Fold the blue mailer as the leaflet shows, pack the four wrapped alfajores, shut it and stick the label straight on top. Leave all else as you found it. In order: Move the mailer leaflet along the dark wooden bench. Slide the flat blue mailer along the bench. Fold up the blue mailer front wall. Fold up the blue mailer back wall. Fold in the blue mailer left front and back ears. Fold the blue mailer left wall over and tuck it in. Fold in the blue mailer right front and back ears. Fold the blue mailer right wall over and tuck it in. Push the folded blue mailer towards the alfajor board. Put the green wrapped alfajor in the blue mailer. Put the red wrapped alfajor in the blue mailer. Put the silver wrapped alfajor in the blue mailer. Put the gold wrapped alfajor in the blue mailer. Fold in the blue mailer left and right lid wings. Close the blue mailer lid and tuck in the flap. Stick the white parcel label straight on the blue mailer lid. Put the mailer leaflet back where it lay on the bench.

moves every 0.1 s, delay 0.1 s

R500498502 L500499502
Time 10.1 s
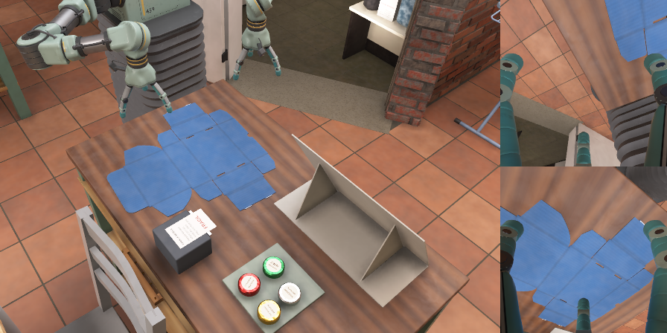C547 R424726531500600500576500565142t500418647i571541647m429541647e354678533 L511718571500600500424500435142t500582647i571459647m429459647e527662640

R500496502 L500497502
R500490502e503493499 L500491502e499493498
R500482501e503484499 L500482502e499484498
R500472501e503474499 L500472502e499475498
R500465502e503468500 L500464502e498469498
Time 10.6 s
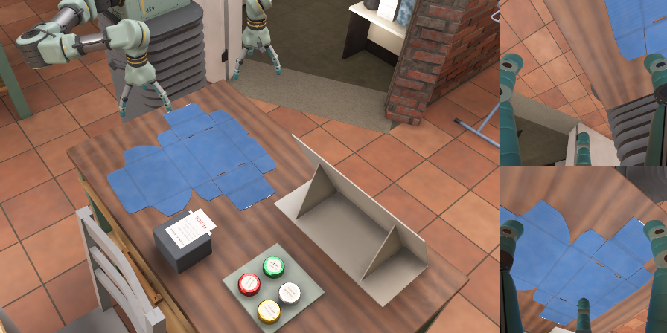C547 R424723531500600500576500565142t500418647i571541647m429541647e355675533 L511715571500600500424500435142t500582647i571459647m429459647e527658640

R500464502e503467500 L500464502e498468497
R500464502e503467500 L500464501e498468497
R500465501e503468500 L499465501e498468497
R500466501e503468499 L500467501e498469497
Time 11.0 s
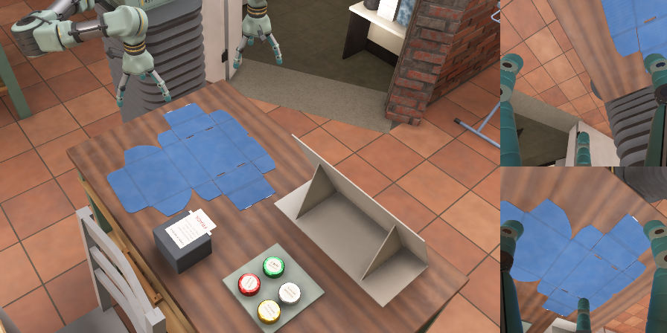C547 R424712531500600500576500565142t500418647i571541647m429541647e355664533 L511705571500600500424500435142t500582647i571459647m429459647e526648640

R500466501e503468499 L500467502e499469498
R500468502e503469499 L500469502e499470498
R500472502e502471499 L500472503e500473498
R500480502e502478499 L500480502e500480498
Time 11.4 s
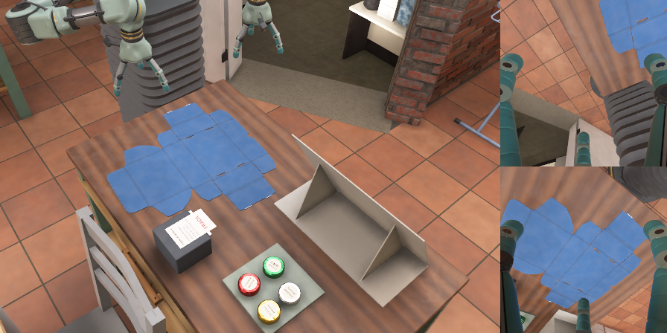C547 R424702531500600500576500565142t500418647i571541647m429541647e355654533 L511695571500600500424500435142t500582647i571459647m429459647e526638640

L500489502
R500495502
hold
hold
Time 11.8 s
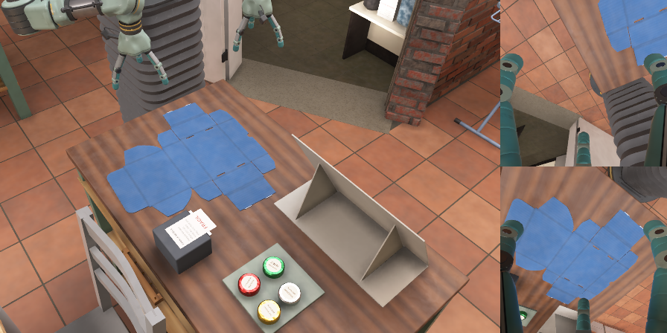C547 R424699531500600500576500565142t500418647i571541647m429541647e354651533 L511691571500600500424500435142t500582647i571459647m429459647e527635640

hold
hold
hold
R505495500500494500500 L498496511500479500500
R510492498500489500500 L497495520500458500500
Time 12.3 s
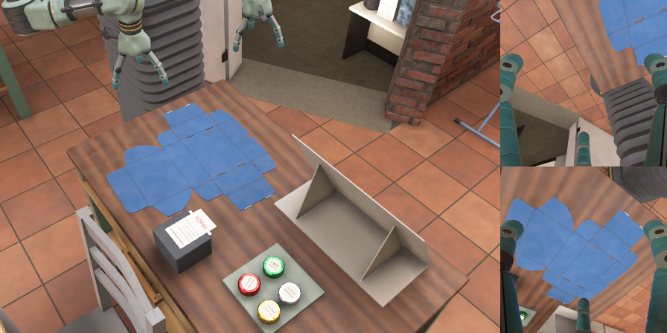C547 R424699531500600500576500565142t500418647i571541647m429541647e355651533 L511691571500600500424500435142t500582647i571459647m429459647e527635640

R514489496499484500500 L497494527499440500500
R516488496499482500500 L497494530499433500500
R516488496499481500500 L496494531500430500500
R516488496500481500500 L496494531500429500500e513514518
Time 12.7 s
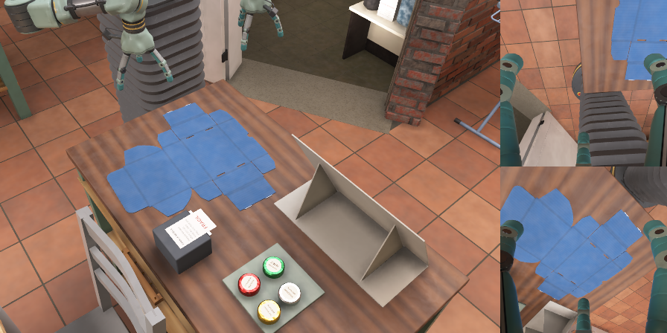C547 R428696530500600500565500576142t500418647i571541647m429541647e359648533 L510690578500600499473499404142t500582647i571459647m429459647e532637647

R516488495500481500500 L495493531500429501500
R516488495500481500500 L495494531500429501500
R516488495499481500500 L496494531500429501500
R516487495499481500500 L496494531500429500500
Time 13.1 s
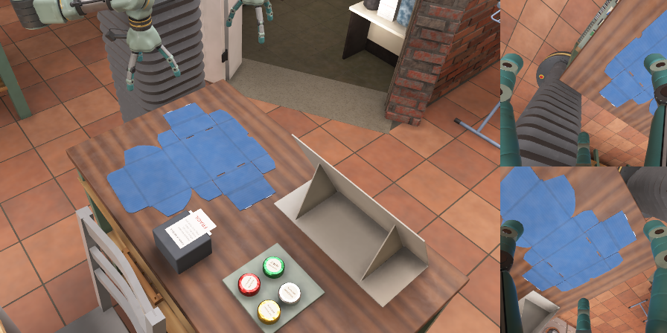C547 R434693527500600500546500589142t500418647i571541647m429541647e364645532 L508688588500600499555499416142t500582647i571459647m429459647e536641653

R516488495500481500500 L496494531501429500500
R516488495500481500500 L496493530501429500500
R516488495500481500500 L496493530500429501500e508517514
R515488495499482500500 L495494530500428501500e507518513
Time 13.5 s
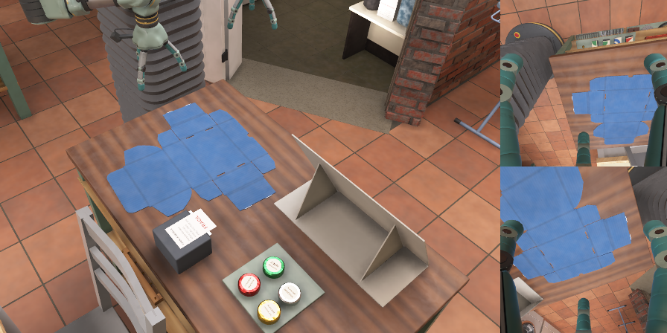C547 R438690525500600500529500596142t500418647i571541647m429541647e369641533 L508687596500600500595500468142t500582647i571459647m429459647e539645658

R516488495499482500500 L495494530500428500500e507515514
R516488496500481500500 L495494531500429500500e506508515
R516488496500481500500 L496494531500429500500e506504517
R515488495500482500500 L496494530500431501500e506500519
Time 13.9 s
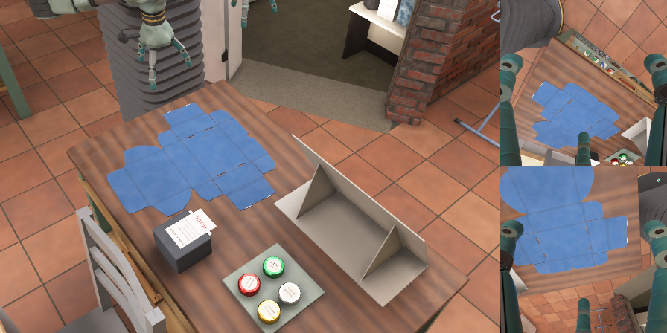C547 R443687523500600500509500600142t500418647i571541647m429541647e374638533 L507685605500600499591500542142t500582647i571459647m429459647e541649663

R513490496500484500500 L496495526500440501500e505502516
R510492497500488500500 L497495520500453501500
R506495499500492500500 L498497513500470500500
hold
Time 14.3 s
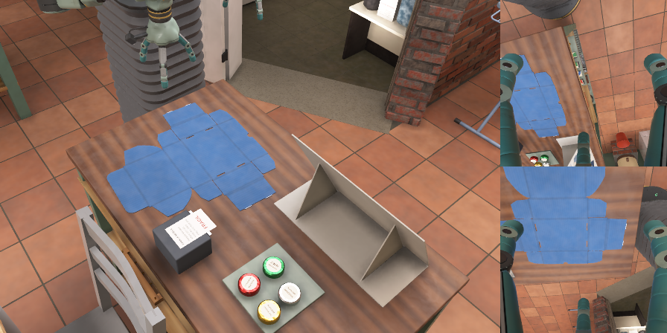C547 R447684522500600500493500600142t500418647i571541647m429541647e379635534 L506684613500600499550501587142t500582647i571459647m429459647e542650668

hold
hold
hold
hold
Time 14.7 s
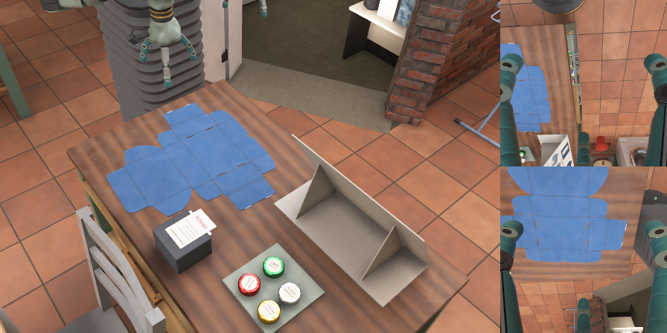C547 R448684522500600500491500600142t500418647i571541647m429541647e379635534 L506684614500600499542500591142t500582647i571459647m429459647e543650668

hold
hold
R499498502 L498498502
R498497502 L498497502
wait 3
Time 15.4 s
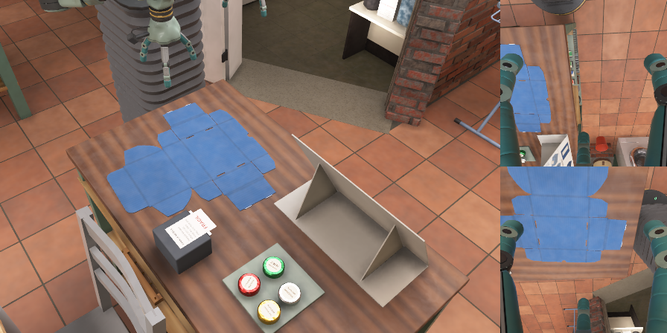C547 R447683522500600500491500600142t500418647i571541647m429541647e379635534 L505683614500600499542500591142t500582647i571459647m429459647e543650668

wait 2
B498505495
B493515486
B488526476
R502496508 B484536468
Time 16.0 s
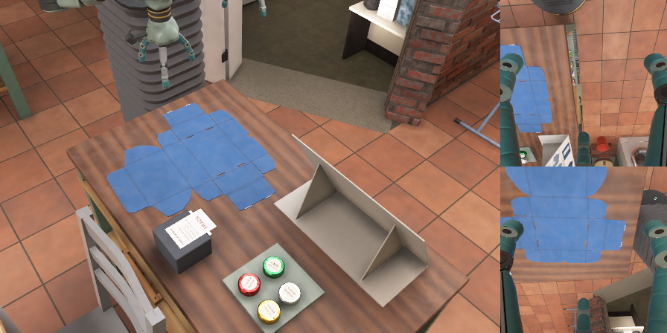C547 R445684523500600501493499600142t500418647i571541647m429541647e376635541 L505684613501600500544500590142t500582647i571459647m429459647e545650669

B481545460
R502497506499500500500 L502499506500500501500 B477552452
B475558447
B474562444
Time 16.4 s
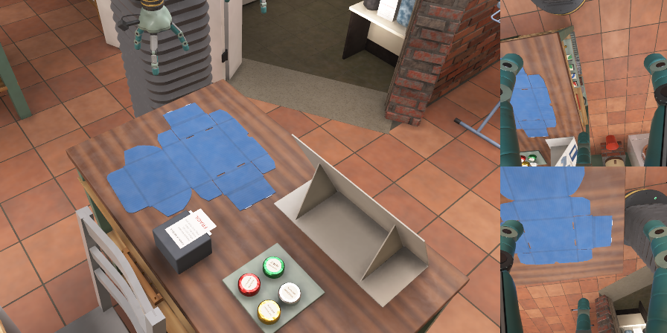C547 R438683540500600500505500600142t500418647i571541647m429541647e371635566 L509683623500600499555501584142t500582647i571459647m429459647e555650671

B474564442
B474563442
B475561444
B477557448
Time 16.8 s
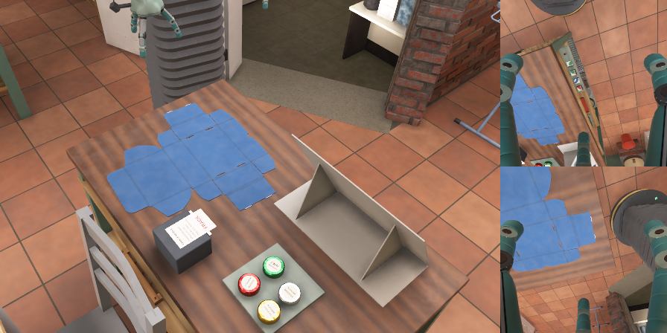C547 R429683564500600500524500597142t500418647i571541647m429541647e368635598 L514683632500600500569500572142t500582647i571459647m429459647e567650670

B479550454
B481542461
B485533469
B490523479
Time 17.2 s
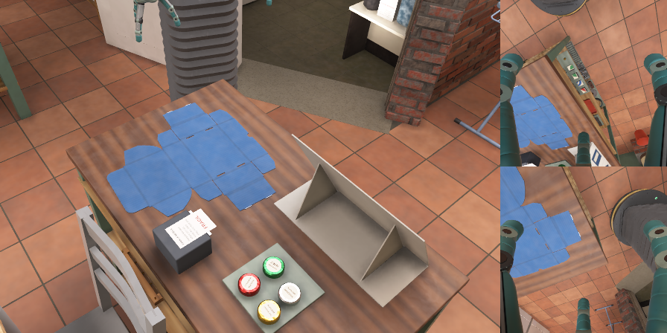C547 R428683579499600500534501594142t500418647i571541647m429541647e370635620 L520684637499600500577501564142t500582647i571459647m429459647e576650669

L496499499 B495512489
B499505496
R497500499 B501504497
B503507496
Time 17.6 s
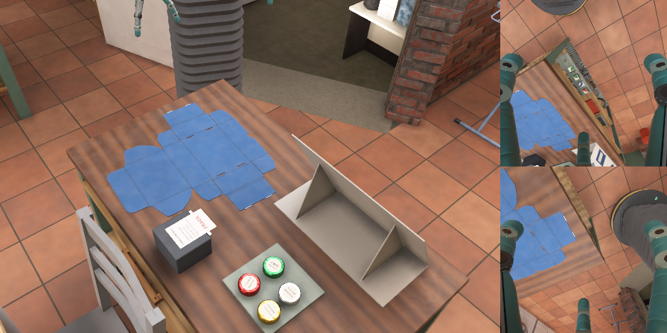C547 R427683582500600500537500593142t500418647i571541647m429541647e371635624 L520684637500600500579500562142t500582647i571459647m429459647e578650668

B505512493
B507517490
B508522487
B509525485
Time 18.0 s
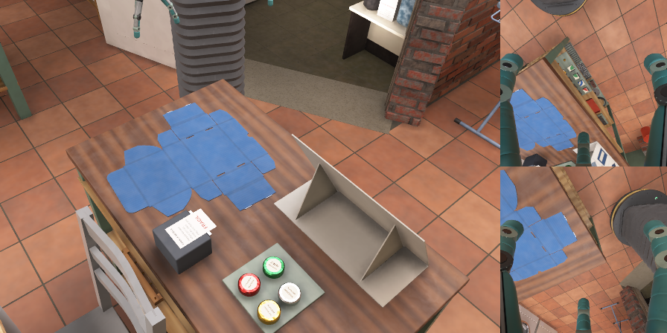C547 R429683582500600500540500592142t500418647i571541647m429541647e375635625 L524683635500600500580500560142t500582647i571459647m429459647e583650664

B511529482
B513533480
B515537477
B516540475
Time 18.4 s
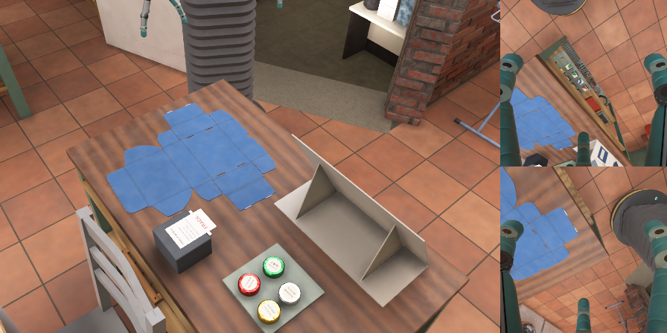C547 R435683581500600500545500589142t500418647i571541647m429541647e383635628 L533683629500600500584500555142t500582647i571459647m429459647e593650655

B517543473
B519547471
B520551469
B521554467
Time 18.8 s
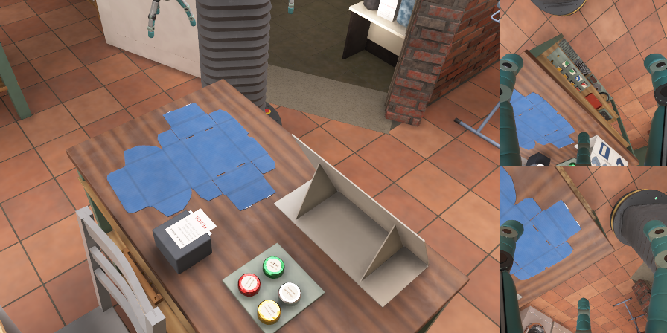C547 R443683580500600500552500585142t500418647i571541647m429541647e396635631 L545683619500600500588500548142t500582647i571459647m429459647e607650640

B523556466
B524558464
B525561462
B526563461
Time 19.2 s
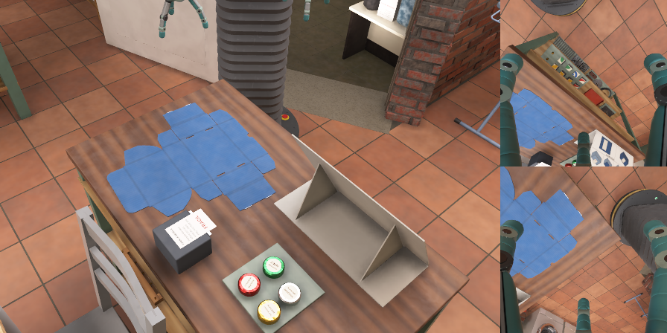C547 R453683578500600500560500580142t500418647i571541647m429541647e412635633 L557684608500600500592500540142t500582647i571459647m429459647e623650621

B527566460
B528567459
B529569457
B529570457
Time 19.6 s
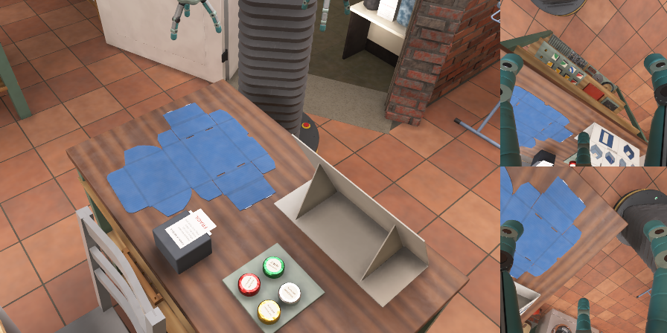C547 R466683574500600500570500572142t500418647i571541647m429541647e430635634 L573683589500600500596500527142t500582647i571459647m429459647e638650596

B529571456
B530572456
B530573455
B530573455
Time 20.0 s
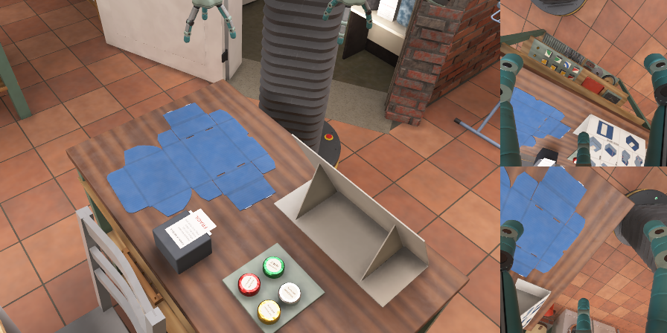C547 R476683569500600500577500563142t500418647i571541647m429541647e450635632 L585683572500600500599500516142t500582647i571459647m429459647e652650567

B531573455
B531573455
B530573455
B530572455
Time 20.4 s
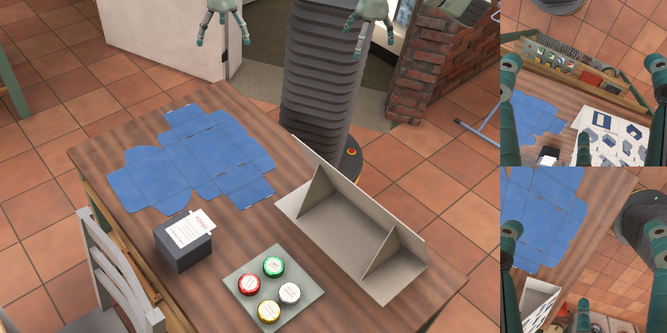C547 R488683561500600500585500553142t500418647i571541647m429541647e470635627 L596684550500600500600500503142t500582647i571459647m429459647e661650537

B530571456
B529570457
B528569457
B528567458
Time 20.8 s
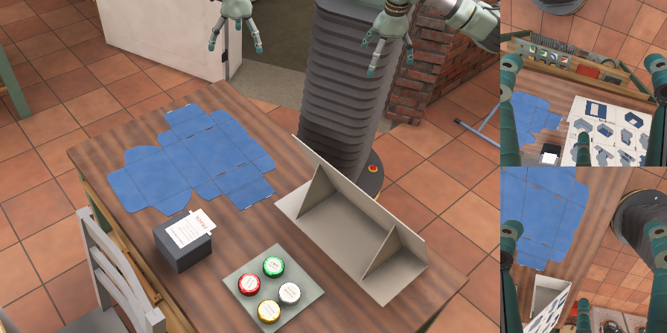C547 R497683552500600500591500541142t500418647i571541647m429541647e488635621 L603684528500600500600500490142t500582647i571459647m429459647e667650507

B527565459
B526564461
B525562462
B524559464
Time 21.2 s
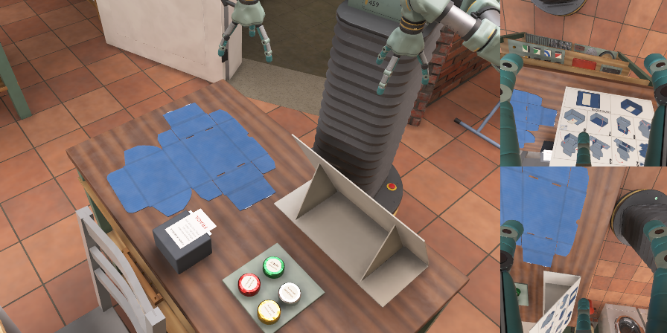C547 R505683543500600500595500530142t500418647i571541647m429541647e504635612 L608684507500600500598500479142t500582647i571459647m429459647e668650479

B523556465
B522554467
B521551469
B519547471
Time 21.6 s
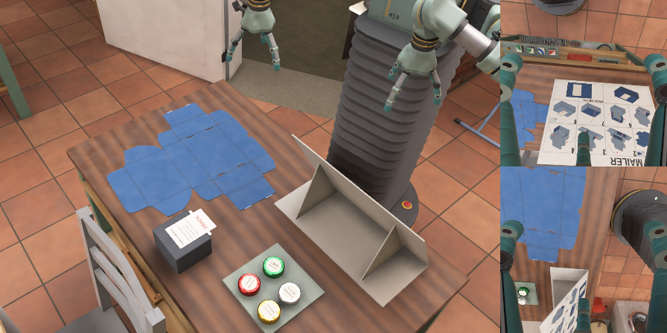C547 R512683535500600500598500521142t500418647i571541647m429541647e517635604 L610684488500600500595500469142t500582647i571459647m429459647e667650455

B518544473
B516541475
B514537477
B513533479
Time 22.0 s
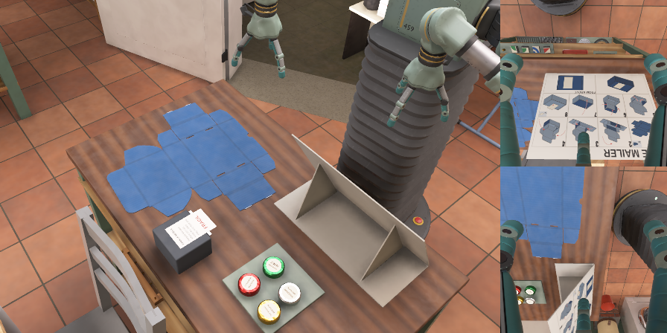C547 R515683528500600500599500513142t500418647i571541647m429541647e526635597 L610684474500600500592500462142t500582647i571459647m429459647e665650437

B512529482
B510526485
B508522487
B506517489
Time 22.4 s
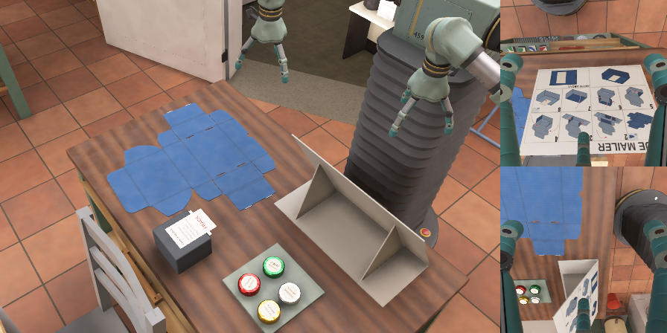C547 R518683523500600500600500508142t500418647i571541647m429541647e531635592 L609684464500600500590500457142t500582647i571459647m429459647e662650426

B505513492
B503509495
hold
hold
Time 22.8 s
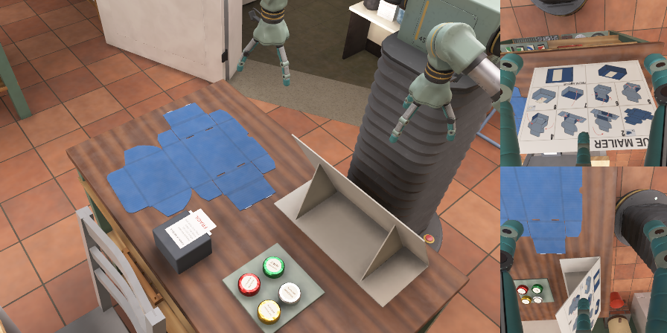C547 R519683521500600500600500506142t500418647i571541647m429541647e533635590 L609684460500600500589500455142t500582647i571459647m429459647e662650422

hold
hold
hold
hold
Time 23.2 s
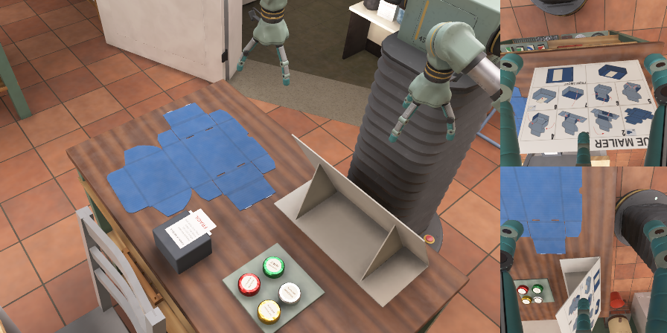C547 R519683522500600500600500506142t500418647i571541647m429541647e533635590 L609683461500600500590500455142t500582647i571459647m429459647e662650422

hold
hold
hold
hold
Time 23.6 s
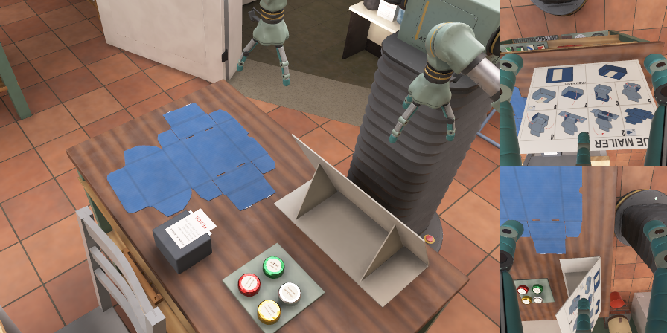C547 R519683522500600500600500506142t500418647i571541647m429541647e533635590 L609684461500600500590500455142t500582647i571459647m429459647e662650422

L494498494504515506500t500495500i495503500m505503500
L487496486509530513500t500488500i489506500m511506500
L481495479512542518500t500488500i490506500m510506500
L478495476514547521500t500490500i491505500m509505500
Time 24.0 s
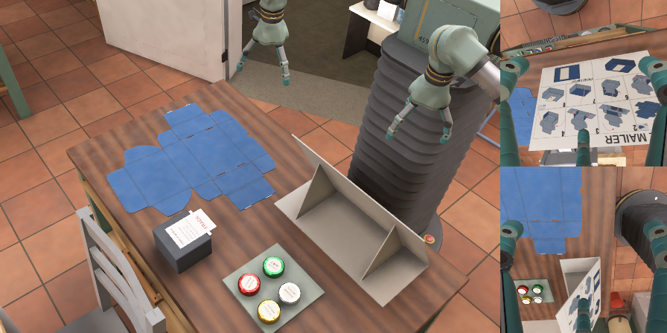C547 R519683522500600500600500506142t500418647i571541647m429541647e533635590 L604683457490599511572515432124t500570647i560465647m440465647e666652421

L476495476514549522500t500494500i490506500m509506500
L475495476514550523500t500495500i490506500m510506500
L474495477514550523500t500495500i491506500m510505500
L473495478514550523500t500494500i490506500m510505500
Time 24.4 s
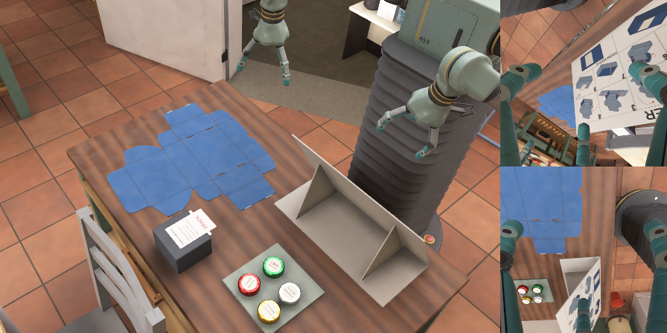C547 R519683522500600500600500506142t500418647i571541647m429541647e533635590 L597682451480593532529537412104t500564647i551471647m449471647e671657420

L472495478514549523500t500493500i490506500m510506500
L472496479514548522500t500492500i490505500m510506500
L474496481513545521500t500491500i490506500m510506500
L476496483512542520500t500491500i490506500m510506500
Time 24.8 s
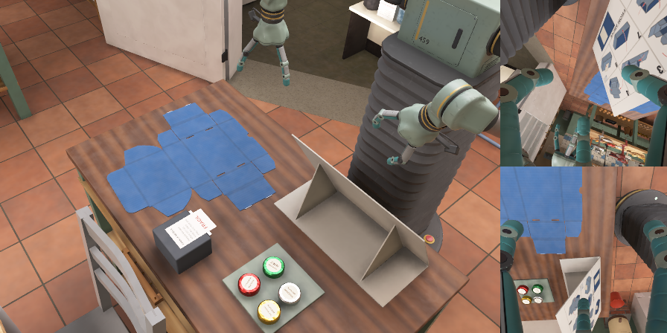C547 R519683522500600500600500506142t500418647i571541647m429541647e533635590 L588680445484581556474551418080t500554647i539478647m461477647e664656421

L478496486511538518500t500491500i489506500m510506500
L481496488509532516500t500490500i495503500m505503500
L485496491507525513500t500488500i495502500m505503500
L491496495504516509500t500488500
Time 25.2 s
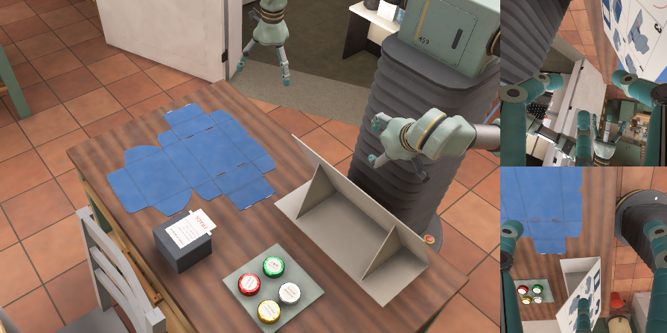C547 R519683522500600500600500506142t500418647i571541647m429541647e533635590 L581679441495571570437552443056t500540647i530483647m470483647e650650427

Lt500496499i492504498m508504498
Lt500499500i499501500m501500500
L502499501t500497500i501500500
hold
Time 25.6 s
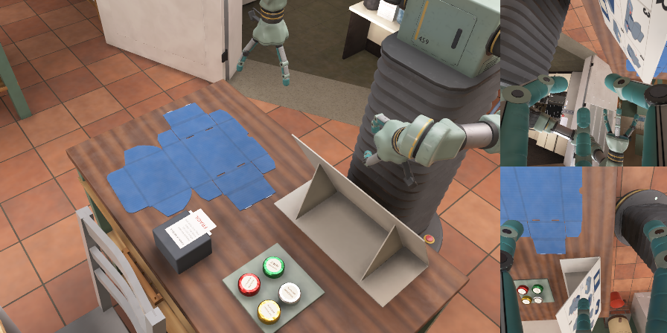C547 R519683522500600500600500506142t500418647i571541647m429541647e533635591 L580679441496571571432550446050t500536647i527484647m473484647e647648429

hold
Lm499500500
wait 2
L503499503
hold
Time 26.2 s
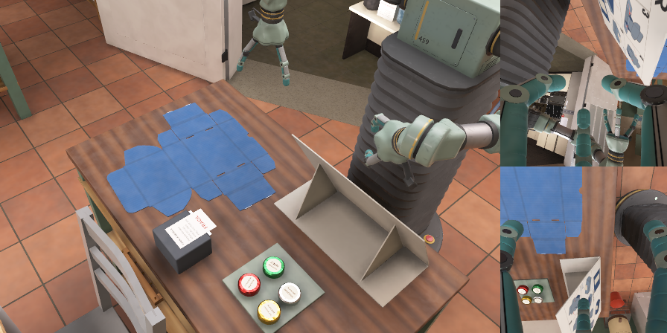C547 R519683522500600500600500506142t500418647i571541647m429541647e533635590 L580679440496571571432550446050t500533647i528484647m471484647e646648429

hold
hold
hold
B504500500
L502499503 B513501500
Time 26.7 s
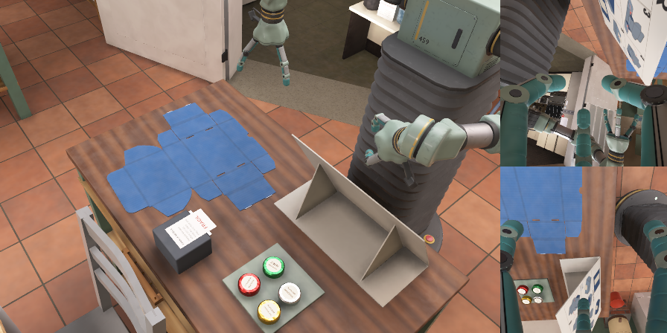C547 R519683522500600500600500506142t500418647i571541647m429541647e532635590 L580679440496571571432550446050t500533647i528484647m471484647e646648428

B524502500
L498502499 B533503499
B539504499
B541504499
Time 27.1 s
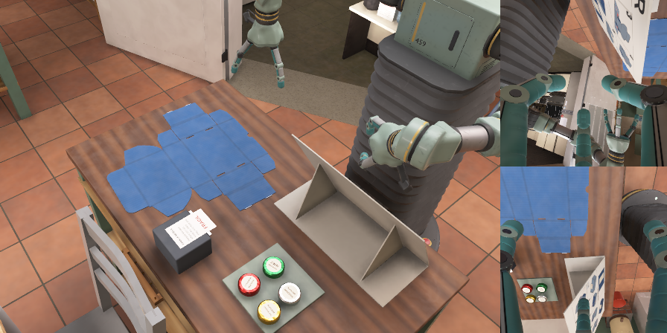C547 R511683515500600500600500506142t500418647i571541647m429541647e524635581 L573679434496571571432550446050t500533647i528484647m471484647e636648420

B538504500
B531503500
B522502500
hold
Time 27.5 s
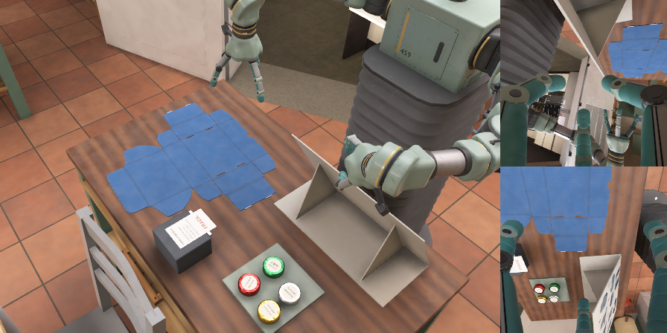C547 R499684503500600501600500506142t500418647i571541647m429541647e514635573 L561680422497570571432551446050t500533647i528484647m471484647e628648410

hold
hold
hold
hold
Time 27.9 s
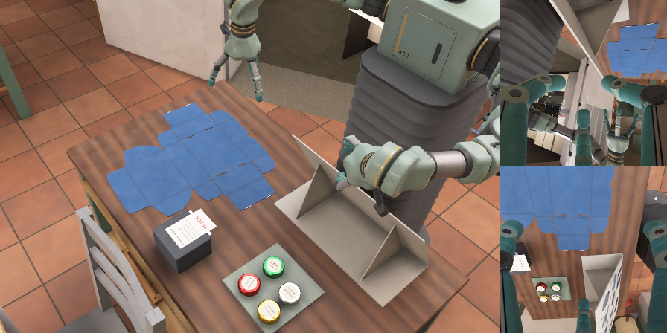C547 R500683505499600500600501506142t500418647i571541647m429541647e514635573 L562678423496571570432550446050t500533647i528484647m471484647e628648410

hold
hold
hold
hold
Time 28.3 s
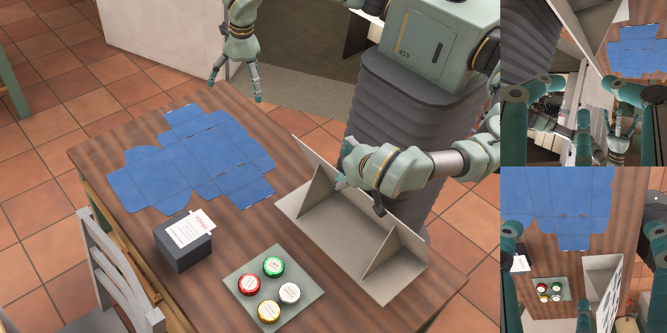C547 R499684503500600500600500506142t500418647i571541647m429541647e514635572 L560679422497571571432551446050t500533647i528484647m471484647e627648410

hold
hold
hold
hold
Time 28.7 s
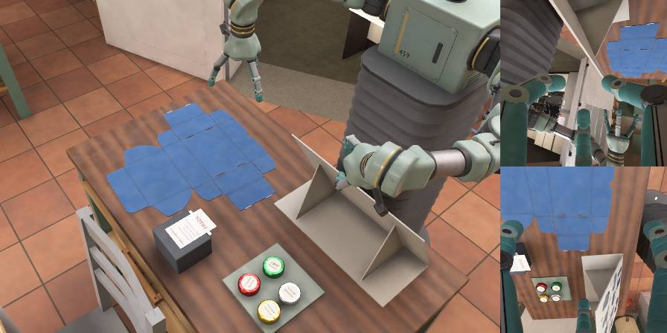C547 R499683504500600500600500506142t500418647i571541647m429541647e514635572 L561679423496571571432550446050t500533647i528484647m471484647e627648410

hold
L502509502t500496500i497502500m503502500
L503519503t500489500i491505500m510505500
L505529504t500493498i491505497m509505497
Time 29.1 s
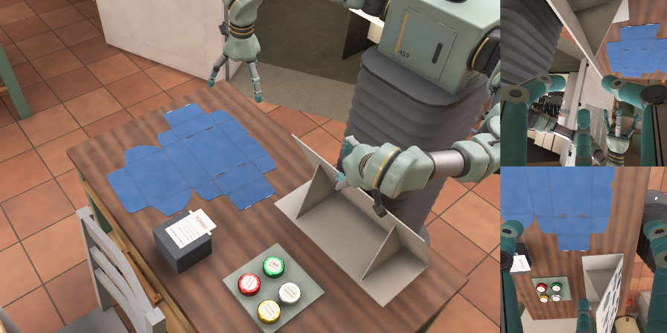C547 R499683504500600500600500506142t500418647i571541647m429541647e514635572 L561680423497571571432550446046t500531647i527484647m473484647e628650410

L505532505t500497500i498501500m503501500
L508532507t500497499i497502499m503502499
L510531509t500487496i486508494m514508494
L513530511t500498501i499501501m502501501
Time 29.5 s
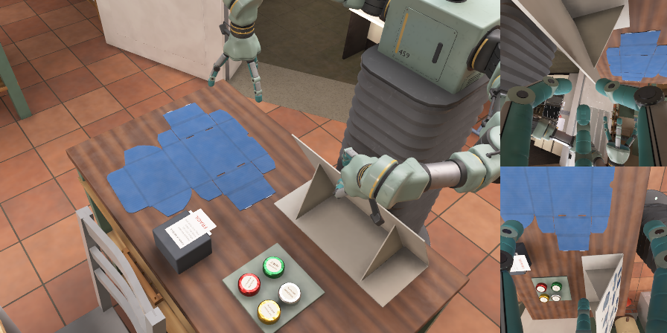C547 R499683504500600500600500506142t500418647i571541647m429541647e514635572 L562690424497571571432550446031t500523646i521488646m480488646e631657408

L514528512t500496499i495503498m506503498
L513524511t500505502i505497503m494497503
L511518509t500503501i503498502
L507511506
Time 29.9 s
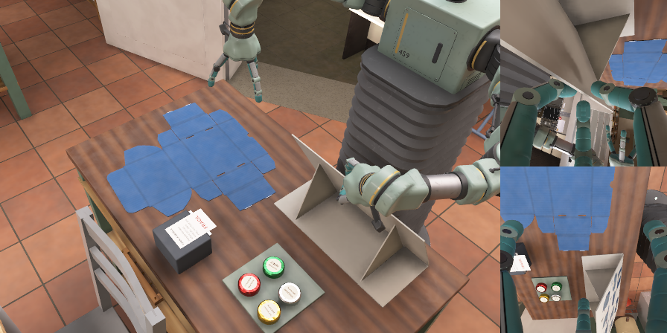C547 R499683504500600500600500506142t500418647i571541647m429541647e514635572 L566699427497571571432550446022t500520646i516491645m484491645e636664406

Lm498499501
hold
hold
hold
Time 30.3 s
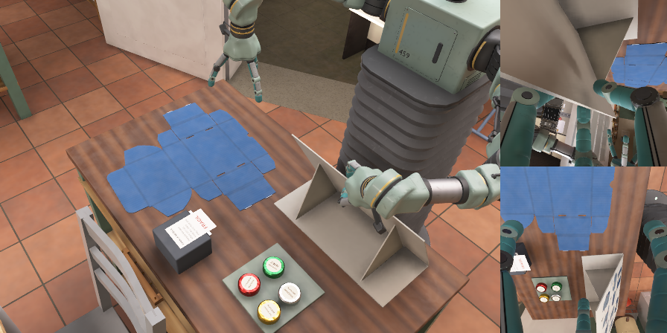C547 R499683504500600500600500506142t500418647i571541647m429541647e514635572 L567701427496571571432550446027t500522646i519489646m481489646e637665406

hold
L502499501
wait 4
L501499501
hold
hold
Lt500496500i497502500m503502500
Lt500495500i496502500m504502500
Lt500495500i496502500m504502500
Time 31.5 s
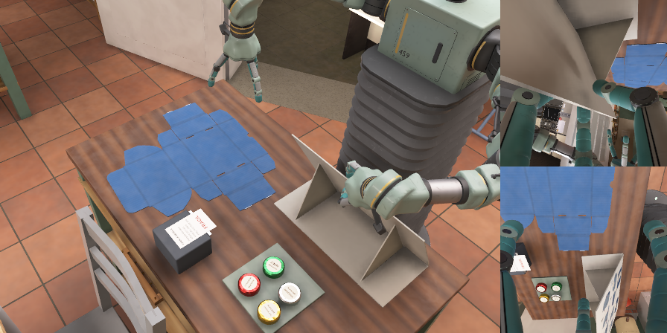C547 R499683504500600500600500506142t500418647i571541647m429541647e514635572 L567701427496571571432550446021t500518647i516491647m484491647e637665406

Lt500495500i496502500m504502500
Lt500495500i496502500m504502500
Lt500495500i496503500m504503500
Lt500495500i495503500m504503500
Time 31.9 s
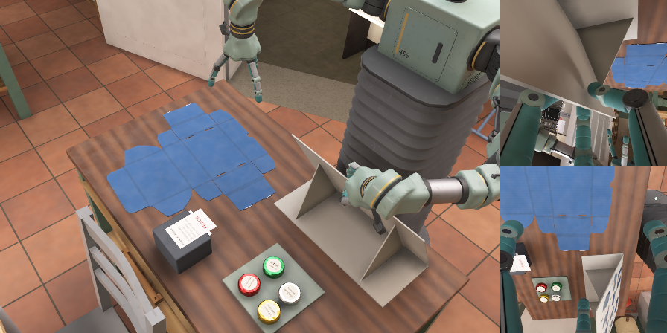C547 R499683504500600500600500506142t500418647i571541647m429541647e514635572 L567701427496571571432550446012t500512647i512492647m487492647e637665406

Lt500495500i500501500m505503500
Lt500495500i501500499m505503499
Lt500499500m506504499
Lt500501500m506505499
hold
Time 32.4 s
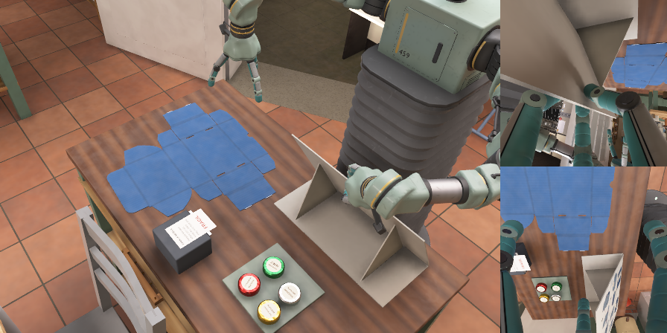C547 R499683504500600500600500506142t500418647i571541647m429541647e514635572 L567701427497571571432550446007t500510647i513492646m492493648e637665406

Lt500493497i494504497m507506495
Lt500483491i482511489m518513485
Lt500475484i472516479m527518474
Lt500474482i474516478m526519474
Lm525519475
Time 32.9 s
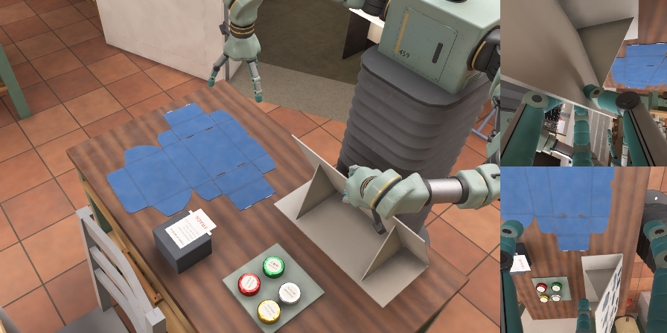C547 R499683504500600500600500506142t500418647i571541647m429541647e514635572 L567701427497571571432550446000t500507646i507494644m497495645e637665406

Li475516479m525519476
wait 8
L502497501t500474482m524519477
hold
hold
L513491511496501505500
L524484520492501510500
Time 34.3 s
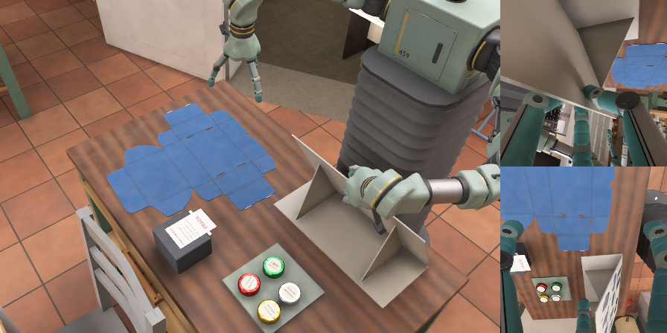C547 R499683504500600500600500506142t500418647i571541647m429541647e514635572 L567701428496571570432549446000t500507646i507494644m497495645e638665405

L536478529488500515500
L544475535486500517500
L543468534487500517500
L537459529489500514500
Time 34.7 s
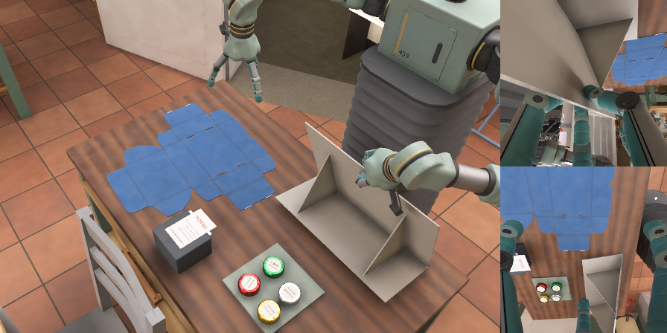C547 R499683504500600500600500506142t500418647i571541647m429541647e514635572 L578695436484578560425530441000t500507646i507495644m497495645e656667401

L526451517493497510500m523520478
L516445504496493505500
L509450490498485502500
L507460479500478501500m526519475
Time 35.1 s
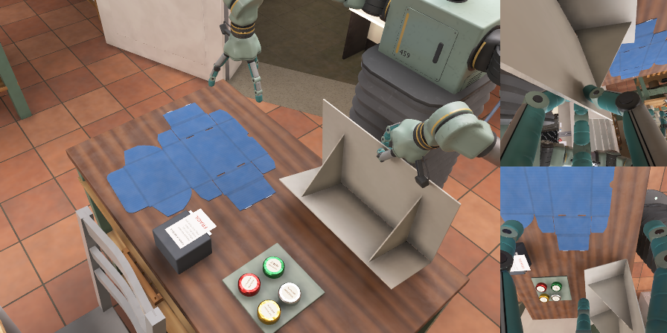C547 R499683504500600500600500506142t500418647i571541647m429541647e514635572 L585680439474580553427520434000t500507646i507495644m497494645e664662400

L507473472500472501500
L508483470500469500500e524500500
L508490470500468500500e524503501
L507494470500467500500
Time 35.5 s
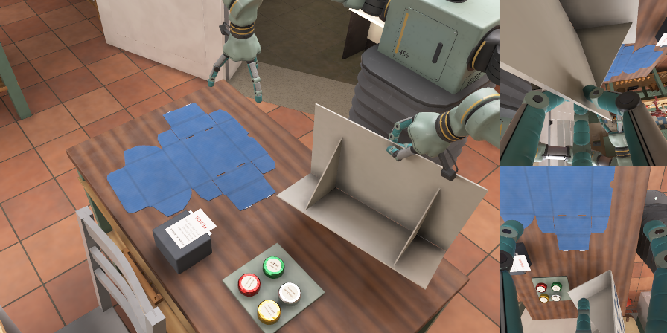C547 R499683504500600500600500506142t500418647i571541647m429541647e514635572 L586673429459580543450519415000t500507646i507495644m497494645e672660399

L506496471500467500500
L506498471500467500500
L506498471500468500500
L506498471500468501500
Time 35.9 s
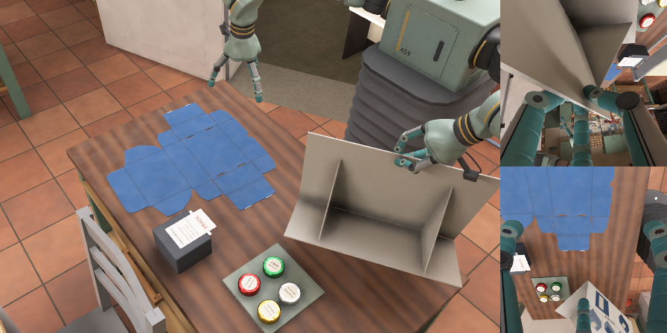C547 R499683504500600500600500506142t500418647i571541647m429541647e513635572 L587673418446580524487520403000t500507646i507495644m497494645e679661400

L506497471500467501500
L505497471500467500500
L505498470500467500500
L505500468499467500500
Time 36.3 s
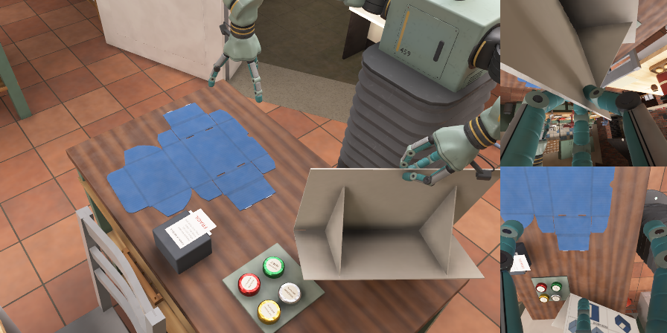C547 R500683504500600500600500506142t500418647i571541647m429541647e513635572 L588673408441580504521520404000t500507646i507495644m497494645e684660400

L505503466499467500500
L505507463499467500500
L505510464500471500500
L504511468500476500500
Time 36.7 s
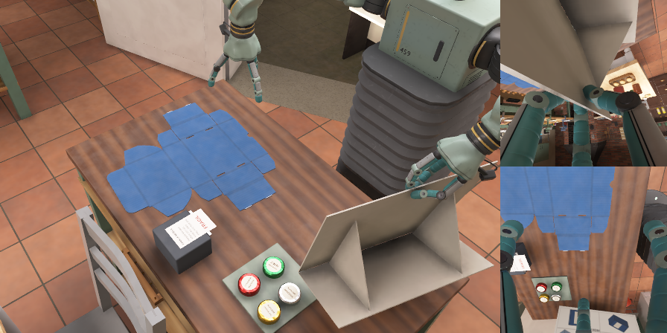C547 R499683504500600500600500506142t500418647i571541647m429541647e513635572 L589675397442580485549519415000t500507646i507495644m497494645e686660401

L503515478500483500500
L502520488
L501525496
L501528500
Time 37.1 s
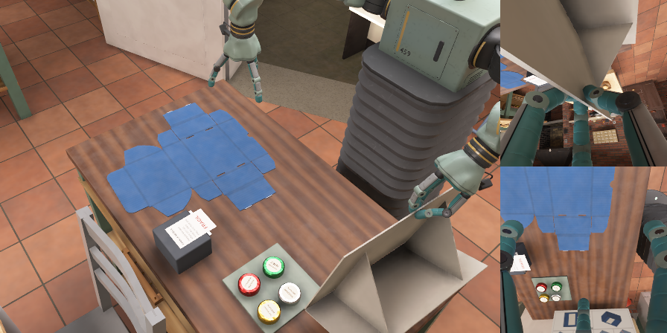C547 R499683503500600500600500506142t500418647i571541647m429541647e513635572 L590683391445581477561520423000t500507646i507495644m497494645e686663401

L502529500500500501500
L505528498501500502500
L509525492503500503500
L514519486506500505500
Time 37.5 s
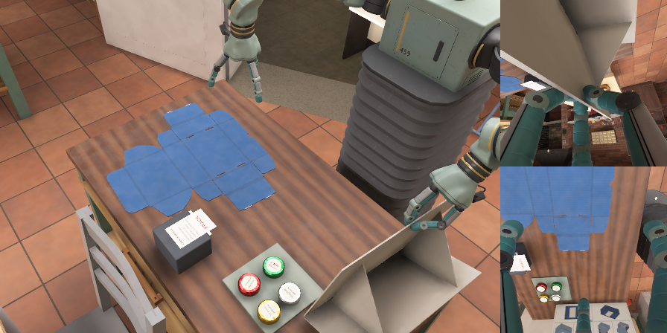C547 R499683504500600500600500506142t500418647i571541647m429541647e513635572 L591691390444580478560521423000t500507646i507495644m497494645e690667402

L517514481508500507500
L520511478509500508500
L520512478510500508500
L520514478510500508500
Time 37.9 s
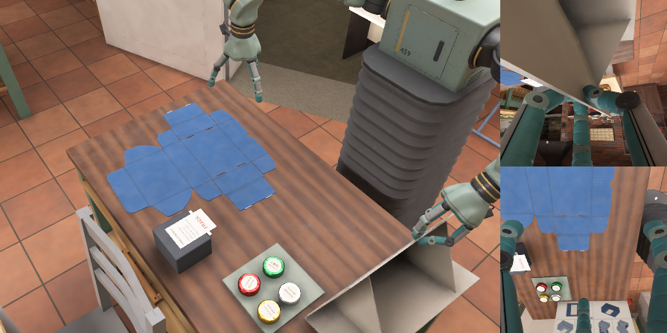C547 R500683504500600500600500506142t500418647i571541647m429541647e513635572 L596695383438577485558533426000t500507646i507495644m497494645e699668405

L520515479510500508500
L520516479511500508500
L518515482510500507500
L515512485508500506500
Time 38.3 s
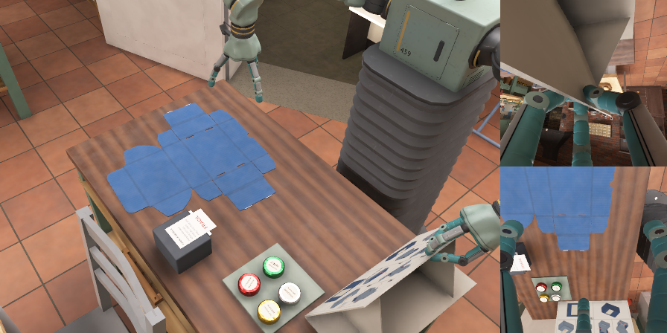C547 R500683503500600500600500506142t500418647i571541647m429541647e513635572 L601699376432573493555545430000t500507646i507494644m497494645e706668408

L509508491
L505504496
hold
hold
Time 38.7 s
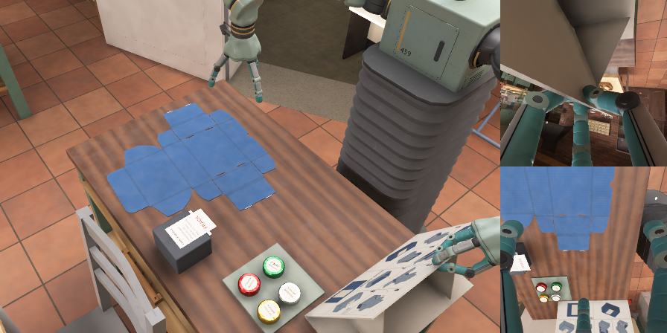C547 R499683504500600500600500506142t500418647i571541647m429541647e513635572 L603701374429570497553550432000t500507646i507494644m497494645e707668408

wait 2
Lt500481488i482512487m519514484
Lt500494497i494504497m506505496
Lt500501500i501500500m499500500
Lt500503500i502499500m498499500
Lt500504500i502499500m498499500
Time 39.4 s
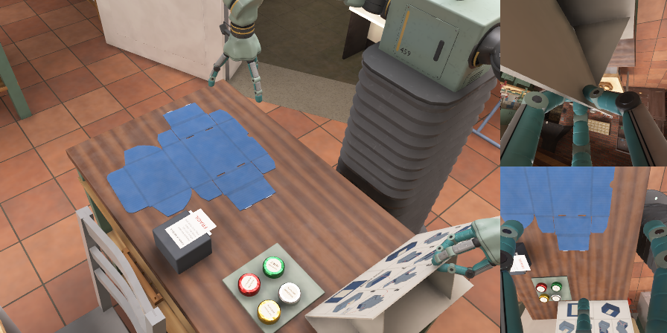C547 R499683504500600500600500506142t500418647i571541647m429541647e513635572 L604701374429571497553550432003t500508646i508492645m495492646e708668408

Lt500505500i503499500m496499500
Lt500514500i514494501m485495500
Lt500521500i526489501m474490499
Lt500524501i536483500m465485498
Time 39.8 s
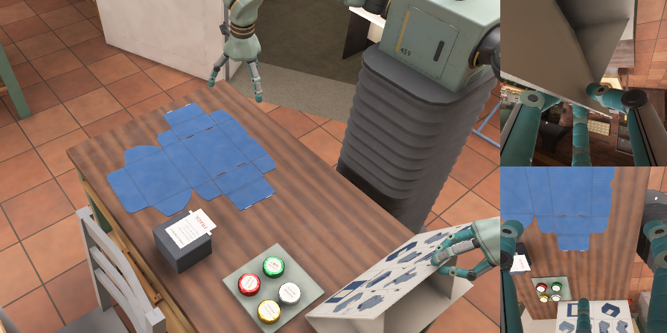C547 R499683503500600500600500506142t500418647i571541647m429541647e513635572 L604701373429571497554550432020t500518646i516489645m487489646e708668408

Lt500527500i528485500m470486499
Lt500527500i523487500m477488501
Lt500528500i520488501m481489502
Lt500525500i521488501m480488501
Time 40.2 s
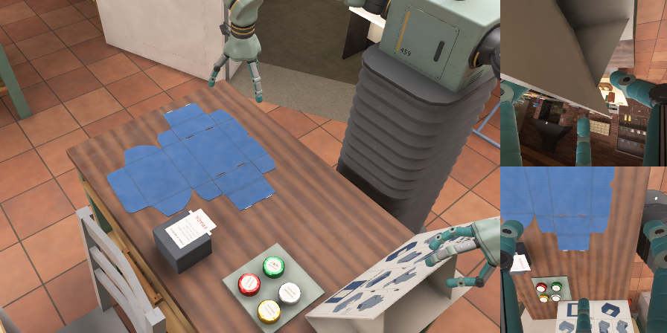C547 R500683503500600500600500506142t500418647i571541647m429541647e513635572 L604701373429571497554550432093t500552647i550471646m453473646e708668408

Lt500524500i517490500m480488500
Lt500514500i511494499m485491499
Lt500507500
Lt500505499i501499500m498499500
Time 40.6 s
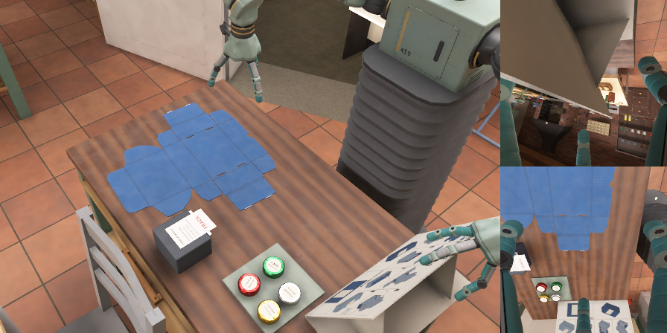C547 R500683503500600500600500506142t500418647i571541647m429541647e513635572 L604701373429571497554550432142t500579647i571459646m429459646e708668408

hold
Lt500502499
hold
Lt500499500
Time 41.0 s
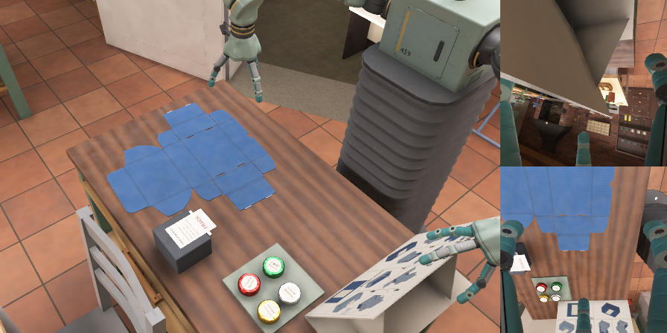C547 R500683503500600500600500506142t500418647i571541647m429541647e513635572 L604701373429571497554550432142t500582646i571459646m429459646e708668408

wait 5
R500500502500499500500 L502494500
R500504500500496500500 L508475494
R499509498500493499500 L514454489500501500500
R499513497500491499500 L515436494500503499500
R499514497500490499500 L510433506498507498500
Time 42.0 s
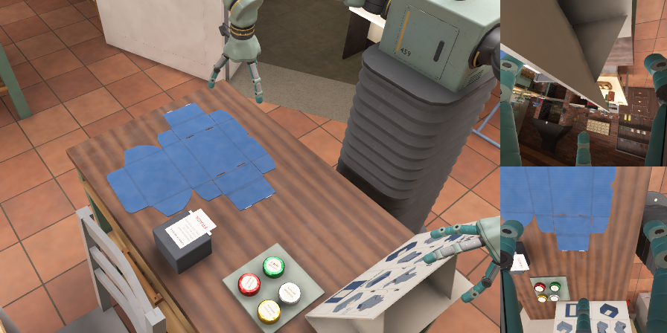C547 R499685503500600500599500510142t500418647i571541647m429541647e513636571 L606694371429571497553550432142t500582646i571459646m429459646e707665408

R498515497500489499500 L500447523495517496500
R498515496500489499500 L490466536492527493500
R498515496501489499500 L484484544489534491500
R498515496501488499500 L480494546488538490500
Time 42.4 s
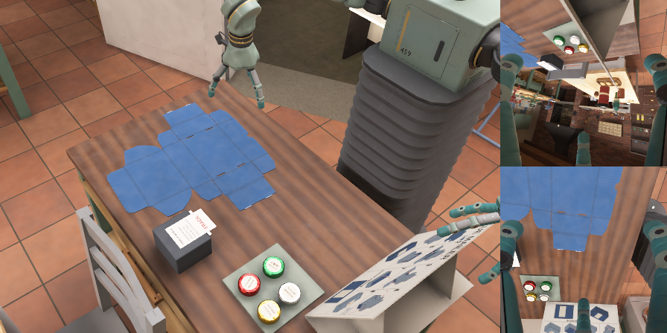C547 R499690501501600501598499521142t500418647i571541647m429541647e513638570 L606679377433574505542544421142t500582646i571459646m429459646e701662405

R498516496501488499500 L479499548488539489500
R499515496500489498500 L479501548488539489500
R499515496500489498500 L479501549488539489500
R499514496500489499500 L479502549488539490500
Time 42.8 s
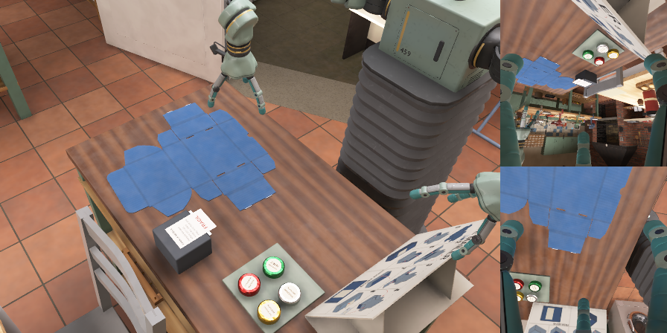C547 R498695499502600502594497533142t500418647i571541647m429541647e513640567 L600679392447583520510529405142t500582646i571459646m429459646e689661401

R498515497500489499500 L479506549488540490500
R498515497500489499500 L479512549488540490500
R498515496500489499500 L479520548488539489500
R499515496500488499500 L479527549488539489500
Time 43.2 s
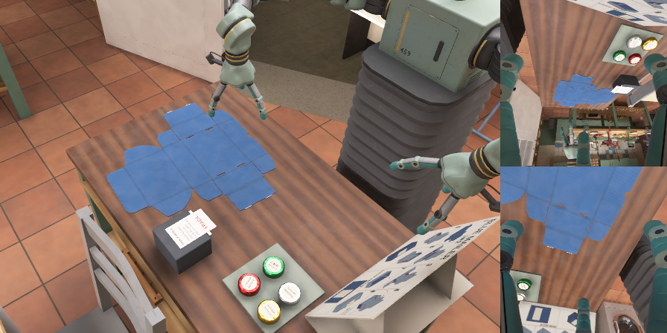C547 R497700498504600503590496544142t500418647i571541647m429541647e513642565 L594682407467590527471518406142t500582646i571459646m429459646e675658399

R499515495500488499500 L479532549488539489500
R499515496500488499500 L479535550488539490500
R499514495500489499500 L479536550488539490500
R499514496501489499500 L479536550488539490500
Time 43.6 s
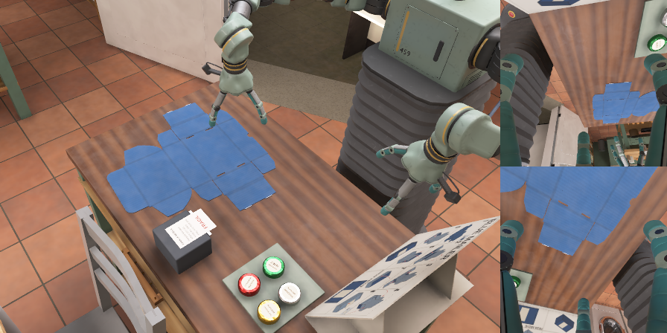C547 R497705496504600504583494555142t500418647i571541647m429541647e513645563 L588692421489596524437512423142t500582646i571459646m429459646e660657400

R499515496501489499500 L479537550487539490500
R499515496501489499500 L480535548488538490500
R499512497500491499500 L484530541490532491500
R500508497500493499500 L488522532492525493500
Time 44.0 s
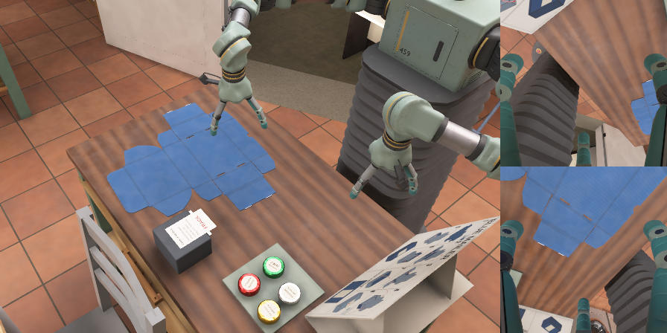C547 R496710495505600505576493565142t500418647i571541647m429541647e513647559 L582704436507599512412512454142t500582646i571459646m429459646e641656404

R501504499 L493513520495515496500
hold
R502500500
hold
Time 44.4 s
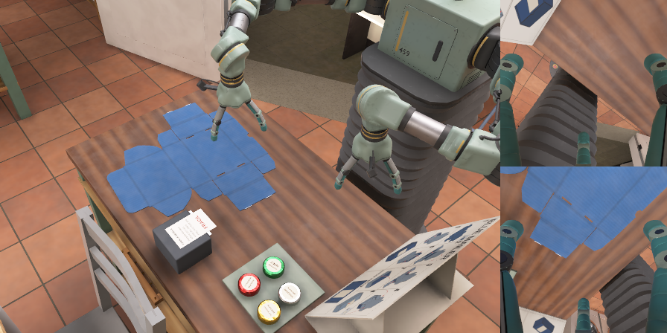C547 R496712494506600505573492568142t500418647i571541647m429541647e513648559 L580708442513599504406514469142t500582646i571459646m429459646e634655406

hold
hold
hold
hold
hold
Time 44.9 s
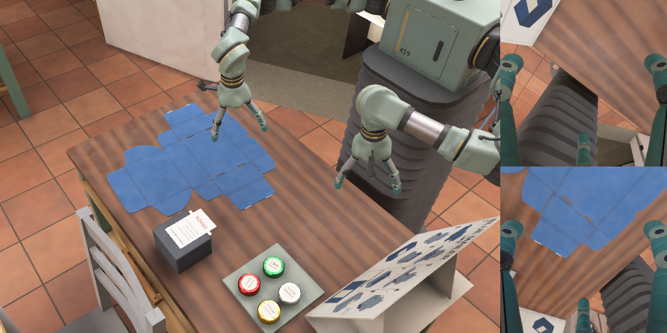C547 R496712494506600505573492568142t500418647i571541647m429541647e513648559 L580709442513599504406514469142t500582646i571459646m429459646e634655407

L501500500
hold
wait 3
R501500501 L501501501
R501506501e501510496 L501506501e498509501
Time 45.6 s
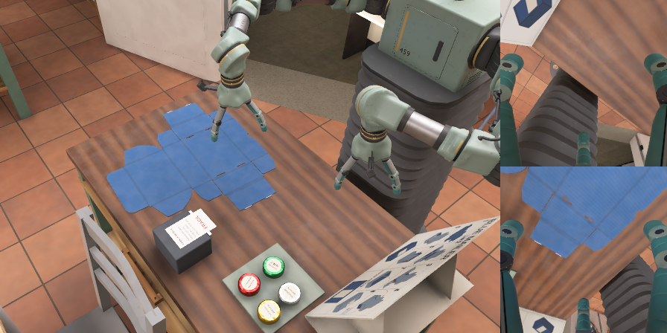C547 R496712494506600505573492568142t500418647i571541647m429541647e513648559 L580709442513599505406514469142t500582646i571459646m429459646e634656406

R501515501e501519496 L501515501e498518501
R502525501e501529496 L501525501e498528501
R502533501e501535496 L501533501e499534501
R501536500e501537496 L501536500e499537501
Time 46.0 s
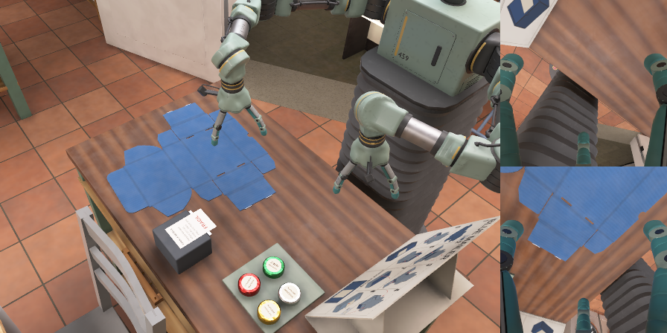C547 R496719494506600505573492568142t500418647i571541647m429541647e513655559 L580716442513599505406514469142t500582646i571459646m429459646e634663407

R501533500e501534496 L501533501e498533501
R501530500e501532496 L501530501e498532501
R502526501e501529496 L501526501e499528501
R502525501e501528496 L501525501e498527501
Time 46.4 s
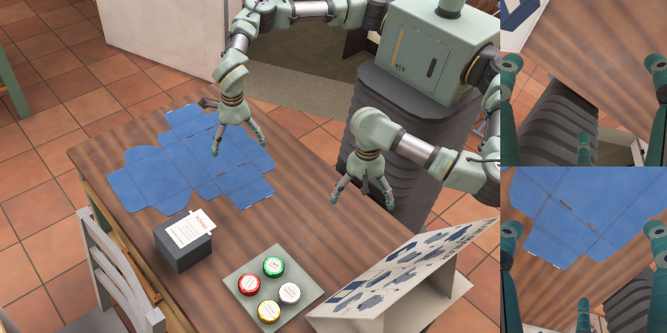C547 R496729494506600505573492568142t500418647i571541647m429541647e513665558 L580726442513599504406514469142t500582646i571459646m429459646e634673407

R502524501e501527496 L501524501e499526500
R501525501e501528496 L501525501e499527500
R501522501e501527496 L501522500e499526500
R501515501e501520496 L501515500
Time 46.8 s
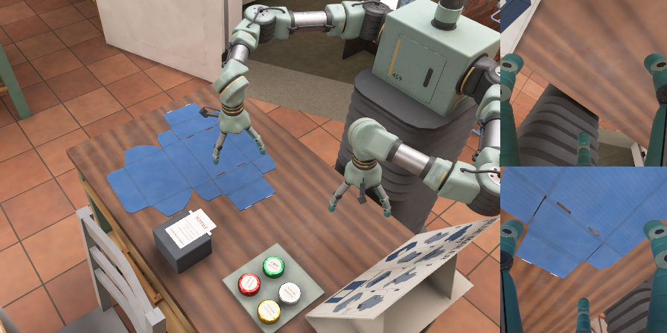C547 R496737494506600505573492568142t500418647i571541647m429541647e513673559 L580734442513599505406514469142t500582646i571459646m429459646e634681407

hold
hold
hold
hold
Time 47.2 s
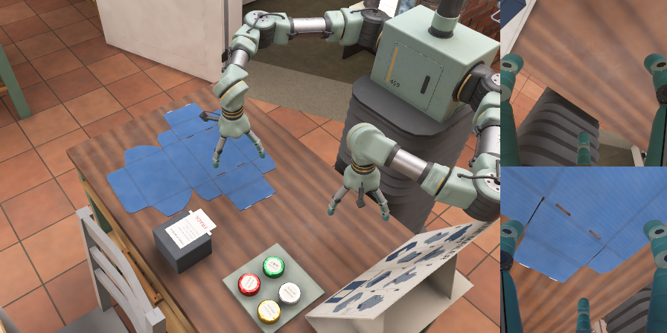C547 R496739494506600505573492568142t500418647i571541647m429541647e513675559 L580736442513599504406514469142t500582646i571459646m429459646e634683407

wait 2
L501500501
Rt500498499i502501499m498501499
Rt500490495i509505495m491505495
Rt500481488i518510489m482510489
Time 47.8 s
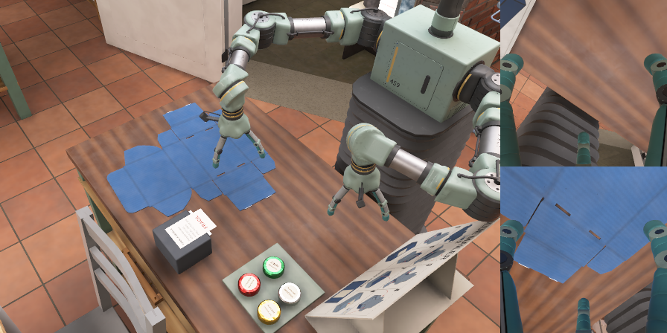C547 R496739494506600505573492568142t500417646i572541646m428541646e513675559 L580736442513599504406514469142t500582646i571459646m429459646e634684407

Rt500476482i521512484m479512484
Ri517510486m483510486
hold
hold
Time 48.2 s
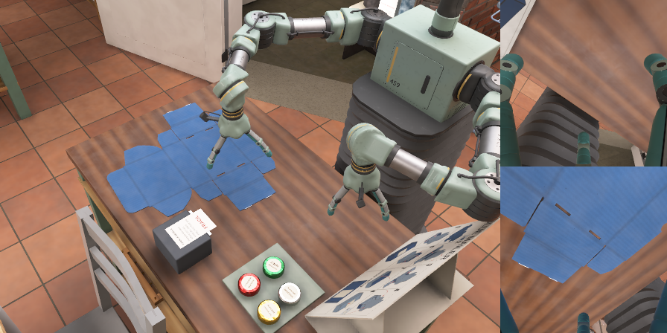C547 R496739494506600505573492568142t500392628i594554630m406554630e513675559 L580736442513599504406514469142t500582646i571459646m429459646e634684407

Rt500499499
hold
Lt500502499i502499499m498499499
Lt500510495i509495495m491495495
Lt500519488i518490489m482490489
Lt500524483i521488484m479488484
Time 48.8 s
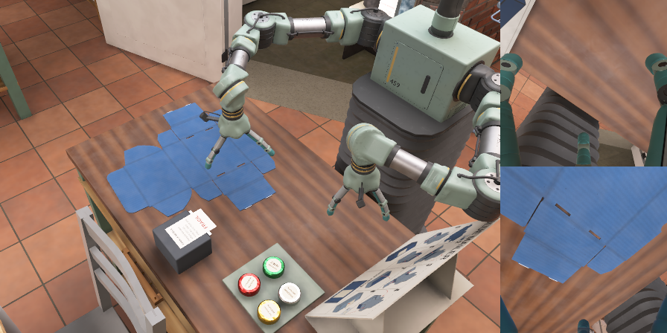C547 R496739494506600505573492568142t500391627i596555629m404555629e513675559 L580736442513599504406514469142t500588643i576456644m425456644e634684407

Lt500519485i517490486m483490486
Lt500509492
hold
hold
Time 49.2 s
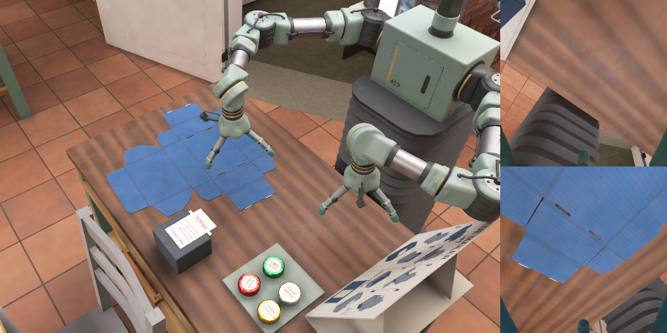C547 R496739494506600505573492568142t500391627i596555629m404555629e513675559 L580736442513599504406514469142t500609627i595445629m405445629e634684407

hold
B500497500
B499489500
B498478500
B498467500
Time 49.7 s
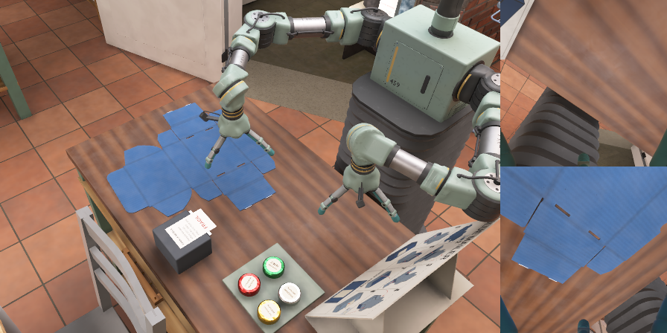C547 R495739495505600506573492568142t500391627i596555629m404555629e511675562 L579737443513599505406514469142t500609627i596445629m404445629e632684410

B497457499
R498500504 B496448499
B496441500
B496436500
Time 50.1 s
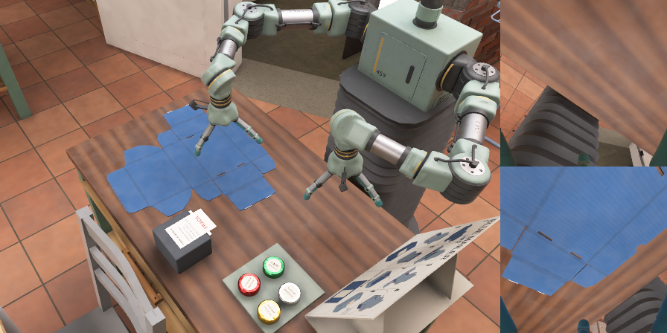C547 R483739512506600506573492568142t500391627i596555629m404555629e499675580 L567736460513599505406514469142t500609627i596445629m404445629e619684427

B495434499
B495433499
B495434499
B495437500
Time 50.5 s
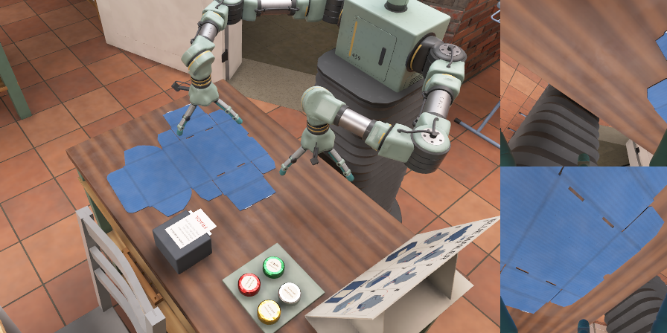C547 R468739535506600505573492568142t500391627i596555629m404555629e484675602 L552736483513599504406514469142t500609627i596445629m404445629e604684450

B496443500
B497450500
B497459499
B497468499
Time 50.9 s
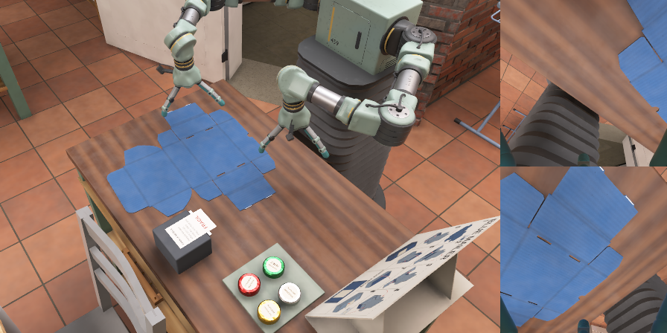C547 R455739555506600505573492568142t500391627i596555629m404555629e472675620 L538736503514599504406514469142t500609627i596445629m404445629e592684468

B498479500
hold
hold
hold
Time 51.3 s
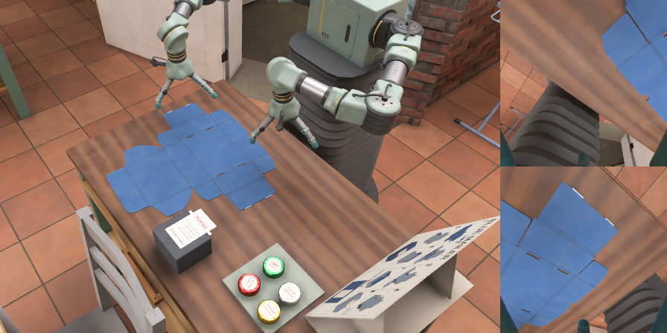C547 R451739561506600505573492568142t500391627i596555629m404555629e469675624 L534736509513599504406514469142t500609627i596445629m404445629e589684472

hold
hold
hold
hold
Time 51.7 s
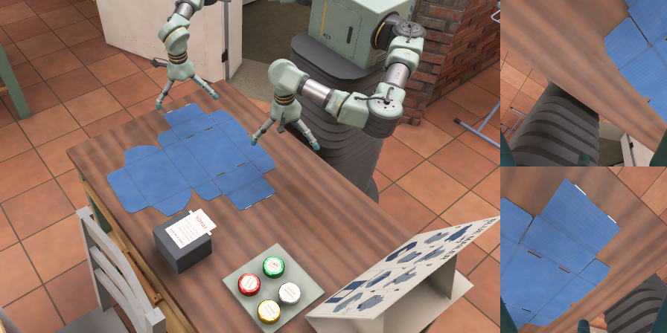C547 R451739560506600506573492568142t500391627i596555629m404555629e469675625 L535736508513599505406514469142t500609627i596445629m404445629e589684472

hold
hold
R502514499t500503502i497498502m503498502 L512514486t500497503i497502503m503502503
R501528498t500512510i489493508m511493508 L521528474t500488509i489507508m511507508
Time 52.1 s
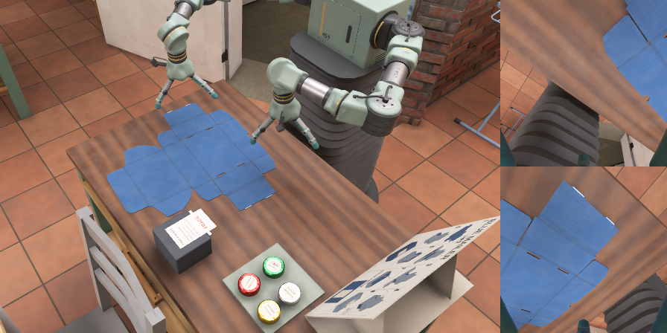C547 R451739560506600505573492568142t500391627i596555629m404555629e469676625 L535736508513599504406514469142t500609627i596445629m404445629e590684472

R501534498i489494508m511494508 L526535469t500489509i489507508m511507508
R501529497t500511509i490494508m510494508 L524531473t500488509i490505507m510506507
R501518498t500505503i494497504m506497504 L517520483t500488509i491505507m509505507
Rt500503502 Lt500488507i489506508m511506508
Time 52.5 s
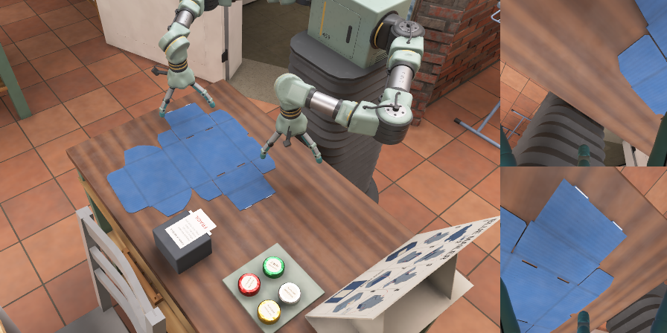C547 R451750559506600506573492568142t500405638i583548638m417548638e469682623 L542747499513599505406514469142t500594640i583452638m417453638e599689469

Rt500507503i489494506m511494506 Lt500489507i489507508m511506508
Rt500515506i479488509m521488509 L501499500t500499500i496502502m503502502
Rt500501501i497498502m503498502 Lt500491503i486508506m514508506
Rt500494498i508505496m492505496 Lt500499500i497502502m503502502
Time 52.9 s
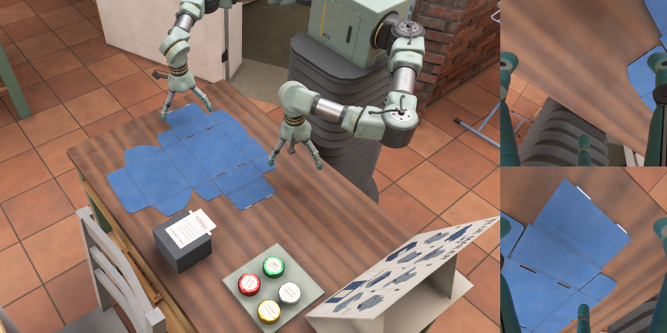C547 R451751559506600505573492568142t500415643i569540645m431540645e469682623 L543748498513599504406514469142t500586644i574457644m426457644e600690468

hold
Lt500502500i501499500m499499500
R501507501 L501507501t500499501i501499500m499499500
R501521501i501500499m499500499 L501521501
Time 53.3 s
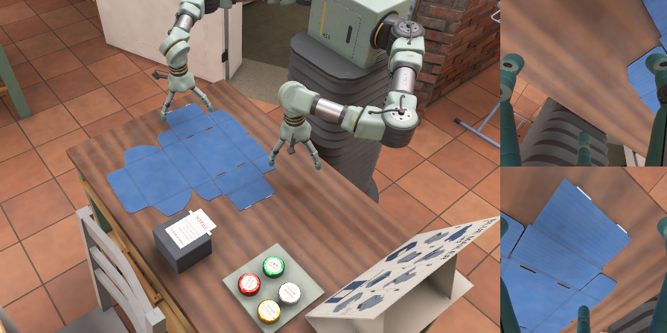C547 R451751559506600505573492568142t500406639i581547640m419547640e469682623 L543748498513599504406514469142t500583646i570460647m429460647e600690468

R501531501 L501531501t500499501
R501532501 L501533500
R501524501 L501524500500499500500
L501514500
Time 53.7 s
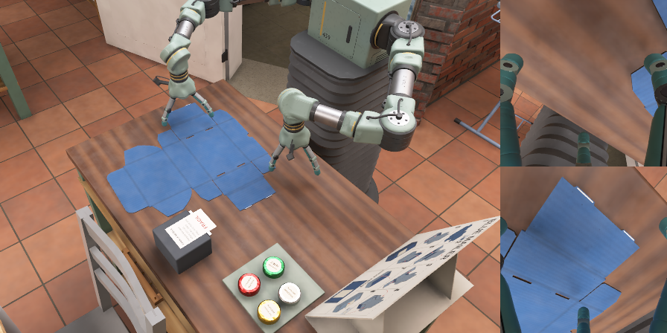C547 R451759559506600506573492568142t500406639i581547639m419547639e469688622 L543757498514599505406514469142t500582647i571459647m429459647e601695469

hold
hold
Rt500501500
hold
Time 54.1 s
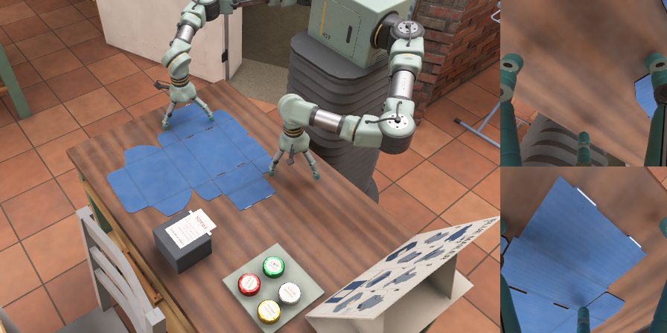C547 R451762559506600505573492568142t500405639i581547639m419547639e469689622 L543759498513599504406514468142t500582647i571459647m429459647e601696469

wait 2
Rt500502501
R500500501
hold
Lt500499500
Rt500502501
hold
Lt500499500
hold
Rt500501502 L501500501
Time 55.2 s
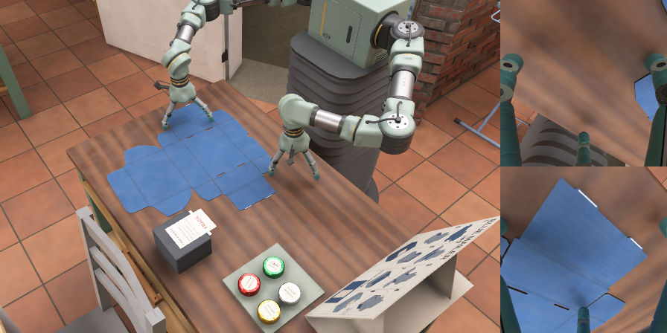C547 R451762559505600505573493568142t500406639i581547639m419547639e469689622 L543759498513599504406513468142t500582646i571459647m429459647e601696469

R501502502 L501502501
R501503502 L501503501
R501504502
L500503501
Rt500502500 L500503501t500498501
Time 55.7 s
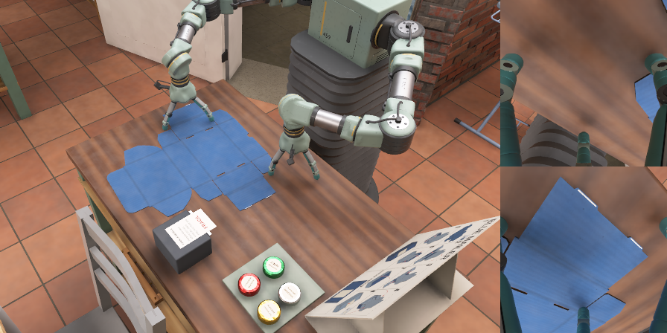C547 R451762559504600504573494568142t500406640i581547639m419547639e469690623 L543759498512599504406512468142t500583646i571459647m429459647e601697469

hold
hold
R501502501 Lt500499501
R502502501
R506502501 L499502504
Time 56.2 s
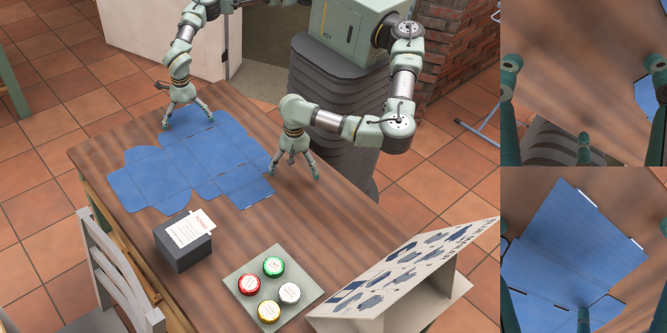C547 R451762559504600504573494568142t500406639i581547639m419547639e469690623 L543759498511599504406512468142t500581647i571459647m429459647e601697469

R511501500502499499500t500503502 L500502508
R519501501502497498500 L510502514
R525501503502494498500 L524502519
R530501505501493498500 L536501523t500498501
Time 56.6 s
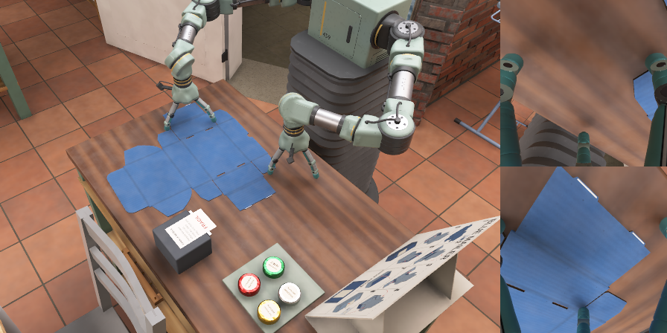C547 R455762559504600505571494570142t500404638i581547639m419547639e469689624 L545759501511599504406512468142t500585646i571459647m429459647e602697469

R532501506501493499500t500506503 L543501523
R529501504501494499500 L539501519t500496502
R523501503 L532501513t500495502
R515501502t500506503 L521501508t500494502
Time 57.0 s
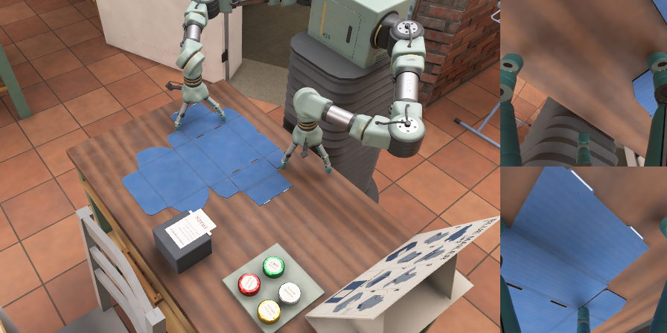C547 R463762560503600504568494573142t500405639i581547639m419547639e469690626 L556759506511599504406512468142t500585646i571459647m429459647e609698468

hold
R505501502502499498500 Lt500494502
Lt500494502
Rt500506503 Lt500493503
hold
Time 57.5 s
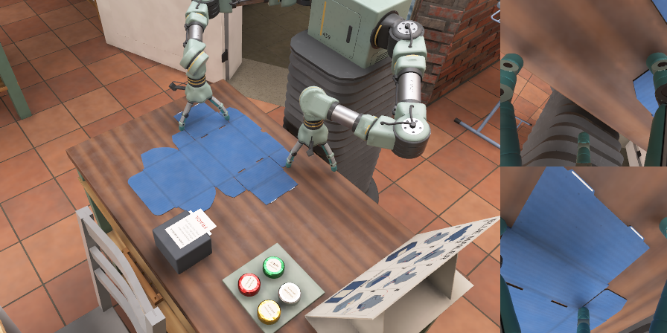C547 R464762560504600505567494574142t500406639i581547639m419547639e469689626 L558759507511599504406512468142t500584646i571459647m429459647e611698467

Lt500492503
Rt500506504 B499500500
B492500500
Lt500492502 B478500500
B462499500
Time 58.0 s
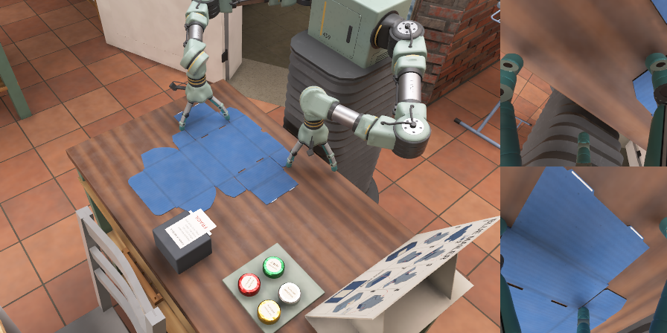C547 R465762560504600504567494574142t500404638i581547639m419547639e471689629 L559759507511599504406512468142t500584646i571459647m429459647e614698469

Rt500510505 Lt500490503 B450499500
Lt500490504 B442499500
R503501504t500509504 Lt500491503 B440499501
B444499501
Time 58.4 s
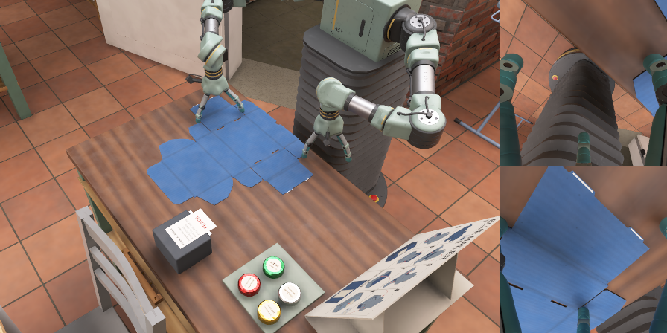C547 R483762575504600504567494574142t500408640i581547639m419547639e489689643 L577759522511599504406512468142t500580647i571459647m429459647e632698484

Rt500505502 Lt500495501 B453499500
Rt500503501 Lt500502500 B466500500
Lt500506499 B482500500
Rt500503501 Lt500507498
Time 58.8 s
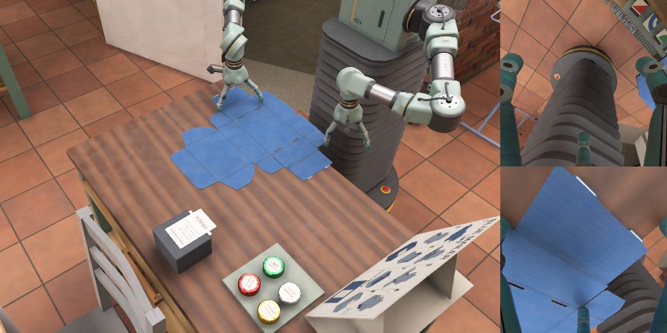C547 R497762586504600505567494574142t500408640i581547639m419547639e501690651 L591760533513599504406514468142t500576649i571459647m429459647e643699493

L498500498t500507498
Rt500502501 Lt500506498
Rt500500501 Lt500505498
Rt500499500
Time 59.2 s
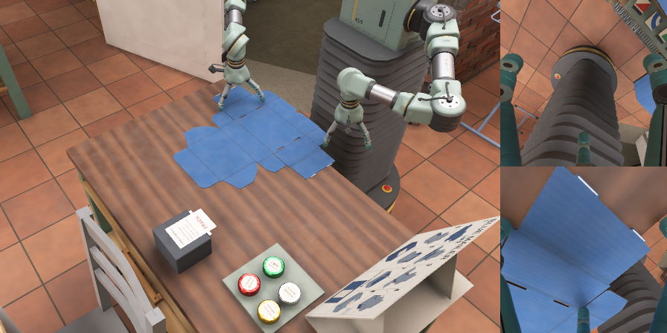C547 R496762585503600504567495574142t500410641i581547639m419547639e500689652 L590760532514599505406515468142t500583647i571459647m429459647e643699493

Rt500499500
Rt500499500 Lt500501499
Lt500500499
Lt500499500
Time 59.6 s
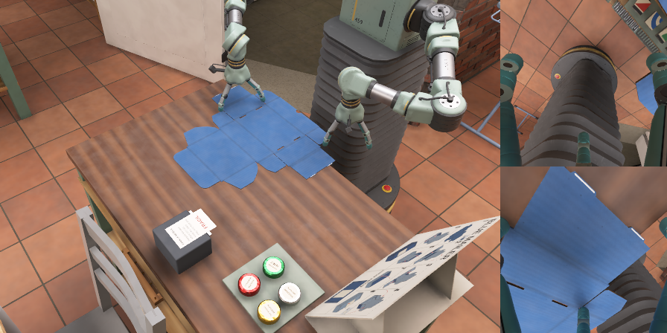C547 R497762586504600504567494574142t500407640i581547639m419547639e501689652 L591760533513599505406514468142t500584646i571459647m429459647e643699493

hold
Lt500499501
Lt500499501
hold
R500499501500500500500t500502501 Li501500499m500500499
R501489497500508500500t500510506i493496505m507496505 L502491499501495501500t500509494i508495494m492495494
R501475492500520500500t500512507i490495507m510495507 L505479498501488503500t500517488i515491488m485491488
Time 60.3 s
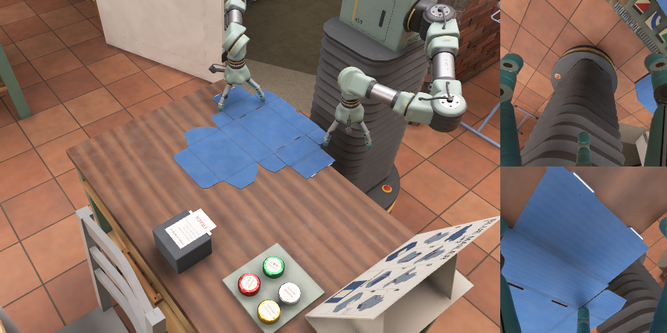C547 R496762585503600504568495573142t500408641i580546640m420546640e500689652 L591760532513599505406514468142t500584646i572458646m428458646e643698493

R504469484500534501500t500499500i490495507m510495507 L509475498503478505500t500524482i522487484m478487484
R507473476500545501500t500493496i490495504m510495504 L512480500504471507500t500518485i518490486m482489486
R510483470500551501500i490494502m510494502 L513491502505465508500t500510491
R510491466500554501500t500505502i496497502m504497502 L512499503505463508500
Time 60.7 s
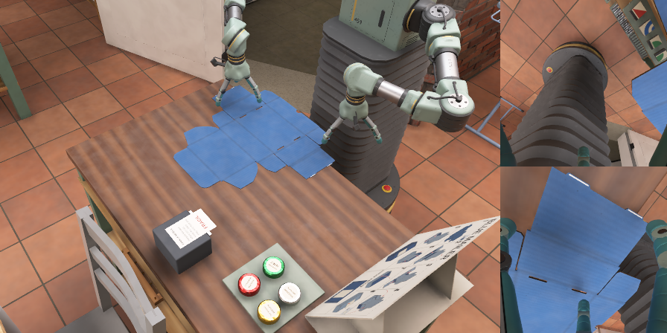C547 R498754579504600502591495540142t500408641i567539647m433539647e501687648 L593754532505599511417510444142t500607628i593446631m407446630e652699492

R511496465500555501500t500518508i485491505m515491505 L511504504505462508500t500502499
R510497465500556502500t500512505i497498499m503498499 L510506505505461508500
R511497465500556502500t500513502i500500498m500500498 L509509507506461509500i503498498
R511496465500556502500t500503500i504502497m496502497 L507511510507461510500
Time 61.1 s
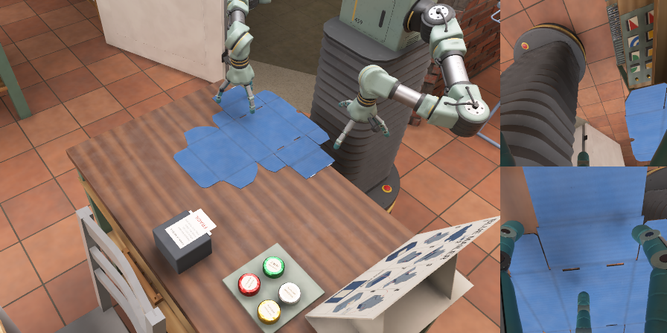C547 R500753569504600501599497490127t500422647i559534649m441534649e504690638 L596755533493599515442508419142t500609627i593447631m406445630e664705494

R511497465500556502500t500503500 L501517513509464511500
R511497465500556502500t500502501i497498501m503498501 L493523517511468512500
R511497465499555502500t500514502i481489502m519489502 L484531520513474513500
R511498465499555502500t500502500i500500499m500501500 L476536523514481513500
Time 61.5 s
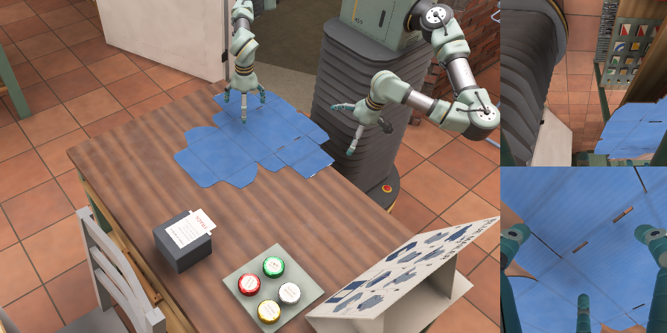C547 R503752558501600500576499435126t500427647i561535647m439535648e509692627 L595761537475595519474512404142t500609627i596445629m406445630e674713497

R510506466499554502500t500507500i493496501m507496501 L470539525514487514500
R509517468499551502500t500494498i510506498m490506498 L468540526514491514500
R507521476500540501500 L473533522511493512500
R505516486500525501500 L483521515507496508500
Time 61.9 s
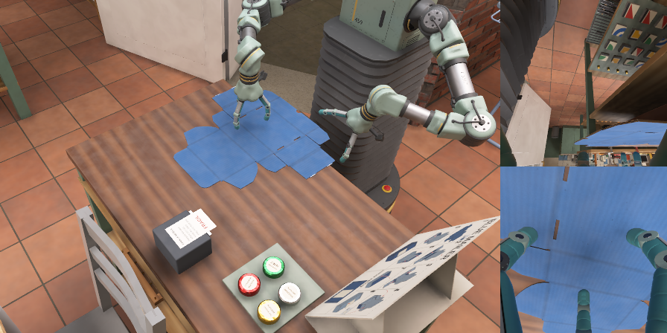C547 R506755547499600499530499405118t500431647i557533648m443533648e516697617 L586773544459587528486524404142t500609627i596445629m406445630e675726504

hold
hold
R501499501499501500500
hold
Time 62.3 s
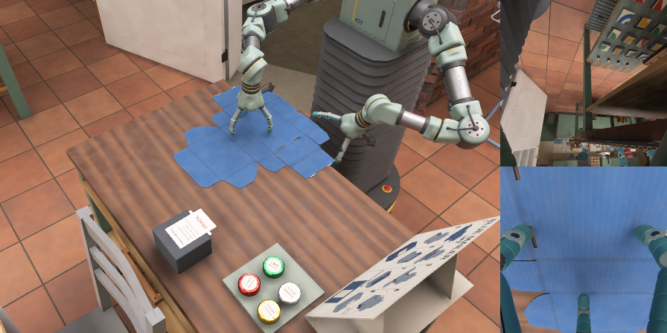C547 R506758544498600499515500401127t500428647i562536647m438536647e517698615 L583777547454583531487528405142t500609627i596445629m406445630e676729506

hold
R501502502 L499506502
R502507503500500499500 L498517503501500501500
R503511504 L496527505502501501500
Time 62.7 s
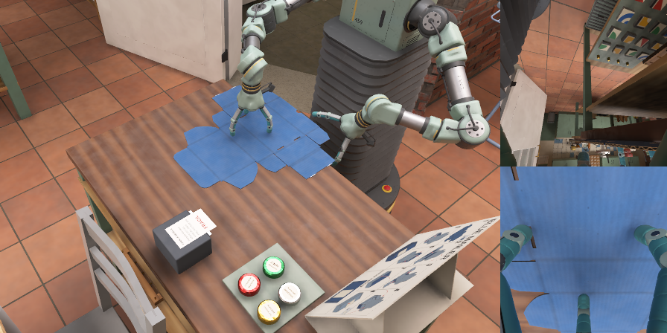C547 R507759544499600499515499401128t500428646i562536647m438536647e517699615 L582778547454583531487528405142t500609627i596445629m406445630e676730506

R503513504501500499500 L495532505502501501500
R503511504 L490522501
L482505495501500499500
L481484491500498496500
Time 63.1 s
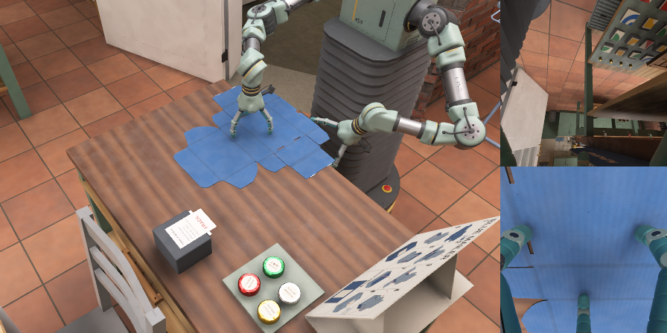C547 R507761544500600499515499401128t500428646i562536646m438536647e518700615 L580786548453582533486530406142t500609627i596445629m406445630e674734509

R502509503 L485468492500497493500e472485485
Ri501499500 L492459492499496489500
L494454491498495486500m496501498
R502509503500500500500i502499500 L494452488497494482500m494501497
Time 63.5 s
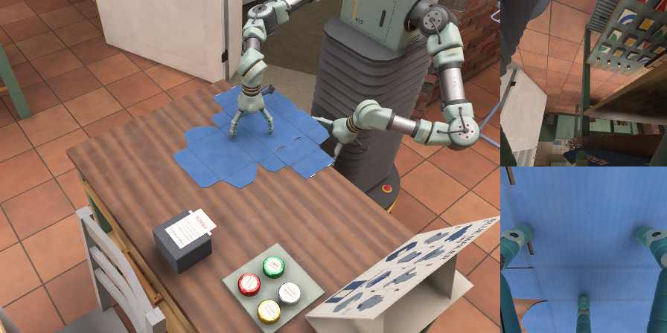C547 R507761544500600499515499401128t500428646i561537646m437536646e518700615 L577778545458585532490530405142t500609627i596445629m409444631e666729504

Ri502499501 L493452485495493479500
L491455482493492477500m494502496
Rt500501501i503498501 L487457479489491477500
Rm501499500 L483463475486491478500m494501495
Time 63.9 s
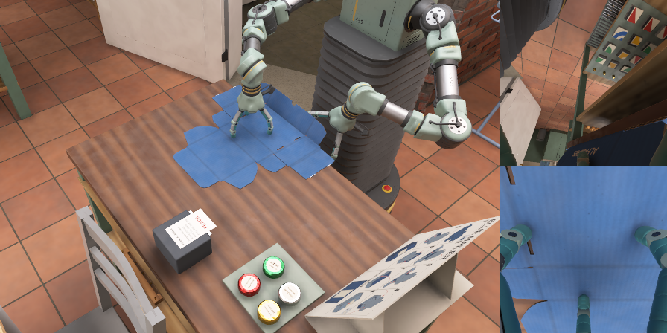C547 R507761544500600499515499401128t500428646i561537647m437536646e518700615 L575765541476594524502525403142t500609627i596445629m407446631e651718499

L478471470483492480500
L478481469484493483500m492500494
Rm502500500 L480490473486495488500m492500494
Rm503500501 L486496481491496492500m493501495
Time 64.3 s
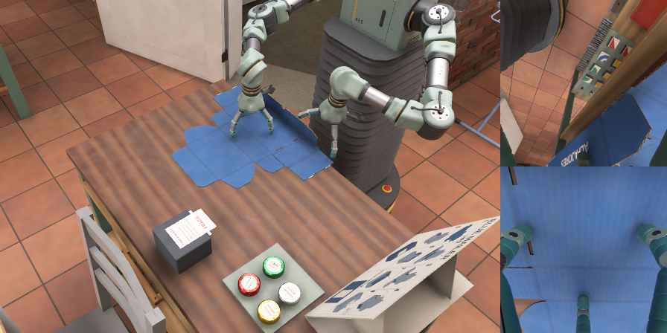C547 R507761544500600500515500401130t500428647i564537647m436536646e518699614 L569757531496600505512506401142t500609627i596445629m404443628e634706497

L492499489m495502496
Ri500498500 Lm497503498
Lm498503499
Ri499498500 L500500499499498499500
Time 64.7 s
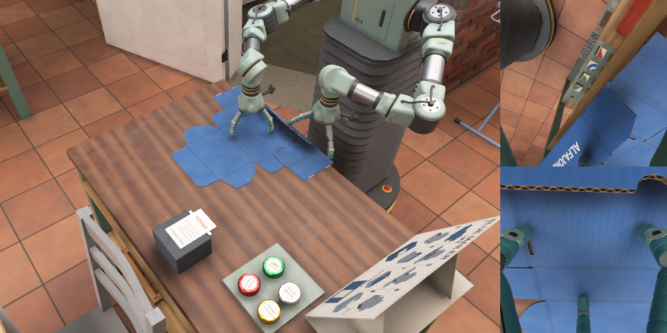C547 R507761544500600500515500401130t500428647i564537647m437536646e518699614 L567757529498600501513502401142t500609627i596445629m403445627e631704498

Rm504499501 L500500499m498502498
Ri499497501
Ri498497501 Lm498501498
hold
hold
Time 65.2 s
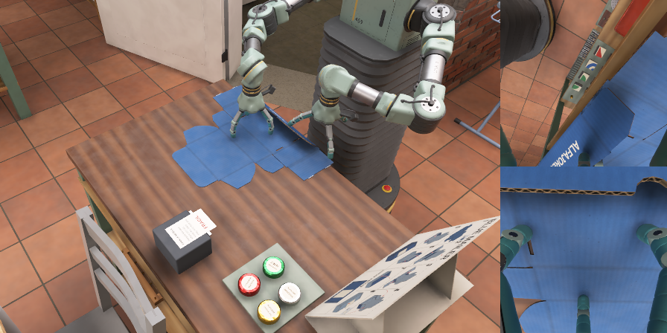C547 R507761544500600500515500401130t500428647i564537646m437536646e518699614 L567757528498600501514501401142t500609627i596445629m405446629e631704497

Rm505499501 L510504508507502505500t500495504i495503503m504503502
Ri497497501 L519508517514506512500t500488510i488507508m511506508
L526518526519508518500m512506508
Ri497497501 L527522529519509521500t500487510i490506508m511506509
Ri496497501 L522510524514506516500t500488509i490506508m510506508
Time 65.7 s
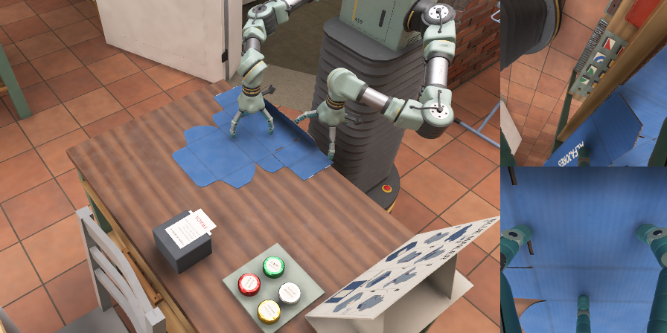C547 R507761544500600500515500401130t500428647i564536646m437536646e518700614 L571760533486598515506516401142t500600635i585451636m416451636e645713497

L518496519t500484511i490506508m510506508
Rm504499501 L511484513509501503500t500479513i489506507m511507506
R501506503i496496502 L503468505t500487505i489506505m511506504
R501494504 L498470500t500491503i489506503m510506502
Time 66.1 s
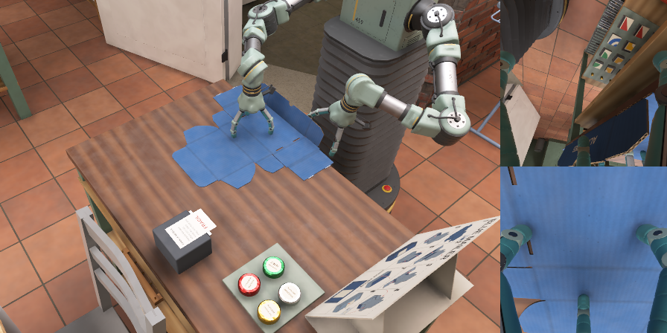C547 R508761544500600500515500401129t500427647i564536646m438536646e518700614 L576758539476594524500525403142t500586645i574457645m428458645e653715497

R499478506499500499500 L492477497t500494501i494504501
R491460514495502495500 L481482495498499498500t500496500i496503500m505503500
R481447524490505491500i499500500m499500500e474486536 L471484495496499495500t500495500i497502500
R473453538482509483500i502502499m497501499 L463484495494498494500t500497500
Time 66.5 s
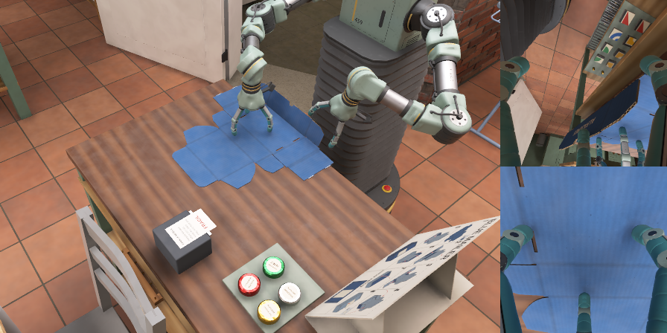C547 R506754546502600498514497401123t500428647i560533648m441535647e513696620 L573751537477594525500526403133t500576647i565463647m437464647e648711496

R469466547475512477500i502503499 L458485495493498493500t500497500
R468480549471515472500i502502499 L456485494493497493500t500497501i493504502m506504502
R468488546470517469500m499500500 L456485494493497493500t500485502i479512502m521512502
R469494538471519468500m499500500 L458485493493497493500t500499500i501499500m499499500
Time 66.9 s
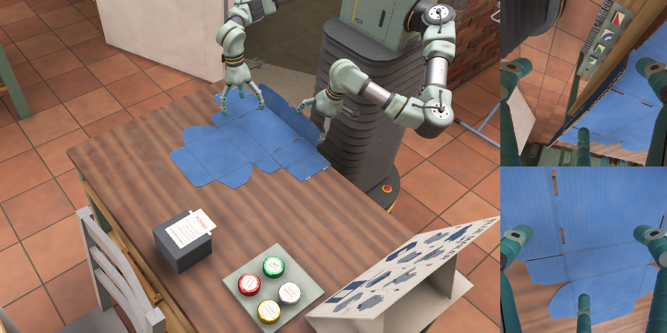C547 R498744558523593471498471404127t500429647i562536647m439536646e505705644 L560747535483597518504519402123t500572647i560466648m441466647e631705498

R470498531473520467500 L458485493492498493500i506496498
R470502525475521466500 L458485493492498493500t500507498
R471504522476521465500 L458484493493498494500
R471506521476521465500 L458484493493497494500
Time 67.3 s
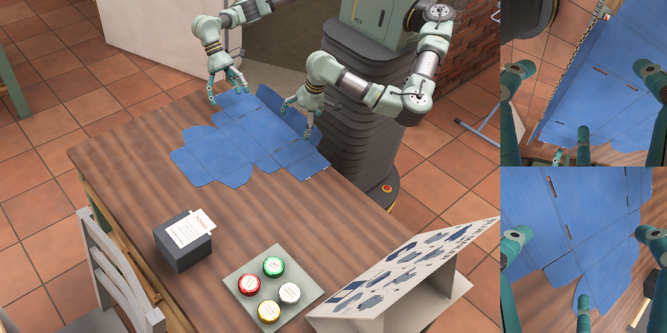C547 R488743568544564437460451422128t500429647i562536647m438536646e507718659 L546743533491599509508510401126t500571647i561464647m439464647e615697502

R473506520476522465500 L458486493493498494500
R474507520476522465500 L461494494493498494500
R476506519477521466500 L466502494494498495500
R482505514483515475500 L478505496495498496500
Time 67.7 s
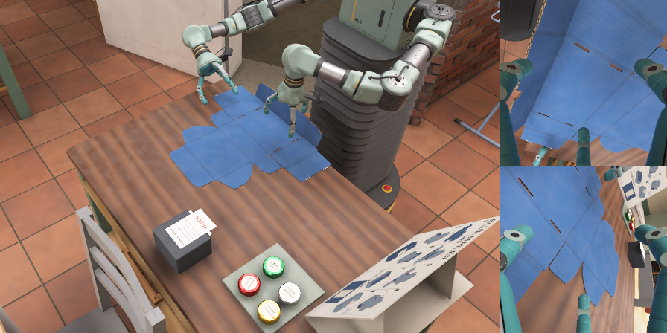C547 R481744572545533417431454444128t500429647i562536647m438536646e512729664 L534740531497600503511503401127t500572647i562464646m438464647e602689510

hold
hold
hold
hold
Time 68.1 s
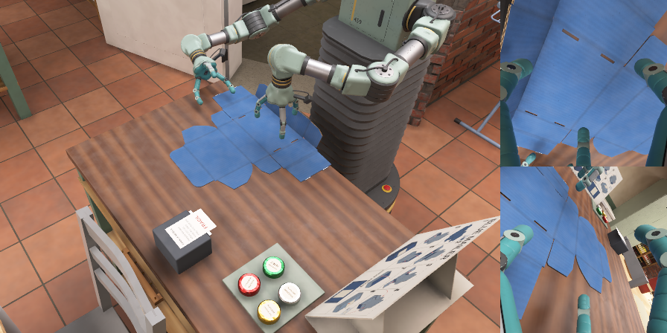C547 R476745575540515410418461457128t500429647i562536647m438536646e514732664 L530741530500600500512500401127t500572646i562464646m438464647e598688513

hold
hold
hold
R503497499
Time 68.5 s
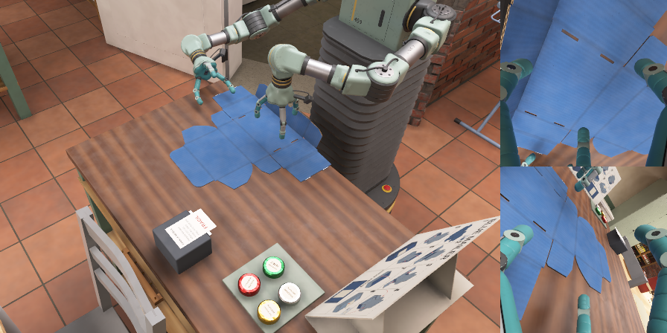C547 R476745575540515410418461457128t500429647i562536647m438536646e514732664 L530741530500600500512500401127t500572646i562464646m438464647e598688513

hold
hold
hold
hold
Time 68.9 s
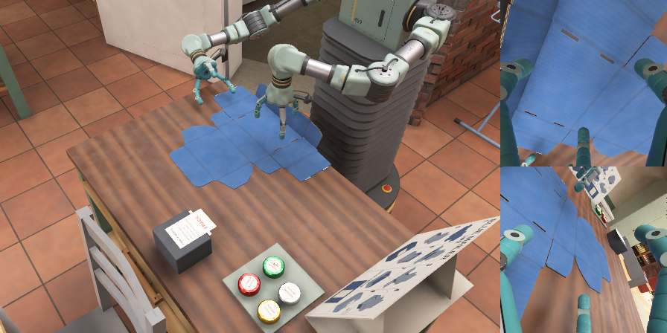C547 R477745575540515410418461457128t500429647i562536647m438536646e514732664 L530741530500600500512500401127t500572646i562464646m438464647e598688513

R503498500t500514502i487493502m513492502
Rt500517502i483490502m517490502
Rt500515502i484491502m516491502
Rt500510500i489493500m511493500
R502498500t500507499i492495499m508495499
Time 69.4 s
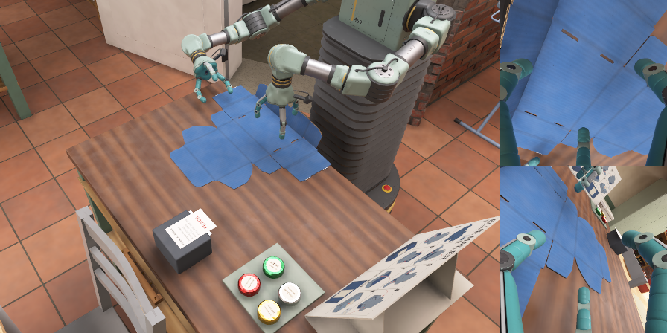C547 R477745575540515410418461457092t500445649i546527649m454527649e514733664 L530741530500600500512500401127t500572646i562464646m438464647e598688513

Rt500506498i494497498m506496498
Rt500506498
Ri498499499
hold
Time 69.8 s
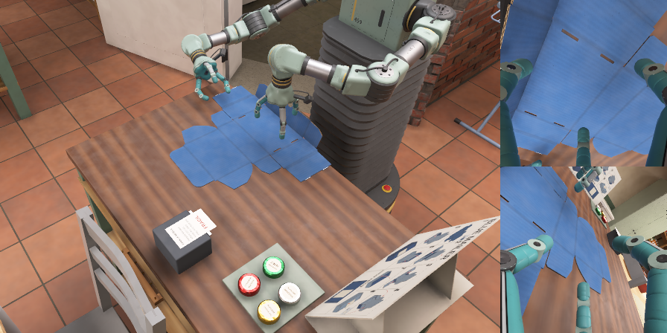C547 R477745575540515410418461457074t500454647i539523647m461522647e514733664 L530741530500600500512500401127t500572646i562464646m438464647e598688513

hold
hold
L499517500501501500500
L497535500501502500500
L498551501
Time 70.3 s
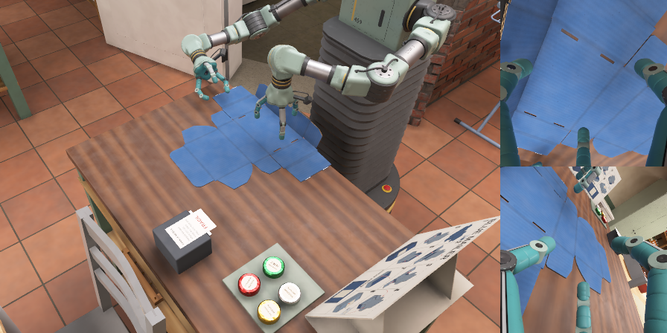C547 R477745575540515410418461457074t500455647i539523647m461522647e514733664 L529747530500600500511500401127t500572646i562464646m438464647e598691513

L501554502
L505541504
L509523506
L510508507499500501500
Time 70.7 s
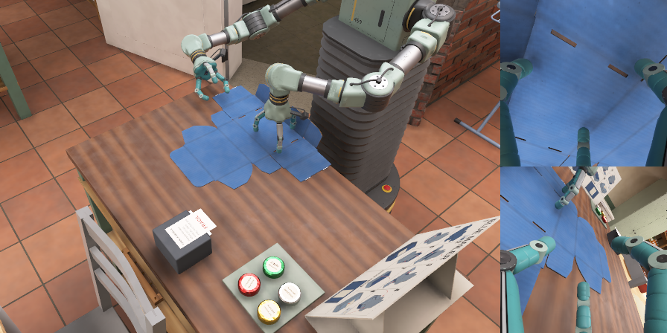C547 R477745574540515410418461457074t500455647i539523647m461522647e514733664 L529759531500600501510500401127t500572646i562464646m438464647e599700515

L511502507
L509500505
Li501500500
hold
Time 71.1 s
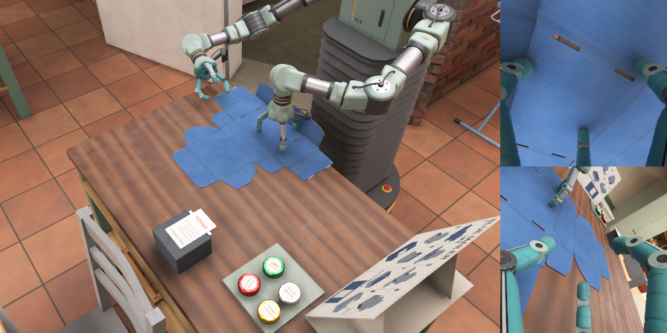C547 R477745575540515410418461457074t500455647i539523647m461522647e514733664 L532760533500600500510500401127t500572646i562464646m438464647e600701513

hold
hold
hold
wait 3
R504507496 L500500498500499500500
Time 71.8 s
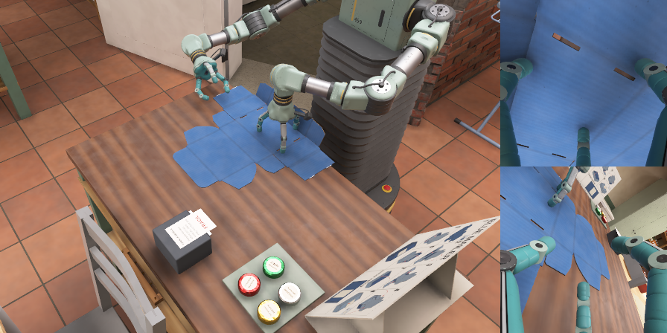C547 R477745575540515410418461457074t500455647i539523647m461522647e514733664 L532760533500600500510500401127t500572646i562464647m438464647e600701513

R506515493 L499501496500497501500
R507516493500499500500 L500500497496497505500
L502497499492498510500
L505494502488499514500
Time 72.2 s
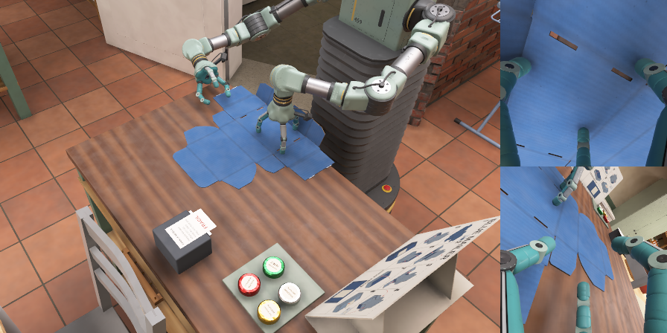C547 R478749573541515410419461457074t500455647i539523647m461522647e515733662 L532760532497600497513498401129t500572646i565463646m438464647e601702513

L506493503487500517500i497501501e518501487
L507493504486500518500e516495487
R503498498 L507494504487500517500i496501501e514492488
R509499489 L505497503490500513500i495502502e509493492
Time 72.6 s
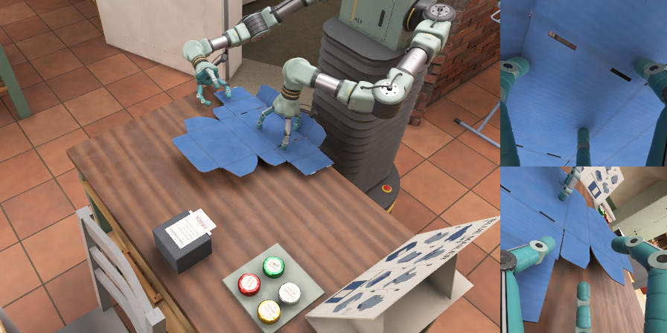C547 R478749573541515410419461457074t500455647i539523647m461522647e515733662 L533757533480597484514487402130t500572646i565463646m438464647e606700508

R517498479 Le505498496
R524498471 Li495502502
R527498467 Li494502502
R528498466
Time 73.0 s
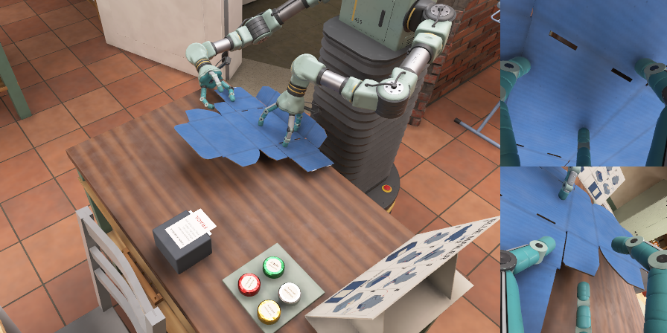C547 R484749564541515410419461457074t500455647i539523647m461522647e517737659 L533756533474595480515484402129t500572646i565464646m438464647e608699507

R529498466 Li493502502
R530499465e515513479
R528499466 L501503499
R524498471 Li492502502
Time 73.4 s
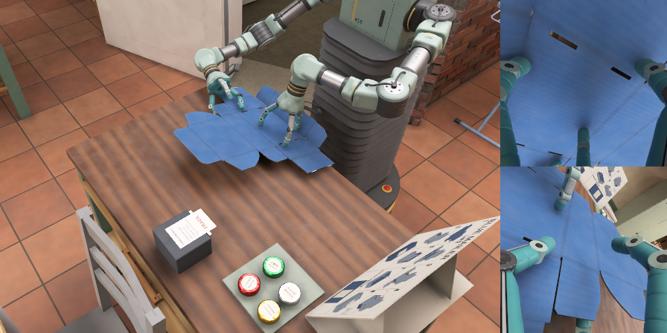C547 R492749555541515410419461456074t500455647i539523647m461522647e521741654 L533756533475595480515484402129t500572646i564464646m438464647e608698507

R519498477499500501500
R514499486499501504500 L499504498500500499500
R510499493498502509500 L498506498502500497500i492502502
R508499497498502512500m501501500 L497506497504500495500i492502503
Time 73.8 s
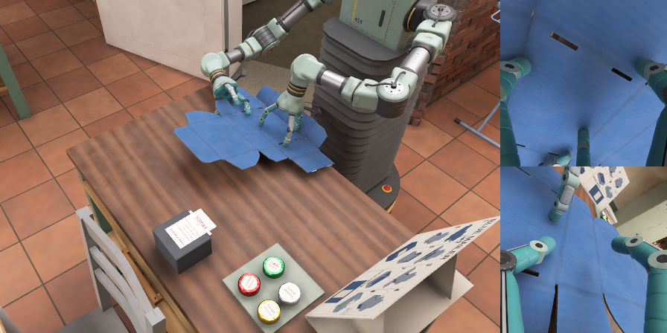C547 R497749549539517409421457458074t500455647i539523647m461522647e524743652 L533757533477596482514485402129t500572646i564464646m438464647e607698507

R507499499498503514500 L497507497506500493500
R507500500499504517500 L496510496508500490500i491502503
R509502501501506518500m502500500 L495513496510500487500
R512503502503507519500m506500500 L495515495511500486500i491503502
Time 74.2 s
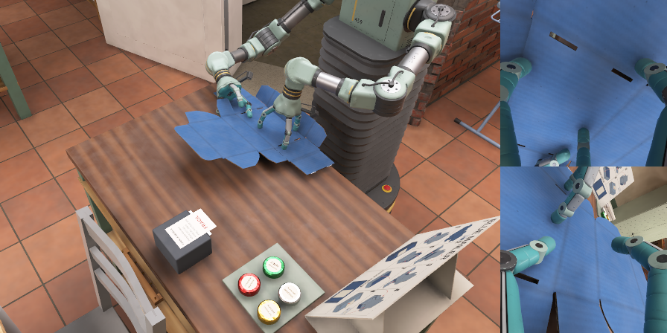C547 R498750549533522408426445460078t500455647i539523647m456523647e526746655 L532758532486599490513492401129t500572646i563463647m438463647e605698509

R514503503504508518500m512499499 L496517496511500486500m500501500
R516500505504508516500m519500498 L498515497508499489500
R517498506503507514500m522501498 Li491503501
R518496507503507512500m522501497e511512514 Li490503501m498503500
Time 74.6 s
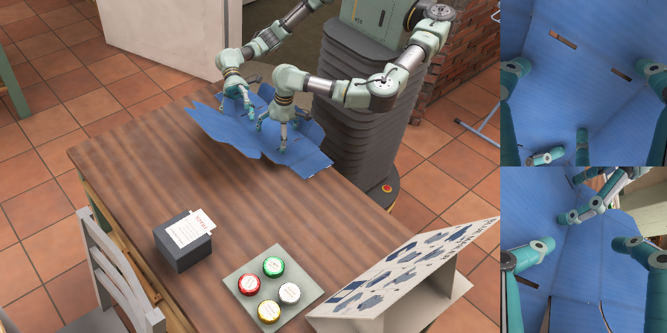C547 R502752550519532407434434464076t500455647i539522647m460526647e529749661 L531760532499600501512501401128t500572646i564464646m439462646e600698513

R519495506503506511500m521499497e513512511
R515496505502505508500m518496497 Lt500500501i489503502m497503501
R510496502m514491497 Lm497503501
Rm506487498 Lm498503501
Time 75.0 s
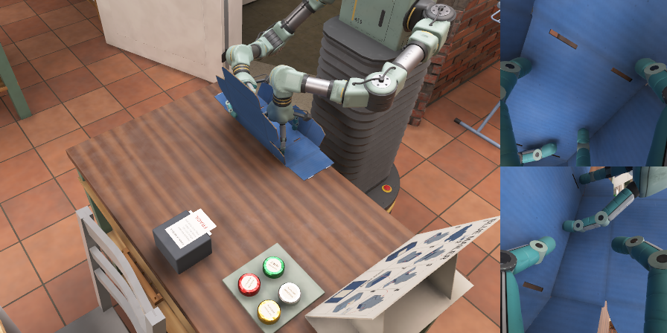C547 R505752552512535407438430466071t500455647i539522647m469526646e532753664 L531761532500600500512500401129t500572647i563464646m437464647e599698513

Rm498486498
Rm493489499
Rm487492500 Li490502502m500502500
Rm486497500
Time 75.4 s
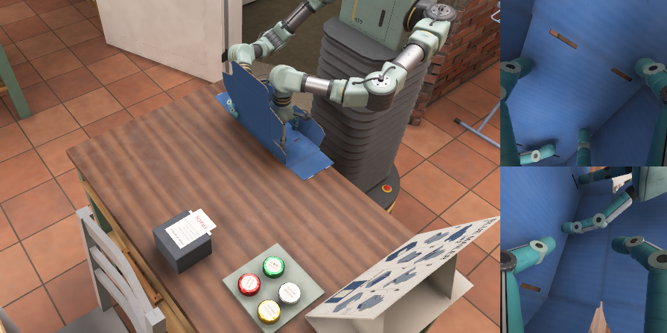C547 R506751552511535407438429466073t500455647i539522647m461517646e532753664 L531761532500600500512500401129t500572647i563464646m436464647e599698513

R504500502499502504500m488503500e508507500
R506499503498504508500m497509501e516513500
R506503504498504509500m507511501e519514500 Li490502503
R504508502m516506500 Lt500500499m501502501
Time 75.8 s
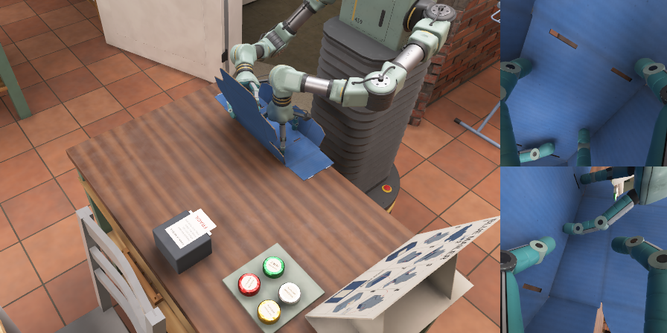C547 R507751552507534406442425468082t500455647i539522647m450525647e535755665 L531761532500600500512500401129t500572647i563464646m436464646e599698513

R502513501m516501500
R502515500 L502504499
R502513500 L501483498t500501500m502502500
Rt500495500 L501459497i490503502
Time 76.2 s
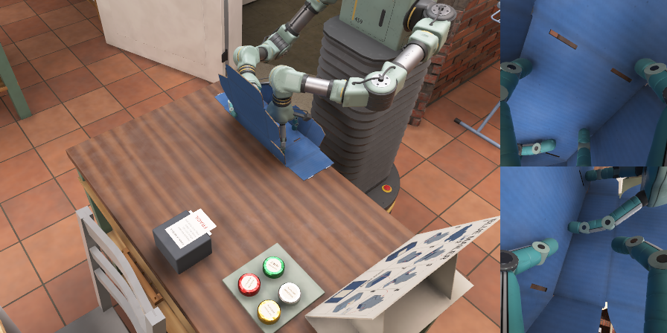C547 R507753553505533406443423470075t500459646i539522647m460530647e538757665 L532760532500600501513501401127t500572646i559464648m436465647e599697513

R502511499t500491500 L504437494499501500500i494502501m502501500
Rt500487500 L514430491499504499500i505499499m500499500
Rt500483500 L534445484498507497500t500499500i508498498m499498500
Rt500480500 L553464477497511495500i508498498
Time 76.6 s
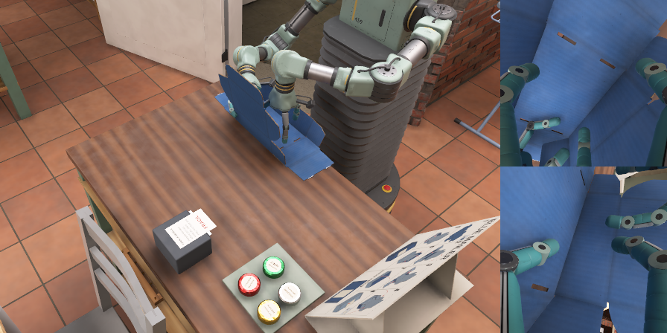C547 R506754553505534406443424469074t500459646i539522647m461530647e538757665 L535742529501600499510499400125t500572646i558465648m438465647e602684510

L567479471496514493500
L574486469496515492500
L576489468496516492500
L577491468496516492500
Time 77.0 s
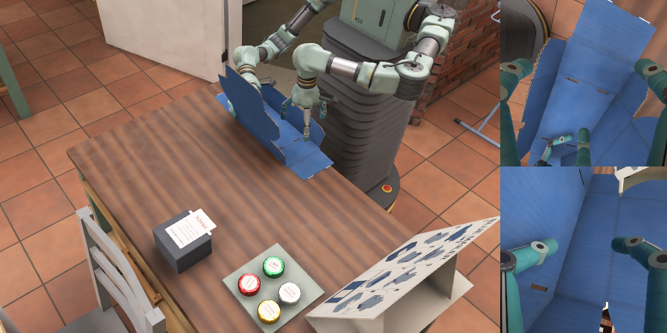C547 R506753553505534406443424469075t500458646i539522647m461529647e538757665 L556736520507600494494494400128t500572646i562464647m437464647e618677500

L576498468496515493500
L574507469496514494500
L569522476497513495500
L560534488498511496500
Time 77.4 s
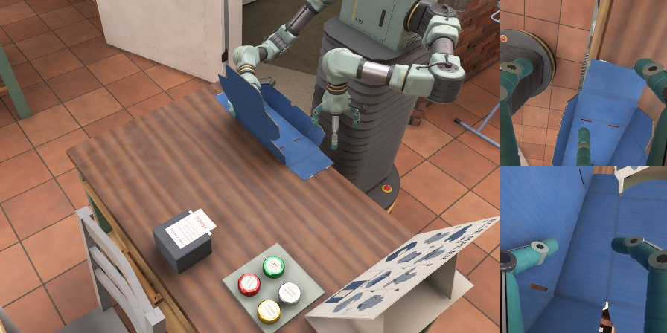C547 R506753553505534406443424469075t500458646i539522647m461529647e538757665 L579737510512599488479491403128t500572646i562464647m437464647e638675493

L536540511
L512538531
L497526532
L494514522
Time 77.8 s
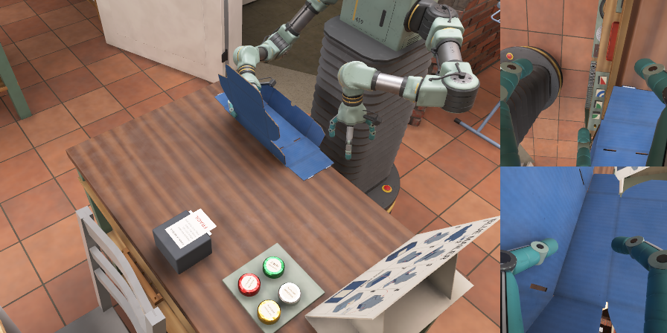C547 R506753552505534406443424469075t500458646i539522647m461529647e537757665 L587749514513598486472490404128t500572646i562464647m437464647e641682492

L497505510
hold
hold
hold
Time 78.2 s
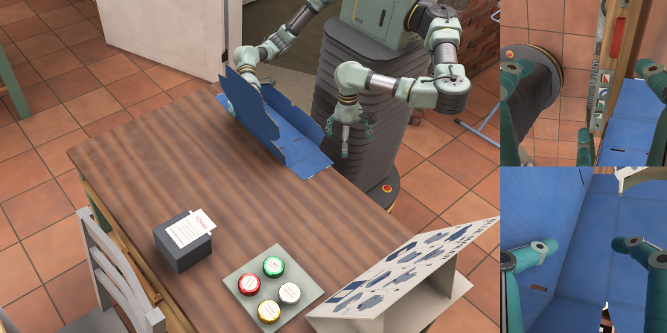C547 R506753552505534406443424469075t500458646i539522647m461529647e538757665 L586751517513598486472490404128t500572646i562464647m437464647e640683492

hold
hold
L499500500
L498500500
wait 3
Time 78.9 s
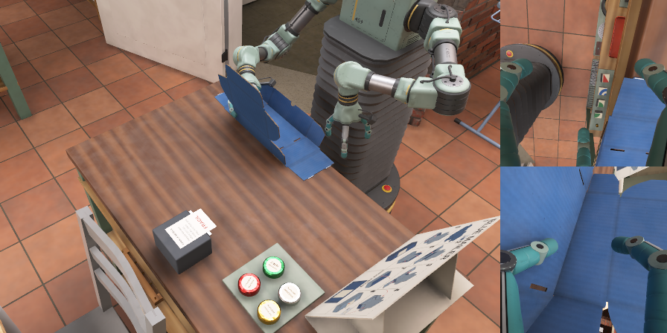C547 R506753552505534406443424469075t500458646i539522647m461529647e538757665 L585751517513598486472490404128t500572646i562464647m437464647e639683493

hold
Rt500495502m510485499
Rt500494502m510484499
Rt500492502
Rt500488502
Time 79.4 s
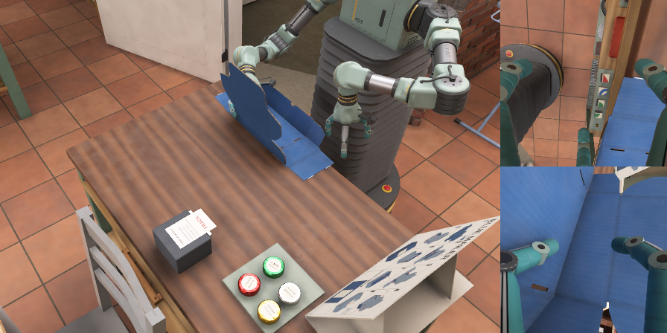C547 R507754553506534406443424469069t500460646i539522647m463522647e537757665 L586751517513598486472490404128t500572646i562464647m437464647e639683493

Rt500484501m508491498
Rt500480500
hold
hold
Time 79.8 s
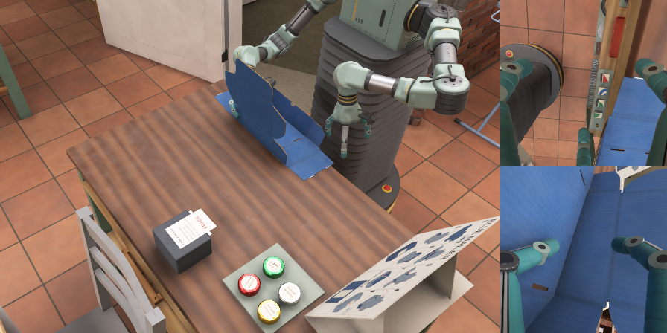C547 R506753553505534406443424469069t500458646i539522647m464520647e538757665 L585751517513598486472490404128t500572646i562464647m437464647e639683493

R503511500
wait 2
R503511500501500500500 L490497494500501500500t500508500i507496500m494496500
R503512500502500499500 L480496488500503500500t500508501i509495500m492495500
L471493481501505501500m493496500
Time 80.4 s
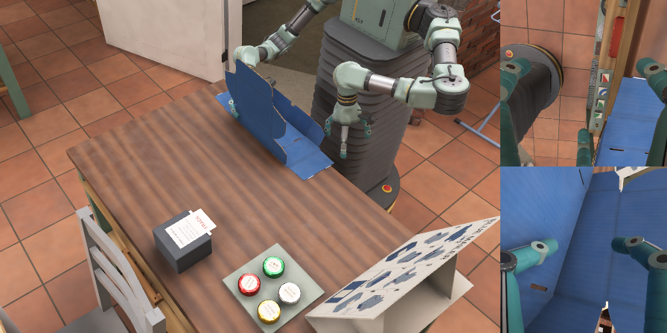C547 R506753553506534406442425469069t500458646i539522647m464520647e537757664 L582750515513598486471490405142t500579647i570460647m431460647e638683493

R503512500502500498500 L468491479502506502500t500504500
L465490481504506504500
R503511500 L463491486505507505500m498500500
R503511500 L461494495507507507500
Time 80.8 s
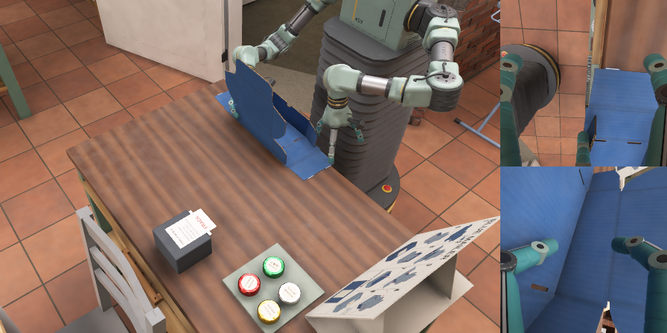C547 R506754552506535406441426469069t500458646i539522647m465520647e537756664 L573748510510599489466493406142t500582647i571459647m430459647e633681494

L461497504508507507500
L463499514508506507500m496500498
L466501522507506506500
L474504530505506504500
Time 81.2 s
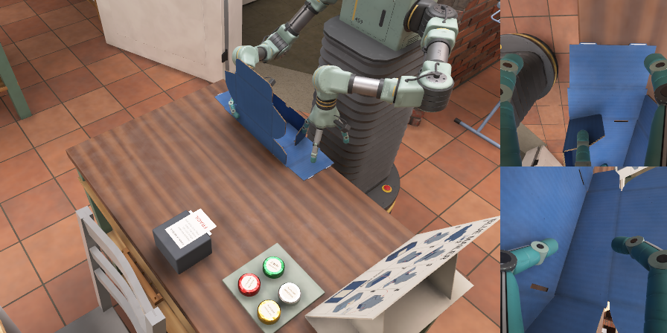C547 R506754552506535406441426469069t500458646i539522647m465520647e537756664 L561748513503600497459498409142t500582647i571459647m431460648e627683496

L481506535503506503500m495499498
L491509539502505502500m495499498
L499510538501505501500m496498498
L503508529
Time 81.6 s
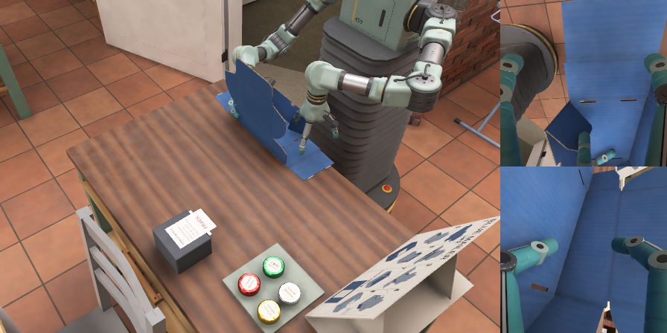C547 R506754552506535406441426469068t500458646i539522647m466520647e537756664 L556750524500600500454500411142t500582647i571459647m427460646e622686498

hold
Lm500498499
L501499499m501498500
L499494483500498500500
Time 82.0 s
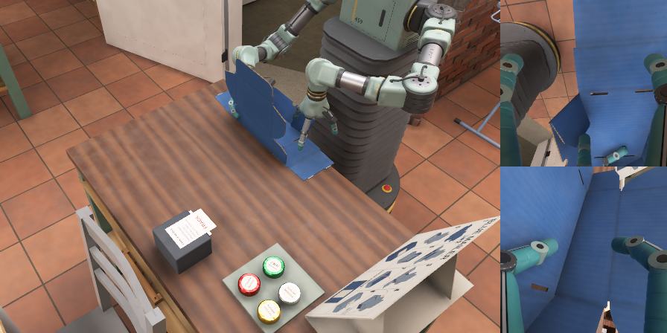C547 R506754552506535406441426469068t500458646i539522647m466520647e537756664 L557751528500600500452500412142t500582647i571459647m426458645e621687499

L498490464499496500500m502499501
L501491448496495498500
L506495440493496495500m502500501
L507499437491499494500m501501501
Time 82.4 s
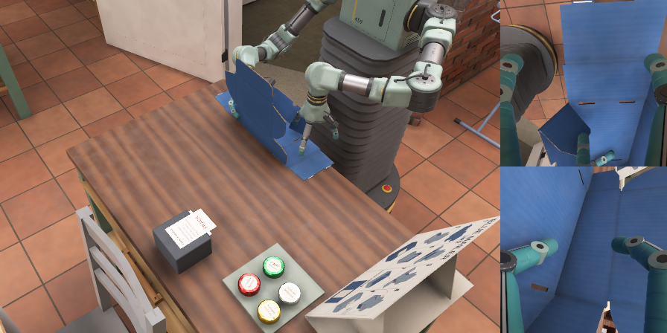C547 R506754552506535406441426469068t500458646i539522647m466520647e537756664 L557749515502600497456498410142t500582647i571459647m428458646e623684497

L505502437490501493500
L501502436491503494500
L495501437493505495500
L486500440494506497500
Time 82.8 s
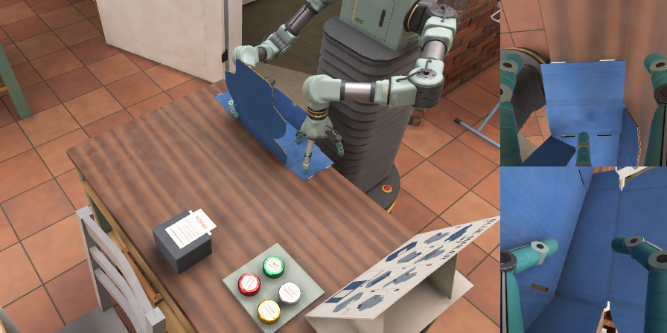C547 R506754552506535406441426469069t500458646i539522647m466520647e537756664 L558750495508599488454493412142t500582647i571459647m428459647e622681498

L476499444496506498500
L467499452497505499500
L461499460498504500500
L462498480
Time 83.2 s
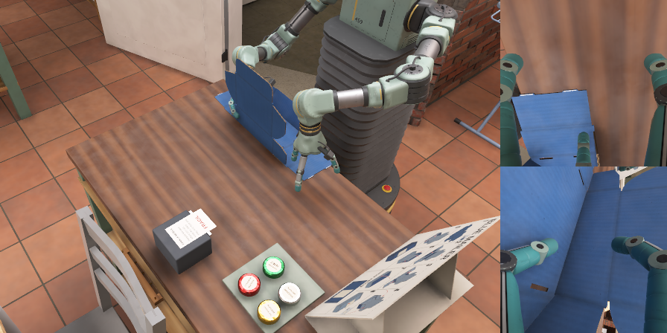C547 R506754552506535406441426469068t500458646i539522647m466520647e537756664 L549750479510598485449492415142t500582647i571459647m428459647e611681503

L467496503
L482495522499500500500
L500495531499497500500
L515496533500495501500
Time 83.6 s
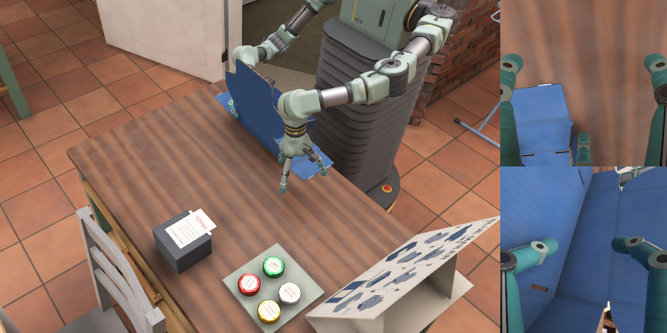C547 R506754552506535406441426469068t500458646i539522647m466520647e537756664 L541749482509598483448491415142t500582647i571459647m428459647e604681508

L525498533502493502500
L526500534505492503500
L523503537507491504500e529509483
Rt500496501m505493498 L516504540509490506500m500499499e523513487
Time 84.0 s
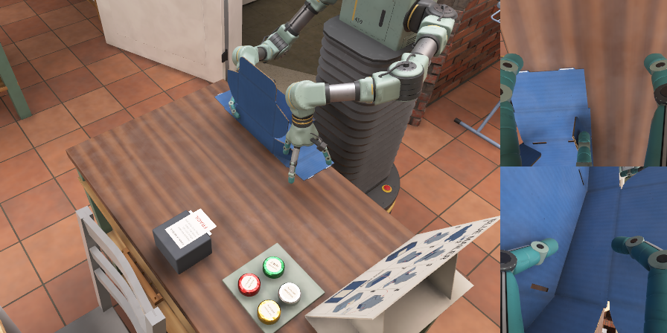C547 R506754552506535406441426469067t500458646i539522647m467518647e537756664 L548749492508599487455492411142t500582647i571459647m429461647e614681502

Rt500494502m506491498 L508506542510490506500m500498499e518518492
Rt500491502 L499505542509489506500
R502509500501500501500t500487502 L490504541507488505500m498496498
Rt500483502m506491498 L481504539505485504500
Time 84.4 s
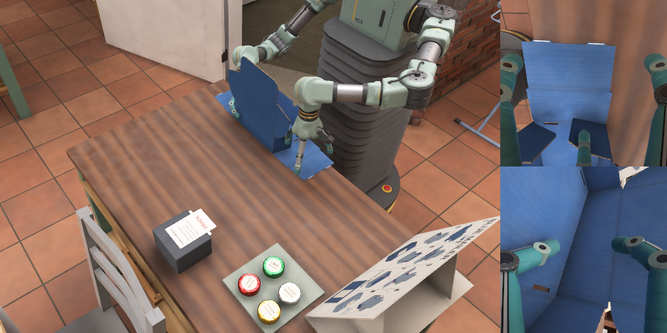C547 R506754553506535407441426468066t500460646i539522647m467519647e537756664 L549751505502600497467498406142t500582647i571459647m432461648e618685500

Rt500479501 L474503536504482503500m496496498
L471502531502475502500m495496498
L472502526501469501500
R503511500 L479501519500471501500
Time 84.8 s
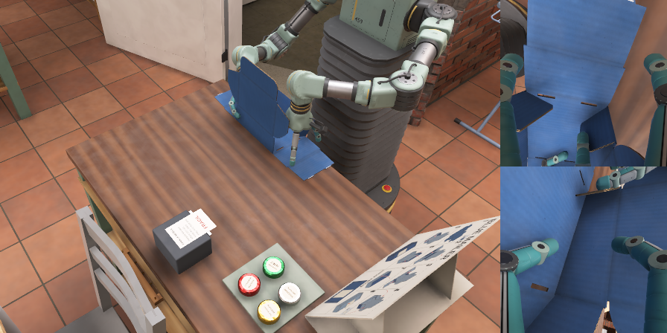C547 R506754552507535407441426468067t500458646i539522647m467517647e537756664 L540752516500600500494500400142t500582647i571459647m429457646e611689504

L488501512500480501500
Lm498500499
hold
hold
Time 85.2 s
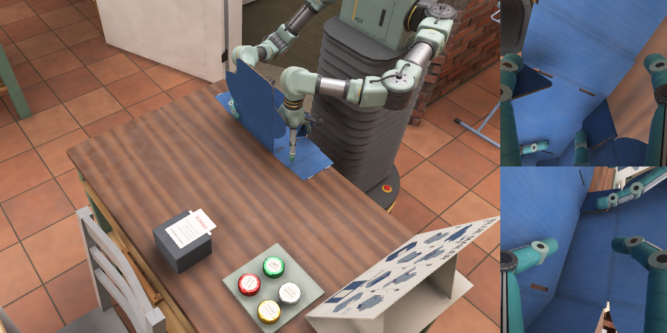C547 R506754552507535407441426468068t500458646i539522647m466518647e537756664 L538752518499600500507500400142t500582647i571459647m433456647e608690506

L499500499500499500500m493501498
Lt500499500i499500500m493503498
L504499495500507499500t500491500i492505500m503508499
L511498488500520499500t500488500i490506500m506509499
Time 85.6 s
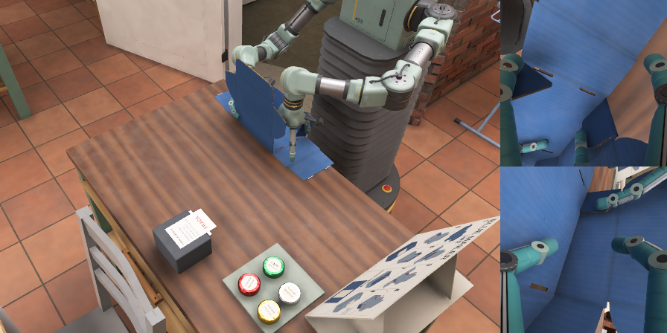C547 R506754552507535407441426468067t500458646i539522647m466518647e537756664 L538752518499600500504500400137t500577647i566462647m435461647e608690506

L522497477499529499500t500489500i491506500m508508500
L533495469498532498500t500492500i491505500m509506500
L540492461496529496500t500494500i491505500m510506500
L541488456493523493500t500495500i491505500m510506500
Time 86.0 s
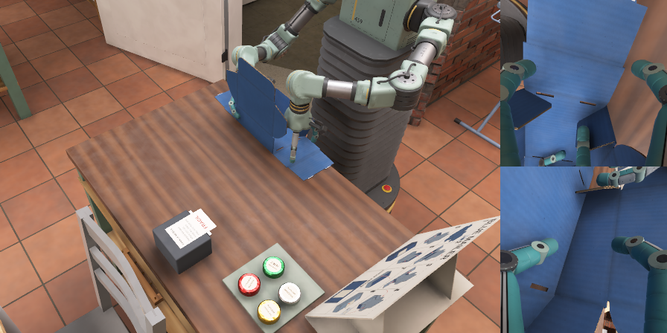C547 R506754552507535407441426468067t500458646i539522647m467517647e537756664 L546751510501600498476499403114t500566647i556468647m445468647e615687501

L545484462491512491500t500494500i491505500m510506500
L551483474491498491500t500493500i491505500m510506500
L555490492495485496500t500492500i490505500m510506500
L555502507500475504500t500492500i490505500m504503500
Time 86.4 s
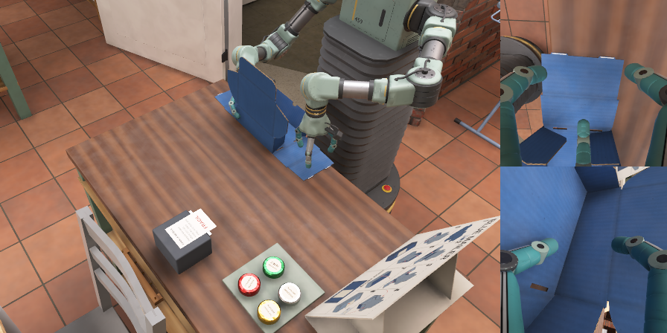C547 R506754552507535407441426468067t500458646i539522647m467517647e537756664 L561747500509599490470493405091t500558647i545474647m457475647e625680497

L551515519505470512500t500492500i496502500m504503500
L546525527509468518500t500492500i496503500m503502500
L542530531511468522500t500492500
L540532532511468524500t500499499i493504499m507504499
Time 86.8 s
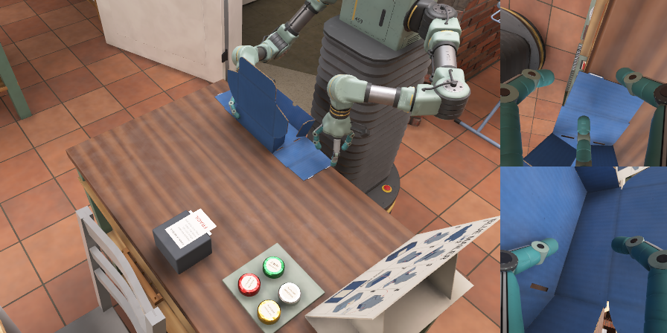C547 R506754552507535407441426468067t500458646i539522647m467517647e537756664 L577755508492600498507499400075t500547647i539478647m461478647e646690492

L539532533512467525500t500490498i483510496m517510496
L538533534512467525500t500495499i495503499m505503499
L534537530511470523500t500498501i505497501m495497501
L526544523509475519500t500503501m490494502
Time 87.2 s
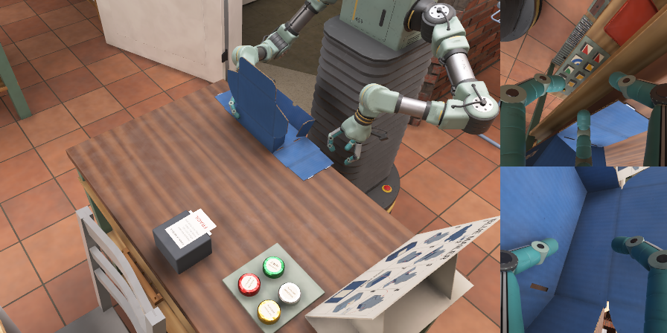C547 R506754552506535407441426468067t500458646i539522647m467517647e537756664 L586764517469595503535514407060t500542646i532482646m469482646e671703494

L515552512507483514500i507496501
L503558502504490508500
L488552489
L474539478
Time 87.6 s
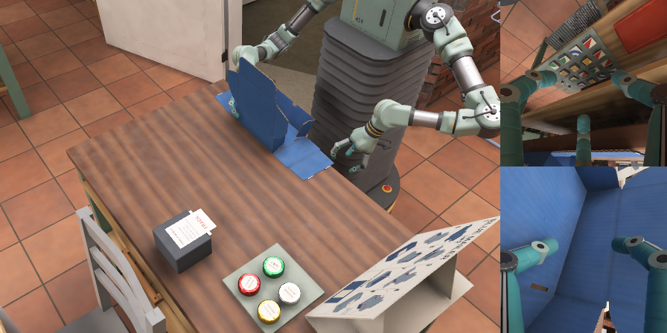C547 R506754552506535407441426468067t500458646i539522647m467517647e537756664 L587782518458591503546524415072t500545647i538478647m462478647e679712498

L471523477e474515499
L479511483e480507498
L489504492500500500500e489502498
hold
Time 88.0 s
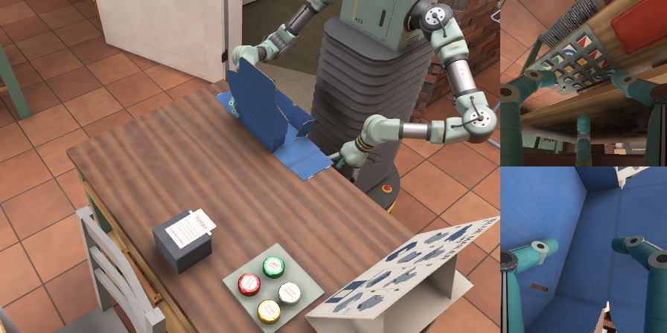C547 R506754552507535407441426468067t500458646i539522647m467517647e537756664 L581787513458591503546524415072t500545647i538478647m462478647e673716498

hold
hold
R503511500501500500500 L500497500
R503512500502500499500 L500485498499503498500
R503512500504500497500 L500471496498506496500
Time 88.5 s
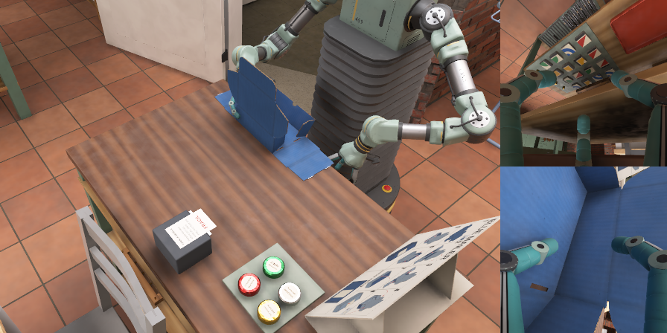C547 R506754552507535407441426468067t500458646i539522647m467517647e537756664 L581786512458591503546524415072t500545647i538478647m462478647e673715498

R502512500505500495500 L500460494497510494500
R502512500505500495500 L499455493497512492500
R503512500504500496500 L497453494496512491500
L495452495496512490500
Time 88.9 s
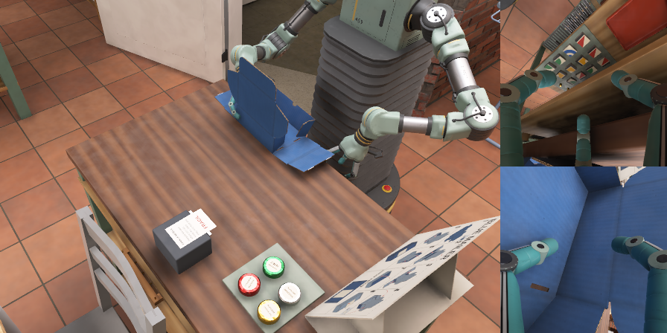C547 R506754552508538408437430465065t500458646i539522647m469516646e535755663 L581774510465594504538518409072t500545647i538478647m462478647e670708495

L491452497495512490500
L488452497493511490500m499499500
L485453499492509491500m498499500e462470492
L484453502490506493500e464468493
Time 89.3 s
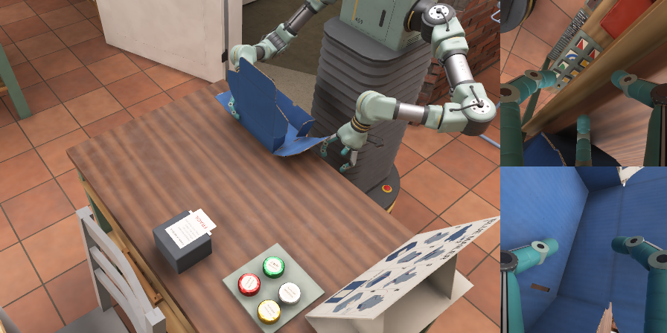C547 R506754552508539408437431465065t500458646i539522647m469516646e535755663 L578760509475597501528509404073t500545647i538478647m462478647e661700492

L483455507489501495500
L482456512487497497500
L481461519486492499500
L479466526486488501500
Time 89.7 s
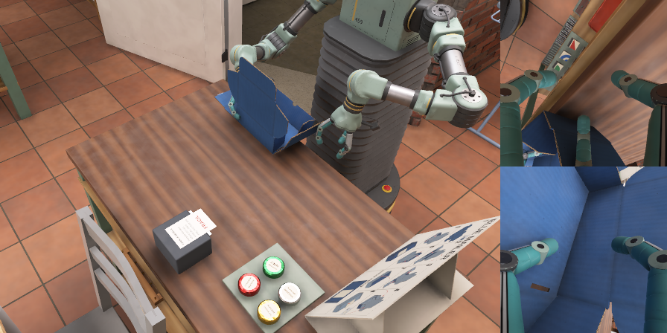C547 R506754552509539408437431465065t500458646i539522647m469516646e535755663 L572745512479597487530494405073t500545647i538478647m461478647e650691491

L477474532487486503500
L476481535489485506500
L474488537491486510500
L474493538493488513500e454494512
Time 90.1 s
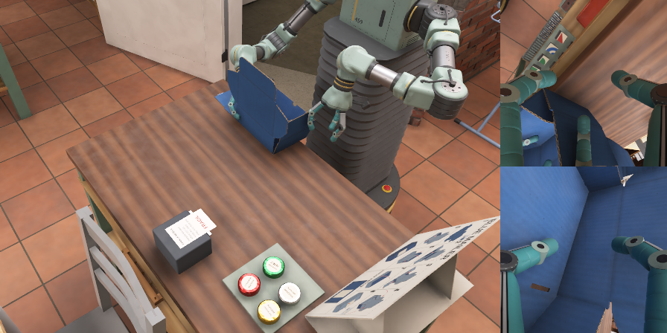C547 R506754552509539408437431465065t500458646i539522647m469516646e535755663 L564740522476593472546485412073t500545647i538478647m461478647e635686494

L475498538498493516500e467502510
L478502536503500518500e485511505
L485506529510510516500m500499500
L492507521515518514500
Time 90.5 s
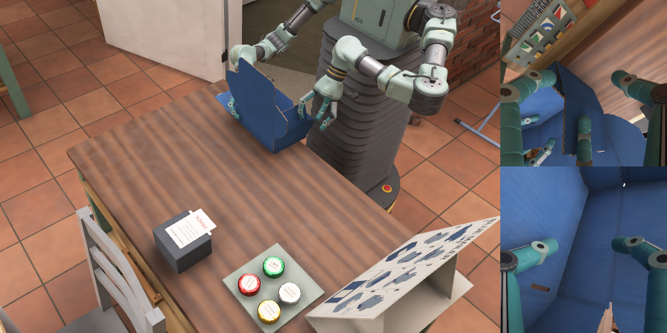C547 R506754552509539408437431465065t500458646i539522647m469517646e535755663 L558740532462588473549494413072t500545647i538478647m461481646e628688496

L497510516515524514500m501496500
L497513514513524514500m500495500
L489514509507515510500m500494501
L479513503501503503500m501494501
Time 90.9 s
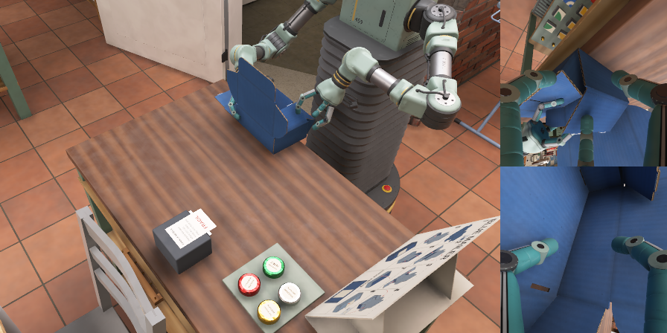C547 R506754552509539408437431465065t500458646i539522647m469517646e535755663 L556743537447584496528513405073t500545647i538478647m460482646e640699494

L470510497497492493500m502493501
L467508494495485483500m502493500
L472508494497487475500
R504511501500500501500 L480509495501492470500
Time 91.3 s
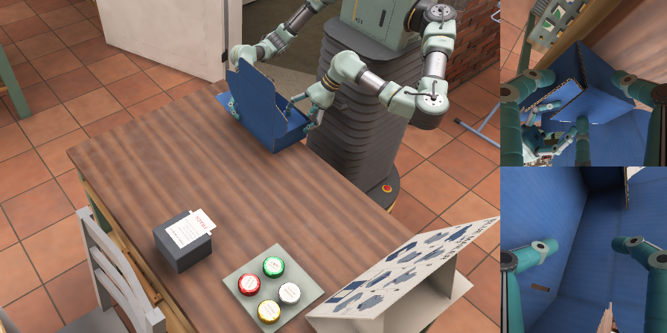C547 R506754552509539408437431465065t500458646i539522647m469517646e535755663 L547746535458590488538506408076t500545647i541478647m462474646e626698498

L489511494505502468500i497500500m501500501
R505511501500500502500 L496510493508510470500
L501509491508519474500i496500500m501501501
L505509490507525480500m501502500
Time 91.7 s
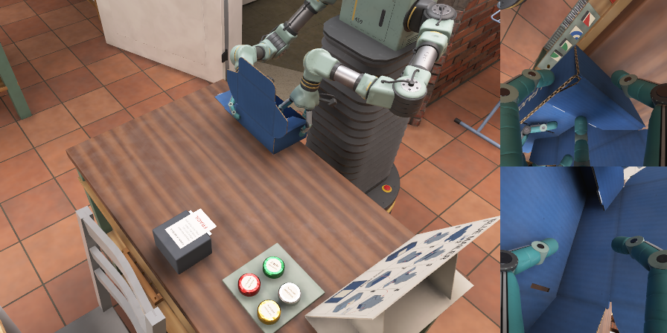C547 R506754552508538408437430465066t500458646i539522647m469517647e535755663 L545750534488599495533499406076t500545647i540476647m461473647e614692502

R504511501 L507508490504530486500i497502500m501503500
L508508491502533492500i497502499m501504500
L507508491500535496500i498503499m502505499
L507508492500536499500
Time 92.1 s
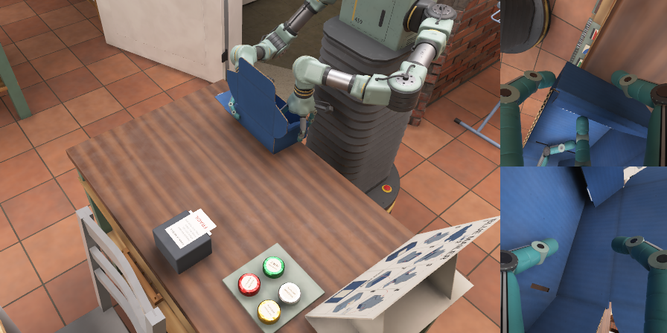C547 R506754552508538408438430465066t500458646i539522647m468517647e535755663 L548753531499600500500500400074t500545647i537477646m460476647e612689503

L506507492500536500500m503504499
L505507493500535500500i500501500m503502500
L504504496500526500500i501499501m504502500
hold
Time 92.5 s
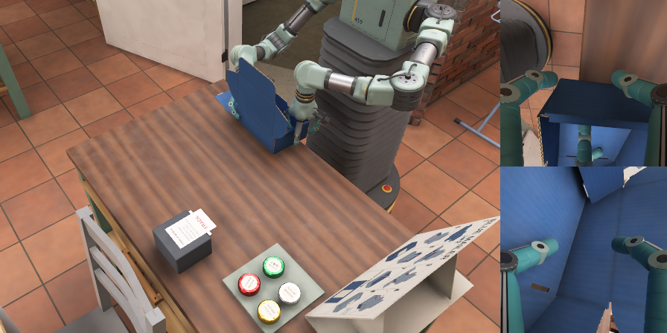C547 R506754552508538408438430465066t500458646i539522647m468517647e535755663 L549755529500600501464500407073t500545647i537479646m460479646e614688502

Li501499500m505500500
hold
hold
hold
L499501499t500496500i496502500m502499500
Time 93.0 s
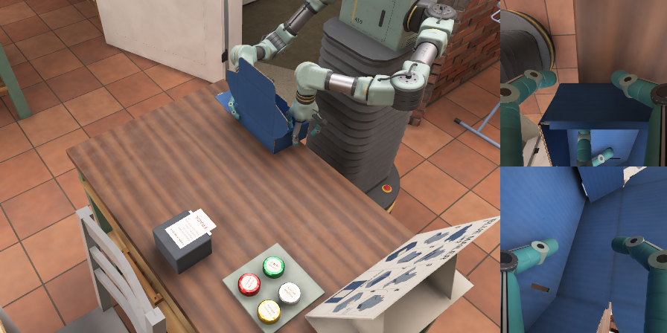C547 R506754552508538408438430465066t500458646i539522647m468517647e535755663 L549755529500600501459500409073t500545647i538478646m461479647e614688502

L497503498t500495500m501499500
L494504498t500495500i496502500
L493504498t500495500i496503500
L492504498499500500500t500495500i496503500m500501500
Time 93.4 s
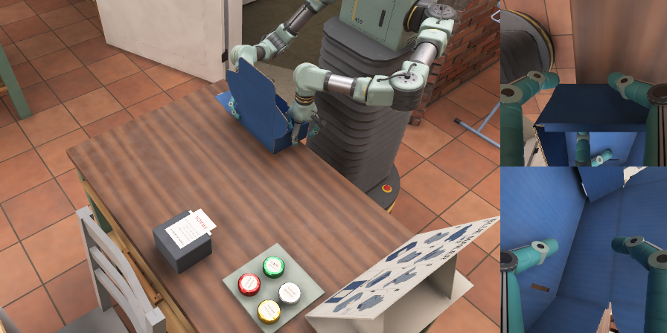C547 R506754552508538408438430465066t500458646i539522647m468517647e535755663 L548756528500600501459501409066t500539647i534480646m461477646e613688503

L493503498t500495500i496503500
L495502498t500495500i496502500
Lt500495500i496502500m500501500
Lt500495500i496502500
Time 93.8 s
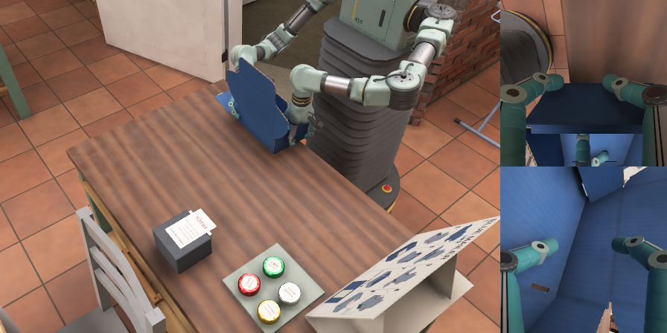C547 R506754552508538408438430465066t500458646i539522647m468517647e535755663 L546757528500600500459500409059t500533647i529483646m461476646e611689503

Lt500495500i496502500m500501500
Lt500495500i496502500m500501500
Lt500495500i496502500
Lt500495500i496502500m500501500
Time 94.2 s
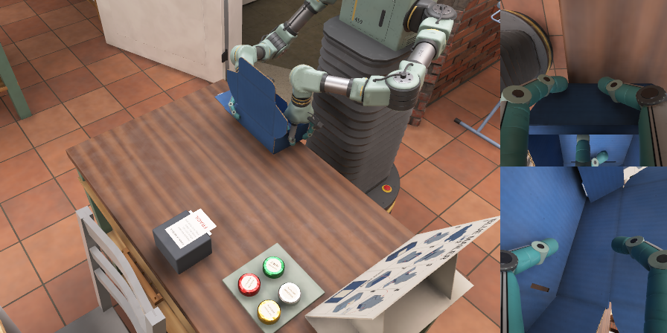C547 R506754552508538408438430465066t500458646i539522647m468517647e535755663 L546757528500600500459500409052t500527647i525486646m460476646e611689504

Lt500495500i496502500
Lt500495500i496502500
Lt500495500i496502500m500501500
Lt500501500i496502500
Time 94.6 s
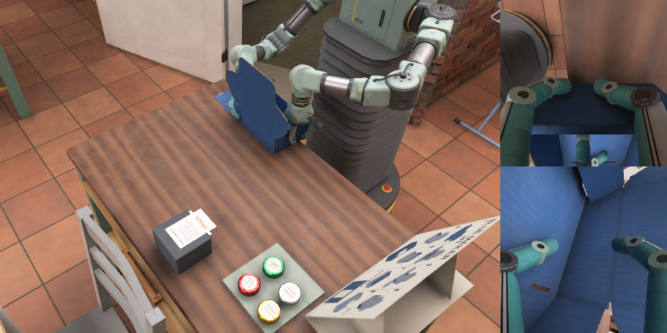C547 R506754552508538408438430465066t500458646i539522647m468517647e535755663 L546757528500600500459500409045t500522647i521488646m460476646e611689503

Li496503500
Li496503500m500501500
Li495503500
Li495502500
Li494502499
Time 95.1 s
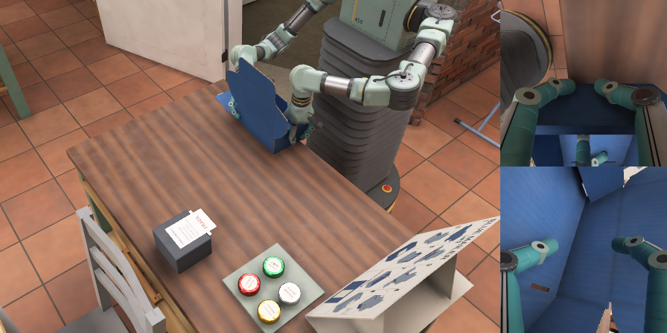C547 R506754552508538408438430465066t500458646i539522647m468517647e535755663 L546757528500600500459500409044t500523647i517491648m459476646e611689503

Li493503499
Lt500499500i493503499
Li493503499
Li492503499
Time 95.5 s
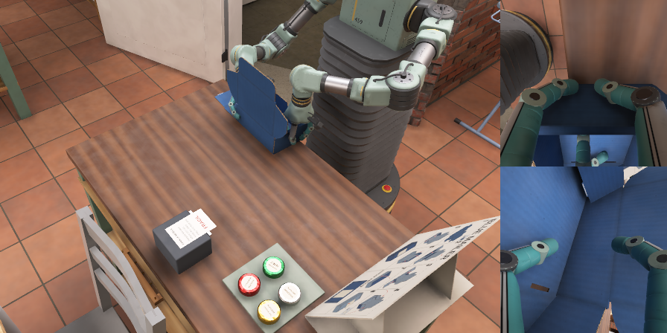C547 R506754552508538408438430465066t500458646i539522647m468517647e535755663 L546757528500600500459500409042t500523647i515494648m459476646e611689503

Li491503498
Li491503498
Li490503498
Lt500493497i487504493m508505499
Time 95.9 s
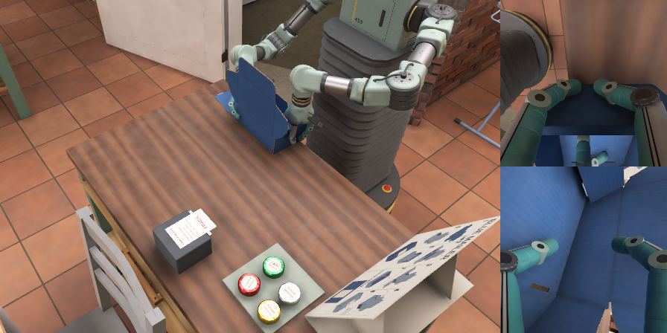C547 R506754552508538408438430465066t500458646i539522647m468517647e535755663 L546757528500600500459500409039t500522647i512497649m459476646e611689503

hold
Lt500494498i488503493m508505499
Li489502495m506504499
Lt500496499i488502495m506504499
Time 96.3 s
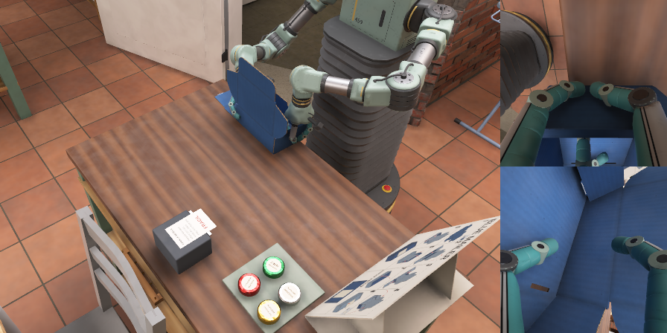C547 R506754552508538408438430465066t500458646i539522647m468517647e535755663 L546758527500600500460500409030t500517645i509499646m464479646e611689503

Lt500495498i487503494m507504499
Lt500494498i486504493m508504499
Lt500494498i485505493m509505499
Lt500493498i484504492m509505498
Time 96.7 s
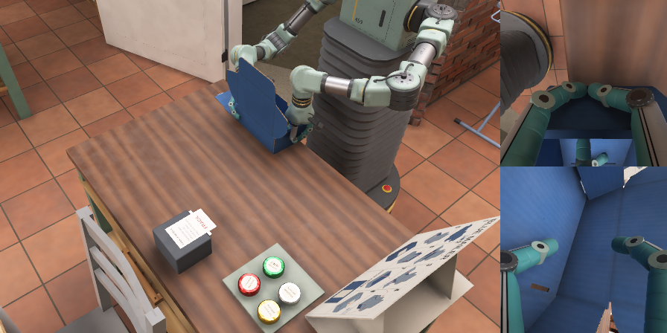C547 R506754552508538408438430465066t500458646i539522647m468517647e535755663 L546758527500600500460500408021t500514644i506501646m469482646e611689503

Lt500492497i484504492m509505498
Lt500491497i482505491m509505498
Lt500490496i481507490m508505498
Lt500489495i479508487m509505497
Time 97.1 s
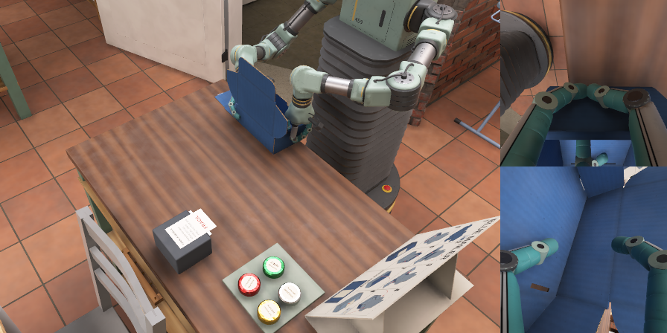C547 R506754552508538408438430465066t500458646i539522647m468517647e535755663 L546757527500600500460500408016t500512645i505501646m474484645e612689503

Lt500488494i477510485m510505496
Lt500487494i476511484m510505497
Lt500486493i475512482m509504497
Lt500485492i474514480m509503497
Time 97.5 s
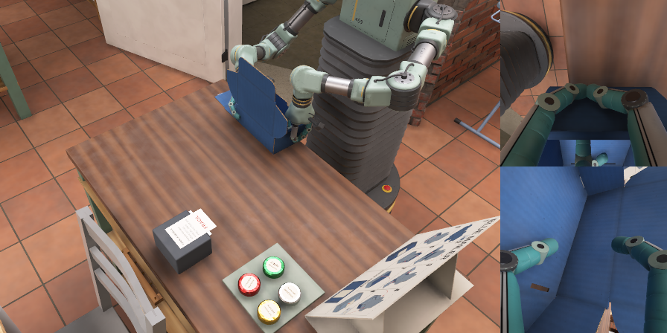C547 R506754552508538408438430465066t500458646i539522647m468517647e535755663 L546757527500600500460500408011t500511645i504501647m479487643e612689503

Lt500483492i473511481m513506495
Lt500483491i472512480m513506494
Lt500482490i472513478m513507493
Lt500481489i471514476m513508493
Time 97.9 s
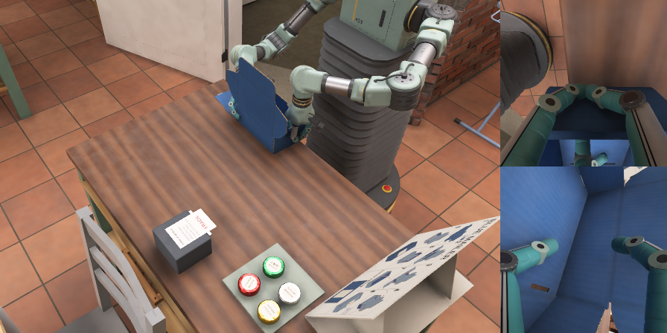C547 R506754552508538408438430465066t500458646i539522647m468517647e535755663 L546757527500600499460500408007t500509645i504501648m482488643e612688503

Lt500480488i470514475m514508492
Lt500479488i469515474m515509492
Lt500479487i468515473m516509491
Lt500478487i467516472m517510491
Lt500477486i467517471m517510490
Lt500476485i466517469m518511489
Lt500476484i465518468m519512488
Lt500475484m520512488
Li465518467
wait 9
Lt500484491i477512483m512508493
Lt500497499i496502498m502501499
Lt500501500i501499500m499499500
Lt500502499i501499499m498499500
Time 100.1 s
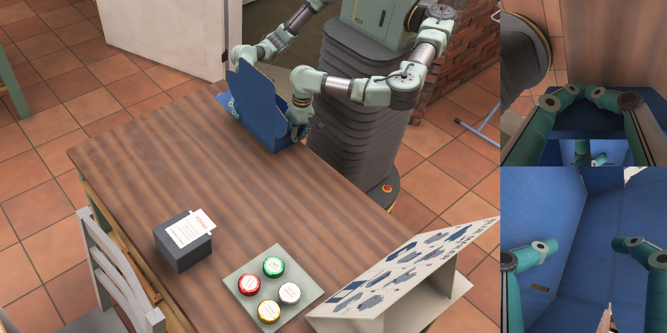C547 R506754552508538408438430465066t500458646i539522647m468517647e535755663 L546757527500600499460499408008t500510646i506500648m483488643e611688503

Lt500503499i502498499m497498500
Lt500507500i505495499m495497501
Lt500511500i514488498m489495502
Lt500511500i515486498m487495503
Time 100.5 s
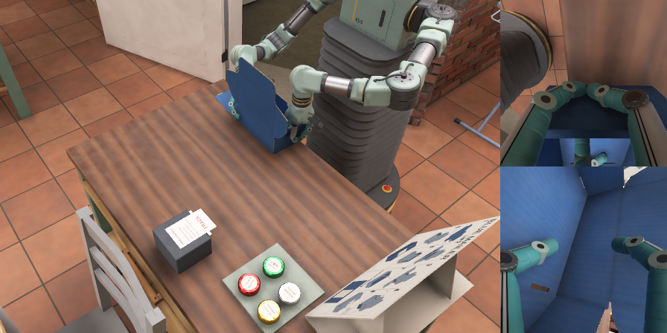C547 R506754552508538408438430465066t500458646i539522647m468517647e535755663 L546757527500600500460500408020t500516646i511498647m477485644e611689503

Lt500509500i513487498m488496503
Lt500504500i504494499m494499502
Lt500488496i484509494m515509496
Lt500490498i486509498m512507497
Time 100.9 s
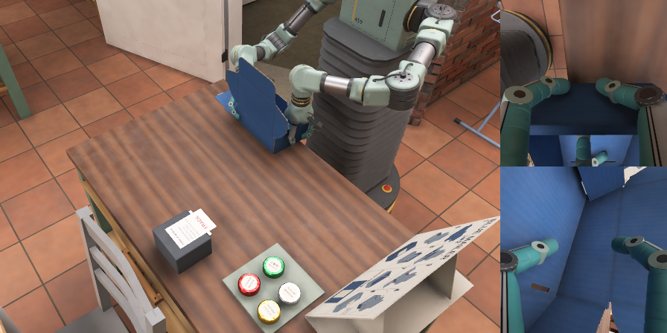C547 R506754552508538408438430466066t500458646i539522647m468517647e535755663 L545757528500600500459500409046t500526646i523486645m465480647e611689504

Lt500494499i490507499m509505498
Lt500497499i494501499
Lt500495498i493500498m504503499
Lt500494498i492501497m506504498
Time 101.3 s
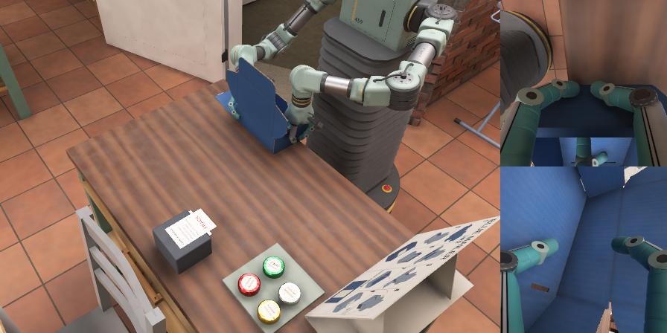C547 R506754552508538408438430465066t500458646i539522647m468517647e535755663 L546757527500600500460500409026t500518645i514494644m473485645e611689503

L500494501t500494498i491502497m507505498
L500480502t500493498i490502496m507505498
L499465502t500493498i489503496m508505498
L497454502t500493497i488503495m508505497
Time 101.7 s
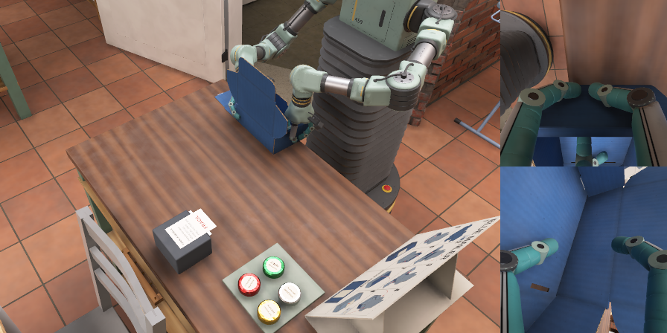C547 R506754552508538408438430465066t500458646i539522647m468517647e535755663 L546755527500600500460500408018t500514644i511496644m477488645e612686503

L492453502t500494498
L479461501t500497500i494498499m502502500
L472474501t500500501i497496501m498501501
L474490502t500506501i504495501m499498501
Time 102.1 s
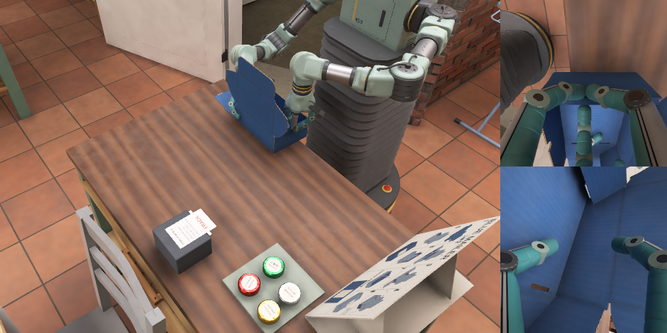C547 R506754552508538408438430465066t500458646i539522647m468517647e535755663 L544743527500600500460500408012t500511644i510498644m481491644e609679505

L482502504t500503501i500497500m498497502
L494510501t500509502i512494503m501498503
L499512499
L501515498t500508502i508495502m500501503
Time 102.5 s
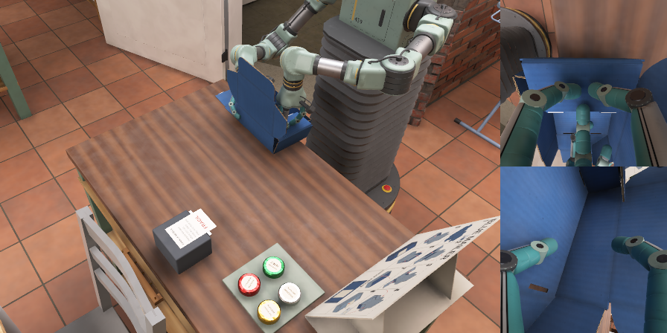C547 R506754552508538408438430465066t500457646i539522647m468516646e535755663 L538742528499600500459500409019t500516645i512493645m482488645e605679507

L502517498t500507502i507496502
L502518498t500508502i508495502
Lt500509503i509495503m498501502
Lt500510504i510495504
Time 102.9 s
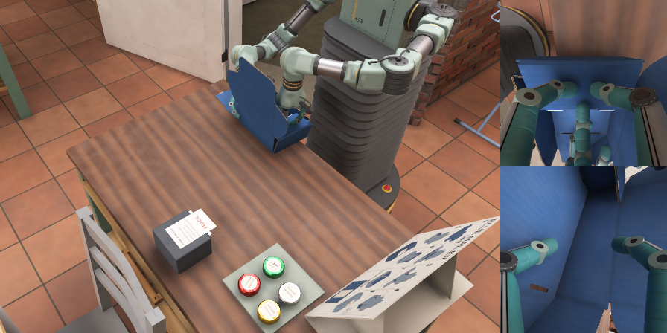C547 R506754552508538408438430466066t500458646i539522647m468516647e535755663 L537743529498600500459499409021t500517644i514491644m482488647e605680507

L504515496t500511505i511495505
Lt500512505i512494505m498502501
Lt500513505i513494505m497502501
L503512497499500497500t500522505i520489505m490498501
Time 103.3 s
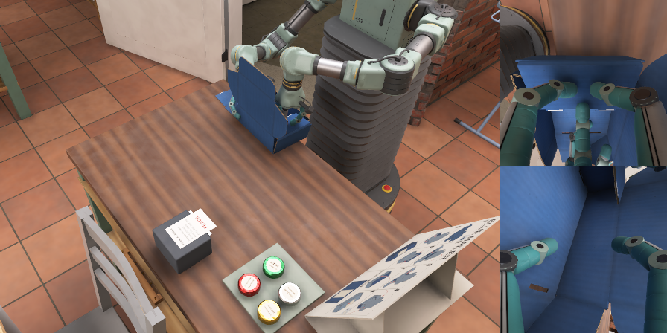C547 R506754552508538408438430466066t500458646i539522647m468516647e535755663 L537743529498600500459499409021t500517644i515491644m482488647e605680507

L502506500494500494500t500534504i530483504m481493501
L501501502491500492500t500543502i540477501m471487500
L503501502t500541499i538477499m472485499
L505502500496500495500t500523497i531482497m478488498
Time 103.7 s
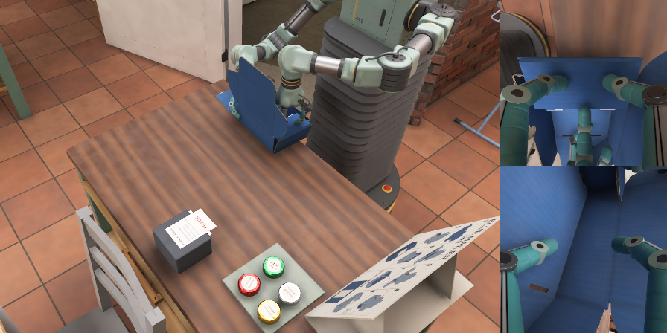C547 R506754552509538408437430465066t500457646i539522647m468515646e535755663 L537742529503600494459496409074t500552647i538480646m464482647e601677511

Rt500497500 L507500498498500498500t500504499i515489497m500498499
Rt500496500 L507497497t500482501i477512500m522511498
Rt500495500 L507497496499500500500t500468499i456525495m537519492
Rt500490501 L507498497t500465496i451528489m538521486
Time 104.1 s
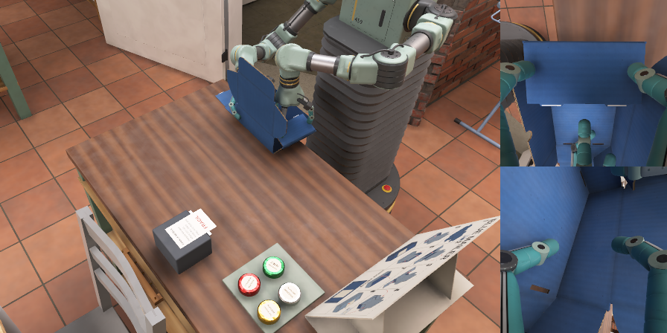C547 R506755552509538408437431465064t500460645i539522647m469517646e535755663 L539742528506599491459494409085t500554646i549472645m465480645e601676510

Rt500485502 L506500497499500500500t500472493i461522486m525514488
Rt500481503 L506501497499500499500t500508502i515490505m477487506
L507502497t500517504i527484510m466480509
L507502496t500522505i528483510m465480509
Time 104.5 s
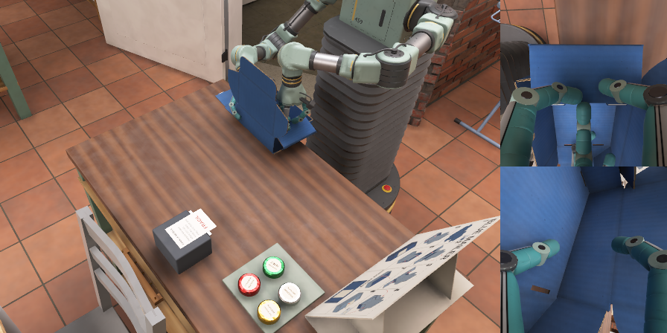C547 R506754552509538408437430465065t500459646i539522647m468516647e535755663 L540742527506599490459493409037t500534644i518490641m478488643e602675509

L507500496t500507501i518489503m489493501
L506498496t500499500i506496501m502501500
L506498496499500499500i500500499
L506498497m504502500
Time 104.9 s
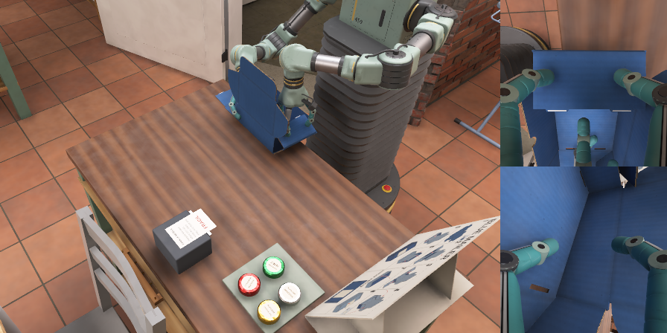C547 R506754552509538408437430465065t500459646i539522647m468515647e535755663 L542742526507599490459494409079t500546647i541476647m459476647e604675508

Lt500499500
Li499501500
hold
hold
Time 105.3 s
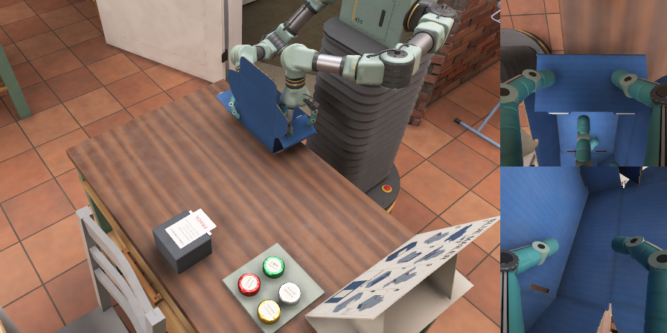C547 R506754552509538408437430465065t500459646i539522647m468515647e535755663 L543742525508599489459493409074t500545647i539478646m461477647e604674508

hold
hold
L501500499
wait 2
L503485498503500503500
L507472497507499506500
Rt500496500 L513472493514497512500
Rt500494500 L520484490521495517500
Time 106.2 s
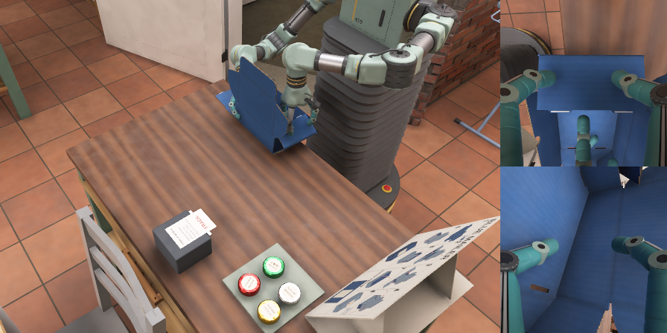C547 R506754552509538408437430465065t500459646i539522647m468515647e535755663 L544737525505600493459495409074t500545647i539478646m461477647e609673505

Rt500491500 L525499487526493521500
Rt500486500 L526508485528492523500
Rt500481501 L526512486529492524500
Rt500477501 L524515488529492525500
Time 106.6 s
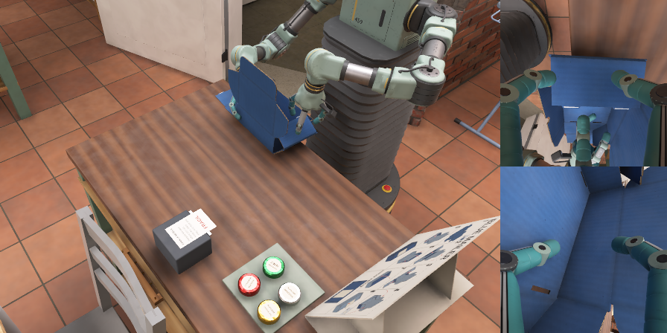C547 R506754552509538408437430465064t500460645i539522647m469516646e535755663 L550737522484597519465512407074t500545647i539478646m461477647e631686495

L523517491530492525500
L521519494530491525500
L520521496530491525500
L517523498529491525500
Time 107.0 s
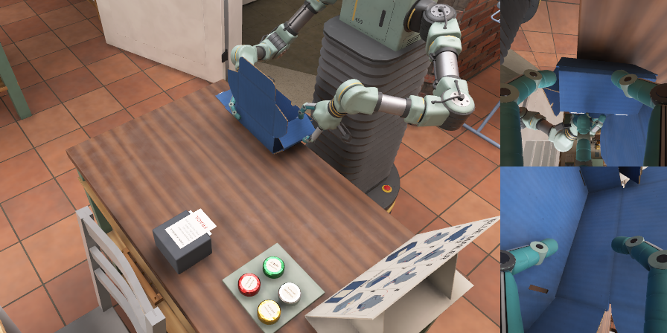C547 R506754552508538408438430465065t500458645i539522647m468515646e535755663 L556742520458579545467533412074t500545647i539478646m461477647e654702493

L512525504527492524500
L506525510524492521500
L500516517514491515500
L496504523503490507500
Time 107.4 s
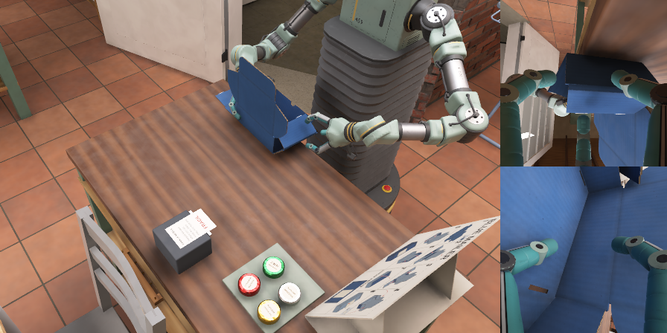C547 R506754552508538408438430465065t500458645i539522647m468515646e535755663 L559748522438551560464549421074t500545647i539478646m461477647e666717498

L494494527493488500500
L493489530488486494500
L491489529486484490500
L488489526486484488500
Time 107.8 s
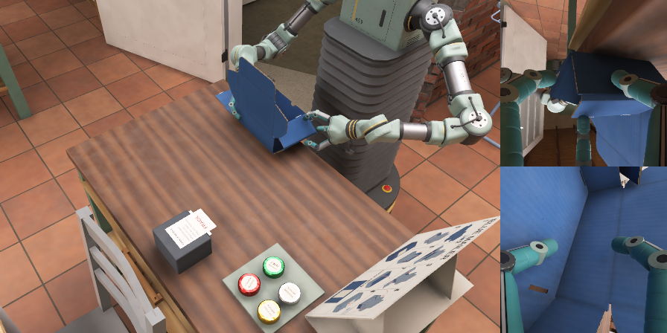C547 R506754552508538408438430465065t500458645i539522647m468515646e535755663 L558748529431554548474544414074t500545647i539478646m461477647e668713497

L481490517487486487500
L476492508487489487500t500499499
L474495503486493484500
L476498503485497481500t500498499
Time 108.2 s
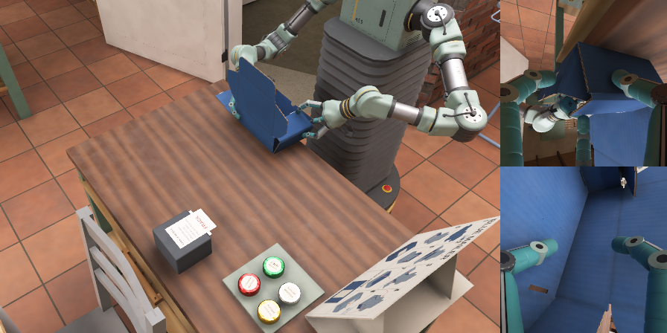C547 R506754552508538408438430465065t500458645i539522647m468515646e535755663 L552746534434569530492533406074t500545647i539478646m461477647e656709495

L479500504485499478500
L483502504488501476500
L487504502496502476500t500499501
L491506500504502475500i497500501
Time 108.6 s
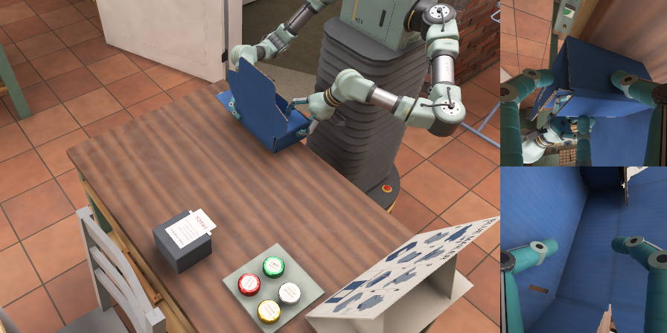C547 R506754552508538408438430465065t500458645i539522647m468515646e535755663 L547747535451585518499520402074t500544646i540477646m461477647e637701495

L494508498510501476500
L496508497512500476500i496501500
L499507498506498477500
L501505499497496478500
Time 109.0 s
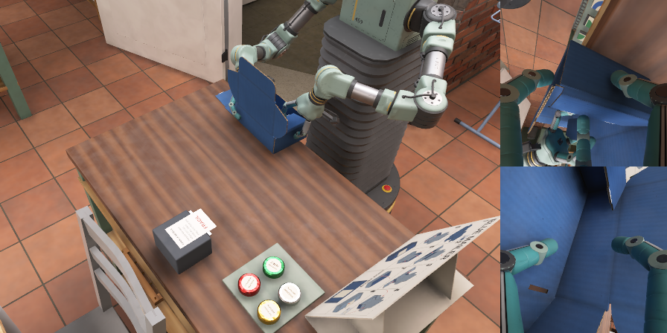C547 R506754552508538408437430465065t500458645i539522647m468515646e535755663 L545750534474593526504528404074t500544647i540476647m461477647e626697498

L502504500487496481500i497503500
L503502500481497484500
L505503498479504488500i498503499m500501499
L507505496482511491500t500501499
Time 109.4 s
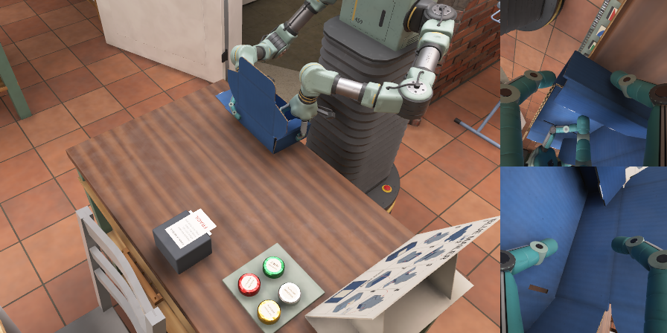C547 R506754552508538408437430465065t500458645i539522647m468515646e535755663 L546751534492599513512514402073t500544647i538478647m461477647e616690501

L508507494487519494500
L508507493493524496500t500501500m504503500
L507507493497527498500m506503500
L506506493499528499500m507503500
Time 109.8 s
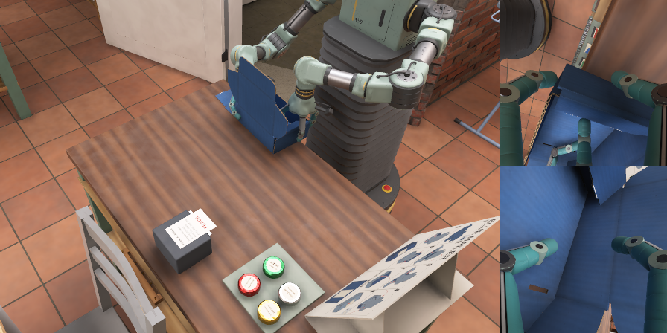C547 R506754552509538408437430465065t500458645i539522647m468515646e535755663 L549754531499600500490500400073t500545647i537479646m459477646e613686503

L505505494500528500500i501499500m506502500
L505504495500527500500m507502500
L504503496500520500500i502498501
L503501498500512500500
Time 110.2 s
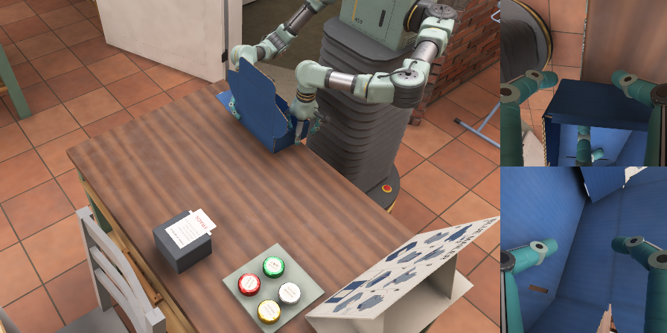C547 R506754552509538408437430465065t500458645i539522647m468515646e535755663 L550755530500600500465500406072t500545647i537479646m462479646e614685502

L502500499
hold
Lm503500500
hold
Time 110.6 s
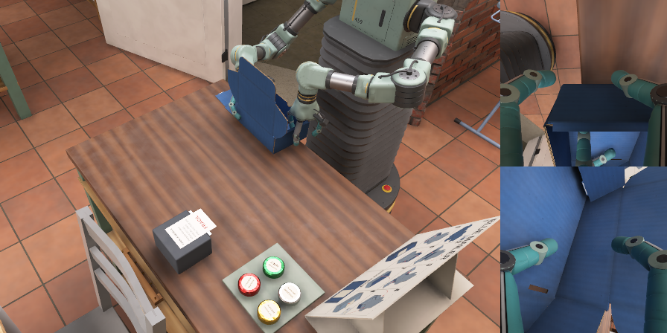C547 R506754552509538408437430465065t500458645i539522647m468515646e535755663 L550755529500600500459500409072t500545647i539477647m463479646e614685502

L500500500t500496500i496502500m502500500
L498501499t500495500i496503500m501500500
L495502498t500495500i495503500m501500500
L493503497t500495500i495503500m500500501
L492503497t500495500i495503500m500501500
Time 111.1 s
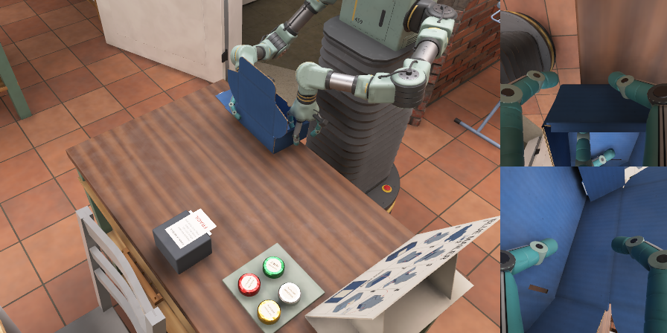C547 R506754552508538408437430465065t500458645i539522647m468515646e535755663 L549756529500600500459500409066t500540647i535480647m463478647e613685502

L492504497t500495500i495503500m500501500
L492503498t500494500i495503500
L494502498t500494500i495503500
Lt500494500i495503500
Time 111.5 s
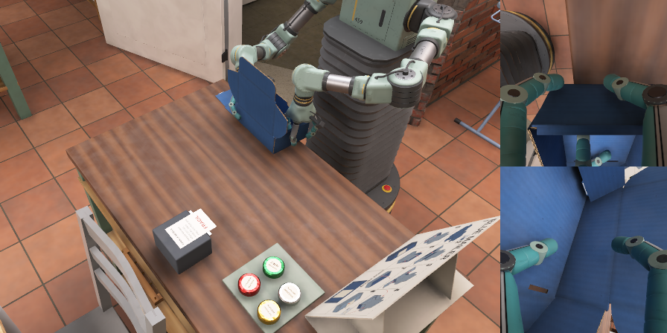C547 R506754552508538408437430465065t500458645i539522647m468515646e535755663 L547757528500600500459500409057t500533647i529483647m462478647e611686503

L499500499t500494500i495503500
Lt500494500i495503500
Lt500494500i495503500
Lt500494500i495503500
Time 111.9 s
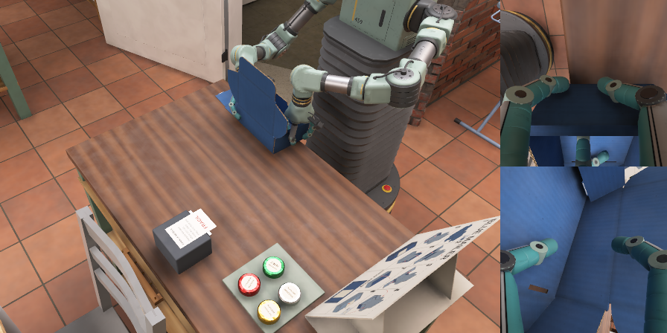C547 R506754552508538408437430465065t500458645i539522647m468515646e535755663 L546757528500600500459500409047t500525647i522487647m462478647e611686503

Lt500495500i495503500
Lt500494500i495503500
Lt500500499i495503500
Li494503500
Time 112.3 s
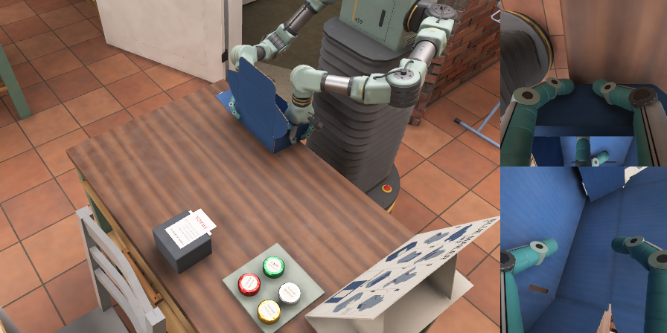C547 R506754552508538408437430465065t500458645i539522647m468515646e535755663 L546757528500600500459500409041t500520647i518490647m462478647e611686503

Li494503499
Li493503499
Li493503499
Lt500501501i492503499
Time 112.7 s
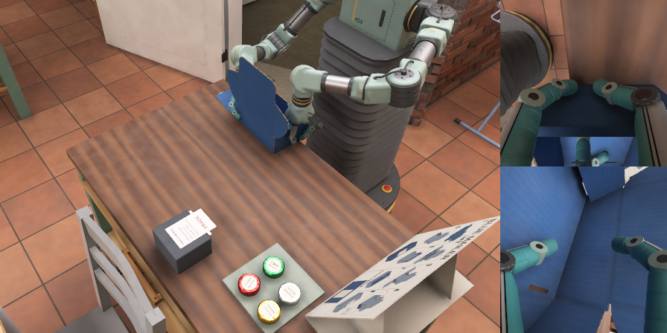C547 R506754552508538408437430465065t500458645i539522647m468515646e535755663 L546757528500600500459500409039t500522646i515493648m462478647e611686503

Li492503499
Li491503498
Li490503498
Lt500494498i488504494m508505499
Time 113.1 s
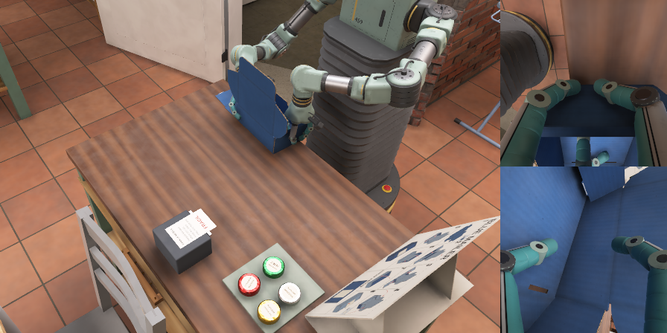C547 R506754552508538408437430465065t500458645i539522647m468515646e535755663 L546757528500600500459500409038t500523647i513496649m462478647e611686503

Lt500493497i488504493
Lt500493497i488504493m509505498
Lt500496499i488503495
Lt500496500i488502495m506503499
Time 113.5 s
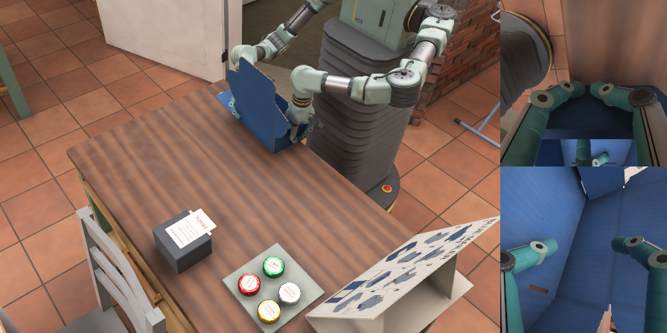C547 R506754552508538408437430465065t500458645i539522647m468515646e535755663 L546758528500600500459500409026t500517645i509499647m467481646e611686503

Lt500496499i487503494m506504499
Lt500495498i486504493m508505498
Lt500494497i484505492m508505498
Lt500493498i484505492m508505498
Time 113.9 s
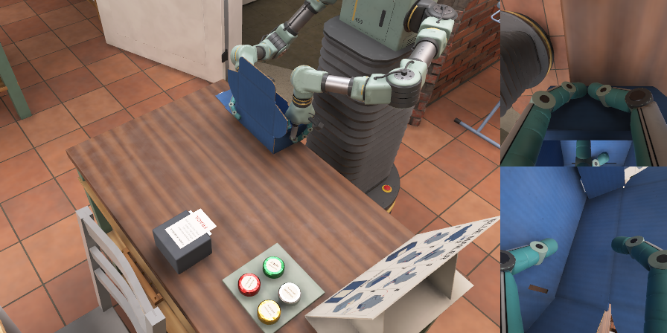C547 R506754552508538408438430465065t500458645i539522647m468515646e535755663 L546758527500600500459500409020t500514644i507501646m471483645e611686503

Lt500493497i483505491m508504498
Lt500492497i482505490m509505498
Lt500491496i480507488m510505497
Lt500490495i479508487m510505496
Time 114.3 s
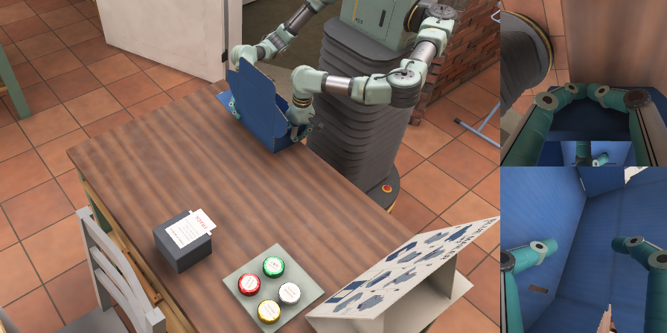C547 R506754552508538408438430465065t500458645i539522647m468515646e535755663 L547758527500600500459500409015t500512644i505501646m475486645e611686503

Lt500489495i478509486m511505496
Lt500488494i477510484m511506495
Lt500487494i476511483m512506496
Lt500486493i474512481m512506495
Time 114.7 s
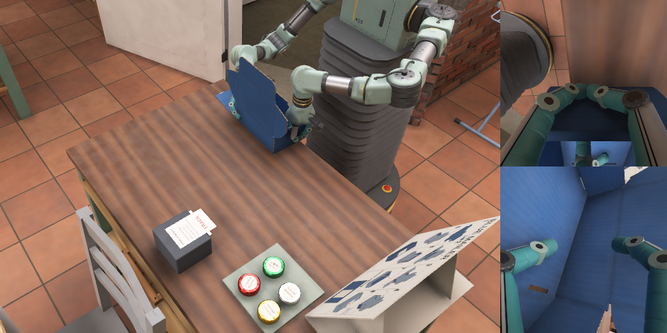C547 R506754552508538408438430465065t500458645i539522647m468515646e535755663 L547758527500600500459500409012t500511645i505501647m477486644e611686503

Lt500485493i473513480m513506495
Lt500484491i472514478m514507494
Lt500483491i472512479m516508493
Lt500482490i471513478m518509492
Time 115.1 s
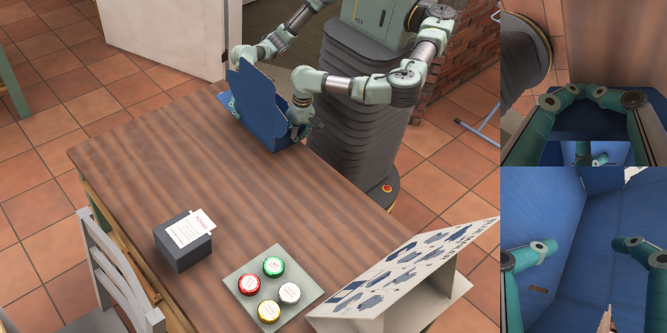C547 R506754552508538408438430465065t500458645i539522647m468515646e535755663 L547757527500600500459500409011t500510645i504501647m479487644e611686503

Li470514476m518509491
Lt500481489i469514475m519510490
Lt500480488i468515473m520511489
Lt500479487
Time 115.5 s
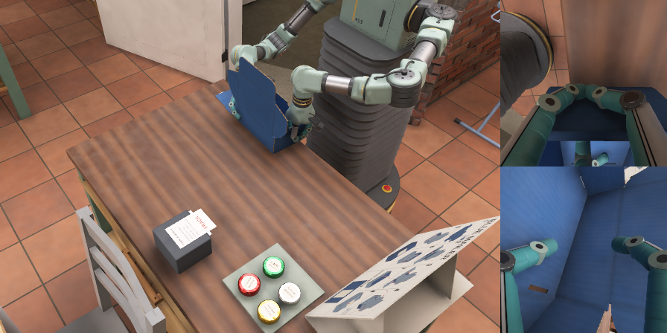C547 R506754552508538408438430465065t500458645i539522647m468515646e535755663 L547757527500600500459500409009t500510645i504501647m480487644e611686503

Lt500479487i467516471m521512488
Lt500478486i466517470m522512487
Lt500477486i465517469m523513487
Lt500477485i465517468m523513486
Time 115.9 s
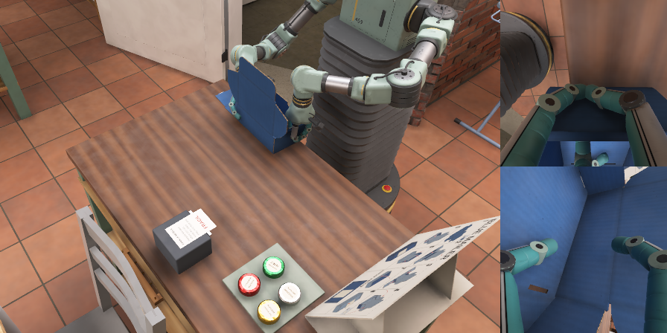C547 R506754552508538408438430465065t500458645i539522647m468515646e535755663 L547757527500600500459500409008t500509645i504501647m481488644e611686503

hold
Lt500477485
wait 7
L499499502
hold
L500499501
L501499500
hold
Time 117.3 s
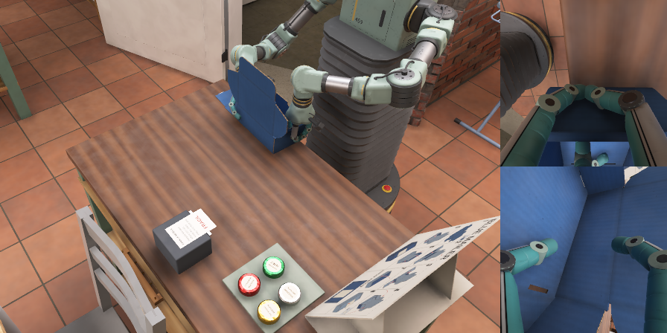C547 R506754552508538408437430465065t500458645i539522647m468515646e535755663 L547757527500600500459500409007t500508645i504500647m481488644e612686503

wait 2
Lt500482490i471515476m517510491
Lt500484491i473514479m514508492
hold
Lt500482488i470516475m518510489
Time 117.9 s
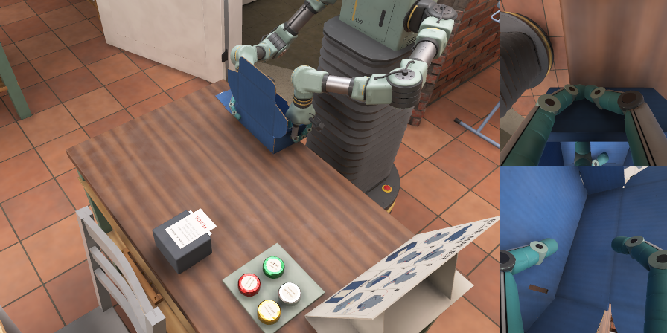C547 R506754552508538408437430465065t500458645i539522647m468515646e535755663 L547757527500600500459500409008t500508645i504499648m480487645e612686503

Lt500479486i468517471m522512487
Lt500477485i465518468m524514485
hold
hold
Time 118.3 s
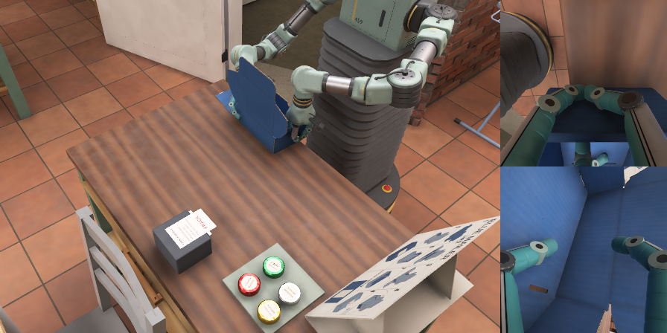C547 R506754552509538408437430465065t500458645i539522647m468515646e535755663 L547757527500600500459500409006t500507645i503499648m481488644e612686503

L501499500
L502499499
L502499498
L503499497t500480487i468518471m521512487
Lt500485491i474515479m515508492
Lt500483489i471517475m518510490
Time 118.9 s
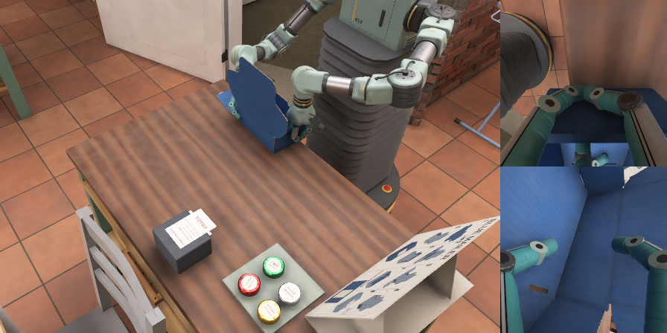C547 R506754552509538408437430465065t500458645i539522647m468515646e535755663 L547757526500600500458500409006t500507645i503498647m481487644e612686503

Lt500480487i469518471m521514486
Lt500478486i467520468m525516484
hold
hold
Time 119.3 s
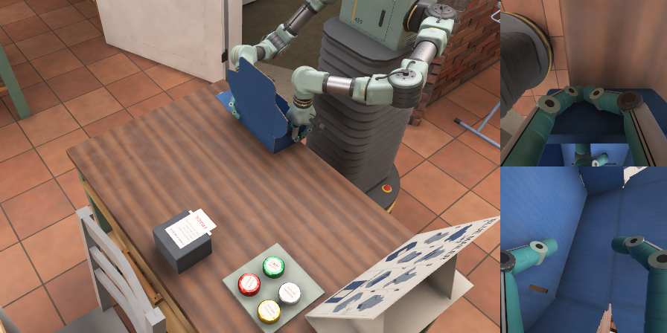C547 R506754552509538408437430465065t500458645i539522647m468515646e535755663 L547757526500600500458500409006t500506644i502498647m481487644e613686503

L503499497
L504499496
L504499495
L504499496t500479486
L504500496
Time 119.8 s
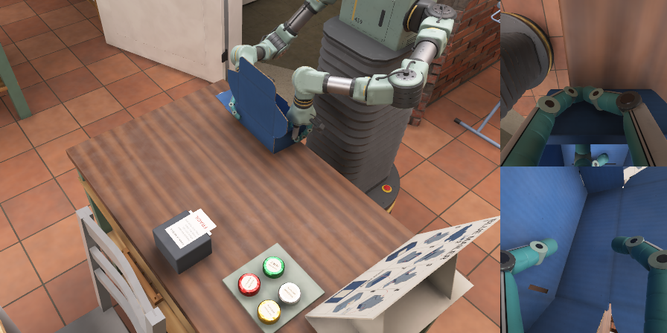C547 R506754552509538408437430466066t500457645i539522647m468514646e535755663 L547757526499600500458500409006t500506644i501497647m480487645e613686502

L503501497
L503502497
L503503497
hold
L503503497t500482487i470519472m522514486
R502511501 Lt500488492i477515481m515510492
Lt500495496i484510489m507505497
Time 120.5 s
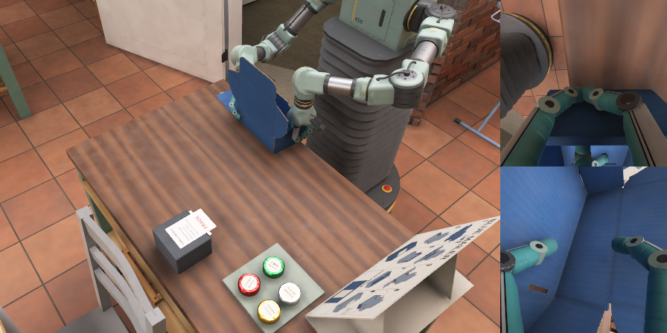C547 R506754552509538408437430466066t500457645i539522647m468514646e536755663 L547758526499600500458500409006t500506644i501497647m480487644e613686502

Lt500501499i493504495m499501500
Lt500503500i495502497m497500501
hold
hold
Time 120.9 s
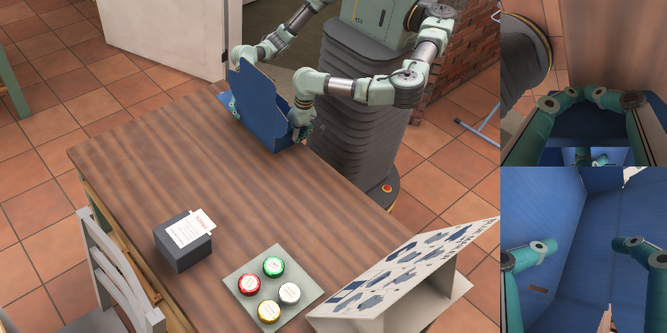C547 R506754552509538408437430466066t500457645i539522647m468514646e535755663 L548758525499600500458500409013t500510645i501497647m474485646e614687502

Li496502498
hold
hold
Li497503498m503502499
hold
Lt500499500
hold
hold
Lt500498499
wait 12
Li497503498
hold
hold
hold
hold
hold
hold
Lt500498500
hold
hold
hold
Lt500500499i499502498
L500500500t500507500i509496500m504503500
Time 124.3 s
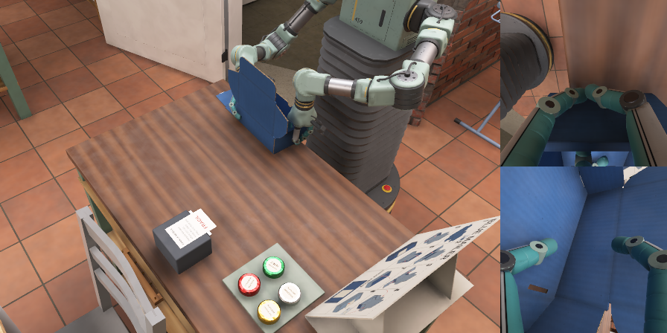C547 R506754552509538408437430466066t500457645i539522647m468514646e535755663 L548758525499600500459500409013t500510645i500497647m474484646e614687502

L500500501t500514501i519490501
L499500501t500515501i521489501m505503500
L499501502t500509501m505504500
Li508497500m506504500
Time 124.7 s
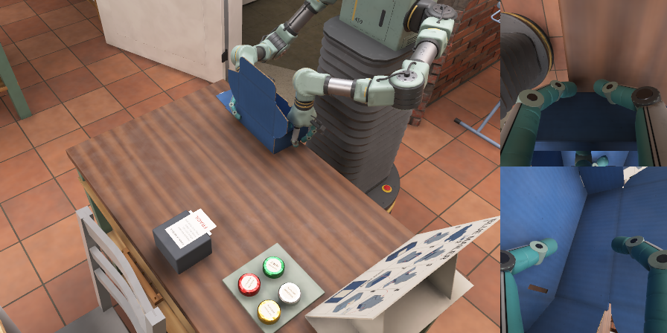C547 R506754552509538408437430466066t500457645i539522647m468514646e535755663 L548759526499600500459500409035t500525646i519488647m475485647e613687502

hold
L499500501m506504499
L499500501t500499500
L499500502m506504498
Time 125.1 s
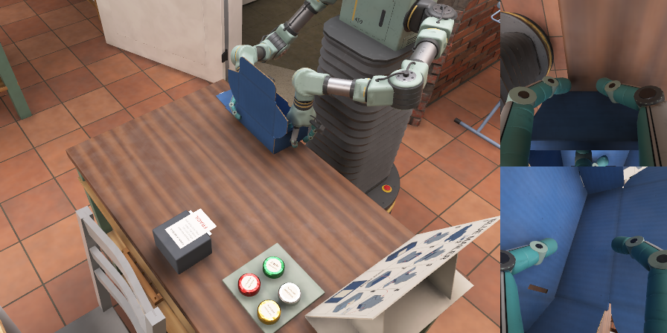C547 R506754552509538408437430466066t500457645i539522647m468514646e535755663 L547759526499600500459500409035t500526646i522487647m477487647e613687503

hold
L500500501
L500500501
hold
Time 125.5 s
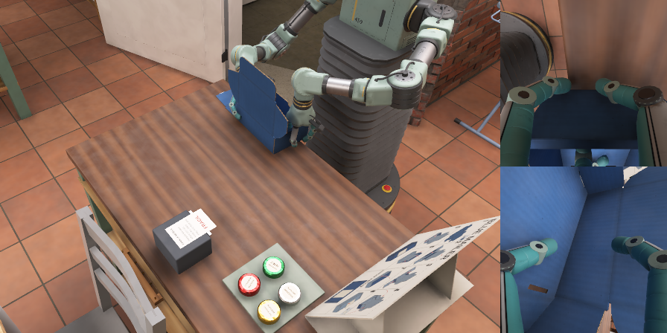C547 R506754552509538408437430466066t500457645i539522647m468514646e535755663 L547759527500600500459500409034t500525646i522487647m479488647e612687503

hold
hold
L497491501
L494482501m502502499
L492473500
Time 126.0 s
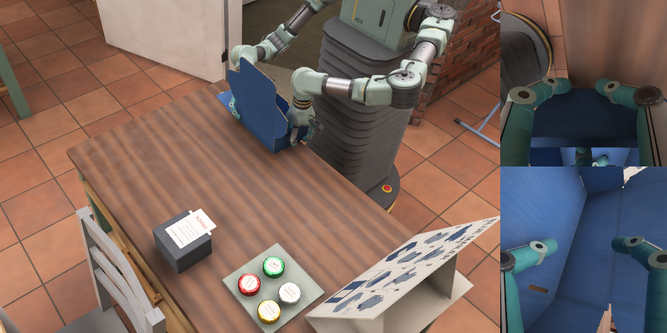C547 R506754552509538408437430465066t500457645i539522647m468514646e535755663 L546756527500600500459500409033t500525646i522487647m479488647e611686503

L492470499
L495477499
Lm501501499
hold
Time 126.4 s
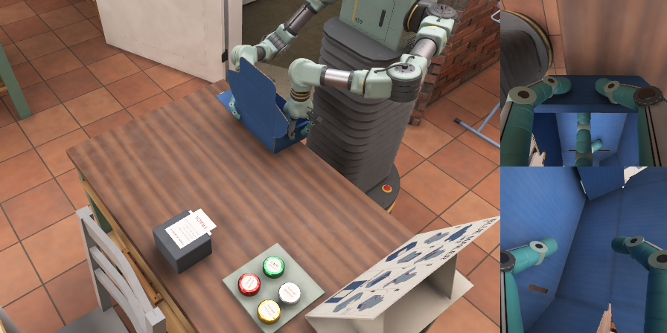C547 R506754552509538408437430466066t500457645i539522647m468514646e535755663 L544750527500600500459500409034t500525647i522487647m479488646e610681504

Li499500499
L500498500m501501499
hold
hold
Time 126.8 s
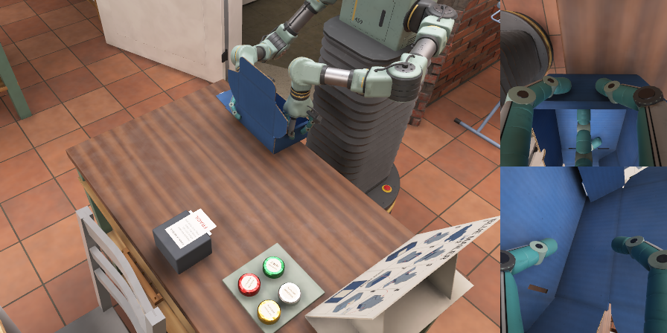C547 R506754552509538408437430465066t500457645i539522647m468514646e535755663 L544750526500600500459500409034t500525647i522487646m478488646e610681504

Lm502501500
hold
L500499500497502500500t500510500i507495500m493496500
L500499500493504499500t500521500i516490500m484490500
L500499500489506498500t500522500i518489500m479488499
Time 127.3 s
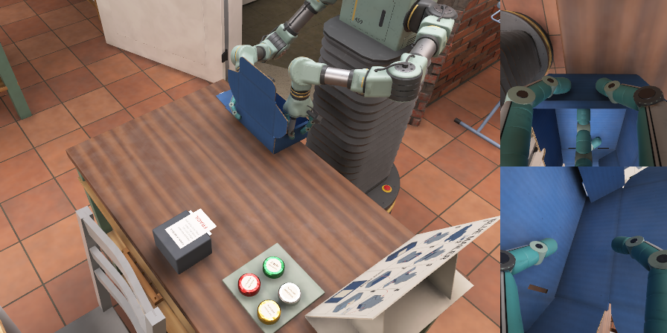C547 R506754552509538408437430465066t500457645i539522647m468514646e535755663 L544749526499600499458499409042t500530647i525485646m476486646e610680504

L500500500486507498500t500511500i511494500m482489499
L501500499485508498500t500502500m487493498
L501499499485508498500
L501499498485508498500m497498499
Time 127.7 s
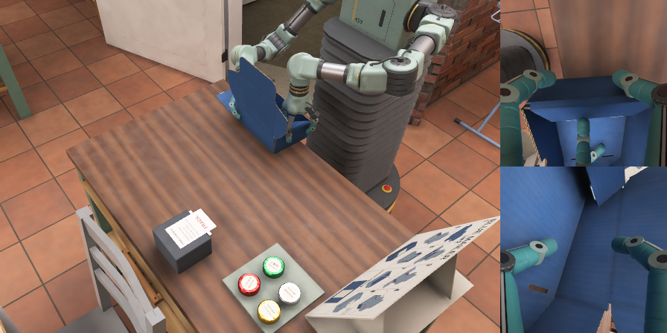C547 R506754552509538408437430465066t500457645i539522647m468514646e535755663 L544749526501599483450486414079t500545647i539478647m454474645e606677507

L500499498485508498500m501500500
L500499498484508499500m504501501
L500499498484508499500m506503501
L500498498485508499500m507504502
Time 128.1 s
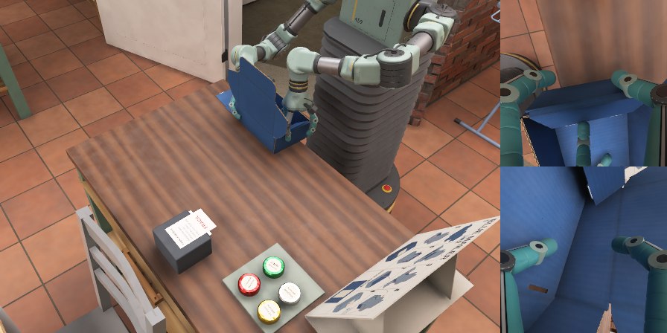C547 R506754552509538408437430466066t500457645i539522647m468514646e535755663 L544749525500595469444475421080t500545647i539478647m453473645e602673510

L500497498485508498500m507504501
L500496499485508498500m507504501
L500495499484508498500m507504500
L500494499484508498500m507504500
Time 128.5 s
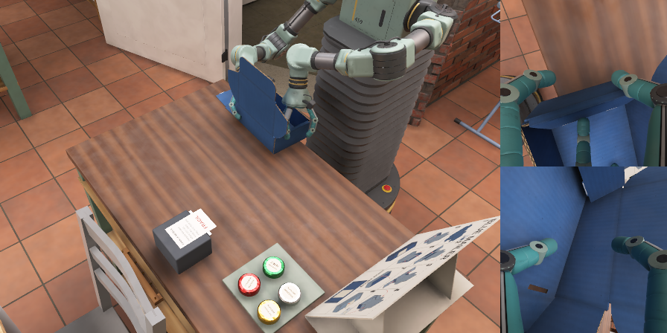C547 R506754552509538408437430466066t500457645i539522647m468514646e535755663 L543748524498589454437463432075t500545647i539478647m459476647e598670514

L500494498484508498500
L500494497485514499500
L500496494486525502500m504502500
L500497492490534503500
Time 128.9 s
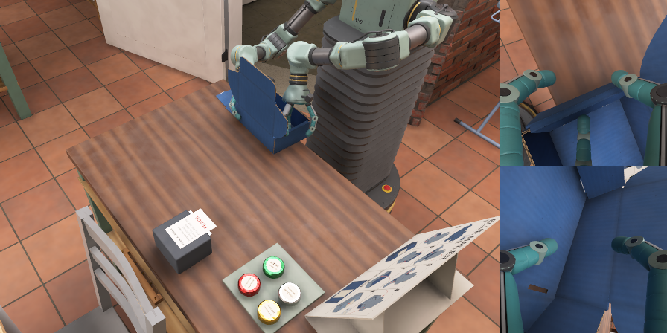C547 R506754552509538408437430466066t500457645i539522647m468514646e535755663 L543747523493580441430454446073t500545647i539478647m462478647e595666518

L500498491495538502500
L500499492498533500500
L501499494500522500500m504501499
hold
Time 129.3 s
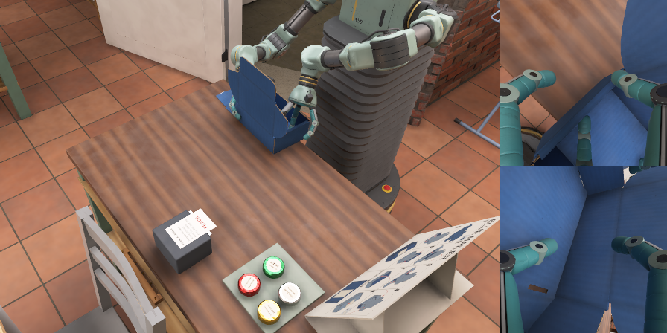C547 R506754552509538408437430466066t500457645i539522647m468514646e535755663 L542746521470576443416450478074t500545647i539478647m460479647e602664512

Lm506500499
hold
Lm507499499
hold
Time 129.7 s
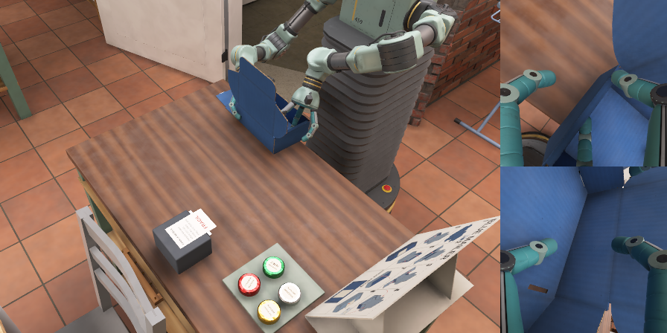C547 R506754552509538408437430466066t500457645i539522647m468514646e535755663 L542746521466576445415450483074t500545647i539478647m460479647e604664511

L500500498501502499500m508499499
L499502497502505497500m508498499e505501496
L499504496503507496500
L499506496505506495500m508498499
L499507496506504494500
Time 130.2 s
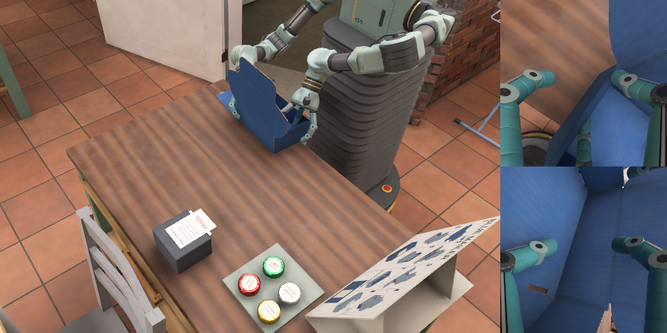C547 R506754552509538408437430466066t500457645i539522647m468514646e536755663 L541747520465579449413453487073t500545647i539478647m462479646e605664509

L499508497506502494500
L500508496505501495500
L500509496504500495500
L501509496503500495500t500499500m504497501
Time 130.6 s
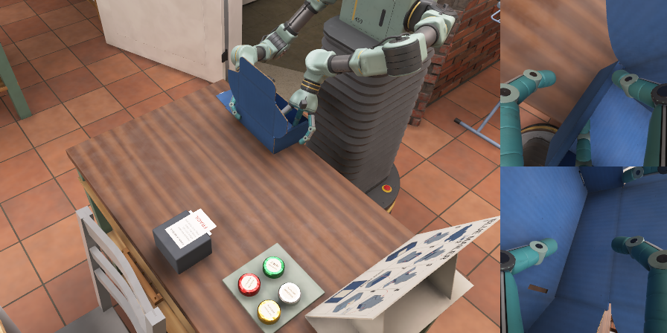C547 R506754552508538408437430466066t500457645i539522647m468514646e536755663 L540748520468583455410458487073t500547647i539478647m464479646e607665508

Lt500497500
Lm502497501
L503506496i496502500m504502500
Lt500493500i492505499m507505499
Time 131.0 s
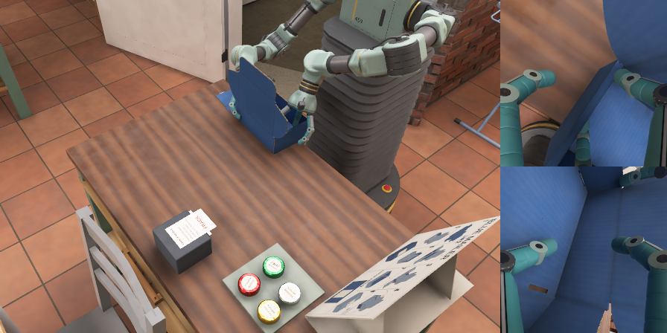C547 R506754552508538408437430466066t500457645i539522647m468514646e536755663 L540749520468584455410459487073t500548647i538478647m465478647e606665508

hold
Lt500493499
L504503498499497500500t500494500i499500500m505501499
L505497501495494504500t500496500i502499500m502499499
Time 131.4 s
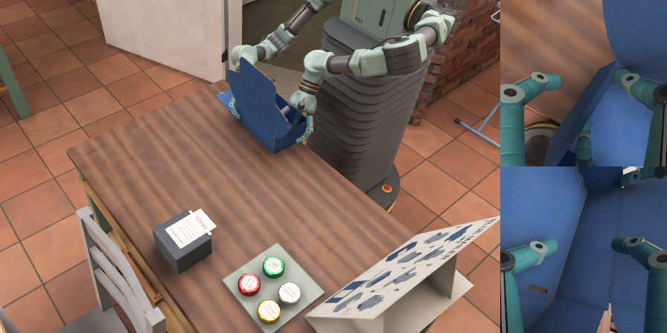C547 R506754552509538408437430466066t500457645i539522647m468514646e536755663 L540749520468583455410459487065t500547646i531482646m466482646e606665508

L504492505492492507500t500497500i504498500
L501490509492490507500t500497500m500498500
L497489514494489506500t500499500i503498501
L493490518497488503500t500499500i504497501m497496501
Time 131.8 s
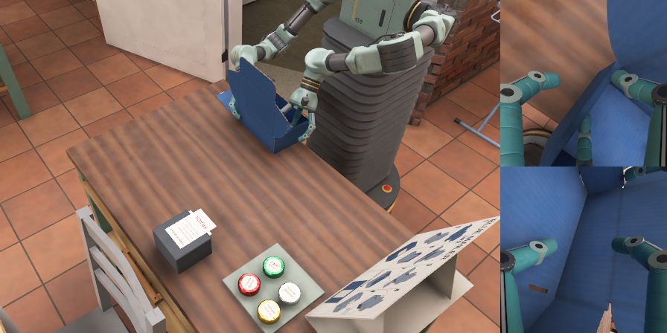C547 R506754552509538408437430465066t500457645i539522647m468514646e535755663 L540747522467577446414451483068t500545646i535480646m464481646e602664512

L492493516499489501500m496496500
L494496512m496495500
hold
L500499502i501500500
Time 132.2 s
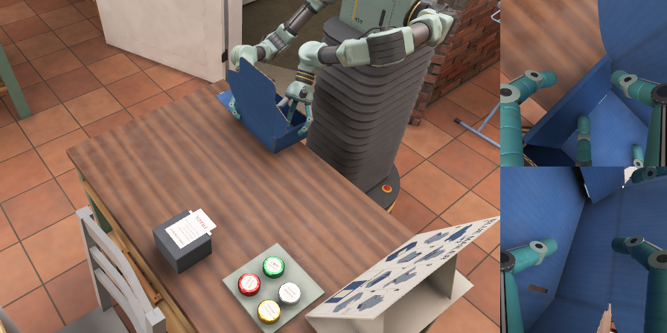C547 R506754552509538408437430466066t500457645i539522647m468514646e535755663 L538745526471577442417450475073t500544646i538478647m461477646e596663517

hold
hold
Lt500485501
Lt500489503
Lt500479497
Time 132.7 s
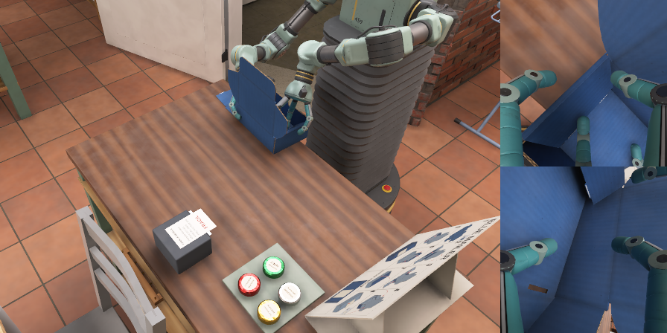C547 R506754552509538408437430466066t500457645i539522647m468514646e535755663 L538745526472577442417450475069t500537647i538478647m460477646e596663517

Lt500472488
Lt500472487
Lt500476486
Lt500481487
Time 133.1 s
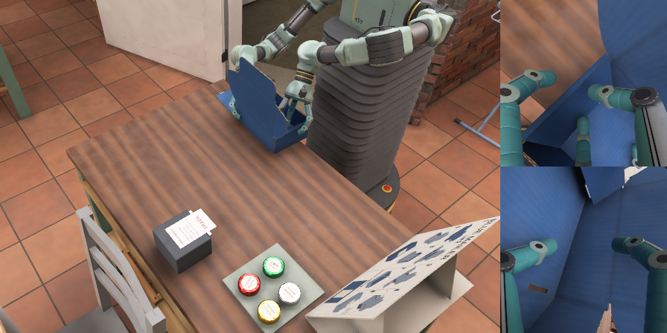C547 R506754552509538408437430466066t500457645i539522647m468514646e535755663 L538745526471577442417450475048t500507637i538478647m460477646e596663517

Lt500483488
Lt500485489
Lt500487489
Lt500487483
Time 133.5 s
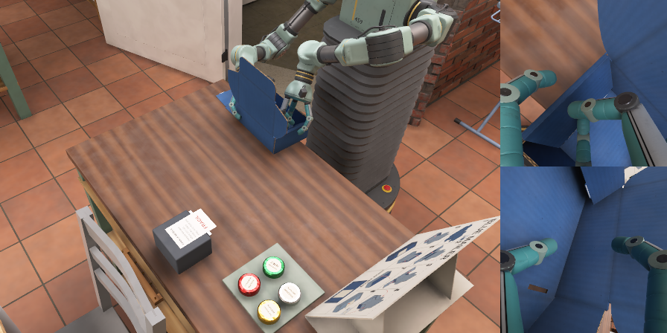C547 R506754552509538408437430466066t500457645i539522647m468514646e535755663 L538745526471577442417450475056t500483620i538478647m460477646e596663517

Lt500489486
Lt500494490
Lt500498494
L502500500500498500500t500500496
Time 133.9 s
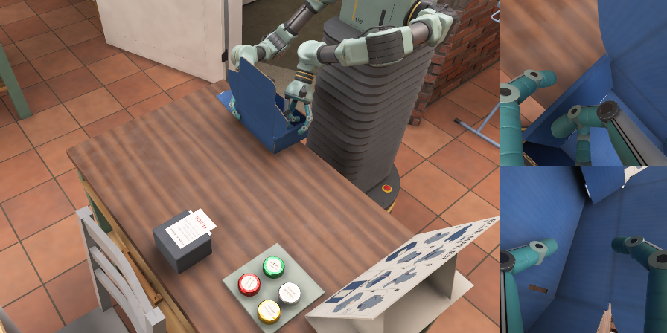C547 R506754552509538408437430466066t500457645i539522647m468514646e535755663 L538745526471577442417450475062t500473606i538478647m460477646e596663517

L505500499503490501500t500500496
L510501498506480502500t500500496
L513502497509473503500t500500496
L515502496510469504500
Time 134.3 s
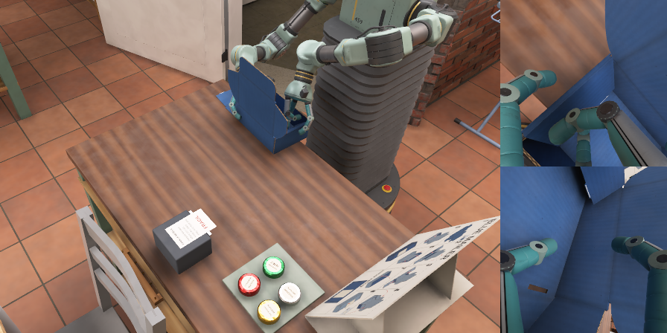C547 R506754552509538408437430466066t500457645i539522647m468514646e535755663 L540745526477578442421450464063t500473601i538478647m460477646e596664517

L516502497511467504500t500500499
L517501498511466503500
L517501500511466503500t500500501
L517501501511467503500
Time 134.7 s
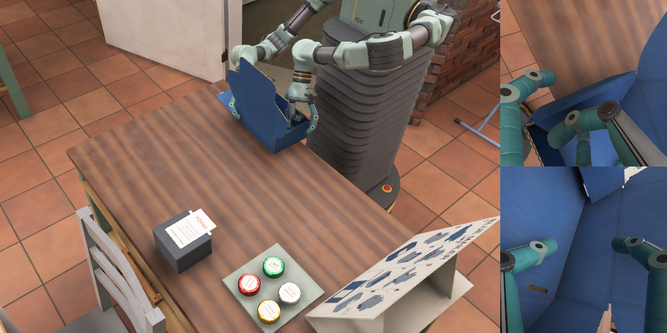C547 R506754552509538408437430466066t500457645i539522647m468514646e535755663 L545746525494584447441454434063t500473599i538478647m459476646e597668515

L516501502510467503500t500499502
L515501503510467503500t500499502
L513501503511467503500t500499502
L512501504511466503500
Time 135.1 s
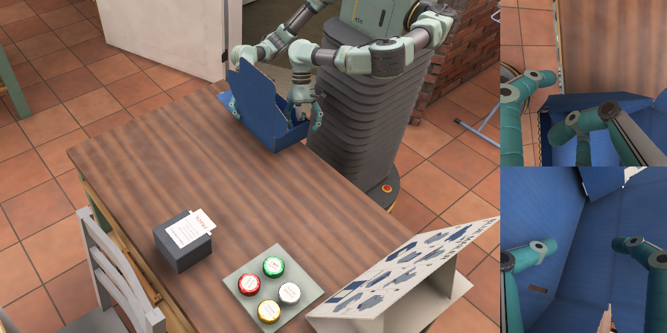C547 R506754552509538408437430466066t500457645i539522647m468514646e535755663 L550747526508590457470461413065t500472601i538478647m458476646e599671512

L510501504511467503500
L508502504511466503500
L506502504511467503500
L504502504511467503500
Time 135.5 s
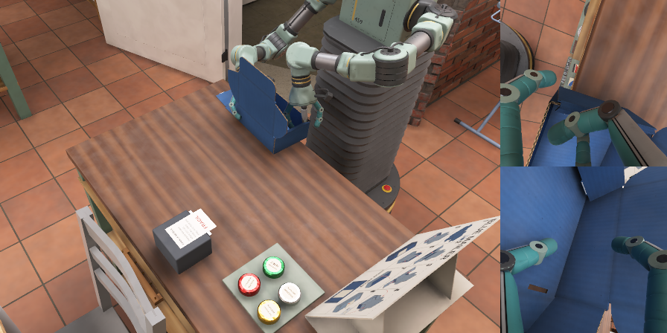C547 R506754552509538408437430466066t500457645i539522647m468514646e535755663 L553747528517595473505472404066t500471602i538478647m458474646e602677509

L503501503511467503500
L502501503510466503500
L500500503510466504500
L500500502510468504500
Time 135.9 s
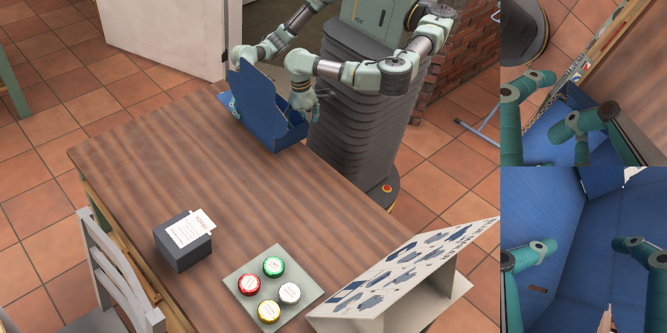C547 R506754552509538408437430466066t500457645i539522647m468514646e535755663 L554748530521597491539483409066t500471602i538478647m459472646e606682507

L500500501508476503500
L500500500
hold
hold
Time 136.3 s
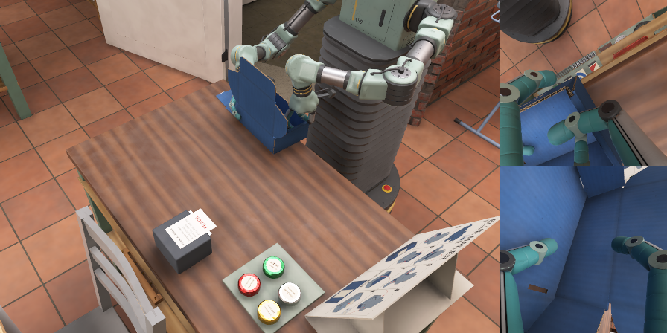C547 R506754552509538408437430466066t500457645i539522647m468514646e535755663 L554748531519598504561492421065t500471602i538478647m460472646e609686505

hold
hold
L500500499498499499500
L501501498497497498500
L501502498496496497500
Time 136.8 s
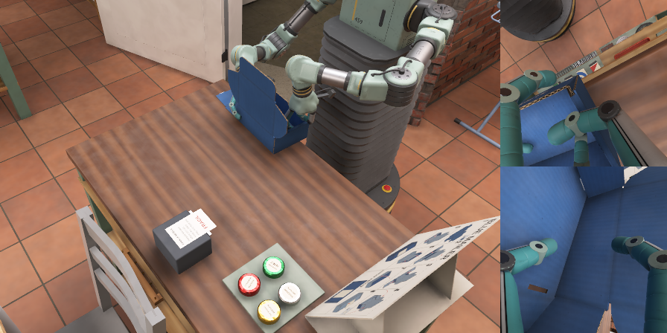C547 R506754552509538408437430466066t500457645i539522647m468514646e535755663 L554748531519598504561491421064t500471602i538478647m461472646e608686505

L501503498496495496500
L501503498496495496500
L501503497496495496500
hold
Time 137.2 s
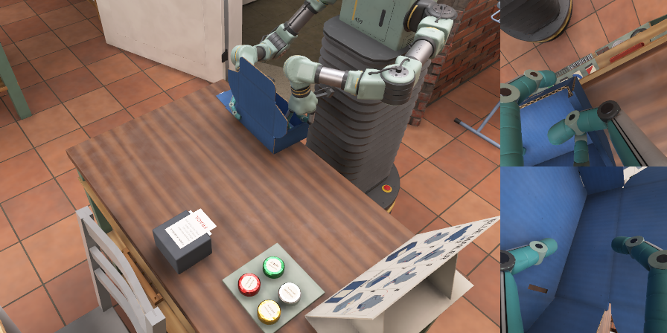C547 R506754552509538408437430466066t500457645i539522647m468514646e535755663 L554749531522597501564486425064t500471602i538478647m462472646e606686506

hold
hold
hold
hold
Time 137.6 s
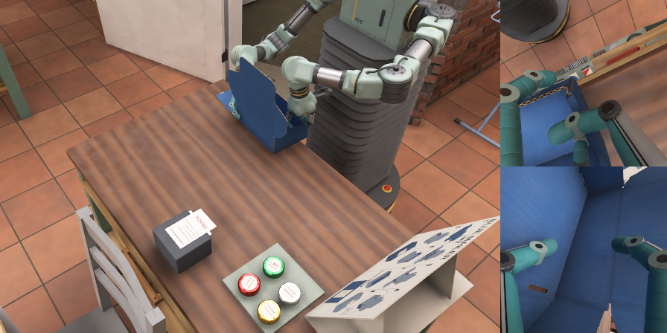C547 R506754552509538408437430466066t500457645i539522647m468514646e536755663 L554750530524597500566484426064t500471602i538478647m462472646e606686507

L499500497
L496500495
L494500494
L493500494
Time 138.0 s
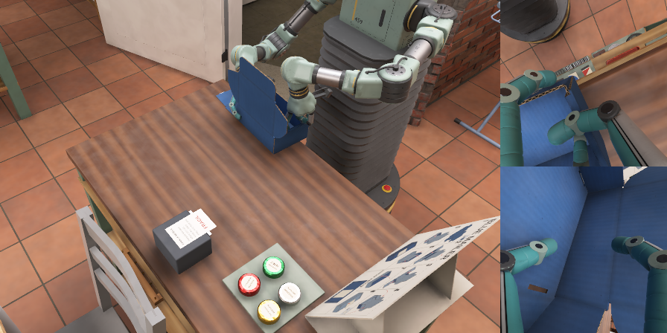C547 R506754552509538408437430466066t500457645i539522647m468514646e536755663 L553750529524597500565484426064t500471602i538478647m463472646e605685507

L495502495
L497505497i498500500
L498508498
L499509499
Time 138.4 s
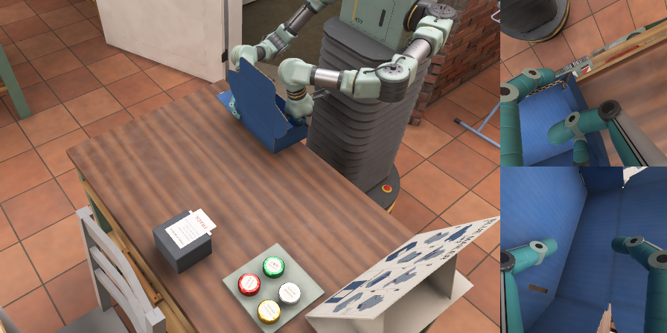C547 R506754552509538408437430466066t500457645i539522647m468514646e536755663 L551751529524597500566483426065t500471602i541478647m462472646e604686508

Li496500500m499503501
Lt500501501
Lm500504501
hold
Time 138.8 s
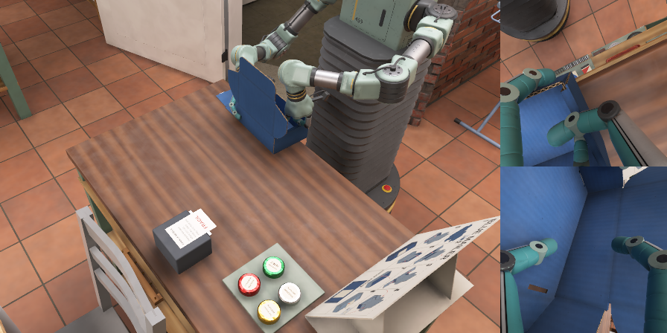C547 R506754552508538408437430466066t500457645i539522647m468514646e535755663 L551752529524597500566484426065t500472601i540478647m462472647e604687508

hold
hold
L499506498
L498509497
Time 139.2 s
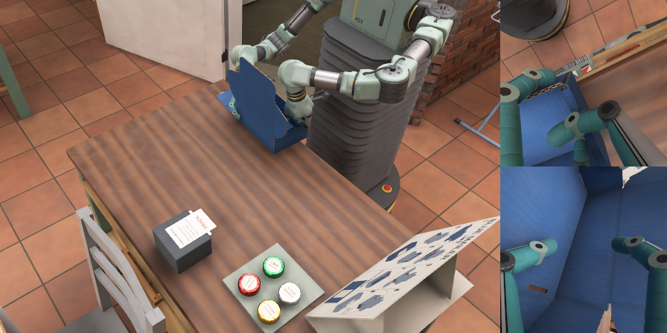C547 R506754552508538408437430466066t500457645i539522647m468514646e535755663 L551752529524597500566484426064t500471599i540478647m462472647e604687508

L497509499t500501505
L497508500t500501507
Lt500502510
Lt500503512
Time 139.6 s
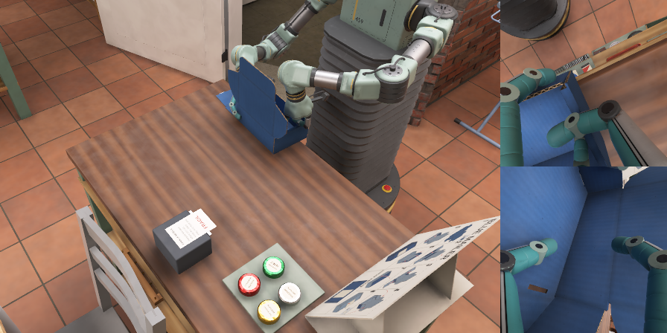C547 R506754552508538408437430466066t500457645i539522647m468514646e535755663 L551752529523597500566484426064t500471601i540479647m463473647e604687508

L498508500t500504512
L498508500
hold
hold
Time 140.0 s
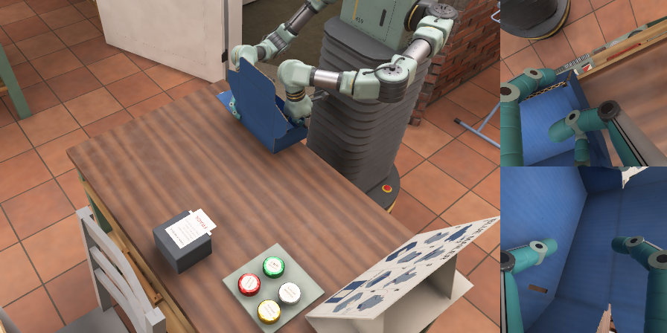C547 R506754552508538408437430466066t500457645i539522647m468514646e535755663 L550752529523597500566485426064t500471605i540479647m462475647e603687509

L499503501
L499498502t500500494
L497494505t500501490
L495491509t500500487
L493490513t500500497
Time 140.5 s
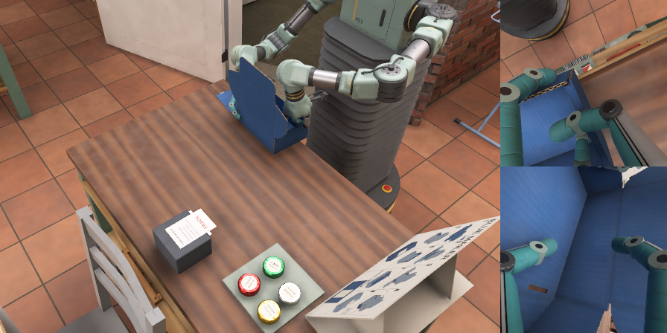C547 R506754552509538408437430465066t500457645i539522647m468514646e535755663 L550752530524597500566484426063t500472599i540479647m462476647e602686509

L493492514t500499504
L494496511t500499506
Lt500500504
hold
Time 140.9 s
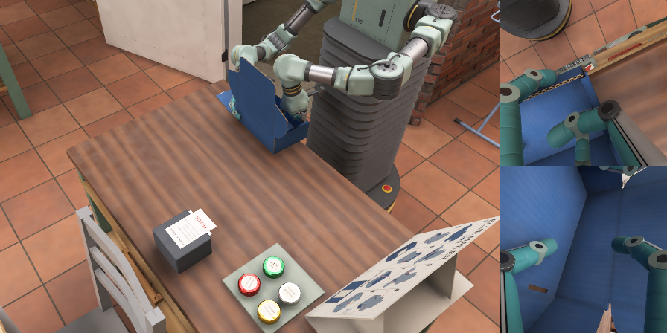C547 R506754552509538408437430466066t500457645i539522647m468514646e535755663 L548750533524597499566483426063t500471601i539479647m462476647e600685511

hold
hold
L502491502t500512525i499499500m503504500
L503484505t500532545m504504500
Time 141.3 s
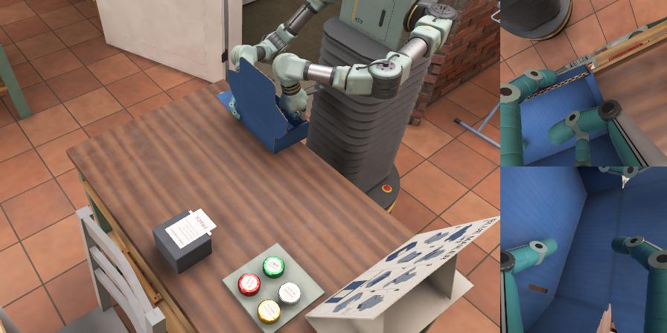C547 R506754552509538408437430466066t500457645i539522647m468514646e535755663 L548749534524597499566483426061t500473608i539479647m462477647e600685511

L504477506m504504499
L503476507500502500500m505503499
L499481505501509502500m505503500
L495488504502518503500
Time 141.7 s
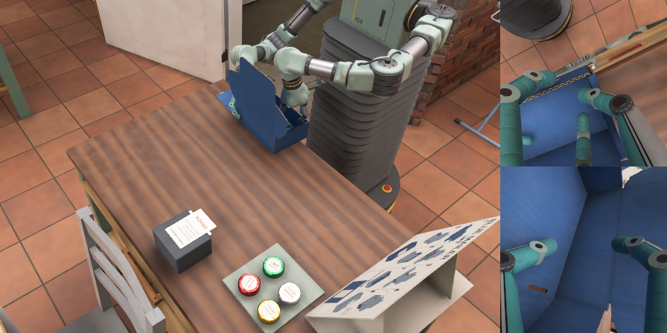C547 R506754552509538408437430466066t500457645i539522647m468514646e535755663 L548743535524597499565483426041t500503647i538478647m467481646e600681511

L491494502503525505500m504503500
L489497501503529505500m505503500
L488498500504530505500m505503500
L488499500504531505500m505503500
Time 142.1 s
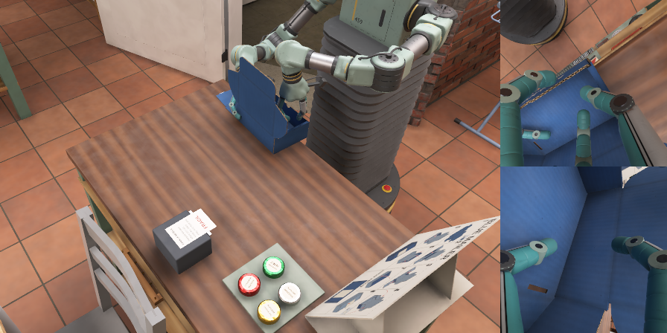C547 R506754552509538408437430466066t500457645i539522647m468514646e535755663 L545741536519598497545488412038t500504647i538478647m472484647e599679512

L488499500504531506500m505503500
L487499500504531506500m505503500
L487499500504531506500m505503500
L487498500504531506500m505503500
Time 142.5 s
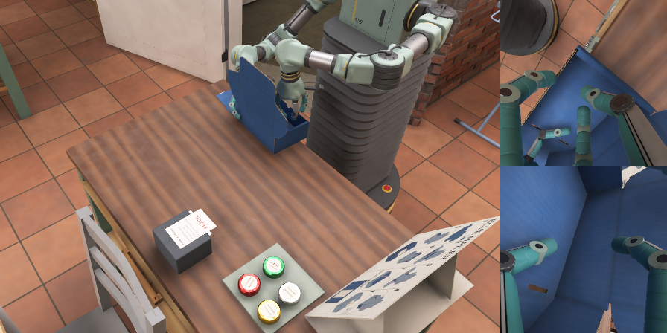C547 R506754552509538408437430466066t500457645i539522647m468514646e535755663 L541741536512599496514494401033t500504647i538478647m478487647e599678512

L488499500504531506500m505503500
L488500500504531506500m505503500
L487503499504531506500m505503500
L487509499503529506500m505503500
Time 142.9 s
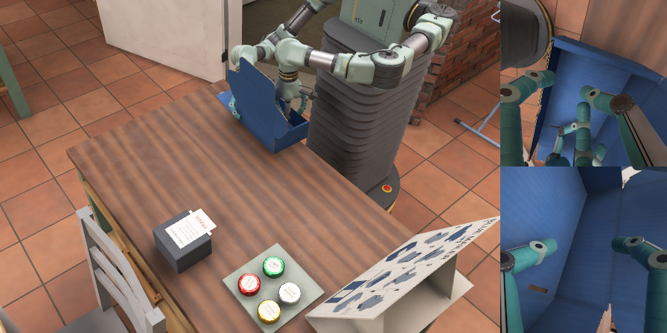C547 R506754552509538408437430466066t500457645i539522647m468514646e535755663 L536741536504600498477499403028t500504647i538478647m484491647e599677512

L488522499503522504500m505503500
L491536499502514503500m505503500
L494547500m505503500
L497550500500503501500m505503500
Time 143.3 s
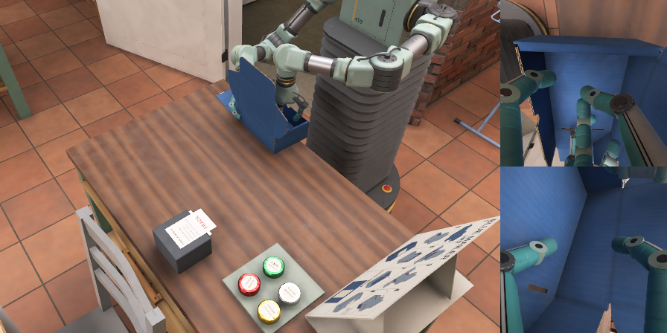C547 R506754552509538408437430466066t500457645i539522647m468514646e535755663 L533748536500600500459500409025t500504647i538478647m489494647e599683512

L499540501m506503499
L500528500t500500499
L501517500t500496497i495503499m506504496
L502512500t500499500i497502500m505503499
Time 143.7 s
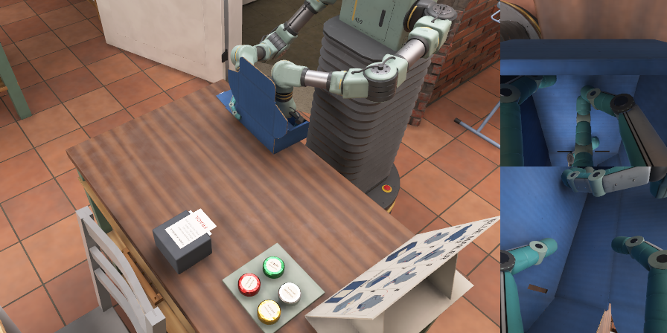C547 R506754552508538408437430466066t500457645i539522647m468514646e535755663 L532760536499600500458500409023t500505647i538478647m492495647e598690513

Lt500499500i496503500
hold
Li495502500
L502512498i495502500
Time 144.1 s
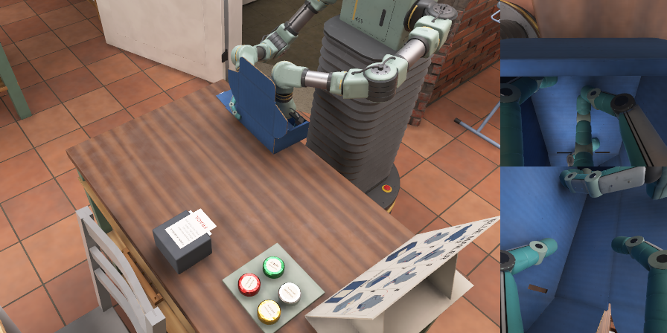C547 R506754552508538408437430466066t500457645i539522647m468514646e536755663 L532760536499600500458500409021t500505647i537479647m493496647e598690513

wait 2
R502498502498501505500t500498501m504497499 Li495502500
R500485505496502509500t500499501m501499500e511508501
R488477519495503509500t500499500i501500500m499500500e504504510 Lm502501499
R474470536496502506500t500498499i502501500m499501499e493496522 Li495503500
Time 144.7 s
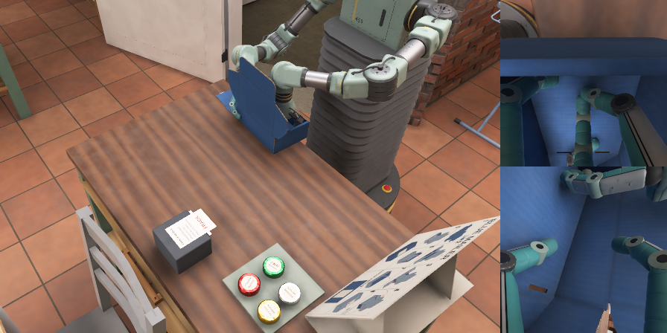C547 R506753553506536407440427468067t500456646i539522647m467515647e537757663 L532760536499600500457500409020t500505647i536479647m494495647e598690513

R464471551t500497499i504502500m498501499
R462473558t500495500i505503500m496502500 Lt500496498i494504499m506504497
R466474561501497503500t500488501i510506500m484511500 Lt500486491i481511494m518511487
R472476561503492505500t500482501i516509500m478516500 Lt500477484i469518487m528517476
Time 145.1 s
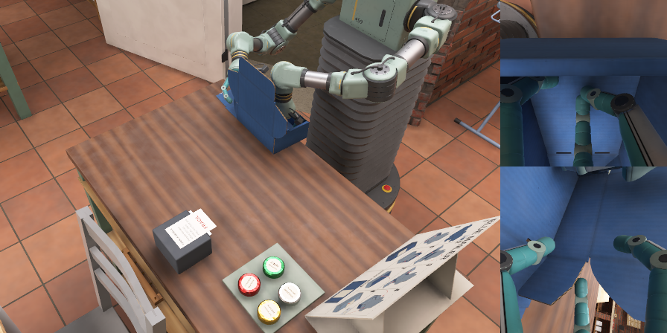C547 R495743570503534406443424470080t500450646i544526647m462518647e532752675 L532760536499600500457500410015t500503646i530482645m494495646e598690513

R482481554507483511500t500475501i521512500m475518500 Lt500475482i470517485m531520472
R491486543511475516500t500473500i521512500m476517500 Lt500477484i482510491m530521474
R499491532514469520500t500484500i515509499m483511499 Li494504498m530522474
R503494526515466521500t500494500m491506499 Lt500503502i511494510m500505502
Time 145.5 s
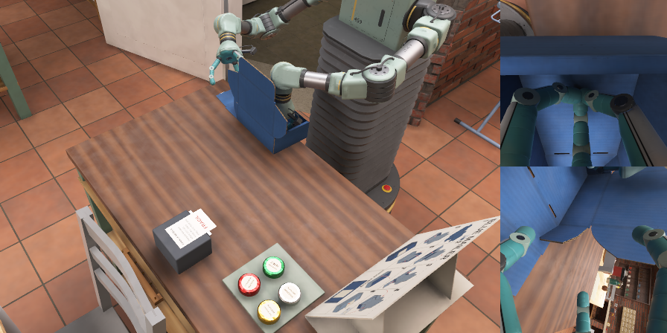C547 R491739584515542411458421456138t500422647i567539647m434538647e522740687 L531761536498600500457499410000t500501645i509495637m496493645e598690513

R505496522515465522500t500497500 Li510495510
R506497520516465522500t500498500 Li508495508
R507498519516465522500t500499500 Li500500503
R507499519516464522500 Li497502500m502503500
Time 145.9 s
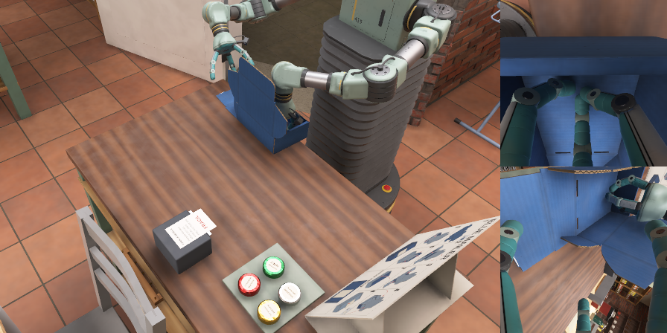C547 R493739591533561428497425434142t500417647i571541646m429541646e511724687 L532760536498600500457499409005t500504646i517490646m495495647e598690513

R507499518516464522500 Li496502500
R508499518516464522500 Li496502500
R508498518516465523500 Li496502500
R509498518516465523500 Li496502500
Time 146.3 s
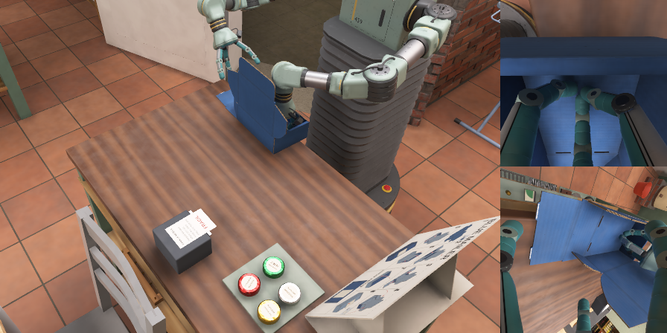C547 R495739598539580454540441430142t500418647i571541646m429541646e505710683 L532760536499600500458500409002t500505647i514492646m494495647e598690513

R509499518516465523500 Li496502500m500502500
R509499518516465522500 Li496502500
R510499517516465522500 Li496502500
R510500518516465522500 L504511499i496502500m499502500
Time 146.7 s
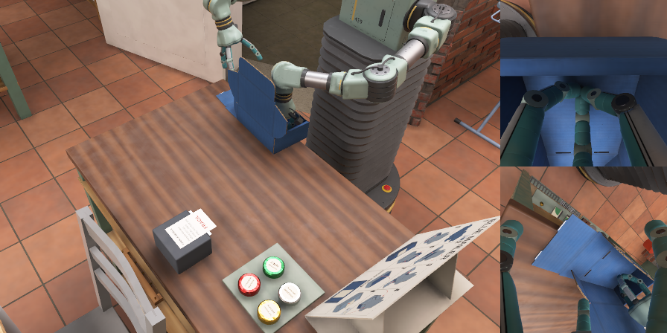C547 R498740605529594482575466444142t500418647i571541646m429541646e501698679 L532760536499600500458499409000t500504646i510494646m494495647e598690513

R512501518516465522500 Li496502500
R513504519516465522500 Li496503500
R519511521515467521500 Li496503500m500501500
R526519520513471519500 Li496503500m500501500
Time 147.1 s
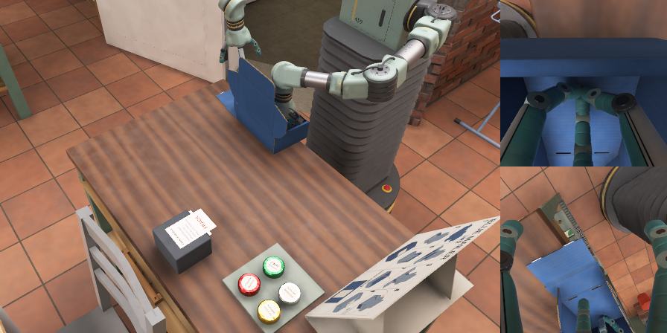C547 R501741612505600509597497477142t500418647i571541646m429541646e500690676 L532760536499600500458500409000t500505647i508495647m493495647e598690513

R534527506509479513500 Li496503500
R539529489 Lt500494497i492505496m508505496
R531522483 Lt500484490i481512486m520512486
R520513486 Lt500475483i471517475m529518475
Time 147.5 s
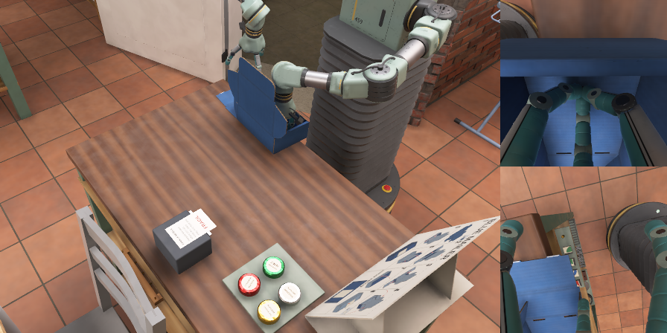C547 R511749612491598516599509496142t500418647i571541646m429541646e500692670 L532760536499600500458499409000t500504646i507495646m494495646e598690513

Lt500475482i470518473m530519473
hold
Li471518474
Lm528519474
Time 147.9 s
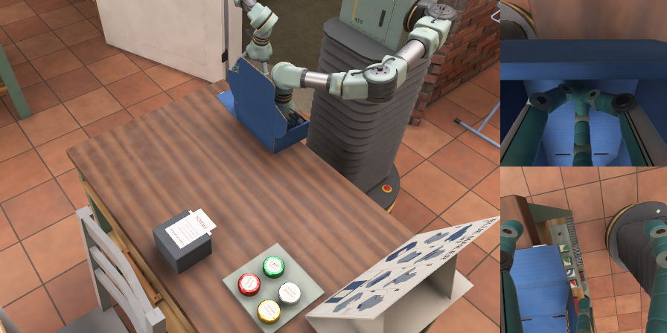C547 R513751610491598516599510496142t500418647i571541646m429541646e500693668 L532761536499600500458499409000t500503645i506495645m495495645e598690513

hold
R500499499
R496497495
R488492488501498500500
R480491480501497500500
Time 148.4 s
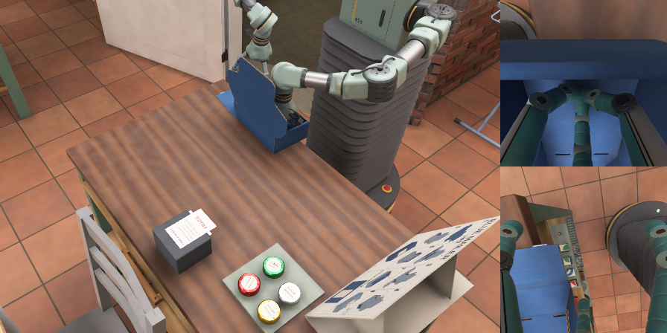C547 R512750609491598516599509496142t500418647i571541646m429541646e500693667 L532761536499600500458499409000t500503645i506495645m495495645e598690513

R473493475500495499500
R472498472497494498500
R475502468494493497500
R481504465492493496500
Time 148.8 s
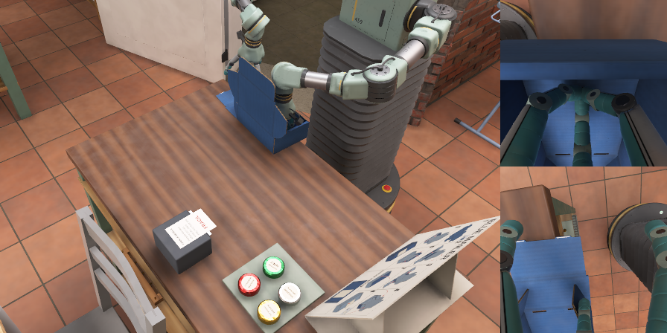C547 R504749601493599514600507502142t500418647i571541646m430542647e499691662 L532761536499600500458499409000t500503645i506495645m495495645e598690513

R489506462491493495500m499499500
R498506461491493494500
R508505462492493495500m498499500
R518504465493493496500m497499499
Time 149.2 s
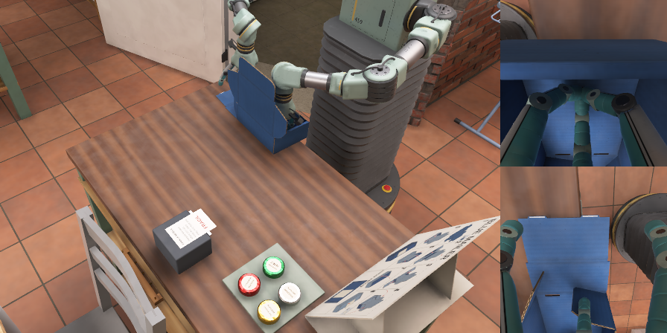C547 R502751590498600505600502509142t500418647i571541646m431541647e500694657 L532761536499600500458499409000t500503645i506495645m495495645e598690513

R527503470495494497500
R534502478497495499500m497500499
R539501487498495499500m496501499
R535501495
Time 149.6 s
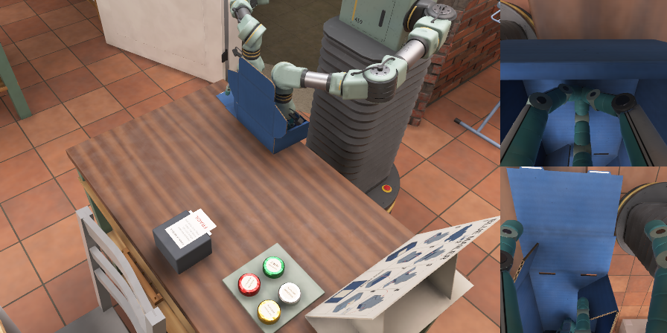C547 R510752582500600501599500515142t500418647i571541646m429539647e502697651 L532761536499600500458499409000t500503645i506495645m495495645e598690513

R524500499m498502499
hold
Rm500503499
R492499501501501500500
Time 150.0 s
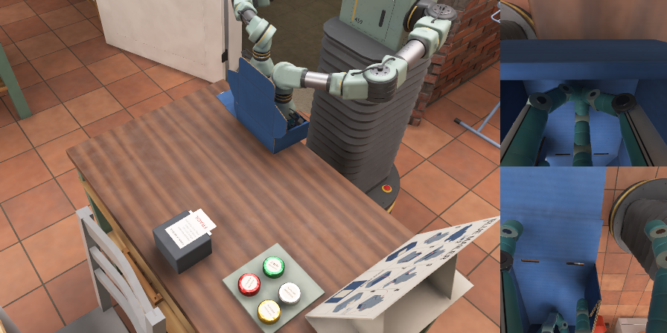C547 R516752581500600500599500517142t500418647i571541646m427540646e502698650 L532761536499600500458499409000t500503645i506495645m495495645e598690513

R473498502501502500500
R458497510502504502500e497494510
R451495521505504504500m501501500e495488517
R450494530507503506500e495486517
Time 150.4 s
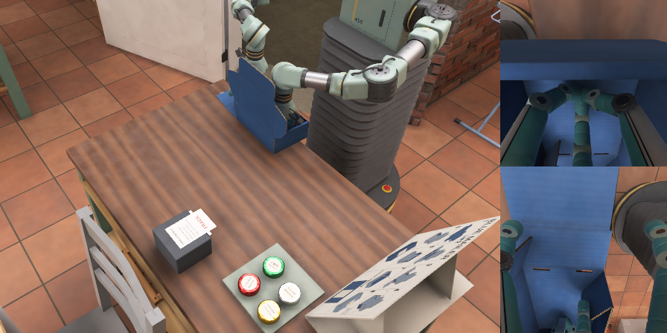C547 R506752584499600502599501514142t500418647i571541646m427542646e501696652 L532761536499600500458499409000t500503645i506495645m495495645e598690513

R450493533509501508500m501499501
R447494529509498508500
R444496522508496507500
R442498511506495505500
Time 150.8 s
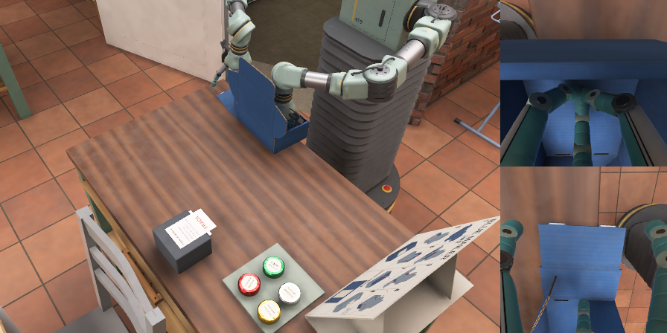C547 R490750593491599511599507515142t500418647i571541646m428541647e500690657 L532761536499600500458499409000t500503645i506495645m495495645e598690513

R441499500504494503500m501500500
R443499487503494502500
R446499475502495502500
R461498467501496502500
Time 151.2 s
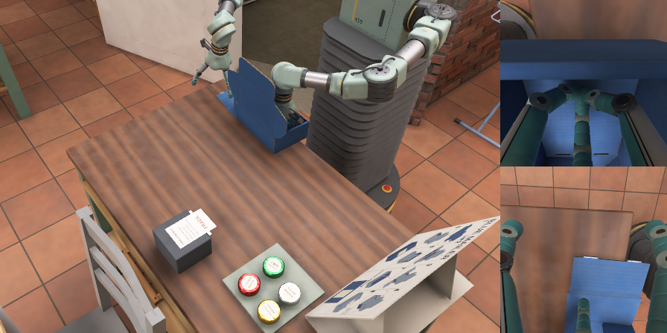C547 R472750592489598514597508521142t500418647i571541646m429541647e501687650 L532761536499600499458499409000t500503645i506495645m495495645e598690513

R485496464
R509495472500500501500
R526495487500503501500
R535496503499506500500
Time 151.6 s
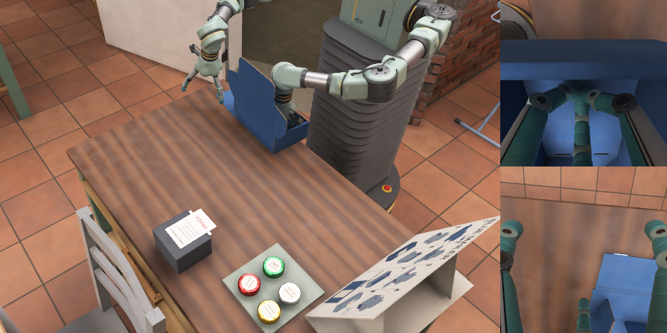C547 R470749583488598515597509522142t500418647i571541646m429541647e503686640 L532761536499600500458499409000t500503645i506495645m495495645e598690513

R539497513498507499500
R540500514496508497500
R542502510494509495500
R543504503492509494500
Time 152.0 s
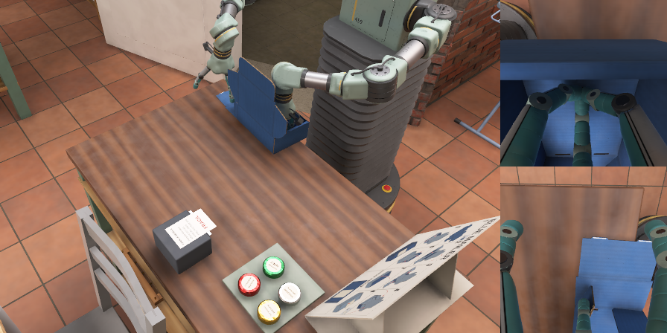C547 R482749586490599512599508514142t500418647i571541646m429541647e501688648 L532761536499600500458499409000t500503645i506495645m495495645e598690513

R543505495491510493500
R540505487491511493500
R537505479493512494500m499502499
R532504471495515496500m498502499e507519481
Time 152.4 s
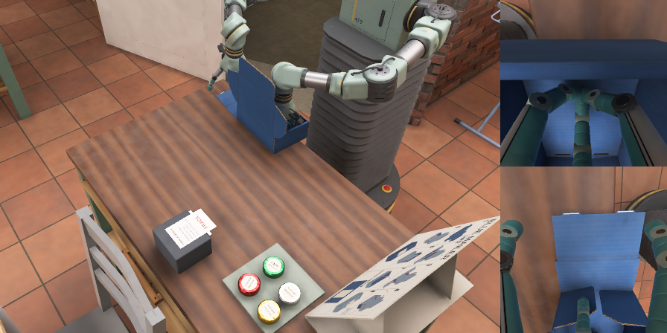C547 R494751583497600504600502502142t500418647i571541646m430540647e501693651 L532761536499600500458499409000t500503645i506495645m495495645e598690513

R527503465496518498500e510518469
R521503463498524499500
R518502465499531499500m497502499
R513502472499530500500
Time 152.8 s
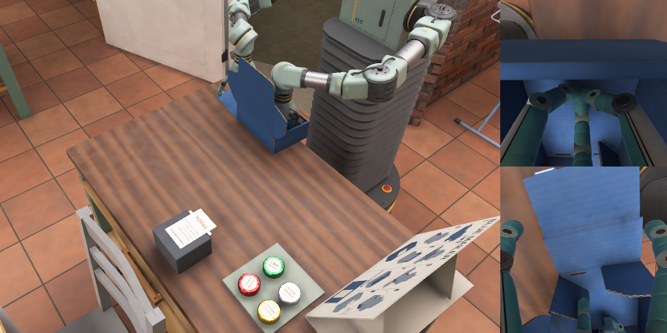C547 R501752572500600501598500479142t500418647i571541646m430541647e504698642 L532761536499600500458499409000t500503645i506495645m495495645e598690513

R509501483
hold
R501499497500504500500m498500499
hold
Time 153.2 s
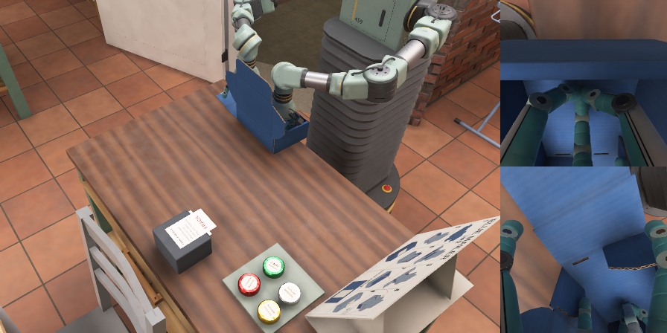C547 R504753568500600500592500462142t500418647i571541646m431542647e506700638 L532761536499600500458499409000t500503645i506495645m495495645e598690513

Rm496499498
Rm495499498
R500500500m494499498
R497499505500494500500t500508500i493496500m504495499
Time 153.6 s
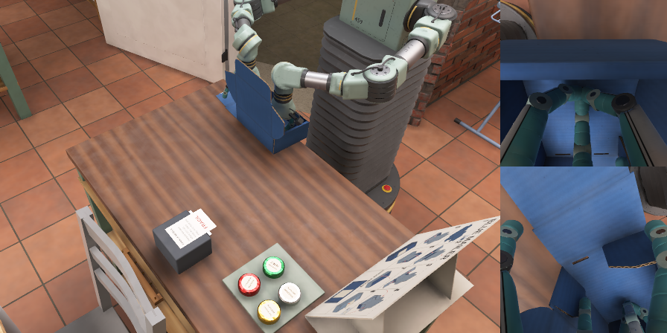C547 R504752568500600500592500461142t500418647i571541646m431542647e506700638 L532761536499600500458499409000t500503645i506495645m495495645e598690513

R493498514500482500500t500512500i490494501m508493500
R487497526501472501500t500511500i490494500m509493500
R481495539502467501500t500509500i490494500m510494500
R476492547505470502500t500506500i491495500m509494500
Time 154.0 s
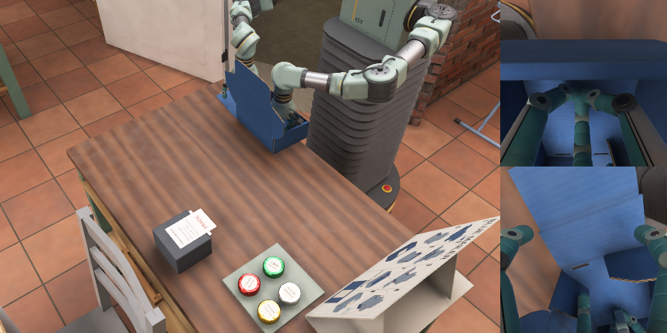C547 R501752574499600501599501483121t500431647i559534647m441534647e503697644 L532761536499600500458499409000t500503645i506495645m495495645e598690513

R472488551509476504500t500505500i490495500m510494500
R478484553511488506500t500505500i490494500m510494500
R490483556512501506500t500506500i491494500m510494500
R508489555506514504500t500508500i490494500m510494500
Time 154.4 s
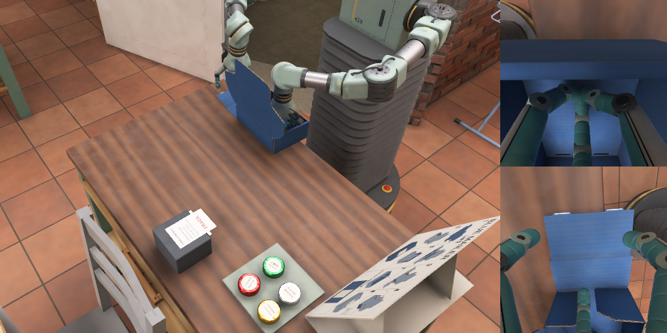C547 R493748591494599510600506502098t500438647i548527647m453527647e500690655 L532761536499600500458499409000t500503645i506495645m495495645e598690513

R523501550497524501500t500508500i491495500m508495500
R533514542487529499500t500509500i496498500m504498500
R539525535480532497500t500509500i496498500m503498500
R541530530476532497500t500508500m502499500
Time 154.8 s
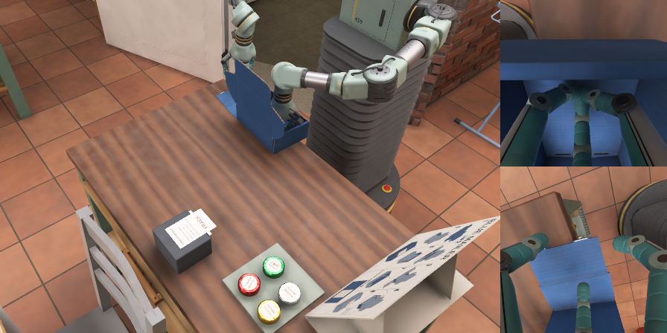C547 R503752606495600500595505470078t500451647i540523647m460523647e500696672 L532761536499600500458499409000t500503645i506495645m495495645e598690513

R542532527474533496500t500500499i494497499m506497499
R542532526473533496500t500509498i484491496m516491496
R543532526473533496500t500504499i496498499m504498499
R538536523475530497500t500503500i505502501m495503501
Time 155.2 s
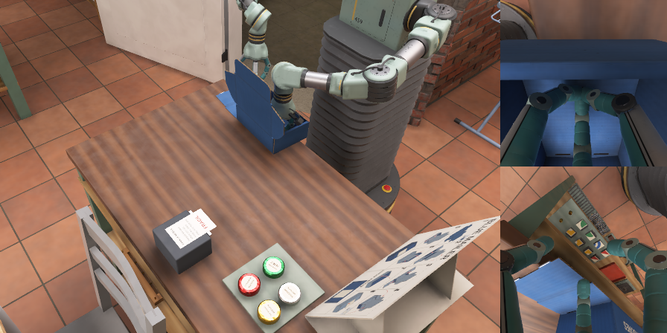C547 R514761612494597477582491443058t500457646i529517645m471517645e508712694 L532761536499600500458499409000t500503645i506495645m495495645e598690513

R530543518479525497500i509505502
R517551511485518498500
R504558503491511498500
R488553494
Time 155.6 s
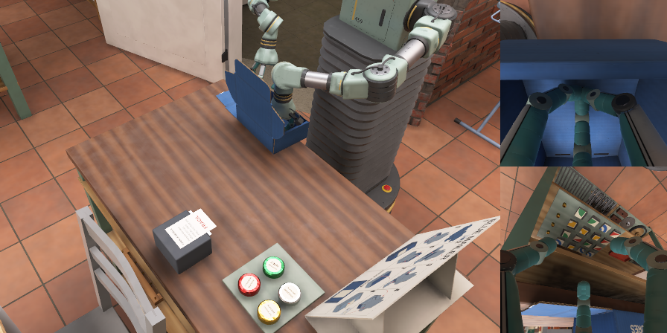C547 R521778616489591460566477429072t500456646i538522647m462522647e519723708 L532761536499600499458499409000t500503645i506495645m495495645e598690513

R473541482
R469525479
R477513483
R488505491
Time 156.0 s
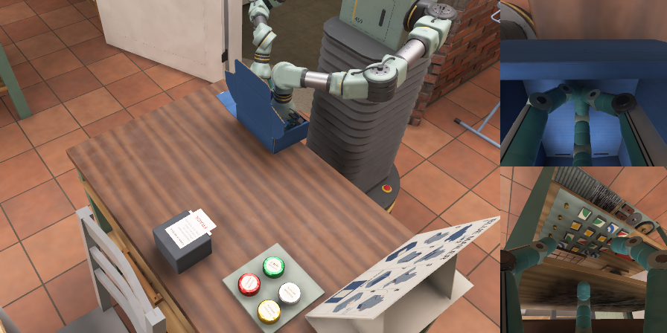C547 R513786611489591459565476428072t500456646i538522647m462522647e521729705 L532761536499600500458499409000t500503645i506495645m495495645e598690513

hold
R499499499
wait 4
R500500499
hold
hold
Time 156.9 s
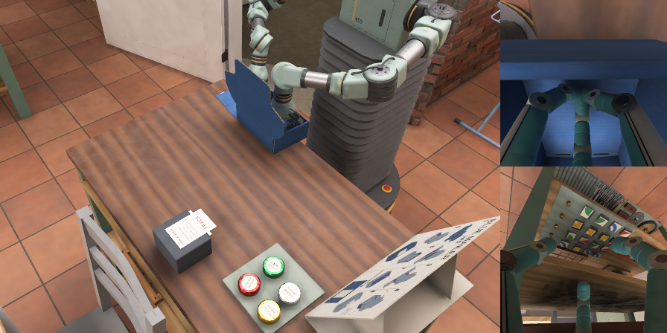C547 R512787610489591459565476428072t500456646i538522647m462522647e521729704 L532761536499600500458499409000t500503645i506495645m495495645e598690513

hold
R497485501502497501500
R495471502505493501500
R493458502507490501500
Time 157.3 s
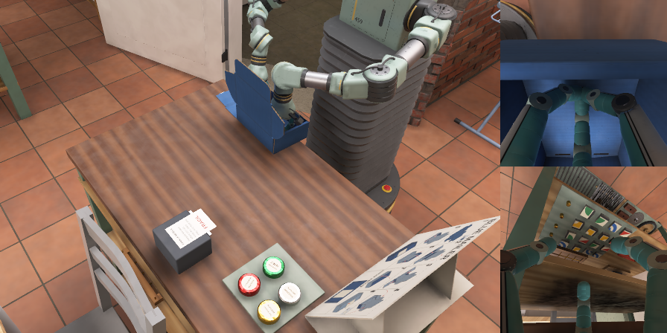C547 R511784610489591461567477430072t500456646i538522647m462522647e519727703 L532761536499600499458499409000t500503645i506495645m495495645e598690513

R493453501509488501500
R494451499510487501500
R495450496511487501500
R495450492512488502500
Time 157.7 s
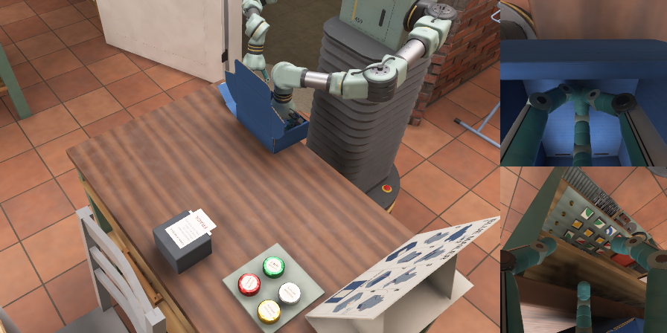C547 R509770611493595469576485437072t500456646i538522647m462522647e513718699 L532761536499600499458499409000t500503645i506495645m495495645e598690513

R495451488512489503500
R496452485511492506500
R498453483510495508500
R503454480508500510500
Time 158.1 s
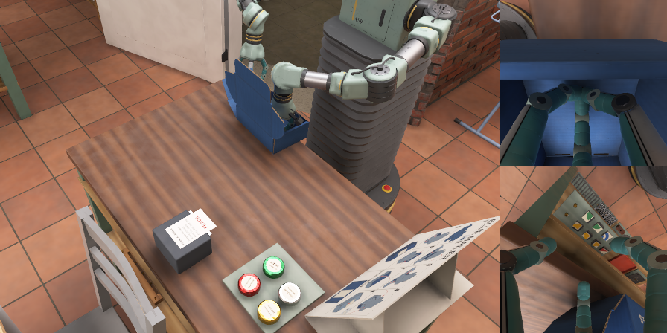C547 R507754607490597480583497444072t500456646i538522647m462522647e506709688 L532761536499600500458499409000t500503645i506495645m495495645e598690513

R508456478506505512500
R515461473505509513500e485462446
R521468470503513514500e488458440
R525476466500514514500e492459438
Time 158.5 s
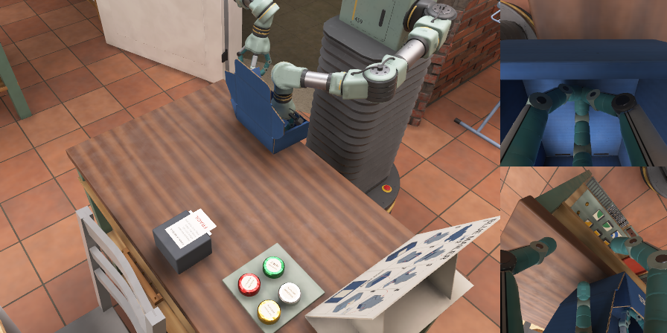C547 R511743599475596487576511436072t500456646i538522647m462522647e501699673 L532761536499600499458499409000t500503645i506495645m495495645e598690513

R527483464496515513500m499500499e498465438
R529490463492514512500e501471443
R529495462489512510500e505477446
R526499461488509504500m499501500e507485455
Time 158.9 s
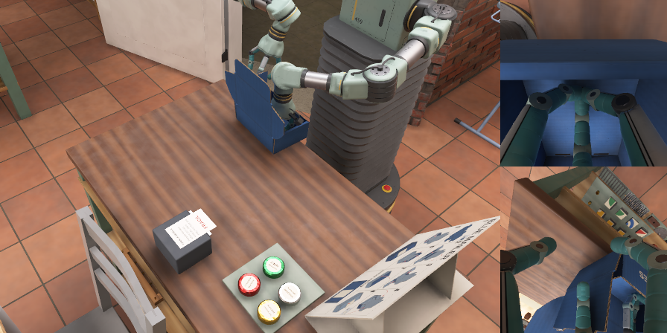C547 R519740587461591484565514425072t500456646i538522647m461521646e500688654 L532761536499600500458499409000t500503645i506495645m495495645e598690513

R522501460488506499500
R515509462486500498500
R510516466484495500500e502513494
R502519471489489498500m499505501e499514506
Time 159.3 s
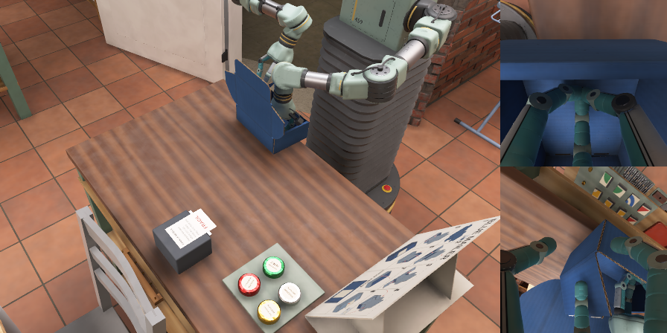C547 R523741577461588474563504422070t500456646i538522647m463517645e502689646 L532761536499600500458499409000t500503645i506495645m495495645e598690513

R497519476496486493500m497507502e499510509
R494517482509489487500m498507502e500507501
R494516486518493483500m499507501
R494513491524493481500
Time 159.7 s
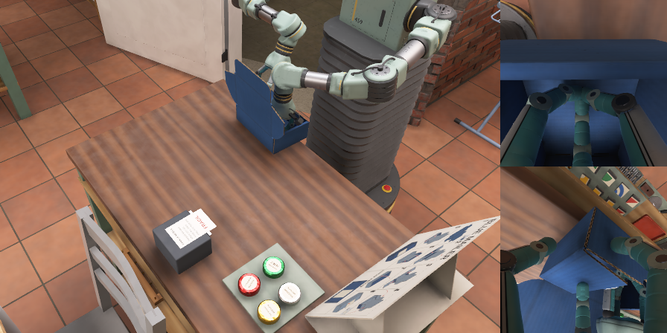C547 R522747570473592472572500430074t500456646i538522647m460523647e502691646 L532761536499600499458499409000t500503645i506495645m495495645e598690513

R493511496526489480500
R493510502523482482500m501501500
R492509506519476486500m501499500
R493509508513470491500m502498500
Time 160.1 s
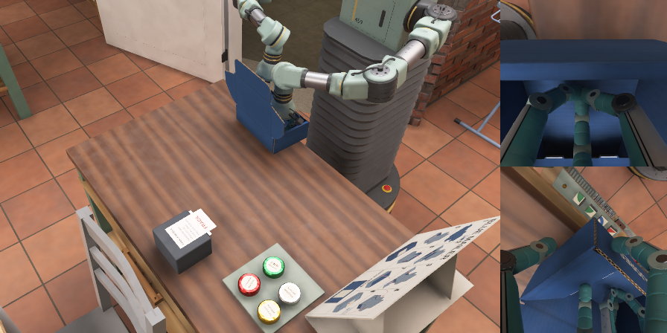C547 R520751570495600494582501442076t500456646i539522647m459526647e503689641 L532761536499600500458499409000t500503645i506495645m495495645e598690513

R493509509508466495500m503497500
R493508509504464498500m504497500
R494508509502463499500m505496500
R495507508501463500500
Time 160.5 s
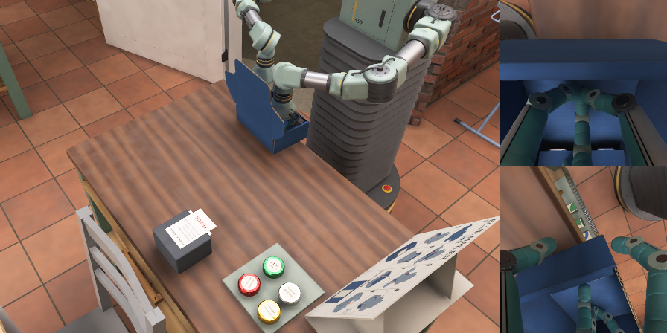C547 R518754573500600500597500476075t500456646i539522647m459525647e503687641 L532761536499600500458499409000t500503645i506495645m495495645e598690513

R496507507501465500500m506496500
R497505505500474500500
Rm506497499
R499501502500493500500
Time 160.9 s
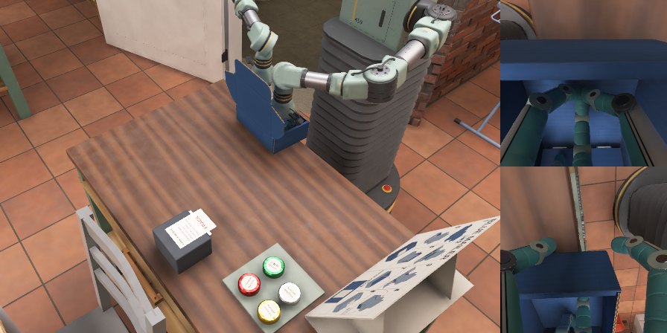C547 R517756575500600500600500507073t500456646i539522647m460522647e502686643 L532761536499600500458499409000t500503645i506495645m495495645e598690513

R500500501m506498499
hold
hold
R498501498t500504501i496498500m503500500
R496502496t500505500i496497500m501501500
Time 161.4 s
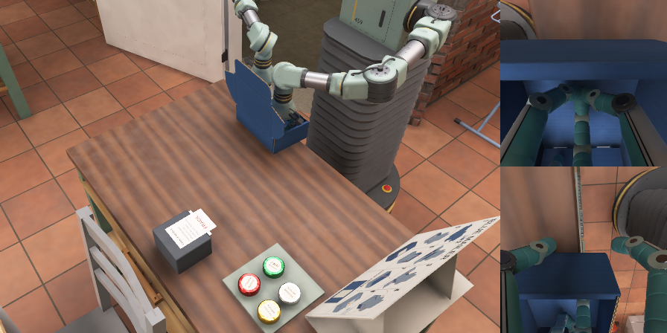C547 R517756575500600500600500509073t500456646i539522647m461521647e502686643 L532761536499600500458499409000t500503645i506495645m495495645e598690513

R495503494t500505500i496497500
R494504493t500505500i495497500
R494504492t500505500i495498500m500499500
R494504493t500505500i495498500m500499500
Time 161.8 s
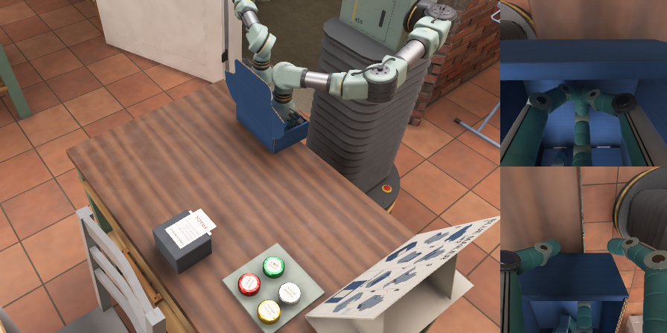C547 R515757573500600500600500509064t500463647i532519647m461524647e503687641 L532761536499600500458499409000t500503645i506495645m495495645e598690513

R496502495t500505500i495497500m500499500
Rt500505500i495497500m500499500
Rt500505500i495497500m500499500
Rt500505500i495497500m500499500
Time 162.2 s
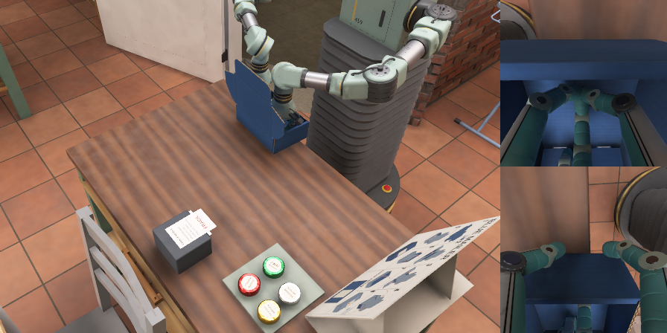C547 R514758572500600500600500509056t500470647i527516647m460524647e503687640 L532761536499600500458499409000t500503645i506495645m495495645e598690513

Rt500505500i495497500m500499500
Rt500505500i495497500m500499500
R500500500t500505500i495497500m500499500
Rt500505500i495497500m500499500
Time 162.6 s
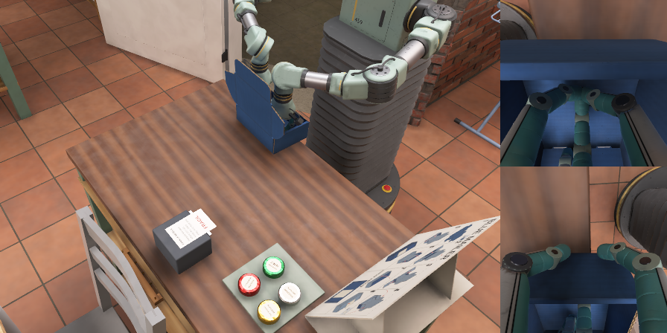C547 R514758572500600500600500509049t500475647i522513647m459525646e503687640 L532761536499600500458499409000t500503645i506495645m495495645e598690513

Rt500505500i495497500m500499500
Rt500505500i495497500m500499500
Rt500505500i495497500
Rt500505500i495497500m500499500
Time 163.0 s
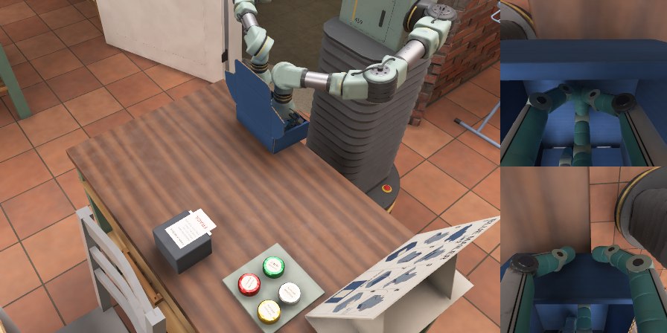C547 R514758572500600500600500509040t500482647i515509647m458525646e503687640 L532761536499600500458499409000t500503645i506495645m495495645e598690513

Rt500505500i495497499
Rt500505500i495497499
Rt500505500i495497500m500499500
Rt500505500i498499500
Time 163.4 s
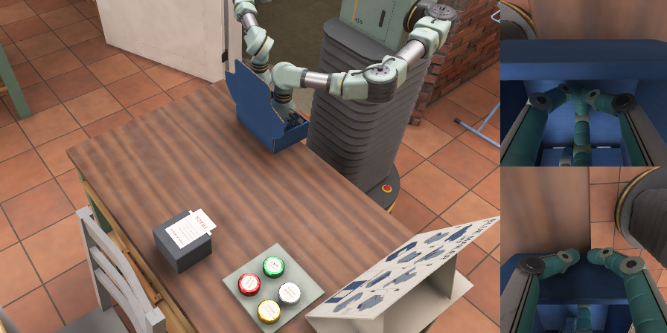C547 R514758572500600500600500509033t500488647i511506647m458525646e503687640 L532761536499600500458499409000t500503645i506495645m495495645e598690513

Rt500506500i501501500
Rt500509495i488494493m514492498
Rt500517489i476487483m527484493
Rt500518487i476487482m529483491
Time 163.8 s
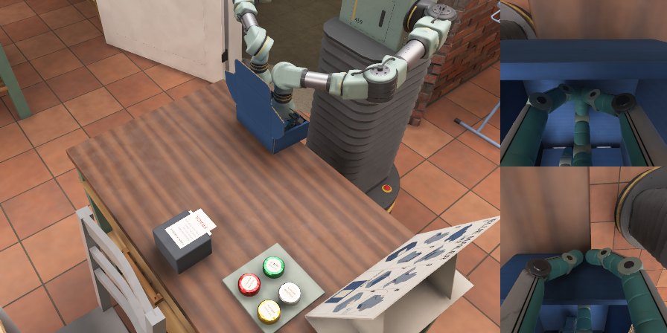C547 R514758572500600500600500509019t500493645i506503644m466520645e503687640 L532761536499600500458499409000t500503645i506495645m495495645e598690513

Ri479488483m521487493
Rt500518487i477486480m520488492
Rt500520486i474485477m522487491
hold
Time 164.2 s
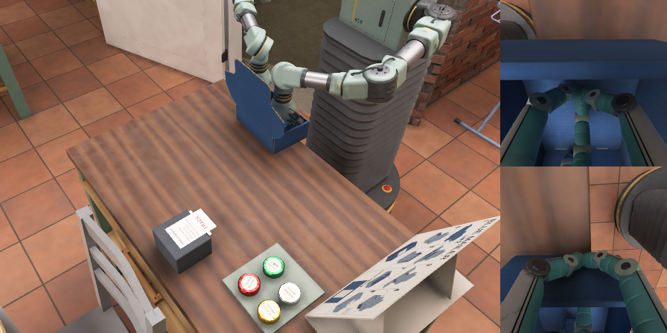C547 R514758572500600500600500509014t500494644i505503644m472517644e503687640 L532761536499600500458499409000t500503645i506495645m495495645e598690513

Rt500523486i472484477m524486490
Rt500523485
Ri472484476
Rt500524484i471483475m523486489
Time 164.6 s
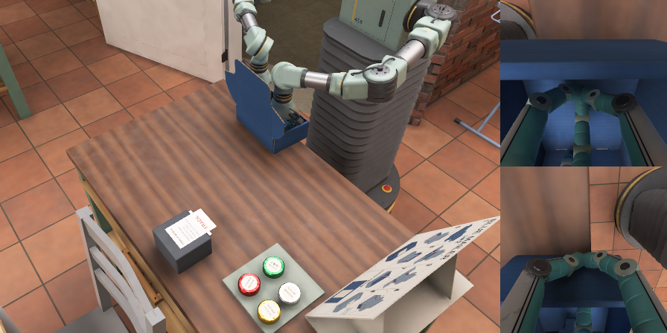C547 R514758572500600500600500509012t500494645i505503644m474515644e503687640 L532761536499600500458499409000t500503645i506495645m495495645e598690513

hold
Rt500525485i470482475
Rt500525484i470481474m517490491
Ri469481474
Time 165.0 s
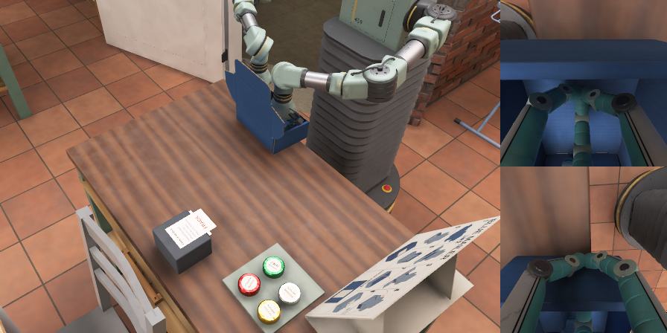C547 R514758572500600500600500509004t500496645i504504645m483510642e503687640 L532761536499600499458499409000t500503645i506495645m495495645e598690513

Rt500526482i468480472m514492492
Ri468479472
Rt500527482
Ri468479471m514492492
Ri467479470
Rt500528481i467478470m515491492
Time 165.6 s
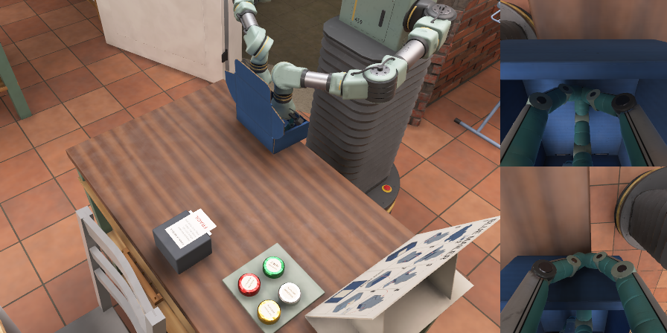C547 R514758572500600500600500509003t500496647i504505647m484510642e503687640 L532761536499600499458499409000t500503645i506495645m495495645e598690513

hold
Ri466478469m515491491
Rt500522486i473482478m512493493
Rt500508496i490493494m504498498
Rt500499500i501500500m499500500
Rt500498499i501501499m498501500
Rt500498499i502502499m497502500
Rt500497499i502503499m497502500
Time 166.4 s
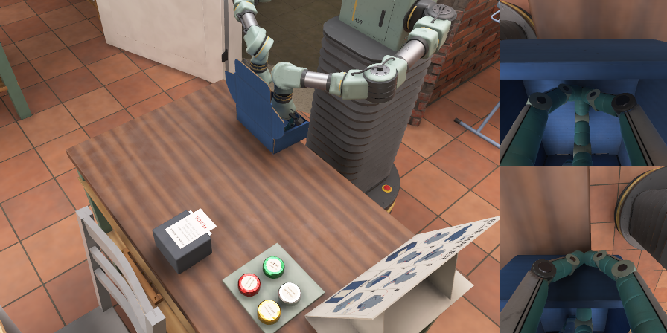C547 R514758572500600500600500509009t500492647i507504647m482511642e503687640 L532761536499600500458499409000t500503645i506495645m495495645e598690513

Rt500484499i514509499m488507503
Rt500482498i515509499
Rt500485499i515509499m492504503
Rt500497500i505502500m498501502
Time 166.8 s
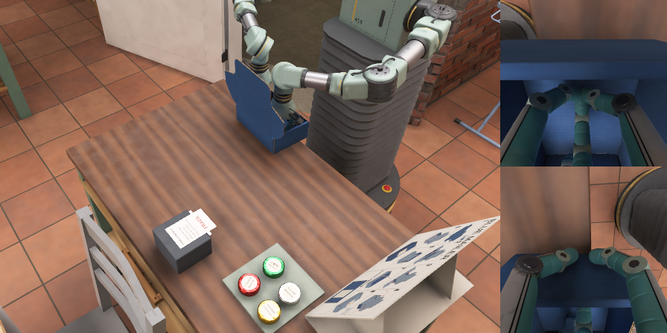C547 R514758572500600500600500509035t500477646i518512646m472517645e503687640 L532761536499600500458499409000t500503645i506495645m495495645e598690513

Rt500502501i499499501m502499501
Ri497497501m504497501
Rt500502500m505497500
Rm506496500
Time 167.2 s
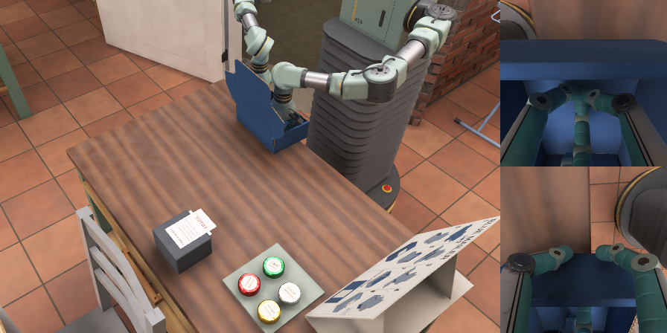C547 R514758572500600500600500509036t500477647i520512647m473516647e503687640 L532761536499600500458499409000t500503645i506495645m495495645e598690513

Rm506496500
Rm505497500
hold
hold
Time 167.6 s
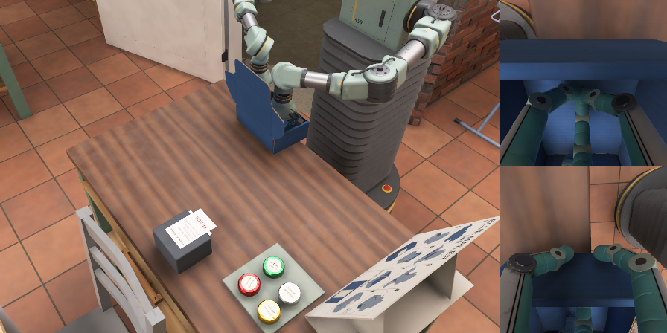C547 R514758572500600500600500509029t500478646i520511647m480511647e503687640 L532761536499600500458499409000t500503645i506495645m495495645e598690513

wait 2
R500498500
R501494499
R501489498
R502486498
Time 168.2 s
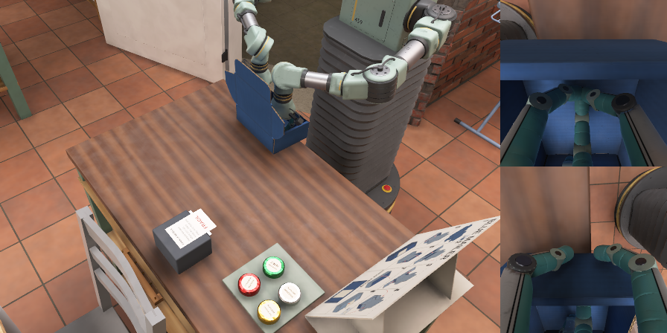C547 R514757572500600500600500509029t500478646i520511647m481511646e503686640 L532761536499600500458499409000t500503645i506495645m495495645e598690513

R502485498
R502489499
hold
hold
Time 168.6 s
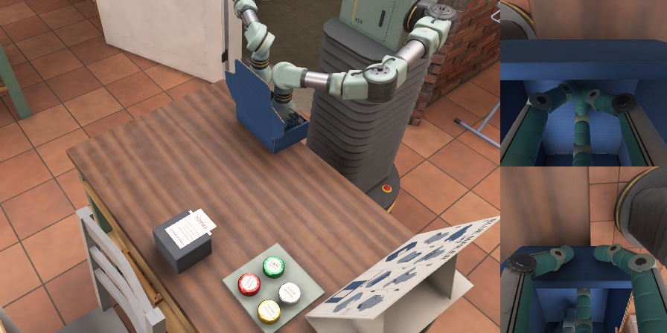C547 R515753571500600500600500509029t500478646i520511647m481511646e503684640 L532761536499600500458499409000t500503645i506495645m495495645e598690513

hold
hold
R500482500
R499467497
R495460487
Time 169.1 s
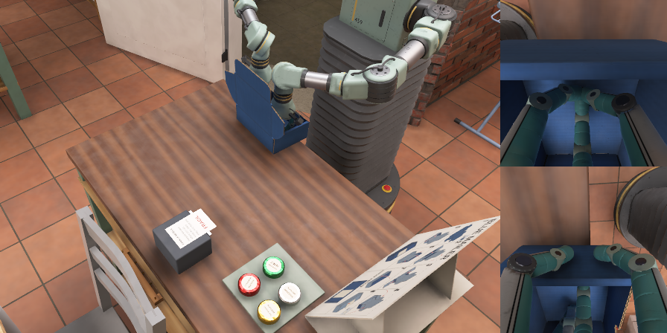C547 R515751571500600500600500509029t500478646i520511647m481511646e503682640 L532761536499600500458499409000t500503645i506495645m495495645e598690513

R491467477
R491483477
R494498484i499500500
R498508493
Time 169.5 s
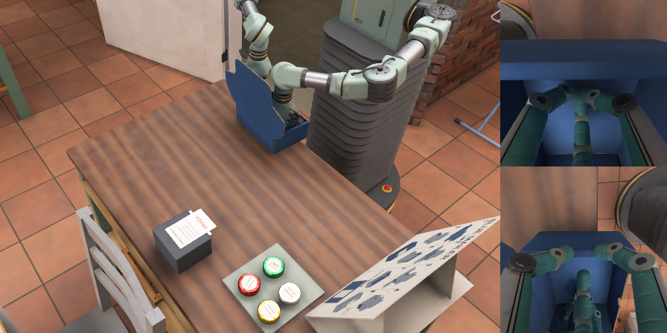C547 R512742565500600500600500509029t500478647i520511647m481511646e505677634 L532761536499600500458499409000t500503645i506495645m495495645e598690513

R499512498
R499514500
R499517500
hold
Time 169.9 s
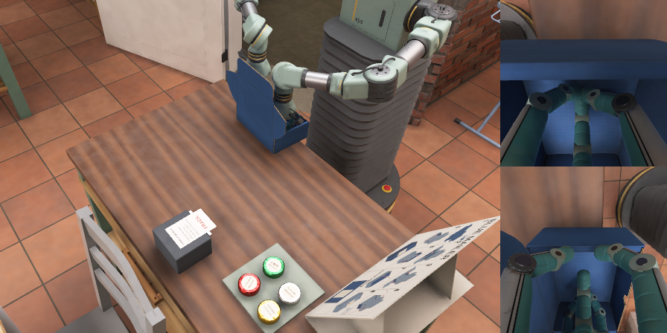C547 R512743564500600500600500509029t500479646i520512646m481511646e505678634 L532761536498600499458499409000t500503645i506495645m495495645e598690513

R500516500t500501500i497498500m503498499
Rt500505498i492495497m508495496
Rt500510496i486491494m514492493
Rt500513495i483489492m515491492
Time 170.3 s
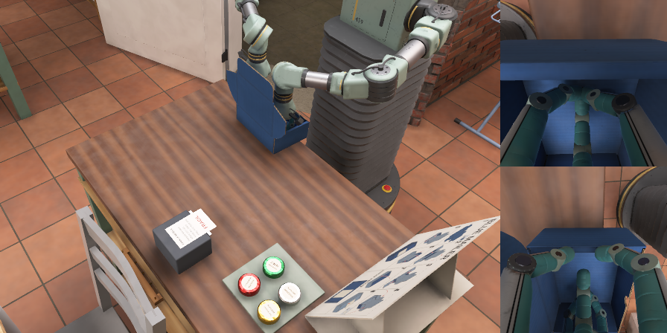C547 R511743564499600500600501508022t500480645i518511644m485508644e506678633 L532761536498600499458499409000t500503645i506495645m495495645e598690513

Ri487492494m512493494
R505509502t500486506i513507506m485509506 L503509501501499499500t500477484i472518475m527518475
R502495507t500479509i515509507 L500505502501494499500t500496496i488508490m511509490
R498482513t500477509i515509506 L497500503501488499500t500533506i525487505m474488505
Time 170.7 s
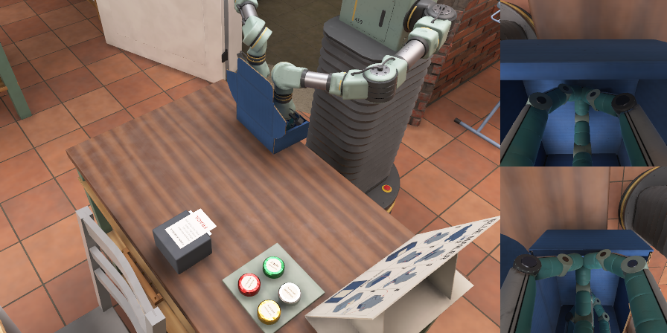C547 R511744564499600500600501509014t500486642i511507643m484509645e505678634 L532761536499600500459499409000t500504645i506495645m495495645e598690513

R491474522t500478508i514507505 L493498504500482499500t500562503i547474504m452475504
R487469531t500485504i507503502 L490496503500479500500t500563503i553470502m446470502
R485470538t500502499i502501500 L491499504500478499500t500553496i549472495m451472495
R485474543t500508497i499499499 L492500505500478500500i538477490m463480490
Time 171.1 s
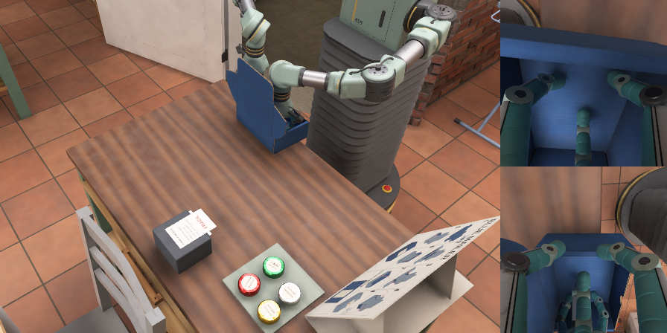C547 R508737570500600500600500509043t500464649i524513647m478513646e503673642 L529759536500600500474500403096t500561649i545475650m452472650e596690515

R485477545t500509497 L492498504500478500500t500505498i524485491m488494496
R485479546t500505499i499500500 L492497504500478501500i505496498m503502501
R484480546 L491497503500478500500i500497499m509505503
R485481543 L491498503500479500500i497498500
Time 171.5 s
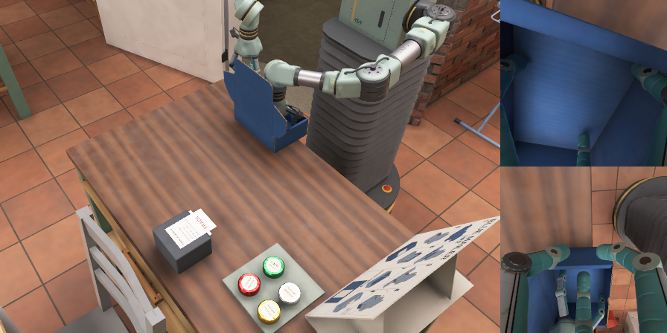C547 R504730584500600500600500509036t500474647i522513646m478513646e501669656 L526760538500600500498500400131t500568647i568463644m434462645e593692517

R489486531 L494499502500484500500i498498500m504502501
R494492518 L497500501i496499501m503501501
L500500500t500497501i490504503m508504502
R501498502 L501500499t500492501i485508503m513507502
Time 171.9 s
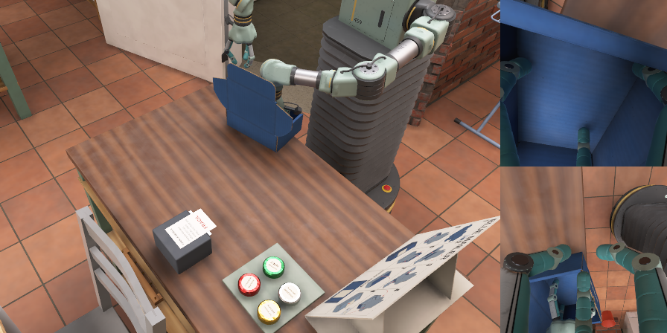C547 R500727594500600500600500509035t500474647i522513646m478513646e500667664 L524760539500600500514500401123t500570647i560464646m441466647e592692519

L502501500t500500499i500500501m499499500
Lt500503499i505498499
Li509496498m492496498
Lt500502500i506497498
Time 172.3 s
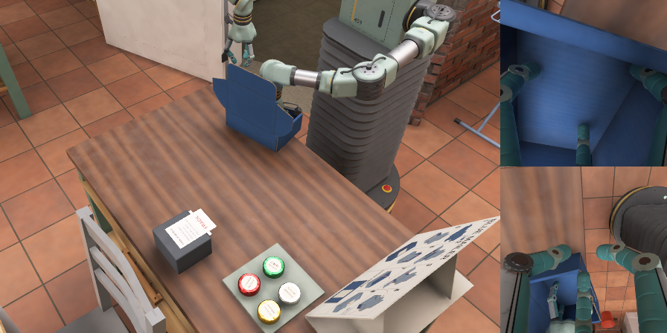C547 R500726594500600500600500509035t500474647i522513646m478513646e500667664 L524760538500600500515500401121t500569646i559466647m441466647e592693519

Li503499499
Li500499500
Li499500500
hold
hold
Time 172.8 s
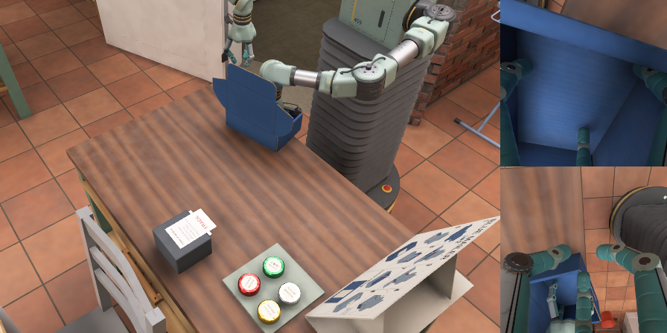C547 R500727594500600500600500509035t500474647i522513646m478513646e500667664 L524760539500600500514500401124t500570646i561465646m439465646e592693519

hold
hold
R503498501 L502498500
hold
hold
hold
R501499500 L502499500
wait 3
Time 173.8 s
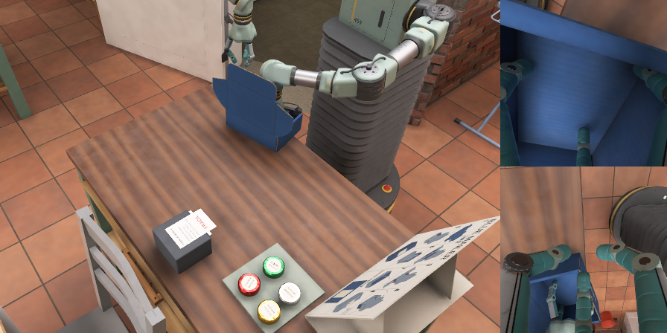C547 R500726594500600500600500509035t500474647i522513646m478513646e500667664 L524760538500600500514500401124t500570646i561465646m439465646e592693519

B500501499
B501503498
B501504496
B502505495
B502507495
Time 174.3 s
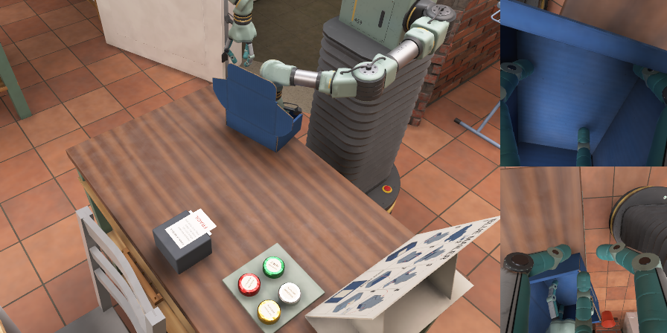C547 R500727594500600500600500508035t500474647i522513646m478513646e501667664 L524760538500600500514500401124t500570646i561465646m439465646e592693518

B502508494
B502509493
B503509492
B503510492
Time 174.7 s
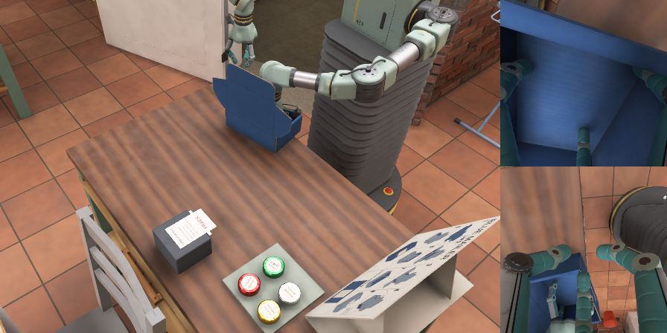C547 R501727593500600500600500506035t500474647i522513646m478513646e503667663 L524760537500600500512500401124t500570647i561465646m439465646e591693515

B503510491
B503511491
B503511491
B503510492
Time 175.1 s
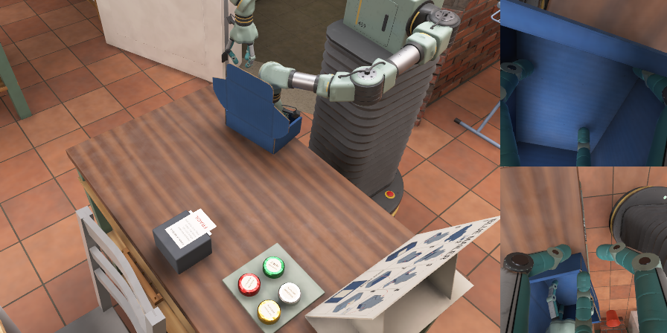C547 R501727592500600500600500504035t500474647i522513646m478513646e506667662 L523760536500600500509500400124t500570647i561465646m439465646e590693512

B503509492
B503509493
B502509493
B502507494
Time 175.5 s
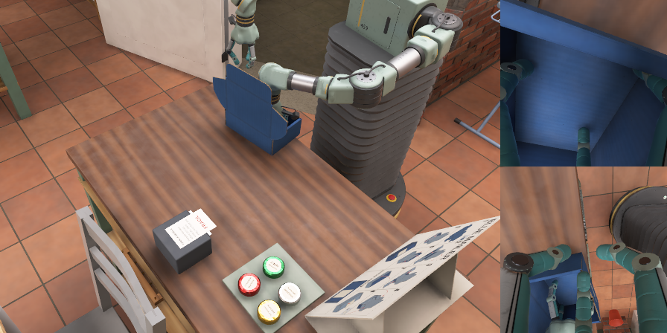C547 R502727591500600500600500501035t500474647i522513646m478513646e508667661 L522760534500600500507500400124t500570647i561465646m439465646e588693510

B502506495
B501505496
B501504497
B501502498
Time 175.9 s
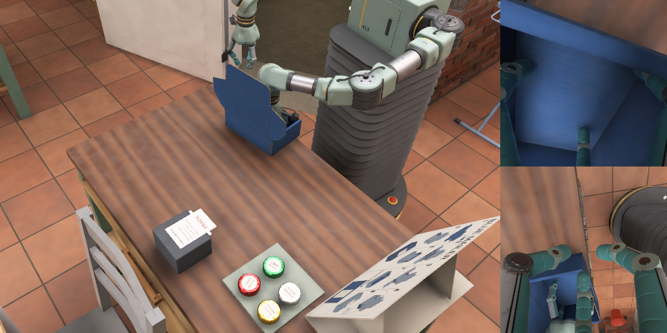C547 R503727591500600500600500500035t500474647i522513646m478513646e509667661 L522760533500600500506500400124t500570647i561465646m439465646e588693508

hold
B500501499
B500502498
B501504497
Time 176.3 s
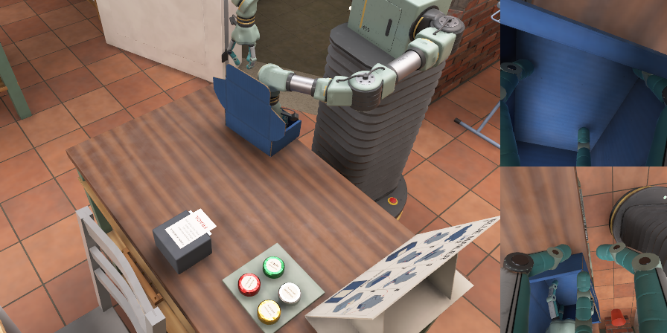C547 R502727591500600500600500500035t500474647i522513646m478513646e510667661 L522760533500600500505500400124t500570647i561465646m439465646e588693508

B501505496
B502506495
B502508494
B503509493
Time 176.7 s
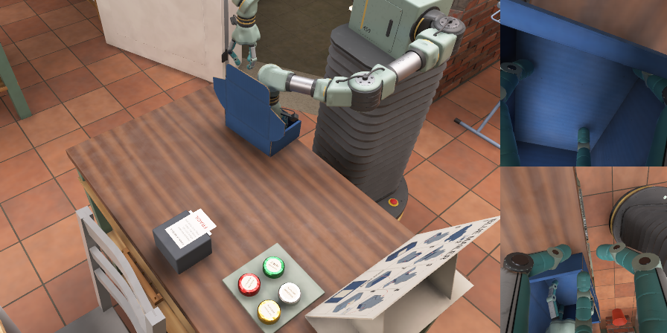C547 R503726590500600500600500498035t500474647i522513646m478513646e511667660 L522760533500600500504500400124t500570647i561465646m439465646e587693506

B503509492
B503509491
B502510491
B503511491
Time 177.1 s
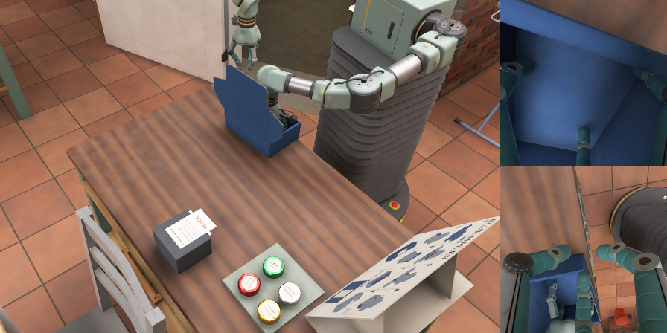C547 R503727590500600500600500496035t500474647i522513646m478513646e513667659 L521760531500600500502500400124t500570647i561465646m439465646e585693503

B503511492
B503510492
B503510492
B503509492
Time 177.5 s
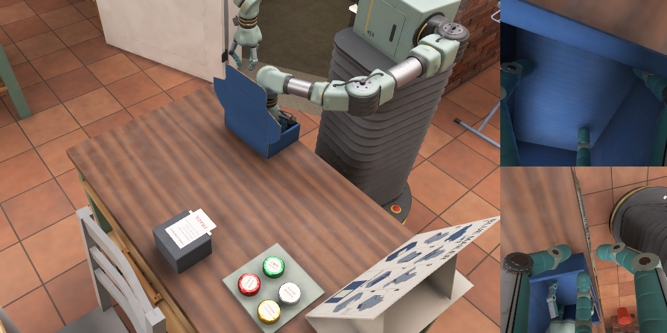C547 R504726588500600500600500494035t500474647i522513646m478513646e516667658 L520760530500600500499500400124t500570647i561465646m439465646e584693500

B502508493
B502507494
B502506495
B501505496
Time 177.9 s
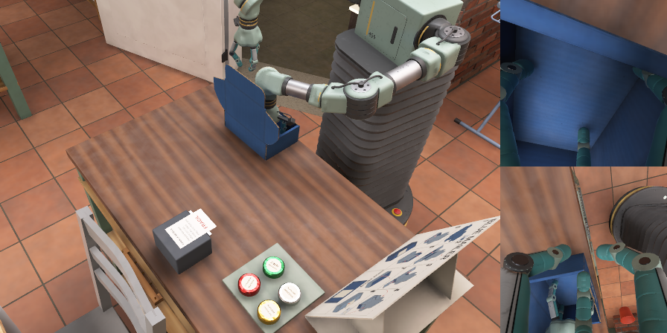C547 R505726588500600500600500492035t500474647i522513646m478513646e517667657 L519760529500600500497500400124t500570647i561465646m439465646e583693498

B501503497
B500502498
hold
B500501499
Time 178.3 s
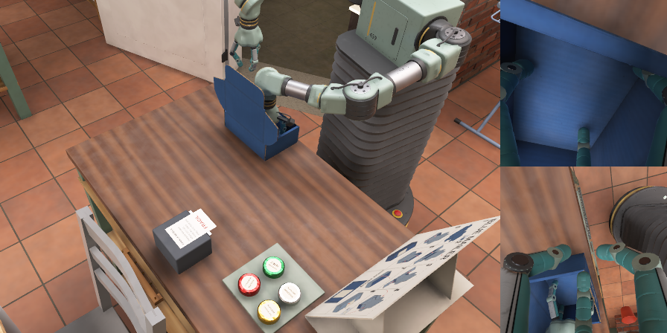C547 R505727588500600500600500491035t500474647i522513646m478513646e518667657 L519760529500600500497500400124t500570647i561465646m439465646e582693498

B501502498
B502504497
B502506496
B502507495
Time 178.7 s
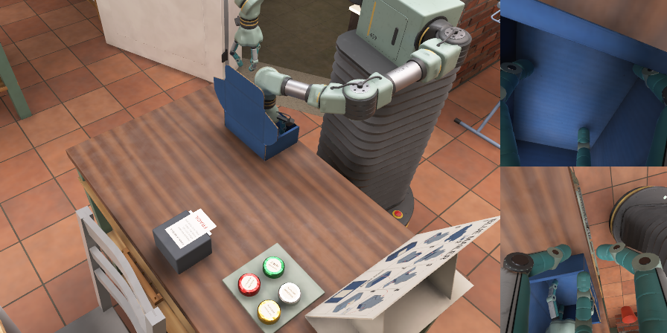C547 R505726588500600500600500490035t500474647i522513646m478513646e519667656 L519760529500600500496500400124t500570647i561465646m439465646e582693496

B502508494
B502508493
B502509492
B503510492
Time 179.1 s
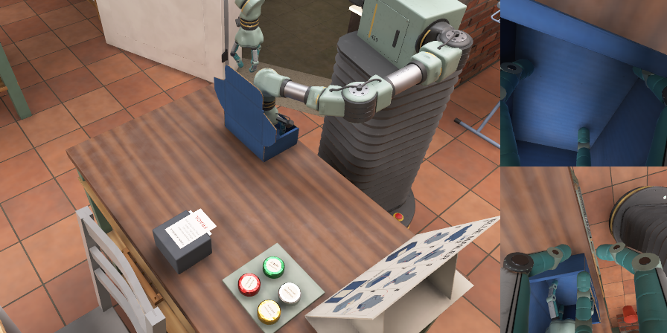C547 R506727586500600500599500488035t500474647i522513646m478513646e521667655 L518760527500600500494500400124t500570647i561465646m439465646e581693494

B503510491
B503510491
B503511491
B503511492
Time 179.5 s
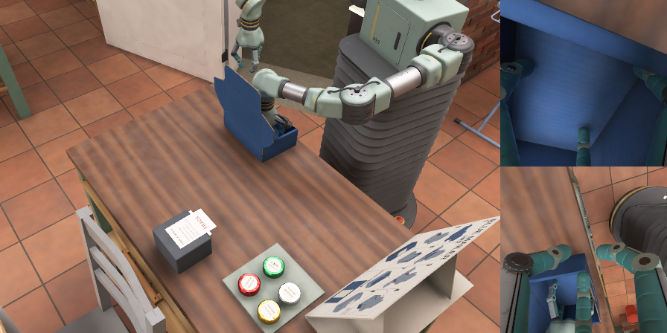C547 R506727586500600500599500486035t500474647i522513646m478513646e523667654 L517760526500600500492500400124t500570647i561465646m439465646e579693491

B503510492
B503509493
B502508493
B502507494
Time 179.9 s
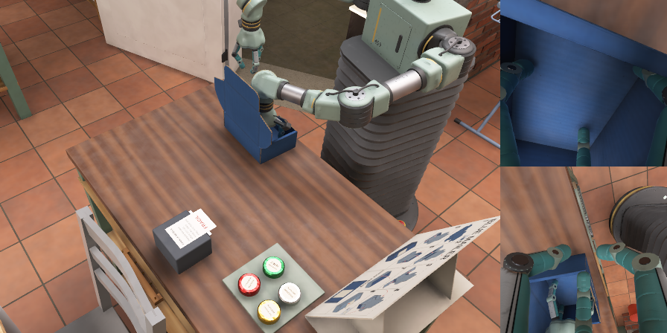C547 R507726584500600500599500484035t500474647i522513646m478513646e525667653 L517760525500600500489500401124t500570647i561465646m439465646e577693489

B502506495
B501505496
B501504497
hold
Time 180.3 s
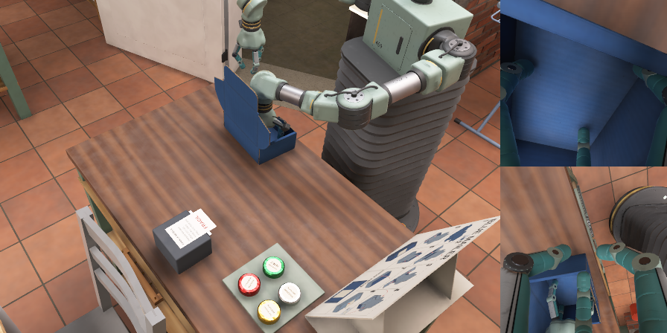C547 R507727584500600500598500482035t500474647i522513646m478513646e526667652 L516760524500600500488500401124t500570647i561465646m439465646e576693487

B500501499
hold
B501502498
B502504497
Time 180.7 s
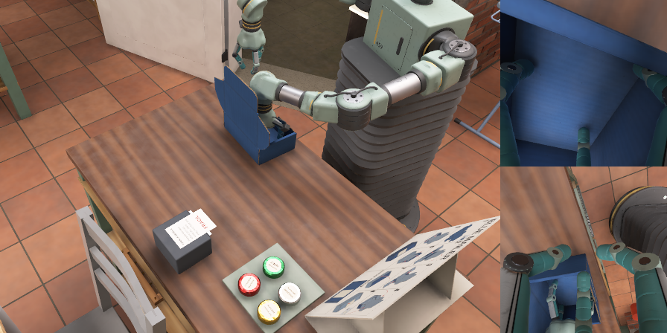C547 R507727584500600500598500482035t500474647i522513646m478513646e527667652 L516760524500600500488500401124t500570647i561465646m439465646e576693487

B502505495
B501506494
B502508494
B502509493
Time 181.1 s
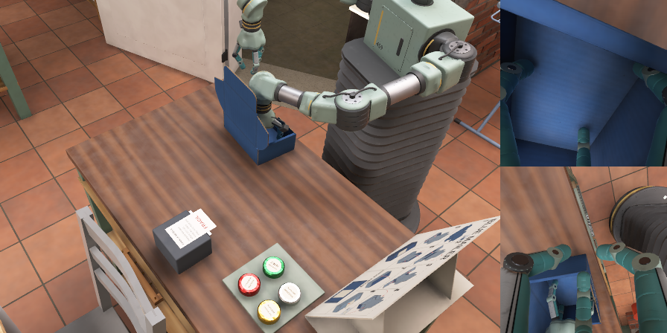C547 R507727583500600500598500481035t500474647i522513646m478513646e528667651 L515761523500600500486500401124t500570647i561465646m439465646e575693485

B503509492
B503510492
B503510492
B503510491
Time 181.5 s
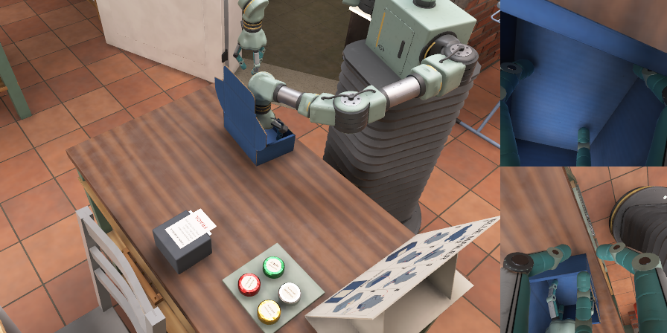C547 R508727582500600500598500478035t500474647i522513646m478513646e530667649 L515760522500600500484500401124t500570647i561465646m439465646e573693483

B503510491
B503511492
B503510492
B503509492
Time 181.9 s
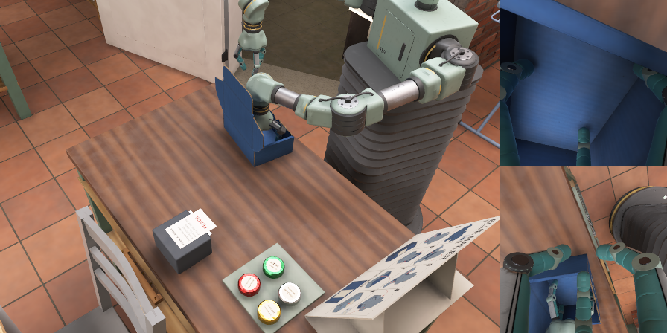C547 R508727581500600500597500476035t500474647i522513646m478513646e532667648 L514760521500600500482500402124t500570647i561465646m439465646e571693480

B502508493
B502507494
B501506495
B501505496
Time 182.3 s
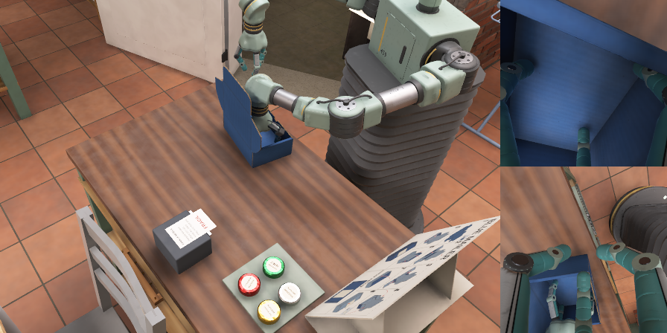C547 R509726581500600500597500474035t500474647i522513646m478513646e534667647 L513760520500600500480500402124t500570647i561465646m439465646e570693479

hold
B501502499
hold
B501501499
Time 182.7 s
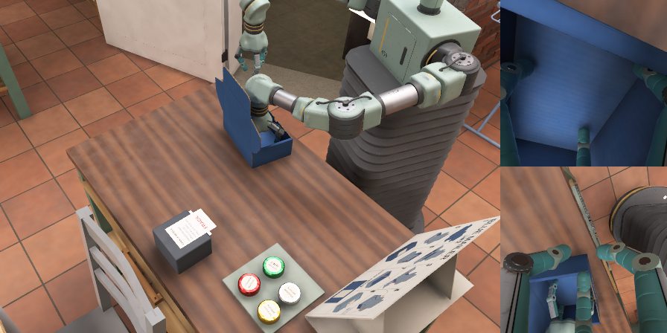C547 R509726580500600500596500474035t500474647i522513646m478513646e534667646 L513760520500600500479500402124t500570647i561465646m439465646e569693478

B501502498
B501504496
B501506495
B502507494
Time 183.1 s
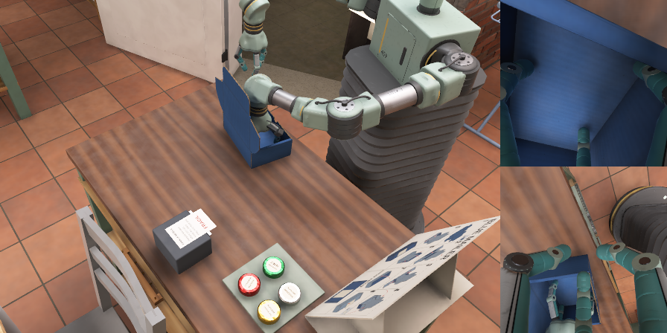C547 R509727580500600500596500473035t500474647i522513646m478513646e535667646 L512760520500600500478500402124t500570647i561465646m439465646e568693477

B502508494
B502509493
B503509492
B503510491
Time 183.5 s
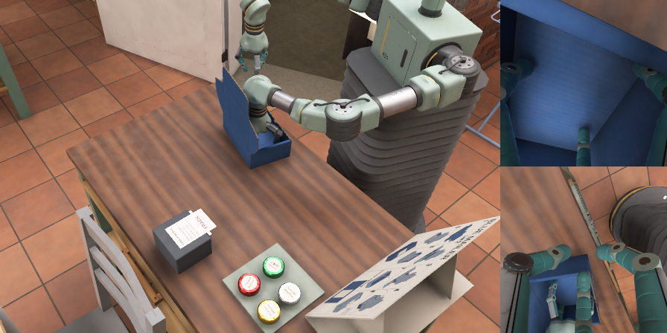C547 R510727579500600500596500471035t500474647i522513646m478513646e536667644 L511760519500600500476500403124t500570647i561465646m439465646e567693475

B503510492
B503511492
B503510491
B503510491
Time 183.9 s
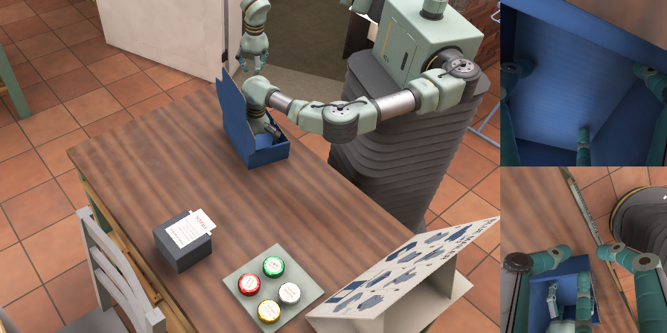C547 R510727578500600500595500469035t500474647i522513646m478513646e539667642 L510760518500600500474500403124t500570647i561465646m439465646e565693473

B503509492
B503509493
B502508494
B502507494
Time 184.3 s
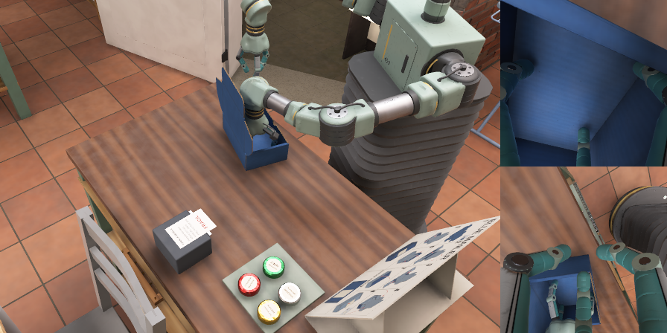C547 R510727577500600500594500466035t500474647i522513646m478513646e540667641 L509760516500600500472500404124t500570647i561465646m439465646e563693471

B501506495
B501505496
hold
hold
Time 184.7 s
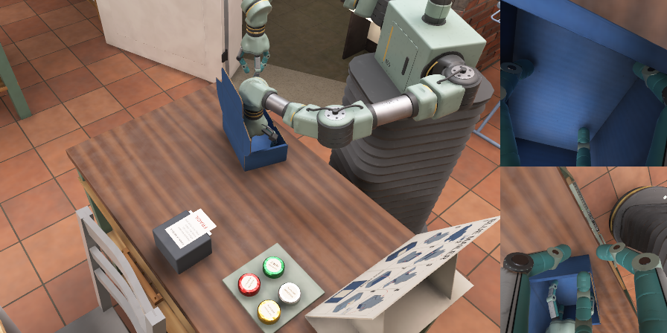C547 R511726577500600500594500465035t500474647i522513646m478513646e541667640 L509760516500600500471500404124t500570647i561465646m439465646e562693469

B500501499
B501502498
B501503497
B501504497
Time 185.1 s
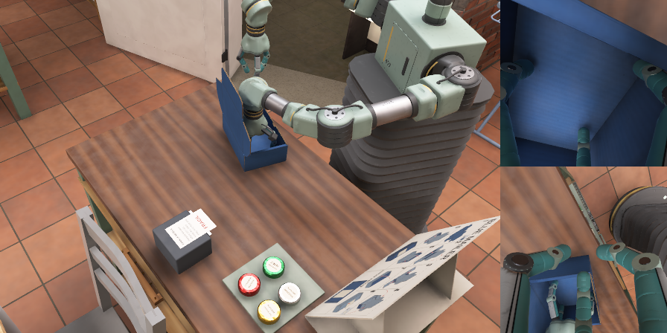C547 R511726577500600500594500465035t500474647i522513646m478513646e541667640 L509760516500600500470500405124t500570647i561465646m439465646e561693469

B502506495
B502507494
B502508493
B502509493
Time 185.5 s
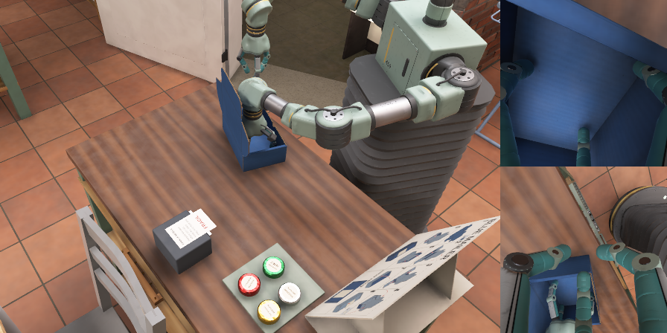C547 R511727576500600500593500463035t500474647i522513646m478513646e543667639 L508760515500600500469500405124t500570647i561465646m439465646e560693468

B503510492
B503510492
B503510491
B503511491
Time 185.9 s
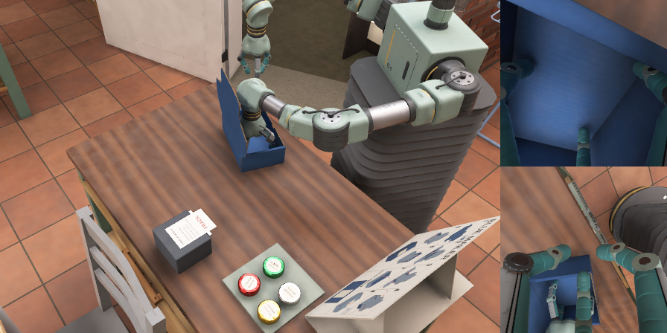C547 R511727575500600500592500461035t500474647i522513646m478513646e545667637 L507760514500600500466500406124t500570647i561465646m439465646e557693465

B503511491
B503510492
B503509493
B503508493
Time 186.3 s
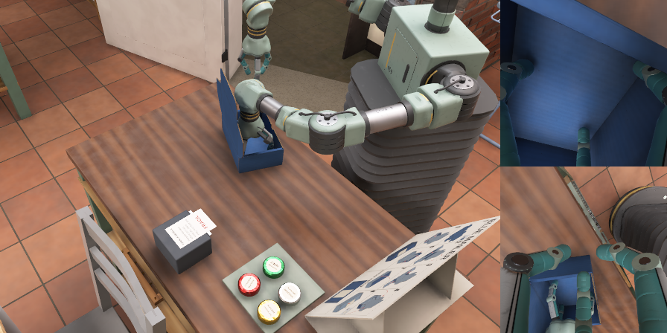C547 R511726574500600500591500459035t500474647i522513646m478513646e546667635 L506760513500600500464500407124t500570647i561465646m439465646e555693463

B502507494
B501506495
B501505496
B501504497
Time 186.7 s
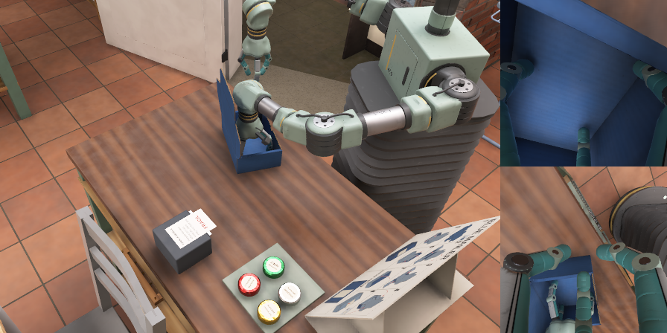C547 R511727573500600500591500458035t500474647i522513646m478513646e547667634 L505760513500600500463500407124t500570647i561465646m439465646e554693462

hold
B501501499
B501502498
hold
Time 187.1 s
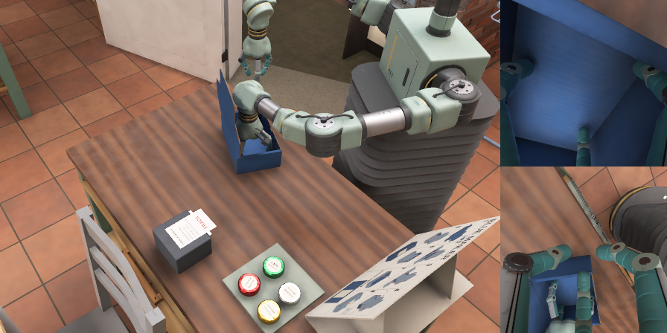C547 R512726573500600500590500457035t500474647i522513646m478513646e548667633 L504760512500600500462500407124t500570647i561465646m439465646e553693461

hold
hold
hold
hold
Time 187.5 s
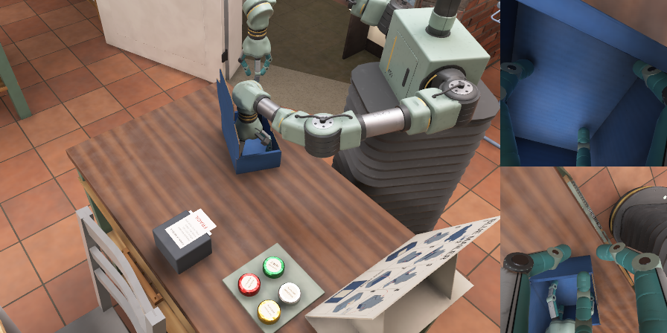C547 R512726572500600500590500457035t500474647i522513646m478513646e548667633 L504760512500600500462500407124t500570647i561465646m439465646e553693461

hold
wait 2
Lt500493500i493504500m507504500
Lt500488500i489507500m512506500
Li489507500m512506500
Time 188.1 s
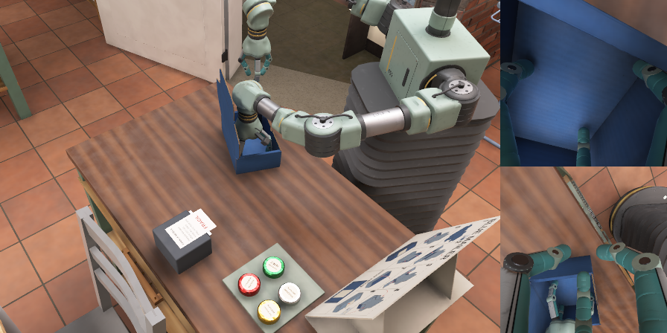C547 R512727573500600500590500457035t500474647i522513646m478513646e548667633 L504760512500600500462500407117t500566647i557467646m442467646e553693461

Lt500493500i495503500m505503500
Lt500496500i497502500m503502500
Lt500504501i494503501m506504501
Lt500492500i479512498m521512498
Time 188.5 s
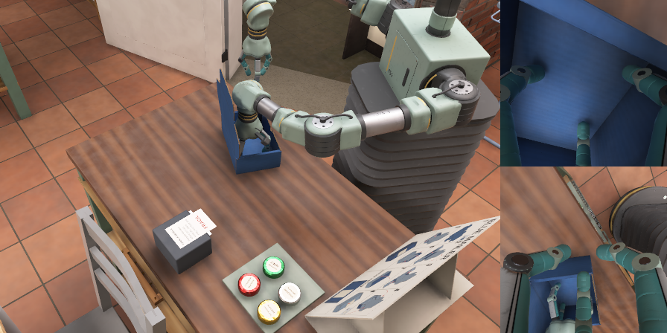C547 R512727573500600500590500457035t500474647i522513646m478513646e548667633 L504760513500600500462500407098t500558647i549472646m451472646e553693461

Lt500478498i466519493m533519493
Lt500497499i504498500m495497500
hold
Lm479488503
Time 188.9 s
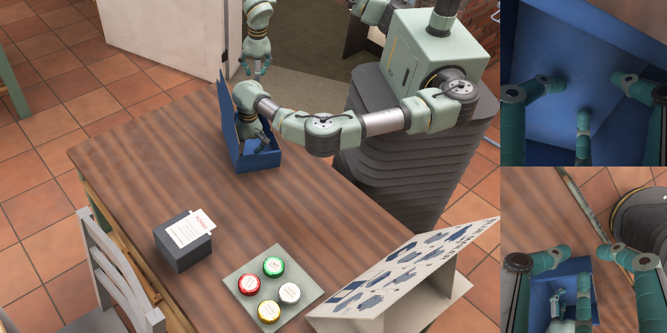C547 R512727573500600500590500457035t500474647i522513646m478513646e548667633 L504760512500600500462500407066t500548646i533481646m467481646e553692461

Li511493500m489494500
Li507496500m494497500
hold
R505498505 L502490499m497498500
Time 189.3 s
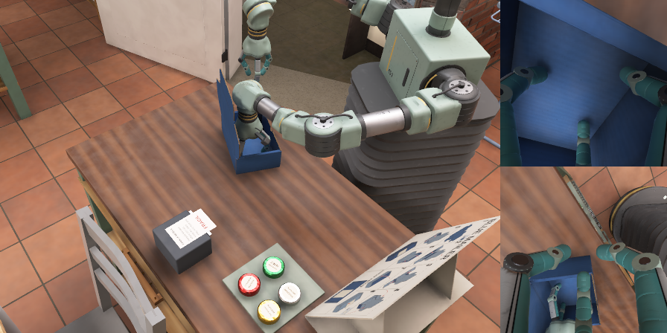C547 R512727573500600500590500457035t500474647i522513646m478513646e548667633 L504760512500600500462500407095t500555646i549472647m452472647e553693461

R514495518 L504468500
R523493531500499500500 L508446496500497500500i499500500m500500499
R530491541 L514434486500491500500i498501500m502501500
R533490545500498500500 L523440472500482500500
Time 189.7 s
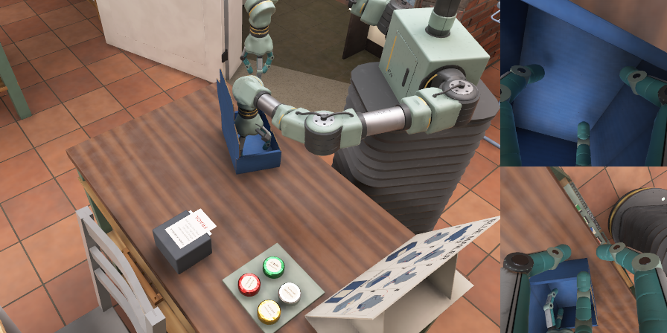C547 R517725580500600500591500457035t500474647i522513646m478513646e553666641 L506748511500600500465500406097t500555646i550471647m450471646e553685458

R534490546 L530459456500473500500
R534490545 L535478444500466500500i499501500
R533490545501499500500 L538490437500462500500
R533491546501498500500 L539495435500460499500
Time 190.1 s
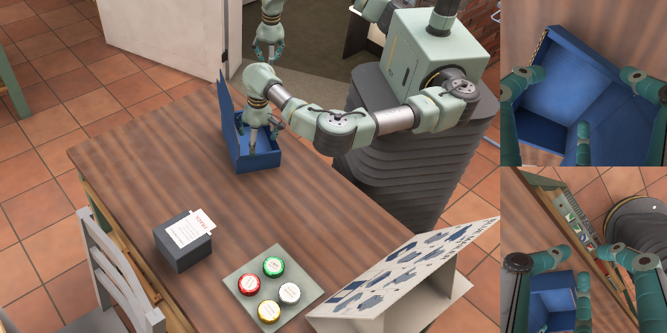C547 R526723593500600500591500458035t500474647i522513646m478513646e564666654 L514738499499600500490500400095t500555646i549472647m452472647e560680441

R533491547 L540497435500459499500
R534491547 L540498435500459499500
R534491547500499499500 L541498435500459500500
R533490546 L540498435500459500500
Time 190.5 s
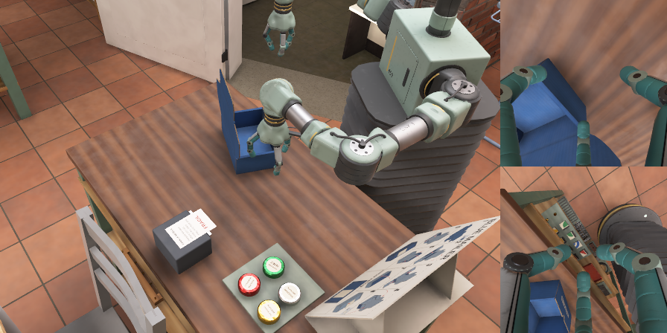C547 R536720607499600500592501460035t500474647i522513646m478513646e578668666 L525738479500600500533500406095t500555646i548472647m452472647e572683422

R533490546500498500500 L540498435500460500500
R530492540 L535498442500464499500
R521494528 L525499460500475499500
L514499479
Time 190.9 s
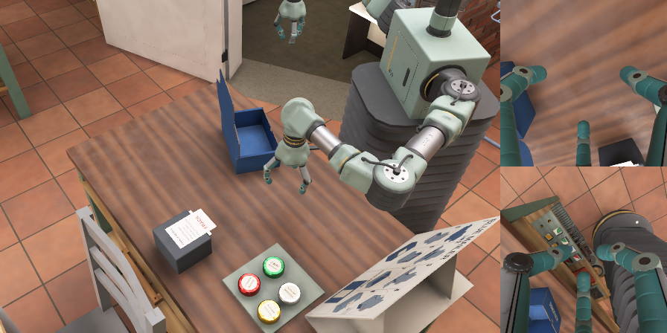C547 R545718621499600500592501461035t500474647i522513646m478513646e592672674 L536737460499600500569501427095t500555646i548472647m452472647e587685409

R504498505
hold
L501499499
hold
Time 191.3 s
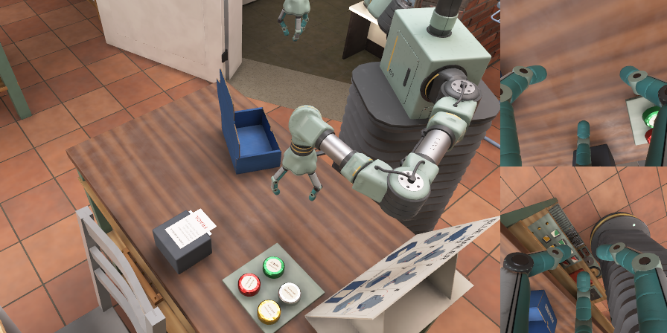C547 R547718623500600500592500462035t500474647i522513646m478513646e593672674 L538738456500600500574500433095t500555646i548472647m452472647e589685407

B500501497
B499504485
B497509467
B496513450
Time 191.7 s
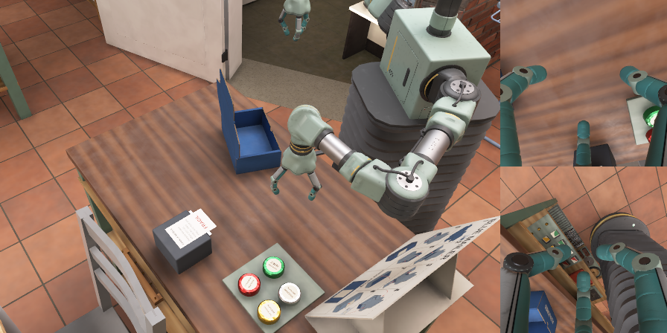C547 R550718625500600500591500459035t500474647i522513646m478513646e600672675 L536738458500600500572500431095t500555646i548472647m452472647e584685408

B495516441
B495516439
B496514445
B497511459
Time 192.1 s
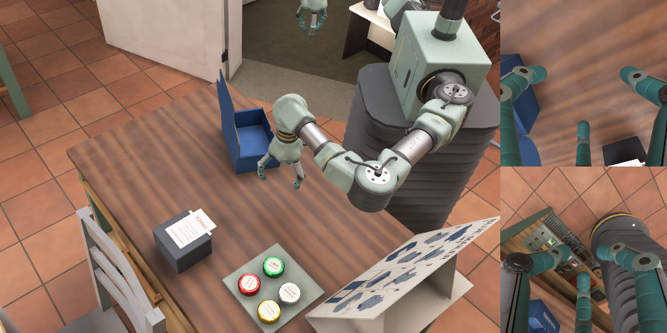C547 R569717633500600500583501445035t500474647i522513646m478513646e626672674 L528737471500600500560500420095t500555646i548472647m452472647e566685414

R499500501500500499500 B498506478
hold
hold
hold
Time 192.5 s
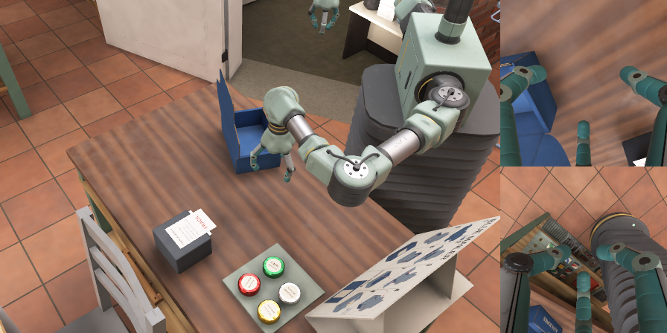C547 R574718635500600500580500440035t500474647i522513646m478513646e632672673 L525738476500600500555500416095t500555646i548472647m452472647e562685416

hold
hold
hold
hold
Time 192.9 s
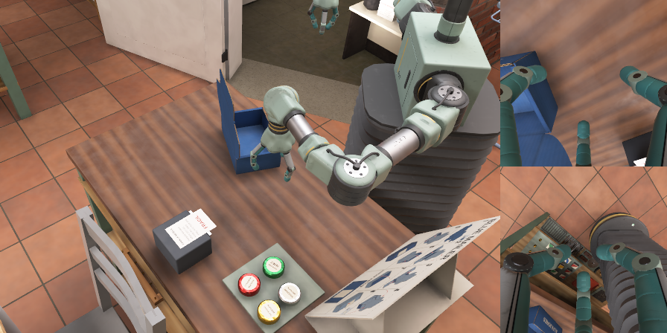C547 R575718635500600500580500440035t500474647i522513646m478513646e632672673 L525737476500600500555500416095t500555646i548472647m452472647e562685416

hold
L500499474500505500500
L499500449500511500500
L498500426500515500500
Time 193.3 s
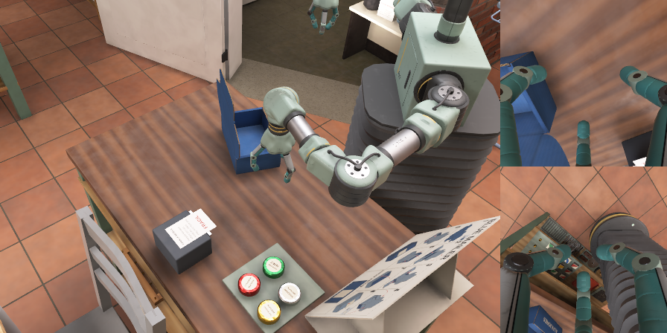C547 R574718635500600500580500440035t500474647i522513646m478513646e632672673 L524738471500600500552500414095t500555646i548472647m452472647e565684413

L498501417500517500500
L497500415500518501500
L498500415500518500500
L498500416500518500500
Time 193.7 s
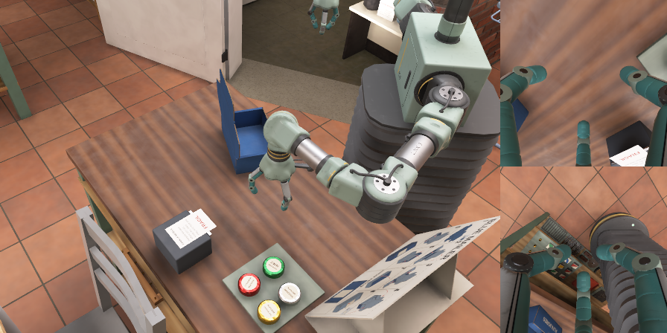C547 R575718635500600500580500440035t500474647i522513646m478513646e632672673 L523738445500600500535500406095t500555646i548472647m452472647e578682401

L498501416500518500500
L498503416500518501500
L498508418499517501500
L499525430499515501500
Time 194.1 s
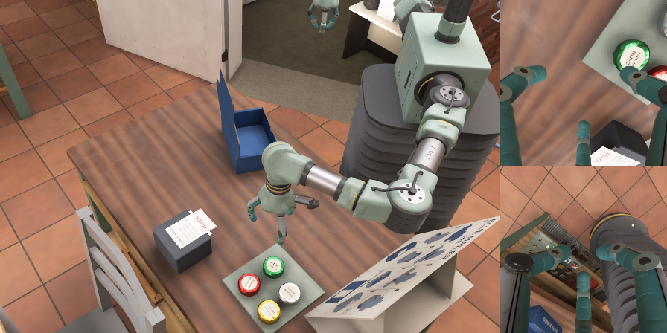C547 R575718635500600500580500440035t500474647i522513646m478513646e632672673 L521739419500600501517501401095t500555646i548472647m452472647e588682395

L500541446499512500500
L500538467
L500524483
hold
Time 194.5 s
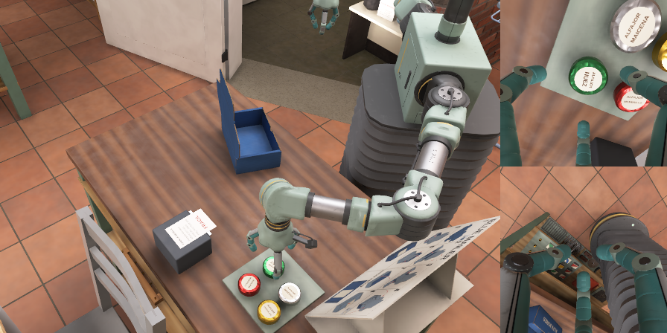C547 R574718635500600500580500440035t500474647i522513646m478513646e632672673 L521750406501600501507501400095t500555646i548472647m452472647e590685394

hold
hold
L502499500
L502500500t500497500i496502500m504502500
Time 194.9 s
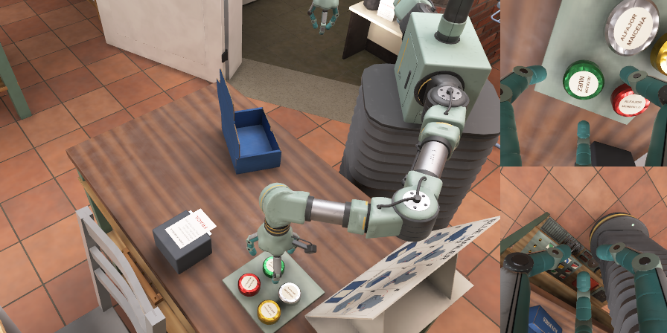C547 R575718635500600500580500440035t500474647i522513646m478513646e632672673 L521751405500600500506500400095t500555646i548472647m452472647e590685394

L502507500t500496500m504503500
L502514499i496502500m504503500
L503519499t500496500i496502500m504503500
L503521498t500495500i496503500m505502500
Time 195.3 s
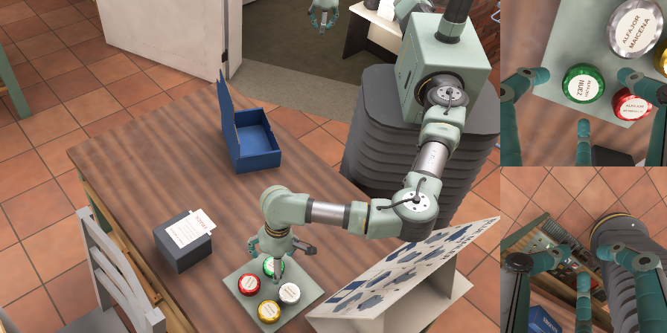C547 R575718635500600500580500440035t500474647i522513646m478513646e632672673 L521754405500600500506500400086t500551646i544474647m456475647e590686394

L503516499t500495500i496503500m505502500
Lt500495500i496503500m505502500
Lt500495500i496502500m504503500
Lt500495500i495502500m504503500
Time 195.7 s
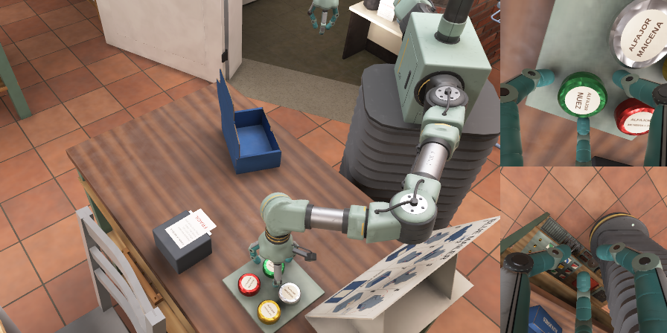C547 R575718635500600500580500440035t500474647i522513646m478513646e632672673 L522759404500600500506500400072t500544646i539478647m462478647e591688394

Lt500495500i495502500m504503500
Lt500496500i496502500m504502500
Lt500496500i496503500m504502500
Lt500496500i496503500m505502500
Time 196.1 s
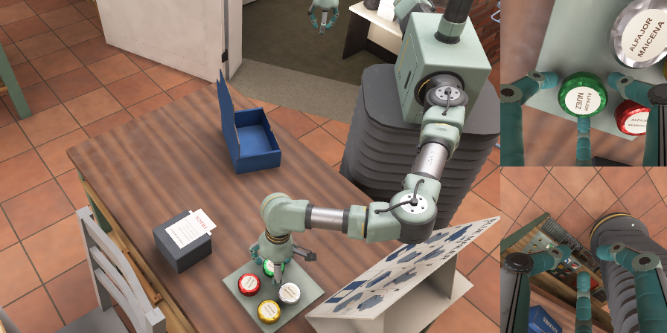C547 R575718635500600500580500440035t500474647i522513646m478513646e632672673 L522759405500600500506500400064t500539646i535480647m465480647e591688394

Lt500496500i496503500m505502500
Lt500496500i495502500m505503500
Lt500496500i495502500m504503500
Lt500496500i499500500m501501500
Lt500498500i496502499m503502499
Lt500495498i492505497m508505497
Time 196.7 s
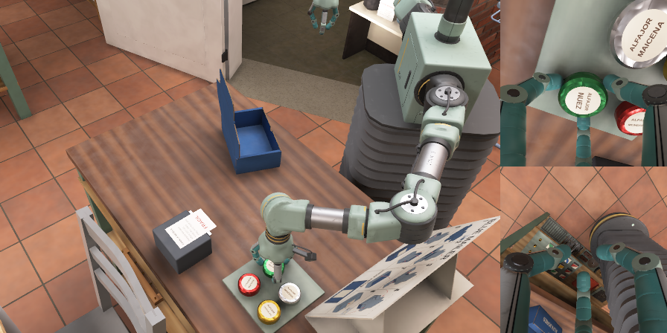C547 R575718635500600500580500440035t500474647i522513646m478513646e632672673 L522759404500600500506500400054t500534647i530482647m469482647e591688394

Lt500492498i488507496m513507496
Li488507496
L501498501t500492498
Lm511506497
L500498502
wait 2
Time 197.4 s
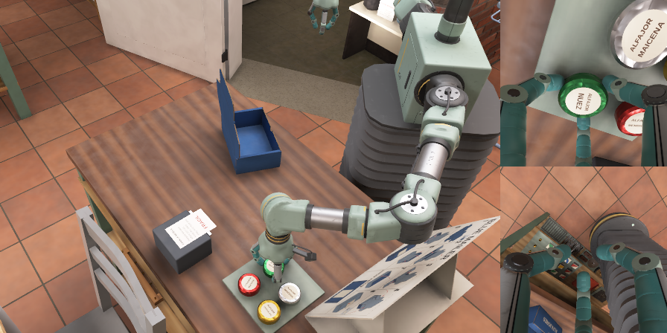C547 R575718635500600500580500440035t500474647i522513646m478513646e632672673 L522759405500600500506500400052t500533646i530483646m470483646e590688394

L501499500
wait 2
L501473501
L501450505500499500500
L502437522500495501500
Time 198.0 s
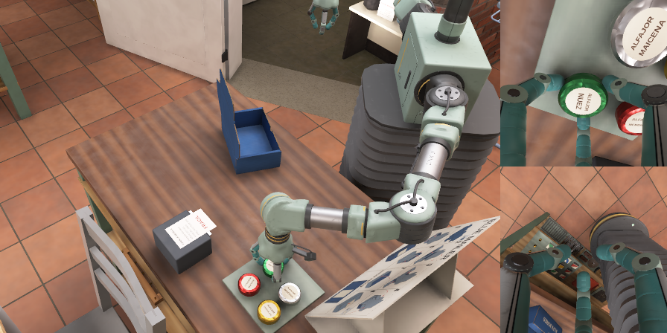C547 R575718635500600500580500440035t500474647i522513646m478513646e632672673 L521756405500600500506500400052t500533646i530483646m470483646e591686393

Re499499500 L503442542500491500500e493481503
L504460562500487500500e484486508
L504476575500485499500
L504488581500483499500
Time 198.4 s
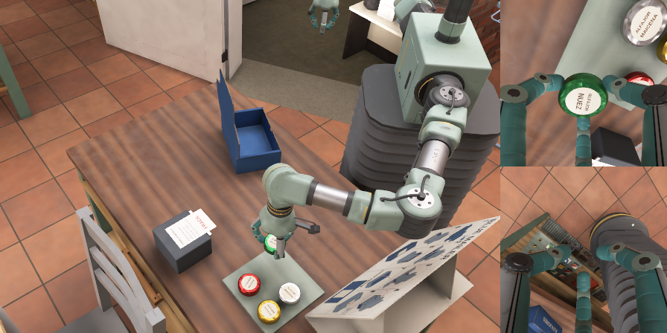C547 R575718635500600500580500440035t500474647i522513646m478513646e632672673 L522740417499600500516500401052t500533646i530483646m470483646e588681395

L504494584500482500500
L504495585500482500500
L505496585501482500500
L505496585501482500500
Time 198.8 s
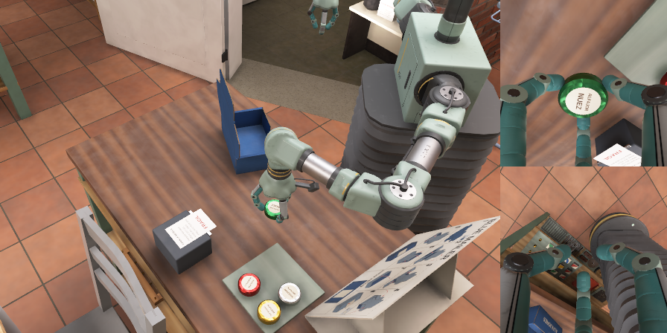C547 R574718635500600500580500440035t500474647i522513646m478513646e632672673 L523738443500600499534500406052t500533646i530483646m470483646e577682401

L504496585501483500500
L501497585501484500500
L496498585501487500500
L489499584501491500500
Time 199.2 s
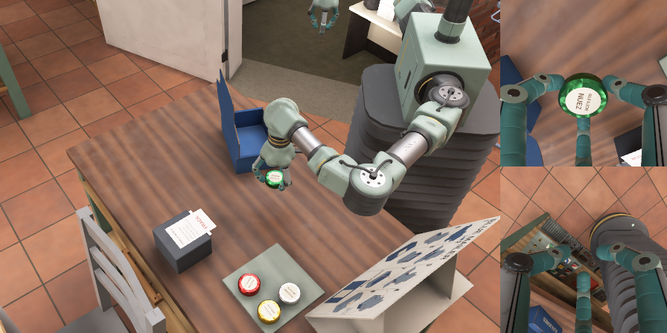C547 R575718635500600500580500440035t500474647i522513646m478513646e632672673 L524737473500600500551500414052t500533646i530483646m470483646e563684414

L483500583
L479501581
L477501581500499500500
L476501580
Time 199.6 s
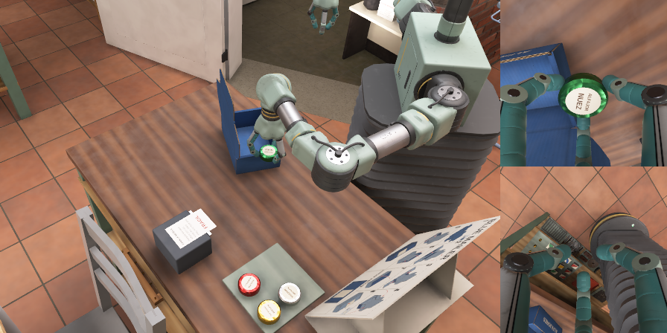C547 R574718635500600500580500440035t500474647i522513646m478513646e632672673 L518738498500600500555500417052t500533646i530483646m470483646e549686435

L476502580
L477511576
L479523570
L484544551
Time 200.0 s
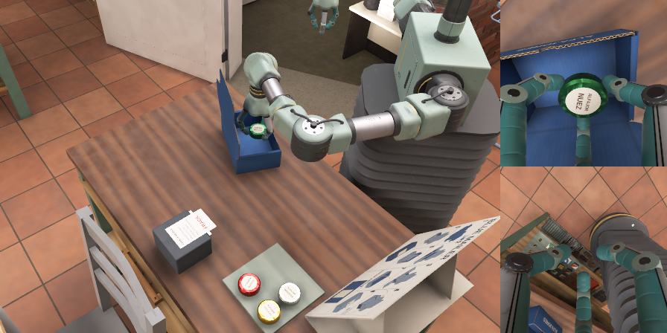C547 R575718635500600500580500440035t500474647i522513646m478513646e632672673 L511739520501600500555499417052t500533646i530483646m470483646e541687459

L489559531
L495556513
L498542503
L500522499
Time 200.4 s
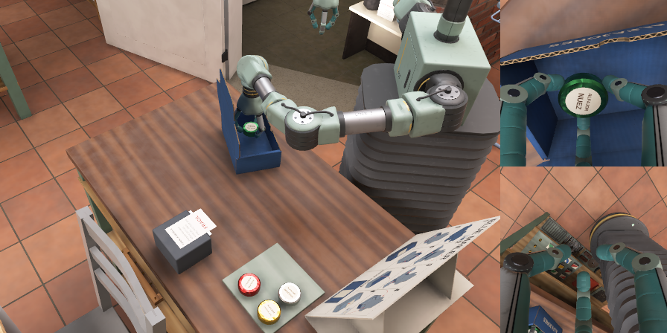C547 R575718635500600500580500440035t500474647i522513646m478513646e632672673 L508755531501600500555499417052t500533646i530483646m470483646e541697469

hold
hold
L501500499
hold
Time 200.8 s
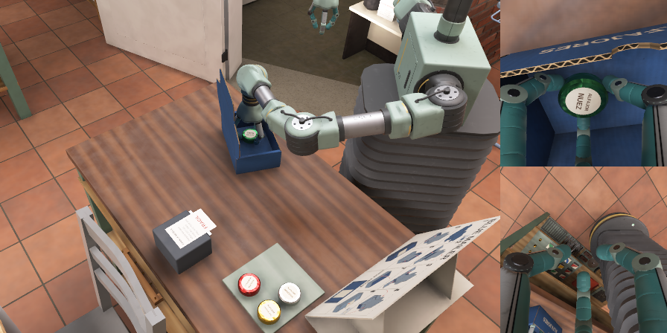C547 R575718635500600500580500440035t500474647i522513646m478513646e632672673 L508759531500600500555500417052t500533646i530483646m470483646e542699469

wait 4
L501498498
hold
hold
Lt500496499i495503499m505503499
Lt500499500i499500500m501500500
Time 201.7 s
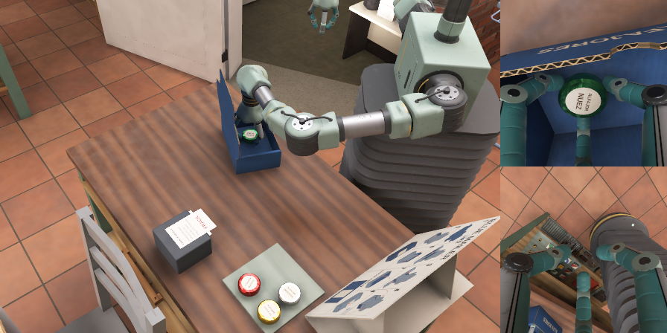C547 R575718635500600500580500440035t500474647i522513646m478513646e632672673 L508760531500600500555500417052t500533646i530483646m470483646e542699468

Lt500502500i501499500m499499500
Lt500503500i502499500m498499500
Lt500504500i503498500m497498500
Lt500508500i507496500m493496500
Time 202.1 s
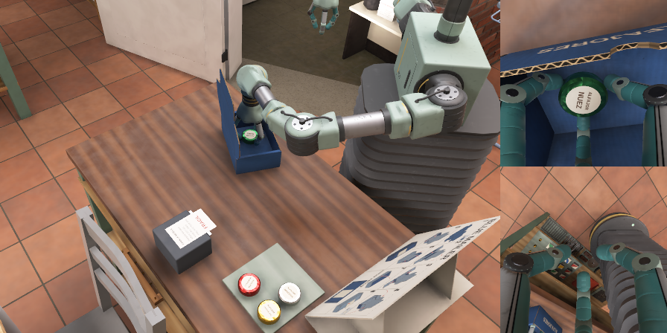C547 R575718635500600500580500440035t500474647i522513646m478513646e632672673 L508760531500600500555500417058t500537647i532482647m468481647e542699468

Lt500515500i513492500m487493500
Lt500517500i514492500m486492500
hold
Li506497500
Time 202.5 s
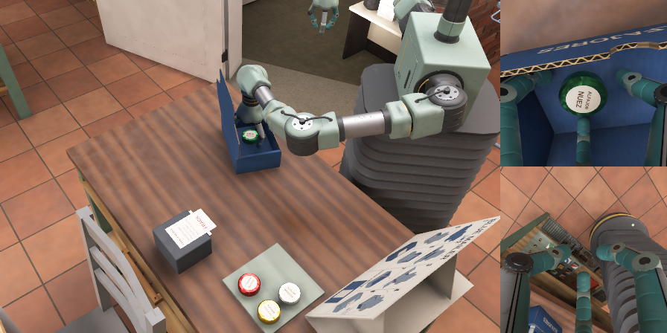C547 R575718635500600500580500440035t500474647i522513646m478513646e632672673 L508760531500600500555500417090t500554647i546474647m454473647e542699468

hold
Li501499500
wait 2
L502484498
L503458496500501500500
L507439485500507500500
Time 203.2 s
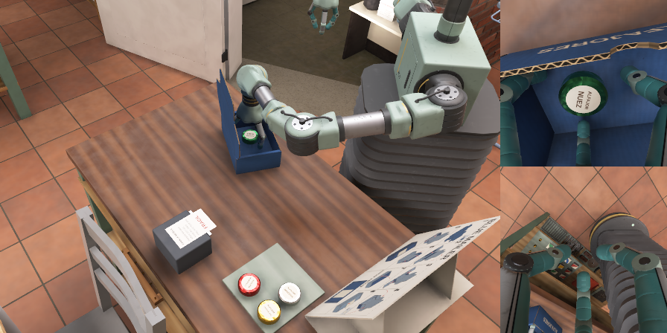C547 R575718635500600500580500440035t500474647i522513646m478513646e632672673 L508756530500600500555500417094t500555647i548472647m452472647e541697468

L513436467500518500500
L520450448500528500500
L524469433500536500500
L526484426500540500500
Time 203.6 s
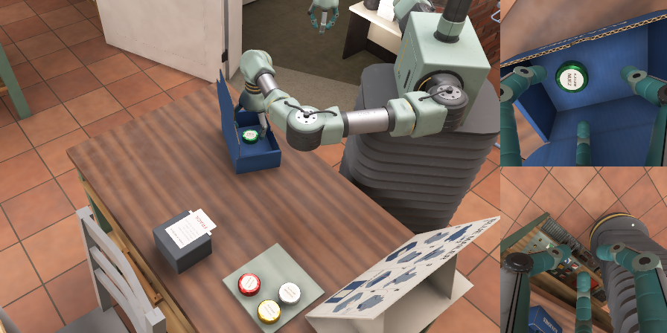C547 R575718635500600500580500440035t500474647i522513646m478513646e632672673 L511740521499600500539500408094t500555647i548472647m452472647e542685454

L526493423500542499500
L526497422500543499500
L526498421500543499500
L523498418500540500500
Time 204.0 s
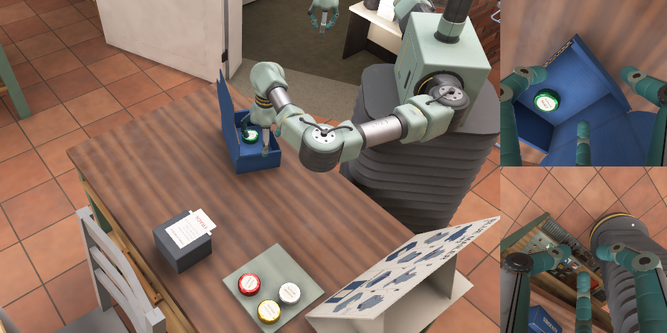C547 R575718635500600500580500440035t500474647i522513646m478513646e632672673 L518738497499600501495501400094t500555647i548472647m452472647e551681431

L517498414500535500500
L508499411499526500500
L497500409499517500500
L489500409
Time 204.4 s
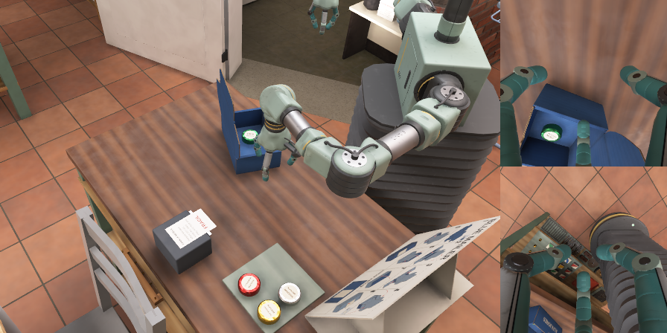C547 R575718635500600500580500440035t500474647i522513646m478513646e632672673 L522738471499600501460500408094t500555647i548472647m452472647e566679412

L483500409
L482500409
L481500409
L481500408
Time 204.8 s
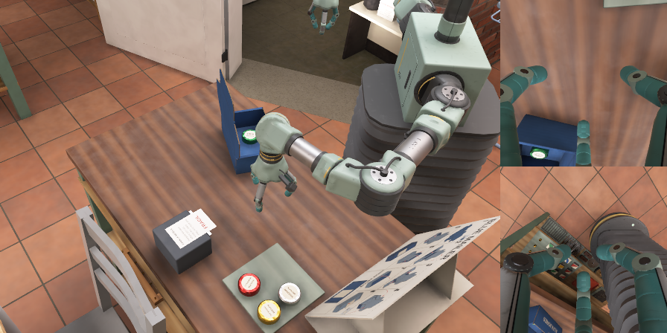C547 R575718635500600500580500440035t500474647i522513646m478513646e632672673 L516738440500600501456500410094t500555647i548472647m452472647e576679402

L481500409500500500500
L481501409
L481503409
L482515417
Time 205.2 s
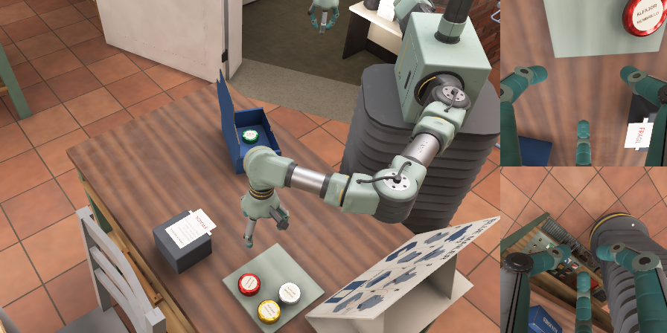C547 R575718635500600500580500440035t500474647i522513646m478513646e632672673 L510739415500600501456501410094t500555647i548472647m452472647e579679401

L486535431
L491542452
L495533473
L498517488
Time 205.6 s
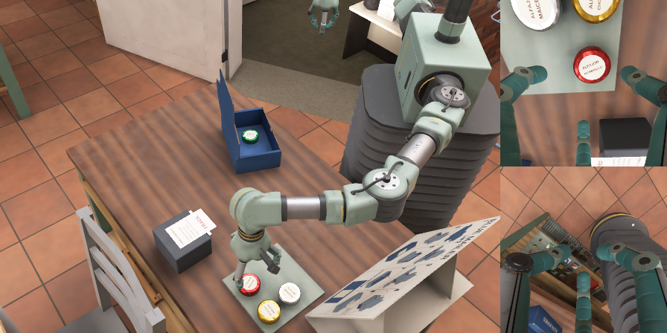C547 R574718635500600500580500440035t500474647i522513646m478513646e632672673 L505748394501600502456502410094t500555647i548472647m452472647e574683404

hold
hold
hold
hold
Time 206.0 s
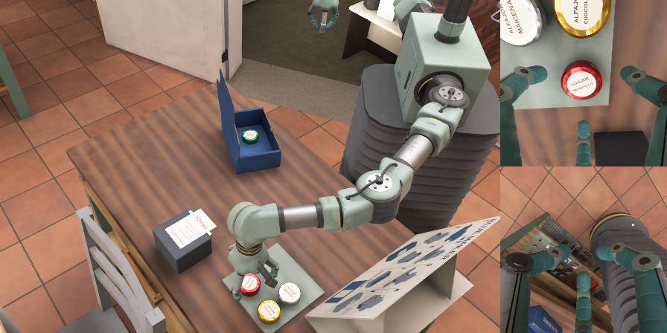C547 R575718635500600500580500440035t500474647i522513646m478513646e632672673 L504751392500600501456501410094t500555647i548472647m452472647e574684404

hold
L501499501
L501499502
hold
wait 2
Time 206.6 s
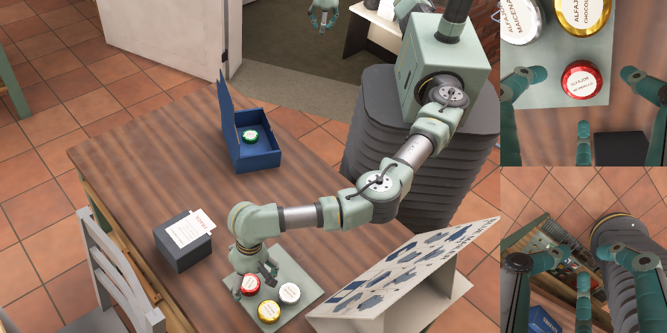C547 R575718635500600500580500440035t500474647i522513646m478513646e632672673 L504751393500600501456500410094t500555647i548472647m452472647e574684404

L502505501t500496500i497502500m503502500
L503513500499501500500t500495500i496502500m504503500
L504519499i496502500
L504520498t500495500i496502500m504502500
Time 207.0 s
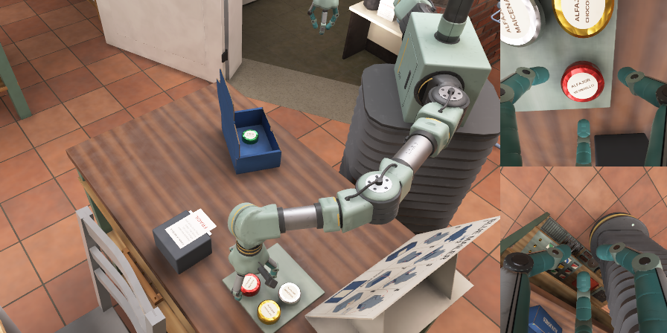C547 R575718635500600500580500440035t500474647i522513646m478513646e632672673 L505754393500600500455500411087t500551647i545474647m455475647e574686404

L503514499t500496500i496503500m504502500
L502508499t500495500i496503500m504502500
Lt500495500i496503500m504502500
Lt500495500i496502500m504502500
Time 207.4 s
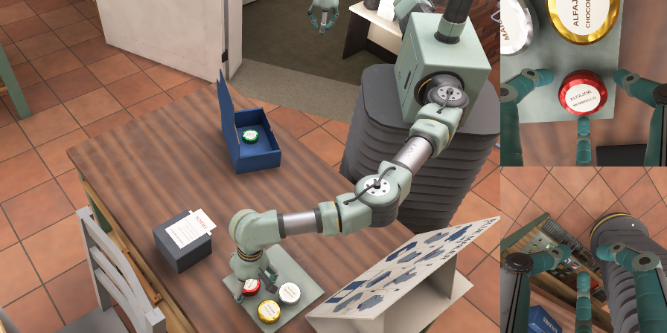C547 R575718635500600500580500440035t500474647i522513646m478513646e632672673 L505758392500600500455500411075t500545647i540477647m460477647e574688404

Lt500495500i496502500m504502500
Lt500495500i495502500m504503500
Lt500495500i495503500m504503500
Lt500495500i495503500m504503500
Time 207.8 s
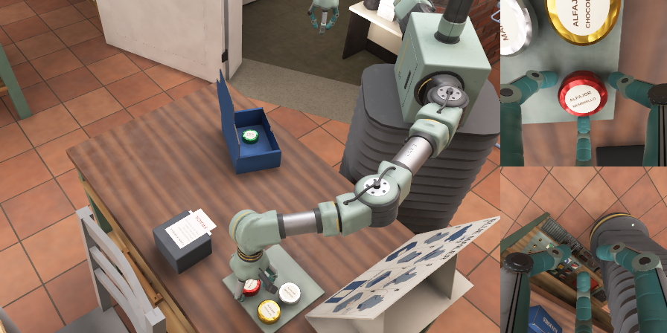C547 R575718635500600500580500440035t500474647i522513646m478513646e632672673 L505758392500600500455500411065t500539647i535479647m464479647e574688404

Lt500495500i495503500m505502500
Lt500495500i495503500m505502500
Lt500495500i495503500m505502500
Lt500499500i500500499m505503500
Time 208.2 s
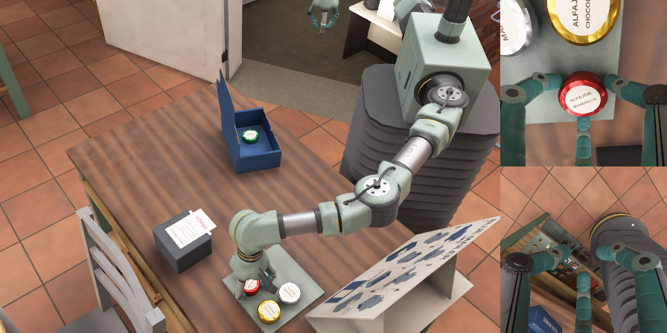C547 R575718635500600500580500440035t500474647i522513646m478513646e632672673 L505758392500600500455500411055t500535647i531482647m469482647e574688404

Lt500498499i498501499m502501499
Lt500495498i493504498m505503498
L502494501t500491498i488507497m509506497
L502473502t500490497i487508496m511507496
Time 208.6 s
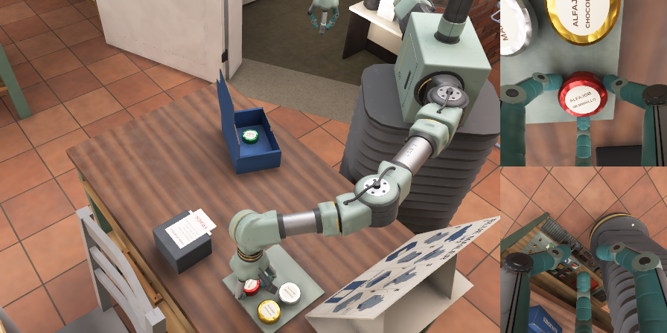C547 R575718635500600500580500440035t500474647i522513646m478513646e632672673 L505758392500600500455500411053t500534646i530482647m470483646e574688404

Re499499500 L503450506e503473497
L506440522
L510443540
L515461559
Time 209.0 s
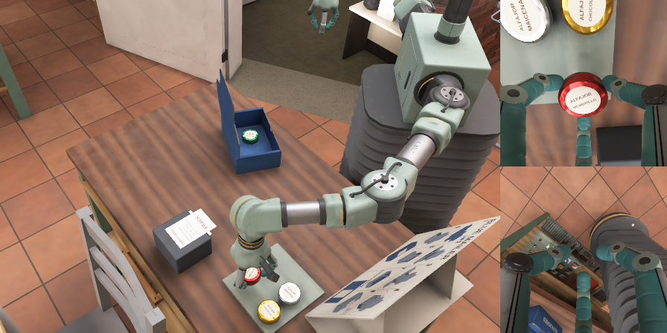C547 R575718635500600500580500440035t500474647i522513646m478513646e632672673 L506743397500600500455500411052t500533646i530482646m470483646e577680402

L518477572
L519489579
L520494582
L520496583
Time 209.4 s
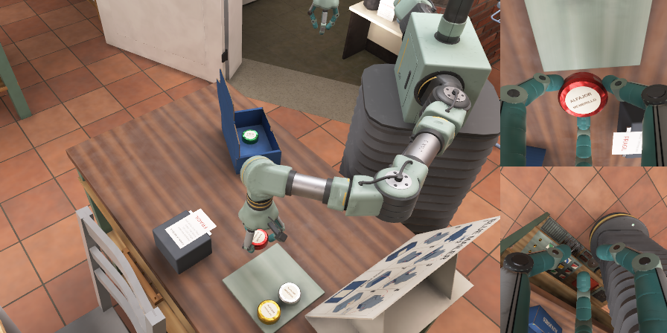C547 R575718635500600500580500440035t500474647i522513646m478513646e632672673 L511738420500600499455499411052t500533646i530482646m470483646e580677400

L521497583
L521497583
L521497582
L520497582i489509496m511505497
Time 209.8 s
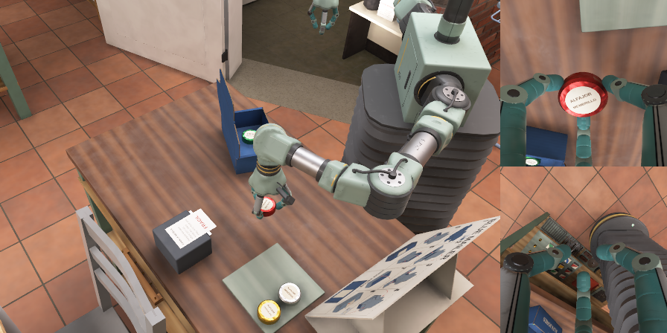C547 R575718635500600500580500440035t500474647i522513646m478513646e632672673 L518737448500600499455499411052t500533646i530482646m470483646e575678404

L519497582
L514498583
L507499583e456500546
L494500582
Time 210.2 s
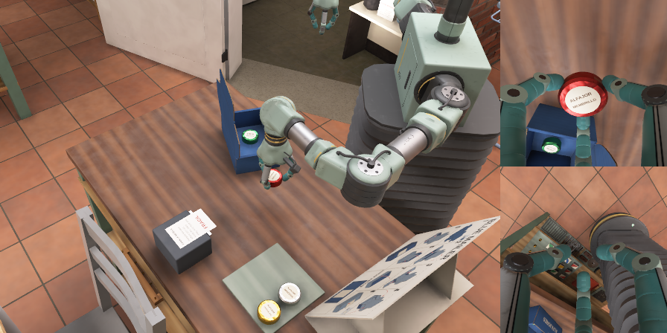C547 R575718635500600500580500440035t500474647i522513646m478513646e632672673 L522737471500600499455499411052t500533646i530483646m471483646e564678414

L482501579
L472502577
L467504575
L466513571
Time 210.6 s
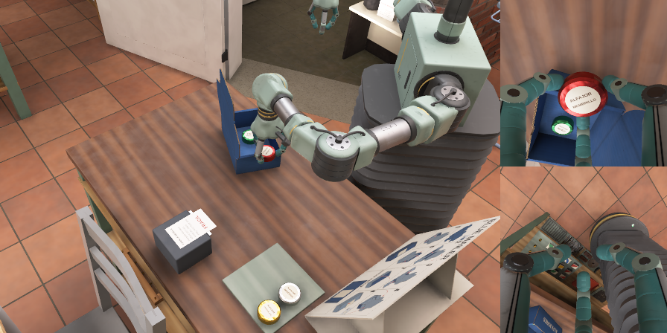C547 R574718635500600500580500440035t500474647i522513646m478513646e632672673 L514738498501600499455500411052t500533646i530483646m471483646e550678434

L468525564
L476545546
L485559528
L493556511
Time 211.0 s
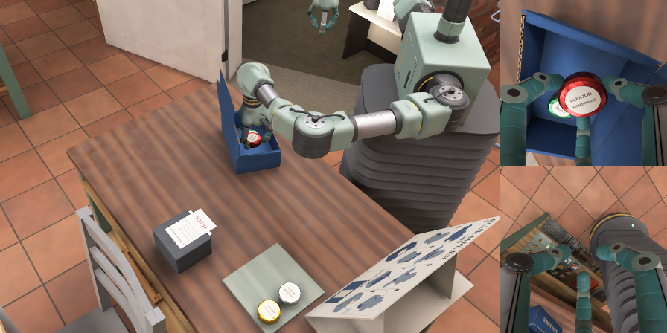C547 R575718636500600500580500440035t500474647i522513646m478513646e632672673 L507749512501600499455500411052t500533646i530483646m471483646e543685452

L498542502
L500523499
Li488507496m509506497
hold
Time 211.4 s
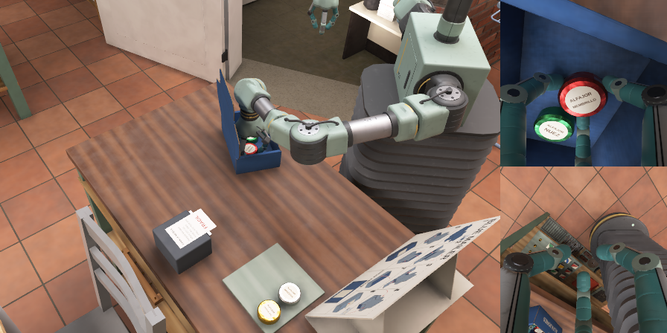C547 R575718635500600500580500440035t500474647i522513646m478513646e632672673 L506760513500600500455500411052t500533646i530483646m471483646e543692454

hold
hold
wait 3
L501499497
hold
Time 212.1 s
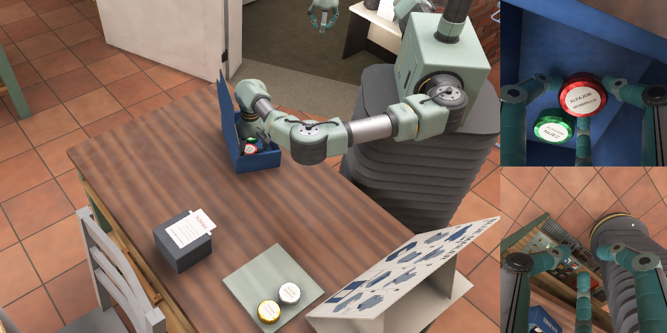C547 R575718635500600500580500440035t500474647i522513646m478513646e632672673 L506760513500600500455500411052t500533646i530483646m471483646e543692453

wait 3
Lt500495499i494504499m505503499
Lt500499500i500500501m501500500
Lt500502500i501499500m499499500
Lt500503500i502499500m498499500
Lt500504500i503498500m497498500
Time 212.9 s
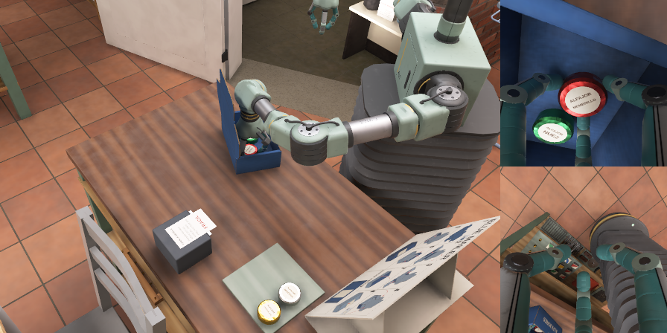C547 R575718635500600500580500440035t500474647i522513646m478513646e632672673 L506760513500600500455500411055t500535646i531481647m469482646e543692453

Lt500508500i507496500m493496500
Lt500516500i515492499m486492500
Lt500517500i520489499m486492500
Li515492499
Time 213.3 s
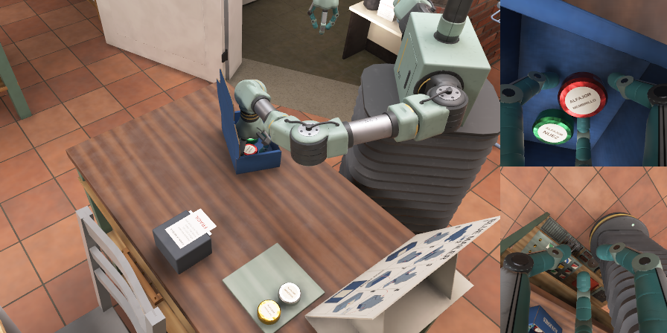C547 R575718635500600500580500440035t500474647i522513646m478513646e632672673 L506760513500600500455500411078t500547647i541476647m460476647e543692453

Li505497500m495497500
Li499501500
hold
hold
hold
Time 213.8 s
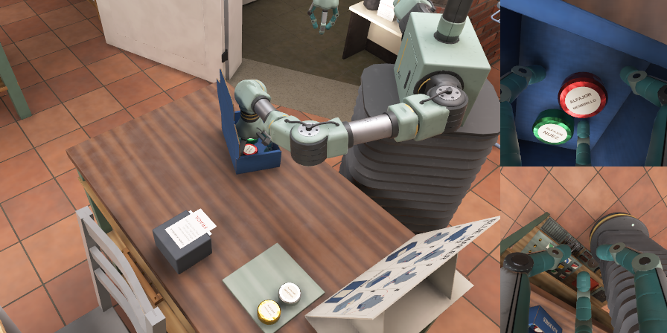C547 R575718635500600500580500440035t500474647i522513646m478513646e632672673 L506760513500600500455500411095t500555646i549472646m453472647e543692453

L502484498500499500500
L503458497500498500500
L508439489500491500500
L515436476500481500500
L523450462500470500500
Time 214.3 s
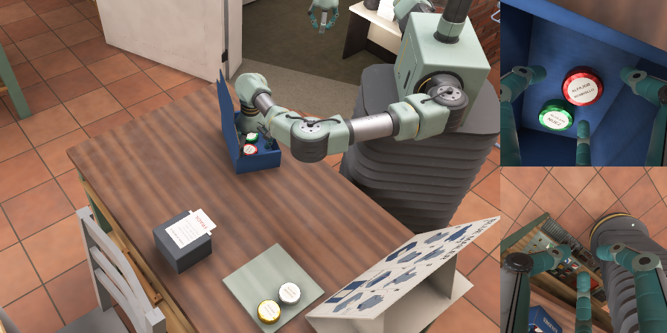C547 R574718635500600500580500440035t500474647i522513646m478513646e632672673 L507749512500600500459500409095t500555646i549472646m452472647e544684449

L527469453500463500500
L528484448500459500500
L528492447500458500500
L528496445500457500500
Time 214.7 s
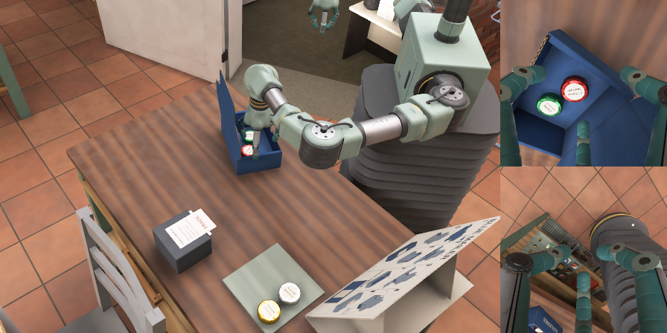C547 R575718635500600500580500440035t500474647i522513646m478513646e632672673 L515739496499600500502500400095t500555646i549472646m452472647e550682434

L528497441500457500500
L528498433500461499500
L525498423500469500500
L521499415500480499500
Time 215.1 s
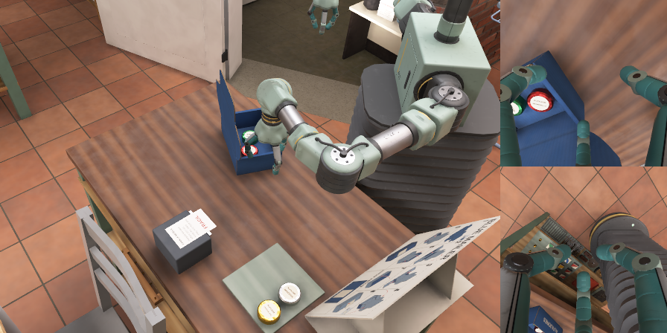C547 R575718635500600500580500440035t500474647i522513646m478513646e632672673 L523738476500600500543500410095t500555646i549472646m452472647e561684417

L515499410500492500500
L511499408500500500500
L508499407500505500500
L507499422500506500500
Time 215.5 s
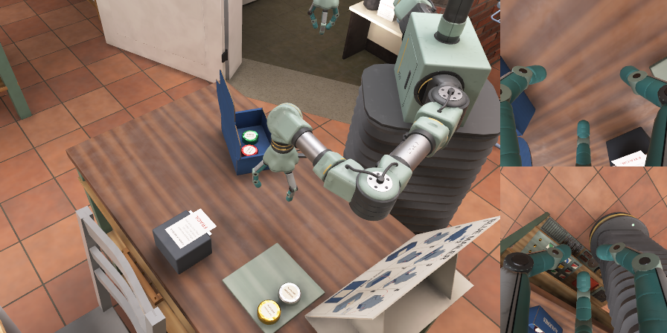C547 R575718635500600500580500440035t500474647i522513646m478513646e632672673 L526738452500600500549500413095t500555646i549472646m452472647e579683401

L505499448
hold
hold
hold
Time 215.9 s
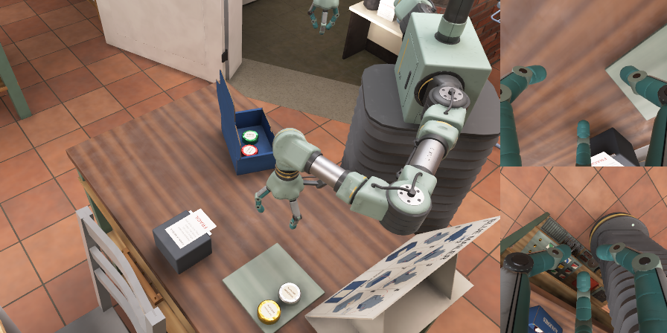C547 R575718635500600500580500440035t500474647i522513646m478513646e632672673 L527738435500600500545501411095t500555646i549472646m452472647e586683396

hold
hold
hold
hold
L501499501
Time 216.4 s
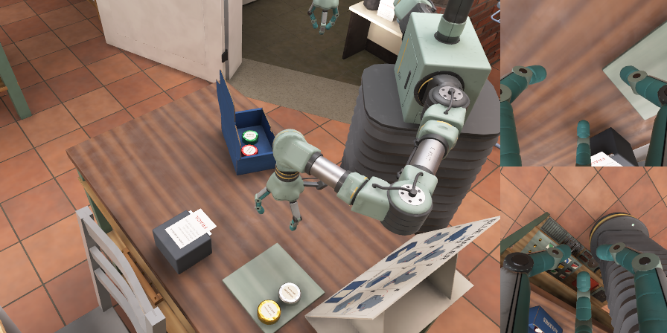C547 R575718635500600500580500440035t500474647i522513646m478513646e632672673 L527738435500600500545500411095t500555646i549472646m452472647e586683396

hold
hold
L501498501
hold
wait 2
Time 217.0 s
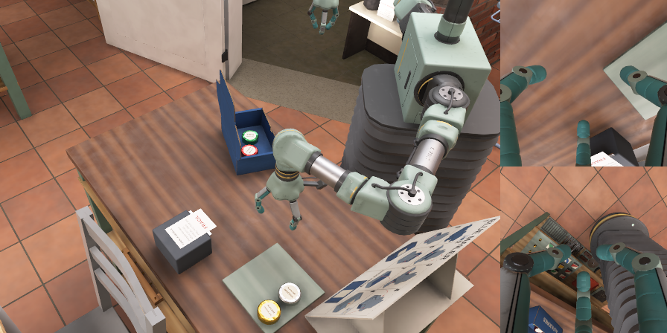C547 R575718635500600500580500440035t500474647i522513646m478513646e632672673 L527738436500600500545500411095t500555646i549472646m452472647e586683396

hold
Re499499500 Le498492501
Le498486502
Le498482502
Le498483502
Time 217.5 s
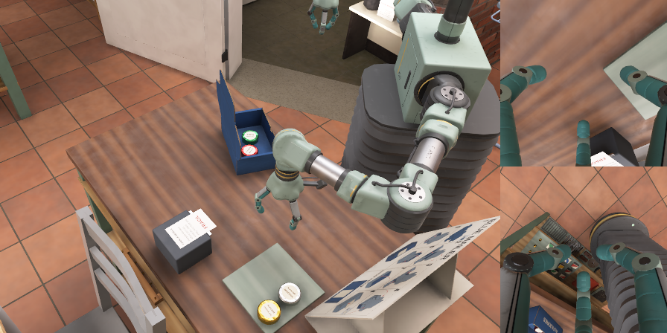C547 R575718635500600500580500440035t500474647i522513646m478513646e632671673 L527738436500600500545500411095t500555646i549472646m452472647e586680396

Le499481502
Le499481502
Le498480503
Le497480504
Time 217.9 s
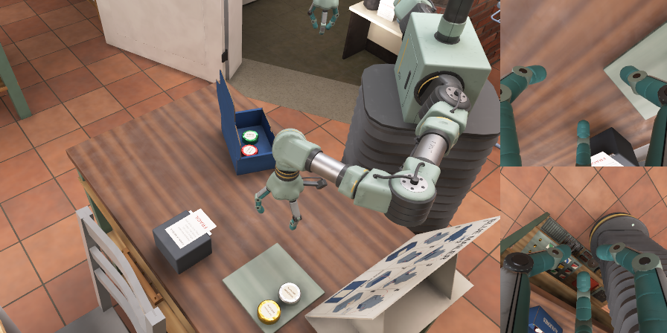C547 R575718635500600500580500440035t500474647i522513646m478513646e632671673 L527738436500600500545500411095t500555646i549472646m452472647e586674396

Le498479504
Le496478506
Le497477506
Le496477507
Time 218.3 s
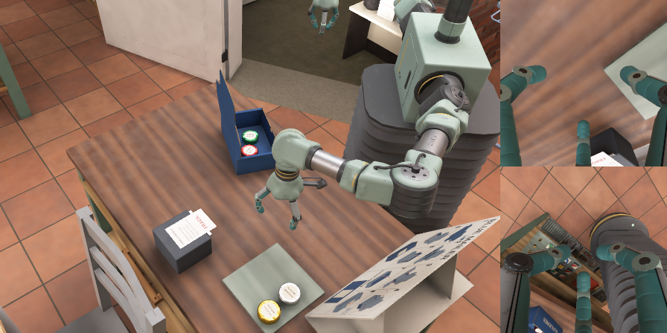C547 R575718635500600500580500440035t500474647i522513646m478513646e632672673 L527738436500600500545500411095t500555646i549472646m452472647e586667397

hold
hold
hold
hold
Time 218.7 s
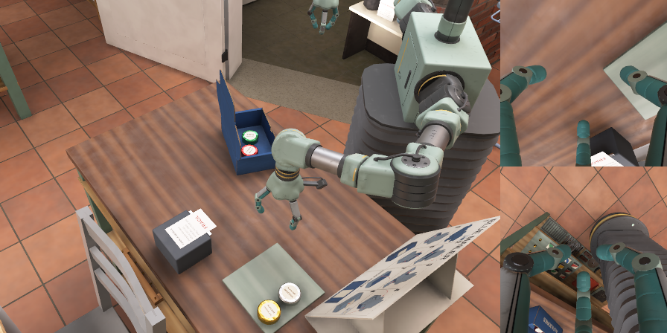C547 R575718635500600500580500440035t500474647i522513646m478513646e632671673 L527738436500600500545500411095t500555646i549472646m452472647e586663398

hold
L503499474500502500500e510512492
L504500449500504500500e524523483
L507500426500506500500e533532478
L508500416500507500500e531530481
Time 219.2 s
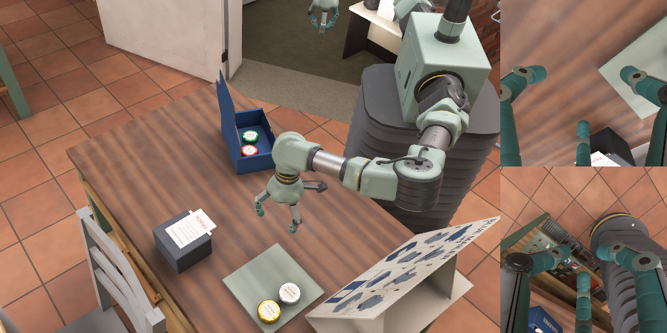C547 R574718635500600500580500440035t500474647i522513646m478513646e632672673 L527738428500600500543500410095t500555646i549472646m452472647e591669394

L508500413500507500500
L508502414499507500500
L507513421499507500500
L506524432499506500500
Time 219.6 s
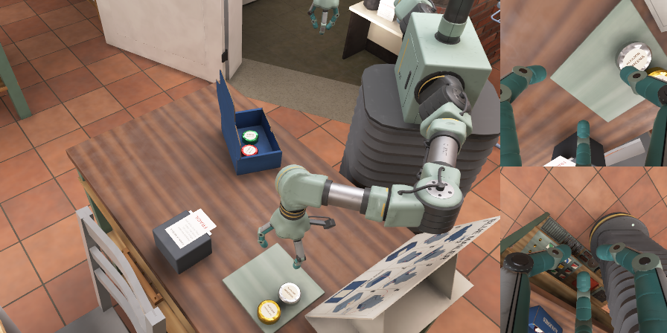C547 R575718635500600500580500440035t500474647i522513646m478513646e632672673 L529739401500600501536501407095t500555646i549472646m452472647e599675390

L505523453
hold
L502505490
hold
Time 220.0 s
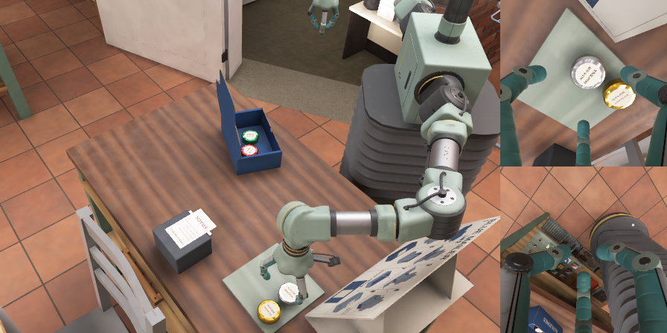C547 R574718635500600500580500440035t500474647i522513646m478513646e632672673 L530745386500600500532500405095t500555646i549472646m452472647e600677390

hold
hold
hold
hold
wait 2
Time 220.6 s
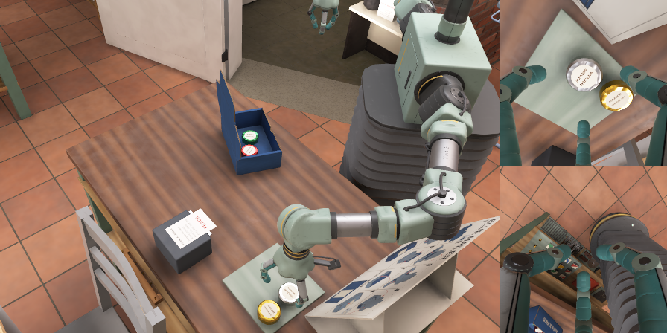C547 R575718635500600500580500440035t500474647i522513646m478513646e632672673 L530746386500600500532500405095t500555646i549472646m452472647e600677389

hold
R501498501 L501499501
R501495500e498497500 Le496494502
R501490500e498492500 Le495490502
R501484500e498486500 Le494486502
R501479501e498481500 Le494484502
R501476501e498477500 Le494482502
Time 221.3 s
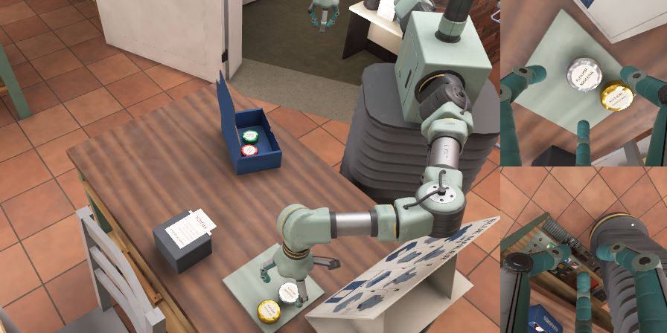C547 R574714635500600500580500440035t500474647i522513646m478513646e632668673 L530746386500600500532500405095t500555646i549472646m452472647e599674390

R502475501e498475500 Le493480502
R502475500e499473500 Le492479503
R502476500e499475500 Le492480503
R501480500e498479500 L501499501e493484503
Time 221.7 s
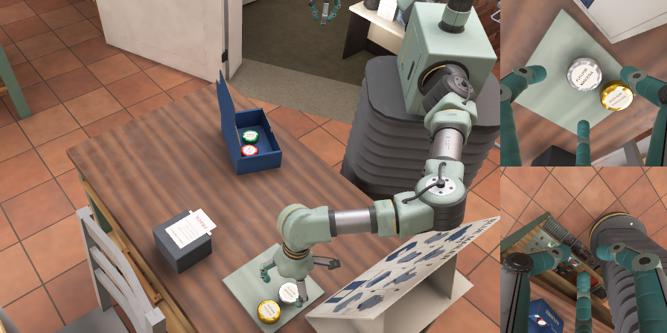C547 R575706635500600500580500440035t500474647i522513646m478513646e632661673 L530746386500600500532500405095t500555646i549472646m452472647e598668390

R501485501e498485500 L501498500e494489503
R501490501
L501498500
hold
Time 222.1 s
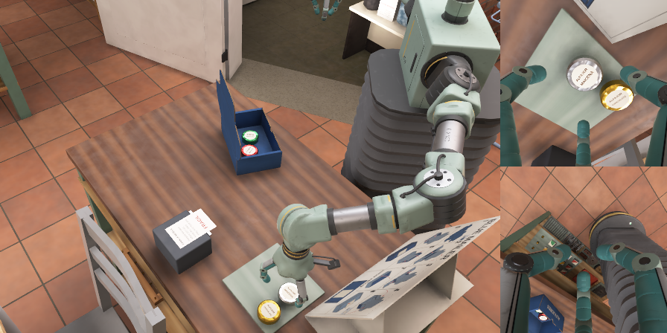C547 R575703635500600500580500440035t500474647i522513646m478513646e632657673 L530746386500600500532500405095t500555646i549472646m452472647e597665391

hold
L503506500t500497500i497502500m503502500
R501499500 L503514499500499500500t500495500i495503500m504503500
L504522498m504503500
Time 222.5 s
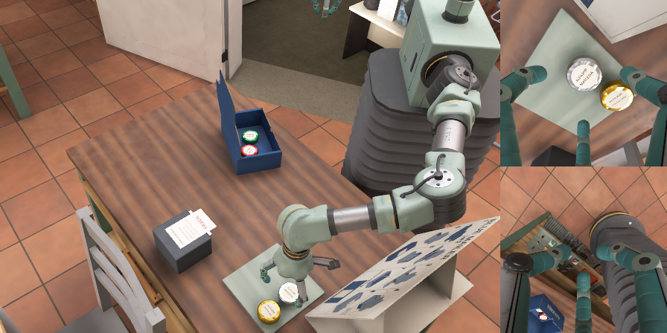C547 R575702635500600500580500440035t500474647i522513646m478513646e632657673 L530747386500600500532500405090t500553646i546473646m454474647e597666391

L503525498t500495500i495502500m504503500
L502526499t500495500i495502500m504502500
L502524500t500495500i495502500m504502500
L501517501t500495500i496503500m504502500
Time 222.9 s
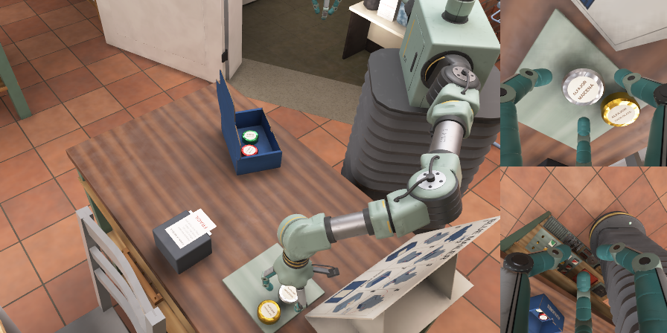C547 R575703635500600500580500440035t500474647i522513646m478513646e632657673 L530756385500600500533500405077t500546646i540476646m459477647e595668391

L501509501t500495500i496503500m504502500
Lt500495500i496503500m504502500
Lt500495500i496502500m504502500
Lt500495500i496502500m504502500
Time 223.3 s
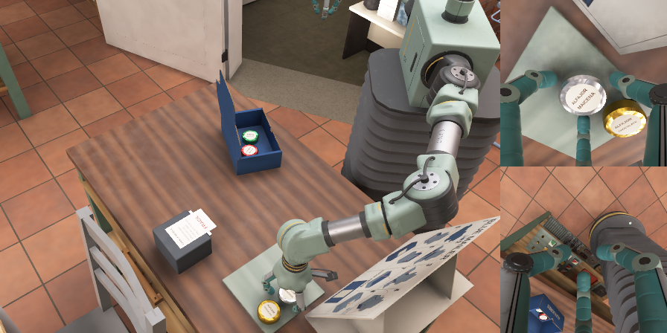C547 R575703635500600500580500440035t500474647i522513646m478513646e632657673 L530758386500600500533500405066t500540646i536479646m464479647e594669392

Lt500495500i496502500m504503500
Lt500495500i496502500m504503500
Lt500495500i496502500m504503500
Lt500495500i496502500m505502500
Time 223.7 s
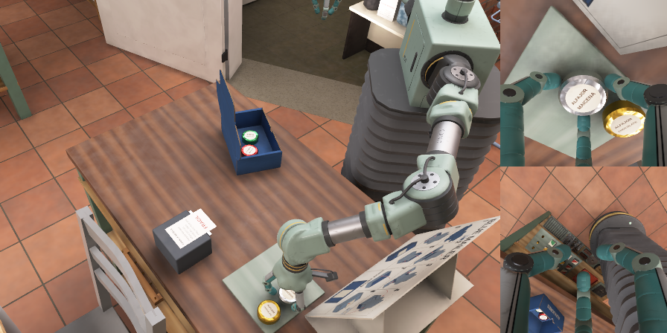C547 R575703635500600500580500440035t500474647i522513646m478513646e632657673 L530758386500600500533500405057t500535647i532481646m468482647e594669392

Lt500501500i501500500m505502500
Lt500501500i501500500m505502500
Lt500496499i496503499m504502499
L501494501t500492498i491505498m507504497
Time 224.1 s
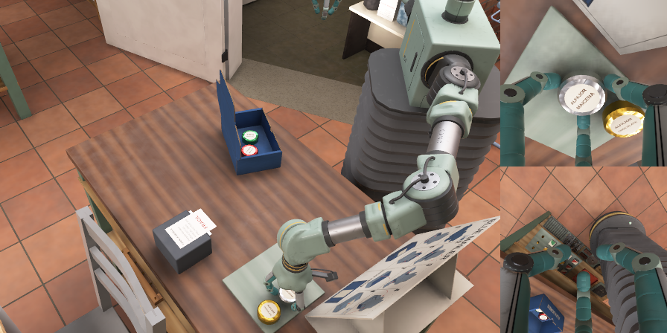C547 R575703635500600500580500440035t500474647i522513646m478513646e632657673 L530758386500600500533500405055t500535647i533481647m471483647e594669392

L501473502t500489497i487507496m511506496
L501450506500499500500
L500439522500498500500
L499443542500496500500i489507497
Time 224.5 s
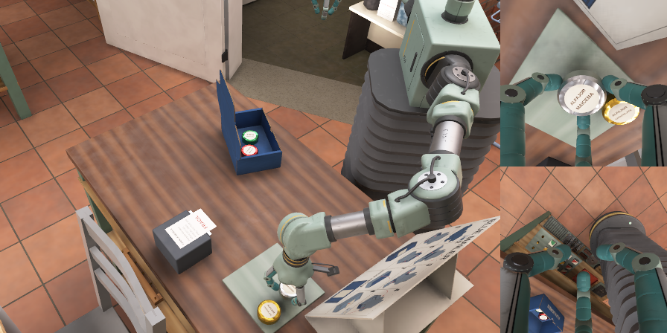C547 R574702635500600500580500440035t500474647i522513646m478513646e632657673 L530748387500600500533500406052t500533646i531482646m472484646e598666390

L498461562500495500500
L496477575500494500500
L496489581500493500500
L496494584500493500500
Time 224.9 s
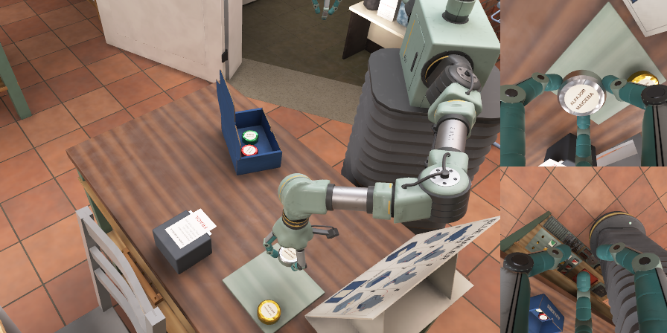C547 R575702635500600500580500440035t500474647i522513646m478513646e632657673 L529738408500600500539500408051t500533646i531482646m472484646e596663391

L497496585500493500500
L497497586500493500500
L497497586501493500500e454492526
L497497586501493500500
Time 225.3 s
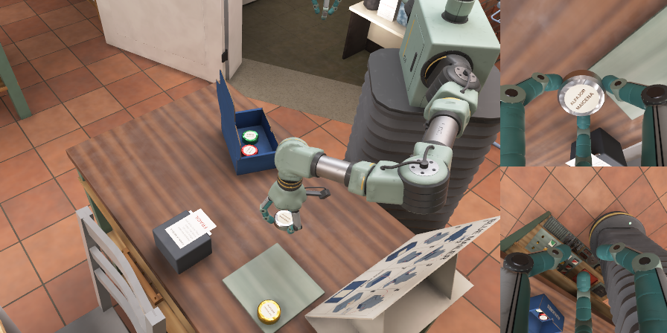C547 R575703635500600500580500440035t500474647i522513646m478513646e632657673 L528738434500600499546499411051t500533646i531482646m472484646e585662396

L497496585501493500500
L496497585501493500500
L495498585501493500500
L493498585501494500500
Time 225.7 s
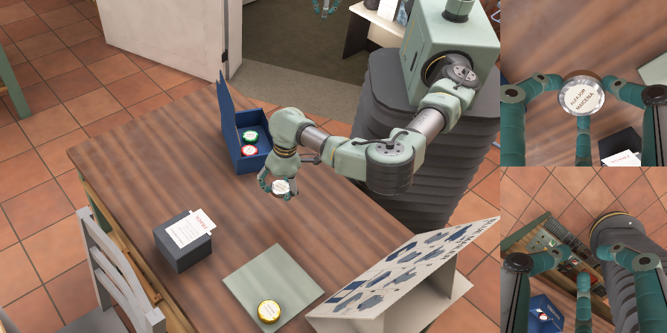C547 R575703635500600500580500440035t500474647i522513646m478513646e632657673 L526737463500600499553499415051t500533646i531482646m472484646e570660408

L489499584501495500500e447500558
L485500583
L480500582
L477501581500499500500
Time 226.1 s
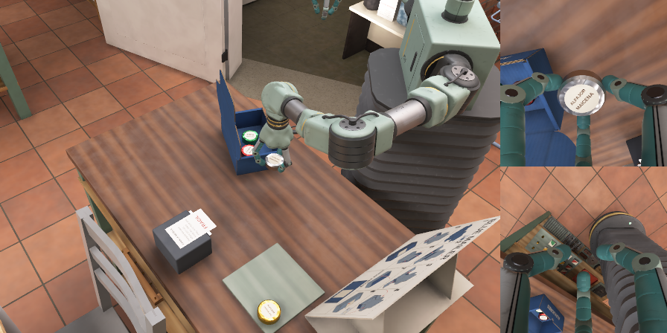C547 R575703635500600500580500440035t500474647i522513646m478513646e632657673 L522737486500600499556499417051t500533646i531482646m472484646e555660426

L475501581
L475502581
L475504580
L476511577
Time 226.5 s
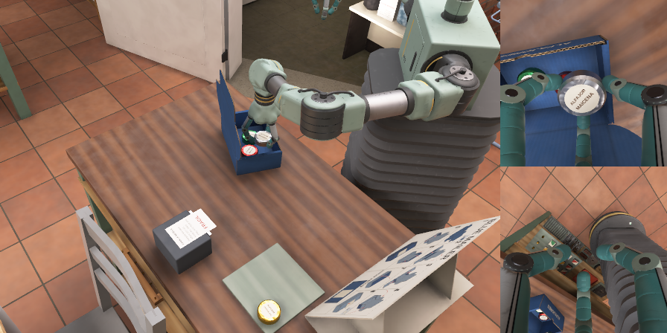C547 R575703635500600500580500440035t500474647i522513646m478513646e632657673 L514739514501600499556499417051t500533646i531482646m472484646e544663450

L479528563
L485545546
L491547526
L496537511
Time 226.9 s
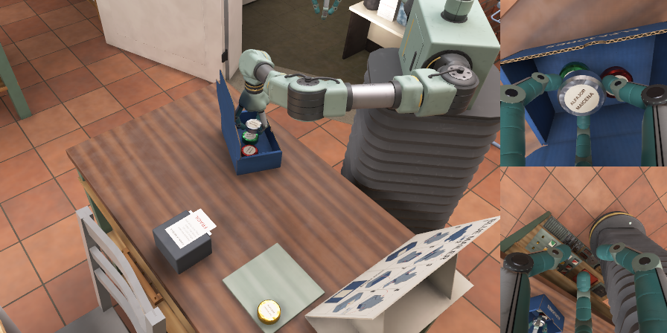C547 R575703636500600500580500440035t500474647i522513646m478513646e632657673 L509751529501600499556499417051t500533646i531482646m472484646e540671469

L499521503
hold
hold
L501500499i488506497m511505497
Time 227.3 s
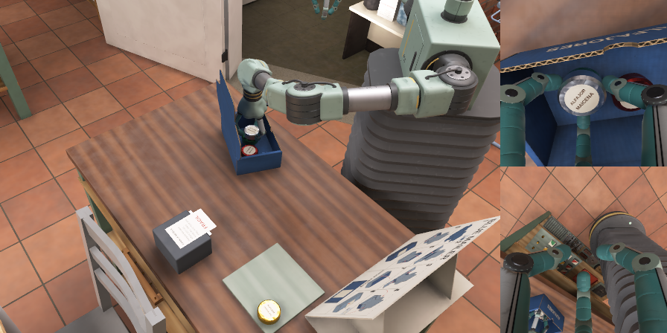C547 R575703635500600500580500440035t500474647i522513646m478513646e632657673 L509755530500600499556499417051t500533646i531482646m472484646e540675470

hold
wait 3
L501499498
L501499497
hold
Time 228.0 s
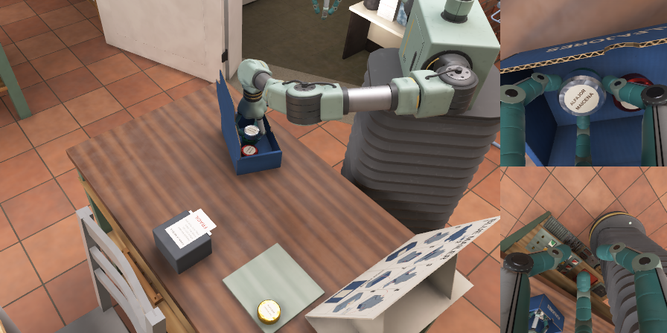C547 R575703635500600500580500440035t500474647i522513646m478513646e632657673 L508755530500600499556499417051t500532646i531481646m472483646e540675470

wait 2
Lt500493498i491505497m509504497
Lt500498499i496502499m503502499
Lt500501500i501500500m499500500
Lt500502500i502499500m498499500
Lt500503500i503499500m497498500
Lt500504500i503498500m497498500
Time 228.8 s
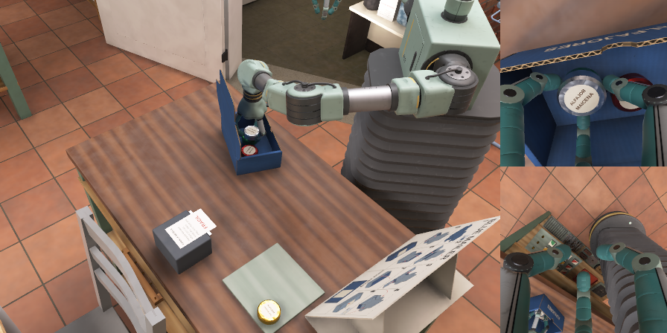C547 R575703635500600500580500440035t500474647i522513646m478513646e632657673 L508755529500600499556499417056t500534646i533480646m470482646e540675470

Lt500512500i509495500m490494500
Lt500519500i516491500m484491500
Li512494500
Lm491495500
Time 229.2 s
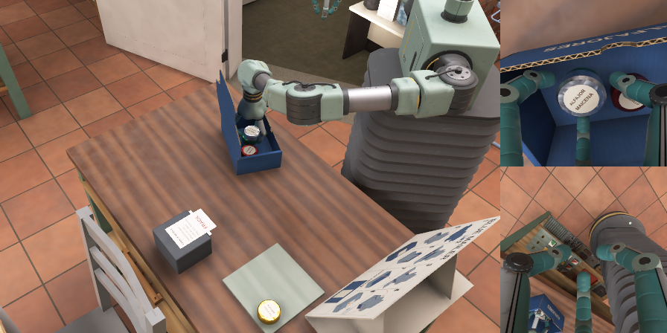C547 R575703635500600500580500440035t500474647i522513646m478513646e632657673 L508755529500600499556499417083t500550646i544474647m458476647e540675470

Lt500503500m496498500
hold
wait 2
L502496498
L504476493500503500500
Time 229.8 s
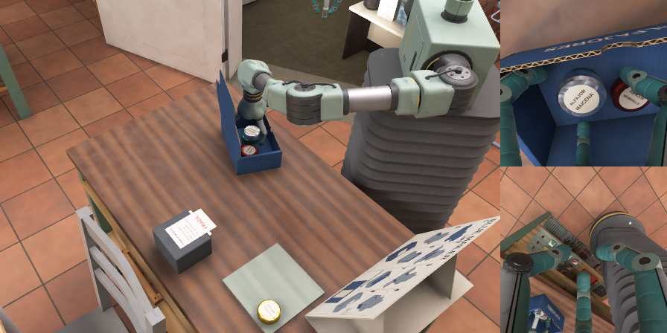C547 R575703635500600500580500440035t500474647i522513646m478513646e632657673 L508755529500600499556499417094t500555646i548473646m453472647e540675470

L507453485500508500500
L513446467501518500500
L520455449501528500500e509461448
L525473434500535500500e515471437
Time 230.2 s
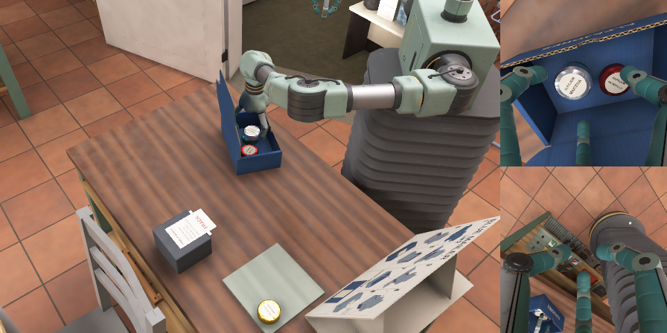C547 R575703636500600500580500440035t500474647i522513646m478513646e632657673 L511742522500600500543500410094t500555646i548473646m452472647e541665460

L526486427500539500500
L527494424500541499500
L526496424500542499500
L526497423499541499500
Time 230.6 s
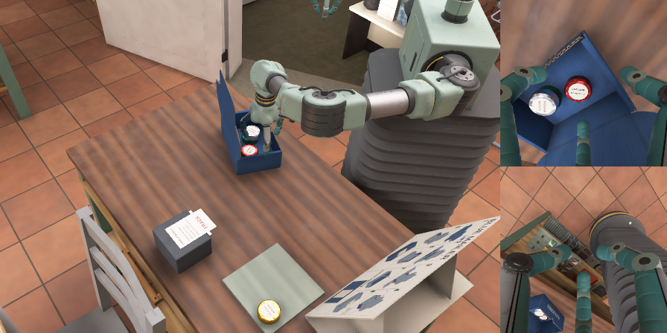C547 R575703635500600500580500440035t500474647i522513646m478513646e632657673 L519738496499600500497500400094t500555646i548473646m452472647e548659438

L525497421499540499500
L521497417499534499500
L515498413500527499500e548494440
L507499410500518500500e548497447
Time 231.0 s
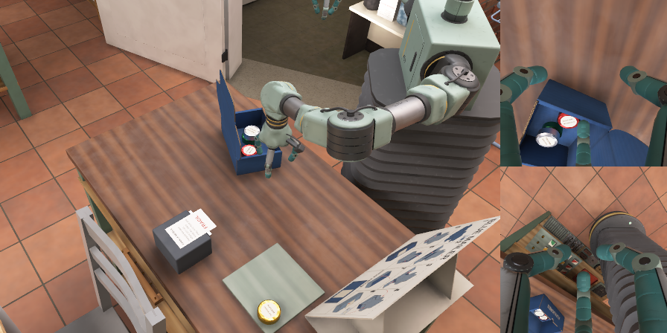C547 R575703635500600500580500440035t500474647i522513646m478513646e632657673 L524738474500600500465500407094t500555646i548473646m452472647e561657418

L501500409e547501453
L497500409e544502461
L495500409
L494500409
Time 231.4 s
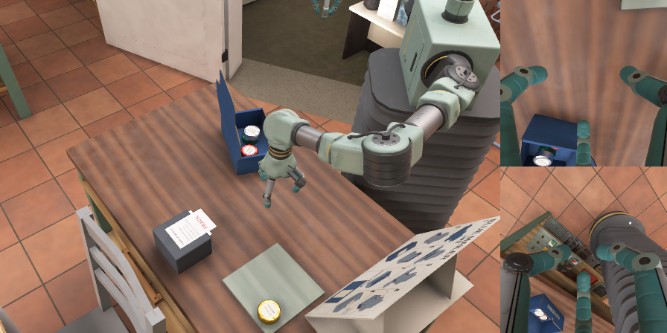C547 R575703635500600500580500440035t500474647i522513646m478513646e632657673 L523738446500600500457500410094t500555646i548473646m452472647e575657404

L494500409
L494499409
L494499409
L494499409
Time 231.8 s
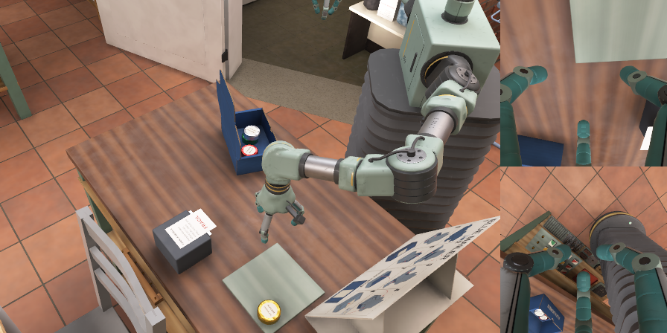C547 R575702635500600500580500440035t500474647i522513646m478513646e632657673 L520738415500600500457500410094t500555646i548473646m452472647e585659397

L494500409
L494501409
L495505411
L495521423
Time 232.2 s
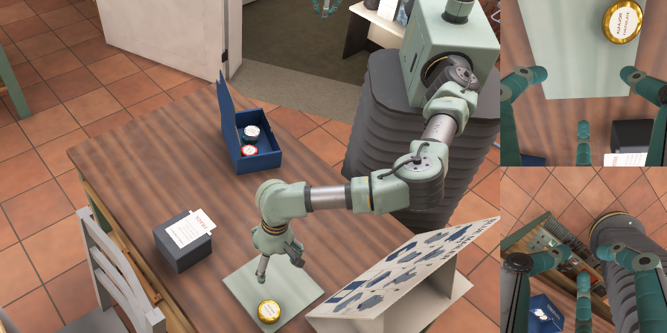C547 R575702635500600500580500440035t500474647i522513646m478513646e632657673 L518739390500600501457501410094t500555646i548473646m452472647e586662396

L497539439
L498538461
L499526479
hold
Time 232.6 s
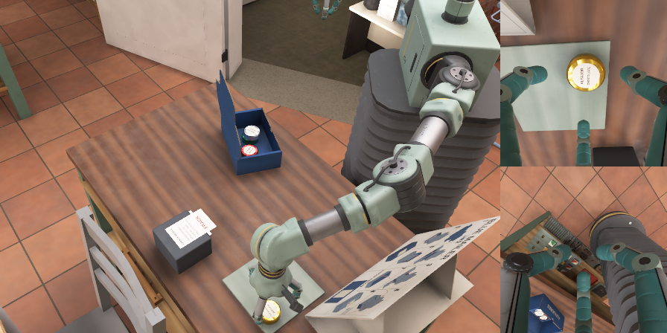C547 R574703635500600500580500440035t500474647i522513646m478513646e632657673 L516750375500600500457501410094t500555646i548473646m452472647e579669400

hold
hold
hold
L502507501t500496500i496502500m503502500
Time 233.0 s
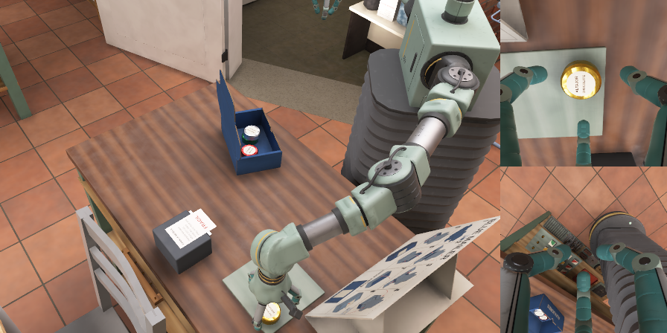C547 R575702635500600500580500440035t500474647i522513646m478513646e632657673 L516750374500600500457500410094t500555646i548473646m452472647e578670401

L503514501t500494500i495503500m504503500
L504521501
L504521500t500495500i495503500m504502500
L503516500t500495500i495503500m504502500
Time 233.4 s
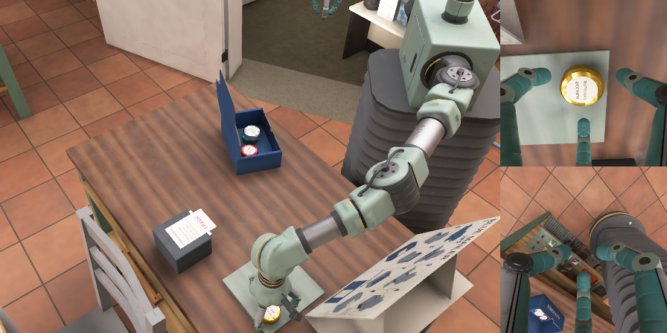C547 R574702635500600500580500440035t500474647i522513646m478513646e632657673 L517756374500600500457500410083t500549646i543475646m456475647e578673401

L502508500500500500500t500495500m504502500
Lt500495500i496502500m504502500
Lt500495500i496502500m504502500
Lt500495500i496502500m504502500
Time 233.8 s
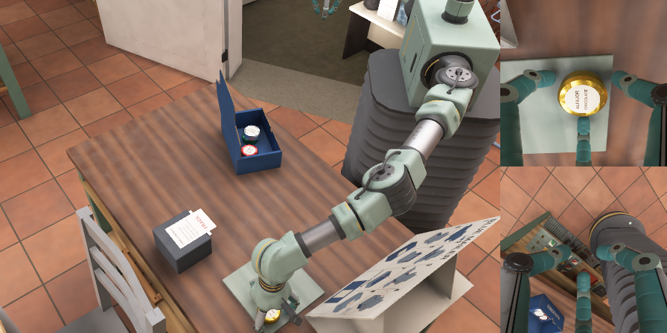C547 R575702635500600500580500440035t500474647i522513646m478513646e632657673 L517758374500600500457500410072t500543646i538478646m461477647e577675402

Lt500495500i496502500m504503500
Lt500495500i496502500m504503500
Lt500495500i496502500m504503500
Lt500495500i496502500m505502500
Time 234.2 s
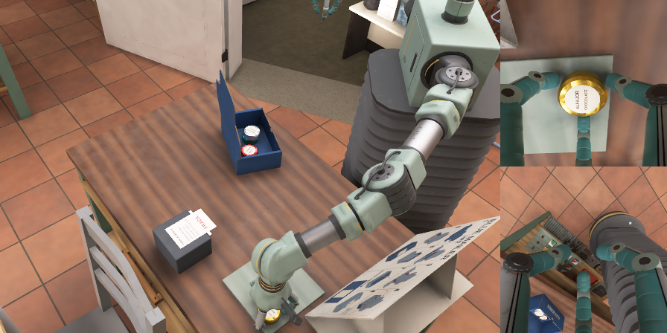C547 R575702635500600500580500440035t500474647i522513646m478513646e632657673 L517758374500600500457500410061t500537646i533480646m465480647e577675402

Lt500495500i496502500m505502500
Lt500495500i496502500m505502500
Lt500501500i501500500m505503500
Lt500498499i498502499m503502499
Lt500494498i493505498m507504498
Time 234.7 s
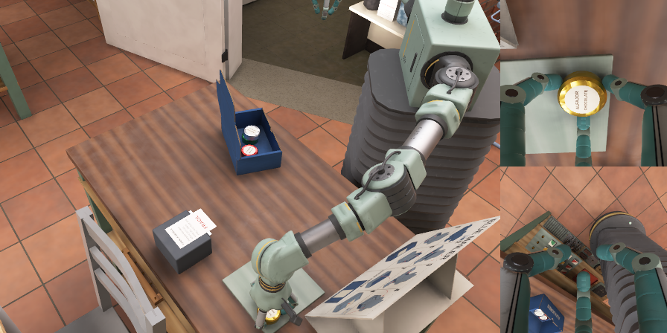C547 R575702635500600500580500440035t500474647i522513646m478513646e632657673 L517758374500600500457500410055t500534647i532481647m470482647e577675402

L502499501t500490497i488507496m510506496
Li488507497
L502484502t500491498m510506497
L501458504
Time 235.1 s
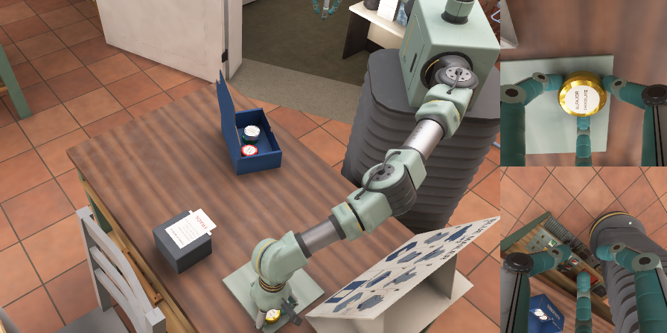C547 R575702635500600500580500440035t500474647i522513646m478513646e632657673 L517758374500600500457500410052t500533646i531482646m471483646e577674402

L502441516
L504440536
L507453556
L507471573
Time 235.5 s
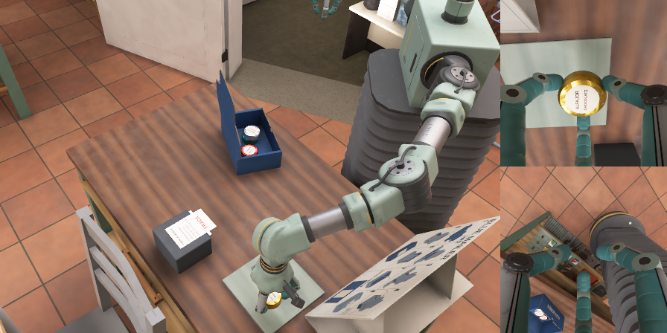C547 R575702635500600500580500440035t500474647i522513646m478513646e632657673 L518740385500600500457500410052t500533646i530482646m471483646e585664397

L508484583
L508493589
L508495591e492492505
L508496591
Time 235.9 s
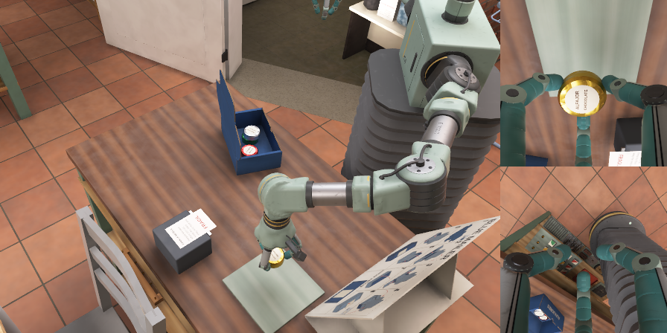C547 R575703635500600500580500440035t500474647i522513646m478513646e632657673 L520738408500600499457499410052t500533646i530482646m471483646e587662395

L509496591
L510497590
L509497591
L509497590e461494528
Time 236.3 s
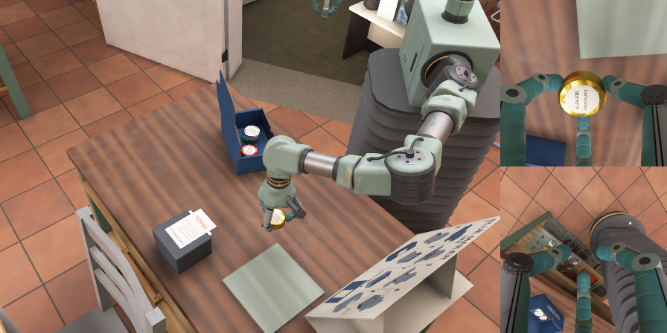C547 R575703635500600500580500440035t500474647i522513646m478513646e632657673 L523737439500600499457499410052t500533646i530482646m471483646e580659400

L508497591e456493535
L508497590
L504498590
L496499589
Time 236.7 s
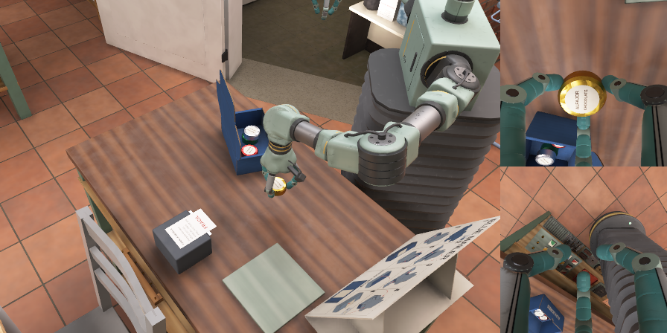C547 R575703635500600500580500440035t500474647i522513646m478513646e632657673 L525737464500600499457499410052t500533646i530482646m471483646e567658411

L485500587
L474502584
L466503582
L462506580
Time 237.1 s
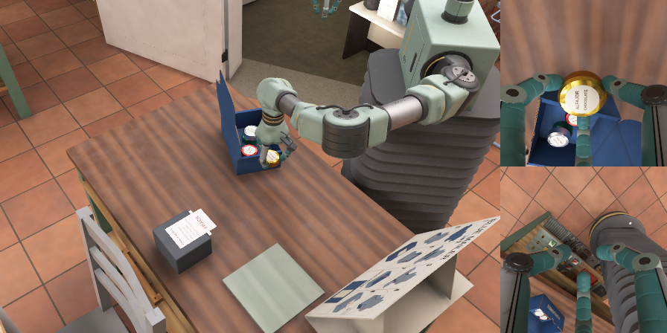C547 R575703635500600500580500440035t500474647i522513646m478513646e632657673 L518738490500600499457499410052t500533646i530482646m471483646e551659432

L463518572
L470538557
L479550538
L489546520
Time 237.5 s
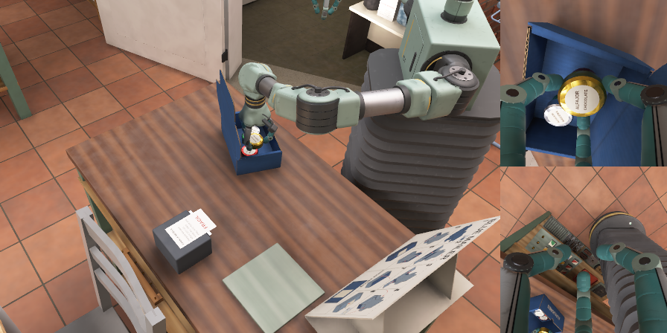C547 R575703636500600500580500440035t500474647i522513646m478513646e632657673 L508747510501600499457500410052t500533646i530482646m471483646e543666453

L495531507
L499516500
hold
hold
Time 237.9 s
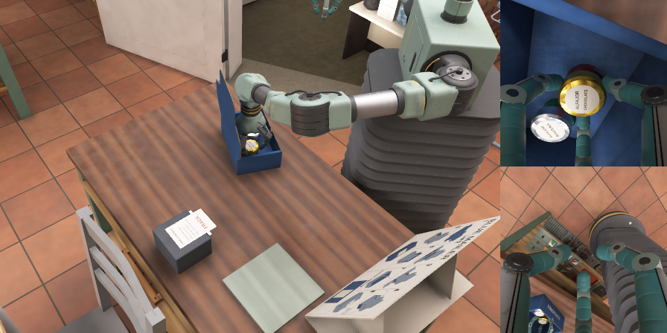C547 R575703635500600500580500440035t500474647i522513646m478513646e632657673 L507755512500600500457500410052t500532646i530482646m471483646e542672456

hold
hold
hold
Lt500495499i494504499m505504499
Lt500499500i499500500m501500500
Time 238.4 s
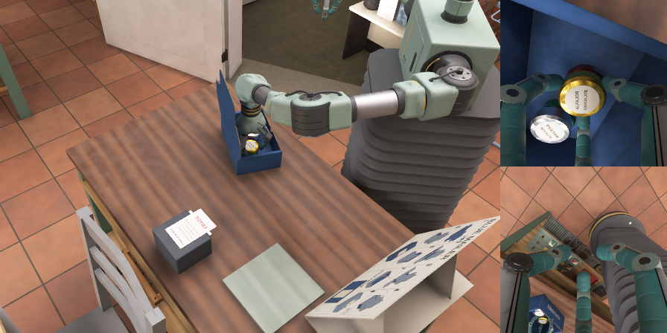C547 R575703635500600500580500440035t500474647i522513646m478513646e632657673 L507755512500600500457500410053t500533647i531482646m470482647e542672456

Lt500501500i501499500m499499500
Lt500503500i502499500m498499500
Lt500504500i503499500m497498500
Lt500508500i506497500m494497500
Lt500511500i509495500m491495500
Li506496500
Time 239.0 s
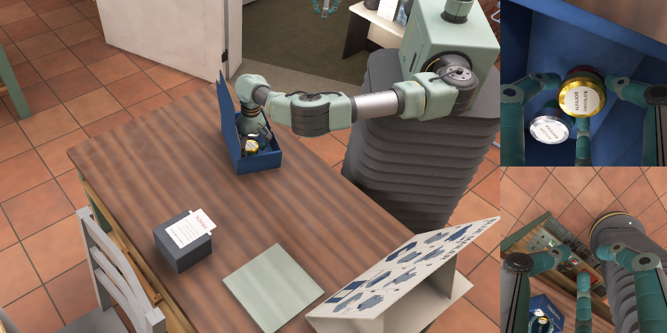C547 R575703635500600500580500440035t500474647i522513646m478513646e632657673 L507755512500600500457500410064t500540647i535480646m466480647e542672456

Li504498500
Lt500502500
hold
hold
L501489499
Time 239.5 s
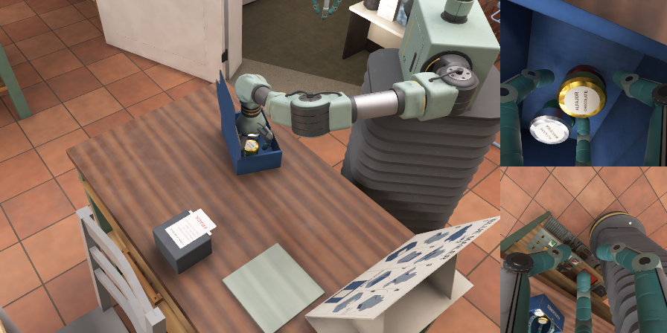C547 R575703635500600500580500440035t500474647i522513646m478513646e632657673 L507755512500600500457500410077t500547647i540477646m460477647e542672456

L502467499e499478499
L507448495500501500500e503464490
L516438485500503500500e507456479
L527442474500506500500
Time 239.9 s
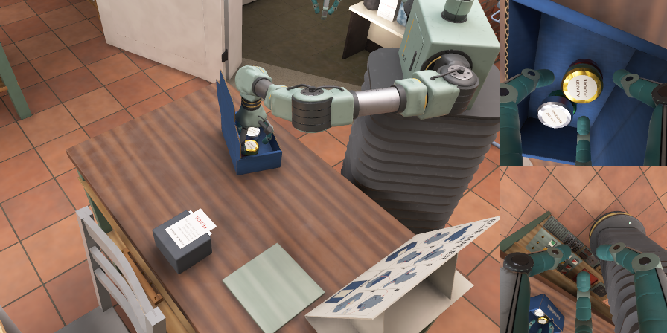C547 R574703635500600500580500440035t500474647i522513646m478513646e632657673 L508743511500600500456500410077t500547647i541477646m460477647e543663453

L535448463500509500500
L541454456500511499500
L544458452500512499500
L539465458500510499500
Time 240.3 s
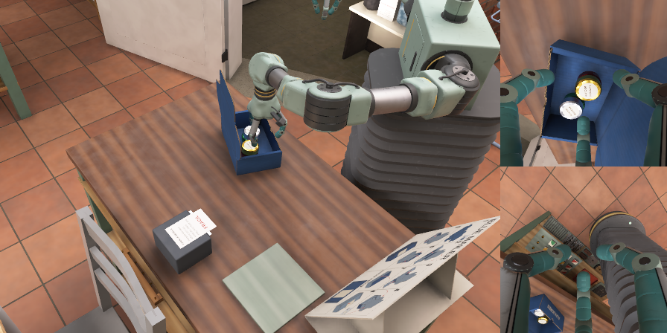C547 R575703635500600500580500440035t500474647i522513646m478513646e632657673 L519728499500600500447500415077t500547647i541477646m460477647e549652438

L527477472500507499500
hold
L506495495
L502498498
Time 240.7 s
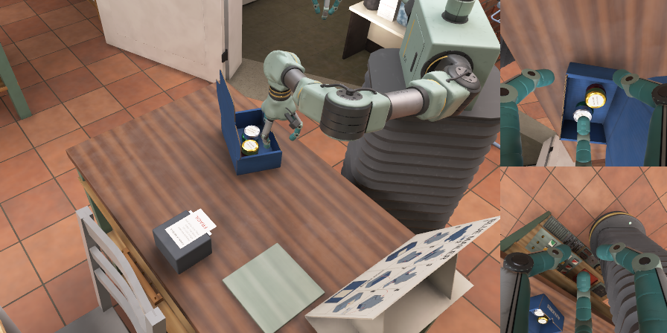C547 R575703635500600500580500440035t500474647i522513646m478513646e632657673 L525723492500600500442500419077t500547647i541477646m460477647e554649430

hold
hold
B500498503
B502492514
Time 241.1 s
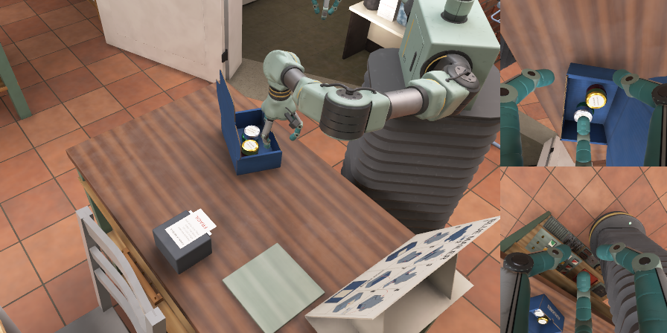C547 R574703635500600500580500440035t500474647i522513646m478513646e632657674 L525723492500600500442500419077t500547647i541477646m460477647e554649430

B504483531
B506475548
B508468560
B509464567
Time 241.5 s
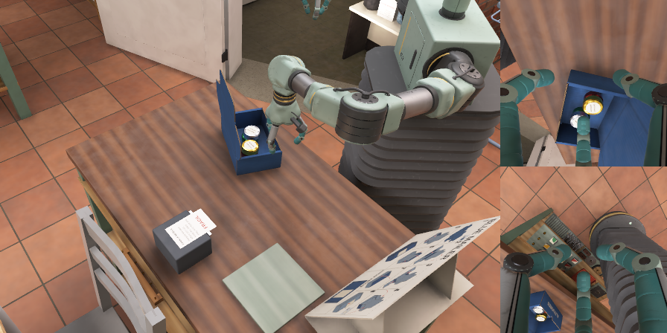C547 R560702634500600501587500451035t500474647i522513646m478513646e612657680 L529723486500600500452500412077t500547647i541477646m460477647e566649429

B509462570
B509464568
B508469560
B506476547
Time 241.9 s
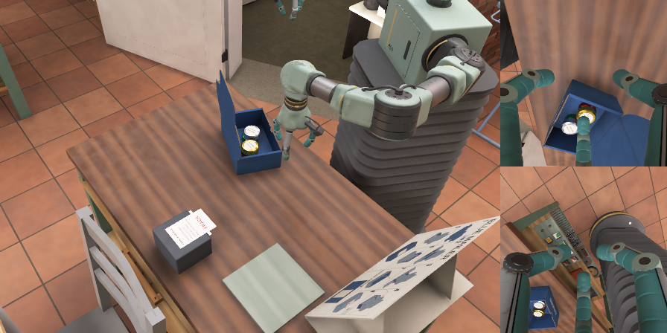C547 R539703632500600500595500468035t500474647i522513646m478513646e582657685 L537722481501600500470500405077t500547647i541477646m460477647e584649430

B504484531
B502492514
hold
hold
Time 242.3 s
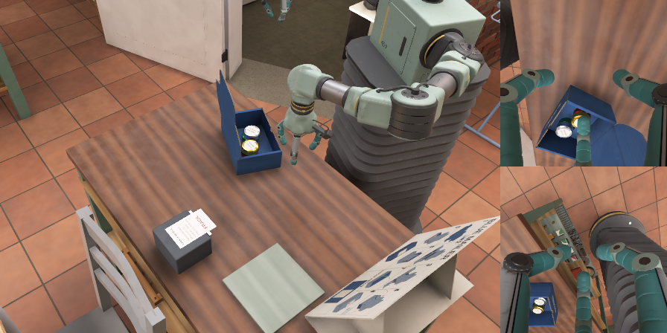C547 R533703629500600500596500474035t500474647i522513646m478513646e572657686 L539723478501600500476500403077t500547647i541477646m460477647e589649430

hold
hold
hold
hold
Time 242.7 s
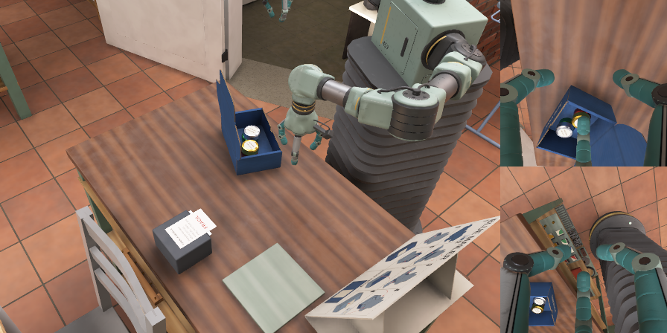C547 R533703630500600500596500473035t500474647i522513646m478513646e573657686 L539723478501600500475500403077t500547647i541477646m460477647e589649431

hold
hold
hold
R493499484498490501500 L497495499501512503500t500491500i493504500m507504500
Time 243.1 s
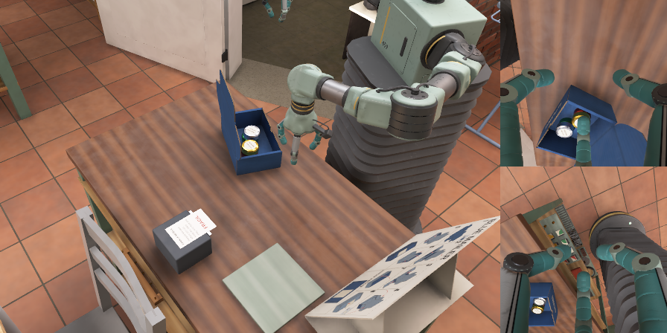C547 R533703630500600500596500473035t500474647i522513646m478513646e573657686 L539723479501600500475500403077t500547647i541477646m460477647e589649431

R483499469495481502500 L491491499502524505500t500488500i490506500m510506500
R475499456493472503500 L486488499503534507500t500488500i490506500m510506500
R472500450492469504500 L485487498503538508500t500488500i490506500m511506500
R471499448491468504500 L485487498503539509500t500489500i489506500m510506500
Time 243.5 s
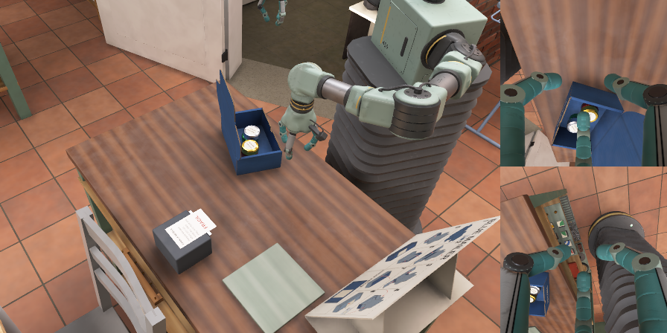C547 R526703619499600495600501497035t500474647i522513646m478513646e565654681 L535720479495600503449500414052t500533647i530483647m470483647e590648430

R471499448491467504500 L485486498503540509500t500493498i492505498m508505498
R471499449491467504500 L485486499503540509500t500497500i498501500m502501500
R471499449491467504500 L485486499503540509500t500495499i495503498m506503498
R471500449490468505500 L485486499503540509500t500487495i485509493m516509493
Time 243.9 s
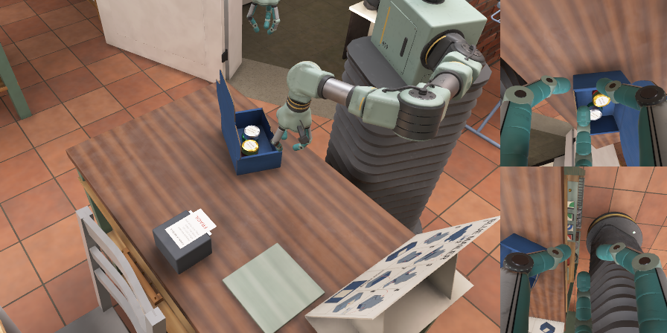C547 R517703603498599485595506531035t500474647i522513646m478513646e554653672 L530716478489599510418496443036t500525646i523487646m477487646e592647429

R471500448490468504500 L484486498504540509500t500498499i497502499m503502499
R471500448490468504500 L484486498504540509500t500505501i503498502m496498502
R471500448491467504500 L484487499504540509500t500508503
R470500449491467505500 L484486499503540509500t500504502
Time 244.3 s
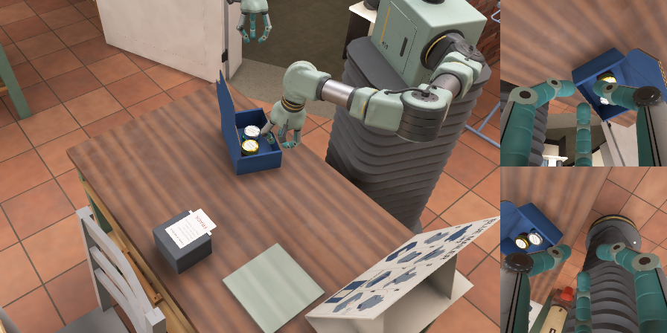C547 R507703587502597475578514561035t500474647i522513646m478513646e544653661 L525712478486597520402490481031t500524646i520489645m480488646e592648428

R470499449491468505500 L483486499503540509500
R470499449491468505500 L482486499503540509500
R470499449491470504500 L480487500503540509500
R468501451493473504500 L476487501503540509500
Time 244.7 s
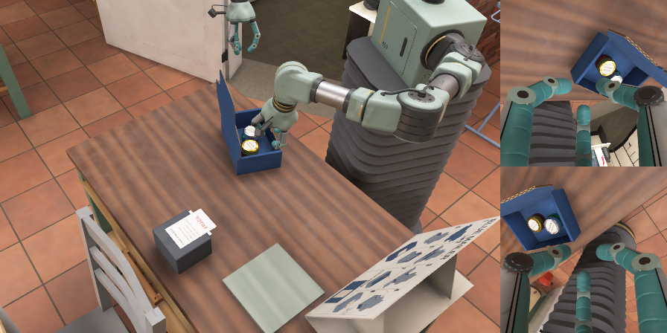C547 R497703571507594468553524582035t500474647i522513646m478513646e535653646 L519708478488595529405481523034t500525647i522488646m478487646e590648430

R465501453494478503500 L470488502503539509500
R462502455496485502500 L458490504503534508500
R461502459497491502500 L449493507503527507500
R466502466 L450497508502518504500
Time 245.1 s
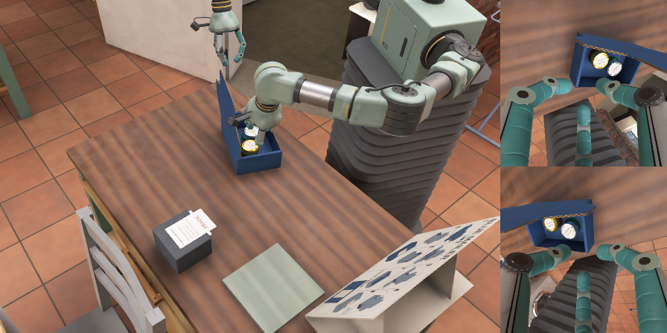C547 R484704555512593465534529589035t500474647i522513646m478513646e528654628 L505705480493593536423472557034t500525647i522488646m478487646e580649438

R473501475 L459499508
R484500485 L475499506500504502500
hold
hold
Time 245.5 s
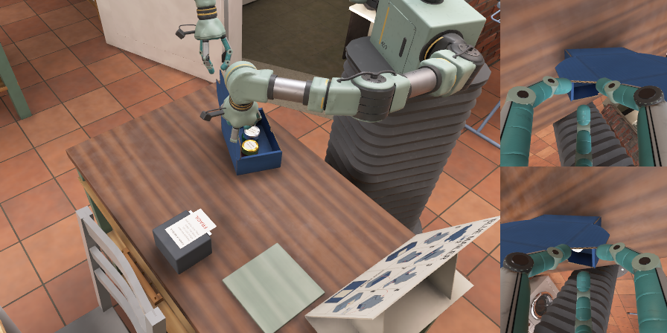C547 R478705550512593464533530589035t500474647i522513646m478513646e526654616 L496705481494593537427470561034t500525647i522488646m478487646e571650449

R502498499
hold
hold
hold
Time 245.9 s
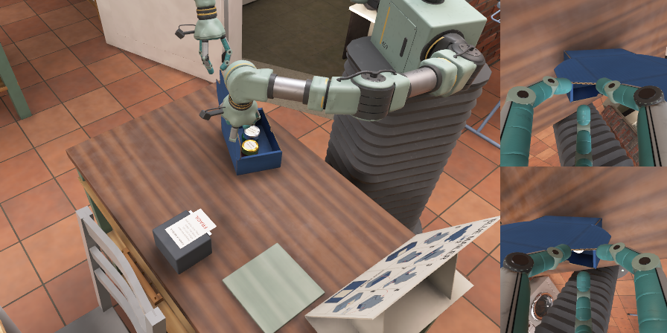C547 R478705550511593464533530589035t500474647i522513646m478513646e526654616 L496705481493593537427470561034t500525647i522488646m478487646e571651449

hold
R502499501 L502499501
L502499502
R502499502
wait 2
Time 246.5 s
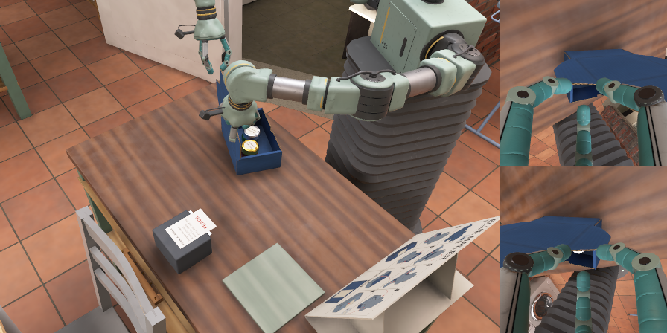C547 R478705550511593464533530589035t500474647i522513646m478513646e526654616 L496705482493593537427470561034t500525647i522488646m478487646e571651449

hold
R504507497 L502506502499500501500
R506515494499500501500 L502514504
R507522491 L502521506499500502500
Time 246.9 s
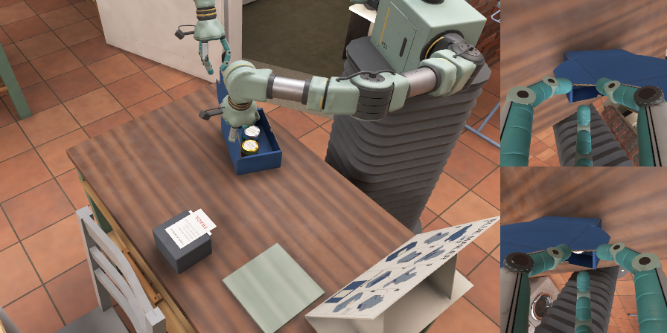C547 R478707550511593464533530589035t500474647i522513646m478513646e526655616 L496707482493593537427470561034t500525647i522488646m478487646e571651449

R506525490 L501524508
R506526490500500501500 L500525510
R505525490500502500500 L500524510500498500500
R504519493501509497500 L500518507501491497500
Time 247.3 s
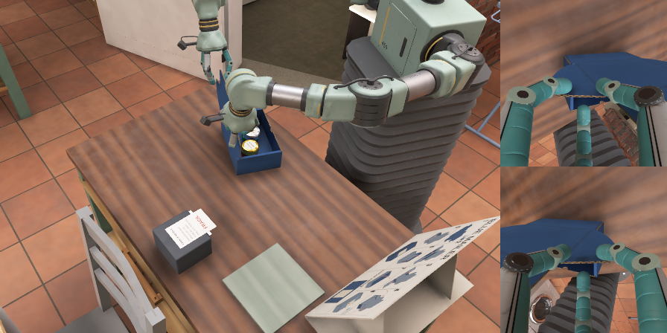C547 R479715547511593464533531589035t500474647i522513646m478513646e526660616 L496715485491593536427469561034t500525647i522488646m478487646e570656448

R502511496502517494500 L500511503502483493500
R501505499503524492500 L500504501502476491500
R501502501503528491500 L501502499502472490500
R501501502503529490500 L502501499502471491500
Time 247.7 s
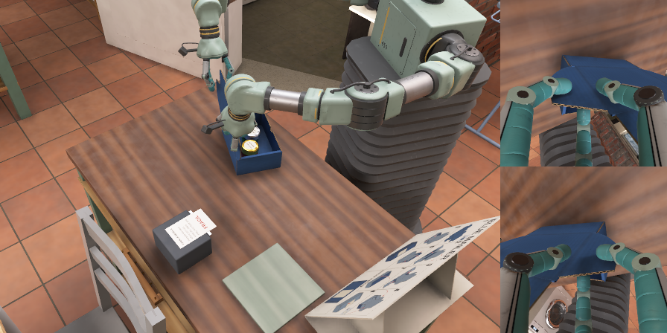C547 R479718546509593464557525579035t500474647i522513646m478513646e525662615 L495718485491593536412476541034t500525647i522488646m478487646e570658449

R501501502502530491500 L502501499503470491500
R502500502502530492500 L503500499503470492500
R504500502501530493500 L504500500503469493500e504499495
R505499503501531495500 L506500501502469495500e508497491
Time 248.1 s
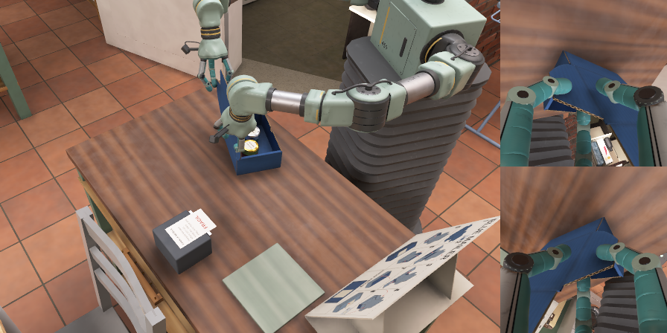C547 R479719546507593463578518560035t500474647i522513646m478513646e526663618 L495719485488593535403482514034t500525647i522488646m478487646e571658447

R507499503500531496500e502500515 L508499501501469497500
R509499503500531497500 L510499502501469498500i500499501
R510499503500531498500m500499500 L510499503501469498500
R511499502499531497500 L510499504502468498500
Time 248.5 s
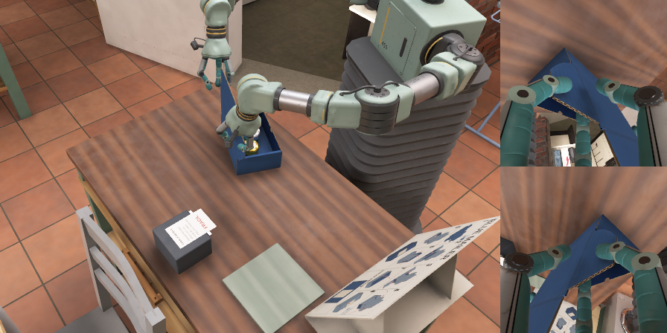C547 R480719547498593463594515531036t500474647i523511647m478514647e527663624 L497719485480593531403485481035t500525647i523489647m478486646e575656442

R511499501499532496500i498502500m500497500 L510499504503468497500i499497500m500502500
R511499501498532495500 L510499505504468497500m500503500
R511499500498532494500i497503500 L509499506505469497500i498497500
R511500499497531494500m501497500 L508499506506469497500i497496500m500503500
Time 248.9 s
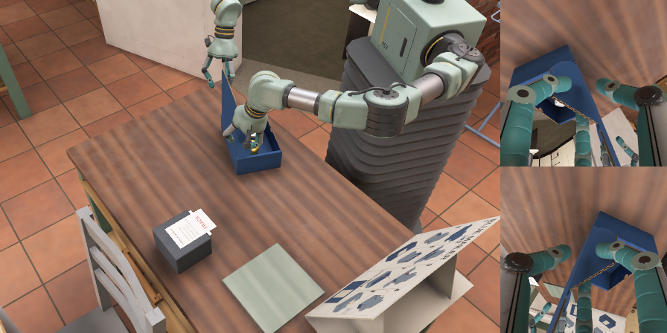C547 R483719547490593464599510499036t500474647i524511647m478514647e528663628 L499719486473593526414490450036t500525647i524489647m478486647e578654439

R510500498496531494500i496503500 L508500507507469497500m500503500
R510500497495531493500i496503500m501497499 L508500507508469497500m500503500
R510500497494531493500 L507500508509469497500i497497500
R509500497493530493500m500497499 L507500508510470497500
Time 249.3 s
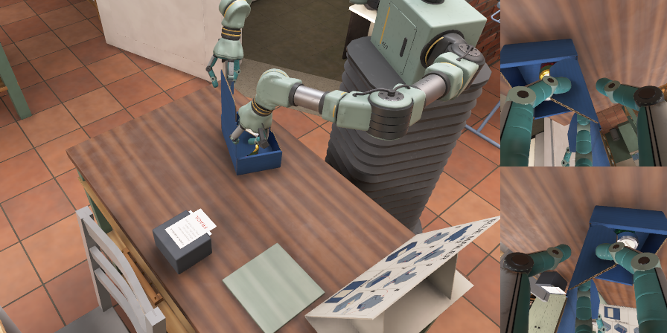C547 R486719547484592464594503466035t500474647i522512647m478513647e528664631 L501719488468592524434497425035t500525647i522487647m477488647e580654437

R509500496491529493500 L506500508511470498500
R509500495489527493500 L505500509513472500500
R508500493487523493500i498503500 L503500510515477501500m501501500
R505499493485510493500 L501499509516491502500i498497499
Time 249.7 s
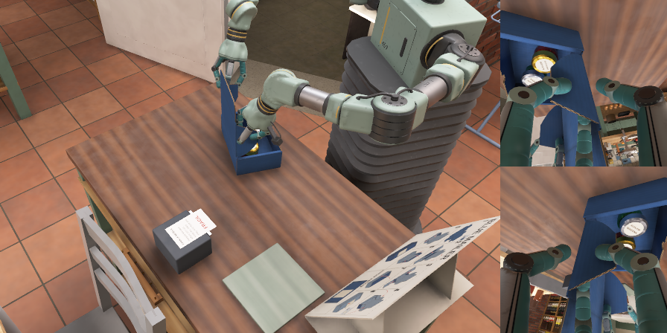C547 R488720545480589460580492441034t500474647i522512647m478512647e529668633 L503720490462589525460508409035t500525647i522487647m477488647e582656435

R502499492484495494500m501499500 L498499508517505503500
R499498493484483495500m501500500 L496498506516517504500i499497500m500499500
R498498493486477497500i498504499m500502500 L495498504514523504500i499497500
R499497496489481498500 L496498503510519504500
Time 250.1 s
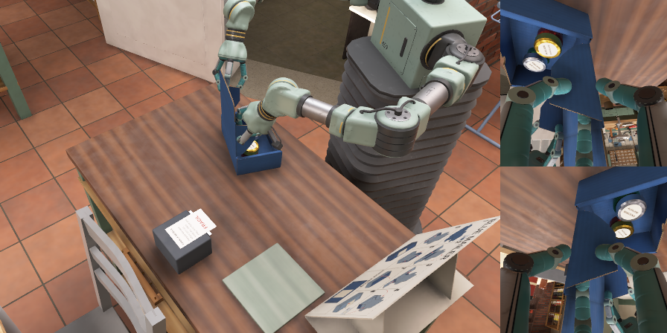C547 R488719542490583445585478451034t500474647i522513647m478511646e530674636 L501719493464583543450522416034t500525647i522487646m478488647e584664432

Lm500499500
hold
R502498500i499502500
Li498499500
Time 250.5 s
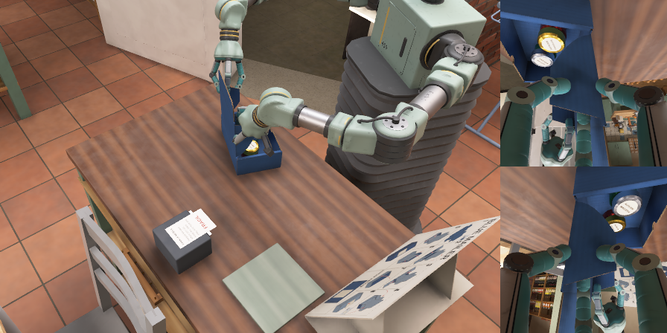C547 R488719542496579439589475462035t500474647i521514646m478512646e530676636 L501719493467580551442525423035t500525647i522486646m478488647e584667432

hold
R501499499500499500500t500496500i503504501m496503501 L501498501501501500500t500504500i502497500m496498500
R501498497497493500500t500489500i511508500m490506500 L500498502503507501500t500512500i510492500m490494500
R500497495494486499500i512509500 L498497504505514502500t500511500i512491500
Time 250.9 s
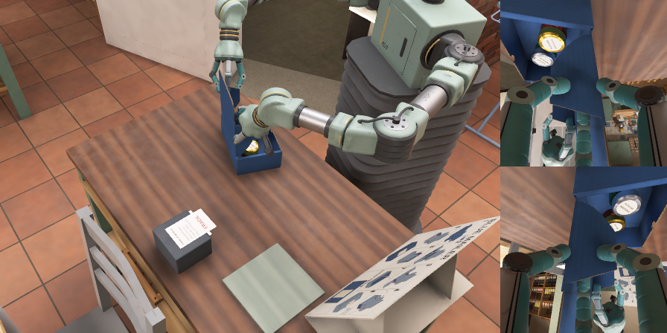C547 R488719541497579439590475463043t500470647i525516647m474515647e530676636 L501719493468579552440525424043t500530647i525485647m475486647e584667432

R500497494491480499500i511508500 L497497505508520504500i510492500
R500496493490478499500i507505500 L496496506509522505500i506495500
R501496492487478500500 L496496508511522507500
R502495490485480502500 L497495510513520509500
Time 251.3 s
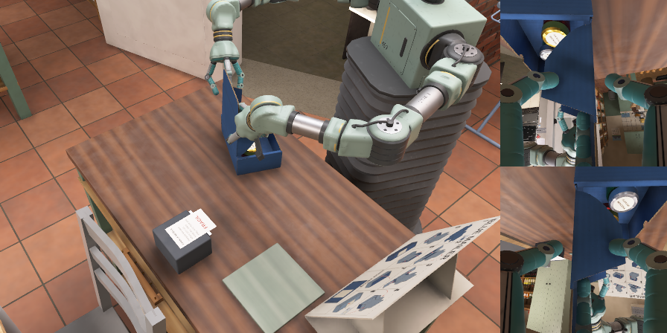C547 R488718539512573432595471486062t500463647i537522646m468518646e529679631 L500718495477573564425528441061t500537647i537478647m468482647e581671435

R504496488482483504500i499501500 L497495512514517512500i499499500
R505495487481487506500i497500500 L498495513514514514500i497500500
R505497490485492505500i495499500 L499497511511509512500i496501500
R503497494490496503500i495498500 Li495502499
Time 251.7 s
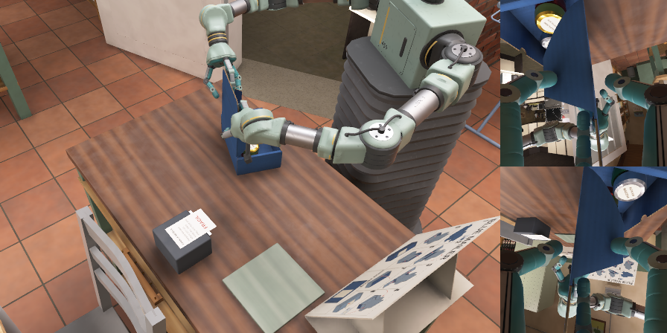C547 R489717535521560423597475507062t500463647i537522646m468518646e529684629 L498717499481560577413525459062t500537647i537478647m468482647e579678437

Ri494497500 L500498504i494502499
hold
Ri495498500 Li495502500
Ri496498500
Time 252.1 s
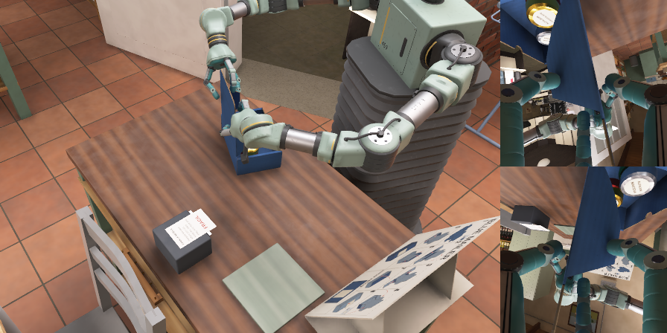C547 R489717535521557421597477509058t500463647i533519646m468518646e530686628 L498717500480558579411524461059t500537647i533481646m468482647e579680438

Ri496499500 Li496501500
Ri497499500 Li496501500
hold
R503499499500500501500t500508500i499500500m506496500 L502499502500500501500t500492500i500500501m507504499
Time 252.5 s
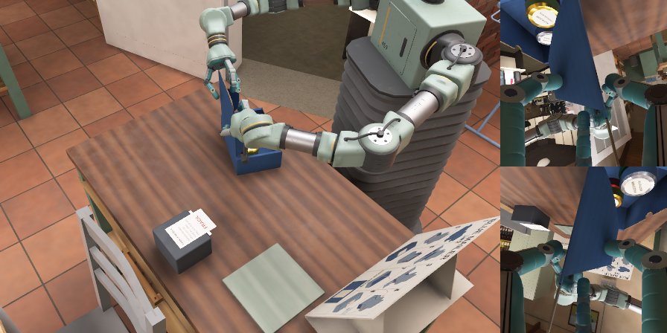C547 R489717535521557421597477509057t500463647i531518647m468518646e530686628 L498717500480557579411524461057t500537647i531482646m468482647e579680438

R505501497500500502500t500512500i500501500m510494500 L503501505499500502500t500488500i501499500m511507499
R506502495499499503500t500512500m510494500 L503502508499500504500t500488500m511506500
R506503493498498505500t500510500m510494500 L502503510498501506500t500488500m510506500
R505502491498497507500t500498500i500499500m510494500 L500502510498502508500t500501500m510506500
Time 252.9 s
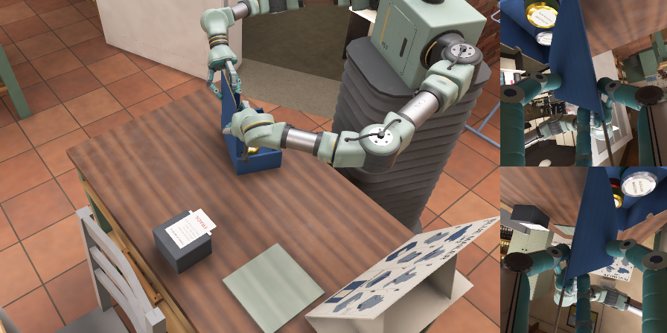C547 R490717533520557421597479510042t500476647i532520647m478512647e530687629 L498717501479558579410521461042t500524647i533480646m479488647e580680437

R505502491497496510500t500498499 L499502510497504509500t500497498i494504499m504502498
R504502492497495511500t500506497i493494498m504498497 L499502509497505511500t500497498i492506498m504502497
R503502493497494513500i492495498 L499501508497506512500t500492498i491506498m503502497
R502501494497494513500t500508498 L499501507496507513500t500492498m504502498
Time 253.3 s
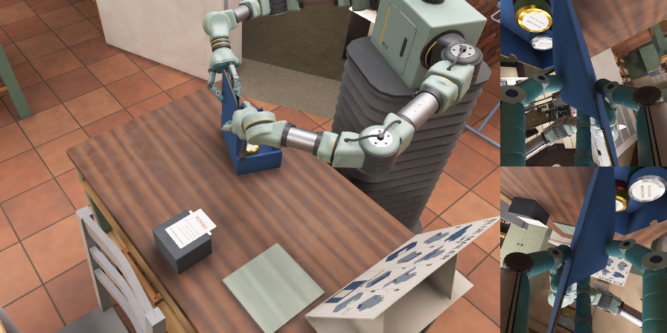C547 R490718531518557420598490515032t500478645i529518646m486508644e530688628 L498719504476558578407510465032t500522646i528483645m486492644e580682438

R502501495497494513500t500506499i494495499m502499499 L499500505496507513500i494505499
R502500497497495511500t500505499i494494498m503498499 L500500504497505511500t500494498i493506498m505503498
Rt500506499i493494498m505498499 L501500502498503507500t500494498i493506498m505503498
Rt500507498i493494497m505497498 Lt500493498i492506498m506503498
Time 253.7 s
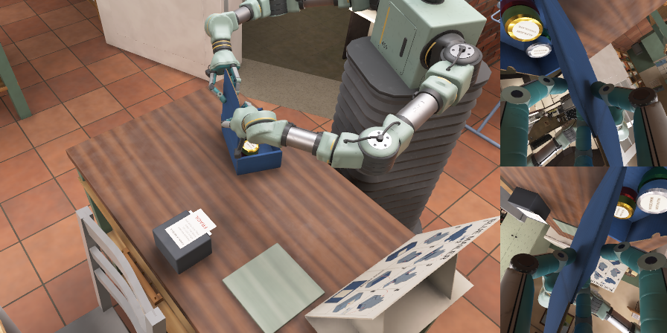C547 R491719529516557420598503521023t500483645i524515645m488507643e530689628 L497719505474557578405498470020t500516644i523486645m490494642e580683438

Rt500507498i492494498m506497498 Lt500493498i493506497m505503498
Rt500507497i492493497m506496497 Lt500493498i492507497m506503498
Rt500507498i491493497m507497497 Lt500493498i491508496m508503497
Rt500508497i490492496m508498497 Lt500493497i489509495m509504495
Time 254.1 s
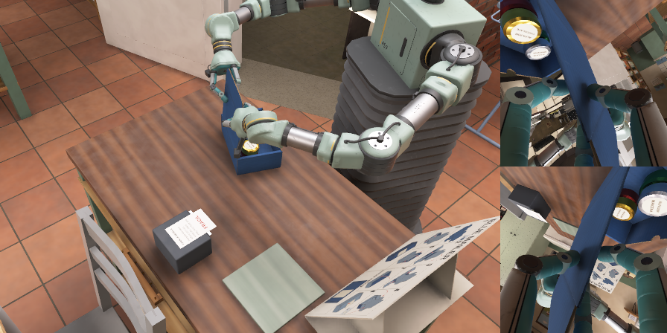C547 R491719529515557419598504521015t500487644i520513644m491504642e530689628 L497719505474557578405497470014t500512644i520487644m492497642e580683438

Rt500509497i490492496m509497496 Lt500491497i489510495m511504494
Rt500510496i489490495m511496495 Lt500490496i488511494m512505493
Rt500511495i489489494m512496493 Li488511494m513506492
Rt500512494i488488493m514495492 Lt500489495i486513493m515507491
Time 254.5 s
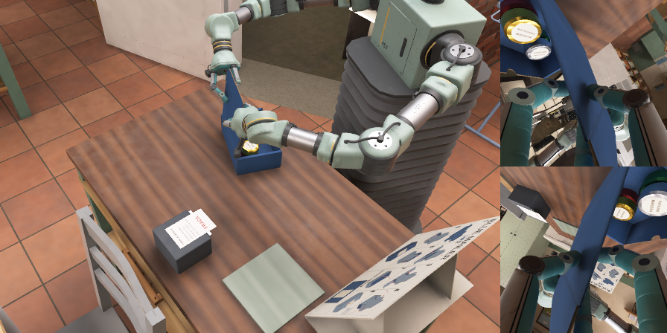C547 R491719529515557419598503521012t500489645i518513645m492503643e530689628 L497719505474557578405497470012t500511645i518487644m493497643e580683438

Rt500513493i487487492m515494491 Lt500488494i486513492m516508489
Rt500514493i486487492m516493490 Lt500486493i485514491m518508488
Ri485486491m516493489 Lt500485492i484515490m519509486
Rt500515492i484485490m518492488 Li483516490m520510486
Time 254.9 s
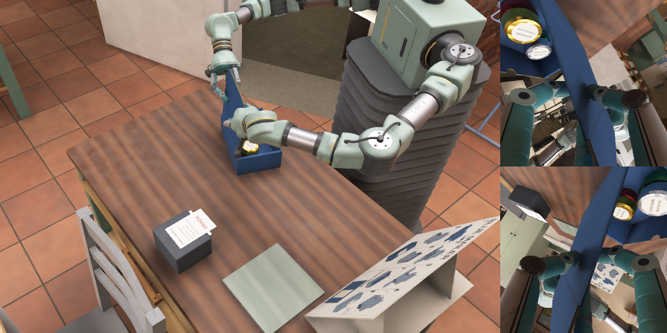C547 R491719529515557420598503521011t500489645i517513644m493503643e530689628 L497719505474558578405497470010t500511645i517487645m494497643e580683438

Rt500509496i492491496m510495494 Lt500492496i491509495m511506493
R501499502t500501500i500499500m501499500 L502499499t500499500i500501500m501501500
R500499505t500499500i502501500m499501500 L503499496t500501500i502499500m498499500
R500499509t500498499i503501500m498501500 L504499493t500502500i503499500m497499500
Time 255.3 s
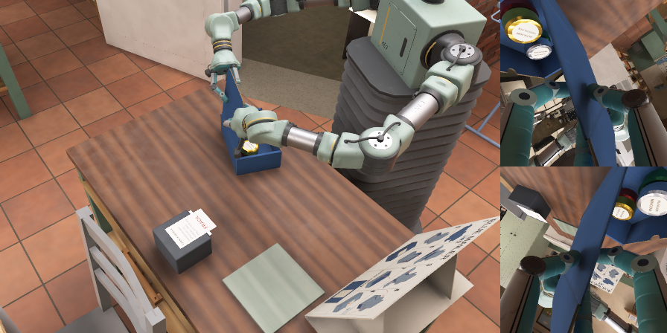C547 R490719530516557419598504521015t500486646i518515645m492504643e530689629 L497719505474557578405497470014t500514646i518485645m492496644e580683437

R498499513t500497499i504501500m497502499 L505499488t500503499i504499500m497498499
R497499519t500490500i508502501m490506501 L507498482t500509499i508498500m490494501
R495498523t500479500i518506501m481511503 L508498477t500520500i518494501m482489503
R494498528t500470499i529511500m475515503 L510498473t500530499i528489500m475485503
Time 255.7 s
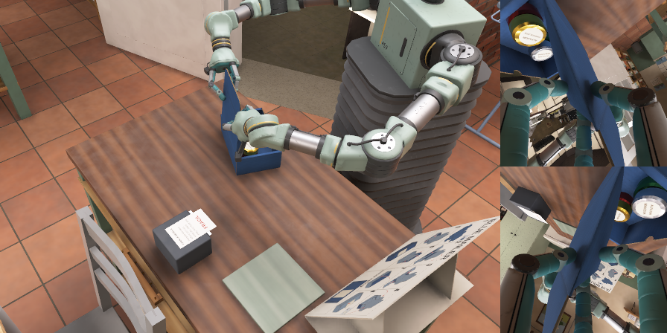C547 R489719536515557419598504521043t500470646i530519646m479511645e531689632 L499719499474557578405497470042t500529646i530481646m480489645e583683435

R493498532t500469499i535516498m473516502 L511498469t500534499i534485499m473484502
R492499536t500474500i526514500m473516501 L512499465t500527500i526486500m473484501
R491495538501500501500t500480501i521513500m474515500 L513491461497501499500t500523501i521488500m473485500
R490487540504501502500t500477501i517511499m474515500 L517476456492501497500t500513501m479488499
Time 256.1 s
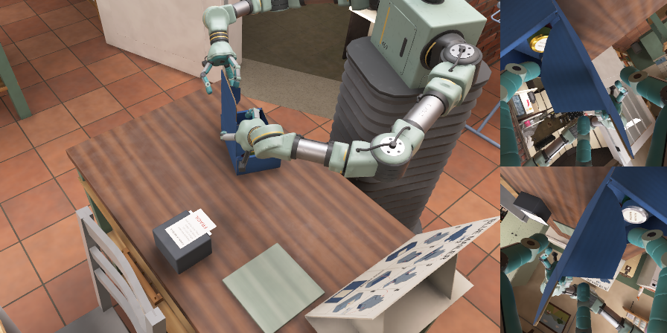C547 R486719546515558420598504521116t500437646i564537646m447530647e533688637 L502718488474558577404497471116t500564646i563464646m447470647e587682431

R489480538508501504500t500479501i516510497m478513500 L519462457484502493500t500510500i504497500m488493499
R489478534514503507500t500487501i509505498 L520456462475502489500t500505500i498501500
R489480529519503509500t500494500i502501500 L520457470468502486500t500502500i495502500m498499500
R488483523522504510500t500496499i496498502 L518460475463502484500
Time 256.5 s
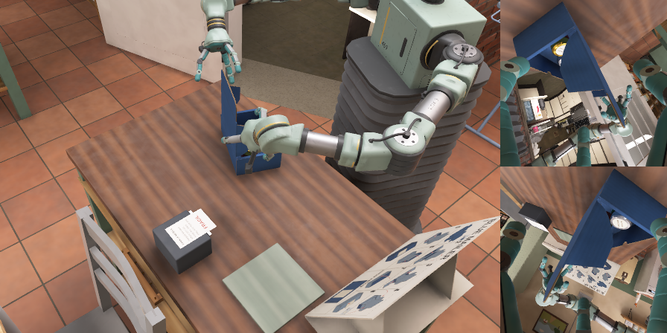C547 R483714556510567426598507520142t500420647i576544644m429541647e533680642 L507708477481574564404499473126t500571646i563464646m440465646e588667429

R488486520523505511500t500498499i495497503 L517463478461502483500
R488488516524505511500 L515464480460502483500
R489489515524505511500i498499501 L513465487461502483500
R489489514524505511500 L509468502463502484500
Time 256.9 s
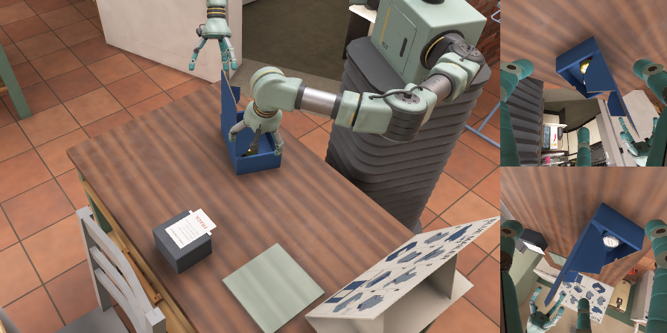C547 R478711562499584445598513517142t500418646i571541647m429541647e532669642 L512698469497596529403505475125t500570646i561464646m439465646e583646436

R489489514524505512500 L502475522470502487500
R489489514524505512500 L493485545480501491500
R489490514524505512500 L486494562
R489490514523505511500 L482500572
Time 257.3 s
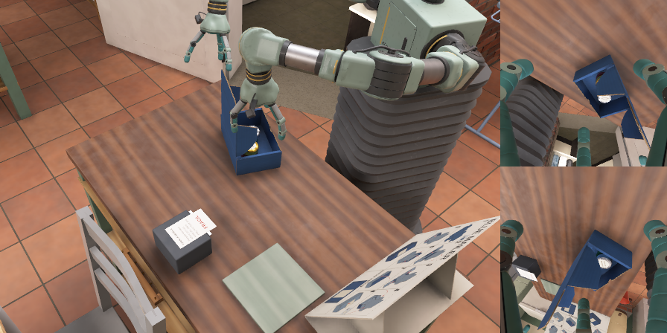C547 R474708567486594468597520516142t500418646i571541646m429541647e531659638 L511693478508600504404509474125t500570646i561464646m439465646e573636453

R490490513523505511500 L481503575
R490490512523505511500 L481504576
R491491511522504510500 L483504571
R493492510519503509500 L487504559
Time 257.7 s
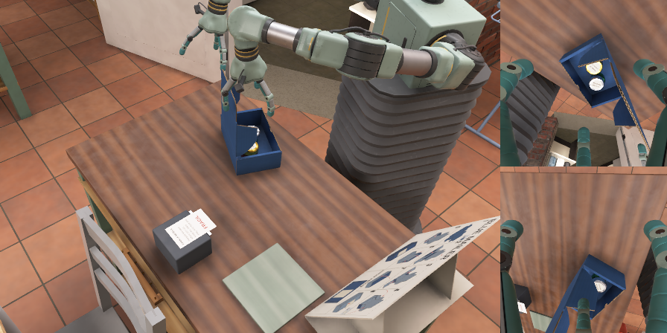C547 R470706572474596493595527517142t500418646i571541646m429541647e530651632 L505694501509600502404510474125t500570646i561464646m439465646e564637470

R495494507514502506500 L491502543500500501500
R498496504508502504500 L496501525
R500497501504501502500
hold
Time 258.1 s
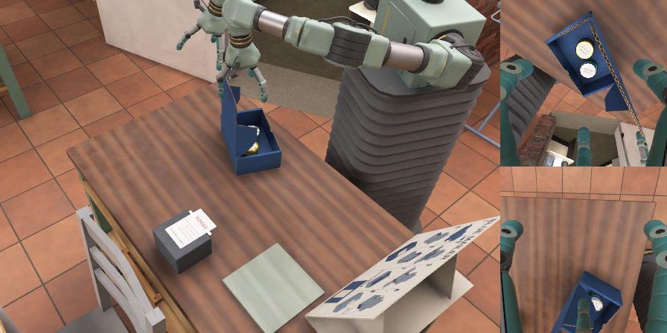C547 R469705575469595505594530518142t500418646i571541646m429541647e530648628 L502695512509600502404509474125t500570646i561464646m439465646e561638479

L502499500
hold
hold
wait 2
R502498498 L503499498
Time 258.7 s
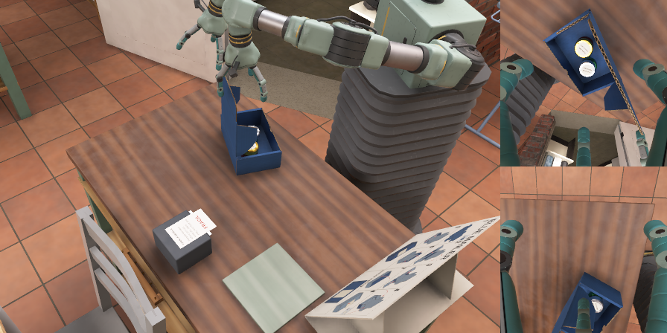C547 R469705574469595505594530519142t500418646i571541646m429541647e530648628 L502695513509600502404509474125t500570646i561464646m439465646e560638479

hold
hold
hold
hold
R501504493 L516498502
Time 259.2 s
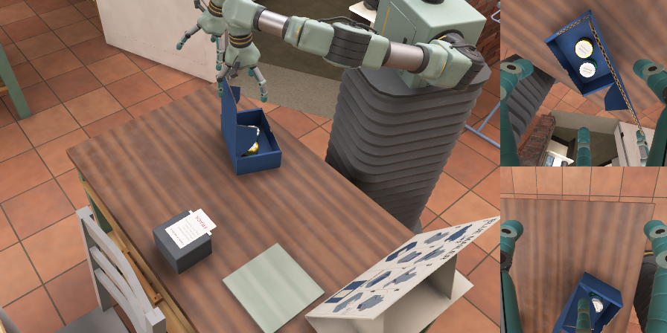C547 R469705574469595505594530519142t500418646i571541646m429541647e530648628 L502695512509600502404509474125t500570646i561464646m439465646e561638478

R500510486 L530499505
R500515479 L542500509
R500517476 L547503510
R499518476 L548506511
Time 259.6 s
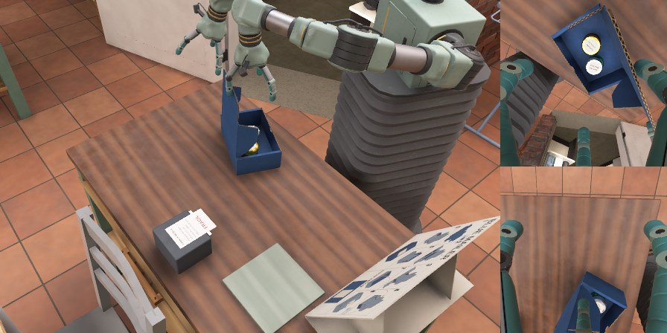C547 R468709569469595505594529519142t500418646i571541646m429541647e528650623 L512695515508600502404508474125t500571646i561464646m439465646e564636470

R499518477 L547510512
R499518477 L546514512
R499518477 L545517512
R499518477 L544521511t500499501
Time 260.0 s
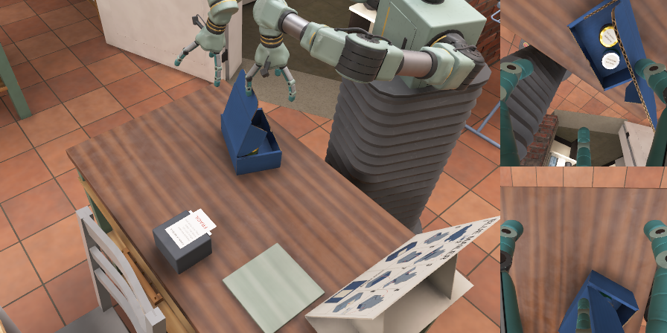C547 R467715562469595505594529519142t500418646i571541646m429541647e526654617 L526699518508600502404508474126t500572646i561464646m439465646e567637463

R500518475 L542524510
R504515468 L541528510501501498500t500498501e500517489
R509514459 L540532510501500497500
R513512452 L539536510501500496500
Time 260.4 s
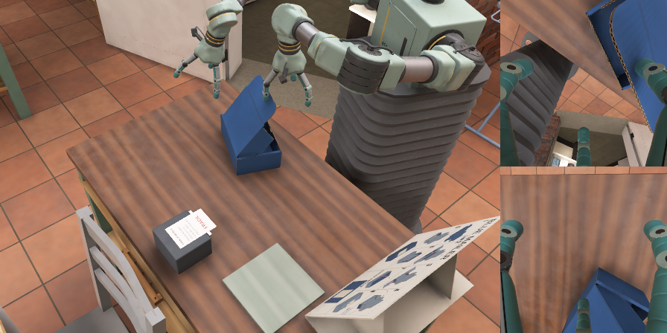C547 R467720553469595505594529519142t500418646i571541646m429541647e525657608 L538707521509600502404509474126t500571647i561464646m439465646e567642459

R515512448 L537539510501500495500t500498500
R515511448 L533542508501500495500
R515511448 L530544508502500495500t500497500
R515513449 L526546507
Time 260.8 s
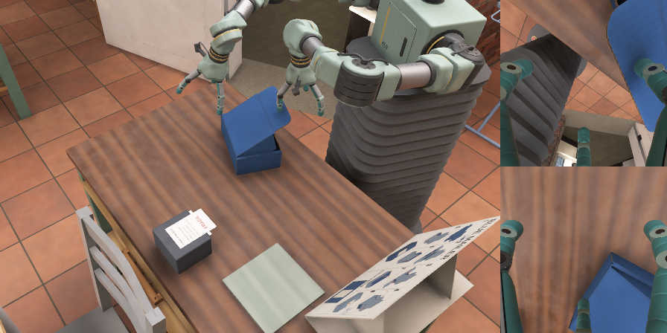C547 R471724537469595505594529519142t500418646i571541646m429541647e526660594 L548720524513599503404514474125t500571646i561464646m439465646e565651457

R516516449 L522548506501500497500
R515521453 L516550504501500497500
R515526457 L511550503
R513527466 L506544502
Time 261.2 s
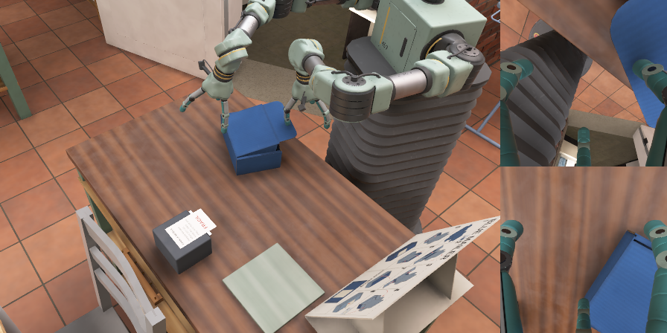C547 R475732520469595506594529519142t500418646i571541646m429541647e529665579 L554737525517598504405517475124t500569647i561464646m439465646e564662457

R510522475 L503534501t500500501
R507514485 L501521501
hold
hold
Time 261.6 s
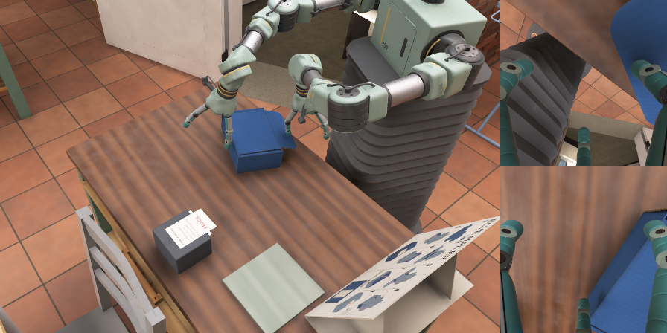C547 R477737515469595505594529519142t500418646i571541646m429541647e532669572 L554744525516599504405517475123t500567648i561464646m439465646e564668458

Lt500504499
L500501500t500505499
Lt500506499
hold
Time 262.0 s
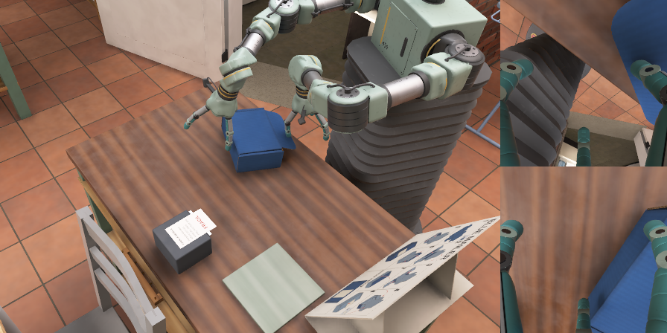C547 R477737515469595505594530519142t500418646i571541646m429541647e532670572 L554744525516599504405517474124t500569647i561464646m439465646e564668458

Lt500505499
R501498503
hold
hold
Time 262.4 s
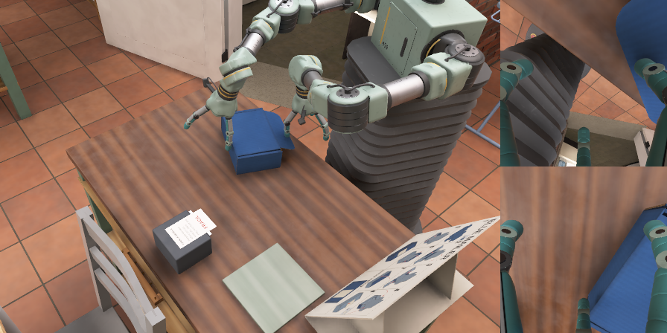C547 R477737515469595505594530519142t500418646i571541646m429541647e532670572 L554744525516599504405516475126t500572646i561464646m439465646e564668458

hold
Lt500501500
hold
Lt500500501
Lt500499500
R502502502
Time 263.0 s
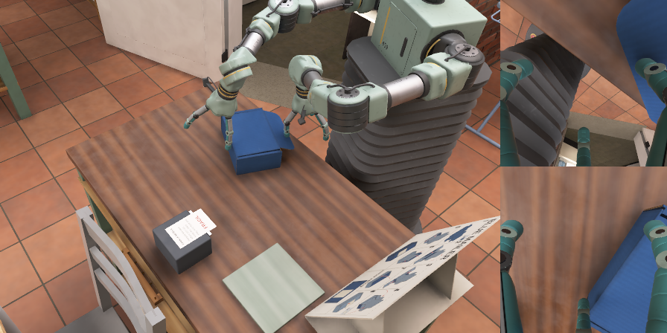C547 R477737515469595505594530519142t500418646i571541646m429541647e531670572 L554745525516599504405516475126t500572647i561464646m439465646e564668458

R502507502
R504512503
R506515503
R506513503 L500503500
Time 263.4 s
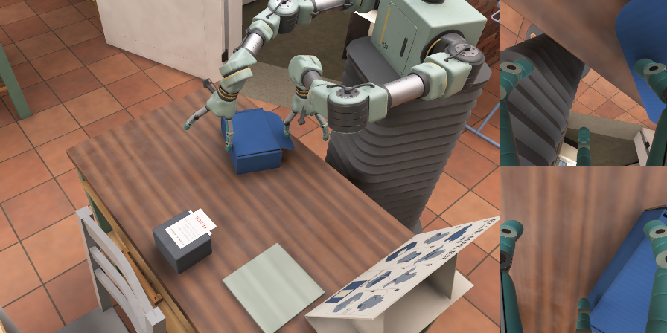C547 R477739515469595505594530519142t500418646i571541646m429541647e531671573 L554745525516599504405517475126t500571646i561464646m439465646e564668458

L498508500
L500513500t500499501
L506517502
L511519503
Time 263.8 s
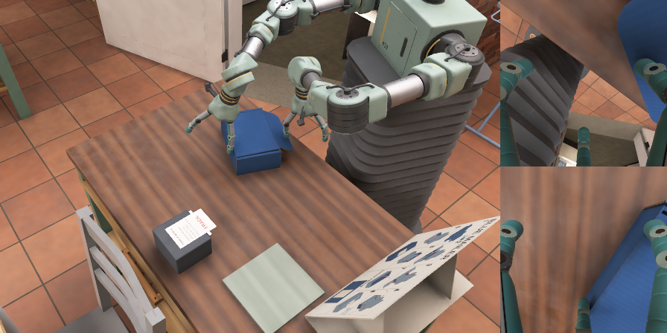C547 R478742516469595505594530519142t500418646i571540646m429541647e531672573 L554747525516599504405516475125t500570647i561464646m439465646e564670458

L513521504
L508515503t500502500
Ri499502500 L498501500t500504499
Rm500500499 L490487498
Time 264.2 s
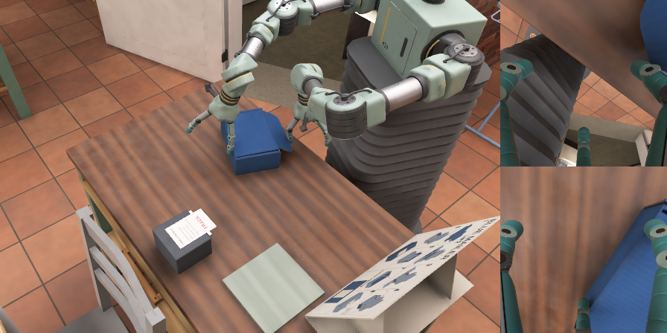C547 R478742516469595506594529519142t500418646i572540646m429541647e531672573 L557753526517598504405517475124t500568647i561464646m439465646e564674458

Rm500501499 L485477497t500504499
L484472497t500506499
Rm498506498 L483470497t500508498
Ri498501501m498507498 L483470496500501502500t500510498
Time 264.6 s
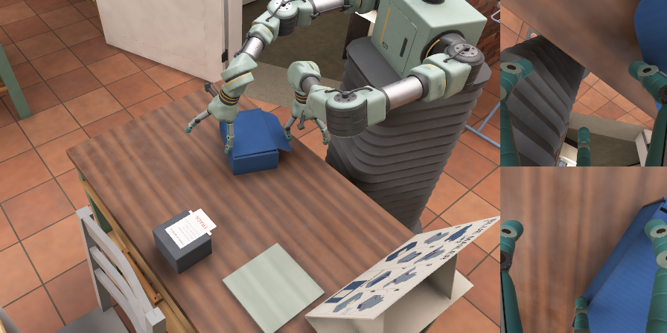C547 R478742516469595506594530518142t500418646i572541646m430536648e531672573 L554747525518598504405518475121t500564648i561464646m439465646e563670458

Rm497508498 L481471496499501504500t500513497
R504501501m497509497 L477476495499500507500t500515497
Rm497510497 L474484494498500510500t500516497
Ri497503501m496511497 L476494494497500511500t500514497
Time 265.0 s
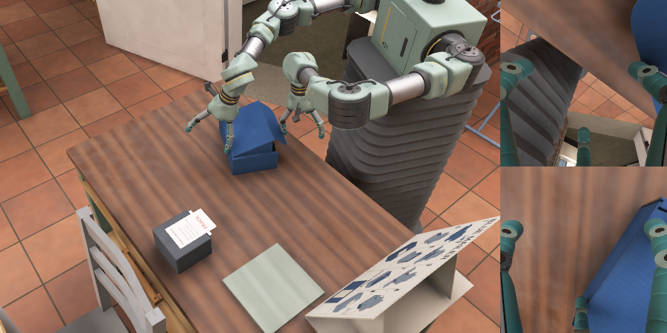C547 R478741516468595507594530518142t500418646i573539647m430536648e532672572 L548740523515599504404515475123t500568647i561464646m439465646e564664458

Rm496512496 L483503496496500512500
Ri496504500m496512496 L491510498497500510500
Ri496505500m497511496 L496514500498500508500t500505498
L499513500
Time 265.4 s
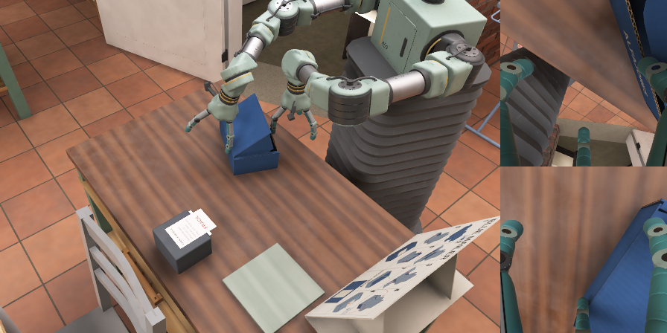C547 R478741516469595507594530518142t500418646i572539647m429541647e532672572 L543741522504600501403504475129t500576646i561464646m439465646e563664458

Ri495505500m498509497 Lt500502499
Rm498508497 Lt500501500
Lt500500501
Ri495505501m498507498 Lt500499500
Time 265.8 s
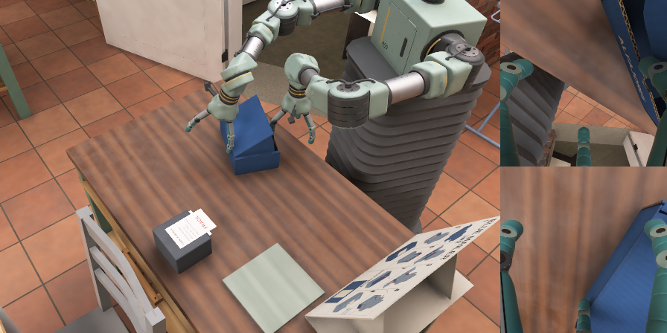C547 R478741516469595507594530518142t500418646i572541646m428543646e531672572 L542744522500600500403500475128t500575645i561464646m439465646e563665458

Rm499506498 Lt500499500
Lt500498500
Ri495504501m499505498
R504495501m499505498 Lt500498501
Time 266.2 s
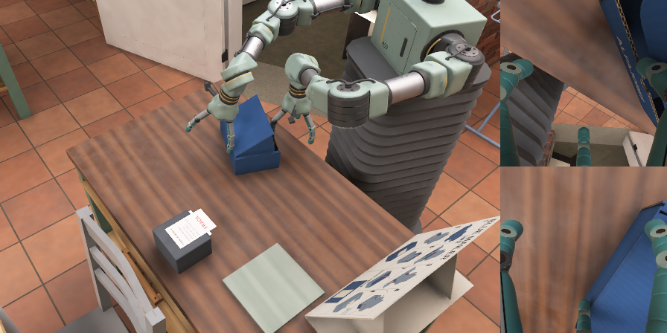C547 R478741516469595507594530519142t500418646i572541646m428543646e532672572 L542744522500600500403500475127t500573646i561464646m439465646e563665458

R505481501498499498500i494504501
R510469501497498496500m500504499 Lt500499501
R518461502496497493500i498501500m500503499
R528462504495496490500i503497500m500501500 Lt500499500
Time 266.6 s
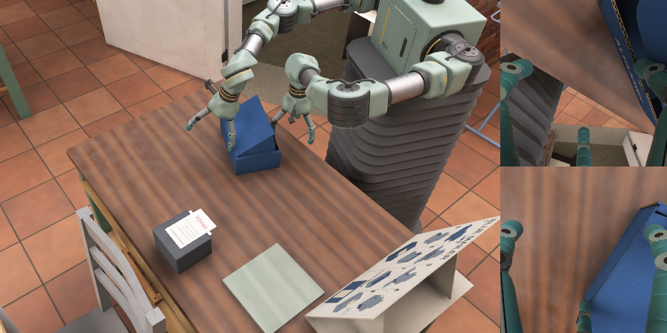C547 R479736516471596505594528519142t500418646i567545647m428546645e530667575 L542744522500600500403500475125t500571647i561464646m439465646e563665458

R535469507495495488500i504497499m501496501
R540481508495495488500i504497499m501495501
R542495509496495490500m501496501
R537506509m500498501
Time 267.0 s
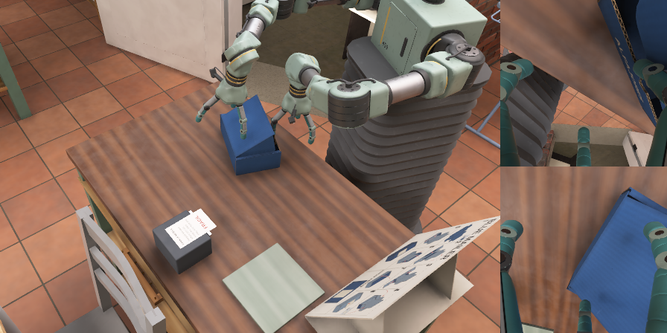C547 R490728517482598499596518523142t500418646i570541646m429542646e528662584 L542744522500600500403500475125t500570646i561464646m439465646e563665458

R528511507499498496500
R517510504
R510508502 Lt500500501
R507508502500500499500 L503497501500500500500
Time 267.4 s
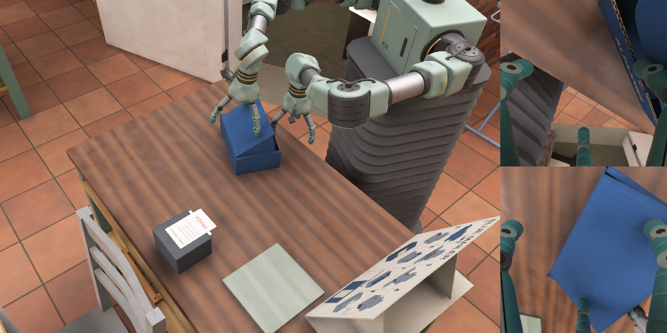C547 R498730519486599496596515525142t500418646i571539646m429539647e527664588 L542744522500600500403500475124t500569646i561464646m439465646e563665458

R505507502i500502500 L508492502499500502500
R504504502m500502499 L513489503498500504500t500501500
R504504501m500502499 L518487505498500507500
R505504502 L521485503498501508500
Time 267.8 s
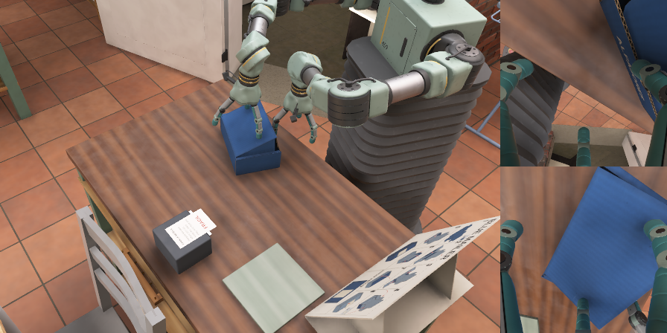C547 R499733519487599497596514525142t500418646i572540646m429540646e527665588 L545742522496600499403496475125t500570647i561464646m439465646e563663458

R506506502 L522482499498501508500
R506508502i499501500m500501500 L521479492498500508500
R506509502 L519477488498500508500
R506509502 L515478483498500507500
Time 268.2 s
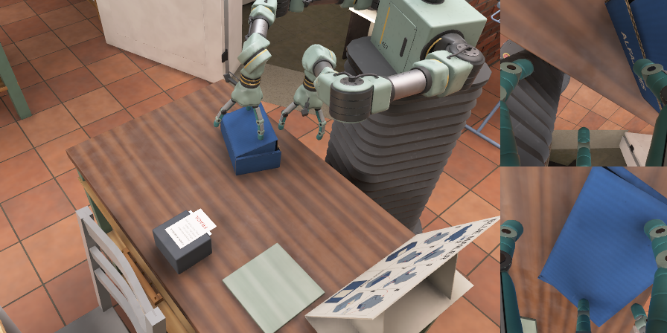C547 R501735519487599497596514525142t500418646i571541646m429541646e526667589 L550737522488599497404488476125t500571647i561464646m439465646e565658456

R507509502 L510481479498500506500
R507509502i499502501 L506484476498500505500
R506509502m501501501 L502486473
R506509502 L500486472499500503500
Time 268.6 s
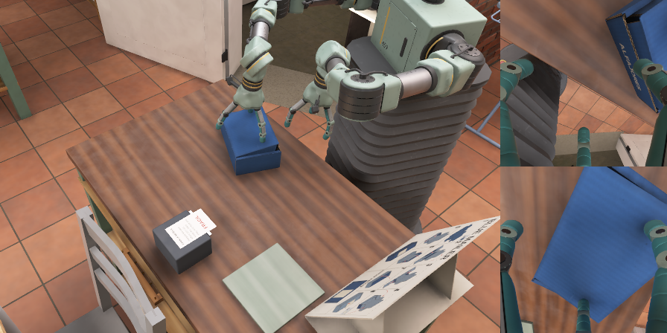C547 R502738520487599497596514525142t500418646i571542647m429541646e526669590 L553731515481598495405481476125t500571647i561464646m439465646e570653450

R505510502 L499487471499500503500e522488476
R505509502i499500500 L499488474499500503500
R504507501 L499490479499500503500
R503505501 L500493486
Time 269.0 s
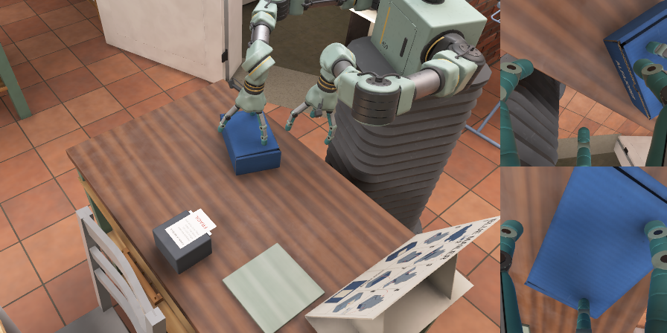C547 R503741520487599497596514525142t500418646i571542647m429541647e526671590 L552728506478597495406478476125t500571647i561464646m439465646e576650443

L500495492
hold
Ri500499499m500500499
hold
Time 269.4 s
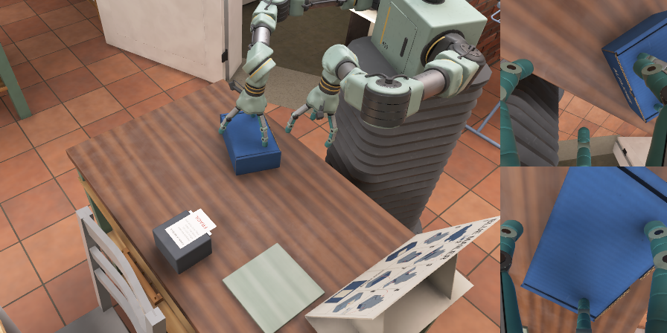C547 R504742520487599497596514525142t500418646i571542647m429541647e526671590 L551726503477597494406476476125t500571647i561464646m439465646e578649441

hold
hold
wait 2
L500499503
hold
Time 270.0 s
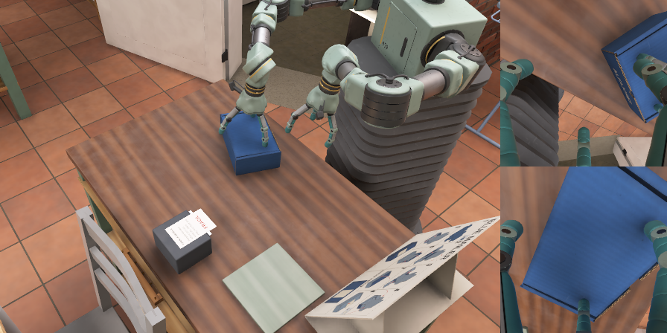C547 R504742520487599497596514525142t500418646i571541646m429541646e526671590 L551726503477597494406476476125t500571647i561464646m439465646e578649441

Ri500500501m500499501
hold
hold
hold
R502483505t500506500i496497500m504497500 L484497487499497503500t500493499i493504500m507504500
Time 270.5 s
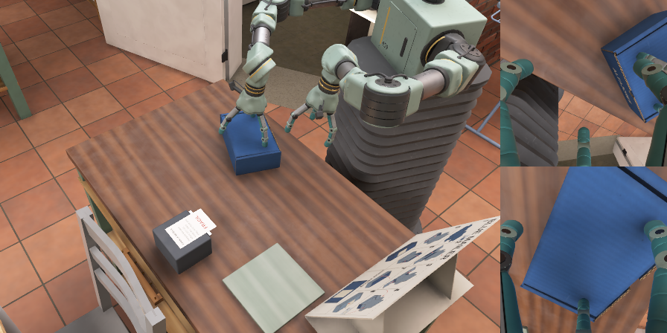C547 R504742520487599497596514525142t500418646i571541647m429541647e526671590 L551726504477597494406476476125t500571647i561464646m439465646e577649441

R503469511499500499500 L466496473498494504500t500488499i489507500m511506500
R505460522497500498500t500505500 L451495461497491506500i489507500m511506500
R508461532496500496500t500503500i497498499m503499499 L446494456496489507500t500493500i489507500m511506500
R511468542495499495500t500503500i496498500m504499500e496490552 L445494454496489507500t500496500i489506500m511506500
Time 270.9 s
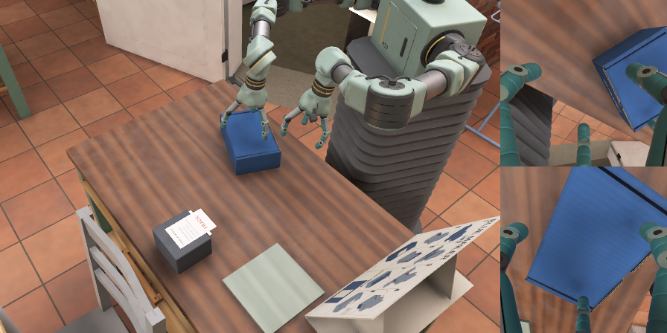C547 R505733525488599494596513524136t500425647i566538647m434538647e525666597 L539725494473596490409471470099t500559646i549472646m451472646e581649438

R512474548494499494500i496498500m504498500 L444494454496489507500t500496500i489506500m511506500e505500495
R513478551494499494500t500503500i496498500m504498500 L444494454496489507500t500494500i489506500m511506500
R513480552493499494500t500503500i496498500m504498500 L443493454496489508500t500492500i489506500m510506500
R514481552494499494500t500503500i496498500m504498500 L444494454496489508500t500491500i490506500m510506500
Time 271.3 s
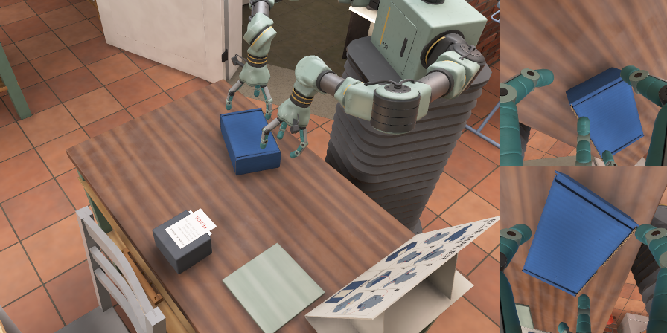C547 R508726537493599489596509525127t500428647i561535647m438536647e525664616 L523724481469594484415465461078t500553646i538478646m462478647e582649437

R514481552494499493500t500503500i496498500m504498500 L444494454496489508500t500488500i490506500m510506500
R514481552494499493500t500503500i496498500m503498500 L444494454496489507500t500488500i496502500m504503500
R514481551493499493500t500503500i496498500m504498500 L444494454496489507500t500488500i496502500m504502500
R513482552493499493500t500503500i496498500m504498500 L444494454496489507500i500500501m501500500
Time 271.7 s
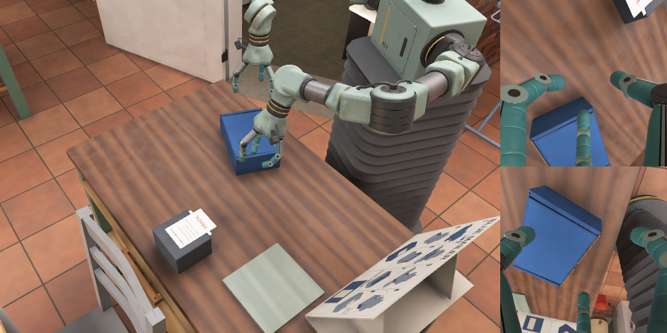C547 R513721553500598482597505525117t500432647i557533647m443533647e529663635 L505723467464590477423457453054t500539646i529484646m471484647e579651439

R513482549494499494500t500503500i496498500m504498500 L447494456496490507500t500495499i490506497m510506497
R510487536496499495500t500503500i496497500m504497500 L461496468497493506500t500498500i499501500m502501500
Rt500504500i496497500m504497500 L478496481t500495499i493504498m506504498
R504496508t500504500i496497500m504497500 Lt500485496i485509494m515509494
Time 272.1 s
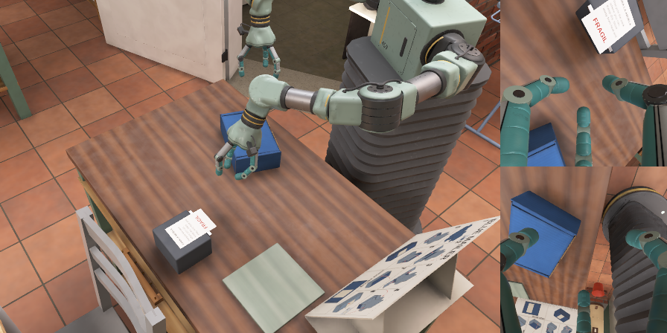C547 R516716566506597475597501526108t500436647i552530647m447531647e535663648 L489721455462587470430451447042t500533646i524486646m476486645e575655443

Rt500504500i496498500m504498500 Lt500499500i499500500m501500500
Rt500503500i496498500m504498500 Lt500503502i507496503m493496503
Rt500504500i496498500m504498500 Li511493504
Rt500504500i496498500m504498500 Lt500502501
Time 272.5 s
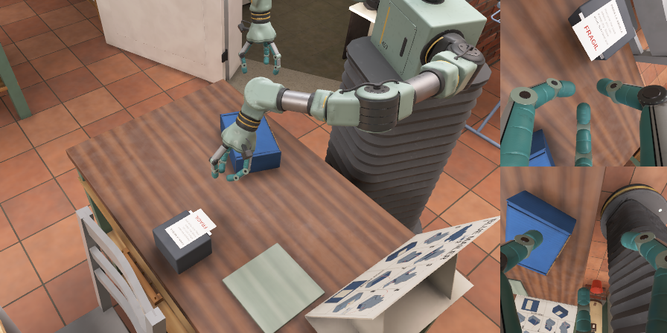C547 R517715567507597475597500526097t500441647i547527647m452528647e535663649 L488721453461587469431450447041t500530646i524486646m476486646e574655443

Rt500504500i496498500m504497500
Rt500504500i496498500m504497500
R501499499t500504500i496497500m504497500
Rt500504500i496497500m504498500
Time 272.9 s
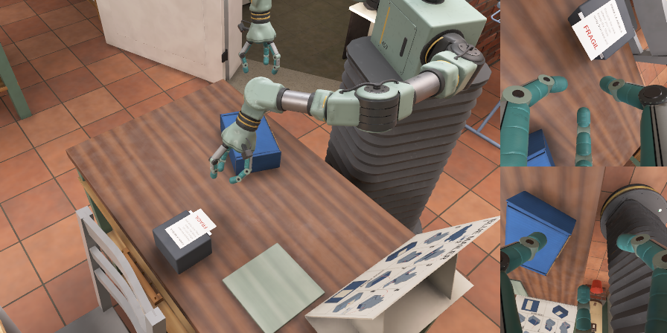C547 R517716568507597475597500526087t500445647i543525647m456525647e535663649 L488721454461587469431450447044t500530646i526485647m474485647e574655443

Rt500504500i496497500m504498500
Rt500505500i496498500m504498500
R501499500t500505500i495498500m504498500
Rt500505500i495498500m504498500
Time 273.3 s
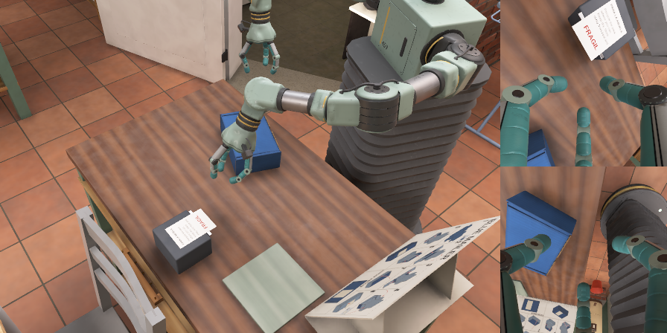C547 R517716567507597475597500526077t500451647i539522647m461523647e535663649 L488721453461587469431450447045t500530646i526485647m474485647e574655443

Rt500505500i496498500m504498500
Rt500505500i496497500m504497500
Rt500505500i496497500m504497500
Rt500505500i496497500m505497500
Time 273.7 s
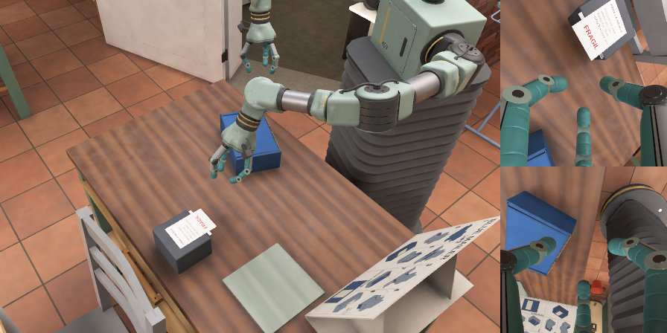C547 R516716567507597475597500526064t500458647i534519647m466519647e535663649 L488721453461587469431450447045t500530646i526485647m474485647e574655443

Rt500505500i495498500m505498500
Rt500505500i495498500m505498500
Rt500505500i495498500m505497500
Rt500505500i496497500m505497500
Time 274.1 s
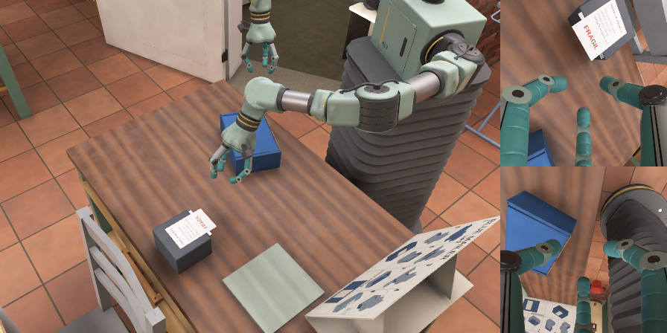C547 R516716567507597475597500526054t500463647i529517647m471517647e535663649 L488721453461587469431450447045t500530646i526485647m474485647e574655443

Rt500505500i496497500m505497500
Rt500505500i496497500m505497500
Rt500505500i496498500m505497500
Rt500505500i495498500m505497500
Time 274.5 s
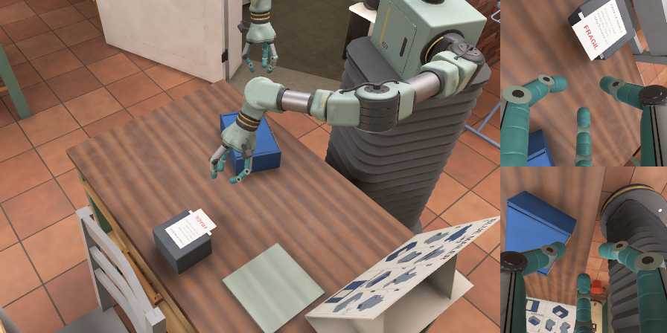C547 R516716567507597475597500526041t500469647i524514647m476514647e535663649 L488721453461587469431450447045t500530646i526485647m474485647e574655443

Rt500505500i495498500m505497500
Rt500505500i496497500m505497500
Rt500505500i496497500m505497500
Rt500505500i496497500m505497500
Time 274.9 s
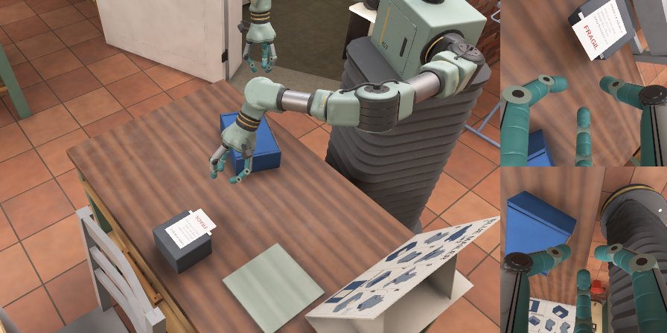C547 R516716567507597475597500526029t500476647i519511647m482510647e535663649 L488721453461587469431450447045t500530646i526485647m474485647e574655443

Rt500505500i495497500m505497500
Rt500505500i495497500m505497500
Rt500505500i495497500m505497500
Rt500505500i495497500m505497500
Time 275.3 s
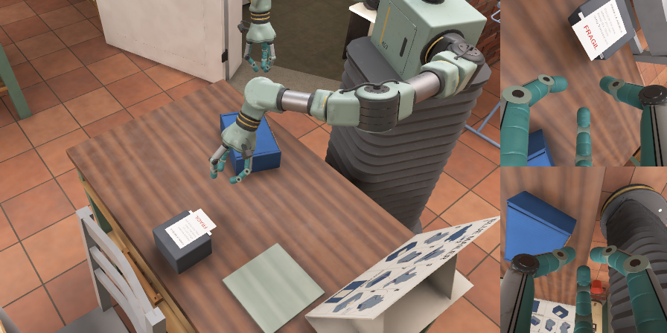C547 R516716567507597475597500526015t500483647i513507647m488507647e535663649 L488721453461587469431450447045t500530646i526485647m474485647e574655443

Rt500505500i495497500m505497500
Rt500505500i495497500m505497500
Rt500505500i495497499m505497499
Rt500505500i495497499 L501502498499500501500
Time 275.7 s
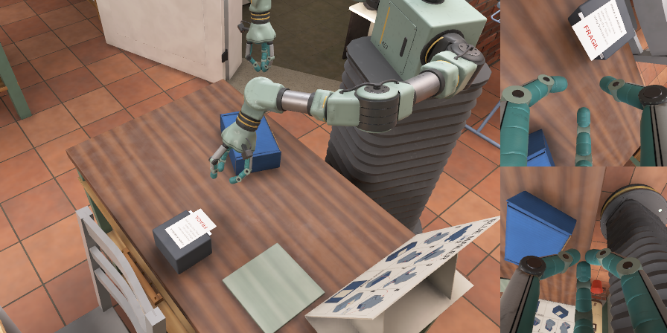C547 R516716567507597475597500526004t500488647i508505647m493504647e535663649 L488721453461587469431450447045t500530646i526485647m474485647e574655443

Rt500505500 L498516489496500505500
Rt500505500 L494531478493500508500
Rt500503499i496498498m505498498 L492543470491500511500
Rt500505497i493496496m508496496 L491547467491500512500
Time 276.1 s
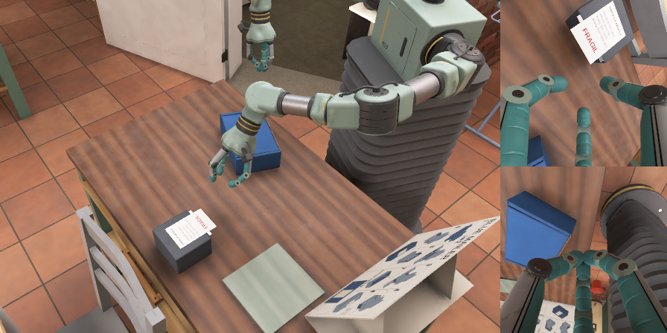C547 R517716568507597475597500526000t500492648i507504648m494504648e535663649 L486727450456583466434444449045t500530646i526484647m474485647e575660442

L492541472492500511500
L494531479493501509500
L497518487
hold
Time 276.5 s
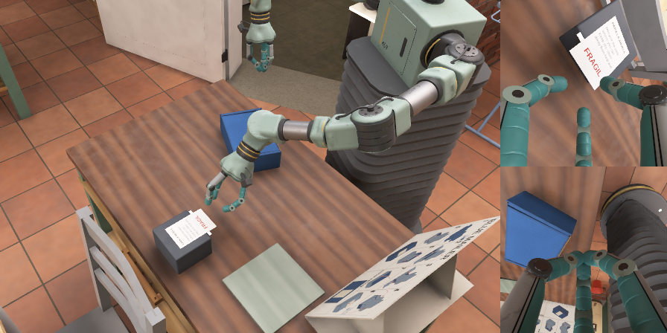C547 R516716567507597475597500526000t500492647i507503647m494503647e535663649 L483740441447574459441433455045t500530646i526484647m474485647e576670441

L501502498499500502500
hold
Rt500504498m506496497
hold
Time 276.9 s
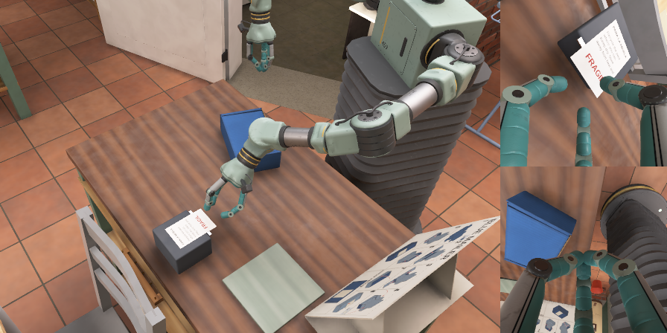C547 R517716567507597475597500526000t500492647i507503647m494503647e535663649 L482740440446573458442432456045t500530646i526484647m474485647e576671441

L501500500
Ri494497497m506496496 L499506497
L497511494
L493514490
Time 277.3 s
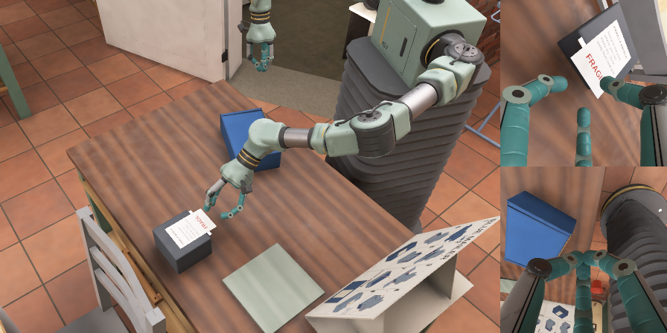C547 R517716567507597475597500526000t500492647i507503647m494503647e535663649 L482742439446573458442432456045t500530646i526484647m474485647e576672441

L490513488
L487508486
L486503487
Rt500504498m505496497 L490500490
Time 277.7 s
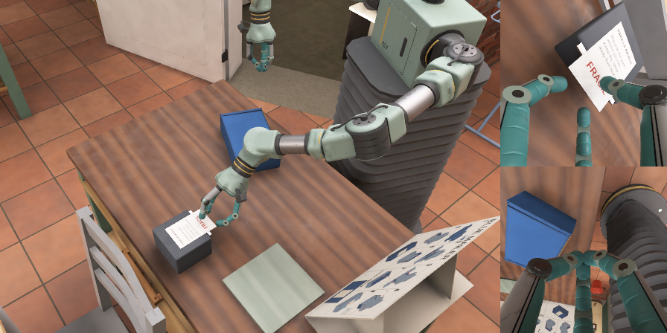C547 R516716567507597475597500526000t500492647i507503647m494503647e535663649 L478746435446573458442432455045t500530646i526484647m474485647e574676443

Ri495497497
hold
hold
Ri495497497m505497497
Rt500504498
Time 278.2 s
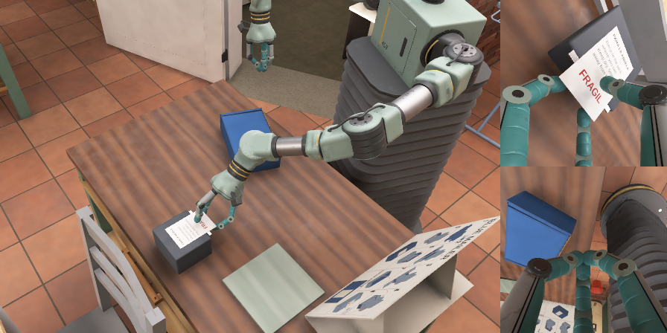C547 R516716567507597475597500526000t500492647i507503647m494503647e535663649 L476746434446573458442432456045t500530646i526484647m474485647e573677445

hold
hold
hold
L503498500
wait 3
Li499501500m502501500
L501498500t500495500i496503500m505503500
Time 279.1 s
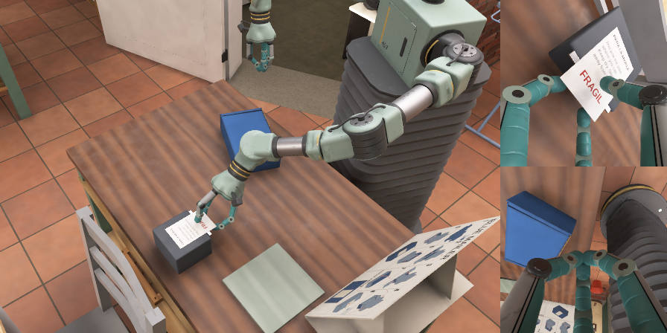C547 R517716567507597475597500526000t500492647i507503647m494503647e535663649 L476746434446573458442432456044t500530646i526485647m474485647e573676444

hold
L501497500t500495500i496503500m505503500
Rt500503498 Lt500495500i495503500m505503500
L502496500t500495500m505503500
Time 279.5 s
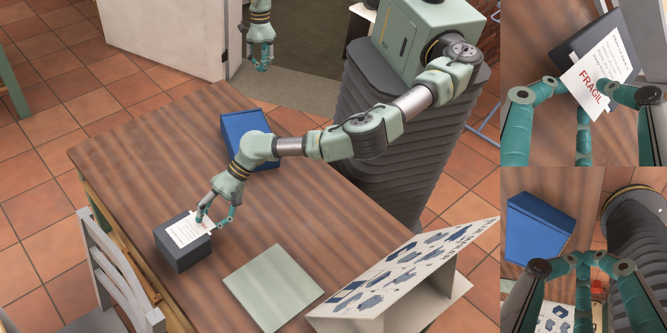C547 R516716567507597475597500526000t500491647i507503647m494503647e535663649 L476745434446573458442432456032t500524646i521488647m480488647e573676444

L502496501t500495500i495503500m505503500
Ri496497497 L502496500t500495500i495503500m505503500
Rt500504498 L502496501t500495500i495503500m505503500
Lt500495500i495503500m506503499
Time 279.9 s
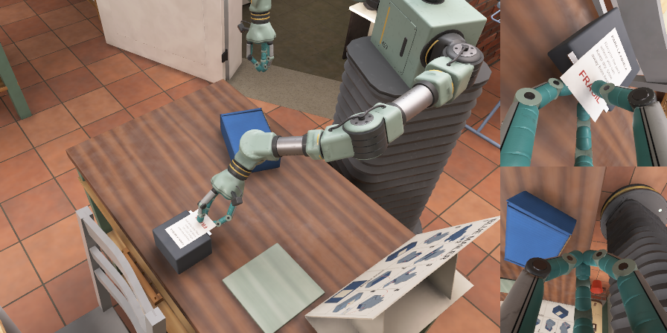C547 R516716567507597475597500526000t500491647i507503647m494503647e535663649 L476745434446573458442432456017t500517646i515492647m486492647e573676444

Rm504497497 L502496500t500495500i495503500m506503499
Lt500495500i495503500m505503500
L501496500t500495500i495503500m504503500
Lt500497500i495503500m504503500
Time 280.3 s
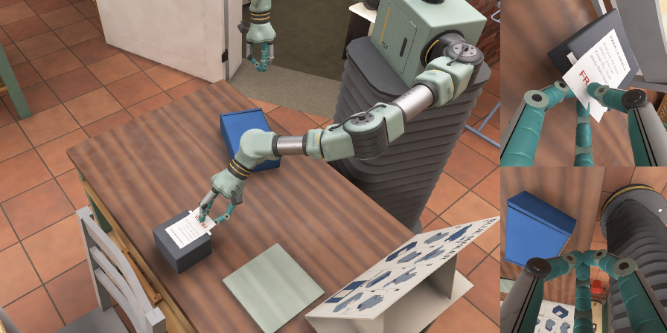C547 R516716567507597475597500526000t500491647i507503647m494503647e535663649 L476744434446573458442432456007t500512647i510494647m491495647e573675444

Lt500501500i495503500m501501500
Lt500499499i498501499m502501499
Lt500488494i487507491m513508491
Lt500479488i477513481m524514481
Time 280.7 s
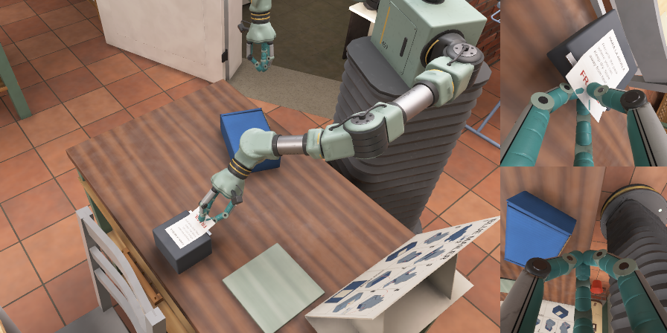C547 R516716567507597475597500526000t500491647i507503647m494503647e535663649 L476744433446573458442432456000t500511646i506497646m494497646e573675444

L502499501t500474484i471516474m529517474
Lt500478487i475514480m525514480
hold
hold
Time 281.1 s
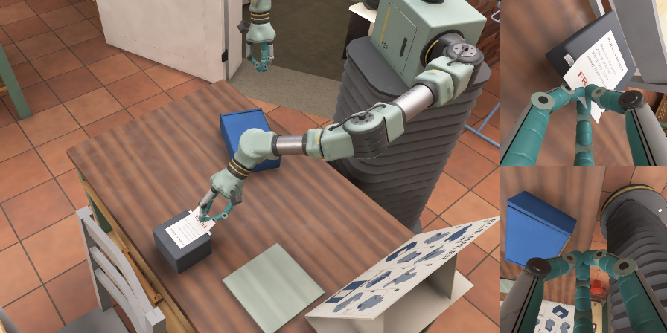C547 R516716567507597475597500526000t500491647i507503647m494503647e535663649 L476743433446573458442431456000t500509646i505498645m495498645e573675444

L504490502
L504479502
L505469503
L505464503t500479487i475513479m525514479
L506463504t500479486i474514478m526514478
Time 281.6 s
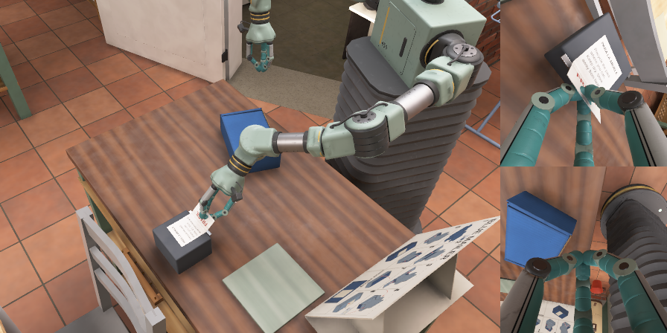C547 R517716567507597475597500526000t500491647i507503647m494503647e535663649 L477736434446573458442431456000t500508645i505498645m495498645e574671442

L507465504t500478486i474515477m527515477
L507465505t500477485i473515476m528515476e502477498
R500499499 L508466509t500477484i472515474m528516474e502476499
R495501498t500503498 L512474525500503500500
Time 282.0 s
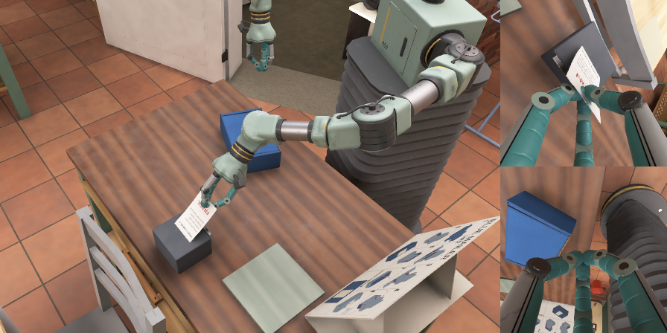C547 R516716567507597475597500526000t500491647i507503647m494503647e535663649 L478727435446573458442432456000t500508645i505498645m495498645e576663440

R489502497 L518483543500505500500i472515475
R483504495 L521491557500508500500
R480504494 L522494564500509500500
R479504494 L522496567500510500500
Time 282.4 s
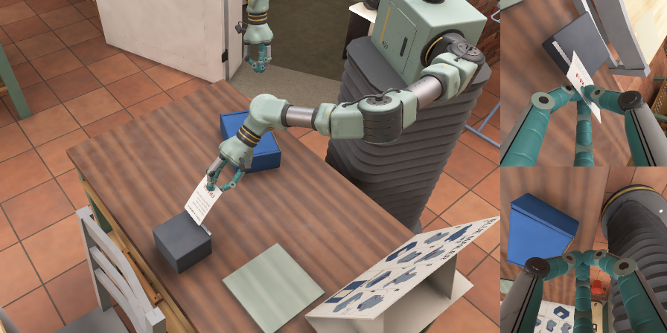C547 R512717566507597475597500526000t500491646i507502646m494502647e534664646 L484722450443573462439431460000t500508645i505498645m495498645e577658440

R479504494 L522496568500510500500
R479504494 L523496568500510499500e488489516
R479504494 L523496568500510499500
R480504494 L523496568500510500500
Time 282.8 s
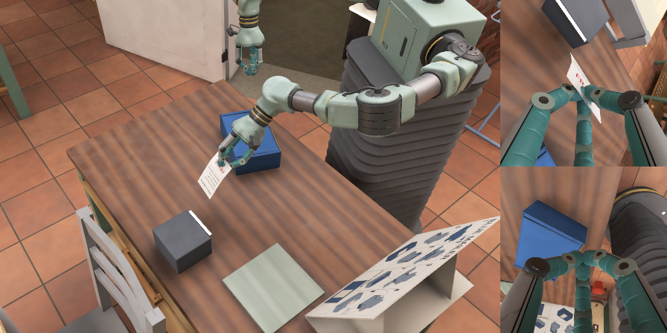C547 R506718565507597475597500526000t500491646i507502646m494502647e532664642 L490721469440573467436431466000t500508645i505498645m495498645e574654444

R480504494 L523496568500510500500
R480504494 L522496568500510500500
R479504494 L522496568500511500500
R479504494 L522496568501510500500e480493533
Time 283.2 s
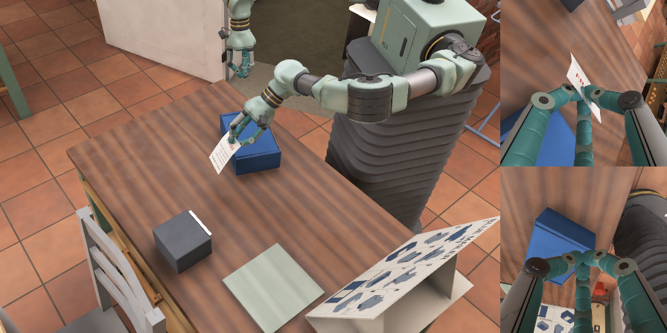C547 R499720563507597475597499526000t500491646i507502646m494502647e530665638 L496720490437573474433431473000t500508645i505498645m495498645e569652451

R479504493 L522498568500510500500
R480504493 L521501568500508499500
R480504494 L519505566500507499500
R483503495 L515506557
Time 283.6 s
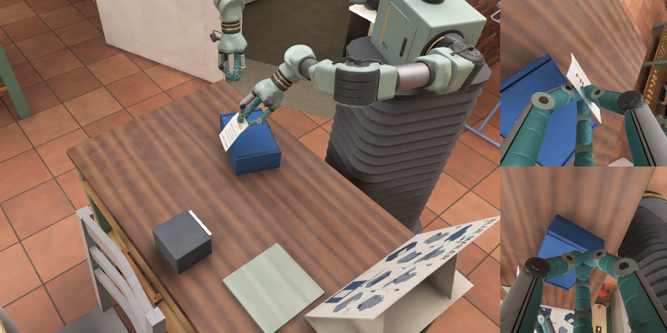C547 R492722561507597475597499526000t500491646i507502646m494502647e529665633 L503720511434573480430431480000t500508645i505498645m495498645e563650464

R487502496 L511507544
L507505527
R497499498
L503500505
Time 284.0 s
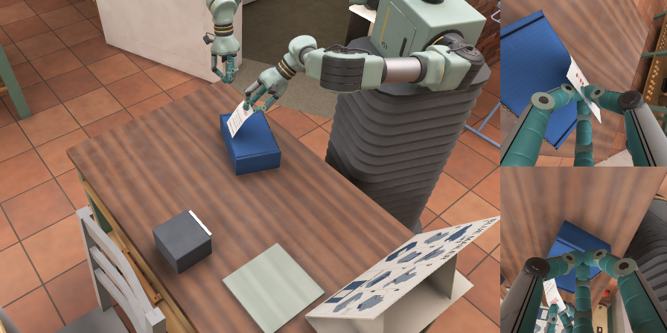C547 R488723560507597475597500526000t500491646i507502646m494502647e528666630 L506723525434573482429432482000t500508645i505498645m495498645e559651473

hold
hold
hold
hold
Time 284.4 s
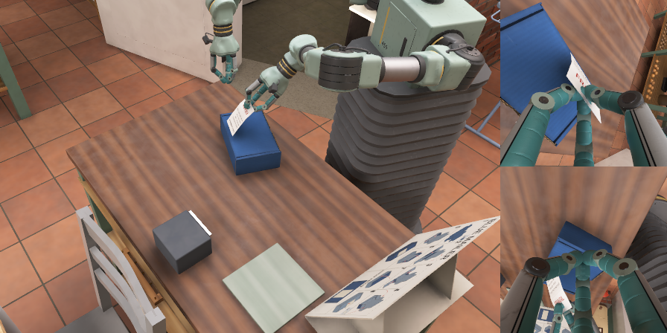C547 R487723560507597475597500526000t500491646i507502646m494502647e528666630 L506723525434573482429432482000t500508645i505498645m495498645e559651473

hold
R502498499 L501499498
R503498498
hold
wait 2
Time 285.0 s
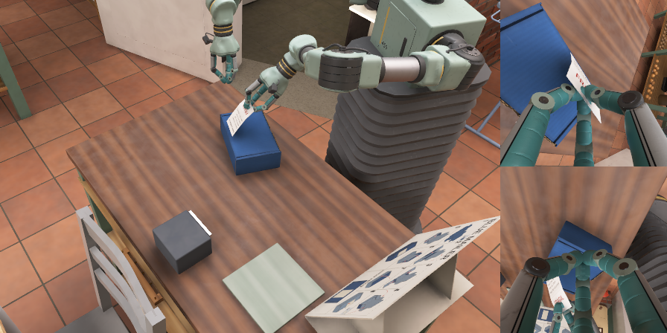C547 R488723560507597475597500526000t500491646i507502646m494502647e528666630 L506723525434573482429432482000t500508645i505498645m495498645e559651473

hold
R503502491502500501500 L506506501500501503500e498500506
R504504483504500501500 L510514503499501506500e496498513
R505507475505500502500 L516521505498501508500e493494526
R506508472506500502500 L520523506498500508500e493482539
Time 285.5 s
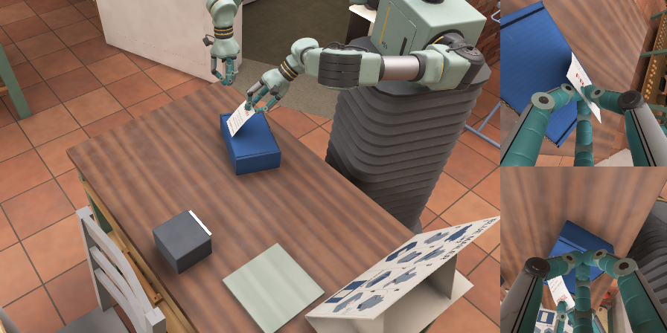C547 R488724556506597478597500526000t500491646i507502646m494502647e527665626 L508726526431570482432429483000t500508645i505498645m495498645e558650476

R506508471506500502500 L521524505498500507500e493478551
R506508472507501502500t500504498 L520524504498500506500e495476557
R506508472507501502500 L518525503e496485553
R506508473506500502500 L515526502e497493547
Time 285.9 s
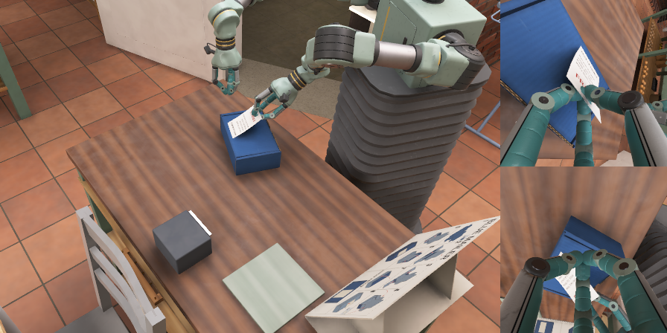C547 R489727547504599486597500526000t500491646i507502646m494502647e525665616 L514735528426564481437424484000t500508645i505498645m495498645e556643492

R505507476505500502500 L511523500e498499537
R504505481504500502500 L508518499e499501528
R503502488i495497497
R503500493
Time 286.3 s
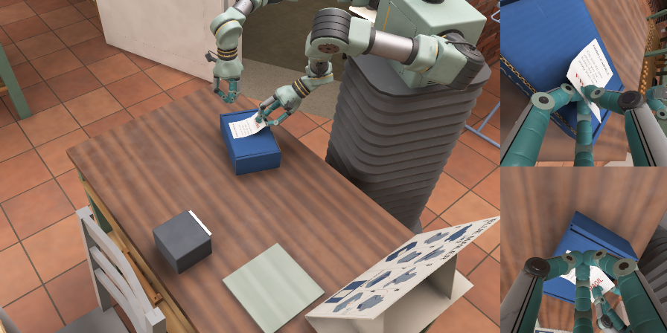C547 R490729541503599490597500526000t500491646i507502646m494502647e525665608 L516741528426564481438423484000t500508645i505498645m495498645e556643503

L502501500
hold
hold
hold
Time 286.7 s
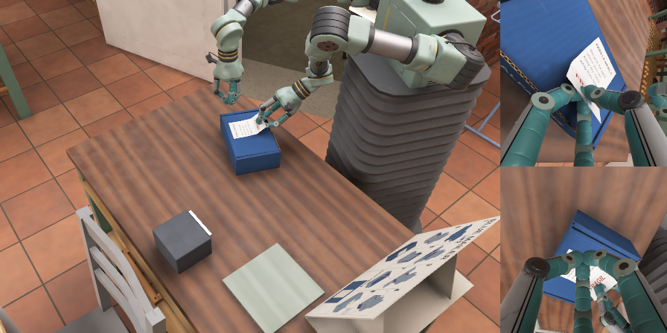C547 R490729541502599490597500525000t500491646i507502646m494502647e525665607 L516741528426564480438423484000t500508645i505498645m495498645e556643504

hold
hold
R506504487503500500500
R509510474505500501500
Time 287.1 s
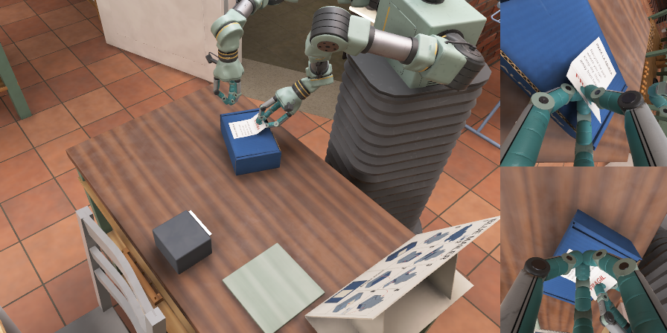C547 R490730540502599490597500525000t500491646i507502646m494502647e525666607 L516741528426564480438424484000t500508645i505498645m495498645e556643504

R513516461507500502500
R514519457508500502500
R513523459507500502500
R512527466505500502500
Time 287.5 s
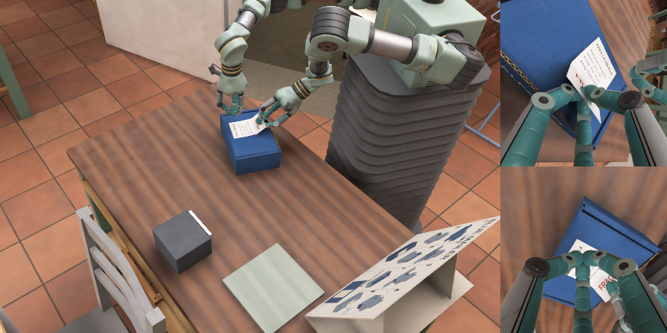C547 R493735528501600498597499526000t500491646i507502646m494502647e526668591 L516741528426564481437424484000t500508645i505498645m495498645e556643504

R511525478
R510520489
R511511497
R514505502
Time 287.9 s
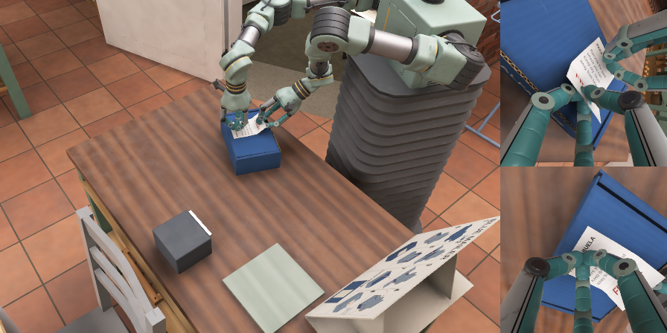C547 R496742523500600500597500526000t500491646i507502646m494502646e527672585 L516741528426564481437424484000t500508645i505498645m495498645e556643504

R517501504i495498498m504498498
R518501505t500513494i484492490m516492490
R514501504t500522486i473486478m526486478
Rt500526482i469483471m531483471
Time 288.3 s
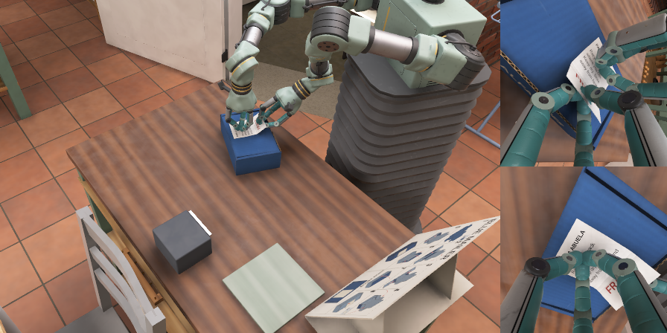C547 R500743524499600500597501526000t500492646i506501646m495501646e527672588 L516741528426564481438424484000t500508645i505498645m495498645e556643504

Ri469483472m531483472
Rt500526483
Ri469484473
hold
Rm532483473 Lt500482489i478512482m522512482
L501497500t500494497i492504495m508505495
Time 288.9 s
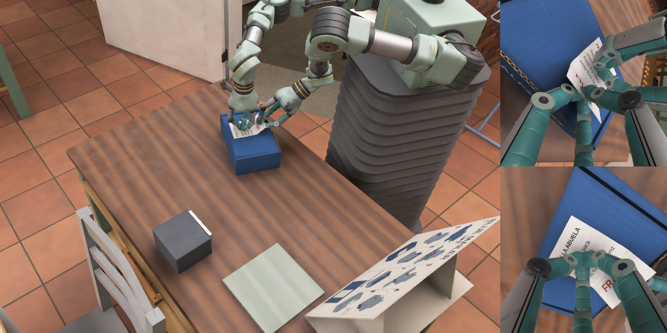C547 R501743524500600500597500526000t500493646i505501645m495501646e527672589 L516741528426564481437424484000t500508645i505498645m495498645e556643504

Rm532483472 Lt500501500i501500500m499500500
L501496499t500502500i502499500m498499500
L501496499t500503500i503498500m498499500
L501496499t500503499i504498499m497499499
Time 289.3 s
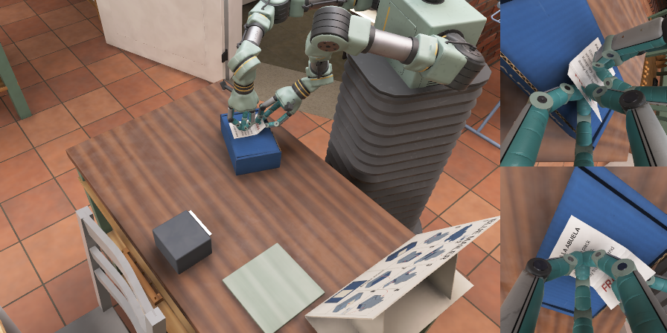C547 R501742524500600500597500526000t500492646i505501646m495501646e527672589 L516741528426564481437424484003t500512646i506496645m492496646e556642504

Lt500511500i513493501m490494500
Lt500508501i515491502m489494501
Rt500523485i471485476m529485475 L502498500t500506501i516491502m490494501
Rt500517490i478488484m522489483 L509496502501500499500i511493501e500502494
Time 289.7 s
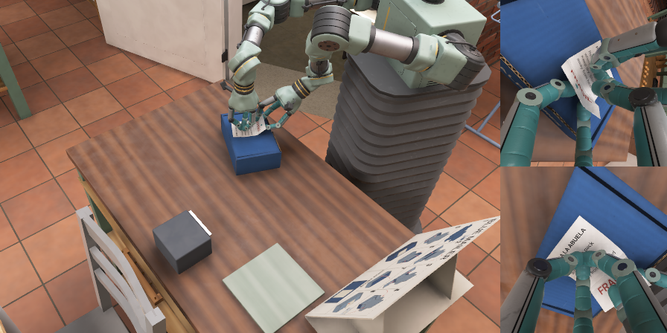C547 R501743524500600500597500526000t500493646i505502646m496502646e527672589 L516740528426564480437424484026t500520646i519489646m482490646e556642503

Rt500510494i486492490m514493490 L516494504501500497500t500501500m499499500e500500488
Rt500503498i494497497m506497497 L521490504502500492500e502496479
Rt500512493i484491489m516491489 L522486504503500488500i501499500e504489473
Rt500522486i473485477m527485477 L521482502505500483500i498500500e508482466
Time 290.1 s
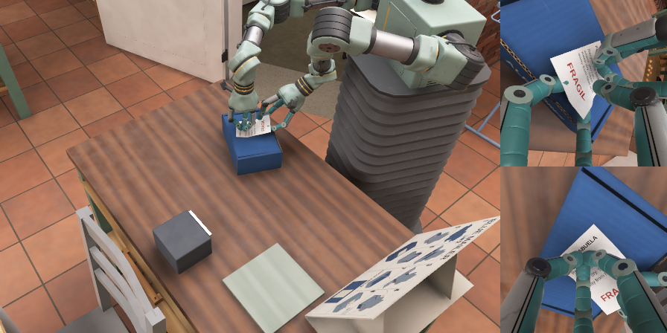C547 R501743524500600500597500526000t500492646i506502646m495502647e527672589 L521738529430569481433428483032t500521646i525486647m481489646e557641499

R502500500t500526482i468483471m532483471 L519479499506500480500i497501500
R506500502t500525483 L515479487506500480500i496502500
R511500503t500525483i469483472 L510480473505500483500i496502500
R515500504 L507481461505500486500i496502500
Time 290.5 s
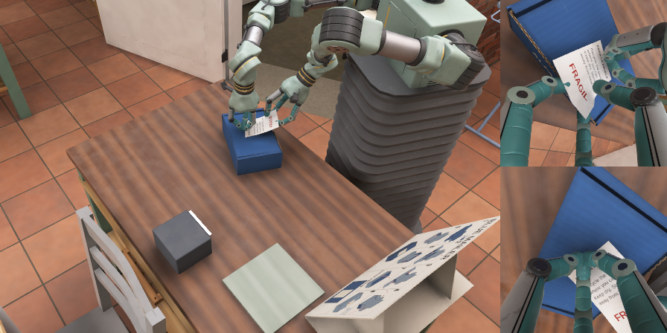C547 R502743525500600500597500525000t500493646i506502646m496502646e526672590 L526733526446583485420444480029t500521646i522487647m481489646e560634486

R517499504m531482472 L505483455504500487500i497502500
R517499504i468483472 L505483453504500488500i497502500
R517499505t500525483 L505484452504500488500e528495441
R517499505 L504483452503500488500e530497444
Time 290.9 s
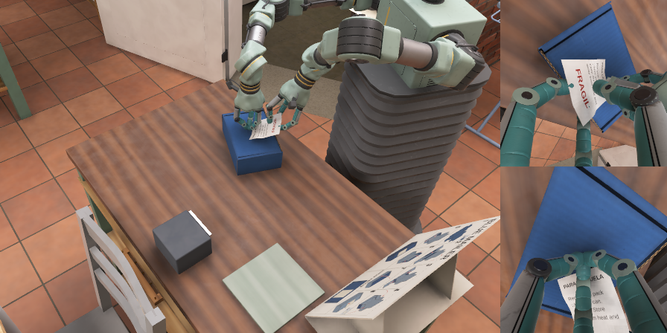C547 R507743526500600500597500526000t500493646i505502646m495502646e526672592 L527728512457590489413456478026t500521646i518489647m481489646e568629468

R517499505 L504484452503500488500e530503446
R517499505 L504484452503500488500e530506450
R517499505 L504484452503500488500e530506455
R517499505m532482471 L505484452503500488500e529503462
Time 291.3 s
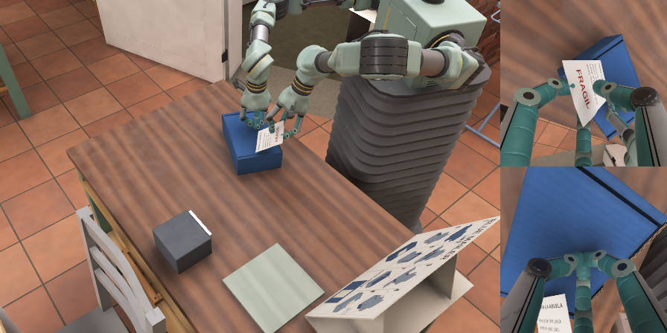C547 R512743527500600500597500525000t500493646i505502646m495502646e526672595 L528724497469595492408468476026t500521646i518490647m481489646e577630451

R517499505 L504484455503500488500i501500500e526505467
R513500504 L504488468
R508501503t500520488i474486479m526485479 L502492482502500495500
Rt500513492i482490487m518489487
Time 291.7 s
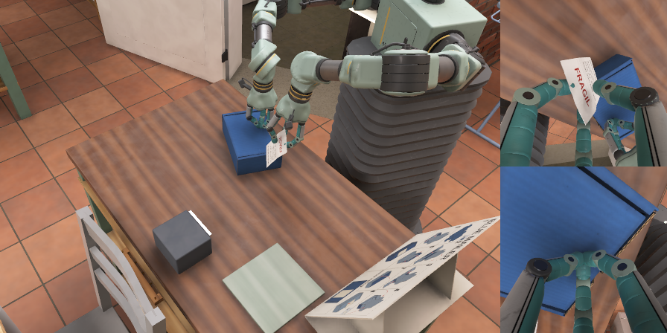C547 R516743528500600500597500526000t500493646i506502646m495502646e526672597 L529720485479598495405478476026t500521646i518490647m481489646e584631442

R501501502t500507496i490494493m510494493 L501498499i501500500
Rt500515491i480489485m520488485
Rt500524484i470484473m530483473
Rt500526482i468483471m531482471
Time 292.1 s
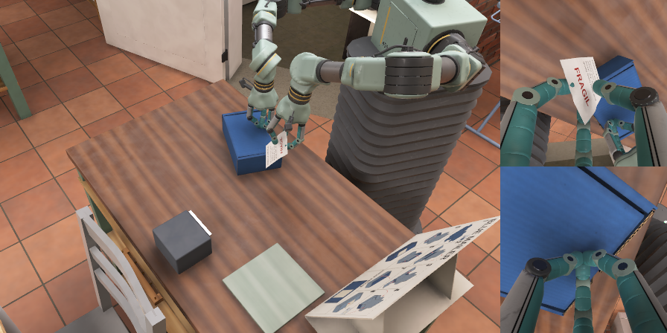C547 R516744528500600500597500526000t500493646i506501646m495502646e525672597 L529720485480598495405479476027t500521646i519490647m481489646e585631442

Rt500525483i469483472
Rt500525483 Li500499499
Ri468483472m532482471
L501499502i500499500
hold
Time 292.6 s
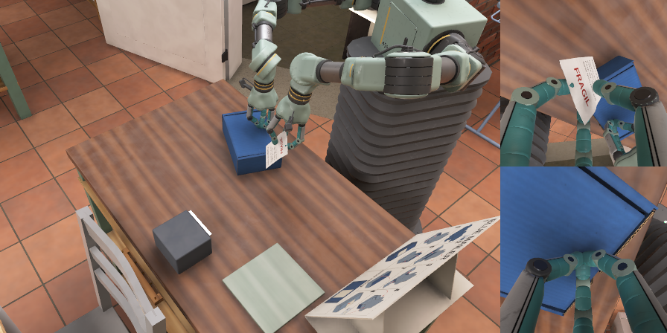C547 R516744528500600500597500526000t500493646i506501646m496502646e525672597 L529720485480598495405479475027t500521646i519489646m481489646e585631442

L500499502
hold
hold
hold
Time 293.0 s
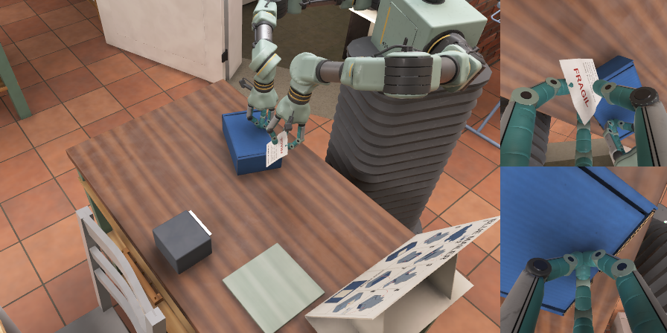C547 R516744528500600500597500526000t500493646i505501646m496502646e525672597 L529720485480598495405479476027t500521646i519489647m481489646e585631442

Li499501500
R500498503t500525484i469484473m531483473 L501499500t500505500i503498500m496498500
R497480512499500499500t500511492i482492485m517491485 L502498493500500499500t500514500i512493500m489493500
R492461523498500499500t500482500i512509499m488508499 L504497484t500521500i523487499m482489500
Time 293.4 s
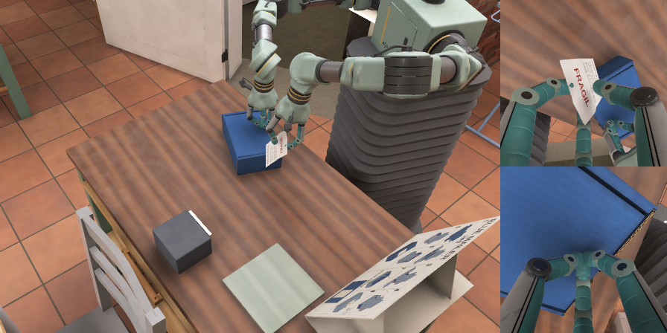C547 R516743528500600500597500526000t500493646i506502646m495502646e525672597 L529720484480598495405479476036t500527647i522487647m478487646e585631442

R483453541495500499500t500463501i533520501m468519501 L505496477500500498500t500521500i528484498m481489500e512508485
R478458556494500498500i531520502 L505496474500500497500t500514500i524486497m486492500e513513481
R473467568493500498500t500475500i527516501m472516501 L505496473501500497500i516491497
R471472573492500498500 L505497472501500497500
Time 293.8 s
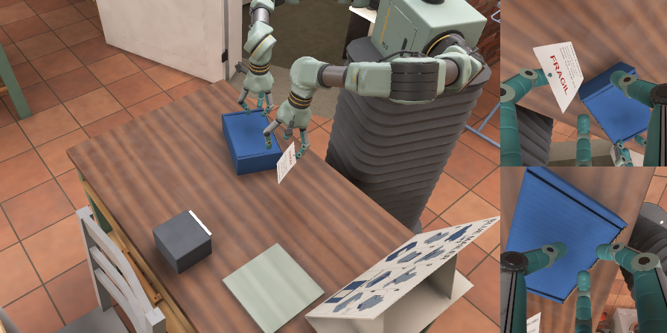C547 R510730542501600495597500526066t500457647i535520647m466520647e525664614 L530719477483598495405482476085t500547647i550471644m460476646e589633436

R469475575492500498500t500495500 L505497472501500497500i502499500
R470477573492500498500m497502500 L505497472i498501501e512509487
R475479563493500498500 L504497476500500498500i495503502e510509489
R481484549495500498500 L504498481i494504502e507510491
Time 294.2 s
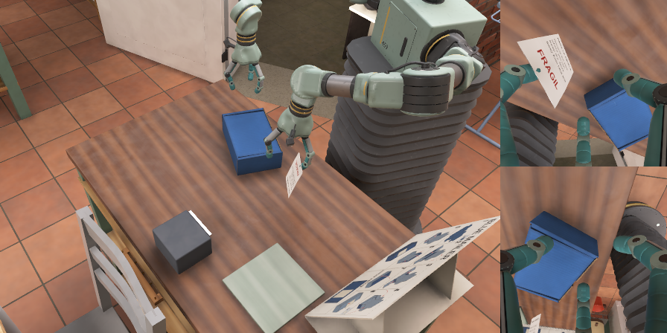C547 R502724562503599487597500525079t500452647i541524646m459524647e530662636 L531719469485599496404485475088t500548647i552470644m459476646e594636432

R489489530 L503498488500500499500i493504502e503510494
R494494516 Li493504502e500506498
Li494504501
Li495503501
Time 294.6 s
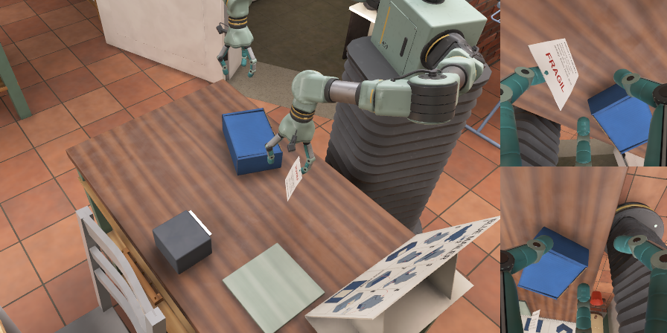C547 R498720572505599483597500526080t500452647i541524646m458524647e532661642 L532719465486599496404486475082t500548647i544474647m459476646e596638430

Li496502500
hold
hold
R502499500 L501499501
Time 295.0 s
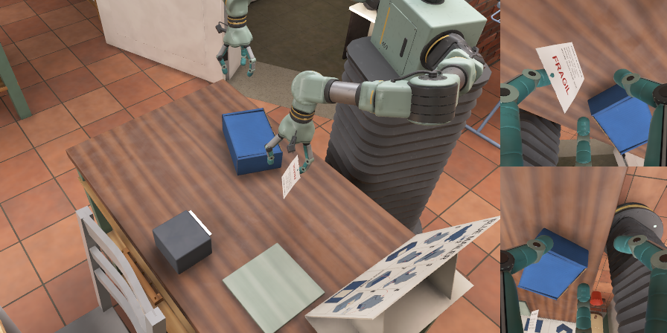C547 R497721572505599484597500526080t500452647i541524646m458524647e532661642 L532719465486599496404486475079t500548647i540477647m459476646e596637430

hold
Li501500500
hold
hold
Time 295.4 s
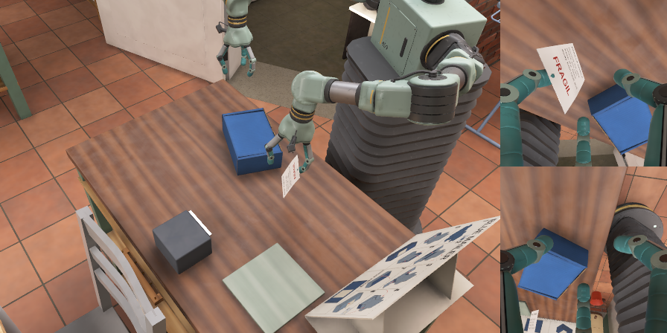C547 R498721572505599484597500525080t500452647i541524646m458524647e532661642 L531719465486599496404486475079t500548647i540477647m459476646e595638430

Li501499500
hold
Li501499499
Li501499499
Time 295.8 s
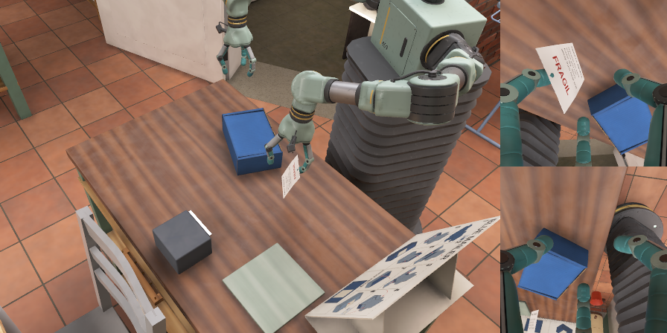C547 R498721572505599484597500526080t500452647i541524646m458524647e532661642 L531719465486599496404486475079t500548647i541476647m459476646e595638430

hold
Li501499500
hold
hold
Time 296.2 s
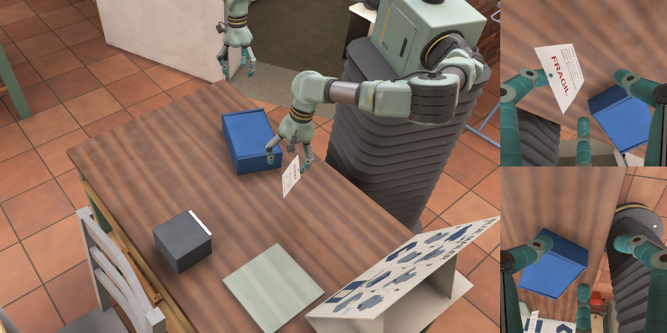C547 R498721572505599484597500526080t500452647i541524646m458524647e532661642 L531719465486599496404486475080t500548647i542476646m459476646e595638430

hold
hold
R499499496500498500500t500505500i496498500m504498500 L495496512498497502500i500500501
R498500492500496500500 L489494525496495504500i500501501
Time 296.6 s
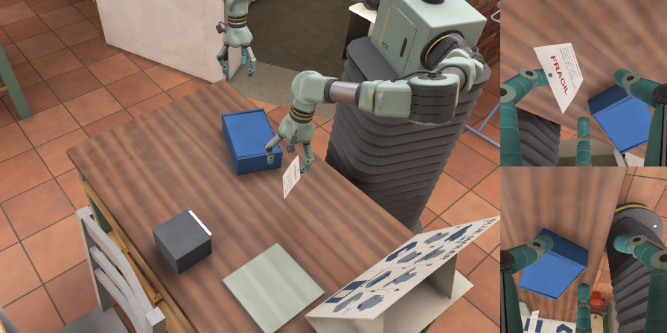C547 R498721572505599484597500526080t500452647i541524646m459524647e532661642 L531719465486599496404486475080t500548647i542475646m459476646e595637430

R496501489499495499500t500505500i496498500m504498500 L483492536495493505500
R495502488499494499500t500505500i496498500m504497500 L480492540494492506500
R495502488499494499500t500505500i496497500m504497500 L480492541494491506500
R495502488500494500500t500505500i496498500m504497500 L480492542494491507500
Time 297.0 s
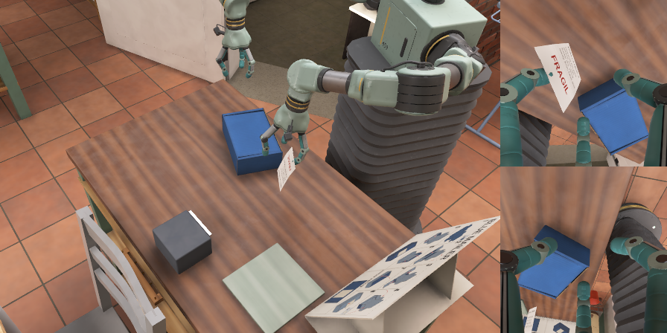C547 R496721569507598483595499531067t500460647i536521646m464521647e531662638 L525717476481598489408478468080t500548647i542476647m459476646e586634439

R496502487500494500500t500506500i496498500m505498500 L480491542495492507500
R496502487500494500500t500506500i496498500m505498500 L481492542495492507500i499500499
R496501487500494499500t500506500i496498500m505498500 L481493541495493507500
R496501487500494499500t500506500i496497500m505497500 L481494542495493508500
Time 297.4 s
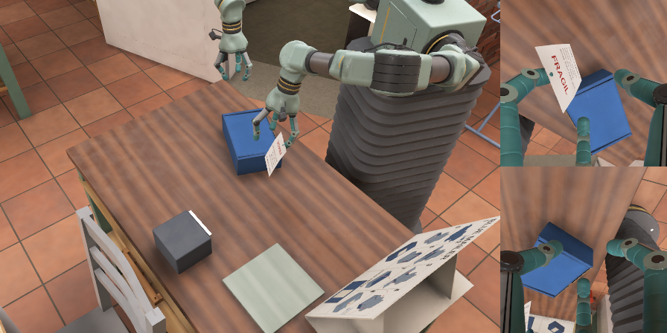C547 R494722565508598484593499537056t500466647i532519646m469518647e529662633 L520715487476595482412471462080t500548647i541476647m459476646e577632451

R495501487500494499500t500506500i496498500m505497500 L482496542495494509500
R495502487499494500500t500506500i496498500m505497500 L483498543495496509500
R495502487499494500500t500506500i496498500m505497500 L485500543496497510500
R496502486499494500500t500506500i496498500m505497500 L486502543497499511500i501499500
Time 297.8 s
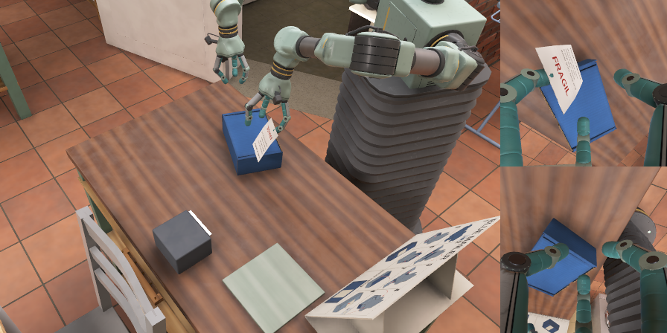C547 R492723561510598484590498543043t500473647i528516646m474515647e528662628 L514714500469592475417461459079t500548647i541476646m459476646e569631464

R496502487500494499500t500506500i496498500m505497500 L486504543497500512500e480503542
R496502486500494499500t500506500i496498500m505497500 L487505543497500512500
R496502486500494499500t500506500i496498500m505497500 L487507543497500512500
R496502486500493500500t500506500i496497500m505497500 L487508543497500512500i500500501
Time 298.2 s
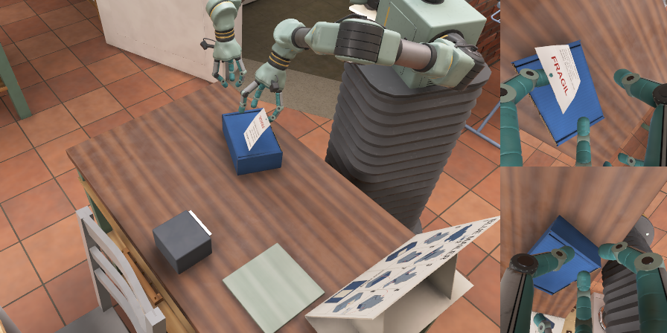C547 R490724557512598484587497549030t500481647i523514646m480512647e526662622 L509715514459587472423450460080t500548647i542476646m459476646e563632477

R496502487500494500500t500506500i496497500m505497500 L488511542497500512500
R496501487500494500500t500506500i496497500m505497500 L488512540497500512500
R497501489500495499500t500506500i496498501m505497500 L491512534498500510500
R498500490500496499500t500506499i496498500m505497499 L493510527498501508500
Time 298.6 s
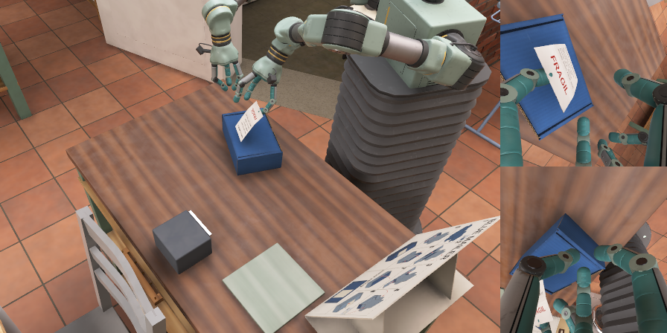C547 R489725553514598485584496554017t500488647i519511646m486509647e525663616 L504718527448580469430440462080t500548647i542476647m459476646e559635491

Rt500506500i496497500m505497500
Rt500505500i495497500m505497500 L499502508
Ri495497500m504497500
Ri495497500m505497500 Li500501499
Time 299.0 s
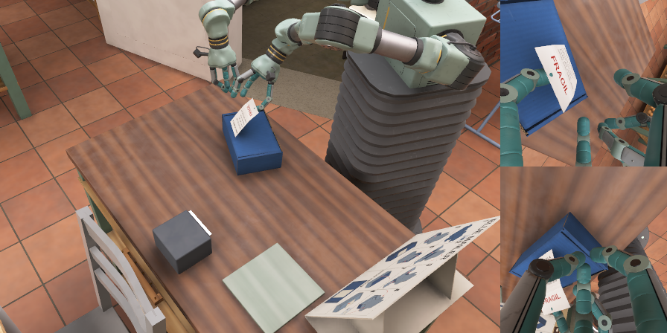C547 R488726552515598485582496557005t500495647i514508647m491506647e525663614 L502721532444577469433436463080t500548647i542476647m459476646e558637496

Ri495497499m505497499
Ri495497500m505497499
Ri495497499
Ri495497500
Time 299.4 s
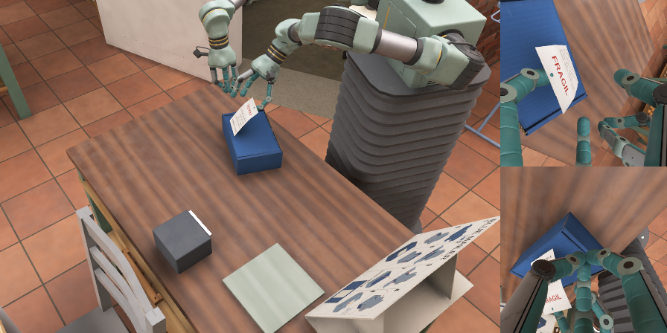C547 R488726552515598485582496557000t500494648i509505647m493505648e525663614 L502721532444577469433436463080t500548647i542477646m459476646e558637496

Rt500503498i497499498m505497497 L503499498
Rt500506497i495497497m508495496 L503499497i500499500
hold
Ri495497497
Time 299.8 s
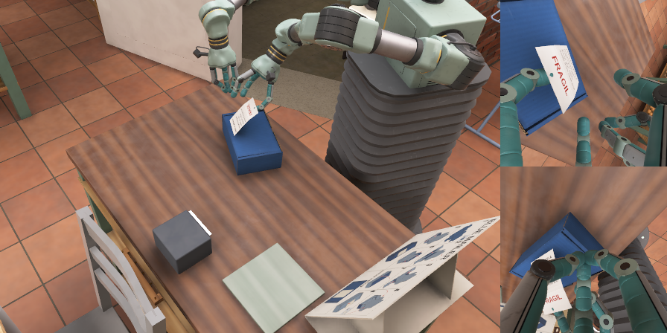C547 R488726552515598485582496557000t500494647i508504647m493504648e525663614 L503721532444577469433436463080t500548647i541476646m459476646e558637495

hold
Li500500501
Rt500505497
hold
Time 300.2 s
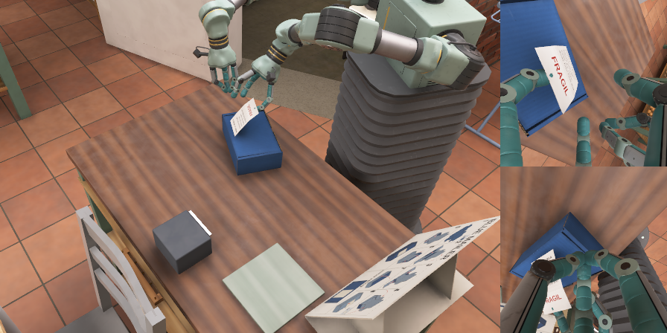C547 R488726552515598485582496557000t500494647i508504647m494504648e525663614 L503721532444577469433436463080t500548647i542476647m459476646e558637495

Rm507496496
Rt500504498
hold
Rm506497496
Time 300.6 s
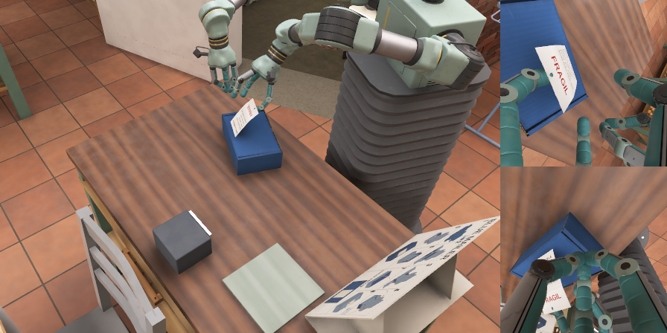C547 R488726552515598485582496557000t500494647i508504647m494504648e525663614 L503721532444577469433436463080t500548647i541476647m459476646e558637495

hold
R502500498t500504497 L502500500500500501500i500500499
R501502493 L505504500500500502500
R501506487501499500500 L509509501499500504500
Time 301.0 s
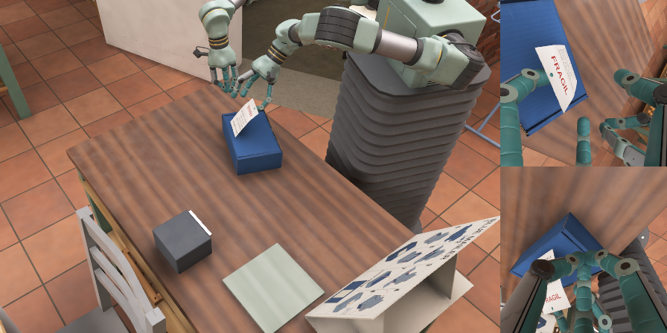C547 R488726551515598485582496557000t500494647i507504647m494504648e525663613 L503721532444576469433435463080t500548647i541476647m459476646e558637495

R501508483502499499500t500504498i496498498 L512512502499500506500i501500500
R501509481 L514514503498500507500
R500509481503500499500 L515514503498500508500
R500508481t500504498m506498497 L515514503497500509500
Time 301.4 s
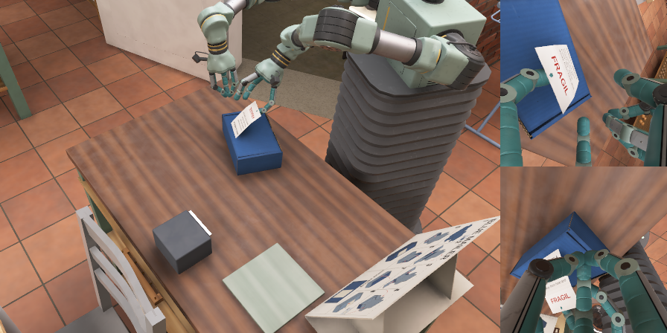C547 R487728547516598487582494557000t500494647i507504647m494504648e525664606 L506725533439573468437431464080t500548647i542476646m459476646e557639498

R501509481502500499500 L515514503497500510500
R501509481502500499500t500503498 L514515503498500510500
R501509481502500499500m505498497 L514516503498500510500
R501509480503500499500 L512517502498500509500
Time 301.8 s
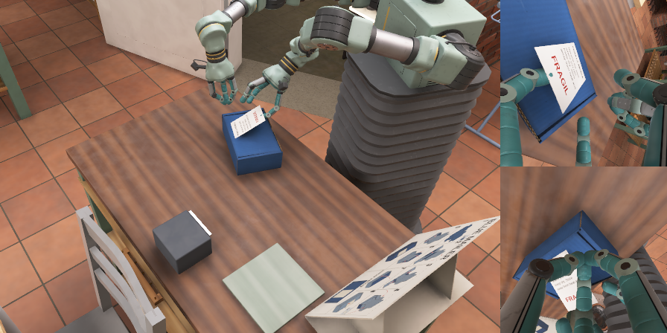C547 R487732541518598489582492557000t500493647i507504647m494504648e525666597 L509729534432565466444424466080t500548647i542476646m459476646e556642504

R501509480 L511517502
R501509482502500499500 L509516501499500504500
R501507485502499499500 L507514501
R501505489 L505510501
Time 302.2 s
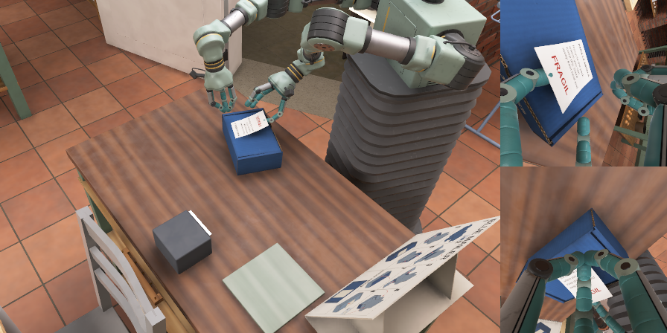C547 R486735535519598492581489557000t500493646i507504647m494504647e527669587 L512735534428560465450420467080t500548647i542476646m459476646e555647509

R502502493 L503505500500500501500
L503502500e500502504
Li499500500e500501502
hold
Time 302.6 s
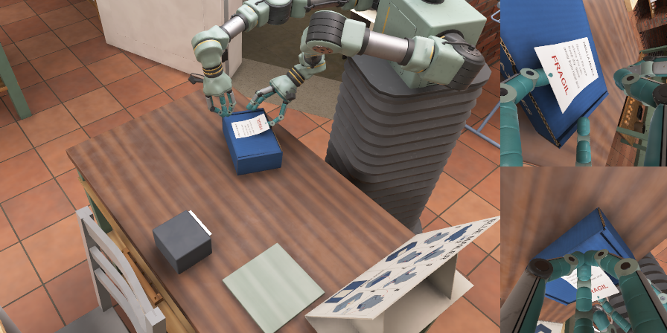C547 R486736533520598493581488557000t500493646i507504647m494504647e528669583 L513737534427559465450420467080t500548647i542476646m459476646e555648511

hold
hold
hold
hold
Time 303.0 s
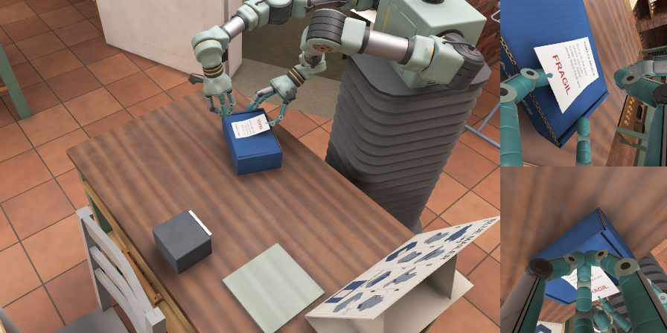C547 R486736533520598493581488557000t500493646i507504647m494504647e528669583 L513737534427559465451420467080t500548647i542476646m459476646e555648511

R504499501
Li499500501
hold
hold
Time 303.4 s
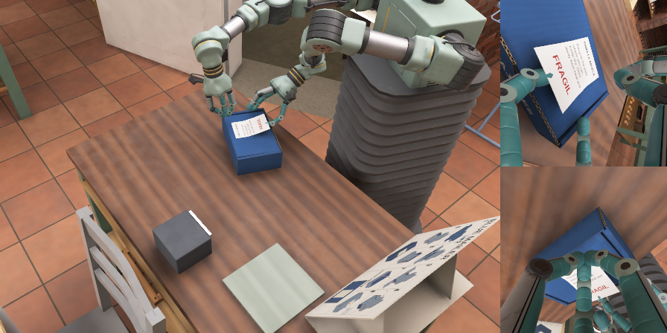C547 R486736533520598493581488557000t500493646i507504647m494504647e528669584 L513737534427559465450420467080t500548647i542476647m459476646e555648511

Li499500500
hold
hold
R510502493 Li499500499
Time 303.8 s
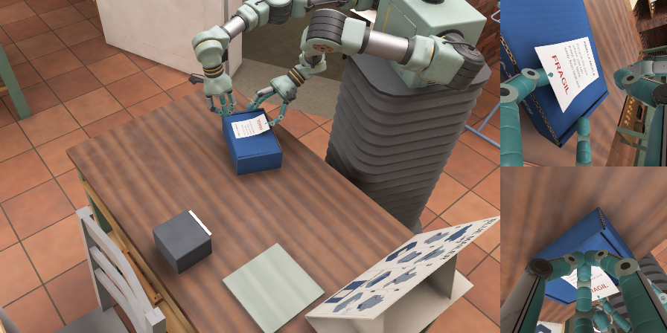C547 R486736533520598493581488557000t500493646i507504647m494504647e528669584 L513737534427559465450420467080t500548647i542476647m459476646e555648511

R517505486501500500500
R524508480t500503498
R526509478
R527512478501500500500
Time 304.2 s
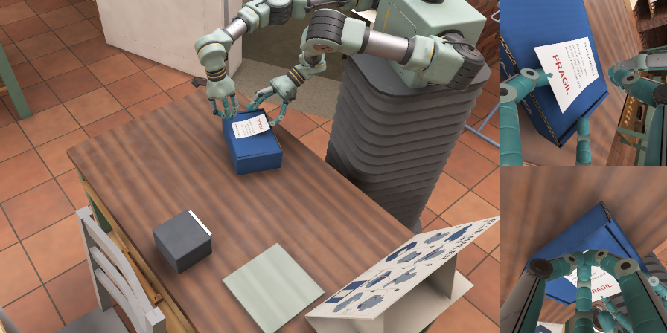C547 R490738529520598494581487557000t500493646i507504647m494504647e528670583 L513737534427559465450420467080t500548647i542476647m459476646e555648511

R525513480
R520512486
R513509492
R508507497
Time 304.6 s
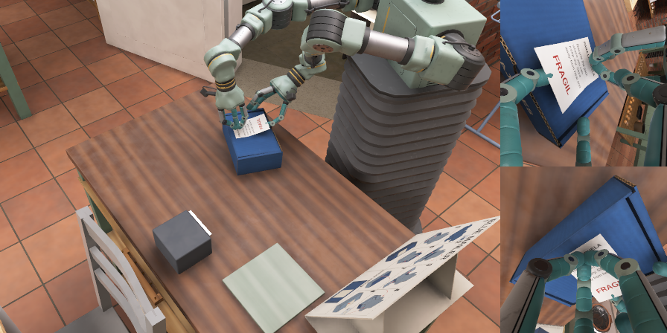C547 R497742523520598494581487557000t500493646i507504646m494504647e528673581 L513737534427559465450420467080t500548647i541476646m459476646e555648511

R505507500t500507497i491495495m511495494 Li500499500
Rt500517490i479489485m522488483
Rt500525483i470483474m532482471
R504506500501500499500t500525483i470483474m532481471
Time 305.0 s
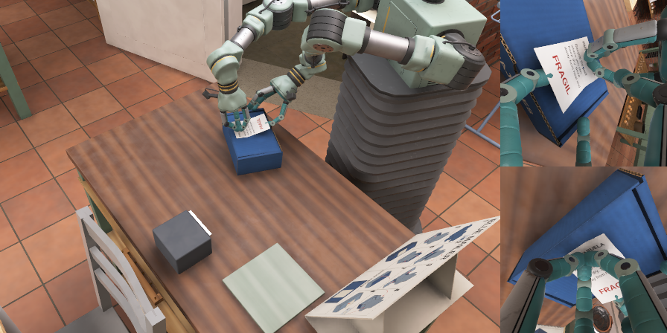C547 R497743523519598494581488557000t500495645i506504646m495505646e528673582 L513737535427559465451420467080t500548647i541476646m459476646e555648511

hold
hold
hold
Rt500524484m531480471
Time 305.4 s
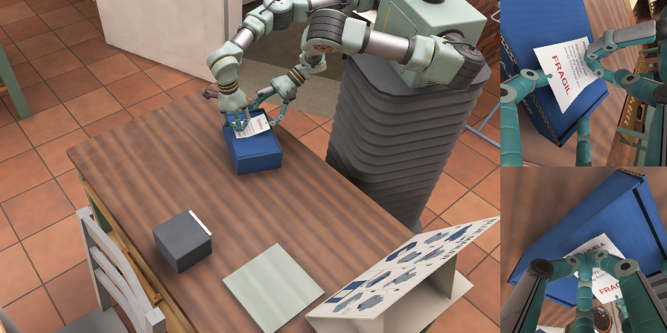C547 R497743523519598495581487557000t500496645i506504645m496505646e529673581 L513737535427559465450420467080t500548647i541475646m459476646e555648511

Rt500525484 Li500501500
hold
Ri471482474 L505498500
L509498501
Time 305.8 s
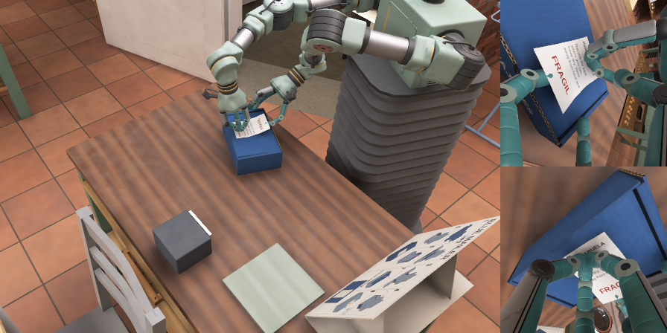C547 R497743523519598495581487557000t500497645i506505645m495506647e529673581 L513737534427559465451420467079t500548647i541476646m459476646e555648511

Rm532479471 L513497503i501500500
L516497504
L516496504
L515497503
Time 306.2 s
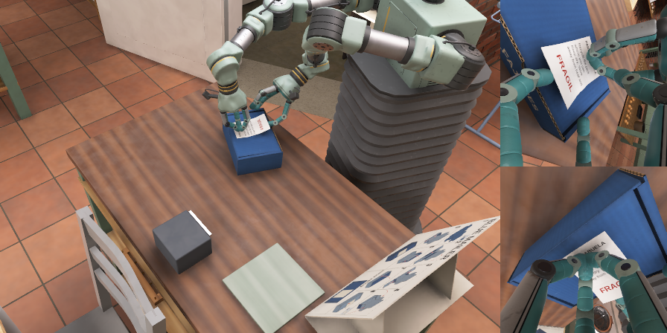C547 R497743522519598495581487557000t500497645i506505645m496506647e529673581 L517737535427559465451420467080t500548647i542476646m459476646e555647512

L511498502
hold
hold
hold
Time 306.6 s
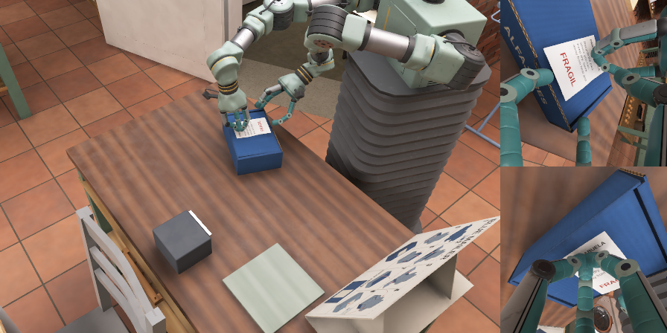C547 R497743522519598495581487557000t500497645i506505645m496506647e529673581 L520736536427559465450420467080t500548647i542476646m459476646e556647514

hold
L509482486505497500500
R504505501 L516467471511494500500
R504502501 L518457453517491500500
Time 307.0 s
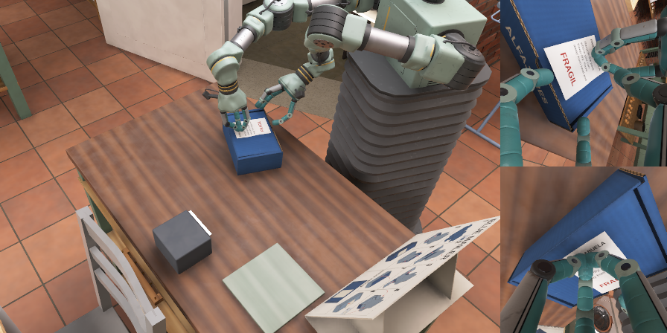C547 R497743523519598494581487557000t500497645i506505645m496506647e529673581 L521734535428560465451420465080t500548647i542476646m459476646e556643509

R505499501 L517458442521489500500
R505496502 L513462435523488499500e525473396
R507493502 L511465432524487499500
R512492504500500501500 L510467431524487500500
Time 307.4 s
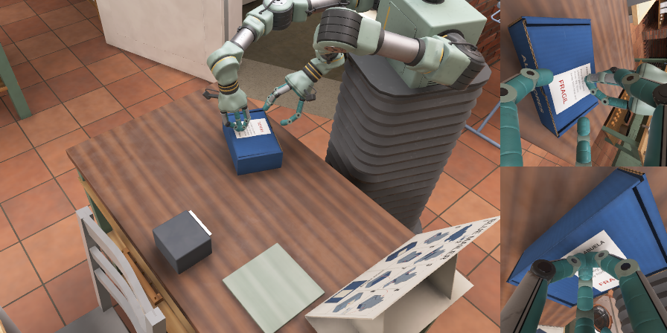C547 R498742523520598495581486557000t500497646i506504646m496505647e528673582 L525721515433569472456433440080t500548647i542476646m459476646e562633480

R519493507500500502500 L510468431524487500500
R525495509500500503500 L511469430525487500500e569504391
R527497510 L510470430525487500500e580510397
R522501508501500502500 L511470429526486500500e588516407
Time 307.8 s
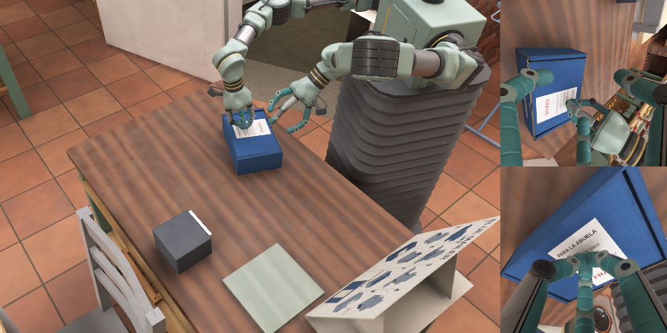C547 R503741524518598495581488557000t500497646i506504646m496505647e526671589 L527713496436575481464449422080t500548647i542476646m459476646e581633445

R514505505 L511471430527486500500e593523418
R508509503t500522485i473484477m529481474 L511471429528486500500e595525432
R504510502t500516490i480488485m522485482 L511471429528485500500e591529446
R503508502t500510494i487493492m515490490 L511472429528485500500e586530458
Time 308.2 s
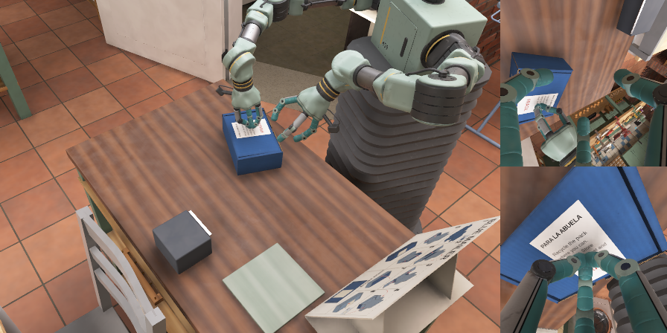C547 R507743525516599496582489557000t500496646i506505646m496505647e526672592 L530705474439579493477474406080t500548647i542476646m459476646e609639422

R502504503t500502498i496497498m506495496 L511472430528485500500
R503501503t500511493i485491490m517488487 L511474429528485500500
R503498502t500520486i475485479m528482475 L511476429528486500500
R503494502t500525483i471483474m532480470 L512480428527486500500
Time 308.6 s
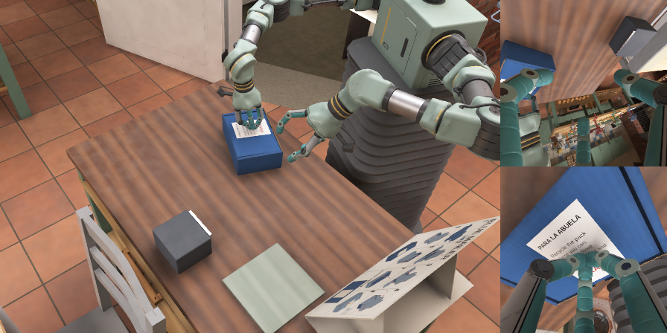C547 R508743525516599496582489557000t500496645i507505646m495505647e526672592 L533697452440579507493504400080t500548647i542476646m459476646e632649413

R504491502i471483474 L514482428527486500500
R510490504 L515485427527486500500
R518493507i471482474m531479471 L515486429526486500500
R524497508t500524483i470482474 L513487440522488500500
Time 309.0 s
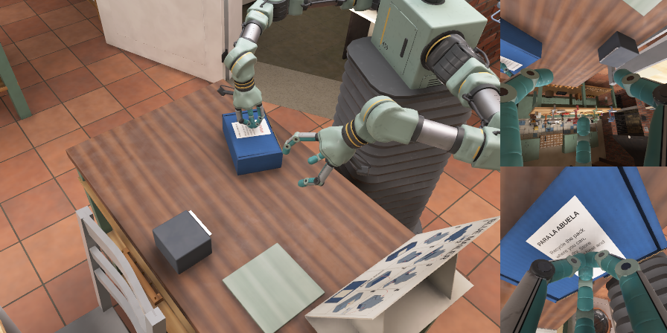C547 R509741526516599496582489557000t500497645i506505645m496506647e526671594 L537692430438576521507532406080t500548647i542476646m459476646e644656411

R525499509 L510490454518490500500
R520503507 L506493472e500499500
R513506505m531479470
R507509504t500519488i476486481m526483478 L502497495
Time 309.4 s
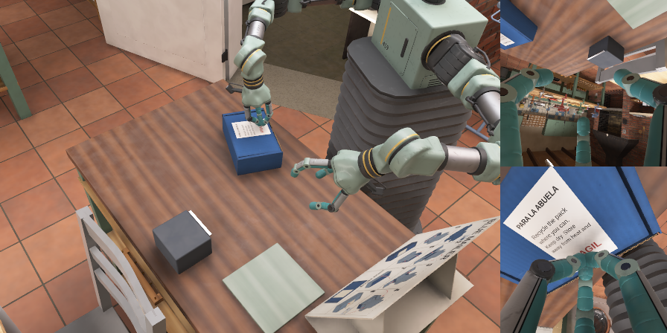C547 R516741528516599496581489557000t500497645i506505646m496505647e525672598 L539689415436571529516549415080t500548647i542476646m459476646e646658410

R505510503t500513492i484490488m518487486
Rt500506496i491495495m510492493
Rt500501499i498499499m504496497
Rt500510494i487492491m516489489
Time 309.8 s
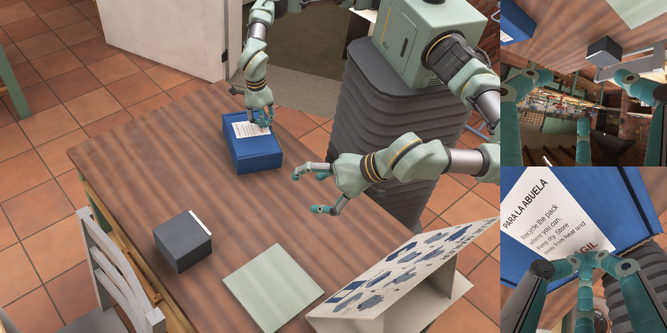C547 R517743528516599496582489557000t500496645i507505646m495506647e525673598 L539689415436571529517550415080t500548647i542476646m459476646e646657410

R502504501t500520487i476486480m527483477
Rt500525483i470483474m532480470
hold
Ri471482475
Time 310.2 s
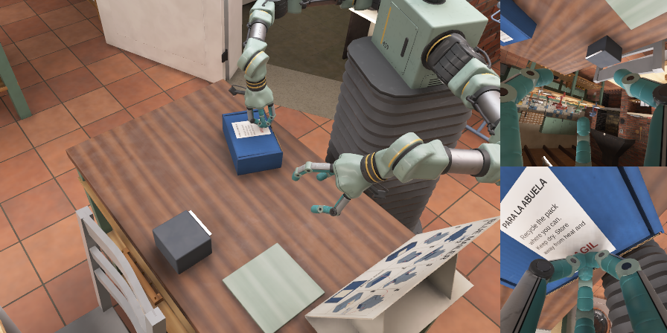C547 R517744528516599496582489557000t500497645i506505645m496506647e525673598 L539689414436571529517550415080t500548647i542476646m459476646e646657410

Rm531479471
Rt500524484
hold
L500498503
L500498504
Rm531478470
L500498503
hold
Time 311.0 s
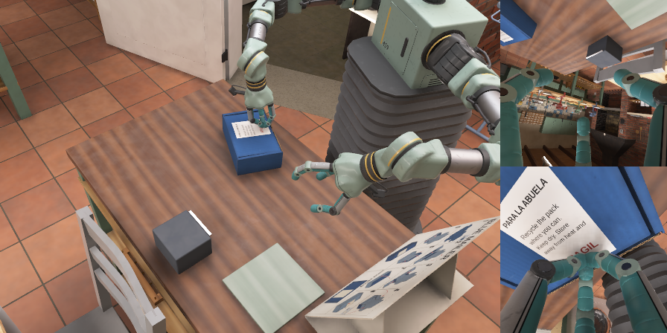C547 R517744528516599496582489557000t500497645i506505645m496506647e525673598 L539689415436571529517550415080t500548647i542476646m459476646e646657410

hold
R502483508500501500500t500522485i472483476m529479472e499494506
R501465517500503500500t500503495i489492490m512490488
R499457535501508502500t500473502i518509501m481507500
R498462553502512503500t500461502i533518502m466517500
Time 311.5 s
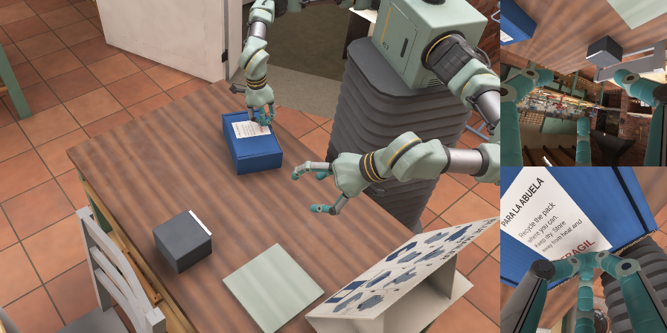C547 R517739530516599496582489555000t500494645i507504645m495505646e525669603 L539689415436571529517550415080t500548647i542476646m459476646e646658410

R498473567503515504500m468517502
R497480574503516505500t500477500i523514501m475514501
R497483575503516505500m488507499
R497484575503517505500
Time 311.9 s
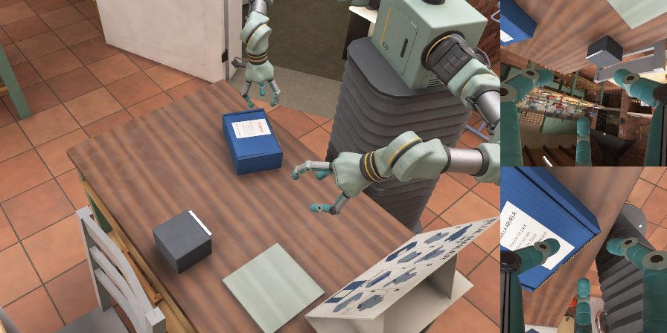C547 R516730550511599496590492542072t500455647i538522647m462522647e527663623 L539689415436571529517550415080t500548647i542476646m459476646e646658410

R497484575503517505500
R498484575503517504500
R497484576503517505500
R498484574503516504500
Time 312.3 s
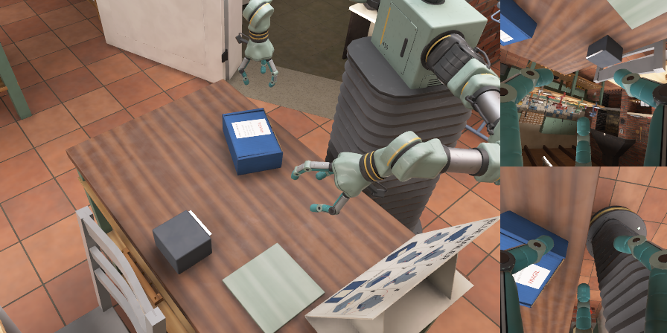C547 R515725573505600498597496525080t500452647i541524647m459524646e533660644 L539689415436571529517550415080t500548647i542476646m459476646e646658410

R498486563503514504500
R499489549502511503500
R499493531
hold
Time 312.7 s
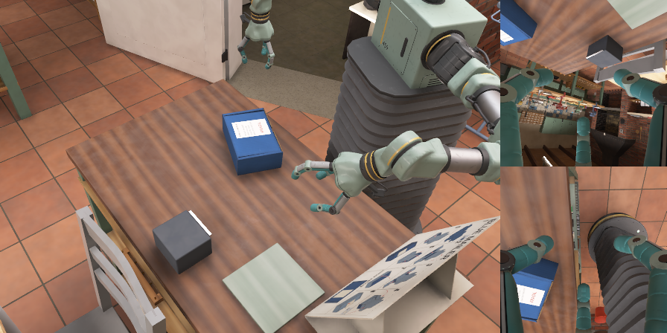C547 R514721592500600499599500510080t500452647i541524647m458524646e541658658 L539689415436571529517550415080t500548647i542476646m459476646e646658410

hold
hold
R501499501
hold
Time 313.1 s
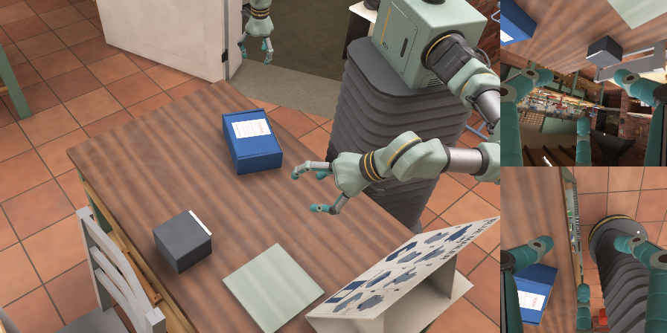C547 R514721594500600500600500509080t500452647i541524647m458524646e542658659 L539689415436571529517550415080t500548647i542476646m459476646e646658410

hold
hold
R500499501
R499499502
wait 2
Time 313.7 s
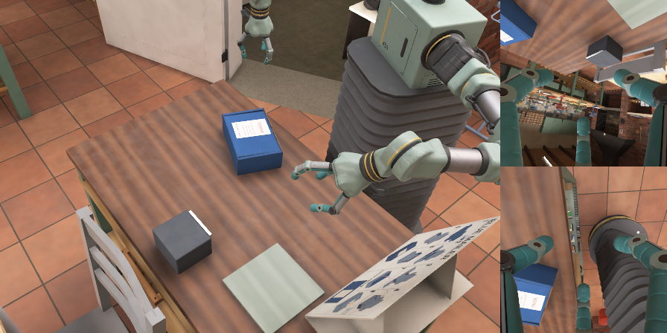C547 R514721594500600500600500509080t500452647i541524647m458524646e542658659 L539689415436571529517550415080t500548647i542476646m459476646e646658410

hold
R501499501
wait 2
R501497501e498498498 L501496502e497495500
R501490501e498492498 L501489502e497489500
R501481501e498482498 L501480502e497479500
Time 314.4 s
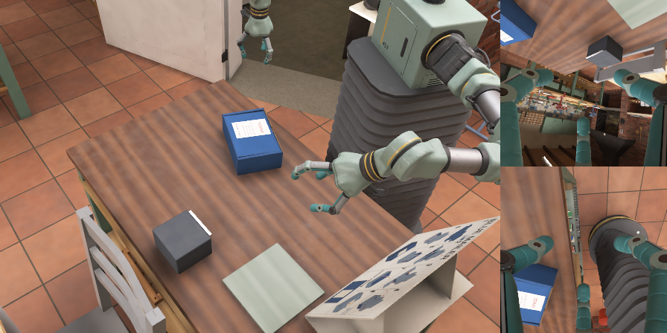C547 R514720594500600500600500509080t500452647i541524647m458524646e542657659 L539688415436571529517550415080t500548647i542476646m459476646e646657410

R501473501e498474498 L501473501e497472500
R501471501e498472498 L501471501e498469501
R501476501e498476498 L501475501e498474501
R501485501 L501484501
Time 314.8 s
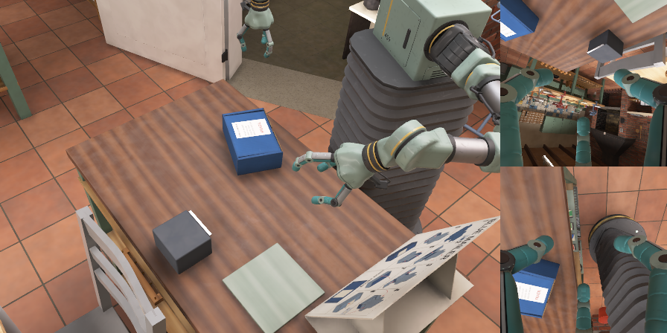C547 R514712594500600500600500509080t500452647i541524647m458524646e542649659 L539680415436571529517550415080t500548647i542476646m459476646e646648410

hold
hold
hold
B500500501
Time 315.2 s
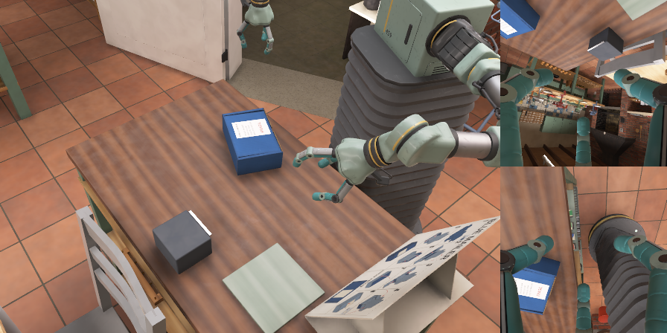C547 R514711594500600500600500509080t500452647i541524647m458524646e542648659 L539678415436571529517550415080t500548647i542476646m459476646e646647410

B501503510
B501508525
B502513541
B502517555
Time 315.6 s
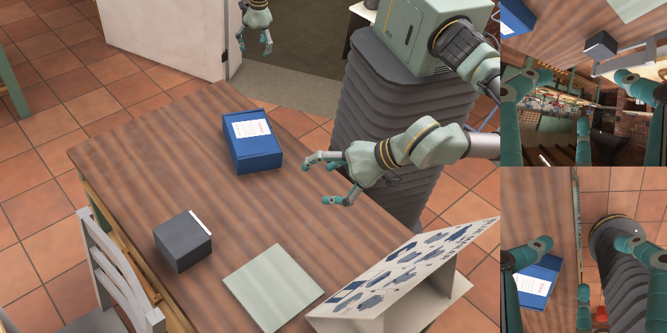C547 R511711581500600500599500517080t500452647i541524647m458524646e536648650 L551678405434571523524549416080t500548647i542476646m459476646e655647408

B503521565
B503523571
B503523572
B503521568
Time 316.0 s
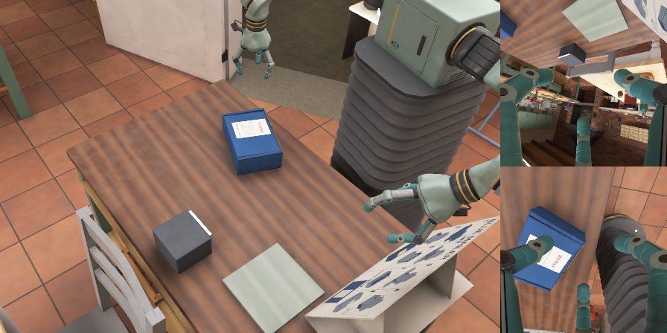C547 R511711544500600500593500536080t500452647i541524647m458524646e521648618 L586679379430571510540550423080t500548647i542476646m459476646e686647405

B503519560
B502515548
B501510533
B501505517
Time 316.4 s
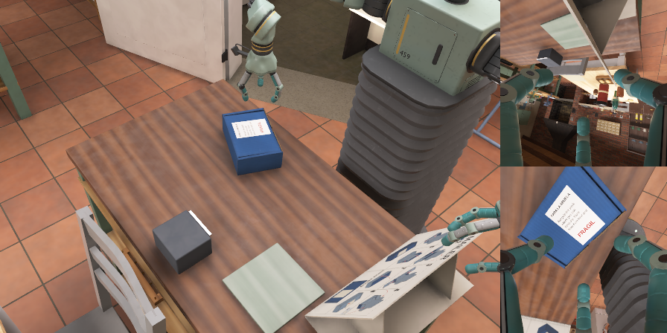C547 R514710523500600500588500547080t500452647i541524647m458524646e515648595 L608679369429571501549550429080t500548647i542476646m459476646e708647407

hold
hold
hold
hold
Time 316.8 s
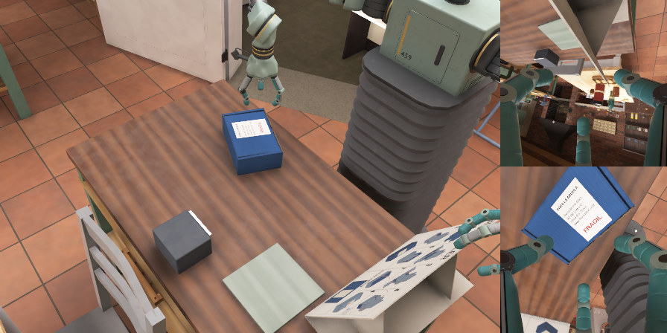C547 R514711523500600500588500548080t500452647i541524647m458524646e514648593 L609678369430571500550550429080t500548647i542476646m459476646e709647407

hold
hold
hold
hold
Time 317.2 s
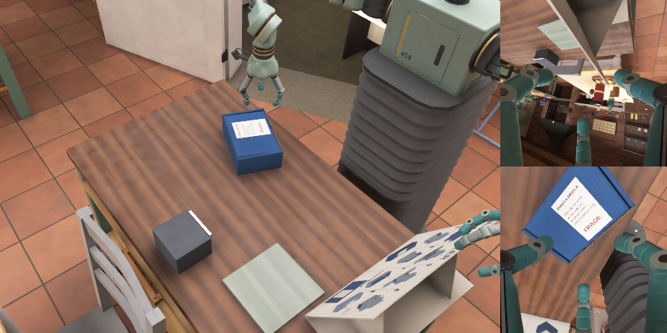C547 R514711522500600500588500548080t500452647i541524647m458524646e514648593 L609678368430571501550550429080t500548647i542476646m459476646e709647407

hold
L499509504t500493500i494503500m506504500
L498519505t500488500i489506500m510506500
L498529507t500488500m510506500
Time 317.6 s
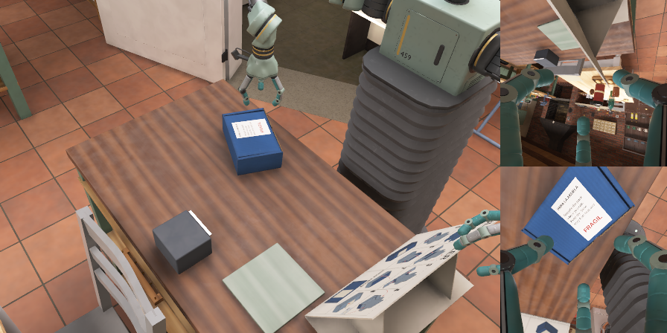C547 R514711522500600500588500548080t500452647i541524647m458524646e514648593 L609681369430571500550550429069t500542647i537479647m463479646e709647407

L497532508t500488500i490506500m510506500
L495532510t500488500i490506500m510506500
L494531512t500488500i490506500m510506500
L492530514t500494500i491505500m509505500
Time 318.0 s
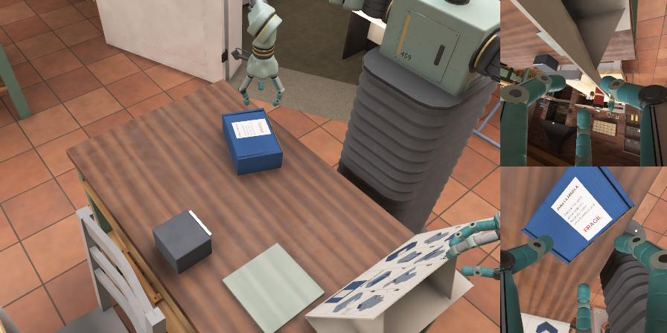C547 R514711522500600500588500548080t500452647i541524647m458524646e514648593 L607691371430571501550550429040t500527647i525486647m475486646e710650407

L491528515t500495500i495502500m504502500
L492524513t500499500i499500500m501500500
L494518511t500493497i493504497m506504497
L497511507t500499500i498501500m502501500
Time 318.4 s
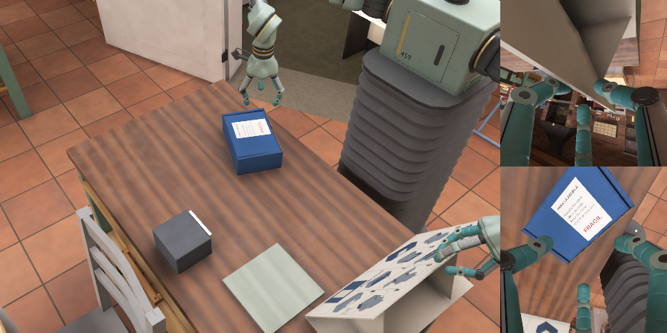C547 R514711522500600500588500548080t500452647i541524647m458524646e514648593 L605700375430571500550550429026t500520645i518489646m481489645e709652407

L499505505t500495498i494504498m506503498
Lt500492497i490506495m509505496
Lt500502501i502499501m499499501
hold
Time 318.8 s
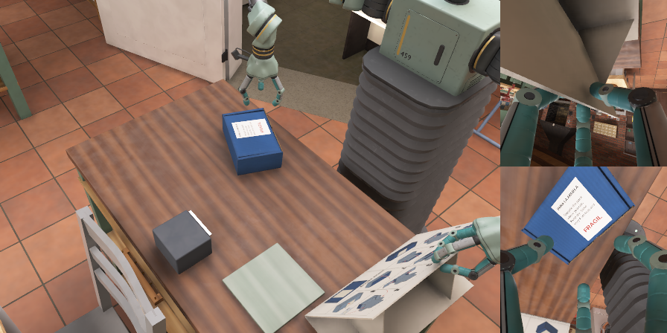C547 R514711522500600500588500548080t500452647i541524647m458524646e514648593 L604701376430571500550550429014t500515644i512493643m487492643e709652407

Lm494497503
hold
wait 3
Lt500495500i496502500m503502500
Lm504502500
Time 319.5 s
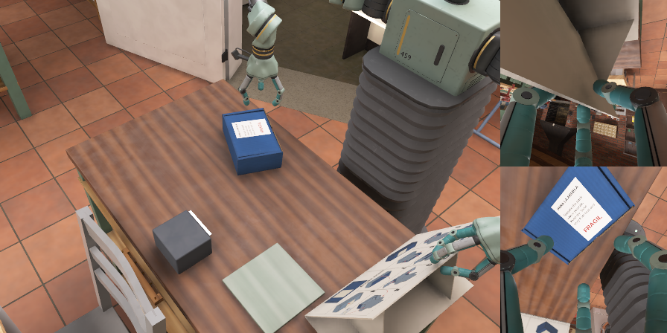C547 R514711522500600500588500548080t500452647i541524647m458524646e514648593 L604701376430571501550550429026t500521647i518489647m482489646e709652407

Lt500495500i496503500
Lt500495500i496503500m504502500
Lt500495500i496503500m504502500
Lt500495500i495503500m504502500
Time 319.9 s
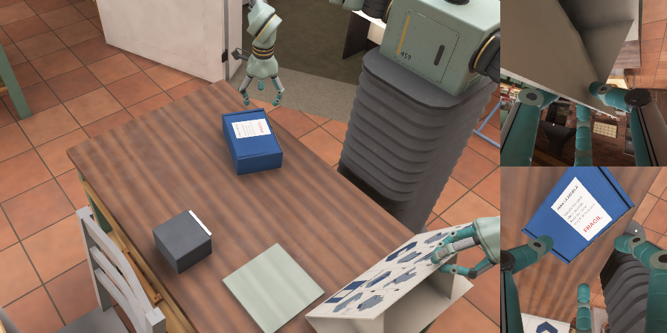C547 R514711522500600500588500548080t500452647i541524647m458524646e514648593 L604701376430571501550550429016t500515647i514492647m486492646e709652407

Lt500495500i495503500m504502500
Lt500495500i495503500m504502500
Lt500500499i495503499m504503500
Lt500501499i494503499m504503500
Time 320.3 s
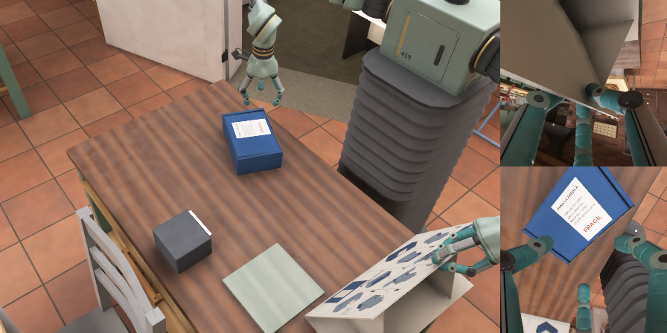C547 R514711522500600500588500548080t500452647i541524647m458524646e514648593 L605701375430571500550550429006t500511648i509494647m490494647e709652407

Lt500498499i496503499m500501500
Lt500487494i489508492m511507492
Lt500477488i479514483m522513483
Lt500472482i471518472m529517474
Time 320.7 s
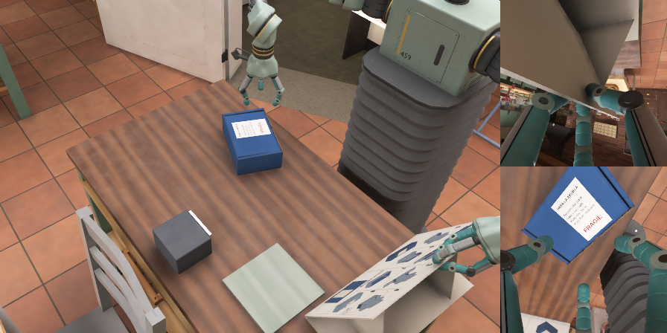C547 R514711522500600500588500548080t500452647i541524647m458524646e514648593 L604701376430571501550550429000t500510647i505496646m493496645e709652407

hold
Li472518474
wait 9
L501497501
hold
hold
hold
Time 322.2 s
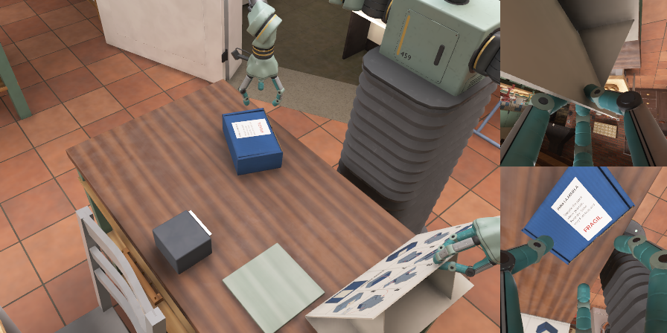C547 R514711522500600500588500548080t500452647i541524647m458524646e514648593 L605701375430571501550550429000t500509646i504496646m494496645e709652407

L493492512496500497500
L486486522491500494500
L479481532488500491500
L477480535486500490500e479478493
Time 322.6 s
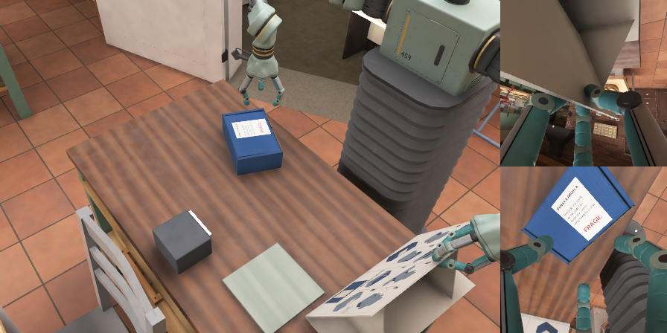C547 R514711522500600500588500548080t500452647i541524647m458524646e514648593 L602699378432573497551545427000t500509646i504496646m494496645e708650406

L476480536486500490500e473474492
L476480535486500491500
L479475531487500492500
L483469526490500493500
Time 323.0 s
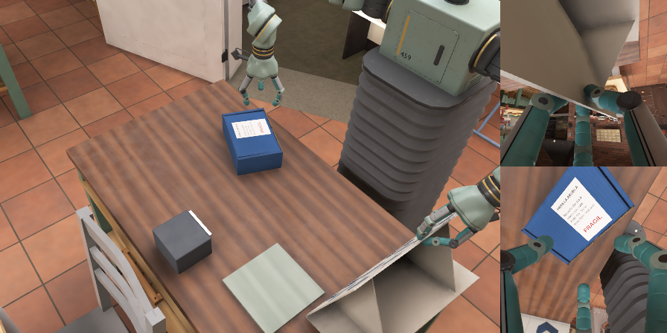C547 R514711522500600500588500548080t500452647i541524647m458524646e514648593 L595694389440579486555528421000t500509646i504496646m494496645e700643404

L490462518
L495458511
L499462505498500499500
L500469503
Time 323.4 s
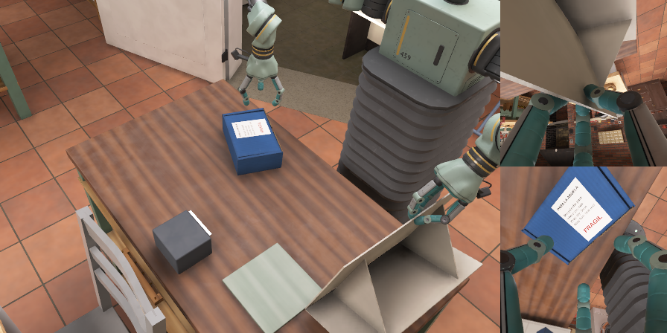C547 R514711522500600500588500548080t500452647i541524647m458524646e514648593 L592683394444581480556519420000t500509646i504496646m494496645e696636404

L500480502
hold
hold
L501497501
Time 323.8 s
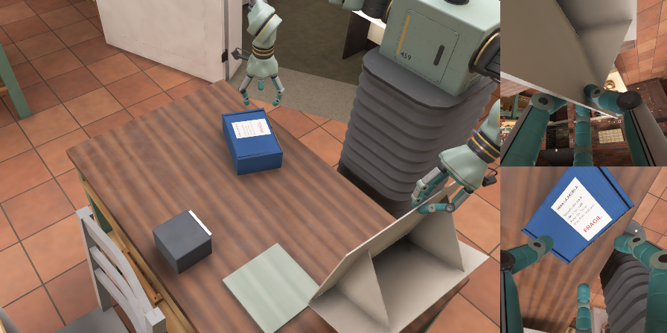C547 R514711522500600500588500548080t500452647i541524647m458524646e514648593 L592678394445581480556518420000t500509646i504496646m494496645e695634404

hold
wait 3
L501499501
hold
hold
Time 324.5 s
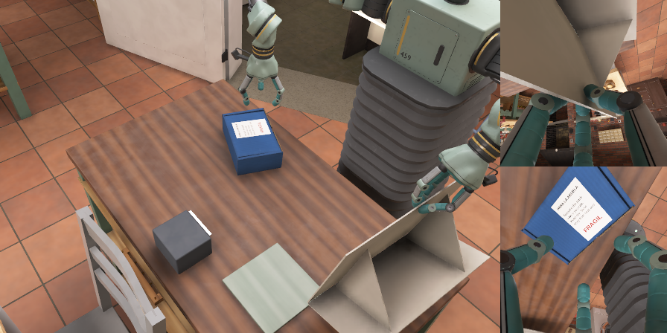C547 R514711522500600500588500548080t500452647i541524647m458524646e514648593 L592678394444581480556518420000t500509646i504496646m494496645e695634404

hold
hold
L500491511500510500500
L498486521500520500500e500496501
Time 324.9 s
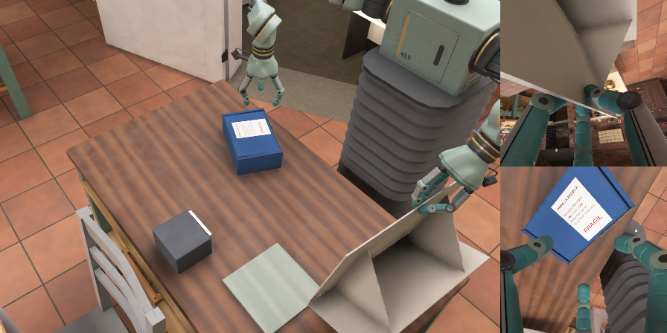C547 R514711522500600500588500548080t500452647i541524647m458524646e514648593 L592677395444581482553518417000t500509646i504496646m494496645e695634404

L497483528500529500500e500495501
L496485531500532500500
L496488531500533500500
L495492531500533500500
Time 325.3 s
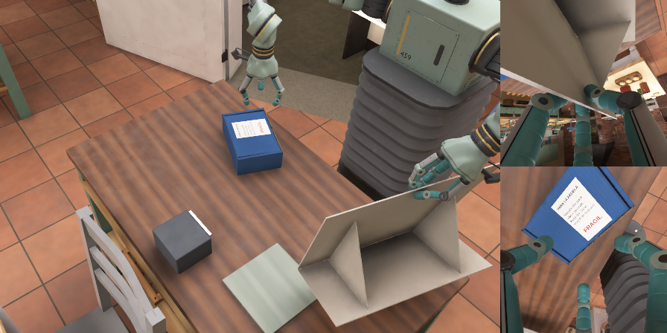C547 R514711522500600500588500548080t500452647i541524647m458524646e514647593 L590674403441581499527518406000t500509646i504496646m494496645e695633405

L495495531501534500500
L495497531501534501500
L495498532501534501500
L494497532500534501500
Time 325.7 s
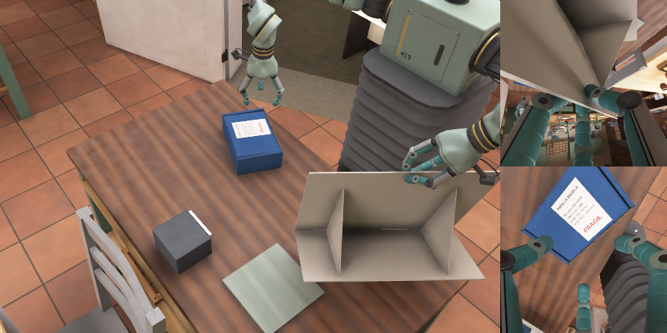C547 R514711522500600500588500548080t500452647i541524647m458524646e514647593 L589673413445581520493519402000t500509646i504496646m494496645e692634404

L494498533500534500500
L494498534500534500500
L494499535500533500500e467492497
L494501537500533500500
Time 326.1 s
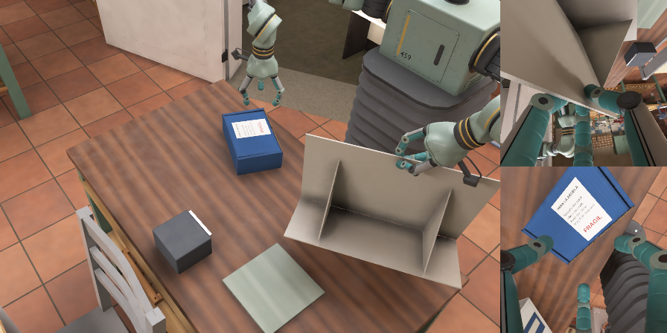C547 R514711522500600500588500548080t500452647i541524647m458524646e514647593 L587673424455581538459519411000t500509646i504496646m494496645e684633402

L493505540500533500500
L493509542501533500500
L494511539501528500500
L495512533501522500500
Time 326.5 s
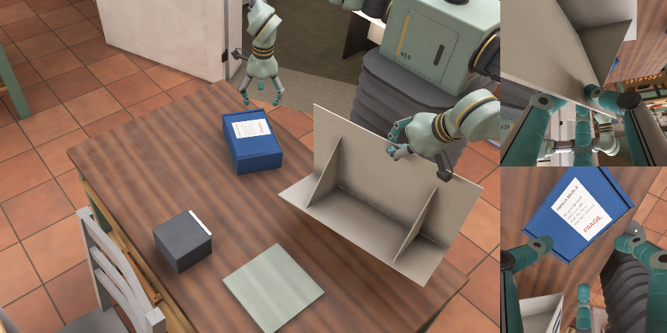C547 R514711522500600500588500548080t500452647i541524647m458524646e514648593 L585676436471581551431519430000t500509646i504496646m494496645e673631402

L498517522500514500500
L500523512
L501528505
L501530501
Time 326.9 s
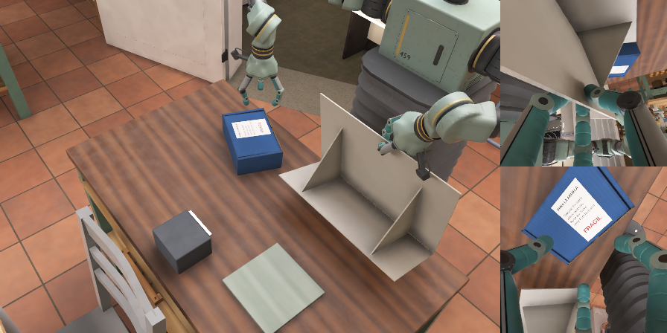C547 R514711522500600500588500548080t500452647i541524647m458524646e514648593 L585682441478581554423520439000t500509646i504496646m494496645e668634401

L499529499501500500500
L496527496502500498500
L489522491504500496500
L483517487506500493500
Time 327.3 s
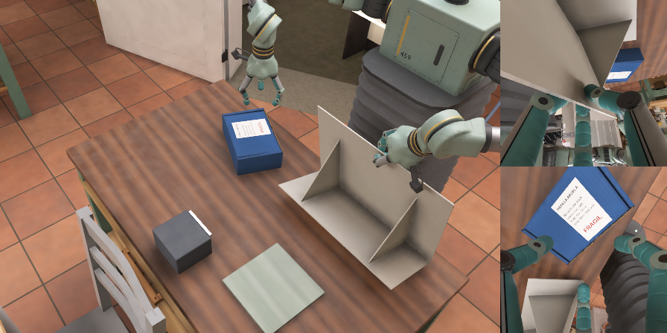C547 R514711522500600500588500548080t500452647i541524647m458524646e514648593 L583692440480580556423523440000t500509646i504496646m494496645e666638400

L479513483507499492500
L478512482507499491500
L477511481507499490500e455506506
L478512481508500490500e452507508
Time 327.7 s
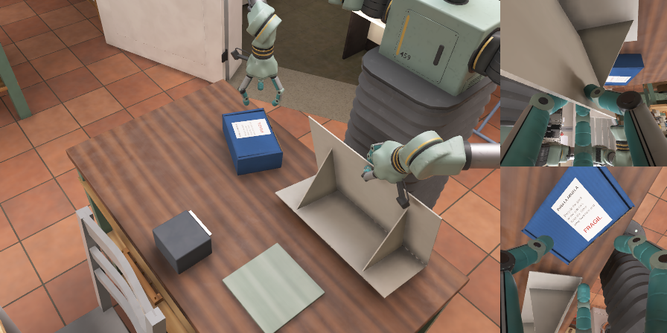C547 R514711522500600500588500548080t500452647i541524647m458524646e514648593 L576696435486578562426534442000t500509646i504496646m494496645e655641401

L478512481508500490500
L478513483508500490500
L482511486507500492500
L486508489505500494500
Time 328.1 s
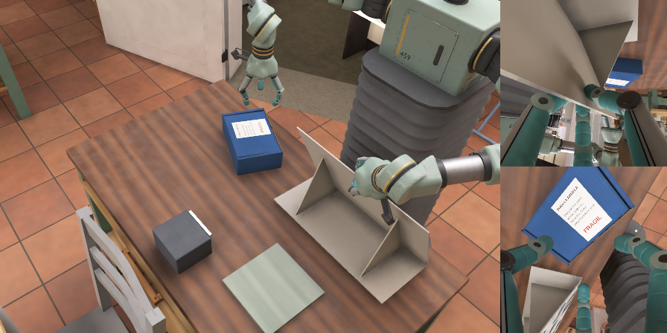C547 R514711522500600500588500548080t500452647i541524647m458524646e514648593 L569700429495573568430546445000t500509646i504496646m494496645e641644404

L492504494503500496500
hold
L500499500
hold
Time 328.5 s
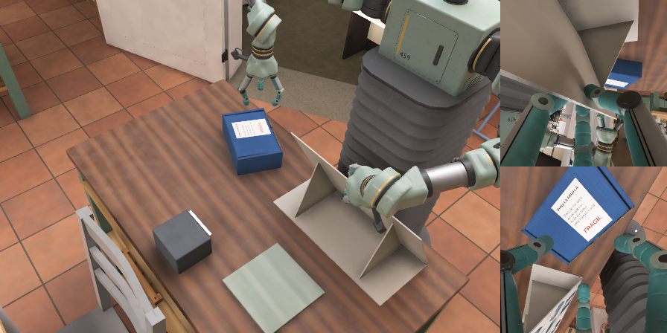C547 R514711522500600500588500548080t500452647i541524647m458524646e514648593 L567701428497571570432550446000t500509646i504496646m494496645e636645406

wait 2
Lt500480488i478514482m521513483
Lt500493496i492505495m508505495
Lt500501500i501500500m499500500
Lt500502500i502499500m498499500
L501500501t500503500i502499500m498499500
Lt500504499i503499499m497499499
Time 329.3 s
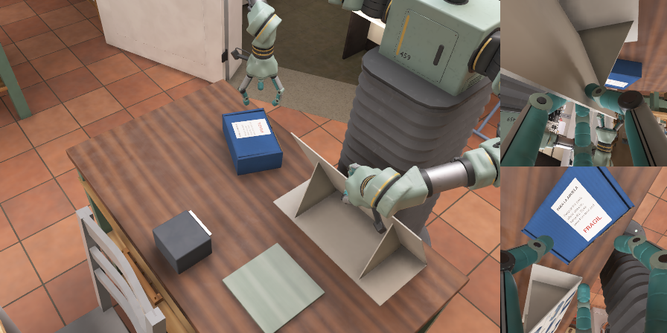C547 R514711522500600500588500548080t500452647i541524647m458524646e514648593 L567701427497571570432550446004t500511647i507494646m492494645e636645406

Lt500512500i513494500m488494501
Lt500519500i524489499m477489500
Lt500524500i528486499m472486500
Lt500523500i523487500m477488500
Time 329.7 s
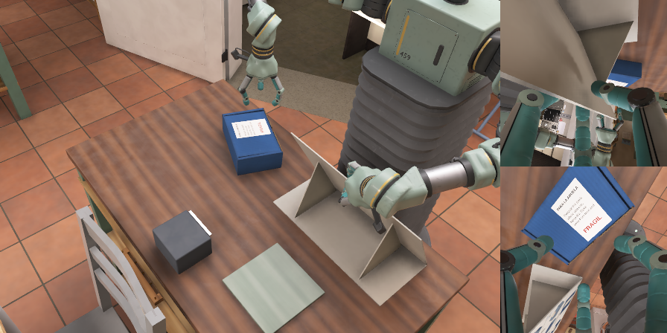C547 R514711522500600500588500548080t500452647i541524647m458524646e514648593 L567701427498571570432550446036t500526647i522487646m478487646e636645406

Li513492501m487493501
Lm495497501
Li502499501
hold
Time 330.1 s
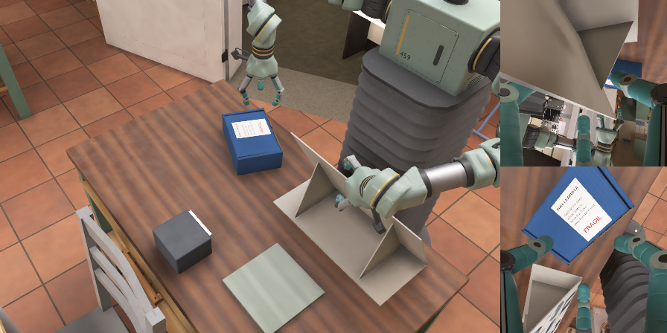C547 R514711522500600500588500548080t500452647i541524647m458524646e514648593 L567701428498571570432550446075t500545647i540477647m461477647e636645406

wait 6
L501496500
L496486497
L491473493
L491461492
L496455494
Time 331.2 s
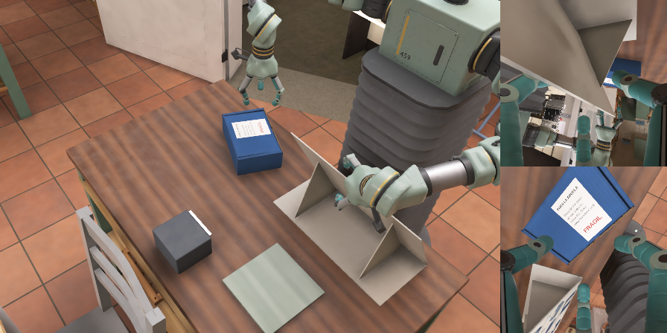C547 R514711522500600500588500548080t500452647i541524647m458524646e514648593 L565697426498571570432550446075t500545647i540477647m461477647e633643407

L507454500
L517455505
L524456509
L526458511
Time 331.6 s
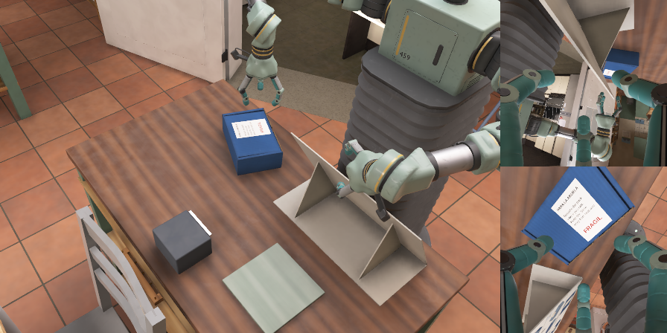C547 R514711522500600500588500548080t500452647i541524647m458524646e514648593 L566684426497572570432550446075t500545647i540477647m461477647e637635408

L523464510
L518472508
L512483505
hold
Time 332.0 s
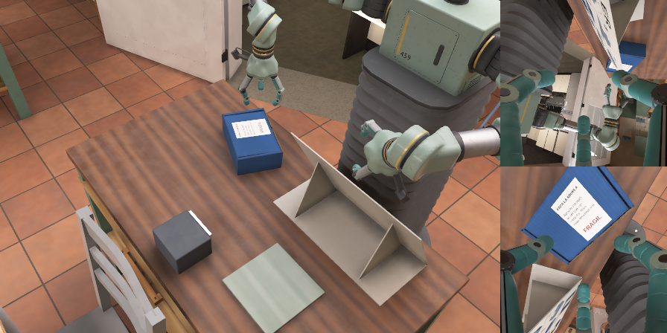C547 R514711522500600500588500548080t500452647i541524647m458524646e514648593 L573673428497572570432550446075t500545647i540477647m461477647e644630407

L504496502
hold
hold
hold
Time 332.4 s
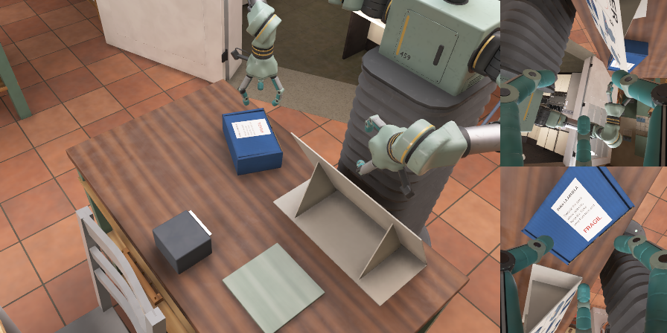C547 R514711522500600500588500548080t500452647i541524647m458524646e514648593 L574672428498571570432550446075t500545647i540477647m461477647e644630406

hold
hold
hold
hold
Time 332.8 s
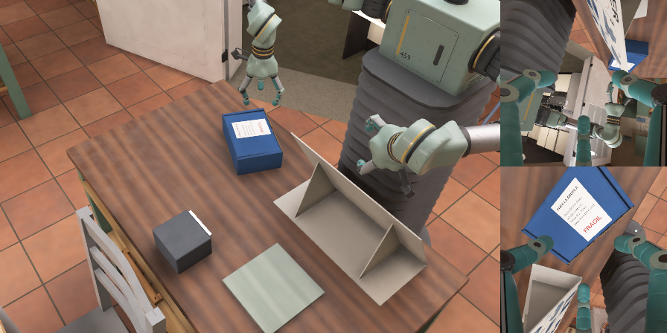C547 R514711522500600500588500548080t500452647i541524647m458524646e514648593 L574672428498571570432550446075t500545647i540477647m461477647e644630406

hold
hold
hold
hold
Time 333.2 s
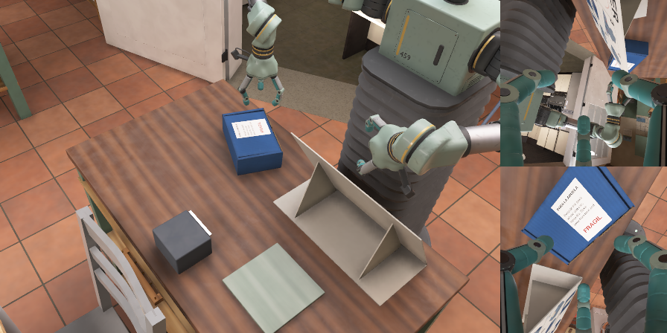C547 R514711522500600500588500548080t500452647i541524647m458524646e514648593 L574672428498571570432550446075t500545647i540477647m461477647e644630406

done
